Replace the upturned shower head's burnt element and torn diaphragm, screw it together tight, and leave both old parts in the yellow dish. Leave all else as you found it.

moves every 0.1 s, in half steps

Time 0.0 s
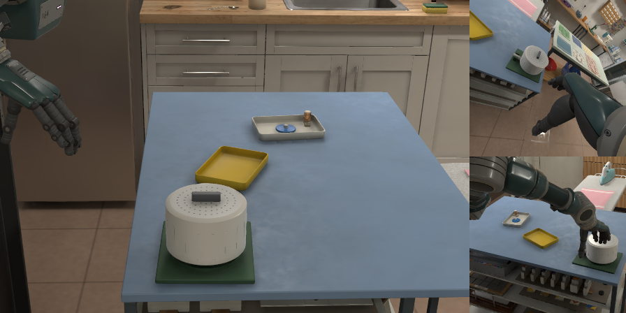C524 R420610518501600499599499484096t515488623i521606624m504606625r487607622l472604602e333518550

R501500502
B500500502
B499499508
R500498504 B498497517
B497495526
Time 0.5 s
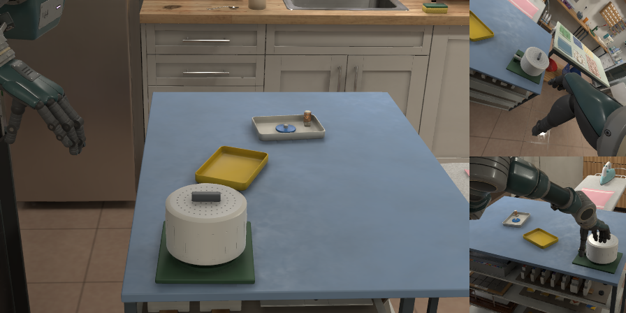C524 R423610519501600499599499486096t515488623i521606624m504606625r487607622l472604602e335518549

B497494533
B496493541
B496492548
B495491556
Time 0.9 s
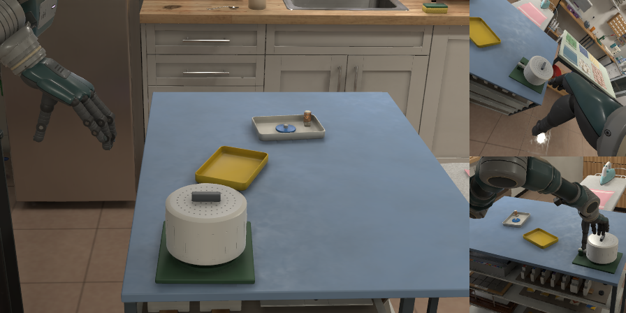C524 R435610523501600500600499497096t515488623i521606624m504606625r487607622l472604602e345518543

B494490561
B493489567
B493488572
B493487577
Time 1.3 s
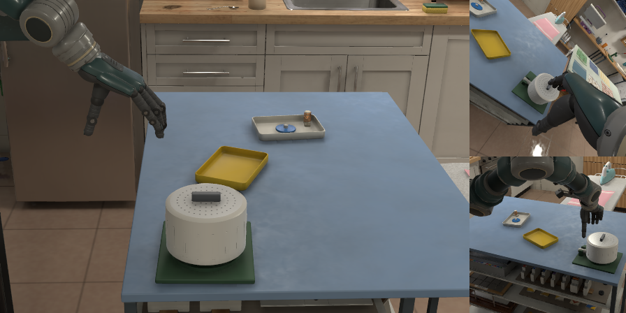C524 R455610534501600500599499517096t515488623i521606624m504606625r487607622l472604602e362518536

B493486580
B493486583
B493486584
B493486586
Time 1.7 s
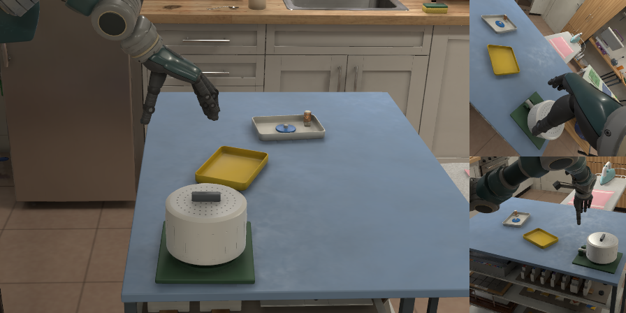C524 R476610553501600500592499540096t515488623i521606624m504606625r487607622l472604602e386518533

B492485586
B492485585
B492486583
B493486581
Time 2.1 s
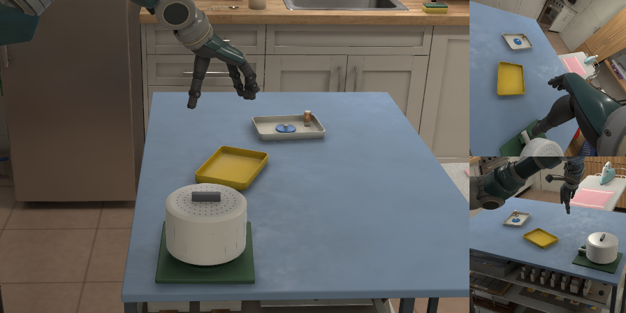C524 R493610576501600500579499561096t515488623i521606624m504606625r487607622l472604602e410518535

B493487579
B493487575
B493489570
B494489564
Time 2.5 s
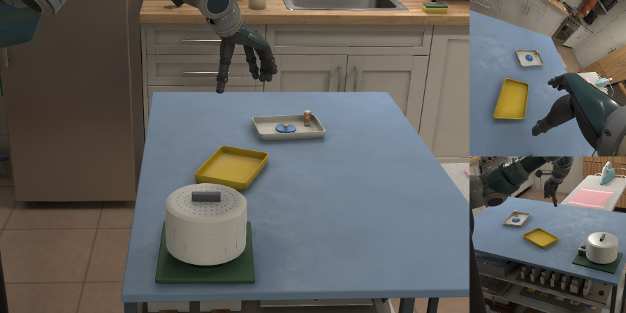C524 R503610601501600500564500577096t515488623i521606624m504606625r487607622l472604602e431518542

B495490559
B495491552
B496493545
B496494537
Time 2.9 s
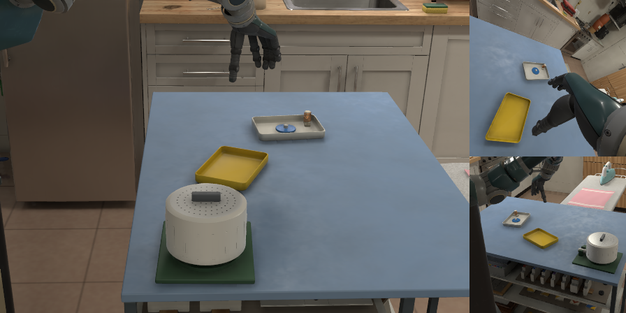C524 R506610619501600500551500586096t515488623i521606624m504606625r487607622l472604602e445518549

B497495530
B498496522
B499498513
R499500502
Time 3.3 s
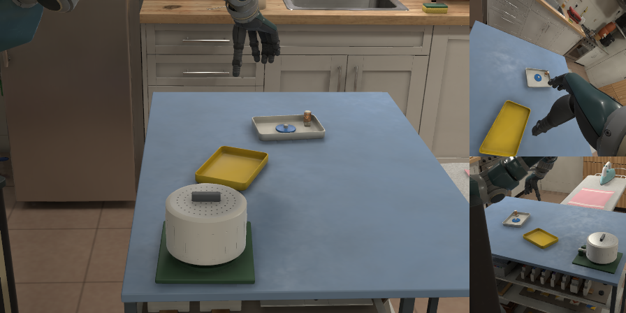C524 R507610627501600500545499589096t515488623i521606624m504606625r487607622l472604602e450518553

hold
hold
hold
hold
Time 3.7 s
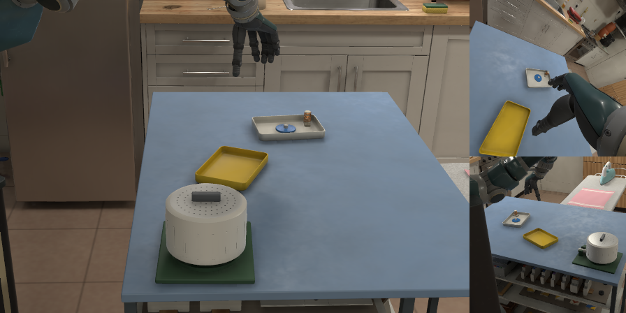C524 R507610627501600500545499589096t515488623i521606624m504606625r487607622l472604602e450518553

E497500
E482499
E454496
E420493
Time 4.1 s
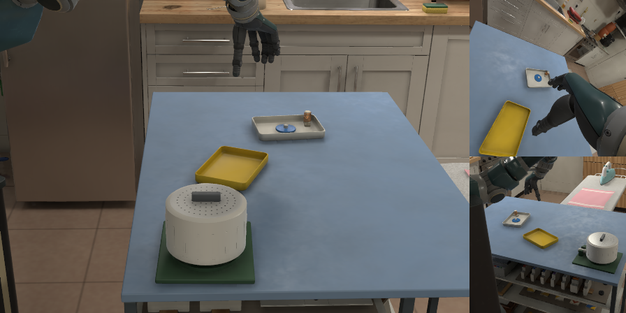C524 R507610627501600500545499589096t515488623i521606624m504606625r487607622l472604602e450518553

E388491
E366489
E354488
E356488
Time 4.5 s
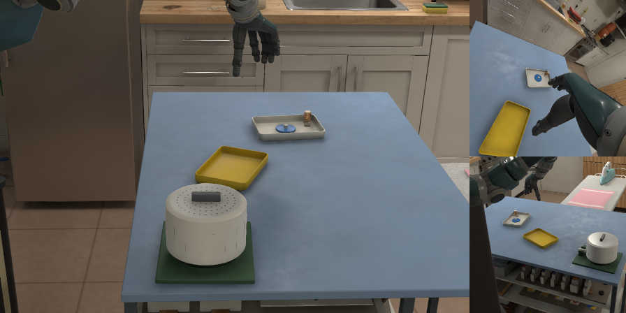C524 R507610627501600500545499589096t515488623i521606624m504606625r487607622l472604602e450518553

E371489
E398492
E433495
hold
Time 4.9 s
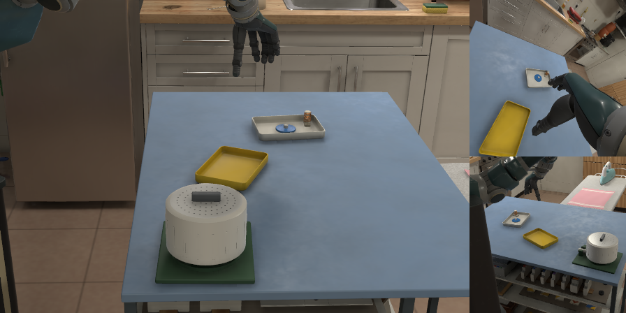C524 R507610627501600500545499589096t515488623i521606624m504606625r487607622l472604602e450518553

hold
hold
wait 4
Rt500498500i500503499m500501500
Rt500492496i500510495m500506497r500503499l500501499
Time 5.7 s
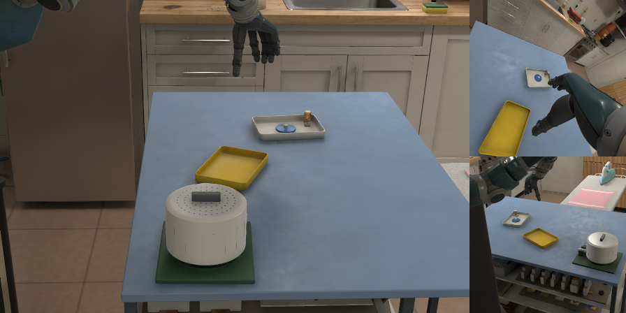C524 R507610627501600500545499589096t515487623i521606624m504606625r487607622l472604602e450518553

Rt499484492i500517490m500514492r500510494l499506496
Rt501481487i500520485m500518487r500516489l499512491
Rt501484488m500517487r500517488l499515487
Rt500491492i500511490m500511491r500511492l498514486
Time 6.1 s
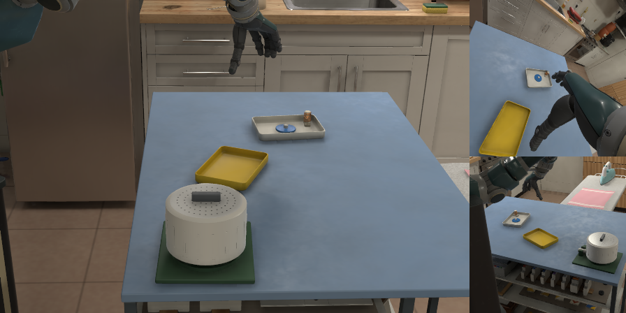C524 R507610627501600500545499589096t515467610i521626612m504625613r487622612l471615594e450518553

Rt497496496i500504495r500509493
Rt497499498m500502498
Rt500500499r500503497
R495502487500496500500t502500499l499504496
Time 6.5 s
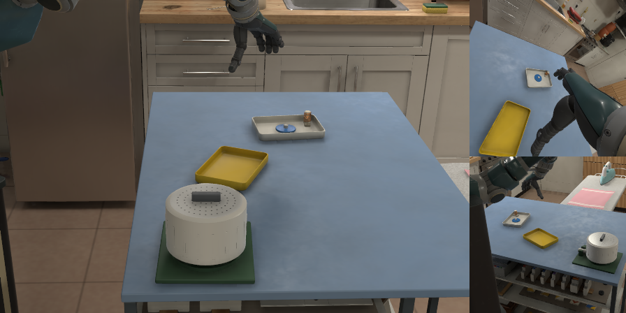C524 R507610627501600500545499589096t513464607i521630607m504631608r487631605l470621588e450518553

R492506469500490500500
R487510441500482500500
R484516418500474500500
R478520394500468500500e446584431
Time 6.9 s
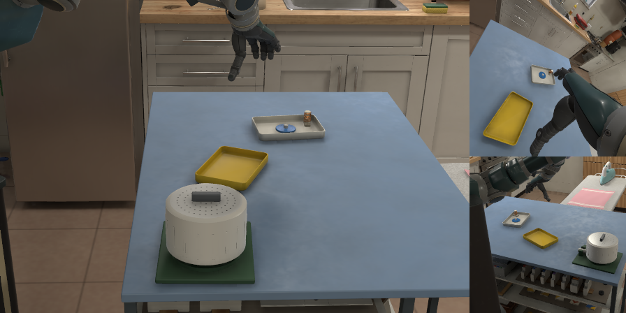C524 R505612616501600500534499594096t515464606i521630607m504631608r487631604l469625584e444528543

R474526379500462500500e440586438
R473528371500458500500e447572455
R474528368498458501500e457560468
R475526365498458501500e469550478
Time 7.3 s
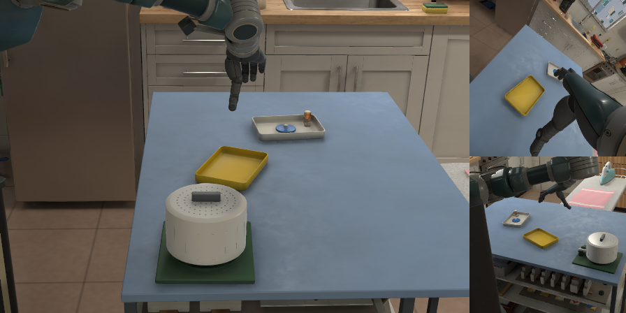C524 R500618589501600501506499600096t515464606i521630607m504631608r487631604l469625584e431543532

R477528365498458501500e483544485
R477528365498458501500e494534491
R476526363496458502500e505530496
R474526364496458502500
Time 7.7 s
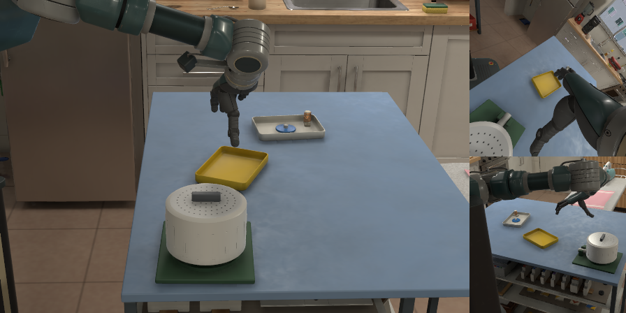C524 R495624560501600502475499597096t515464606i521630607m504631608r487631604l469625584e427551530

R475526365496458502500
R478522377497462499500
R482518393496466500500e544492512
R485514415496474502500e551478518
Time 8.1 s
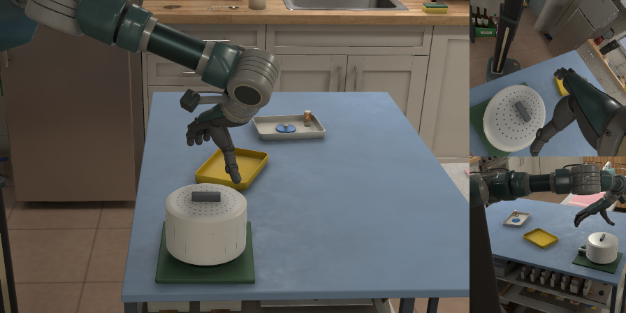C524 R490630534501600502450499586096t515464606i521630607m504631608r487631604l469625584e432554530

R490508439496480502500
R495504466496488500500
R497500486
hold
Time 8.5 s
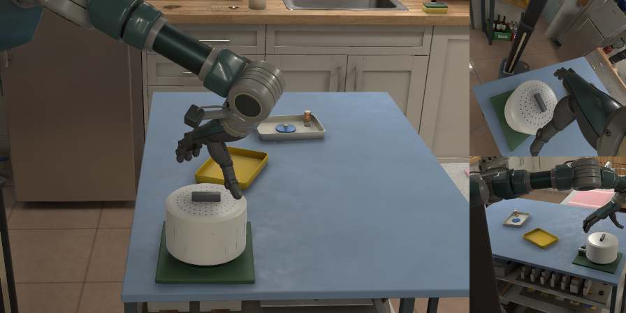C524 R489632525500600501442500581096t515464606i521630607m504631608r487631604l469625584e436552532

hold
hold
hold
hold
R498498505
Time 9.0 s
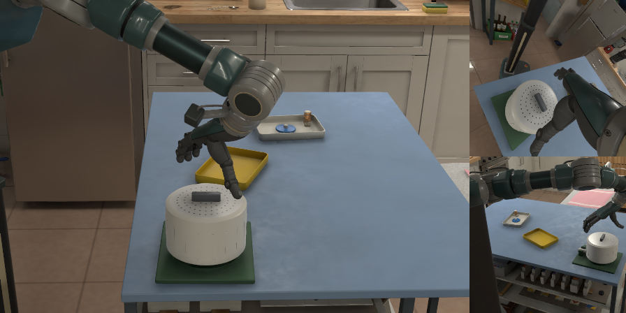C524 R489631525500600500442500581096t515464606i521630607m504631608r487631604l469625584e436552532

hold
hold
R498512505
R494526507
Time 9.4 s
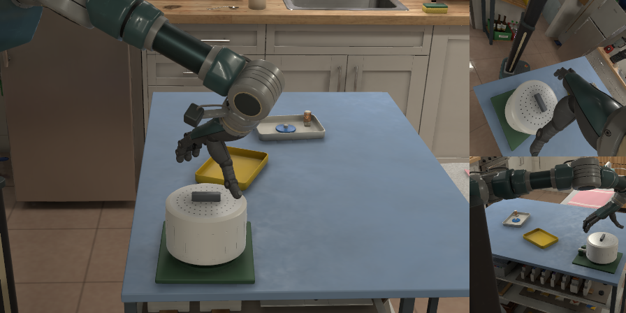C524 R488632525500600500442500581096t515464606i521630607m504631608r487631604l469625584e436552532

R491538506
R491544506500502500500
R491542506
R492534507t500503503i500497503m500497503r500497503l501498502
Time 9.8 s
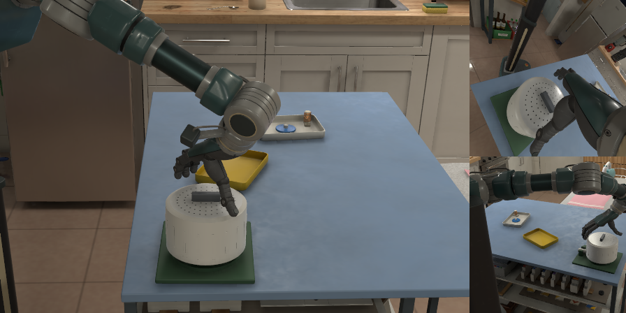C524 R487641526500600500442500582096t515464606i521630607m504631608r487631604l469625584e436556532

R495524504t500508507i500492507m500491507r500491507l502494507
R497518503t500511510i500489510m500488510r500488510l503491509
R497516503t500506506i500491507r500492507l502495505
R497518503t500503501i500501498m500502497r500499501
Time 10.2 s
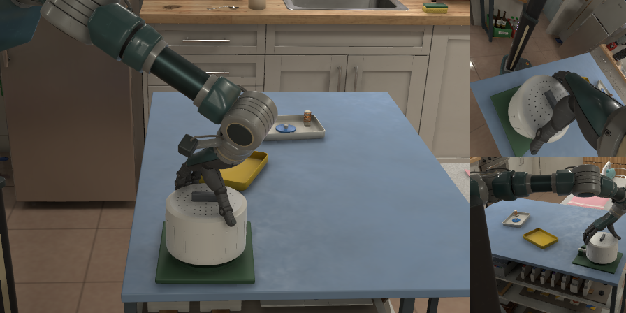C524 R487645526501600499442502582096t514466610i521622615m504620617r487620614l472617592e437558532

R499518503m500505495
R499516503503494503500t501505503m500504496l500501500
R499512503504464505500t501505503
R499510503504430505500
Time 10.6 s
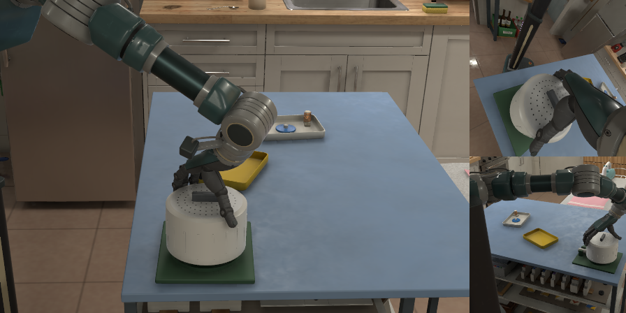C524 R486646525502600497435503576096t517464608i521624611m504625613r487622612l472618591e438558532

R502510506505402507500t498505503e552500522
R506510510505386507500e545494520
R506508515506378508500e541484520
R502508514504376509500t493506504e528476516
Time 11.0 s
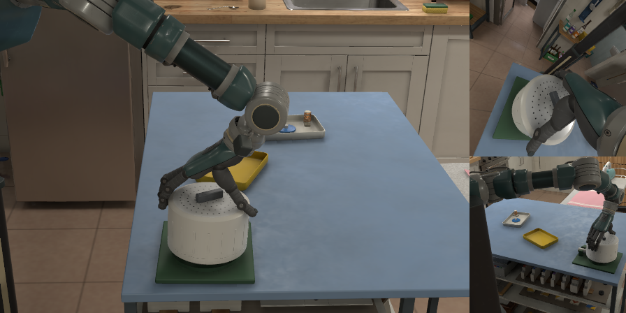C524 R488646525504600498401504512096t518464607i521624611m504625613r487622612l472618592e445553535

R497508508501376508500e516468513
R496508502501378508500e504464509
R499510503499378509500e497462508
R500510504497380508500e489464505
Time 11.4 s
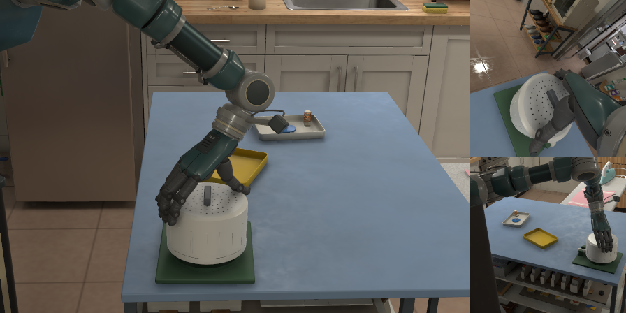C524 R489645525503600501428503431096t516464607i521624611m504625613r487622612l472618592e442544536

R499510507496380506500
R500510506495380504500e510430530
R500508506493378505500e545406562
R497510508493380505500e537426554
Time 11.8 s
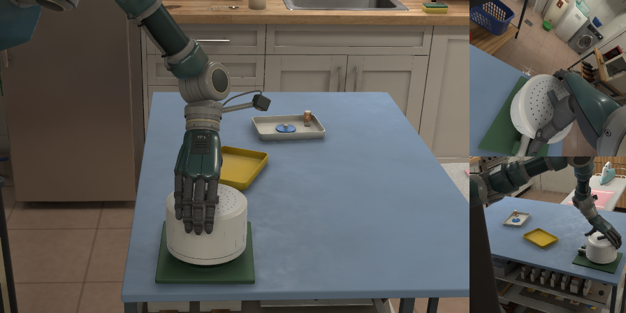C524 R490645526503600502505502400096t516464607i521624611m504625613r487622612l472618592e441528542

R493510509493392505500
R490510506494410502500
R493510503496444500500
R494510502
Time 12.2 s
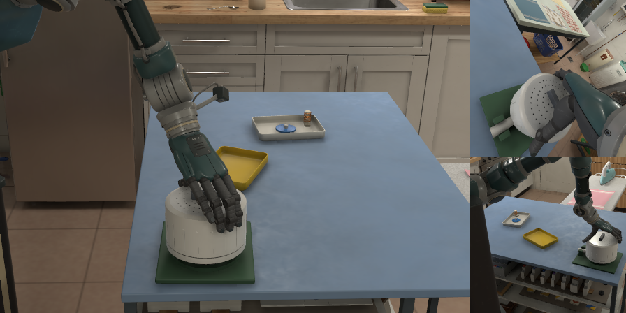C524 R488645527499600503563503422096t516464607i521624611m504625613r487622612l472618592e436523543

hold
R500508504492498497500
hold
hold
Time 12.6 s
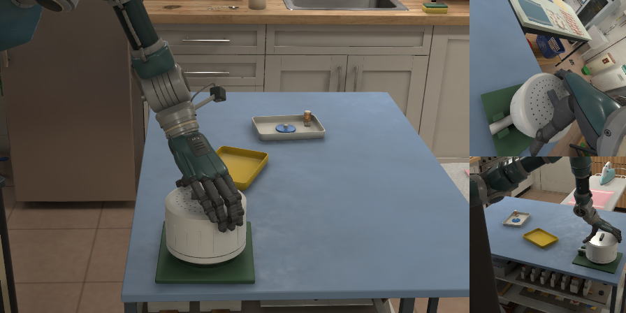C524 R488645527498600502564502424096t515464607i521624611m504625613r487622612l472618592e436523543

R498502501t500504503
R501494502t500501501
R501490502t500499499i500501499
R500488504497506497500t500498498i500502499m500502499r500502499l500501499
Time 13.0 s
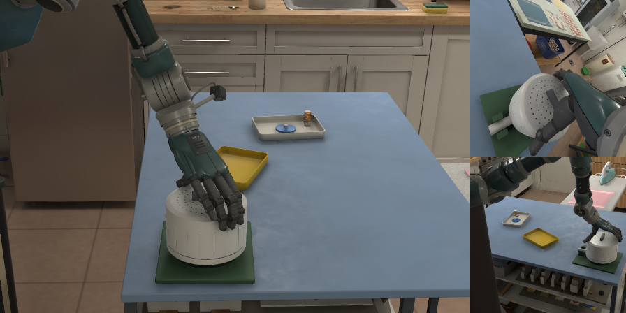C524 R489644527499600501564501424096t516465608i521625611m504625613r487622612l472618592e436522543

R499488503497536497500t500498498i500503498m500503498r500503498l499502498
R500492500497570497500i500503498m500505496r500506495l498505494
R502496499497596499500i500503498r500508493l498505494e576504534
R501500497500612500500t500501500i500502498r500506494l499505495
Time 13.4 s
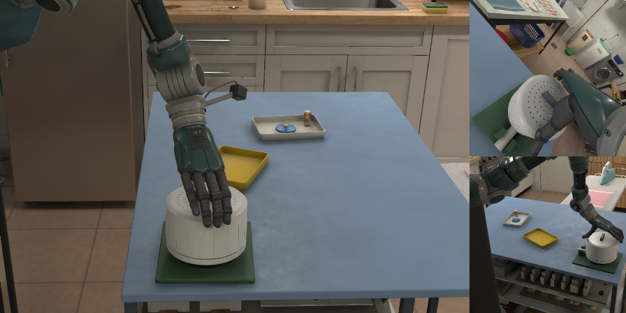C524 R489643526501600500526500403096t516463606i521628608m504629609r487628607l470621589e445521548

R497500499500618500500r500503497e555530514
R496500500500618500500l499503496
R494498500500618500500e534550493
R496500502500618500500
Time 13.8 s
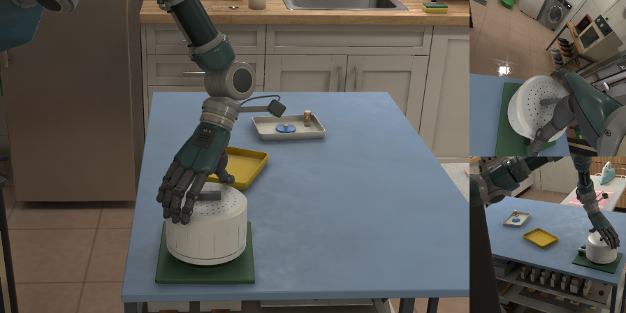C524 R488643526501600500444500417096t516464606i521629607m504630608r487631604l469625583e454527549

R496500502500618500500e525556488
R496500502500618500500
R497498503500618500500
R495498504500618500500e503552481
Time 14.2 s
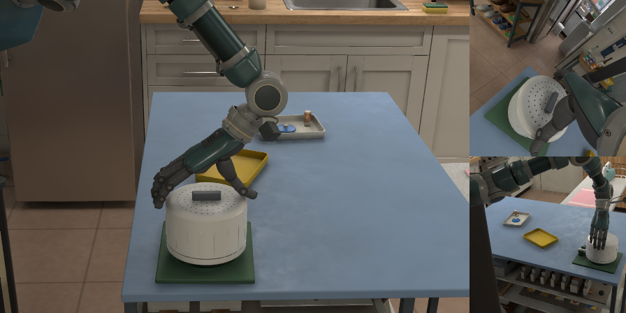C524 R488643525500600499401500489096t516464606i521629607m504630608r487631604l469625583e457537547

R495500504500616500500
R493500505499614498500
R496498506499606498500
R496500506500588500500t499503503i500498502m500497502r500497503l501498503e468524474
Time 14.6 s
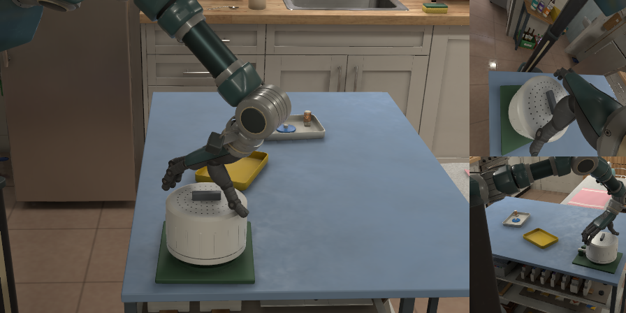C524 R487643526500600499425501566096t516464606i521629607m504630608r487631604l469625583e453543542

R498506505502552499500t499508508i500492507m500491507r500491507l502494508
R498510505502520499500t500512510i500489510m500488510r500487510l503491510
R500512504t500507506i500491507m500492507r500491507
R498516505500498500500t501503502i500501498m500503497r500499501l500499501
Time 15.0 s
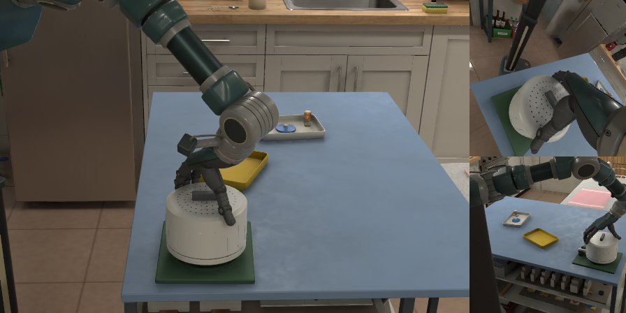C524 R487644526500600500443501582096t514467610i521622615m504622617r487619614l472617593e449545539

R500516504t501503501m500505495l500501499
R500514504501492502500t501505502
R500510504503462503500t501504501m500501498
R500506504503426503500
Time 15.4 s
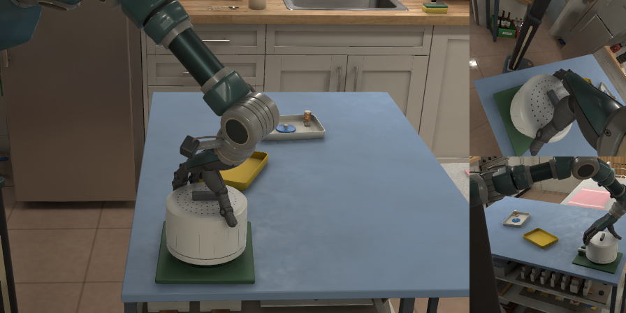C524 R487645525501600498435502576096t515465608i521624611m504626612r487622612l472617592e451545540

R502506506503400503500t500504503
R502506504502386506500
R500506504502378506500e530482527
R500506506502376506500
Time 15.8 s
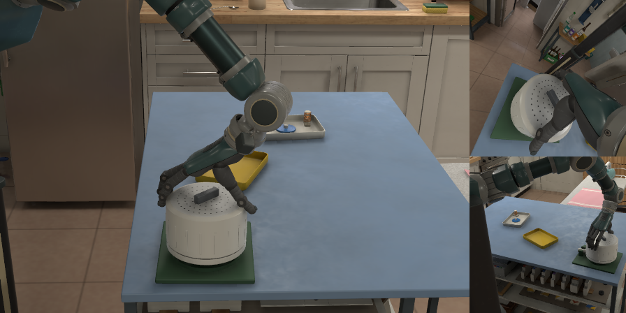C524 R488645525503600498401503510096t516465608i521624611m504625611r487622612l472617592e457540546

R500506506502376506500e510472520
R500506506500376506500
R500506506499376507500e500466517
R500506506498378505500
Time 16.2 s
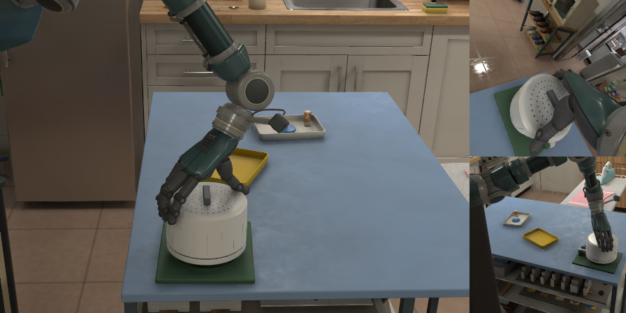C524 R489645525503600500428502430096t516465608i521624611m504625611r487622612l472617592e455531549

R500506506498378505500e493464514
R499506507496378506500e487468510
R497506508495380504500
R497506508497384503500e464486487
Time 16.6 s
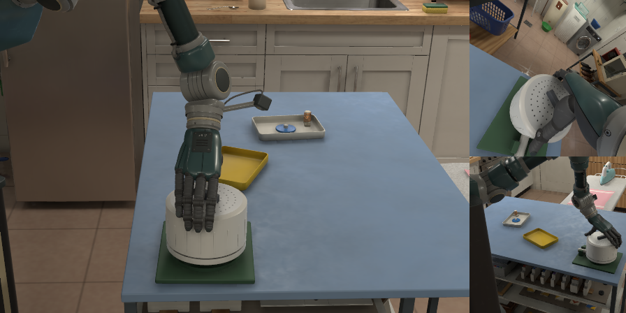C524 R489645526501600501505501400096t516465608i521624611m504625611r487622612l472617592e450522550

R495508509496394502500
R494508507496404500500
R494508507496434500500
hold
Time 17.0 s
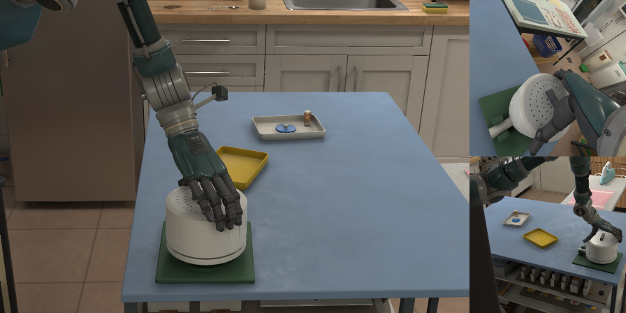C524 R488645527500600502563501422096t516465608i522625611m504625611r487622612l472617592e438521544

R500508504496492500500
Ri499499501
hold
Rt500504502
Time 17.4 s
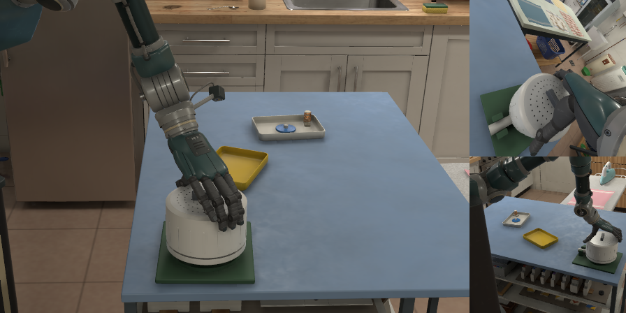C524 R489645527499600502565502424096t516465608i521625611m504625611r487622612l472617592e438521544

R500502504t500501501i500499500
R500496504t499500500i500500499
R500492504t500499499i500502499m500501499r500501499l500501499
R500488504497500497500t500498498i500503498m500503498r500503498l500502498
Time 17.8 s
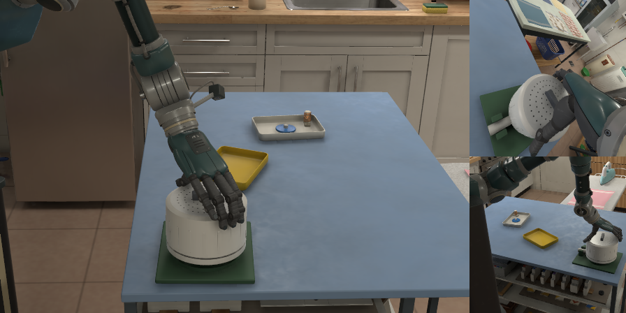C524 R489644527500600501565501424096t516464607i521626610m504626611r487622612l472617592e438521545

R500490504497526497500t500498498i500503498m500503498r500503498l500503497
R501492502497560499500i500502498r500505496l499505495
R501496502498582501500i500502498m500502499r500507494l498507492
R502498499498592501500t499501501m500502499l498505494e595498563
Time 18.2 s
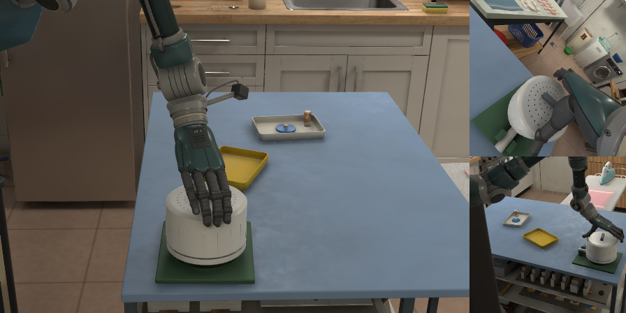C524 R489643526501600500526500403096t516462606i521629608m504629609r487629606l470624585e447519551

R497500499500596500500
R497500499500600500500
R496500500500604500500e530536501
R494500500500610500500
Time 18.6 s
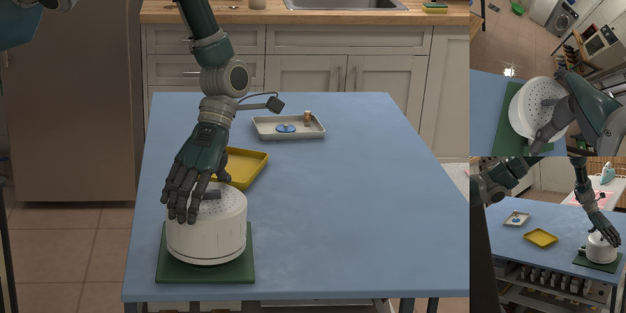C524 R489643525501600499454500411096t515463607i521629607m504630608r487631605l469625583e459522558

R493500503502614499500e517552478
R495500504502614499500e517554478
R495500504500614500500
R495500504500616500500
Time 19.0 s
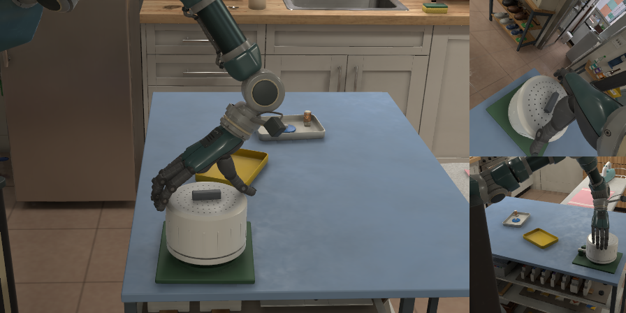C524 R488643525500600499403500475096t515463607i521629607m504630608r487631605l469625583e462531554

R495500504500616500500e504554477
R495498504502614499500e488552466
R493498505502614499500
R493498505500614500500e470536465
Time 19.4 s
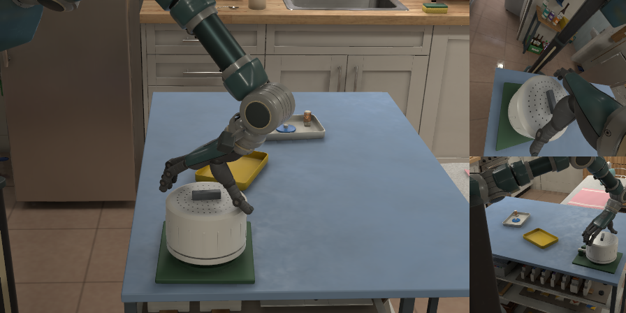C524 R487643526500600500417500556096t515463607i521629607m504630608r487631605l469625583e460539548

R494500507500610500500
R497500508499600498500
R496500506499580498500t500504503i500497503m500496503r500495504l501497504
R498506505500544500500t500510508i500491508m500491508r500489508l503492509
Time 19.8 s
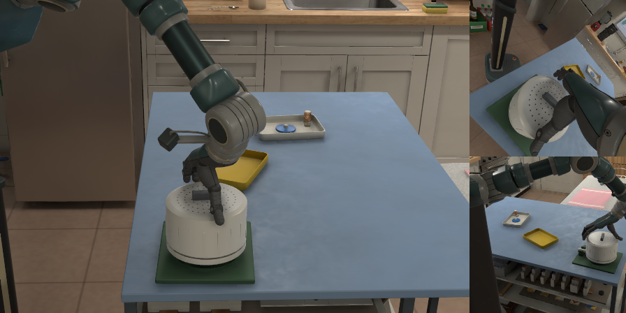C524 R487643526500600500469500595096t515466608i521628609m504628610r487628607l470623586e451541541

R500512504t500512509i500488510m500488510r500487510l503490511
R500514506500500500500t501507507i500495504m500497503r500496504l501496504
R499516507t501503501i500500498m500503496
R500516504t500504501m500505495
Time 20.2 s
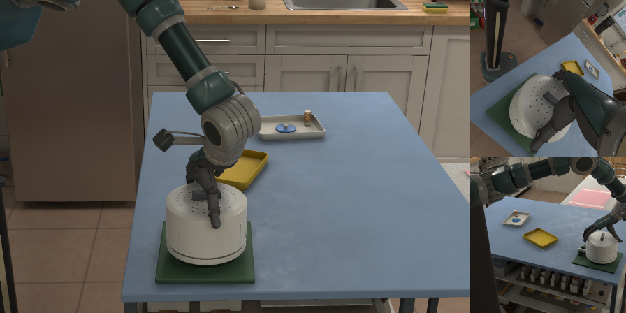C524 R487644526500600498471502596096t515465609i521623612m504624613r487621613l471617592e450541541

R500514504503488501500m500502497
R499510503504456500500
R499508503504420500500t499506504
R502506504503394503500
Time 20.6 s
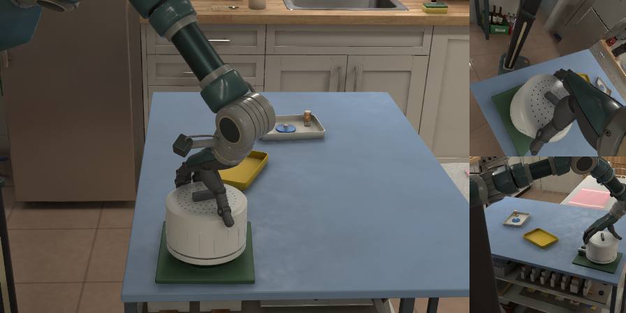C524 R487645525502600498438503579096t515466608i521625611m504625612r487622613l471618592e454542543

R502506504504382505500
R502506504504378505500
R500506504502378506500e528486527
R500508504502378506500
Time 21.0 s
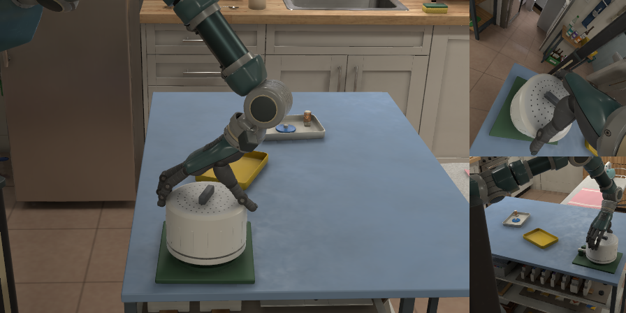C524 R488645525503600499400503505096t515466608i521624611m504625612r487622613l471618592e461538550

R500508504502376506500
R500506506500376506500e507468523
R500506506499376507500
R500506506499376507500e500466522
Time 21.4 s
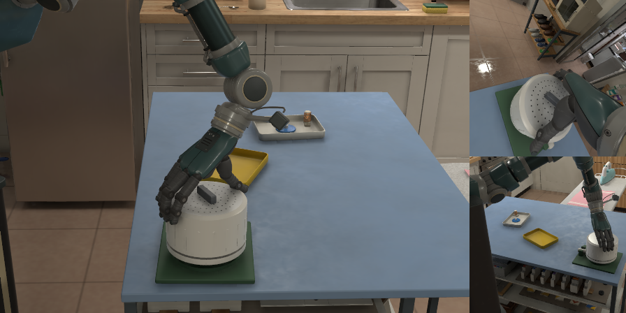C524 R489645525503600501432503427096t515465608i521624611m504625612r487622613l471618592e460528554

R500506506496380506500
R500506506495392504500e501474519
R498506505495402504500t499506504e513480527
R498508505495408504500
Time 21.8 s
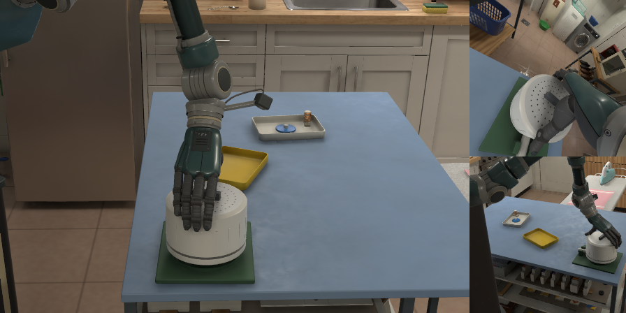C524 R489644526502600501499501400096t515465608i521624611m504625612r487622613l471618592e458520558

R496508506495408504500t500505503
R496508506496426502500
R495508504496460502500i500499501
R497508503
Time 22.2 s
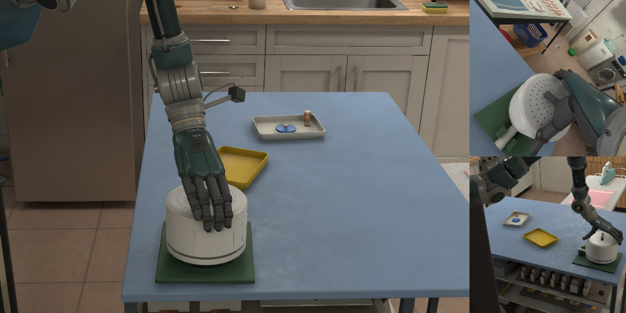C524 R489644527500600502538502408096t516465608i521624611m504625612r487622613l471618592e453518555

hold
hold
R499502503t500503502i500499500
R499496503t501500500i501500500
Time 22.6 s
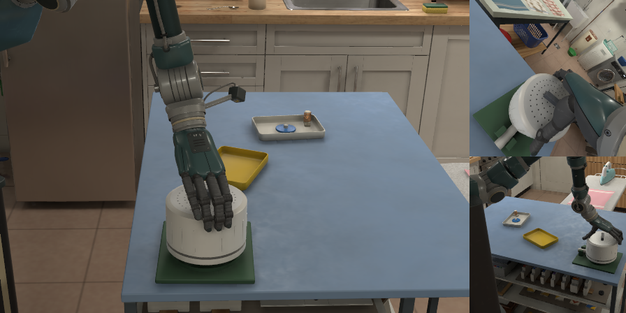C524 R489644527500600502538502408096t515465608i521624611m504625612r487622613l471618592e453518556

R499492503t501499499i500501499m500501499r500501499l500501499
R499490503497504497500t500498498i500502498m500502498r500502498l499502498
R499490503497532499500t500498498i500503498m500503498r500503498l499502498
R500494500498564501500i500503498m500503498r500504496l499504496e558504547
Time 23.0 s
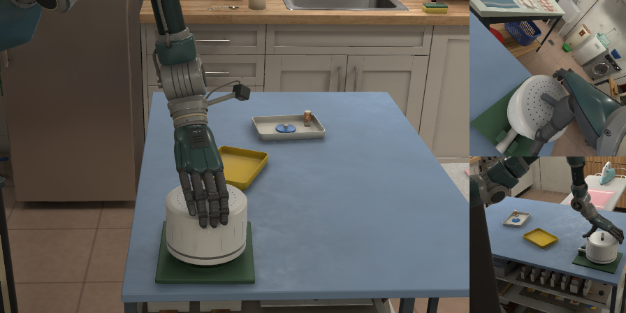C524 R488642526501600500524500403096t515463606i522627609m504628610r487624611l470620590e455517558

R503498501498582501500i500503498r500508493l499505494e546516529
R501500502497584499500t500501500m500502499r500506494l499505495e513526488
R494500500500588500500e502534473
R491500499502600499500i499501499
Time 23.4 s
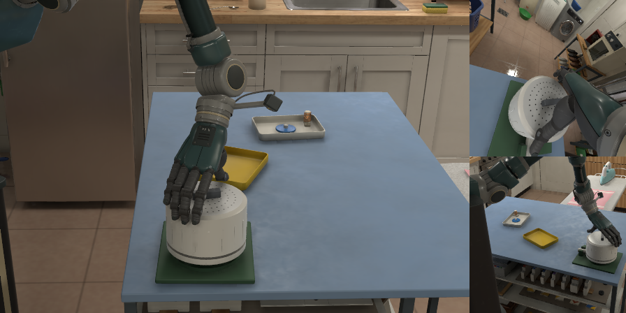C524 R489642525501600499461500408096t516463605i522629608m504630609r487631604l469624584e459520559

R492500501502612499500l500501499e517550478
R496502506500618500500t500500501e518558475
R496502506501620502500
R494500502500620500500
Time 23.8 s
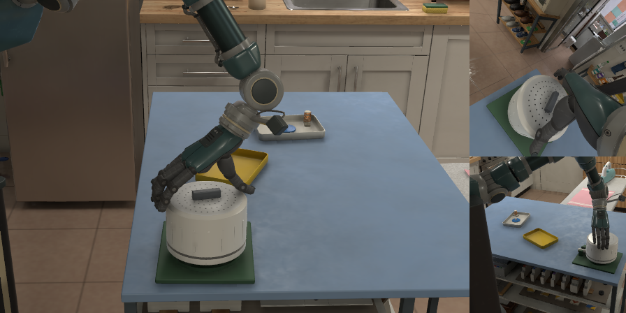C524 R488643526500600500405500469096t515463606i521629607m504630609r487631604l469625583e462530555

R494498502500618500500e503554475
R495498504500612500500
R493500505502606499500e485546467
R493500505499608498500e475536465
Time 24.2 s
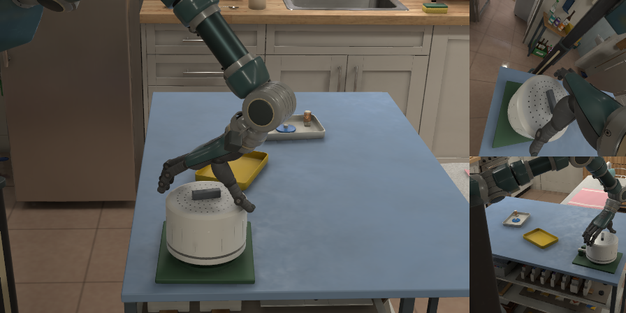C524 R487643526500600500412500548096t515463606i521630607m504630608r487631604l469625583e461539549

R494498507499614498500
R496498506500608500500
R498498505500596500500t500502501i500499501m500498501r500498502l501498502
R498504505500562500500t500507506i500493506m500493506r500493507l502494507
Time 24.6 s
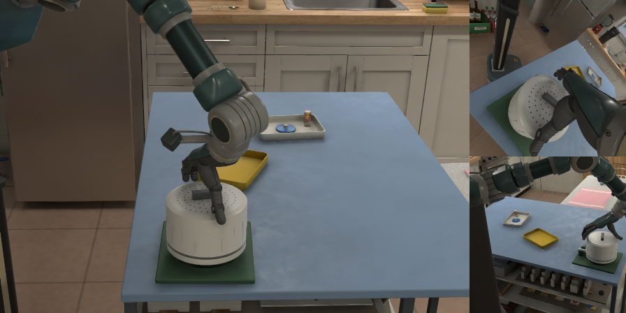C524 R487643526500600500468500595096t516464607i521629608m504629609r487630605l470624585e452540542

R498510505t500512510i500488510m500488510r500488510l502491510
R500514506t500509508i500489509m500488509r500488509l502492509
R500516506t500506504i500500499m500501498r500497502l501498502
Rt499504501i500502497m500504495
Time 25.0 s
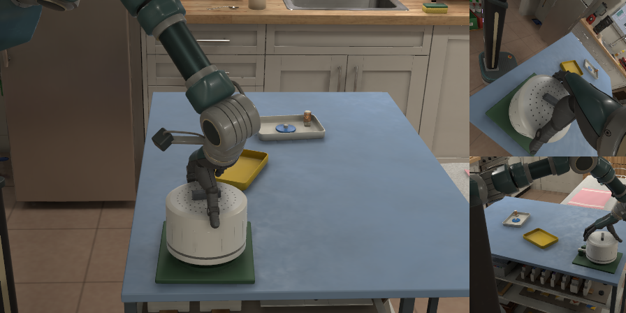C524 R487644526500600499473501596096t516466610i521623613m504623615r487620614l472616593e451541541

R500516504
R498512505503470501500i500500499m500501499
R498508505504434500500t500505503i500499500
R502508504505402502500
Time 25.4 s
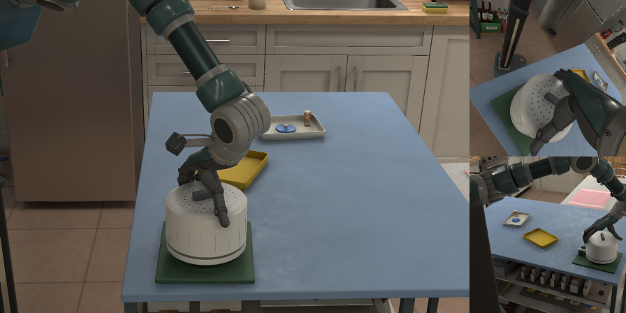C524 R487645525502600498446503584096t515465608i521624611m504625612r487621613l472617592e454541543

R502508504504386505500
R502508506504380505500
R500508504504378505500t499505503e532490530
R500508504503376507500e521482526
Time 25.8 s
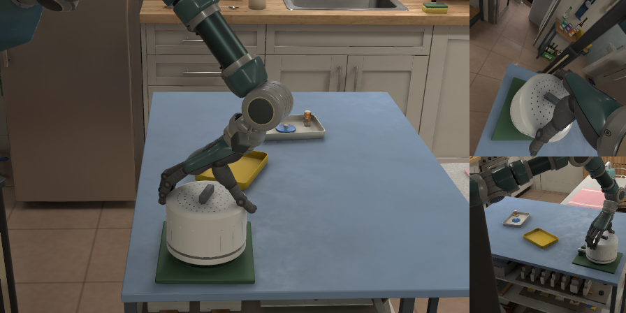C524 R488645525503600499401503516096t516465607i521624611m504625612r487621613l472617592e461538550

R500508506503376507500e516478524
R500508506501378508500e511470526
R500508506500378506500e505466524
R500508506499376507500e504466524
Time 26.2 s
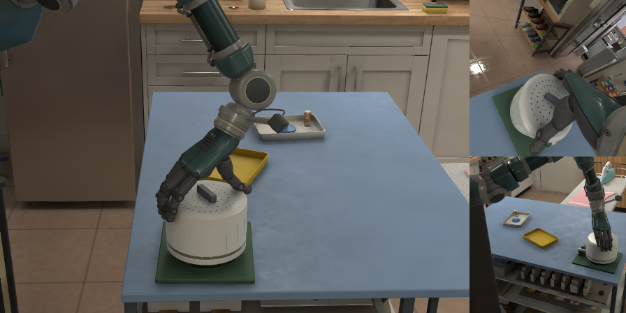C524 R489644525503600501424503435096t516464607i521624611m504625612r487621613l472617592e461529554

R500508506498376505500e504466524
R499508507496386506500e504472524
R499508507495396504500e511478528
R498508505495404504500e505484517
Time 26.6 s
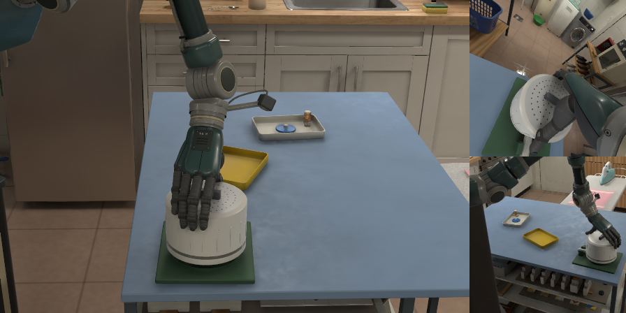C524 R489644526502600502492502400096t516464607i521624611m504625612r487621613l472617592e459521558

R496508506495406504500e486494493
R496508506495418504500e468502470
R496510506496450502500e479510474
R496508502496480500500
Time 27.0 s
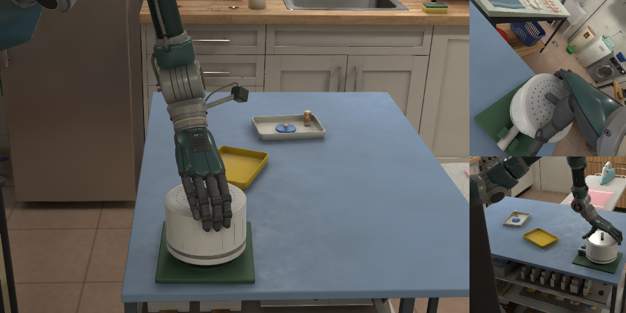C524 R489644527501600503535502407096t517464607i521624611m504625612r487621613l472617592e453518556

hold
R499508503
R498506501t499504502
R496498502t500501501
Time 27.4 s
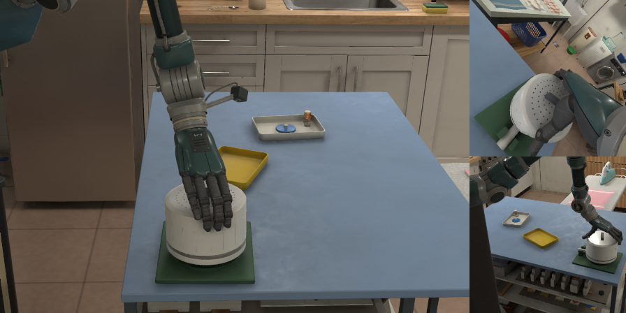C524 R489644527500600502536502407096t516464606i521624611m504625612r487621613l472617592e453518556

R498490501t501499499i500501499m500501499r500501499l500501499
R499480503t500499499i500502498m500502498r500502499l500502498
R499468503i500502498m500502498r500502498
R498454505i500503498m500504497r500505496l499504495
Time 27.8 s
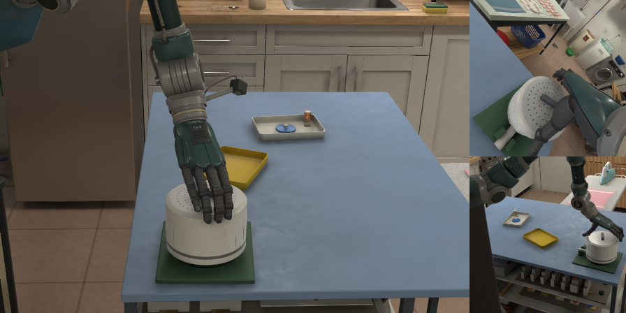C524 R489639526500600501537500407096t517463606i521626609m504627610r487623611l471619590e452515557

R498446505t499500500i500503498r500508493l498505494
R500452504i500503498m500503498
R499466503i500502499
R501484502l499504496
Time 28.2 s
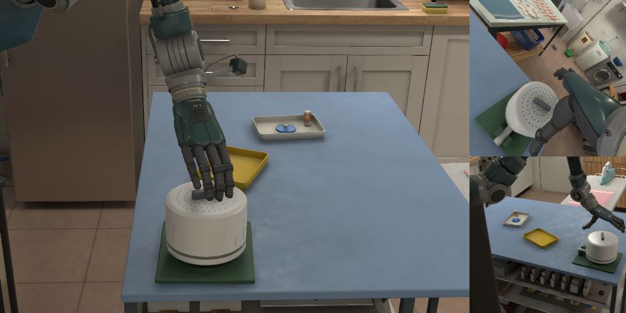C524 R489631527501600500537500407096t516463606i521629607m504630608r487631605l470622587e449507563

Rt499501500
hold
hold
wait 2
R496498502
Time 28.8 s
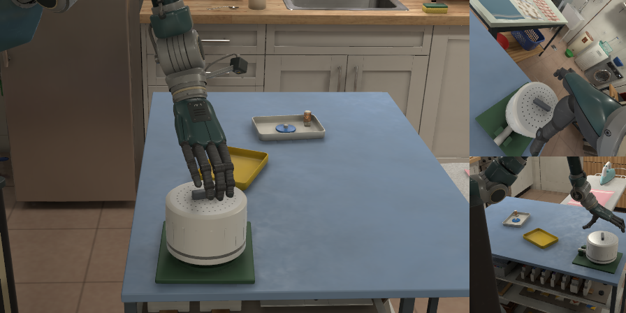C524 R489631527500600500537500407096t515464606i521629607m504630608r487631605l469625583e449507563

hold
hold
R497500503
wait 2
Rt500501502i500499502m500500501
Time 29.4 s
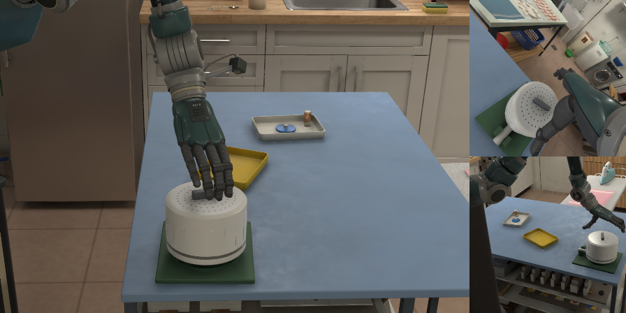C524 R489631527500600500537500407096t515464606i521629607m504630608r487631605l469625583e449507563

Rt500506507i501493508m501496505r500489506l500497504
Rt501513512i502484513m502487511r500445508l502471520
Rt500518513i502482513m502484513r502417482l507432514
Rt502517510i501483509m502481511r503430456l509421480
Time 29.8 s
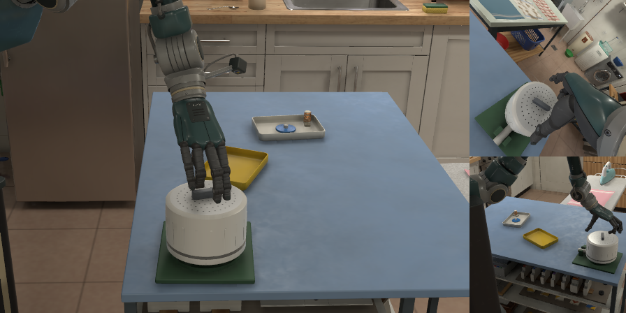C524 R489631527500600500537500407096t515479620i523613621m506617621r488557601l474572604e449507563

Rm501487507r503467459l507448457
Rt500506502l503483467
Rm500498501l500499485
Rt498502500i500497501m500498500r500500496l500501495
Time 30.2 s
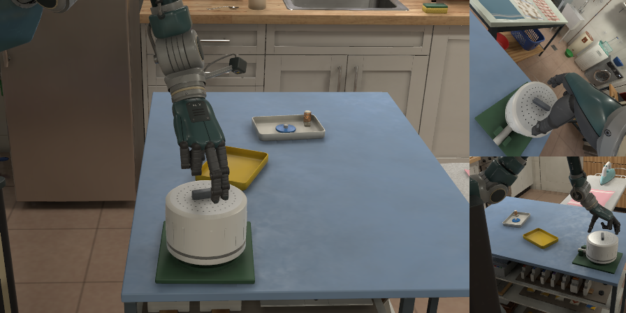C524 R489631527500600500537500407096t516488623i523606624m506606625r490540570l478539562e449507563

R499500503t499506502i500488502m500493500r500500496
R499502503t499511501i500484501m500488500
Rt500516501i500487500m500488500
R497502503i500489500m500488500
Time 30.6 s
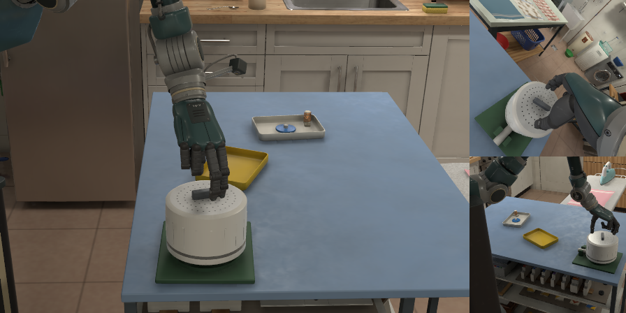C524 R489631527500600500537500407074t515502625i523589625m506593625r490540566l478539560e449507563

R497502503t500510500i500488500m500488500
R497504503500502500500t500511500i500488500m500488500
Rt500512500i500488500m500488500
R499502503t500511500i500488500m500488500
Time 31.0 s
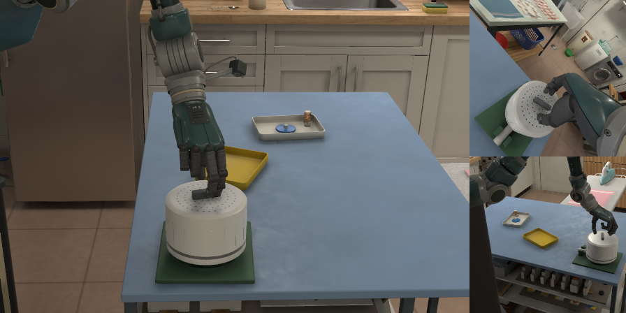C524 R488632527500600500536500407045t515515625i523573625m506578625r490540566l478539560e449508563

R498502501t500510500i500495500m500488500
R496504502t500510500i500495500m500495500
Rt500503500m500495500
R497502503500502500500t500504500m500497500
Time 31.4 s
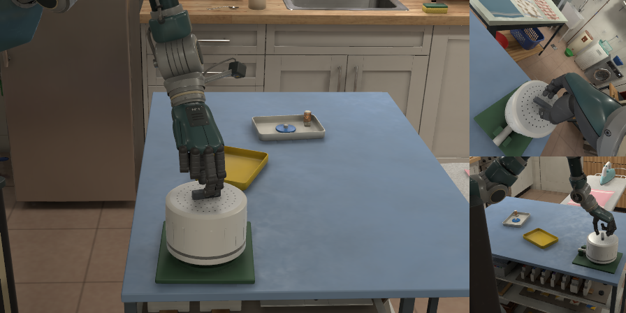C524 R488633526500600500536500407028t515524625i523567625m506569625r490540566l478539560e449508562

R499502503t501504499i500498499m500497499l501500499
R499502503t500501500i501500500m500499500l501500500
R499502503t500503499i500498499m500498499
R497502503t501510498i500495499m500495499r500500498l500500498
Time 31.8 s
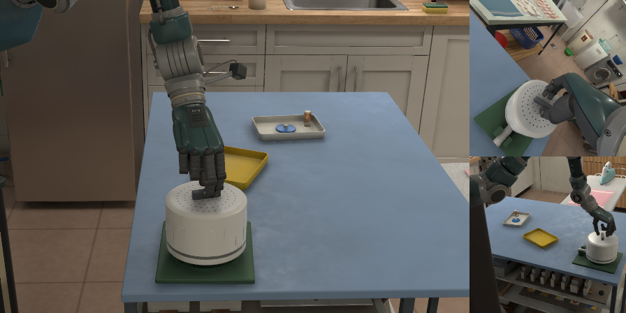C524 R488633526500600501535500407022t515528624i524565625m506566625r490540566l479539560e450509562

R497502503499502498500t500501500i500501500m500500501r501500500l500499500
R497502503t500497501i500502501m500502501r500500501
R499502503i500503501r500500501l500500501
R499502503m500501500
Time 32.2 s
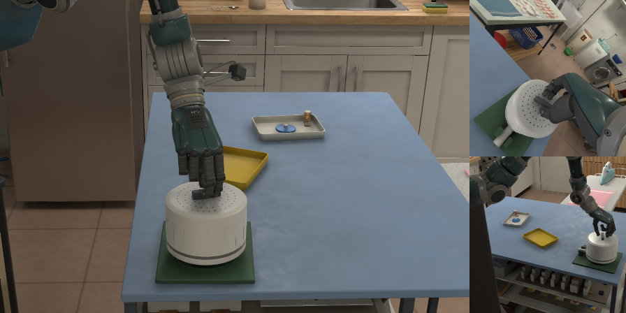C524 R488634526501600500535500406023t515528624i524566625m506567625r490540566l479539560e449509561

R499502503
R496502502498502501500
R496502502
R497502503
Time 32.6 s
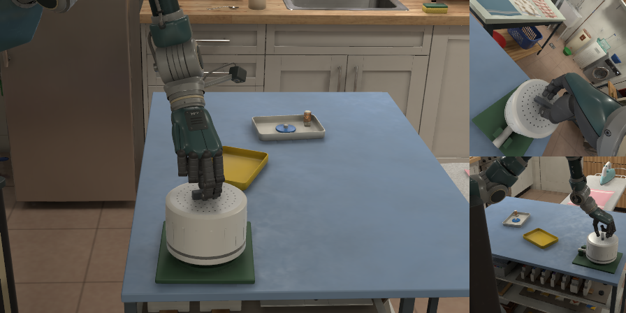C524 R488635526501600500534499406024t515527625i524566625m506567625r490540566l478539560e450510561

R499504503
hold
R499504503
R497508503500502500500t500502500i500499500m500498500
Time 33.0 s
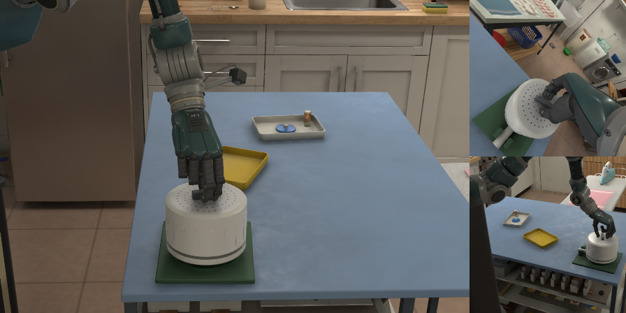C524 R488636526501600500534499406024t515527625i524566625m506567625r490540566l478539560e450511560

Rt500506500i500495500m500495500
Rm500495500
Rt500506500i500495500m500494500
Rt500507499i500495500m500495500
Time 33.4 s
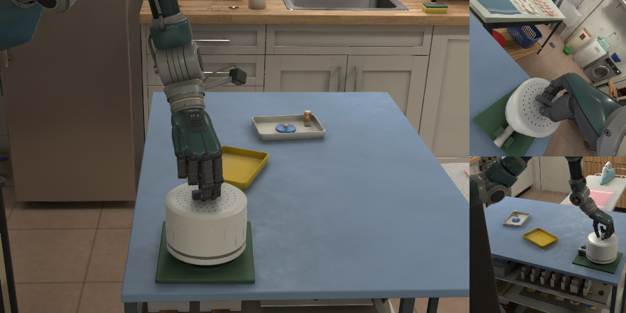C524 R488636527501600500533500406016t515529625i524561626m506561626r490540566l478539560e451511560

Rt500508499i500495500m500499500
Rt500508499i500500499
hold
Rt500507500i500501500
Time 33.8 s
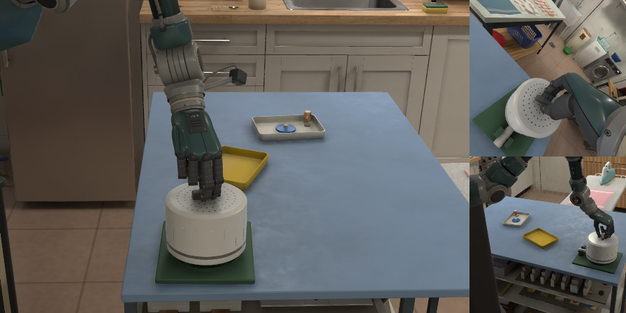C524 R488636527501600500533500406011t515534625i524560625m506561626r490540566l478539560e451511560

Rt500507499i500501500
Rt500508499
Rt501511496i499496499m500495498r500500499
Rt502521492i498491497m499490495r500500497l501500498
Rt503529487i498486495m499485493
R498504501t503529486r500500497l501500497
Rr500500497
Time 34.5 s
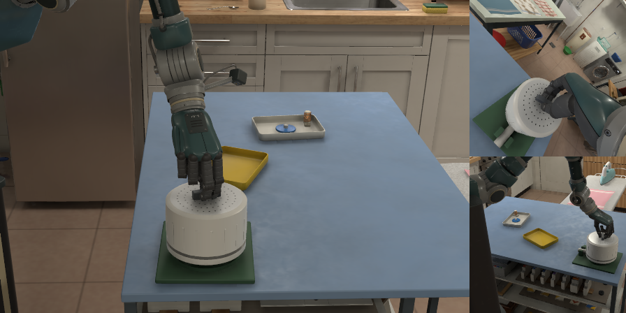C524 R488636527501600500533500406006t515538625i524559625m506559625r490540563l479539557e451511560

Rr500500497l501500497
Rr500500497
Rr500500497l500500498
Rl500500498
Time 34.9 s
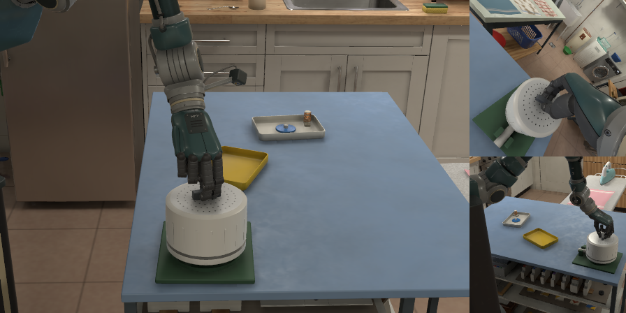C524 R488636527501600500533500406006t515538624i524559625m506559625r490540559l479539554e451511560

R498496501t503528487r500501498l500501498e506500498
R498482501e506486498
R498464501e504468500
R496448502r499501499l500501499e502454506
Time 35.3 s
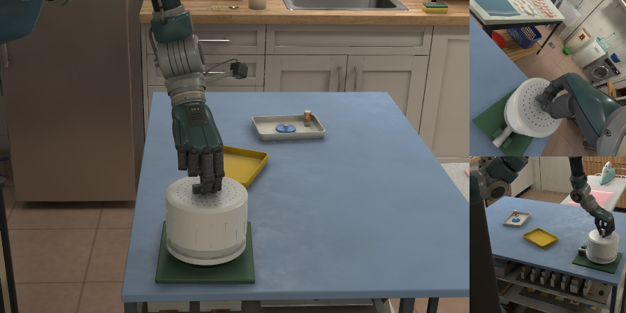C524 R488631526501600500533500406006t515538624i524559625m506559625r490541558l479540552e451507560

R497442503e501450508
R498448505e504456505
R500458504r500501499l500501499e507462501
R501470502e511472495
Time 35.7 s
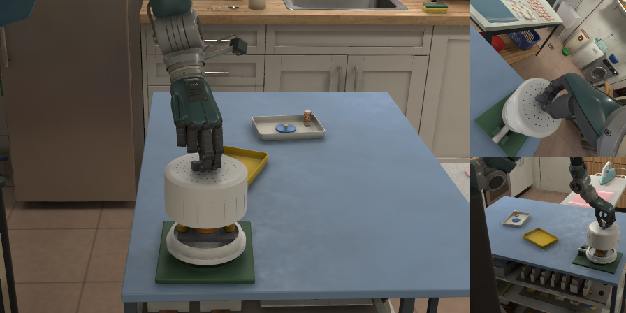C524 R488621526501600500533500406006t515538624i524559625m506559625r490542557l478542551e450497561

R498484501e510486494
hold
hold
hold
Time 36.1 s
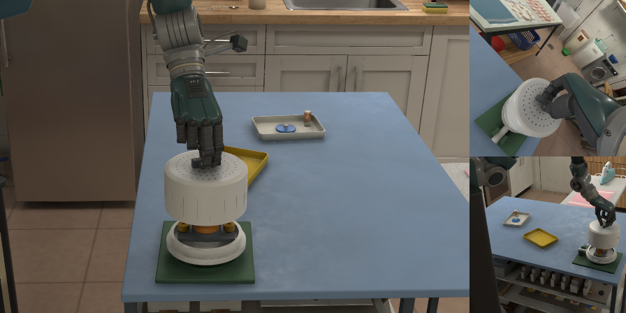C524 R488620526501600500533500406006t515538624i524559625m506559625r490542556l478542551e451495559

R500496504
R500496504
R506488510
R515480520
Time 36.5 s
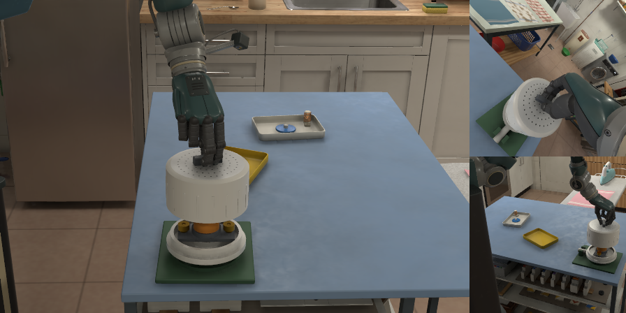C524 R489619527501600500533500406006t515538624i524559625m506559625r490542556l478542551e451495560

R534484542
R556494563
R577498583
R585498593
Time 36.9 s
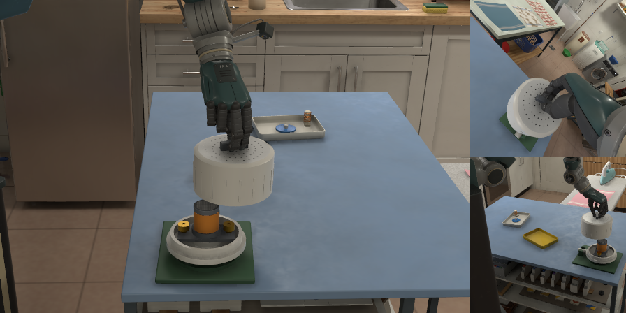C524 R502618541501600500533500406006t515538624i524559625m506559625r490542556l478542551e458494569

R587498596
R587498596502498499500
R587498596e539536510
R587498596
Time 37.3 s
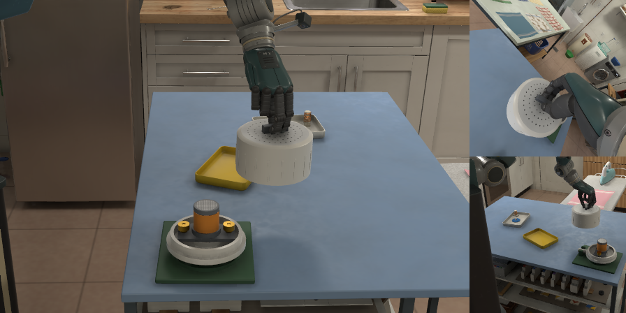C524 R521618561500600500533500406006t515538624i524559625m506559625r490542556l478542551e467498575

R589498596
R588500594t504527488i497487495m499486493r500501499
R579504587
R565512575
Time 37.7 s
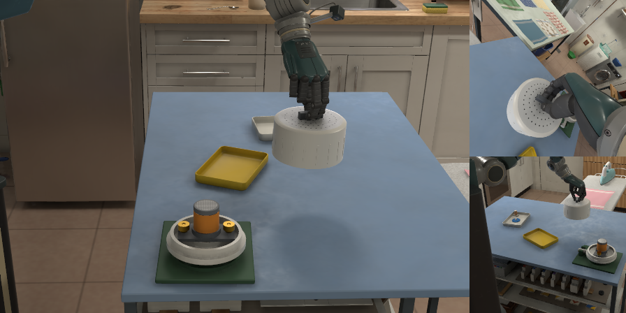C524 R538618580500600500533500406006t515538624i523559625m506559625r490543556l478542551e476509577

R544530549
R523550525
R506562509
R499564503
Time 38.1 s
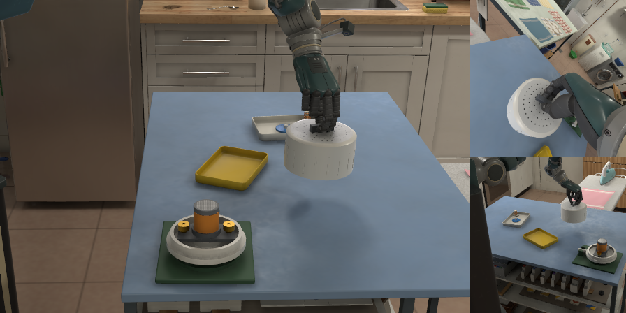C524 R543629585500600500533500406006t515538624i523559625m506559625r490543556l478542551e483521578

R496564500
R497564499
R496560500
R496554500
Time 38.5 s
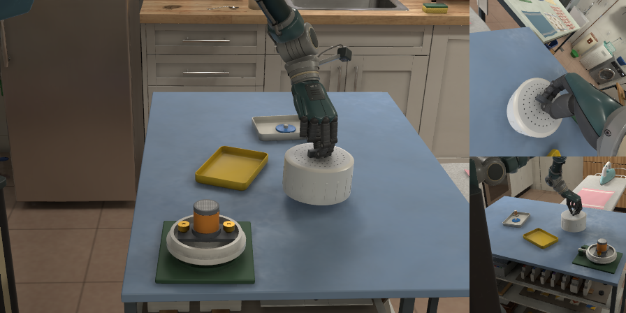C524 R543643585501600501533500406006t515538624i523559625m506559625r490543556l478542551e486533577

R496538500
R497524499
R497508499
hold
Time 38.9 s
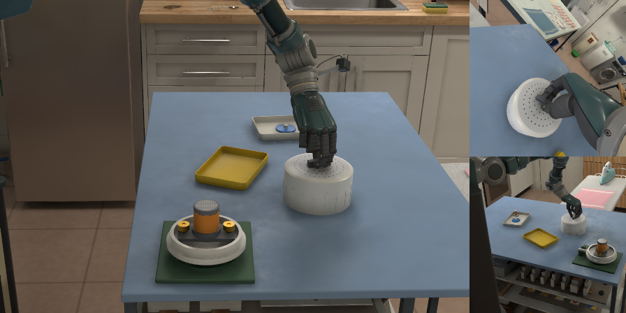C524 R543647585501600501533500406006t515538624i523559625m506559625r490543556l478542551e486538577

hold
Rt502527488
hold
R497500503
R498498505t502521492i499489496m499490495
R498498505t501507498i500496499m500496499
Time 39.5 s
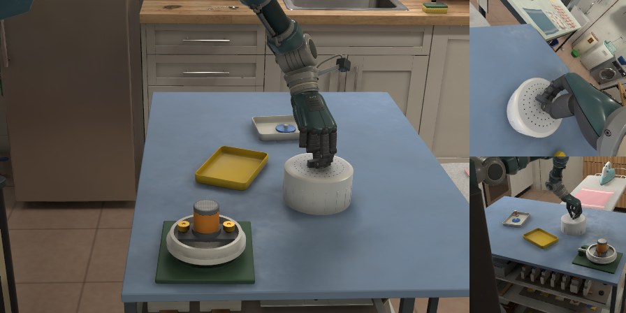C524 R544647585501600501533500406006t515538624i523559625m506559625r490543556l478542551e486538577

Rt500499500i500501500m500501500
R496498502t500499500i499502500
Rt500499500i499502500m500502500
Rt500498500i500502500m500502500
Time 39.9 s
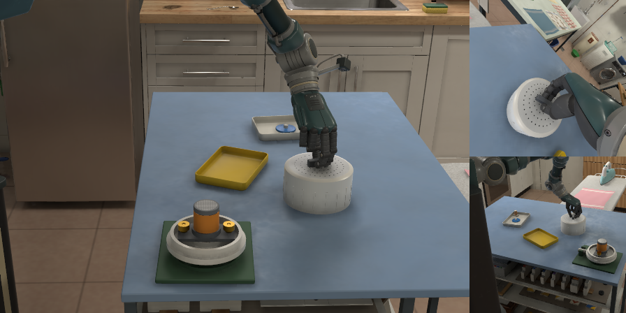C524 R544647586501600501533500406011t515536625i523562625m506561625r490543556l478542551e486538577

Rt500493500i500505500m500506500r500499501l500499501
Rt500488499i501508500m500508500r500499502
Rt500487499i500506500m500505500r500499505l501498505
Rt500494500i500502501r500499504l500499503
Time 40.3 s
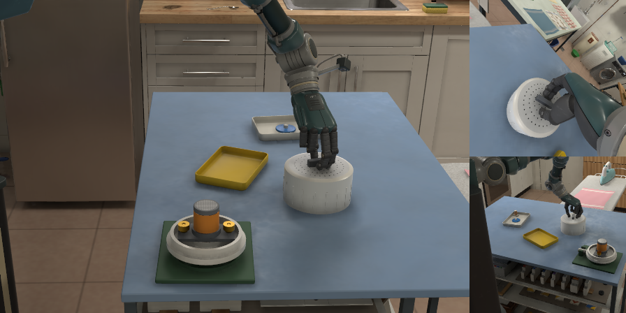C524 R544647586501600501533500406030t515524624i523569625m506568625r490541559l478540554e486538577

R497496499t500499500i500499500r500499507l501499506
R497488499t500502500
R495474498t500502500r500499504l501499504
R490456491500504500500r500500502
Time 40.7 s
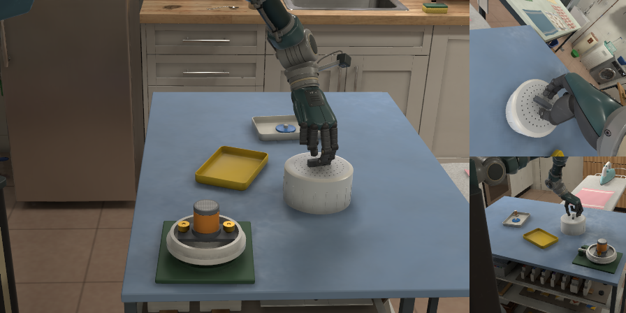C524 R543644585501600501533500406028t515525624i523568625m506568625r490540565l479539559e486536577

R480446482500508500500t500497500i500504500m500504500l500500501
R461458464500518500500t500491500i500510500m500509500
R442478444500528500500t500486500i500514500m500514500
R433492430500534500500
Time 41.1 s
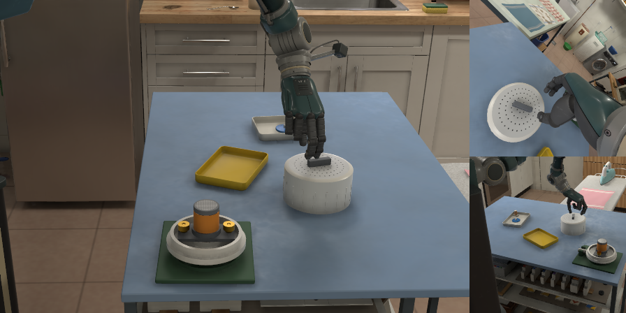C524 R535637577501600501518500402050t515514624i523579625m506580626r490540566l479539560e484524578

R429496425500536500500t500494500
R426500424500538500500
R426500424500538500500
R426500424501538502500
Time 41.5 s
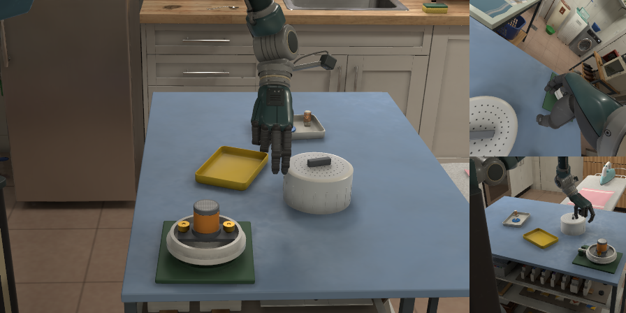C524 R520637561502600501491501400057t515511624i523582625m506583625r490540566l479539560e481517578

R426498424501536502500e490492487
R424500425498536501500
R424500425498536501500
R426500424500538500500
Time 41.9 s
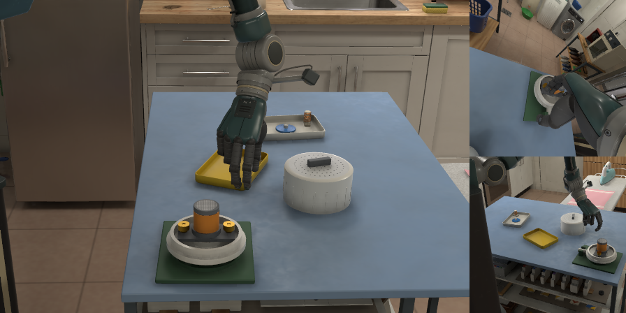C524 R505637544501600501465501406057t515511624i523582625m506583625r490540566l479539560e479514576

R427500426500536500500
R431498431500534500500
R438498439499530503500
R452498451498524501500
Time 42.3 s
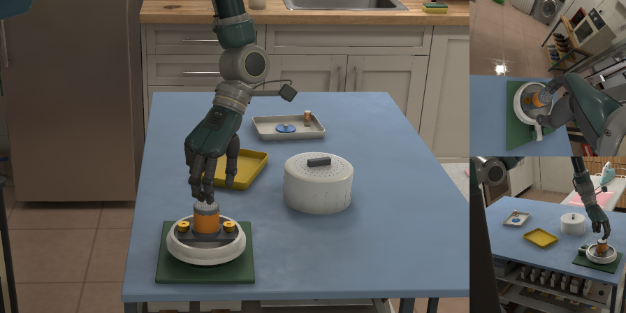C524 R491637530501600500444501417057t515511624i523582625m506583625r490540566l479539560e477514573

R464500465500518500500
R481500484500510500500
R492500497
hold
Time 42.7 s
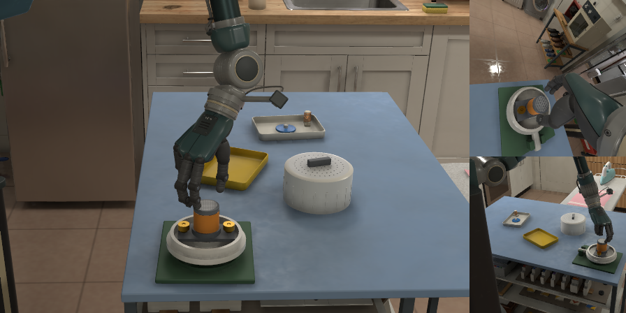C524 R488638526501600500439501421057t515511624i523582625m506583625r490540566l479539560e477514572

hold
R497514503
R496528506499500503500
R498536505
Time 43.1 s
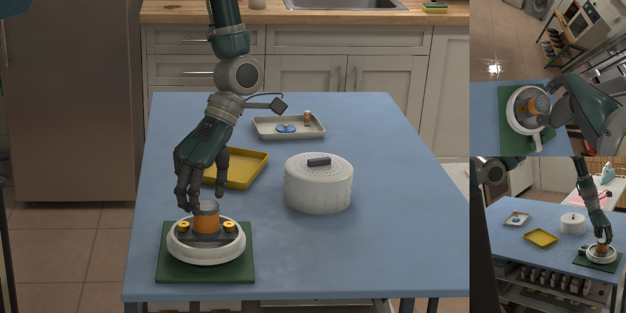C524 R488642527500600500439500421057t515511624i523582625m506583625r490540566l479539560e478517572

R499534503
R498532501
R496528502
R497518503
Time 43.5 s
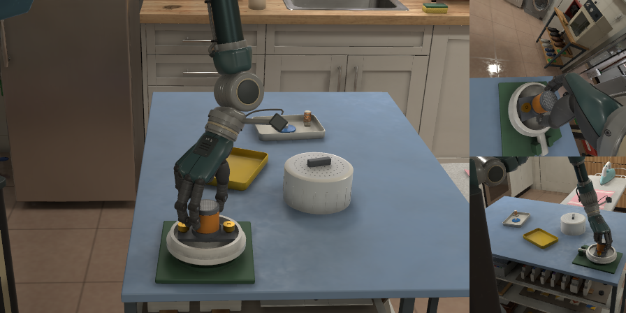C524 R488648527500600500439500421057t515511624i523582625m506583625r490540566l479539560e480524572

hold
hold
Rt500505500i500497500m500497500
Rt500510500i500492500m500491500
Rt500513500i500488500m500488500
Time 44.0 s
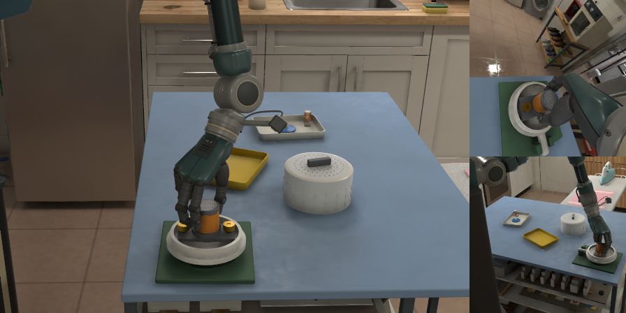C524 R488649527500600500439500421045t515517624i523577625m506577626r490540566l479539560e481524572

Rt500501500i500499500m500499500
Rt501506499i500498500m500499499r500500499l500500499
Rt501513497i499495499m500496498r500500497l500500497
Rt501516497i499492499m500493498l501500497
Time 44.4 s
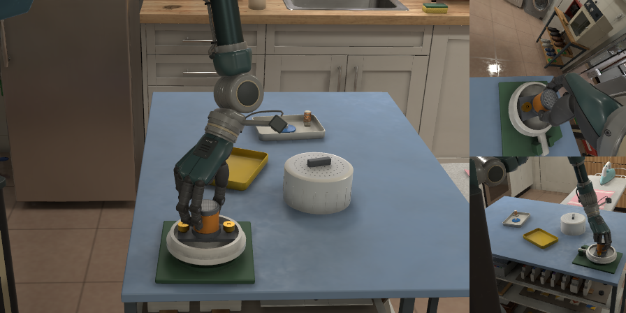C524 R488649527500600500439500421039t515521624i523576625m506575625r490540564l479539558e481524572

Rr500500497
Rt501515497i499489498m500492498r500500497l501501497
hold
Rr500500497l500500498
R498496501t501516497r500500497l500500498
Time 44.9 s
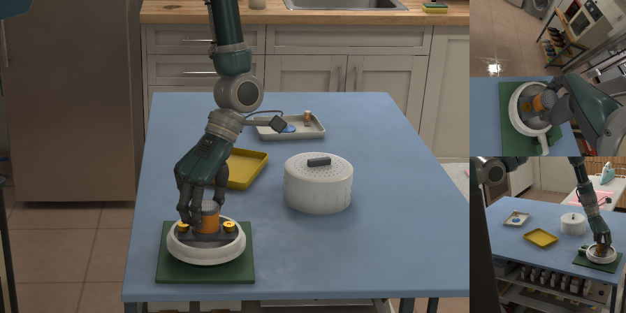C524 R488649527500600500439500421038t515521624i523575625m506574625r491540560l479540554e481524572

R499482503
R499466503r499501498l500501498
R497454503
R495448504e479458496
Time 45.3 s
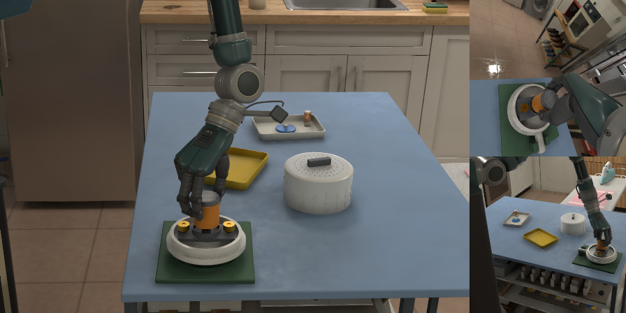C524 R488643527500600500439500421038t515521624i523575625m506574625r490541558l479541552e479519572

R490446519r500501499l500501499
R485454538
R475476571
R467500598r500501499
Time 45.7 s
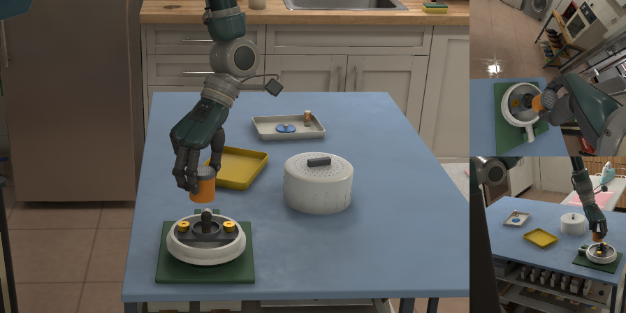C524 R485634535500600500439500421038t515521624i523575625m506574625r490542557l478542551e475509574

R461512611
R462514613
R462512608
R462514602
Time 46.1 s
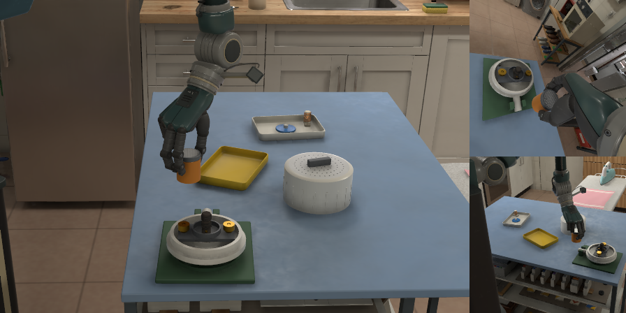C524 R477637558500600500439500421038t515521624i523575625m506574625r490542556l478542551e478508581

R469524582e516528498
R477536559
R488550533
R493558514
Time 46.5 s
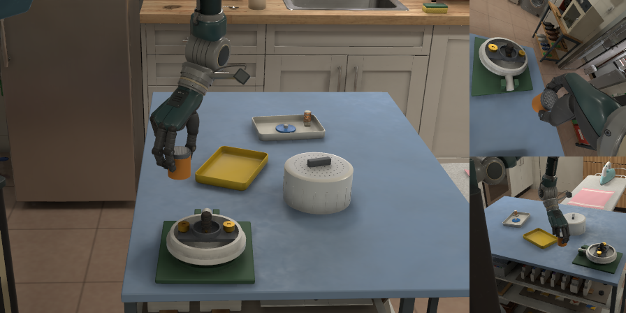C524 R473644571500600500439500421038t515521624i523575625m506574625r490542556l478542551e482516580

R495560504
R496558502
R496554502
R496548502
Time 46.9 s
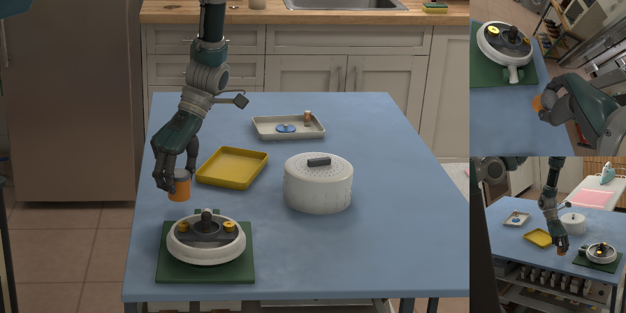C524 R473656572500600500439500421038t515521624i523575625m506574625r490542556l478542551e485529578

R498536501
R497524499
R497512499
hold
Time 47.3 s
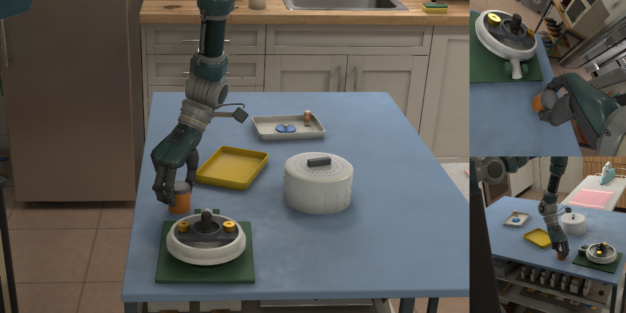C524 R472662571500600500439500421038t514521624i523575625m506574625r490542556l478542551e486535577

hold
Rt501508499i500495500m500497500
Rt500501500i500499500m500499500
Rt500499500i500501500m500501500
Rt500499500i500502500m500502500
Rt500498500i500502500m500502500
Rt500498500i500503500m500503500
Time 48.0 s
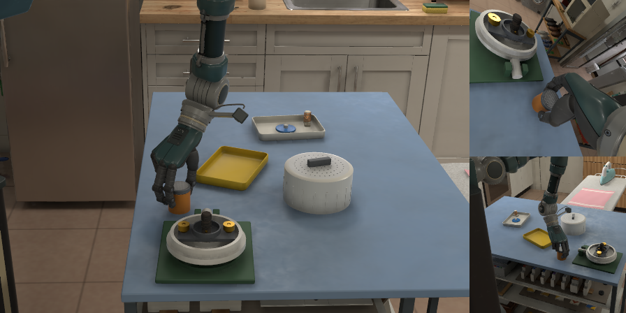C524 R473662571500600500439500421043t514518624i524577625m506576625r490542556l478542551e486535577

Rt500494500i500504500m500504500r500500503l500499501
Ri500502500r500499504l501498505
Rt501497500i500501500r500497504l500499504
Rr500499505l500499503
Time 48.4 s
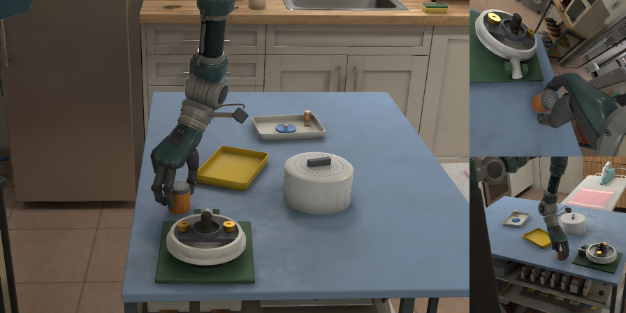C524 R472662571500600500439500421051t515514624i524580625m506580625r490540561l478540555e486535577

R498494501r500499505l500500502
R498484501r500500504
R498470501l500500502
R498460501r500500502
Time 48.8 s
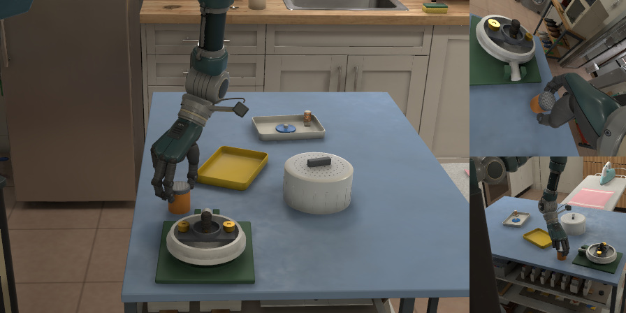C524 R473658571500600500439500421051t515513624i524580625m506580625r490540565l478540557e486532578

R498444501r500500501l500500502
R497428499l501500501
R505426481500510500500t500506500i500494500m500495500l501499501
R516440448500530500500t500510500i500490500m500490500
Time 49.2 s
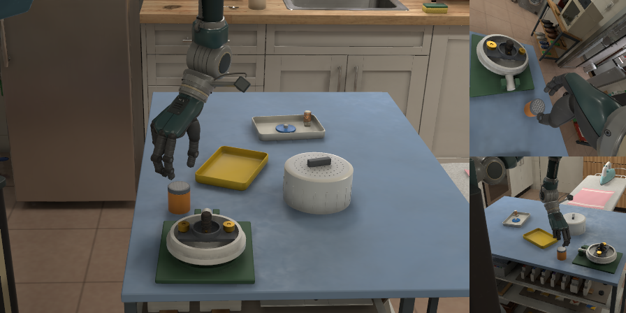C524 R473644569500600500435500424045t515516624i524577625m506577625r490540566l479539559e482518580

R527462418500548500500t500505500i500498500m500498500
R535484395500560500500t500501500i500499500m500499500
R537496385500566500500t500503500i500497500m500497500e485526448
R537498383500568500500t500505499r500500499
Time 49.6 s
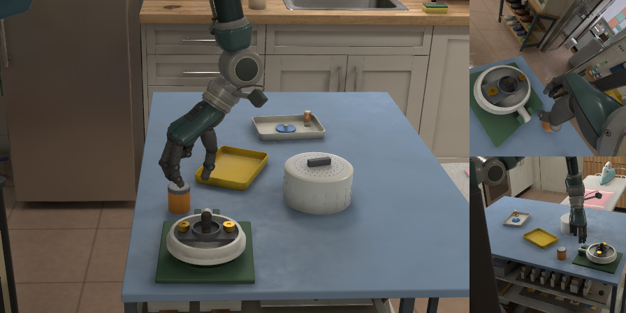C524 R481641546500600500409500459035t515522624i524572625m506572625r490540566l479539559e478515574

R532498394500564500500t500501500i500498500m500499500r499500500
R527496407499554498500t500502500i500499500m500499500r499500500
R520502433499540498500t500508499i500496499m500496499r500500499l500501499
R514510460499526498500t500502500i500499500m500499500r501500500l500500501
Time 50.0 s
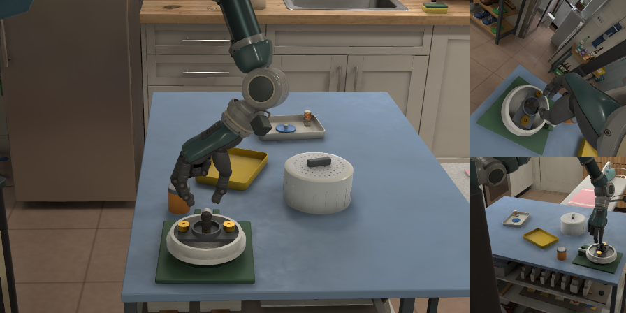C524 R487641528500600500400500494026t515527624i524568625m506569625r490540565l479539559e478525567

R508512482500512500500t500498500l500500501
R502506495m500501501r500500501
hold
R497498503497500499500
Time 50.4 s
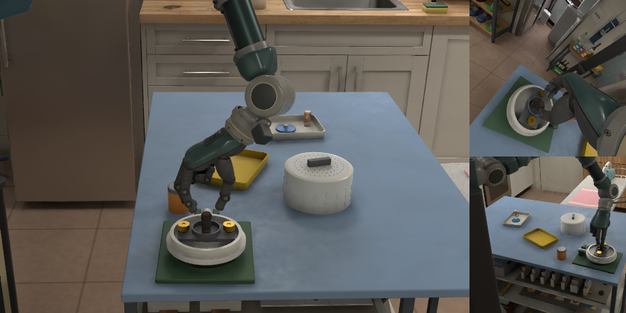C524 R488643527500600500400500497031t515524624i524569625m506570625r490540566l478539560e479529567

hold
hold
R499512503
R501526502
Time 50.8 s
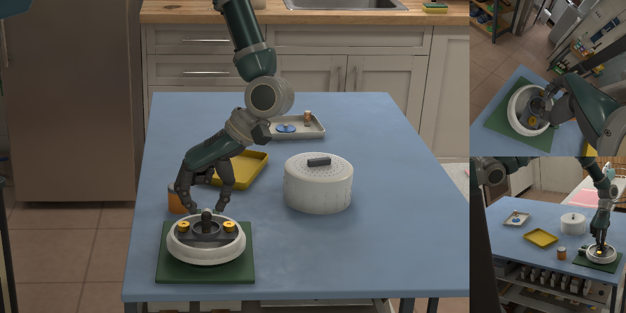C524 R488644527500600500400500497031t515524624i524569625m506570626r490540566l478539560e480530567

R499532503
R498528501
R499518503
hold
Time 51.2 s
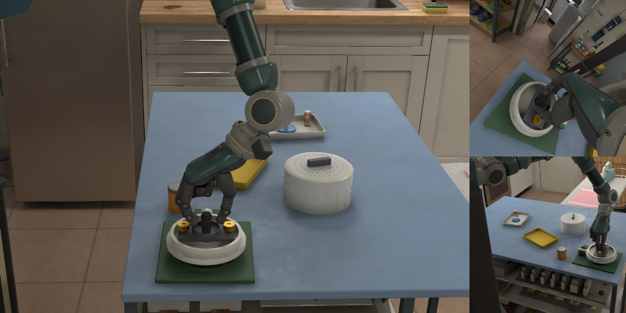C524 R488650526500600500400500497031t515524624i524569625m506570626r490540566l478539560e481536568

R497498503
Rt500502500i500497500m500497500
Rt500508500i500492500m500491500
Rt500511500i500489500m500488500
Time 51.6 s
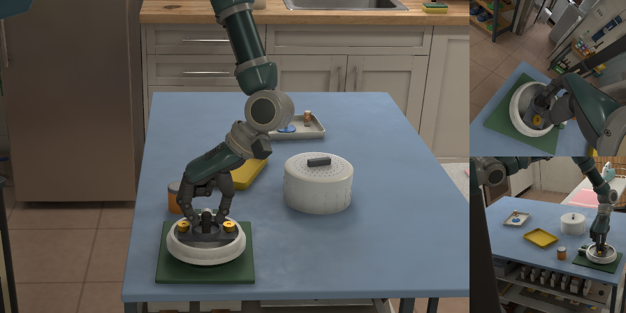C524 R488649526500600500400500497021t515528624i524564626m506564626r490540566l478539560e481536568

Rt500510500i500495500m500494500
Rt500503501i500495500m500496500
Rt500502499i499497499m500496498
Rt501510496i499494498m500492496r500500498l501500498
Rt502518493i498491497m499490495r500500497
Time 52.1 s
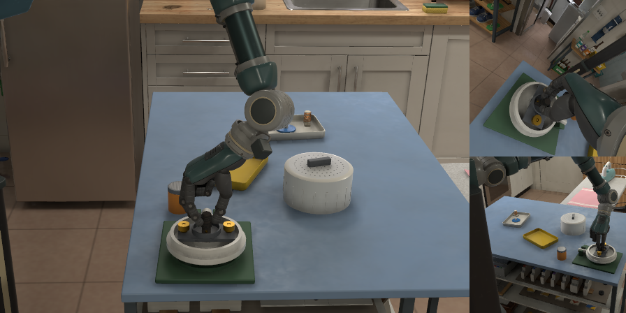C524 R488649526500600500400500497012t515532624i524559625m506559625r490540566l479539559e481536568

Rt502517494i499493497m499492496r500500497l501500497
Rt501512496i499495498m500493497r500500497
Rm500493497r500500497l501500497
Ri499494498r500500497
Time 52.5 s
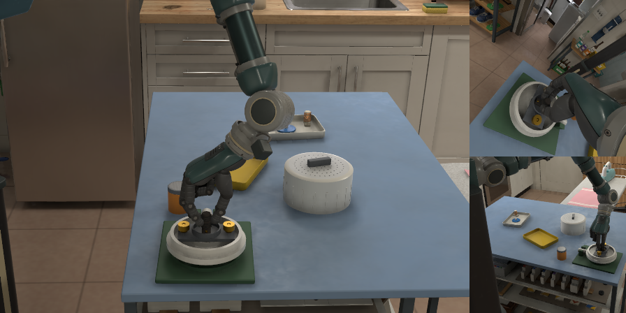C524 R488650526500600500400500497010t515533624i524559625m506559625r490540562l479539556e481536568

Rr500500497l500500498
Rr500500497l500500498
hold
Rr500501498l500501498
R498496501
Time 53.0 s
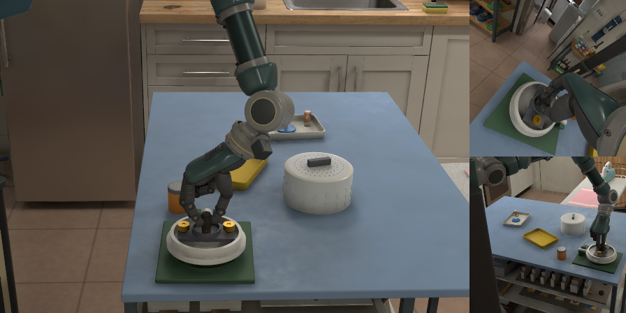C524 R488650526500600500400500497010t515533624i524558625m506559625r491540558l479539553e481536568

hold
Rr499501499l500501499
R497496503
hold
R493496503503518490500r500502499l500501499
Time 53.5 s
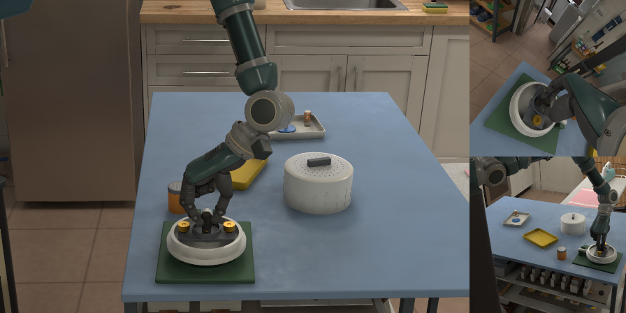C524 R488650526501600500400501498010t515533624i524558625m506559625r490541557l478541551e481536568

R488496503505548474500
R490494502502536480500
R501494502499484507500
R512494504498440533500t503513496
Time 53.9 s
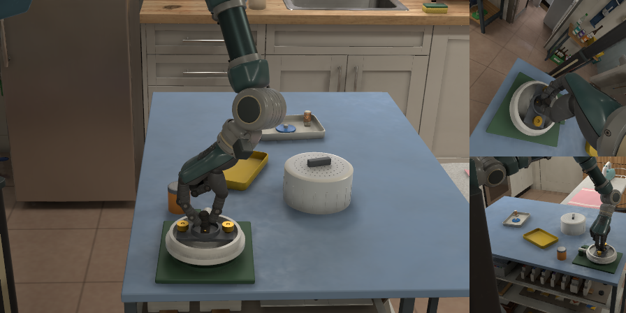C524 R487649526505600501400505504010t515533624i524558625m506559625r490543556l478542551e480534567

R518496506500424543500t502516495i498493498m500492497
Rt501513496i498494498m500493497
R493496503498516490500
R483494500498560464500t499512496i499492497e489480483
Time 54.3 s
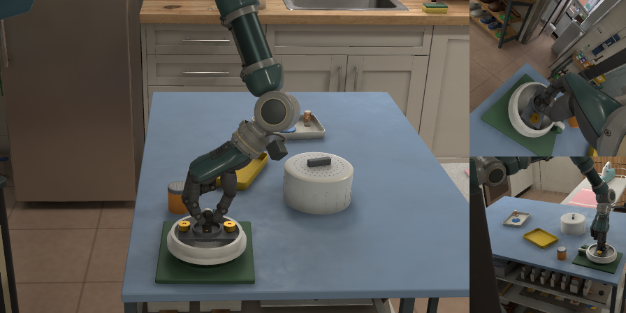C524 R488649527497600501400497491010t516534624i524559625m506559625r490543556l478542551e482537569

R480494499502576458500t499515495i499491497e479474476
Rt500517494i498491497m499491496
R503494501499484509500t502518493m499490495
R513492505497438534500
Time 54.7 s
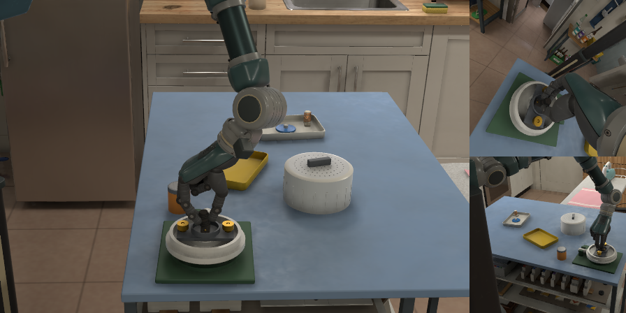C524 R487648526504600502400504504009t514534623i524558625m506559625r490543556l478542551e480533567

R518496506498424542500
R508496503499456524500
R492496501499516492500
R481494501499560466500t500516494i498489496
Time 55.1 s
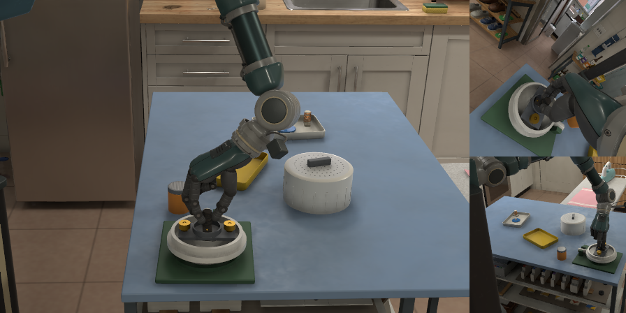C524 R488648527496600501401496490009t516535623i524559625m505559625r490543556l478542551e482536569

R480494499502576456500
hold
R503494501499484509500
R515496505497440534500
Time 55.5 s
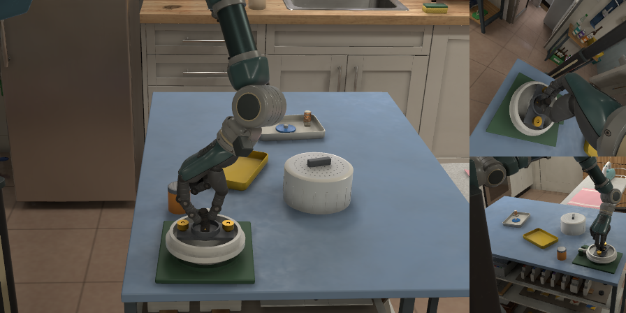C524 R487648526504600501400504504009t514534623i523558625m506559625r490543556l478542551e480533567

R518498506500424543500
R509498505502456525500
R493496503499516492500
R481496501497560467500e486480482
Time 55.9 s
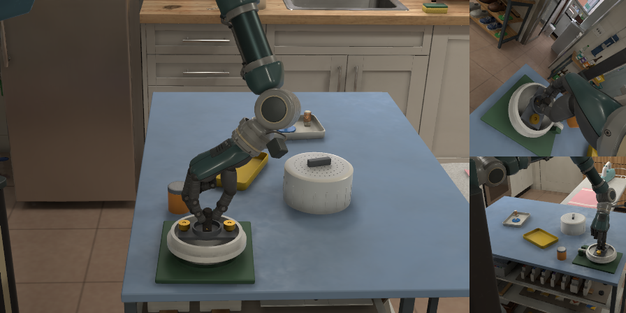C524 R488648527496600501400496491009t516534623i523559625m505558625r490543556l478542551e482536569

R481496501502576456500
R487496501502544473500
R503494501499484507500
R515496505497440534500
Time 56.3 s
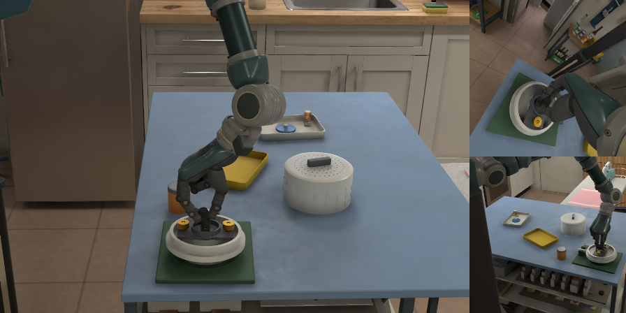C524 R487647526505600502400505504009t514534623i523558625m505559625r490543556l478542551e480532567

R518498506498424544500
R508498503500456526500
R493496503499516492500
R481496501499560466500
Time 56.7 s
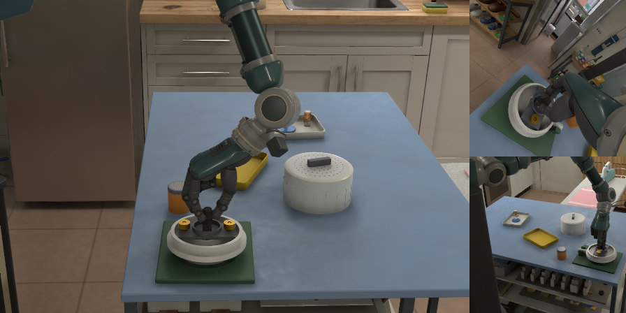C524 R488647527496600501400496491009t516534623i523559625m505558625r490543556l478542551e482536569

R480496499502576456500t499517494m500492497
R489496500503544475500
R503496503499484509500
R513498505497440534500m500490495
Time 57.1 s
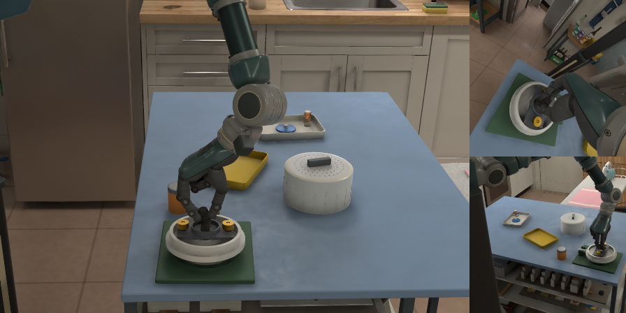C524 R487647526504600502400504504009t514534623i523558625m505559625r490543556l478542551e480532568

R518498506498424542500
R508498503499456524500
R494496502498514490500
R484496502499560466500
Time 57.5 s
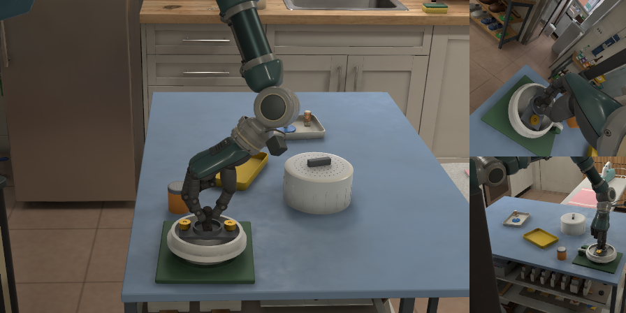C524 R488647527497600501401497490009t515534623i523558625m505559625r490543556l478542551e482535570

R481496501502576458500e484480476
Re489492483
R501496502499484507500
R512496504497438534500
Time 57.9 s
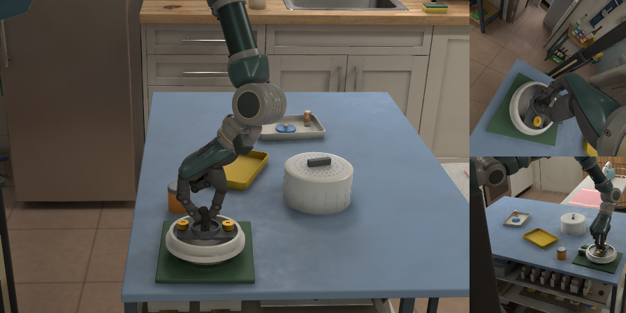C524 R487647526505600501400505504009t514534623i523558625m506559625r490543556l478542551e480532567

R518496506498424544500
R508498503500456526500
R494498502498516490500
R484496502499560466500
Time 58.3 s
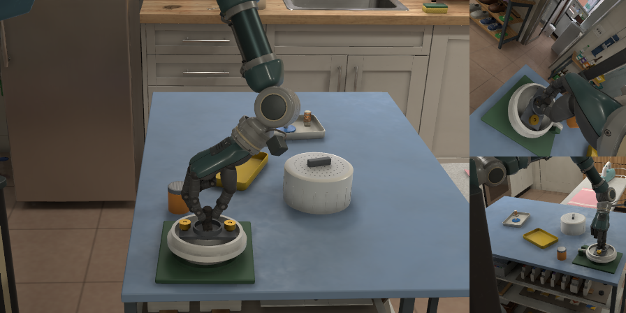C524 R488647527497600501400497491009t514534623i523558625m506559625r490543556l478542551e482535570

R481496501502576458500e480474478
Re489492483
R501496502499484507500
R512496504497438534500
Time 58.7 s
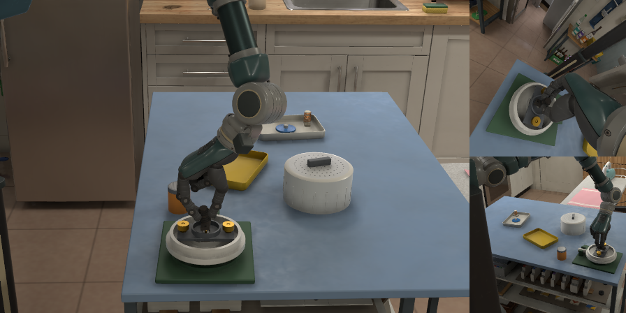C524 R487646526505600501400505504009t514534623i523558625m506559625r490543556l478542551e480532567

R518498506500422543500
R508500503500456526500
R494498500498516490500
R487496499496544474500m500491496
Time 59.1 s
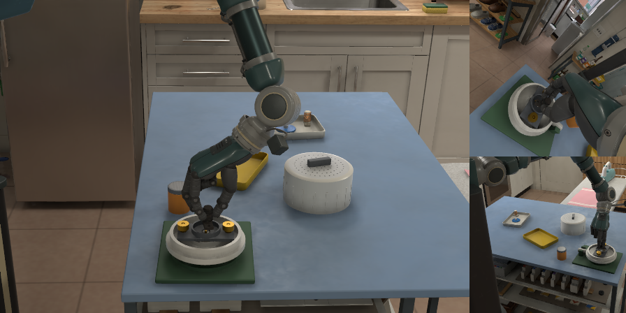C524 R489646527496600500401496489009t514534623i523558625m506559625r490543556l478542551e482535570

R489496500497530482500
hold
hold
hold
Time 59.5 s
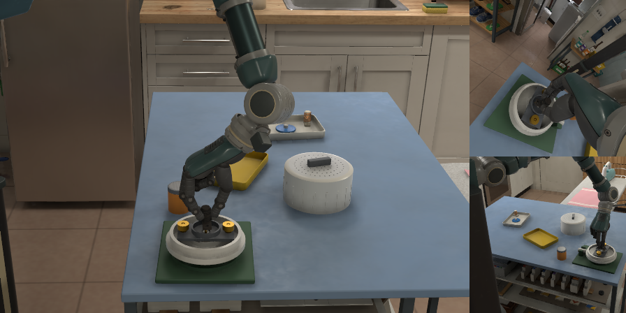C524 R488647526501600500400501497009t514534623i523558625m506559625r490543556l478542551e481533569

R492496501504530483500
R486494502506552472500
R494492500501516491500
R505494502496458523500
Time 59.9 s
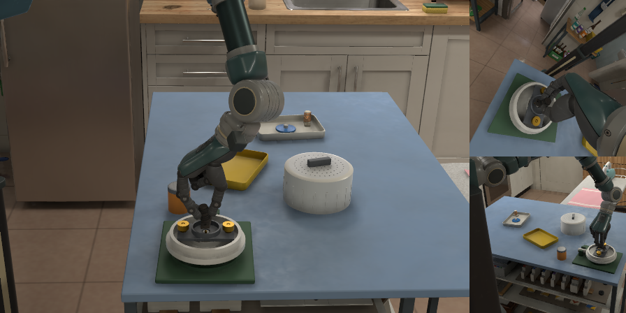C524 R487646526508600501401508511009t514534623i523558625m506559625r490543556l478542551e480531568

R515498505499428539500
R517498504500432537500
R503496503499484509500
R487496501496538480500t501514495i498492496m500493497
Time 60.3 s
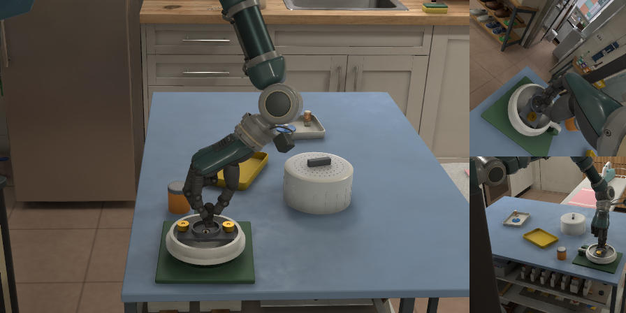C524 R489645527493600500402493483009t514534623i523558625m506559625r490543556l478542551e483535571

R485496500497542477500t501512497i499493497m500494498
R492496501500518489500
R499498503t501511497
hold
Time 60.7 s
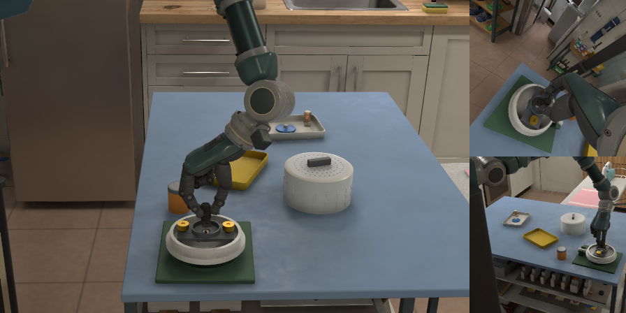C524 R488645526500600500400500497010t514534624i524558625m506559625r490543556l478542551e482532570

R499498503
R497486503e495496493
R496472506
R498460520
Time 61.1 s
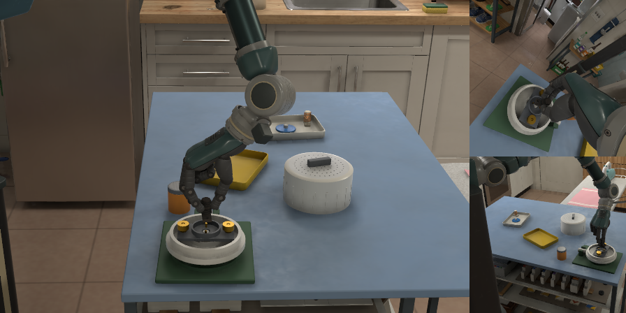C524 R488642527500600500400500497010t514534624i524558625m506559625r490543556l478542551e480530569

R500458541
R502480575
R505508602
R504524615
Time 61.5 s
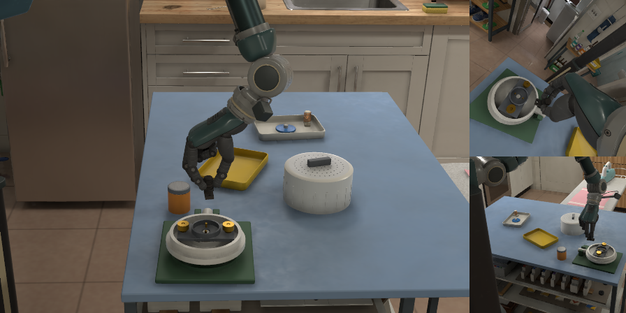C524 R489639543500600500400500497010t514534624i524558625m506559625r490543556l478542551e479521571

R505528617t502511496
R505528617
R505526617
R503526618500498500500
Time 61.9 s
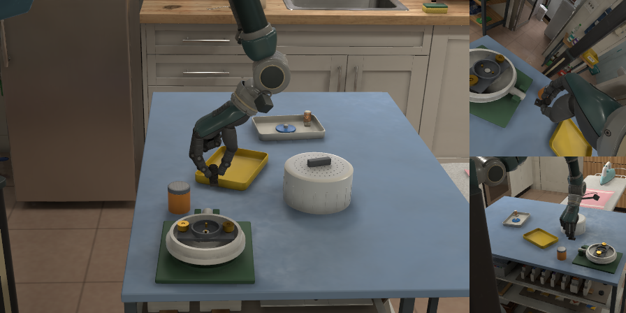C524 R490645568500600500400500497010t514533623i524558625m506559625r490543556l478542551e481522574

R503526618
R505526617
R505526612
R503524602
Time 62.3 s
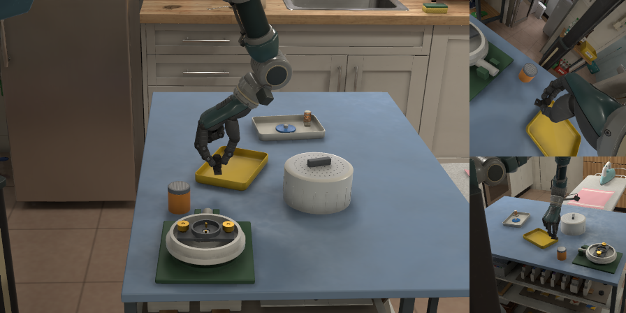C524 R491651592500600500400500496010t514533623i524558625m506559625r490543556l478542551e484530575

R501520588
R499516567
R500510548
R499504524
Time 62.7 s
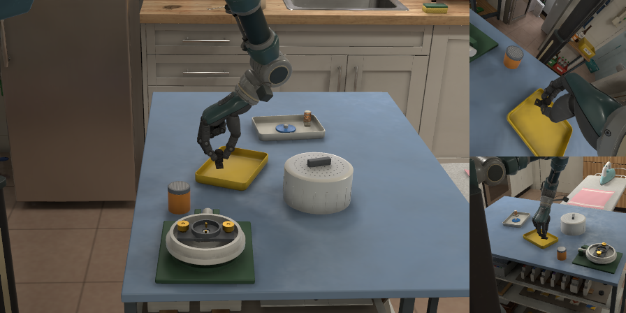C524 R492654605500600500400500496010t514533623i524558625m506559625r490543556l478542551e486539576

hold
hold
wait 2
R497500499
R497500497
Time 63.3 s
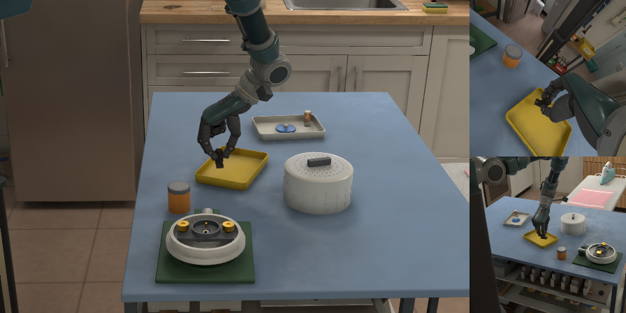C524 R492654605500600500400500496010t514533623i524558625m506559625r490543556l478542551e486539576

hold
hold
hold
R493510499
R490522497
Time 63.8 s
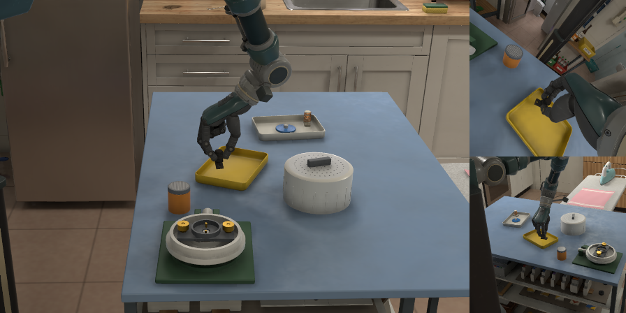C524 R492655605500600500400500496010t514533623i524558625m506559625r490543556l478542551e486539576

R488530498
R490528497
R491524499
R496518500
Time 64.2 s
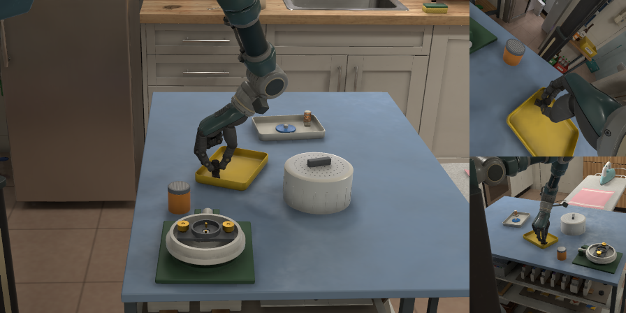C524 R490661604500600500400500496010t514533623i524558625m506559625r490543556l478542551e486544576

hold
R497502499
Rt503514496i498493498m500493497
Rt503516494i498492497m500492496
Rt503518494i498491497m500491496
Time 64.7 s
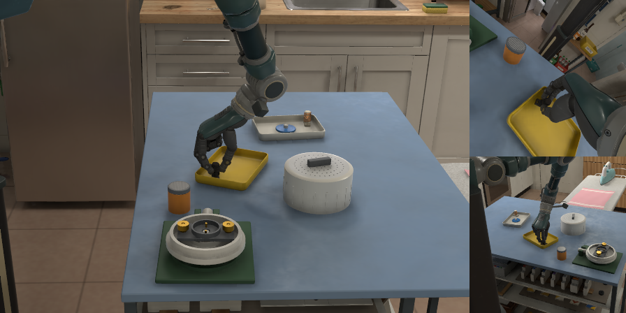C524 R490662604500600500400500496009t515533623i524557625m506558625r490543556l478542551e487546576

hold
Re497508493
hold
hold
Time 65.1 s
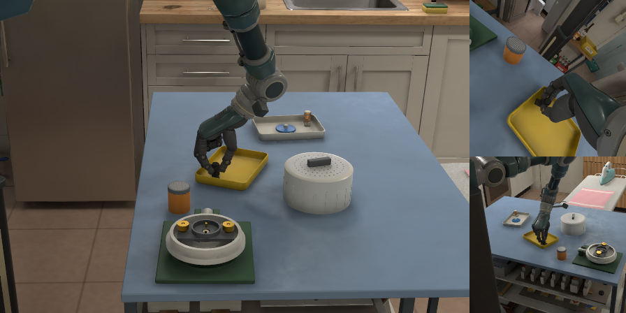C524 R490662604500600500400500496009t515533623i524557625m506558625r490543556l478542551e486546575

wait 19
R498502501
hold
Re495508493
hold
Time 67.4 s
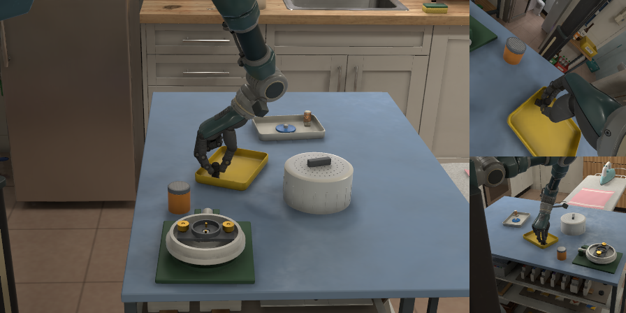C524 R490662604500600500400500497009t515533623i524557625m506558625r490543556l478542551e486547574

hold
hold
Rt501510497i499495498m500495498
Rt500501500i500499500m500499500
Rt500499500i500501500m500501500
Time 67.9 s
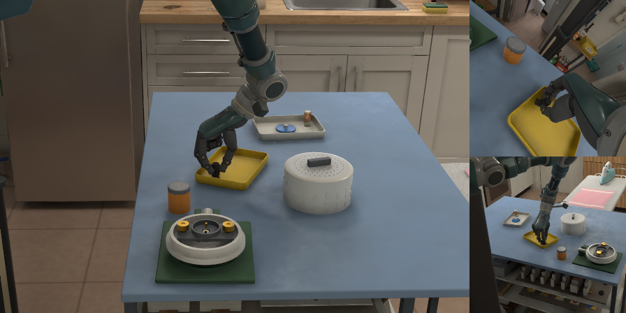C524 R490662604500600500400500497011t515532624i524558625m506559625r490543556l478542551e486547574

Rt500499500i500502500m500502500
Rt500498500i500502500m500503500
Rt500498500i500503500m500503500
Rt500494500i500508500m500508500r500498502l500499501
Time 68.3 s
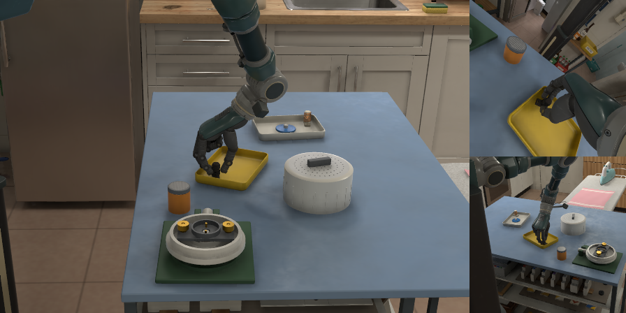C524 R490662604500600500400500496017t515530624i524561625m506562625r490543556l478542551e486547574

R496498502r500498506l501498505
Rt500497500r500500505l500499504
Rm501501500r500499503l500500504
R498492501r500500502l501499504
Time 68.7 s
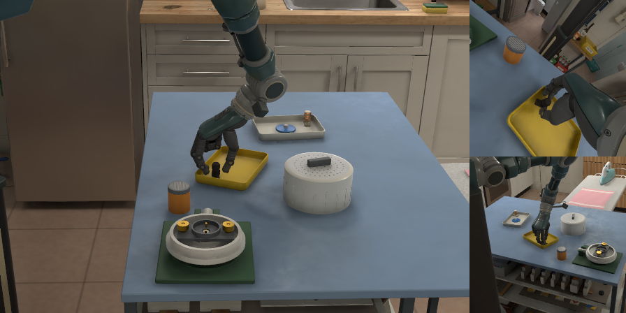C524 R490662604500600500400500496027t515525624i524567625m506568625r490541561l478540556e486547574

R497478499r500500502l501499504
R497466499i500501500r500500502
R497460499r500500502
R496468502r500500502l500500501
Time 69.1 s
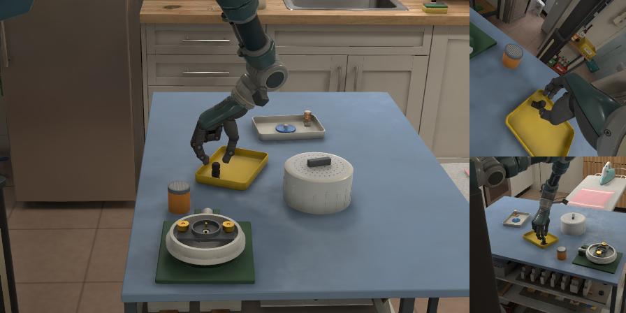C524 R490655604500600500400500496028t515525624i524568625m507568625r490541564l479539559e485542572

R496482502r500500502
hold
Rr500499501
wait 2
Rt500498500i500502500m500502500
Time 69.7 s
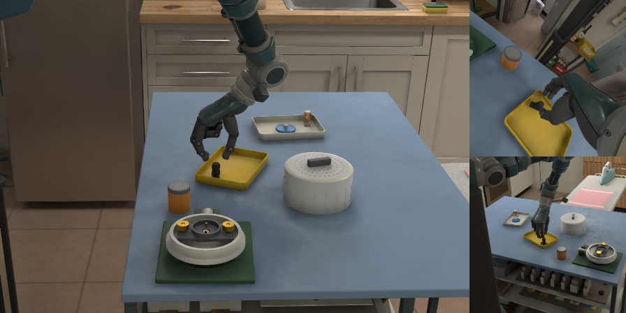C524 R490654604500600500400500496028t515525624i524568625m507568625r490540566l479539560e484541572

Rt500492500i500508500m500508500
Rt500487500i500513500m500513500
Rt500483500i500516500m500516500
Rt500482500i500517500m500517500
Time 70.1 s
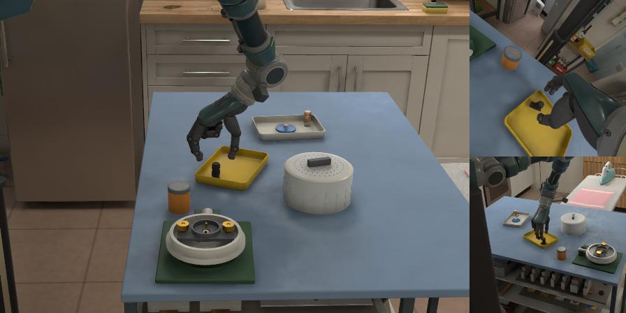C524 R490654604500600500400500496059t514510624i524584625m507584625r490540566l479539560e484541572

Rt501482500i499517500m500518500
Rt501483499i499516500m500518500
Rt500486499i500512499m500514500
Rt500492499i500507499
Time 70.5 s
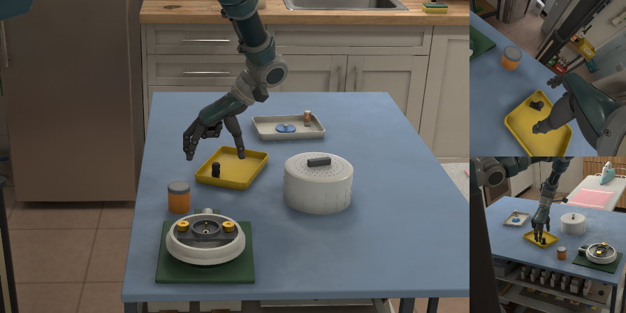C524 R490654604500600500400500496096t515489623i524604625m507605625r490540566l479539560e484541572

hold
hold
hold
R497482499
R498464496
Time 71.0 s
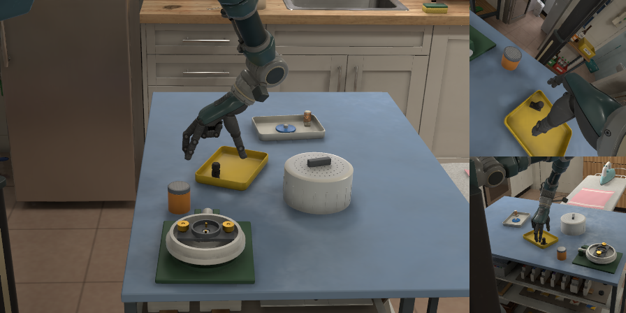C524 R490653604500600500400500496096t515488623i524606624m507606625r490540566l479539560e484540572

R498446486499508498500
R499440470497522497500
R498452442495550493500
R499470418494574490500
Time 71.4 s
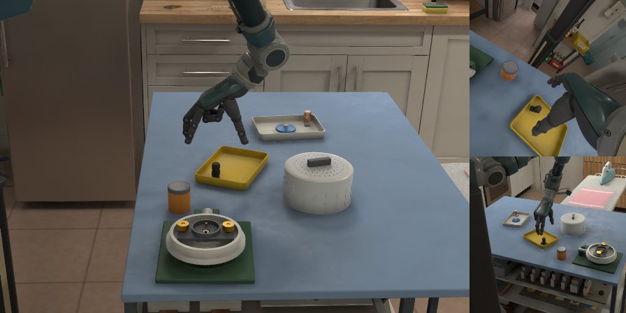C524 R490642598503600498401503514096t515488623i524606624m507606625r490540566l479539560e479528568

R501482402492584490500e459448467
R503488397492586490500e459466463
R503490397491586489500e459474463
R504488399491586489500e457478464
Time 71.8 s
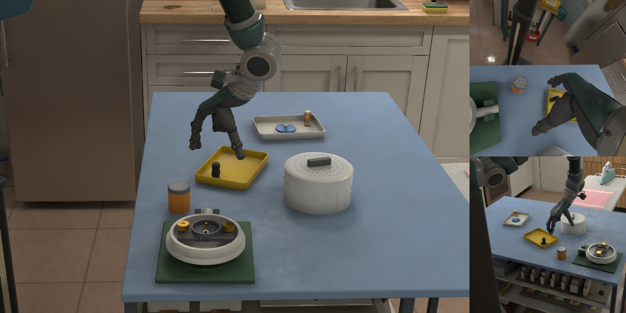C524 R492640576506599489428512569096t515488623i524606624m507606625r490540566l479539560e470518561

R504488403491584489500e457484464
R502490410492580490500e460490465
R504492429491570493500e467494472
R503494449492564497500
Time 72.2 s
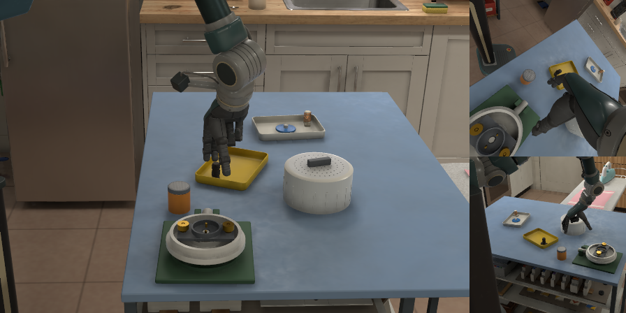C524 R492637557504598480478520596096t515488623i524606624m507606625r490540566l479539560e461514553

R503494466490570502500
R505494474488580507500
R504496479489586509500
R506498478488586507500
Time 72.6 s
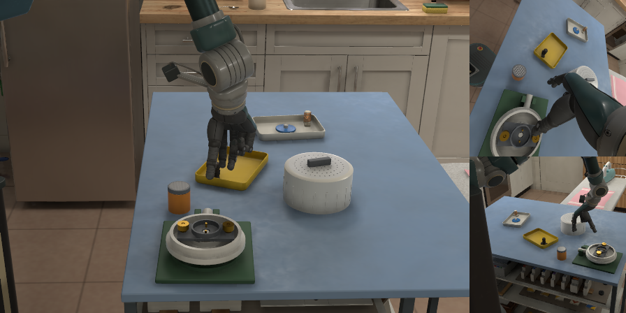C524 R493637550487596476531527591096t515488623i524606624m507606625r490540566l479539560e459512554

R505498474488586507500
R505496474488586507500
R503496475488586507500
R503496475489584509500
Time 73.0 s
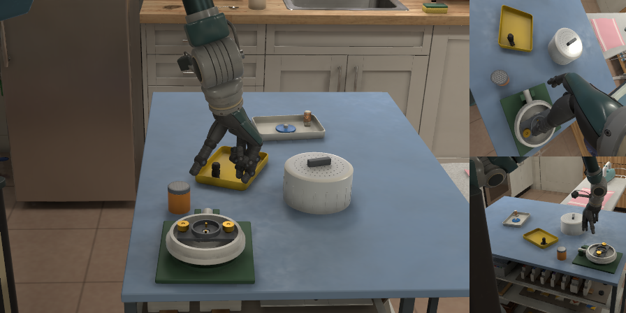C524 R493636544467593483577537553096t515488623i524606624m507606625r490540566l479539560e462509558

R504498477493584509500
R503500481497584510500
R503500486502584510500
R500500489505584513500e542518539
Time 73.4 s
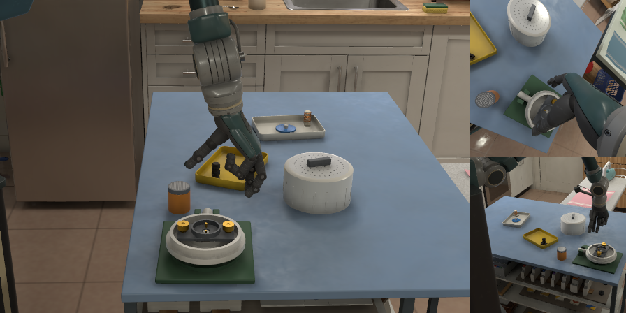C524 R494636540456590505590544499096t515488623i524606624m507606625r490540566l479539560e469509565

R498500490507586512500
R496500491507586512500
R496502491507586512500
R494502491507588512500
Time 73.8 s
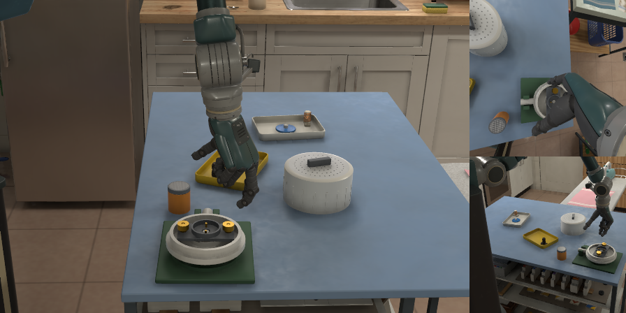C524 R494636539461584537569553451096t515488623i524606624m507606625r490540566l479539560e476514573

R495502493507588512500
R493504492505582511500
R493510494503552507500
R496516495
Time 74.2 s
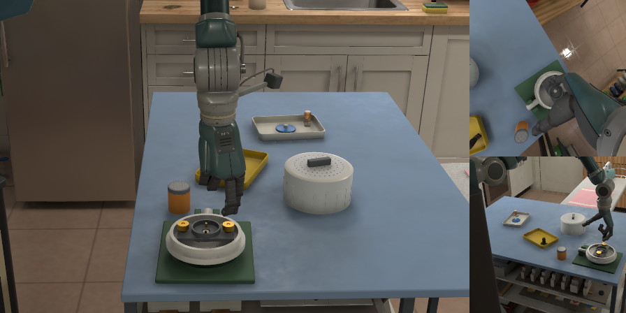C524 R494637538481580557530560426096t515488623i524606624m507606625r490540566l479539560e481519577

R498512496
hold
hold
hold
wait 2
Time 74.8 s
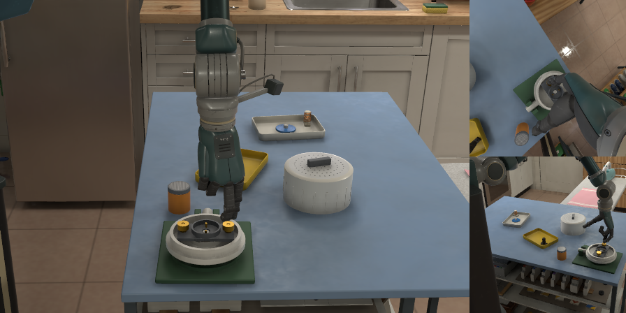C524 R494639537481580557529560426096t515488623i524606624m507606625r490540566l479539560e482521576

R500498504
hold
hold
R497500503
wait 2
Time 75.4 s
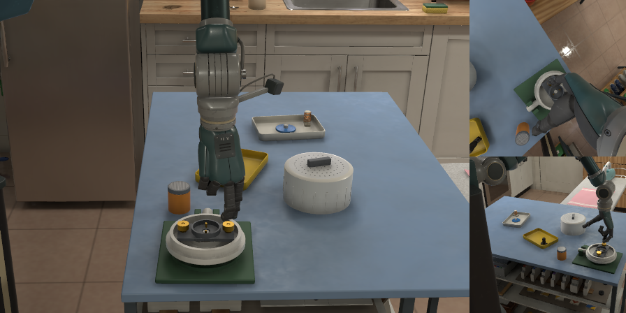C524 R494639538481580557529560426096t515488623i524606624m507606625r490540566l479539560e482520577

R496510500
R493520499500502500500
R494518500
R494510500500494500500
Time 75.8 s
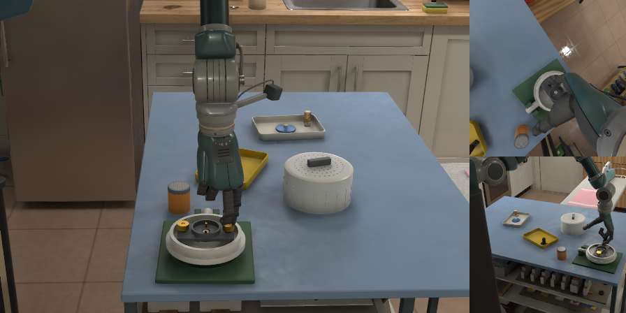C524 R493641537482580557529560425096t515488623i524606624m507604625r490540566l479539560e482522576

R487508499501464502500m499503500
R478508494503428501500
R474508485503400501500m498505500e493516477
R474508478503386501500m498506499e492516475
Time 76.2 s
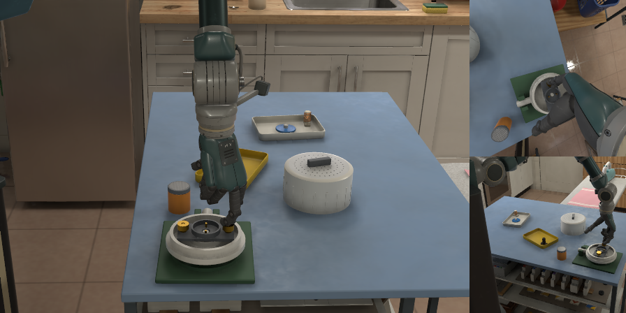C524 R490642534460581543558559444096t515488623i523605624m507603626r490540566l479539560e481523573

R479506474502380504500m498507499e494516479
R483506470502378504500i501501500m498508499e494516481
R493508468502378504500m498508499e495516483
R500508468500378504500i502500500m498509499
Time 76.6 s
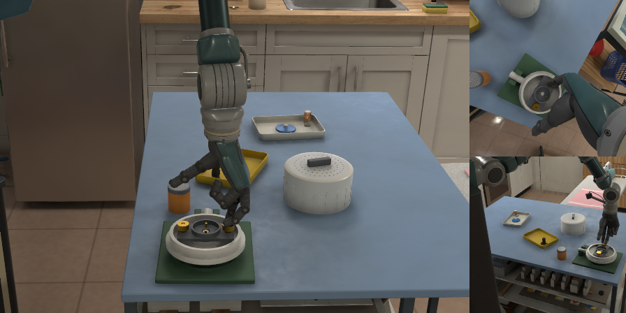C524 R487642526441581497581559508096t515488623i523605624m507603626r490540566l479539560e478523569

R508506471499378503500
R513506473499378503500i502501500m498510499
R521508476499378503500m498511498
R527508482499378503500
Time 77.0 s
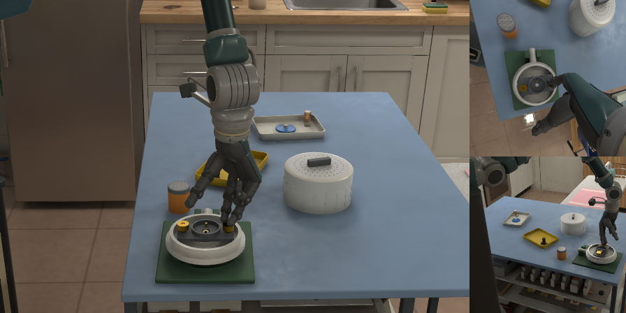C524 R491641518466581452547559566096t515488623i524606624m506604625r490540566l479539560e476523565

R530508490499378503500m498511498
R533508497497378503500m498512498
R533508508496376502500i501501500e486500482
R532508515496376502500m499512498e483500479
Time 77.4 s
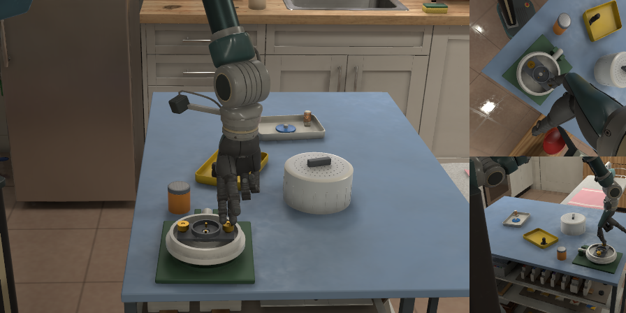C524 R500641516515580442480559578096t515488623i524606624m505604625r490540566l479539560e472521562

R529508523498378501500m499513498
R525508529498378501500
R519508536497378499500m500514498
R512508540497378499500m501515497
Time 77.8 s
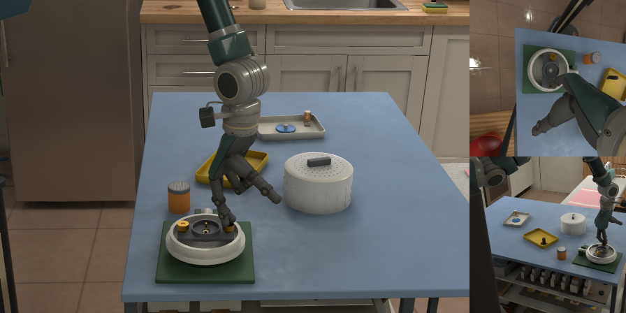C524 R507641521554580473428560535096t515488623i524605625m505603625r490540566l479539560e467519557

R502508542497376499500m501516497
R496508543497376499500
R486508540499378498500i500503499m500517497
R478508537500378500500m500518497
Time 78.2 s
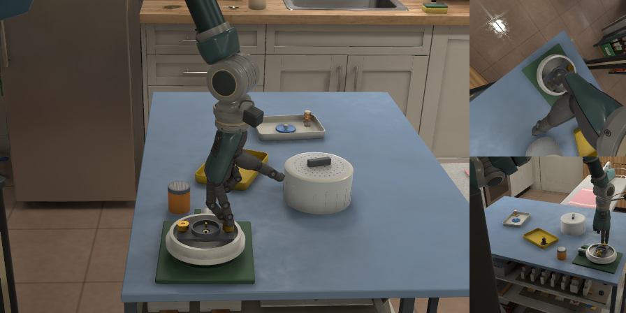C524 R508641531556580523428561466096t515488623i525605625m506603625r490540566l479539560e460517551

R472508531500378500500m500519497
R467508526500378500500i499503499m500519496
R463508520502378499500m500520496
R460508512502378499500i499500500m500520495
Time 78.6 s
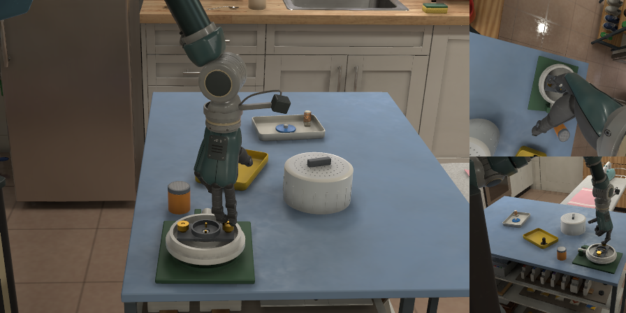C524 R501641537518580557479560423096t515488623i524607624m507604626r490540566l479539560e451519544

R460508501502378499500m499521495
R461510494502378499500
R464510487502378499500i500499500
R466508481503380501500m499522494
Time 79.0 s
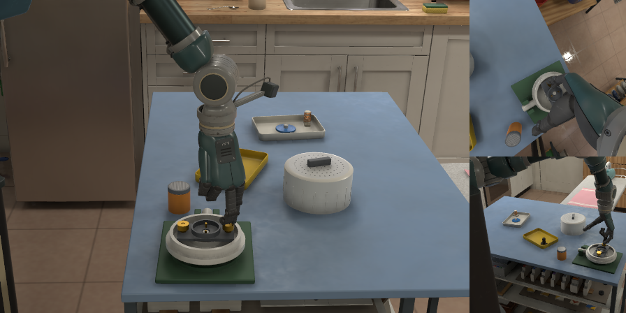C524 R491641535469581550546559433096t515488623i524606624m507604626r490540566l479539560e440525536

R474508478503390501500m498522494
R480508478503406501500m498522494
R488500487503442503500m498522494
R493492499
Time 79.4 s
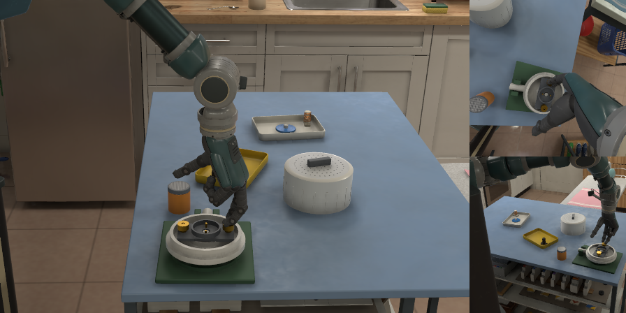C524 R487640530445581521577558474096t515488623i524606624m506609625r490540566l479539560e434531532

R499492503
R499496503501500502500m499513496
Rm499508497
Rm499505498
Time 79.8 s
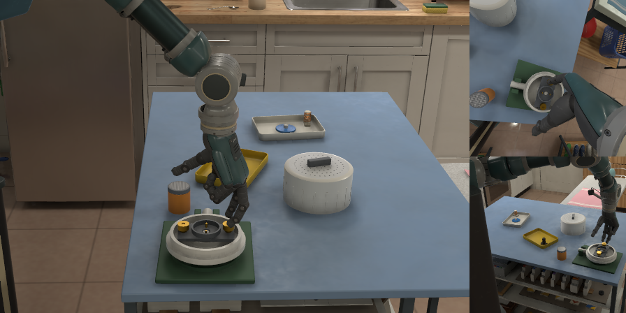C524 R487639530444581521577559475096t515488623i524606624m506618623r490540566l479539560e433530532

R500502504501506502500m500502499
R503502512501536502500m500499500
R508500520500570500500m500497500
R515500526499598503500m500496501
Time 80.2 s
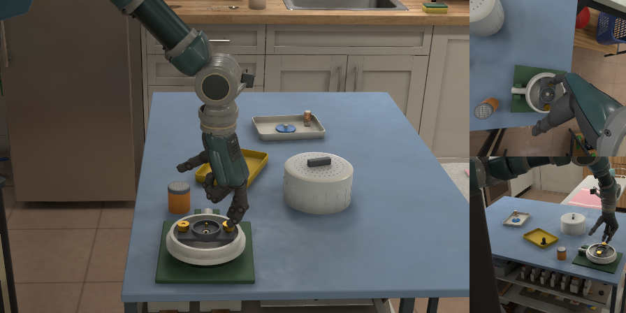C524 R488639532451580534568559458096t515488623i524606624m506617623r490540566l479539560e435528533

R522500528501614502500m500494502
R529498523500620500500m500492502
R530498516500620500500
R533500506498620501500
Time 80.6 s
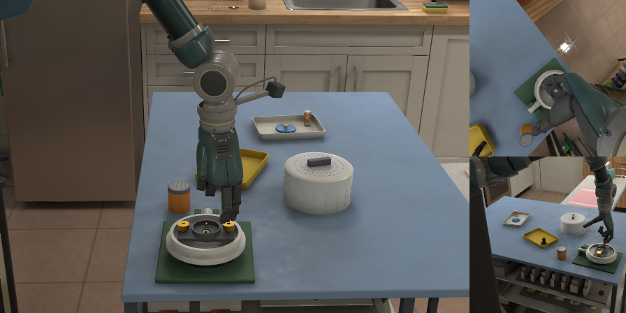C524 R496639537492580560514560422096t515488623i524606624m506608625r490540566l479539560e443520539

R534500499500622500500
R534498493500622500500
R529498486500620500500
R524498479500620500500
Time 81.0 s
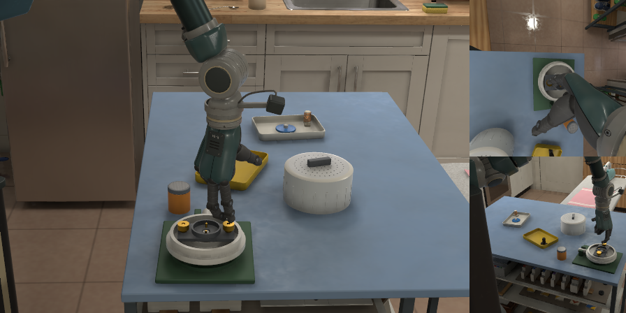C524 R504639535541580545449561439096t515488623i524606624m506607625r490540566l479539560e455516548

R520500475500620500500
R511500469500620500500e539510527
R504500468500620500500
R495498467500620500500
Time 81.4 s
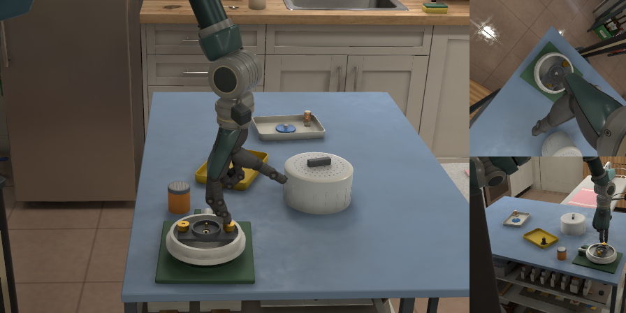C524 R508640526560580498420561501096t515488623i524606624m506607625r490540566l479539560e463516554

R491498467500620500500
R482498473500618500500
R476498478500618500500
R471498482498620501500
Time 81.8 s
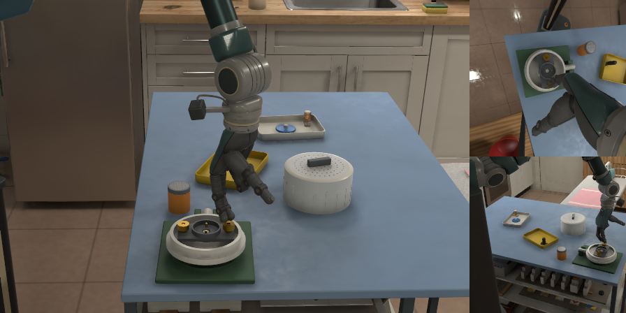C524 R504639518537580453449560562096t515488623i524606624m506607625r490540566l479539560e469518560

R467500488498620501500
R464500495500620500500
R462498503500620500500
R463498509500620500500
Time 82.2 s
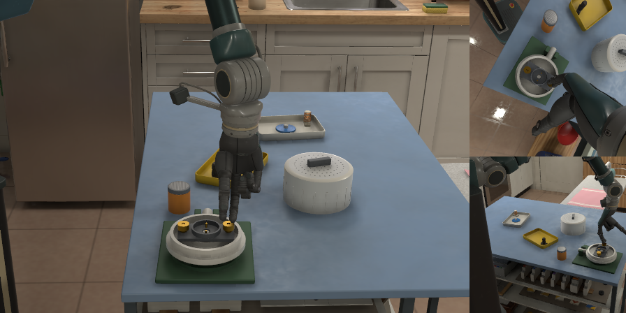C524 R495640516487580442514560579096t515488623i524606624m506607625r490540566l479539560e474521565

R466498516498620501500
R469500525500618500500e514514514
R475500530500618500500e512510513
R481498534500620500500
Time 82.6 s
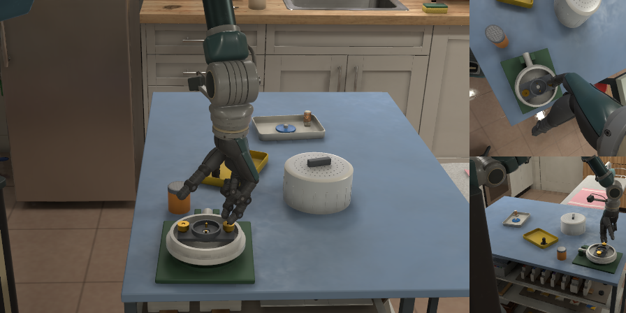C524 R488640521447580472569559541096t515488623i524606624m506607625r490540566l479539560e477522568

R487498538498620501500
R497500540498620501500
R504500537500620500500
R512498534500620500500
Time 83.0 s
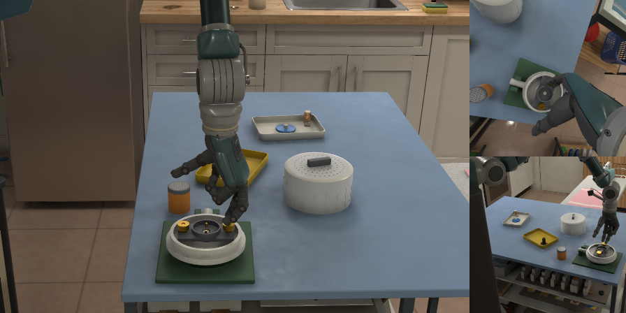C524 R487640530444580523575560473096t515488623i524606624m506607625r490540566l479539560e480522572

R517498532500618500500
R521498526500608500500
R521500520500590500500
R513508510500554500500
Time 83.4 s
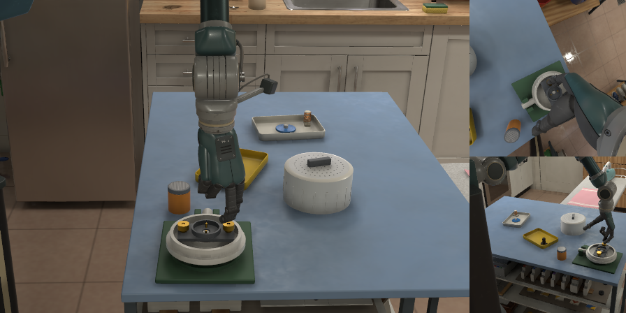C524 R492640537476580555535560429096t515488623i524606624m506607625r490540566l479539560e482522577

R504514505500522500500
R499514503500504500500
R494510502500492500500m501501500
R487508499503462501500
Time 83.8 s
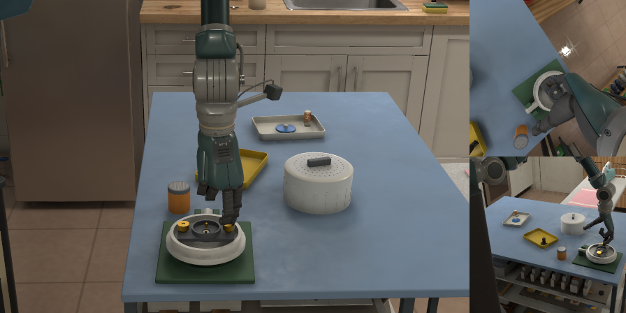C524 R493641536481580556529559425096t515488623i524605624m506604625r490540566l479539560e483523577

R478508494503428501500m500504500e494514479
R475508486503400501500e492514475
R475508480503384503500m500505500e493516477
R479506474503378503500m500506500
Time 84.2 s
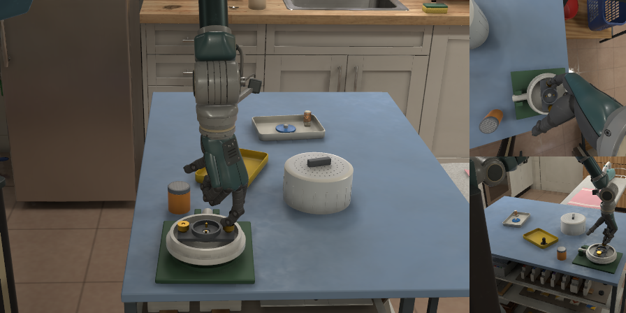C524 R488641532452581534568559457096t515488623i523605624m507603626r490540566l479539560e481523573

R484508472502378504500m500507500
R492508471502376504500m499507499
R499508470502376504500i501499500m499508499
R506508472502376504500i501497501m499509499
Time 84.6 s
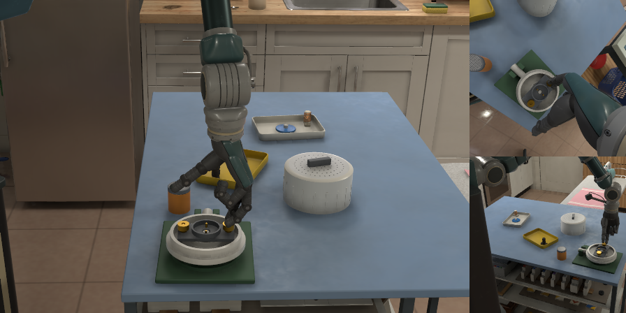C524 R487641523443581484577559524096t515488623i523606624m507603626r490540566l479539560e479524569

R511508474500376504500i502496501
R519508477500376504500i501495501m499510498
R527508482499378503500i500498501m499512498e491506482
R530506490499378503500i500503500e488502481
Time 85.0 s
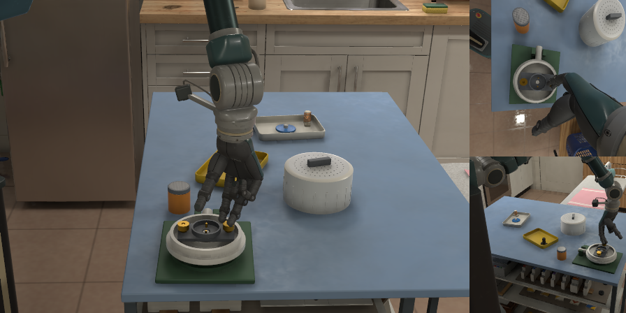C524 R493641516475581446532559574096t515488623i524601625m507602626r490540566l479539560e476523566

R533506497499378503500i500504499m499514498
R535506507499376503500i500504499m498514498
R535508516498376501500i500503499m498515497
R530508525500378500500i500503499m498516497
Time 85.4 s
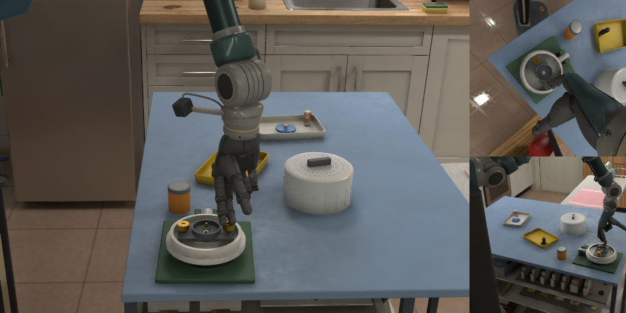C524 R502641516525580446465560572096t515488623i523604625m507602626r490540566l479539560e473521562

R526508532500378500500m498516497
R520508537500376500500m499517496
R511508543500376500500i501503499m499518496
R501508545500378500500m499519496
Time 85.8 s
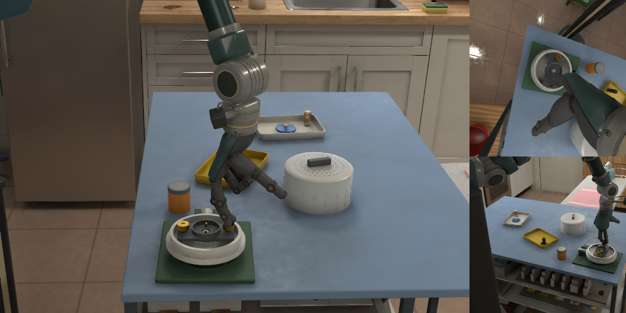C524 R509641523558580484423561519096t515488623i523604625m506603626r490540566l479539560e467518557

R495508545500378500500i501504499
R485508543500376500500m498520495
R477508540500376500500m498521495
R468508533500378500500i500504499
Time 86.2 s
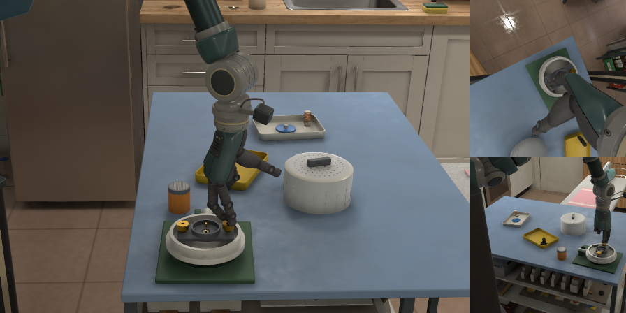C524 R507641533550580534436560453096t515488623i524605624m506603626r490540566l479539560e460517551

R466508527502378499500i500502499m498522495
R463508520503378501500i499500500
R460510512503378501500
R458510502502378499500m498521494
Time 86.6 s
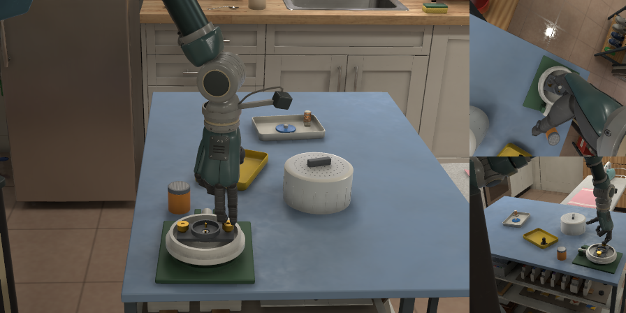C524 R499640537507580559494560420096t515488623i523607624m506605625r490540566l479539560e450519543

R459510495502376499500m498521494
R462510487502376499500
R466510481503380501500m498522494
R473510476503390501500
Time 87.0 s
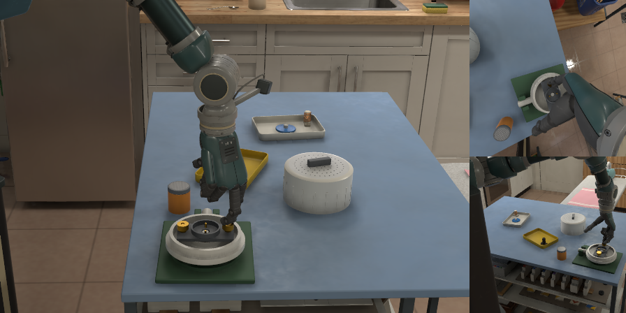C524 R490640534460581543557559443096t515488623i523606624m506605625r490540566l479539560e439526536

R479508476503406501500
R486500486503442501500
R490492497
R494492502502496504500m499516496
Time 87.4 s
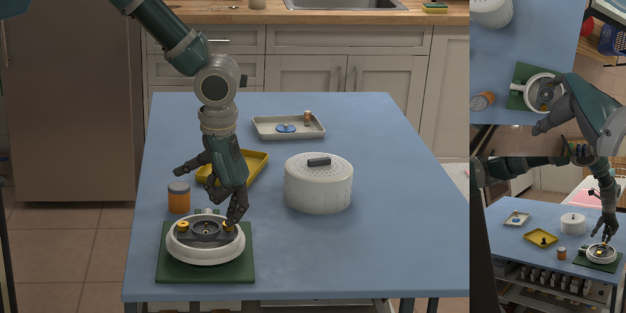C524 R487639530446581522576559473096t515488623i523606624m506615623r490540566l479539560e434529533

Rm499511497
Rm501489503
Rm501482505
Rm501484504
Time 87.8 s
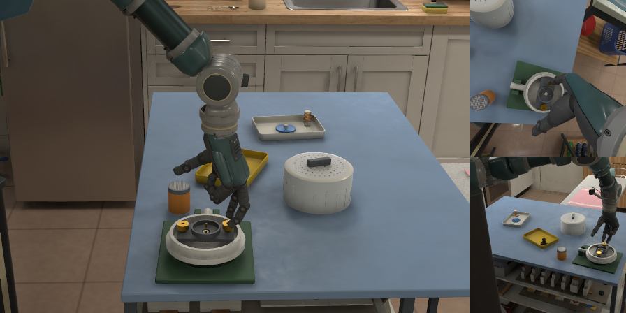C524 R487639530445580523576560473096t515488623i523606624m505616623r490540566l479539560e434528533

Rm501489502
R501500508500518500500m501496500
R507500517500552500500m500499500
R514500524500586500500
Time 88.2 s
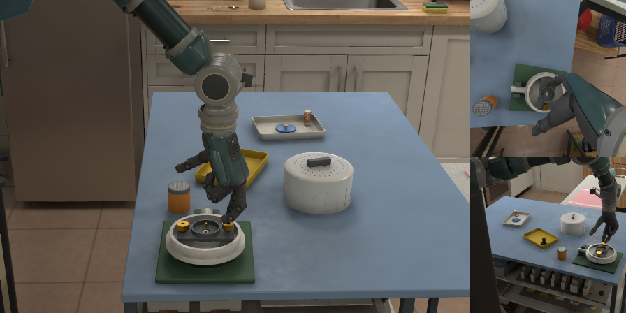C524 R488639531449580532570560461096t515488623i523606624m506606625r490540566l479539560e435527534

R520500527498608501500
R527498524498616501500
R531498518500618500500
R532500511500620500500
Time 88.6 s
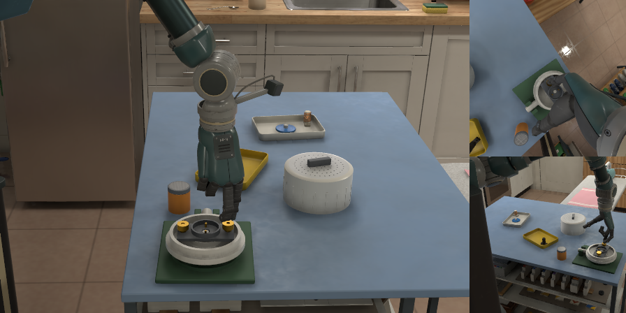C524 R495639537487580559520560423096t515488623i523606624m506606625r490540566l479539560e444520540

R533500502500620500500
R533500495500620500500
R531498487500620500500
R527498482500620500500
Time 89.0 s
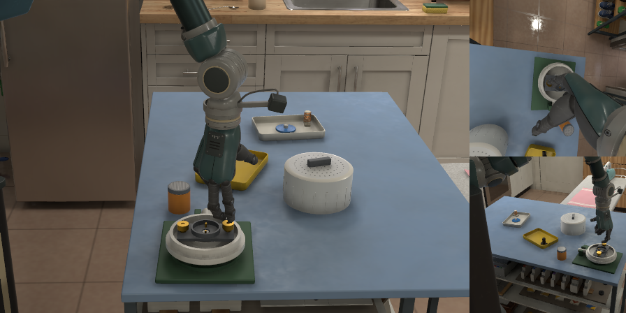C524 R504639535537580548454561435096t515488623i523606624m506606625r490540566l479539560e455516548

R522498476500620500500
R513500473500620500500
R507498469500620500500
R500498468500618500500
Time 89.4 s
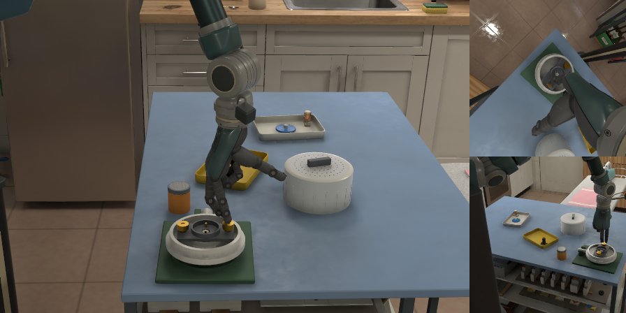C524 R508639527560580503421560494096t515488623i523606624m506606625r490540566l479539560e464515555

R493498468498618501500
R484500472498620501500
R477500475500620500500
R472498479500618500500e524520516
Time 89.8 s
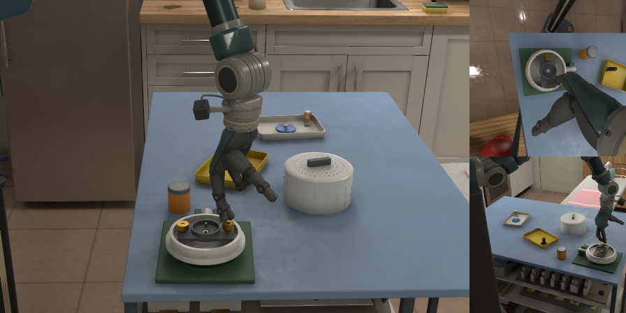C524 R505639519541580456444560557096t515488623i523606624m506606625r490540566l479539560e471518562

R467498483500618500500
R464498491498620501500
R463500500498620501500
R464500508500618500500
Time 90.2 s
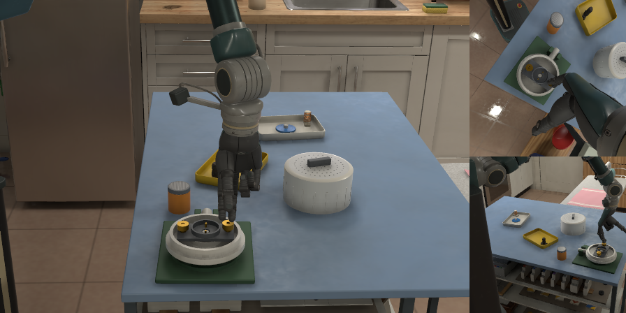C524 R496639515493580441506560580096t515488623i523606624m506606625r490540566l479539560e475520565

R465498514499618498500
R467498520498618501500
R472498527498620501500
R479500532500620500500
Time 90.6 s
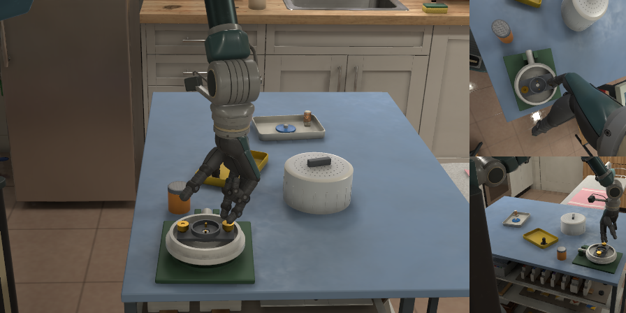C524 R488639520450580467565560547096t515488623i523606624m506606625r490540566l479539560e478522569

R485500537500620500500
R492498538500618500500
R501498539498618501500
R508498536498620501500e508502514
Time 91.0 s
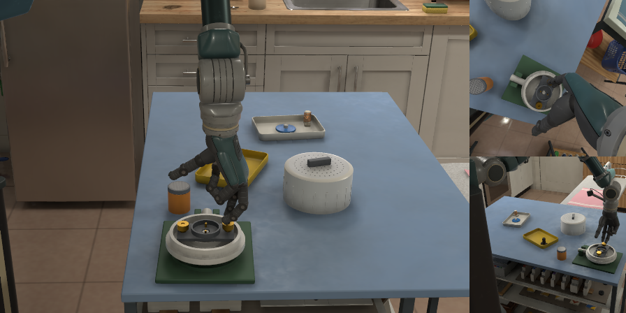C524 R486639529442580517578560482096t515488623i523606624m506606625r490540566l479539560e481523573

R515498533500620500500
R520498528500612500500
R520500522500602500500
R515504515500574500500
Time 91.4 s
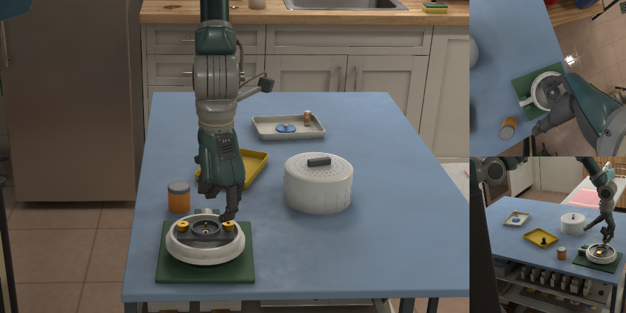C524 R491639536472580554540561431096t515488623i523606624m506606625r490540566l479539560e482522577

R507512508500536500500
R502514504
R498510501
R492508501500480500500
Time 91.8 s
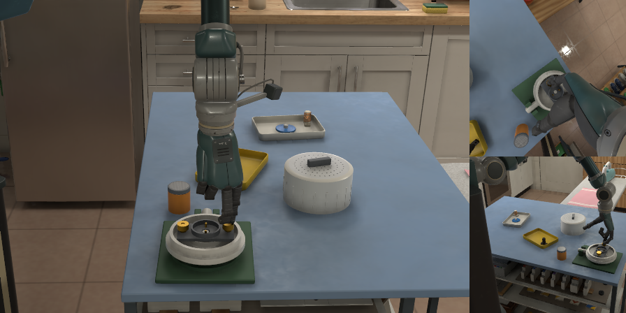C524 R493641537481580557528560425096t515488623i523605624m506604625r490540566l479539560e483523577

R483508496503444501500i501500500m500504500
R476508488503412501500i501501500
R474508483503390501500m500505500
R478508477503380501500m500507499
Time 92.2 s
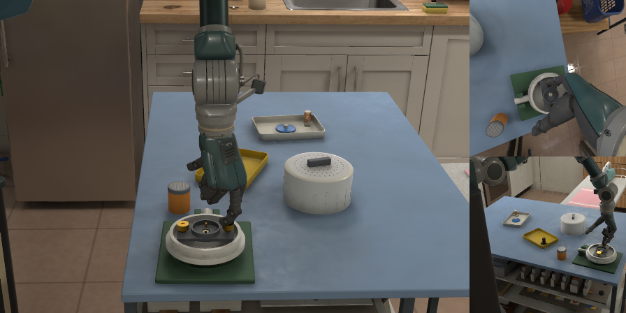C524 R489641533455581539563559450096t515488623i523605625m507602626r490540566l479539560e482524575

R482506473503378503500e493516477
R488506470502378504500m499509499
R494506470502376504500i502502499
R503508471502376504500m499509499
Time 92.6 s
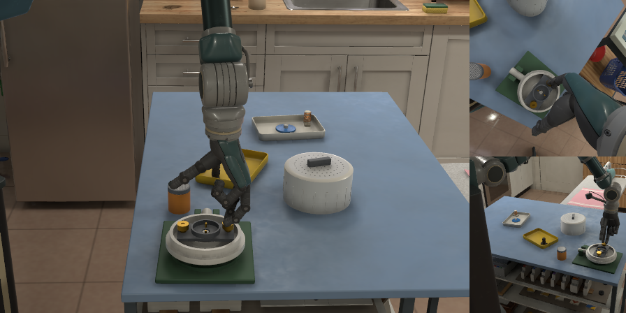C524 R487641524442581491579559515096t515488623i523605625m507603626r490540566l479539560e480524571

R510508472502376504500m499510499
R518506475501376502500i500503499m499511498
R524506479499378503500m499513498
R531506485499378503500i499503499
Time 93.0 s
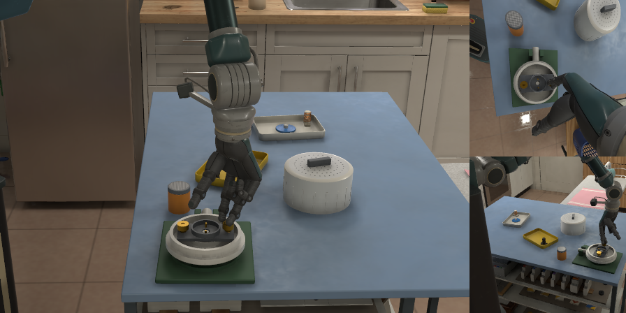C524 R491641517469581449540559570096t515488623i524604625m507603626r490540566l479539560e478523568

R534508495498376501500i499503499m499514498
R536508503500376500500e485498478
R535508512500378500500m499514497e483496479
R532508521498378501500m499515497e484496481
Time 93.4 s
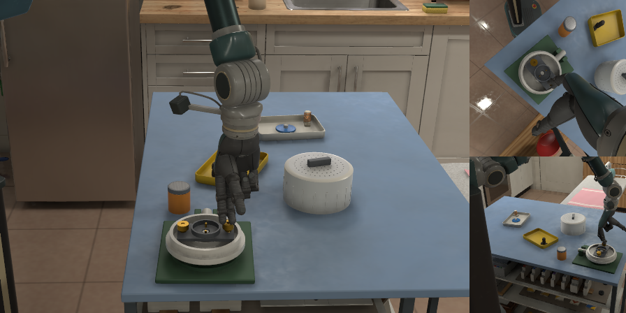C524 R501641515520580444473559576096t515488623i523606624m506603626r490540566l479539560e474521564

R527508530498376501500m499516497
R521508535498376501500i501501500
R512508540500378500500m499517496
R505508543500378500500m500518496
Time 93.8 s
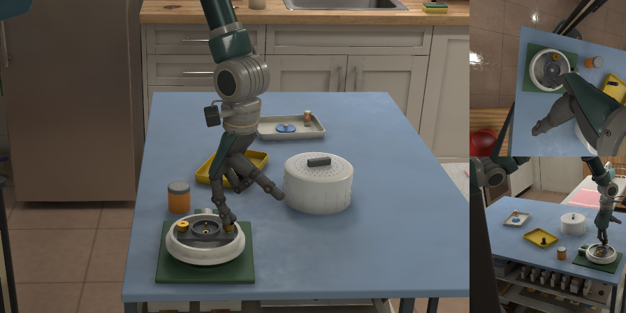C524 R508641522556580478425561528096t515488623i523605625m506603626r490540566l479539560e469518559

R497508545500376500500i501503499m500519496
R489508541500376500500m500520495
R482508540500376500500
R473508535500378500500m499521495
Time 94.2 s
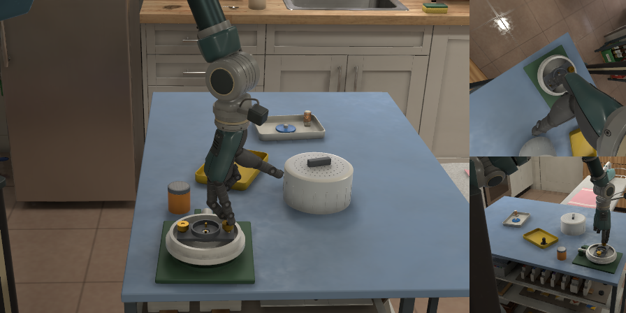C524 R508640532554579528431561460096t515488623i524605625m506603626r490540566l479539560e461516553

R466508529500378500500i500503499
R463508520500378500500i500503499m499521494
R460508514500376500500m499521494
R458508504502376499500m499521494
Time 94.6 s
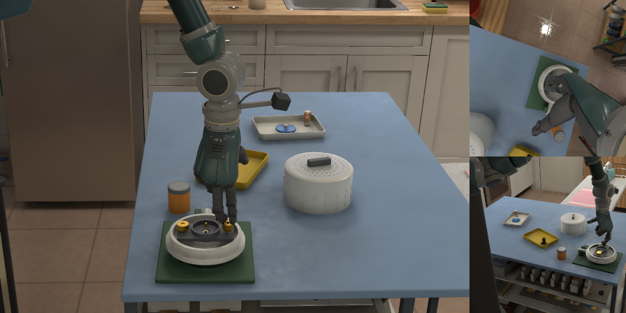C524 R500640537513580558486560421096t515488623i524607624m506605625r490540566l479539560e452518545

R457508496502378499500m499521494
R461508488502378499500
R465510482501378502500i499500500m499521495
R471510477501384502500i499499500
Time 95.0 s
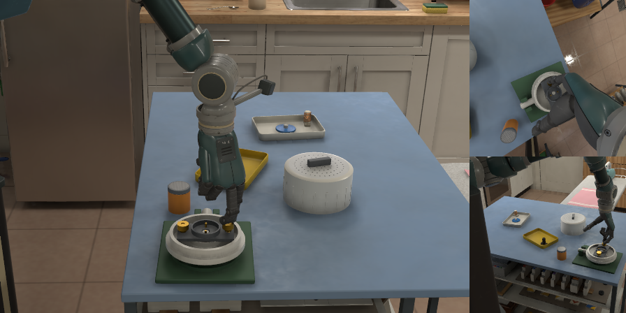C524 R490640535465581548551559437096t515488623i524608624m506606625r490540566l479539560e441524537

R477508475503394501500
R485504480503422501500
R492494490501462502500i500499500
R497490499501488502500
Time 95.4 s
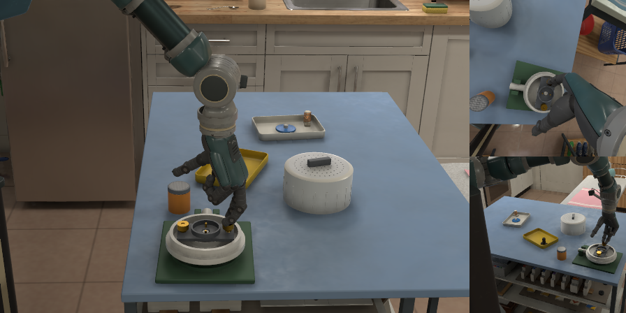C524 R487639529445581522576559472096t515488623i524606624m506612625r490540566l479539560e435528534

R497494503
Rm499507497
Ri500500501m501487504
Rm501482505
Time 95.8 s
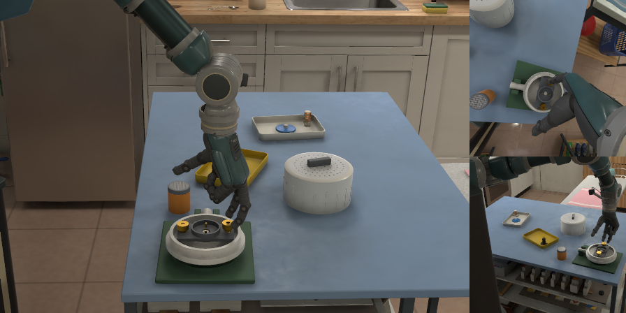C524 R487639530445580522576560473096t515488623i524606624m506622621r490540566l479539560e435528533

Rm501485504
Rm501490502
hold
R498500505500506500500m500499500
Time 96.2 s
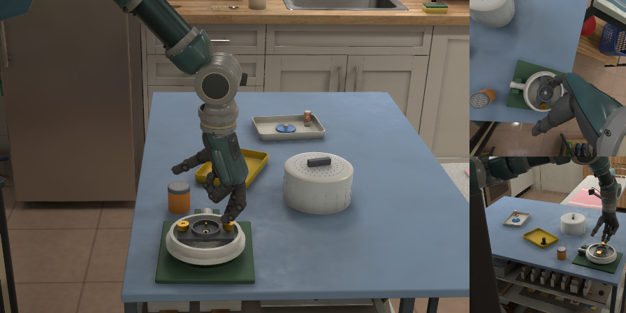C524 R486639530444580522576560474096t515488623i524606624m506606625r490540566l479539560e435527533

R481500512500532500500
R463500520500564500500
R458500524500588500500
R460502525500600500500
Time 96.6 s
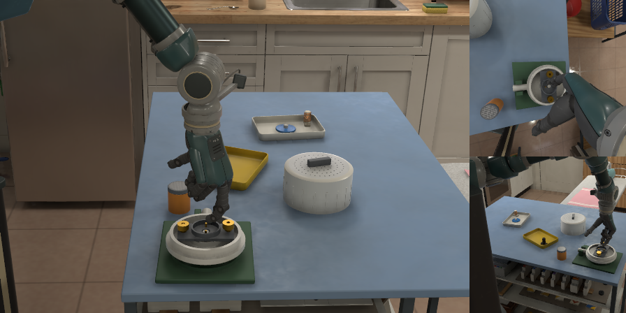C524 R481639533457580542560560447096t515488623i524606624m506606625r490540566l479539560e434521535

R468502522500606500500
R476502516498606501500
R491500510499598503500
R502502506500582500500
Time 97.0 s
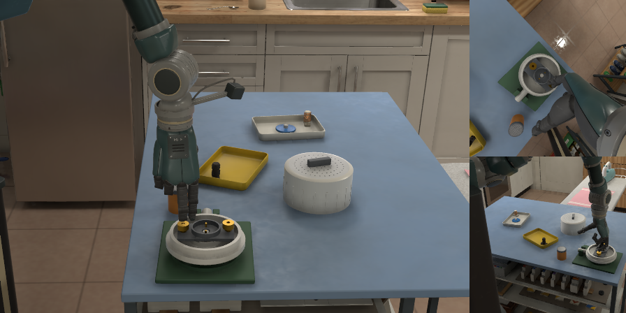C524 R478639537497580560507560420096t515488623i524606624m506606625r490540566l479539560e439513541

R506508504500550500500
R502514504
R499512503
R497508503500494500500
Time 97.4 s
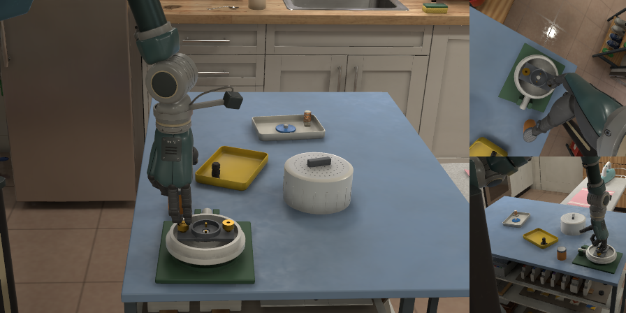C524 R479641537511580559489560421096t515488623i524605624m506604625r490540566l479539560e443513542

R489508505502468499500m500503500
R481506506503436501500m500505500
R473506502503412501500i501502499
R471506497503400501500m499507499e450532467
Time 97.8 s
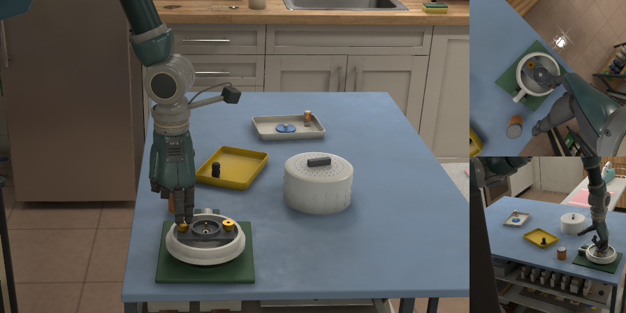C524 R475641536488581558520559422096t515488623i523605625m507602626r490540566l479539560e438515539

R470506491503394501500e458532472
R472506485503394501500m499509498e461538473
R478506483503404501500i500503499
R483504485503420501500m499510498
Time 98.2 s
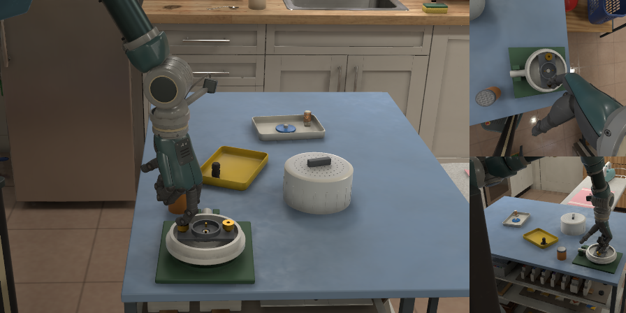C524 R469641532453581536566559454096t515488623i524604624m506603625r490540566l479539560e429519534

R490496491502450504500m499510499
R495486498502478504500i501503499m499511499
R498488501501494502500i500501500
Ri500499501
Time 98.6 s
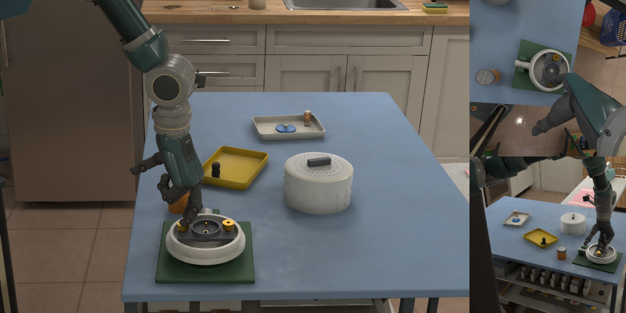C524 R468640530445580525574560470096t515488623i524608623m506612625r490540566l479539560e425520533

Rm501497500
Rm501496500
R500498504500506500500m501494500
R505498511500532500500m500496501
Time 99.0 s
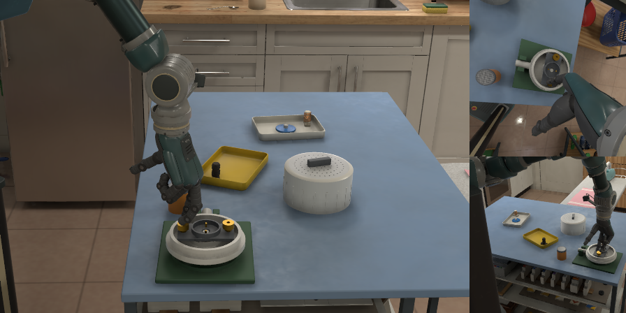C524 R468639530446580526574560469096t515488623i524606624m506609625r490540566l479539560e425520533

R508498520500560500500
R514498524500584500500
R521500524498598501500
R525500518498604501500
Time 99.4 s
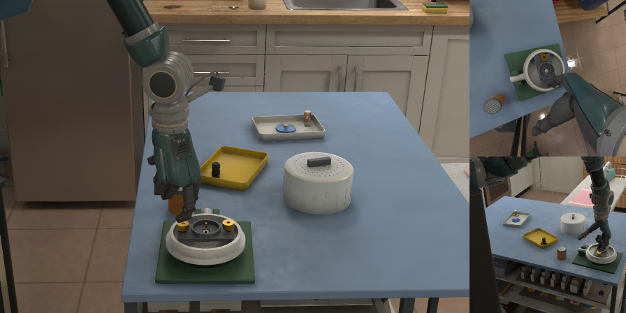C524 R472639535467580551546560435096t515488623i524606624m506606626r490540566l479539560e432515537

R528500515500602500500
R525498509500594500500
R522500506500578500500
R512506504500546500500
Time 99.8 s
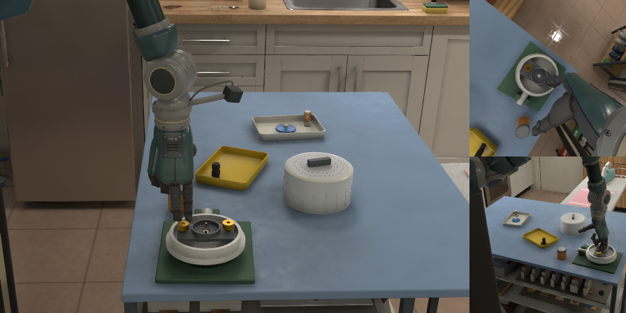C524 R479639537506580560496560420096t515488623i524606624m506606626r490540566l479539560e442511543

R503514503500518500500
R499514503
R497510503500494500500
R490508506500466500500m500503500
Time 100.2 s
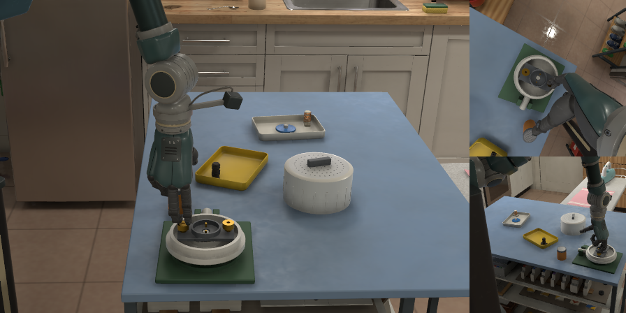C524 R479641537510580559490560420096t515488623i524605625m506603626r490540566l479539560e444512543

R481506508502436499500m500505499
R475506502503414501500m500506499
R471506497504400500500m500507499
R470506491503394501500e442538463
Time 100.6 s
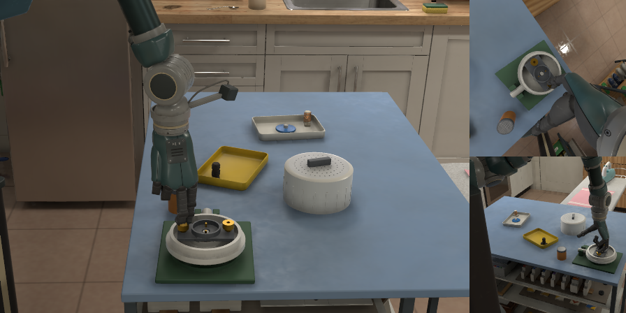C524 R474641536478581555533559426096t515488623i523605625m506603626r490540566l479539560e436515538

R471506488503394501500m500508499e448540467
R478506483503402501500i501502499m500509499e456540472
R482504483503418503500e462538477
R488496492502450504500m500510498
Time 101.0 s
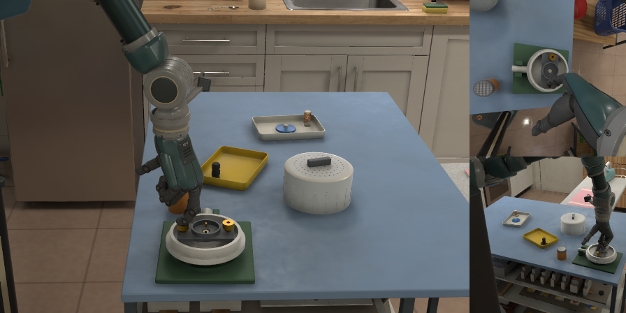C524 R468641531449581529572559463096t515488623i524605624m507603626r490540566l479539560e427521534

R493488499501480502500i500502499m499511498
R496488502i500501500m499510498
R497492503i500500501
R497496503501498502500m500496501
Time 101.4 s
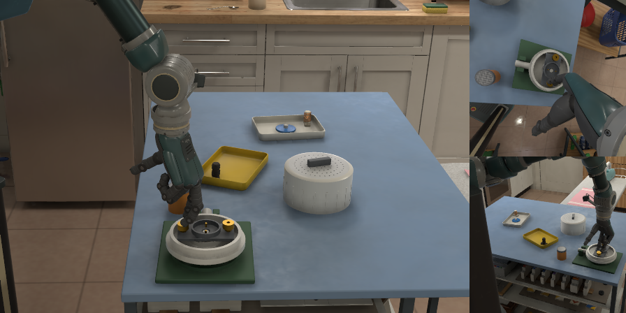C524 R468640530446580525574559470096t515488623i524607624m506614624r490540566l479539560e425520533

Rm500493501
Rm500494501
R500500504500506500500
R503500512499532498500
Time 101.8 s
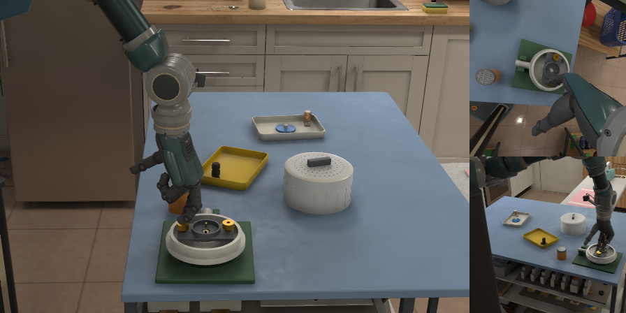C524 R468639530445580525574560469096t515488623i524606624m506607625r490540566l479539560e425520533

R508498520499562498500
R516498524500584500500
R521500524500598500500
R525500520500604500500
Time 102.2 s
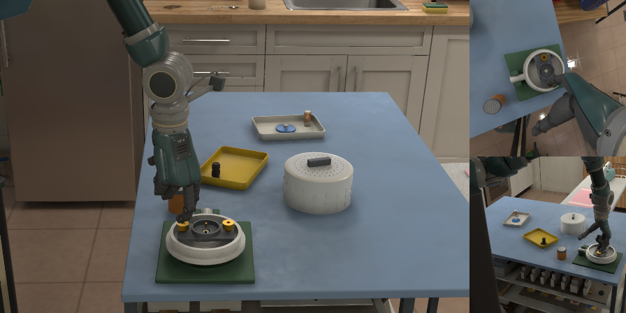C524 R472639535468580550547560435096t515488623i524606624m506607625r490540566l479539560e432515537

R528498515500602500500
R526498511500592500500
R522500506500578500500
R512508504500548500500
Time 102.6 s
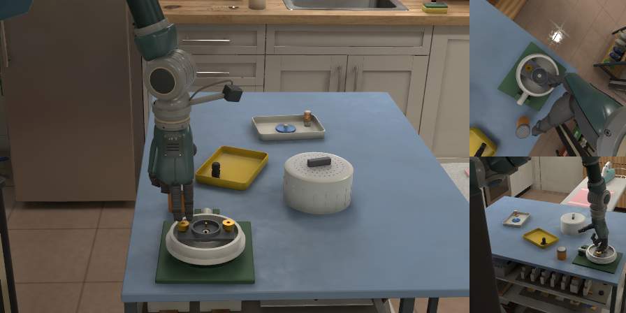C524 R479639537506580560497560420096t515488623i524606624m506607625r490540566l479539560e442511543

R503514503
R499512503500502500500
R497508503500494500500
R490508506500468500500
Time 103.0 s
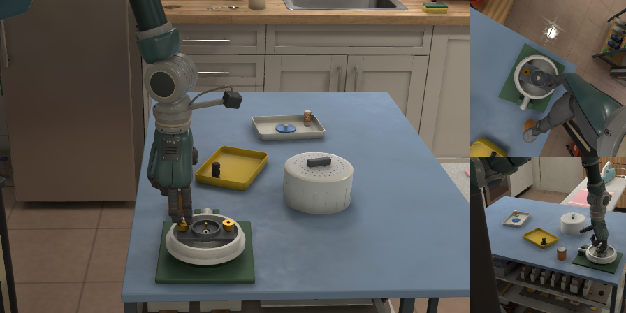C524 R479641537510580559491560420096t515488623i524605624m506604625r490540566l479539560e444512543

R481506506503438501500i499501500
R475506502503412501500m500505500e454528467
R470506495503400501500e447530465
R470506491503394501500m501506500e444536464
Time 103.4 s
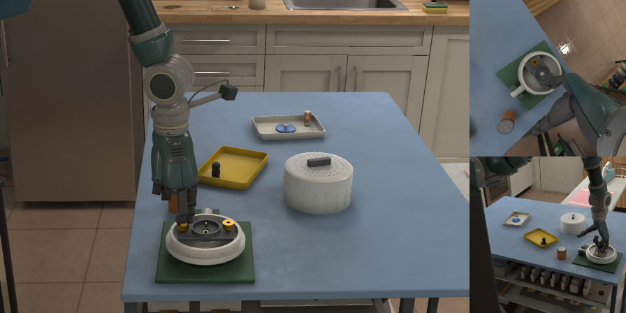C524 R474641536478581555534559426096t515488623i523605625m506602626r490540566l479539560e437515539

R472506485503394501500m500508499
R476506484503402501500i501502499m500509499
R482504483503418501500m500510499
R490496491502450504500m500511498
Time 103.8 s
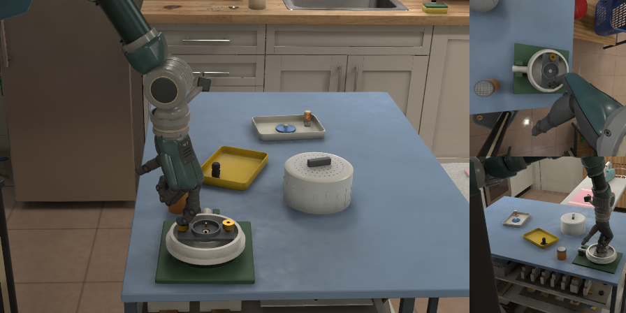C524 R469641531449581529572559463096t515488623i523604625m507601626r490540566l479539560e427521533

R493486499m499512498
R496486502i500503499m499512498
R497492503500498500500
Rm500496501
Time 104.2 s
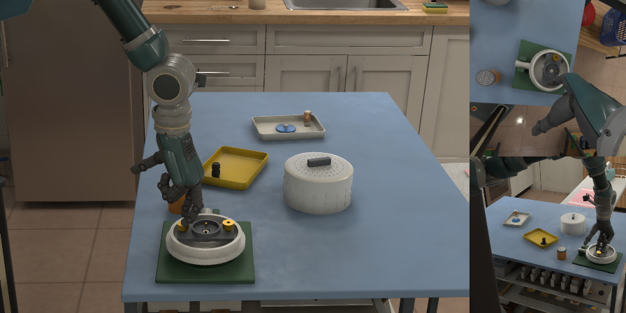C524 R468639530446580525574560470096t515488623i524604625m506614624r490540566l479539560e425520533

Rm500493501
R499500503500504500500m500493501
R504500509500530500500
R510500520500562500500
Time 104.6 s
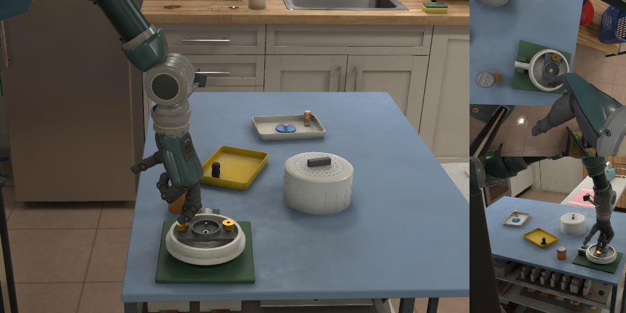C524 R468639531448580529572560464096t515488623i524604625m506607625r490540566l479539560e426520534

R514498524500586500500
R519498525500598500500
R524498521500602500500
R528500515500602500500
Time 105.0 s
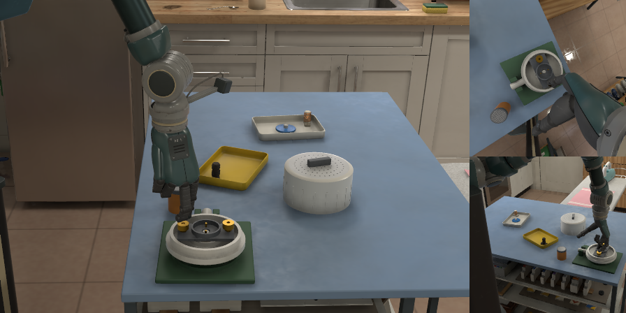C524 R473639536478580556534560428096t515488623i524604625m506607625r490540566l479539560e435514538

R525500509500594500500
R521500504500580500500
R512506504500548500500
R504514505
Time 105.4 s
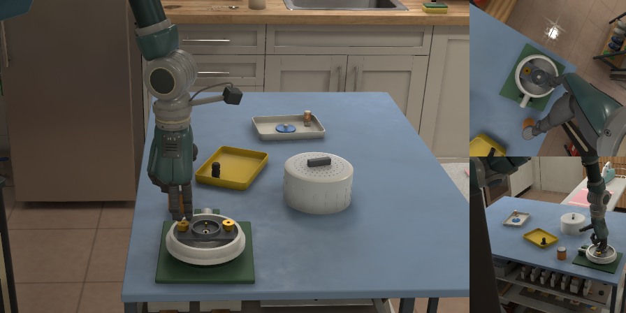C524 R479640537510580560491560421096t515488623i524604625m506607625r490540566l479539560e443511543

R500514504
R497510503500494500500
R490508506501468502500m500503500
R481506508503436501500m500505500
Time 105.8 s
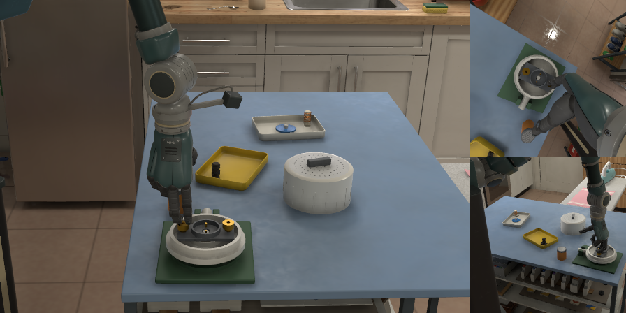C524 R479641537506580559496559420096t515488623i523604625m507602626r490540566l479539560e444513543

R475506502503412501500m500506499e454526467
R471506497503400501500i501502499m500507499e446532464
R470506491503394501500m500508499e442538463
R472506485504394500500i501504499m500509499e443542465
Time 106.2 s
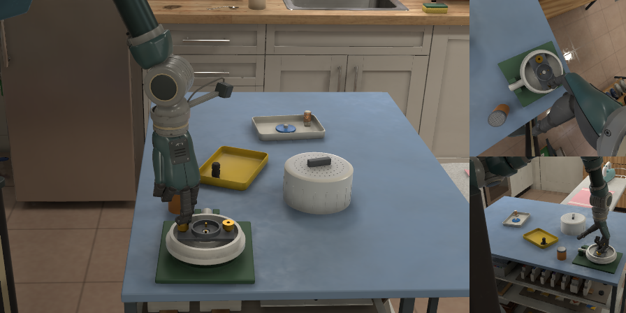C524 R472641535468581549546559434096t515488623i523603625m507602626r490540566l479539560e434516537

R476504484503404501500m499510499e451542470
R483504485503418501500i501505498m499511499e462536476
R490496491501448502500i501504498m499511498
R495488498m499512498
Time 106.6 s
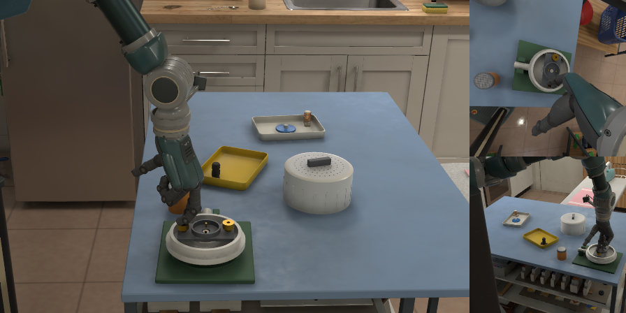C524 R468641530447581525574559468096t515488623i524607624m506604626r490540566l479539560e426521533

R498488501i500501500m499511498
R497492503i500499501
Ri499498501m500501500
Ri500498501m501495501
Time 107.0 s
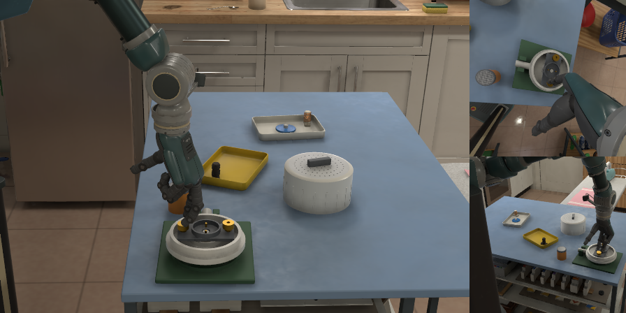C524 R468639530446580524574560470096t515488623i524607624m506615624r490540566l479539560e426520533

R500500504500504500500m501493501
R505500511500532500500i500499500m500494501
R509500518500562500500
R514498523500584500500m500498500
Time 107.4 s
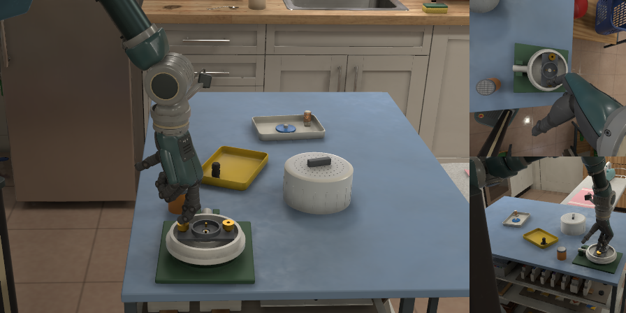C524 R469639532452580536566560454096t515488623i524603625m506607625r490540566l479539560e428518535

R519498525500596500500
R524498521500604500500
R528500515500604500500
R525500509500594500500
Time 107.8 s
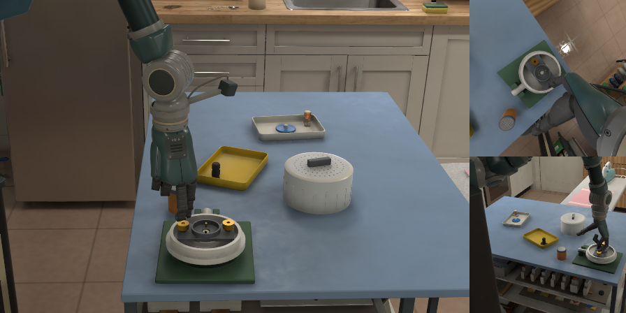C524 R475639537488580559520560423096t515488623i523601626m506606625r490540566l479539560e438512540

R522500506500578500500
R512506504500546500500
R503514503500518500500
R499514503
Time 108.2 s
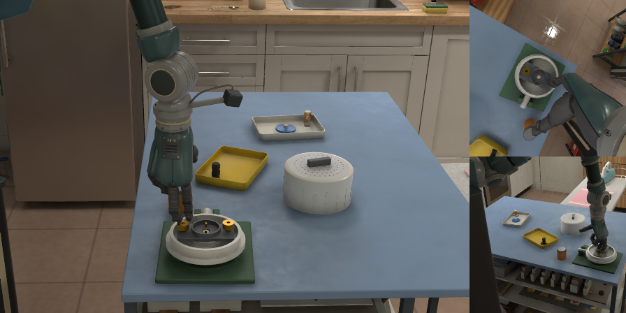C524 R479641537511580559490560421096t515488623i523601626m506605625r490540566l479539560e444512543

R497508503500494500500
R490506506500466500500m500504500
R481506508503436501500
R475504502503414501500m500506500
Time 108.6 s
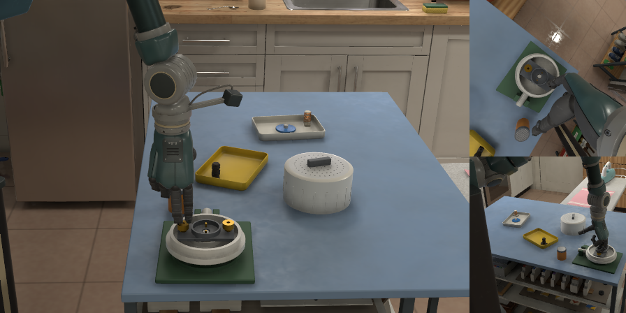C524 R477641537498580560507560420096t515488623i523602626m507602625r490540566l479539560e442513541

R470504495502400499500i501505498m499508500
R469504489502394499500i501506498m499509500e445536466
R472504485503394501500i501507498m499511500
R478504483501404502500i501507497m499512499
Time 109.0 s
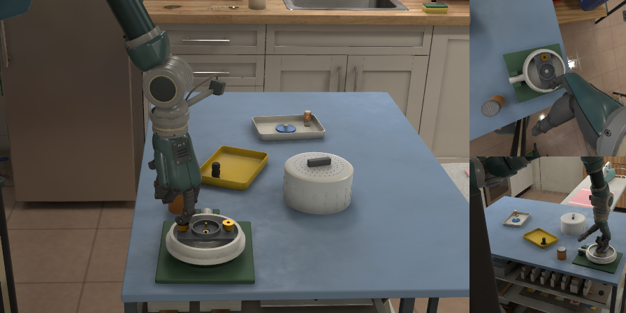C524 R470641534459580543558559444096t515488623i523603625m507601626r490540566l479539560e431518536

R482504483501418502500i501507497m498513498
R489496489503450501500m498513498
R496488495503480501500i501506498m498514498
R497488499i501502500
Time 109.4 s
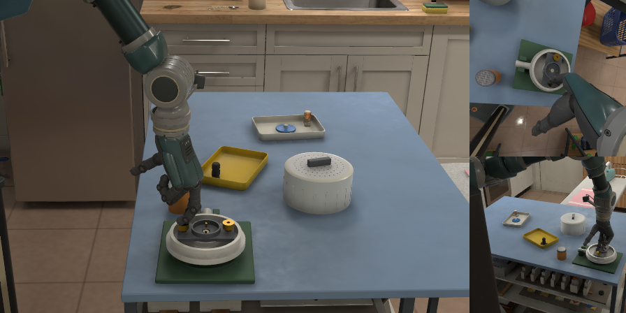C524 R468640530446580525574560470096t515488623i524609623m506608626r490540566l479539560e425521533

Ri500497501m499509497
Ri499496502m500504498
Rm500501499
R500498504498504501500m500498500
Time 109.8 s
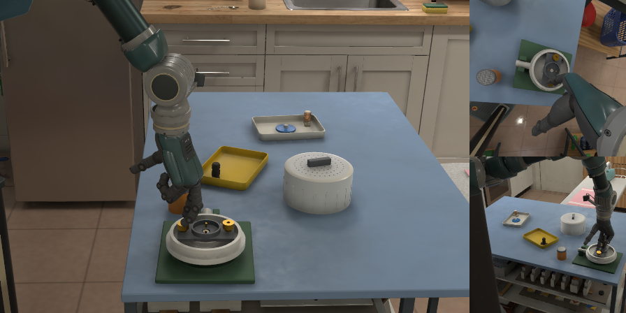C524 R468639530446580525574560470096t515488623i524607624m505615624r490540566l479539560e425521533

R505500511498530501500m501494501
R508500520500560500500m501493501
R514498524500584500500m501494501
R521498524498598501500
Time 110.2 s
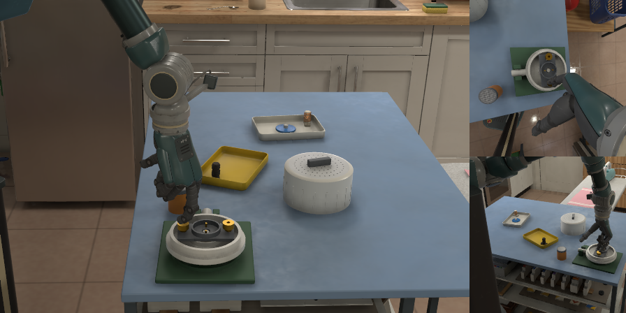C524 R470639534459580544558560445096t515488623i523606624m506608625r490540566l479539560e429517536

R525500520498604501500
R528500515500602500500e558480530
R525498509500594500500
R521500504500580500500
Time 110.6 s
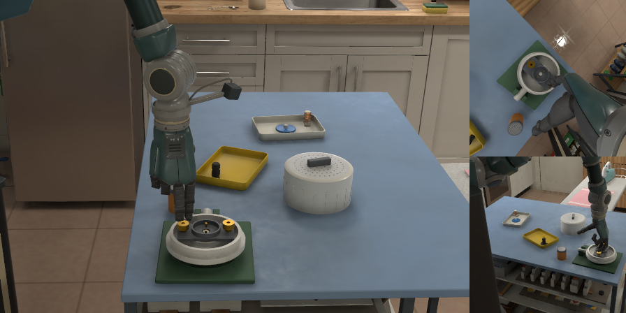C524 R477639537497580560507560420096t515488623i523606624m506607625r490540566l479539560e441511542

R512508504500548500500
R504514505
R499512503
R497508503500494500500
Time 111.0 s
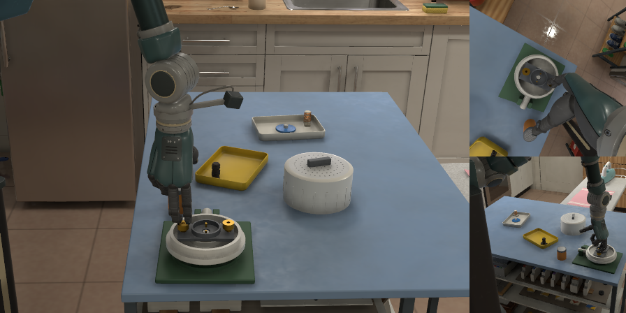C524 R479641537511580559489560421096t515488623i523605624m506604625r490540566l479539560e445512544

R490508506500468500500
R481508506502436499500m500504500
R475506502503412501500i501502499m500505500
R471506497503400501500m500506500
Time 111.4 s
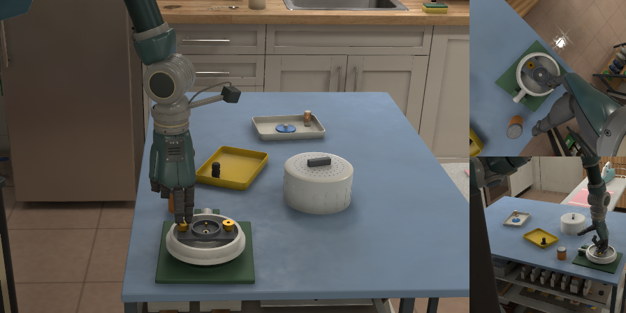C524 R475641537488581558520559422096t515488623i523604625m506603626r490540566l479539560e440514541

R470506491504394500500
R473506487504394500500m500508499
R478506483503402501500i502503499m500509499
R483506485501418502500m500510499
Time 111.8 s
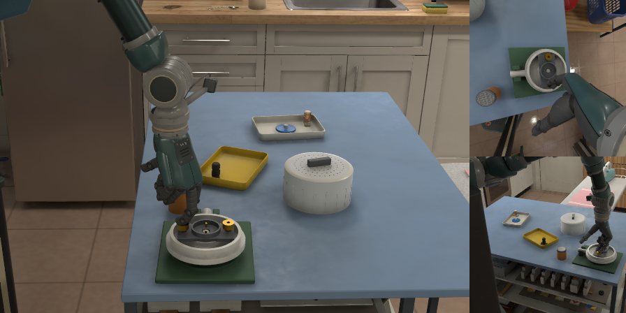C524 R469641532453581536566559454096t515488623i523604624m507602626r490540566l479539560e429519534

R490496491502450504500i502504499m500511499
R496488500502478504500
R499488503i500501500m500511498
R497492503i499498501m500507498
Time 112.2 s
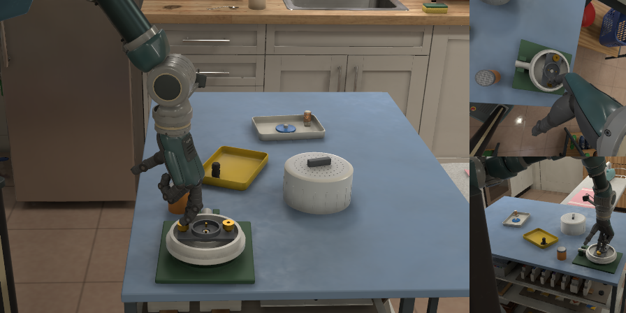C524 R468640530445580524574560470096t515488623i525608623m507611625r490540566l479539560e426520533

Rm500503499
Rm500496500
R498500505500506500500m500493501
R503500512500532500500
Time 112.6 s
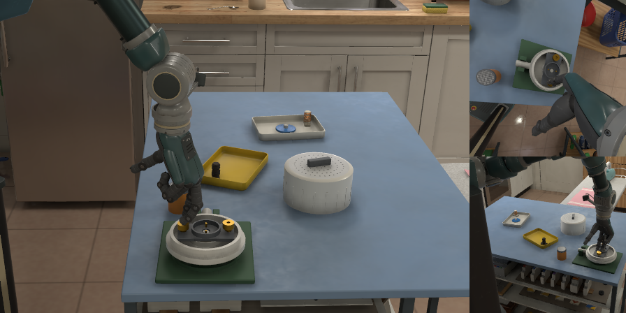C524 R468639530446580525574560469096t515488623i524606624m507610625r490540566l479539560e425520533

R508500519500562500500
R515498522500584500500
R521498524499596498500m500499500
R524500521500602500500
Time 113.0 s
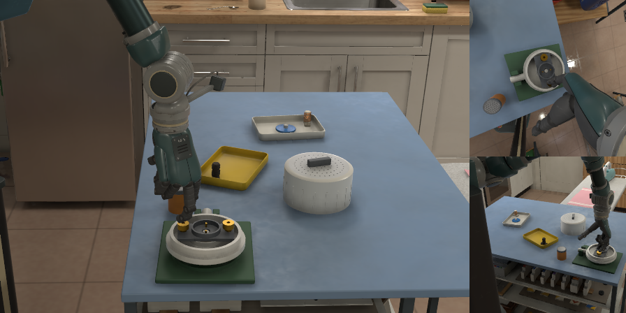C524 R472639535467580550547560435096t515488623i524606624m507607625r490540566l479539560e432515537

R526500515500604500500
R525500509500594500500
R521500504500578500500
R514506503500548500500
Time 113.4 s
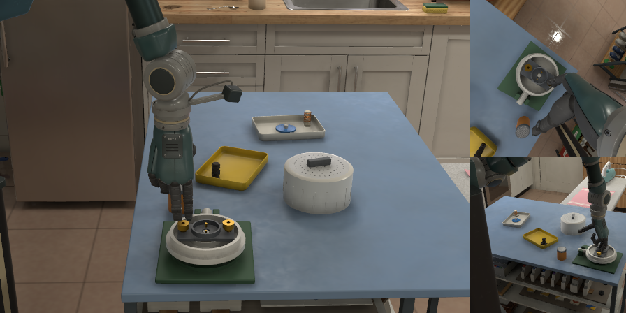C524 R478639537506580560496561420096t515488623i524606624m507607625r490540566l479539560e441511542

R506512504
R499514503
R495510504500494500500
R490508506500468500500m500503500e493516488
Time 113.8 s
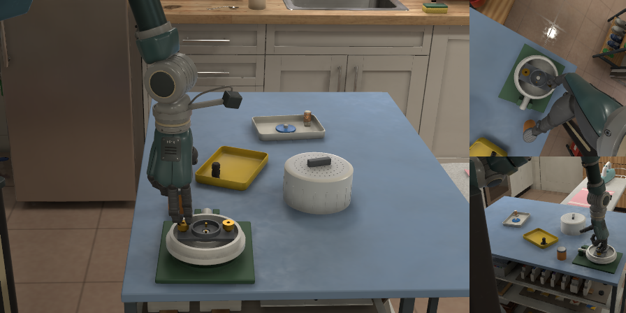C524 R479641537510580559491560420096t515488623i524605625m507603625r490540566l479539560e444512543

R481508506503436501500i499501500e474518478
R473506502503412501500m499505500e454528467
R469506498503400501500m499506500e441534461
R470506491503394501500i500502499m499507499e438540460
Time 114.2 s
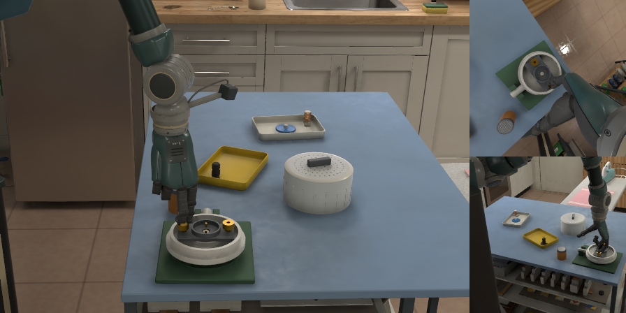C524 R474641536478581554534559426096t515488623i523604625m506602626r490540566l479539560e437515539

R471506486503394501500m500509499e442544463
R476506484503404503500m500510499e451540470
R481504484503418503500i500504499m499511499
R488496492501450502500m499512498
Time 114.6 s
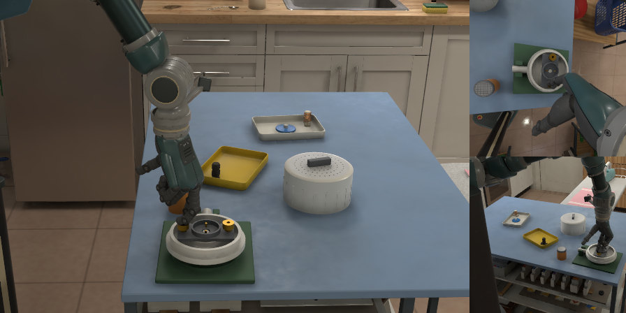C524 R469641531449581529572559463096t515488623i523604625m507602626r490540566l479539560e427521533

R493488499501480502500i501504498m499513498
R496488502i500501500
Ri500499500
hold
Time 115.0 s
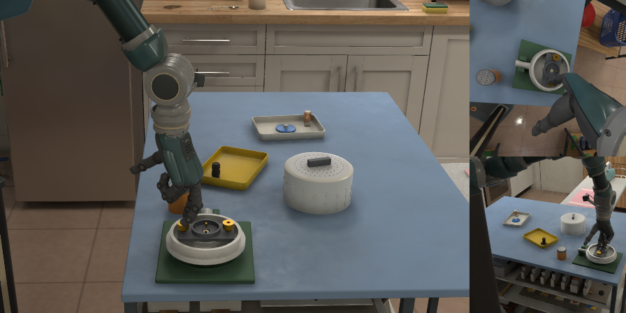C524 R468639530446580525574560470096t515488623i524606624m506613624r490540566l479539560e425520533

R499498503m499500500
R500498504500504500500m500498500
R505498511500530500500m500494501
R508500519500562500500m501494501
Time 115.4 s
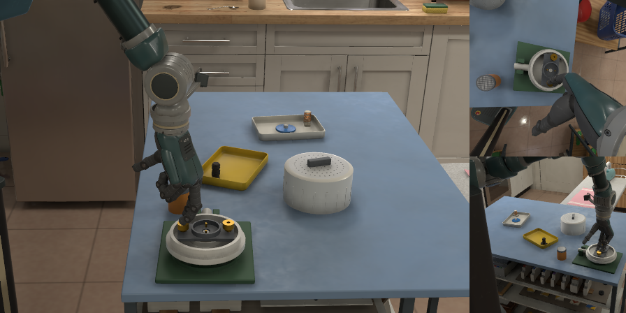C524 R468639532450580533569560460096t515488623i524606624m506610625r490540566l479539560e426519534

R515500522500586500500m501495501
R521498524500598500500
R524498521500602500500m500499500
R526500515500602500500
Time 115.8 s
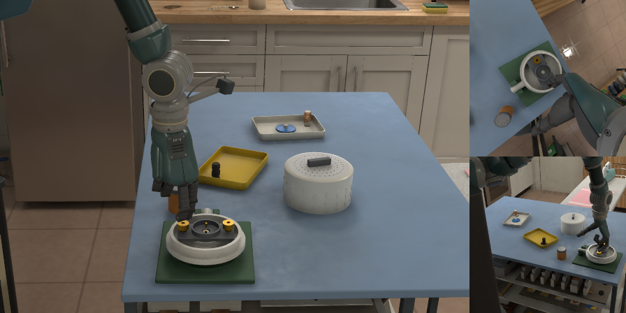C524 R474639537483580558527560425096t515488623i524606624m506606625r490540566l479539560e435514538

R526500511501594502500
R524500505501578502500
R514506503500546500500
R503514503499518498500
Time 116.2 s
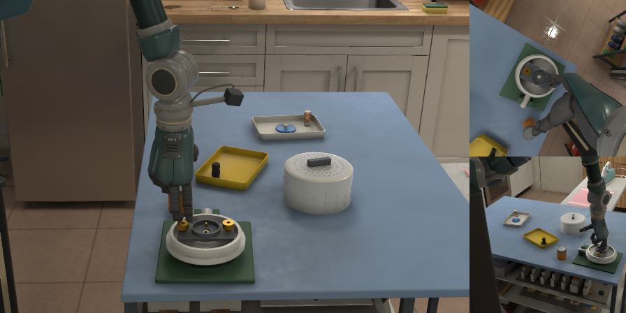C524 R480640537510579560490561421096t515488623i524606624m506606625r490540566l479539560e443511543

R499514503
R496510506500494500500
R490508506501466502500i500501500e494514490
R481508506503436501500m500505500e474520478
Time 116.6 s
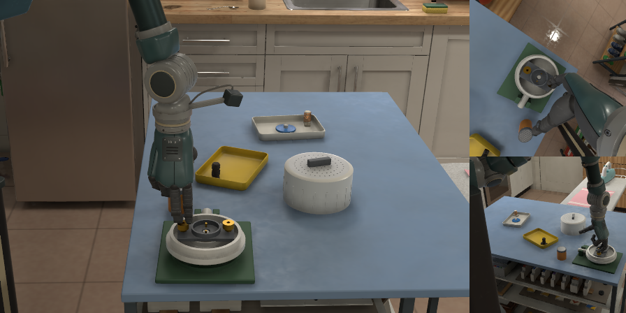C524 R478641537502581559502559419096t515488623i523604624m506603625r490540566l479539560e444512543

R473506502503414501500e454526467
R469506498503400501500m500507500e443534461
R470506491503394501500i501503499e438540460
R472506485503394501500m500509499e442544463
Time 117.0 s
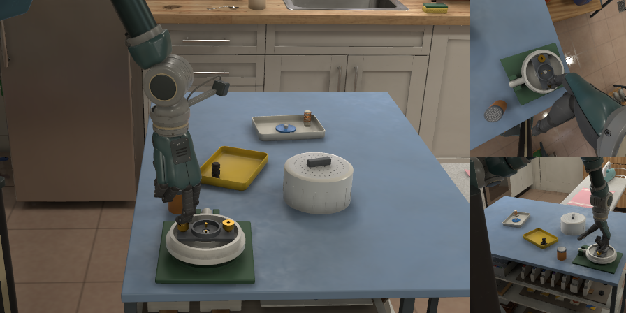C524 R471641534464581546553559439096t515488623i523604625m507602626r490540566l479539560e434516537

R476506484503404501500e451542470
R482506483503418503500m499511498
R489496489502448504500m499512498
R493488499i501502499m498513498
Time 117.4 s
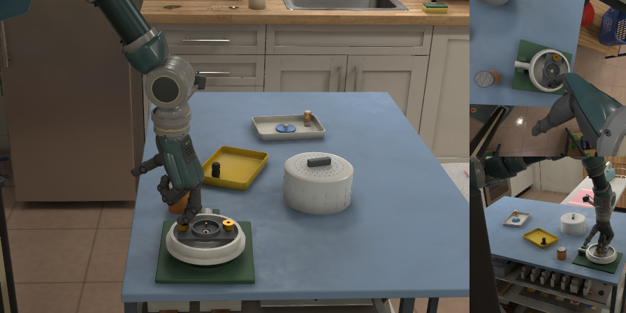C524 R468640530446581524574559469096t515488623i524606624m507606626r490540566l479539560e426521533

R496488502
Ri500499500m499507498
Rm500502499
Rm500500499
R500498504500504500500m501495501
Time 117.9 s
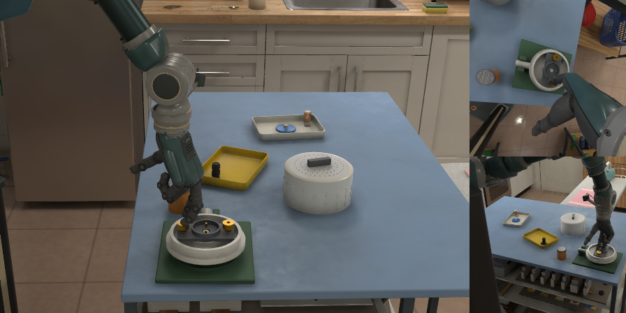C524 R468639530445580524574560470096t515488623i524605624m505614624r490540566l479539560e426520533

R505498511500532500500m501493501
R508500520500562500500
R514500524500584500500m500497501
R521498524500596500500
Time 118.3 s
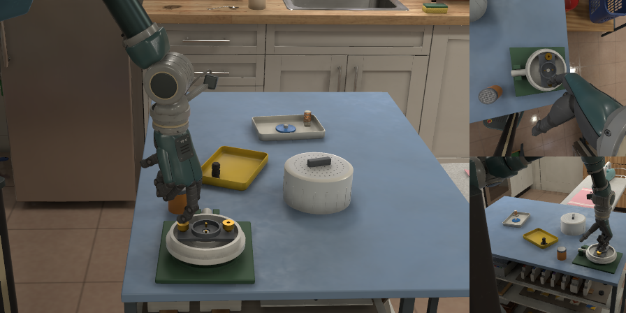C524 R470639534459580544558560445096t515488623i524605624m506607625r490540566l479539560e430517536

R524498521500604500500
R526500515500604500500
R525500509500594500500
R523500504500578500500
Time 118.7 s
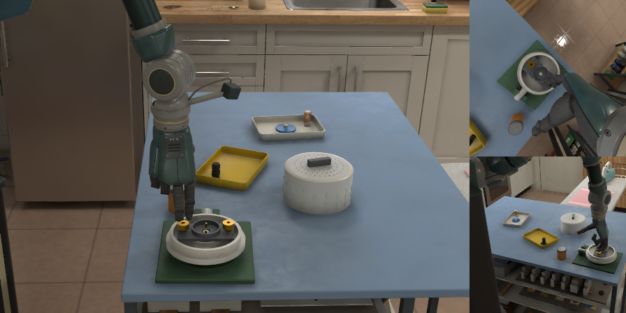C524 R477639537498580561507561421096t515488623i524605624m506607625r490540566l479539560e440512542

R514506503500546500500
R504514505500518500500
R500514504
R496510506500494500500
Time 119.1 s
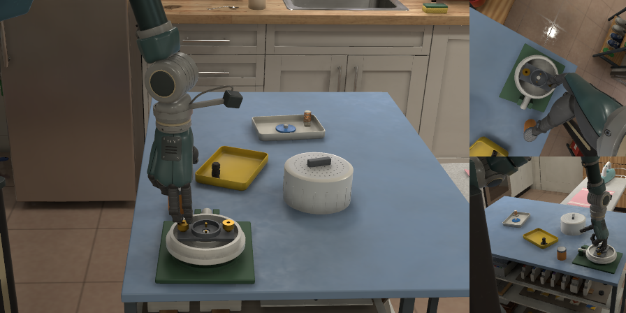C524 R480641537511580559489560421096t515488623i524605624m507604625r490540566l479539560e444512543

R490508506500466500500
R481508506503436501500m500504500
R473506502503412501500i500501500m500506500
R469506498504400500500i500502500m500507499e446532464
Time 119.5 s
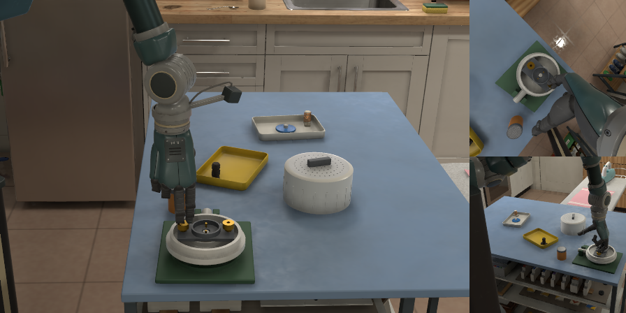C524 R476641536488581558520559422096t515488623i524604624m506602626r490540566l479539560e439514540

R470506491503394501500m500508499e444538463
R473506487503396501500i500502499m500509499e444542464
R478506483503404501500i501503498m499510498
R482506483503418501500m499511498
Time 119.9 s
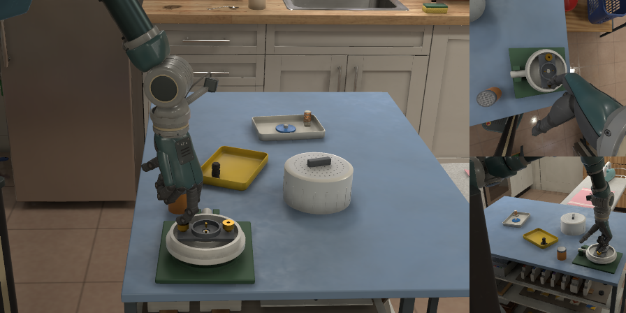C524 R469641532453581536566559454096t515488623i523604624m506602626r490540566l479539560e429519534

R487496490501448502500i500502499
R493486499i500499501m499512498
Ri500499501m499511498
R497494503i500500501m500505499
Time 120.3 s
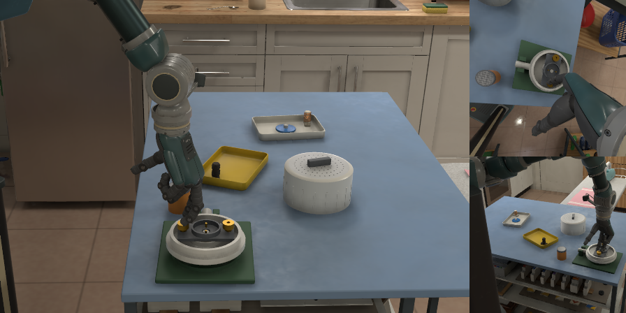C524 R468639530446580525575559470096t515488623i524605624m506613624r490540566l479539560e425520533

Rm501496501
Rm501494501
R500498504500504500500m500494501
R505498511500530500500
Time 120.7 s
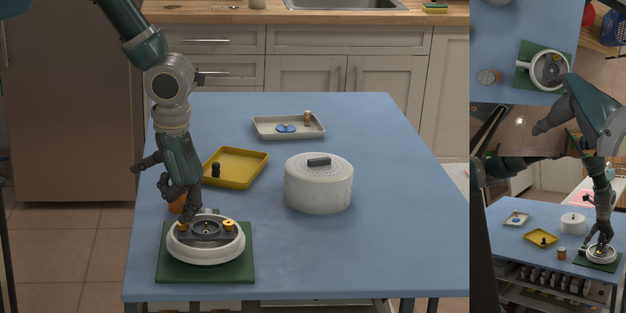C524 R468639530446580525574560469096t515488623i524606624m506608625r490540566l479539560e425520533

R509498518500562500500
R514500523501586502500m500499500
R521500524500598500500
R524500521500602500500
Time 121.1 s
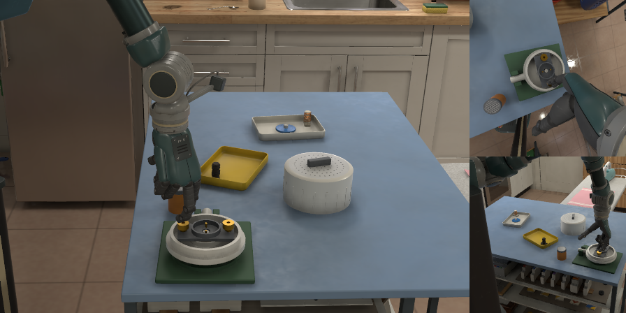C524 R472639535468580551547560435096t515488623i524606624m506607625r490540566l479539560e432515537

R526498515500602500500
R525498509500594500500
R523500504500578500500
R514508503500546500500
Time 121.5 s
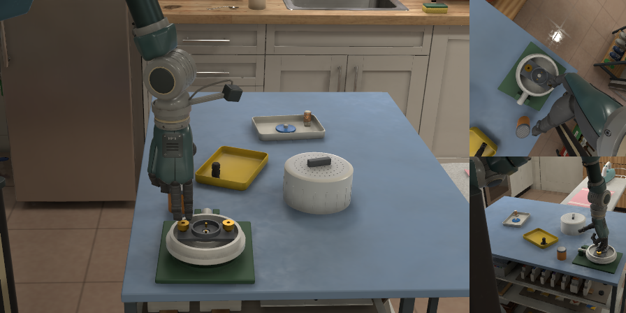C524 R479639537506580560496561421096t515488623i524606624m506607625r490540566l479539560e442511543

R504514505500518500500
R499512503
R495510504500494500500
R490508506500466500500e494516490
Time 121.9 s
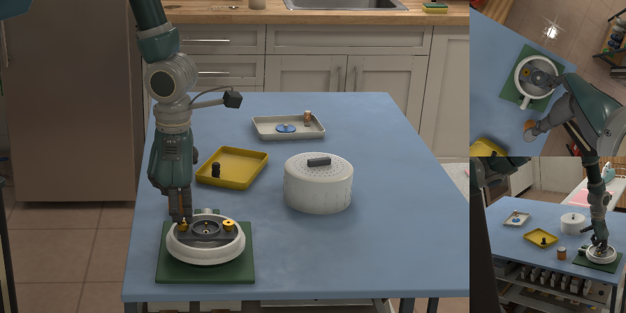C524 R479641537510580559491560420096t515488623i524604625m506603625r490540566l479539560e444512543

R481506506503436501500m500504500e474520478
R473506502503414501500i500502499m500505500e453528465
R469506498503400501500m500506500e443534461
R468506491503394501500m500507500e441540461
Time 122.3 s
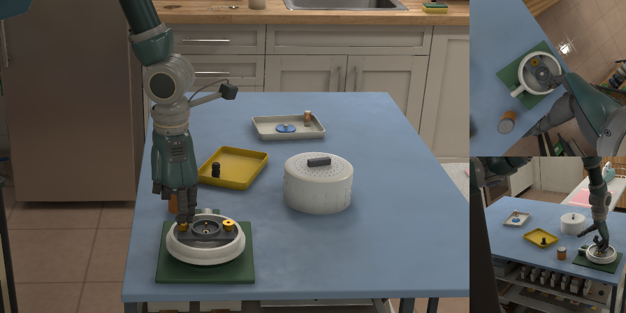C524 R474641536478581555534559427096t515488623i523604624m506602626r490540566l479539560e437515539

R471506486503394501500i501503499m500508499e444544464
R476506484503404501500m500509499
R482506483503418503500m499510498
R489496489502450504500m499511498
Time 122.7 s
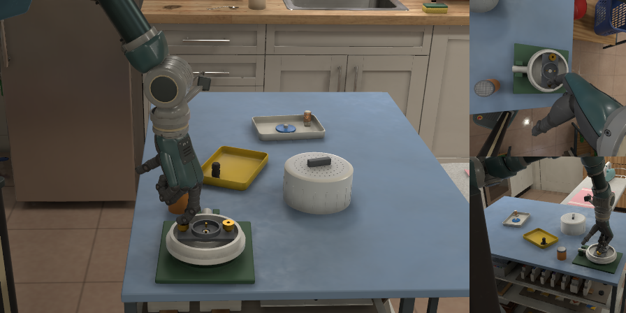C524 R468641531449581529572559463096t515488623i524605624m507602626r490540566l479539560e427521534

R495488498501478502500
R496488502501494502500m499510498
Ri500499501
Rm500497501
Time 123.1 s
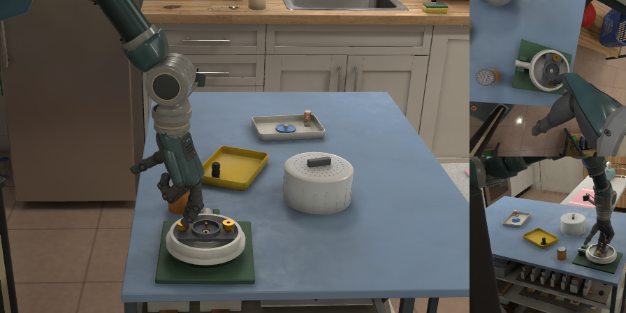C524 R468639530445580525574560470096t515488623i524608624m506614624r490540566l479539560e425520533

Rm500493502
R500498504500506500500
R505500511500532500500
R510500520500562500500
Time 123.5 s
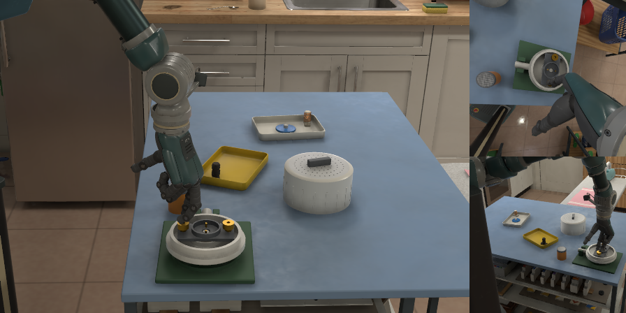C524 R468639531448580530571560464096t515488623i524604625m506607626r490540566l479539560e426519534

R514498524500584500500
R521498524500596500500
R524500521498602501500
R528500515498602501500
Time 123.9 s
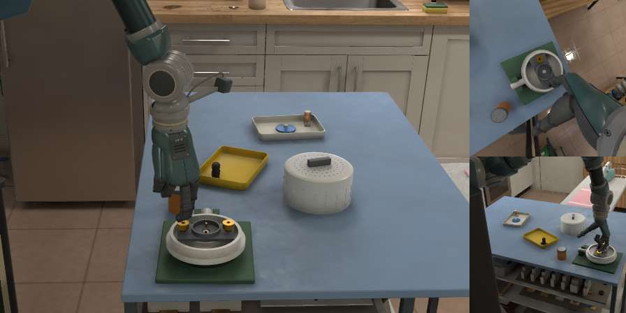C524 R474639536477580556534560428096t515488623i524604625m506607626r490540566l479539560e435514539

R526498511500594500500
R522500506500580500500
R512506504500548500500
R503514503500518500500
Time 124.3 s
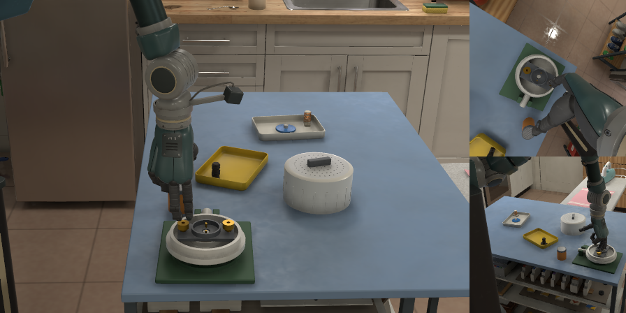C524 R480640537510580560491560421096t515488623i524604625m506607626r490540566l479539560e443511544

R499514503
R497510503500494500500
R490508506502466499500m500503499e490516487
R481506508502436499500m500505499e470522475
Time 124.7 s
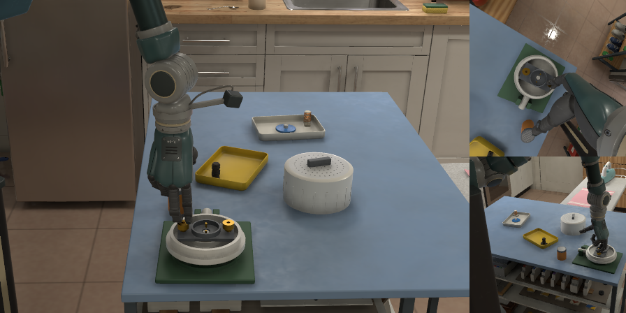C524 R479641537506580559496559420096t515488623i524604625m506602626r490540566l479539560e444512543

R473506502503412501500i500502499m500507499e451528466
R471506497503400501500m500507499e443534461
R470506491504394500500i500503499m500508499e441538461
R473506487503394501500m500509499e442544463
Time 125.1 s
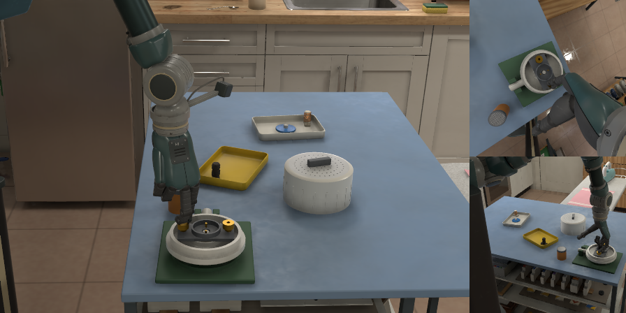C524 R472641535468581550547559434096t515488623i523603625m506602625r490540566l479539560e434516537

R477506486503404501500m500510499e451542470
R483504485503418501500i501504499m500511499
R489496489503448501500
R495488498i501503499m500512498
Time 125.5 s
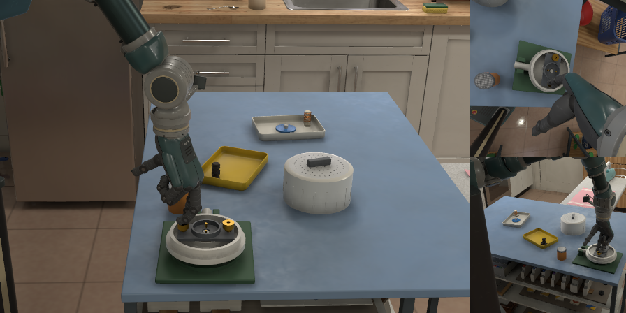C524 R468640530447581526574559469096t515488623i524606624m506604626r490540566l479539560e426521533

R497488503i500501500
Rm500507498
Ri500499500m500501499
Rm500496501
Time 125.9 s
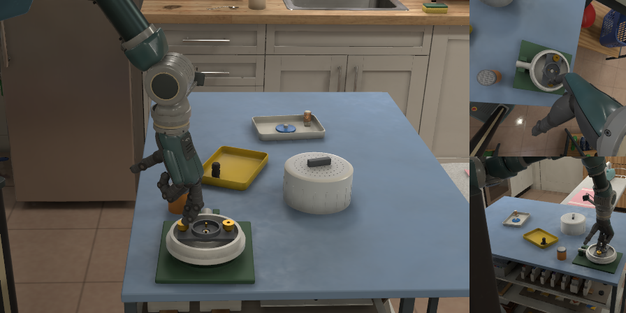C524 R468639530446580525575559470096t515488623i524606624m506614624r490540566l479539560e425520533

R499498503498504501500m500493501
R504498509499530503500m500494501
R509500518501562502500m500496501
R516500524500586500500
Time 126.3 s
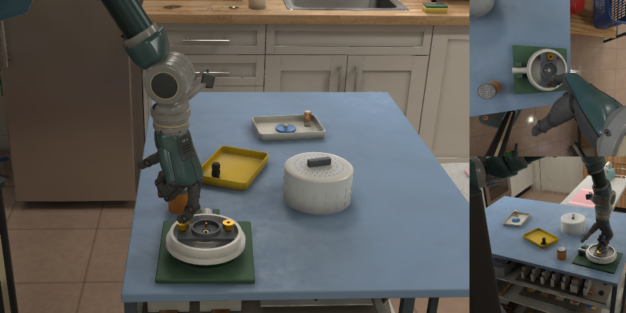C524 R470639533455580540562560450096t515488623i524606624m506607625r490540566l479539560e428518535

R521498524498598501500
R524498521498602501500
R526500515500602500500
R525500509500594500500
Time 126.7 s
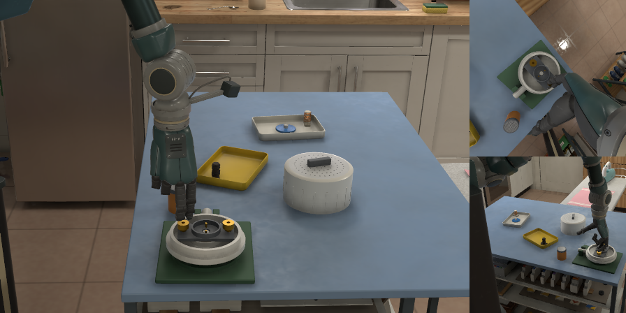C524 R476639537493580560513561421096t515488623i524606624m506606625r490540566l479539560e438512540

R521500504500580500500
R514506503500548500500
R505514502
R499514503
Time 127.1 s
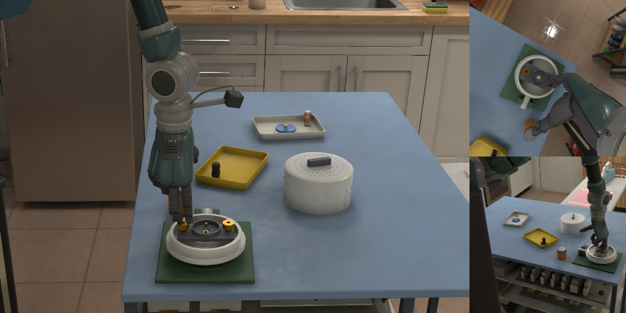C524 R480641537511580560489560421096t515488623i524606624m506604625r490540566l479539560e444512543

R495510504500494500500
R490508506500468500500i500501500m500504500
R481508506502436499500
R473506502503412501500m500506499
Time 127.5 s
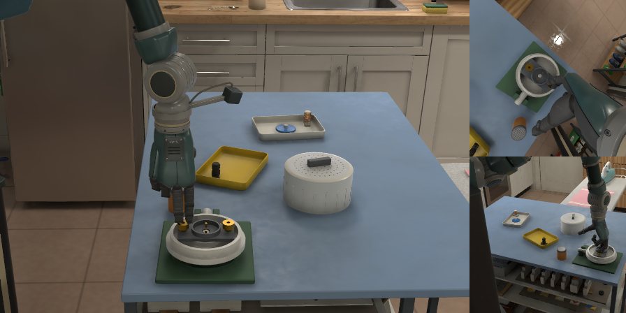C524 R477641537493581559513559420096t515488623i523604625m506602626r490540566l479539560e442513542

R469506498503400501500m500507499e449532465
R470506491503394501500m500508499e444540463
R472506485503394501500i500503499m500509499e444542464
R476506484503404503500m500510498
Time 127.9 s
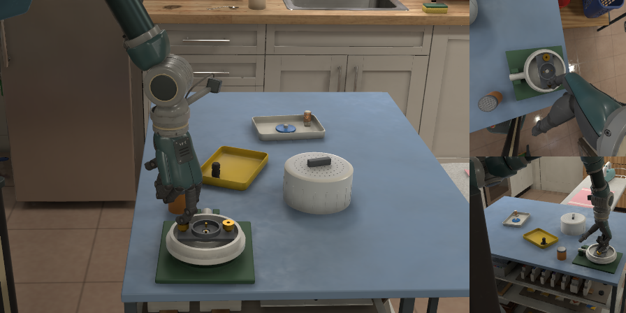C524 R470641533456581539563559449096t515488623i524604625m507602626r490540566l479539560e431518536

R482504483503418503500i500504498m500511498
R489496489503450501500m499511498
R494488496501480502500m500512498
R496488502i500501500
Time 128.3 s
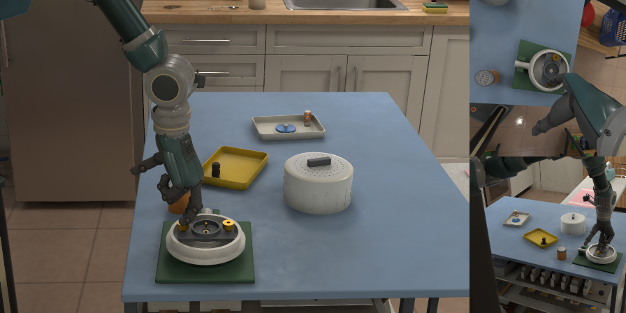C524 R468639530446580525574559469096t515488623i524608623m506612624r490540566l479539560e426521533

R498494505501498502500i500499501m500506499
Ri500498501m500499500
R497498503m500496501
R497498503500504500500m500494501
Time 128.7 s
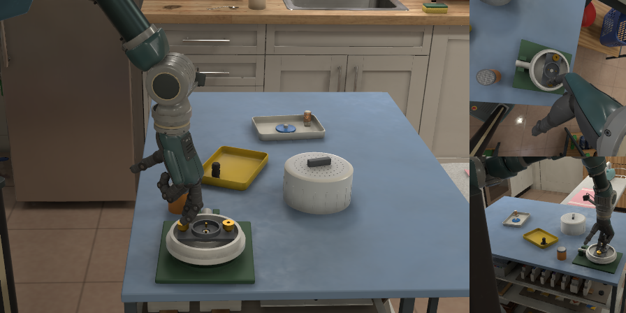C524 R468639530445580525574560470096t515488623i524606624m506611625r490540566l479539560e425520533

R503498512500530500500m500495501
R508500520500562500500
R516500524498586501500m500498500
R520498522498598501500m500499500
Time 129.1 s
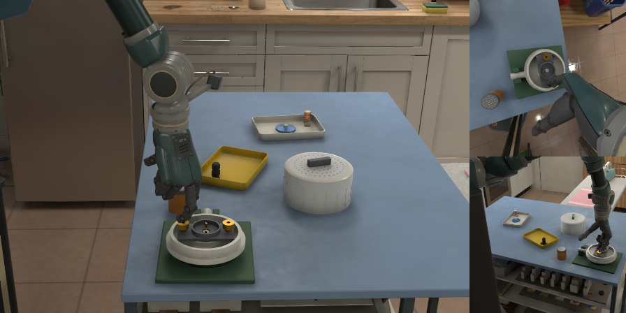C524 R471639534463580547552560439096t515488623i524606624m506607625r490540566l479539560e430517536

R524498521500602500500
R526500515500602500500
R525500509500594500500
R523500504500578500500
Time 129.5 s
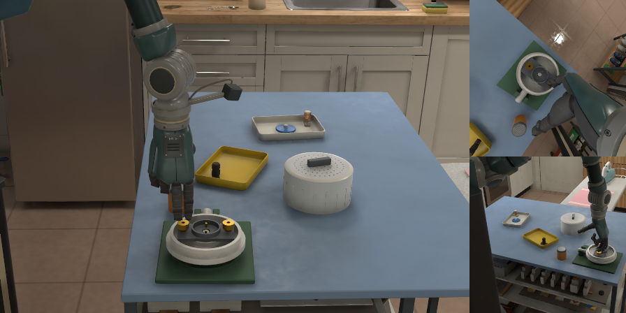C524 R478639537502580560501560420096t515488623i524606624m506607625r490540566l479539560e440512542

R514506503500548500500
R504514505
R500514504
R498510505500494500500
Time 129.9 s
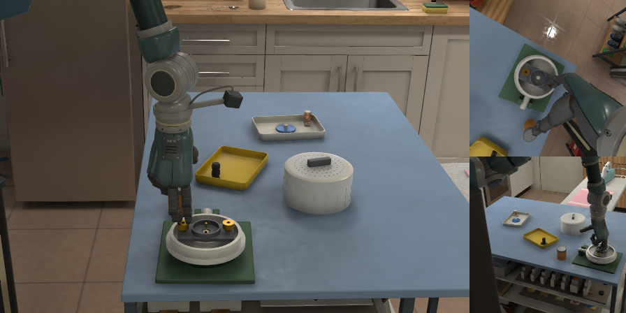C524 R479641537511580559490560421096t515488623i524605624m506604625r490540566l479539560e444512543

R490508506500468500500
R481508506502436499500m500504500
R473506502503412501500m500505500
R471506497503400501500i501502499m500506500e446534464
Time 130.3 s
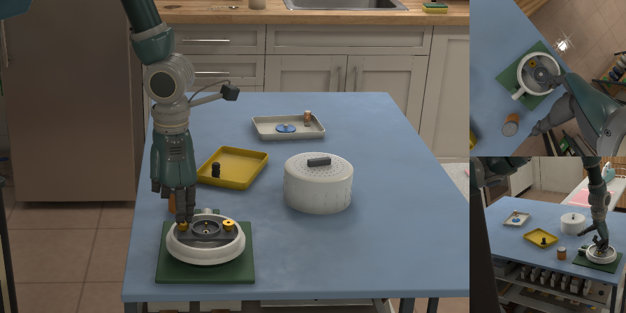C524 R475641536483581556526559424096t515488623i523604625m506602626r490540566l479539560e439513540

R470506491503394501500m500507499e444536464
R472506485504394500500i501503499m500508499e444542464
R476506484503402503500m500509499e450544468
R483504485503418503500i501504499m500510499e462538476
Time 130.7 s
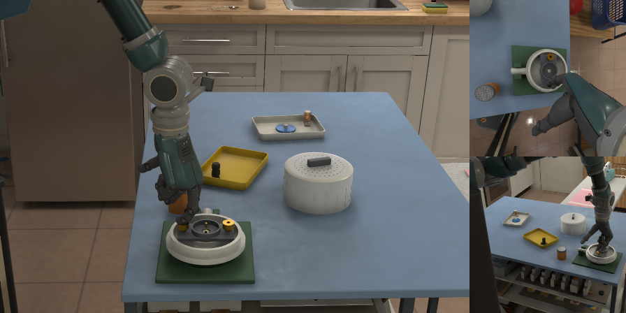C524 R469641531450581532570559459096t515488623i524604625m507602626r490540566l479539560e429519535

R490496491501450502500i501504498m500511498e478522488
R495488498501478502500i501503498e485504495
R496488502i500501500m499511498e495502498
Ri499499501e499502498
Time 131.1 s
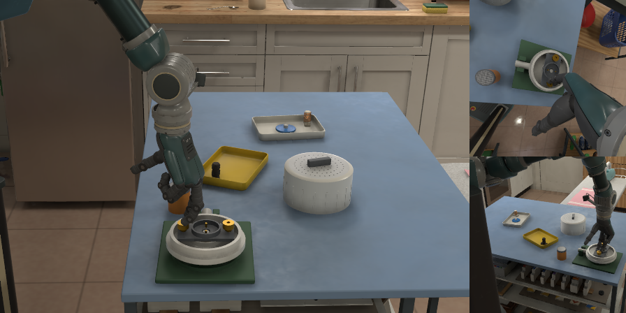C524 R468639530445580524575560470096t515488623i524609623m506613624r490540566l479539560e425520533

Rm500496501
R497498503m500494501
R500498504500506500500m500494501
R505500511500532500500m500497500
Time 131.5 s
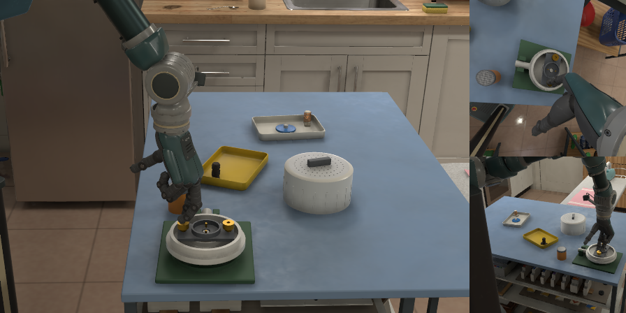C524 R468639530447580527573560467096t515488623i523606624m506608625r490540566l479539560e425520534

R508500520500562500500
R514498524500584500500m500499500
R521498524500596500500
R525500520500604500500
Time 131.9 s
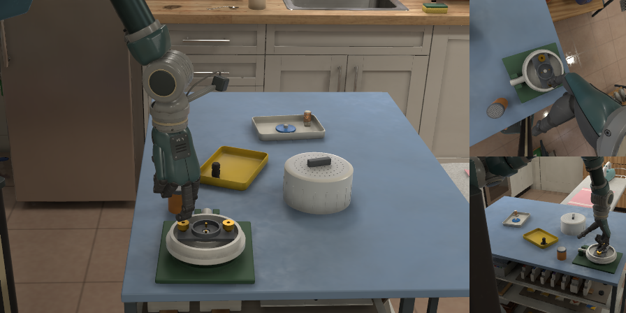C524 R473639536472580553541560431096t515488623i523606624m506606625r490540566l479539560e432515537

R528500515500604500500
R525498509500594500500
R521500504500578500500
R512508504500546500500
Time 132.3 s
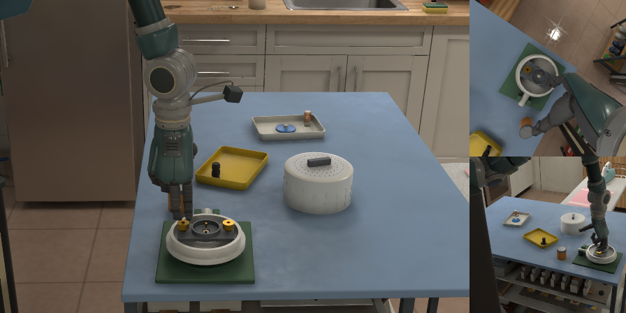C524 R479639537509580560493561421096t515488623i523606624m506606625r490540566l479539560e442511543

R503514503500518500500
R499512503
R498510505500494500500
R490508506501466502500m500503500
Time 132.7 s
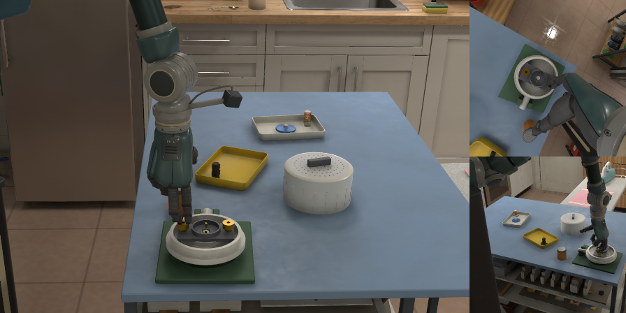C524 R479641537509580559492560420096t515488623i523605625m506603625r490540566l479539560e444512543

R481508506503436501500m500505500
R473506502503412501500
R469506498503400501500m500507500
R470506491503394501500i501502499e442538463
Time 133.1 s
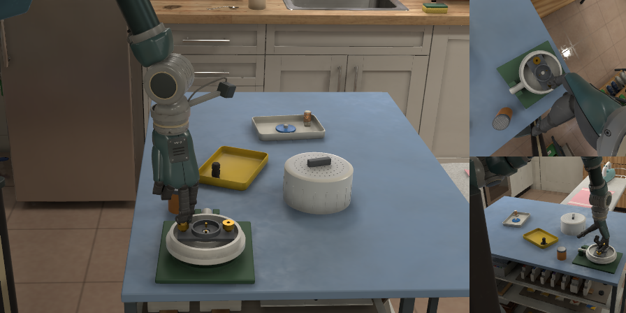C524 R473641535473581552540559430096t515488623i523605625m507602626r490540566l479539560e437515539

R472506485504394500500m500509499e443542465
R476506484503404501500i502503499e451542470
R481504486503418501500m499512498e462538476
R488496492502450504500m499513498
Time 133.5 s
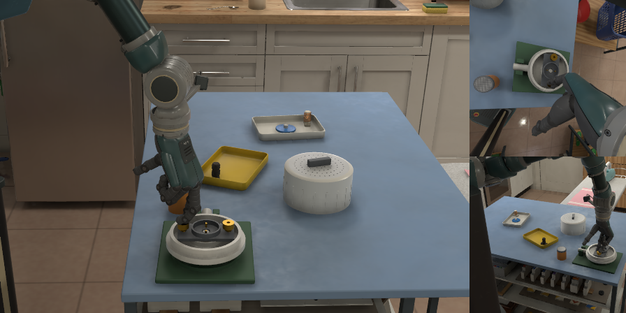C524 R468641530447581526574559467096t515488623i524606624m507603626r490540566l479539560e427520534

R495488498502478504500i501503499
R498488501501494502500i500501500m498511498
Ri499499500m499507498
Rm499502499
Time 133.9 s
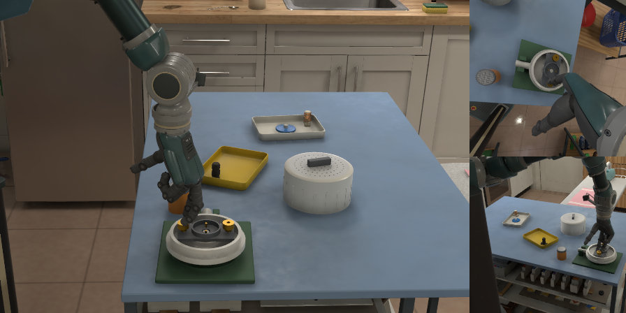C524 R468639530445580524574560470096t515488623i524606624m506614624r490540566l479539560e425520533

Rm500500499
R500498504500506500500m501495501
R503500512500532500500m501493501
R508500519500562500500
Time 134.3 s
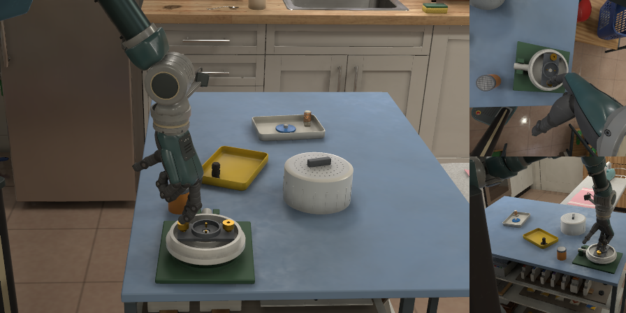C524 R468639532450580533569560459096t515488623i524606624m506608624r490540566l479539560e426519534

R514498523500584500500m500497501
R521498524500596500500
R524500521500602500500
R528500515500602500500
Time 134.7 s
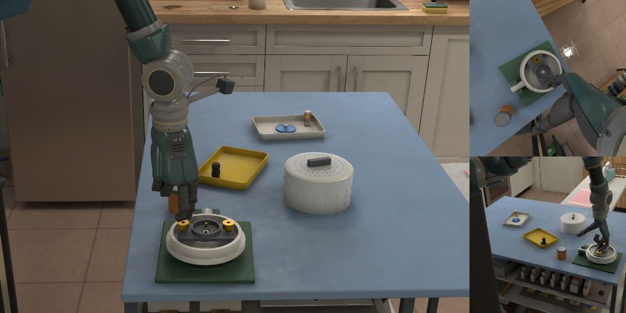C524 R474639536483580558527560425096t515488623i524606624m506607625r490540566l479539560e435514539

R526498511500594500500
R522500506498580501500
R512508504500548500500
R505514502500518500500
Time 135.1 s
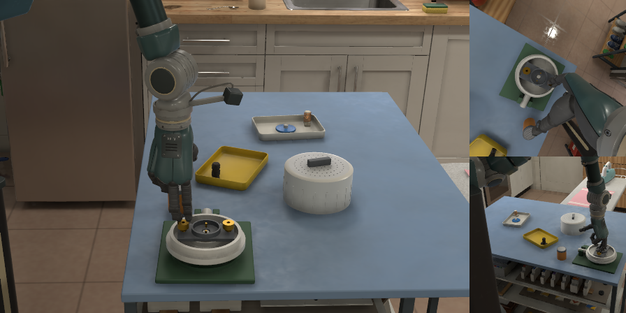C524 R480640537511580560490561421096t515488623i524606624m506606625r490540566l479539560e443511543

R499512503
R497510503500494500500
R490508506503466501500
R481508506503436501500i500501500m500505500
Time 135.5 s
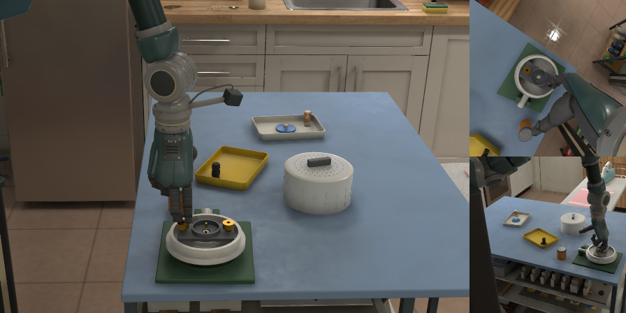C524 R478641537502580559501559420096t515488623i523605624m506603626r490540566l479539560e443512543

R473508502503412501500m500506499e457526468
R469508498503400501500m500507499e449532465
R470506491504394500500i501502499m500508499e442536463
R472506485504394500500i501503499m500509499e442544463
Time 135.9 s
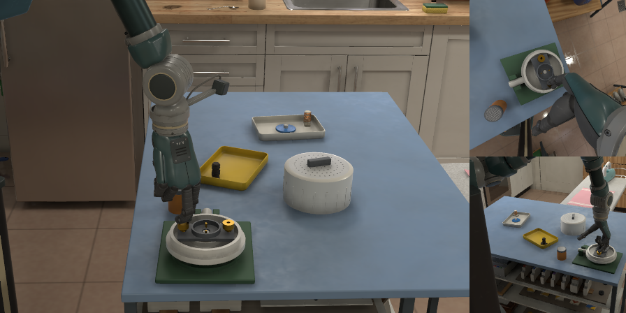C524 R471641534464581546553559439096t515488623i524604625m506602626r490540566l479539560e434516537

R476506484503404501500m500510498e450544468
R481506486501418502500i500504498m500511498
R490496491502450504500m500511498
R495488498502478504500m500511498
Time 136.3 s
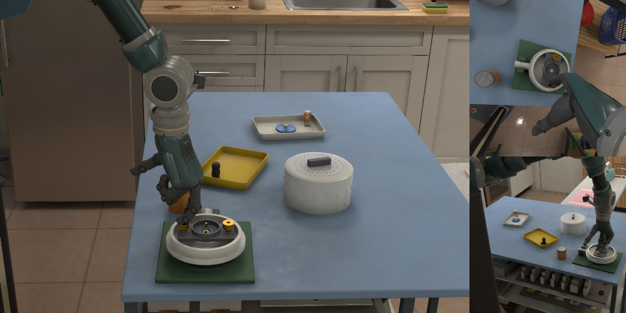C524 R468640530446580525574559469096t515488623i524607623m507607625r490540566l479539560e426520533

R498488501i500501500m500510498
Ri500499501
Ri500498501m500497501
Ri500498501m500493502
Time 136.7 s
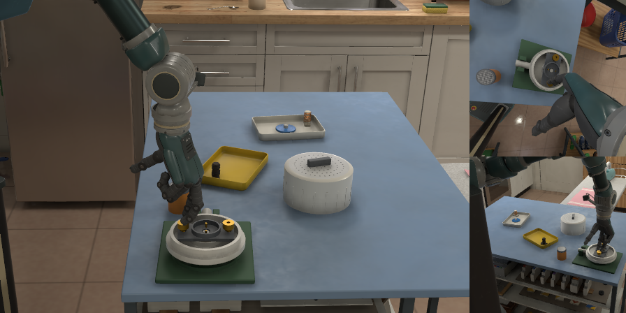C524 R468639530445580524574560470096t515488623i524606624m507612624r490540566l479539560e425520533

R500498504500506500500
R503500512500532500500
R508500519500562500500
R514500524500584500500
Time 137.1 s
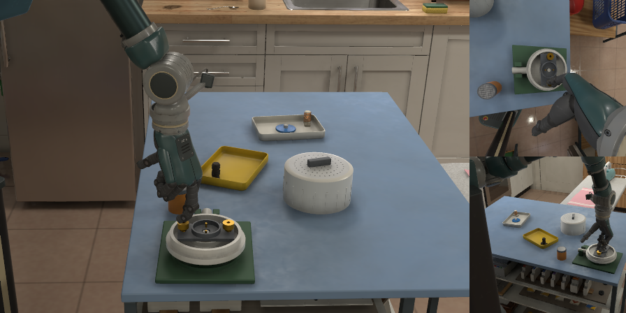C524 R469639533455580540562560450096t515488623i524606624m507607626r490540566l479539560e428518535

R521498524500596500500
R524498521500602500500
R528498515498604501500
R526500511500594500500
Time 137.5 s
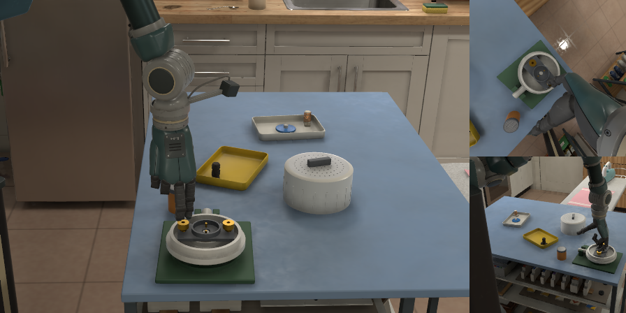C524 R476639537493580560513560421096t515488623i524606624m507607626r490540566l479539560e438512540

R522502506500578500500
R512508504500548500500
R503512503
R499512503
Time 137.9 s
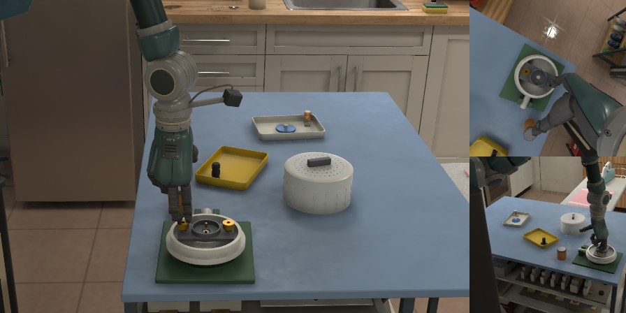C524 R479640537511580559489560421096t515488623i524606624m507605625r490540566l479539560e444511544

R498510505500494500500
R490508506502468499500m499503500
R481508508503436501500m499505500
R473508502503412501500m499506499e457528468
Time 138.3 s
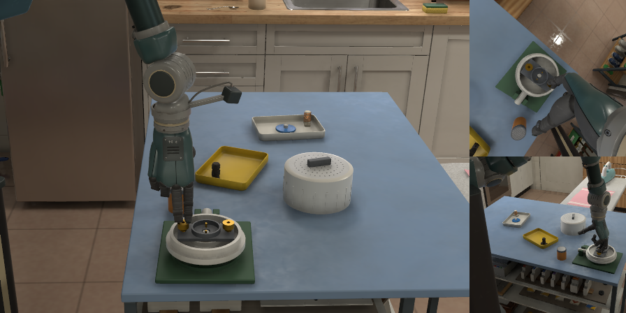C524 R476641537493581559513559420096t515488623i523605624m507602626r490540566l479539560e442513542

R471508497503398501500e449532465
R470506491504394500500m499507499e441540461
R471506488505394502500i501502499m499508499e441546461
R476506484503402503500m499509499
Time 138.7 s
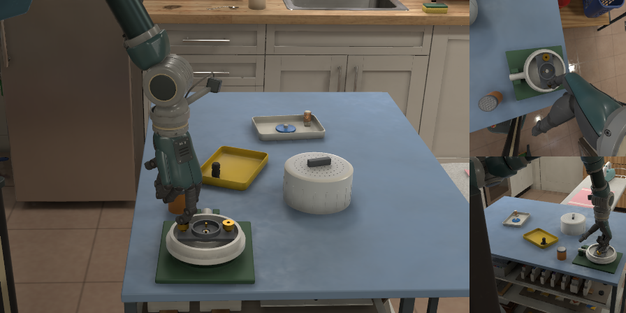C524 R470641533456581539563559449096t515488623i523605624m506603626r490540566l479539560e432517536

R481506486503418501500i502502499m499510498
R488498492501450502500m499510498
R493488499i502502499m499511498
R496488502502494504500i500501500
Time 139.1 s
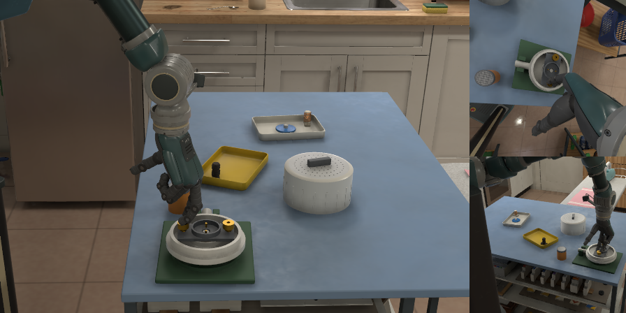C524 R468639530446581524574559469096t515488623i525607624m505612624r490540566l479539560e426520534

Ri499500500m500504499
Ri499499501m501496501
Rm501494501
R500498504500504500500m501494501
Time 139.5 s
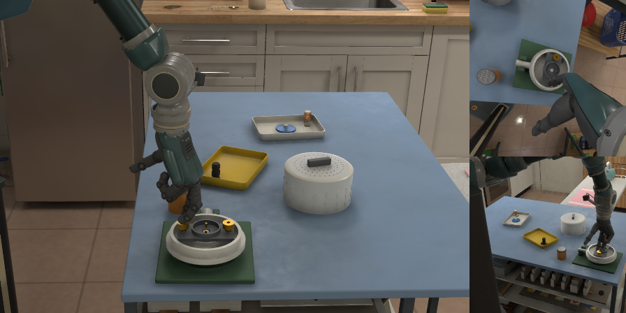C524 R467639530445580525574560470096t515488623i524606624m506608625r490540566l479539560e425520533

R505498511499532498500
R510500520499562498500
R514500524500584500500
R521498524500596500500
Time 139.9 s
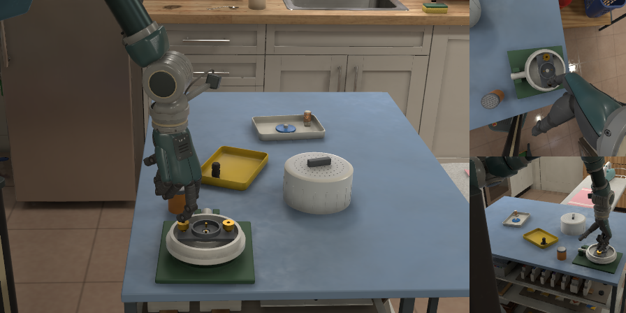C524 R471639535463580547553560440096t515488623i524606624m507606625r490540566l479539560e430516536

R523498519500604500500
R526500515500604500500
R526500511501594502500
R524500505500578500500
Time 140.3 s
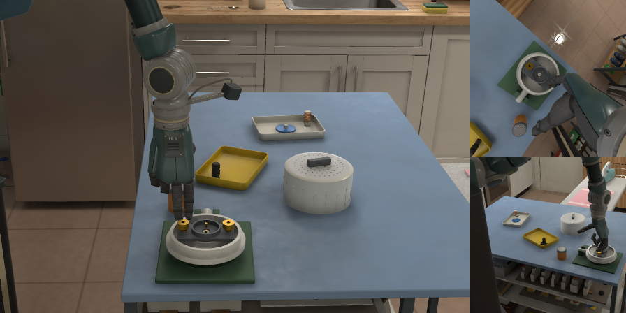C524 R478639537502580561501561420096t515488623i524606624m507606625r490540566l479539560e440511542

R514506503500548500500
R503512503
R499512503
R497510503500494500500
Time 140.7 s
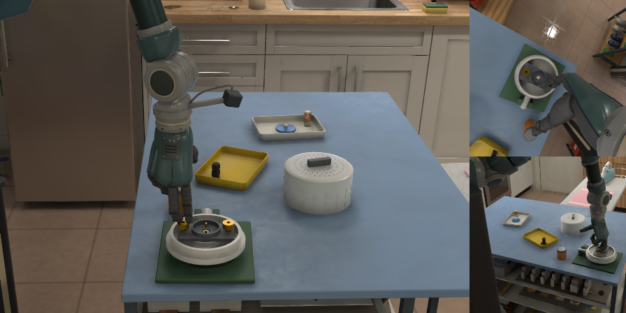C524 R480640537511580559490560421096t515488623i524605625m507604625r490540566l479539560e444512543

R490508506500468500500
R481508506501436502500m499504500
R472508501503412501500m499505500e457526468
R468506496503400501500m499506500
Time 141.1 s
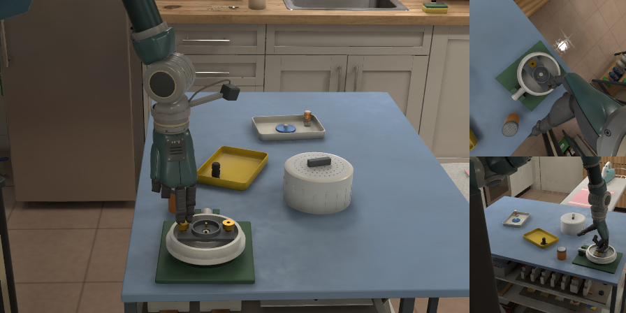C524 R475641536483581556527559424096t515488623i523604625m506602626r490540566l479539560e440513541

R470506491503394501500m500507500
R473506487503394501500i500503499m500508499
R476506484503404503500m500509499
R482504483503418503500i501504499m499511499
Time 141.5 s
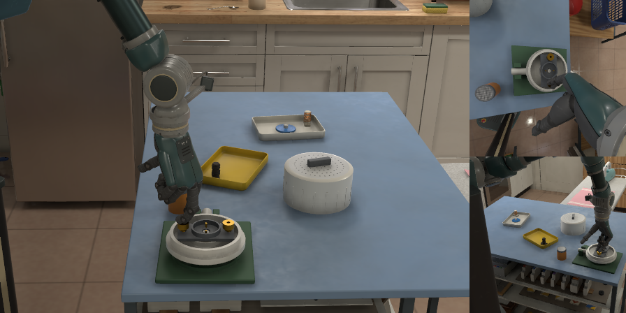C524 R469641532451581532569559459096t515488623i523605625m507602626r490540566l479539560e429519535

R489496489501448502500m499511498
R495488498501478502500m499512498
R497488503
Ri500501500
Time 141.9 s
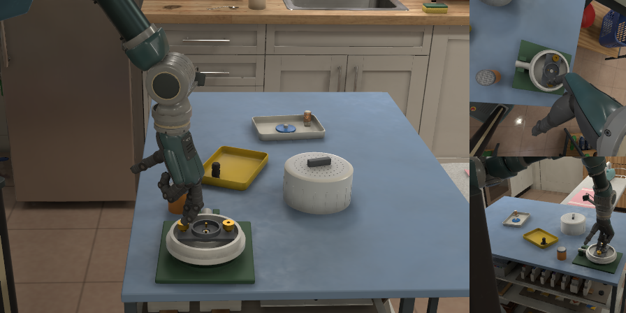C524 R468639530446580524575559470096t515488623i524606624m506613624r490540566l479539560e425520533

Rm500499500
Ri500499500m500494501
R499498503500506500500i500499500m500493501
R504500509500532500500
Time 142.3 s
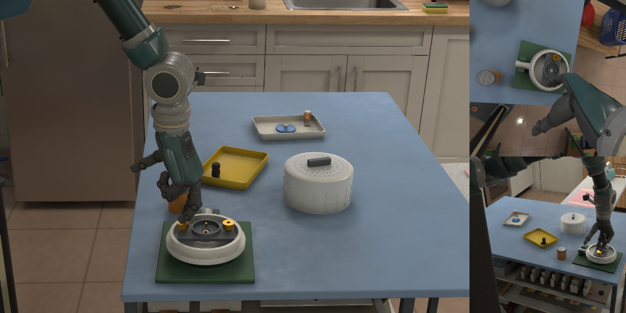C524 R468639530447580527573560467096t515488623i524605624m506607625r490540566l479539560e425520533

R508500519500562500500
R514500524500584500500
R521498524500598500500
R525498520500604500500
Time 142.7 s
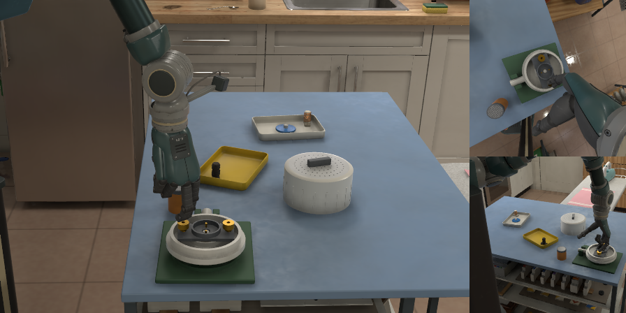C524 R473639536473580553540560431096t515488623i524605624m506607625r490540566l479539560e432515537

R526498515500602500500
R526500511500592500500
R522500506500578500500
R512508504500548500500
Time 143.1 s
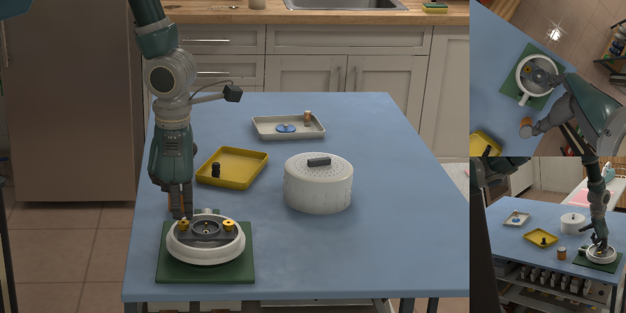C524 R479639537509580560493560421096t515488623i524605624m506607625r490540566l479539560e442511543

R503514503
R499512503
R497508503500494500500i500501500
R491508506501468502500m501503500e494516490
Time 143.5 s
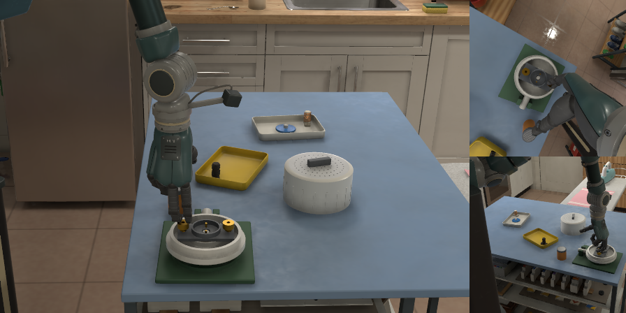C524 R479641537509580559492560420096t515488623i524604625m506603625r490540566l479539560e444512543

R481508506503438501500m501504500e474520478
R475506502503412501500m500506500
R471506497503398501500i500503499
R470506491503394501500m500508499
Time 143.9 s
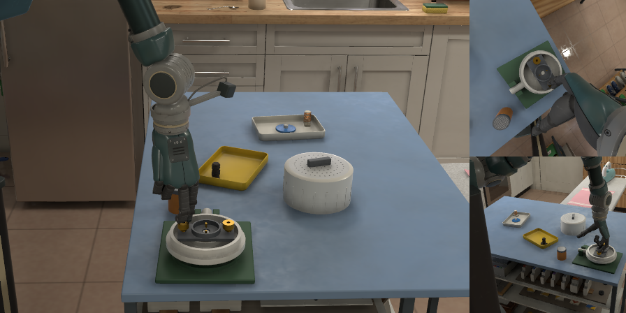C524 R473641535473581552540559430096t515488623i523604625m506602626r490540566l479539560e438514539

R472506485504394500500i501503499
R478506483503404501500m500510498
R482506483503418501500i501503498
R490496491501448502500i501504498m499511498
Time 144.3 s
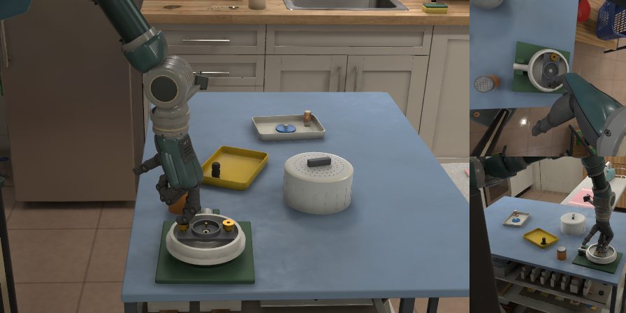C524 R468641530448581527574559467096t515488623i523604625m507603626r490540566l479539560e427520534

R495488498m499512498
R497488503i501503499
R497492503i500502499
Rm500501500
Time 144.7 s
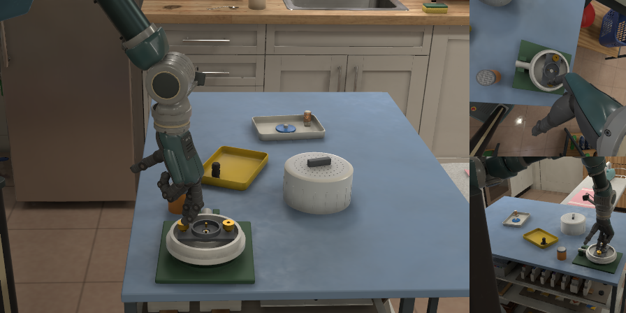C524 R468639530446580524575559470096t515488623i524604625m506614624r490540566l479539560e425520534

Ri500501500m500495501
R500500504500504500500m500493501
R503500512500530500500m500494501
R508500519500562500500
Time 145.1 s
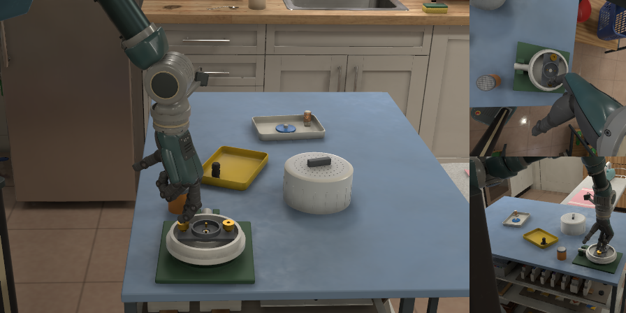C524 R468639532450580532569560460096t515488623i524606624m506607625r490540566l479539560e426519534

R514498523500586500500
R521498524500598500500
R525500520501602502500e559478528
R528500515500602500500
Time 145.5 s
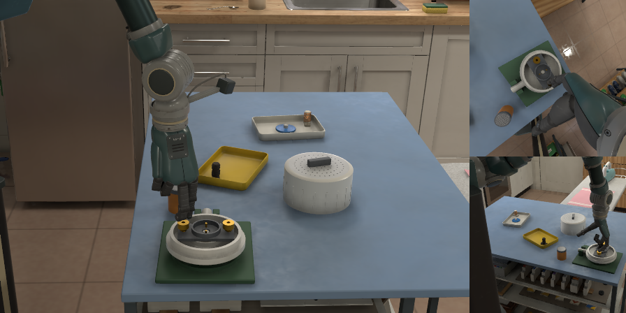C524 R474639536482580558527560425096t515488623i524606624m506607625r490540566l479539560e435513539

R526500511500594500500
R522500506500578500500
R512506504500546500500
R503514503500518500500
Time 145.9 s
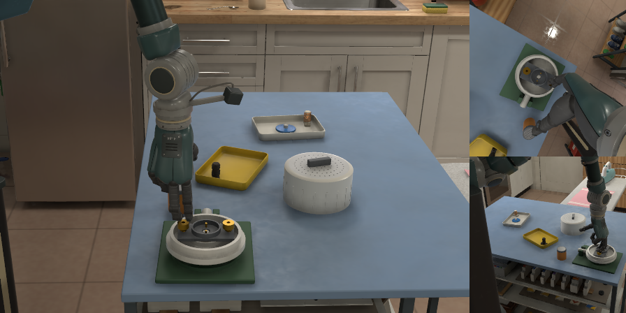C524 R479640537510580560490561421096t515488623i524606624m506606625r490540566l479539560e444511544

R499514503
R497510503500494500500
R490508506500466500500
R481508506503436501500m500504500
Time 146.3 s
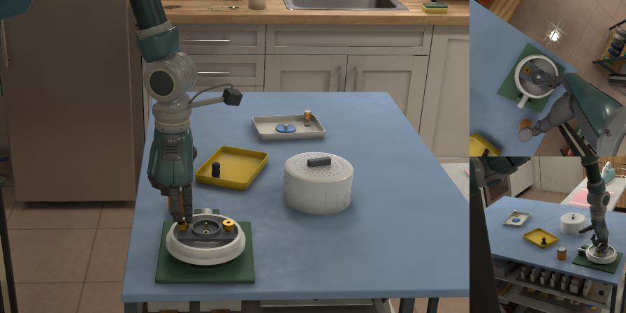C524 R478641537502581559501559419096t515488623i524605625m506603625r490540566l479539560e444512544

R473506502503414501500i500502499m501506500
R471506497503400501500
R470506491503394501500i500503499m501508499
R473506487504394500500m500509499
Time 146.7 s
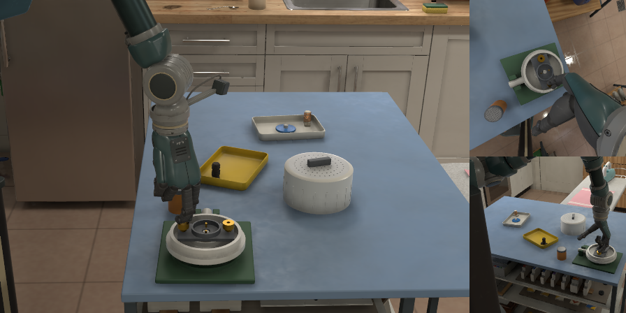C524 R471641534464581546552559438096t515488623i524604625m507602626r490540566l479539560e434516537

R478506483503402501500m500510498
R482506483503418501500i500503499
R490496491502450504500m500511498
R495488498502480504500i501504498m500512498
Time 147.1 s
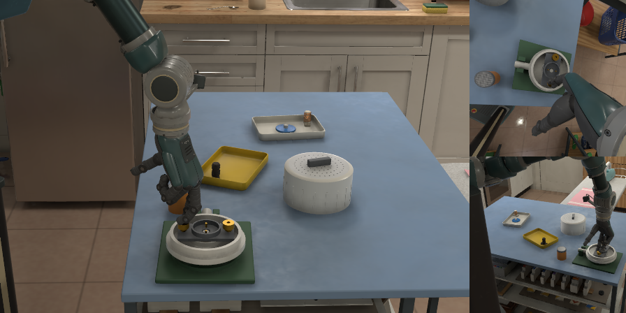C524 R468640530446580525574559469096t515488623i524607624m506607625r490540566l479539560e426521533

R499488503501494502500i500501499
Ri500499500
hold
Rm500495501
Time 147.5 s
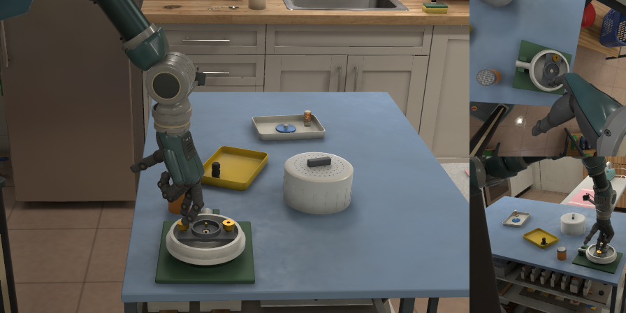C524 R468639530446580525574560470096t515488623i523602625m506614624r490540566l479539560e425520533

R497498503500506500500m500493501
R502500510500532500500
R508500519500560500500e532482515
R516500524500584500500e545476520
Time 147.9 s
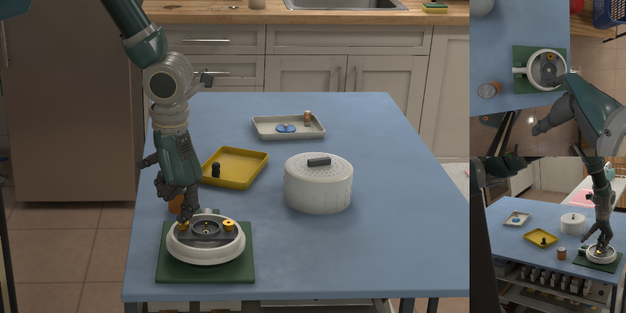C524 R469639533455580540563560450096t515488623i523602626m506607625r490540566l479539560e428518535

R521498524498598501500m500499500
R524498521500604500500
R526498515500602500500
R525498509500592500500
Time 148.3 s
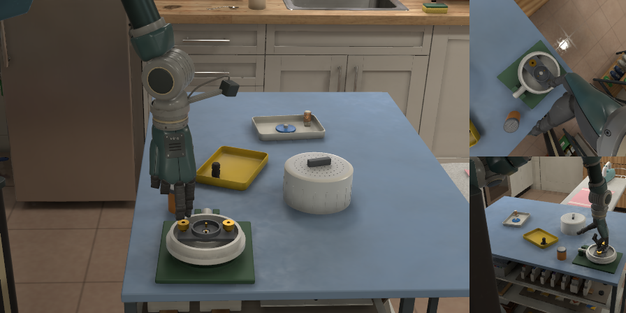C524 R476639537493580560513560421096t515488623i523602626m506607625r490540566l479539560e438512541

R524500505500578500500
R514508503500548500500
R503514503
R499514503
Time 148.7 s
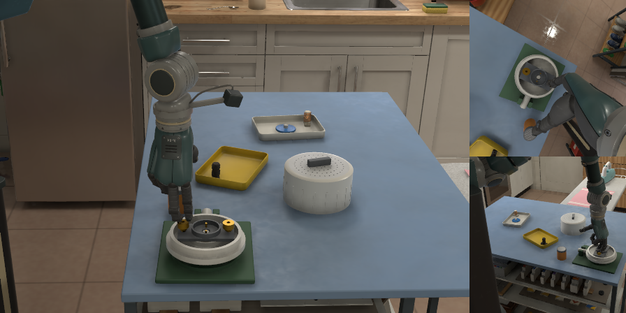C524 R479640537511580559490560421096t515488623i523602626m506604625r490540566l479539560e444511544

R497508503500494500500
R490506506500468500500
R481506506503438501500i500506498m500505501
R474506500503412501500i500507498
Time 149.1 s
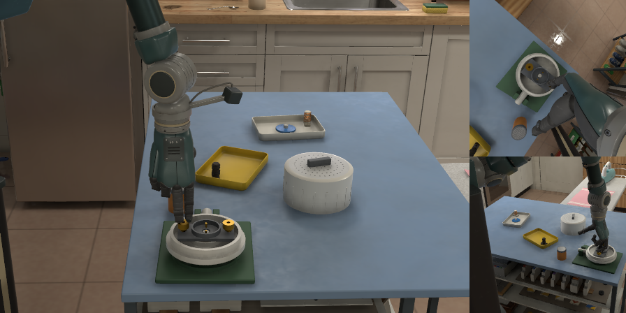C524 R477641537493580559512560421096t515488623i523602625m507601626r490540566l479539560e442513542

R468506496503398501500i501507497m499507500
R468506491503394501500m499509499
R472506485503396501500i501507498m499510499
R478506483503404501500m499510499
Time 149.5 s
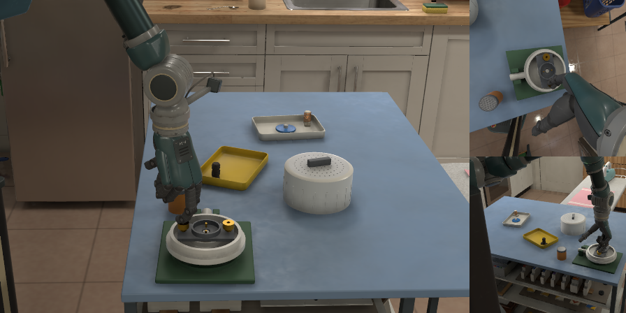C524 R470641533456581539563559449096t515488623i523605624m507602626r490540566l479539560e431518536

R482506483503418501500i502506498m499511498
R489496489501450502500m498512498
R494488496501478502500i502505498m498513498e496500500
R498488501i500501500m498511498e501496502
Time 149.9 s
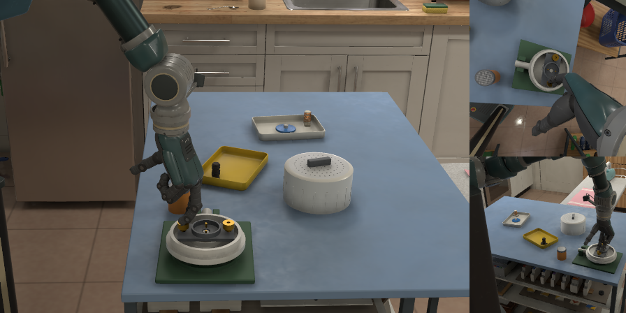C524 R468639530446581525575559470096t515488623i525610622m506611625r490540566l479539560e426520533

R498494505i499497501m499506498
Ri499496502m500502499
Rm501496500
Rm501493501
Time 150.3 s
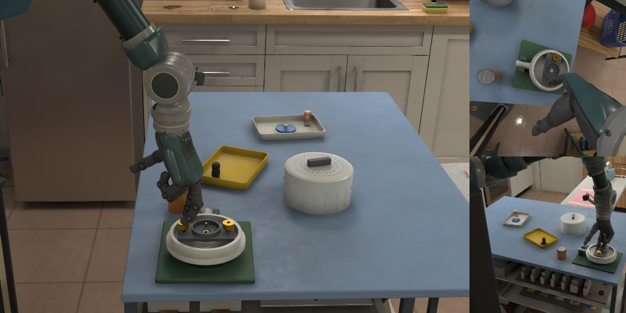C524 R468639530446580525575560471096t515488623i524607624m505612624r490540566l479539560e425519534

Rm501493501
R502498506500518500500
R506498515500548500500
R511500521498574501500
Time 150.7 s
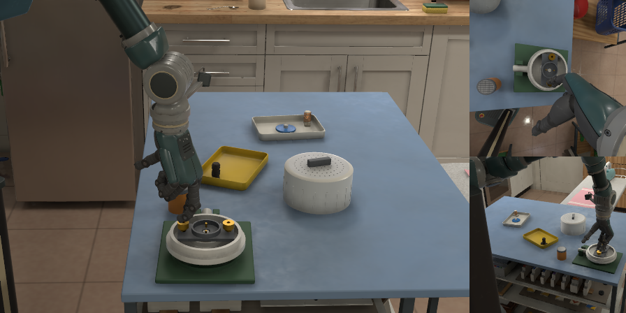C524 R469639532452580536566560455096t515488623i524606624m506607625r490540566l479539560e427518534

R519500525498592501500
R522500523500602500500
R525498518500604500500
R527498513500598500500
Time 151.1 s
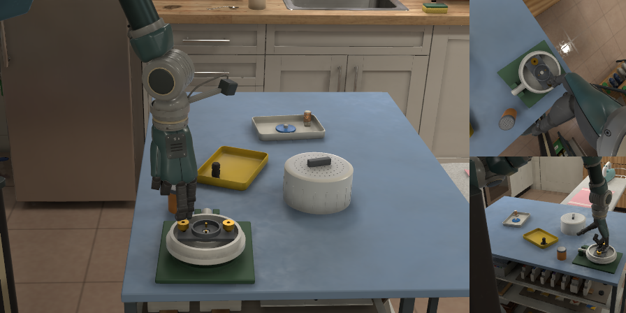C524 R475639537488580559520560423096t515488623i524606624m506607625r490540566l479539560e437512540

R525498507500588500500
R519504503500564500500
R508512503500532500500
R502514504
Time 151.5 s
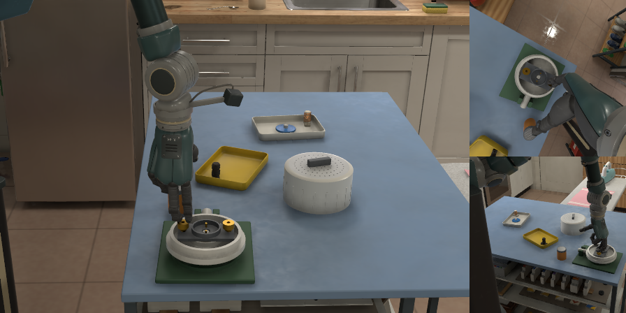C524 R480640537511580559489560421096t515488623i524606624m506606625r490540566l479539560e444511544

R499510503
R493508505500482500500
R485508506502452499500m500503501
R476506504503422501500
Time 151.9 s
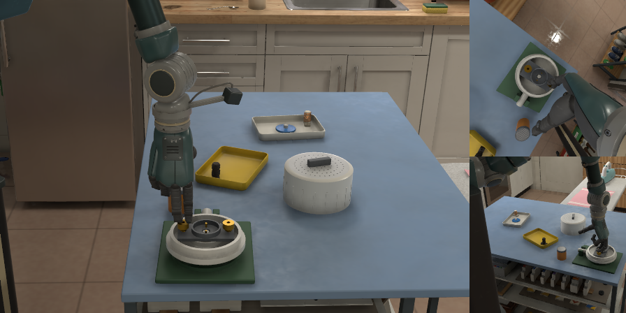C524 R477641537499581559506559420096t515488623i523605625m506603626r490540566l479539560e443512543

R471506499503404501500m500505500
R469506493503396501500m500507499e446534464
R471506488503394501500
R475506486503398501500i501502499m499508499
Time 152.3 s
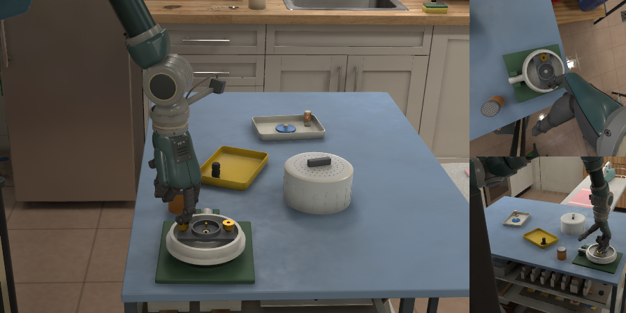C524 R471641533460581543558559443096t515488623i523604625m507602626r490540566l479539560e433516537

R481506484503408503500i501503499m499509499
R486500486503434503500m499510499
R491492495501466502500m499511498
R496488500501488502500m499511498
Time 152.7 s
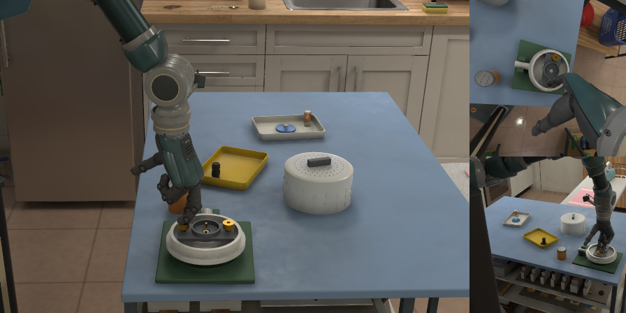C524 R468640530446581525575559469096t515488623i524607624m506609625r490540566l479539560e426520533

R497490503i500499500
Rm500503499
Rm500495501
Rm501493501
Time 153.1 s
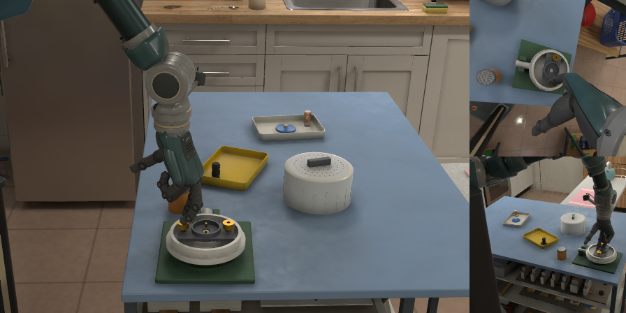C524 R468639530445580525574560470096t515488623i524606624m506611625r490540566l479539560e425520533

R501500508500516500500
R506500515500546500500
R511498521500576500500m500499500
R516498524498594501500
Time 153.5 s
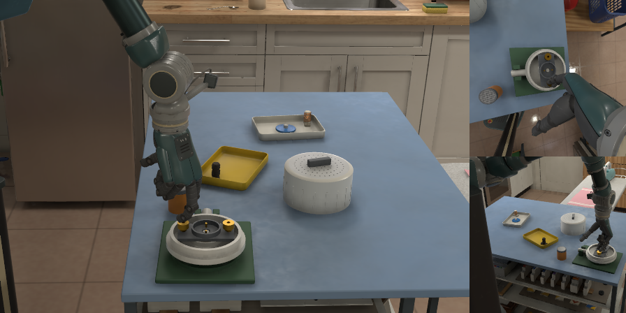C524 R470639534459580544557560444096t515488623i524606624m507607625r490540566l479539560e428517535

R522500523498600501500
R527500519500602500500
R527498513500598500500
R524498505500590500500
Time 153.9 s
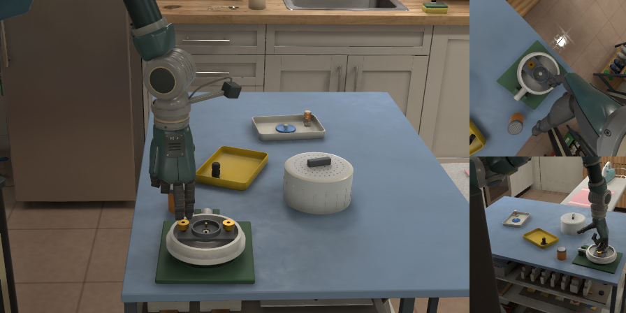C524 R477639537497580560507560421096t515488623i524606624m507607625r490540566l479539560e439512541

R519504503500564500500
R508512503500530500500
R502514504
R499510503
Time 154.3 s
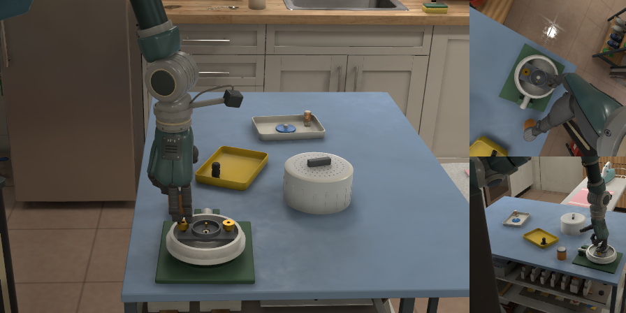C524 R480640537511580559489560421096t515488623i524605624m506604625r490540566l479539560e444512543

R493508505500482500500
R485508506502452499500m500503500
R476506504503424501500i500502500m500505500e463522472
R470506499503406501500e454528467
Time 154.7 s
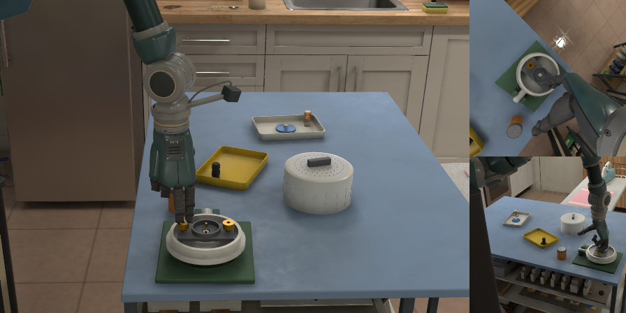C524 R476641536488581558519559422096t515488623i524604625m507603626r490540566l479539560e441513541

R470506495503396501500i500502499m500506500e444532464
R471506488503392501500m499507500e439540462
R474506485503398501500i500503498m499508499e447546465
R478506483503408501500i500503499m499510499e456542472
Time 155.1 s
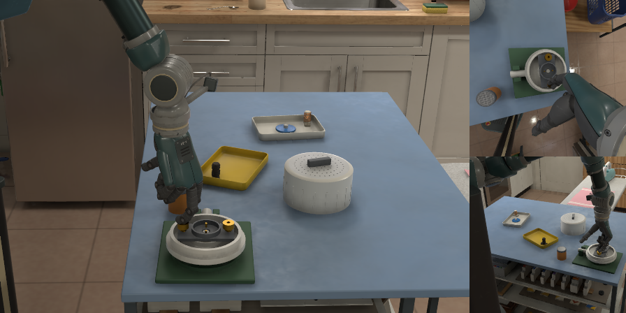C524 R469641532453581535567559454096t515488623i523604624m507602626r490540566l479539560e430518535

R484500487503434501500i500501500m499511498
R491490495502466504500i500499500m499512498
R496486500i500497501m499511498
R499490503i500500501
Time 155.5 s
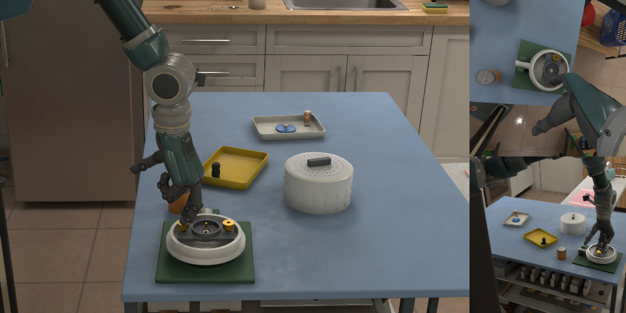C524 R468639530445580525574560470096t515488623i523603624m506613624r490540566l479539560e426520534

Ri500502500m500500499
Rm501494501
Rm501494501
R499496503499506498500
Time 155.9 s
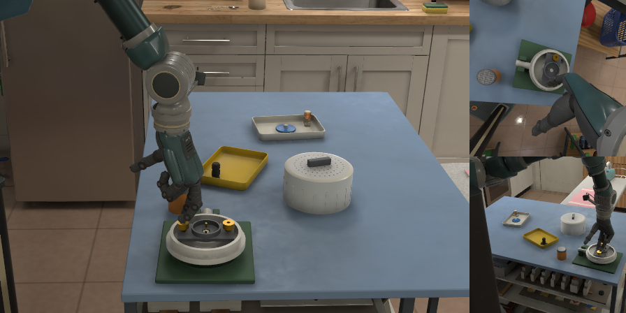C524 R468639530445580525574560470096t515488623i523606624m506608625r490540566l479539560e425520534

R502488499497516499500m500498500
R505482496494536500500t500505501i500491501m500493500
R507486495487562501500t500511501i500485501m500488500
R509490494486582502500t500512501i500486500m500487500
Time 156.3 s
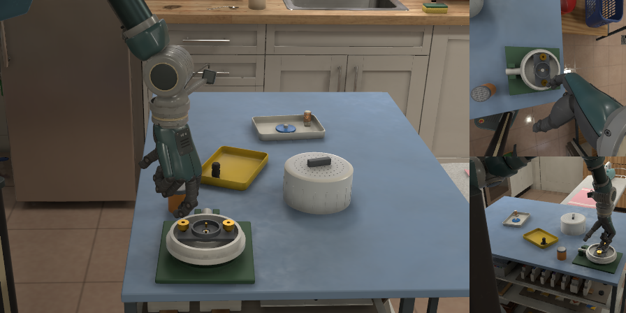C524 R469636529456582537560557444085t515496624i523593625m506598625r490540566l479539560e429514537

R509494494484588502500t500513500i500488500m500487500
R510494494483588500500t500512500i500488500m500487500
R509494494483588500500t500513500i500487500m500488500
R507492495485588500500t500513500i500488500m500488500
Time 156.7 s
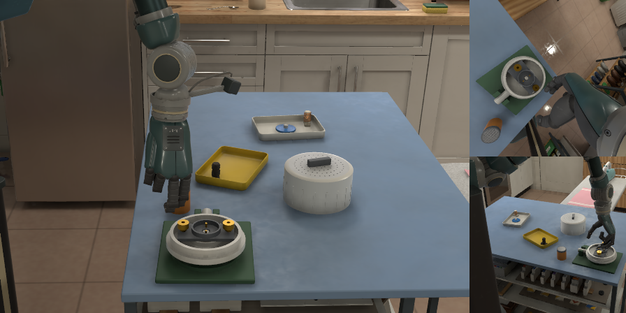C524 R473635528483586547512549414053t515511624i523578625m506582625r490540566l479539560e444507546

R507492497485588500500t500511500i500489500m500488500
R506494500484586502500t500510500i500495500m500488500
R505496502483584507500t500508500i500496500m500495500
R503496503485584511500t500503500m500496500
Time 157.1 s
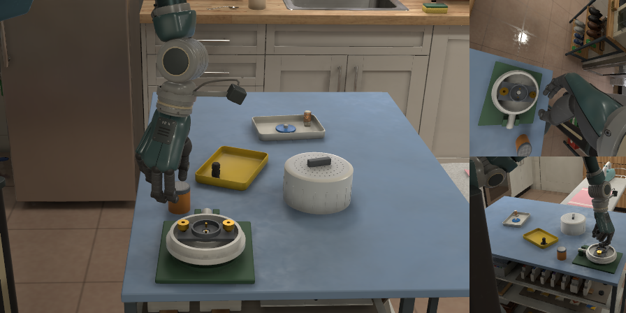C524 R475634527508592539457539419031t515523624i523569625m506570625r490540566l479539560e457505557

R502496504486586512500t500503500
R502496504485586515500t500504499i500498499m500497499
R500498506485586517500t500501500i501500500m500499500
R502498506486586514500t500504499i500498500m500498500
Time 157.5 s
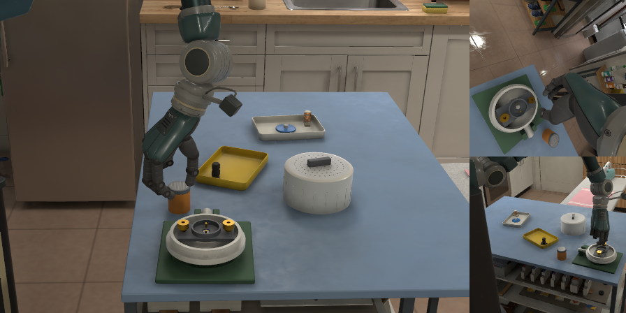C524 R476634527517596521413525458027t515526624i524568625m506568625r490540566l479539560e467509564

R502496506486586514500t501510498i499495499m500496499r500500497l500500497
R502496506485586515500t500499500i500501500m500501500r500501500l501500500
R504498505485586515500r500500501l500500501
R504498505490584513500i501503501m500503501
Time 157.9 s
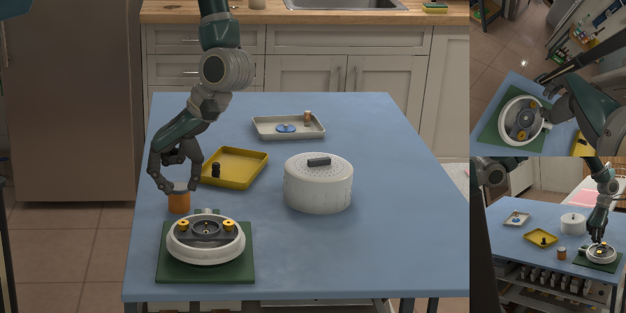C524 R477634526513599500402513517026t515526624i524568625m506568625r490540566l479539560e473515566

R503498503497582510500
R501498502502582506500
R501498502506584504500
R499500503505574502500
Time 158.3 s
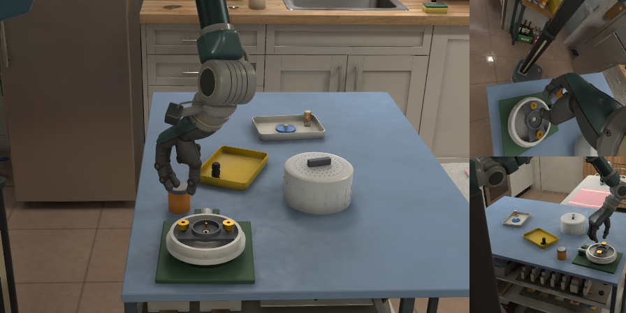C524 R477634526507600496429507570028t515525624i524568625m506568625r490540566l478539560e474522563

R499500503503550501500
R500498504503534501500
R500498504503528501500
R499498503502528499500
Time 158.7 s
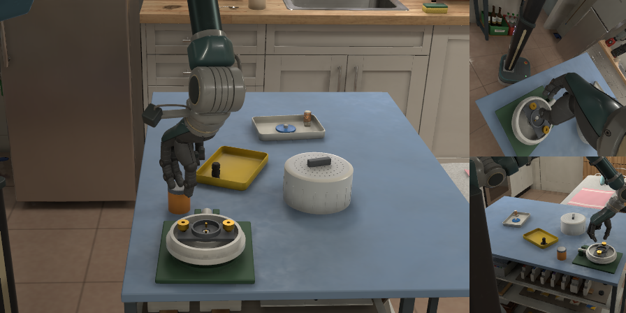C524 R477634526505600497449505586028t515525624i524568625m506568625r490540566l478539560e473525561

R500498504503526501500e524532516
R500498504503532501500e555564549
R500500504501544502500
R499500503503556501500
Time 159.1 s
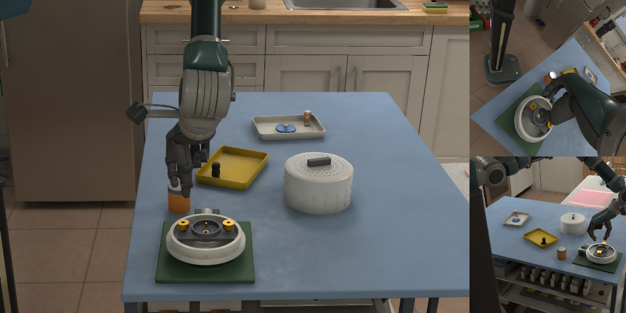C524 R478634527502600498475503597028t515525624i524568625m506568625r490540566l478539560e480534567

R498502501505564502500
R496508502505570502500
R499520503504560500500
R499544503502534499500
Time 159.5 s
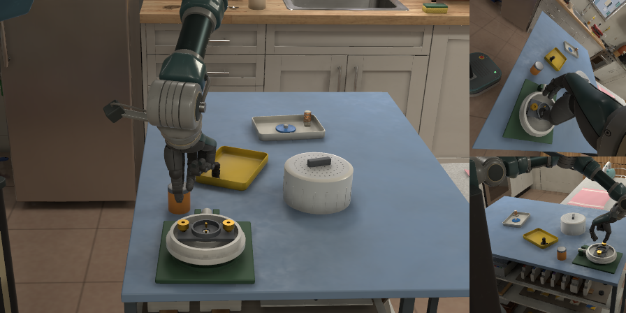C524 R477637526500600501519499598028t515525624i524568625m506568625r490540566l478539560e484547570

R500560504e495560493
R500556504e492546490
R498538501
hold
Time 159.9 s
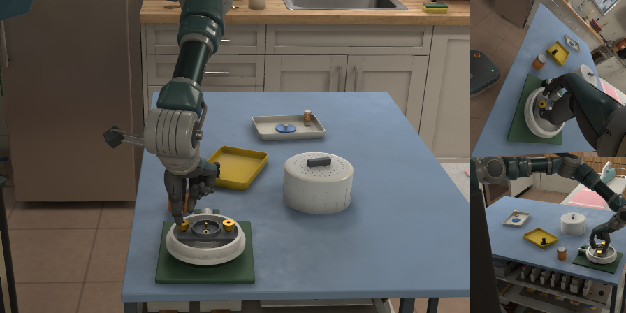C524 R477647526500600501520499598028t515525624i524568625m506568625r490540566l478539560e482557569

hold
R500498504
hold
R499502503
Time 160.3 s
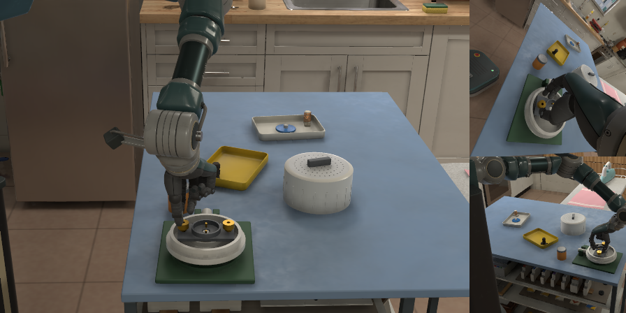C524 R477647527500600501520499598028t515525624i524568625m506568625r490540566l478539560e482557569

R499510503
R499518503
R499520503
R499516503
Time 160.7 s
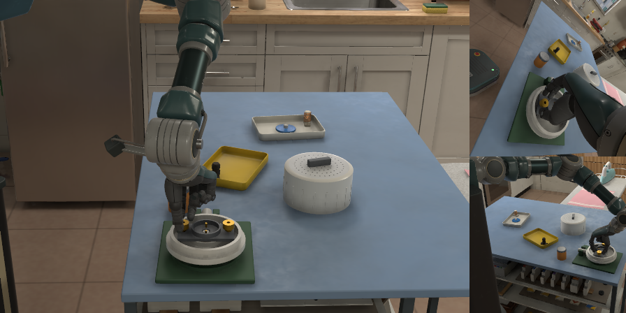C524 R477651526500600501520499598028t515525624i524568625m506568625r490540566l478539560e482560568

hold
hold
Rt500501500i500497500m500498500
Rt500504500i500495500m500495500
Ri500495500
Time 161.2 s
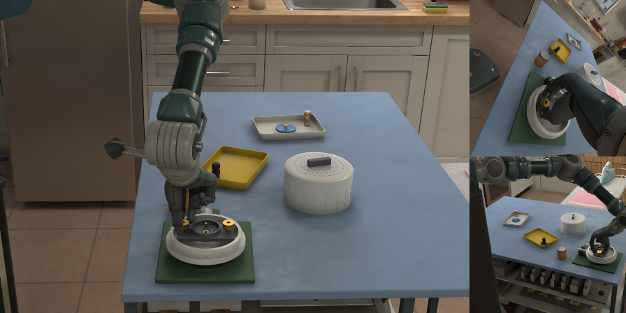C524 R477652526500600501520499598024t515526624i524565626m506566625r490540566l478539560e481560568

Rt500504500i500494500m500495500
Rt500503500m500495500
Rt500503500
Rt500503500m500499500
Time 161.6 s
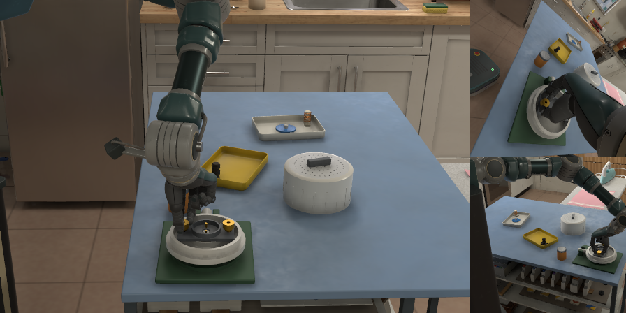C524 R477652526500600501520499598015t515530624i524560626m506561626r490540566l478539560e482560568

Rt500502499i499498499m500498499
Rt500506498i499496498m500496498r500501498l501500498
Rt501510497i499494498m500494497r500500497
Rt500506498i499497499m500496498r500500497l501500497
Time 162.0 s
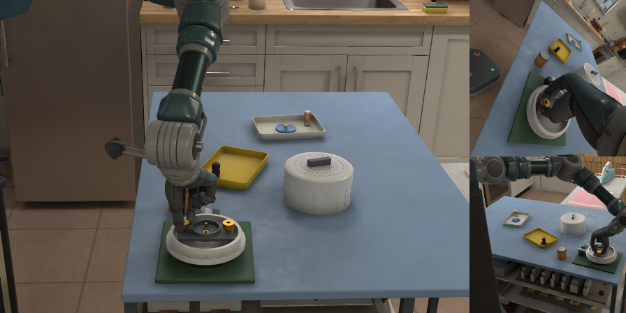C524 R477652526500600501520499598013t515531624i524559625m507560625r490540564l479539558e482560568

Rt500506499r500500497
Rr500500497l501500497
Rr500500497
hold
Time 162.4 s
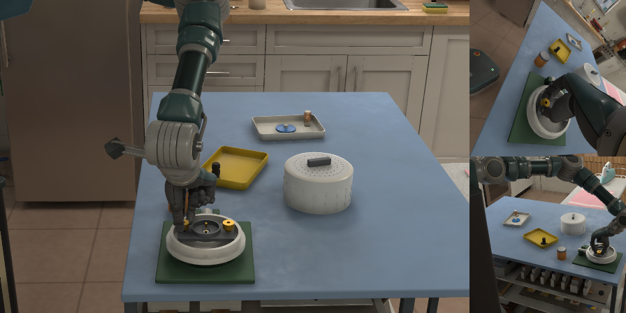C524 R477652526500600501520499598014t515531624i523559625m507560625r491540561l480539555e482560568

R499498503500498500500m499497499r500500497l500500498
R499498503500474500500e497494493
R499498503498446501500
R500498500497422499500t500507498r499501499l500501499
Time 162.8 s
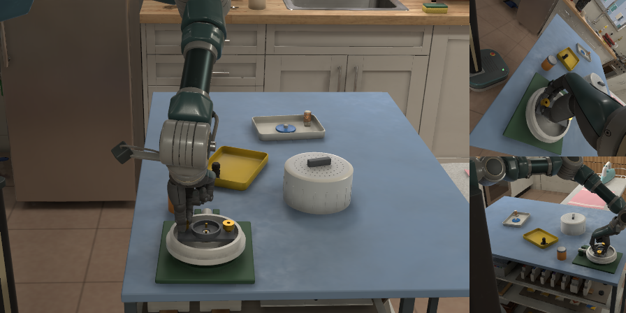C524 R477652526500600500494500600013t515531624i523559625m506561625r491540558l479539553e482558568

R500500504500410500500t500506498l500501499
R502498504500414500500t500507498i500496499m500496499r500501499l500501499
R502496504500424500500t500508498r500501499l500501499
R499494503500440500500t500509497i500495499m500495498r500501499l500501499
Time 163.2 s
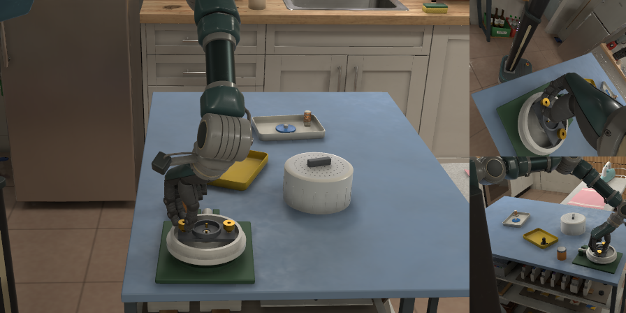C524 R478652526501600501439500580013t515532624i524559625m506561625r490541557l478541552e483554570

R499494503500454500500r500501499l500501499
R499492503498462501500t501510498i499494499m500494498r500501499
R499492503498466501500t501506499i499497499m500495498r499501499
R499494503500478500500i499496499r499501499
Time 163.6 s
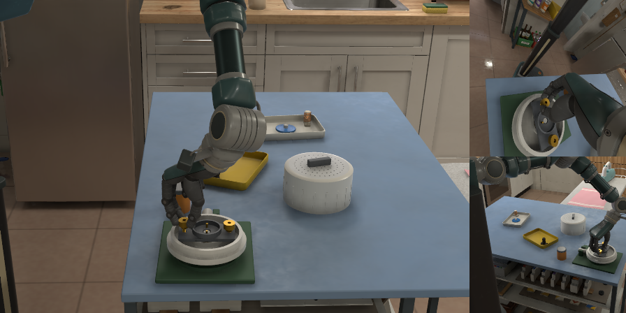C524 R478650526501600500420500560013t515531624i524558625m506560625r490542556l478542551e485548572

Rm500496498
Ri499497499r500501500
hold
R497498503
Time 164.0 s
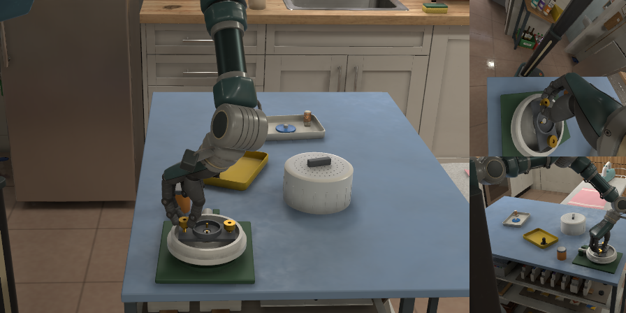C524 R478650526501600501419500559013t515531624i524559626m506560625r490543556l478542551e485548572

R497490503
R498480505
R505468517500506500500
R515460537500516500500e499458503
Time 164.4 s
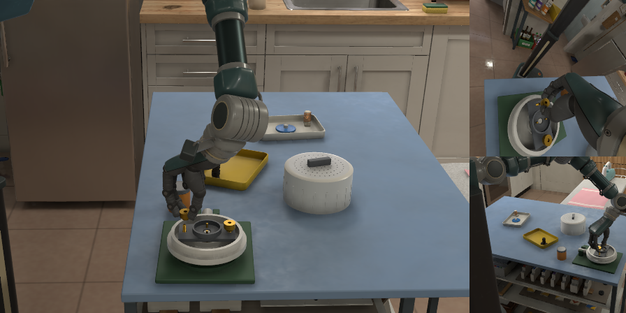C524 R479646528501600501421500562013t515531624i524559625m506560625r490543556l478542551e485544573

R530474568500530500500e498454505
R544494597500542500500
R552508613501548502500
R557510617500550500500t501508498i499496499
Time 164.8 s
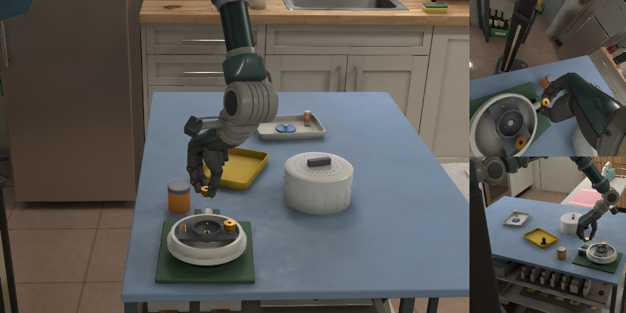C524 R488645548500600500443500582013t515531624i524559625m506560625r490543556l478542551e485534575

R556512615500550500500t501509497i499495498m500495498
R552512611500548500500t501511497
R541522589502540499500
R528536564502530499500t501510497
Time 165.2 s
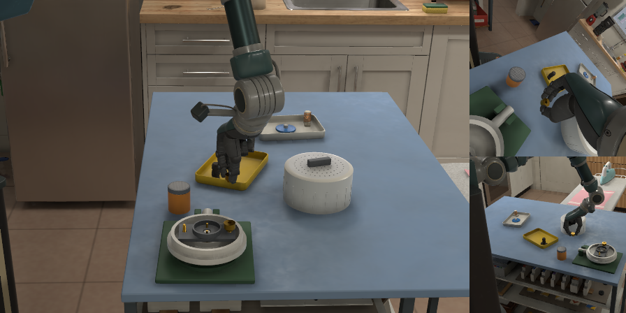C524 R499649568500600500472500596012t515532624i524558625m506560625r490543556l478542551e484529576

R514552535502516499500
R506560515t500506498i499497499m500496499
R499560503
R496554502499500498500
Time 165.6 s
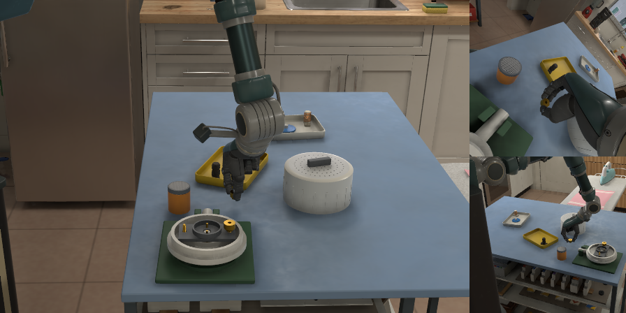C524 R500661571500600501476499597013t515531624i524559625m506560625r490543556l478542551e485539574

R496540502
R496526502
R498512501
hold
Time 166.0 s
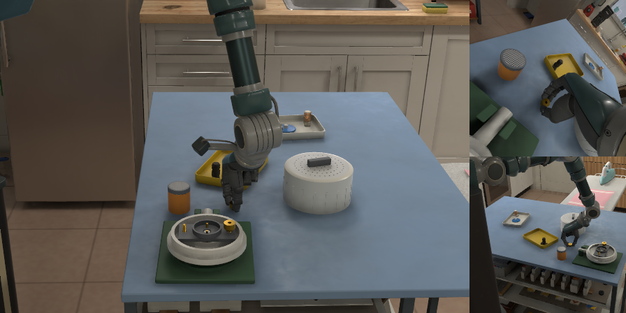C524 R500666572500600501476499597013t515531624i524558625m506560625r490543556l478542551e485545574

Rt501508498
Ri500496499m500496498
Rt501507498i500497499
Rt500503500i500499500m500499500
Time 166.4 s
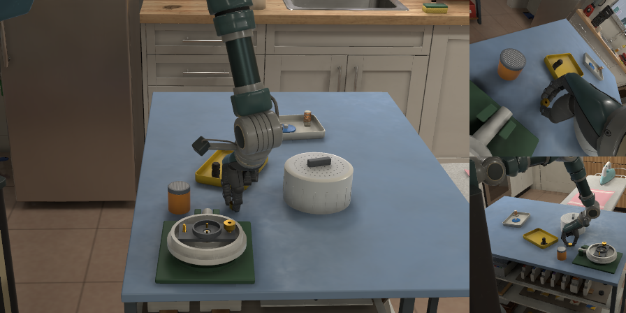C524 R500666572501600501476500597013t515531624i524558625m506560625r490543556l478542551e485545574

Rt500499500i499501500m500501500
Rt500499500i499502500m500501500
Rt500498500i500502500m500502500
Rt500498500i500503500m500503500
Rt500496500i500504500m500504500
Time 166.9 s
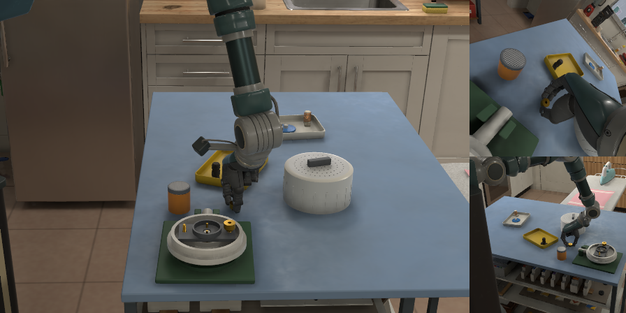C524 R500666572501600501476500597019t515528624i524562625m506563625r490543556l478542551e485545574

Rt500497500i500506500m500505500r500499502l500499502
Rt500499500r500497504l501498503
Rr500498506l501498506
Rr500499503l500499504
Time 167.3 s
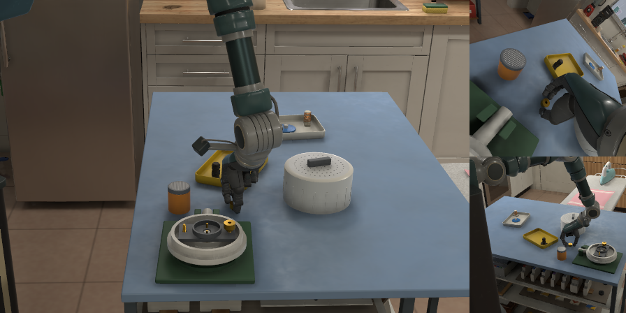C524 R500666572501600501476500597026t515526624i524567625m506567625r490540561l479540556e485545574

R498492501r500500502
R498482501r500500502l500500502
R498460501
R497438499r500500502
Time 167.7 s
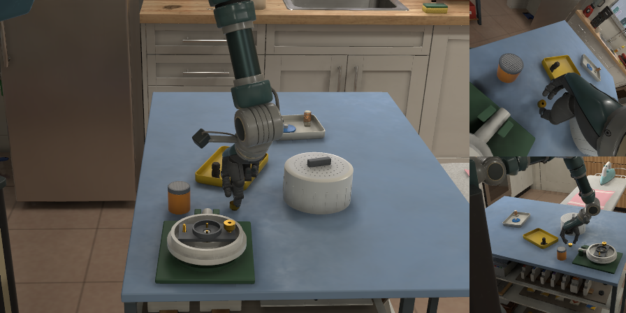C524 R500660571501600500476500597026t515526624i524567625m506567625r490540563l478539558e485541574

R496420491500504500500r500500502l501500501
R495416476500512500500t500499500i500501500m500501500r500500502l501500501
R495442440500534500500r500500502
R492474402501558502500
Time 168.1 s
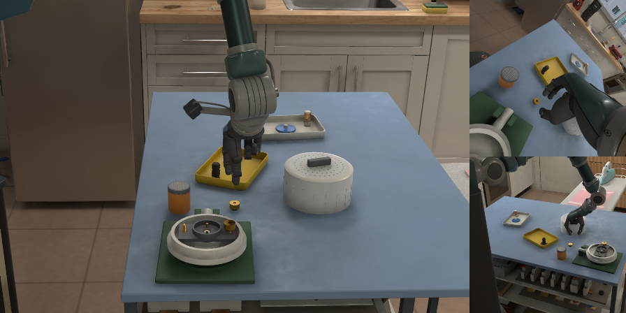C524 R500646563500600500493500600027t515526624i524568625m506568625r490540566l479539559e484529576

R491496378501572502500
R491502372500574500500
R491502383499568498500
R491502400499560498500
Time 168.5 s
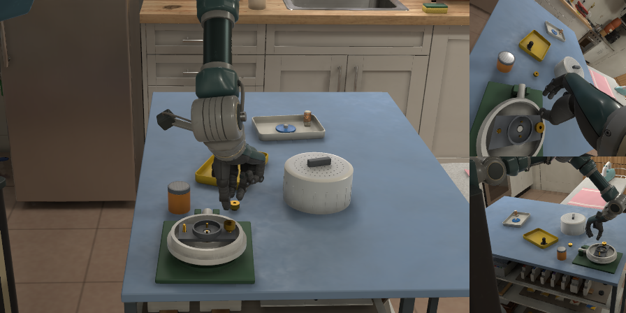C524 R498646537500600501542499591027t515525624i524568625m506568625r490540566l479539559e484542572

R493502425497546499500
R494504448497532499500
R496502474500516500500
R497500493500506500500
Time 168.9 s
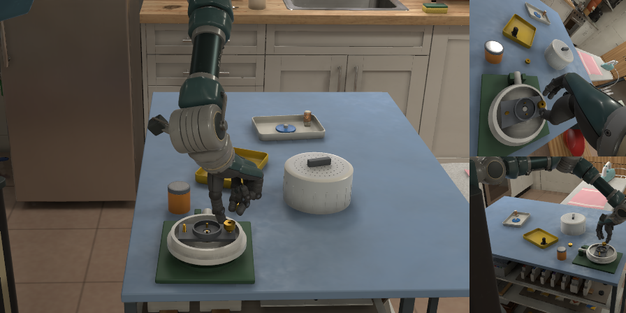C524 R498647527500600501559499580027t515525624i524568625m506568625r490540566l479539559e484552570

hold
R500500504
hold
R499508503
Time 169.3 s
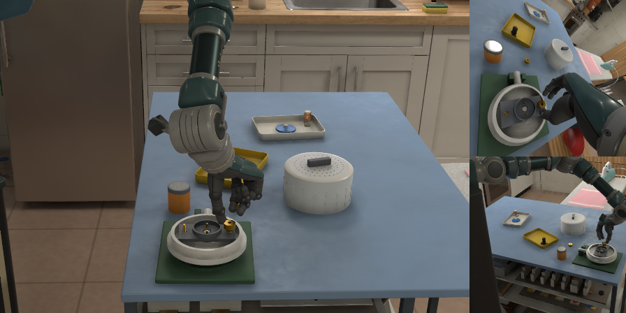C524 R498647527500600501560499580027t515525624i524568625m506568625r490540566l479539559e484552570

R499518503
R498522501
R498520501
R497512503
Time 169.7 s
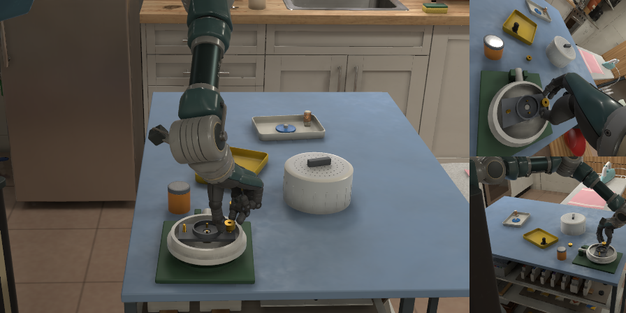C524 R498652527500600501560499580027t515525624i524568625m506568625r490540566l479539559e483556569

hold
hold
Rt500502500i500498500m500497500
Rt500504500i500495500m500495500
Ri500495500m500495500
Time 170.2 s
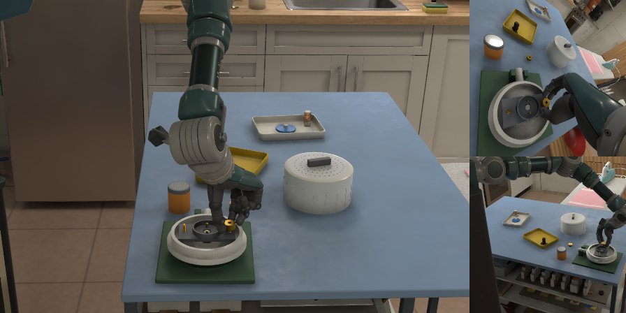C524 R498652527500600501560499580023t515527624i524566625m506566625r490540566l479539559e483556569

Rt500504500i500495500m500495500
Rt500503500i500495500m500495500
Rt500503500
Rt500501500i500499500m500499499
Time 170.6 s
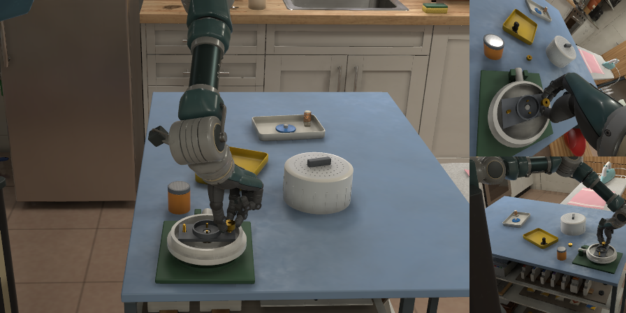C524 R498652527500600501560499580014t515531624i523560625m507561625r490540565l479539559e483556569

Rt501505498i499498499m500497498r500500498l500500499
Rt501510497i499496498m500495497r500500497l500500497
Rt501510497r500500497
Rt500506499i500497499m499496499r500500497l501501497
R499498503r500500497
Rr500500497l501501498
Rt500507498m500495498r500500497l500500498
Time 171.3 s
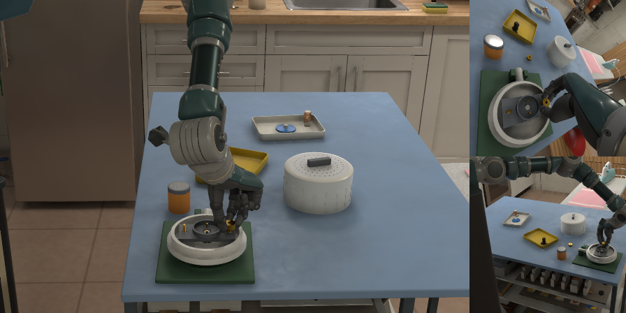C524 R498652527500600501560499580013t515531624i524559625m506561625r490540561l479541555e483556569

hold
R499498503498496501500r500501498l500500498
R499498503498474501500
R499498503500446500500e489526485
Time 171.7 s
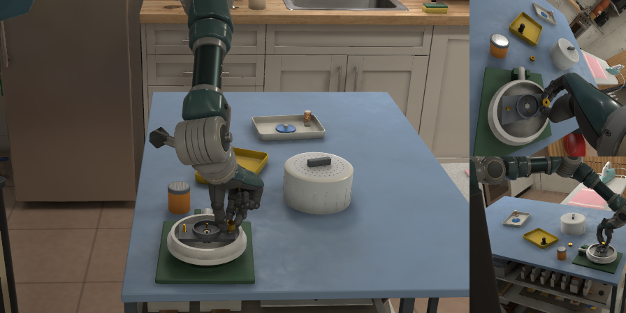C524 R498652527500600500549500587013t516531624i524559625m506560625r490541558l479541552e483557569

R498498501500422500500r500501499l500501499
R498498501500412500500t498509498m500497499
R500498504500414500500i499495499r499501499
R497498503500424500500r499501499
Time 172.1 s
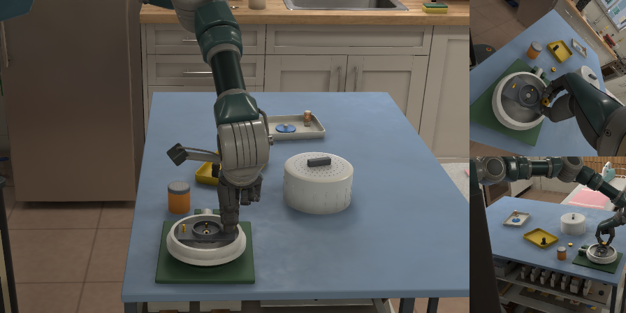C524 R498652526500600500491500600012t517532624i524561626m506558625r490542557l478542552e481561567

R497496503500440500500t497506498
R497492503500456500500t495507498i499493498r500501499
R495490504500464500500t494509497
R497490503500466500500t499507498m500501500l500500499
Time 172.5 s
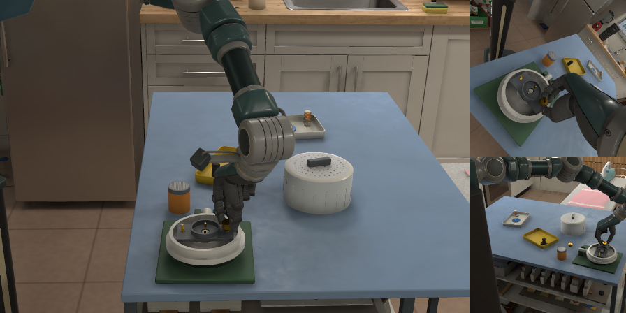C524 R498651526501600500459500591011t514533624i525561626m506557624r490543556l478542551e481561568

R499494503500476500500t500506499
Rt500507498i498492497
Rm500497499
Rt500509497
Ri499491497m500497499
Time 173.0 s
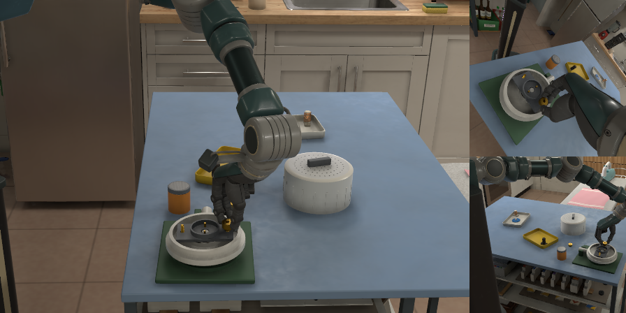C524 R498651526501600501453500588011t514533624i524562626m506557624r490543556l478542551e481561568

R498500505
R498504505t500507498i499493498
R497504503t500503499i499497499m500499500
R494502502t500499500i500501500m500501500
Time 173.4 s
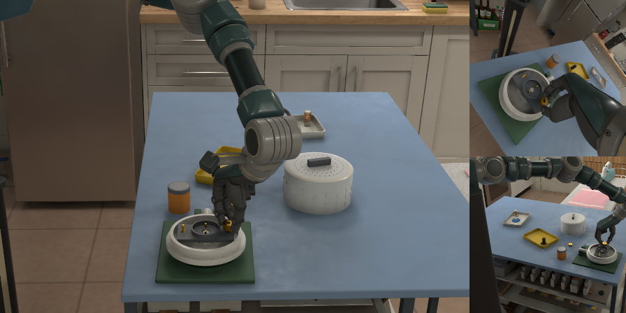C524 R498651526501600501453500588012t514532624i524562626m506557624r490543556l478542551e481562568

Rt500499500i500501500m500502500
Rt500498500i500502500m500502500
Rt500498500i500502500m500503500
R495498504t500495500i500506500m500507500r500500501l500500501
Rt501496500i500507499m500510500r500498503l500499503
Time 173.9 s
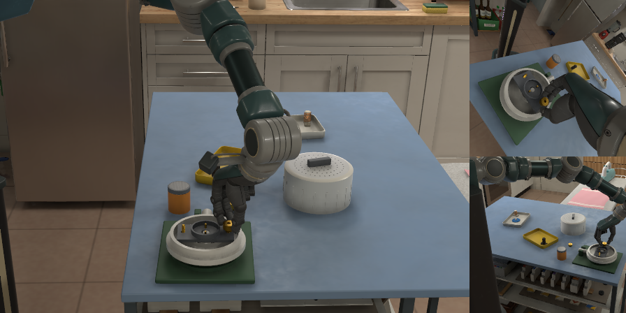C524 R498652526501600500453500588019t514529624i524565626m506561624r490543556l478542551e481562568

Rm500507501r500498506l501497504
Ri500504500r500499504l501499504
Rt500499501i500500501l501500502
R498486505i500498500r500500502l500500502
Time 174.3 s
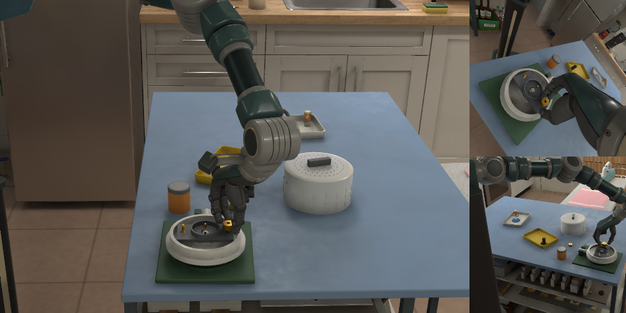C524 R498652526501600500453500588029t515526624i524571625m506568625r490541561l478540555e481562568

R498476505
R500478504r500500502l500500502
Rr500500502
Rr500500502l501500502
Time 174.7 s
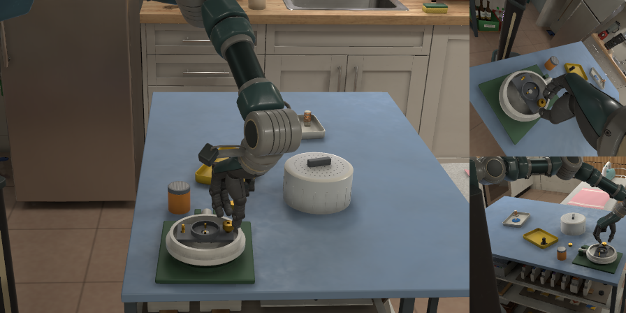C524 R498648526501600500452500588028t515525625i524569625m506568625r490541564l478540558e482559568

R497498503
R497498503500502500500r500499501
R497498503500518500500r500499501l500500501
R495500504500540500500
R494502502500562500500
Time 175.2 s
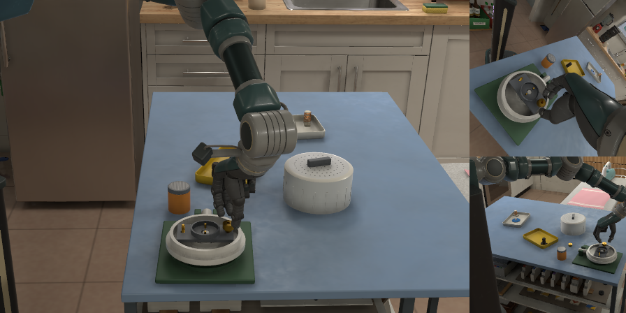C524 R498648526500600501465499594028t515525625i524569625m506568625r490540566l479539559e482560568

R494502502500576500500
R494502502498582501500
R497500503497584499500
R497500503499582498500
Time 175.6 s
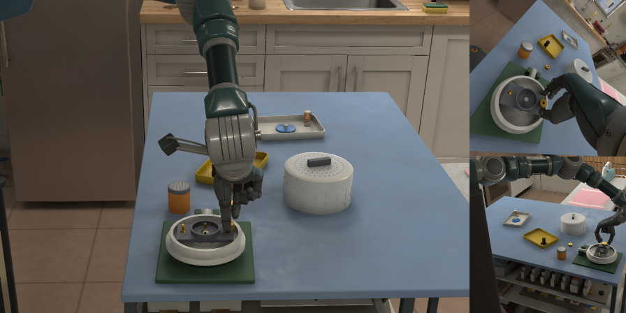C524 R497649526500600500522500598028t515525625i524569625m506568625r490540566l478539559e482558568

R497502503500576500500
R497508503500554500500
R497514503500530500500t500504499i500499500m500498500
Rt500507499i500494500m500495500
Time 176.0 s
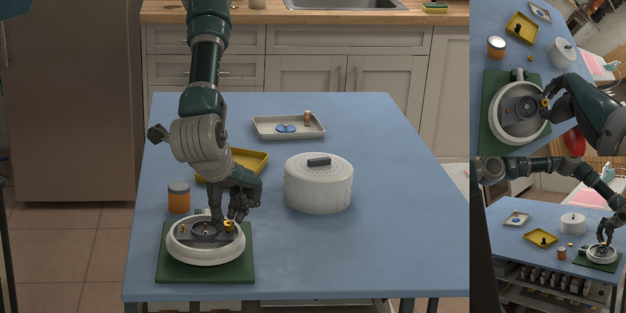C524 R497651526500600501559500581027t515526625i524568625m506568625r490540566l478539559e483555569

Ri500491500
R499498503t500504500i500496500m500495500
Rt500502500i500496500m500495500
Rt500501500i499500500m500499500
Rt501505498i499498499m500498498r500500498l501500498
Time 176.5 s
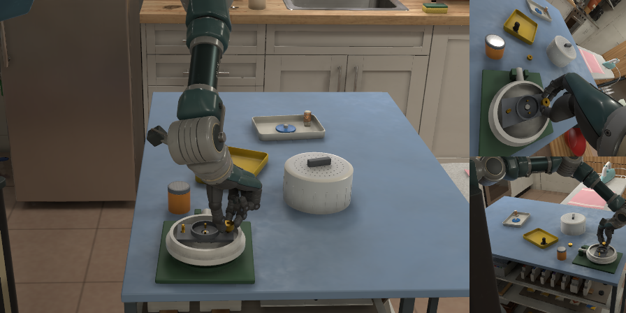C524 R497652526500600501560500580015t515532624i523561625m506562625r490540565l479539559e483556569

Rt501507498i499498499r500500497
Rt501507498i500496499m500496499r500500497l501500497
Rr500500497
Rt500506499m500496499r500500497l500500498
Rr500500497l500500498
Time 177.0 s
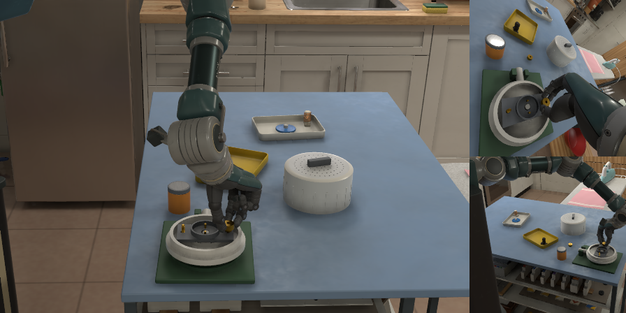C524 R497652526500600501560500580014t515532624i524560625m506562625r490540562l479539556e482556569

Rr500500497l500501498
R499500503499498498500
R499500503499474498500r500501498l500501498
R499498503500446500500
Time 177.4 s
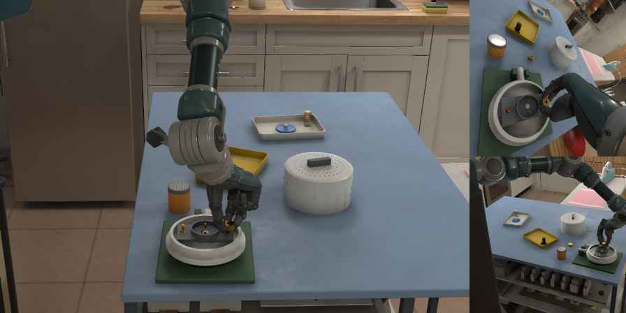C524 R497652526501600500554499584014t515532624i524560625m506562625r490540559l479540553e482556568

R499498503500422500500
R499498503500412500500m500498499r500501499l500501499
R499498503500414500500
R497498503498424501500t497506498r499501499
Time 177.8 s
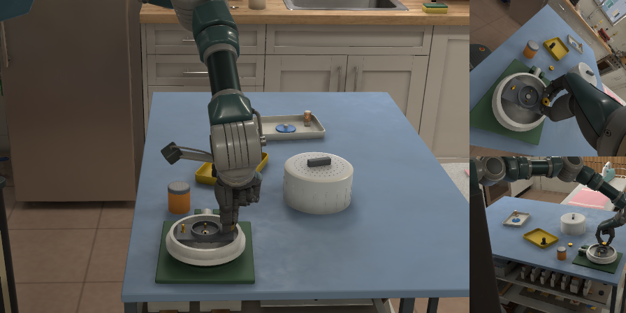C524 R497652526501600501498499600012t517533624i524561625m506561624r490541557l478542552e480561567

R497496503498440501500
R499492503500454500500
R499490503500462500500t496506498m500497499r500501499l500500499
R497490503500466500500t495507498i500495499
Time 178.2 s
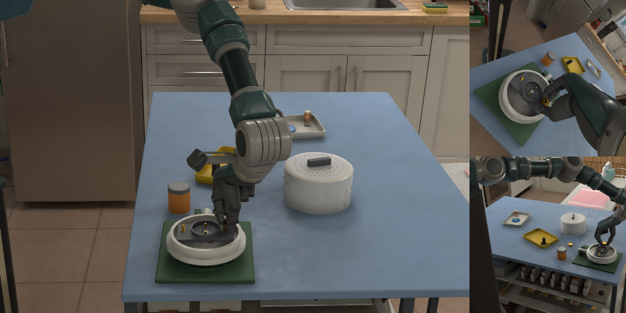C524 R498651526501600500461500592014t517533624i524562625m506561625r490542557l478542552e481561567

R497492503500478500500t495509497i499493498m500497499r500501499
Rt499509497
Rt500510497i499492498m500497499
Ri499491497
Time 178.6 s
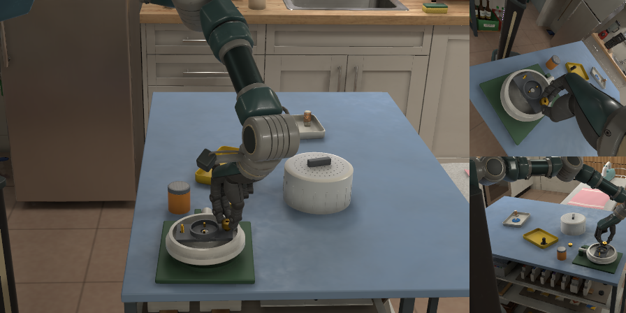C524 R498650526501600501453500588012t514534624i524563626m506560624r490543556l478542551e481561568

hold
R497502503i499492498
R497506503t500508498i500494499m500498500
Rt500503499i500498499m500499500
Rt500499500i500501500m500501500
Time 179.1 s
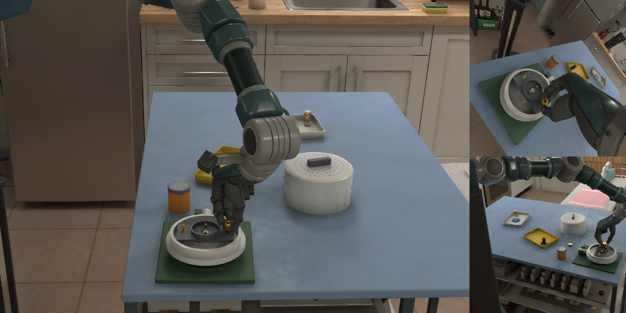C524 R498651526501600501453500588013t514533624i524562626m506560625r490543556l478542551e481561567

Rt500499500i500502500
Rt500498500i500503500m500502500
Rt500498500i500503500m500503500
Rt500495500i500506500m500506500r500500501l500500501
Rt501495500i501506500r500500503l501498504
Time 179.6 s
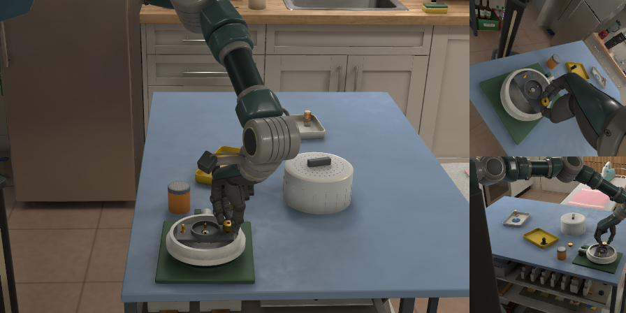C524 R498651526501600501453500588019t514530624i523565625m506564625r490543556l478542551e481561567

Ri501506500m500504500r500499503l500499503
Ri501506500r500498506l501498505
Ri501505501r500499504l500500503
R493488503i502505501r500500504l500500503
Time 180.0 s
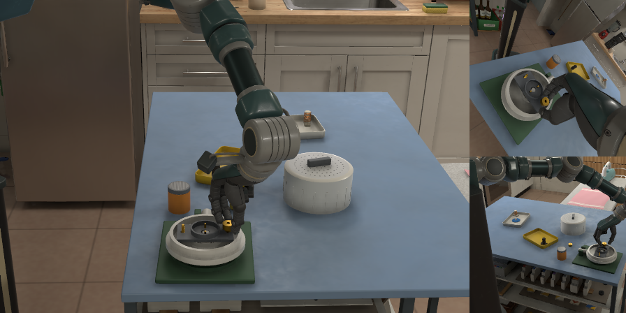C524 R498651526501600500453500588027t515526624i523569625m506568625r490541562l478540556e481561567

R497478503r500500502l500500502
R500480504i500499500r500500502
Ri499497500r500500502l501500501
Ri499497500l501500501
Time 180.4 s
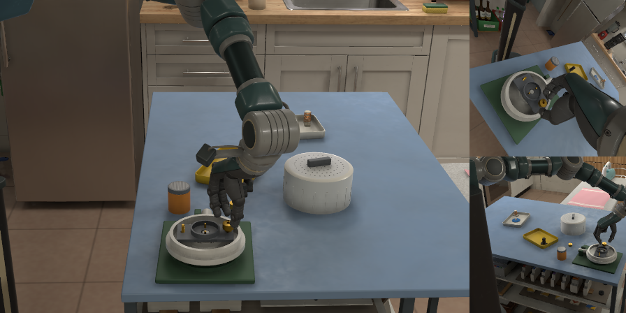C524 R497648526501600501453500588028t515526624i524570625m506568625r490541565l478540558e482559568

Rr500499501
Rr500499501
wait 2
R496498506
hold
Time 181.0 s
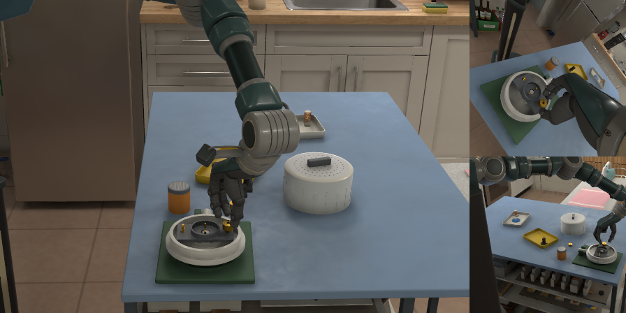C524 R497648526501600501453500588027t515526624i524569625m506568625r490540566l479540559e482559568

hold
hold
R497498503500520500500
R497498503500542500500
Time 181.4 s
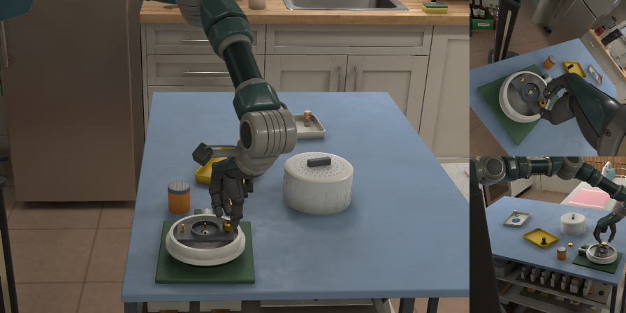C524 R497648526500600501461500592027t515526624i524569625m506568625r490540566l479540559e482559568

R495500504500564500500
R498502505500578500500
R497502503500584500500
R497502503500584500500
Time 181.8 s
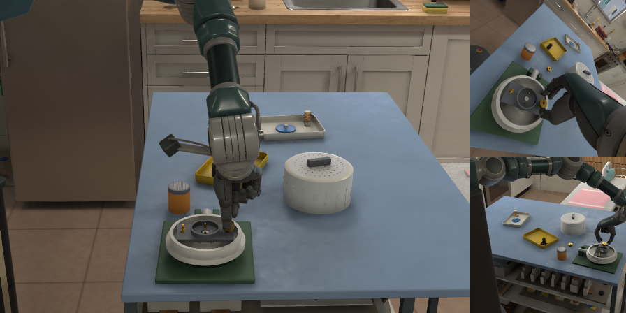C524 R497649526500600501516499599027t515526624i524569625m506568625r490540566l479540559e481558567

R497502503498582501500
R500502504498574501500
R498508505499550498500
R498514505499526498500t500501500i500497500m500498500
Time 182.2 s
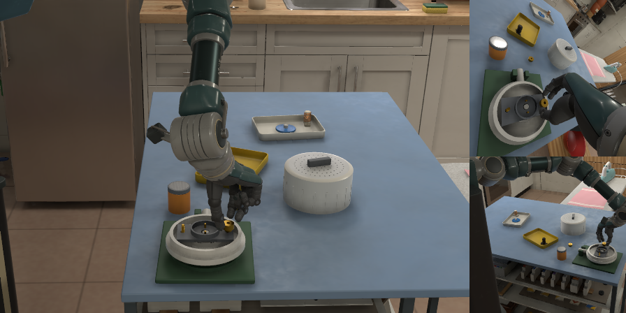C524 R497650527500600501558499582027t515526624i524568625m506568625r490540566l479540559e483555569

R497512503500510500500t500504500i500495500m500496500
Ri500495500
R499498503i500495500m500496501
Rt500503501i500495500m500496501
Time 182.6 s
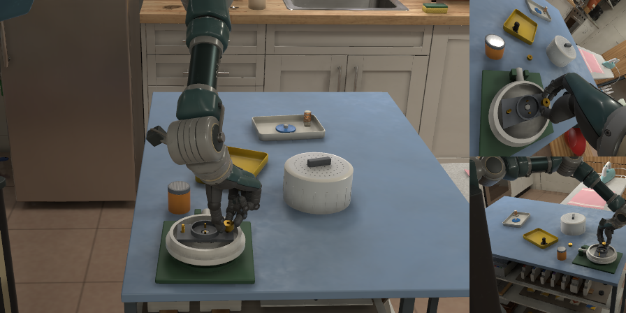C524 R497651526500600501560499580018t515530624i524562626m506563626r490540566l479540559e483555569

Rm500496500
Rt500504500
Ri500498499
Rt501507497i499496498m500496498r500500498l500500499
Rt501511496i499495498m500494497r500500497l500500497
Rt501507498i499497499m500495498r500500497l501500497
Rr500500497
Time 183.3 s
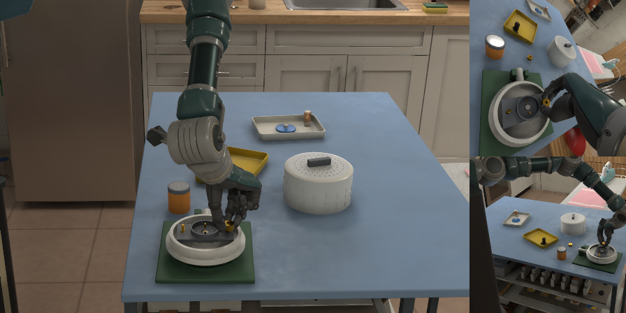C524 R497652527500600501560499580013t515532624i523559625m506561625r490540563l479540556e483555569

Rr500500497l501501498
Rt500506498r500500497l500500498
hold
Rr500501497l500500498
hold
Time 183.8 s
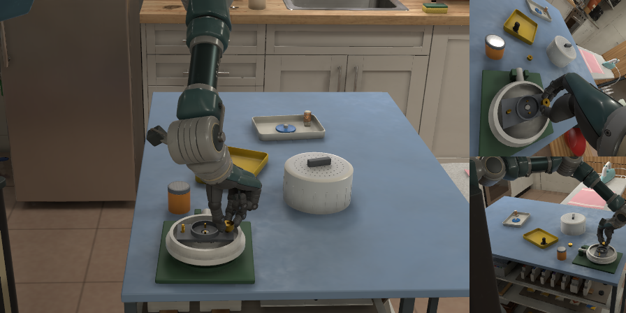C524 R497652527500600501560499580013t515532624i523559625m506561625r490540560l479540554e483555569

hold
Rr500501498l500501499
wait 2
R500498500500470500500r499501499l500501499
R500498500500440500500
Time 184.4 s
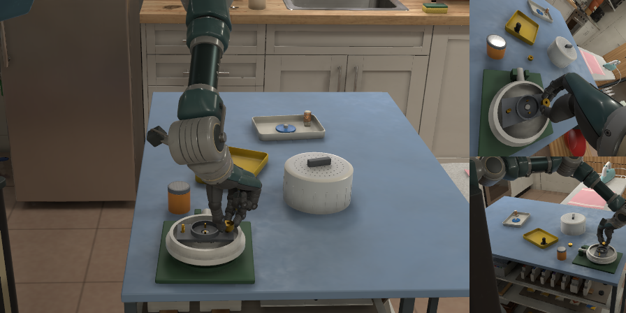C524 R497651526500600501553499584013t516532624i523560625m506561625r490542557l478541552e482556568

R498498501500420500500
R499496503500412500500
R499496503500414500500t496506498i500496499m500498499r500501500
R497496503500424500500
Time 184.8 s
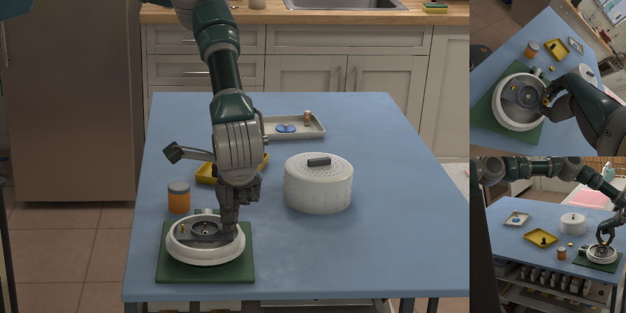C524 R498651526500600501496499600012t517532624i524561625m506559625r490542556l478542551e480561566

R496496502500442500500
R494492502500456500500t496507498i499493498
R494492502500464500500t499508498i499492498
R497492503500468500500t500507499i499493498
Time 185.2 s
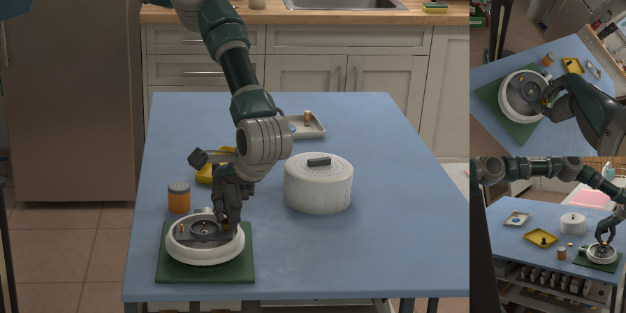C524 R497650526500600501461499592012t514532623i524561626m506559624r490543556l478542551e481561567

R499494503500480500500t501506499
R499496503498492501500t500507498
R497496503t500508498m500497499r500500499
Rt500509497i498492497
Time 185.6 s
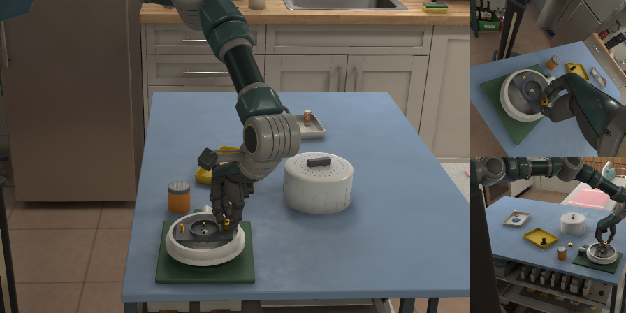C524 R497650526500600500453500588012t515532624i524561626m506558624r490543556l478542551e481560567

Rt500510497i498491497m500496499
R497498503m500497499
R497502503
R497506503t500508498i499493498m500498499
R497506503t500503500i500498500m500499500
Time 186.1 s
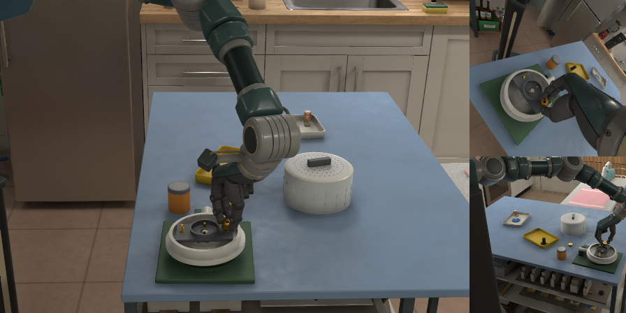C524 R498651526500600500453500588012t515532624i524561626m506557624r490543556l478542551e481561567

Rt500499500i500501500m500501500
Rt500499500i500501500m500501500
Rt500498500i500502500m500502500
Rt500498500i500503500m500503500
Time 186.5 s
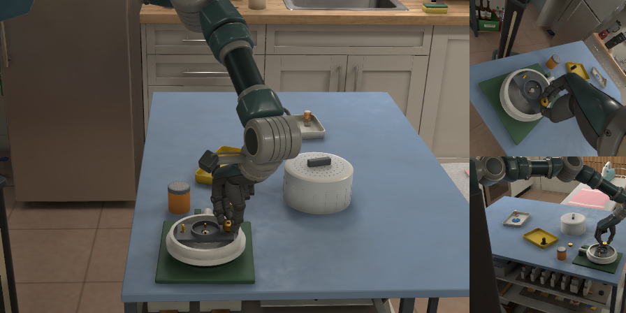C524 R498651526500600500453500588016t515530624i523563626m506560625r490543556l478542551e481561567

Rt500494500i500507500m500508500r500499501l500499501
Rt500496500i500507499m500509500r500499502l500500503
Ri501507500r500498506l500499504
Rm500502501r500499504l501497504
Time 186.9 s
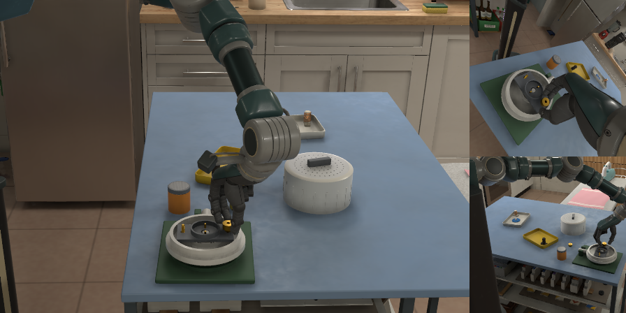C524 R497651526500600500453500588028t514526624i524570625m506569625r490541560l478541555e481561567

R497496503l501498504
R498486505r500498503l501499504
R498476505i500499500
R498480505i500498500r500499503
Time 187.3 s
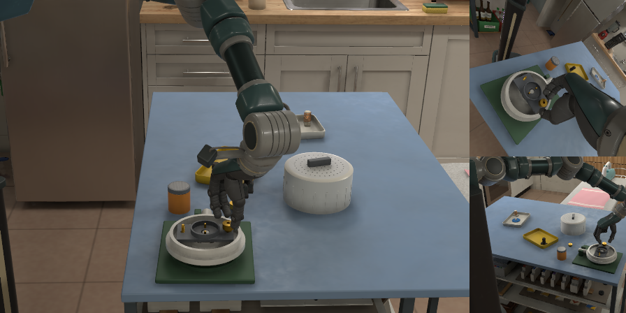C524 R497648526500600500453500588028t514526624i524571625m506568626r490539563l479539559e481559568

Ri500497500
hold
R499498503r500501501
R499498503500502500500r500501501
R497498503500520500500r500501501
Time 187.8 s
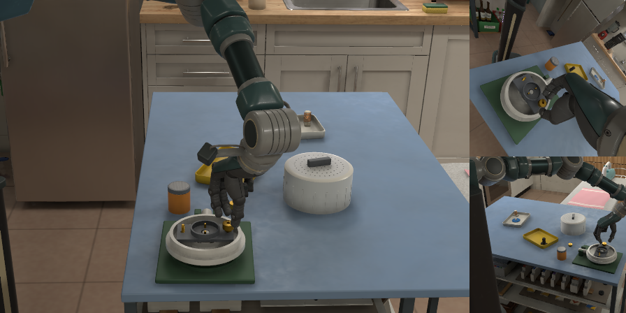C524 R498648526500600500453500588027t514526624i524568625m506568626r490540565l479539559e482559568

R495500504500542500500
R495502504499564498500
R497504503499576498500
R497502503500584500500
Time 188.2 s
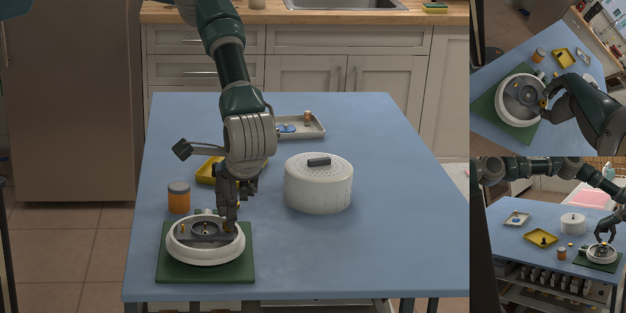C524 R497649526500600500493500600027t514526624i524568625m506568626r490540566l479539559e481558567

R497502503500584500500
R498502505499582498500
R498504505499574498500
R498508505500552500500
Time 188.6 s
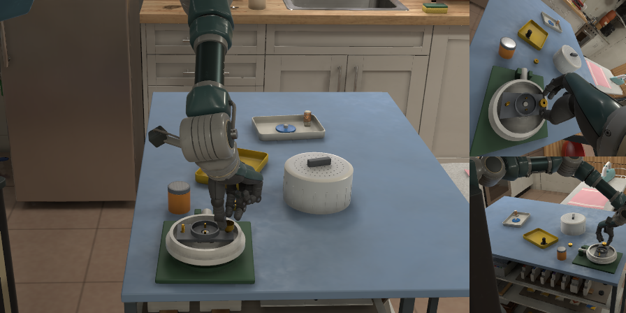C524 R497649526500600501550499587027t514526624i524568625m506568626r490540566l479539559e482555568

R500512504500526500500t501503500i500497500m500497500
R500510504t501505500i500495500m500494500
R499504503500502500500i500495500
Rt500504500i500494500m500494500
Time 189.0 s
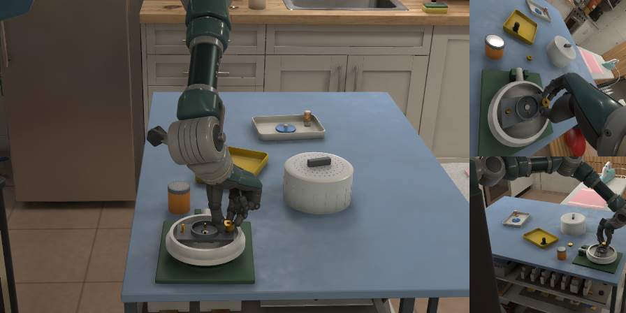C524 R497651526500600501560499580019t515530624i524564626m506563626r490540566l479539559e482555568

R497498503t500504500
Rt500501500i500499500m500499500
Rt500504498i499499499m500497498r500500499
Rt501509497i499497498m500495497r500500497l500500497
Rt501511497i499495498l501500497
Rm500495498r500500497
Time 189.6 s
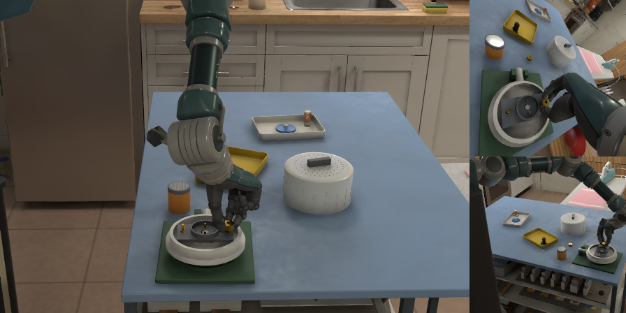C524 R497652526500600501560499580013t515532624i523560625m506561625r490540563l479539557e482555568

Rt500508498i500497499r500500497l501501498
Rt500506499i500498500m500496499l501501498
Rr500500497l500500498
R499498503500494500500m500496498l500500498
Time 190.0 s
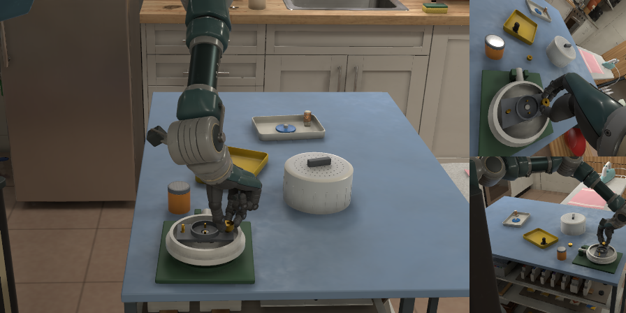C524 R497651526500600501559499580014t515532624i524560625m506561626r490540560l479540554e482555568

R499498503500470500500t500506498r500501497l500500498
R499498503499444498500
R499498503499422498500
R498498501500410500500i499497499m500497499r499501499l500501499
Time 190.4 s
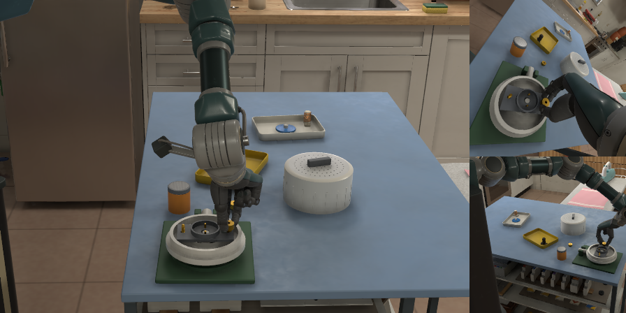C524 R497651526501600501519499598013t517532624i524561625m506560625r490541558l479540552e481558567

R499498503498414501500
R497498503498426501500
R495494504500442500500t497507498i499494498r500502499l500501499
R494492502500456500500t495508498
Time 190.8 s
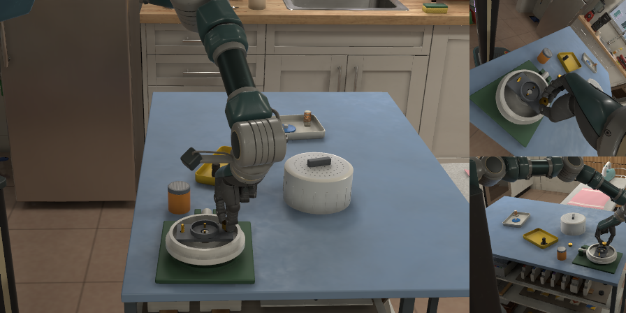C524 R498651526501600501470499595012t517532624i524562626m506558624r490542556l478541551e480561566

R494492502500464500500t495509497i499492497
R496492502500468500500t499509497
R496494502500478500500
hold
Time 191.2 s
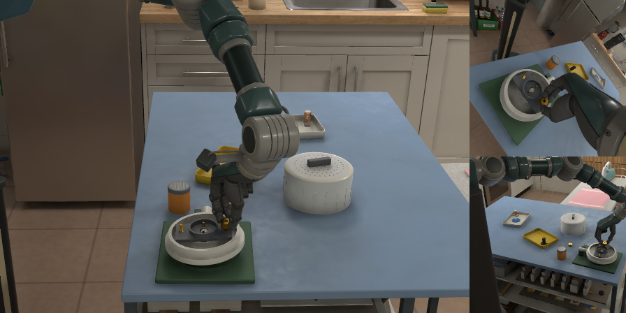C524 R497650526501600501452499588012t515533624i524562625m506558624r490543556l478542551e481560567

hold
R497502503
R497506503t500506498i499494498
Rt500502499i500498499
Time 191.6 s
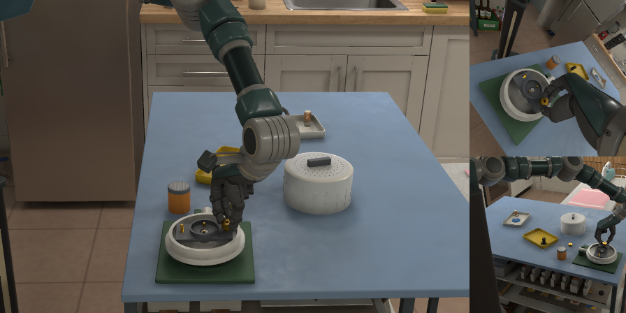C524 R498651526501600501452499588012t515533623i524562625m506558624r490543556l478542551e481560567

Rt500499500i500501500m500501500
Rt500499500i500502500
Rt500499500i500502500m500502500
Rt500498500i500503500m500503500
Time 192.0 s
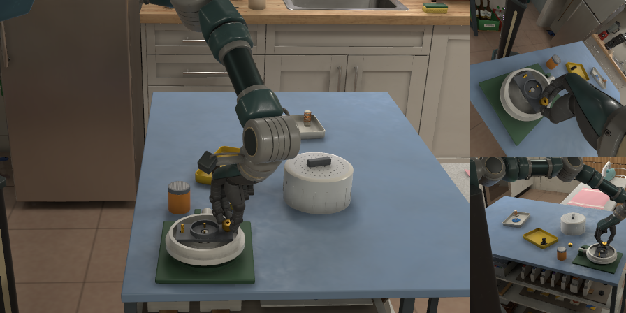C524 R498651526501600501452499588016t515531624i523564625m506560624r490543556l478542551e481561567

Rt500495500i500505500m500507500r500499501l500499501
Ri500506500m500509500r500500503l500500503
Rt500497501m500506501r500498506l500499503
Ri500501501r500499503l501498506
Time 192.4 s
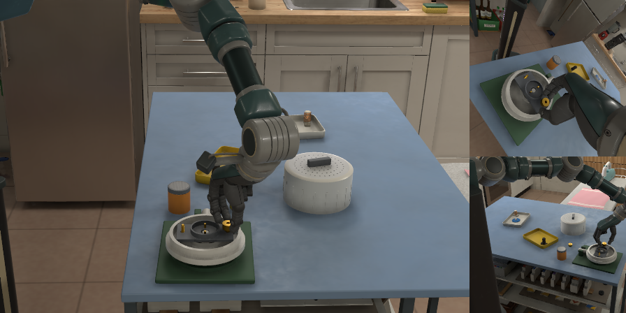C524 R497651526501600501452499588028t515526624i523569625m506569625r490541561l478541554e481561567

Rr500497504l501499503
R497486503t500499500i500499500r500498503l500500503
R499476503r500499503l500500502
R500480504r500500502
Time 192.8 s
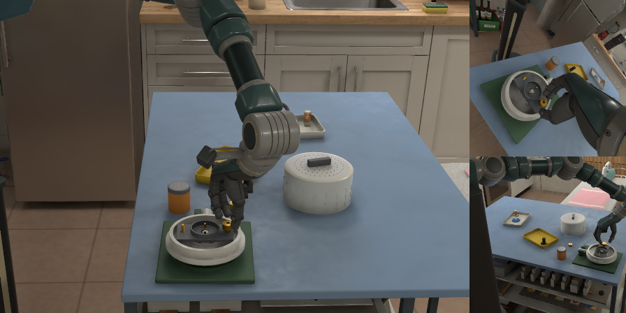C524 R498648526501600501452500588028t515525624i523568625m506569625r490539564l478540558e481559567

hold
Rr500501501l501500501
R497498503r500501501
R497498503500504500500
R497498503500520500500l500499500
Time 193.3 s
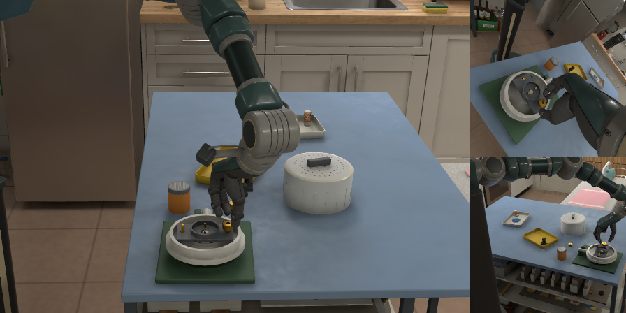C524 R498648526501600501455499589028t515525624i523568625m506569625r490540566l479540559e481558568

R497500503498542501500
R495502504498564501500
R495502504500578500500
R497502503500584500500
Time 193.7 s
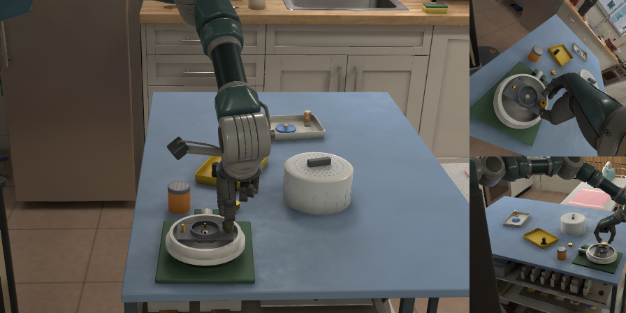C524 R497649526500600501501499600028t515525624i523568625m506569625r490540566l479539559e481558567

R497502503500584500500
R498502505499582498500
R498504505499574498500
R497510503500550500500
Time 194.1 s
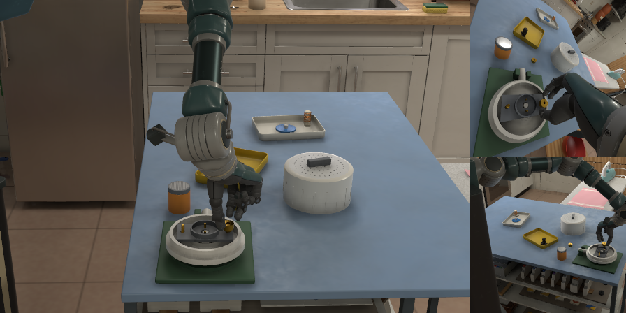C524 R497650526500600501554499584028t515525624i523568625m506569625r490540566l479539559e482555568

R499514503500526500500t500503500i500498500m500497500
Rt500505500i500496500m500495500
Ri500496500m500495500
R497498503t500505500i500496500m500495500
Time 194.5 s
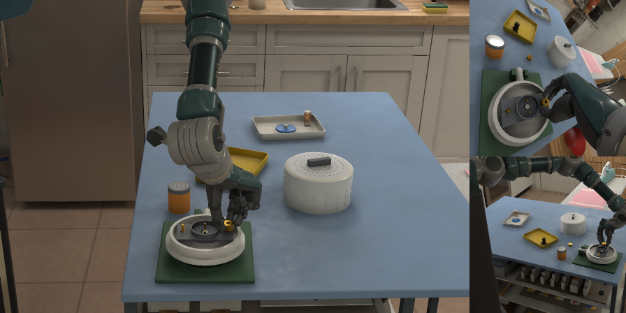C524 R497651526500600501560499580019t515530624i523564625m506564625r490540566l479539559e482555568

Rt500504500i500496500m500495500
Rt500504500i500495500
Rt501503499i500499500m500498499
Rt501507498i500499499m500497498r500500498l500501498
Rt501509497i500498499m500496498r500500497l501500497
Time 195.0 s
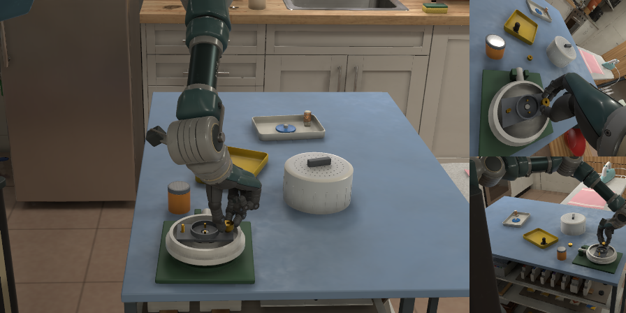C524 R497651526500600501559499580014t515532624i524561625m506562625r490540565l478539558e482555568

Rt500506498i500499499m500497498r500500497l501501497
Rt500507498i499497499m500495498r500500497l501501498
Rr500500497l500500498
Rr500500497l500500498
R499498503500496500500
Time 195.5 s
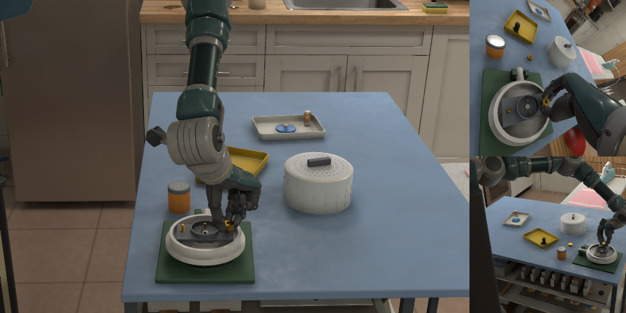C524 R497652526500600501559499581013t515533624i523561625m506562625r490540560l479540555e482555568

R499498503500472500500r500501497l500501498
R499498503498444501500
R499498503498420501500
R499498503500410500500t498507498r500501499l500501499
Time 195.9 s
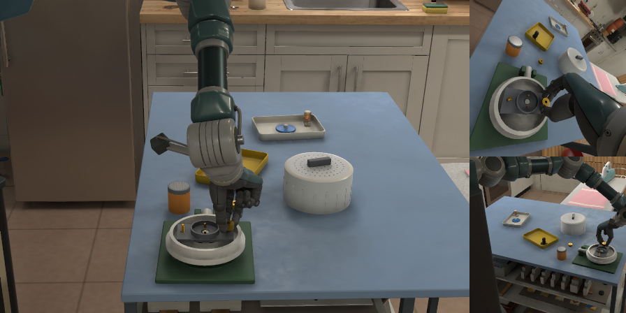C524 R497651526500600500528500596013t517532624i523562625m506561625r490541558l478541553e481558567

R497498503500414500500
R496498502500426500500
R494494502500442500500t497508498i500496499m500499500r499501499l500500499
R494492502501456502500t496509498i500494499m500499500
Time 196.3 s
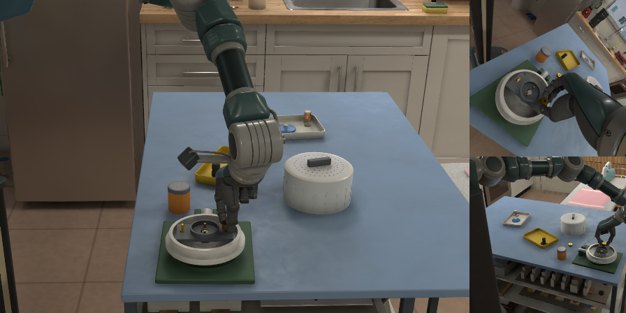C524 R498651526501600501473500596012t516533624i523563625m506558624r490542557l478542552e480560566

R494492502500464500500t498510497i499493498
R494492502500468500500t500509497i499492498r500501499
R494494502500480500500t500509497i499490497m500499500
hold
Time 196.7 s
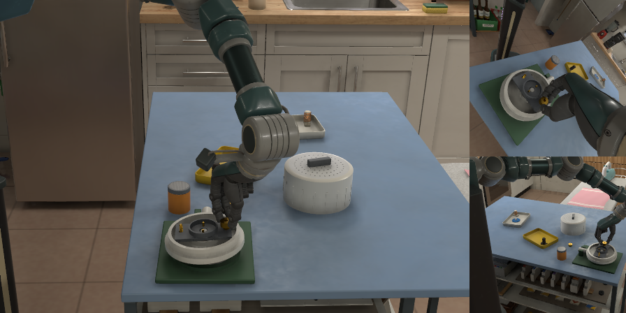C524 R497650526501600501453499588011t515534624i524563626m506558624r490543556l478541551e481559567

hold
R496504502498500501500
R497508503t499507498i499493498
Rt500503499i500498499
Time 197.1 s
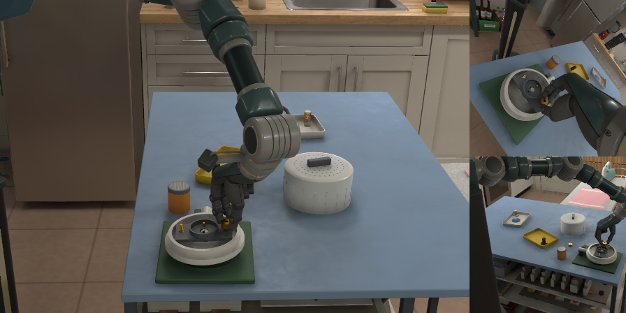C524 R498651526500600501452500588011t515534624i524563626m506557624r490543556l478541551e481560567

Rt501500500i500501500m500501500
R492500501t500499500i500502500m500502500
Rt500499500i500502500m500503500
Rt500498500i500503500m500503500
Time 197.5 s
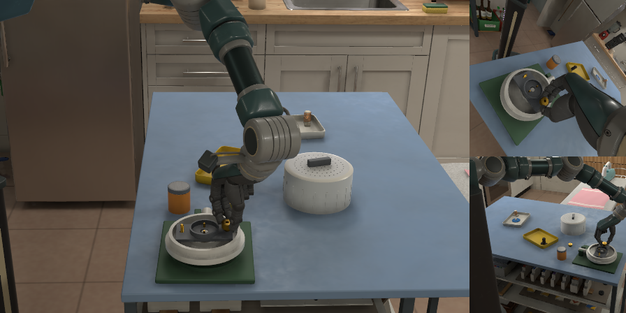C524 R498651526500600500452500588015t515532624i524564625m506560624r490543556l478541551e481560567

Rt500495500i500507501m500508501r500499501l500499501
Rt500494500i500508501m500508501r500499502l501498503
Ri501508500r500498506l501498505
Ri501506500m501502500r500499504
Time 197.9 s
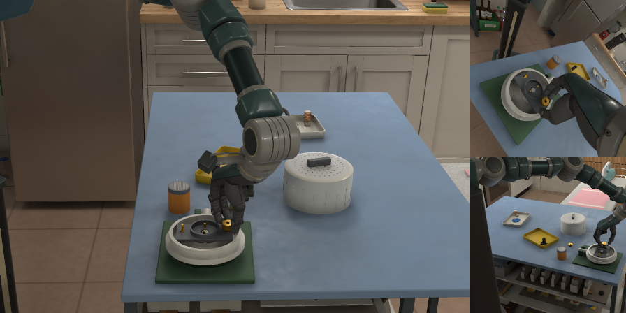C524 R498651526500600500452500588028t515526624i523570625m506568625r490541560l478539555e481560567

R494496502m501501500r500497504
R494486502r500498503l500500502
R494476502i501501500r500499503
R497480503l500500502
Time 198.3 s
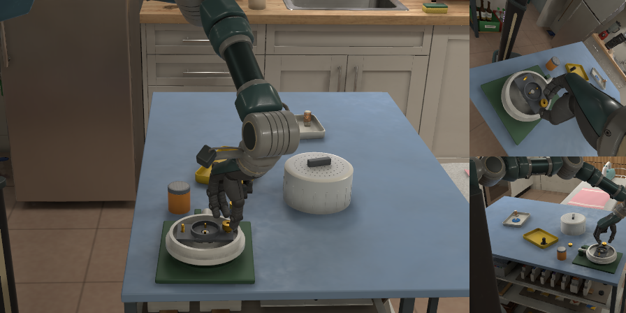C524 R497648526500600500452500588030t515525624i524573625m507568625r490539564l478539557e481558567

Ri500496500
Rr500501501l501500502
Rr500501501
Ri500498500r500501501
Ri500499500
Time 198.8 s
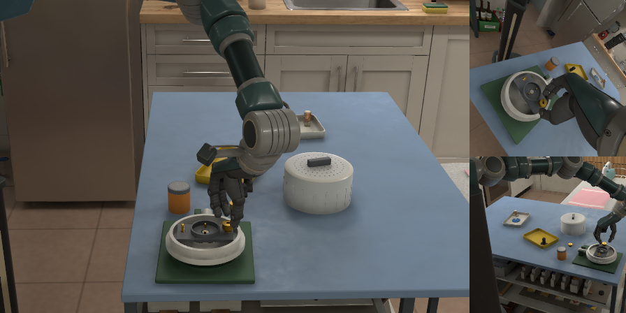C524 R497648526500600500453500588028t515525624i524568625m507568625r490540566l479539560e481558567

hold
R498498505
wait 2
R497498503
hold
R497498503500510500500
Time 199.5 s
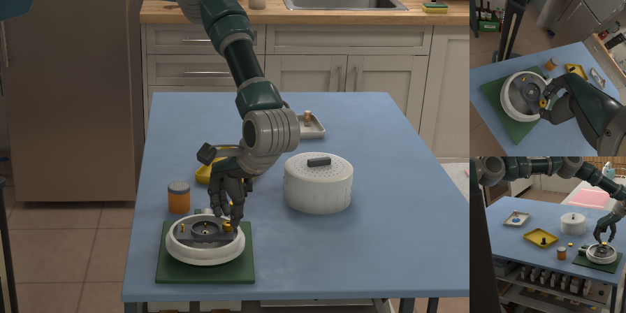C524 R497648526500600500453500588028t515525624i524568625m507568625r490540566l479539560e482558568

R497498503500530500500
R495500504500554500500
R495502504500572500500
R495504504500582500500
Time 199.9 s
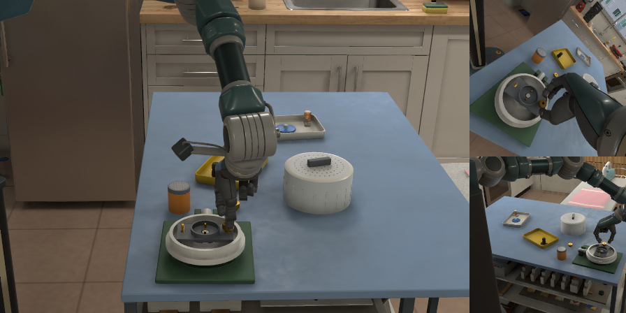C524 R497648526500600501493499600028t515525624i524568625m507568625r490540566l479539560e481558567

R497502503500584500500
R498502505499582498500
R498502505499580498500
R498506505500564500500
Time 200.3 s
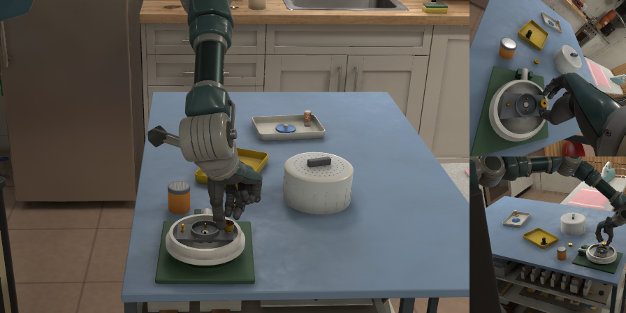C524 R497649527500600501550499587028t515525624i524568625m507568625r490540566l479539560e482555568

R497512503500538500500
R499512503500516500500t500504500i500495500m500495500
hold
R500502504t500504500i500495500m500495500
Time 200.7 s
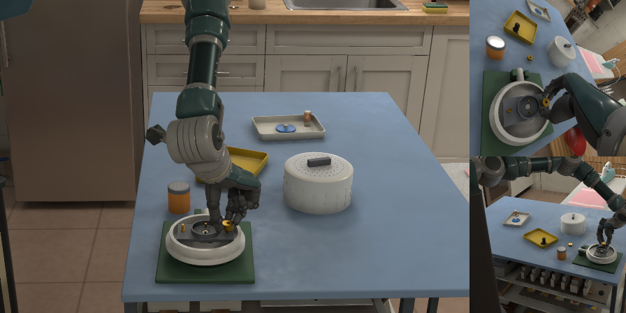C524 R497651526500600501560499580021t515528624i524564625m507564625r490540566l479539560e482555568

Rt500504500i500495500m500495500
Rt500504500i500496500m499500500
Rt500504500m500501500
Rt500504500
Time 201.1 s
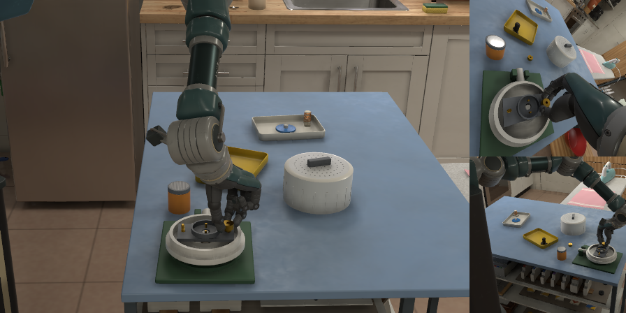C524 R497652527500600501560499580016t515531624i524560626m506564626r490540566l479539560e482555568

R499498503499500498500t500503499i499498499m500496499
Rt500505499i499496499m500495499r500500497l500500498
Rt500503499i499497499
Rt500505498r500500497l501500497
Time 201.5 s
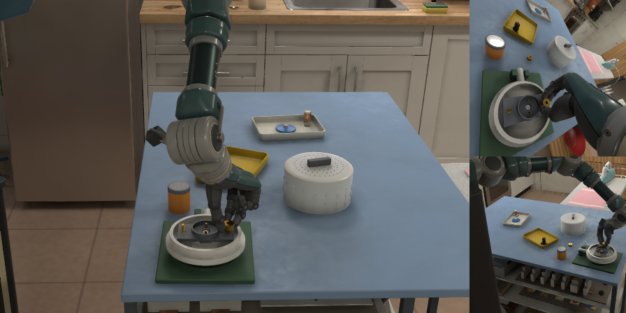C524 R497652527500600501560499580014t515531624i523559625m506562625r490540563l479539557e482555568

Rt500506498i500497499r500500497
Rt501507498l501500498
Ri500496499m500496498r500500497l500500498
Rl500500498
R497498503500484500500t500507498r500501497l500500498
R497498503500456500500
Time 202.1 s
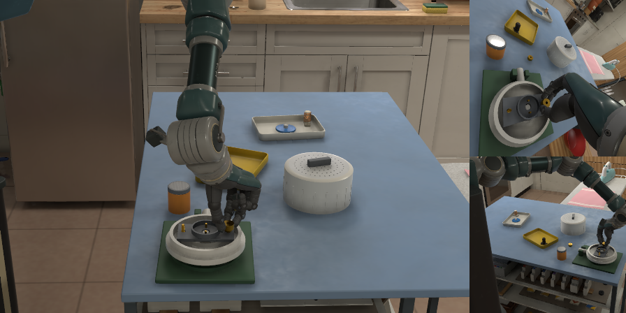C524 R497652527501600501556499583013t516532624i524558625m507561625r490540559l479539554e482555568

R499498503500430500500i499497499l500501498
R498498501500414500500
R498496501500412500500r499501499l500501499
R499496503500420500500t496507498l500501499
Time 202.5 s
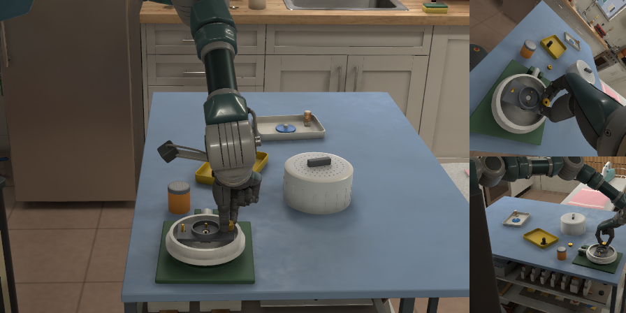C524 R497651526500600501503499600012t518532624i524559625m506561625r490541558l479540552e480559566

R499496503498434501500
R499494503500450500500t496508498m500496499r500501499l500501499
R499490503500460500500t495509498i500496499
R497490503500464500500t494510497m500496499r500501499
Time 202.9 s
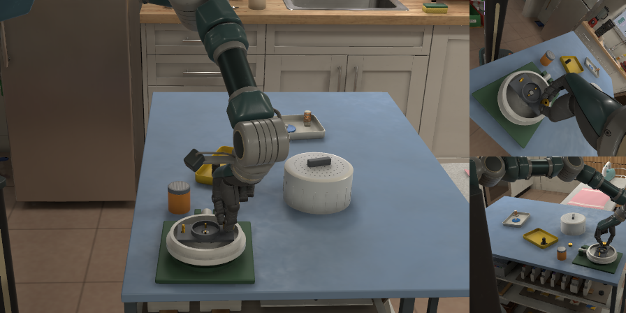C524 R497651526500600501464499593012t520533624i523560626m507560625r490542556l478542551e480560566

R497490503498472501500i500494498
R497492503498486501500t491509497
R496494502
R496494502500498500500
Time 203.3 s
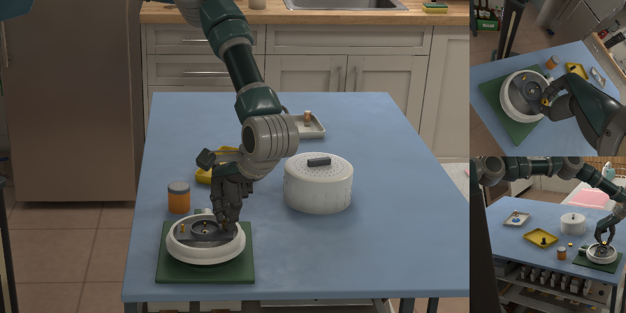C524 R497650526501600501453500588012t518533624i523560626m507560625r490543556l478542551e481559567

hold
Rt500506499i500498500m499495498
R498496505
R498486505t502506498
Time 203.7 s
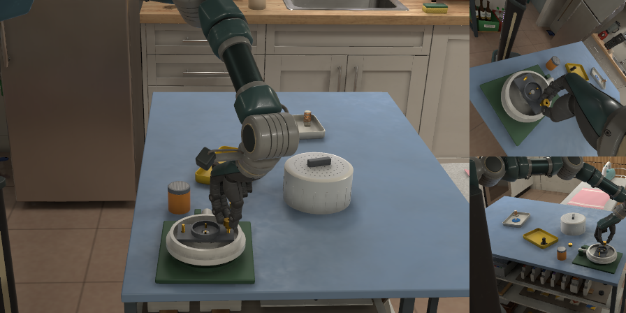C524 R497650526500600501453499588013t512532624i524558625m506562626r490543556l478542551e481559567

R504472509500492500500i499499499
R514462518500478500500t501505498r500500501l501500501
R527468534500456500500t501505499
R541488548500432500500t502506499
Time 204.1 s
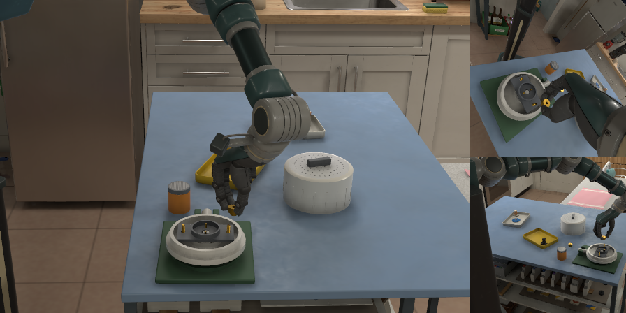C524 R500644529500600501439499579013t513532624i524558625m506562626r490543557l478542552e484552571

R553502556500416500500t502507499i500498500
R558508556498410501500t501509498m500495498r500500499l500500499
R558508556498410501500t501510497i499496499m500494497
R555510555500410500500
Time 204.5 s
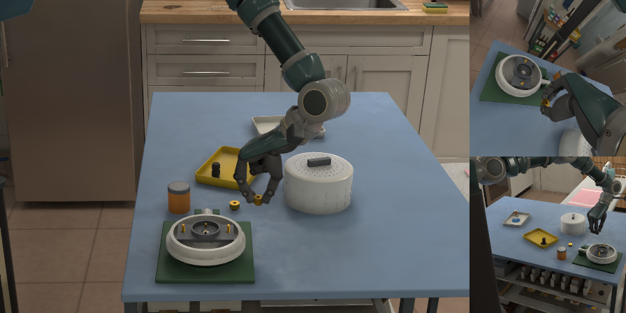C524 R512645541500600501404500528012t515533624i524558625m506562626r490543556l478542551e486546575

R548516549499416498500
R540528540497428499500
R527542528498450501500
R512556514500476500500
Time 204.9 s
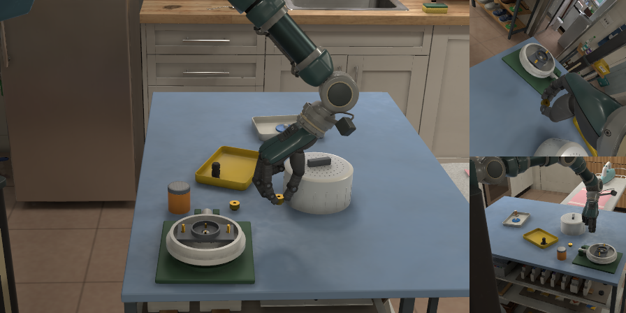C524 R522651550500600501403500477012t515533624i523558625m506561625r490543556l478542551e486549575

R500560504t500508498i500497499m500495498
R496558500t500506498
R494546500
R494532502i499498499
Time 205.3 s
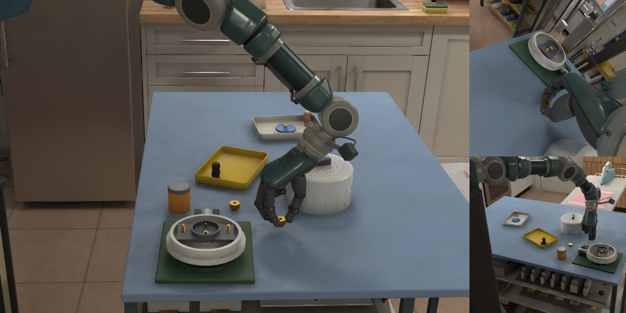C524 R523663550500600501403500475012t514532624i524558625m507561625r490543556l478542551e484564574

R494516502
hold
hold
Rt501509498
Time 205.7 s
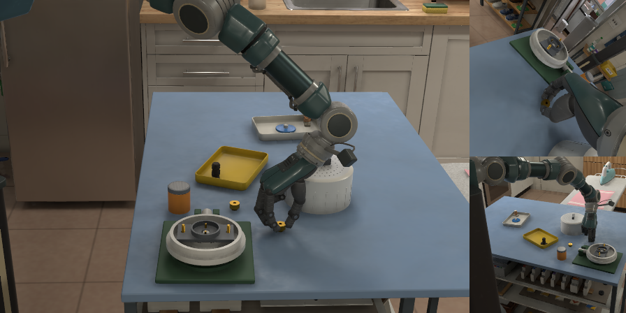C524 R523665550500600501403501475012t514532624i523558625m507561625r490543556l478542551e484566575

Rt501511497i500497499
hold
Rm499495498
Re503510512
hold
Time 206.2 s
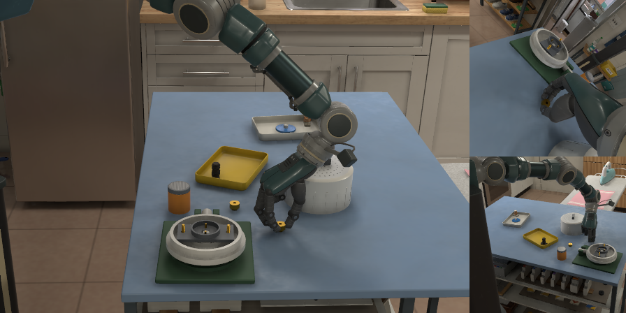C524 R523665550500600501403501475012t515532624i524557625m506561625r490543556l478542551e484566575

hold
Re503512512
hold
Re506514515
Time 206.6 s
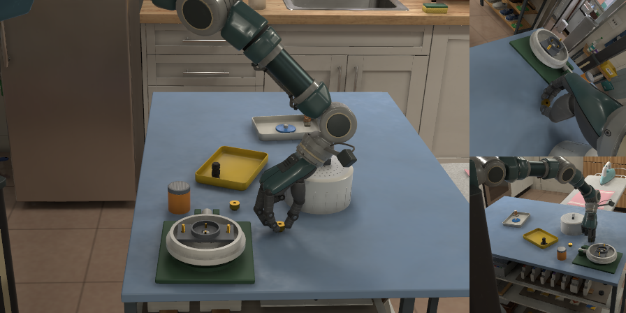C524 R523665550500600501403501475012t515533624i524558625m506561625r490543556l478542551e485566577

hold
hold
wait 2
Rt501507498m500496499
Rt500502500i500499500m500499500
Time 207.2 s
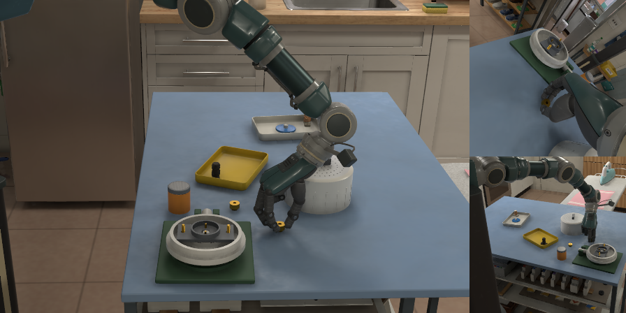C524 R523665550500600501403500475012t515533624i524558625m506561625r490543556l478542551e486565578

Rt500499500i500501500m500501500
Rt500499500i500502500m500501500
Rt500498500i500502500m500502500
Rt500498500i500503500m500503500
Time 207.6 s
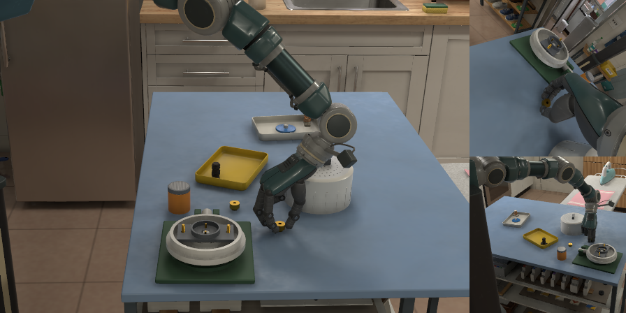C524 R523666550500600501403501475016t515530624i524560625m506563625r490543556l478542551e486566578

R496496500t500496500i500504500m500504500
Rt500497500i500506500r500498502l500499501
Rr500499504l501498505
Ri500503500l500499504
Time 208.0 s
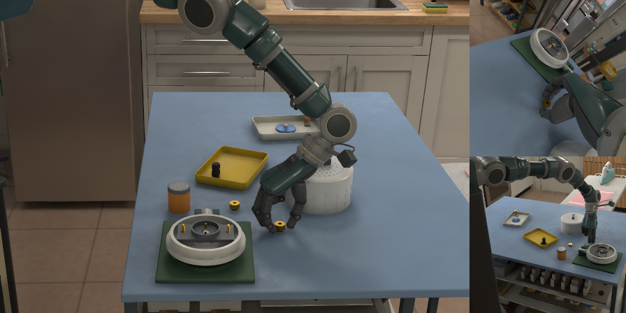C524 R523666550500600501403501475024t515527624i524566625m506567625r490541559l479540554e486565578

R494496502i500502500m501500500r500499506l500499503
R494490502t500499500r500499505l500500502
R494478502r500499505
R496456502r500500502l501500502
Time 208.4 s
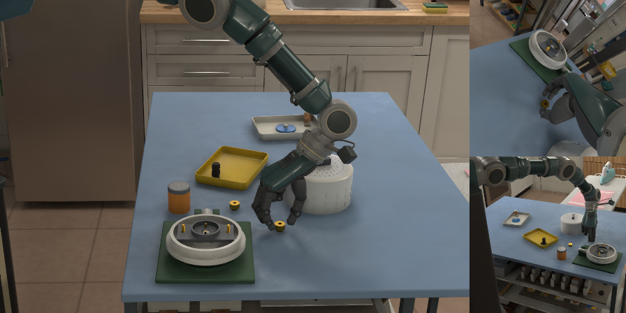C524 R522663550500600501403501475025t515527624i524567625m507567625r490540565l478540557e486563577

R494434500r500500501
R490422497l500500502
R482424492500494500500t500496500i500504500m500505500
R469446482500472500500t500490500i500510500m500510500
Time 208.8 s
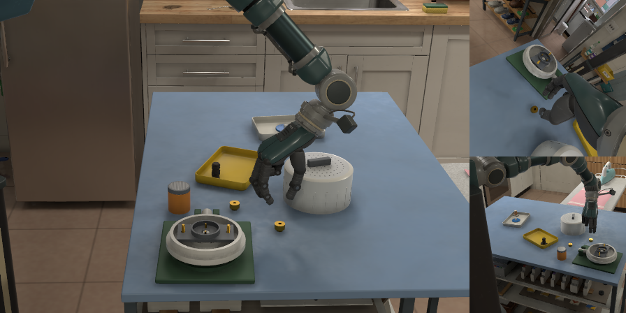C524 R521648549501600501404501471030t515524624i524570625m507570625r490540566l478540559e485546573

R456470472498450501500t500485500i500514500m500515500
R445490466498438501500i500511500l501499501
R441498461500434500500
R436500459500432500500
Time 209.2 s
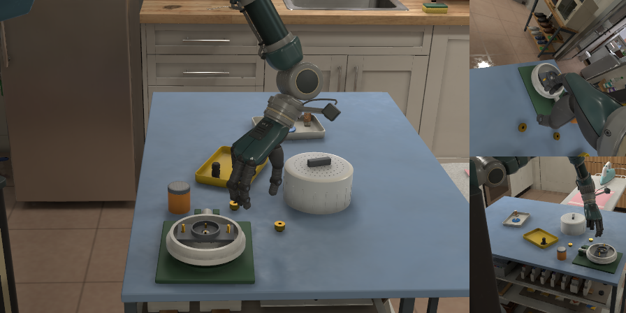C524 R510646541501600501427501432056t514511624i524582625m507583625r490540566l479539560e482531571

R436500459498432501500
R437500461498434501500e491466504
R439500462500436500500
R445500466500442500500
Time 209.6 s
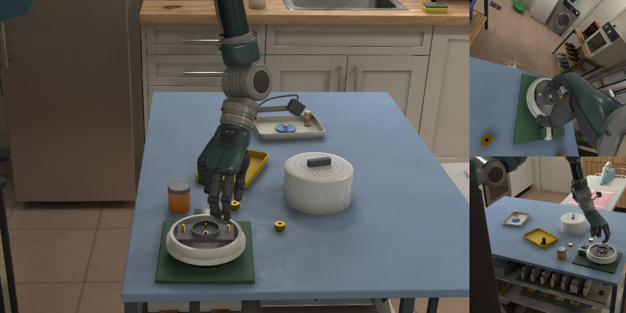C524 R497647533501600501467501406057t514511624i524582625m507583625r490540566l479539560e480522573

R454500471498450501500
R460500475498456501500
R460500477500460500500
R466502481500466500500
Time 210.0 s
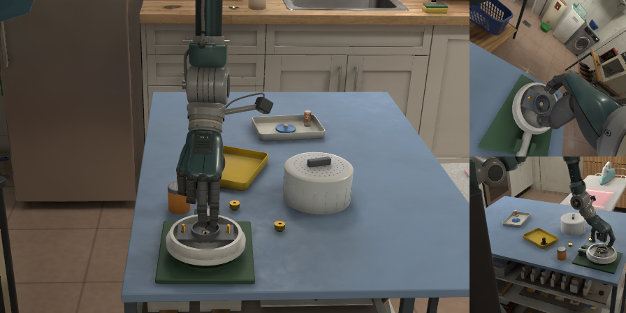C524 R489647527500600500497500400057t514511624i524582625m507583625r490540566l479539560e481520575

R479502491500480500500
R493500499
hold
hold
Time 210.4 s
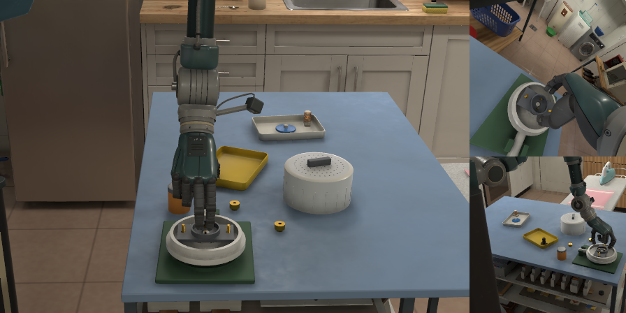C524 R487647526500600500503500400057t514511624i524582625m507583625r490540566l479539560e480520574

hold
hold
R497500499
hold
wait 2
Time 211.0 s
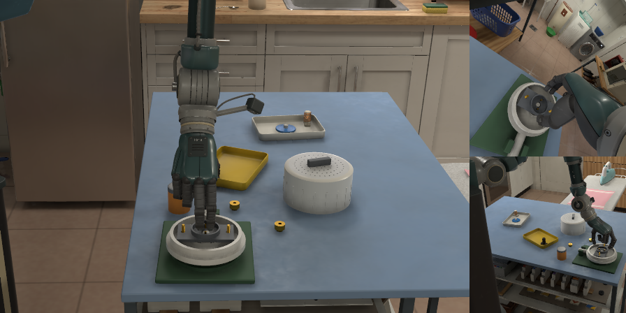C524 R487647526500600500503500400057t514511624i524582625m507583625r490540566l479539560e480521574

R499508503
R499518503
R499524503501498497500
R499524503
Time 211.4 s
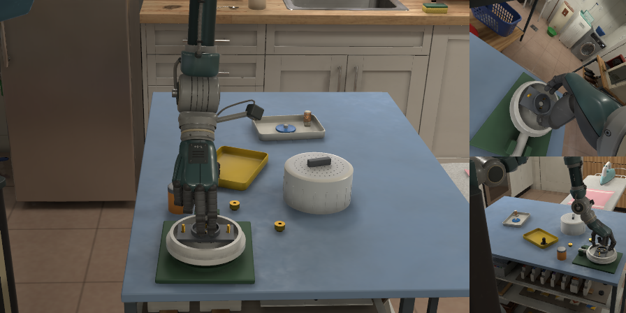C524 R488651526501600501504501400057t514511624i524582625m507583625r490540566l479539560e481524573

R498524501500500500500
R498520501
hold
R497502503
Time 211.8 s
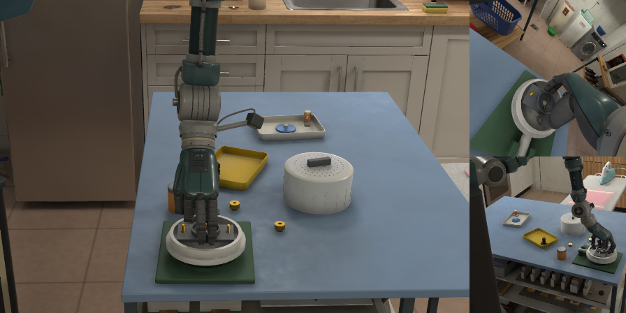C524 R488655526501600501503501400057t514511624i524582625m507583625r490540566l479539560e482527572

hold
Rt501506500i500495500m500495500
hold
Rt500506500i500495500m500495500
Rt500499500i500499500m500495500
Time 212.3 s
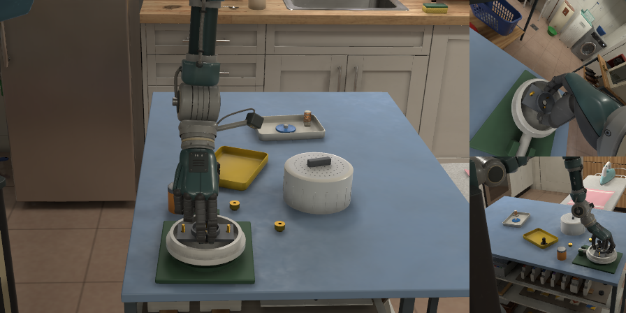C524 R488655526501600501503501400049t515515624i524579625m507579625r490540566l479539560e482527572

Rt500505500i499498500m500498500l500500499
Rt501512499i499495500m500496499r500500497l500500498
Rt501519497i499492499m499494498l501500497
Rt501517497m499493498r500500497
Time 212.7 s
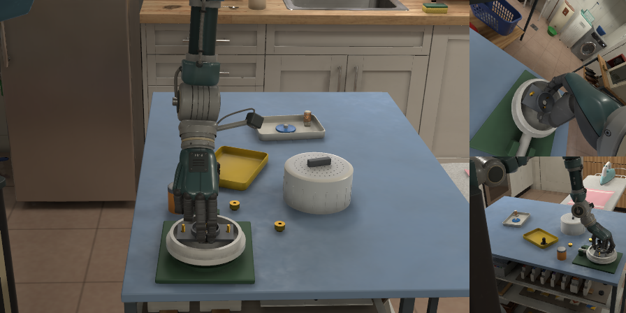C524 R488654527501600501503501400046t515516624i524578625m506578625r490540564l479539558e482527572

Rt501517497i499490499m500491498r500500497l501501497
Rr500500497
Rr500500497l500500498
Rr500500497l500500498
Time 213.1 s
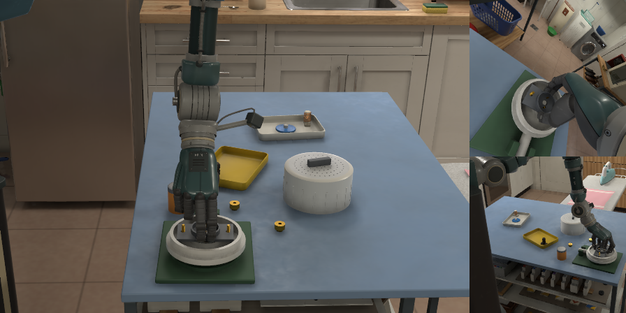C524 R488654527501600501503501400045t515517624i524577625m507578625r490540560l479540555e482527572

hold
R498498501t500517497r500501498l500501498
R498492501
R496484502
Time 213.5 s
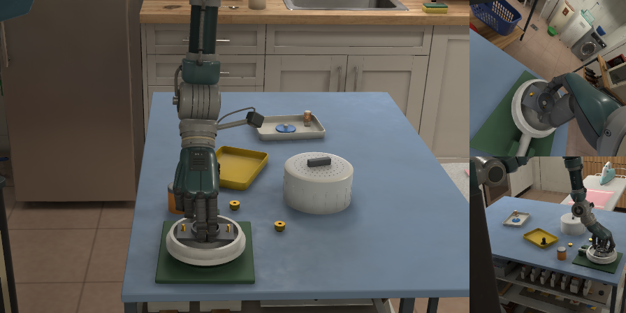C524 R488654526501600501503501400045t515517624i524577625m507578625r491541558l479540552e481527572

R496476502r499501499l500501499
R496472502
R496472502
R498478501t501517497r500501499l500501499
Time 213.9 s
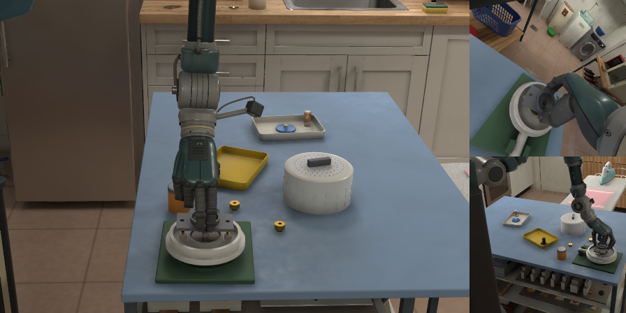C524 R488648526501600501503501400045t514517624i524577625m507578625r490541557l478541551e480522573

R498488501
hold
hold
R498496501
R498488501
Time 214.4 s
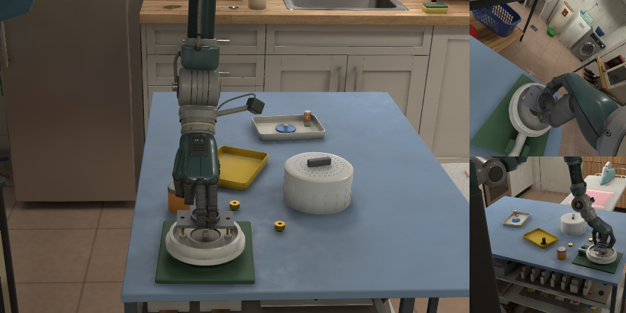C524 R488647526501600501503501400045t514517624i524577625m507578625r490542556l478542551e480521573

R507474501500508500500
R518466501500516500500
R530476501500522500500
R538494502500526500500
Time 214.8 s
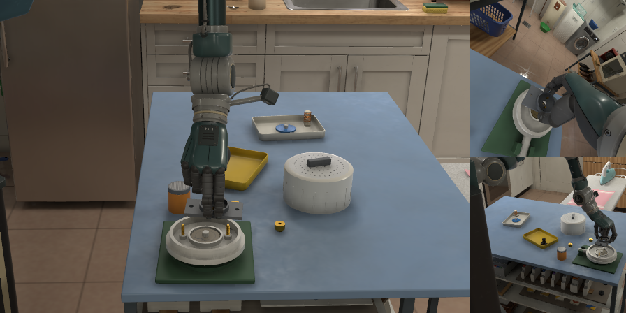C524 R493642526501600501491501400045t514517624i524577625m507578625r490542556l478542551e481517579

R538506504500530500500
R536506503500532500500
R538506504500530500500
R564510502500528500500
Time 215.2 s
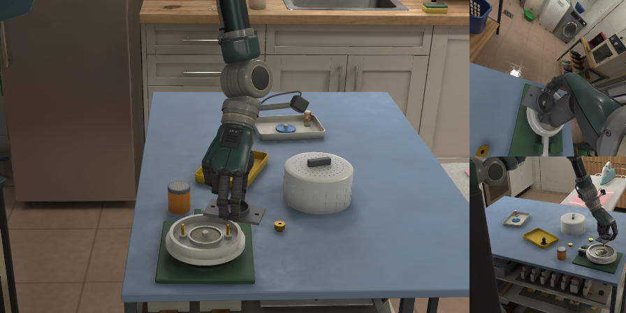C524 R502644526501600500470500405045t514517624i524577625m507578625r490542556l478542551e482521577

R594516503500524500500
R610518505502522499500
R601522504500520500500
R575530504500514500500
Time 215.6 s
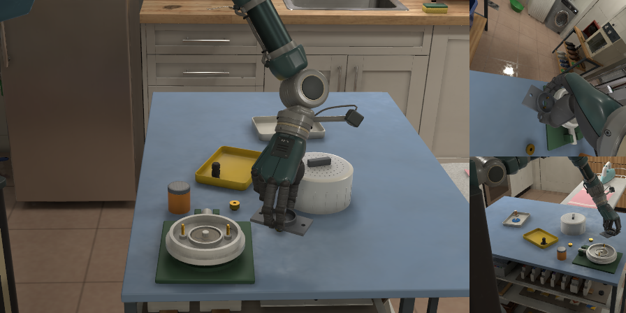C524 R524648526500600501455501411045t514517624i524577625m507578625r490542556l478542551e484534573

R547540504499508498500
R522550502499504498500
R506556500499502498500
R500554500
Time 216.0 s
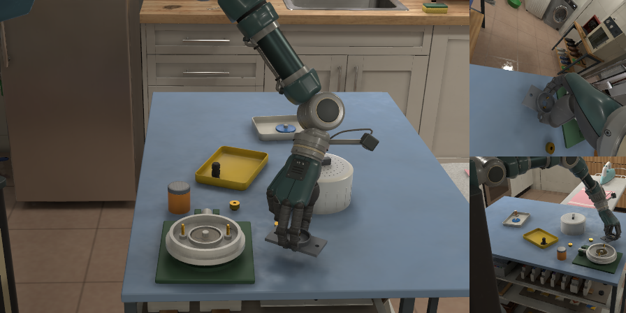C524 R529659527500600501452501412045t514517624i524577625m507578625r490542556l478542551e485550574

R498546501
R496534502
R496524502
R496510502
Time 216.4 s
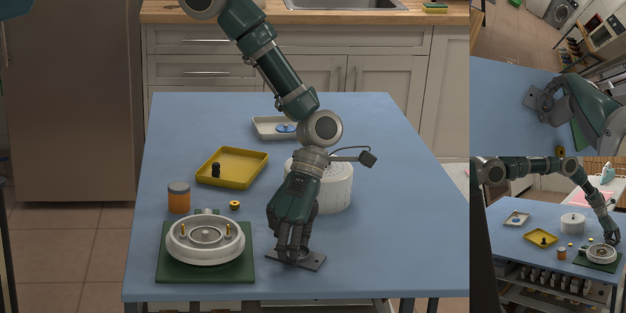C524 R529666526500600501452501412045t514517624i524577625m507578625r490542556l478542551e485559574

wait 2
R496500502
Rt502513498i500494499m499493499r500501500
Rt501504500i500498500m500498500
Rt500499500i500501500m500501500r500499500
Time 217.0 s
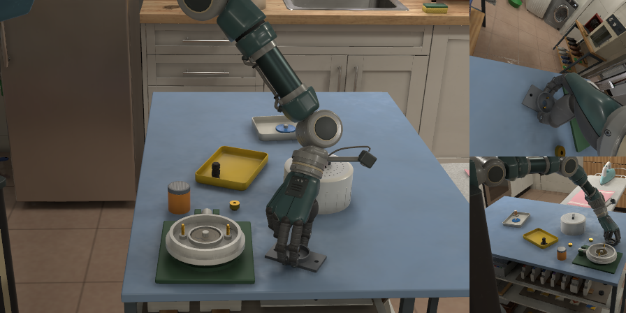C524 R529666526501600501453501412047t515516624i524577625m506578625r490543556l478542551e485559574

Rt500499500i500501500m500501500r500499500
Rt500499500i500502500m500502500
Rt500498500i500503500m500503500
Rt500496500i500505500m500505500r500500501l500499501
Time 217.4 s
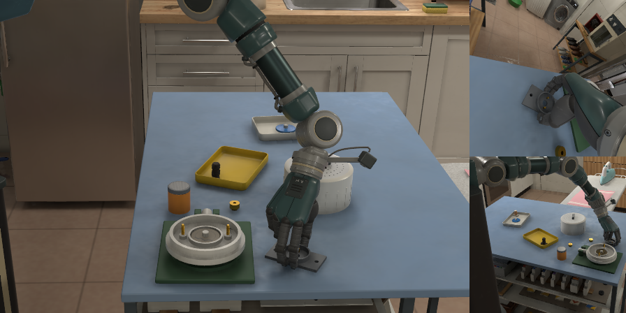C524 R529666526501600501452501412052t514513624i524580625m507581625r490542556l478542551e485559574

Rr500499504
Ri500502500m500501500l501498505
Rr500499507l501499504
R496496502t501500500l501499506
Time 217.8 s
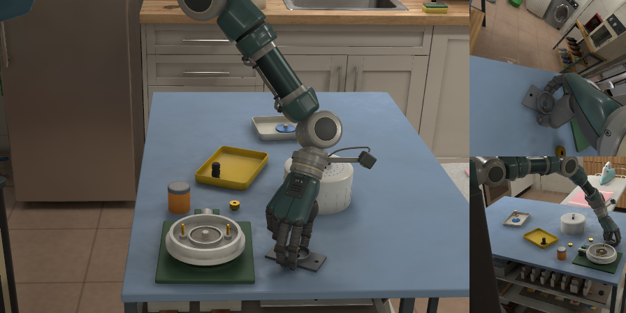C524 R529666526501600501452501412057t514510624i524583625m507583625r490540562l479540555e485559574

R496486502r500500504l500499504
R496474502r500500502
R498466501r500500502l500500502
R497470503
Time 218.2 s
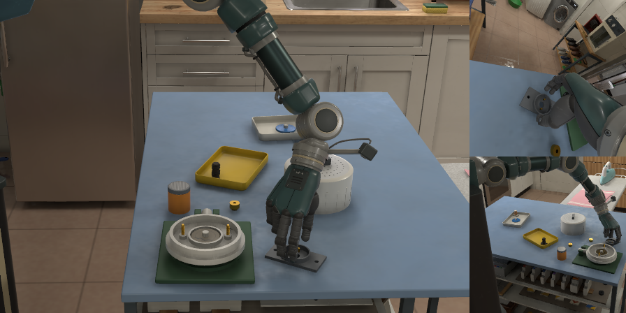C524 R529662526501600501452501412057t515511624i524583625m507583625r490540566l479539559e485555574

R497480503
hold
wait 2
Ri500501500m500499500
R496498502t500495501i498507501m499490497
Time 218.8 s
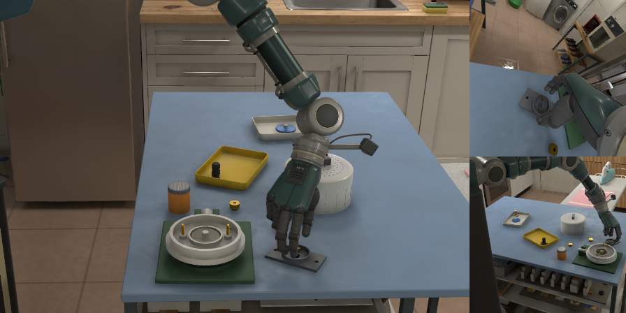C524 R529660526501600501453501412057t515511624i524583625m506583625r490540566l479539560e485552574

Rt500487501i495515501m498470480
Rt500481499i494519499m499465461
Rt500483498i493514497m501475459
hold
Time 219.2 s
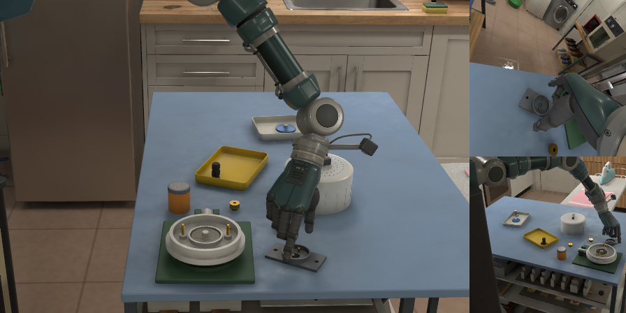C524 R529660526501600501453501412067t515492624i517603625m505545588r490540566l479539560e485552574

Ri498503499
Rm500500494
hold
R496488502
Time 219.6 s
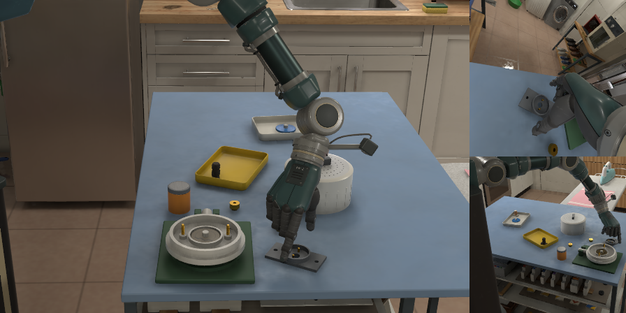C524 R529660526501600501453501412072t515488623i515606624m506544575r490540566l479539560e485552574

R496472502
R494454502
R488444503
R481448501t500510502i500495502
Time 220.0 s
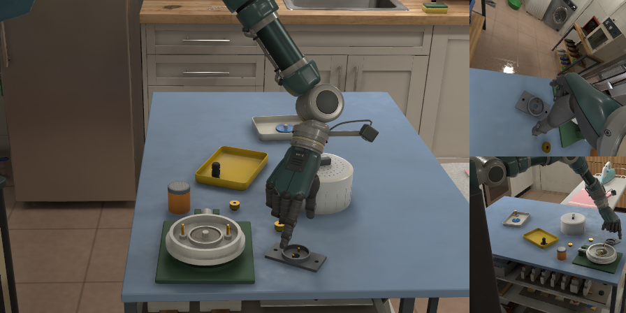C524 R528652526501600501453501412072t515488623i515606624m506544574r490540566l479539560e485544573

R477464501t500515502i500489502
R473478502500498500500t500515498i500489501
R470486501t500510495i500488497
R466492501500498500500t500509489i500489491
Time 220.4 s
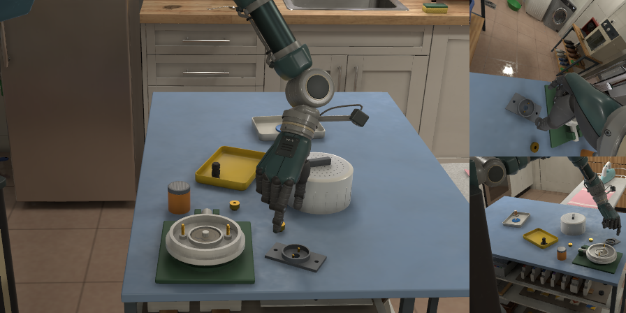C524 R523647526501600501454501411047t515505622i515592625m506544574r490540566l479539560e484535573

R461494501t501510485i500488484
R460494501500498500500t501510487i501489485
R460496501500498500500t501512492i501490491
R460496503500498500500t501510497i501490497
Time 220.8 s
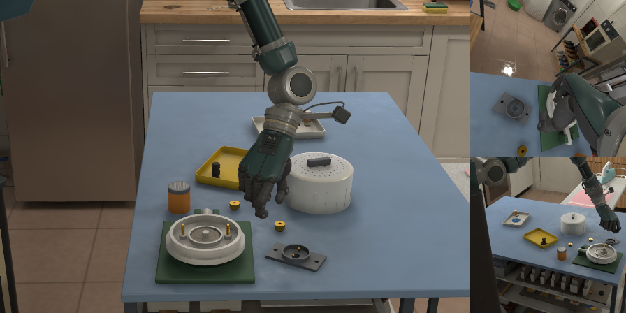C524 R515646526501600501455501411026t516518607i516575608m506544574r490540566l479539560e483530574

R460496501500498500500t501511499i501489500
R460494501t500499500i500499500r500500499
R460496501500498500500t499495500i500499500r499500500
R460496501t500499500i500497500
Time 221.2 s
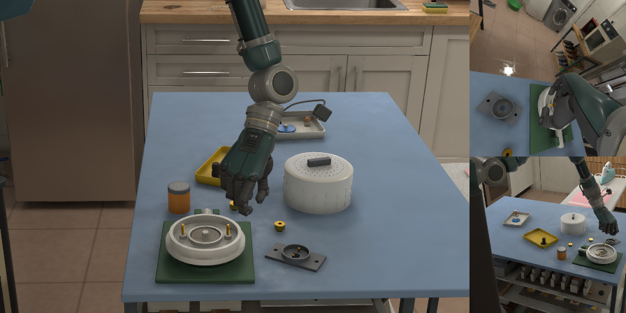C524 R507645526501600501456501410018t517523606i517569607m506544574r490540566l479539560e483526575

R460496501498498501500
R460496501498498501500t501504500
R460496503500498500500t500505500r501500500
R460496501500498500500t500502499i500497499
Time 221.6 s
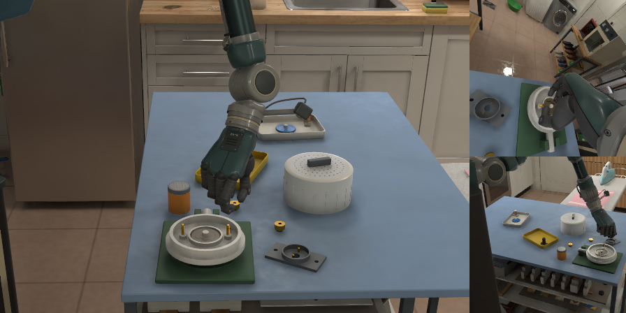C524 R499645526501600500458501409013t517526606i517565608m506543574r490540566l478539560e482523577

R460496503500498500500t500505498i501494497m501500497r500500497l500500498
R462498503500496500500t500502500i500499500m501500500r499500500l501500500
R466500501t500502500i500498500r499500500l501500500
R468506500t500499501i499503501m500500502r500500501l500500501e500506496
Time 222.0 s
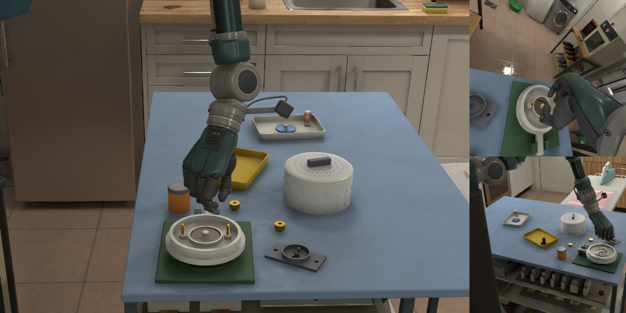C524 R492645526501600501459501409008t517530606i518563607m507543573r489540565l479539559e483521579

R470512501i500502501
R477520503500498500500
R484528502
R491528504
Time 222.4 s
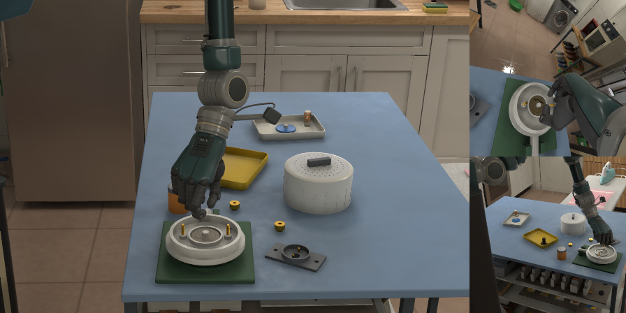C524 R487649526501600501460501408010t517529606i518564608m507543574r490540566l478539560e484524578

hold
hold
hold
hold
R496512502
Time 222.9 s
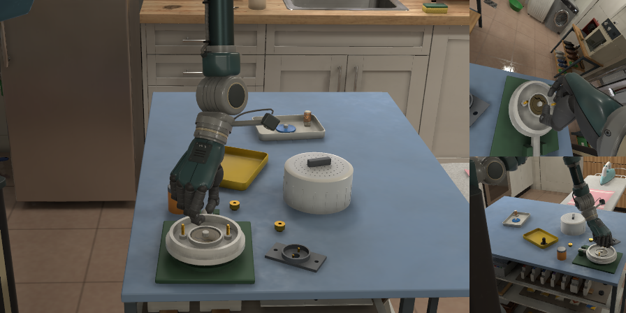C524 R487651527501600501460501408010t517529606i518564608m507543574r490540566l478539560e484526578

R497526503
R497534503
R499532503
R496530502
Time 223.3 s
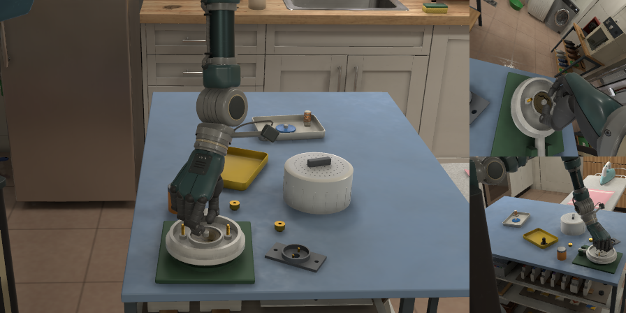C524 R487657527501600501460501408010t517529606i518564608m507543574r490540566l478539560e485532577

R496524502
R496514502
R497504503500500500500
Rr500500501
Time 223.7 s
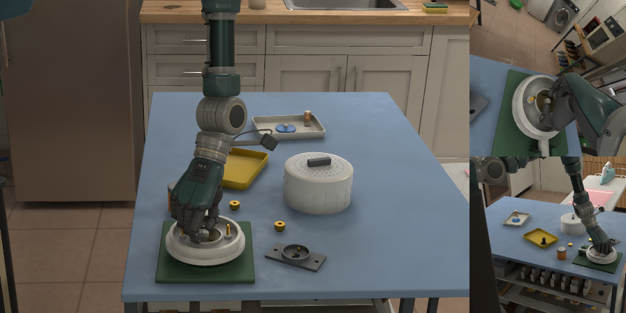C524 R487660527501600500460501408009t517529606i518564608m507543574r490540566l478539560e486535576

Rt501502500i500497500
Rt500505500i500495500
Ri500495500
Ri501495500
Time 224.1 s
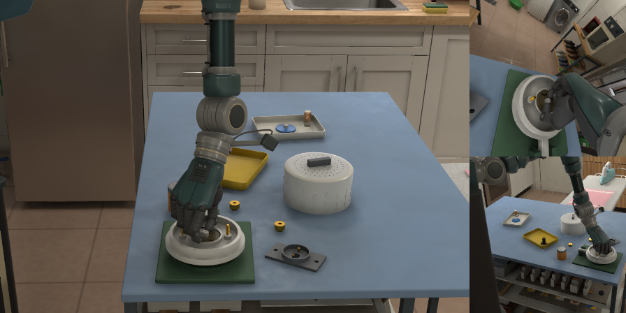C524 R487660527500600500460500408004t517533606i518560608m507543574r490540566l478539560e485535576

R499502503t500502500i500495500
Rt501497500i501495500
Rt501500499i501497499
Rt501508496i501493495m500500497r500500497l501500498
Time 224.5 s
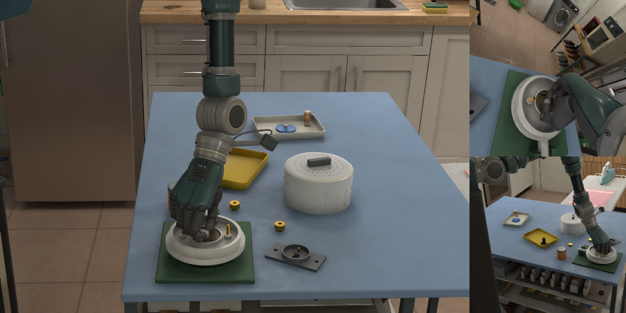C524 R487660526500600500460500408002t518532606i519556608m507543574r490540566l478539560e485535576

Rt501514493i502489492
Rt502515492i503488492m500500497r500500497l501500497
Rt502515492i503486492m500500497r500500497
Rm500500497r500500497l501500498
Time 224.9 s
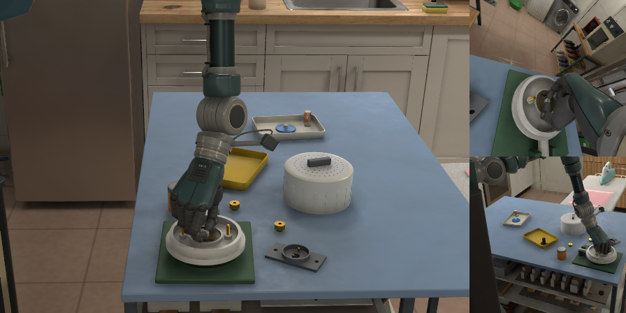C524 R487660526500600500460500408001t518534606i519556608m507544570r490540562l479539556e485535576

Rm500500497r500500497l500500498
Rm500500497r500500497l500500498
hold
Rm500500497r500501497l500501498
R498498505
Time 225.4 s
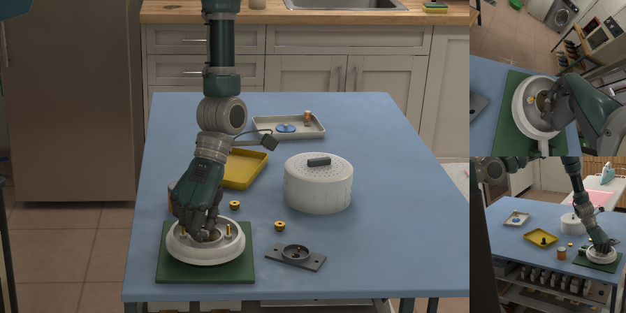C524 R487660526500600500460500408001t518534606i519556608m507544566r490540559l479540554e485535576

R498494505
R497484503m500501498r500501499l500501498
R496474502
R496478502
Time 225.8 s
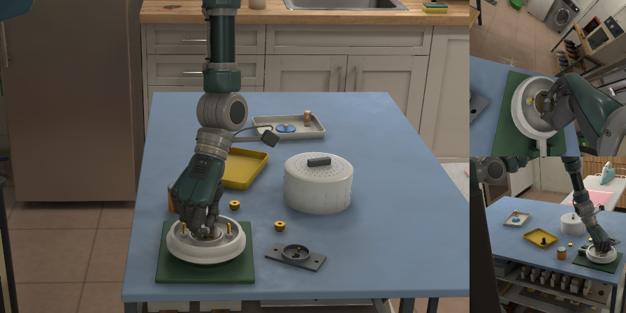C524 R487658527501600501460501408001t518534606i518556608m507544563r490541557l478541551e485532577

Rt501515492r500501499
hold
hold
hold
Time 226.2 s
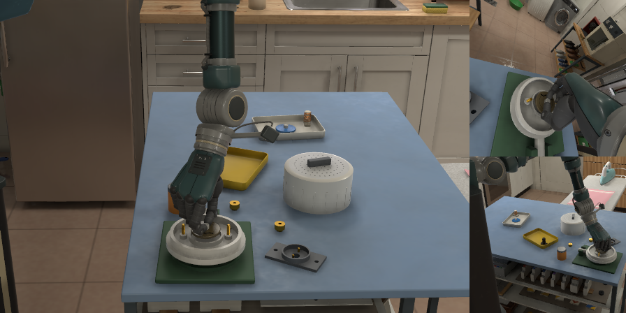C524 R487656527501600501460501408001t517535606i518556608m507545563r490542556l478541551e485531577

Re495502487
R497498503
Re488500477
hold
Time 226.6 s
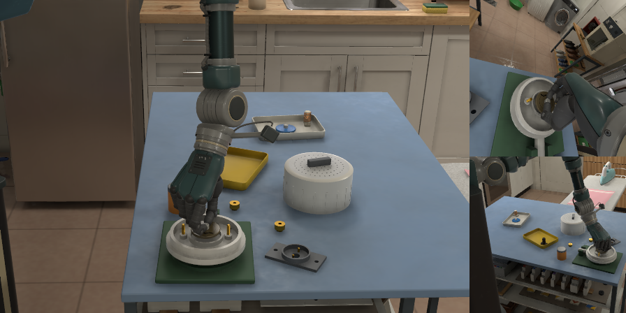C524 R487656527501600501460501408001t517535606i518556608m507545563r490542556l478541551e484530575

Re488502477
Re488502477
hold
hold
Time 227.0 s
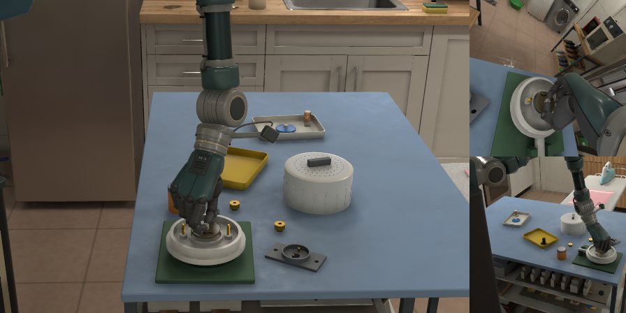C524 R487656527501600501460501408001t517535606i518556608m507545563r490542556l478541551e482530571

hold
hold
R497488503
R497472503
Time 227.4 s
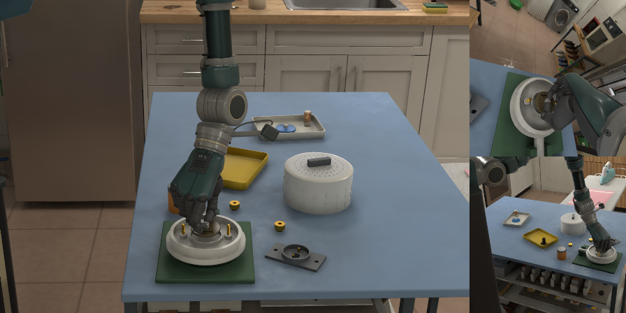C524 R487655527501600501460501408001t517535606i518556608m507545563r490542556l478541551e481529571

R499452507
R500442522e478450494
R506456556
R511480591
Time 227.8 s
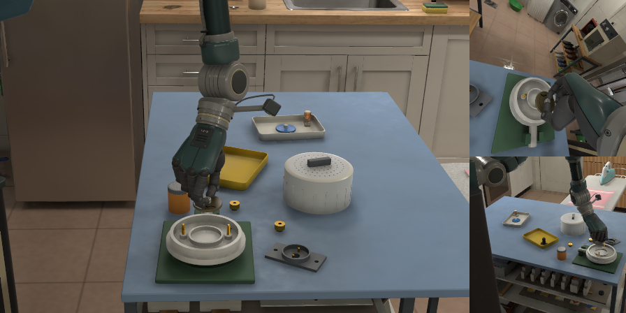C524 R488645534501600501460501408001t517535606i518556608m507545563r490542556l478541551e478519571

R515500611
R518510618
R517514621
R517514621
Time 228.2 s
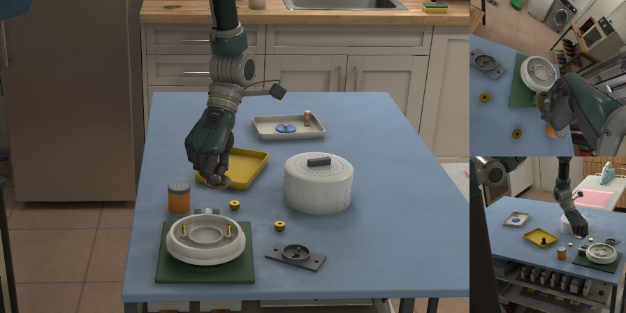C524 R492647558501600500460500408001t517535606i518556608m507545563r490542556l478541551e479520572

R515514621
R517514621500500500500i503485490r499501499
R516514619
R516514619
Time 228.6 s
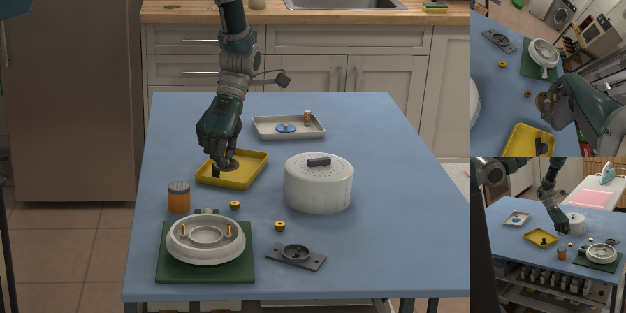C524 R496650584500600500460500408001t517535606i519556608m507545563r490543556l478541551e483530573

R516514619
R516514619
R515512617
R513514611
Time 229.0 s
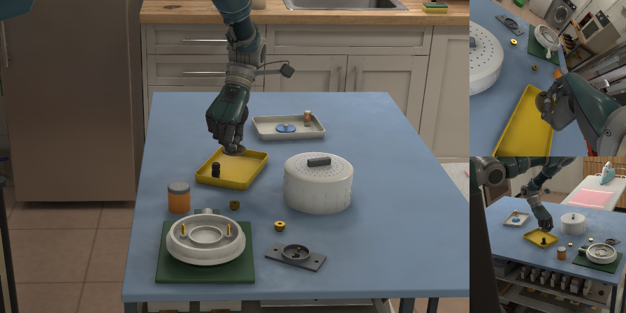C524 R500653608500600500460500408001t517535606i519556608m507545563r490543556l478542551e487548576

R512524592
R506534569
R503538538
R500534515e501530519
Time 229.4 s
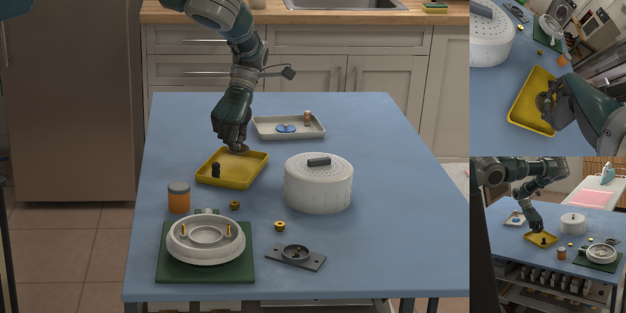C524 R501660621500600500459500409001t517535606i519556608m507545563r490543556l478542551e488565582

R499520503
hold
hold
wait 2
Rt503514492
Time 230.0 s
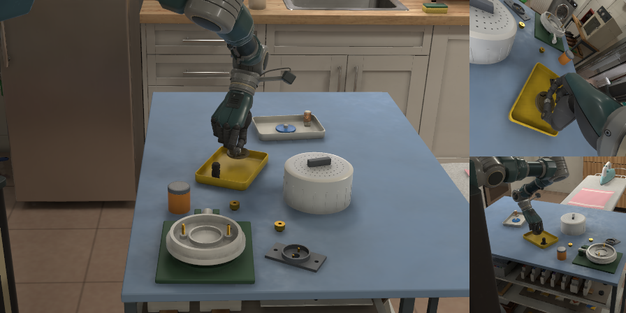C524 R502661621500600500460500409001t517535606i519556608m507545563r490543556l478542551e488567584

R497498497
R496498495
hold
hold
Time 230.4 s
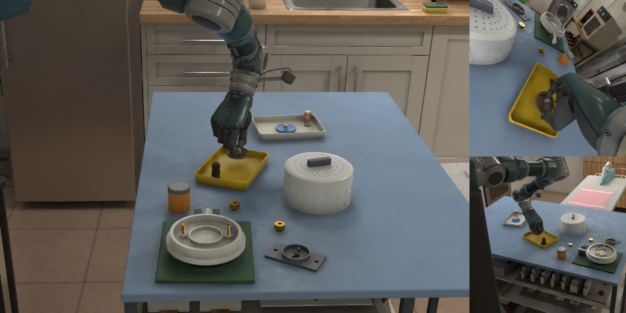C524 R501661621500600500460500409001t517534606i519556608m507545563r490543556l478542551e488566583

hold
R496510500
R493520499
R491526499
R493524499
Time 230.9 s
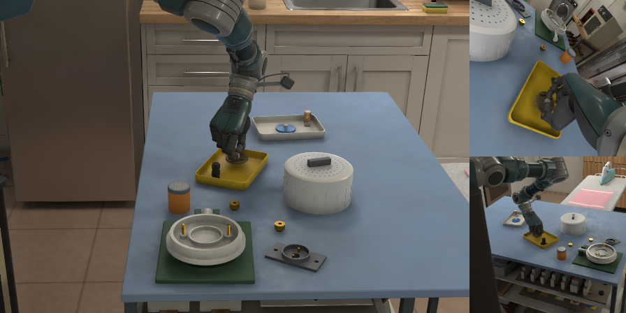C524 R501665621500600500460500409001t517534606i519556608m507545563r490543556l478542551e488569584

R495522498
R497518499
hold
hold
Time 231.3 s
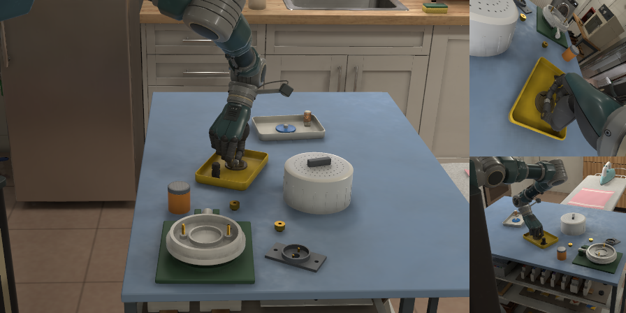C524 R500669621500600500460500409001t517534606i519556608m507545563r490543556l478542551e487571585

hold
Rt502508496i501492495
Rt499500500i500499500
Rt500499500i500501500
Rt500498500i500502500
Rt500497500i500502500
Rt500497501i500503500
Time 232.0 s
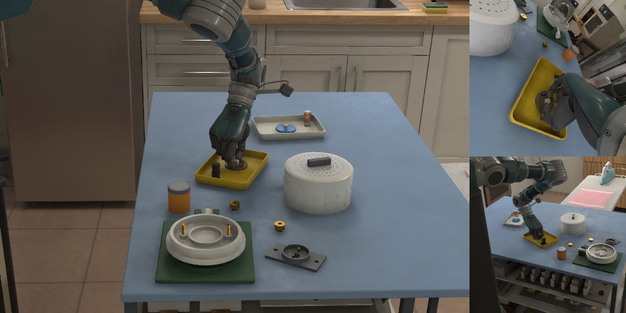C524 R501669621500600500460500409004t517532606i519558608m507545563r490543556l478542551e487571585

Rt500495500i499507500m500499504r500499504l500499503
Rt500498500i498508500m500500506r500499503
Rm500500506r500498506l501498506
Rt500501500i498503499m499500506r500499504
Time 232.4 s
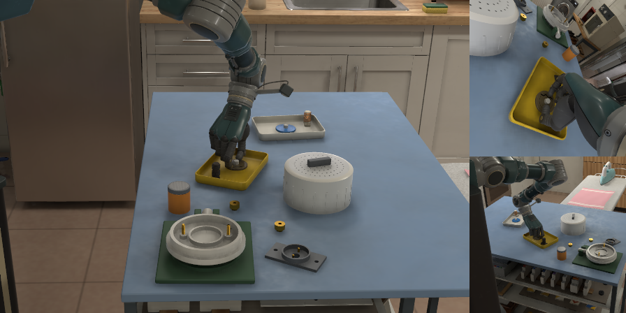C524 R500669621500600500460500409011t517529606i518566608m507544569r490541560l478540555e487571585

R497494499m499499505l500500503
R497484499t500501500i500499500r500500502l500500502
R497472499i500498501m500500502r500500502
R497460499i500497500r500500502
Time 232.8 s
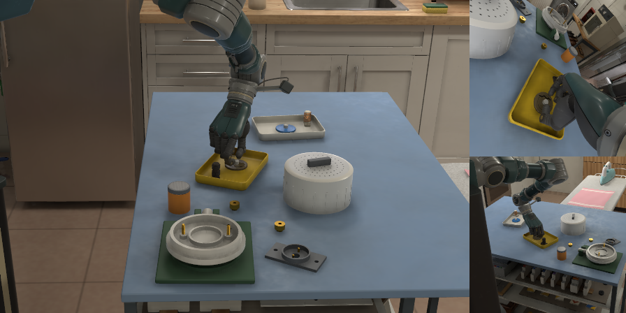C524 R501666621501600500460500409010t517530606i517566608m506543573r490541564l478539558e487569584

R501452508500492500500i500498500r500500502l501500501
R512450523500476500500
R524464544500456500500
R536486563500436500500
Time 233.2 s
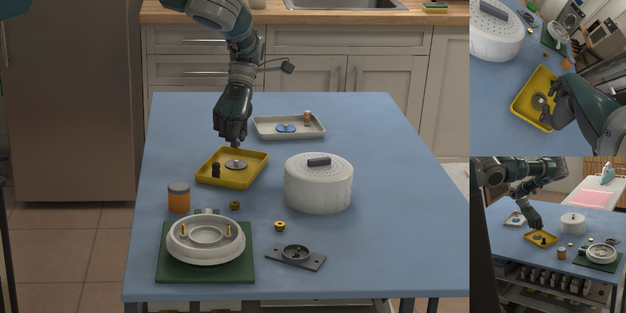C524 R503657625500600501475501403009t517530606i517565608m506543574r490541565l479539559e488567585

R544502575500424500500
R545506579500420500500
R545506579499418498500
R544508577499418498500
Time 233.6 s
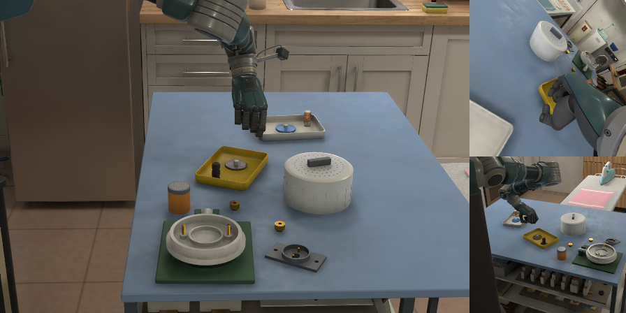C524 R513657641500600500531500405009t517530606i517565608m506543574r490541565l479539559e489574593

R547508578502418499500
R547506578502418499500
R547506578501418497500
R545508579501418497500
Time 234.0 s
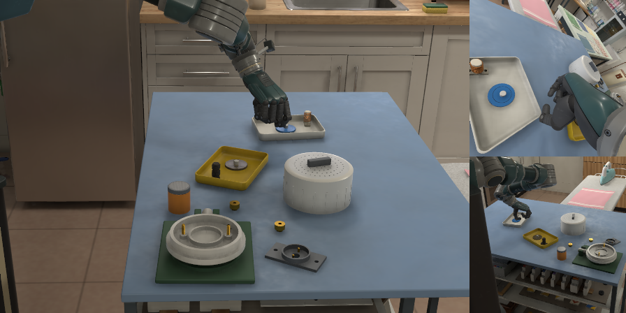C524 R524659658500600500579500438009t517530606i517565608m506543574r490541565l479539559e489577599

R544508577502418499500
R543506573502422499500
R536504563502434499500
R528504547502448499500
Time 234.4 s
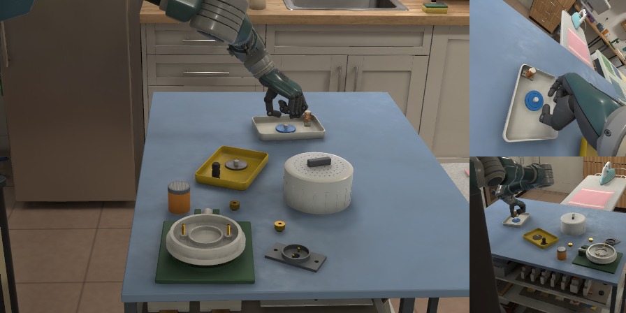C524 R533660673500600500599500487009t517530606i517565608m506543574r490541565l479539559e489577602

R517502530502466499500
hold
R498498501
hold
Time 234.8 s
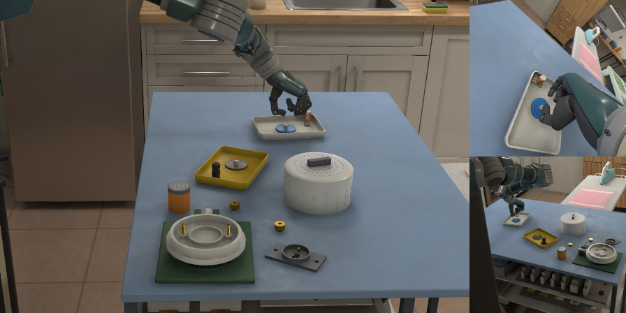C524 R535660677500600500600500502009t517530606i517565608m506543574r490541565l479539559e489577603

hold
R491508493
R487518488502502499500
R487526490
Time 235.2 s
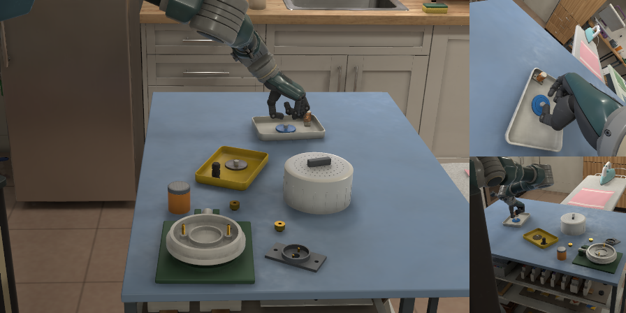C524 R534663676500600501600500502009t517530606i517565608m506543574r490541565l479539559e489578602

R491526495499502498500
R495528498
R495524498
R497514499
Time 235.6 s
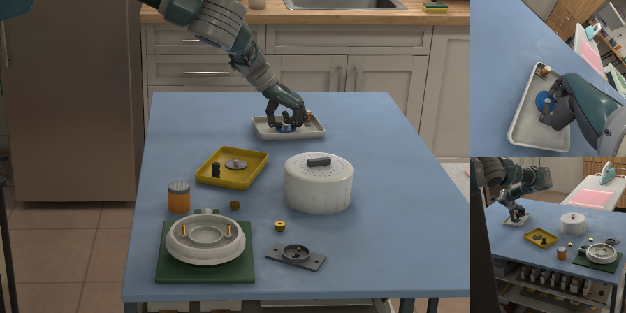C524 R534669675501600500600499501009t517530606i518564607m506543574r490541565l479539559e488580603

hold
hold
Rt500502500i500498500
Rt500504500i500495500
hold
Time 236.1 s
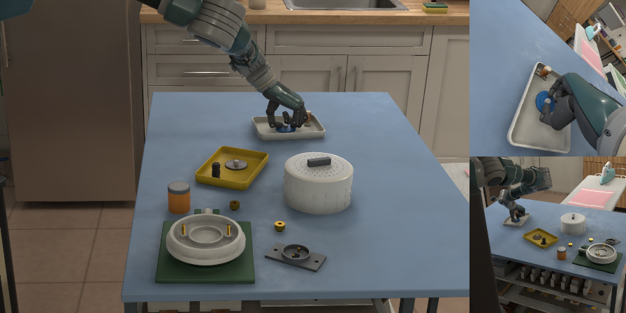C524 R534669675501600500600499501006t517532606i518562607m506543574r490541565l479539559e488581604

Rt500503500i500496501
Rt500498500i500496501
Ri500496501
Ri500495500
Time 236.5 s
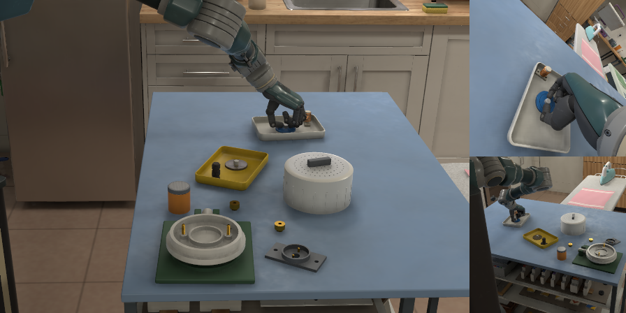C524 R534669675501600501600499501004t517531606i518557608m506543574r490541565l479539559e488581604

R495502498i500500501
Rt501506498i501496498m500500499r500500499l500500499
Rt502512495i502492495m500500497r500500497l500500497
Rt502516492i503488492l501500497
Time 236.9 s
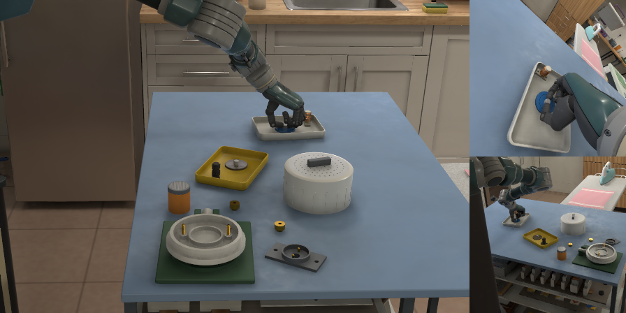C524 R534669675501600501600499501001t518533606i519555607m506543573r490541564l478539558e488581604

Rm500500497r500500497
Rt502515492i503486492m500500497r500500497l501501498
Rt501515492m500500497l501501498
Rm500500497r500501497l500500498
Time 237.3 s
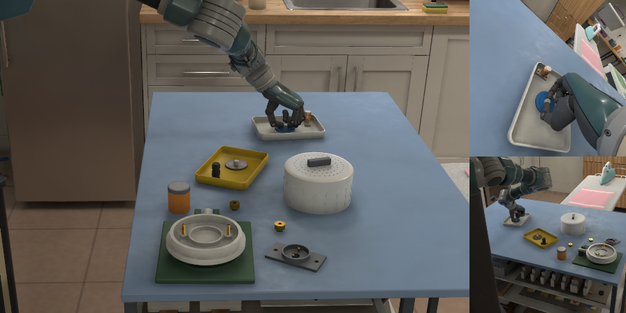C524 R534669675501600501600499501001t518534606i519556607m506543569r490541561l479540555e488581604

R497500499m500500497l500500498
R497488499
R497474499m500500497r500501497l500501498
R497448499
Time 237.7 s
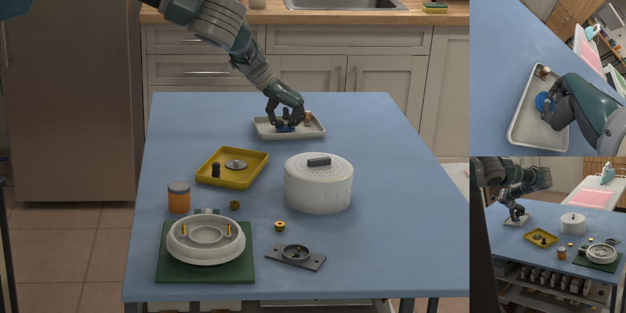C524 R534666675501600500600499501001t517534606i519556608m506544565r490542558l478540553e488579603

R496426495500502500500
R489420479501508502500i503485490m500501499r500501499l500501499
R482428456501514502500
R473454423500526500500
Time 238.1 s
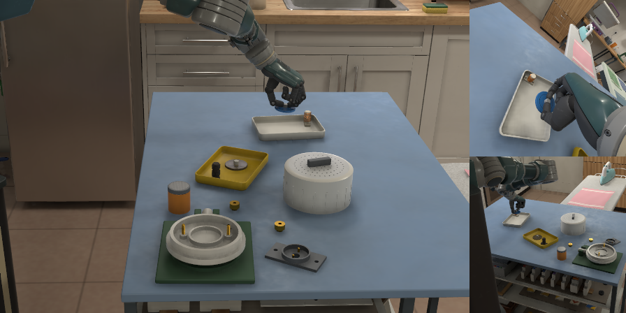C524 R532652671500600501600500496001t517534606i519556608m506544563r490543556l478542551e490571596

R466478395500536500500
R461492382500542500500
R460494380500542500500
R460496380500542500500
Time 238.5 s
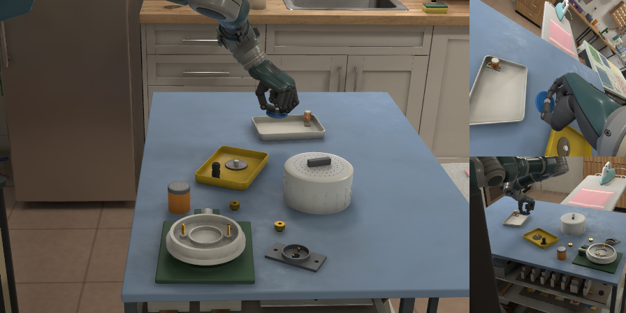C524 R525648648501600501595499469001t517534606i519556608m506544563r490543556l478542551e489560583

R462496380498542501500
R460496380499542503500
R460494380501542502500
R462494380500542500500
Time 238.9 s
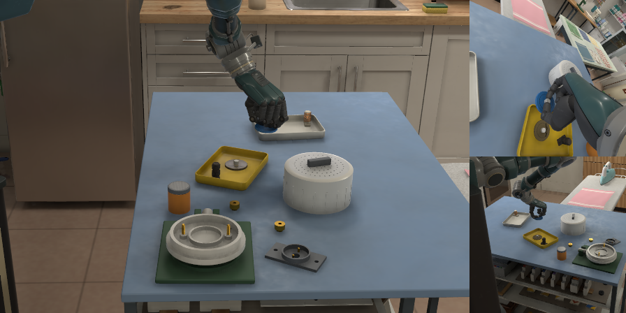C524 R517648623501600501581500442001t517534606i519556608m506544563r490543556l478542551e486547574

R462494380498542501500
R460494380498542501500e478444472
R460494380498542501500e476446473
R461494382501542502500e476448478
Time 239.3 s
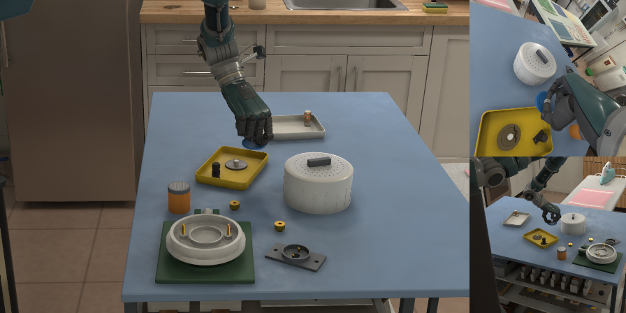C524 R509647598501600501560500420001t517534606i519556608m506544563r490543556l478542551e481534569

R460494380501542502500e475448482
R461492382500542500500
R461494382498542501500
R461494382498542501500
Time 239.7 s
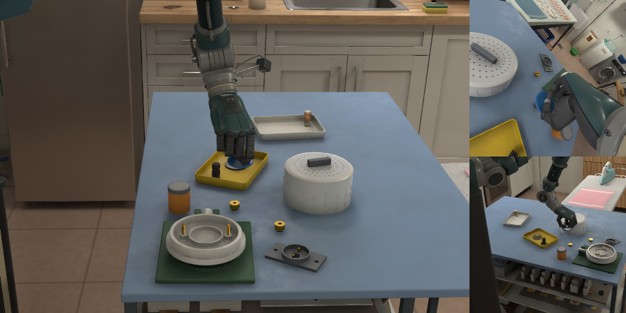C524 R502646573501600501533501406001t517534606i519556608m506544563r490543556l478542551e476524565

R461494382498540501500
R462492381498540501500e480474489
R461492382501542502500
R461494384500542500500
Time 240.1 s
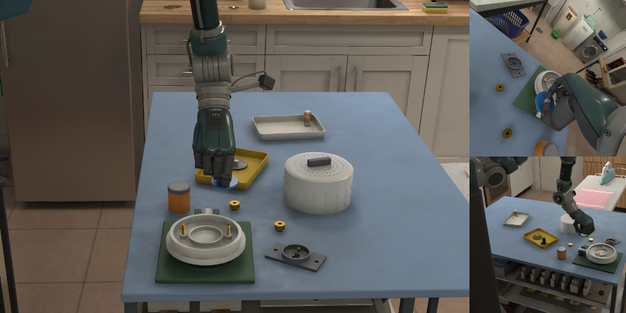C524 R494645548501600501503501400001t517534606i519556608m506544563r490543556l478542551e472517563

R464496390498538501500
R470510411498532501500
R478526436500524500500
R487536464500514500500
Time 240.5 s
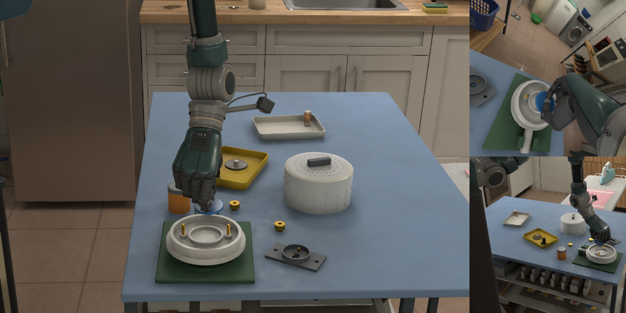C524 R488647528501600501480501402001t517534606i519556608m506544563r490543556l478542551e473519563

R495534487
R496522502
R497508503498500501500
hold
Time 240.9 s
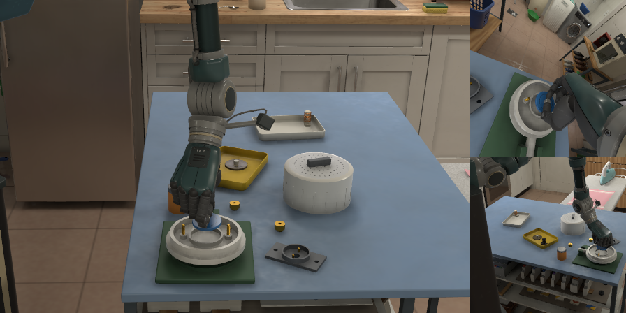C524 R487652526501600501477501403001t517534606i519556608m506544563r490543556l478542551e475524564

R497498503
R497500503
R497510503499500503500
R496522502497500503500
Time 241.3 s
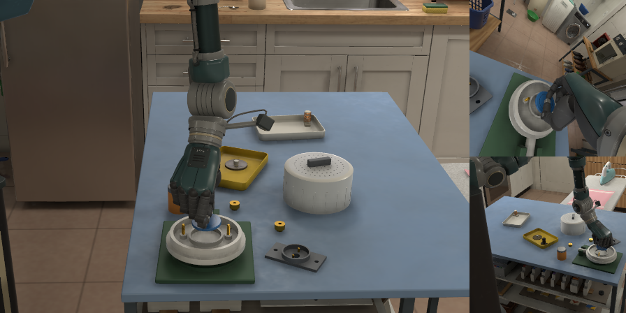C524 R487653526500600500477500403001t517534606i519556608m506544563r490543556l478542551e476525564

R497524503497500503500
R499518503
R496516502
R496514502
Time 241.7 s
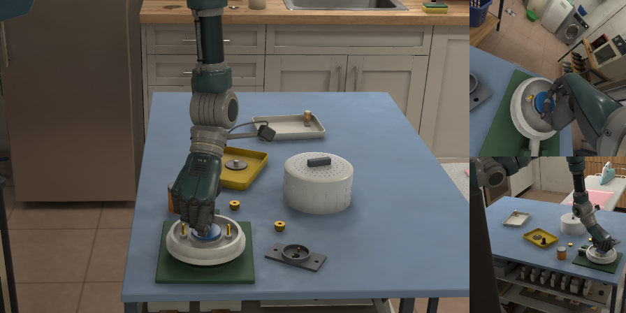C524 R487658526498600499477499403001t517534606i519556608m506544563r490543556l478542551e478530565

hold
R499502503t503514492m500501499
hold
hold
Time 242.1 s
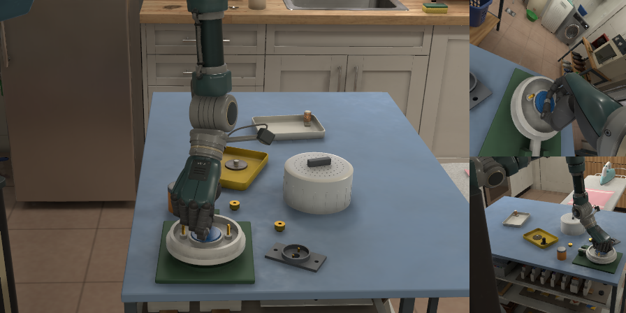C524 R487659526498600499477499403001t518534606i519556608m506545562r490543556l478542551e479531566

R498506501
R498512501
hold
R499506503
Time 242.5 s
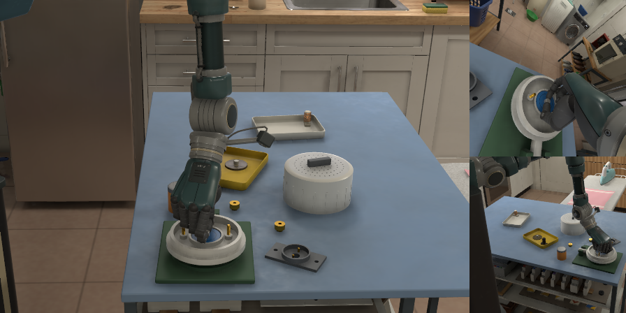C524 R487660526499600499477499403001t518534606i519556608m506545562r490543556l478542551e479533566

hold
hold
R497502503
R496500502t501511494i501489493
Rt500504498i500496498
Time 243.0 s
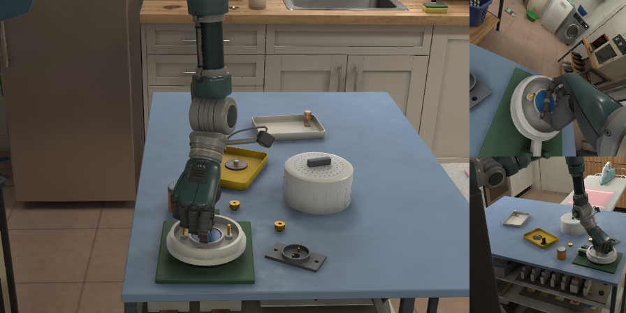C524 R487660526499600499477499403001t519534606i524555608m506545562r490543556l478542551e479533566

R499500503t499499500i498500500
Rt500498500i496502500
Rt500497500i499502500
Rt500497500i499503500
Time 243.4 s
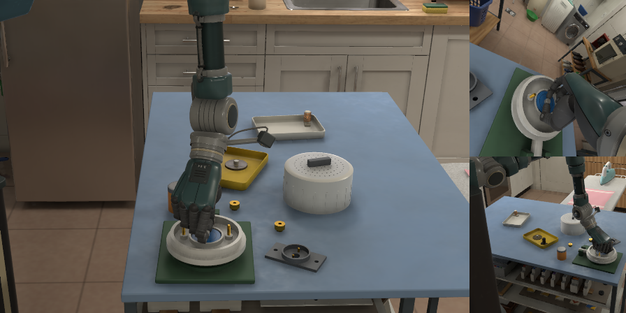C524 R487660526498600499477499403005t518532606i519558608m506545562r490543556l478542551e479532566

Rt500496501i499504500
Rt500496500i499504500
R497498503i500503500
R497490503i501500500
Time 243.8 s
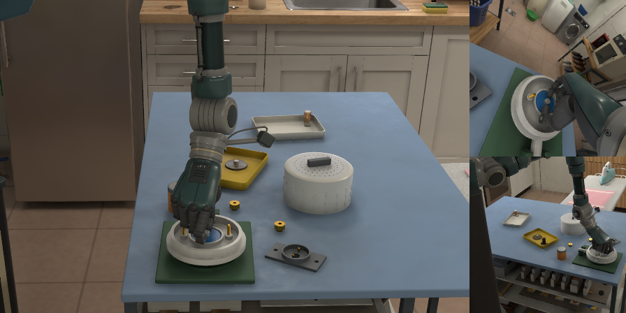C524 R487660526498600499477499403011t518528606i519562608m506545562r490543556l478542551e479532566

R496480502e489484489
R496474502t500502500i499501500m500499505r500500503l501498502
R498476501t500503500m500499506r500499504l501497503
R498486501m500500506r500498507l500498505
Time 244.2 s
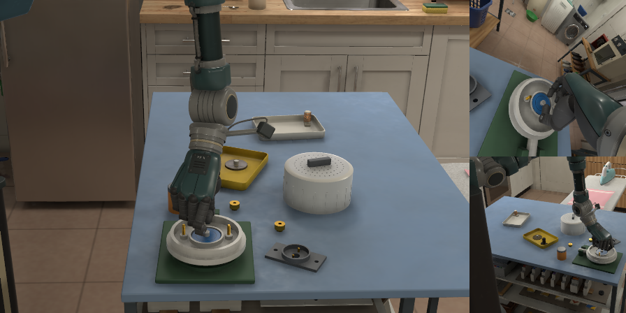C524 R487655526499600499477499403008t518530606i518562608m506544567r490542559l479539554e477528564

R499494503m500500506l500499504
Rm500499505r500500503
Rm500500502r500500502l501500502
Rm500500502r500500502
Rl501500502
Rr500499501
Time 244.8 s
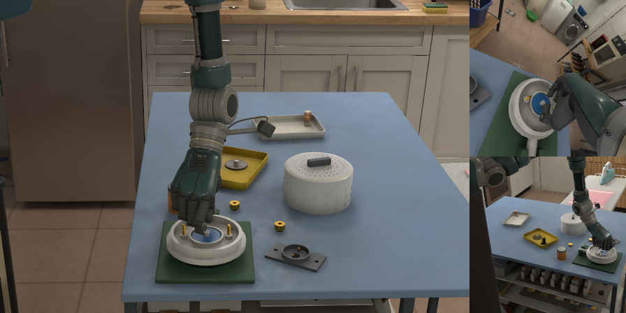C524 R487655526498600499477499403008t518530606i518563608m506544573r490541565l479539559e477528564

R498500505r500499501l500500501
hold
hold
hold
R499500509
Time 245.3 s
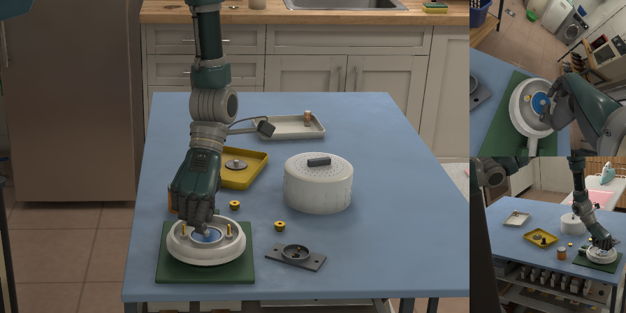C524 R487655526498600499477499403008t518530606i518563608m506544574r490540566l479539559e477528564

R501502519
R502504525
R502506525
R500510517
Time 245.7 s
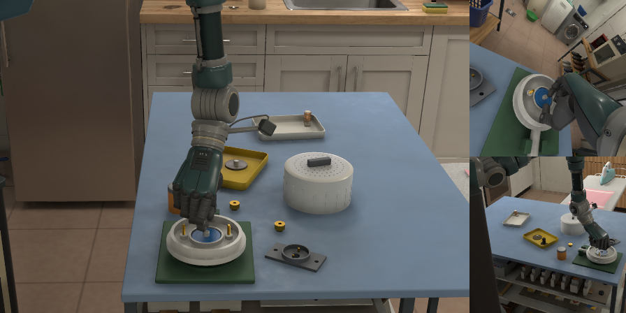C524 R488656530499600499477499403008t518530606i518563608m506544574r490540566l479539559e477528564

R499512507
R498512501
R498512501
hold
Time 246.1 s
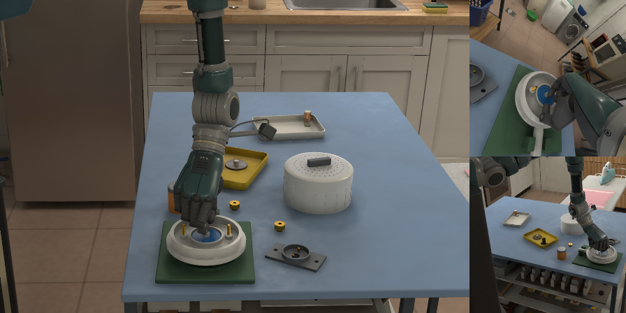C524 R488658531499600499477498403007t518530606i518562606m506544574r490540566l479539559e478531565

hold
R500506504i499502502
Ri499503502
R500504504i499503503
R498494505i499503503
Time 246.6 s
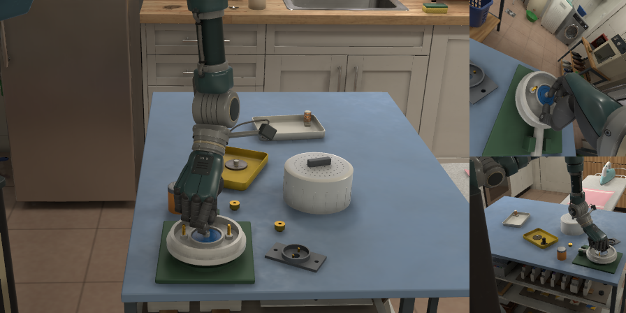C524 R488658531499600499477498403007t518530606i518562607m506544574r490540566l479539559e478531565

R497480503i499503503
R496462502
R496448502i500499499
R497452503
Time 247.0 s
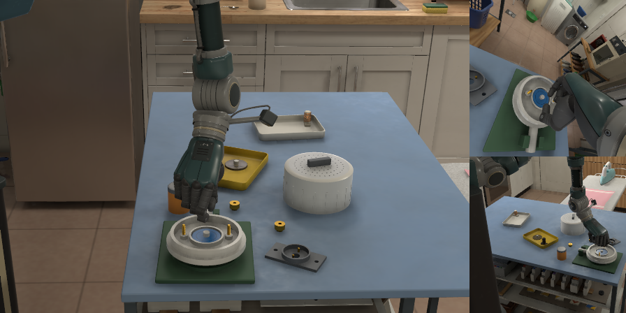C524 R488650531499600499477499403008t518530606i517564609m506544574r490540566l479539559e475524564

R497464503
R499480503
hold
hold
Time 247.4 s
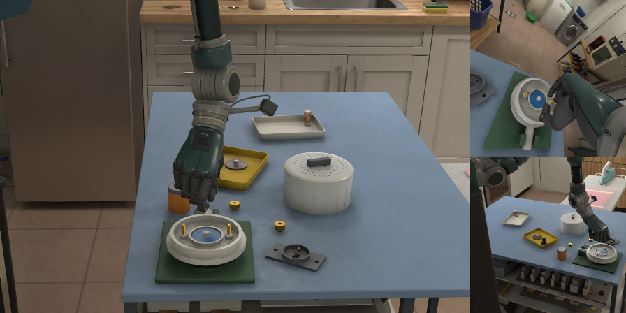C524 R488647531499600499477499403008t518530606i518564608m506544574r490540566l479539559e473520563

hold
Rt500500502i500501502m500499501
Rt500493510i499509511m499500511
Rt501479517i501524517m498510532
Rt500466515i504535513m498539547
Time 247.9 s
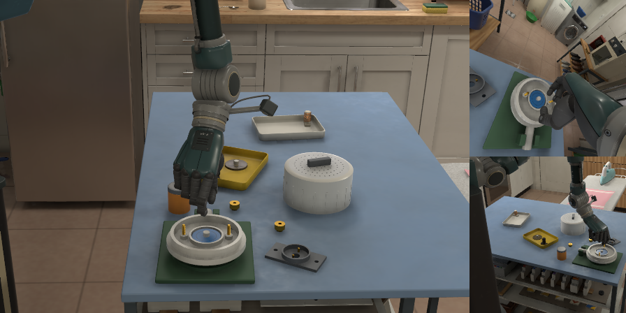C524 R488647531499600499477499403023t518522617i517576621m506544589r490540566l479539559e473520563

Rt500466507i505529504m501561537
Rt497479500i505515499m502545517
Rt497491498i503505499m502527502
Ri502502499
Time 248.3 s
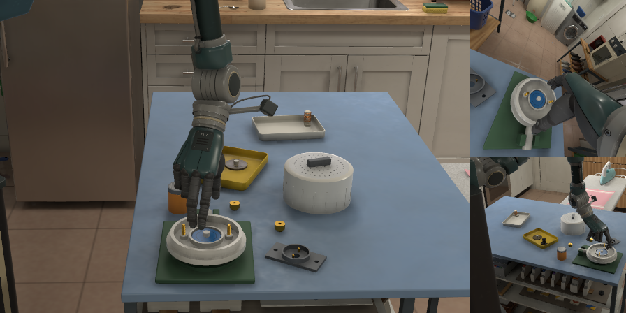C524 R488647531499600499477499403096t516489623i523605625m506601626r490540566l479539559e473520563

Rm500505499
R507500501t500507501i501496500m500493499
R523498499t500511501i500492500m500488500
R550498497500498500500t500512501i500492499m500488500e502516495
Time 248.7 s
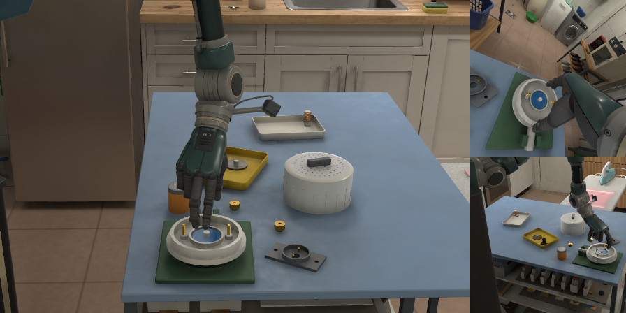C524 R490647530498600499477499403088t515495624i524598627m506599625r490540566l479539559e473520563

R575498493501496497500t500512500i500494499m500488500
R597498493501496497500t500512500i500493499m500489500
R615496490499496498500t500505500i500496500m500495500
R619500490501496497500t500504500i500496500m500496500
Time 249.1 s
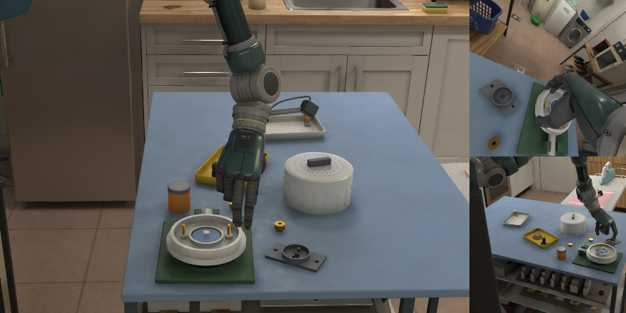C524 R510646528499600500480499402063t515508624i523588625m506586625r490540566l479539559e475526563

R608506490501494497500t500499500i501500500m500499500
R582522495t500507500i500497500m500496500r500500499
R549544497t500501500i500498500m500499500r499500500
R522554500t500504500i500498500m500497500
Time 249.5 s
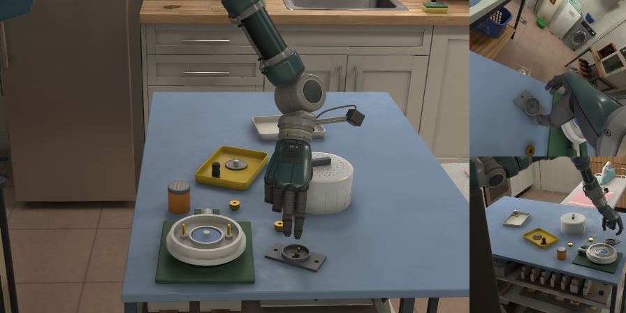C524 R528652526500600500482500402057t515512625i524586626m506583625r490540566l479539559e481538567

R505550502t500499500i500498500m500501500r500500501
R496534502i500498500
hold
R496500502
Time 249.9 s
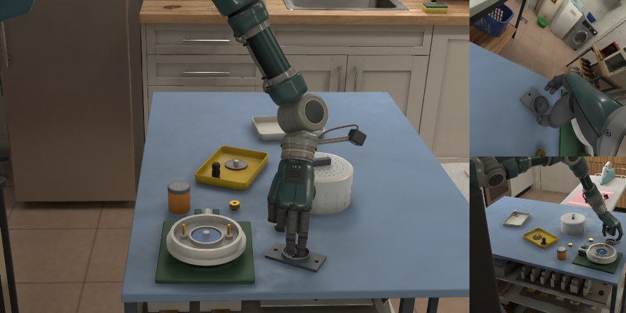C524 R529659526500600500482500402057t515511625i524584626m506583625r490540566l479539559e483546570

hold
hold
R496506502500510500500
R497514503500522500500
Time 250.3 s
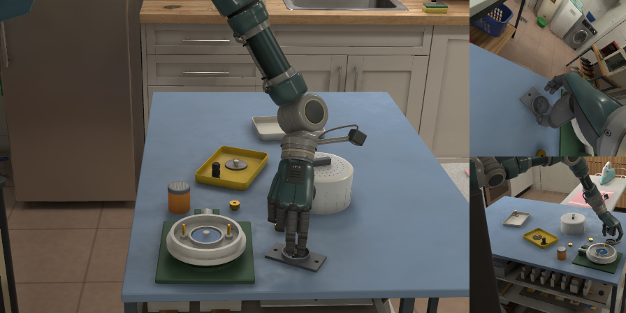C524 R529660526500600500480500402057t515511625i524584626m506584625r490540566l479539559e484546570

R495522504500530500500
R496524506500530500500
R496522506500520500500
R497516503
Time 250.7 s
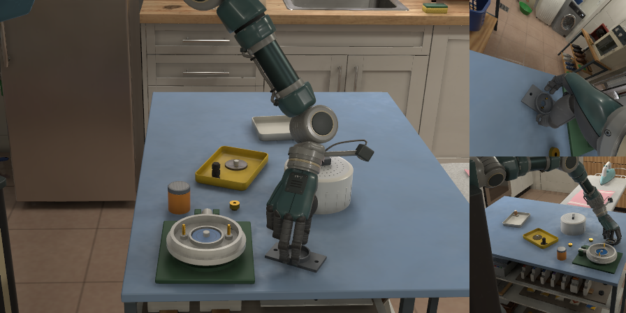C524 R529665527500600501461501408057t515511625i524584626m506584625r490540566l479539559e486555574

R496508502
hold
R494498502
Rt500502500i500497500m500497500
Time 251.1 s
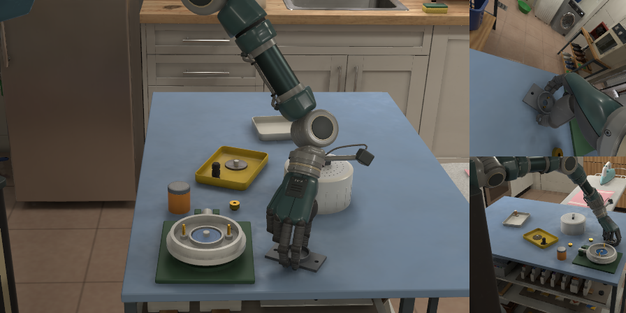C524 R529666527500600501461501408057t515511625i524584626m506584625r490540566l479539559e486557575

Rt500505500i500492500m500492500
Ri500494500m500495500
Rt500504500i500495500m500495500
Rt500502500i500499500m500499500
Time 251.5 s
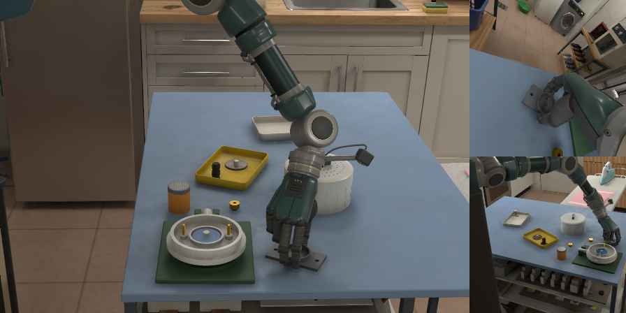C524 R529666527500600500461501408049t515513625i524578626m506577626r490540566l479539559e486557575

Rt500509499i500496499m500496499r500501498l500501499
Rt501516498i499493499m500493498r500500497l501500497
Rt501518497i499491499m500492498r500500497l501500497
Rt501518497i499490499m500491498r500500497l501500497
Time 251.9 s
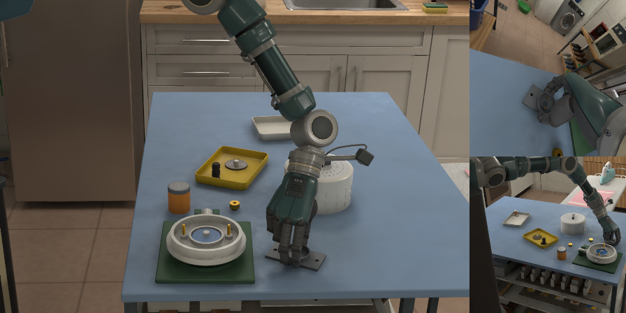C524 R529666527500600500461500408046t515516624i524577625m506577625r490540563l479539556e486557575

Rm500490498r500500497
Rr500500497l500500498
Rr500500497l500500498
hold
Rt501518497r500501497l500501498
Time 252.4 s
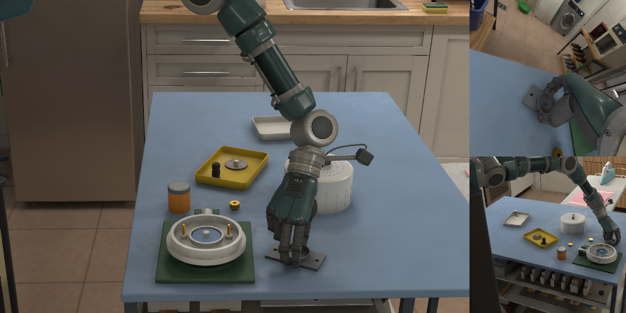C524 R529666527500600500461500408046t515516624i524577625m506576625r490540559l479539554e486557575

hold
R497494503
R497490503r499501499l500501499
R496472502
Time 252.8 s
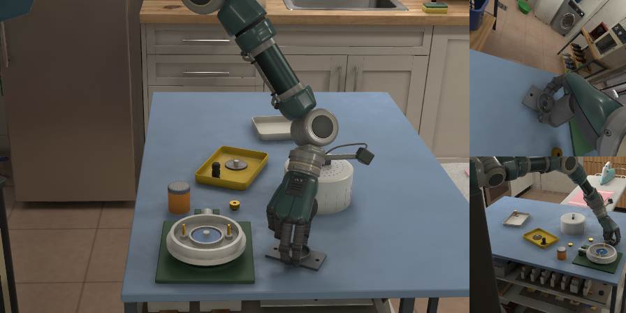C524 R529666527500600500461500408045t515516624i524576625m506576625r490541557l479540552e486556575

R494448502
R490426502r500501499l500501499
R481414501499498498500
R454424499500488500500e464416454
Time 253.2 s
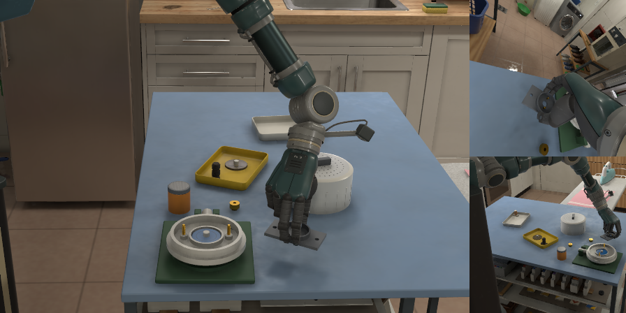C524 R528653527501600500462500408045t515516624i524576625m506576625r490542556l478542551e482542568

R415452498500472500500e457412457
R383480500500462500500
R371490501500458500500
R377496505501460502500e480448499
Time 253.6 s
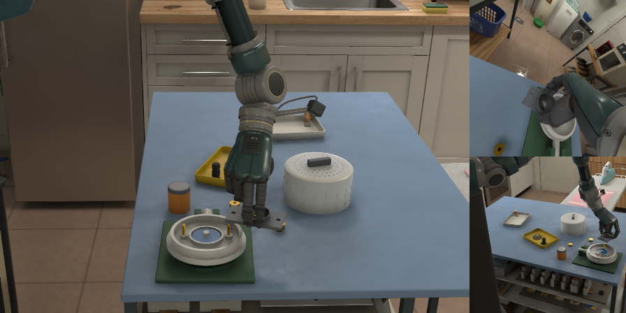C524 R507646526502600500485500401045t515516624i524576625m506576625r490542556l478542551e474523563

R390498506501466502500e482468494
R415504504501474502500
R447514502501484502500
R476516504500492500500
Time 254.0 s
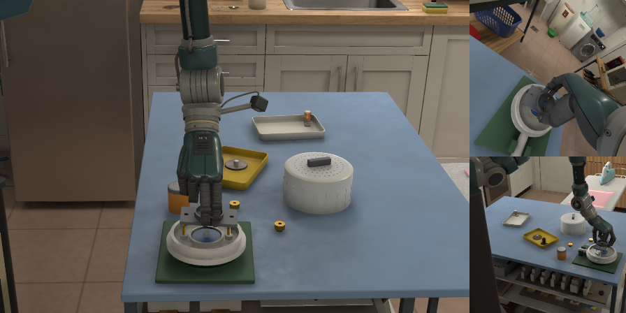C524 R489647526501600500505500400045t515516624i524576625m506576625r490542556l478542551e471519561

R491510504500496500500
hold
hold
hold
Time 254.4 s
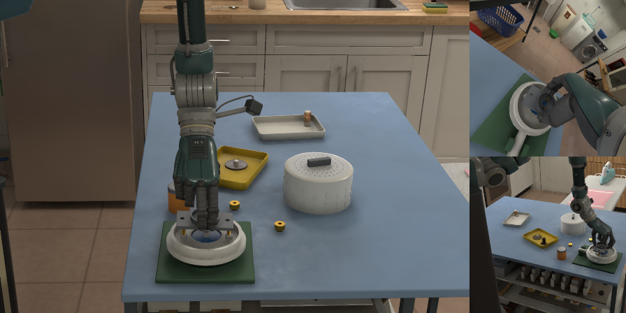C524 R488648527500600501507501400045t515516624i524576625m506576625r490542556l478542551e471520561

R498498501496502495500t502518497r500501500
R500500500492504490500
R501504502
R499508503
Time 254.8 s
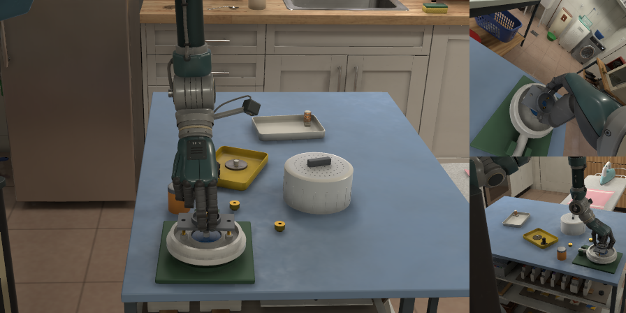C524 R488649526505600497505497400045t516516624i524576625m506576625r490543556l478542551e471521560

R499508503499500498500
R499508503
hold
hold
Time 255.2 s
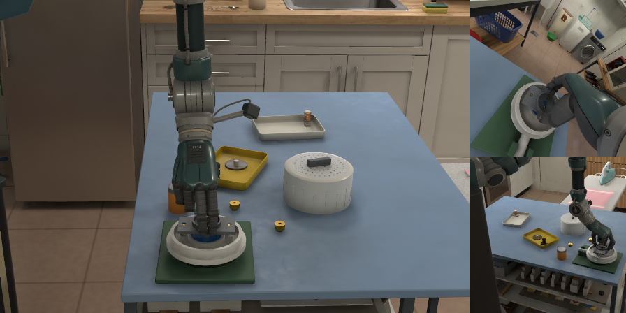C524 R488651526505600497505497400045t516516624i524576625m506576625r490543556l478542551e472523560

hold
R497506503
R497514503
R499520503
R499518503
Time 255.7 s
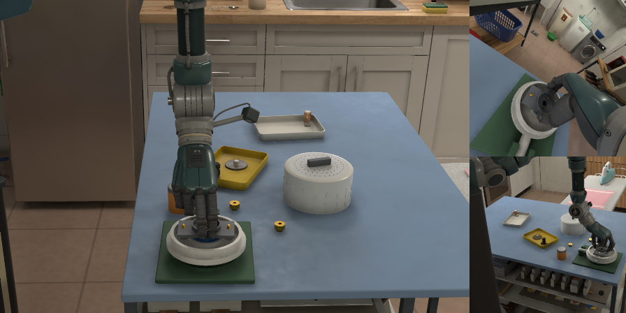C524 R488653526505600497505497400045t516516624i524576625m506576625r490543556l478542551e473525560

R499510503
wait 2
Rt501513498i500494499m500493498
Rt500505500i500498500m500497500
Rt500499500i500501500m500501500
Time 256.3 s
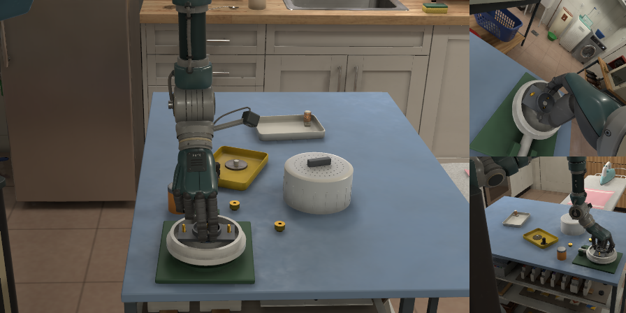C524 R489654526505600497505497400047t516514625i524577626m506577626r490543556l478542551e474527561

Rt500499500i500501500m500501500
Rt500499500i500502500m500502500
Rt500498500i500503500m500502500
Rt500496500i500505500m500504500
Rm500504500
Rt500499500r500498504l500499501
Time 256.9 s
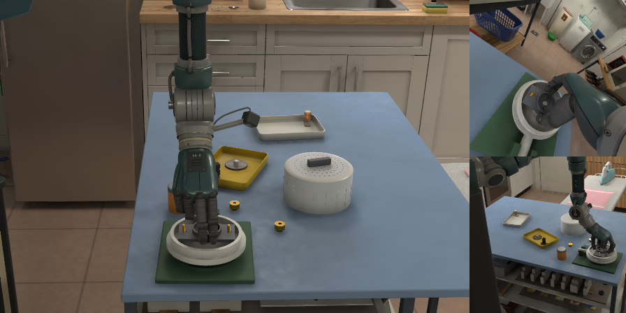C524 R489655526505600497505497400056t516511625i524582626m506582626r490543556l478542551e474527561

Rr500499503l501498505
R496496502r500498507l500498504
R496486502l501499506
R499472503r500500504
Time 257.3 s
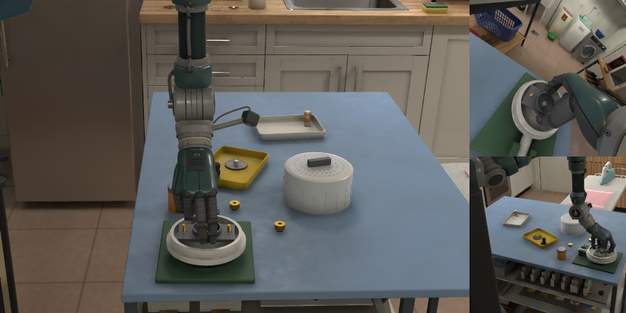C524 R488654526505600497505497400057t516511625i524582626m506583626r490540563l478540556e473526561

R505454507500504500500r500500502l501500504
R514444514500510500500t499503500i500497500m500497500r500500502
R531458522500528500500t499508500i500492500m500491500e495476509
R545482531501548502500t500512500i500488500m500487500e503506501
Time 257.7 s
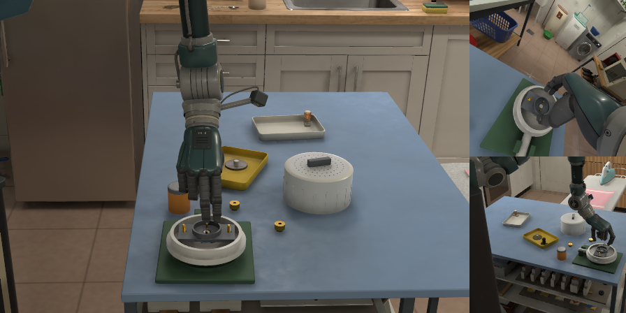C524 R492644528505600496495497400050t515514625i524579626m506579626r490541566l479539560e470518561

R558498541503564501500t500511500i500489500m500489500e512532497
R568506550505574502500t500504500i500494500e524552501
R573510557505578502500t500503500i500497500e534568510
R574510560504580500500i500498499m500498499e540580518
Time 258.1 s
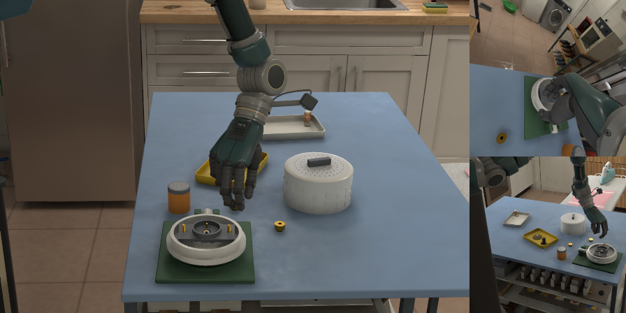C524 R506645537502600497447499415030t515523625i524569626m506568626r490541566l479539560e474526561

R572512559504580500500t501507498i499495499m500496498r500500499l500500499
R567516553504580500500t500502500i499500500m500500499r500499500l500499500
R556528542504566498500i500501500m500501500
R535542529502536499500m500502501r500500501
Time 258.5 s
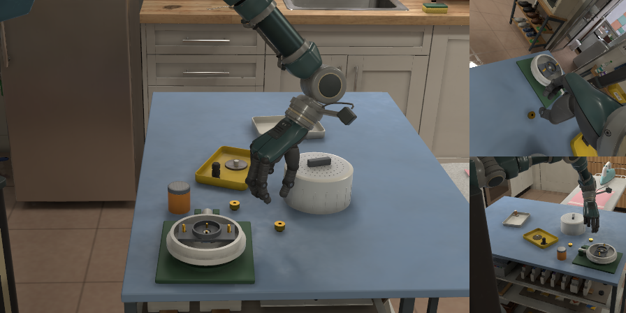C524 R520649548500600500411500455025t515526624i523567625m506567624r490540566l479539560e483544569

R517548515501512497500
R504544505
R497530499
hold
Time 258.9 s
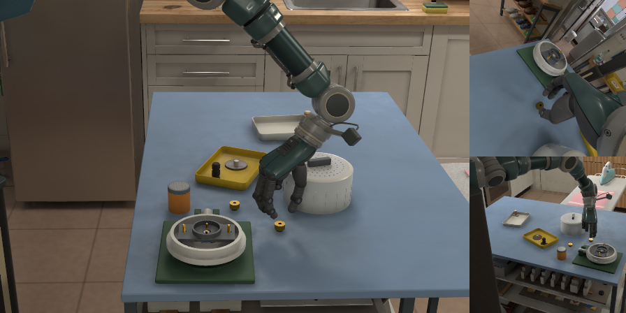C524 R523658550501600500408501460027t515526625i524568625m506568625r490540566l479539560e486553575

R496500500
R496498502
hold
R497504503
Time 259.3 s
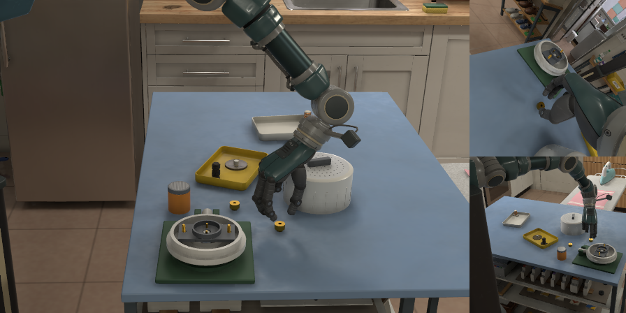C524 R523658550501600500408501460027t515526625i524568625m506568625r490540566l479539560e486553575

R496518506
R497530510501500502500
R497532508
R496524506
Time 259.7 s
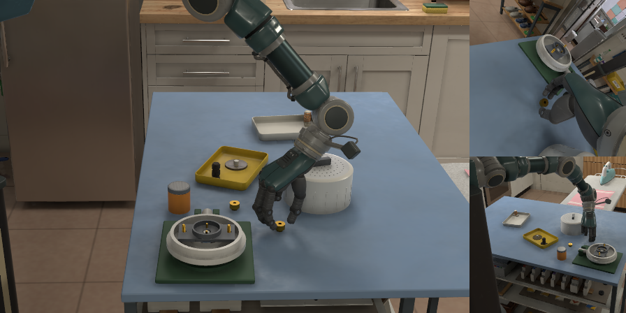C524 R523665551500600501408500460027t515526625i524568625m506568625r490540566l479539560e487559578

hold
R496500500
Rt500504500m500498500
Rt500506500i500497501m500495500
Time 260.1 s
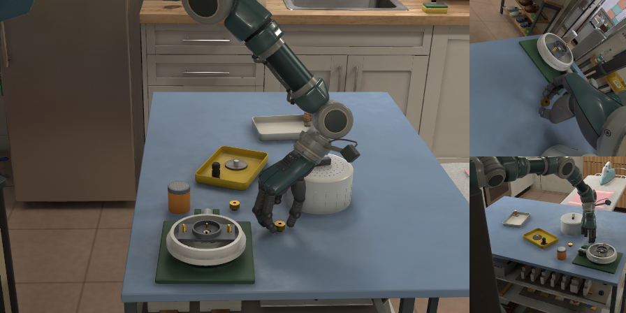C524 R523666551500600501408501460024t515528625i524567625m506567625r490540566l479539560e487561579

Rt500506500m500495500
Rt500505500i500496500m500495500
Ri500494500m500496500
Rt500504498i500497499m500498499r500500499
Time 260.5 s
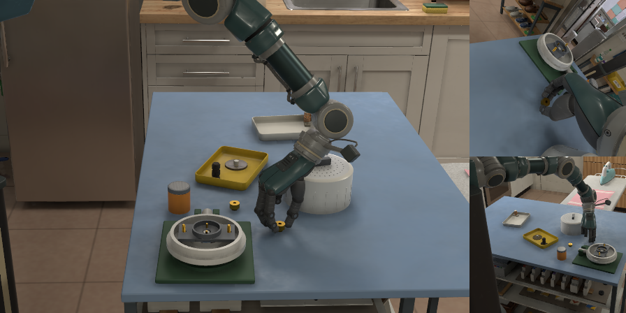C524 R523666551500600501408501460015t515532625i524562626m507562626r490540566l479539560e487561579

Rt500508497i499497499m500497498r500500497l500501498
Rt501512496i499497498m499496497l501500497
Rt500507498i499498499m500497498r500500497l501501497
Rm500496499r500500497l501501497
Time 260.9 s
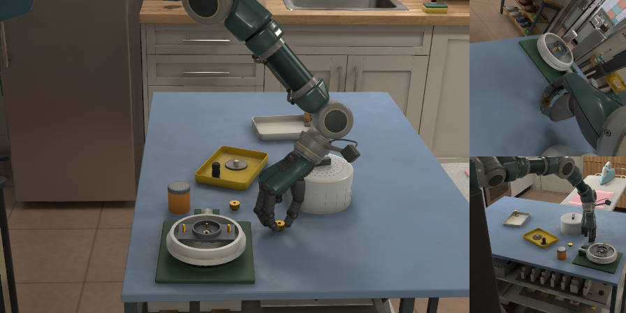C524 R523666551500600501408501460014t515534624i523562625m506563625r490540563l479539557e487561579

Rt500505499r500500497
Rr500500497l500500498
Rr500500497l500500498
hold
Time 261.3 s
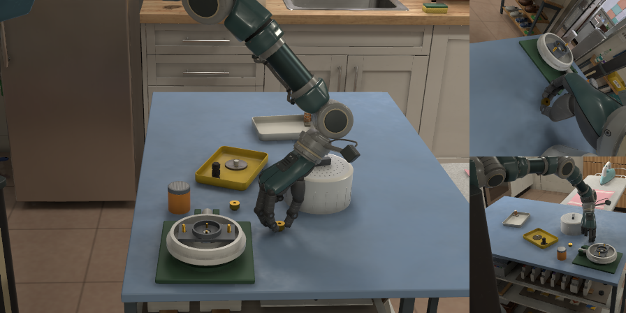C524 R523666551500600501408501460014t515533624i523562625m507563625r490540559l479540553e487561579

Rt500507498r500501498l500501498
R494496502
hold
Rm500495498r499501499l500501499
R496496500
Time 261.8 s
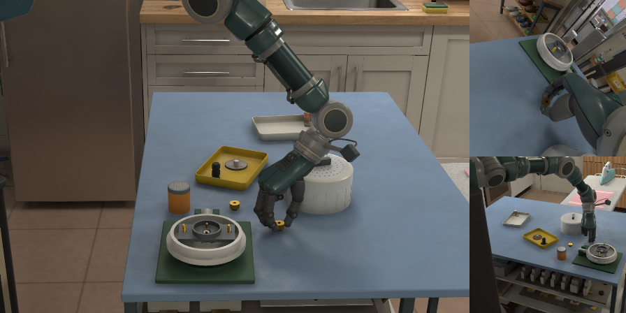C524 R523665551500600501408501460014t515533624i523562625m507563625r490541557l479541552e487561579

hold
hold
R494492502
R494486502
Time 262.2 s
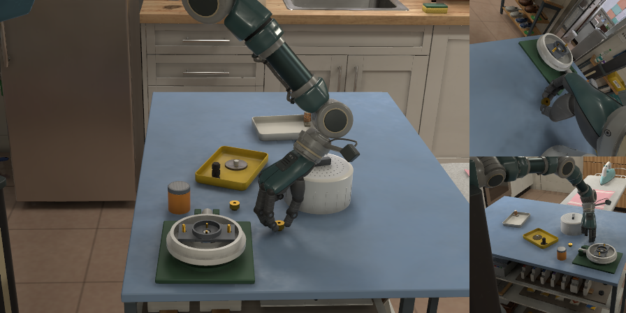C524 R523665551500600501408501460014t515533624i523562625m507563625r490542557l478542552e487560578

R496464502
R496442500
R492422497
R486416493500506500500
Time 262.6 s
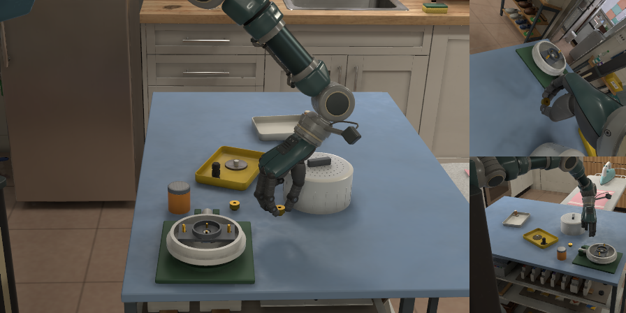C524 R522655551501600501408501460014t515533624i523562625m507563625r490542557l478542552e485550573

R478434483500532500500i500497500m499495498r500501499
R468462474500562500500i500498500
R462486466500580500500
R458496461500586500500i500498499
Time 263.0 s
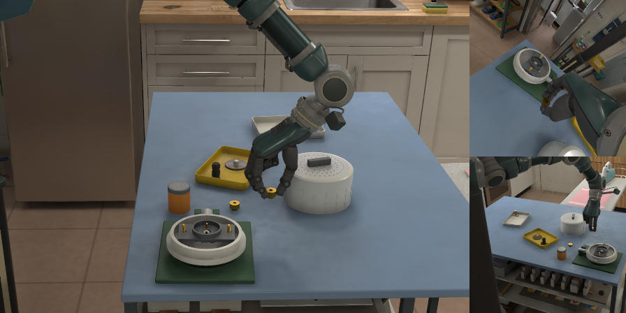C524 R517645545501600500400501497014t515533624i523562625m506563625r490542556l478542551e483544569

R456502462500584500500t501508498i500497499m500494498
R456500466500580500500t501510497i500496499
R459500469500576500500m500494497
R462498470500572500500m500493497
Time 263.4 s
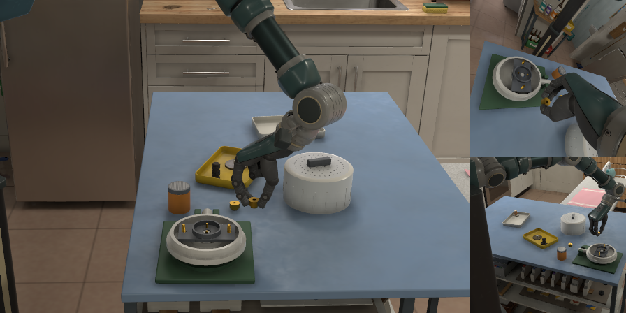C524 R508646537500600500415500553013t515534624i524561625m506562625r490542556l478542551e484549570

R463500472502572499500
R459500469501576497500
R459502467499578498500
R462500470499568498500
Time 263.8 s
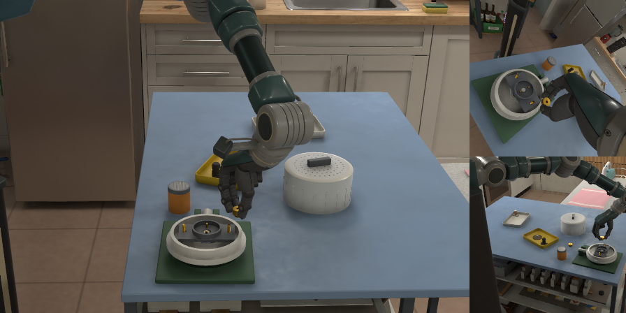C524 R500647529499600500454499589013t515534624i524561625m506562625r490542556l478542551e484559571

R472500479499552498500e486528486
R486498493499528498500e491514489
Re495510493
R499498507t500507498i499499499m500495498
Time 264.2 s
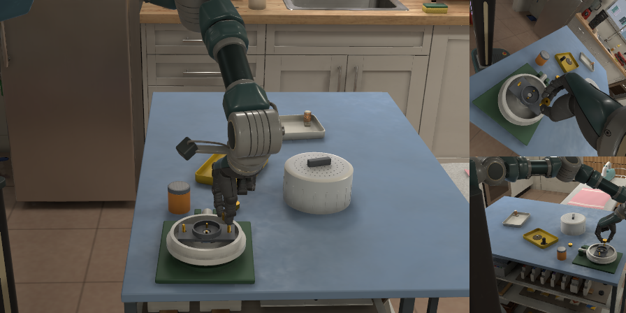C524 R497647526500600500477500597013t515534624i524561625m506562625r490542556l478542551e482561569

hold
R498500505
R500504506502500499500i500498500
R501510508
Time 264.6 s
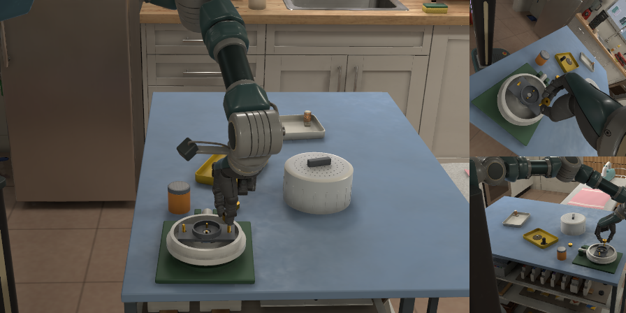C524 R497648526500600501477499597013t515533624i523562625m507562625r490542556l478542551e482562569

R500512506502500499500
R500512506e491516493
R498514505499500498500e492514490
R497514503499508498500e490514491
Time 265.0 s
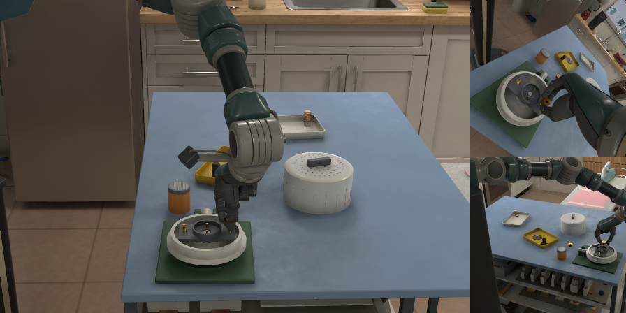C524 R498651526501600502477499597013t515533624i524561625m507562625r490542556l478542551e481564568

R495510504500532500500e490506487
R496506506500560500500e495492489
R498506505500582500500t500509498m499494498
R498504505500590500500t501511497
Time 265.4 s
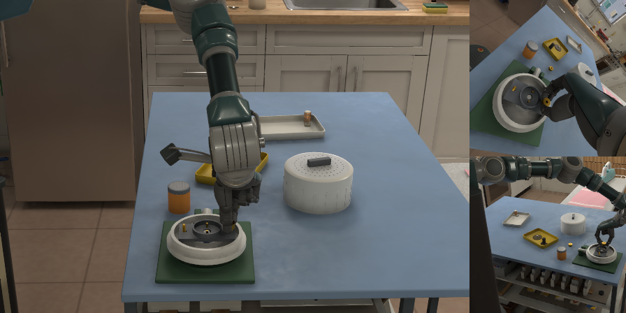C524 R497652526501600502514498599013t515533624i524561625m507562625r490542556l478542551e481562567

R498498505499584498500i499497499m499493497
R498500505499570498500
R500500504500542500500t501508498i500498500m500494498
Rt501507498i500499500m500495498
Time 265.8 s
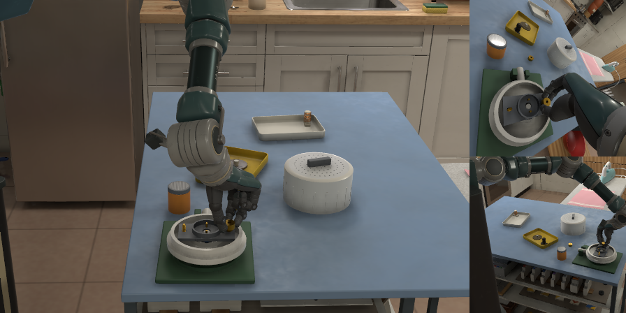C524 R497652527502600502559498581013t515533624i524561625m506562625r490542556l478542551e482557569

R499500503
Rt501508498m500494498
Rt501506498m500496498
Rt500502500m500499500
Rt500499500i500501500m500501500
Rt500499500i500502500m500501500
Rt500498500i500503500m500502500
Rt500498500i500503500m500503500
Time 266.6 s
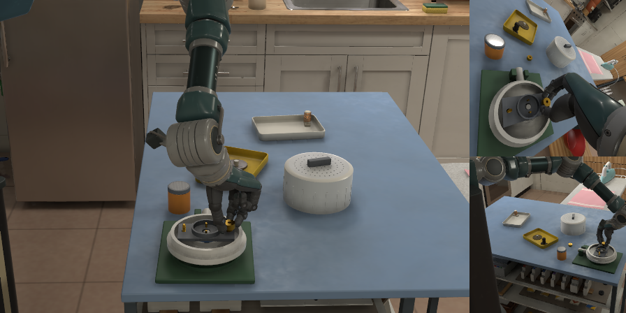C524 R497652527501600502560498580018t514531624i524563625m506564625r490542556l478542551e482556569

Rt500496500i500504500m500504500
Rt500496500m500502500
hold
Rt501499500m500499500
R499496503
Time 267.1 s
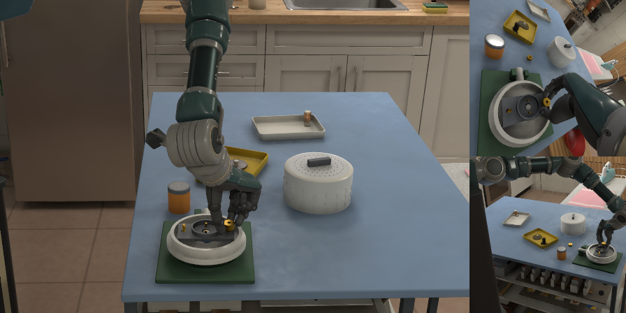C524 R497652527501600502559498580024t514527624i524567625m506567625r490542556l478542551e482556569

R499484503
R499472507500498500500
R499458518500490500500t500499500r500498503l500499503
R499454535498476501500i500501500m500501500r500498506
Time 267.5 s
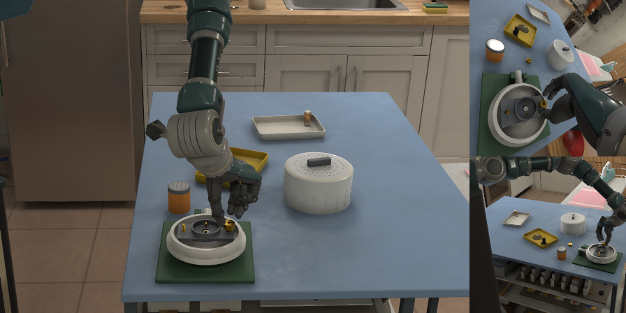C524 R497647528501600502557498582024t515527624i524567625m506566625r490542557l478541552e484552570

R503470561498450501500r500500505l501497504
R504492585500428500500t500499500r500500503l501498503
R507504597500418500500m500501500r500500502l501499503
R506508599500416500500r500500502
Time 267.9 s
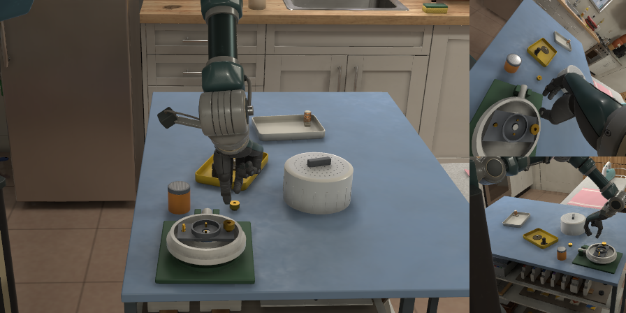C524 R498644543501600501515499599026t515526624i524568625m506567625r490541563l479539557e486540575

R506508599498416501500r500500502l500500502
R505510597498416501500r500500502l500500502
R506514593500416500500r500500502
R504522583500422500500
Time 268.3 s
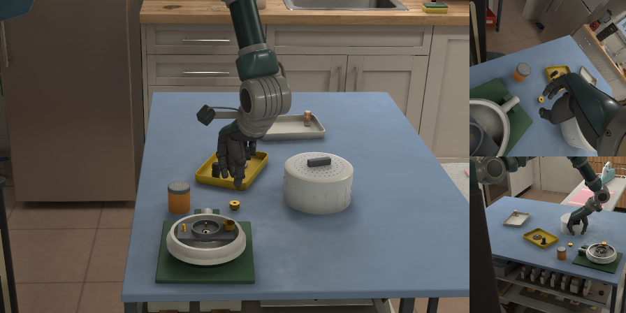C524 R499647563501600501456500590027t515526624i524568625m506568625r490541565l479539559e486531579

R502538558500450500500
R500550532500478500500
R497550514r500499500
R498538505
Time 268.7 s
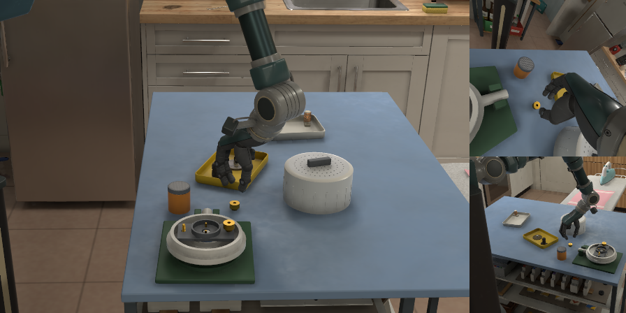C524 R500656572501600500436500577027t515526624i524568625m506568625r490541566l479539559e487536578

R496520502
R496506502500500500500
hold
hold
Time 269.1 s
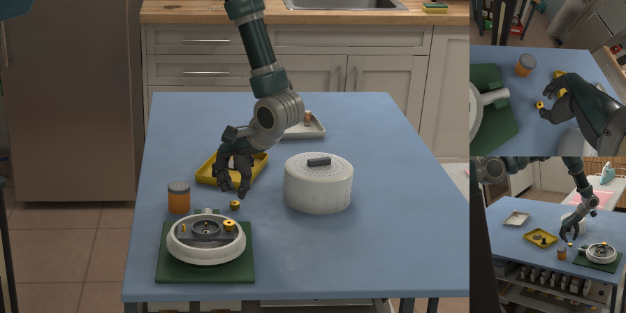C524 R500659572501600501436500577027t515526624i524568625m506568625r490540566l479539559e487539577

hold
hold
R499500498
hold
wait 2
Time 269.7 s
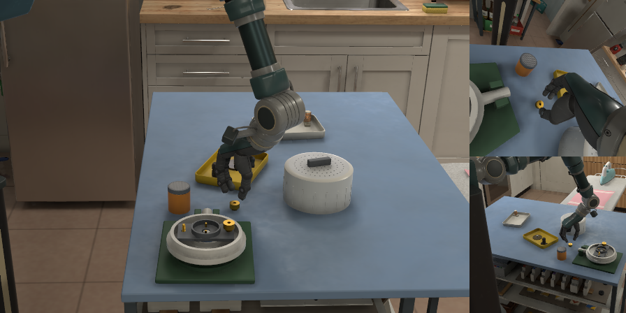C524 R501659571501600501436500577027t515526624i524568625m506568625r490540566l479539559e487539577

R498512501
R498528501
R498534501
R498528501
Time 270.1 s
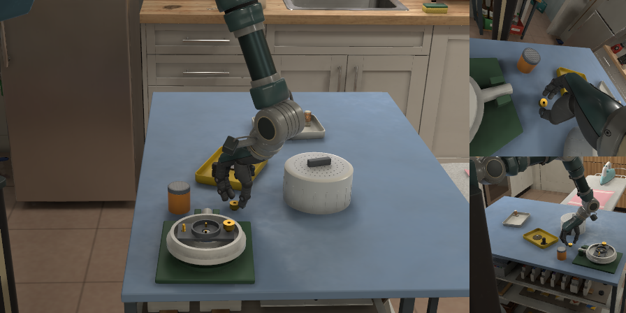C524 R501664571501600501436500577027t515526624i524568625m506568625r490540566l479539559e486544576

R498516501
hold
R496498502
Rt500502500i500498500m500498500
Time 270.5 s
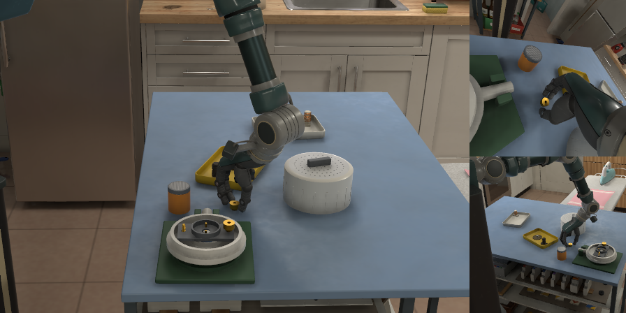C524 R501666571501600501436500577027t515526624i524568625m506568625r490540566l479539559e486546575

Rt500505500i500495500m500496500
Rm500496500
Rt500504500i500495500m500496500
Rt500504500i500496500m500496500
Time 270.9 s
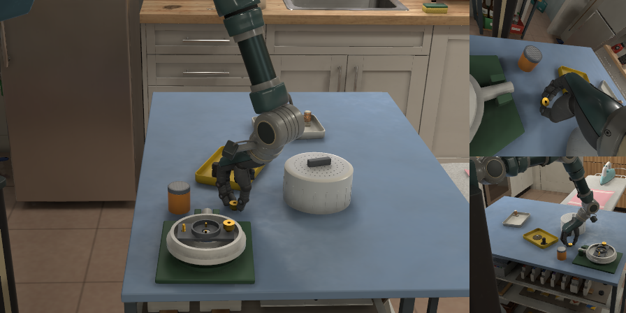C524 R501665571501600501436500577017t515531624i524562625m506563625r490540566l479539559e486546575

Rt500502500i500499500m500498500
Rt501503499i499499499
Rt501508498i499497499m500498499r500501498l500501498
Rt501510497i499495498m500497498r500500497l501500497
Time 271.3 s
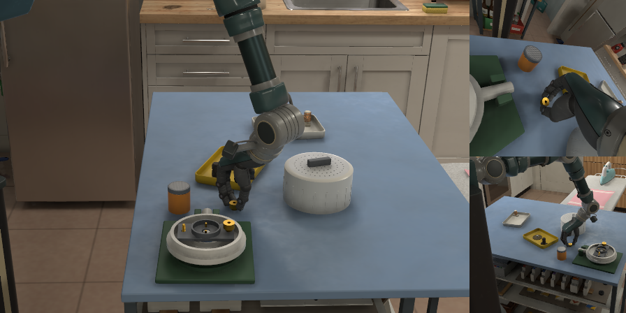C524 R501665571501600501436500577014t515533624i523562625m506562625r490540565l479539558e486546575

Ri499494498r500500497l501501497
Rt501510497i499493498m500495498r500500497l501501498
Rr500500497l500500498
Rr500500497l500500498
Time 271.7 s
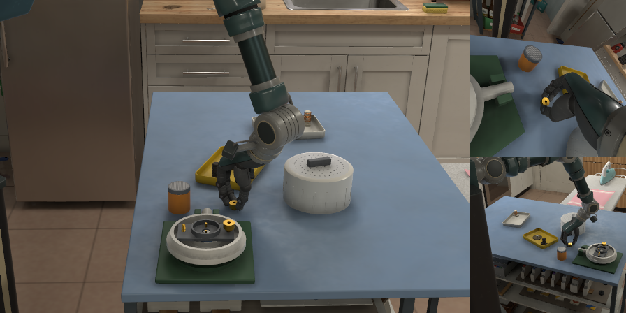C524 R501666571501600501436500577013t515533624i524562625m506561624r490540561l479540555e486546575

Rt501508498m500497500r500500497l500500498
R498494501t500506499i499495499m500498500r500501497l500501498
R498488501t500506498l500501498
R498466501
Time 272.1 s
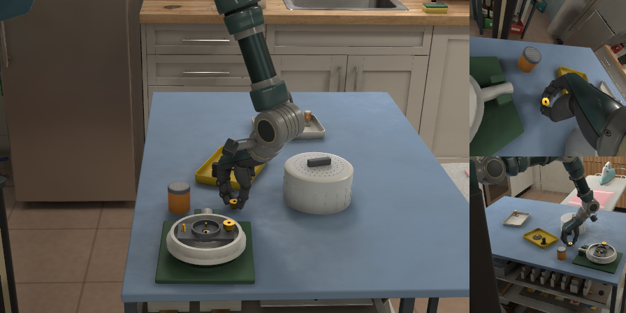C524 R501664571501600501436500577014t515532624i523562625m507561625r490541558l478541552e486545576

R498444501t501507498r500501499l500501499
R495422498
R490414491
R478428462501500502500r499501499
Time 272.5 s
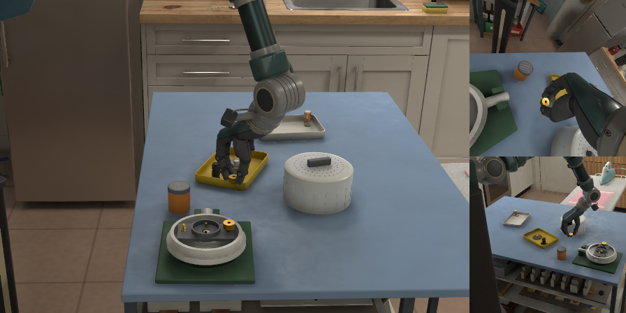C524 R500648570501600501436500577014t515532624i523561626m507561625r490542557l478542552e486532580

R462454427
R448480400
R443496387
R440502384
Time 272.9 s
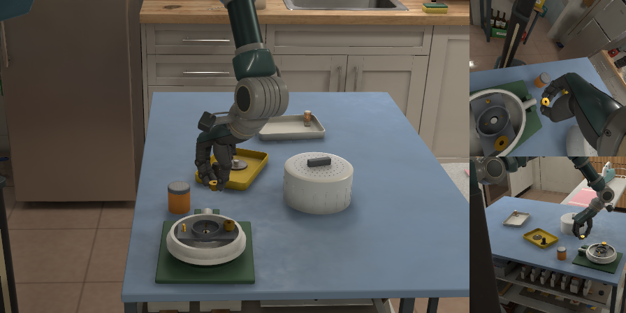C524 R489645548500600501436499577014t515532624i523561626m507561625r490542556l478542551e486532578

R439500389t501508498m499497498
R447500401t501509497i500494498m499496498
R455502417t501510497r500501499
R468510444l500500499
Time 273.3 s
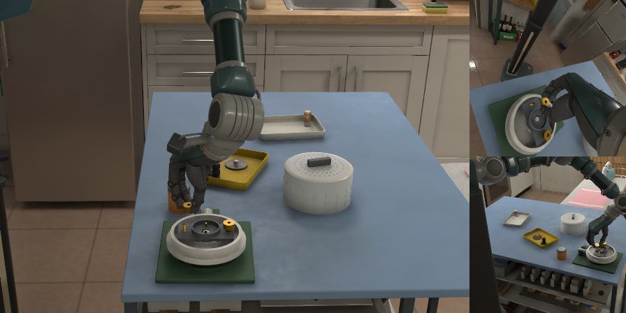C524 R479645528500600501436499577013t515533624i524561625m506561625r490543556l478542551e485545573

R482516471
R492514490
hold
R497500503497502499500
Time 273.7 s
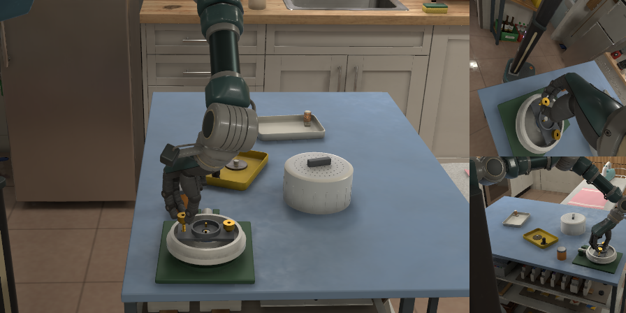C524 R478648525500600501436499577013t515533624i524561625m506561625r490543556l478542551e484550571

hold
hold
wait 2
R500498504
R500498506
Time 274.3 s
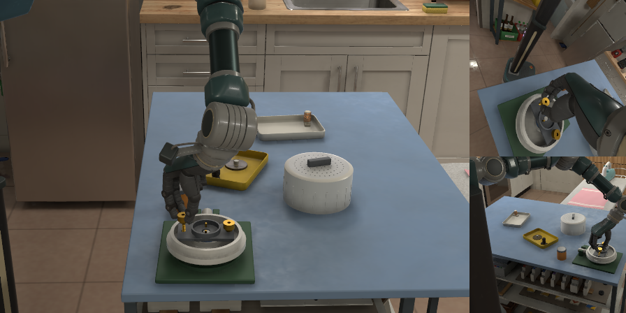C524 R478648526501600500437500577013t515533624i524561625m506561625r490543556l478542551e484550571

hold
hold
hold
R497502503499500503500
R497506503
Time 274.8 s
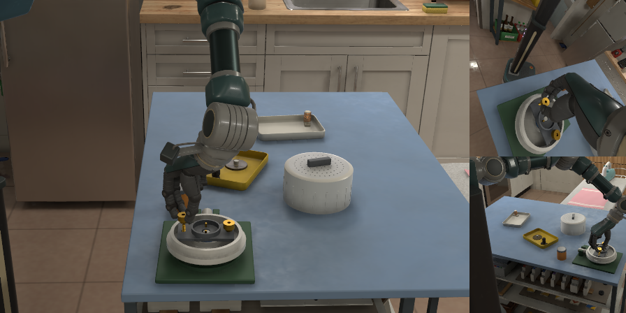C524 R478648526500600500437500578013t515533624i524561625m506561625r490543556l478542551e484550571

R497508503
R499510503
R499514503
R499518503500504500500
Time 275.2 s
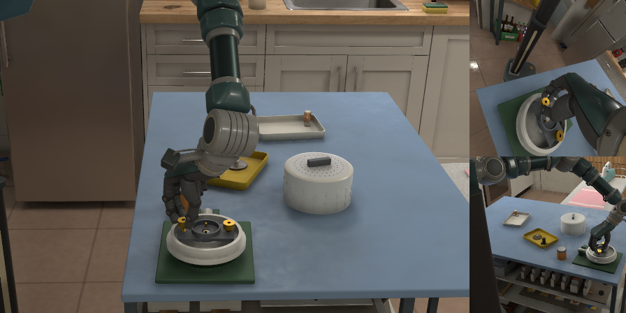C524 R478651526499600500437500578013t515533624i524561625m506561625r490543556l478542551e484552571

R498512501500528500500t502510497i498493498
R496504502498556501500
R497500503500580500500
R496500502500590500500
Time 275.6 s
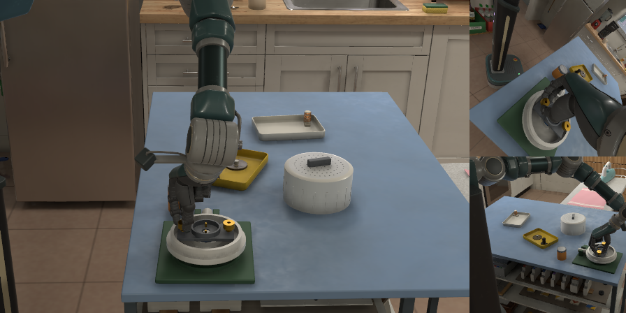C524 R478652526498600501475499597013t514533624i524561625m506560624r490543556l478542551e482556568

R496500502500586500500
R496500502499574498500
R497500503499546498500
hold
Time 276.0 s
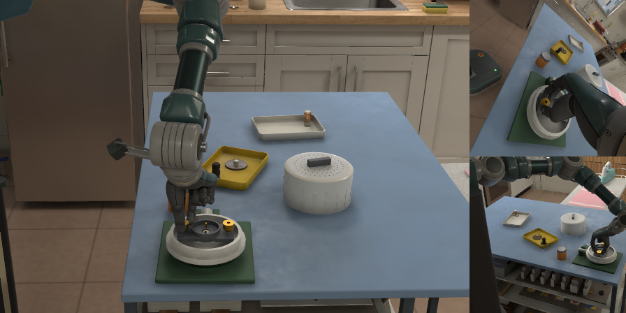C524 R477652526499600501518499598013t514533624i524561625m506560624r490543556l478542551e481559567

R499500503500504500500
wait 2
Rt502507498i499495498m500498499
Rt501503500i500498500m500499500
Rt500499500i500501500m500501500
Rt500499500i500501500m500501500
Rt500498500i500502500m500502500
Rt500498500i500502500m500503500
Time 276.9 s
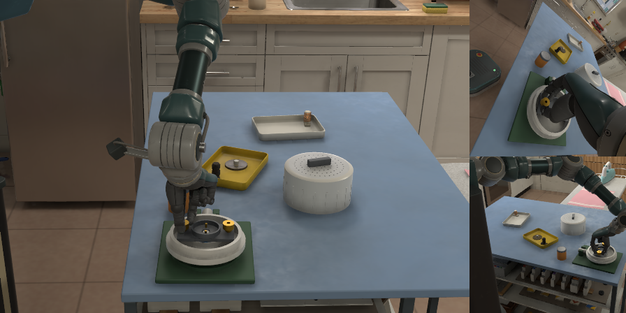C524 R477652526499600501519499598016t514531624i524563626m506562624r490543556l478542551e481559567

Rt500497500i500503500m500504500
hold
Ri500503500r500499501l500499501
Rt501499500m500501501r500499502
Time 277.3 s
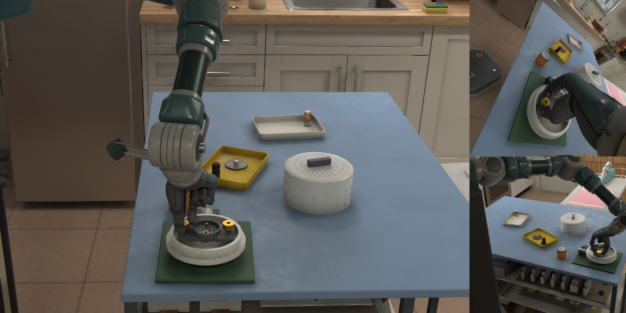C524 R477652526499600501519499598023t514528624i524566625m506566624r490543556l478541551e481559567

R499496503t501499500m500501501r500498506l501498505
R499486503r500499504l501499504
R499476503m501501500r500499507l501499506
R500472504
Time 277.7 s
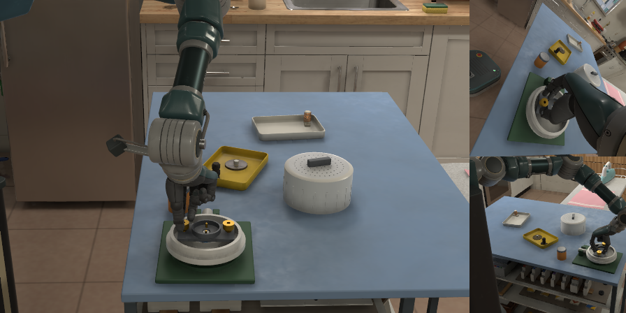C524 R477650526499600501519499598025t515527624i524567626m506567625r490541562l478540556e481557567

R500472504r500499503l501500503
R499482503t500499500r500500502
Rl500500501
hold
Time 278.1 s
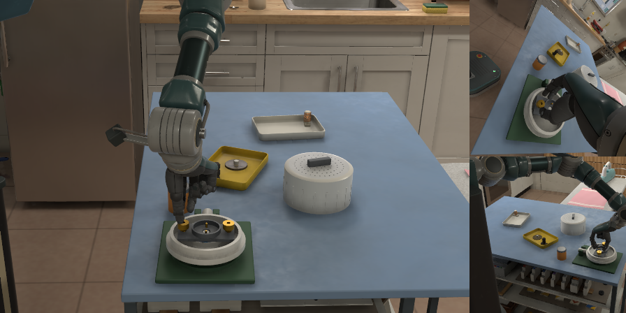C524 R477646526499600501519499598026t515526624i524567626m507567625r490540566l478539559e482555568

hold
Rt500494500i500506500m500506500
Rt500489500i500511500m500511500
Rt500484500i500515500m500515500
Rt500483500i500517500m500517500
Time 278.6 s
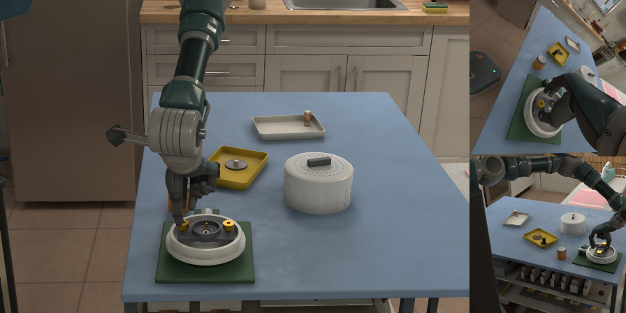C524 R477646526499600501519499598047t515516624i524578626m507578625r490540566l478539559e482555568

Rt500482500i500517500m500517500
Rt500482500i500517500m500517500
Rt501483499i500515499m500517500
Ri500510499
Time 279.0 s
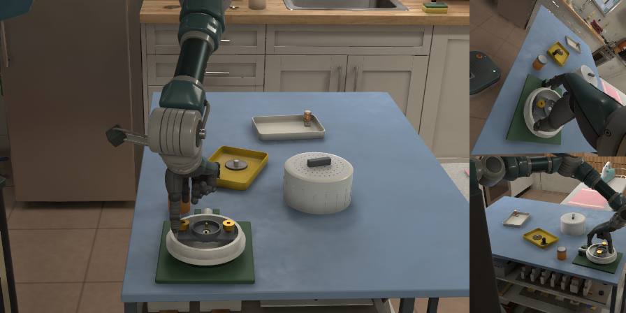C524 R477646526499600501519499598093t515493624i524601626m507600626r490540566l478539559e482555568

Rt500495499
hold
R499490503
R499474503i500502499
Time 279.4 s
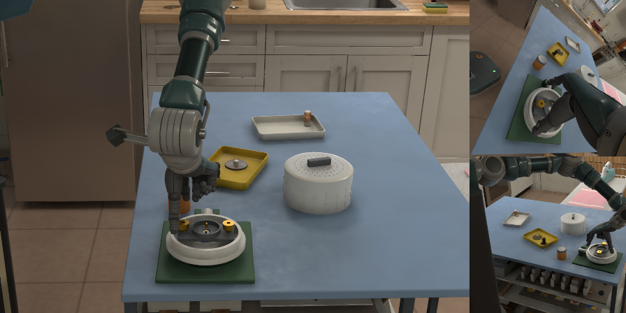C524 R477646526499600501519499598096t515488623i524604625m507606626r490540566l478539559e482555568

R500458506498496501500
R504446509496488500500
R506454510490468497500
R505474511484442498500
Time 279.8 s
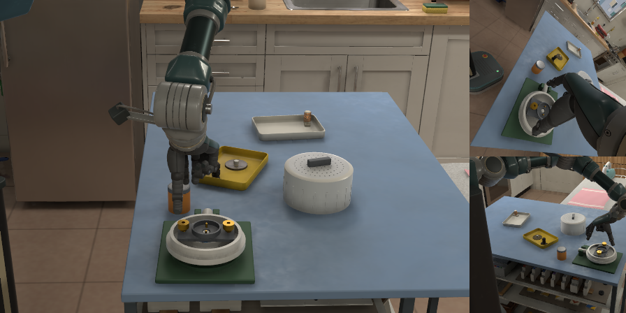C524 R478636527500600498508502600096t515488623i524602626m507606626r490540566l478539559e485547572

R505492513480424498500
R507498512479418496500
R507502512480420493500
R505504511481420490500
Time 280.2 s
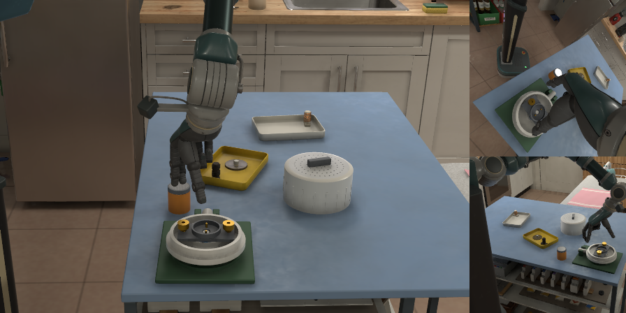C524 R480636528509598485454518587096t515488623i524601626m507606626r490540566l478539559e487535580

R505504511483420485500
R505504511484420483500
R506504509486420482500
R505504507488420481500
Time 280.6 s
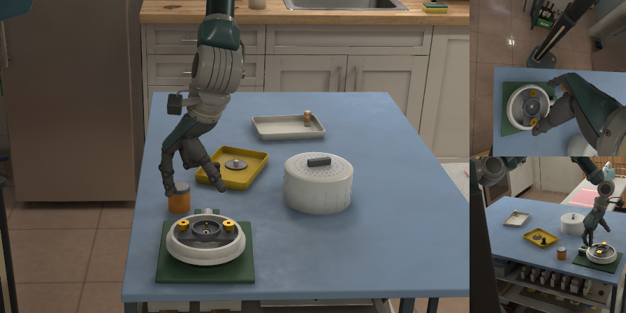C524 R483637530530594485417534545096t515488623i524601626m507606626r490540566l478539559e487525586

R505506507492418480500
R506506504495418478500
R506506504500418478500
R507504501504418477500e477484460
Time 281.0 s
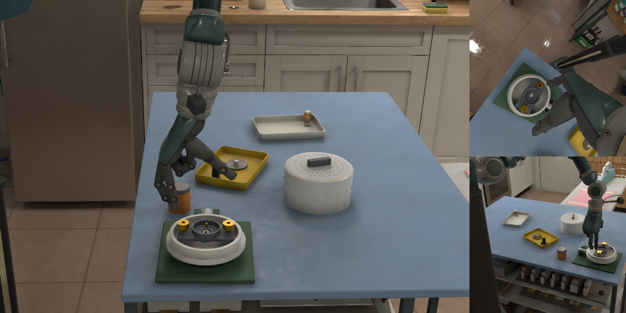C524 R485638532548587505413549492096t515488623i524601626m507606626r490540566l478539559e483518583

R507504501504424479500
R507504501503432481500
R505504502503450486500
R502502504501474493500
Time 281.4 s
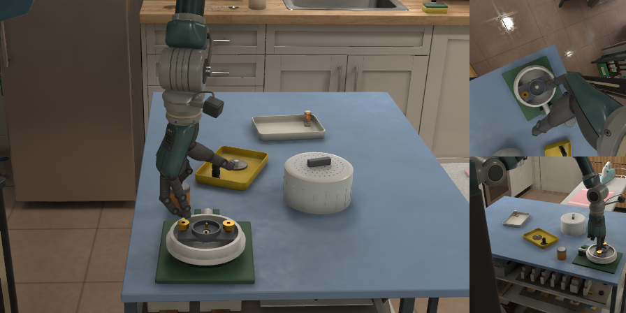C524 R487639533551580532433560456096t515488623i524601626m507606626r490540566l478539559e478515574

hold
hold
R498506505498502501500
R497512503
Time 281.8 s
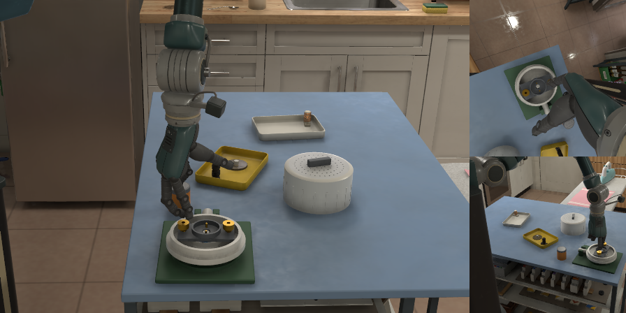C524 R487639533551580533435561454096t515488623i524601626m507606626r490540566l478539559e478515574

R497512503
R498508501500506500500
R504506494500536500500
R509504485500570500500m500503500
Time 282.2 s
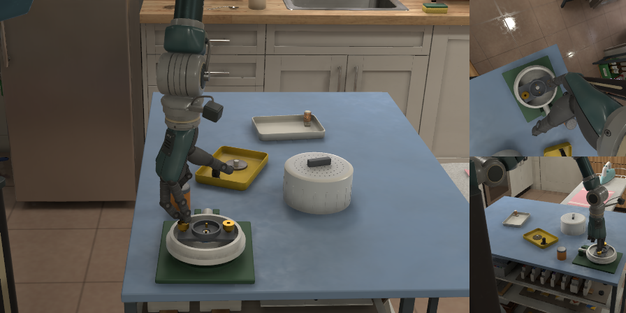C524 R487641532553580528430560461096t515488623i524601626m506604626r490540566l478539559e479517574

R510504477500598500500
R507504469499612498500m500504500
R498504468499620498500
R491504467499620498500m500504500
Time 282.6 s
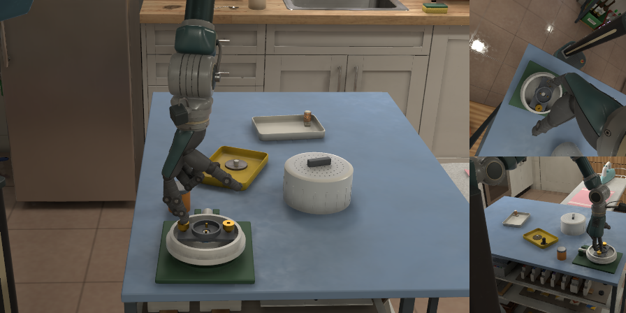C524 R488641524557581483422559519096t515488623i524601626m506604625r490540566l478539559e483521579

R483504470498620496500m500505499
R476504473498620496500
R470504480498620496500
R466504486497620499500m501504500
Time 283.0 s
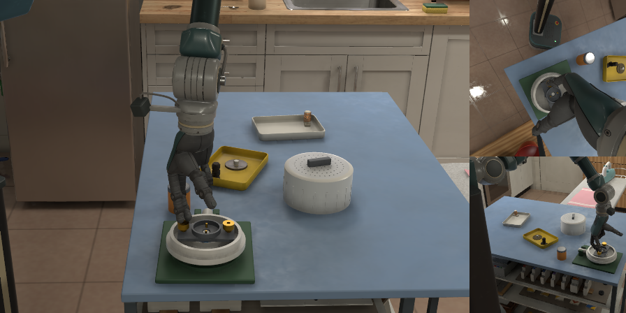C524 R483641517525581446463559572096t515488623i524601626m506606625r490540566l478539559e485526580

R463504494497622499500m501504500
R462504498497622499500
R462506507496620500500m501504501
R462506513496620502500
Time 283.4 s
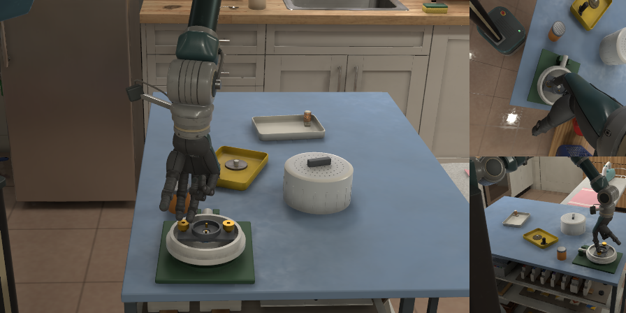C524 R474641517475581446531559575096t515488623i524601626m506607625r490540566l478539559e486530580

R465506521498620501500
R468506526499622503500m501504500
R474506532497622503500
R481506538500620504500
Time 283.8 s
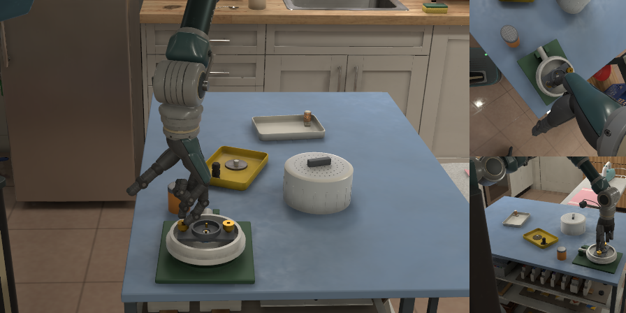C524 R468641523443581484577559525096t515488623i524601626m506607625r490540566l478539559e486532580

R489506541500620504500
R497508540502620504500
R506508541502620504500
R513506538502620504500m502502500
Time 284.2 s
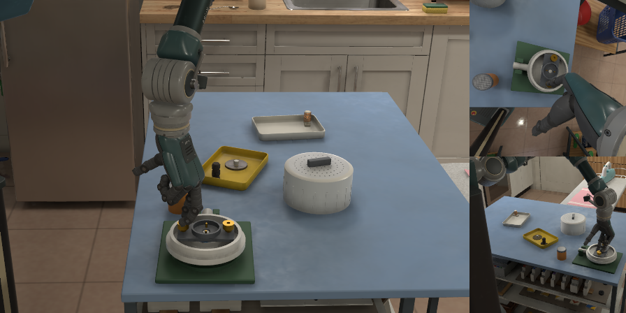C524 R469641531451581532569559458096t515488623i524601626m506607625r490540566l478539559e487531581

R520506533503620503500
R525506529504618500500
R526506522504610500500
R525506518504592500500m502501500
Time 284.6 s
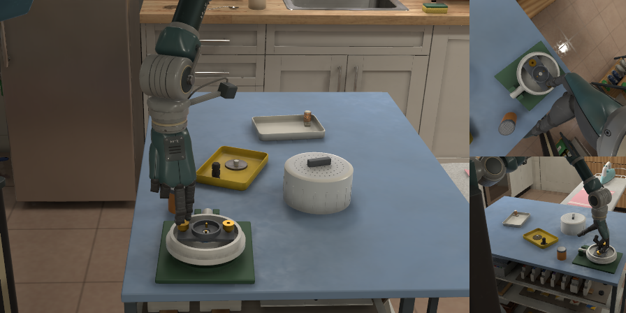C524 R475641536491581558516559421096t515488623i524601626m506608625r490540566l478539559e487529583

R518496512504556500500
R508486510m502501500
R500488506503504501500
Rm499498500
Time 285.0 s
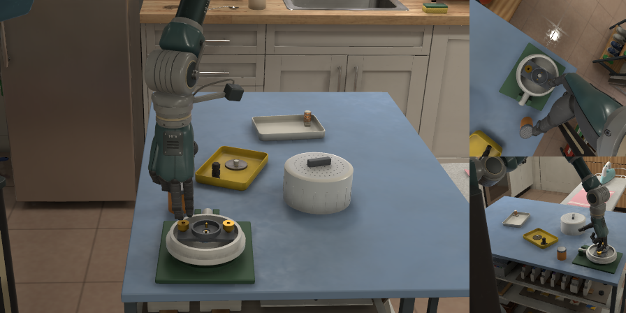C524 R479639538505580560496560420096t515488623i524601626m508608625r490540566l478539559e487527585

R496498502
hold
Rm499499500
hold
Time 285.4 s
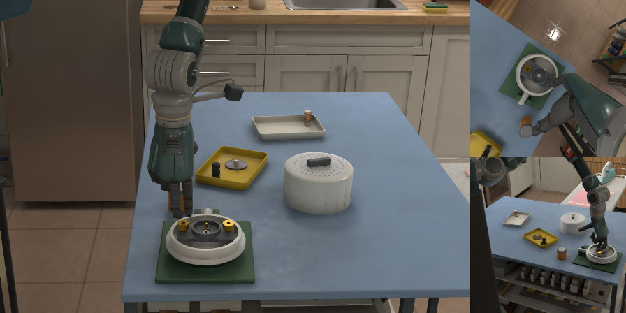C524 R478639538505580560496560420096t515488623i524601626m506606625r490540566l478539559e487527585

hold
R498500501
hold
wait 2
R486498502502464499500
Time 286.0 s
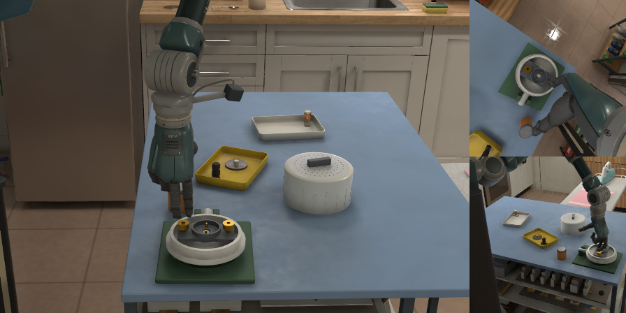C524 R478639538504580560497560420096t515488623i524601626m506606625r490540566l478539559e487527585

R475498497502426499500
R468500491500400500500
R469500487499390498500
R471500482499384498500
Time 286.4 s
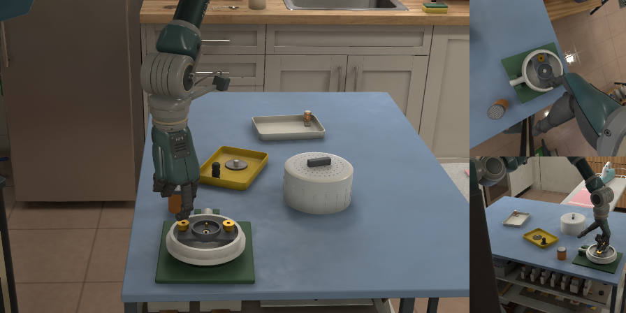C524 R471639535463580548552560439096t515488623i524601626m506606625r490540566l478539559e487529583

R473500476500380500500
R482498471500380500500
R489498468500380500500
R497500467500382500500
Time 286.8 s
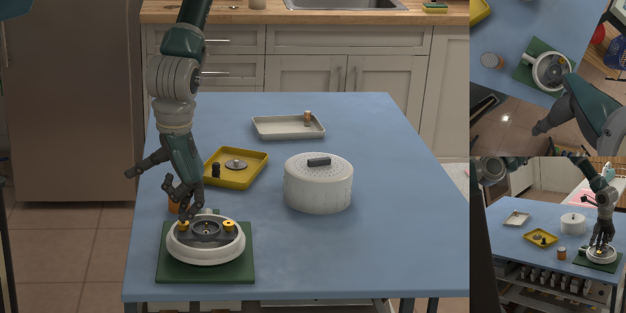C524 R467639526440580503580560500096t515488623i524601626m506606625r490540566l478539559e486531581

R502500467500382500500
R509498470500382500500
R517498474500380500500
R524498479500380500500
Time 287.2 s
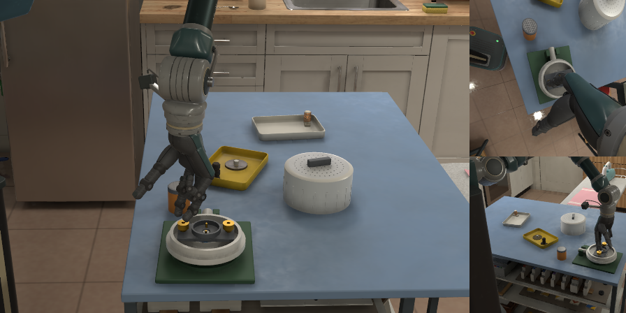C524 R470639518459580456552560561096t515488623i524601626m506606625r490540566l478539559e486530580

R527500482500382500500
R530500490502382499500
R533500497502380499500
R533498506500380500500
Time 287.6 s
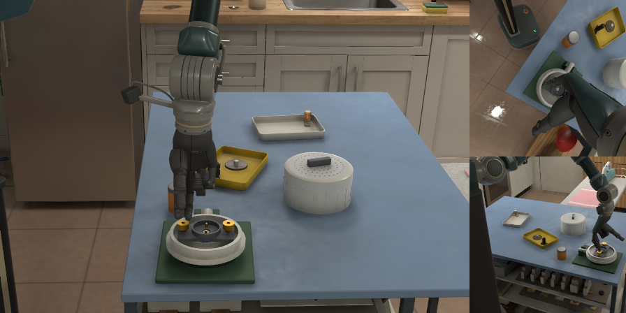C524 R479639515506580441488560579096t515488623i524601626m506606625r490540566l478539559e485527580

R531498513499382498500e496486502
R527498519500382500500
R525498524500380500500
R519498531502380499500
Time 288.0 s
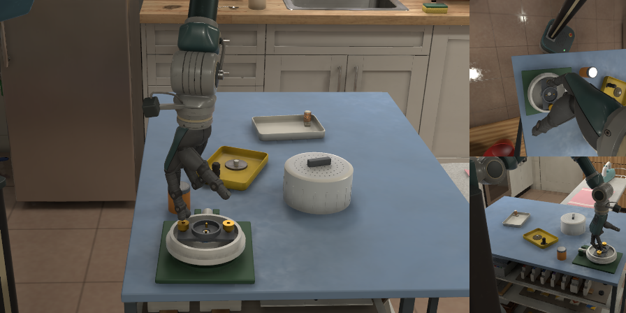C524 R487639521550580466433560543096t515488623i524601626m506606625r490540566l478539559e484522580

R512500534502382499500
R504500535500382500500
R497500536500382500500
R492498533500392500500
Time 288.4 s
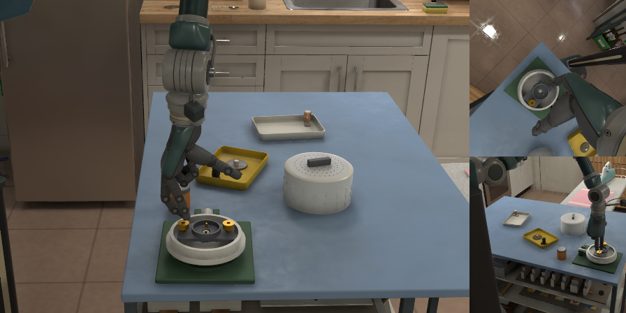C524 R488639529558580515423560478096t515488623i524601626m506606625r490540566l478539559e480517576

R490500528500410500500
R492506516500446500500
R497514508500478500500
R497514503
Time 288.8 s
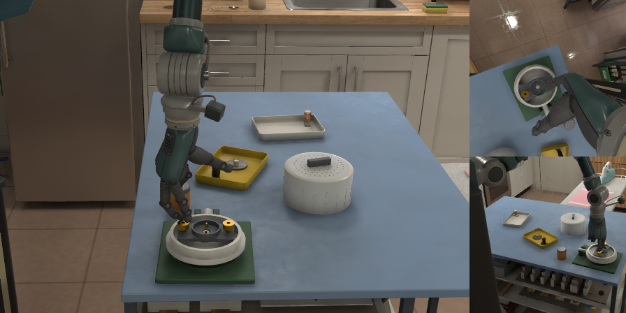C524 R487641533550580534435560454096t515488623i524601626m506605625r490540566l478539559e477516572

R501508502500506500500
R504504494500538500500
R509504485499572498500m500502501
R510504477499598498500m501503501
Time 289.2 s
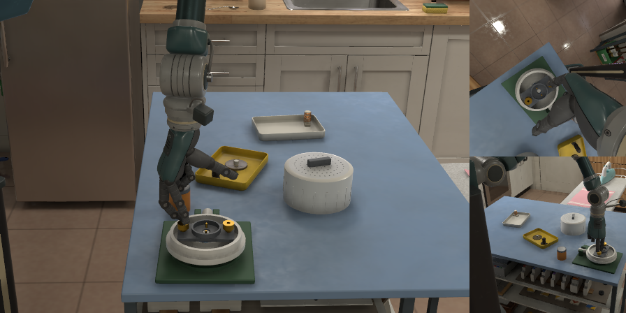C524 R488641529558580514423560478096t515488623i524601626m506604625r490540566l478539559e479518574

R506504472499612498500
R500504468499620498500m501504500
R492504469501622497500m501504500
R485504469498622496500m501505500
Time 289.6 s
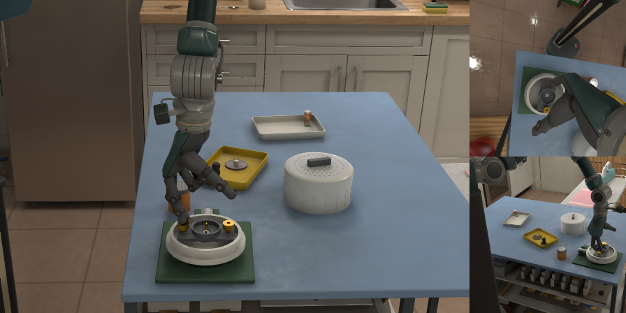C524 R487641521549581467432559543096t515488623i524601626m506605626r490540566l478539559e483522578

R478506472498622496500
R470506480499620498500
R466506486497620499500m500505500
R465506493497622499500m500505499
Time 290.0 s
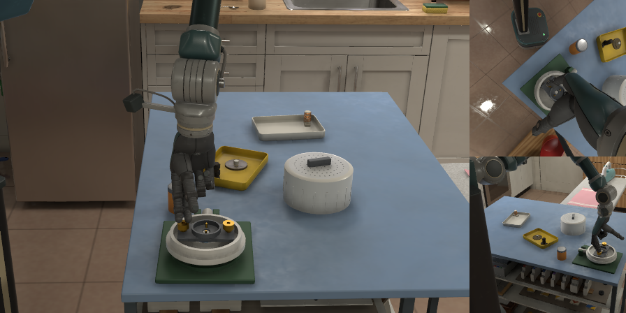C524 R479641516506581442488559580096t515488623i524601626m506605626r490540566l478539559e485527579

R462506498497622499500m501506499
R462506507496622500500
R463506515496620502500
R466506523496620502500m500505500
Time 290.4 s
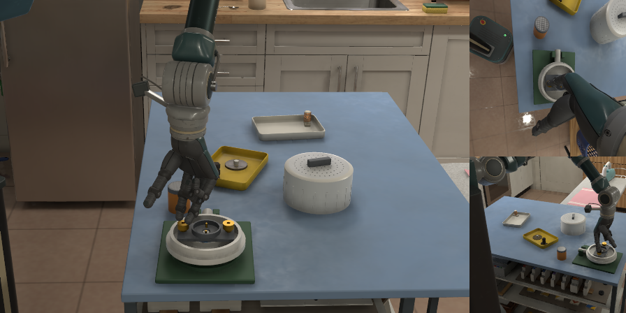C524 R471641518460581457552559562096t515488623i524602626m507606625r490540566l478539559e486531579

R470506527499622503500m500506500
R477506533499622503500m500506500
R482506535499622503500
R490506539499622503500
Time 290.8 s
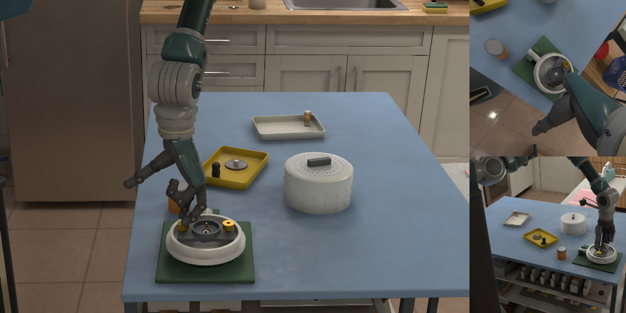C524 R467641526441581503581559500096t515488623i524602626m507607625r490540566l478539559e486532579

R497506540500622504500
R507508538502622504500
R514508535502620504500
R519508531503620503500m500505499
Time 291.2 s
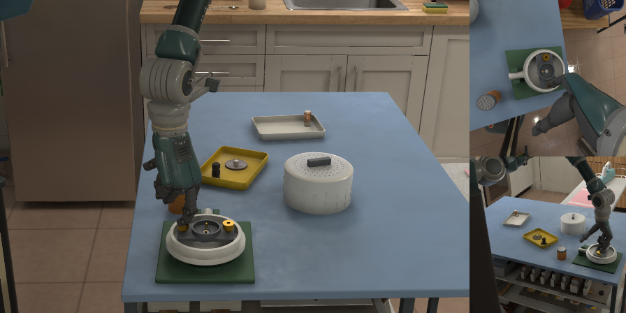C524 R471641534463581546553559439096t515488623i524602626m506606625r490540566l478539559e486530581

R525506529503620503500
R526506522503610503500
R523506514504592500500
R515506509504556500500
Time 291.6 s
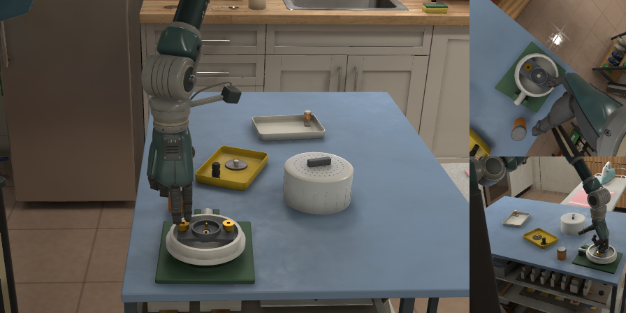C524 R477641537502581559501559419096t515488623i524602626m506608625r490540566l478539559e487528583

R506506508504524500500
Rm500503501
hold
hold
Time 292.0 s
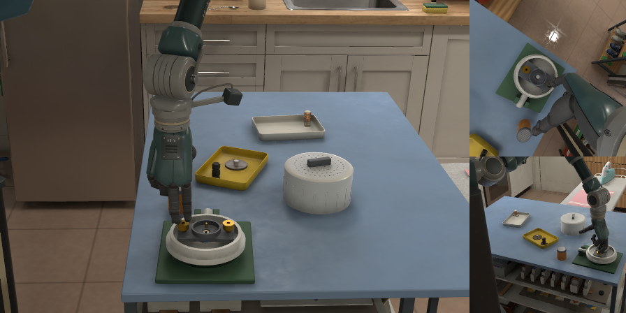C524 R478641537504581559496559419096t515488623i524602626m506607625r490540566l478539559e487528583

Rm500503500
hold
R498504505
R498500501
R498494501m500502500
R496488502504494498500
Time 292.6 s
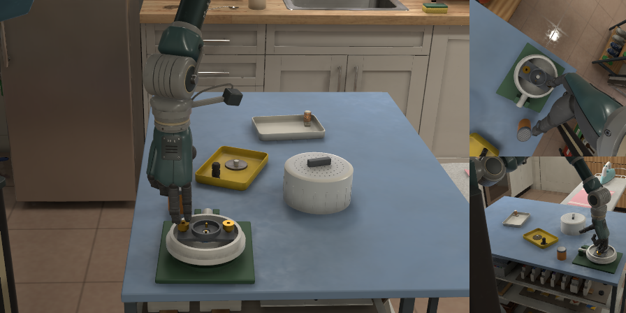C524 R478640537504580560496560420096t515488623i524602626m506608626r490540566l478539559e487528583

R487488499502464499500
R476494499502430499500m500498500
R470498495500404500500
R469500489500390500500m500498500
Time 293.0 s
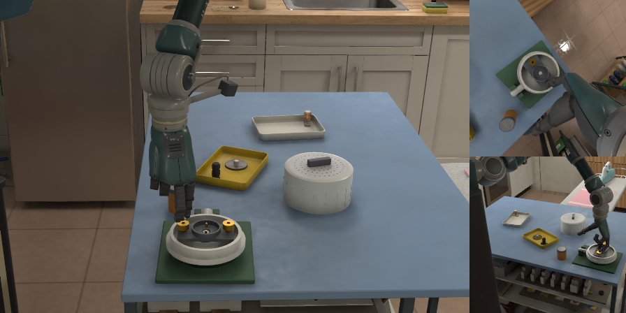C524 R473639536479580557531561427096t515488623i524602626m506607625r490540566l478539559e487529582

R471500482500382500500
R473500476500380500500
R482500473500382500500
R488500470502382499500
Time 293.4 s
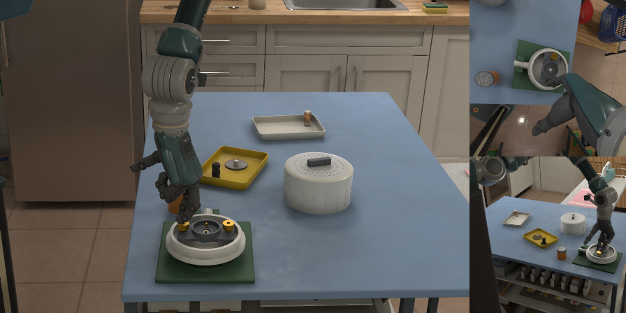C524 R467639529443580521576560475096t515488623i524602626m506607625r490540566l478539559e486530580

R496498469502382499500
R502498469500380500500
R511498469499380498500
R517500474499382498500
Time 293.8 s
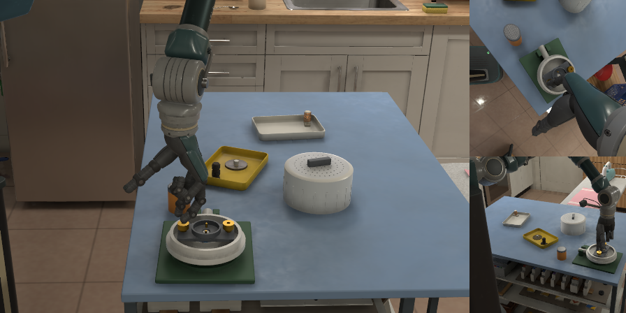C524 R468639520447580471568560542096t515488623i524602626m506607625r490540566l478539559e486530580

R524500479500382500500
R528500484500382500500
R533498491500380500500
R534498499500380500500
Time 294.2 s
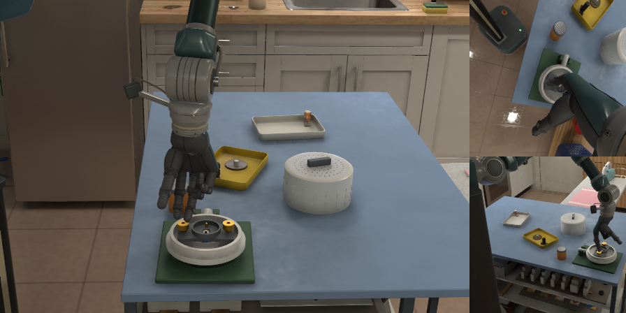C524 R476639515487580441514560579096t515488623i524602626m506607625r490540566l478539559e485528580

R533498508500382500500
R531500513502382499500
R528500521502382499500
R524498527500382500500e494486496
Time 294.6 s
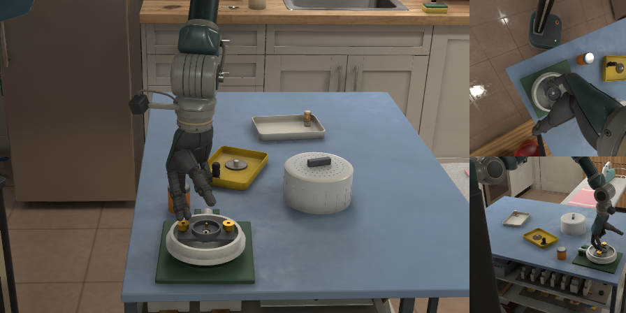C524 R485639518536580453450560562096t515488623i524602626m506607625r490540566l478539559e483523579

R519498531500382500500
R512500534500380500500
R504500537500380500500
R498498538500382500500
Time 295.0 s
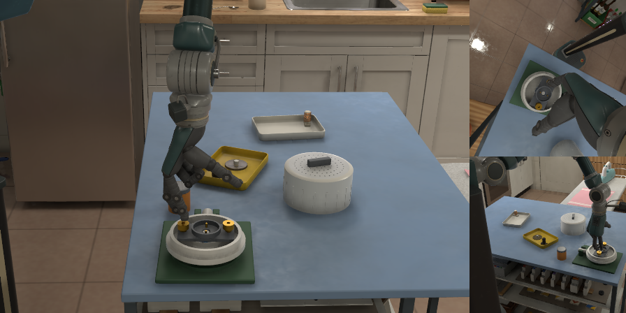C524 R489639526560580496420560502096t515488623i524602626m506607625r490540566l478539559e480518577

R492498533500394500500
R487500527500410500500
R492508516500446500500
R497514508500478500500
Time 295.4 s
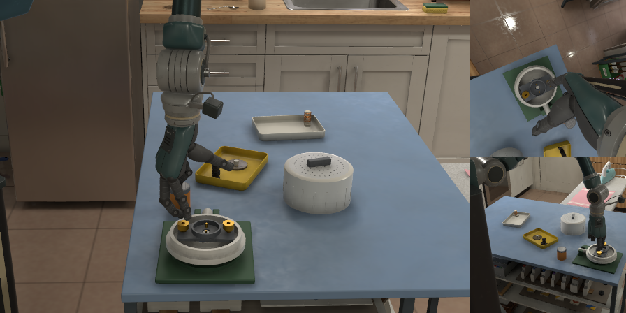C524 R487639533551580532434560455096t515488623i524602626m506607625r490540566l478539559e476514571

R499514503
R500508500500506500500
R504506494500536500500
R509504485501572497500
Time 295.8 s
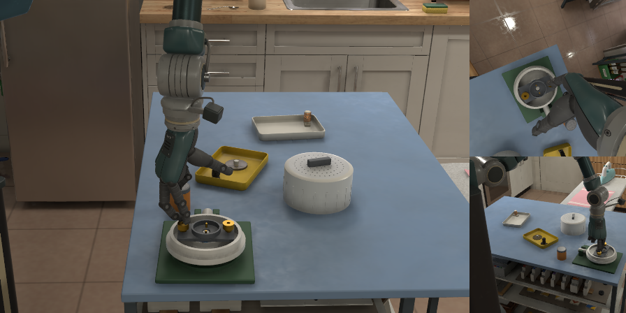C524 R487641531553580528430560460096t515488623i524602626m506604625r490540566l478539559e477516572

R510504477501598497500m501503500
R508504471499612498500m501504500
R500504468499620498500
R492504469499622498500
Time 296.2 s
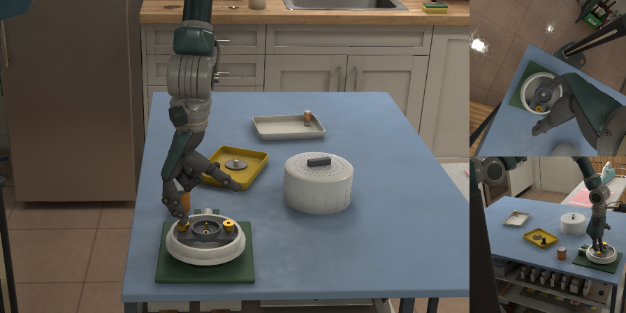C524 R488641524557580484422559519096t515488623i524602626m506605625r490540566l478539559e482520577

R483504470499620498500m501505500
R478504472498620496500m501505500
R472504479498622496500
R466506486497622499500
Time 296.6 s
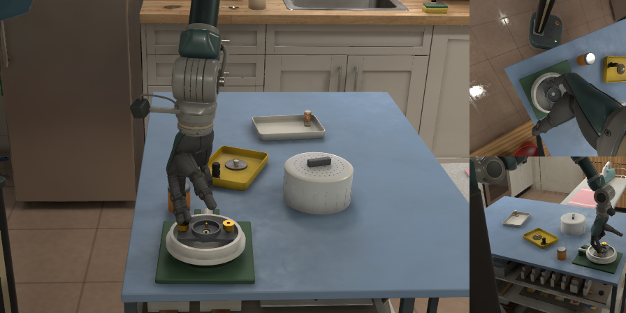C524 R483641517525581447463559572096t515488623i524602626m506606625r490540566l478539559e484525579

R463506494497620499500m501505500
R461506499497620499500
R461506505497620499500
R462506513496620502500
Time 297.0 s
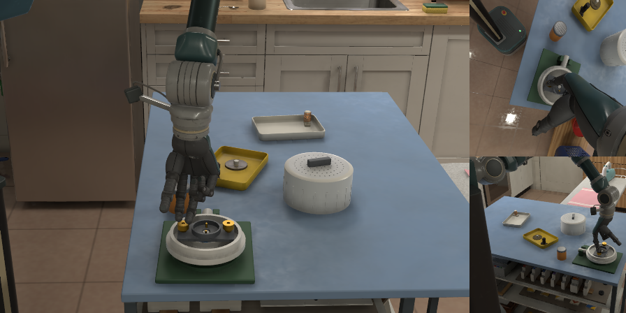C524 R474641516477581446530559575096t515488623i524602626m507606625r490540566l478539559e485530579

R465506521497622503500
R468506528499622503500
R475506534499620503500m500506499
R483506537499620503500
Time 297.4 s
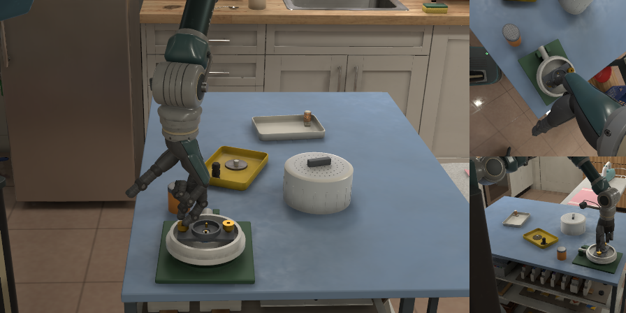C524 R468641523444581483576559527096t515488623i524602626m506606625r490540566l478539559e486532579

R490506539500622504500
R499506539500622504500
R507506538502620504500
R513508536502620504500
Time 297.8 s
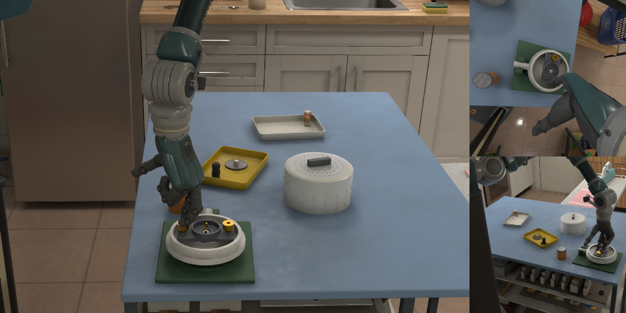C524 R468641531450581531570559460096t515488623i524602626m506607625r490540566l478539559e486531580

R519508531503620503500
R524508527503620501500
R526506522503610501500m500505500
R524504516505592502500
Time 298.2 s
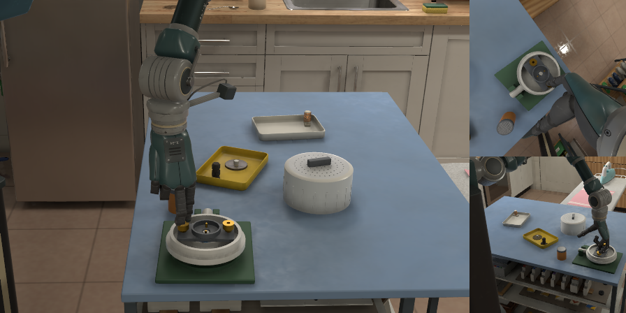C524 R475641536489581558518559421096t515488623i524602626m506607625r490540566l478539559e486528582

R515496511505556502500
R506488508504522500500
R500490506m500502501
R497494503502502499500m500497501
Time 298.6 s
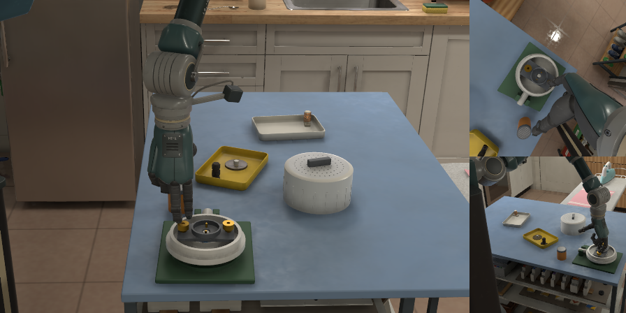C524 R478640538503580560499560420096t515488623i524602626m506612625r490540566l478539559e487527583

Rm500495500
hold
R496498502500494500500
R487498501500464500500
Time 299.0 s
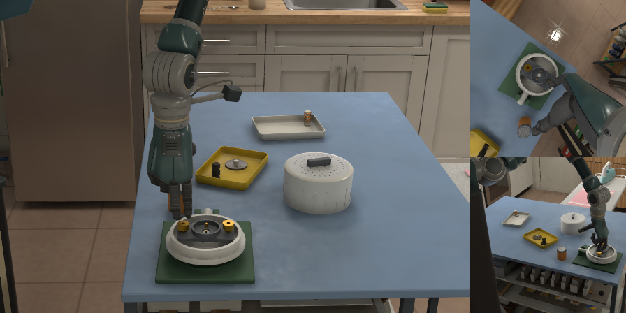C524 R478639538503580561499561420096t515488623i524602626m506607625r490540566l478539559e487527583

R478500498500430500500
R471500492500404500500
R470500484500390500500
R472498479500382500500
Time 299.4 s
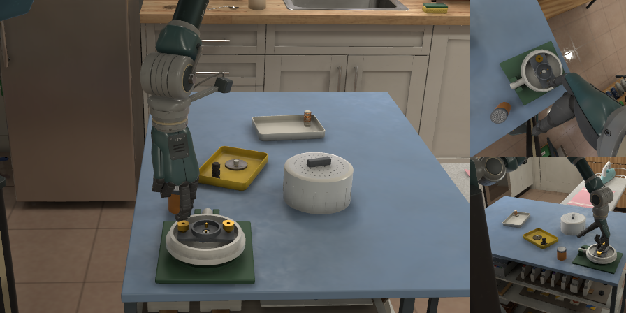C524 R471639535467580551546561435096t515488623i524602626m506607625r490540566l478539559e486528582

R475500476500382500500
R482500473502382499500
R487500469502382499500
R495498467499382498500
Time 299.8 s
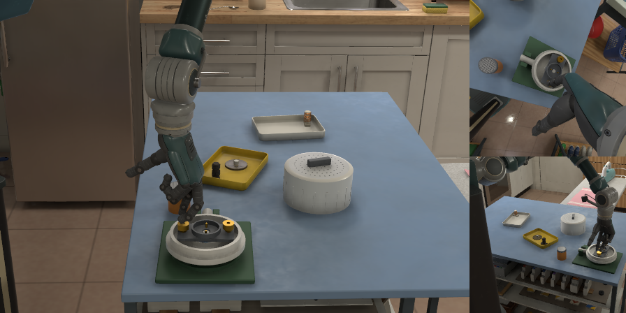C524 R467640527440580509579560493096t515488623i524602626m506607625r490540566l478539559e486530580

R503498466499382498500
R511498469500380500500
R517500474500380500500
R524500479499382498500
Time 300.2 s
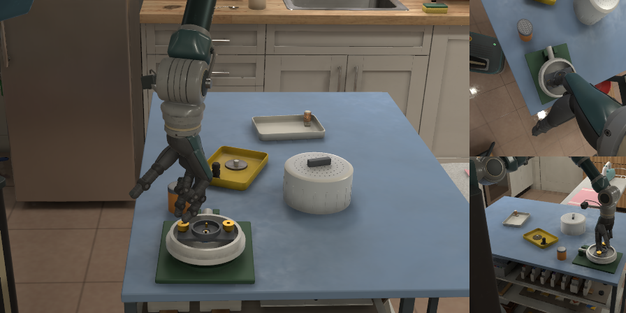C524 R469639519455580461557560556096t515488623i524602626m506607625r490540566l478539559e486529579

R528500484499382498500
R533498491500382500500
R534498499500382500500
R533498506500382500500
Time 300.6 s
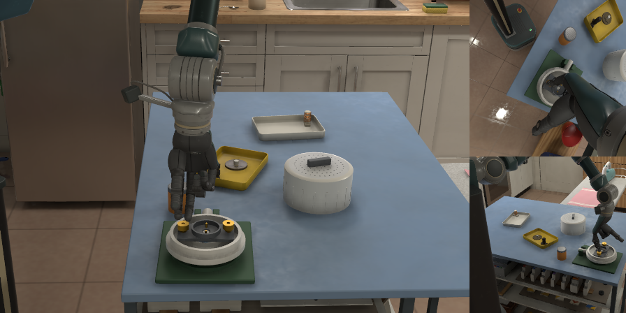C524 R478640515501580440496560580096t515488623i524602626m506607625r490540566l478539559e485526579

R531498511500382500500
R527500519500382500500
R523500525500382500500
R517498532502382499500
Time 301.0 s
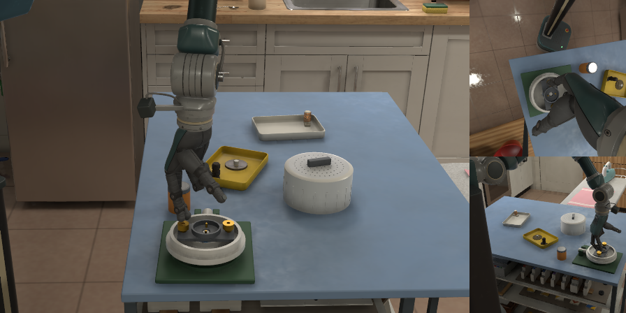C524 R486640519546580461437560550096t515488623i524602626m506607625r490540566l478539559e482521578

R512498534502382499500
R504498535500382500500e484484483
R500500537500382500500e483486479
R492500533500392500500e479488476
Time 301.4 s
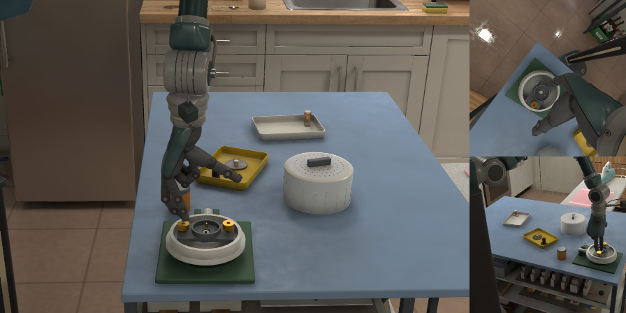C524 R489639528560580509422560486096t515488623i524602626m506607625r490540566l478539559e478516574

R490500528500410500500e481492475
R490506517500446500500e491504484
R497514508
R499514503
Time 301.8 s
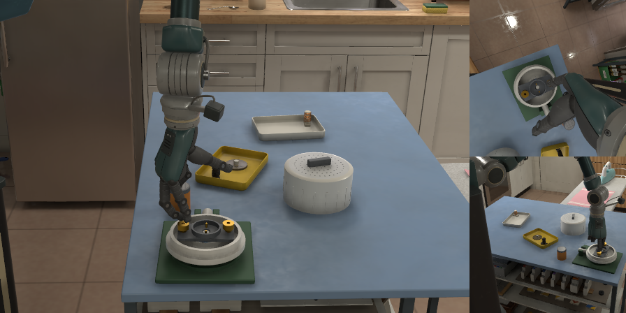C524 R487641533551579534435561455096t515488623i524602626m506606625r490540566l478539559e475515570

R500508500500506500500
R504506494500536500500
R509504485499570498500
R510504477499598498500m501503501
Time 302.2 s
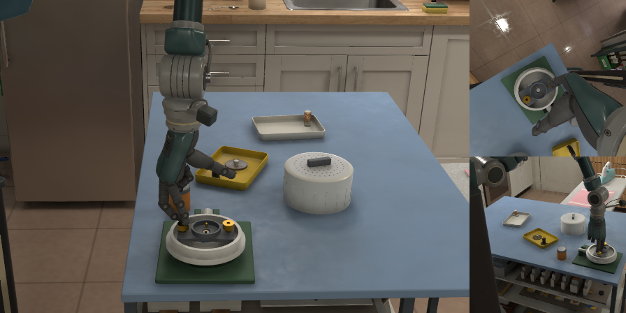C524 R487641530556580520425560471096t515488623i524602626m506604625r490540566l478539559e477517572

R508504471499614498500m501504501
R500504468499620498500
R493504468499620498500m501505500
R483506470498620496500
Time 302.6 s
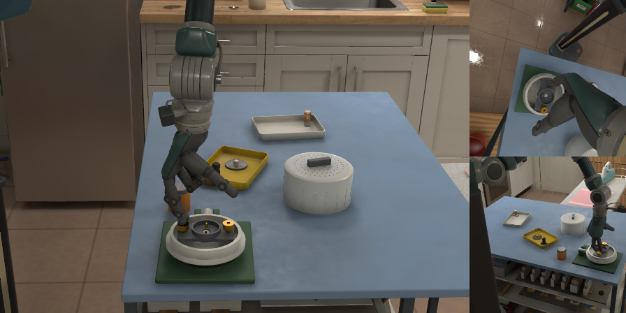C524 R487641522552581472427559535096t515488623i524602626m506604626r490540566l478539559e482522577

R478506472498622496500m501506499
R470506480498622496500
R467506483497622499500
R462506492497620499500m501506500
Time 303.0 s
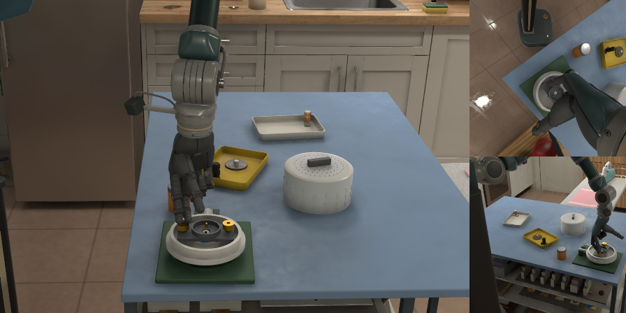C524 R480641516513581443480559578096t515488623i524602626m506605625r490540566l478539559e484527578

R461504499497620499500
R462504507497622499500
R463502515496622502500
R466502523497622503500m500505499
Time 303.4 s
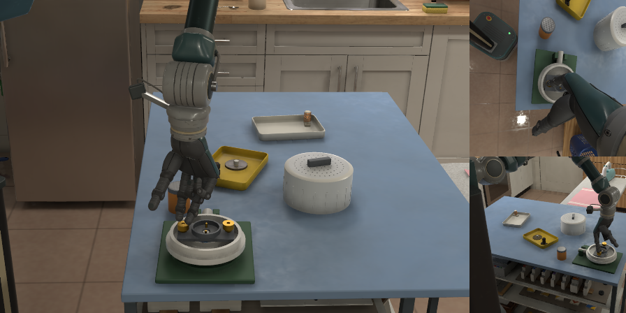C524 R472641517465581453546559567096t515488623i524602626m507607626r490540566l478539559e485530578

R470504527499620503500
R477506533499620503500
R482504535499622503500m500502500
R492504538499622503500m499501500
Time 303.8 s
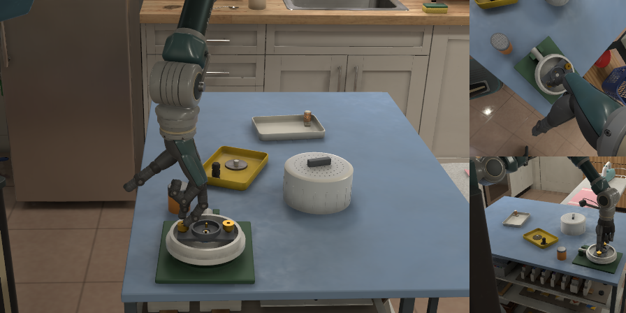C524 R467641525441581496580559510096t515488623i524602626m507609624r490540566l478539559e486531579

R499504539500622504500
R506504536502622504500m499499501
R512504534502622504500
R518504529502620504500m500498501
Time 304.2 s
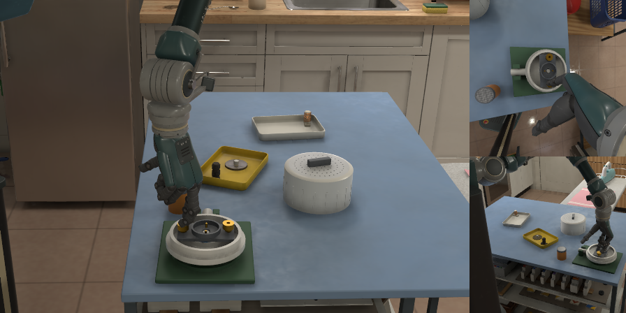C524 R470641533458580543559559446096t515488623i524602625m506609625r490540566l478539559e486530580

R524504527501620502500m500498501
R527504519503610501500
R523502514503592501500m500498501
R515496509503556501500
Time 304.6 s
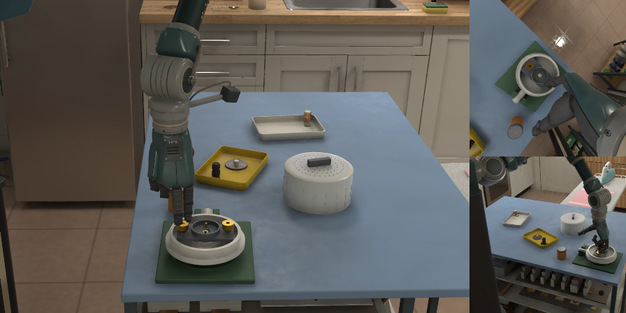C524 R477641537499580560505560420096t515488623i524602625m506608625r490540566l478539559e486528582

R505490507503524501500m500497501
R500488504
Rm500500499
R498498501502500499500
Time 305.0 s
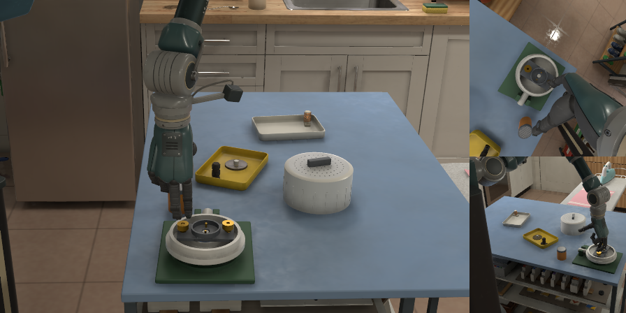C524 R478639538504580560497560420096t515488623i524602625m506606626r490540566l478539559e486526584

R498500501
hold
R496500502500494500500
R487500501500464500500
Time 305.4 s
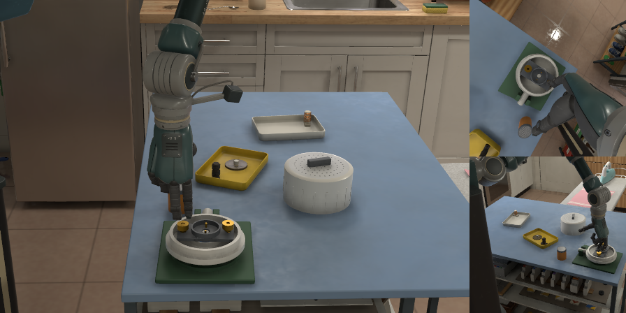C524 R478639538504579561498561421096t515488623i524602625m506606625r490540566l478539559e486527583

R476500499499430498500
R471500492499404498500
R469498487500390500500
R470498480500382500500
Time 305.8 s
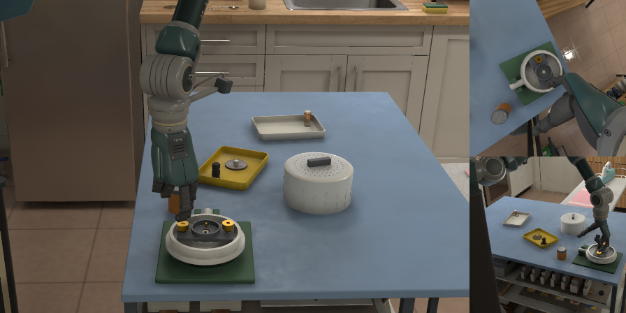C524 R471639535468579551546561435096t515488623i524602625m506606625r490540566l478539559e486528581

R475500476500380500500
R482500471499382498500
R489500468499382498500
R495498467500382500500
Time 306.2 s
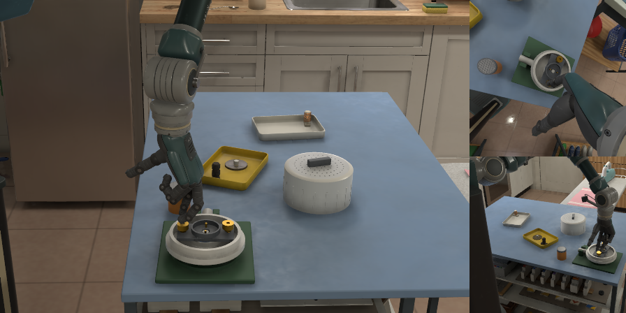C524 R467640527441580509580560492096t515488623i524602625m506606625r490540566l478539559e486530580

R504498468500380500500
R511500469500380500500
R517500472499382498500
R521500478499382498500
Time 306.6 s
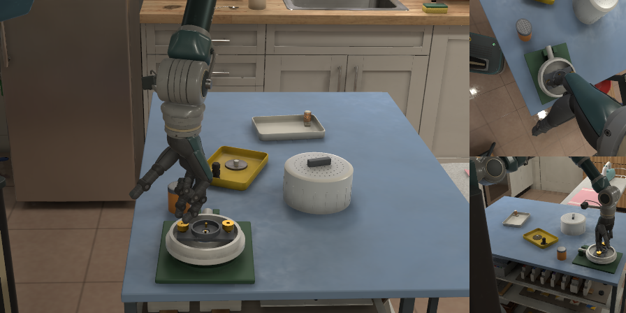C524 R470640519455580461558560555096t515488623i524602625m506606625r490540566l478539559e485530579

R528498484500382500500
R533498491500382500500
R533498497500382500500
R533500506500380500500
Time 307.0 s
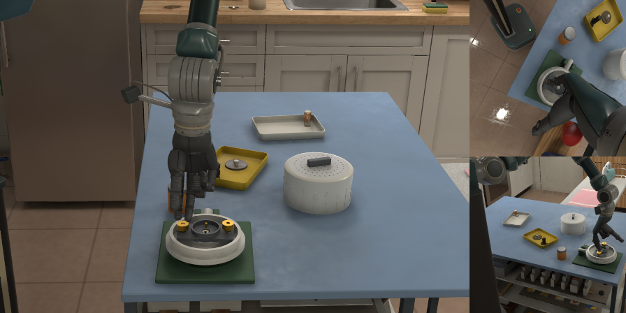C524 R478640515500580440497560580096t515488623i524602625m506606625r490540566l478539559e485526579

R531500513500380500500
R527500519500382500500
R525498524501382497500
R518498529502382499500
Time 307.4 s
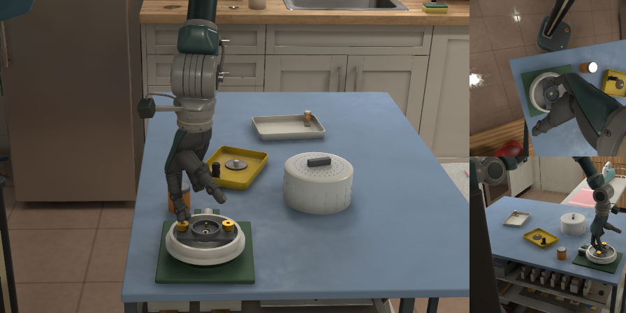C524 R486640519546580461438560550096t515488623i524602625m506606625r490540566l478539559e482521577

R512498534500382500500
R504500537500380500500
R498498538500382500500
R489500532500394500500
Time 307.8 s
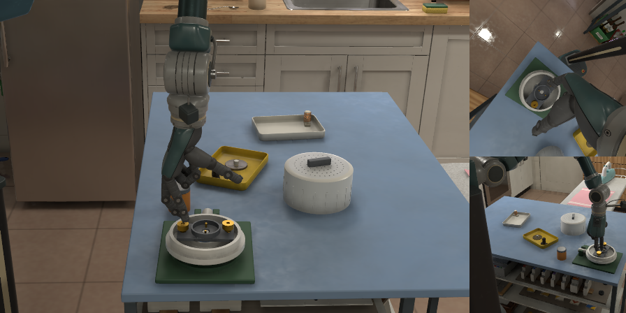C524 R489640528560580510422560486096t515488623i524602625m506606625r490540566l478539559e477515572

R489500526499410498500
R492508518500446500500
R497512508500480500500
R498512505
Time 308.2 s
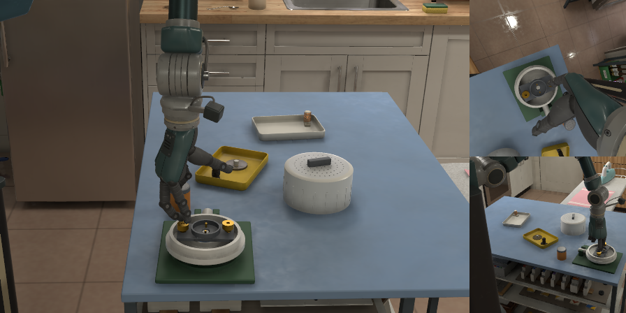C524 R487641532551579533435561455096t515488623i524602625m506606625r490540566l478539559e473514567

R499504503500506500500
R504502494500536500500
R508502484500572500500m500502501
R509502475500600500500
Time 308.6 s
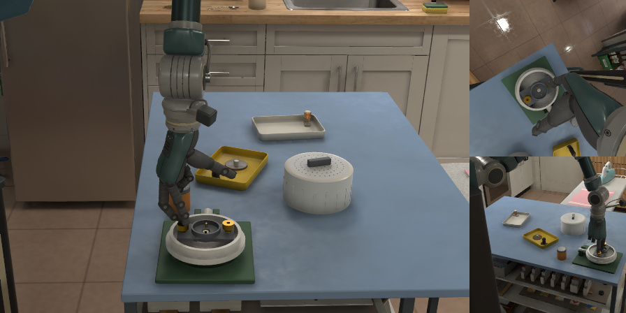C524 R488641530557580520425560472096t515488623i524602625m506605625r490540566l478539559e476516570

R506502472499614498500
R501502470499620498500
R493504468499622498500
R485504469499624498500
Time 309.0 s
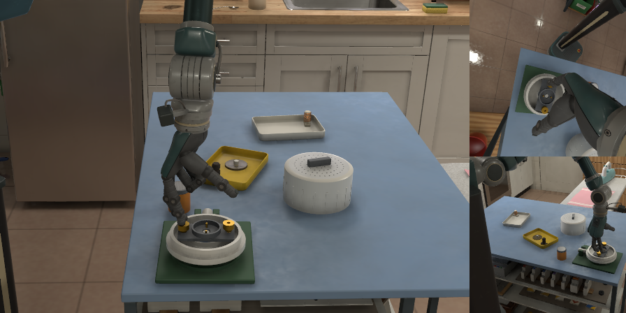C524 R487641521552581472428559536096t515488623i524602625m506607625r490540566l478539559e481521576

R479504474498624496500
R472504479498622496500
R470504484497620497500m500500501
R468504491497612499500
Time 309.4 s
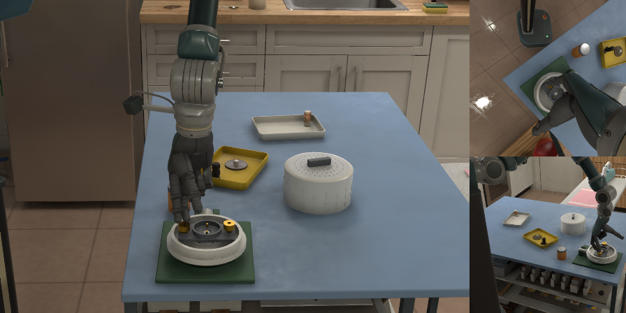C524 R480641516512581443480558579096t515488623i524602625m507608625r490540566l478539559e484526578

R474504493496594500500m500498501
R483498494496558500500
R491490495m498496501
R495490498
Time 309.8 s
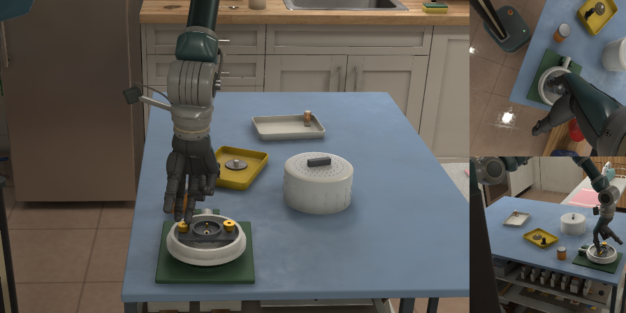C524 R476641515486581443515559579096t515488623i524602625m507607626r490540566l478539559e485528578

R494492502497502499500m499500500
R495496504
hold
R505500502500494500500
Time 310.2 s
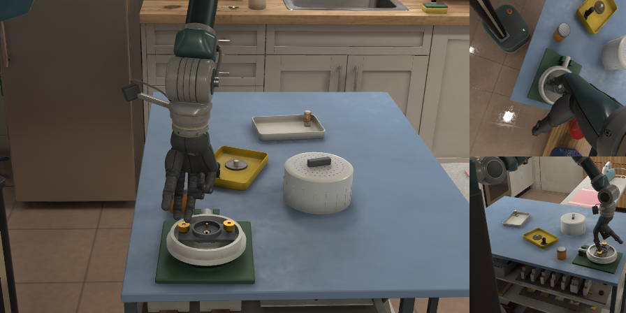C524 R475640515486580442516559579096t515488623i524602625m506606626r490540566l478539559e485527578

R529500501500466500500
R554498504500434500500
R570496508499408498500
R576496512499394498500
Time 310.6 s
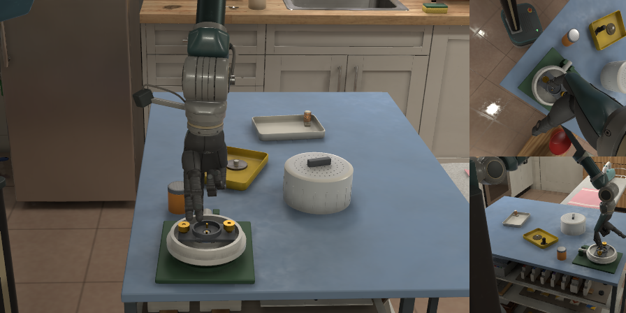C524 R486639515511580441483560578096t515488623i524602625m506606626r490540566l478539559e484525579

R575496519500390500500
R573496524500390500500
R566496529499388498500
R556498531499390498500
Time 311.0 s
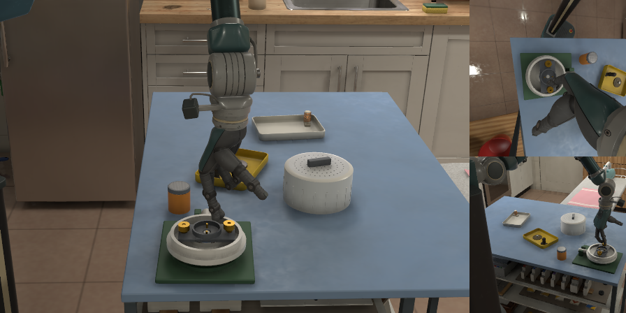C524 R503639521550580467432560542096t515488623i524602625m506606626r490540566l478539559e483521578

R534498531500400500500
R513500527500416500500e496500491
R500508517500450500500e500506494
R497514508500480500500
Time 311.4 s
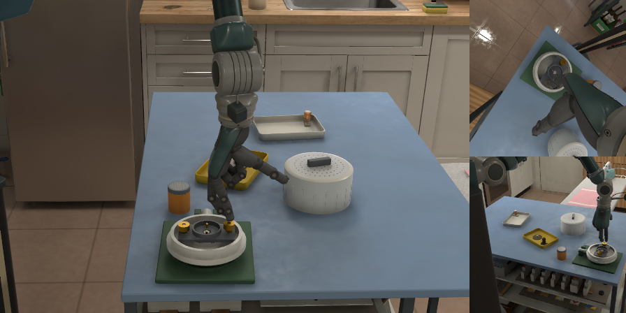C524 R508639527561580500420561497096t515488623i524602625m506606626r490540566l478539559e481519576

R499514503
R497508499500506500500
R498506490500536500500m501502500
R499506481499572498500
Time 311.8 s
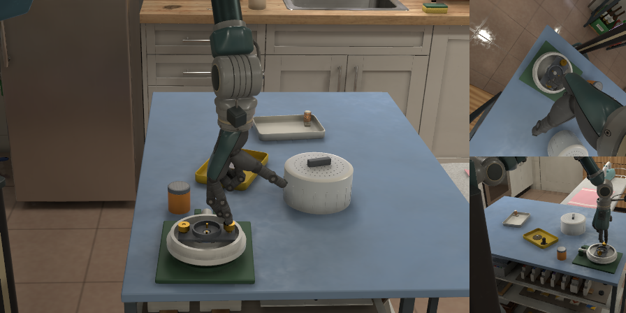C524 R508641526560580496420560503096t515488623i524602625m505604626r490540566l478539559e482521576

R493504473499598498500m501504500
R486504471499612498500m502504500
R480504472497618499500m502505500
R472506475497620499500m502505499
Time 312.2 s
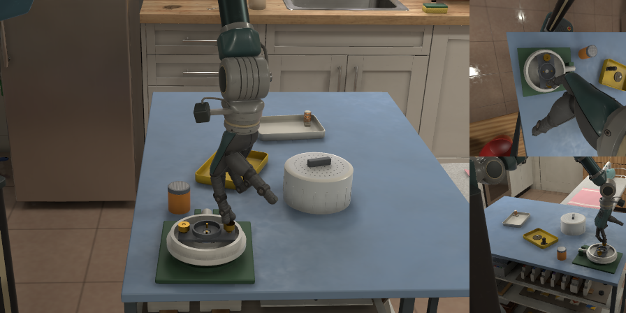C524 R505641520540581457443559557096t515488623i524602625m505605625r490540566l478539559e485526579

R466506479497620499500
R462506485497620499500m502505500
R458506493497620499500m503505500
R457506500496620502500
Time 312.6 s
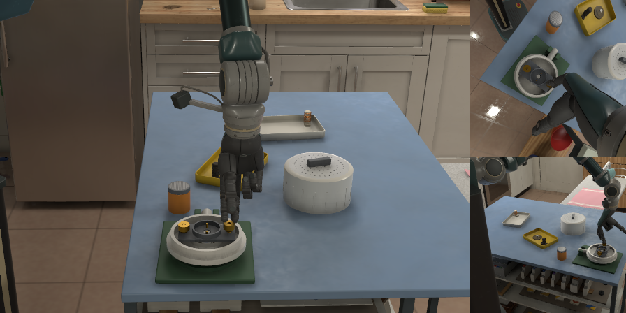C524 R497641516494581442506559581096t515488623i524602625m506606625r490540566l478539559e486530580

R459506510496620502500
R462506518496620502500
R465506525499620503500
R469506530499620503500
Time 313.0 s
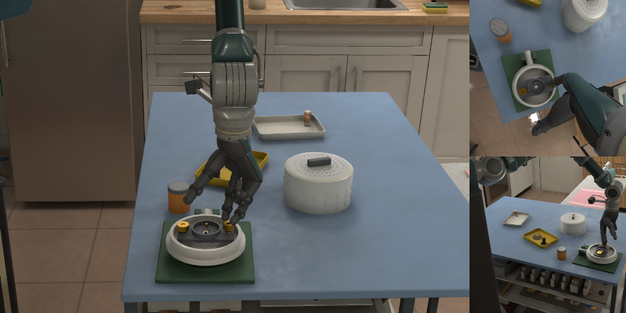C524 R489641520452581466565559549096t515488623i524602625m506606625r490540566l478539559e487532580

R478506535500620504500
R485506538500620504500m502504501
R493508540502620504500
R499508539502620504500
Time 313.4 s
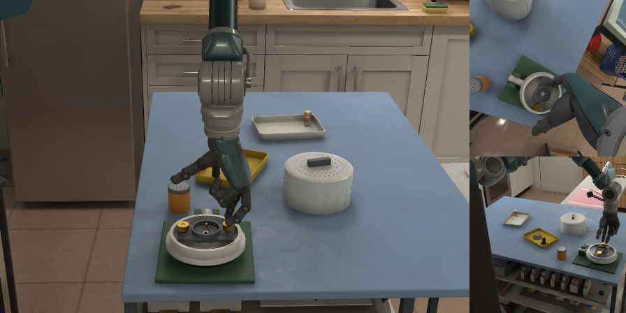C524 R487641528443581514579559484096t515488623i524602625m507607625r490540566l478539559e487531582

R507508538503620503500
R514508535503618503500m500504500
R518508529503608503500
R518506523503590503500
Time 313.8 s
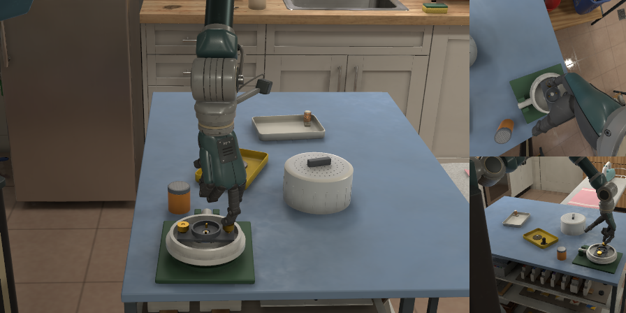C524 R492641535471581551543558431096t515488623i524602625m507607626r490540566l478539559e488530585

R511498517505556502500
R503488512
Rm500501500
R497494503m499498500
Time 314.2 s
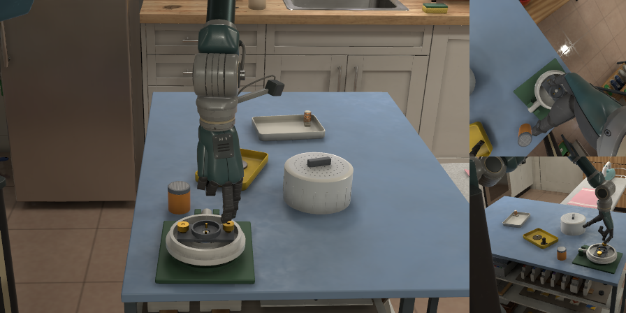C524 R494639538484580558525560424096t515488623i524602625m507610626r490540566l478539559e488528586

Rm499497500
Rm499497500
R496498500500496500500
R488498496500466500500
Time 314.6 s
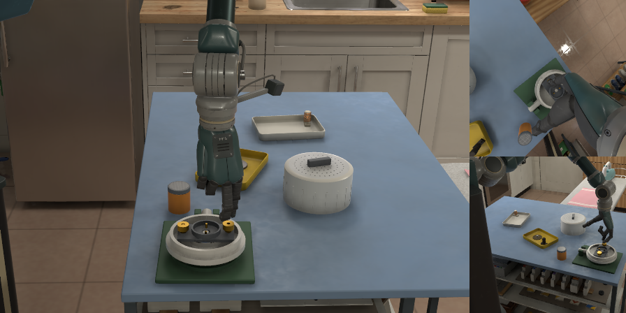C524 R494639538483580558525560424096t515488623i524603625m506607626r490540566l478539559e488528586

R479498491500430500500
R475500482500404500500
R476500478500390500500
R480500473500384500500
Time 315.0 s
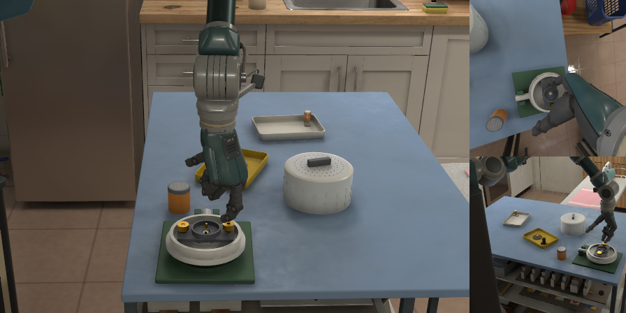C524 R488639533452580537565560454096t515488623i524603625m506607626r490540566l478539559e487530584

R483498470500382500500
R491498467500382500500
R499498466499382498500
R507500469500382500500
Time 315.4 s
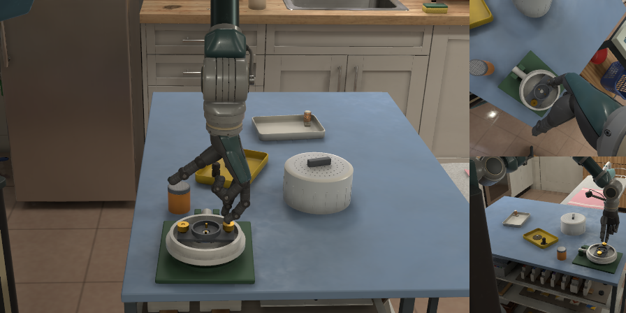C524 R486639524441580489578560518096t515488623i524603625m506607626r490540566l478539559e487530581

R514500471500382500500e500510496
R520498475500382500500
R525498481500384500500
R530498490502384499500
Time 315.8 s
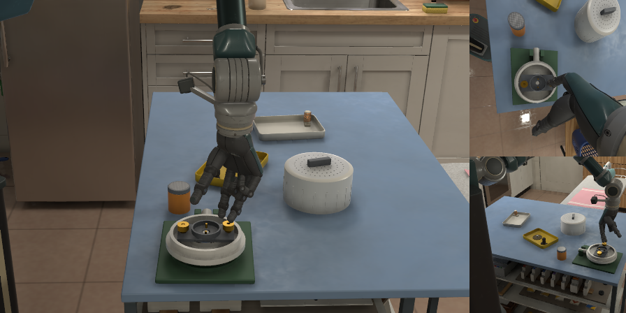C524 R492639517469580448538560571096t515488623i524603625m506607626r490540566l478539559e486530581

R532498493502382499500
R532498500499382498500
R531500507499382498500
R528500517500382500500
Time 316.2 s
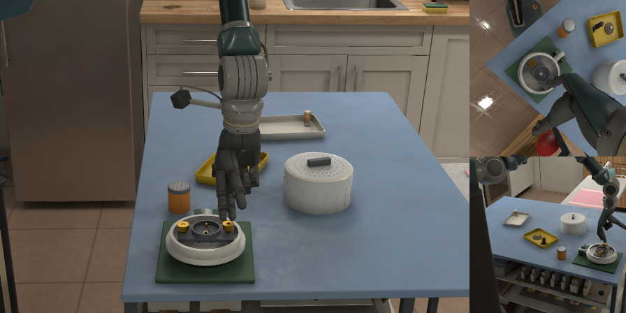C524 R501639516520580443472560575096t515488623i524603625m506607626r490540566l478539559e485526580

R526498522500382500500
R522498528500382500500
R515500533500386500500
R508498531500396500500
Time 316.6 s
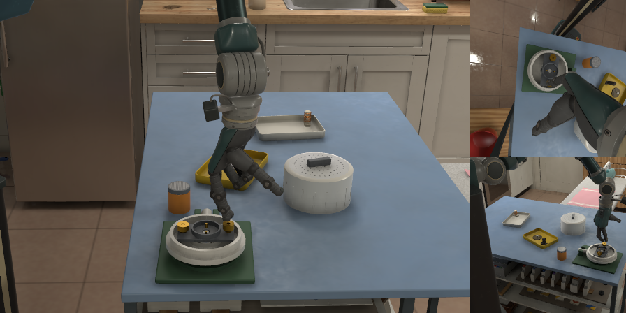C524 R507639523556580477426560529096t515488623i524603625m506607626r490540566l478539559e482521578

R502500527500410500500
R500506517500446500500
R499514509500480500500
R499514503
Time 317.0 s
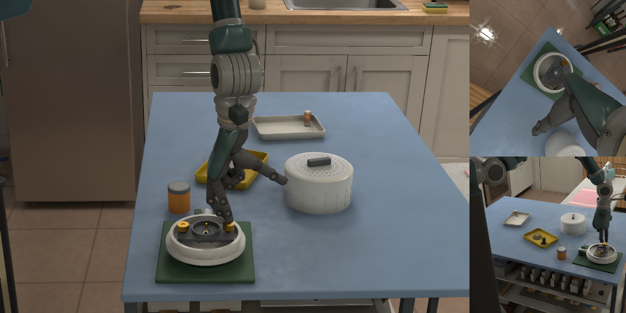C524 R508640527560580502421560495096t515488623i524603625m506607626r490540566l478539559e480520575

R498508501500506500500
R499506492500536500500
R499506481500570500500
R494506474499598498500m501503500
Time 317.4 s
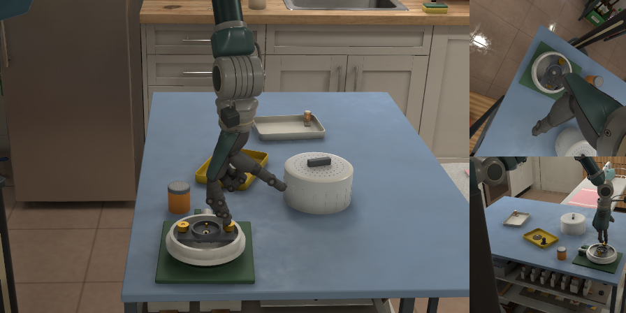C524 R508641525558580488421559514096t515488623i524603625m505604625r490540566l478539559e482522576

R488504470499612498500m501504500
R480504472498618496500
R472504475497620497500m501505500
R466506481497620499500
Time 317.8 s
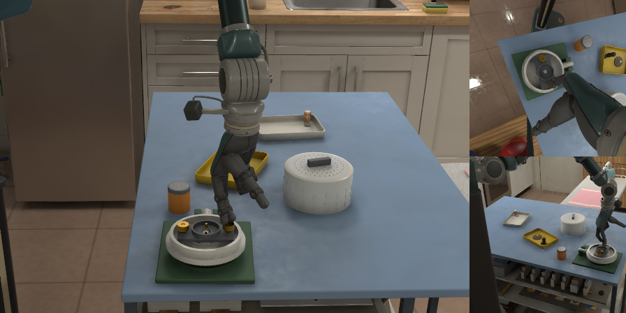C524 R503641518531581449456559568096t515488623i524603625m505605625r490540566l478539559e485527579

R464506486497620499500m502505500
R461506494497620499500
R460506501498620501500
R459506510498620501500m502505499
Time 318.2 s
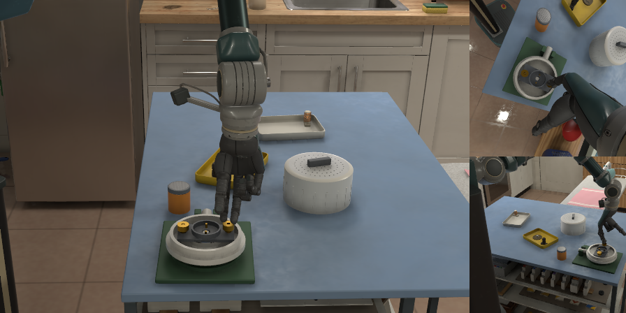C524 R495641516482581444522558578096t515488623i524603625m506605625r490540566l478539559e486531579

R461506516496620502500m503505499
R465506525497620503500
R470506532500620504500
R478506535500620504500m502504500
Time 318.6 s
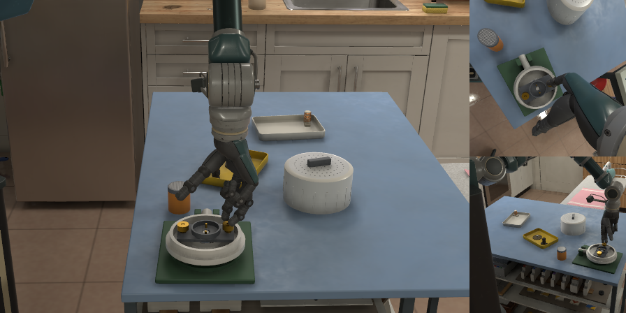C524 R488641522446581477573559535096t515488623i524603625m506607625r490540566l478539559e487532580

R485506538500620504500
R493506540500620504500m502503501
R501508540502620504500
R509508537503620503500
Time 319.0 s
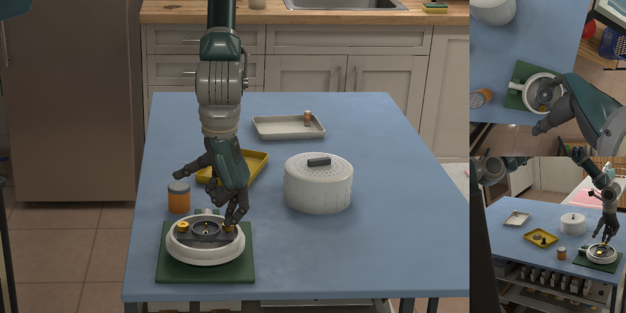C524 R487641530447581525574559468096t515488623i524603625m507607625r490540566l478539559e487531582

R514508535503618503500m501503500
R518506529503608503500m500504500
R518506523503592503500
R511506515503556503500
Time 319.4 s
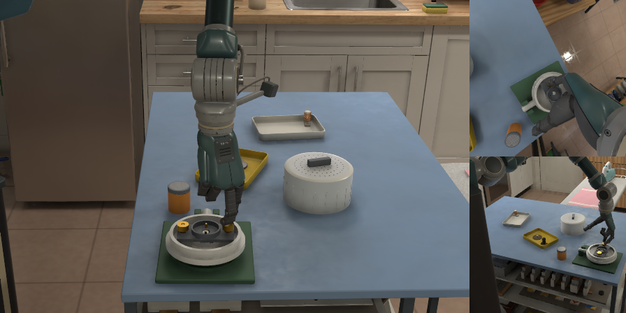C524 R493641536479581555533559426096t515488623i524603625m507606625r490540566l478539559e488529584

R503508512503524501500
R497508510504506500500m499504500
R497506508
hold
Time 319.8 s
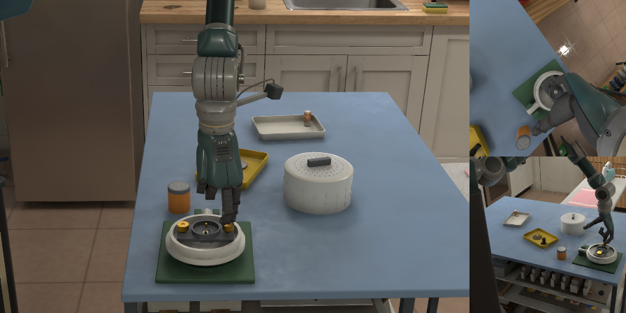C524 R494641537484581557525559423096t515488623i524603625m507606625r490540566l478539559e488529585

hold
R497504503
R498500501
R498494501
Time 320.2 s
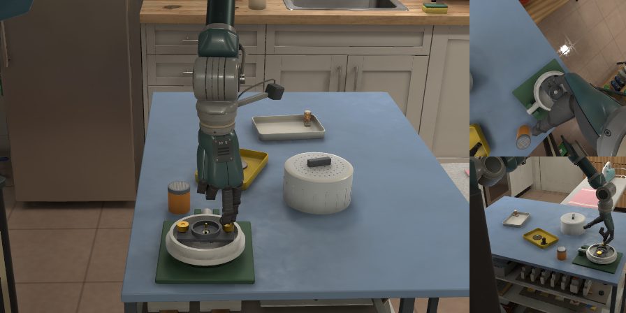C524 R494641536484580558525560424096t515488623i524603625m506606626r490540566l478539559e488529585

R496488500503496501500m499504499
R488488496502466499500
R479494491502430499500m500498500
R474498485500404500500
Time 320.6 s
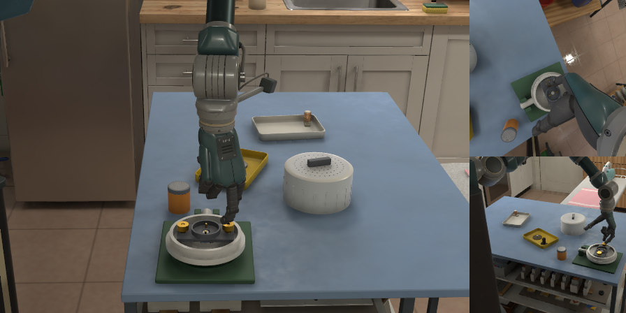C524 R491639534466580550549560437096t515488623i524603625m506609625r490540566l478539559e488529584

R475498480500390500500m501497500
R479500474500382500500m500498500
R486500471500382500500
R493498468500382500500
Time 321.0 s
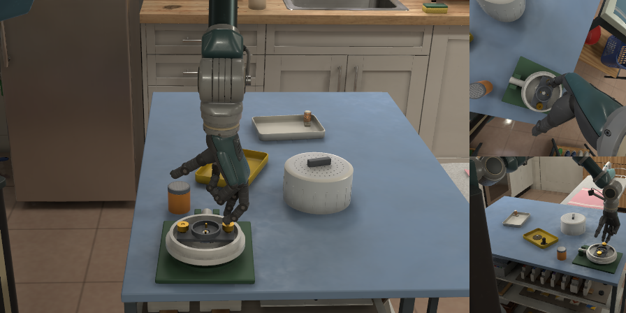C524 R486639527440580508580560494096t515488623i524603625m506606625r490540566l478539559e487530582

R500498468500382500500e500512494
R507500469499382498500e499510492
R513500473500382500500e500508494
R521498478500382500500
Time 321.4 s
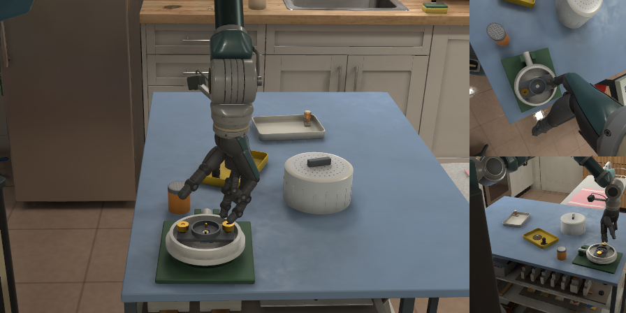C524 R489639518455580460557560556096t515488623i524603625m506606625r490540566l478539559e487531581

R525498481500382500500
R528500489502382499500
R531500496500382500500
R532498504499382498500
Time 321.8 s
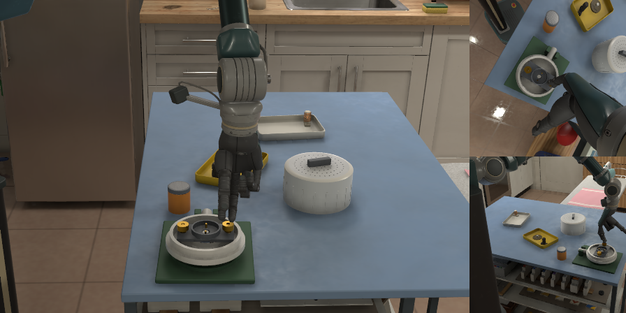C524 R498639515501580440495560580096t515488623i524603625m506606625r490540566l478539559e486529580

R532498511499382498500
R528498517500382500500
R527498524500382500500
R520498528500382500500
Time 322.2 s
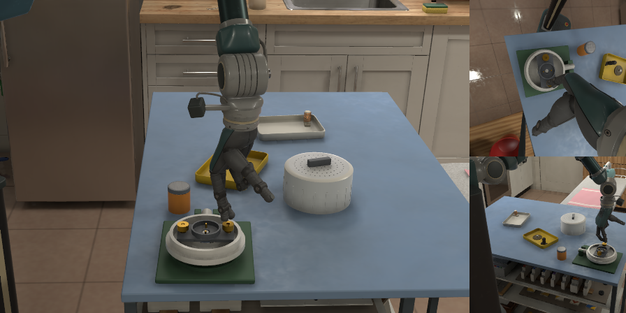C524 R506639520547580462437560549096t515488623i524603625m506606625r490540566l478539559e484523579

R515500533500384500500
R508500531500394500500
R503500529500410500500
R499506518500446500500
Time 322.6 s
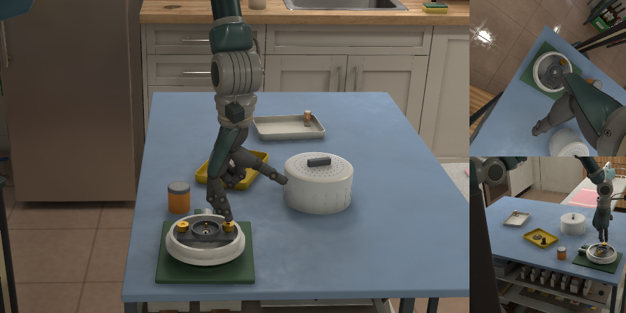C524 R508639527561579501421561496096t515488623i524603625m506606625r490540566l478539559e480519575

R499514507500480500500
R499514503500496500500
R498508501500506500500
R499506492500536500500
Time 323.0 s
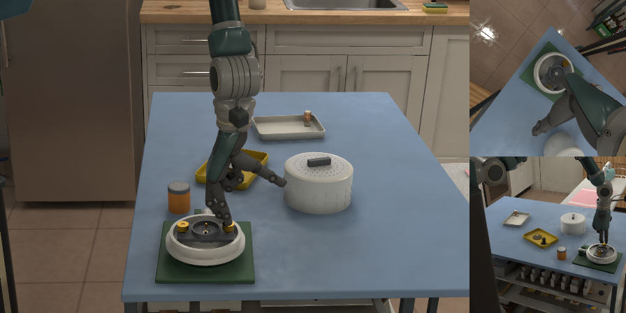C524 R508641527560580501420560496096t515488623i524603625m506604625r490540566l478539559e480520574

R499504481500570500500m500503500
R494504474500598500500
R489504472499614498500m501504500
R480504472499620498500
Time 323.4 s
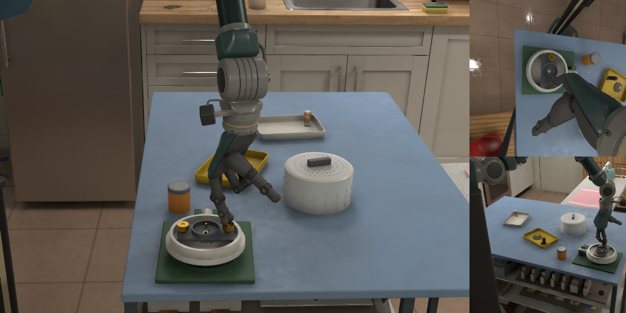C524 R506641520546581463436559549096t515488623i524603625m506605625r490540566l478539559e483524577

R475504476497620499500
R468504481497620499500m502504500
R464504487497620499500m502504501
R461506494497620499500
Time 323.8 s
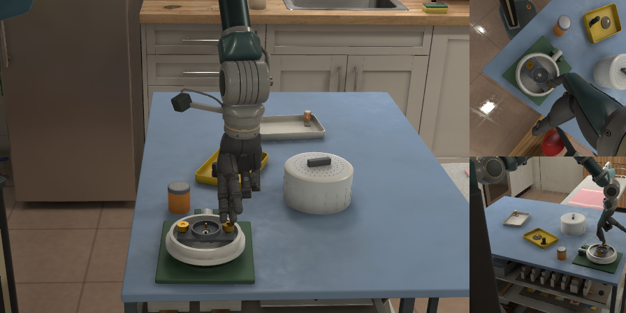C524 R498641516502581441495559581096t515488623i524603625m506606625r490540566l478539559e485529579

R459506500496620500500
R458506508496620502500m502504500
R461508516499620503500
R464508523499620503500
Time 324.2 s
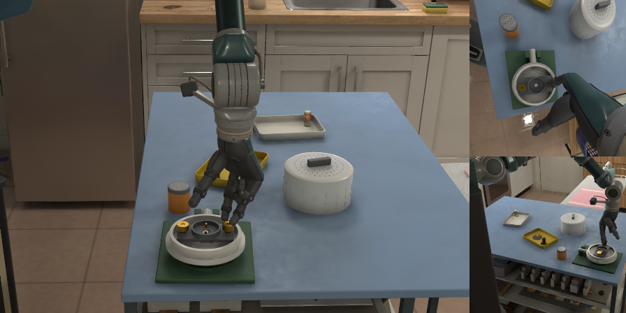C524 R490641519457581460557558558096t515488623i524603625m506606626r490540566l478539559e486532579

R468506528497620503500
R475506534498620505500
R483508537500620504500
R493508540502620504500
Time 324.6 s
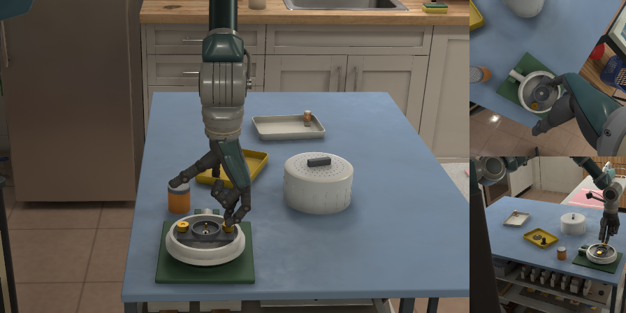C524 R487641527442581506581559495096t515488623i524603625m507606625r490540566l478539559e487532580

R499508539502620504500
R509508537502620504500
R514506535502618504500m500504499
R517506530503608503500
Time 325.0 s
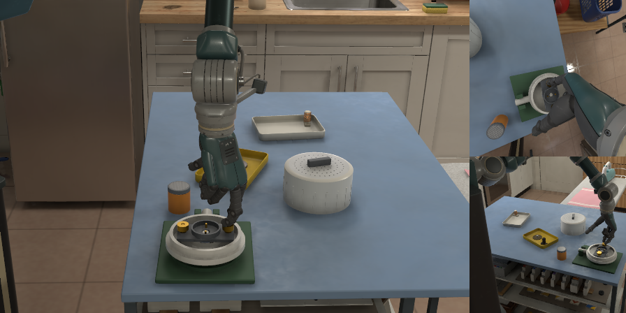C524 R490641535466581548551559437096t515488623i524603625m507607625r490540566l478539559e487530583

R516504524505592502500
R511496515505558502500
R502488510
R498488505m499501501
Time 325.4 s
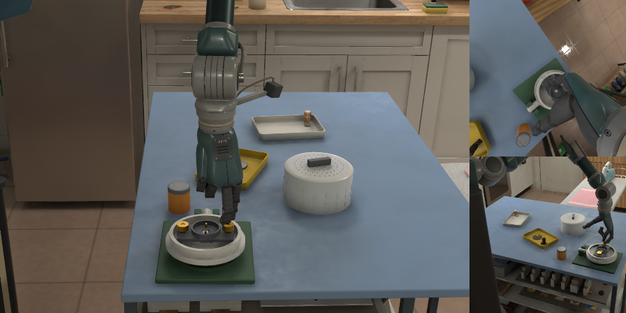C524 R493640537483580558526560425096t515488623i524603625m507610625r490540566l478539559e488528585

Rm499498501
Rm499497500
Rm500497500
R496500502500494500500
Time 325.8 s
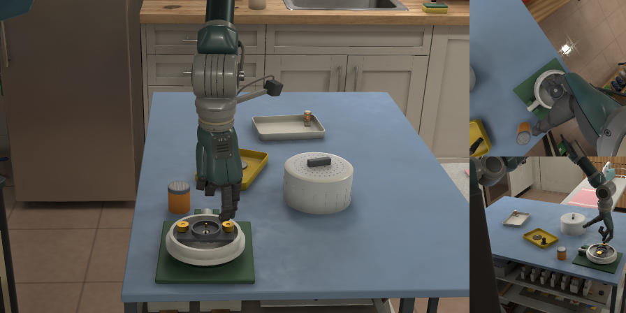C524 R493639537482579558526561425096t515488623i524604625m506607625r490540566l478539559e488528585

R490500496500466500500
R481498490500432500500
R476498484500404500500
R476498478499390498500
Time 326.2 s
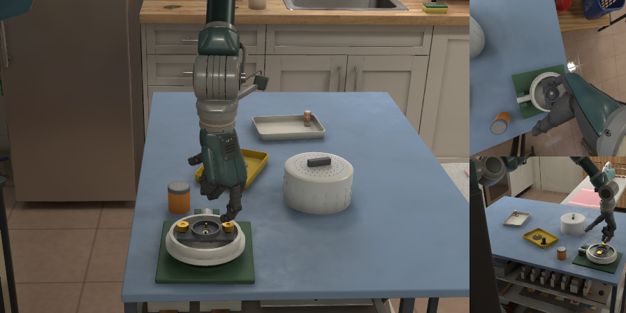C524 R489639534456579541561561449096t515488623i524604625m506607625r490540566l478539559e487529584

R478500472499384498500
R485500469500382500500
R493500468500382500500
R502498467500382500500
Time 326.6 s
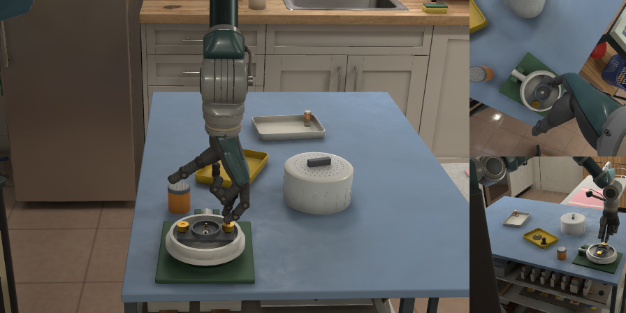C524 R486639525440580494579560512096t515488623i524604625m506607625r490540566l478539559e487530581

R507498469499384498500
R514500471499384498500
R521500476500382500500
R525498481500382500500
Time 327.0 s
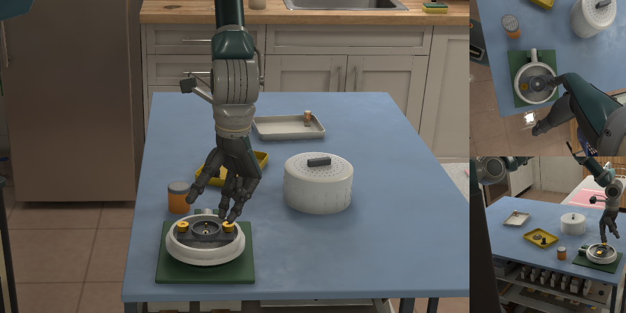C524 R491640517465580451544560567096t515488623i524604625m506607625r490540566l478539559e486530579

R530498488500382500500e500500500
R532498493499384498500
R533498502500384500500
R532498509500382500500
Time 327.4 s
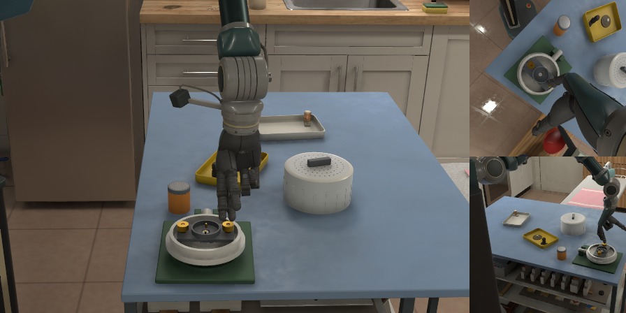C524 R500639516514580442479560577096t515488623i524604625m506607625r490540566l478539559e485527579

R528500517500382500500
R526500522500384500500
R522498528500384500500
R515498531500384500500
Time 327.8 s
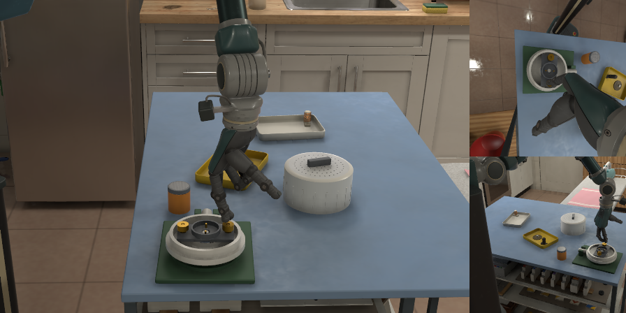C524 R507639522553580471429560535096t515488623i524604625m506607625r490540566l478539559e483522578

R508498531500394500500
R502500527500412500500
R500506517500446500500
R497514510
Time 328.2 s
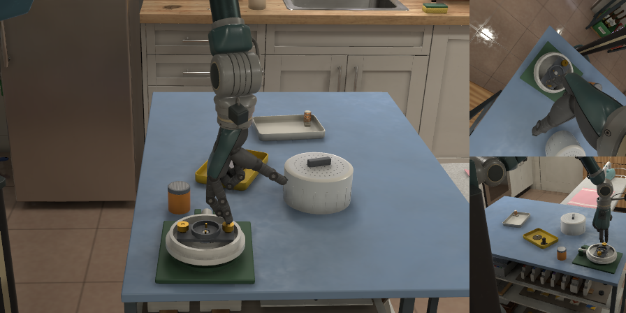C524 R508640527560580502421560494096t515488623i524604625m506607625r490540566l478539559e479519574

R499514503
R498508501500506500500
R499506492500536500500
R499506481499570498500
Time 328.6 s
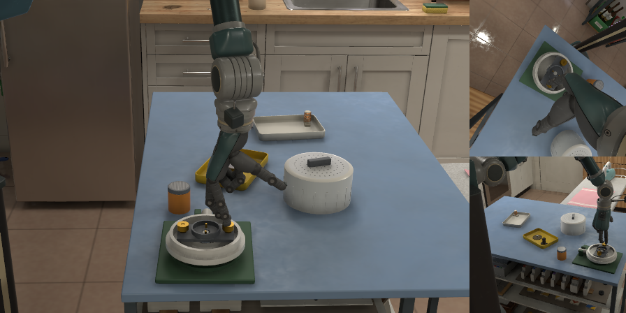C524 R508641525559580493420560507096t515488623i524604625m506604625r490540566l478539559e480521574

R494504474499598498500m500503500
R489504472499612498500
R480504473499618498500m501504500
R475506476499620498500
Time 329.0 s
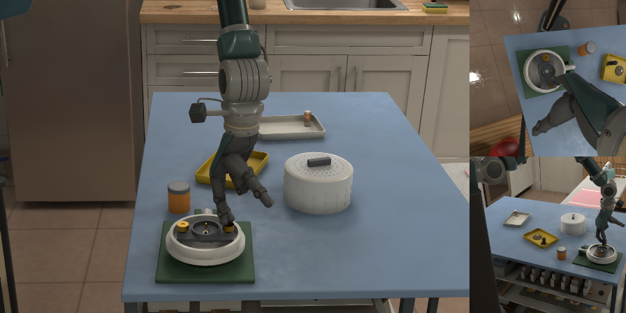C524 R504641518536581453448559562096t515488623i524604625m506605625r490540566l478539559e484525577

R468506481497620499500
R464504487497620499500m501504501
R461504494497620499500
R460506501496620500500m501505500
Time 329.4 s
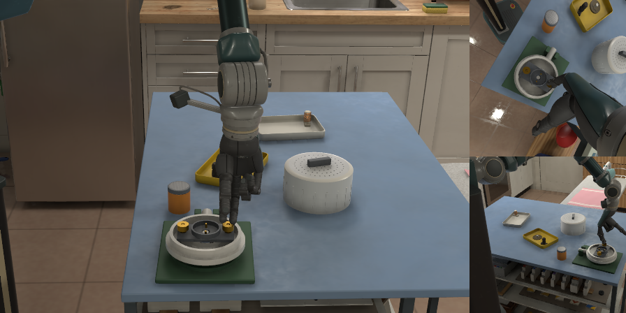C524 R496641516489581443512558580096t515488623i524604625m506605626r490540566l478539559e485530578

R461506510496620502500
R463506515496622502500
R466506523496622502500
R471508529499620503500
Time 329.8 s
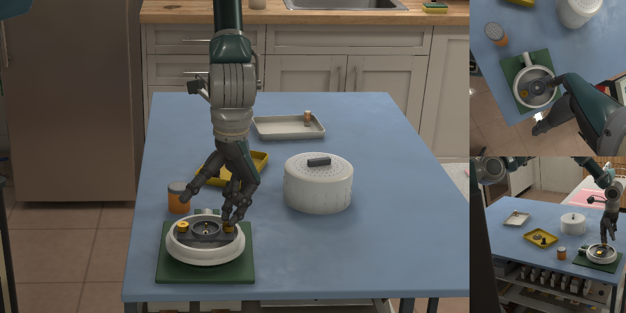C524 R488641521449581471569559543096t515488623i524604625m506606625r490540566l478539559e486532579

R479508532499620503500
R485508537500620504500
R492506538500620504500
R498506538502620504500
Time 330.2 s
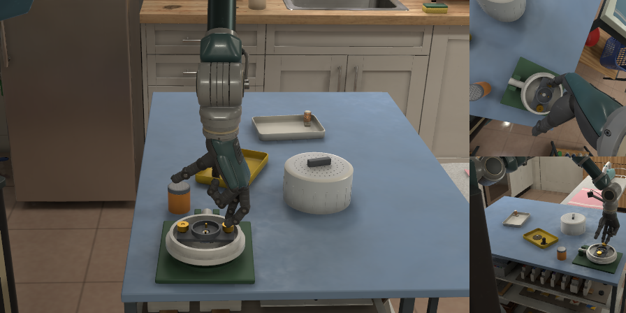C524 R487641529444581519578559478096t515488623i524604625m507607625r490540566l478539559e487531581

R508506536502620504500
R514506533502620504500
R518506527503610503500
R517506521503592503500
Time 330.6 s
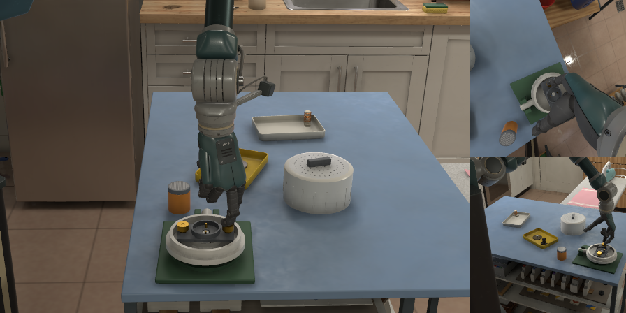C524 R492641536475581553538559429096t515488623i524604625m507607625r490540566l478539559e487529583

R508496514503556503500m499504500
R499488509
R498488505503506501500
Rm499498500
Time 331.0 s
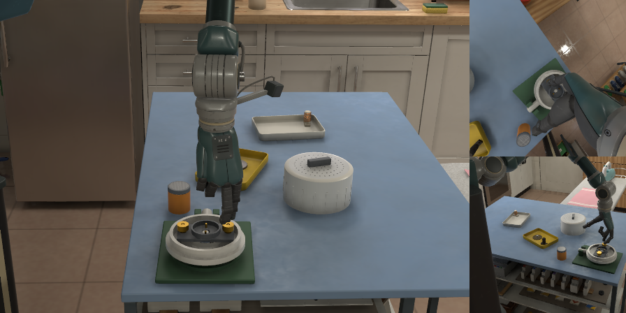C524 R493640537483580558525560424096t515488623i524604625m506610625r490540566l478539559e488528585

Rm500496500
hold
R496500502500494500500
R488500496500466500500
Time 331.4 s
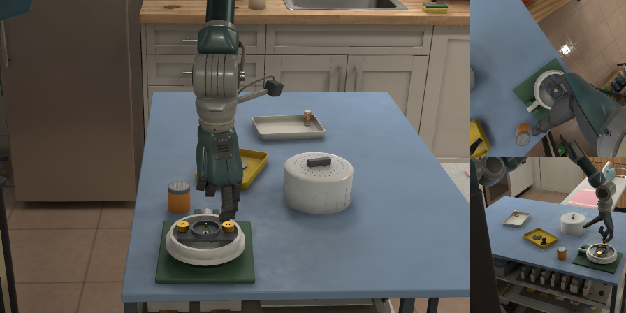C524 R493640537481580557528560425096t515488623i524604625m506607625r490540566l478539559e488528585

R479498491502432499500
R476498484502406499500
R476500478500392500500
R480500472500386500500
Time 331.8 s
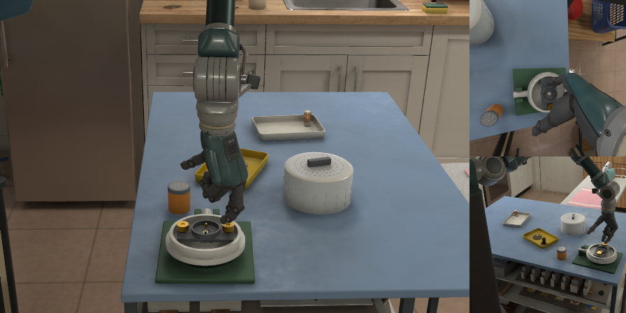C524 R487640532449580532569561461096t515488623i524604625m506607625r490540566l478539559e487529583

R486500471500384500500
R492498469499384498500
R498498468499386498500
R507498469500386500500
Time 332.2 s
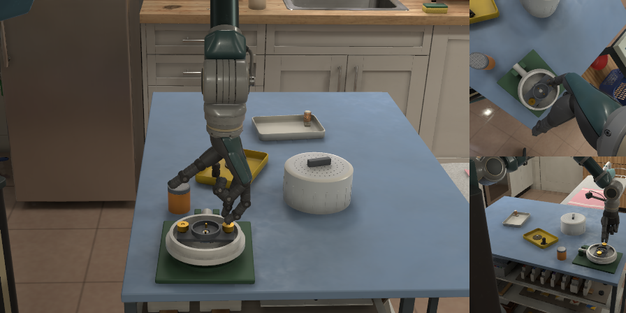C524 R486639523442580484576560525096t515488623i524604625m506607625r490540566l478539559e486530580

R512500471500384500500
R518500475500384500500
R522498480500386500500
R529498486499386498500
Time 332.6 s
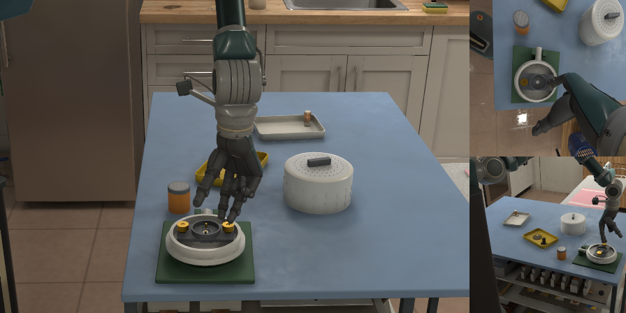C524 R492640516473580447533560573096t515488623i524604625m506607625r490540566l478539559e486529579

R531498492499384498500
R532498500500384500500
R533498506500386500500
R530500516502386499500e497494497
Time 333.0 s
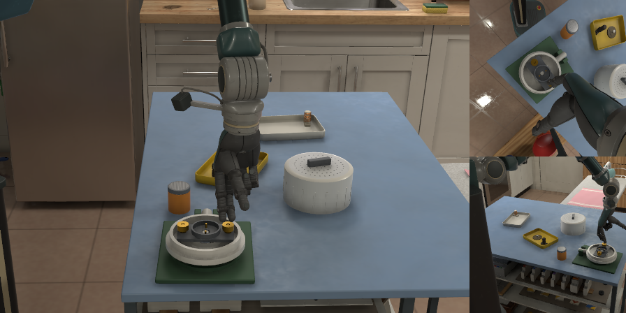C524 R501639516522580444468560574096t515488623i524604625m506607625r490540566l478539559e484526578

R526500522502384499500e493490494
R521500526500384500500
R517498530500386500500
R509498533500386500500
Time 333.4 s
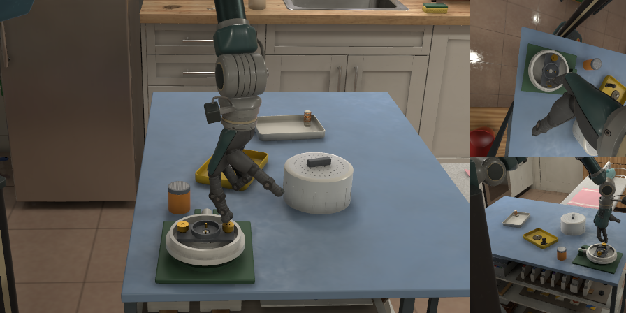C524 R507639523556580479424560526096t515488623i524604625m506607625r490540566l478539559e482521576

R504498535500384500500
R497498536500384500500
R490498534500386500500
R482498531500386500500
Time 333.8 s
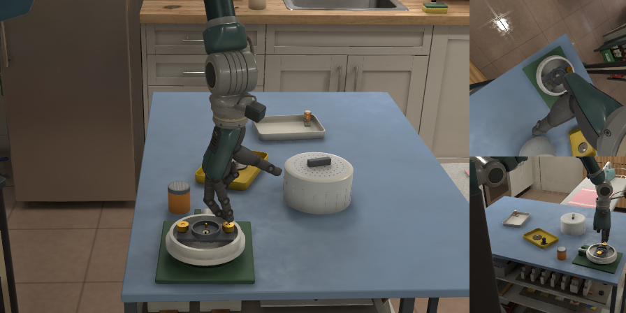C524 R507639532554580528430560462096t515488623i524604625m506607625r490540566l478539559e476516570

R477500529500388500500
R475500523500396500500
R477500518500412500500
R485506511500448500500
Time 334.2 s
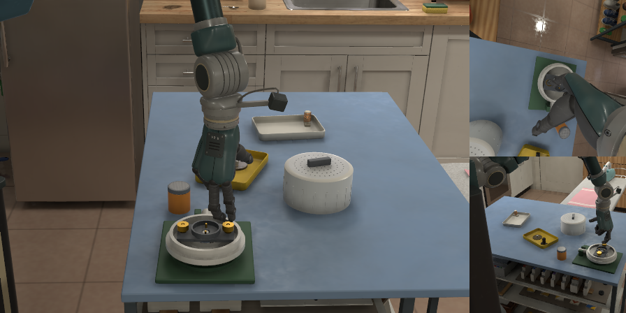C524 R501639537524579556471561426096t515488623i524604625m506607625r490540566l478539559e470514563

R493514505500482500500
R499514503e513520501
R503508503500506500500e514514507
R509506501500534500500e519514514
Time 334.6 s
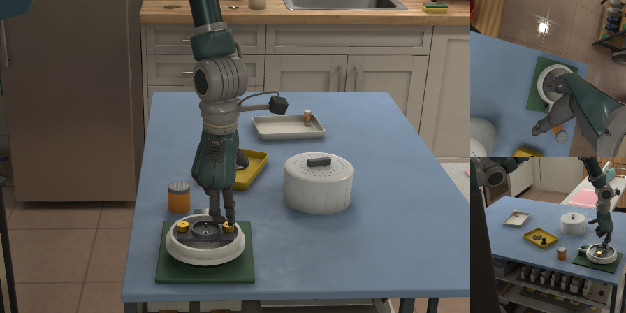C524 R501641536524580555471560426096t515488623i524604625m506604625r490540566l478539559e470516562

R518504497500568500500m501503500e525514524
R523504488502596499500e533518532
R525504483501610497500m501504500
R521504476501616497500
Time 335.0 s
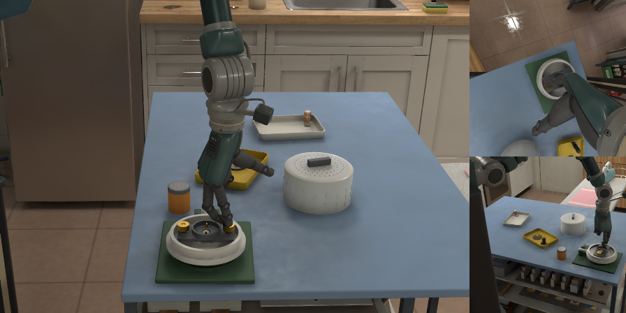C524 R506641531553580527430560461096t515488623i524604625m506605625r490540566l478539559e476518569

R515502472501618497500m502504501
R508502471501618497500m502504501
R502502469501618497500m502504501
R493504468498618496500
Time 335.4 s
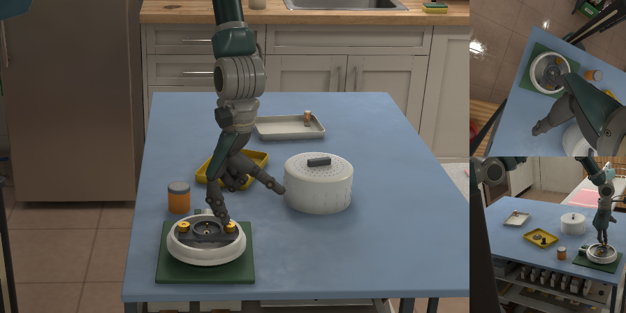C524 R507641523555581480423559526096t515488623i524604625m506608625r490540566l478539559e481522575

R487506469498618496500
R479506474498618496500m502501500
R473506476497618497500
R467506483497616499500
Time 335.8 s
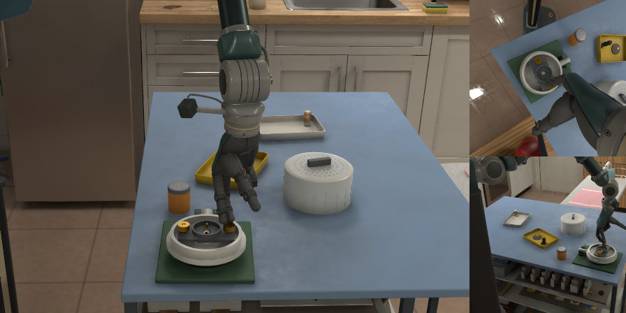C524 R501641517522581446468559574096t515488623i524604625m506608625r490540566l478539559e484527577

R464506486496616500500
R461506494496618500500m501500500
R461506501496618500500m501499500
R463506509496618502500m500498501
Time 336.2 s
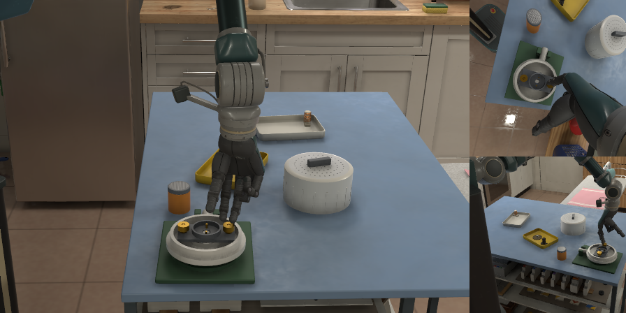C524 R493641517474582448533558575096t515488623i524604625m508610624r490540566l478539559e485530578

R464506512494618502500m500496502
R468506522496618502500m499496502
R472506527497618503500
R477506529498618505500m498496501
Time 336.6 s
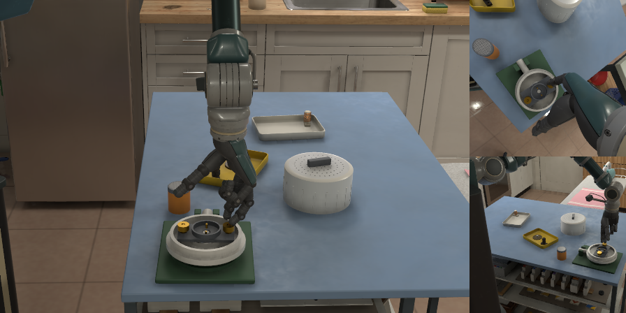C524 R488641523444581484577558527096t515488623i524604625m508608625r490540566l478539559e486531579

R482506531498620505500m498495502
R492504533499620503500
R499502535500618504500m498499501
R510502535500618504500
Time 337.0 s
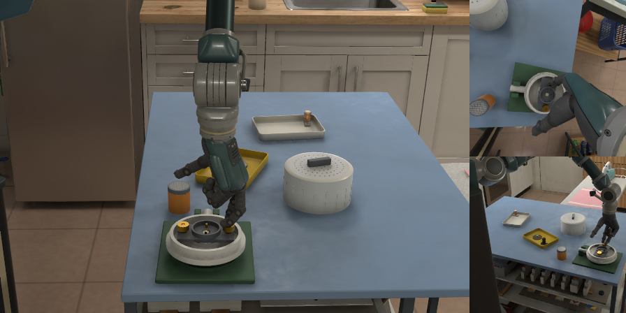C524 R487641531449580532570560462096t515488623i524604625m506604626r490540566l478539559e487531581

R515502531499616503500
R519502525501606502500m500501500
R519500520503590501500
R513492510500554500500m501502499
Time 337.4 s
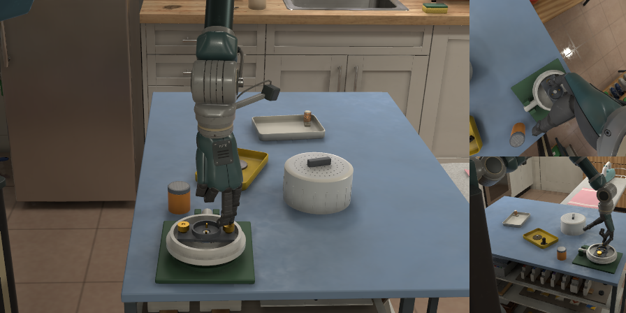C524 R493641537481579558528561426096t515488623i524604625m505605626r490540566l478539559e487529583

R504484505500522500500
R499486503500504500500m501501499
hold
hold
hold
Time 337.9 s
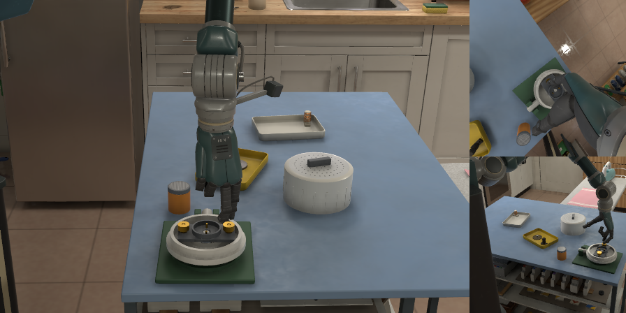C524 R493640537483579558525561425096t515488623i524604625m506606625r490540566l478539559e487528585

R487496495500460500500
R478490489500420500500
R475488486500402500500
R477488486499402498500
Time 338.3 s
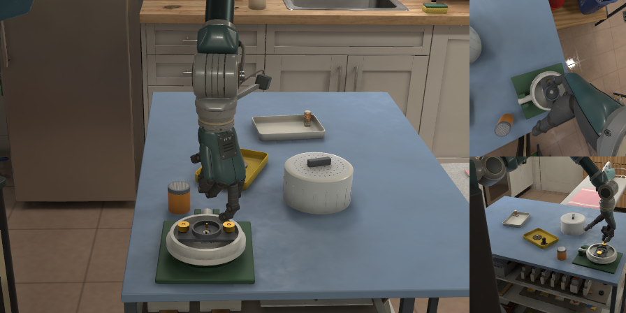C524 R489638534459579545556561443096t515488623i524604625m506606625r490540566l478539559e487528584

R480490493499402498500
R483488500500402500500t500503501i500498501m500496501
R487488510500400500500t500508501i500492500m500491500
R490490517501400497500t500512501i500489500m500488500
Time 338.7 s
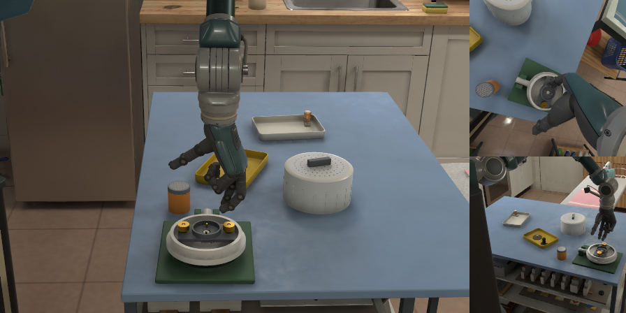C524 R485636532440580507580560494095t515491624i524600626m506602625r490540566l478539559e486524584

R495494526501402493500t500511501i500490500m500489500
R498498531504402488500t500512500i500489500m500488500
R500502537507402486500t500511500i500488500m500488500
R503504540511402485500t500511500i500489500m500488500
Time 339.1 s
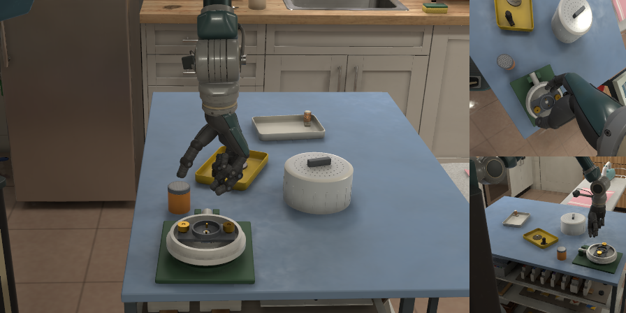C524 R485636537455584471568553550064t515507625i524585626m506586625r490540566l478539559e482516583

R510506546515402485500t500511500i500489500m500488500
R516508550518402486500t500510500i500489500m500488500
R523510556524402490500t500509500i500494500m500495500e498506490
R526512563526402494500t500503500i500496500m500495500e507518495
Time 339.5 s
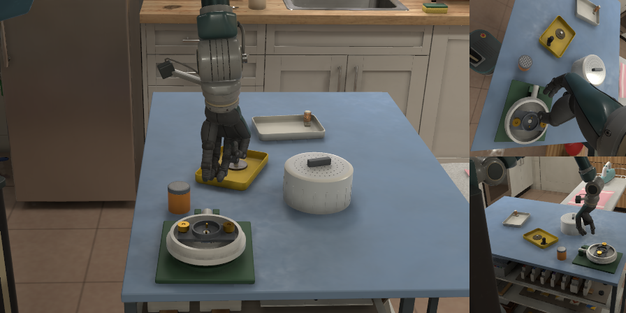C524 R490637546490592462521539590038t515519625i524572626m506573625r490540566l478539559e479513579

R531512570528402499500t500503500i500498500
R535510574527402502500t500501500m500499500
R534510579525404507500t500506499i500496499m500497499r500500499l501500499
R532512584522404512500t500502500i500499500m500499500r500499500l501500500
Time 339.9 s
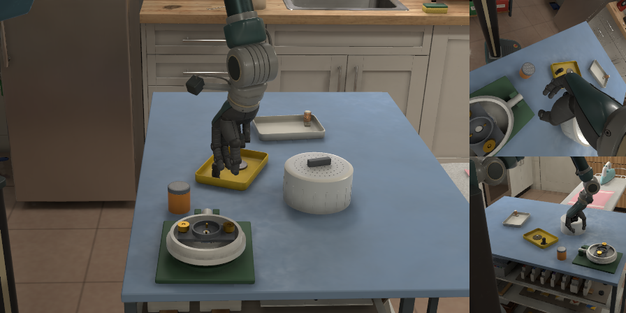C524 R498640562510598481454521586032t515522625i524569625m506570625r490540566l479539559e482516581

R528512586519404516500t500502500i500501500
R527510586515402515500
R520508585511402515500i500501500
R512506582505404513500r500501500
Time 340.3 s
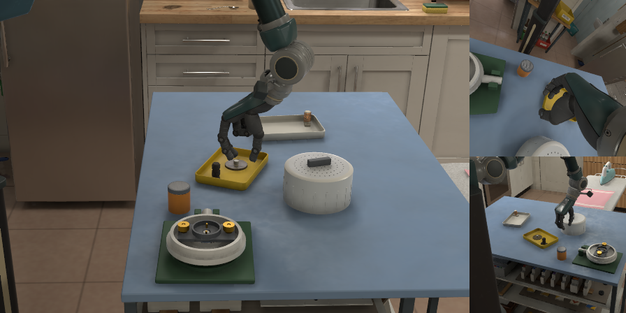C524 R504643581505600499407506536031t515524625i524570625m506569625r490540566l479539559e486523585

R504504574502404510500e517524532
R500502563500408506500
R497500540499440503500
hold
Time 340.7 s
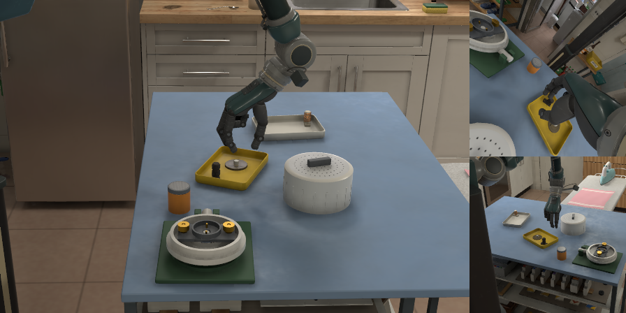C524 R505643594500600500403500477031t515524625i524570625m506569625r490540566l479539559e489525591

hold
hold
hold
hold
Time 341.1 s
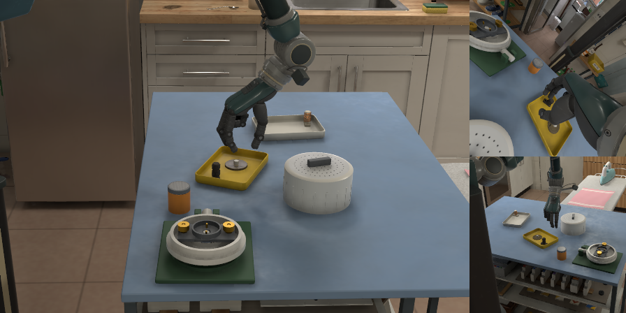C524 R505643594500600500403501476031t515524625i524570625m506569625r490540566l479539559e489525591

R496498500
hold
hold
hold
Re499510487
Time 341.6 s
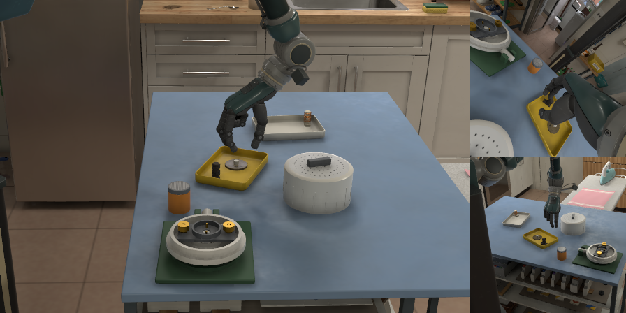C524 R505643594500600500403501476031t515524625i524570625m506569625r490540566l479539559e489525591

R496498500e497516471
Re494522459
Re492520458
Re493524462
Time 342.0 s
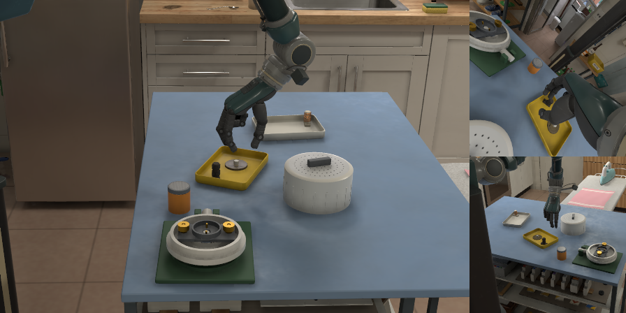C524 R505643594500600500403501477031t515524625i524570625m506569625r490540566l479539559e487527584

Re493522466
Re493526466
Re492522471
Re494524474
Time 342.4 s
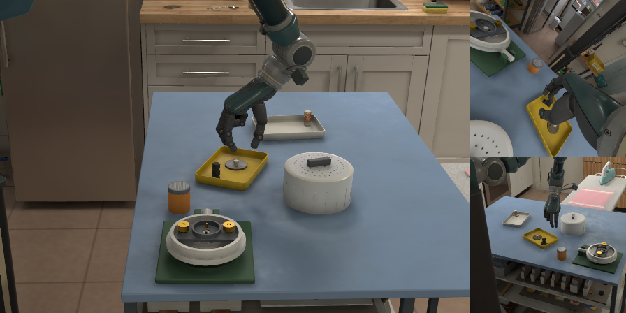C524 R505643594501600500403501477031t515524625i524570625m506569625r490540566l479539559e485531578

Re495524478
Re496524480
Re494520481
Re495522483
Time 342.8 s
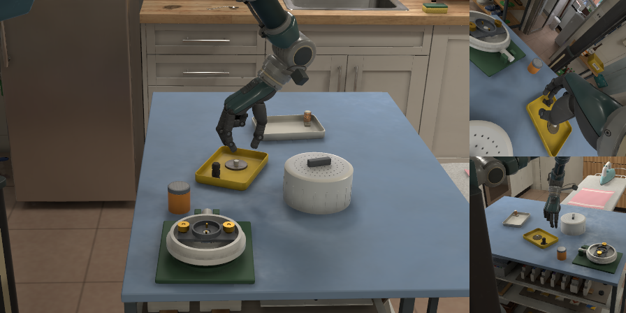C524 R505643594501600500403501477031t515524625i524570625m506569625r490540566l479539559e484534573

Re496522484
Re497520486
Re497522486
R498500501
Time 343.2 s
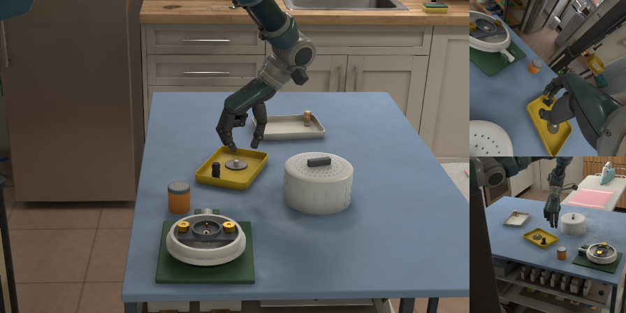C524 R505643594501600500403501477030t515524625i524570625m506569625r490540566l479539559e482537570

R496500502500498500500e495518489
Re495520487
hold
hold
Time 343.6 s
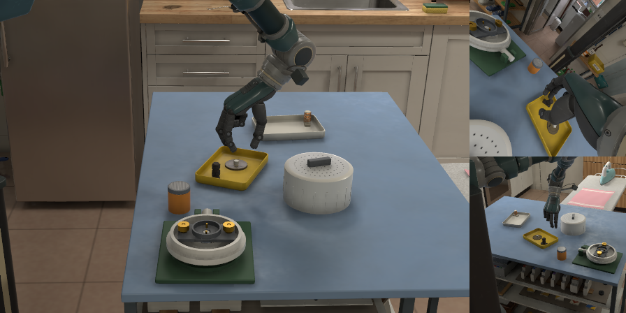C524 R505643594501600501403501476030t515524625i524570625m506569625r490540566l479539559e481540567

hold
R508500519500486500500
R516502539500470500500
R526506563500452500500
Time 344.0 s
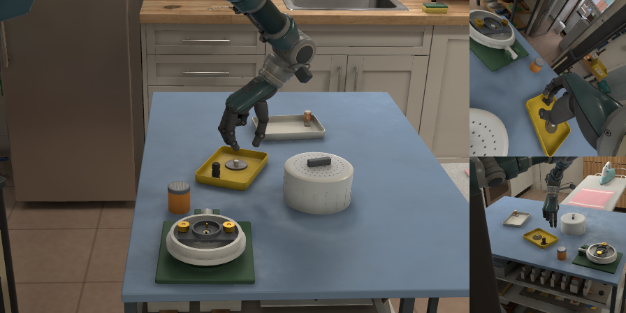C524 R506643598500600501406501466030t515524625i524570625m506569625r490540566l479539559e483542569

R534508579500436500500
R542510593500424500500
R545510600500418500500
R545510605499416498500
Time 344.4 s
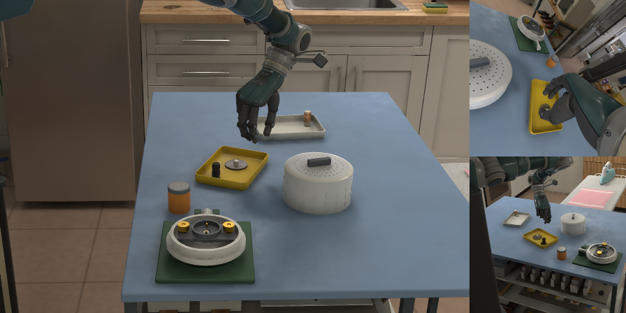C524 R515646616499600501435500424030t515524625i524570625m506569625r490540566l479539559e489556581

R545510605499414498500
R544510603501414497500e515542580
R545510600501414497500e510536578
R548510601501414497500e506530573
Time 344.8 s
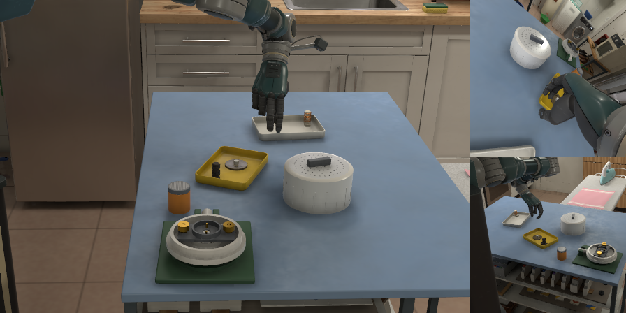C524 R525648638500600501491501400030t515524625i524570625m506569625r490540566l479539559e492565598

R545512600500414500500
R546510602501414497500
R546510602501414497500
R546510602502414499500
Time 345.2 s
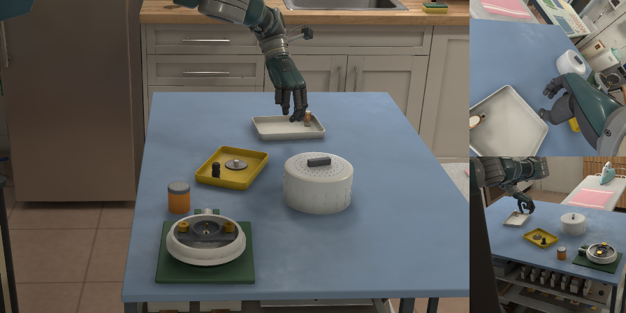C524 R535650659500600500550501413030t515524625i524570625m506569625r490540566l479539559e492570611

R545510600502414499500
R542510593501420497500
R537510584501426497500
R530506568501442497500
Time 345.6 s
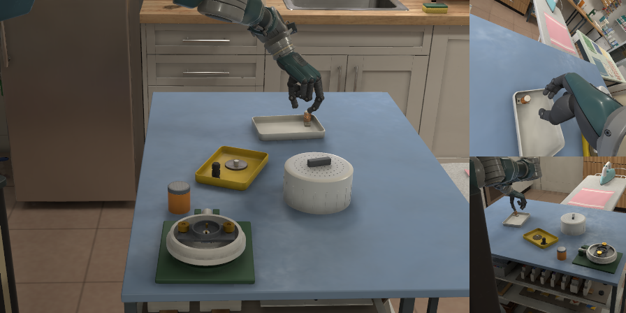C524 R545652679500600500589500455030t515524625i524570625m506569625r490540566l479539559e491572619

R522504547502458499500
R510502524502476499500
hold
hold
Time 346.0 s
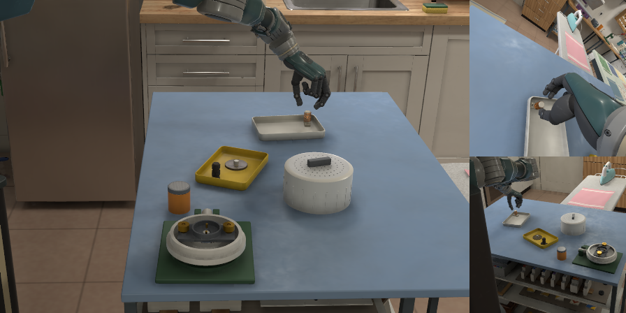C524 R548653686500600500596500473030t515524625i524570625m506569625r490540566l479539559e491572622

hold
hold
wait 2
R497498497
hold
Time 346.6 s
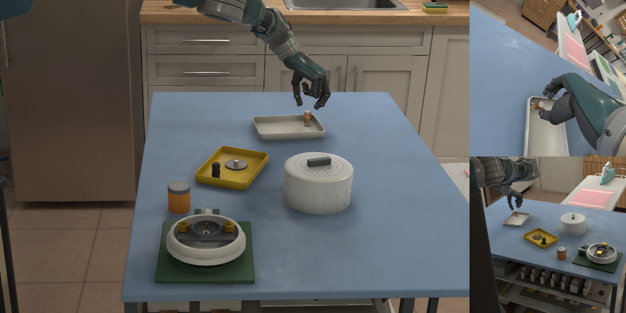C524 R548653686500600500596500473030t515524625i524570625m506569625r490540566l479539559e491572622

hold
R497498499
hold
R496506500500502500500
R494520500500508500500
R493528503500508500500
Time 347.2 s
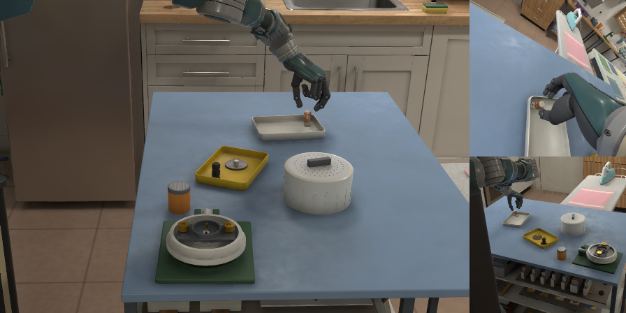C524 R548655686500600501596500471030t515524625i524570625m506569625r490540566l479539559e490573623

R494530502
R497522499
R497510497
hold
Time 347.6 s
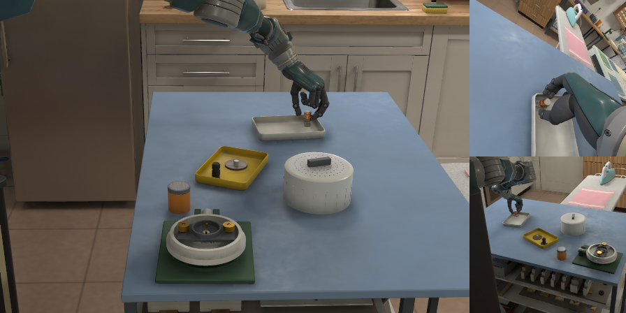C524 R548660686500600500595500469030t515524625i524570625m506569625r490540566l479539559e489576625

hold
Rt500506500i500494500m500494500
Rt500512500i500489500m500489500
Rt500505500i500495500m500497500
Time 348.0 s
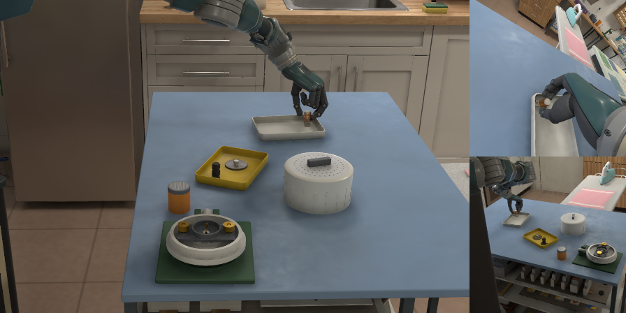C524 R548660686500600500595500469020t515529625i524564626m506564626r490540566l479539559e489576625

Rt501507498i499497499m500497499r500500499l500500499
Rt501513496i499494498m500494497r500500497l500500497
Rt501514496i499493498m500492497
Rt500510498i500495499r500500497l501500497
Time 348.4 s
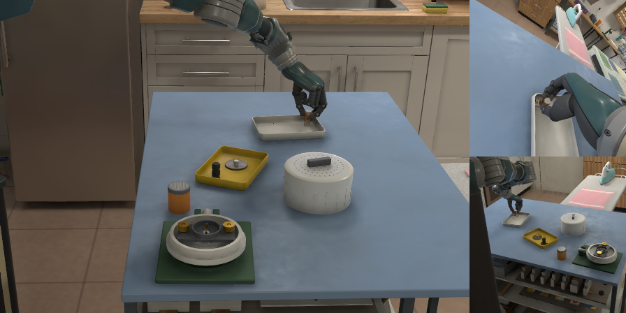C524 R548660686500600500595500469011t516535624i523560625m506562625r490540564l479539557e489576625

Rt501511497i499495499r500500497
Rr500500497l501501498
Rt501513496i499494498m500492498r500500497l500500498
Ri499493498r500500497l500500498
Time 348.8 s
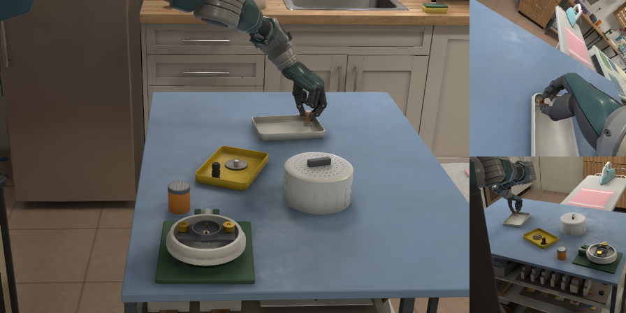C524 R548660686500600500595500469010t516535624i523560625m506561625r490540560l479540554e489576625

R497492499
R496480500t500513495i499494498m499492497r500501498l500501498
R493462494500504500500
R491444482500508500500
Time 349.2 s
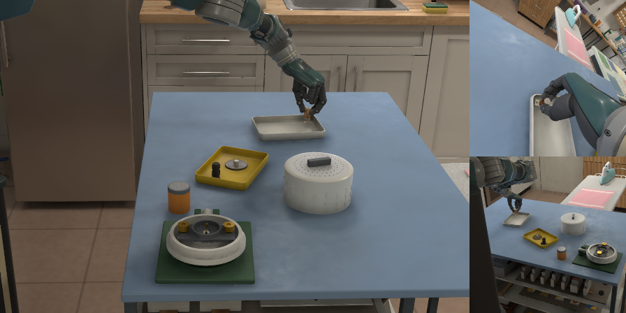C524 R547657686500600500595500468010t516535624i524560625m506561626r490541558l479541552e490574624

R481444454500522500500r500501499l500501499
R467460419500544500500t500514495i499494498m500492496
R457478394500560500500t501516495i499493498m500491496r499501499
R455486384500566500500t501518493i498492497m500490495r499501499
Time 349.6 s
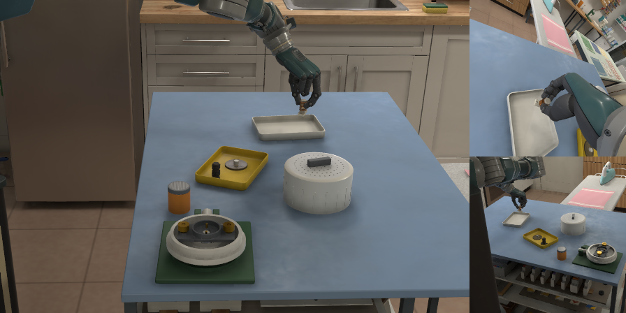C524 R542648671501600501583500444009t516535624i524559625m506561625r490542557l478541551e492569612

R453490381500566500500
R453492379498566501500r500501499
R451492380499566503500
R452492382499566503500
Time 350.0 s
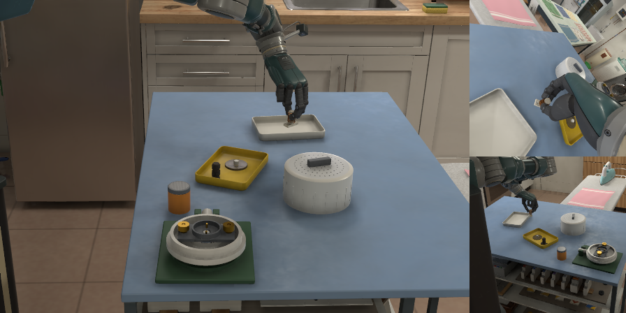C524 R533646647501600501548500412009t516536624i523559625m506561625r490543556l478542551e492564598

R453492381500566500500
R453492379498566501500
R453492379499566503500
R453492381501566502500
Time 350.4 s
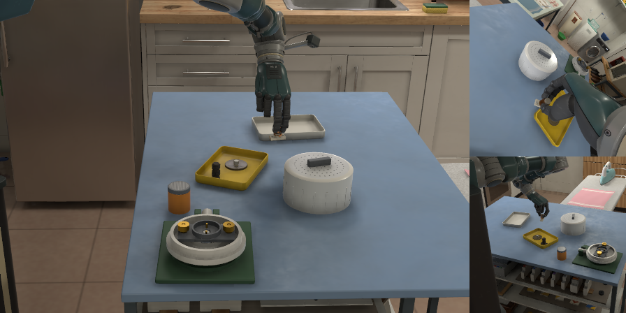C524 R524645622501600500503500400009t516536624i523559625m506561625r490543556l478542551e489557584

R453490381500568500500t500517494
R451490380498568501500
R451492380501566502500
R453492381501566502500e467450445
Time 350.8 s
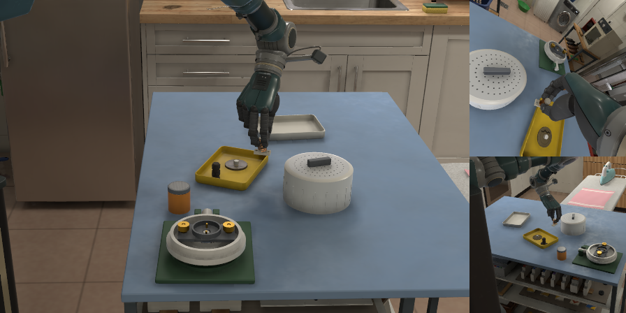C524 R514643597501600500457501410009t516536624i523559625m506561625r490543556l478542551e484545571

R453490381501566502500
R454490383500564500500
R453490381498564501500
R454490383500564500500
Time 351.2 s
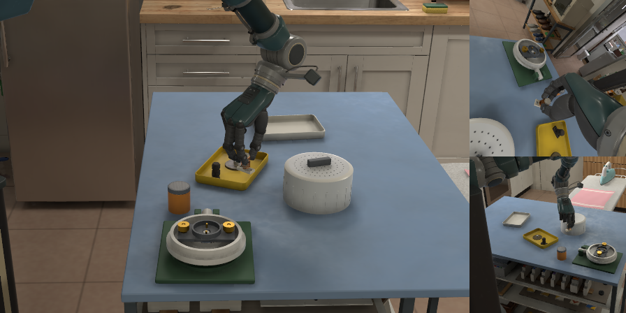C524 R505642572501600500420501440009t516536624i523559625m506561625r490543556l478542551e476534561

R455490384500566500500e465472467
R454490383500566500500e467484468
R453490385501564502500e471494471
R453490385501562502500e473504472
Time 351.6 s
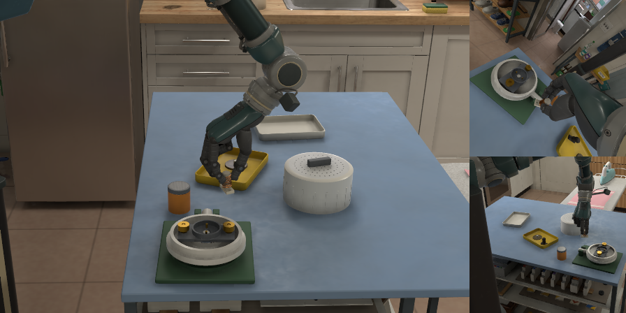C524 R496640547501600500401501483009t516536624i523559625m506561625r490543556l478542551e468529554

R457492394500560500500e478516472
R461496406500556500500e484526476
R472506431500542500500e491534482
R484520466498520501500
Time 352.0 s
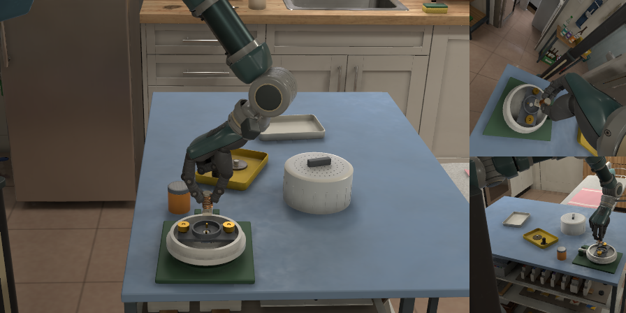C524 R488640527501600501402500522009t516536624i523559625m506561625r490543556l478542551e463532548

R494522492498506501500
R499512503
hold
hold
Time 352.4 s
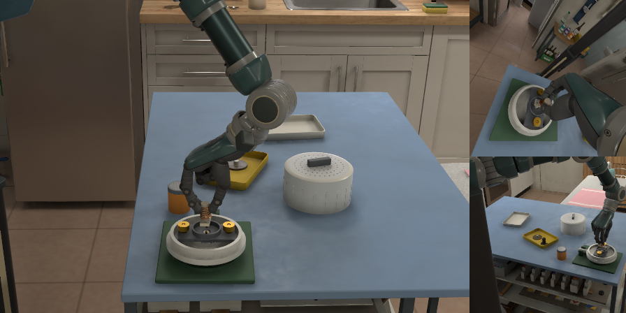C524 R488643525500600500403500525009t516536624i523559625m506561625r490543556l478542551e464535548

hold
Rt499517494
R498498505
R499498509
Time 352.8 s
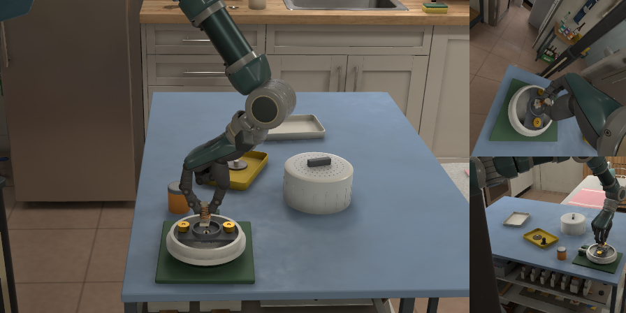C524 R488643525500600500403500525009t515535624i523559625m506561625r490543556l478542551e464535548

hold
R498498505
hold
hold
R501502502498492501500
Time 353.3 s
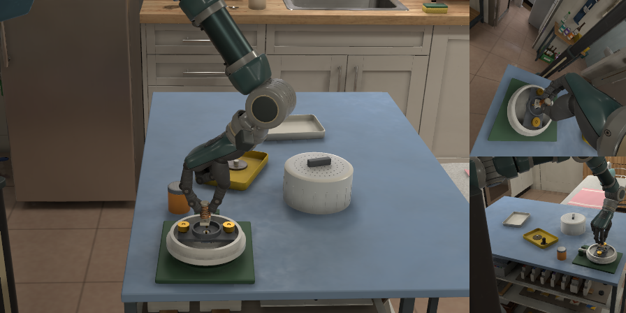C524 R488643526500600500403500525009t515535624i523559625m506561625r490543556l478542551e464535548

R503508501494488502500
R503510503496490502500
R499506503
R497506503
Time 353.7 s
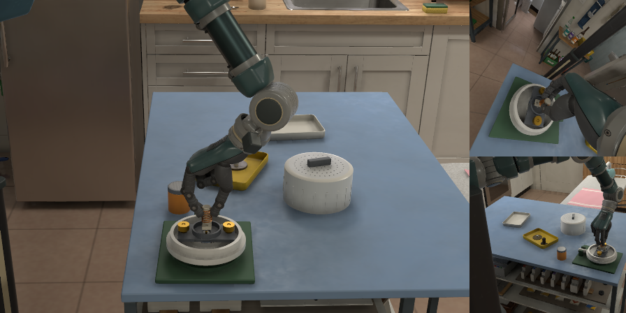C524 R488645525499600498402500518009t515535624i523559625m506561625r490543556l478542551e466536550

R497506503
R500506504
R498504505
R498502505
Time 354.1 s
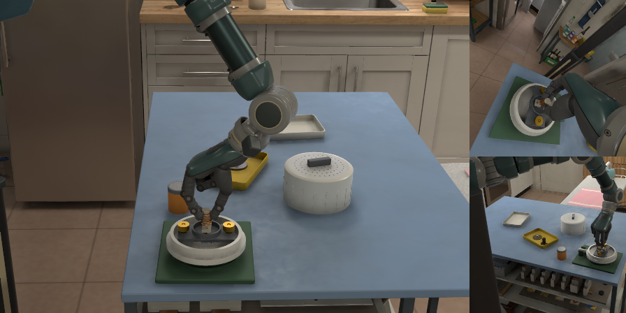C524 R488646525499600498402500518009t515535624i523559625m506561625r490543556l478542551e467537550

hold
hold
hold
R498504505
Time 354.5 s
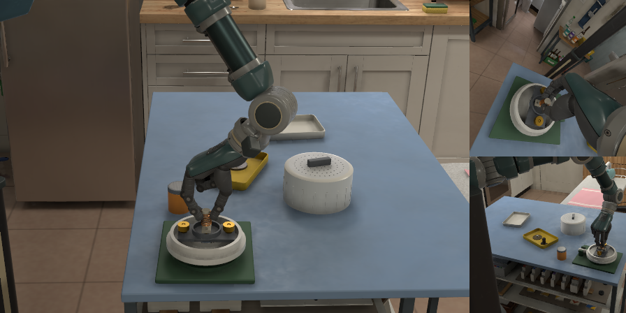C524 R488647525499600498402500518009t515535624i523559625m506561625r490543556l478542551e467537550

R498508505
R500510504
R500512504
hold
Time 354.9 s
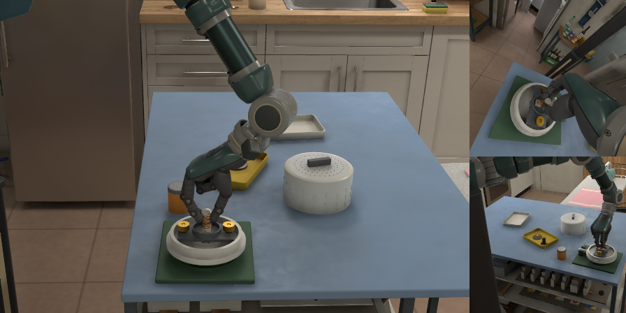C524 R488648525499600498402500519009t515536624i523559624m506561625r490543556l478542551e467538550

hold
hold
R498500505
R497498503t500513496i499495499m500492497
Rt500505499i500498500m500497499
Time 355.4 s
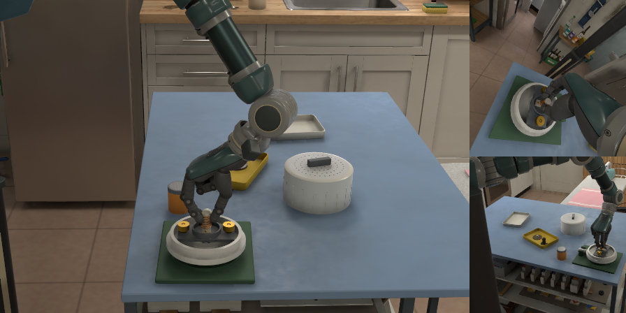C524 R488648525499600498402500519009t515535624i523559625m506561625r490543556l478542551e467538550

Rt500499500i500501500m500501500
Rt500499500m500501500
Rt500499500i500502500m500502500
Rt500498500i500503500m500502500
Rt500495500i500505500m500505500r500499501l500499501
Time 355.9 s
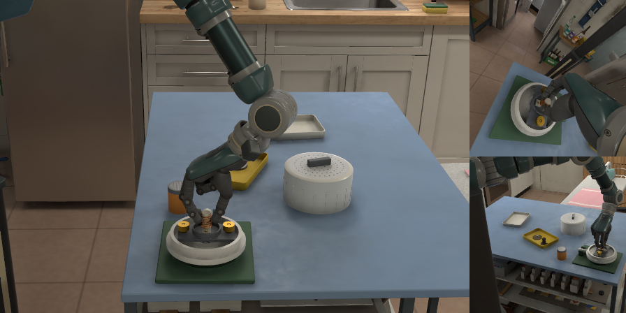C524 R488648525500600498402500518016t514532624i523562625m506564625r490543556l478541551e467538550

Rt500494500i500505500r500497503l501498503
Rm501502500r500498506l501498505
Rr500499504
R497496503r500500503
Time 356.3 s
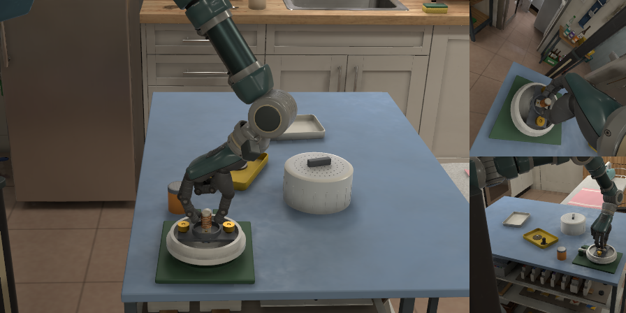C524 R488648525500600498402500518024t514527624i523566625m506567625r490540561l479539556e467538550

R497488503r500500502l500500502
R497478503r500500502
R497474503r500500502l500500502
R497476503r500500502l500500502
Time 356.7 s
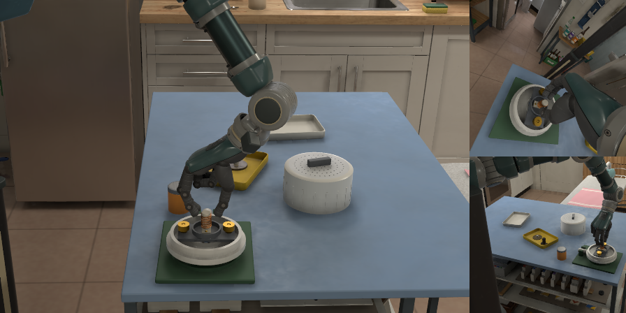C524 R488644525500600498402500518024t514527624i523566625m507567625r490540564l478539558e466535550

R499484503r500500502
Rr500500502
R500498504
hold
R500498504
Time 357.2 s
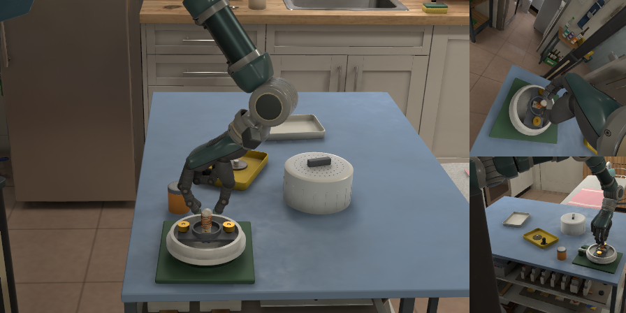C524 R488643525500600498402500518024t514527624i523566625m507567625r490540566l478539559e465534550

R505498507
R513498510
R521498513
R522498512
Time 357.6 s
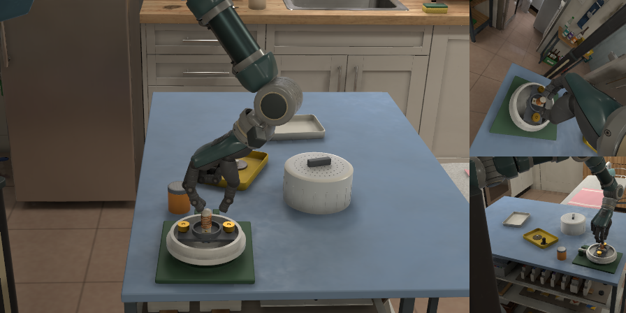C524 R491643526499600498402500519024t514527624i523566625m507567625r490540566l478539559e467535551

R513504510
R502510506
R497512503
R500514504i500501501
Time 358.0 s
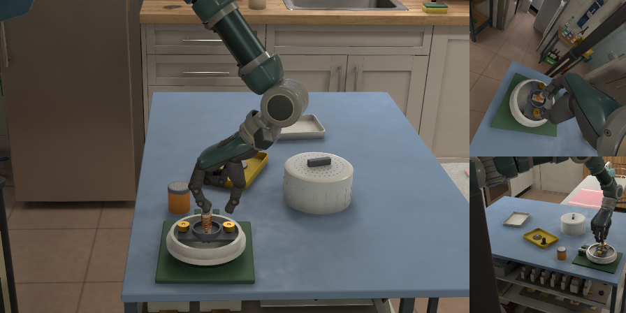C524 R493644527499600498402499519024t514527624i523565624m507567625r490540566l478539559e468537552

R500518504i501503501
R502522506i501504502
R503524507i501506502
R506522509i501507503
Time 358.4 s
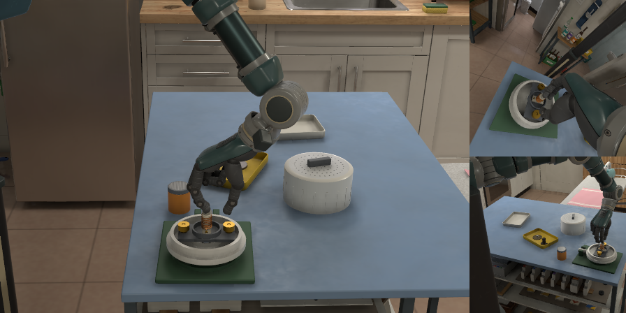C524 R492644527498600498402498519022t514527624i523562623m507567625r490540566l478539559e470539552

R505522502i502509504
R505518496i502510504
R504514498i502510504
R501510502i502510503
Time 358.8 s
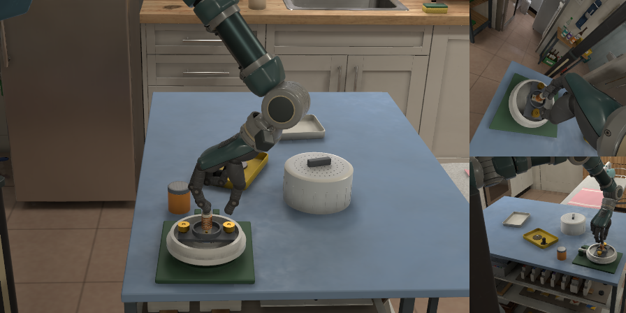C524 R493644527498600498402498519023t514527624i523564625m507567625r490540566l478539559e470539553

R499510503i502510503
hold
hold
R496496502i503510502
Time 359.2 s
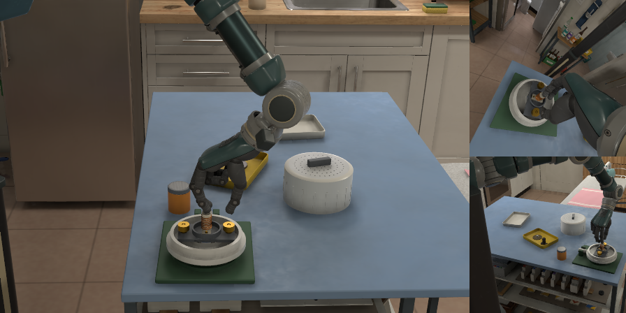C524 R493644527498600498402498519024t514527624i523565625m507567625r490540566l478539559e469538552

R496480506498496496500
R485466521499486498500e478458489
R472458548501472497500t501497500i499498499m500502500e475442491
R459476579502450499500t501492500i498500498m500508500e481442501
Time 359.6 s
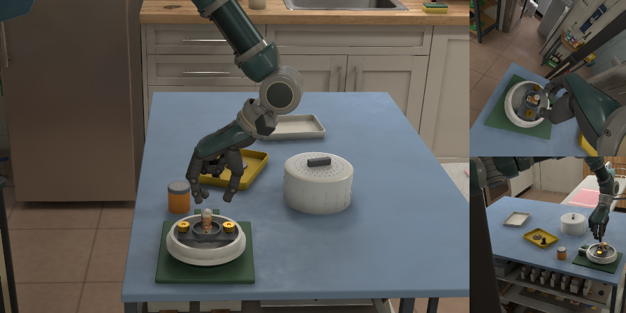C524 R491639531500600498400500509029t515526624i526574627m507567625r490540566l478539559e465529550

R453500601500434500500t500487500i498506498m500513500e497456514
R451516613502426499500t500487500i499510499m500513500e511472521
R449518614503426501500e519484525
R448516610503428501500e526498526
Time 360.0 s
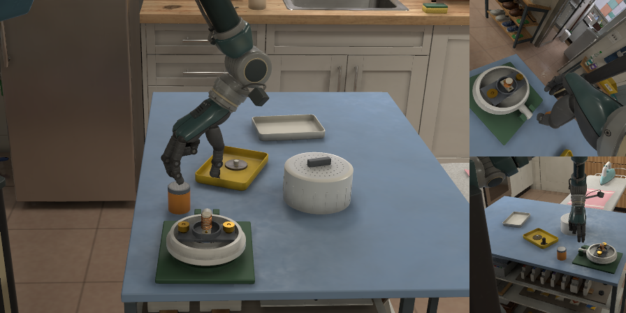C524 R481640553501600499409501459054t515512624i524582625m507582625r490540566l478539559e465521554

R451518602501432502500e533514528
R462530580501446502500
R475544556501464502500
R488546529502482499500
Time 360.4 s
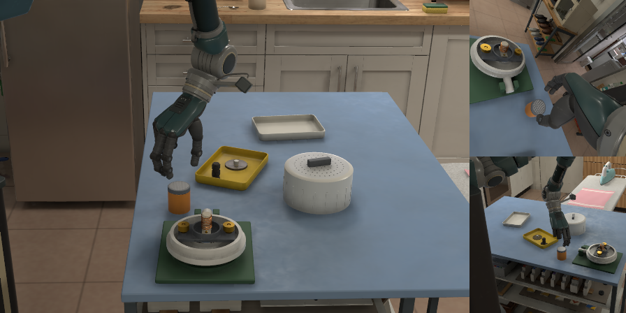C524 R473646570500600500432500427056t515511624i524583625m507583625r490540566l478539559e473526560

R493538509
R496520500500500500500
hold
R496500502
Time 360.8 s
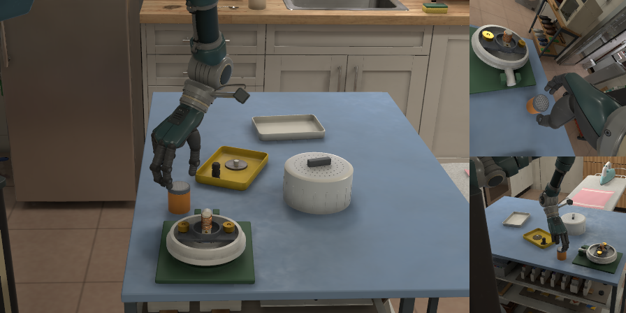C524 R473652571501600500434500425056t515511624i524583625m507583625r490540566l478539559e476530562

hold
hold
hold
R500500500
hold
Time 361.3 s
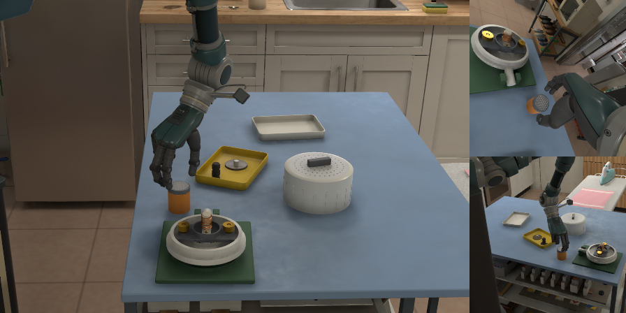C524 R473652571501600500434500425056t515511624i524583625m507583625r490540566l478539559e476530562

hold
R498500501
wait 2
R497512499
R497524499
R497530499
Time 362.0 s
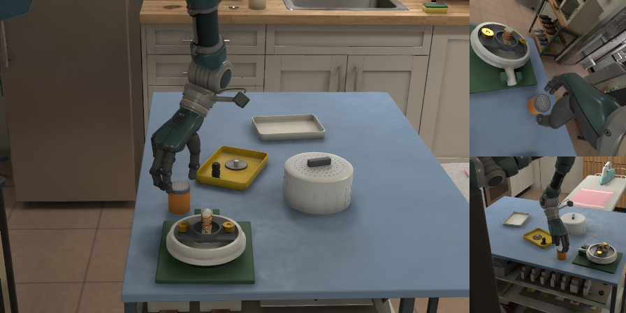C524 R473654571501600500434501425056t515511624i524583625m507583625r490540566l478539559e477532563

R498532501
R499532503
R498528501
R498516501
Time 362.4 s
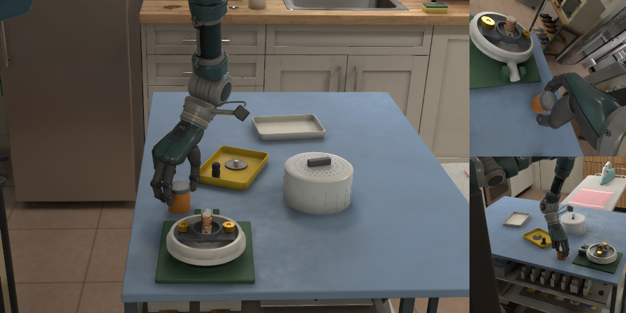C524 R473661571500600500434500425056t515511624i524583625m507583625r490540566l478539559e480537566

hold
hold
Rt500504500i500497500m500497500
Rt500510500i500491500m500492500
Rt500513500i500488500m500488500
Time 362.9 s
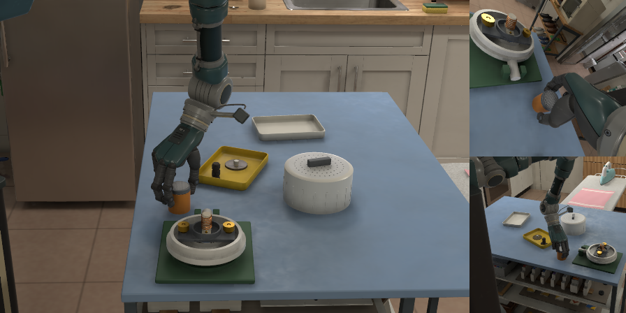C524 R473662571500600500434500425045t515517624i524577625m507577625r490540566l478539559e480537566

Rt500501500i500499500m500499500
Rt500505499i500499499m500499499r500500499
Rt501513497i499496499m499496498r500500497l501500497
Rt501517497i499492499m499492498
Ri499492499m500492498r500500497
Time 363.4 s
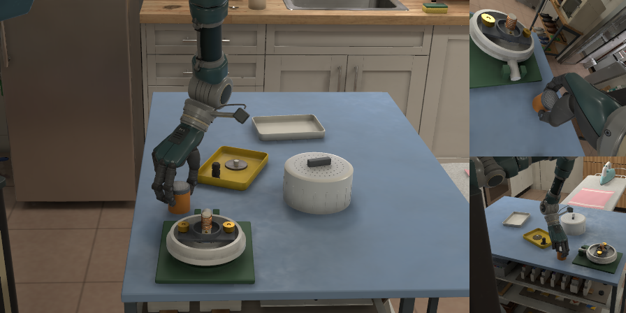C524 R473662571500600500434500425039t515521624i524576625m506575625r490540564l479539557e480537566

Rt501515497i499490499m500491498r500500497l501501498
Rr500500497l501501498
Ri499491499r500500497l500500498
R498498501r500500497l500500498
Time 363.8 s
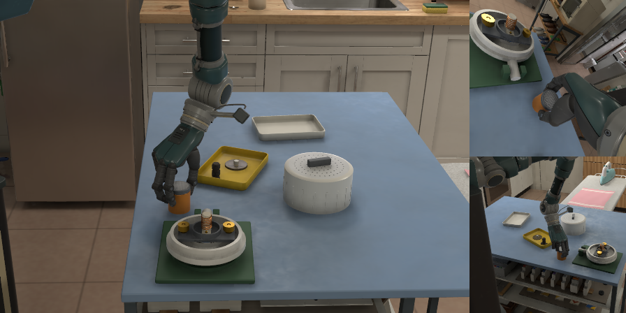C524 R473662571500600500434500425038t515521624i523575625m506575625r490540560l479540554e480537566

R498494501
R498484501r500501498l500501498
R498462501
R498440501
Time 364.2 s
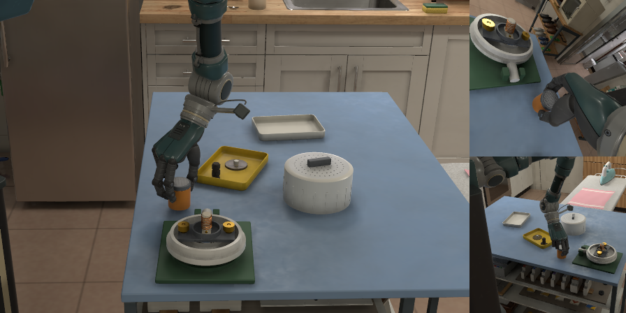C524 R473658571500600500434500425038t515521624i523575625m506575625r490541558l479541552e479534564

R496422502r499501499l500501499e460444466
R497414497
R504418479
R515432453t500515497r500501499
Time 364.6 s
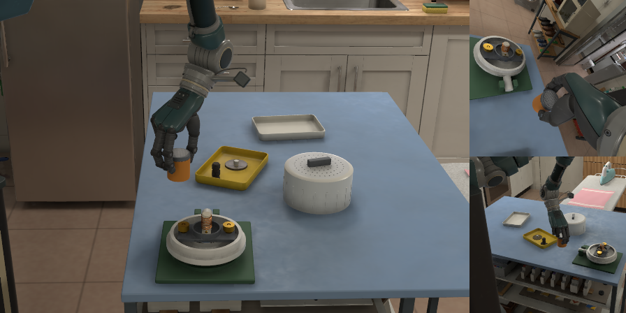C524 R473641569501600500434501425038t515521624i523575625m506575625r490541557l478542551e469521558

R528462421
R535488395500502500500e474482485
R539502383e483498485
R539504383e490508487
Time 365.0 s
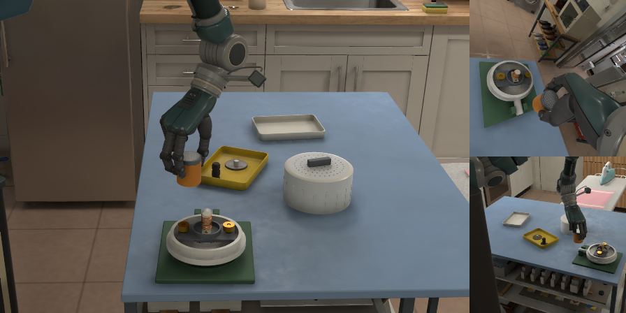C524 R480637549500600500433501426038t514521624i523574625m506575625r490542556l478542551e463515554

R535502395
R529500413
R523500434
R517500456
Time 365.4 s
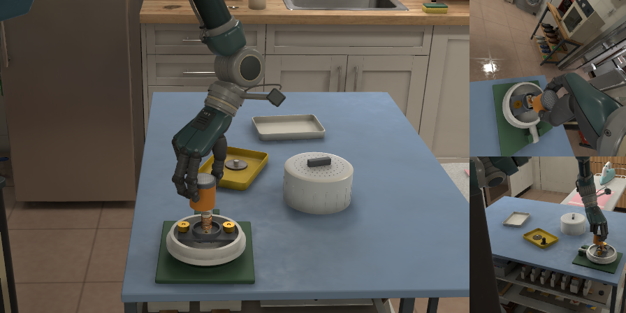C524 R487637529500600501433501426038t514521624i523574625m506575625r490542556l478542551e462517553

R507500480497502499500
R500498496
hold
hold
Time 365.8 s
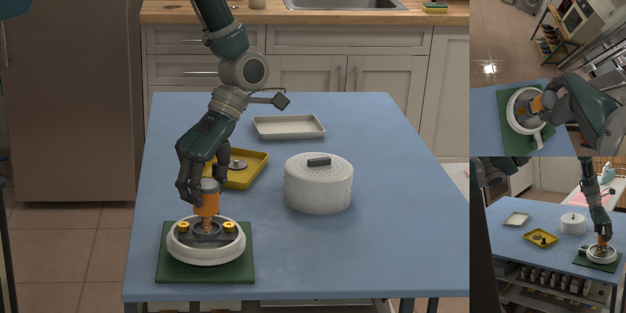C524 R488637526501600500433500426038t514521624i523574625m506575625r490542556l478542551e462518553

hold
R499500503
R499502503499500498500
R497506503500500494500
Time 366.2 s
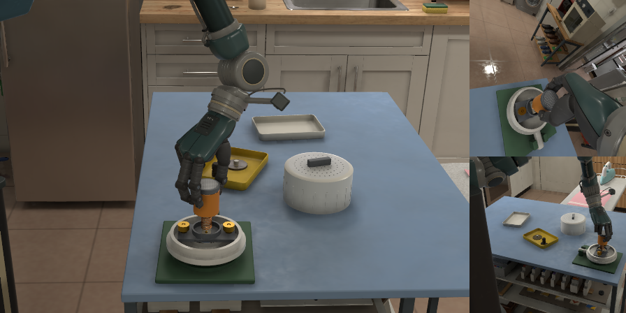C524 R488638526502600500433501426038t514521624i523574625m506575625r490542556l478542551e462518553

R495510504501500491500
R494514502504500490500
R496518500507500491500
R496522500510500492500
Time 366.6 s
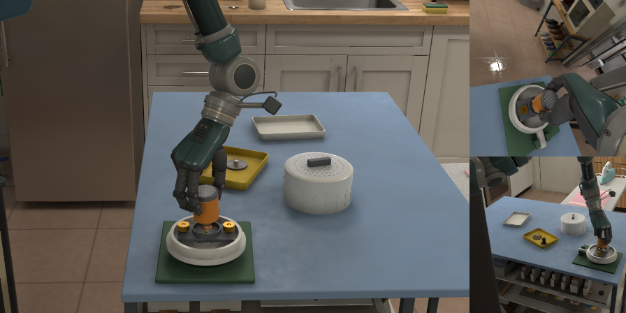C524 R488641526509600503433508426038t514521624i523574625m506575625r490542556l478542551e462519552

R498520501510500492500e492516486
R498516501508500493500e492516486
R496512500
R496508502501500497500
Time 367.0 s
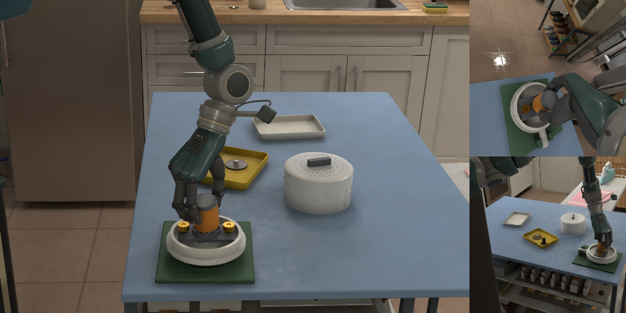C524 R488645526513599508433514427038t514521624i523574625m506575625r490542556l478542551e460521550

R499506503
R499506503
hold
R496504502
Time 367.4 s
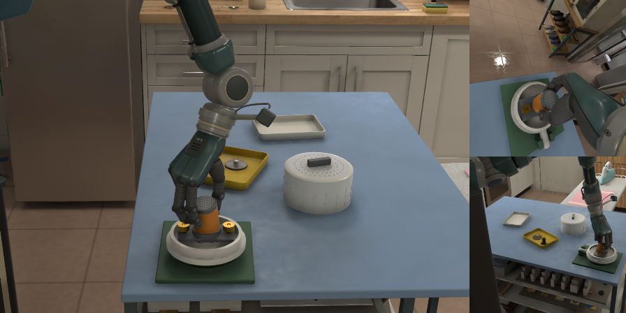C524 R488646525513599508433515427038t514521624i523574625m506575625r490542556l478542551e461521550

Rt501516497m500493499r500501499
R496502502497500503500
R497502503493500505500
R500504506492500507500
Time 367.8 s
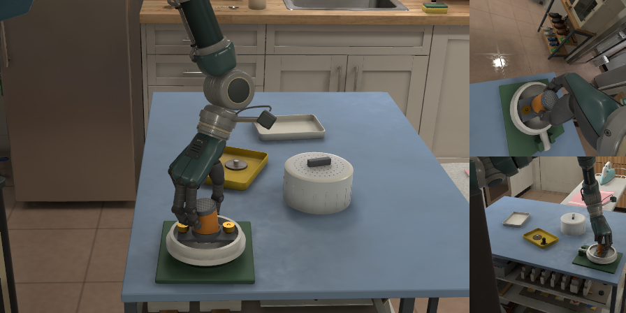C524 R487647525511599506433511426038t514521624i523574625m506574625r490543556l478542551e462522551

R503504507490500508500
R503504507489500509500
R503504507490500508500
R501506508494500507500
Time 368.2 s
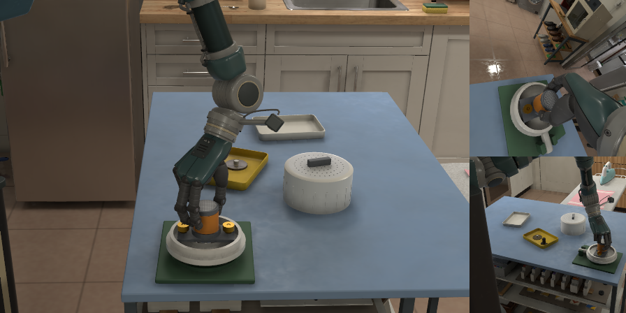C524 R488648526504600499433502426038t514521624i523574625m506574625r490543556l478542551e467525554

R500506506497500503500
R500504504498500501500
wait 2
Rt501508499i500496499m500496499
Rt501500500i500499500m500499500
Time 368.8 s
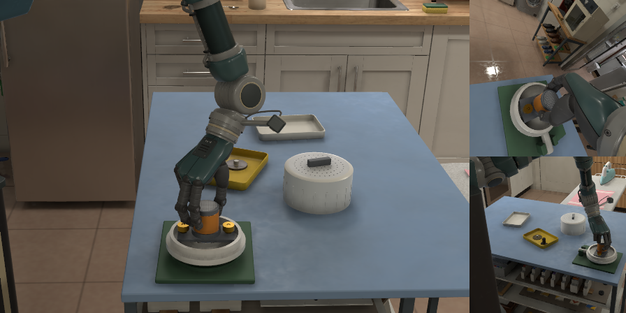C524 R488648526503600497433500426039t514520624i524574625m506575625r490543556l478542551e468526554

Rt500499500i500501500m500501500
Rt500499500i500502500m500502500
Rt500498500i500502500m500502500
Rt500497500i500503500m500503500
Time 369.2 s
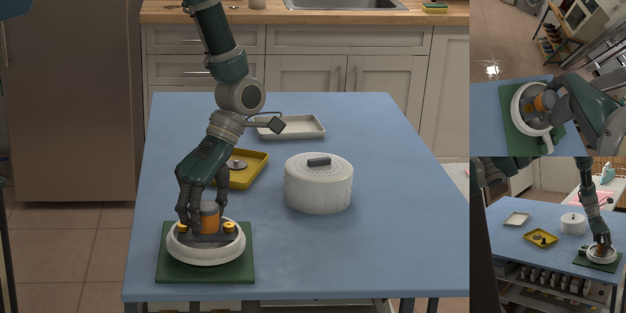C524 R488649526503600498433501426044t515518624i524577625m506577625r490543556l478542551e468526555

Rt500494500i500505500m500505500r500499504l500499503
Ri500504500m500503500
Ri500502500m500502500r500498507l501498506
hold
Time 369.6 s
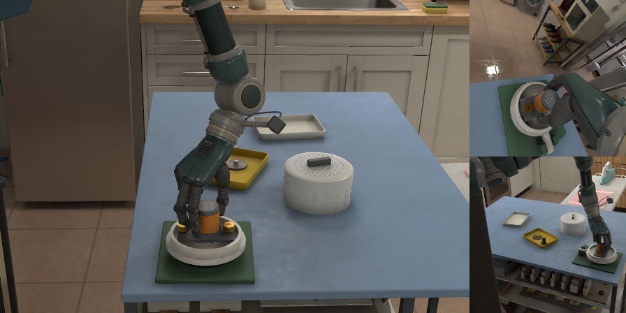C524 R488649526503600498433501426053t514513624i524581625m506581625r490541562l479540556e468526555

R499494503r500501503l500500503
R499484503r500500502l500500502
R497470503r500500502l500500502
R497458503r500499502
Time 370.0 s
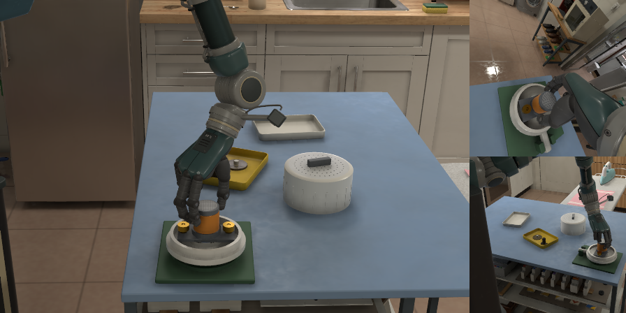C524 R488645526503600498433501426053t514512624i524581625m506581625r490541565l478539559e467524554

R504448509500496500500e474470489
R516440519500490500500
R536452541500480500500t501506500i500494500m500494500
R558478567501466502500t501511500i500489500m500489500
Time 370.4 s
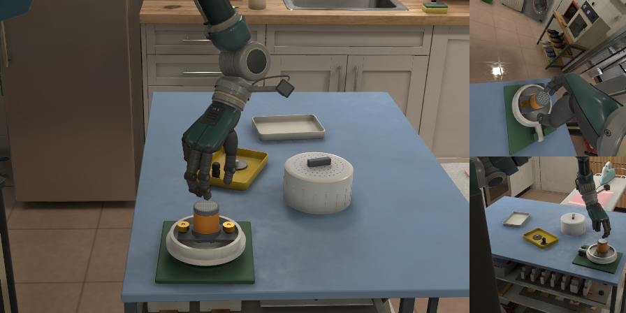C524 R493634532504600498441501419047t515515624i524577626m506578625r490540566l478539559e462517553

R576502586501456502500t500512500i500488500m500488500
R582512590501454502500t500511500i500495500m500493500e538534519
R581514588501454502500t500503500i500494500m500495500e535538518
R579512589502454499500t500503500i500496500m500497500e536540520
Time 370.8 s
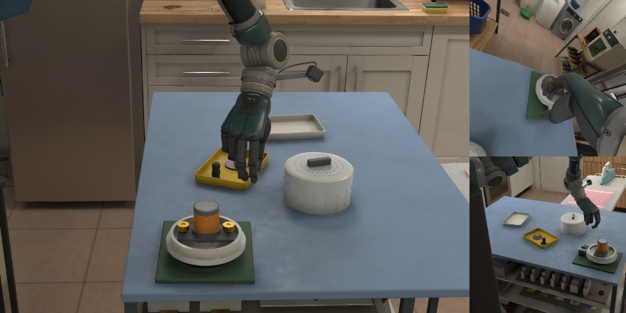C524 R511637550502600500471500404026t515526624i524567626m506567625r490540566l478539559e469521557

R578512589500454500500t500502499i500497499e538542524
R579510589500454500500t501509498i499496499m500496499r500500498l501500499
R579512589500454500500t500501500i500499500m500499500r500500501l501500500
R579512587500454500500t500505499i500497500m500497499r500500499l500500499
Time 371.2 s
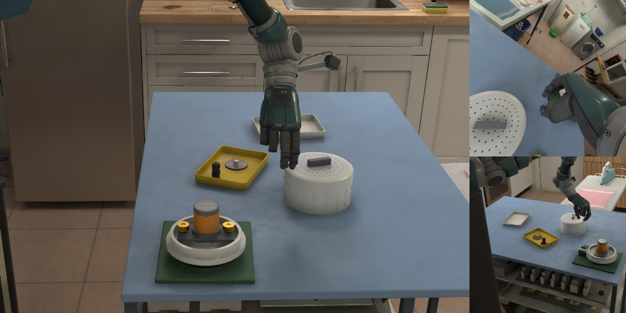C524 R528639568501600500504500400018t516531624i523564625m506564625r490540565l479539559e476530562

R573512583500456500500t499497501i500502500m500501500r500500501l500500501
R564508573500462500500
R551506557500470500500m500502501
R536504541500476500500
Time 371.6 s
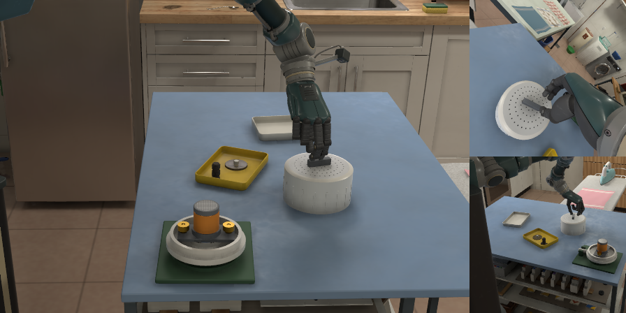C524 R541641582500600500529500404021t515529624i523565625m506565625r490540566l479539560e481538568

R521502526502484499500
R509500511
hold
hold
hold
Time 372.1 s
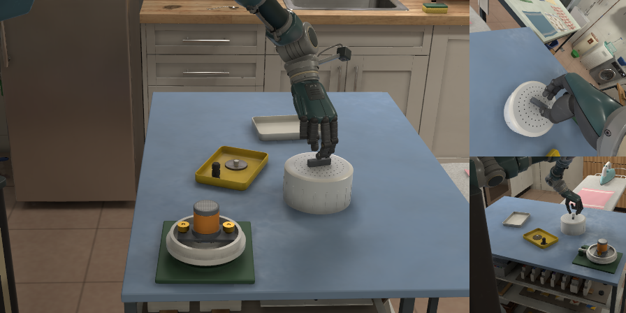C524 R543641585501600501534501406022t515529624i523566625m506566625r490540566l479539560e482540569

hold
hold
R495498498
hold
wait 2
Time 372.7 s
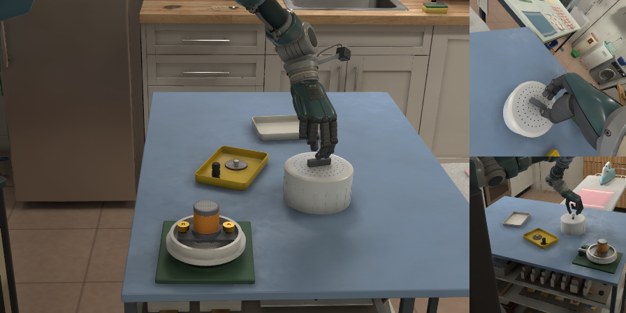C524 R543641584501600501534501406022t515529624i523566625m506566625r490540566l479539560e482540569

R500512504498502501500
R502524506498504501500
R502530506
R499526503
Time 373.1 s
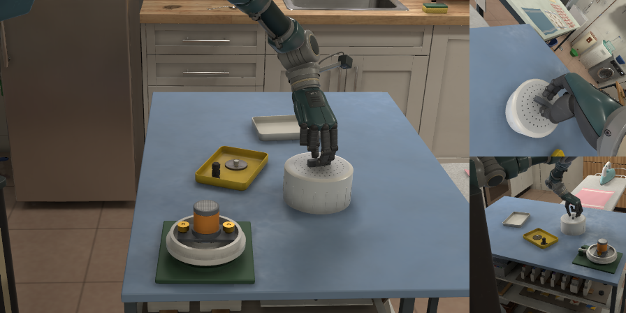C524 R544646585500600500532500405022t515529624i523566625m506566625r490540566l479539560e484543571

R498514501
hold
hold
Rt500503500i500499501m500497500
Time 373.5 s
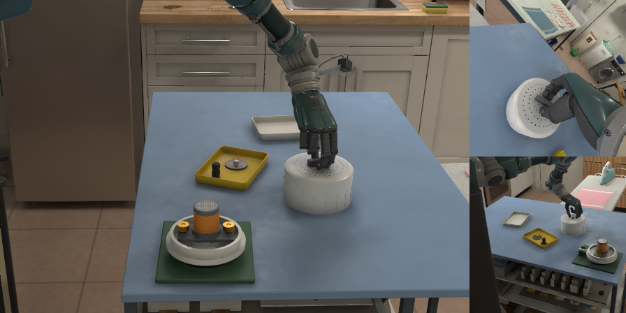C524 R544647585500600500532500405021t515529624i523566625m506565625r490540566l479539560e484544572

Rt500505500i500497501m500495500
Ri500496500m500495500
Rt500505500i500494500m500494500
Rt500504500i500493500m500494500
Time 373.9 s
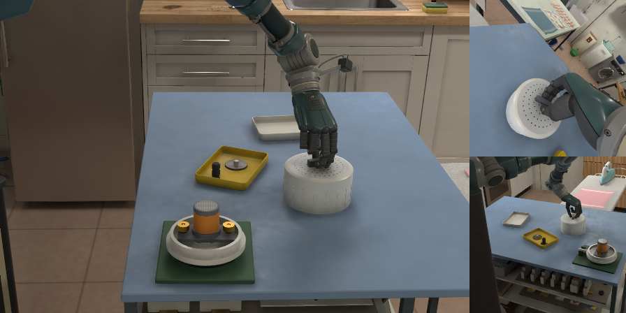C524 R544647585500600500532500405012t515533625i524562626m506559626r490540566l479539560e484544572

Rt500504500i500494500m500494500
Rt500499500i500492499m500500499
Rt500500499m500500499
Rt501512496i499494498m499493497r500500499l500500499
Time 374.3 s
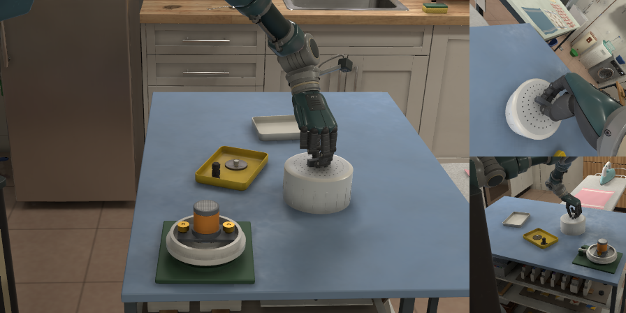C524 R544647585500600500532500405009t515532625i524556626m506558625r490540566l479539560e484544572

Rt503524491i498491496m499488495r500500497l500500497
Rt504532487i497487494m499486493
Rr500500497l501500497
Rt504529487r500500497
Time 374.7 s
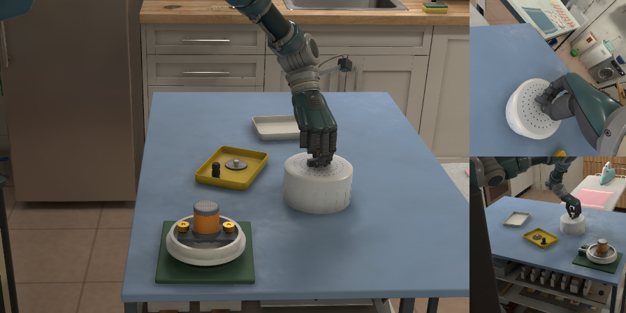C524 R544647585500600500532500405006t515535624i524556626m506556625r490540562l479539556e484544572

Rm499486493l501501498
Rt503529488r500500497l500501498
hold
R496494500i497486494r500501497l500500498
R496486500
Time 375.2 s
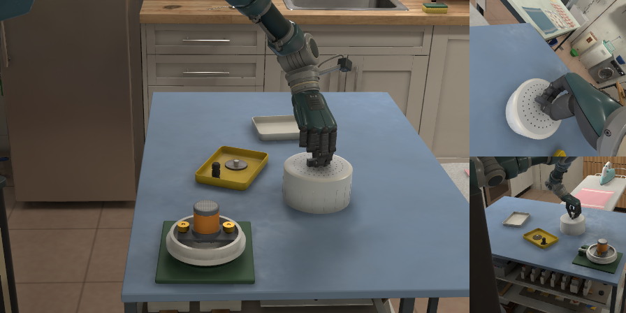C524 R544647585500600500532500405006t515535624i524556626m505556625r491541558l479540553e484544572

R497460499l500501498
R498436501r499501498
R497414499e480468473
R495406498
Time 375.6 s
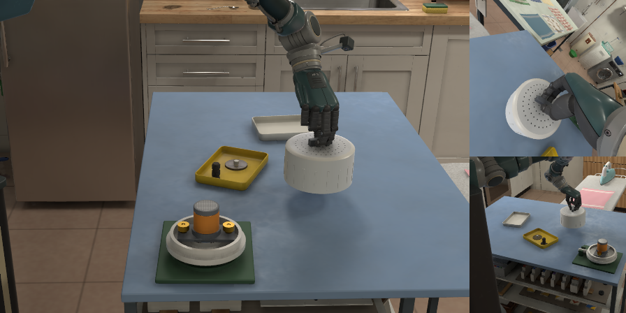C524 R544633585500600500532500405006t515535624i524556626m505556625r490542556l478541552e481538568

R490404491
R480412482500502500500
R454438456500508500500
R430468429500512500500e449446460
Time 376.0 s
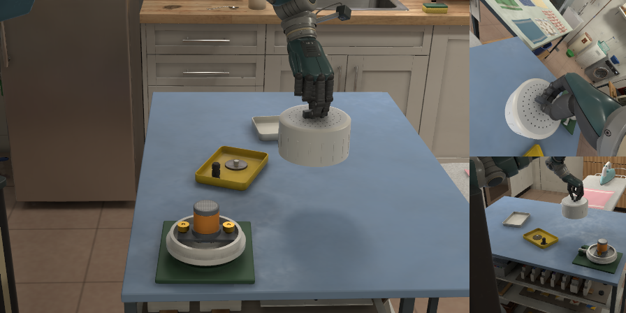C524 R537618579500600500529500404006t515535624i524556626m505556625r490542556l478541552e474528561

R414488410500514500500e442446459
R409494405500514500500e439450462
R408496406500514500500e439452467
R408498408500514500500e436454470
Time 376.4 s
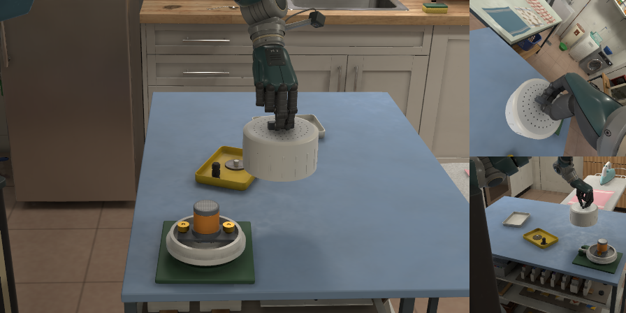C524 R519617559501600500519500402006t515535624i524556626m505556625r490542556l478541552e461516552

R408496408500514500500e436458474
R410496407500514500500e436466476
R411496409501514502500e438472480
R412498411499514503500e441476483
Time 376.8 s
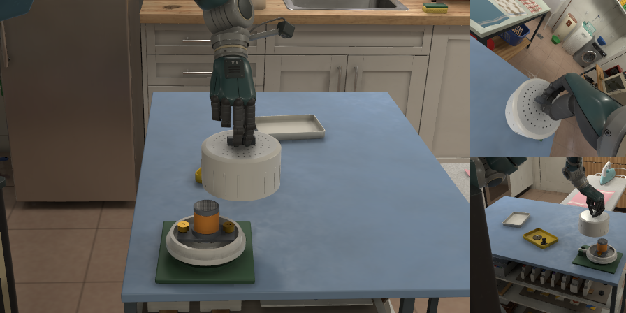C524 R500617539501600501509501400006t515535624i524556626m505556625r490542556l478541552e446508547

R420496420498514501500e451478490
R432498433498512501500e478470509
R454508456e512474523
R476516478498504501500e531488524
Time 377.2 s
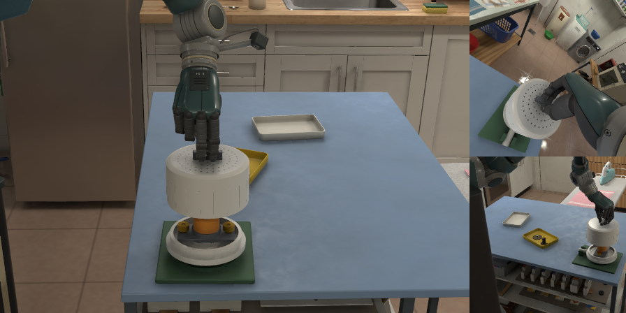C524 R488618526501600500502500400006t515535624i524556626m505556625r490542556l478541552e440501548

R491514495e527500513
Re513502505
hold
hold
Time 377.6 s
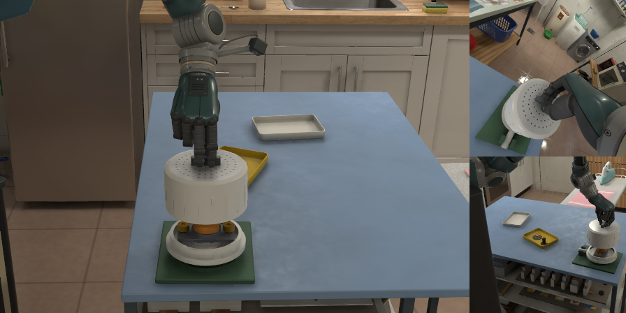C524 R488620526501600500502500400006t515535624i524556626m505556625r490542556l478541552e442501550

hold
Rm500485492r500501499l500500499
R502498504
R502498506
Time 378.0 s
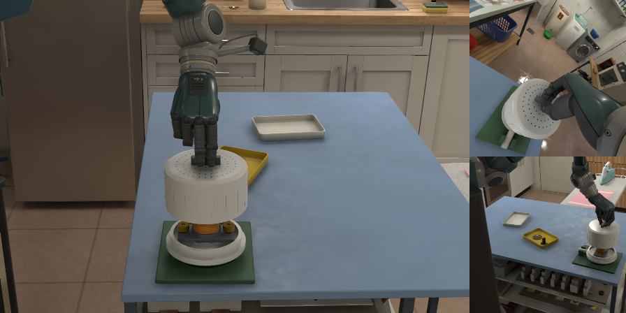C524 R488620526501600500502500400006t515535624i524556626m506556625r490543555l478541551e443501550

R500498506
hold
hold
hold
R499510503
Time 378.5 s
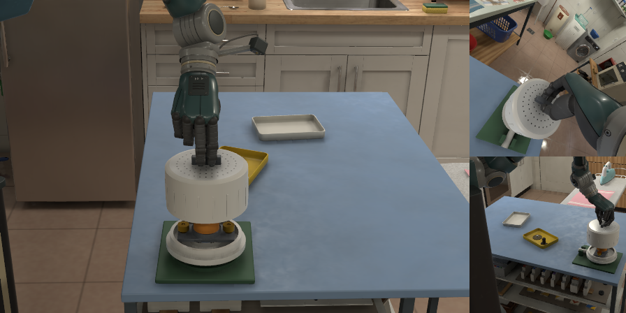C524 R488620526501600500502500400006t515535624i524556626m506556625r490543555l478541551e443501550

R499522503501500502500
R501532502499500503500
R501536502
R499536503
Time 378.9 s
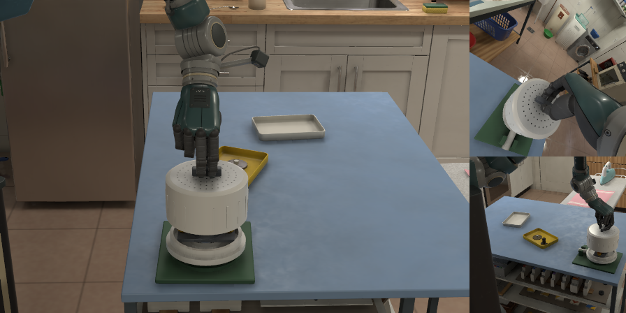C524 R488626526499600499502499400006t515535624i524556626m506556625r490543555l478541551e447506549

R497532503
R497524503
R497518503
R499514503
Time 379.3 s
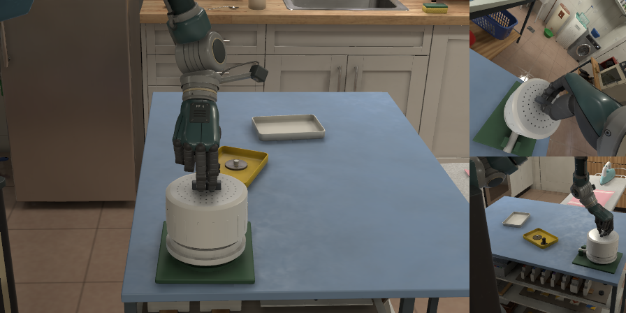C524 R488632526499600499502499400006t515535624i524556626m506556625r490543555l478541551e451510549

R499516503
R499516503
R499514503e509518494
hold
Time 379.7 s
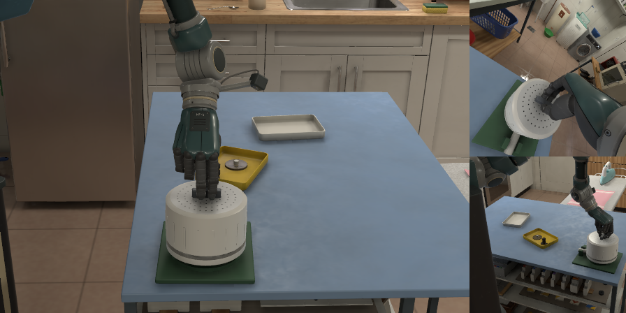C524 R488636526499600499501499400006t515535624i524556626m506556625r490543555l478541551e453513548

R499502503500506500500
R499502503500530500500
R499500503500558500500
R497500503501580502500e521534498
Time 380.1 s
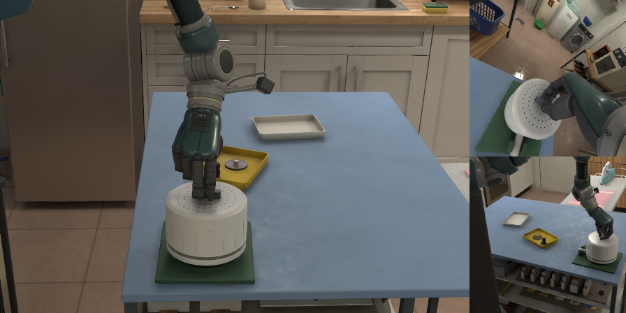C524 R488636526499600500481500402006t514535624i524555625m506557625r490543555l478541551e455514548

R498502505501594502500
R498502505500598500500e519546492
R498500505500598500500
R498502505500598500500
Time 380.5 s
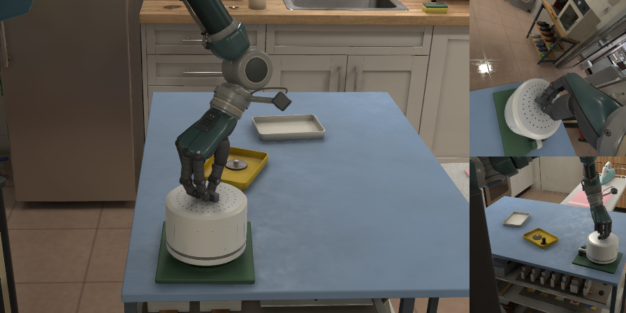C524 R488636526499600501423500436006t513535624i524555625m506557626r490543555l478541551e457522547

R498502505500600500500t505528488m499483491e513552490
R498500505500598500500
R498500505502598499500
R498502505500598500500
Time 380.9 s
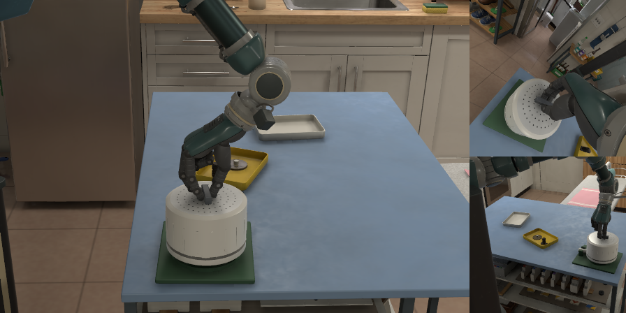C524 R488636526500600502400500502006t514535624i524555625m506557625r490543555l478541551e458530545

R499500507500598500500e487544479
R500500506500598500500
R500502504500598500500
R500502504500598500500
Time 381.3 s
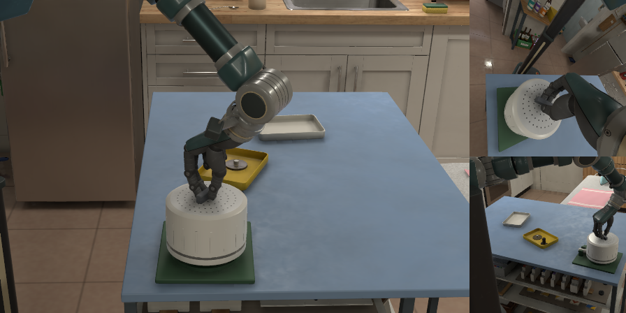C524 R488636526501600502426500567006t514535624i524555625m506557625r490543555l478541551e453536540

R500502504500598500500
R500502504502598499500
R500502504502596499500
R500502504500588500500
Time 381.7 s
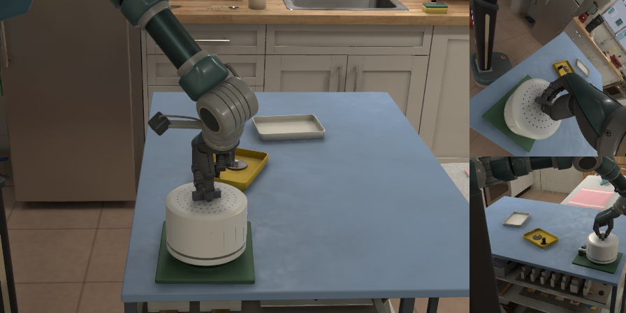C524 R488636526502600502487499599006t514535624i524555625m506557625r490543555l478541551e442535534

R500502504500574500500e445492481
R500500504499546498500t506529488
hold
hold
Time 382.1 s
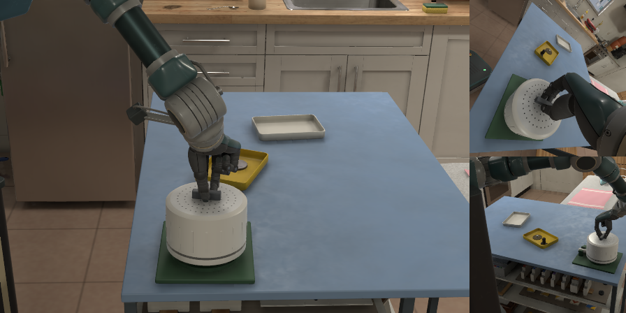C524 R488636526503600501523499597006t514535624i524555625m506557625r490543555l478541551e434533532

hold
Rt504522491i497490496m499487493
R497502503500500500500t501508498i499497499m500495498
Rt500499500i500501500m500501500
Rt500499500i501501500
Rt500498500i500502500m500502500
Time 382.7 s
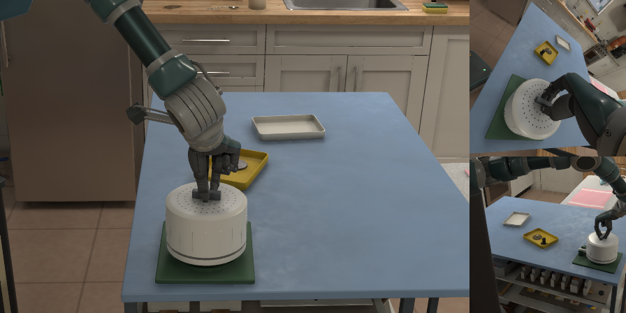C524 R488636526503600501523499597010t514533624i524557626m506559626r490543555l478541551e434533532

Rt500498500i500502500m500502500
Rt500494500i500506500m500506500r500499502l500499501
Rt501493500i500506500r500497503
Rr500500505l500499504
Rt501494501r500499504l501499504
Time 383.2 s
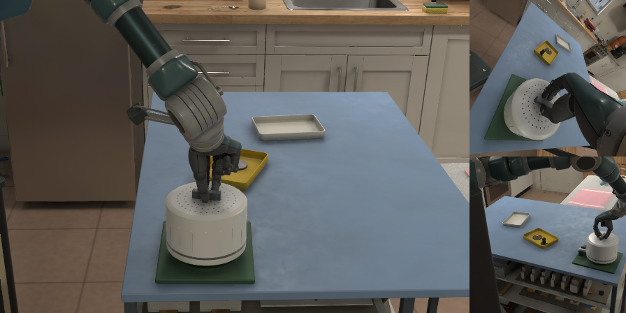C524 R488636526503600501523498597018t515530624i524563625m506564626r490541559l478540552e434533532

R497500503i500502500r500500506l501499506
R497492503
R496486502r500500504l501500504
R496480502t500501500
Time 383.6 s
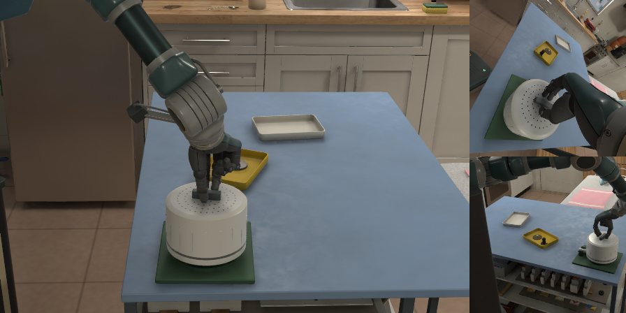C524 R488635526503600501523499597023t515526625i524565625m506565626r490541565l479539558e433532532

R497480503t500503500i500499500
hold
hold
hold
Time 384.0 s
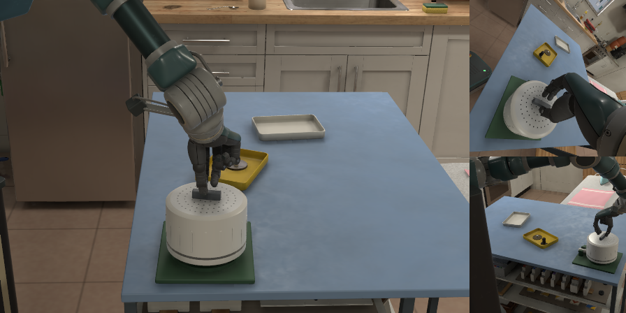C524 R488633526503600501523499597020t515529625i524564625m506565626r490541566l479539560e433530532

hold
Rt499498500i500504500
Rt499484502i501521501m500511501r500499505l500499501
Rt499461499i500543495m500532499r498509529l500499514
Rt500447488i499554485m499553489r495544548l497519540
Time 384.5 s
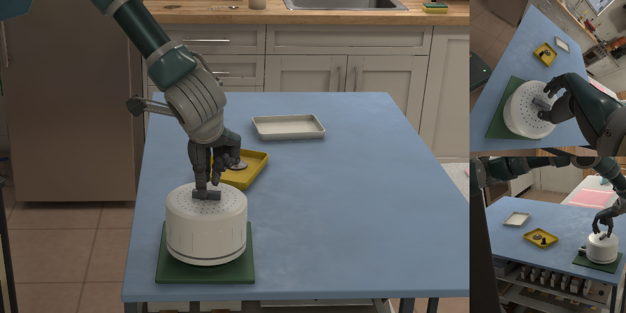C524 R488633526503600501523499597056t514511627i525586626m506578627r490540576l479538564e433530532

Rt500453481i496539485m498547485r496578535l492561539
Rt499472483i497524486m498533484r498578507l488583508
Rt500488490r502542493l492561487
Rt501495495r502517492l500525484
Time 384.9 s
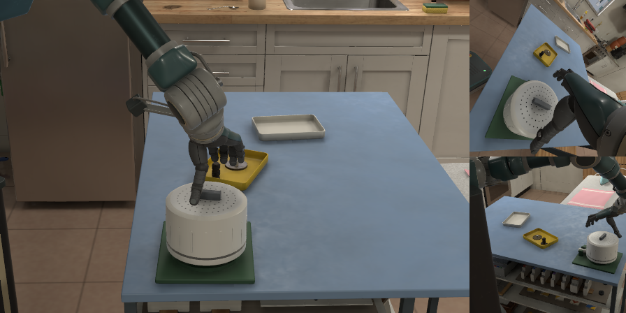C524 R488633526503600501523499597096t514465608i521629608m504628610r486623609l468616593e433530532

Rt501499498r501507496l502508491
R500498504500488500500l501505494
R499500503500466500500
R502504504498440501500
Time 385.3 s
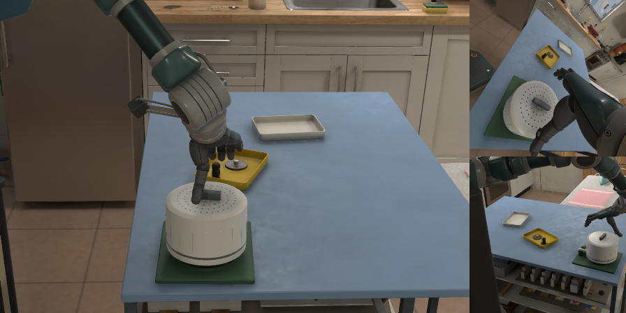C524 R488633526503600501512498599096t515464606i521630607m504630609r487630605l470624584e435531533

R502508504498418501500
R502508504498402501500
R499508503498392501500
R497508503498390501500
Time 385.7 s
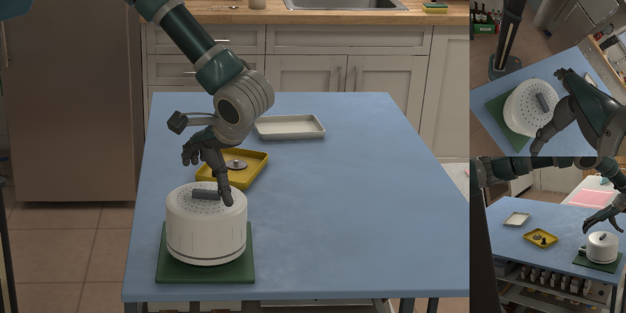C524 R488635526502600501447500585096t515464606i521630607m504630609r487630605l469625583e449535538

R497508503498388501500
R497508503498388501500
R499508503498390501500e539490527
R499510503498390501500e524482522
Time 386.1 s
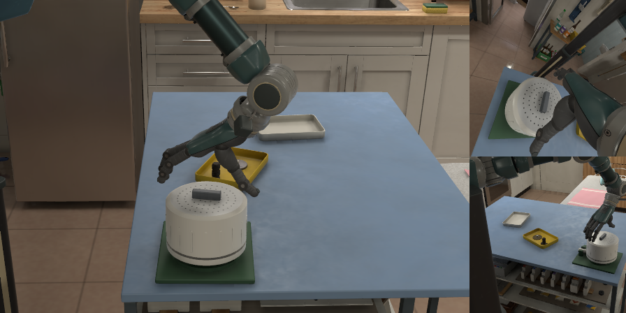C524 R488637526501600501402500520096t515464606i521630607m504630609r487630605l469625583e458532544

R499510503498390501500e516476519
R499508503498390501500e511470517
R501508502500390500500e503468514
R501508502499388498500e501466513
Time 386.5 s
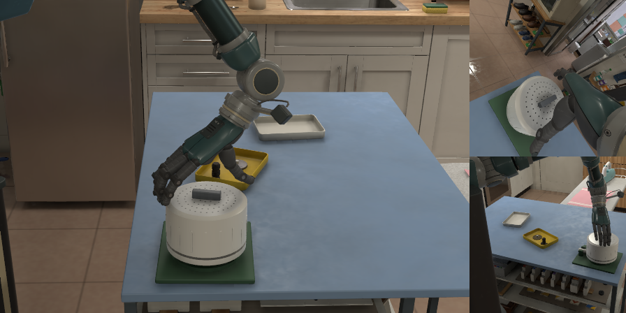C524 R489639526500600501418500442096t515464606i521630607m504630609r487630605l469625583e459525547

R501508502499388498500e498466512
R499508503499392498500e498470512
R498508501499396498500e495476509
R501506502499408498500e489484500
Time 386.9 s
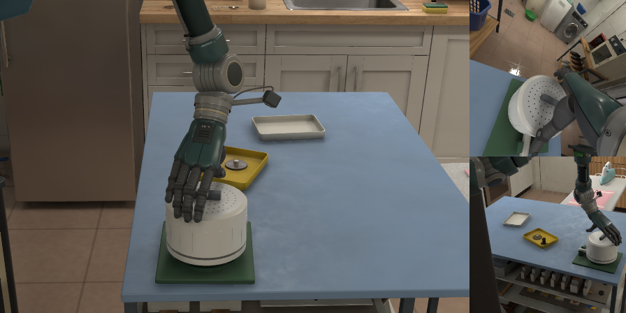C524 R489641526500600501484501401096t515464606i521630607m504630609r487630605l469625583e458518549

R501504502499428498500
R499506503499454498500t500505505i500493506m500494505r500495505l502495506
R498510501499478498500t500511509i500488510m500489509r500489509l502490510
R499512503t500511509i500487510m500488510r500488510l502489511
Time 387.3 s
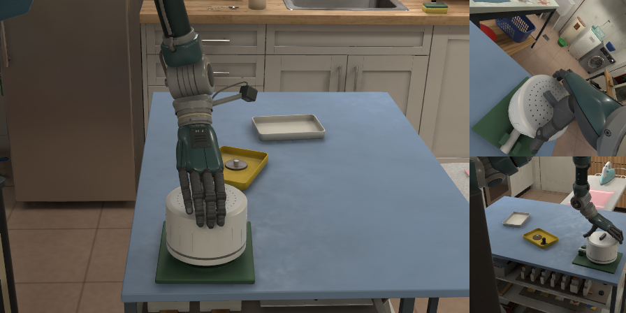C524 R489643526500600501522501402096t515468610i521624613m504625613r487625610l471620589e456517548

R501514502t500505505i500495503m500495504r500494504l501496504
R501516502t500504502i500495502m500501498r500496502l500498502
Rr500498501
R499512503498520501500r501500500l500499501
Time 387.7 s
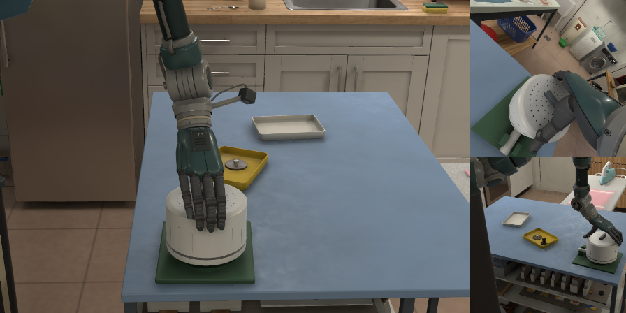C524 R489644526500600502522501403096t515466609i521622614m504623615r487619614l471614595e456518548

R499510503497554499500t499507504i500497502m500499500e529522512
R500510500496586500500e533530512
R498510501496604502500e528540506
R496510500496612502500t503507505i499497501r500499500e527548502
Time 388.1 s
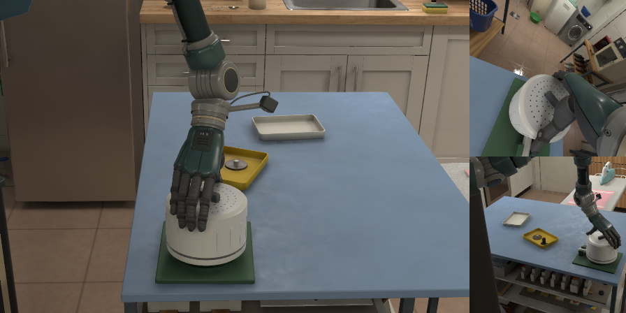C524 R489644525501600501470502405096t513466608i522623614m504622615r488619614l471614595e460521549

R496510502496618502500e523556497
R494508502497620503500e521556498
R494508502500620504500e518560497
R495510504500620504500t502507504r500501500e514560497
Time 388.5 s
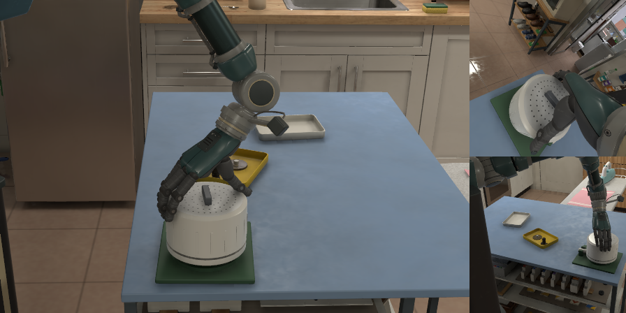C524 R488644525502600501409503459096t515466609i521623613m504622615r487619614l472614595e461531547

R493508505498620505500e508562493
R494508507500620504500e499560487
R497508508500620504500t502508505r500499501e485558480
R497508508502620504500e452560461
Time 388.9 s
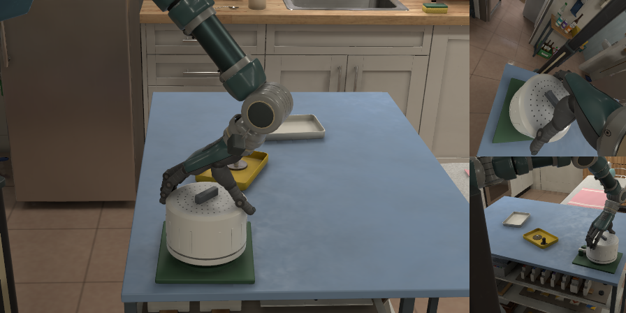C524 R487644525503600499409503542096t515466609i521623613m504623614r487620614l472614595e458539543

R497508508503620503500e419568445
R495508509503614503500i499496502r500497501e414556449
R495510509504604505500
R497508510506578504500
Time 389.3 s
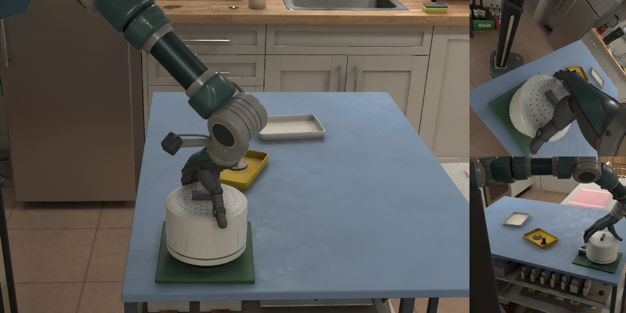C524 R487644525502600498467503594096t515466609i521623613m504623614r487620614l472614595e441546533

R499508507505542502500r500499500
hold
hold
R500502504t500506504i500498502r501500500
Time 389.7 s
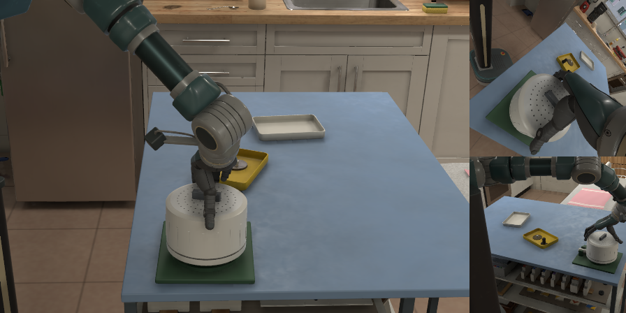C524 R487645526501600497485503599096t515466609i521623613m504623614r487620614l472614595e438545532

R498496505t500502502i500499501r501500500
R498492505t500499500i500500499m500501500r500501500
R498488505504494500500t500498498i500501499m500502499r499501499l500501499
R499488503504464500500t500498497i500502498m500502498r499502498l500502498
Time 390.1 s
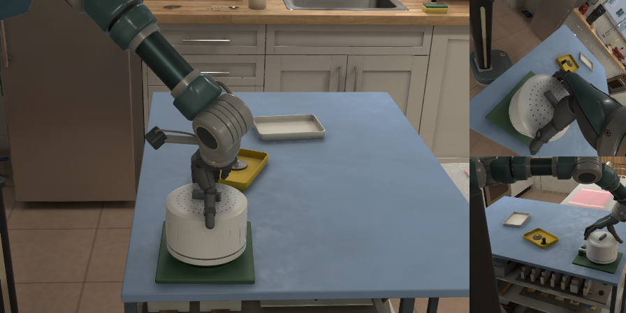C524 R487643526501600499483501599096t516465609i521624612m504624614r487621613l472614595e438544532

R499492503503428501500t500498497i500503497m500503497r500503497l500503497
R502496504500402500500i500503497m500503497r500504497l500504497
R503498501500386500500i500504497m500505496r500508494l499506493
R500498500500380500500i500503498r500507494l498507492e559488532
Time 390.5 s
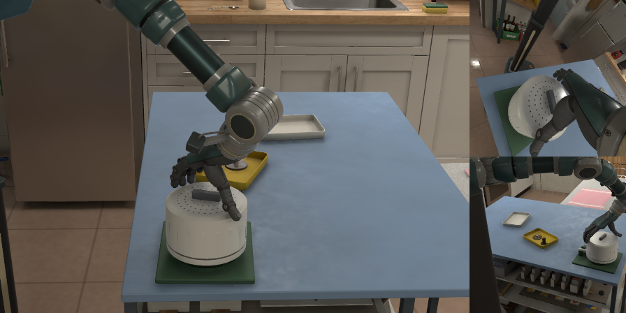C524 R487643525501600500427501568096t516463606i521628609m504628610r487626609l471619591e449544537

R500498500500380500500l498507492
R501498502498380501500e534470525
R501498502498380501500
R502498504498380501500e512462514
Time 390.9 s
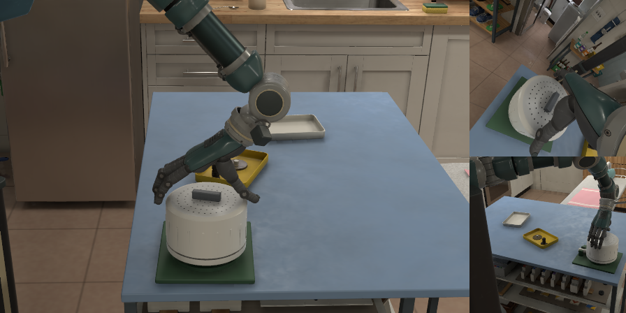C524 R488643525501600500401501487096t516463606i521630607m504630609r487630605l469625583e456536542

R502498504498380501500
R504500505500380500500e497456510
R504500505500380500500
R504498505500380500500e487460505
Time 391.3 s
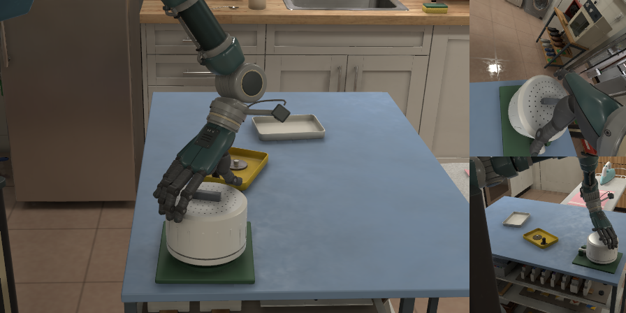C524 R489643525501600501447501415096t516463606i521630607m504630609r487630605l469625583e455526544

R500498506497382499500e478464498
R499498507499392498500
R498500505499410498500t499503503i500496503m500497503r500498502l501497503
R499504503499446498500t499509508i500491508m500491507r500492507l502493508e484498492
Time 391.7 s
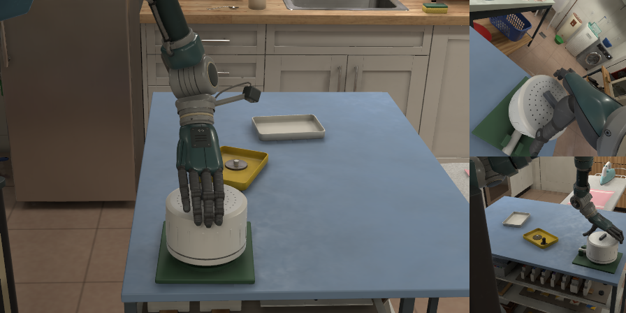C524 R489643526500600500523500403096t515464606i521629608m504630609r487630605l470624584e450519543

R501510502t500512510i500487510m500487510r500489510l502491510
R501514502t500510508i500494505m500489508r500489509l502492508
R501516502t500507505i500495502m500499499r500494504l501497503
Rt500504502m500501498l500498502
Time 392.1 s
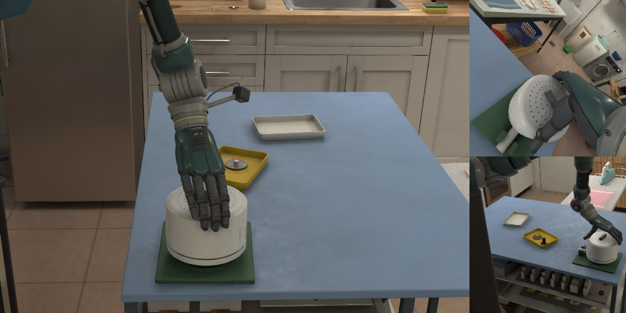C524 R489644526501600500531500405096t515467611i521623614m504622616r487619615l472615594e449520542

R500514504500508500500m500501498r501498501
R500512500498536501500r501499500e521520504
R500510500497570499500e534528510
R499510498496600500500t501505503m500498501r500499500e539538510
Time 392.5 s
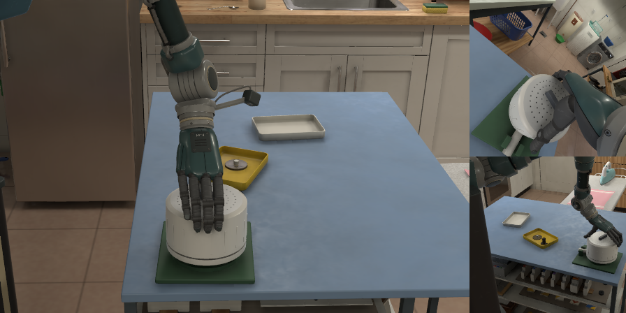C524 R489644526501600502508502400096t514467610i522623613m504623614r488618614l472614595e451522543

R497510499496614502500e538548508
R496510500496620502500t503506503i499496502m500499500r500501500e532554504
R496510502496620502500e529558503
R495510504496620502500t503507505i499497502r500499500e524560501
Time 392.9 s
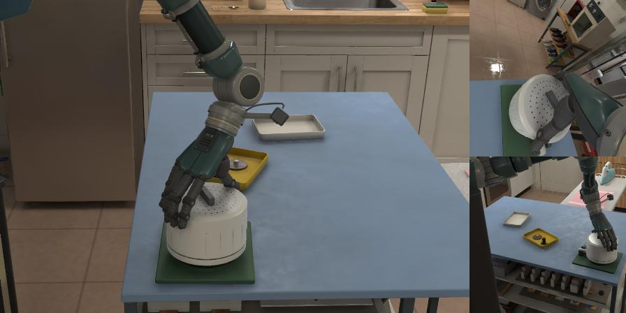C524 R489645525502600501432502427096t514465608i521622613m504622615r487619614l472614595e455530543

R495508504497620503500e520560501
R496508506500620504500e515558500
R496508506500622504500t501508505i500497502r500501500e507562495
R496508506500622504500e494560490
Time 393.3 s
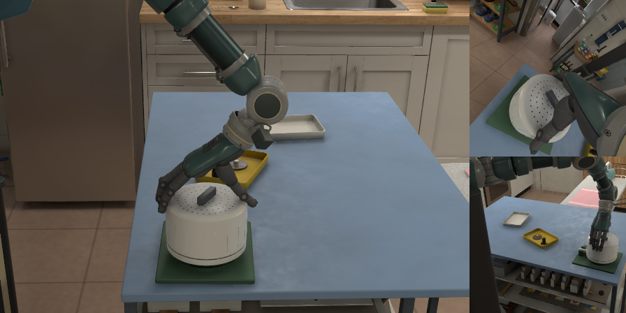C524 R488645525502600501400502503096t515466609i521623613m504622614r487619614l472614595e455540541

R497508508500620504500e484552487
R497508508502620504500r500498501e462556475
R497508510502618504500e441554468
R497510510503608503500
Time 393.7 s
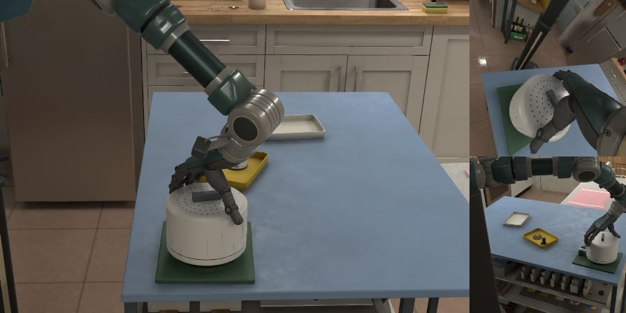C524 R487645525502600499436503577096t515467610i521624613m504623614r487619614l472614595e446548535

R497510510504592505500
R499508507505558502500
R500508506505524502500
hold
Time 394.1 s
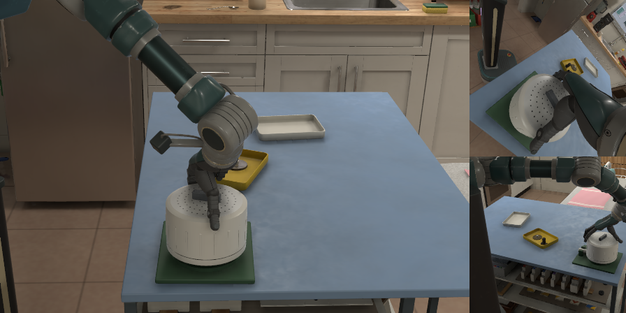C524 R487645526502600498474502597096t515466609i521624613m504623614r487619614l472614595e438548532

hold
R500502504t500505503i500497501
R500496504t500502501i500499500r500499500
R500492504t500499499i500501499m500501499r500501500
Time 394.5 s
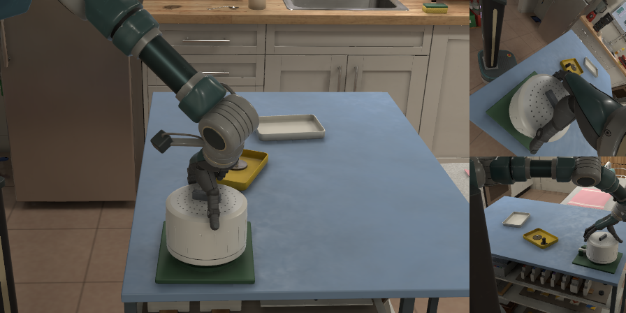C524 R487645525501600498474502597096t516466609i521624613m504623614r487619614l472614595e438548532

R498488505504496500500t500499499i500502499m500502499r500502499l500501499
R497490503503466501500t500498498i500502499m500503498r500503498l500502498
R496492502501430502500t500497497i500504496m500504496r500504496l500505496
R501496502501402502500i500506494m500505495r500507494l499506494
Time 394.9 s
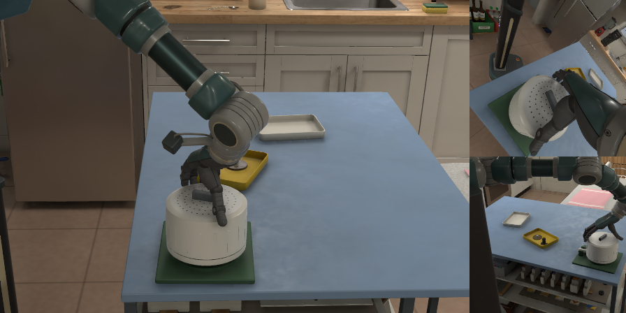C524 R487643525501600500451501587096t516464607i521626611m504626612r487622612l472615594e443547534

R503498501500388500500t499499499r500509493l499506493
R503498501500382500500i500502498r500507494l498507492e555484529
R501498502498382501500
R499498503498382501500m500501500e528466521
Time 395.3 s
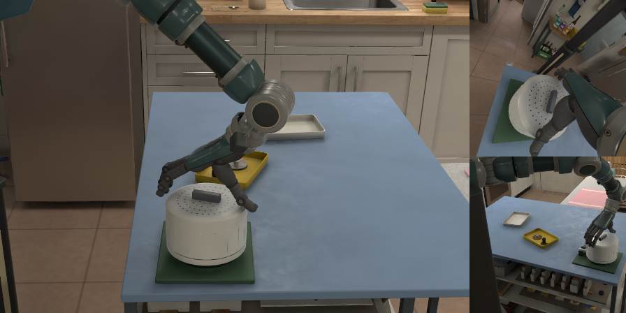C524 R488643525501600500403501522096t515463606i521631606m504630608r487631605l470624584e453542539

R501498502500382500500i500499501
R501498502500382500500e509462511
R503498503498382501500
R504498505498382501500e494456507
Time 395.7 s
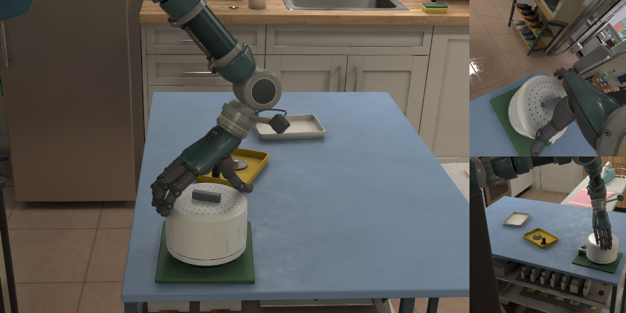C524 R488643525501600500420501440096t515463606i521630607m504631608r487631604l469625584e454532541

R502500506498382501500
R502500506499382498500e484460502
R500498506499384498500e475464497
R500498506500394500500
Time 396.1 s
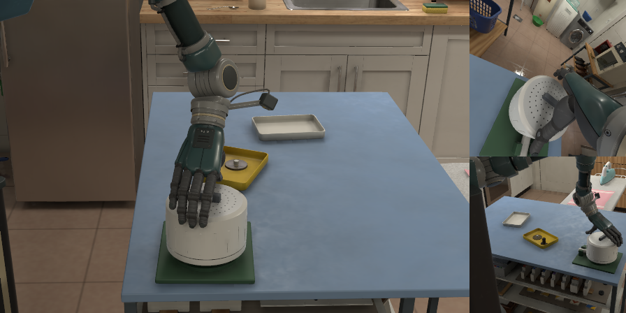C524 R489643526501600500494500400096t515463606i521630607m504631608r487631604l469625584e450523542

R498500505500412500500t500503503i500497503m500497503r500497503l501498502e469484489
R499506503499448498500t500509507i500491507m500491507r500491507l502494507
R499512503t500512509i500487510m500487510r500488510l502491510
R501516502499498498500t500510508i500489508m500489508r500489508l502492508
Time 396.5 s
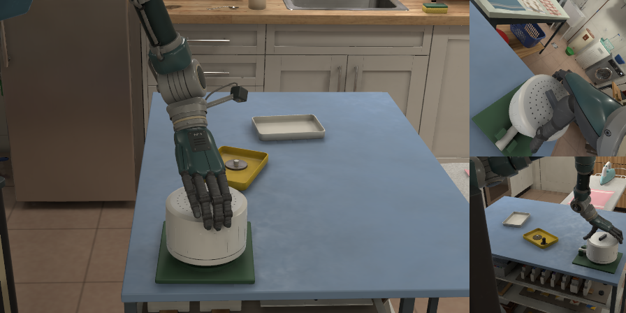C524 R489644526501600500536500407096t515467610i521623613m504623615r487623611l471619590e446521540

R501518502t500506505i499499500m500502498r500497502l501497503
Rt499504501m500504495
R499516503500506500500t500504501i499499499m500502496
R500512500497534499500
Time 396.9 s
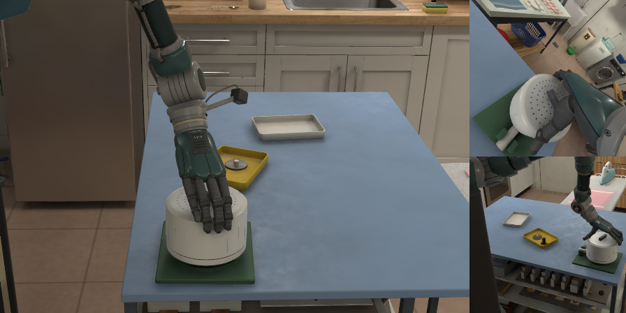C524 R489645526500600502535502406096t515465608i521624612m504624613r487620613l472616593e446522540

R499510498496564500500t501506504i500498501e534528510
R499508498494590500500e539536510
R497508499496602500500t501507505e539540510
R497510499494608500500e538548508
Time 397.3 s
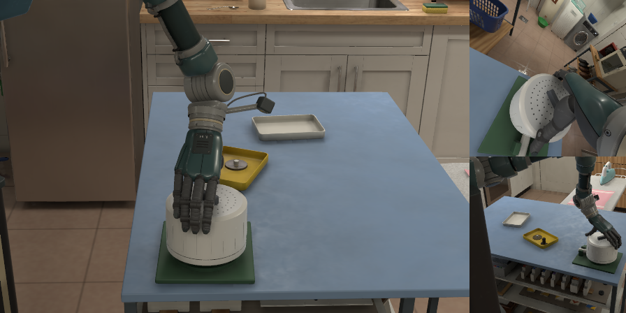C524 R489645526501600502480503402096t515465608i522624612m504624612r487620613l472616593e451526541

R496510500494610502500e535554507
R496508500495610504500t502507504e530558505
R494508502497608503500i499498501e526554505
R494510502497608503500e521554504
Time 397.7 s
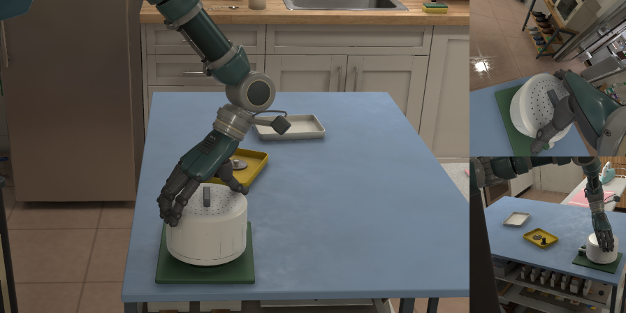C524 R489645525502600502417503444096t515465607i521624612m504624612r487620613l472616593e454535541

R493508505498608505500t503508506e516556502
R494508507498608505500r500501500e508556499
R494510507498608505500t500504503r501500500e503554497
R494508507500598506500t498504502i500497502r501499501e495552493
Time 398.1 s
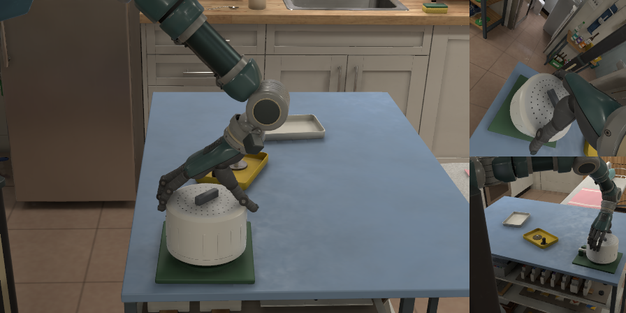C524 R488646525503600500402503517096t516465608i521625611m504624612r487621613l472616593e453543539

R496508506500586506500
R497508508502568506500t501504503
R497508510502554506500
R499508507502550506500t503504503r499498501
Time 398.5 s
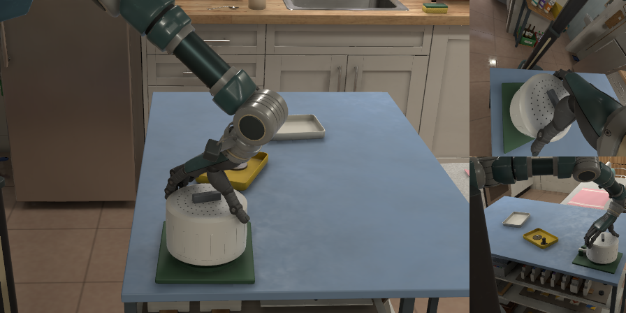C524 R487646525503600499422503562096t513465608i522624612m504624612r488621613l472616593e449548537

R497508508504554505500r499499500
R497508508504558505500t504504503i497497502
R496508506504558505500t506504503
R496506506504554505500t507504503
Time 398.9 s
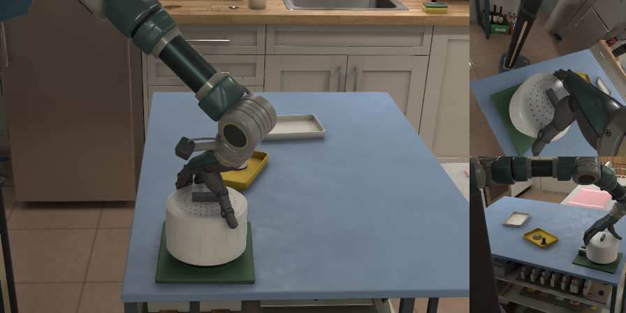C524 R487646525502600498450503586096t511465608i523625612m504624612r487620613l472616593e444548534

R496506506505546502500
R495506504505532502500
Rt510504503i497496502r501500500
hold
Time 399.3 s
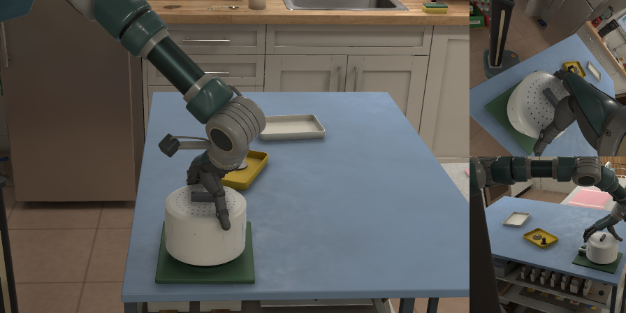C524 R488646526502600498467503594096t508465607i522625612m504624612r487620613l472616593e441548533

hold
R497498503t506502502i498498501
R502492504t500500501i501500500r499500500
R502486504t499499499i501501499m500501499r499501499l500501499
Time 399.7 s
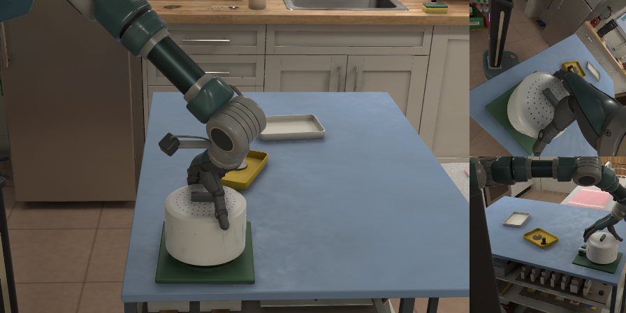C524 R488645526501600499468502595096t509465608i522625611m504624612r487620613l472616593e441548533

R502482504t499498497i500502498m500502498r500502498l500502498
R500476504t500498498i500502498m500503497r500503498l500503497
R500470504i500502498m500503498r500503498e495496498
R498460505t503500500i500504497m500503498r500508494l498505494e495486498
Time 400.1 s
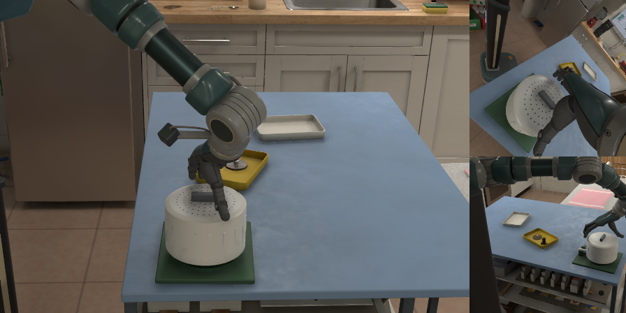C524 R488640526501600500470500595096t509463606i522628609m504627609r487623611l471619590e439546532

R499450503i499503498m500503499r500508493l498506494
R503436490t504500500l498505494
R507426475t503500500i500500499
R512430454i500499500
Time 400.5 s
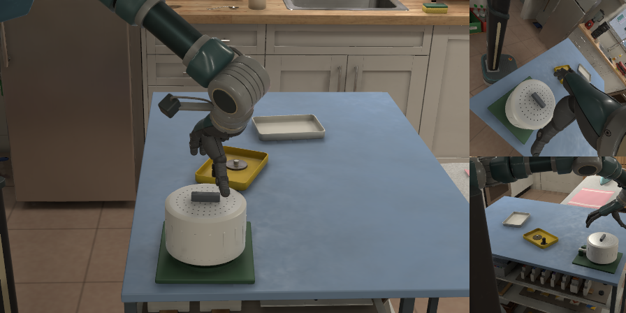C524 R489626522501600500470500595096t514463606i521630607m504630609r487631604l469624585e438538533

R516440439t502500500
R520448433
R520452438
R515462453
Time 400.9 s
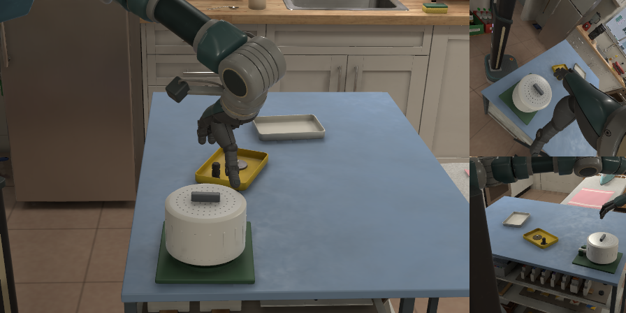C524 R494615507501600501470500595096t515463606i521630607m504630609r487631604l469624585e445542535

R507472469
R501484487
hold
hold
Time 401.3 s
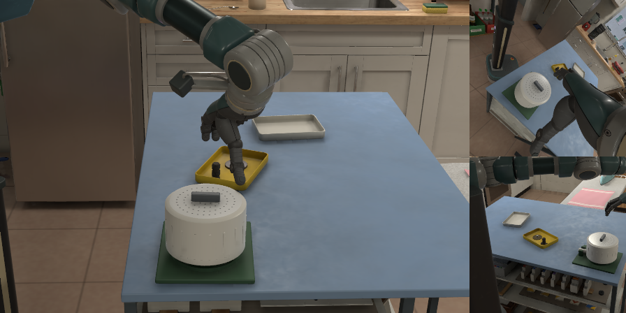C524 R495613504501600501470500595096t515463606i521630607m504630609r487631604l469624585e451546537

hold
hold
hold
hold
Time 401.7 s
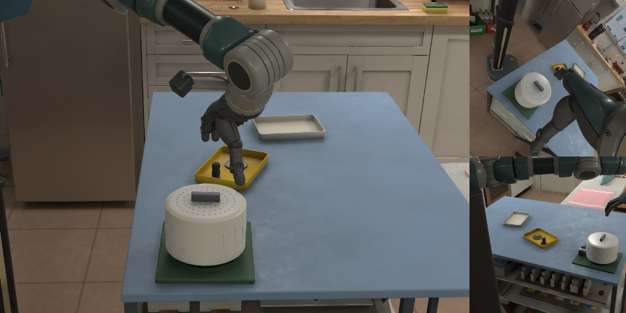C524 R495613504501600500470500595096t515463606i521630607m504630609r487631604l469624585e450546537

hold
hold
hold
hold
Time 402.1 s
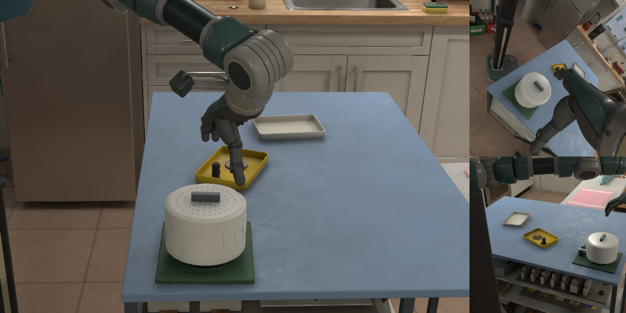C524 R495613504501600500470500595096t515463606i521630607m504630609r487631604l469624585e450546537

done
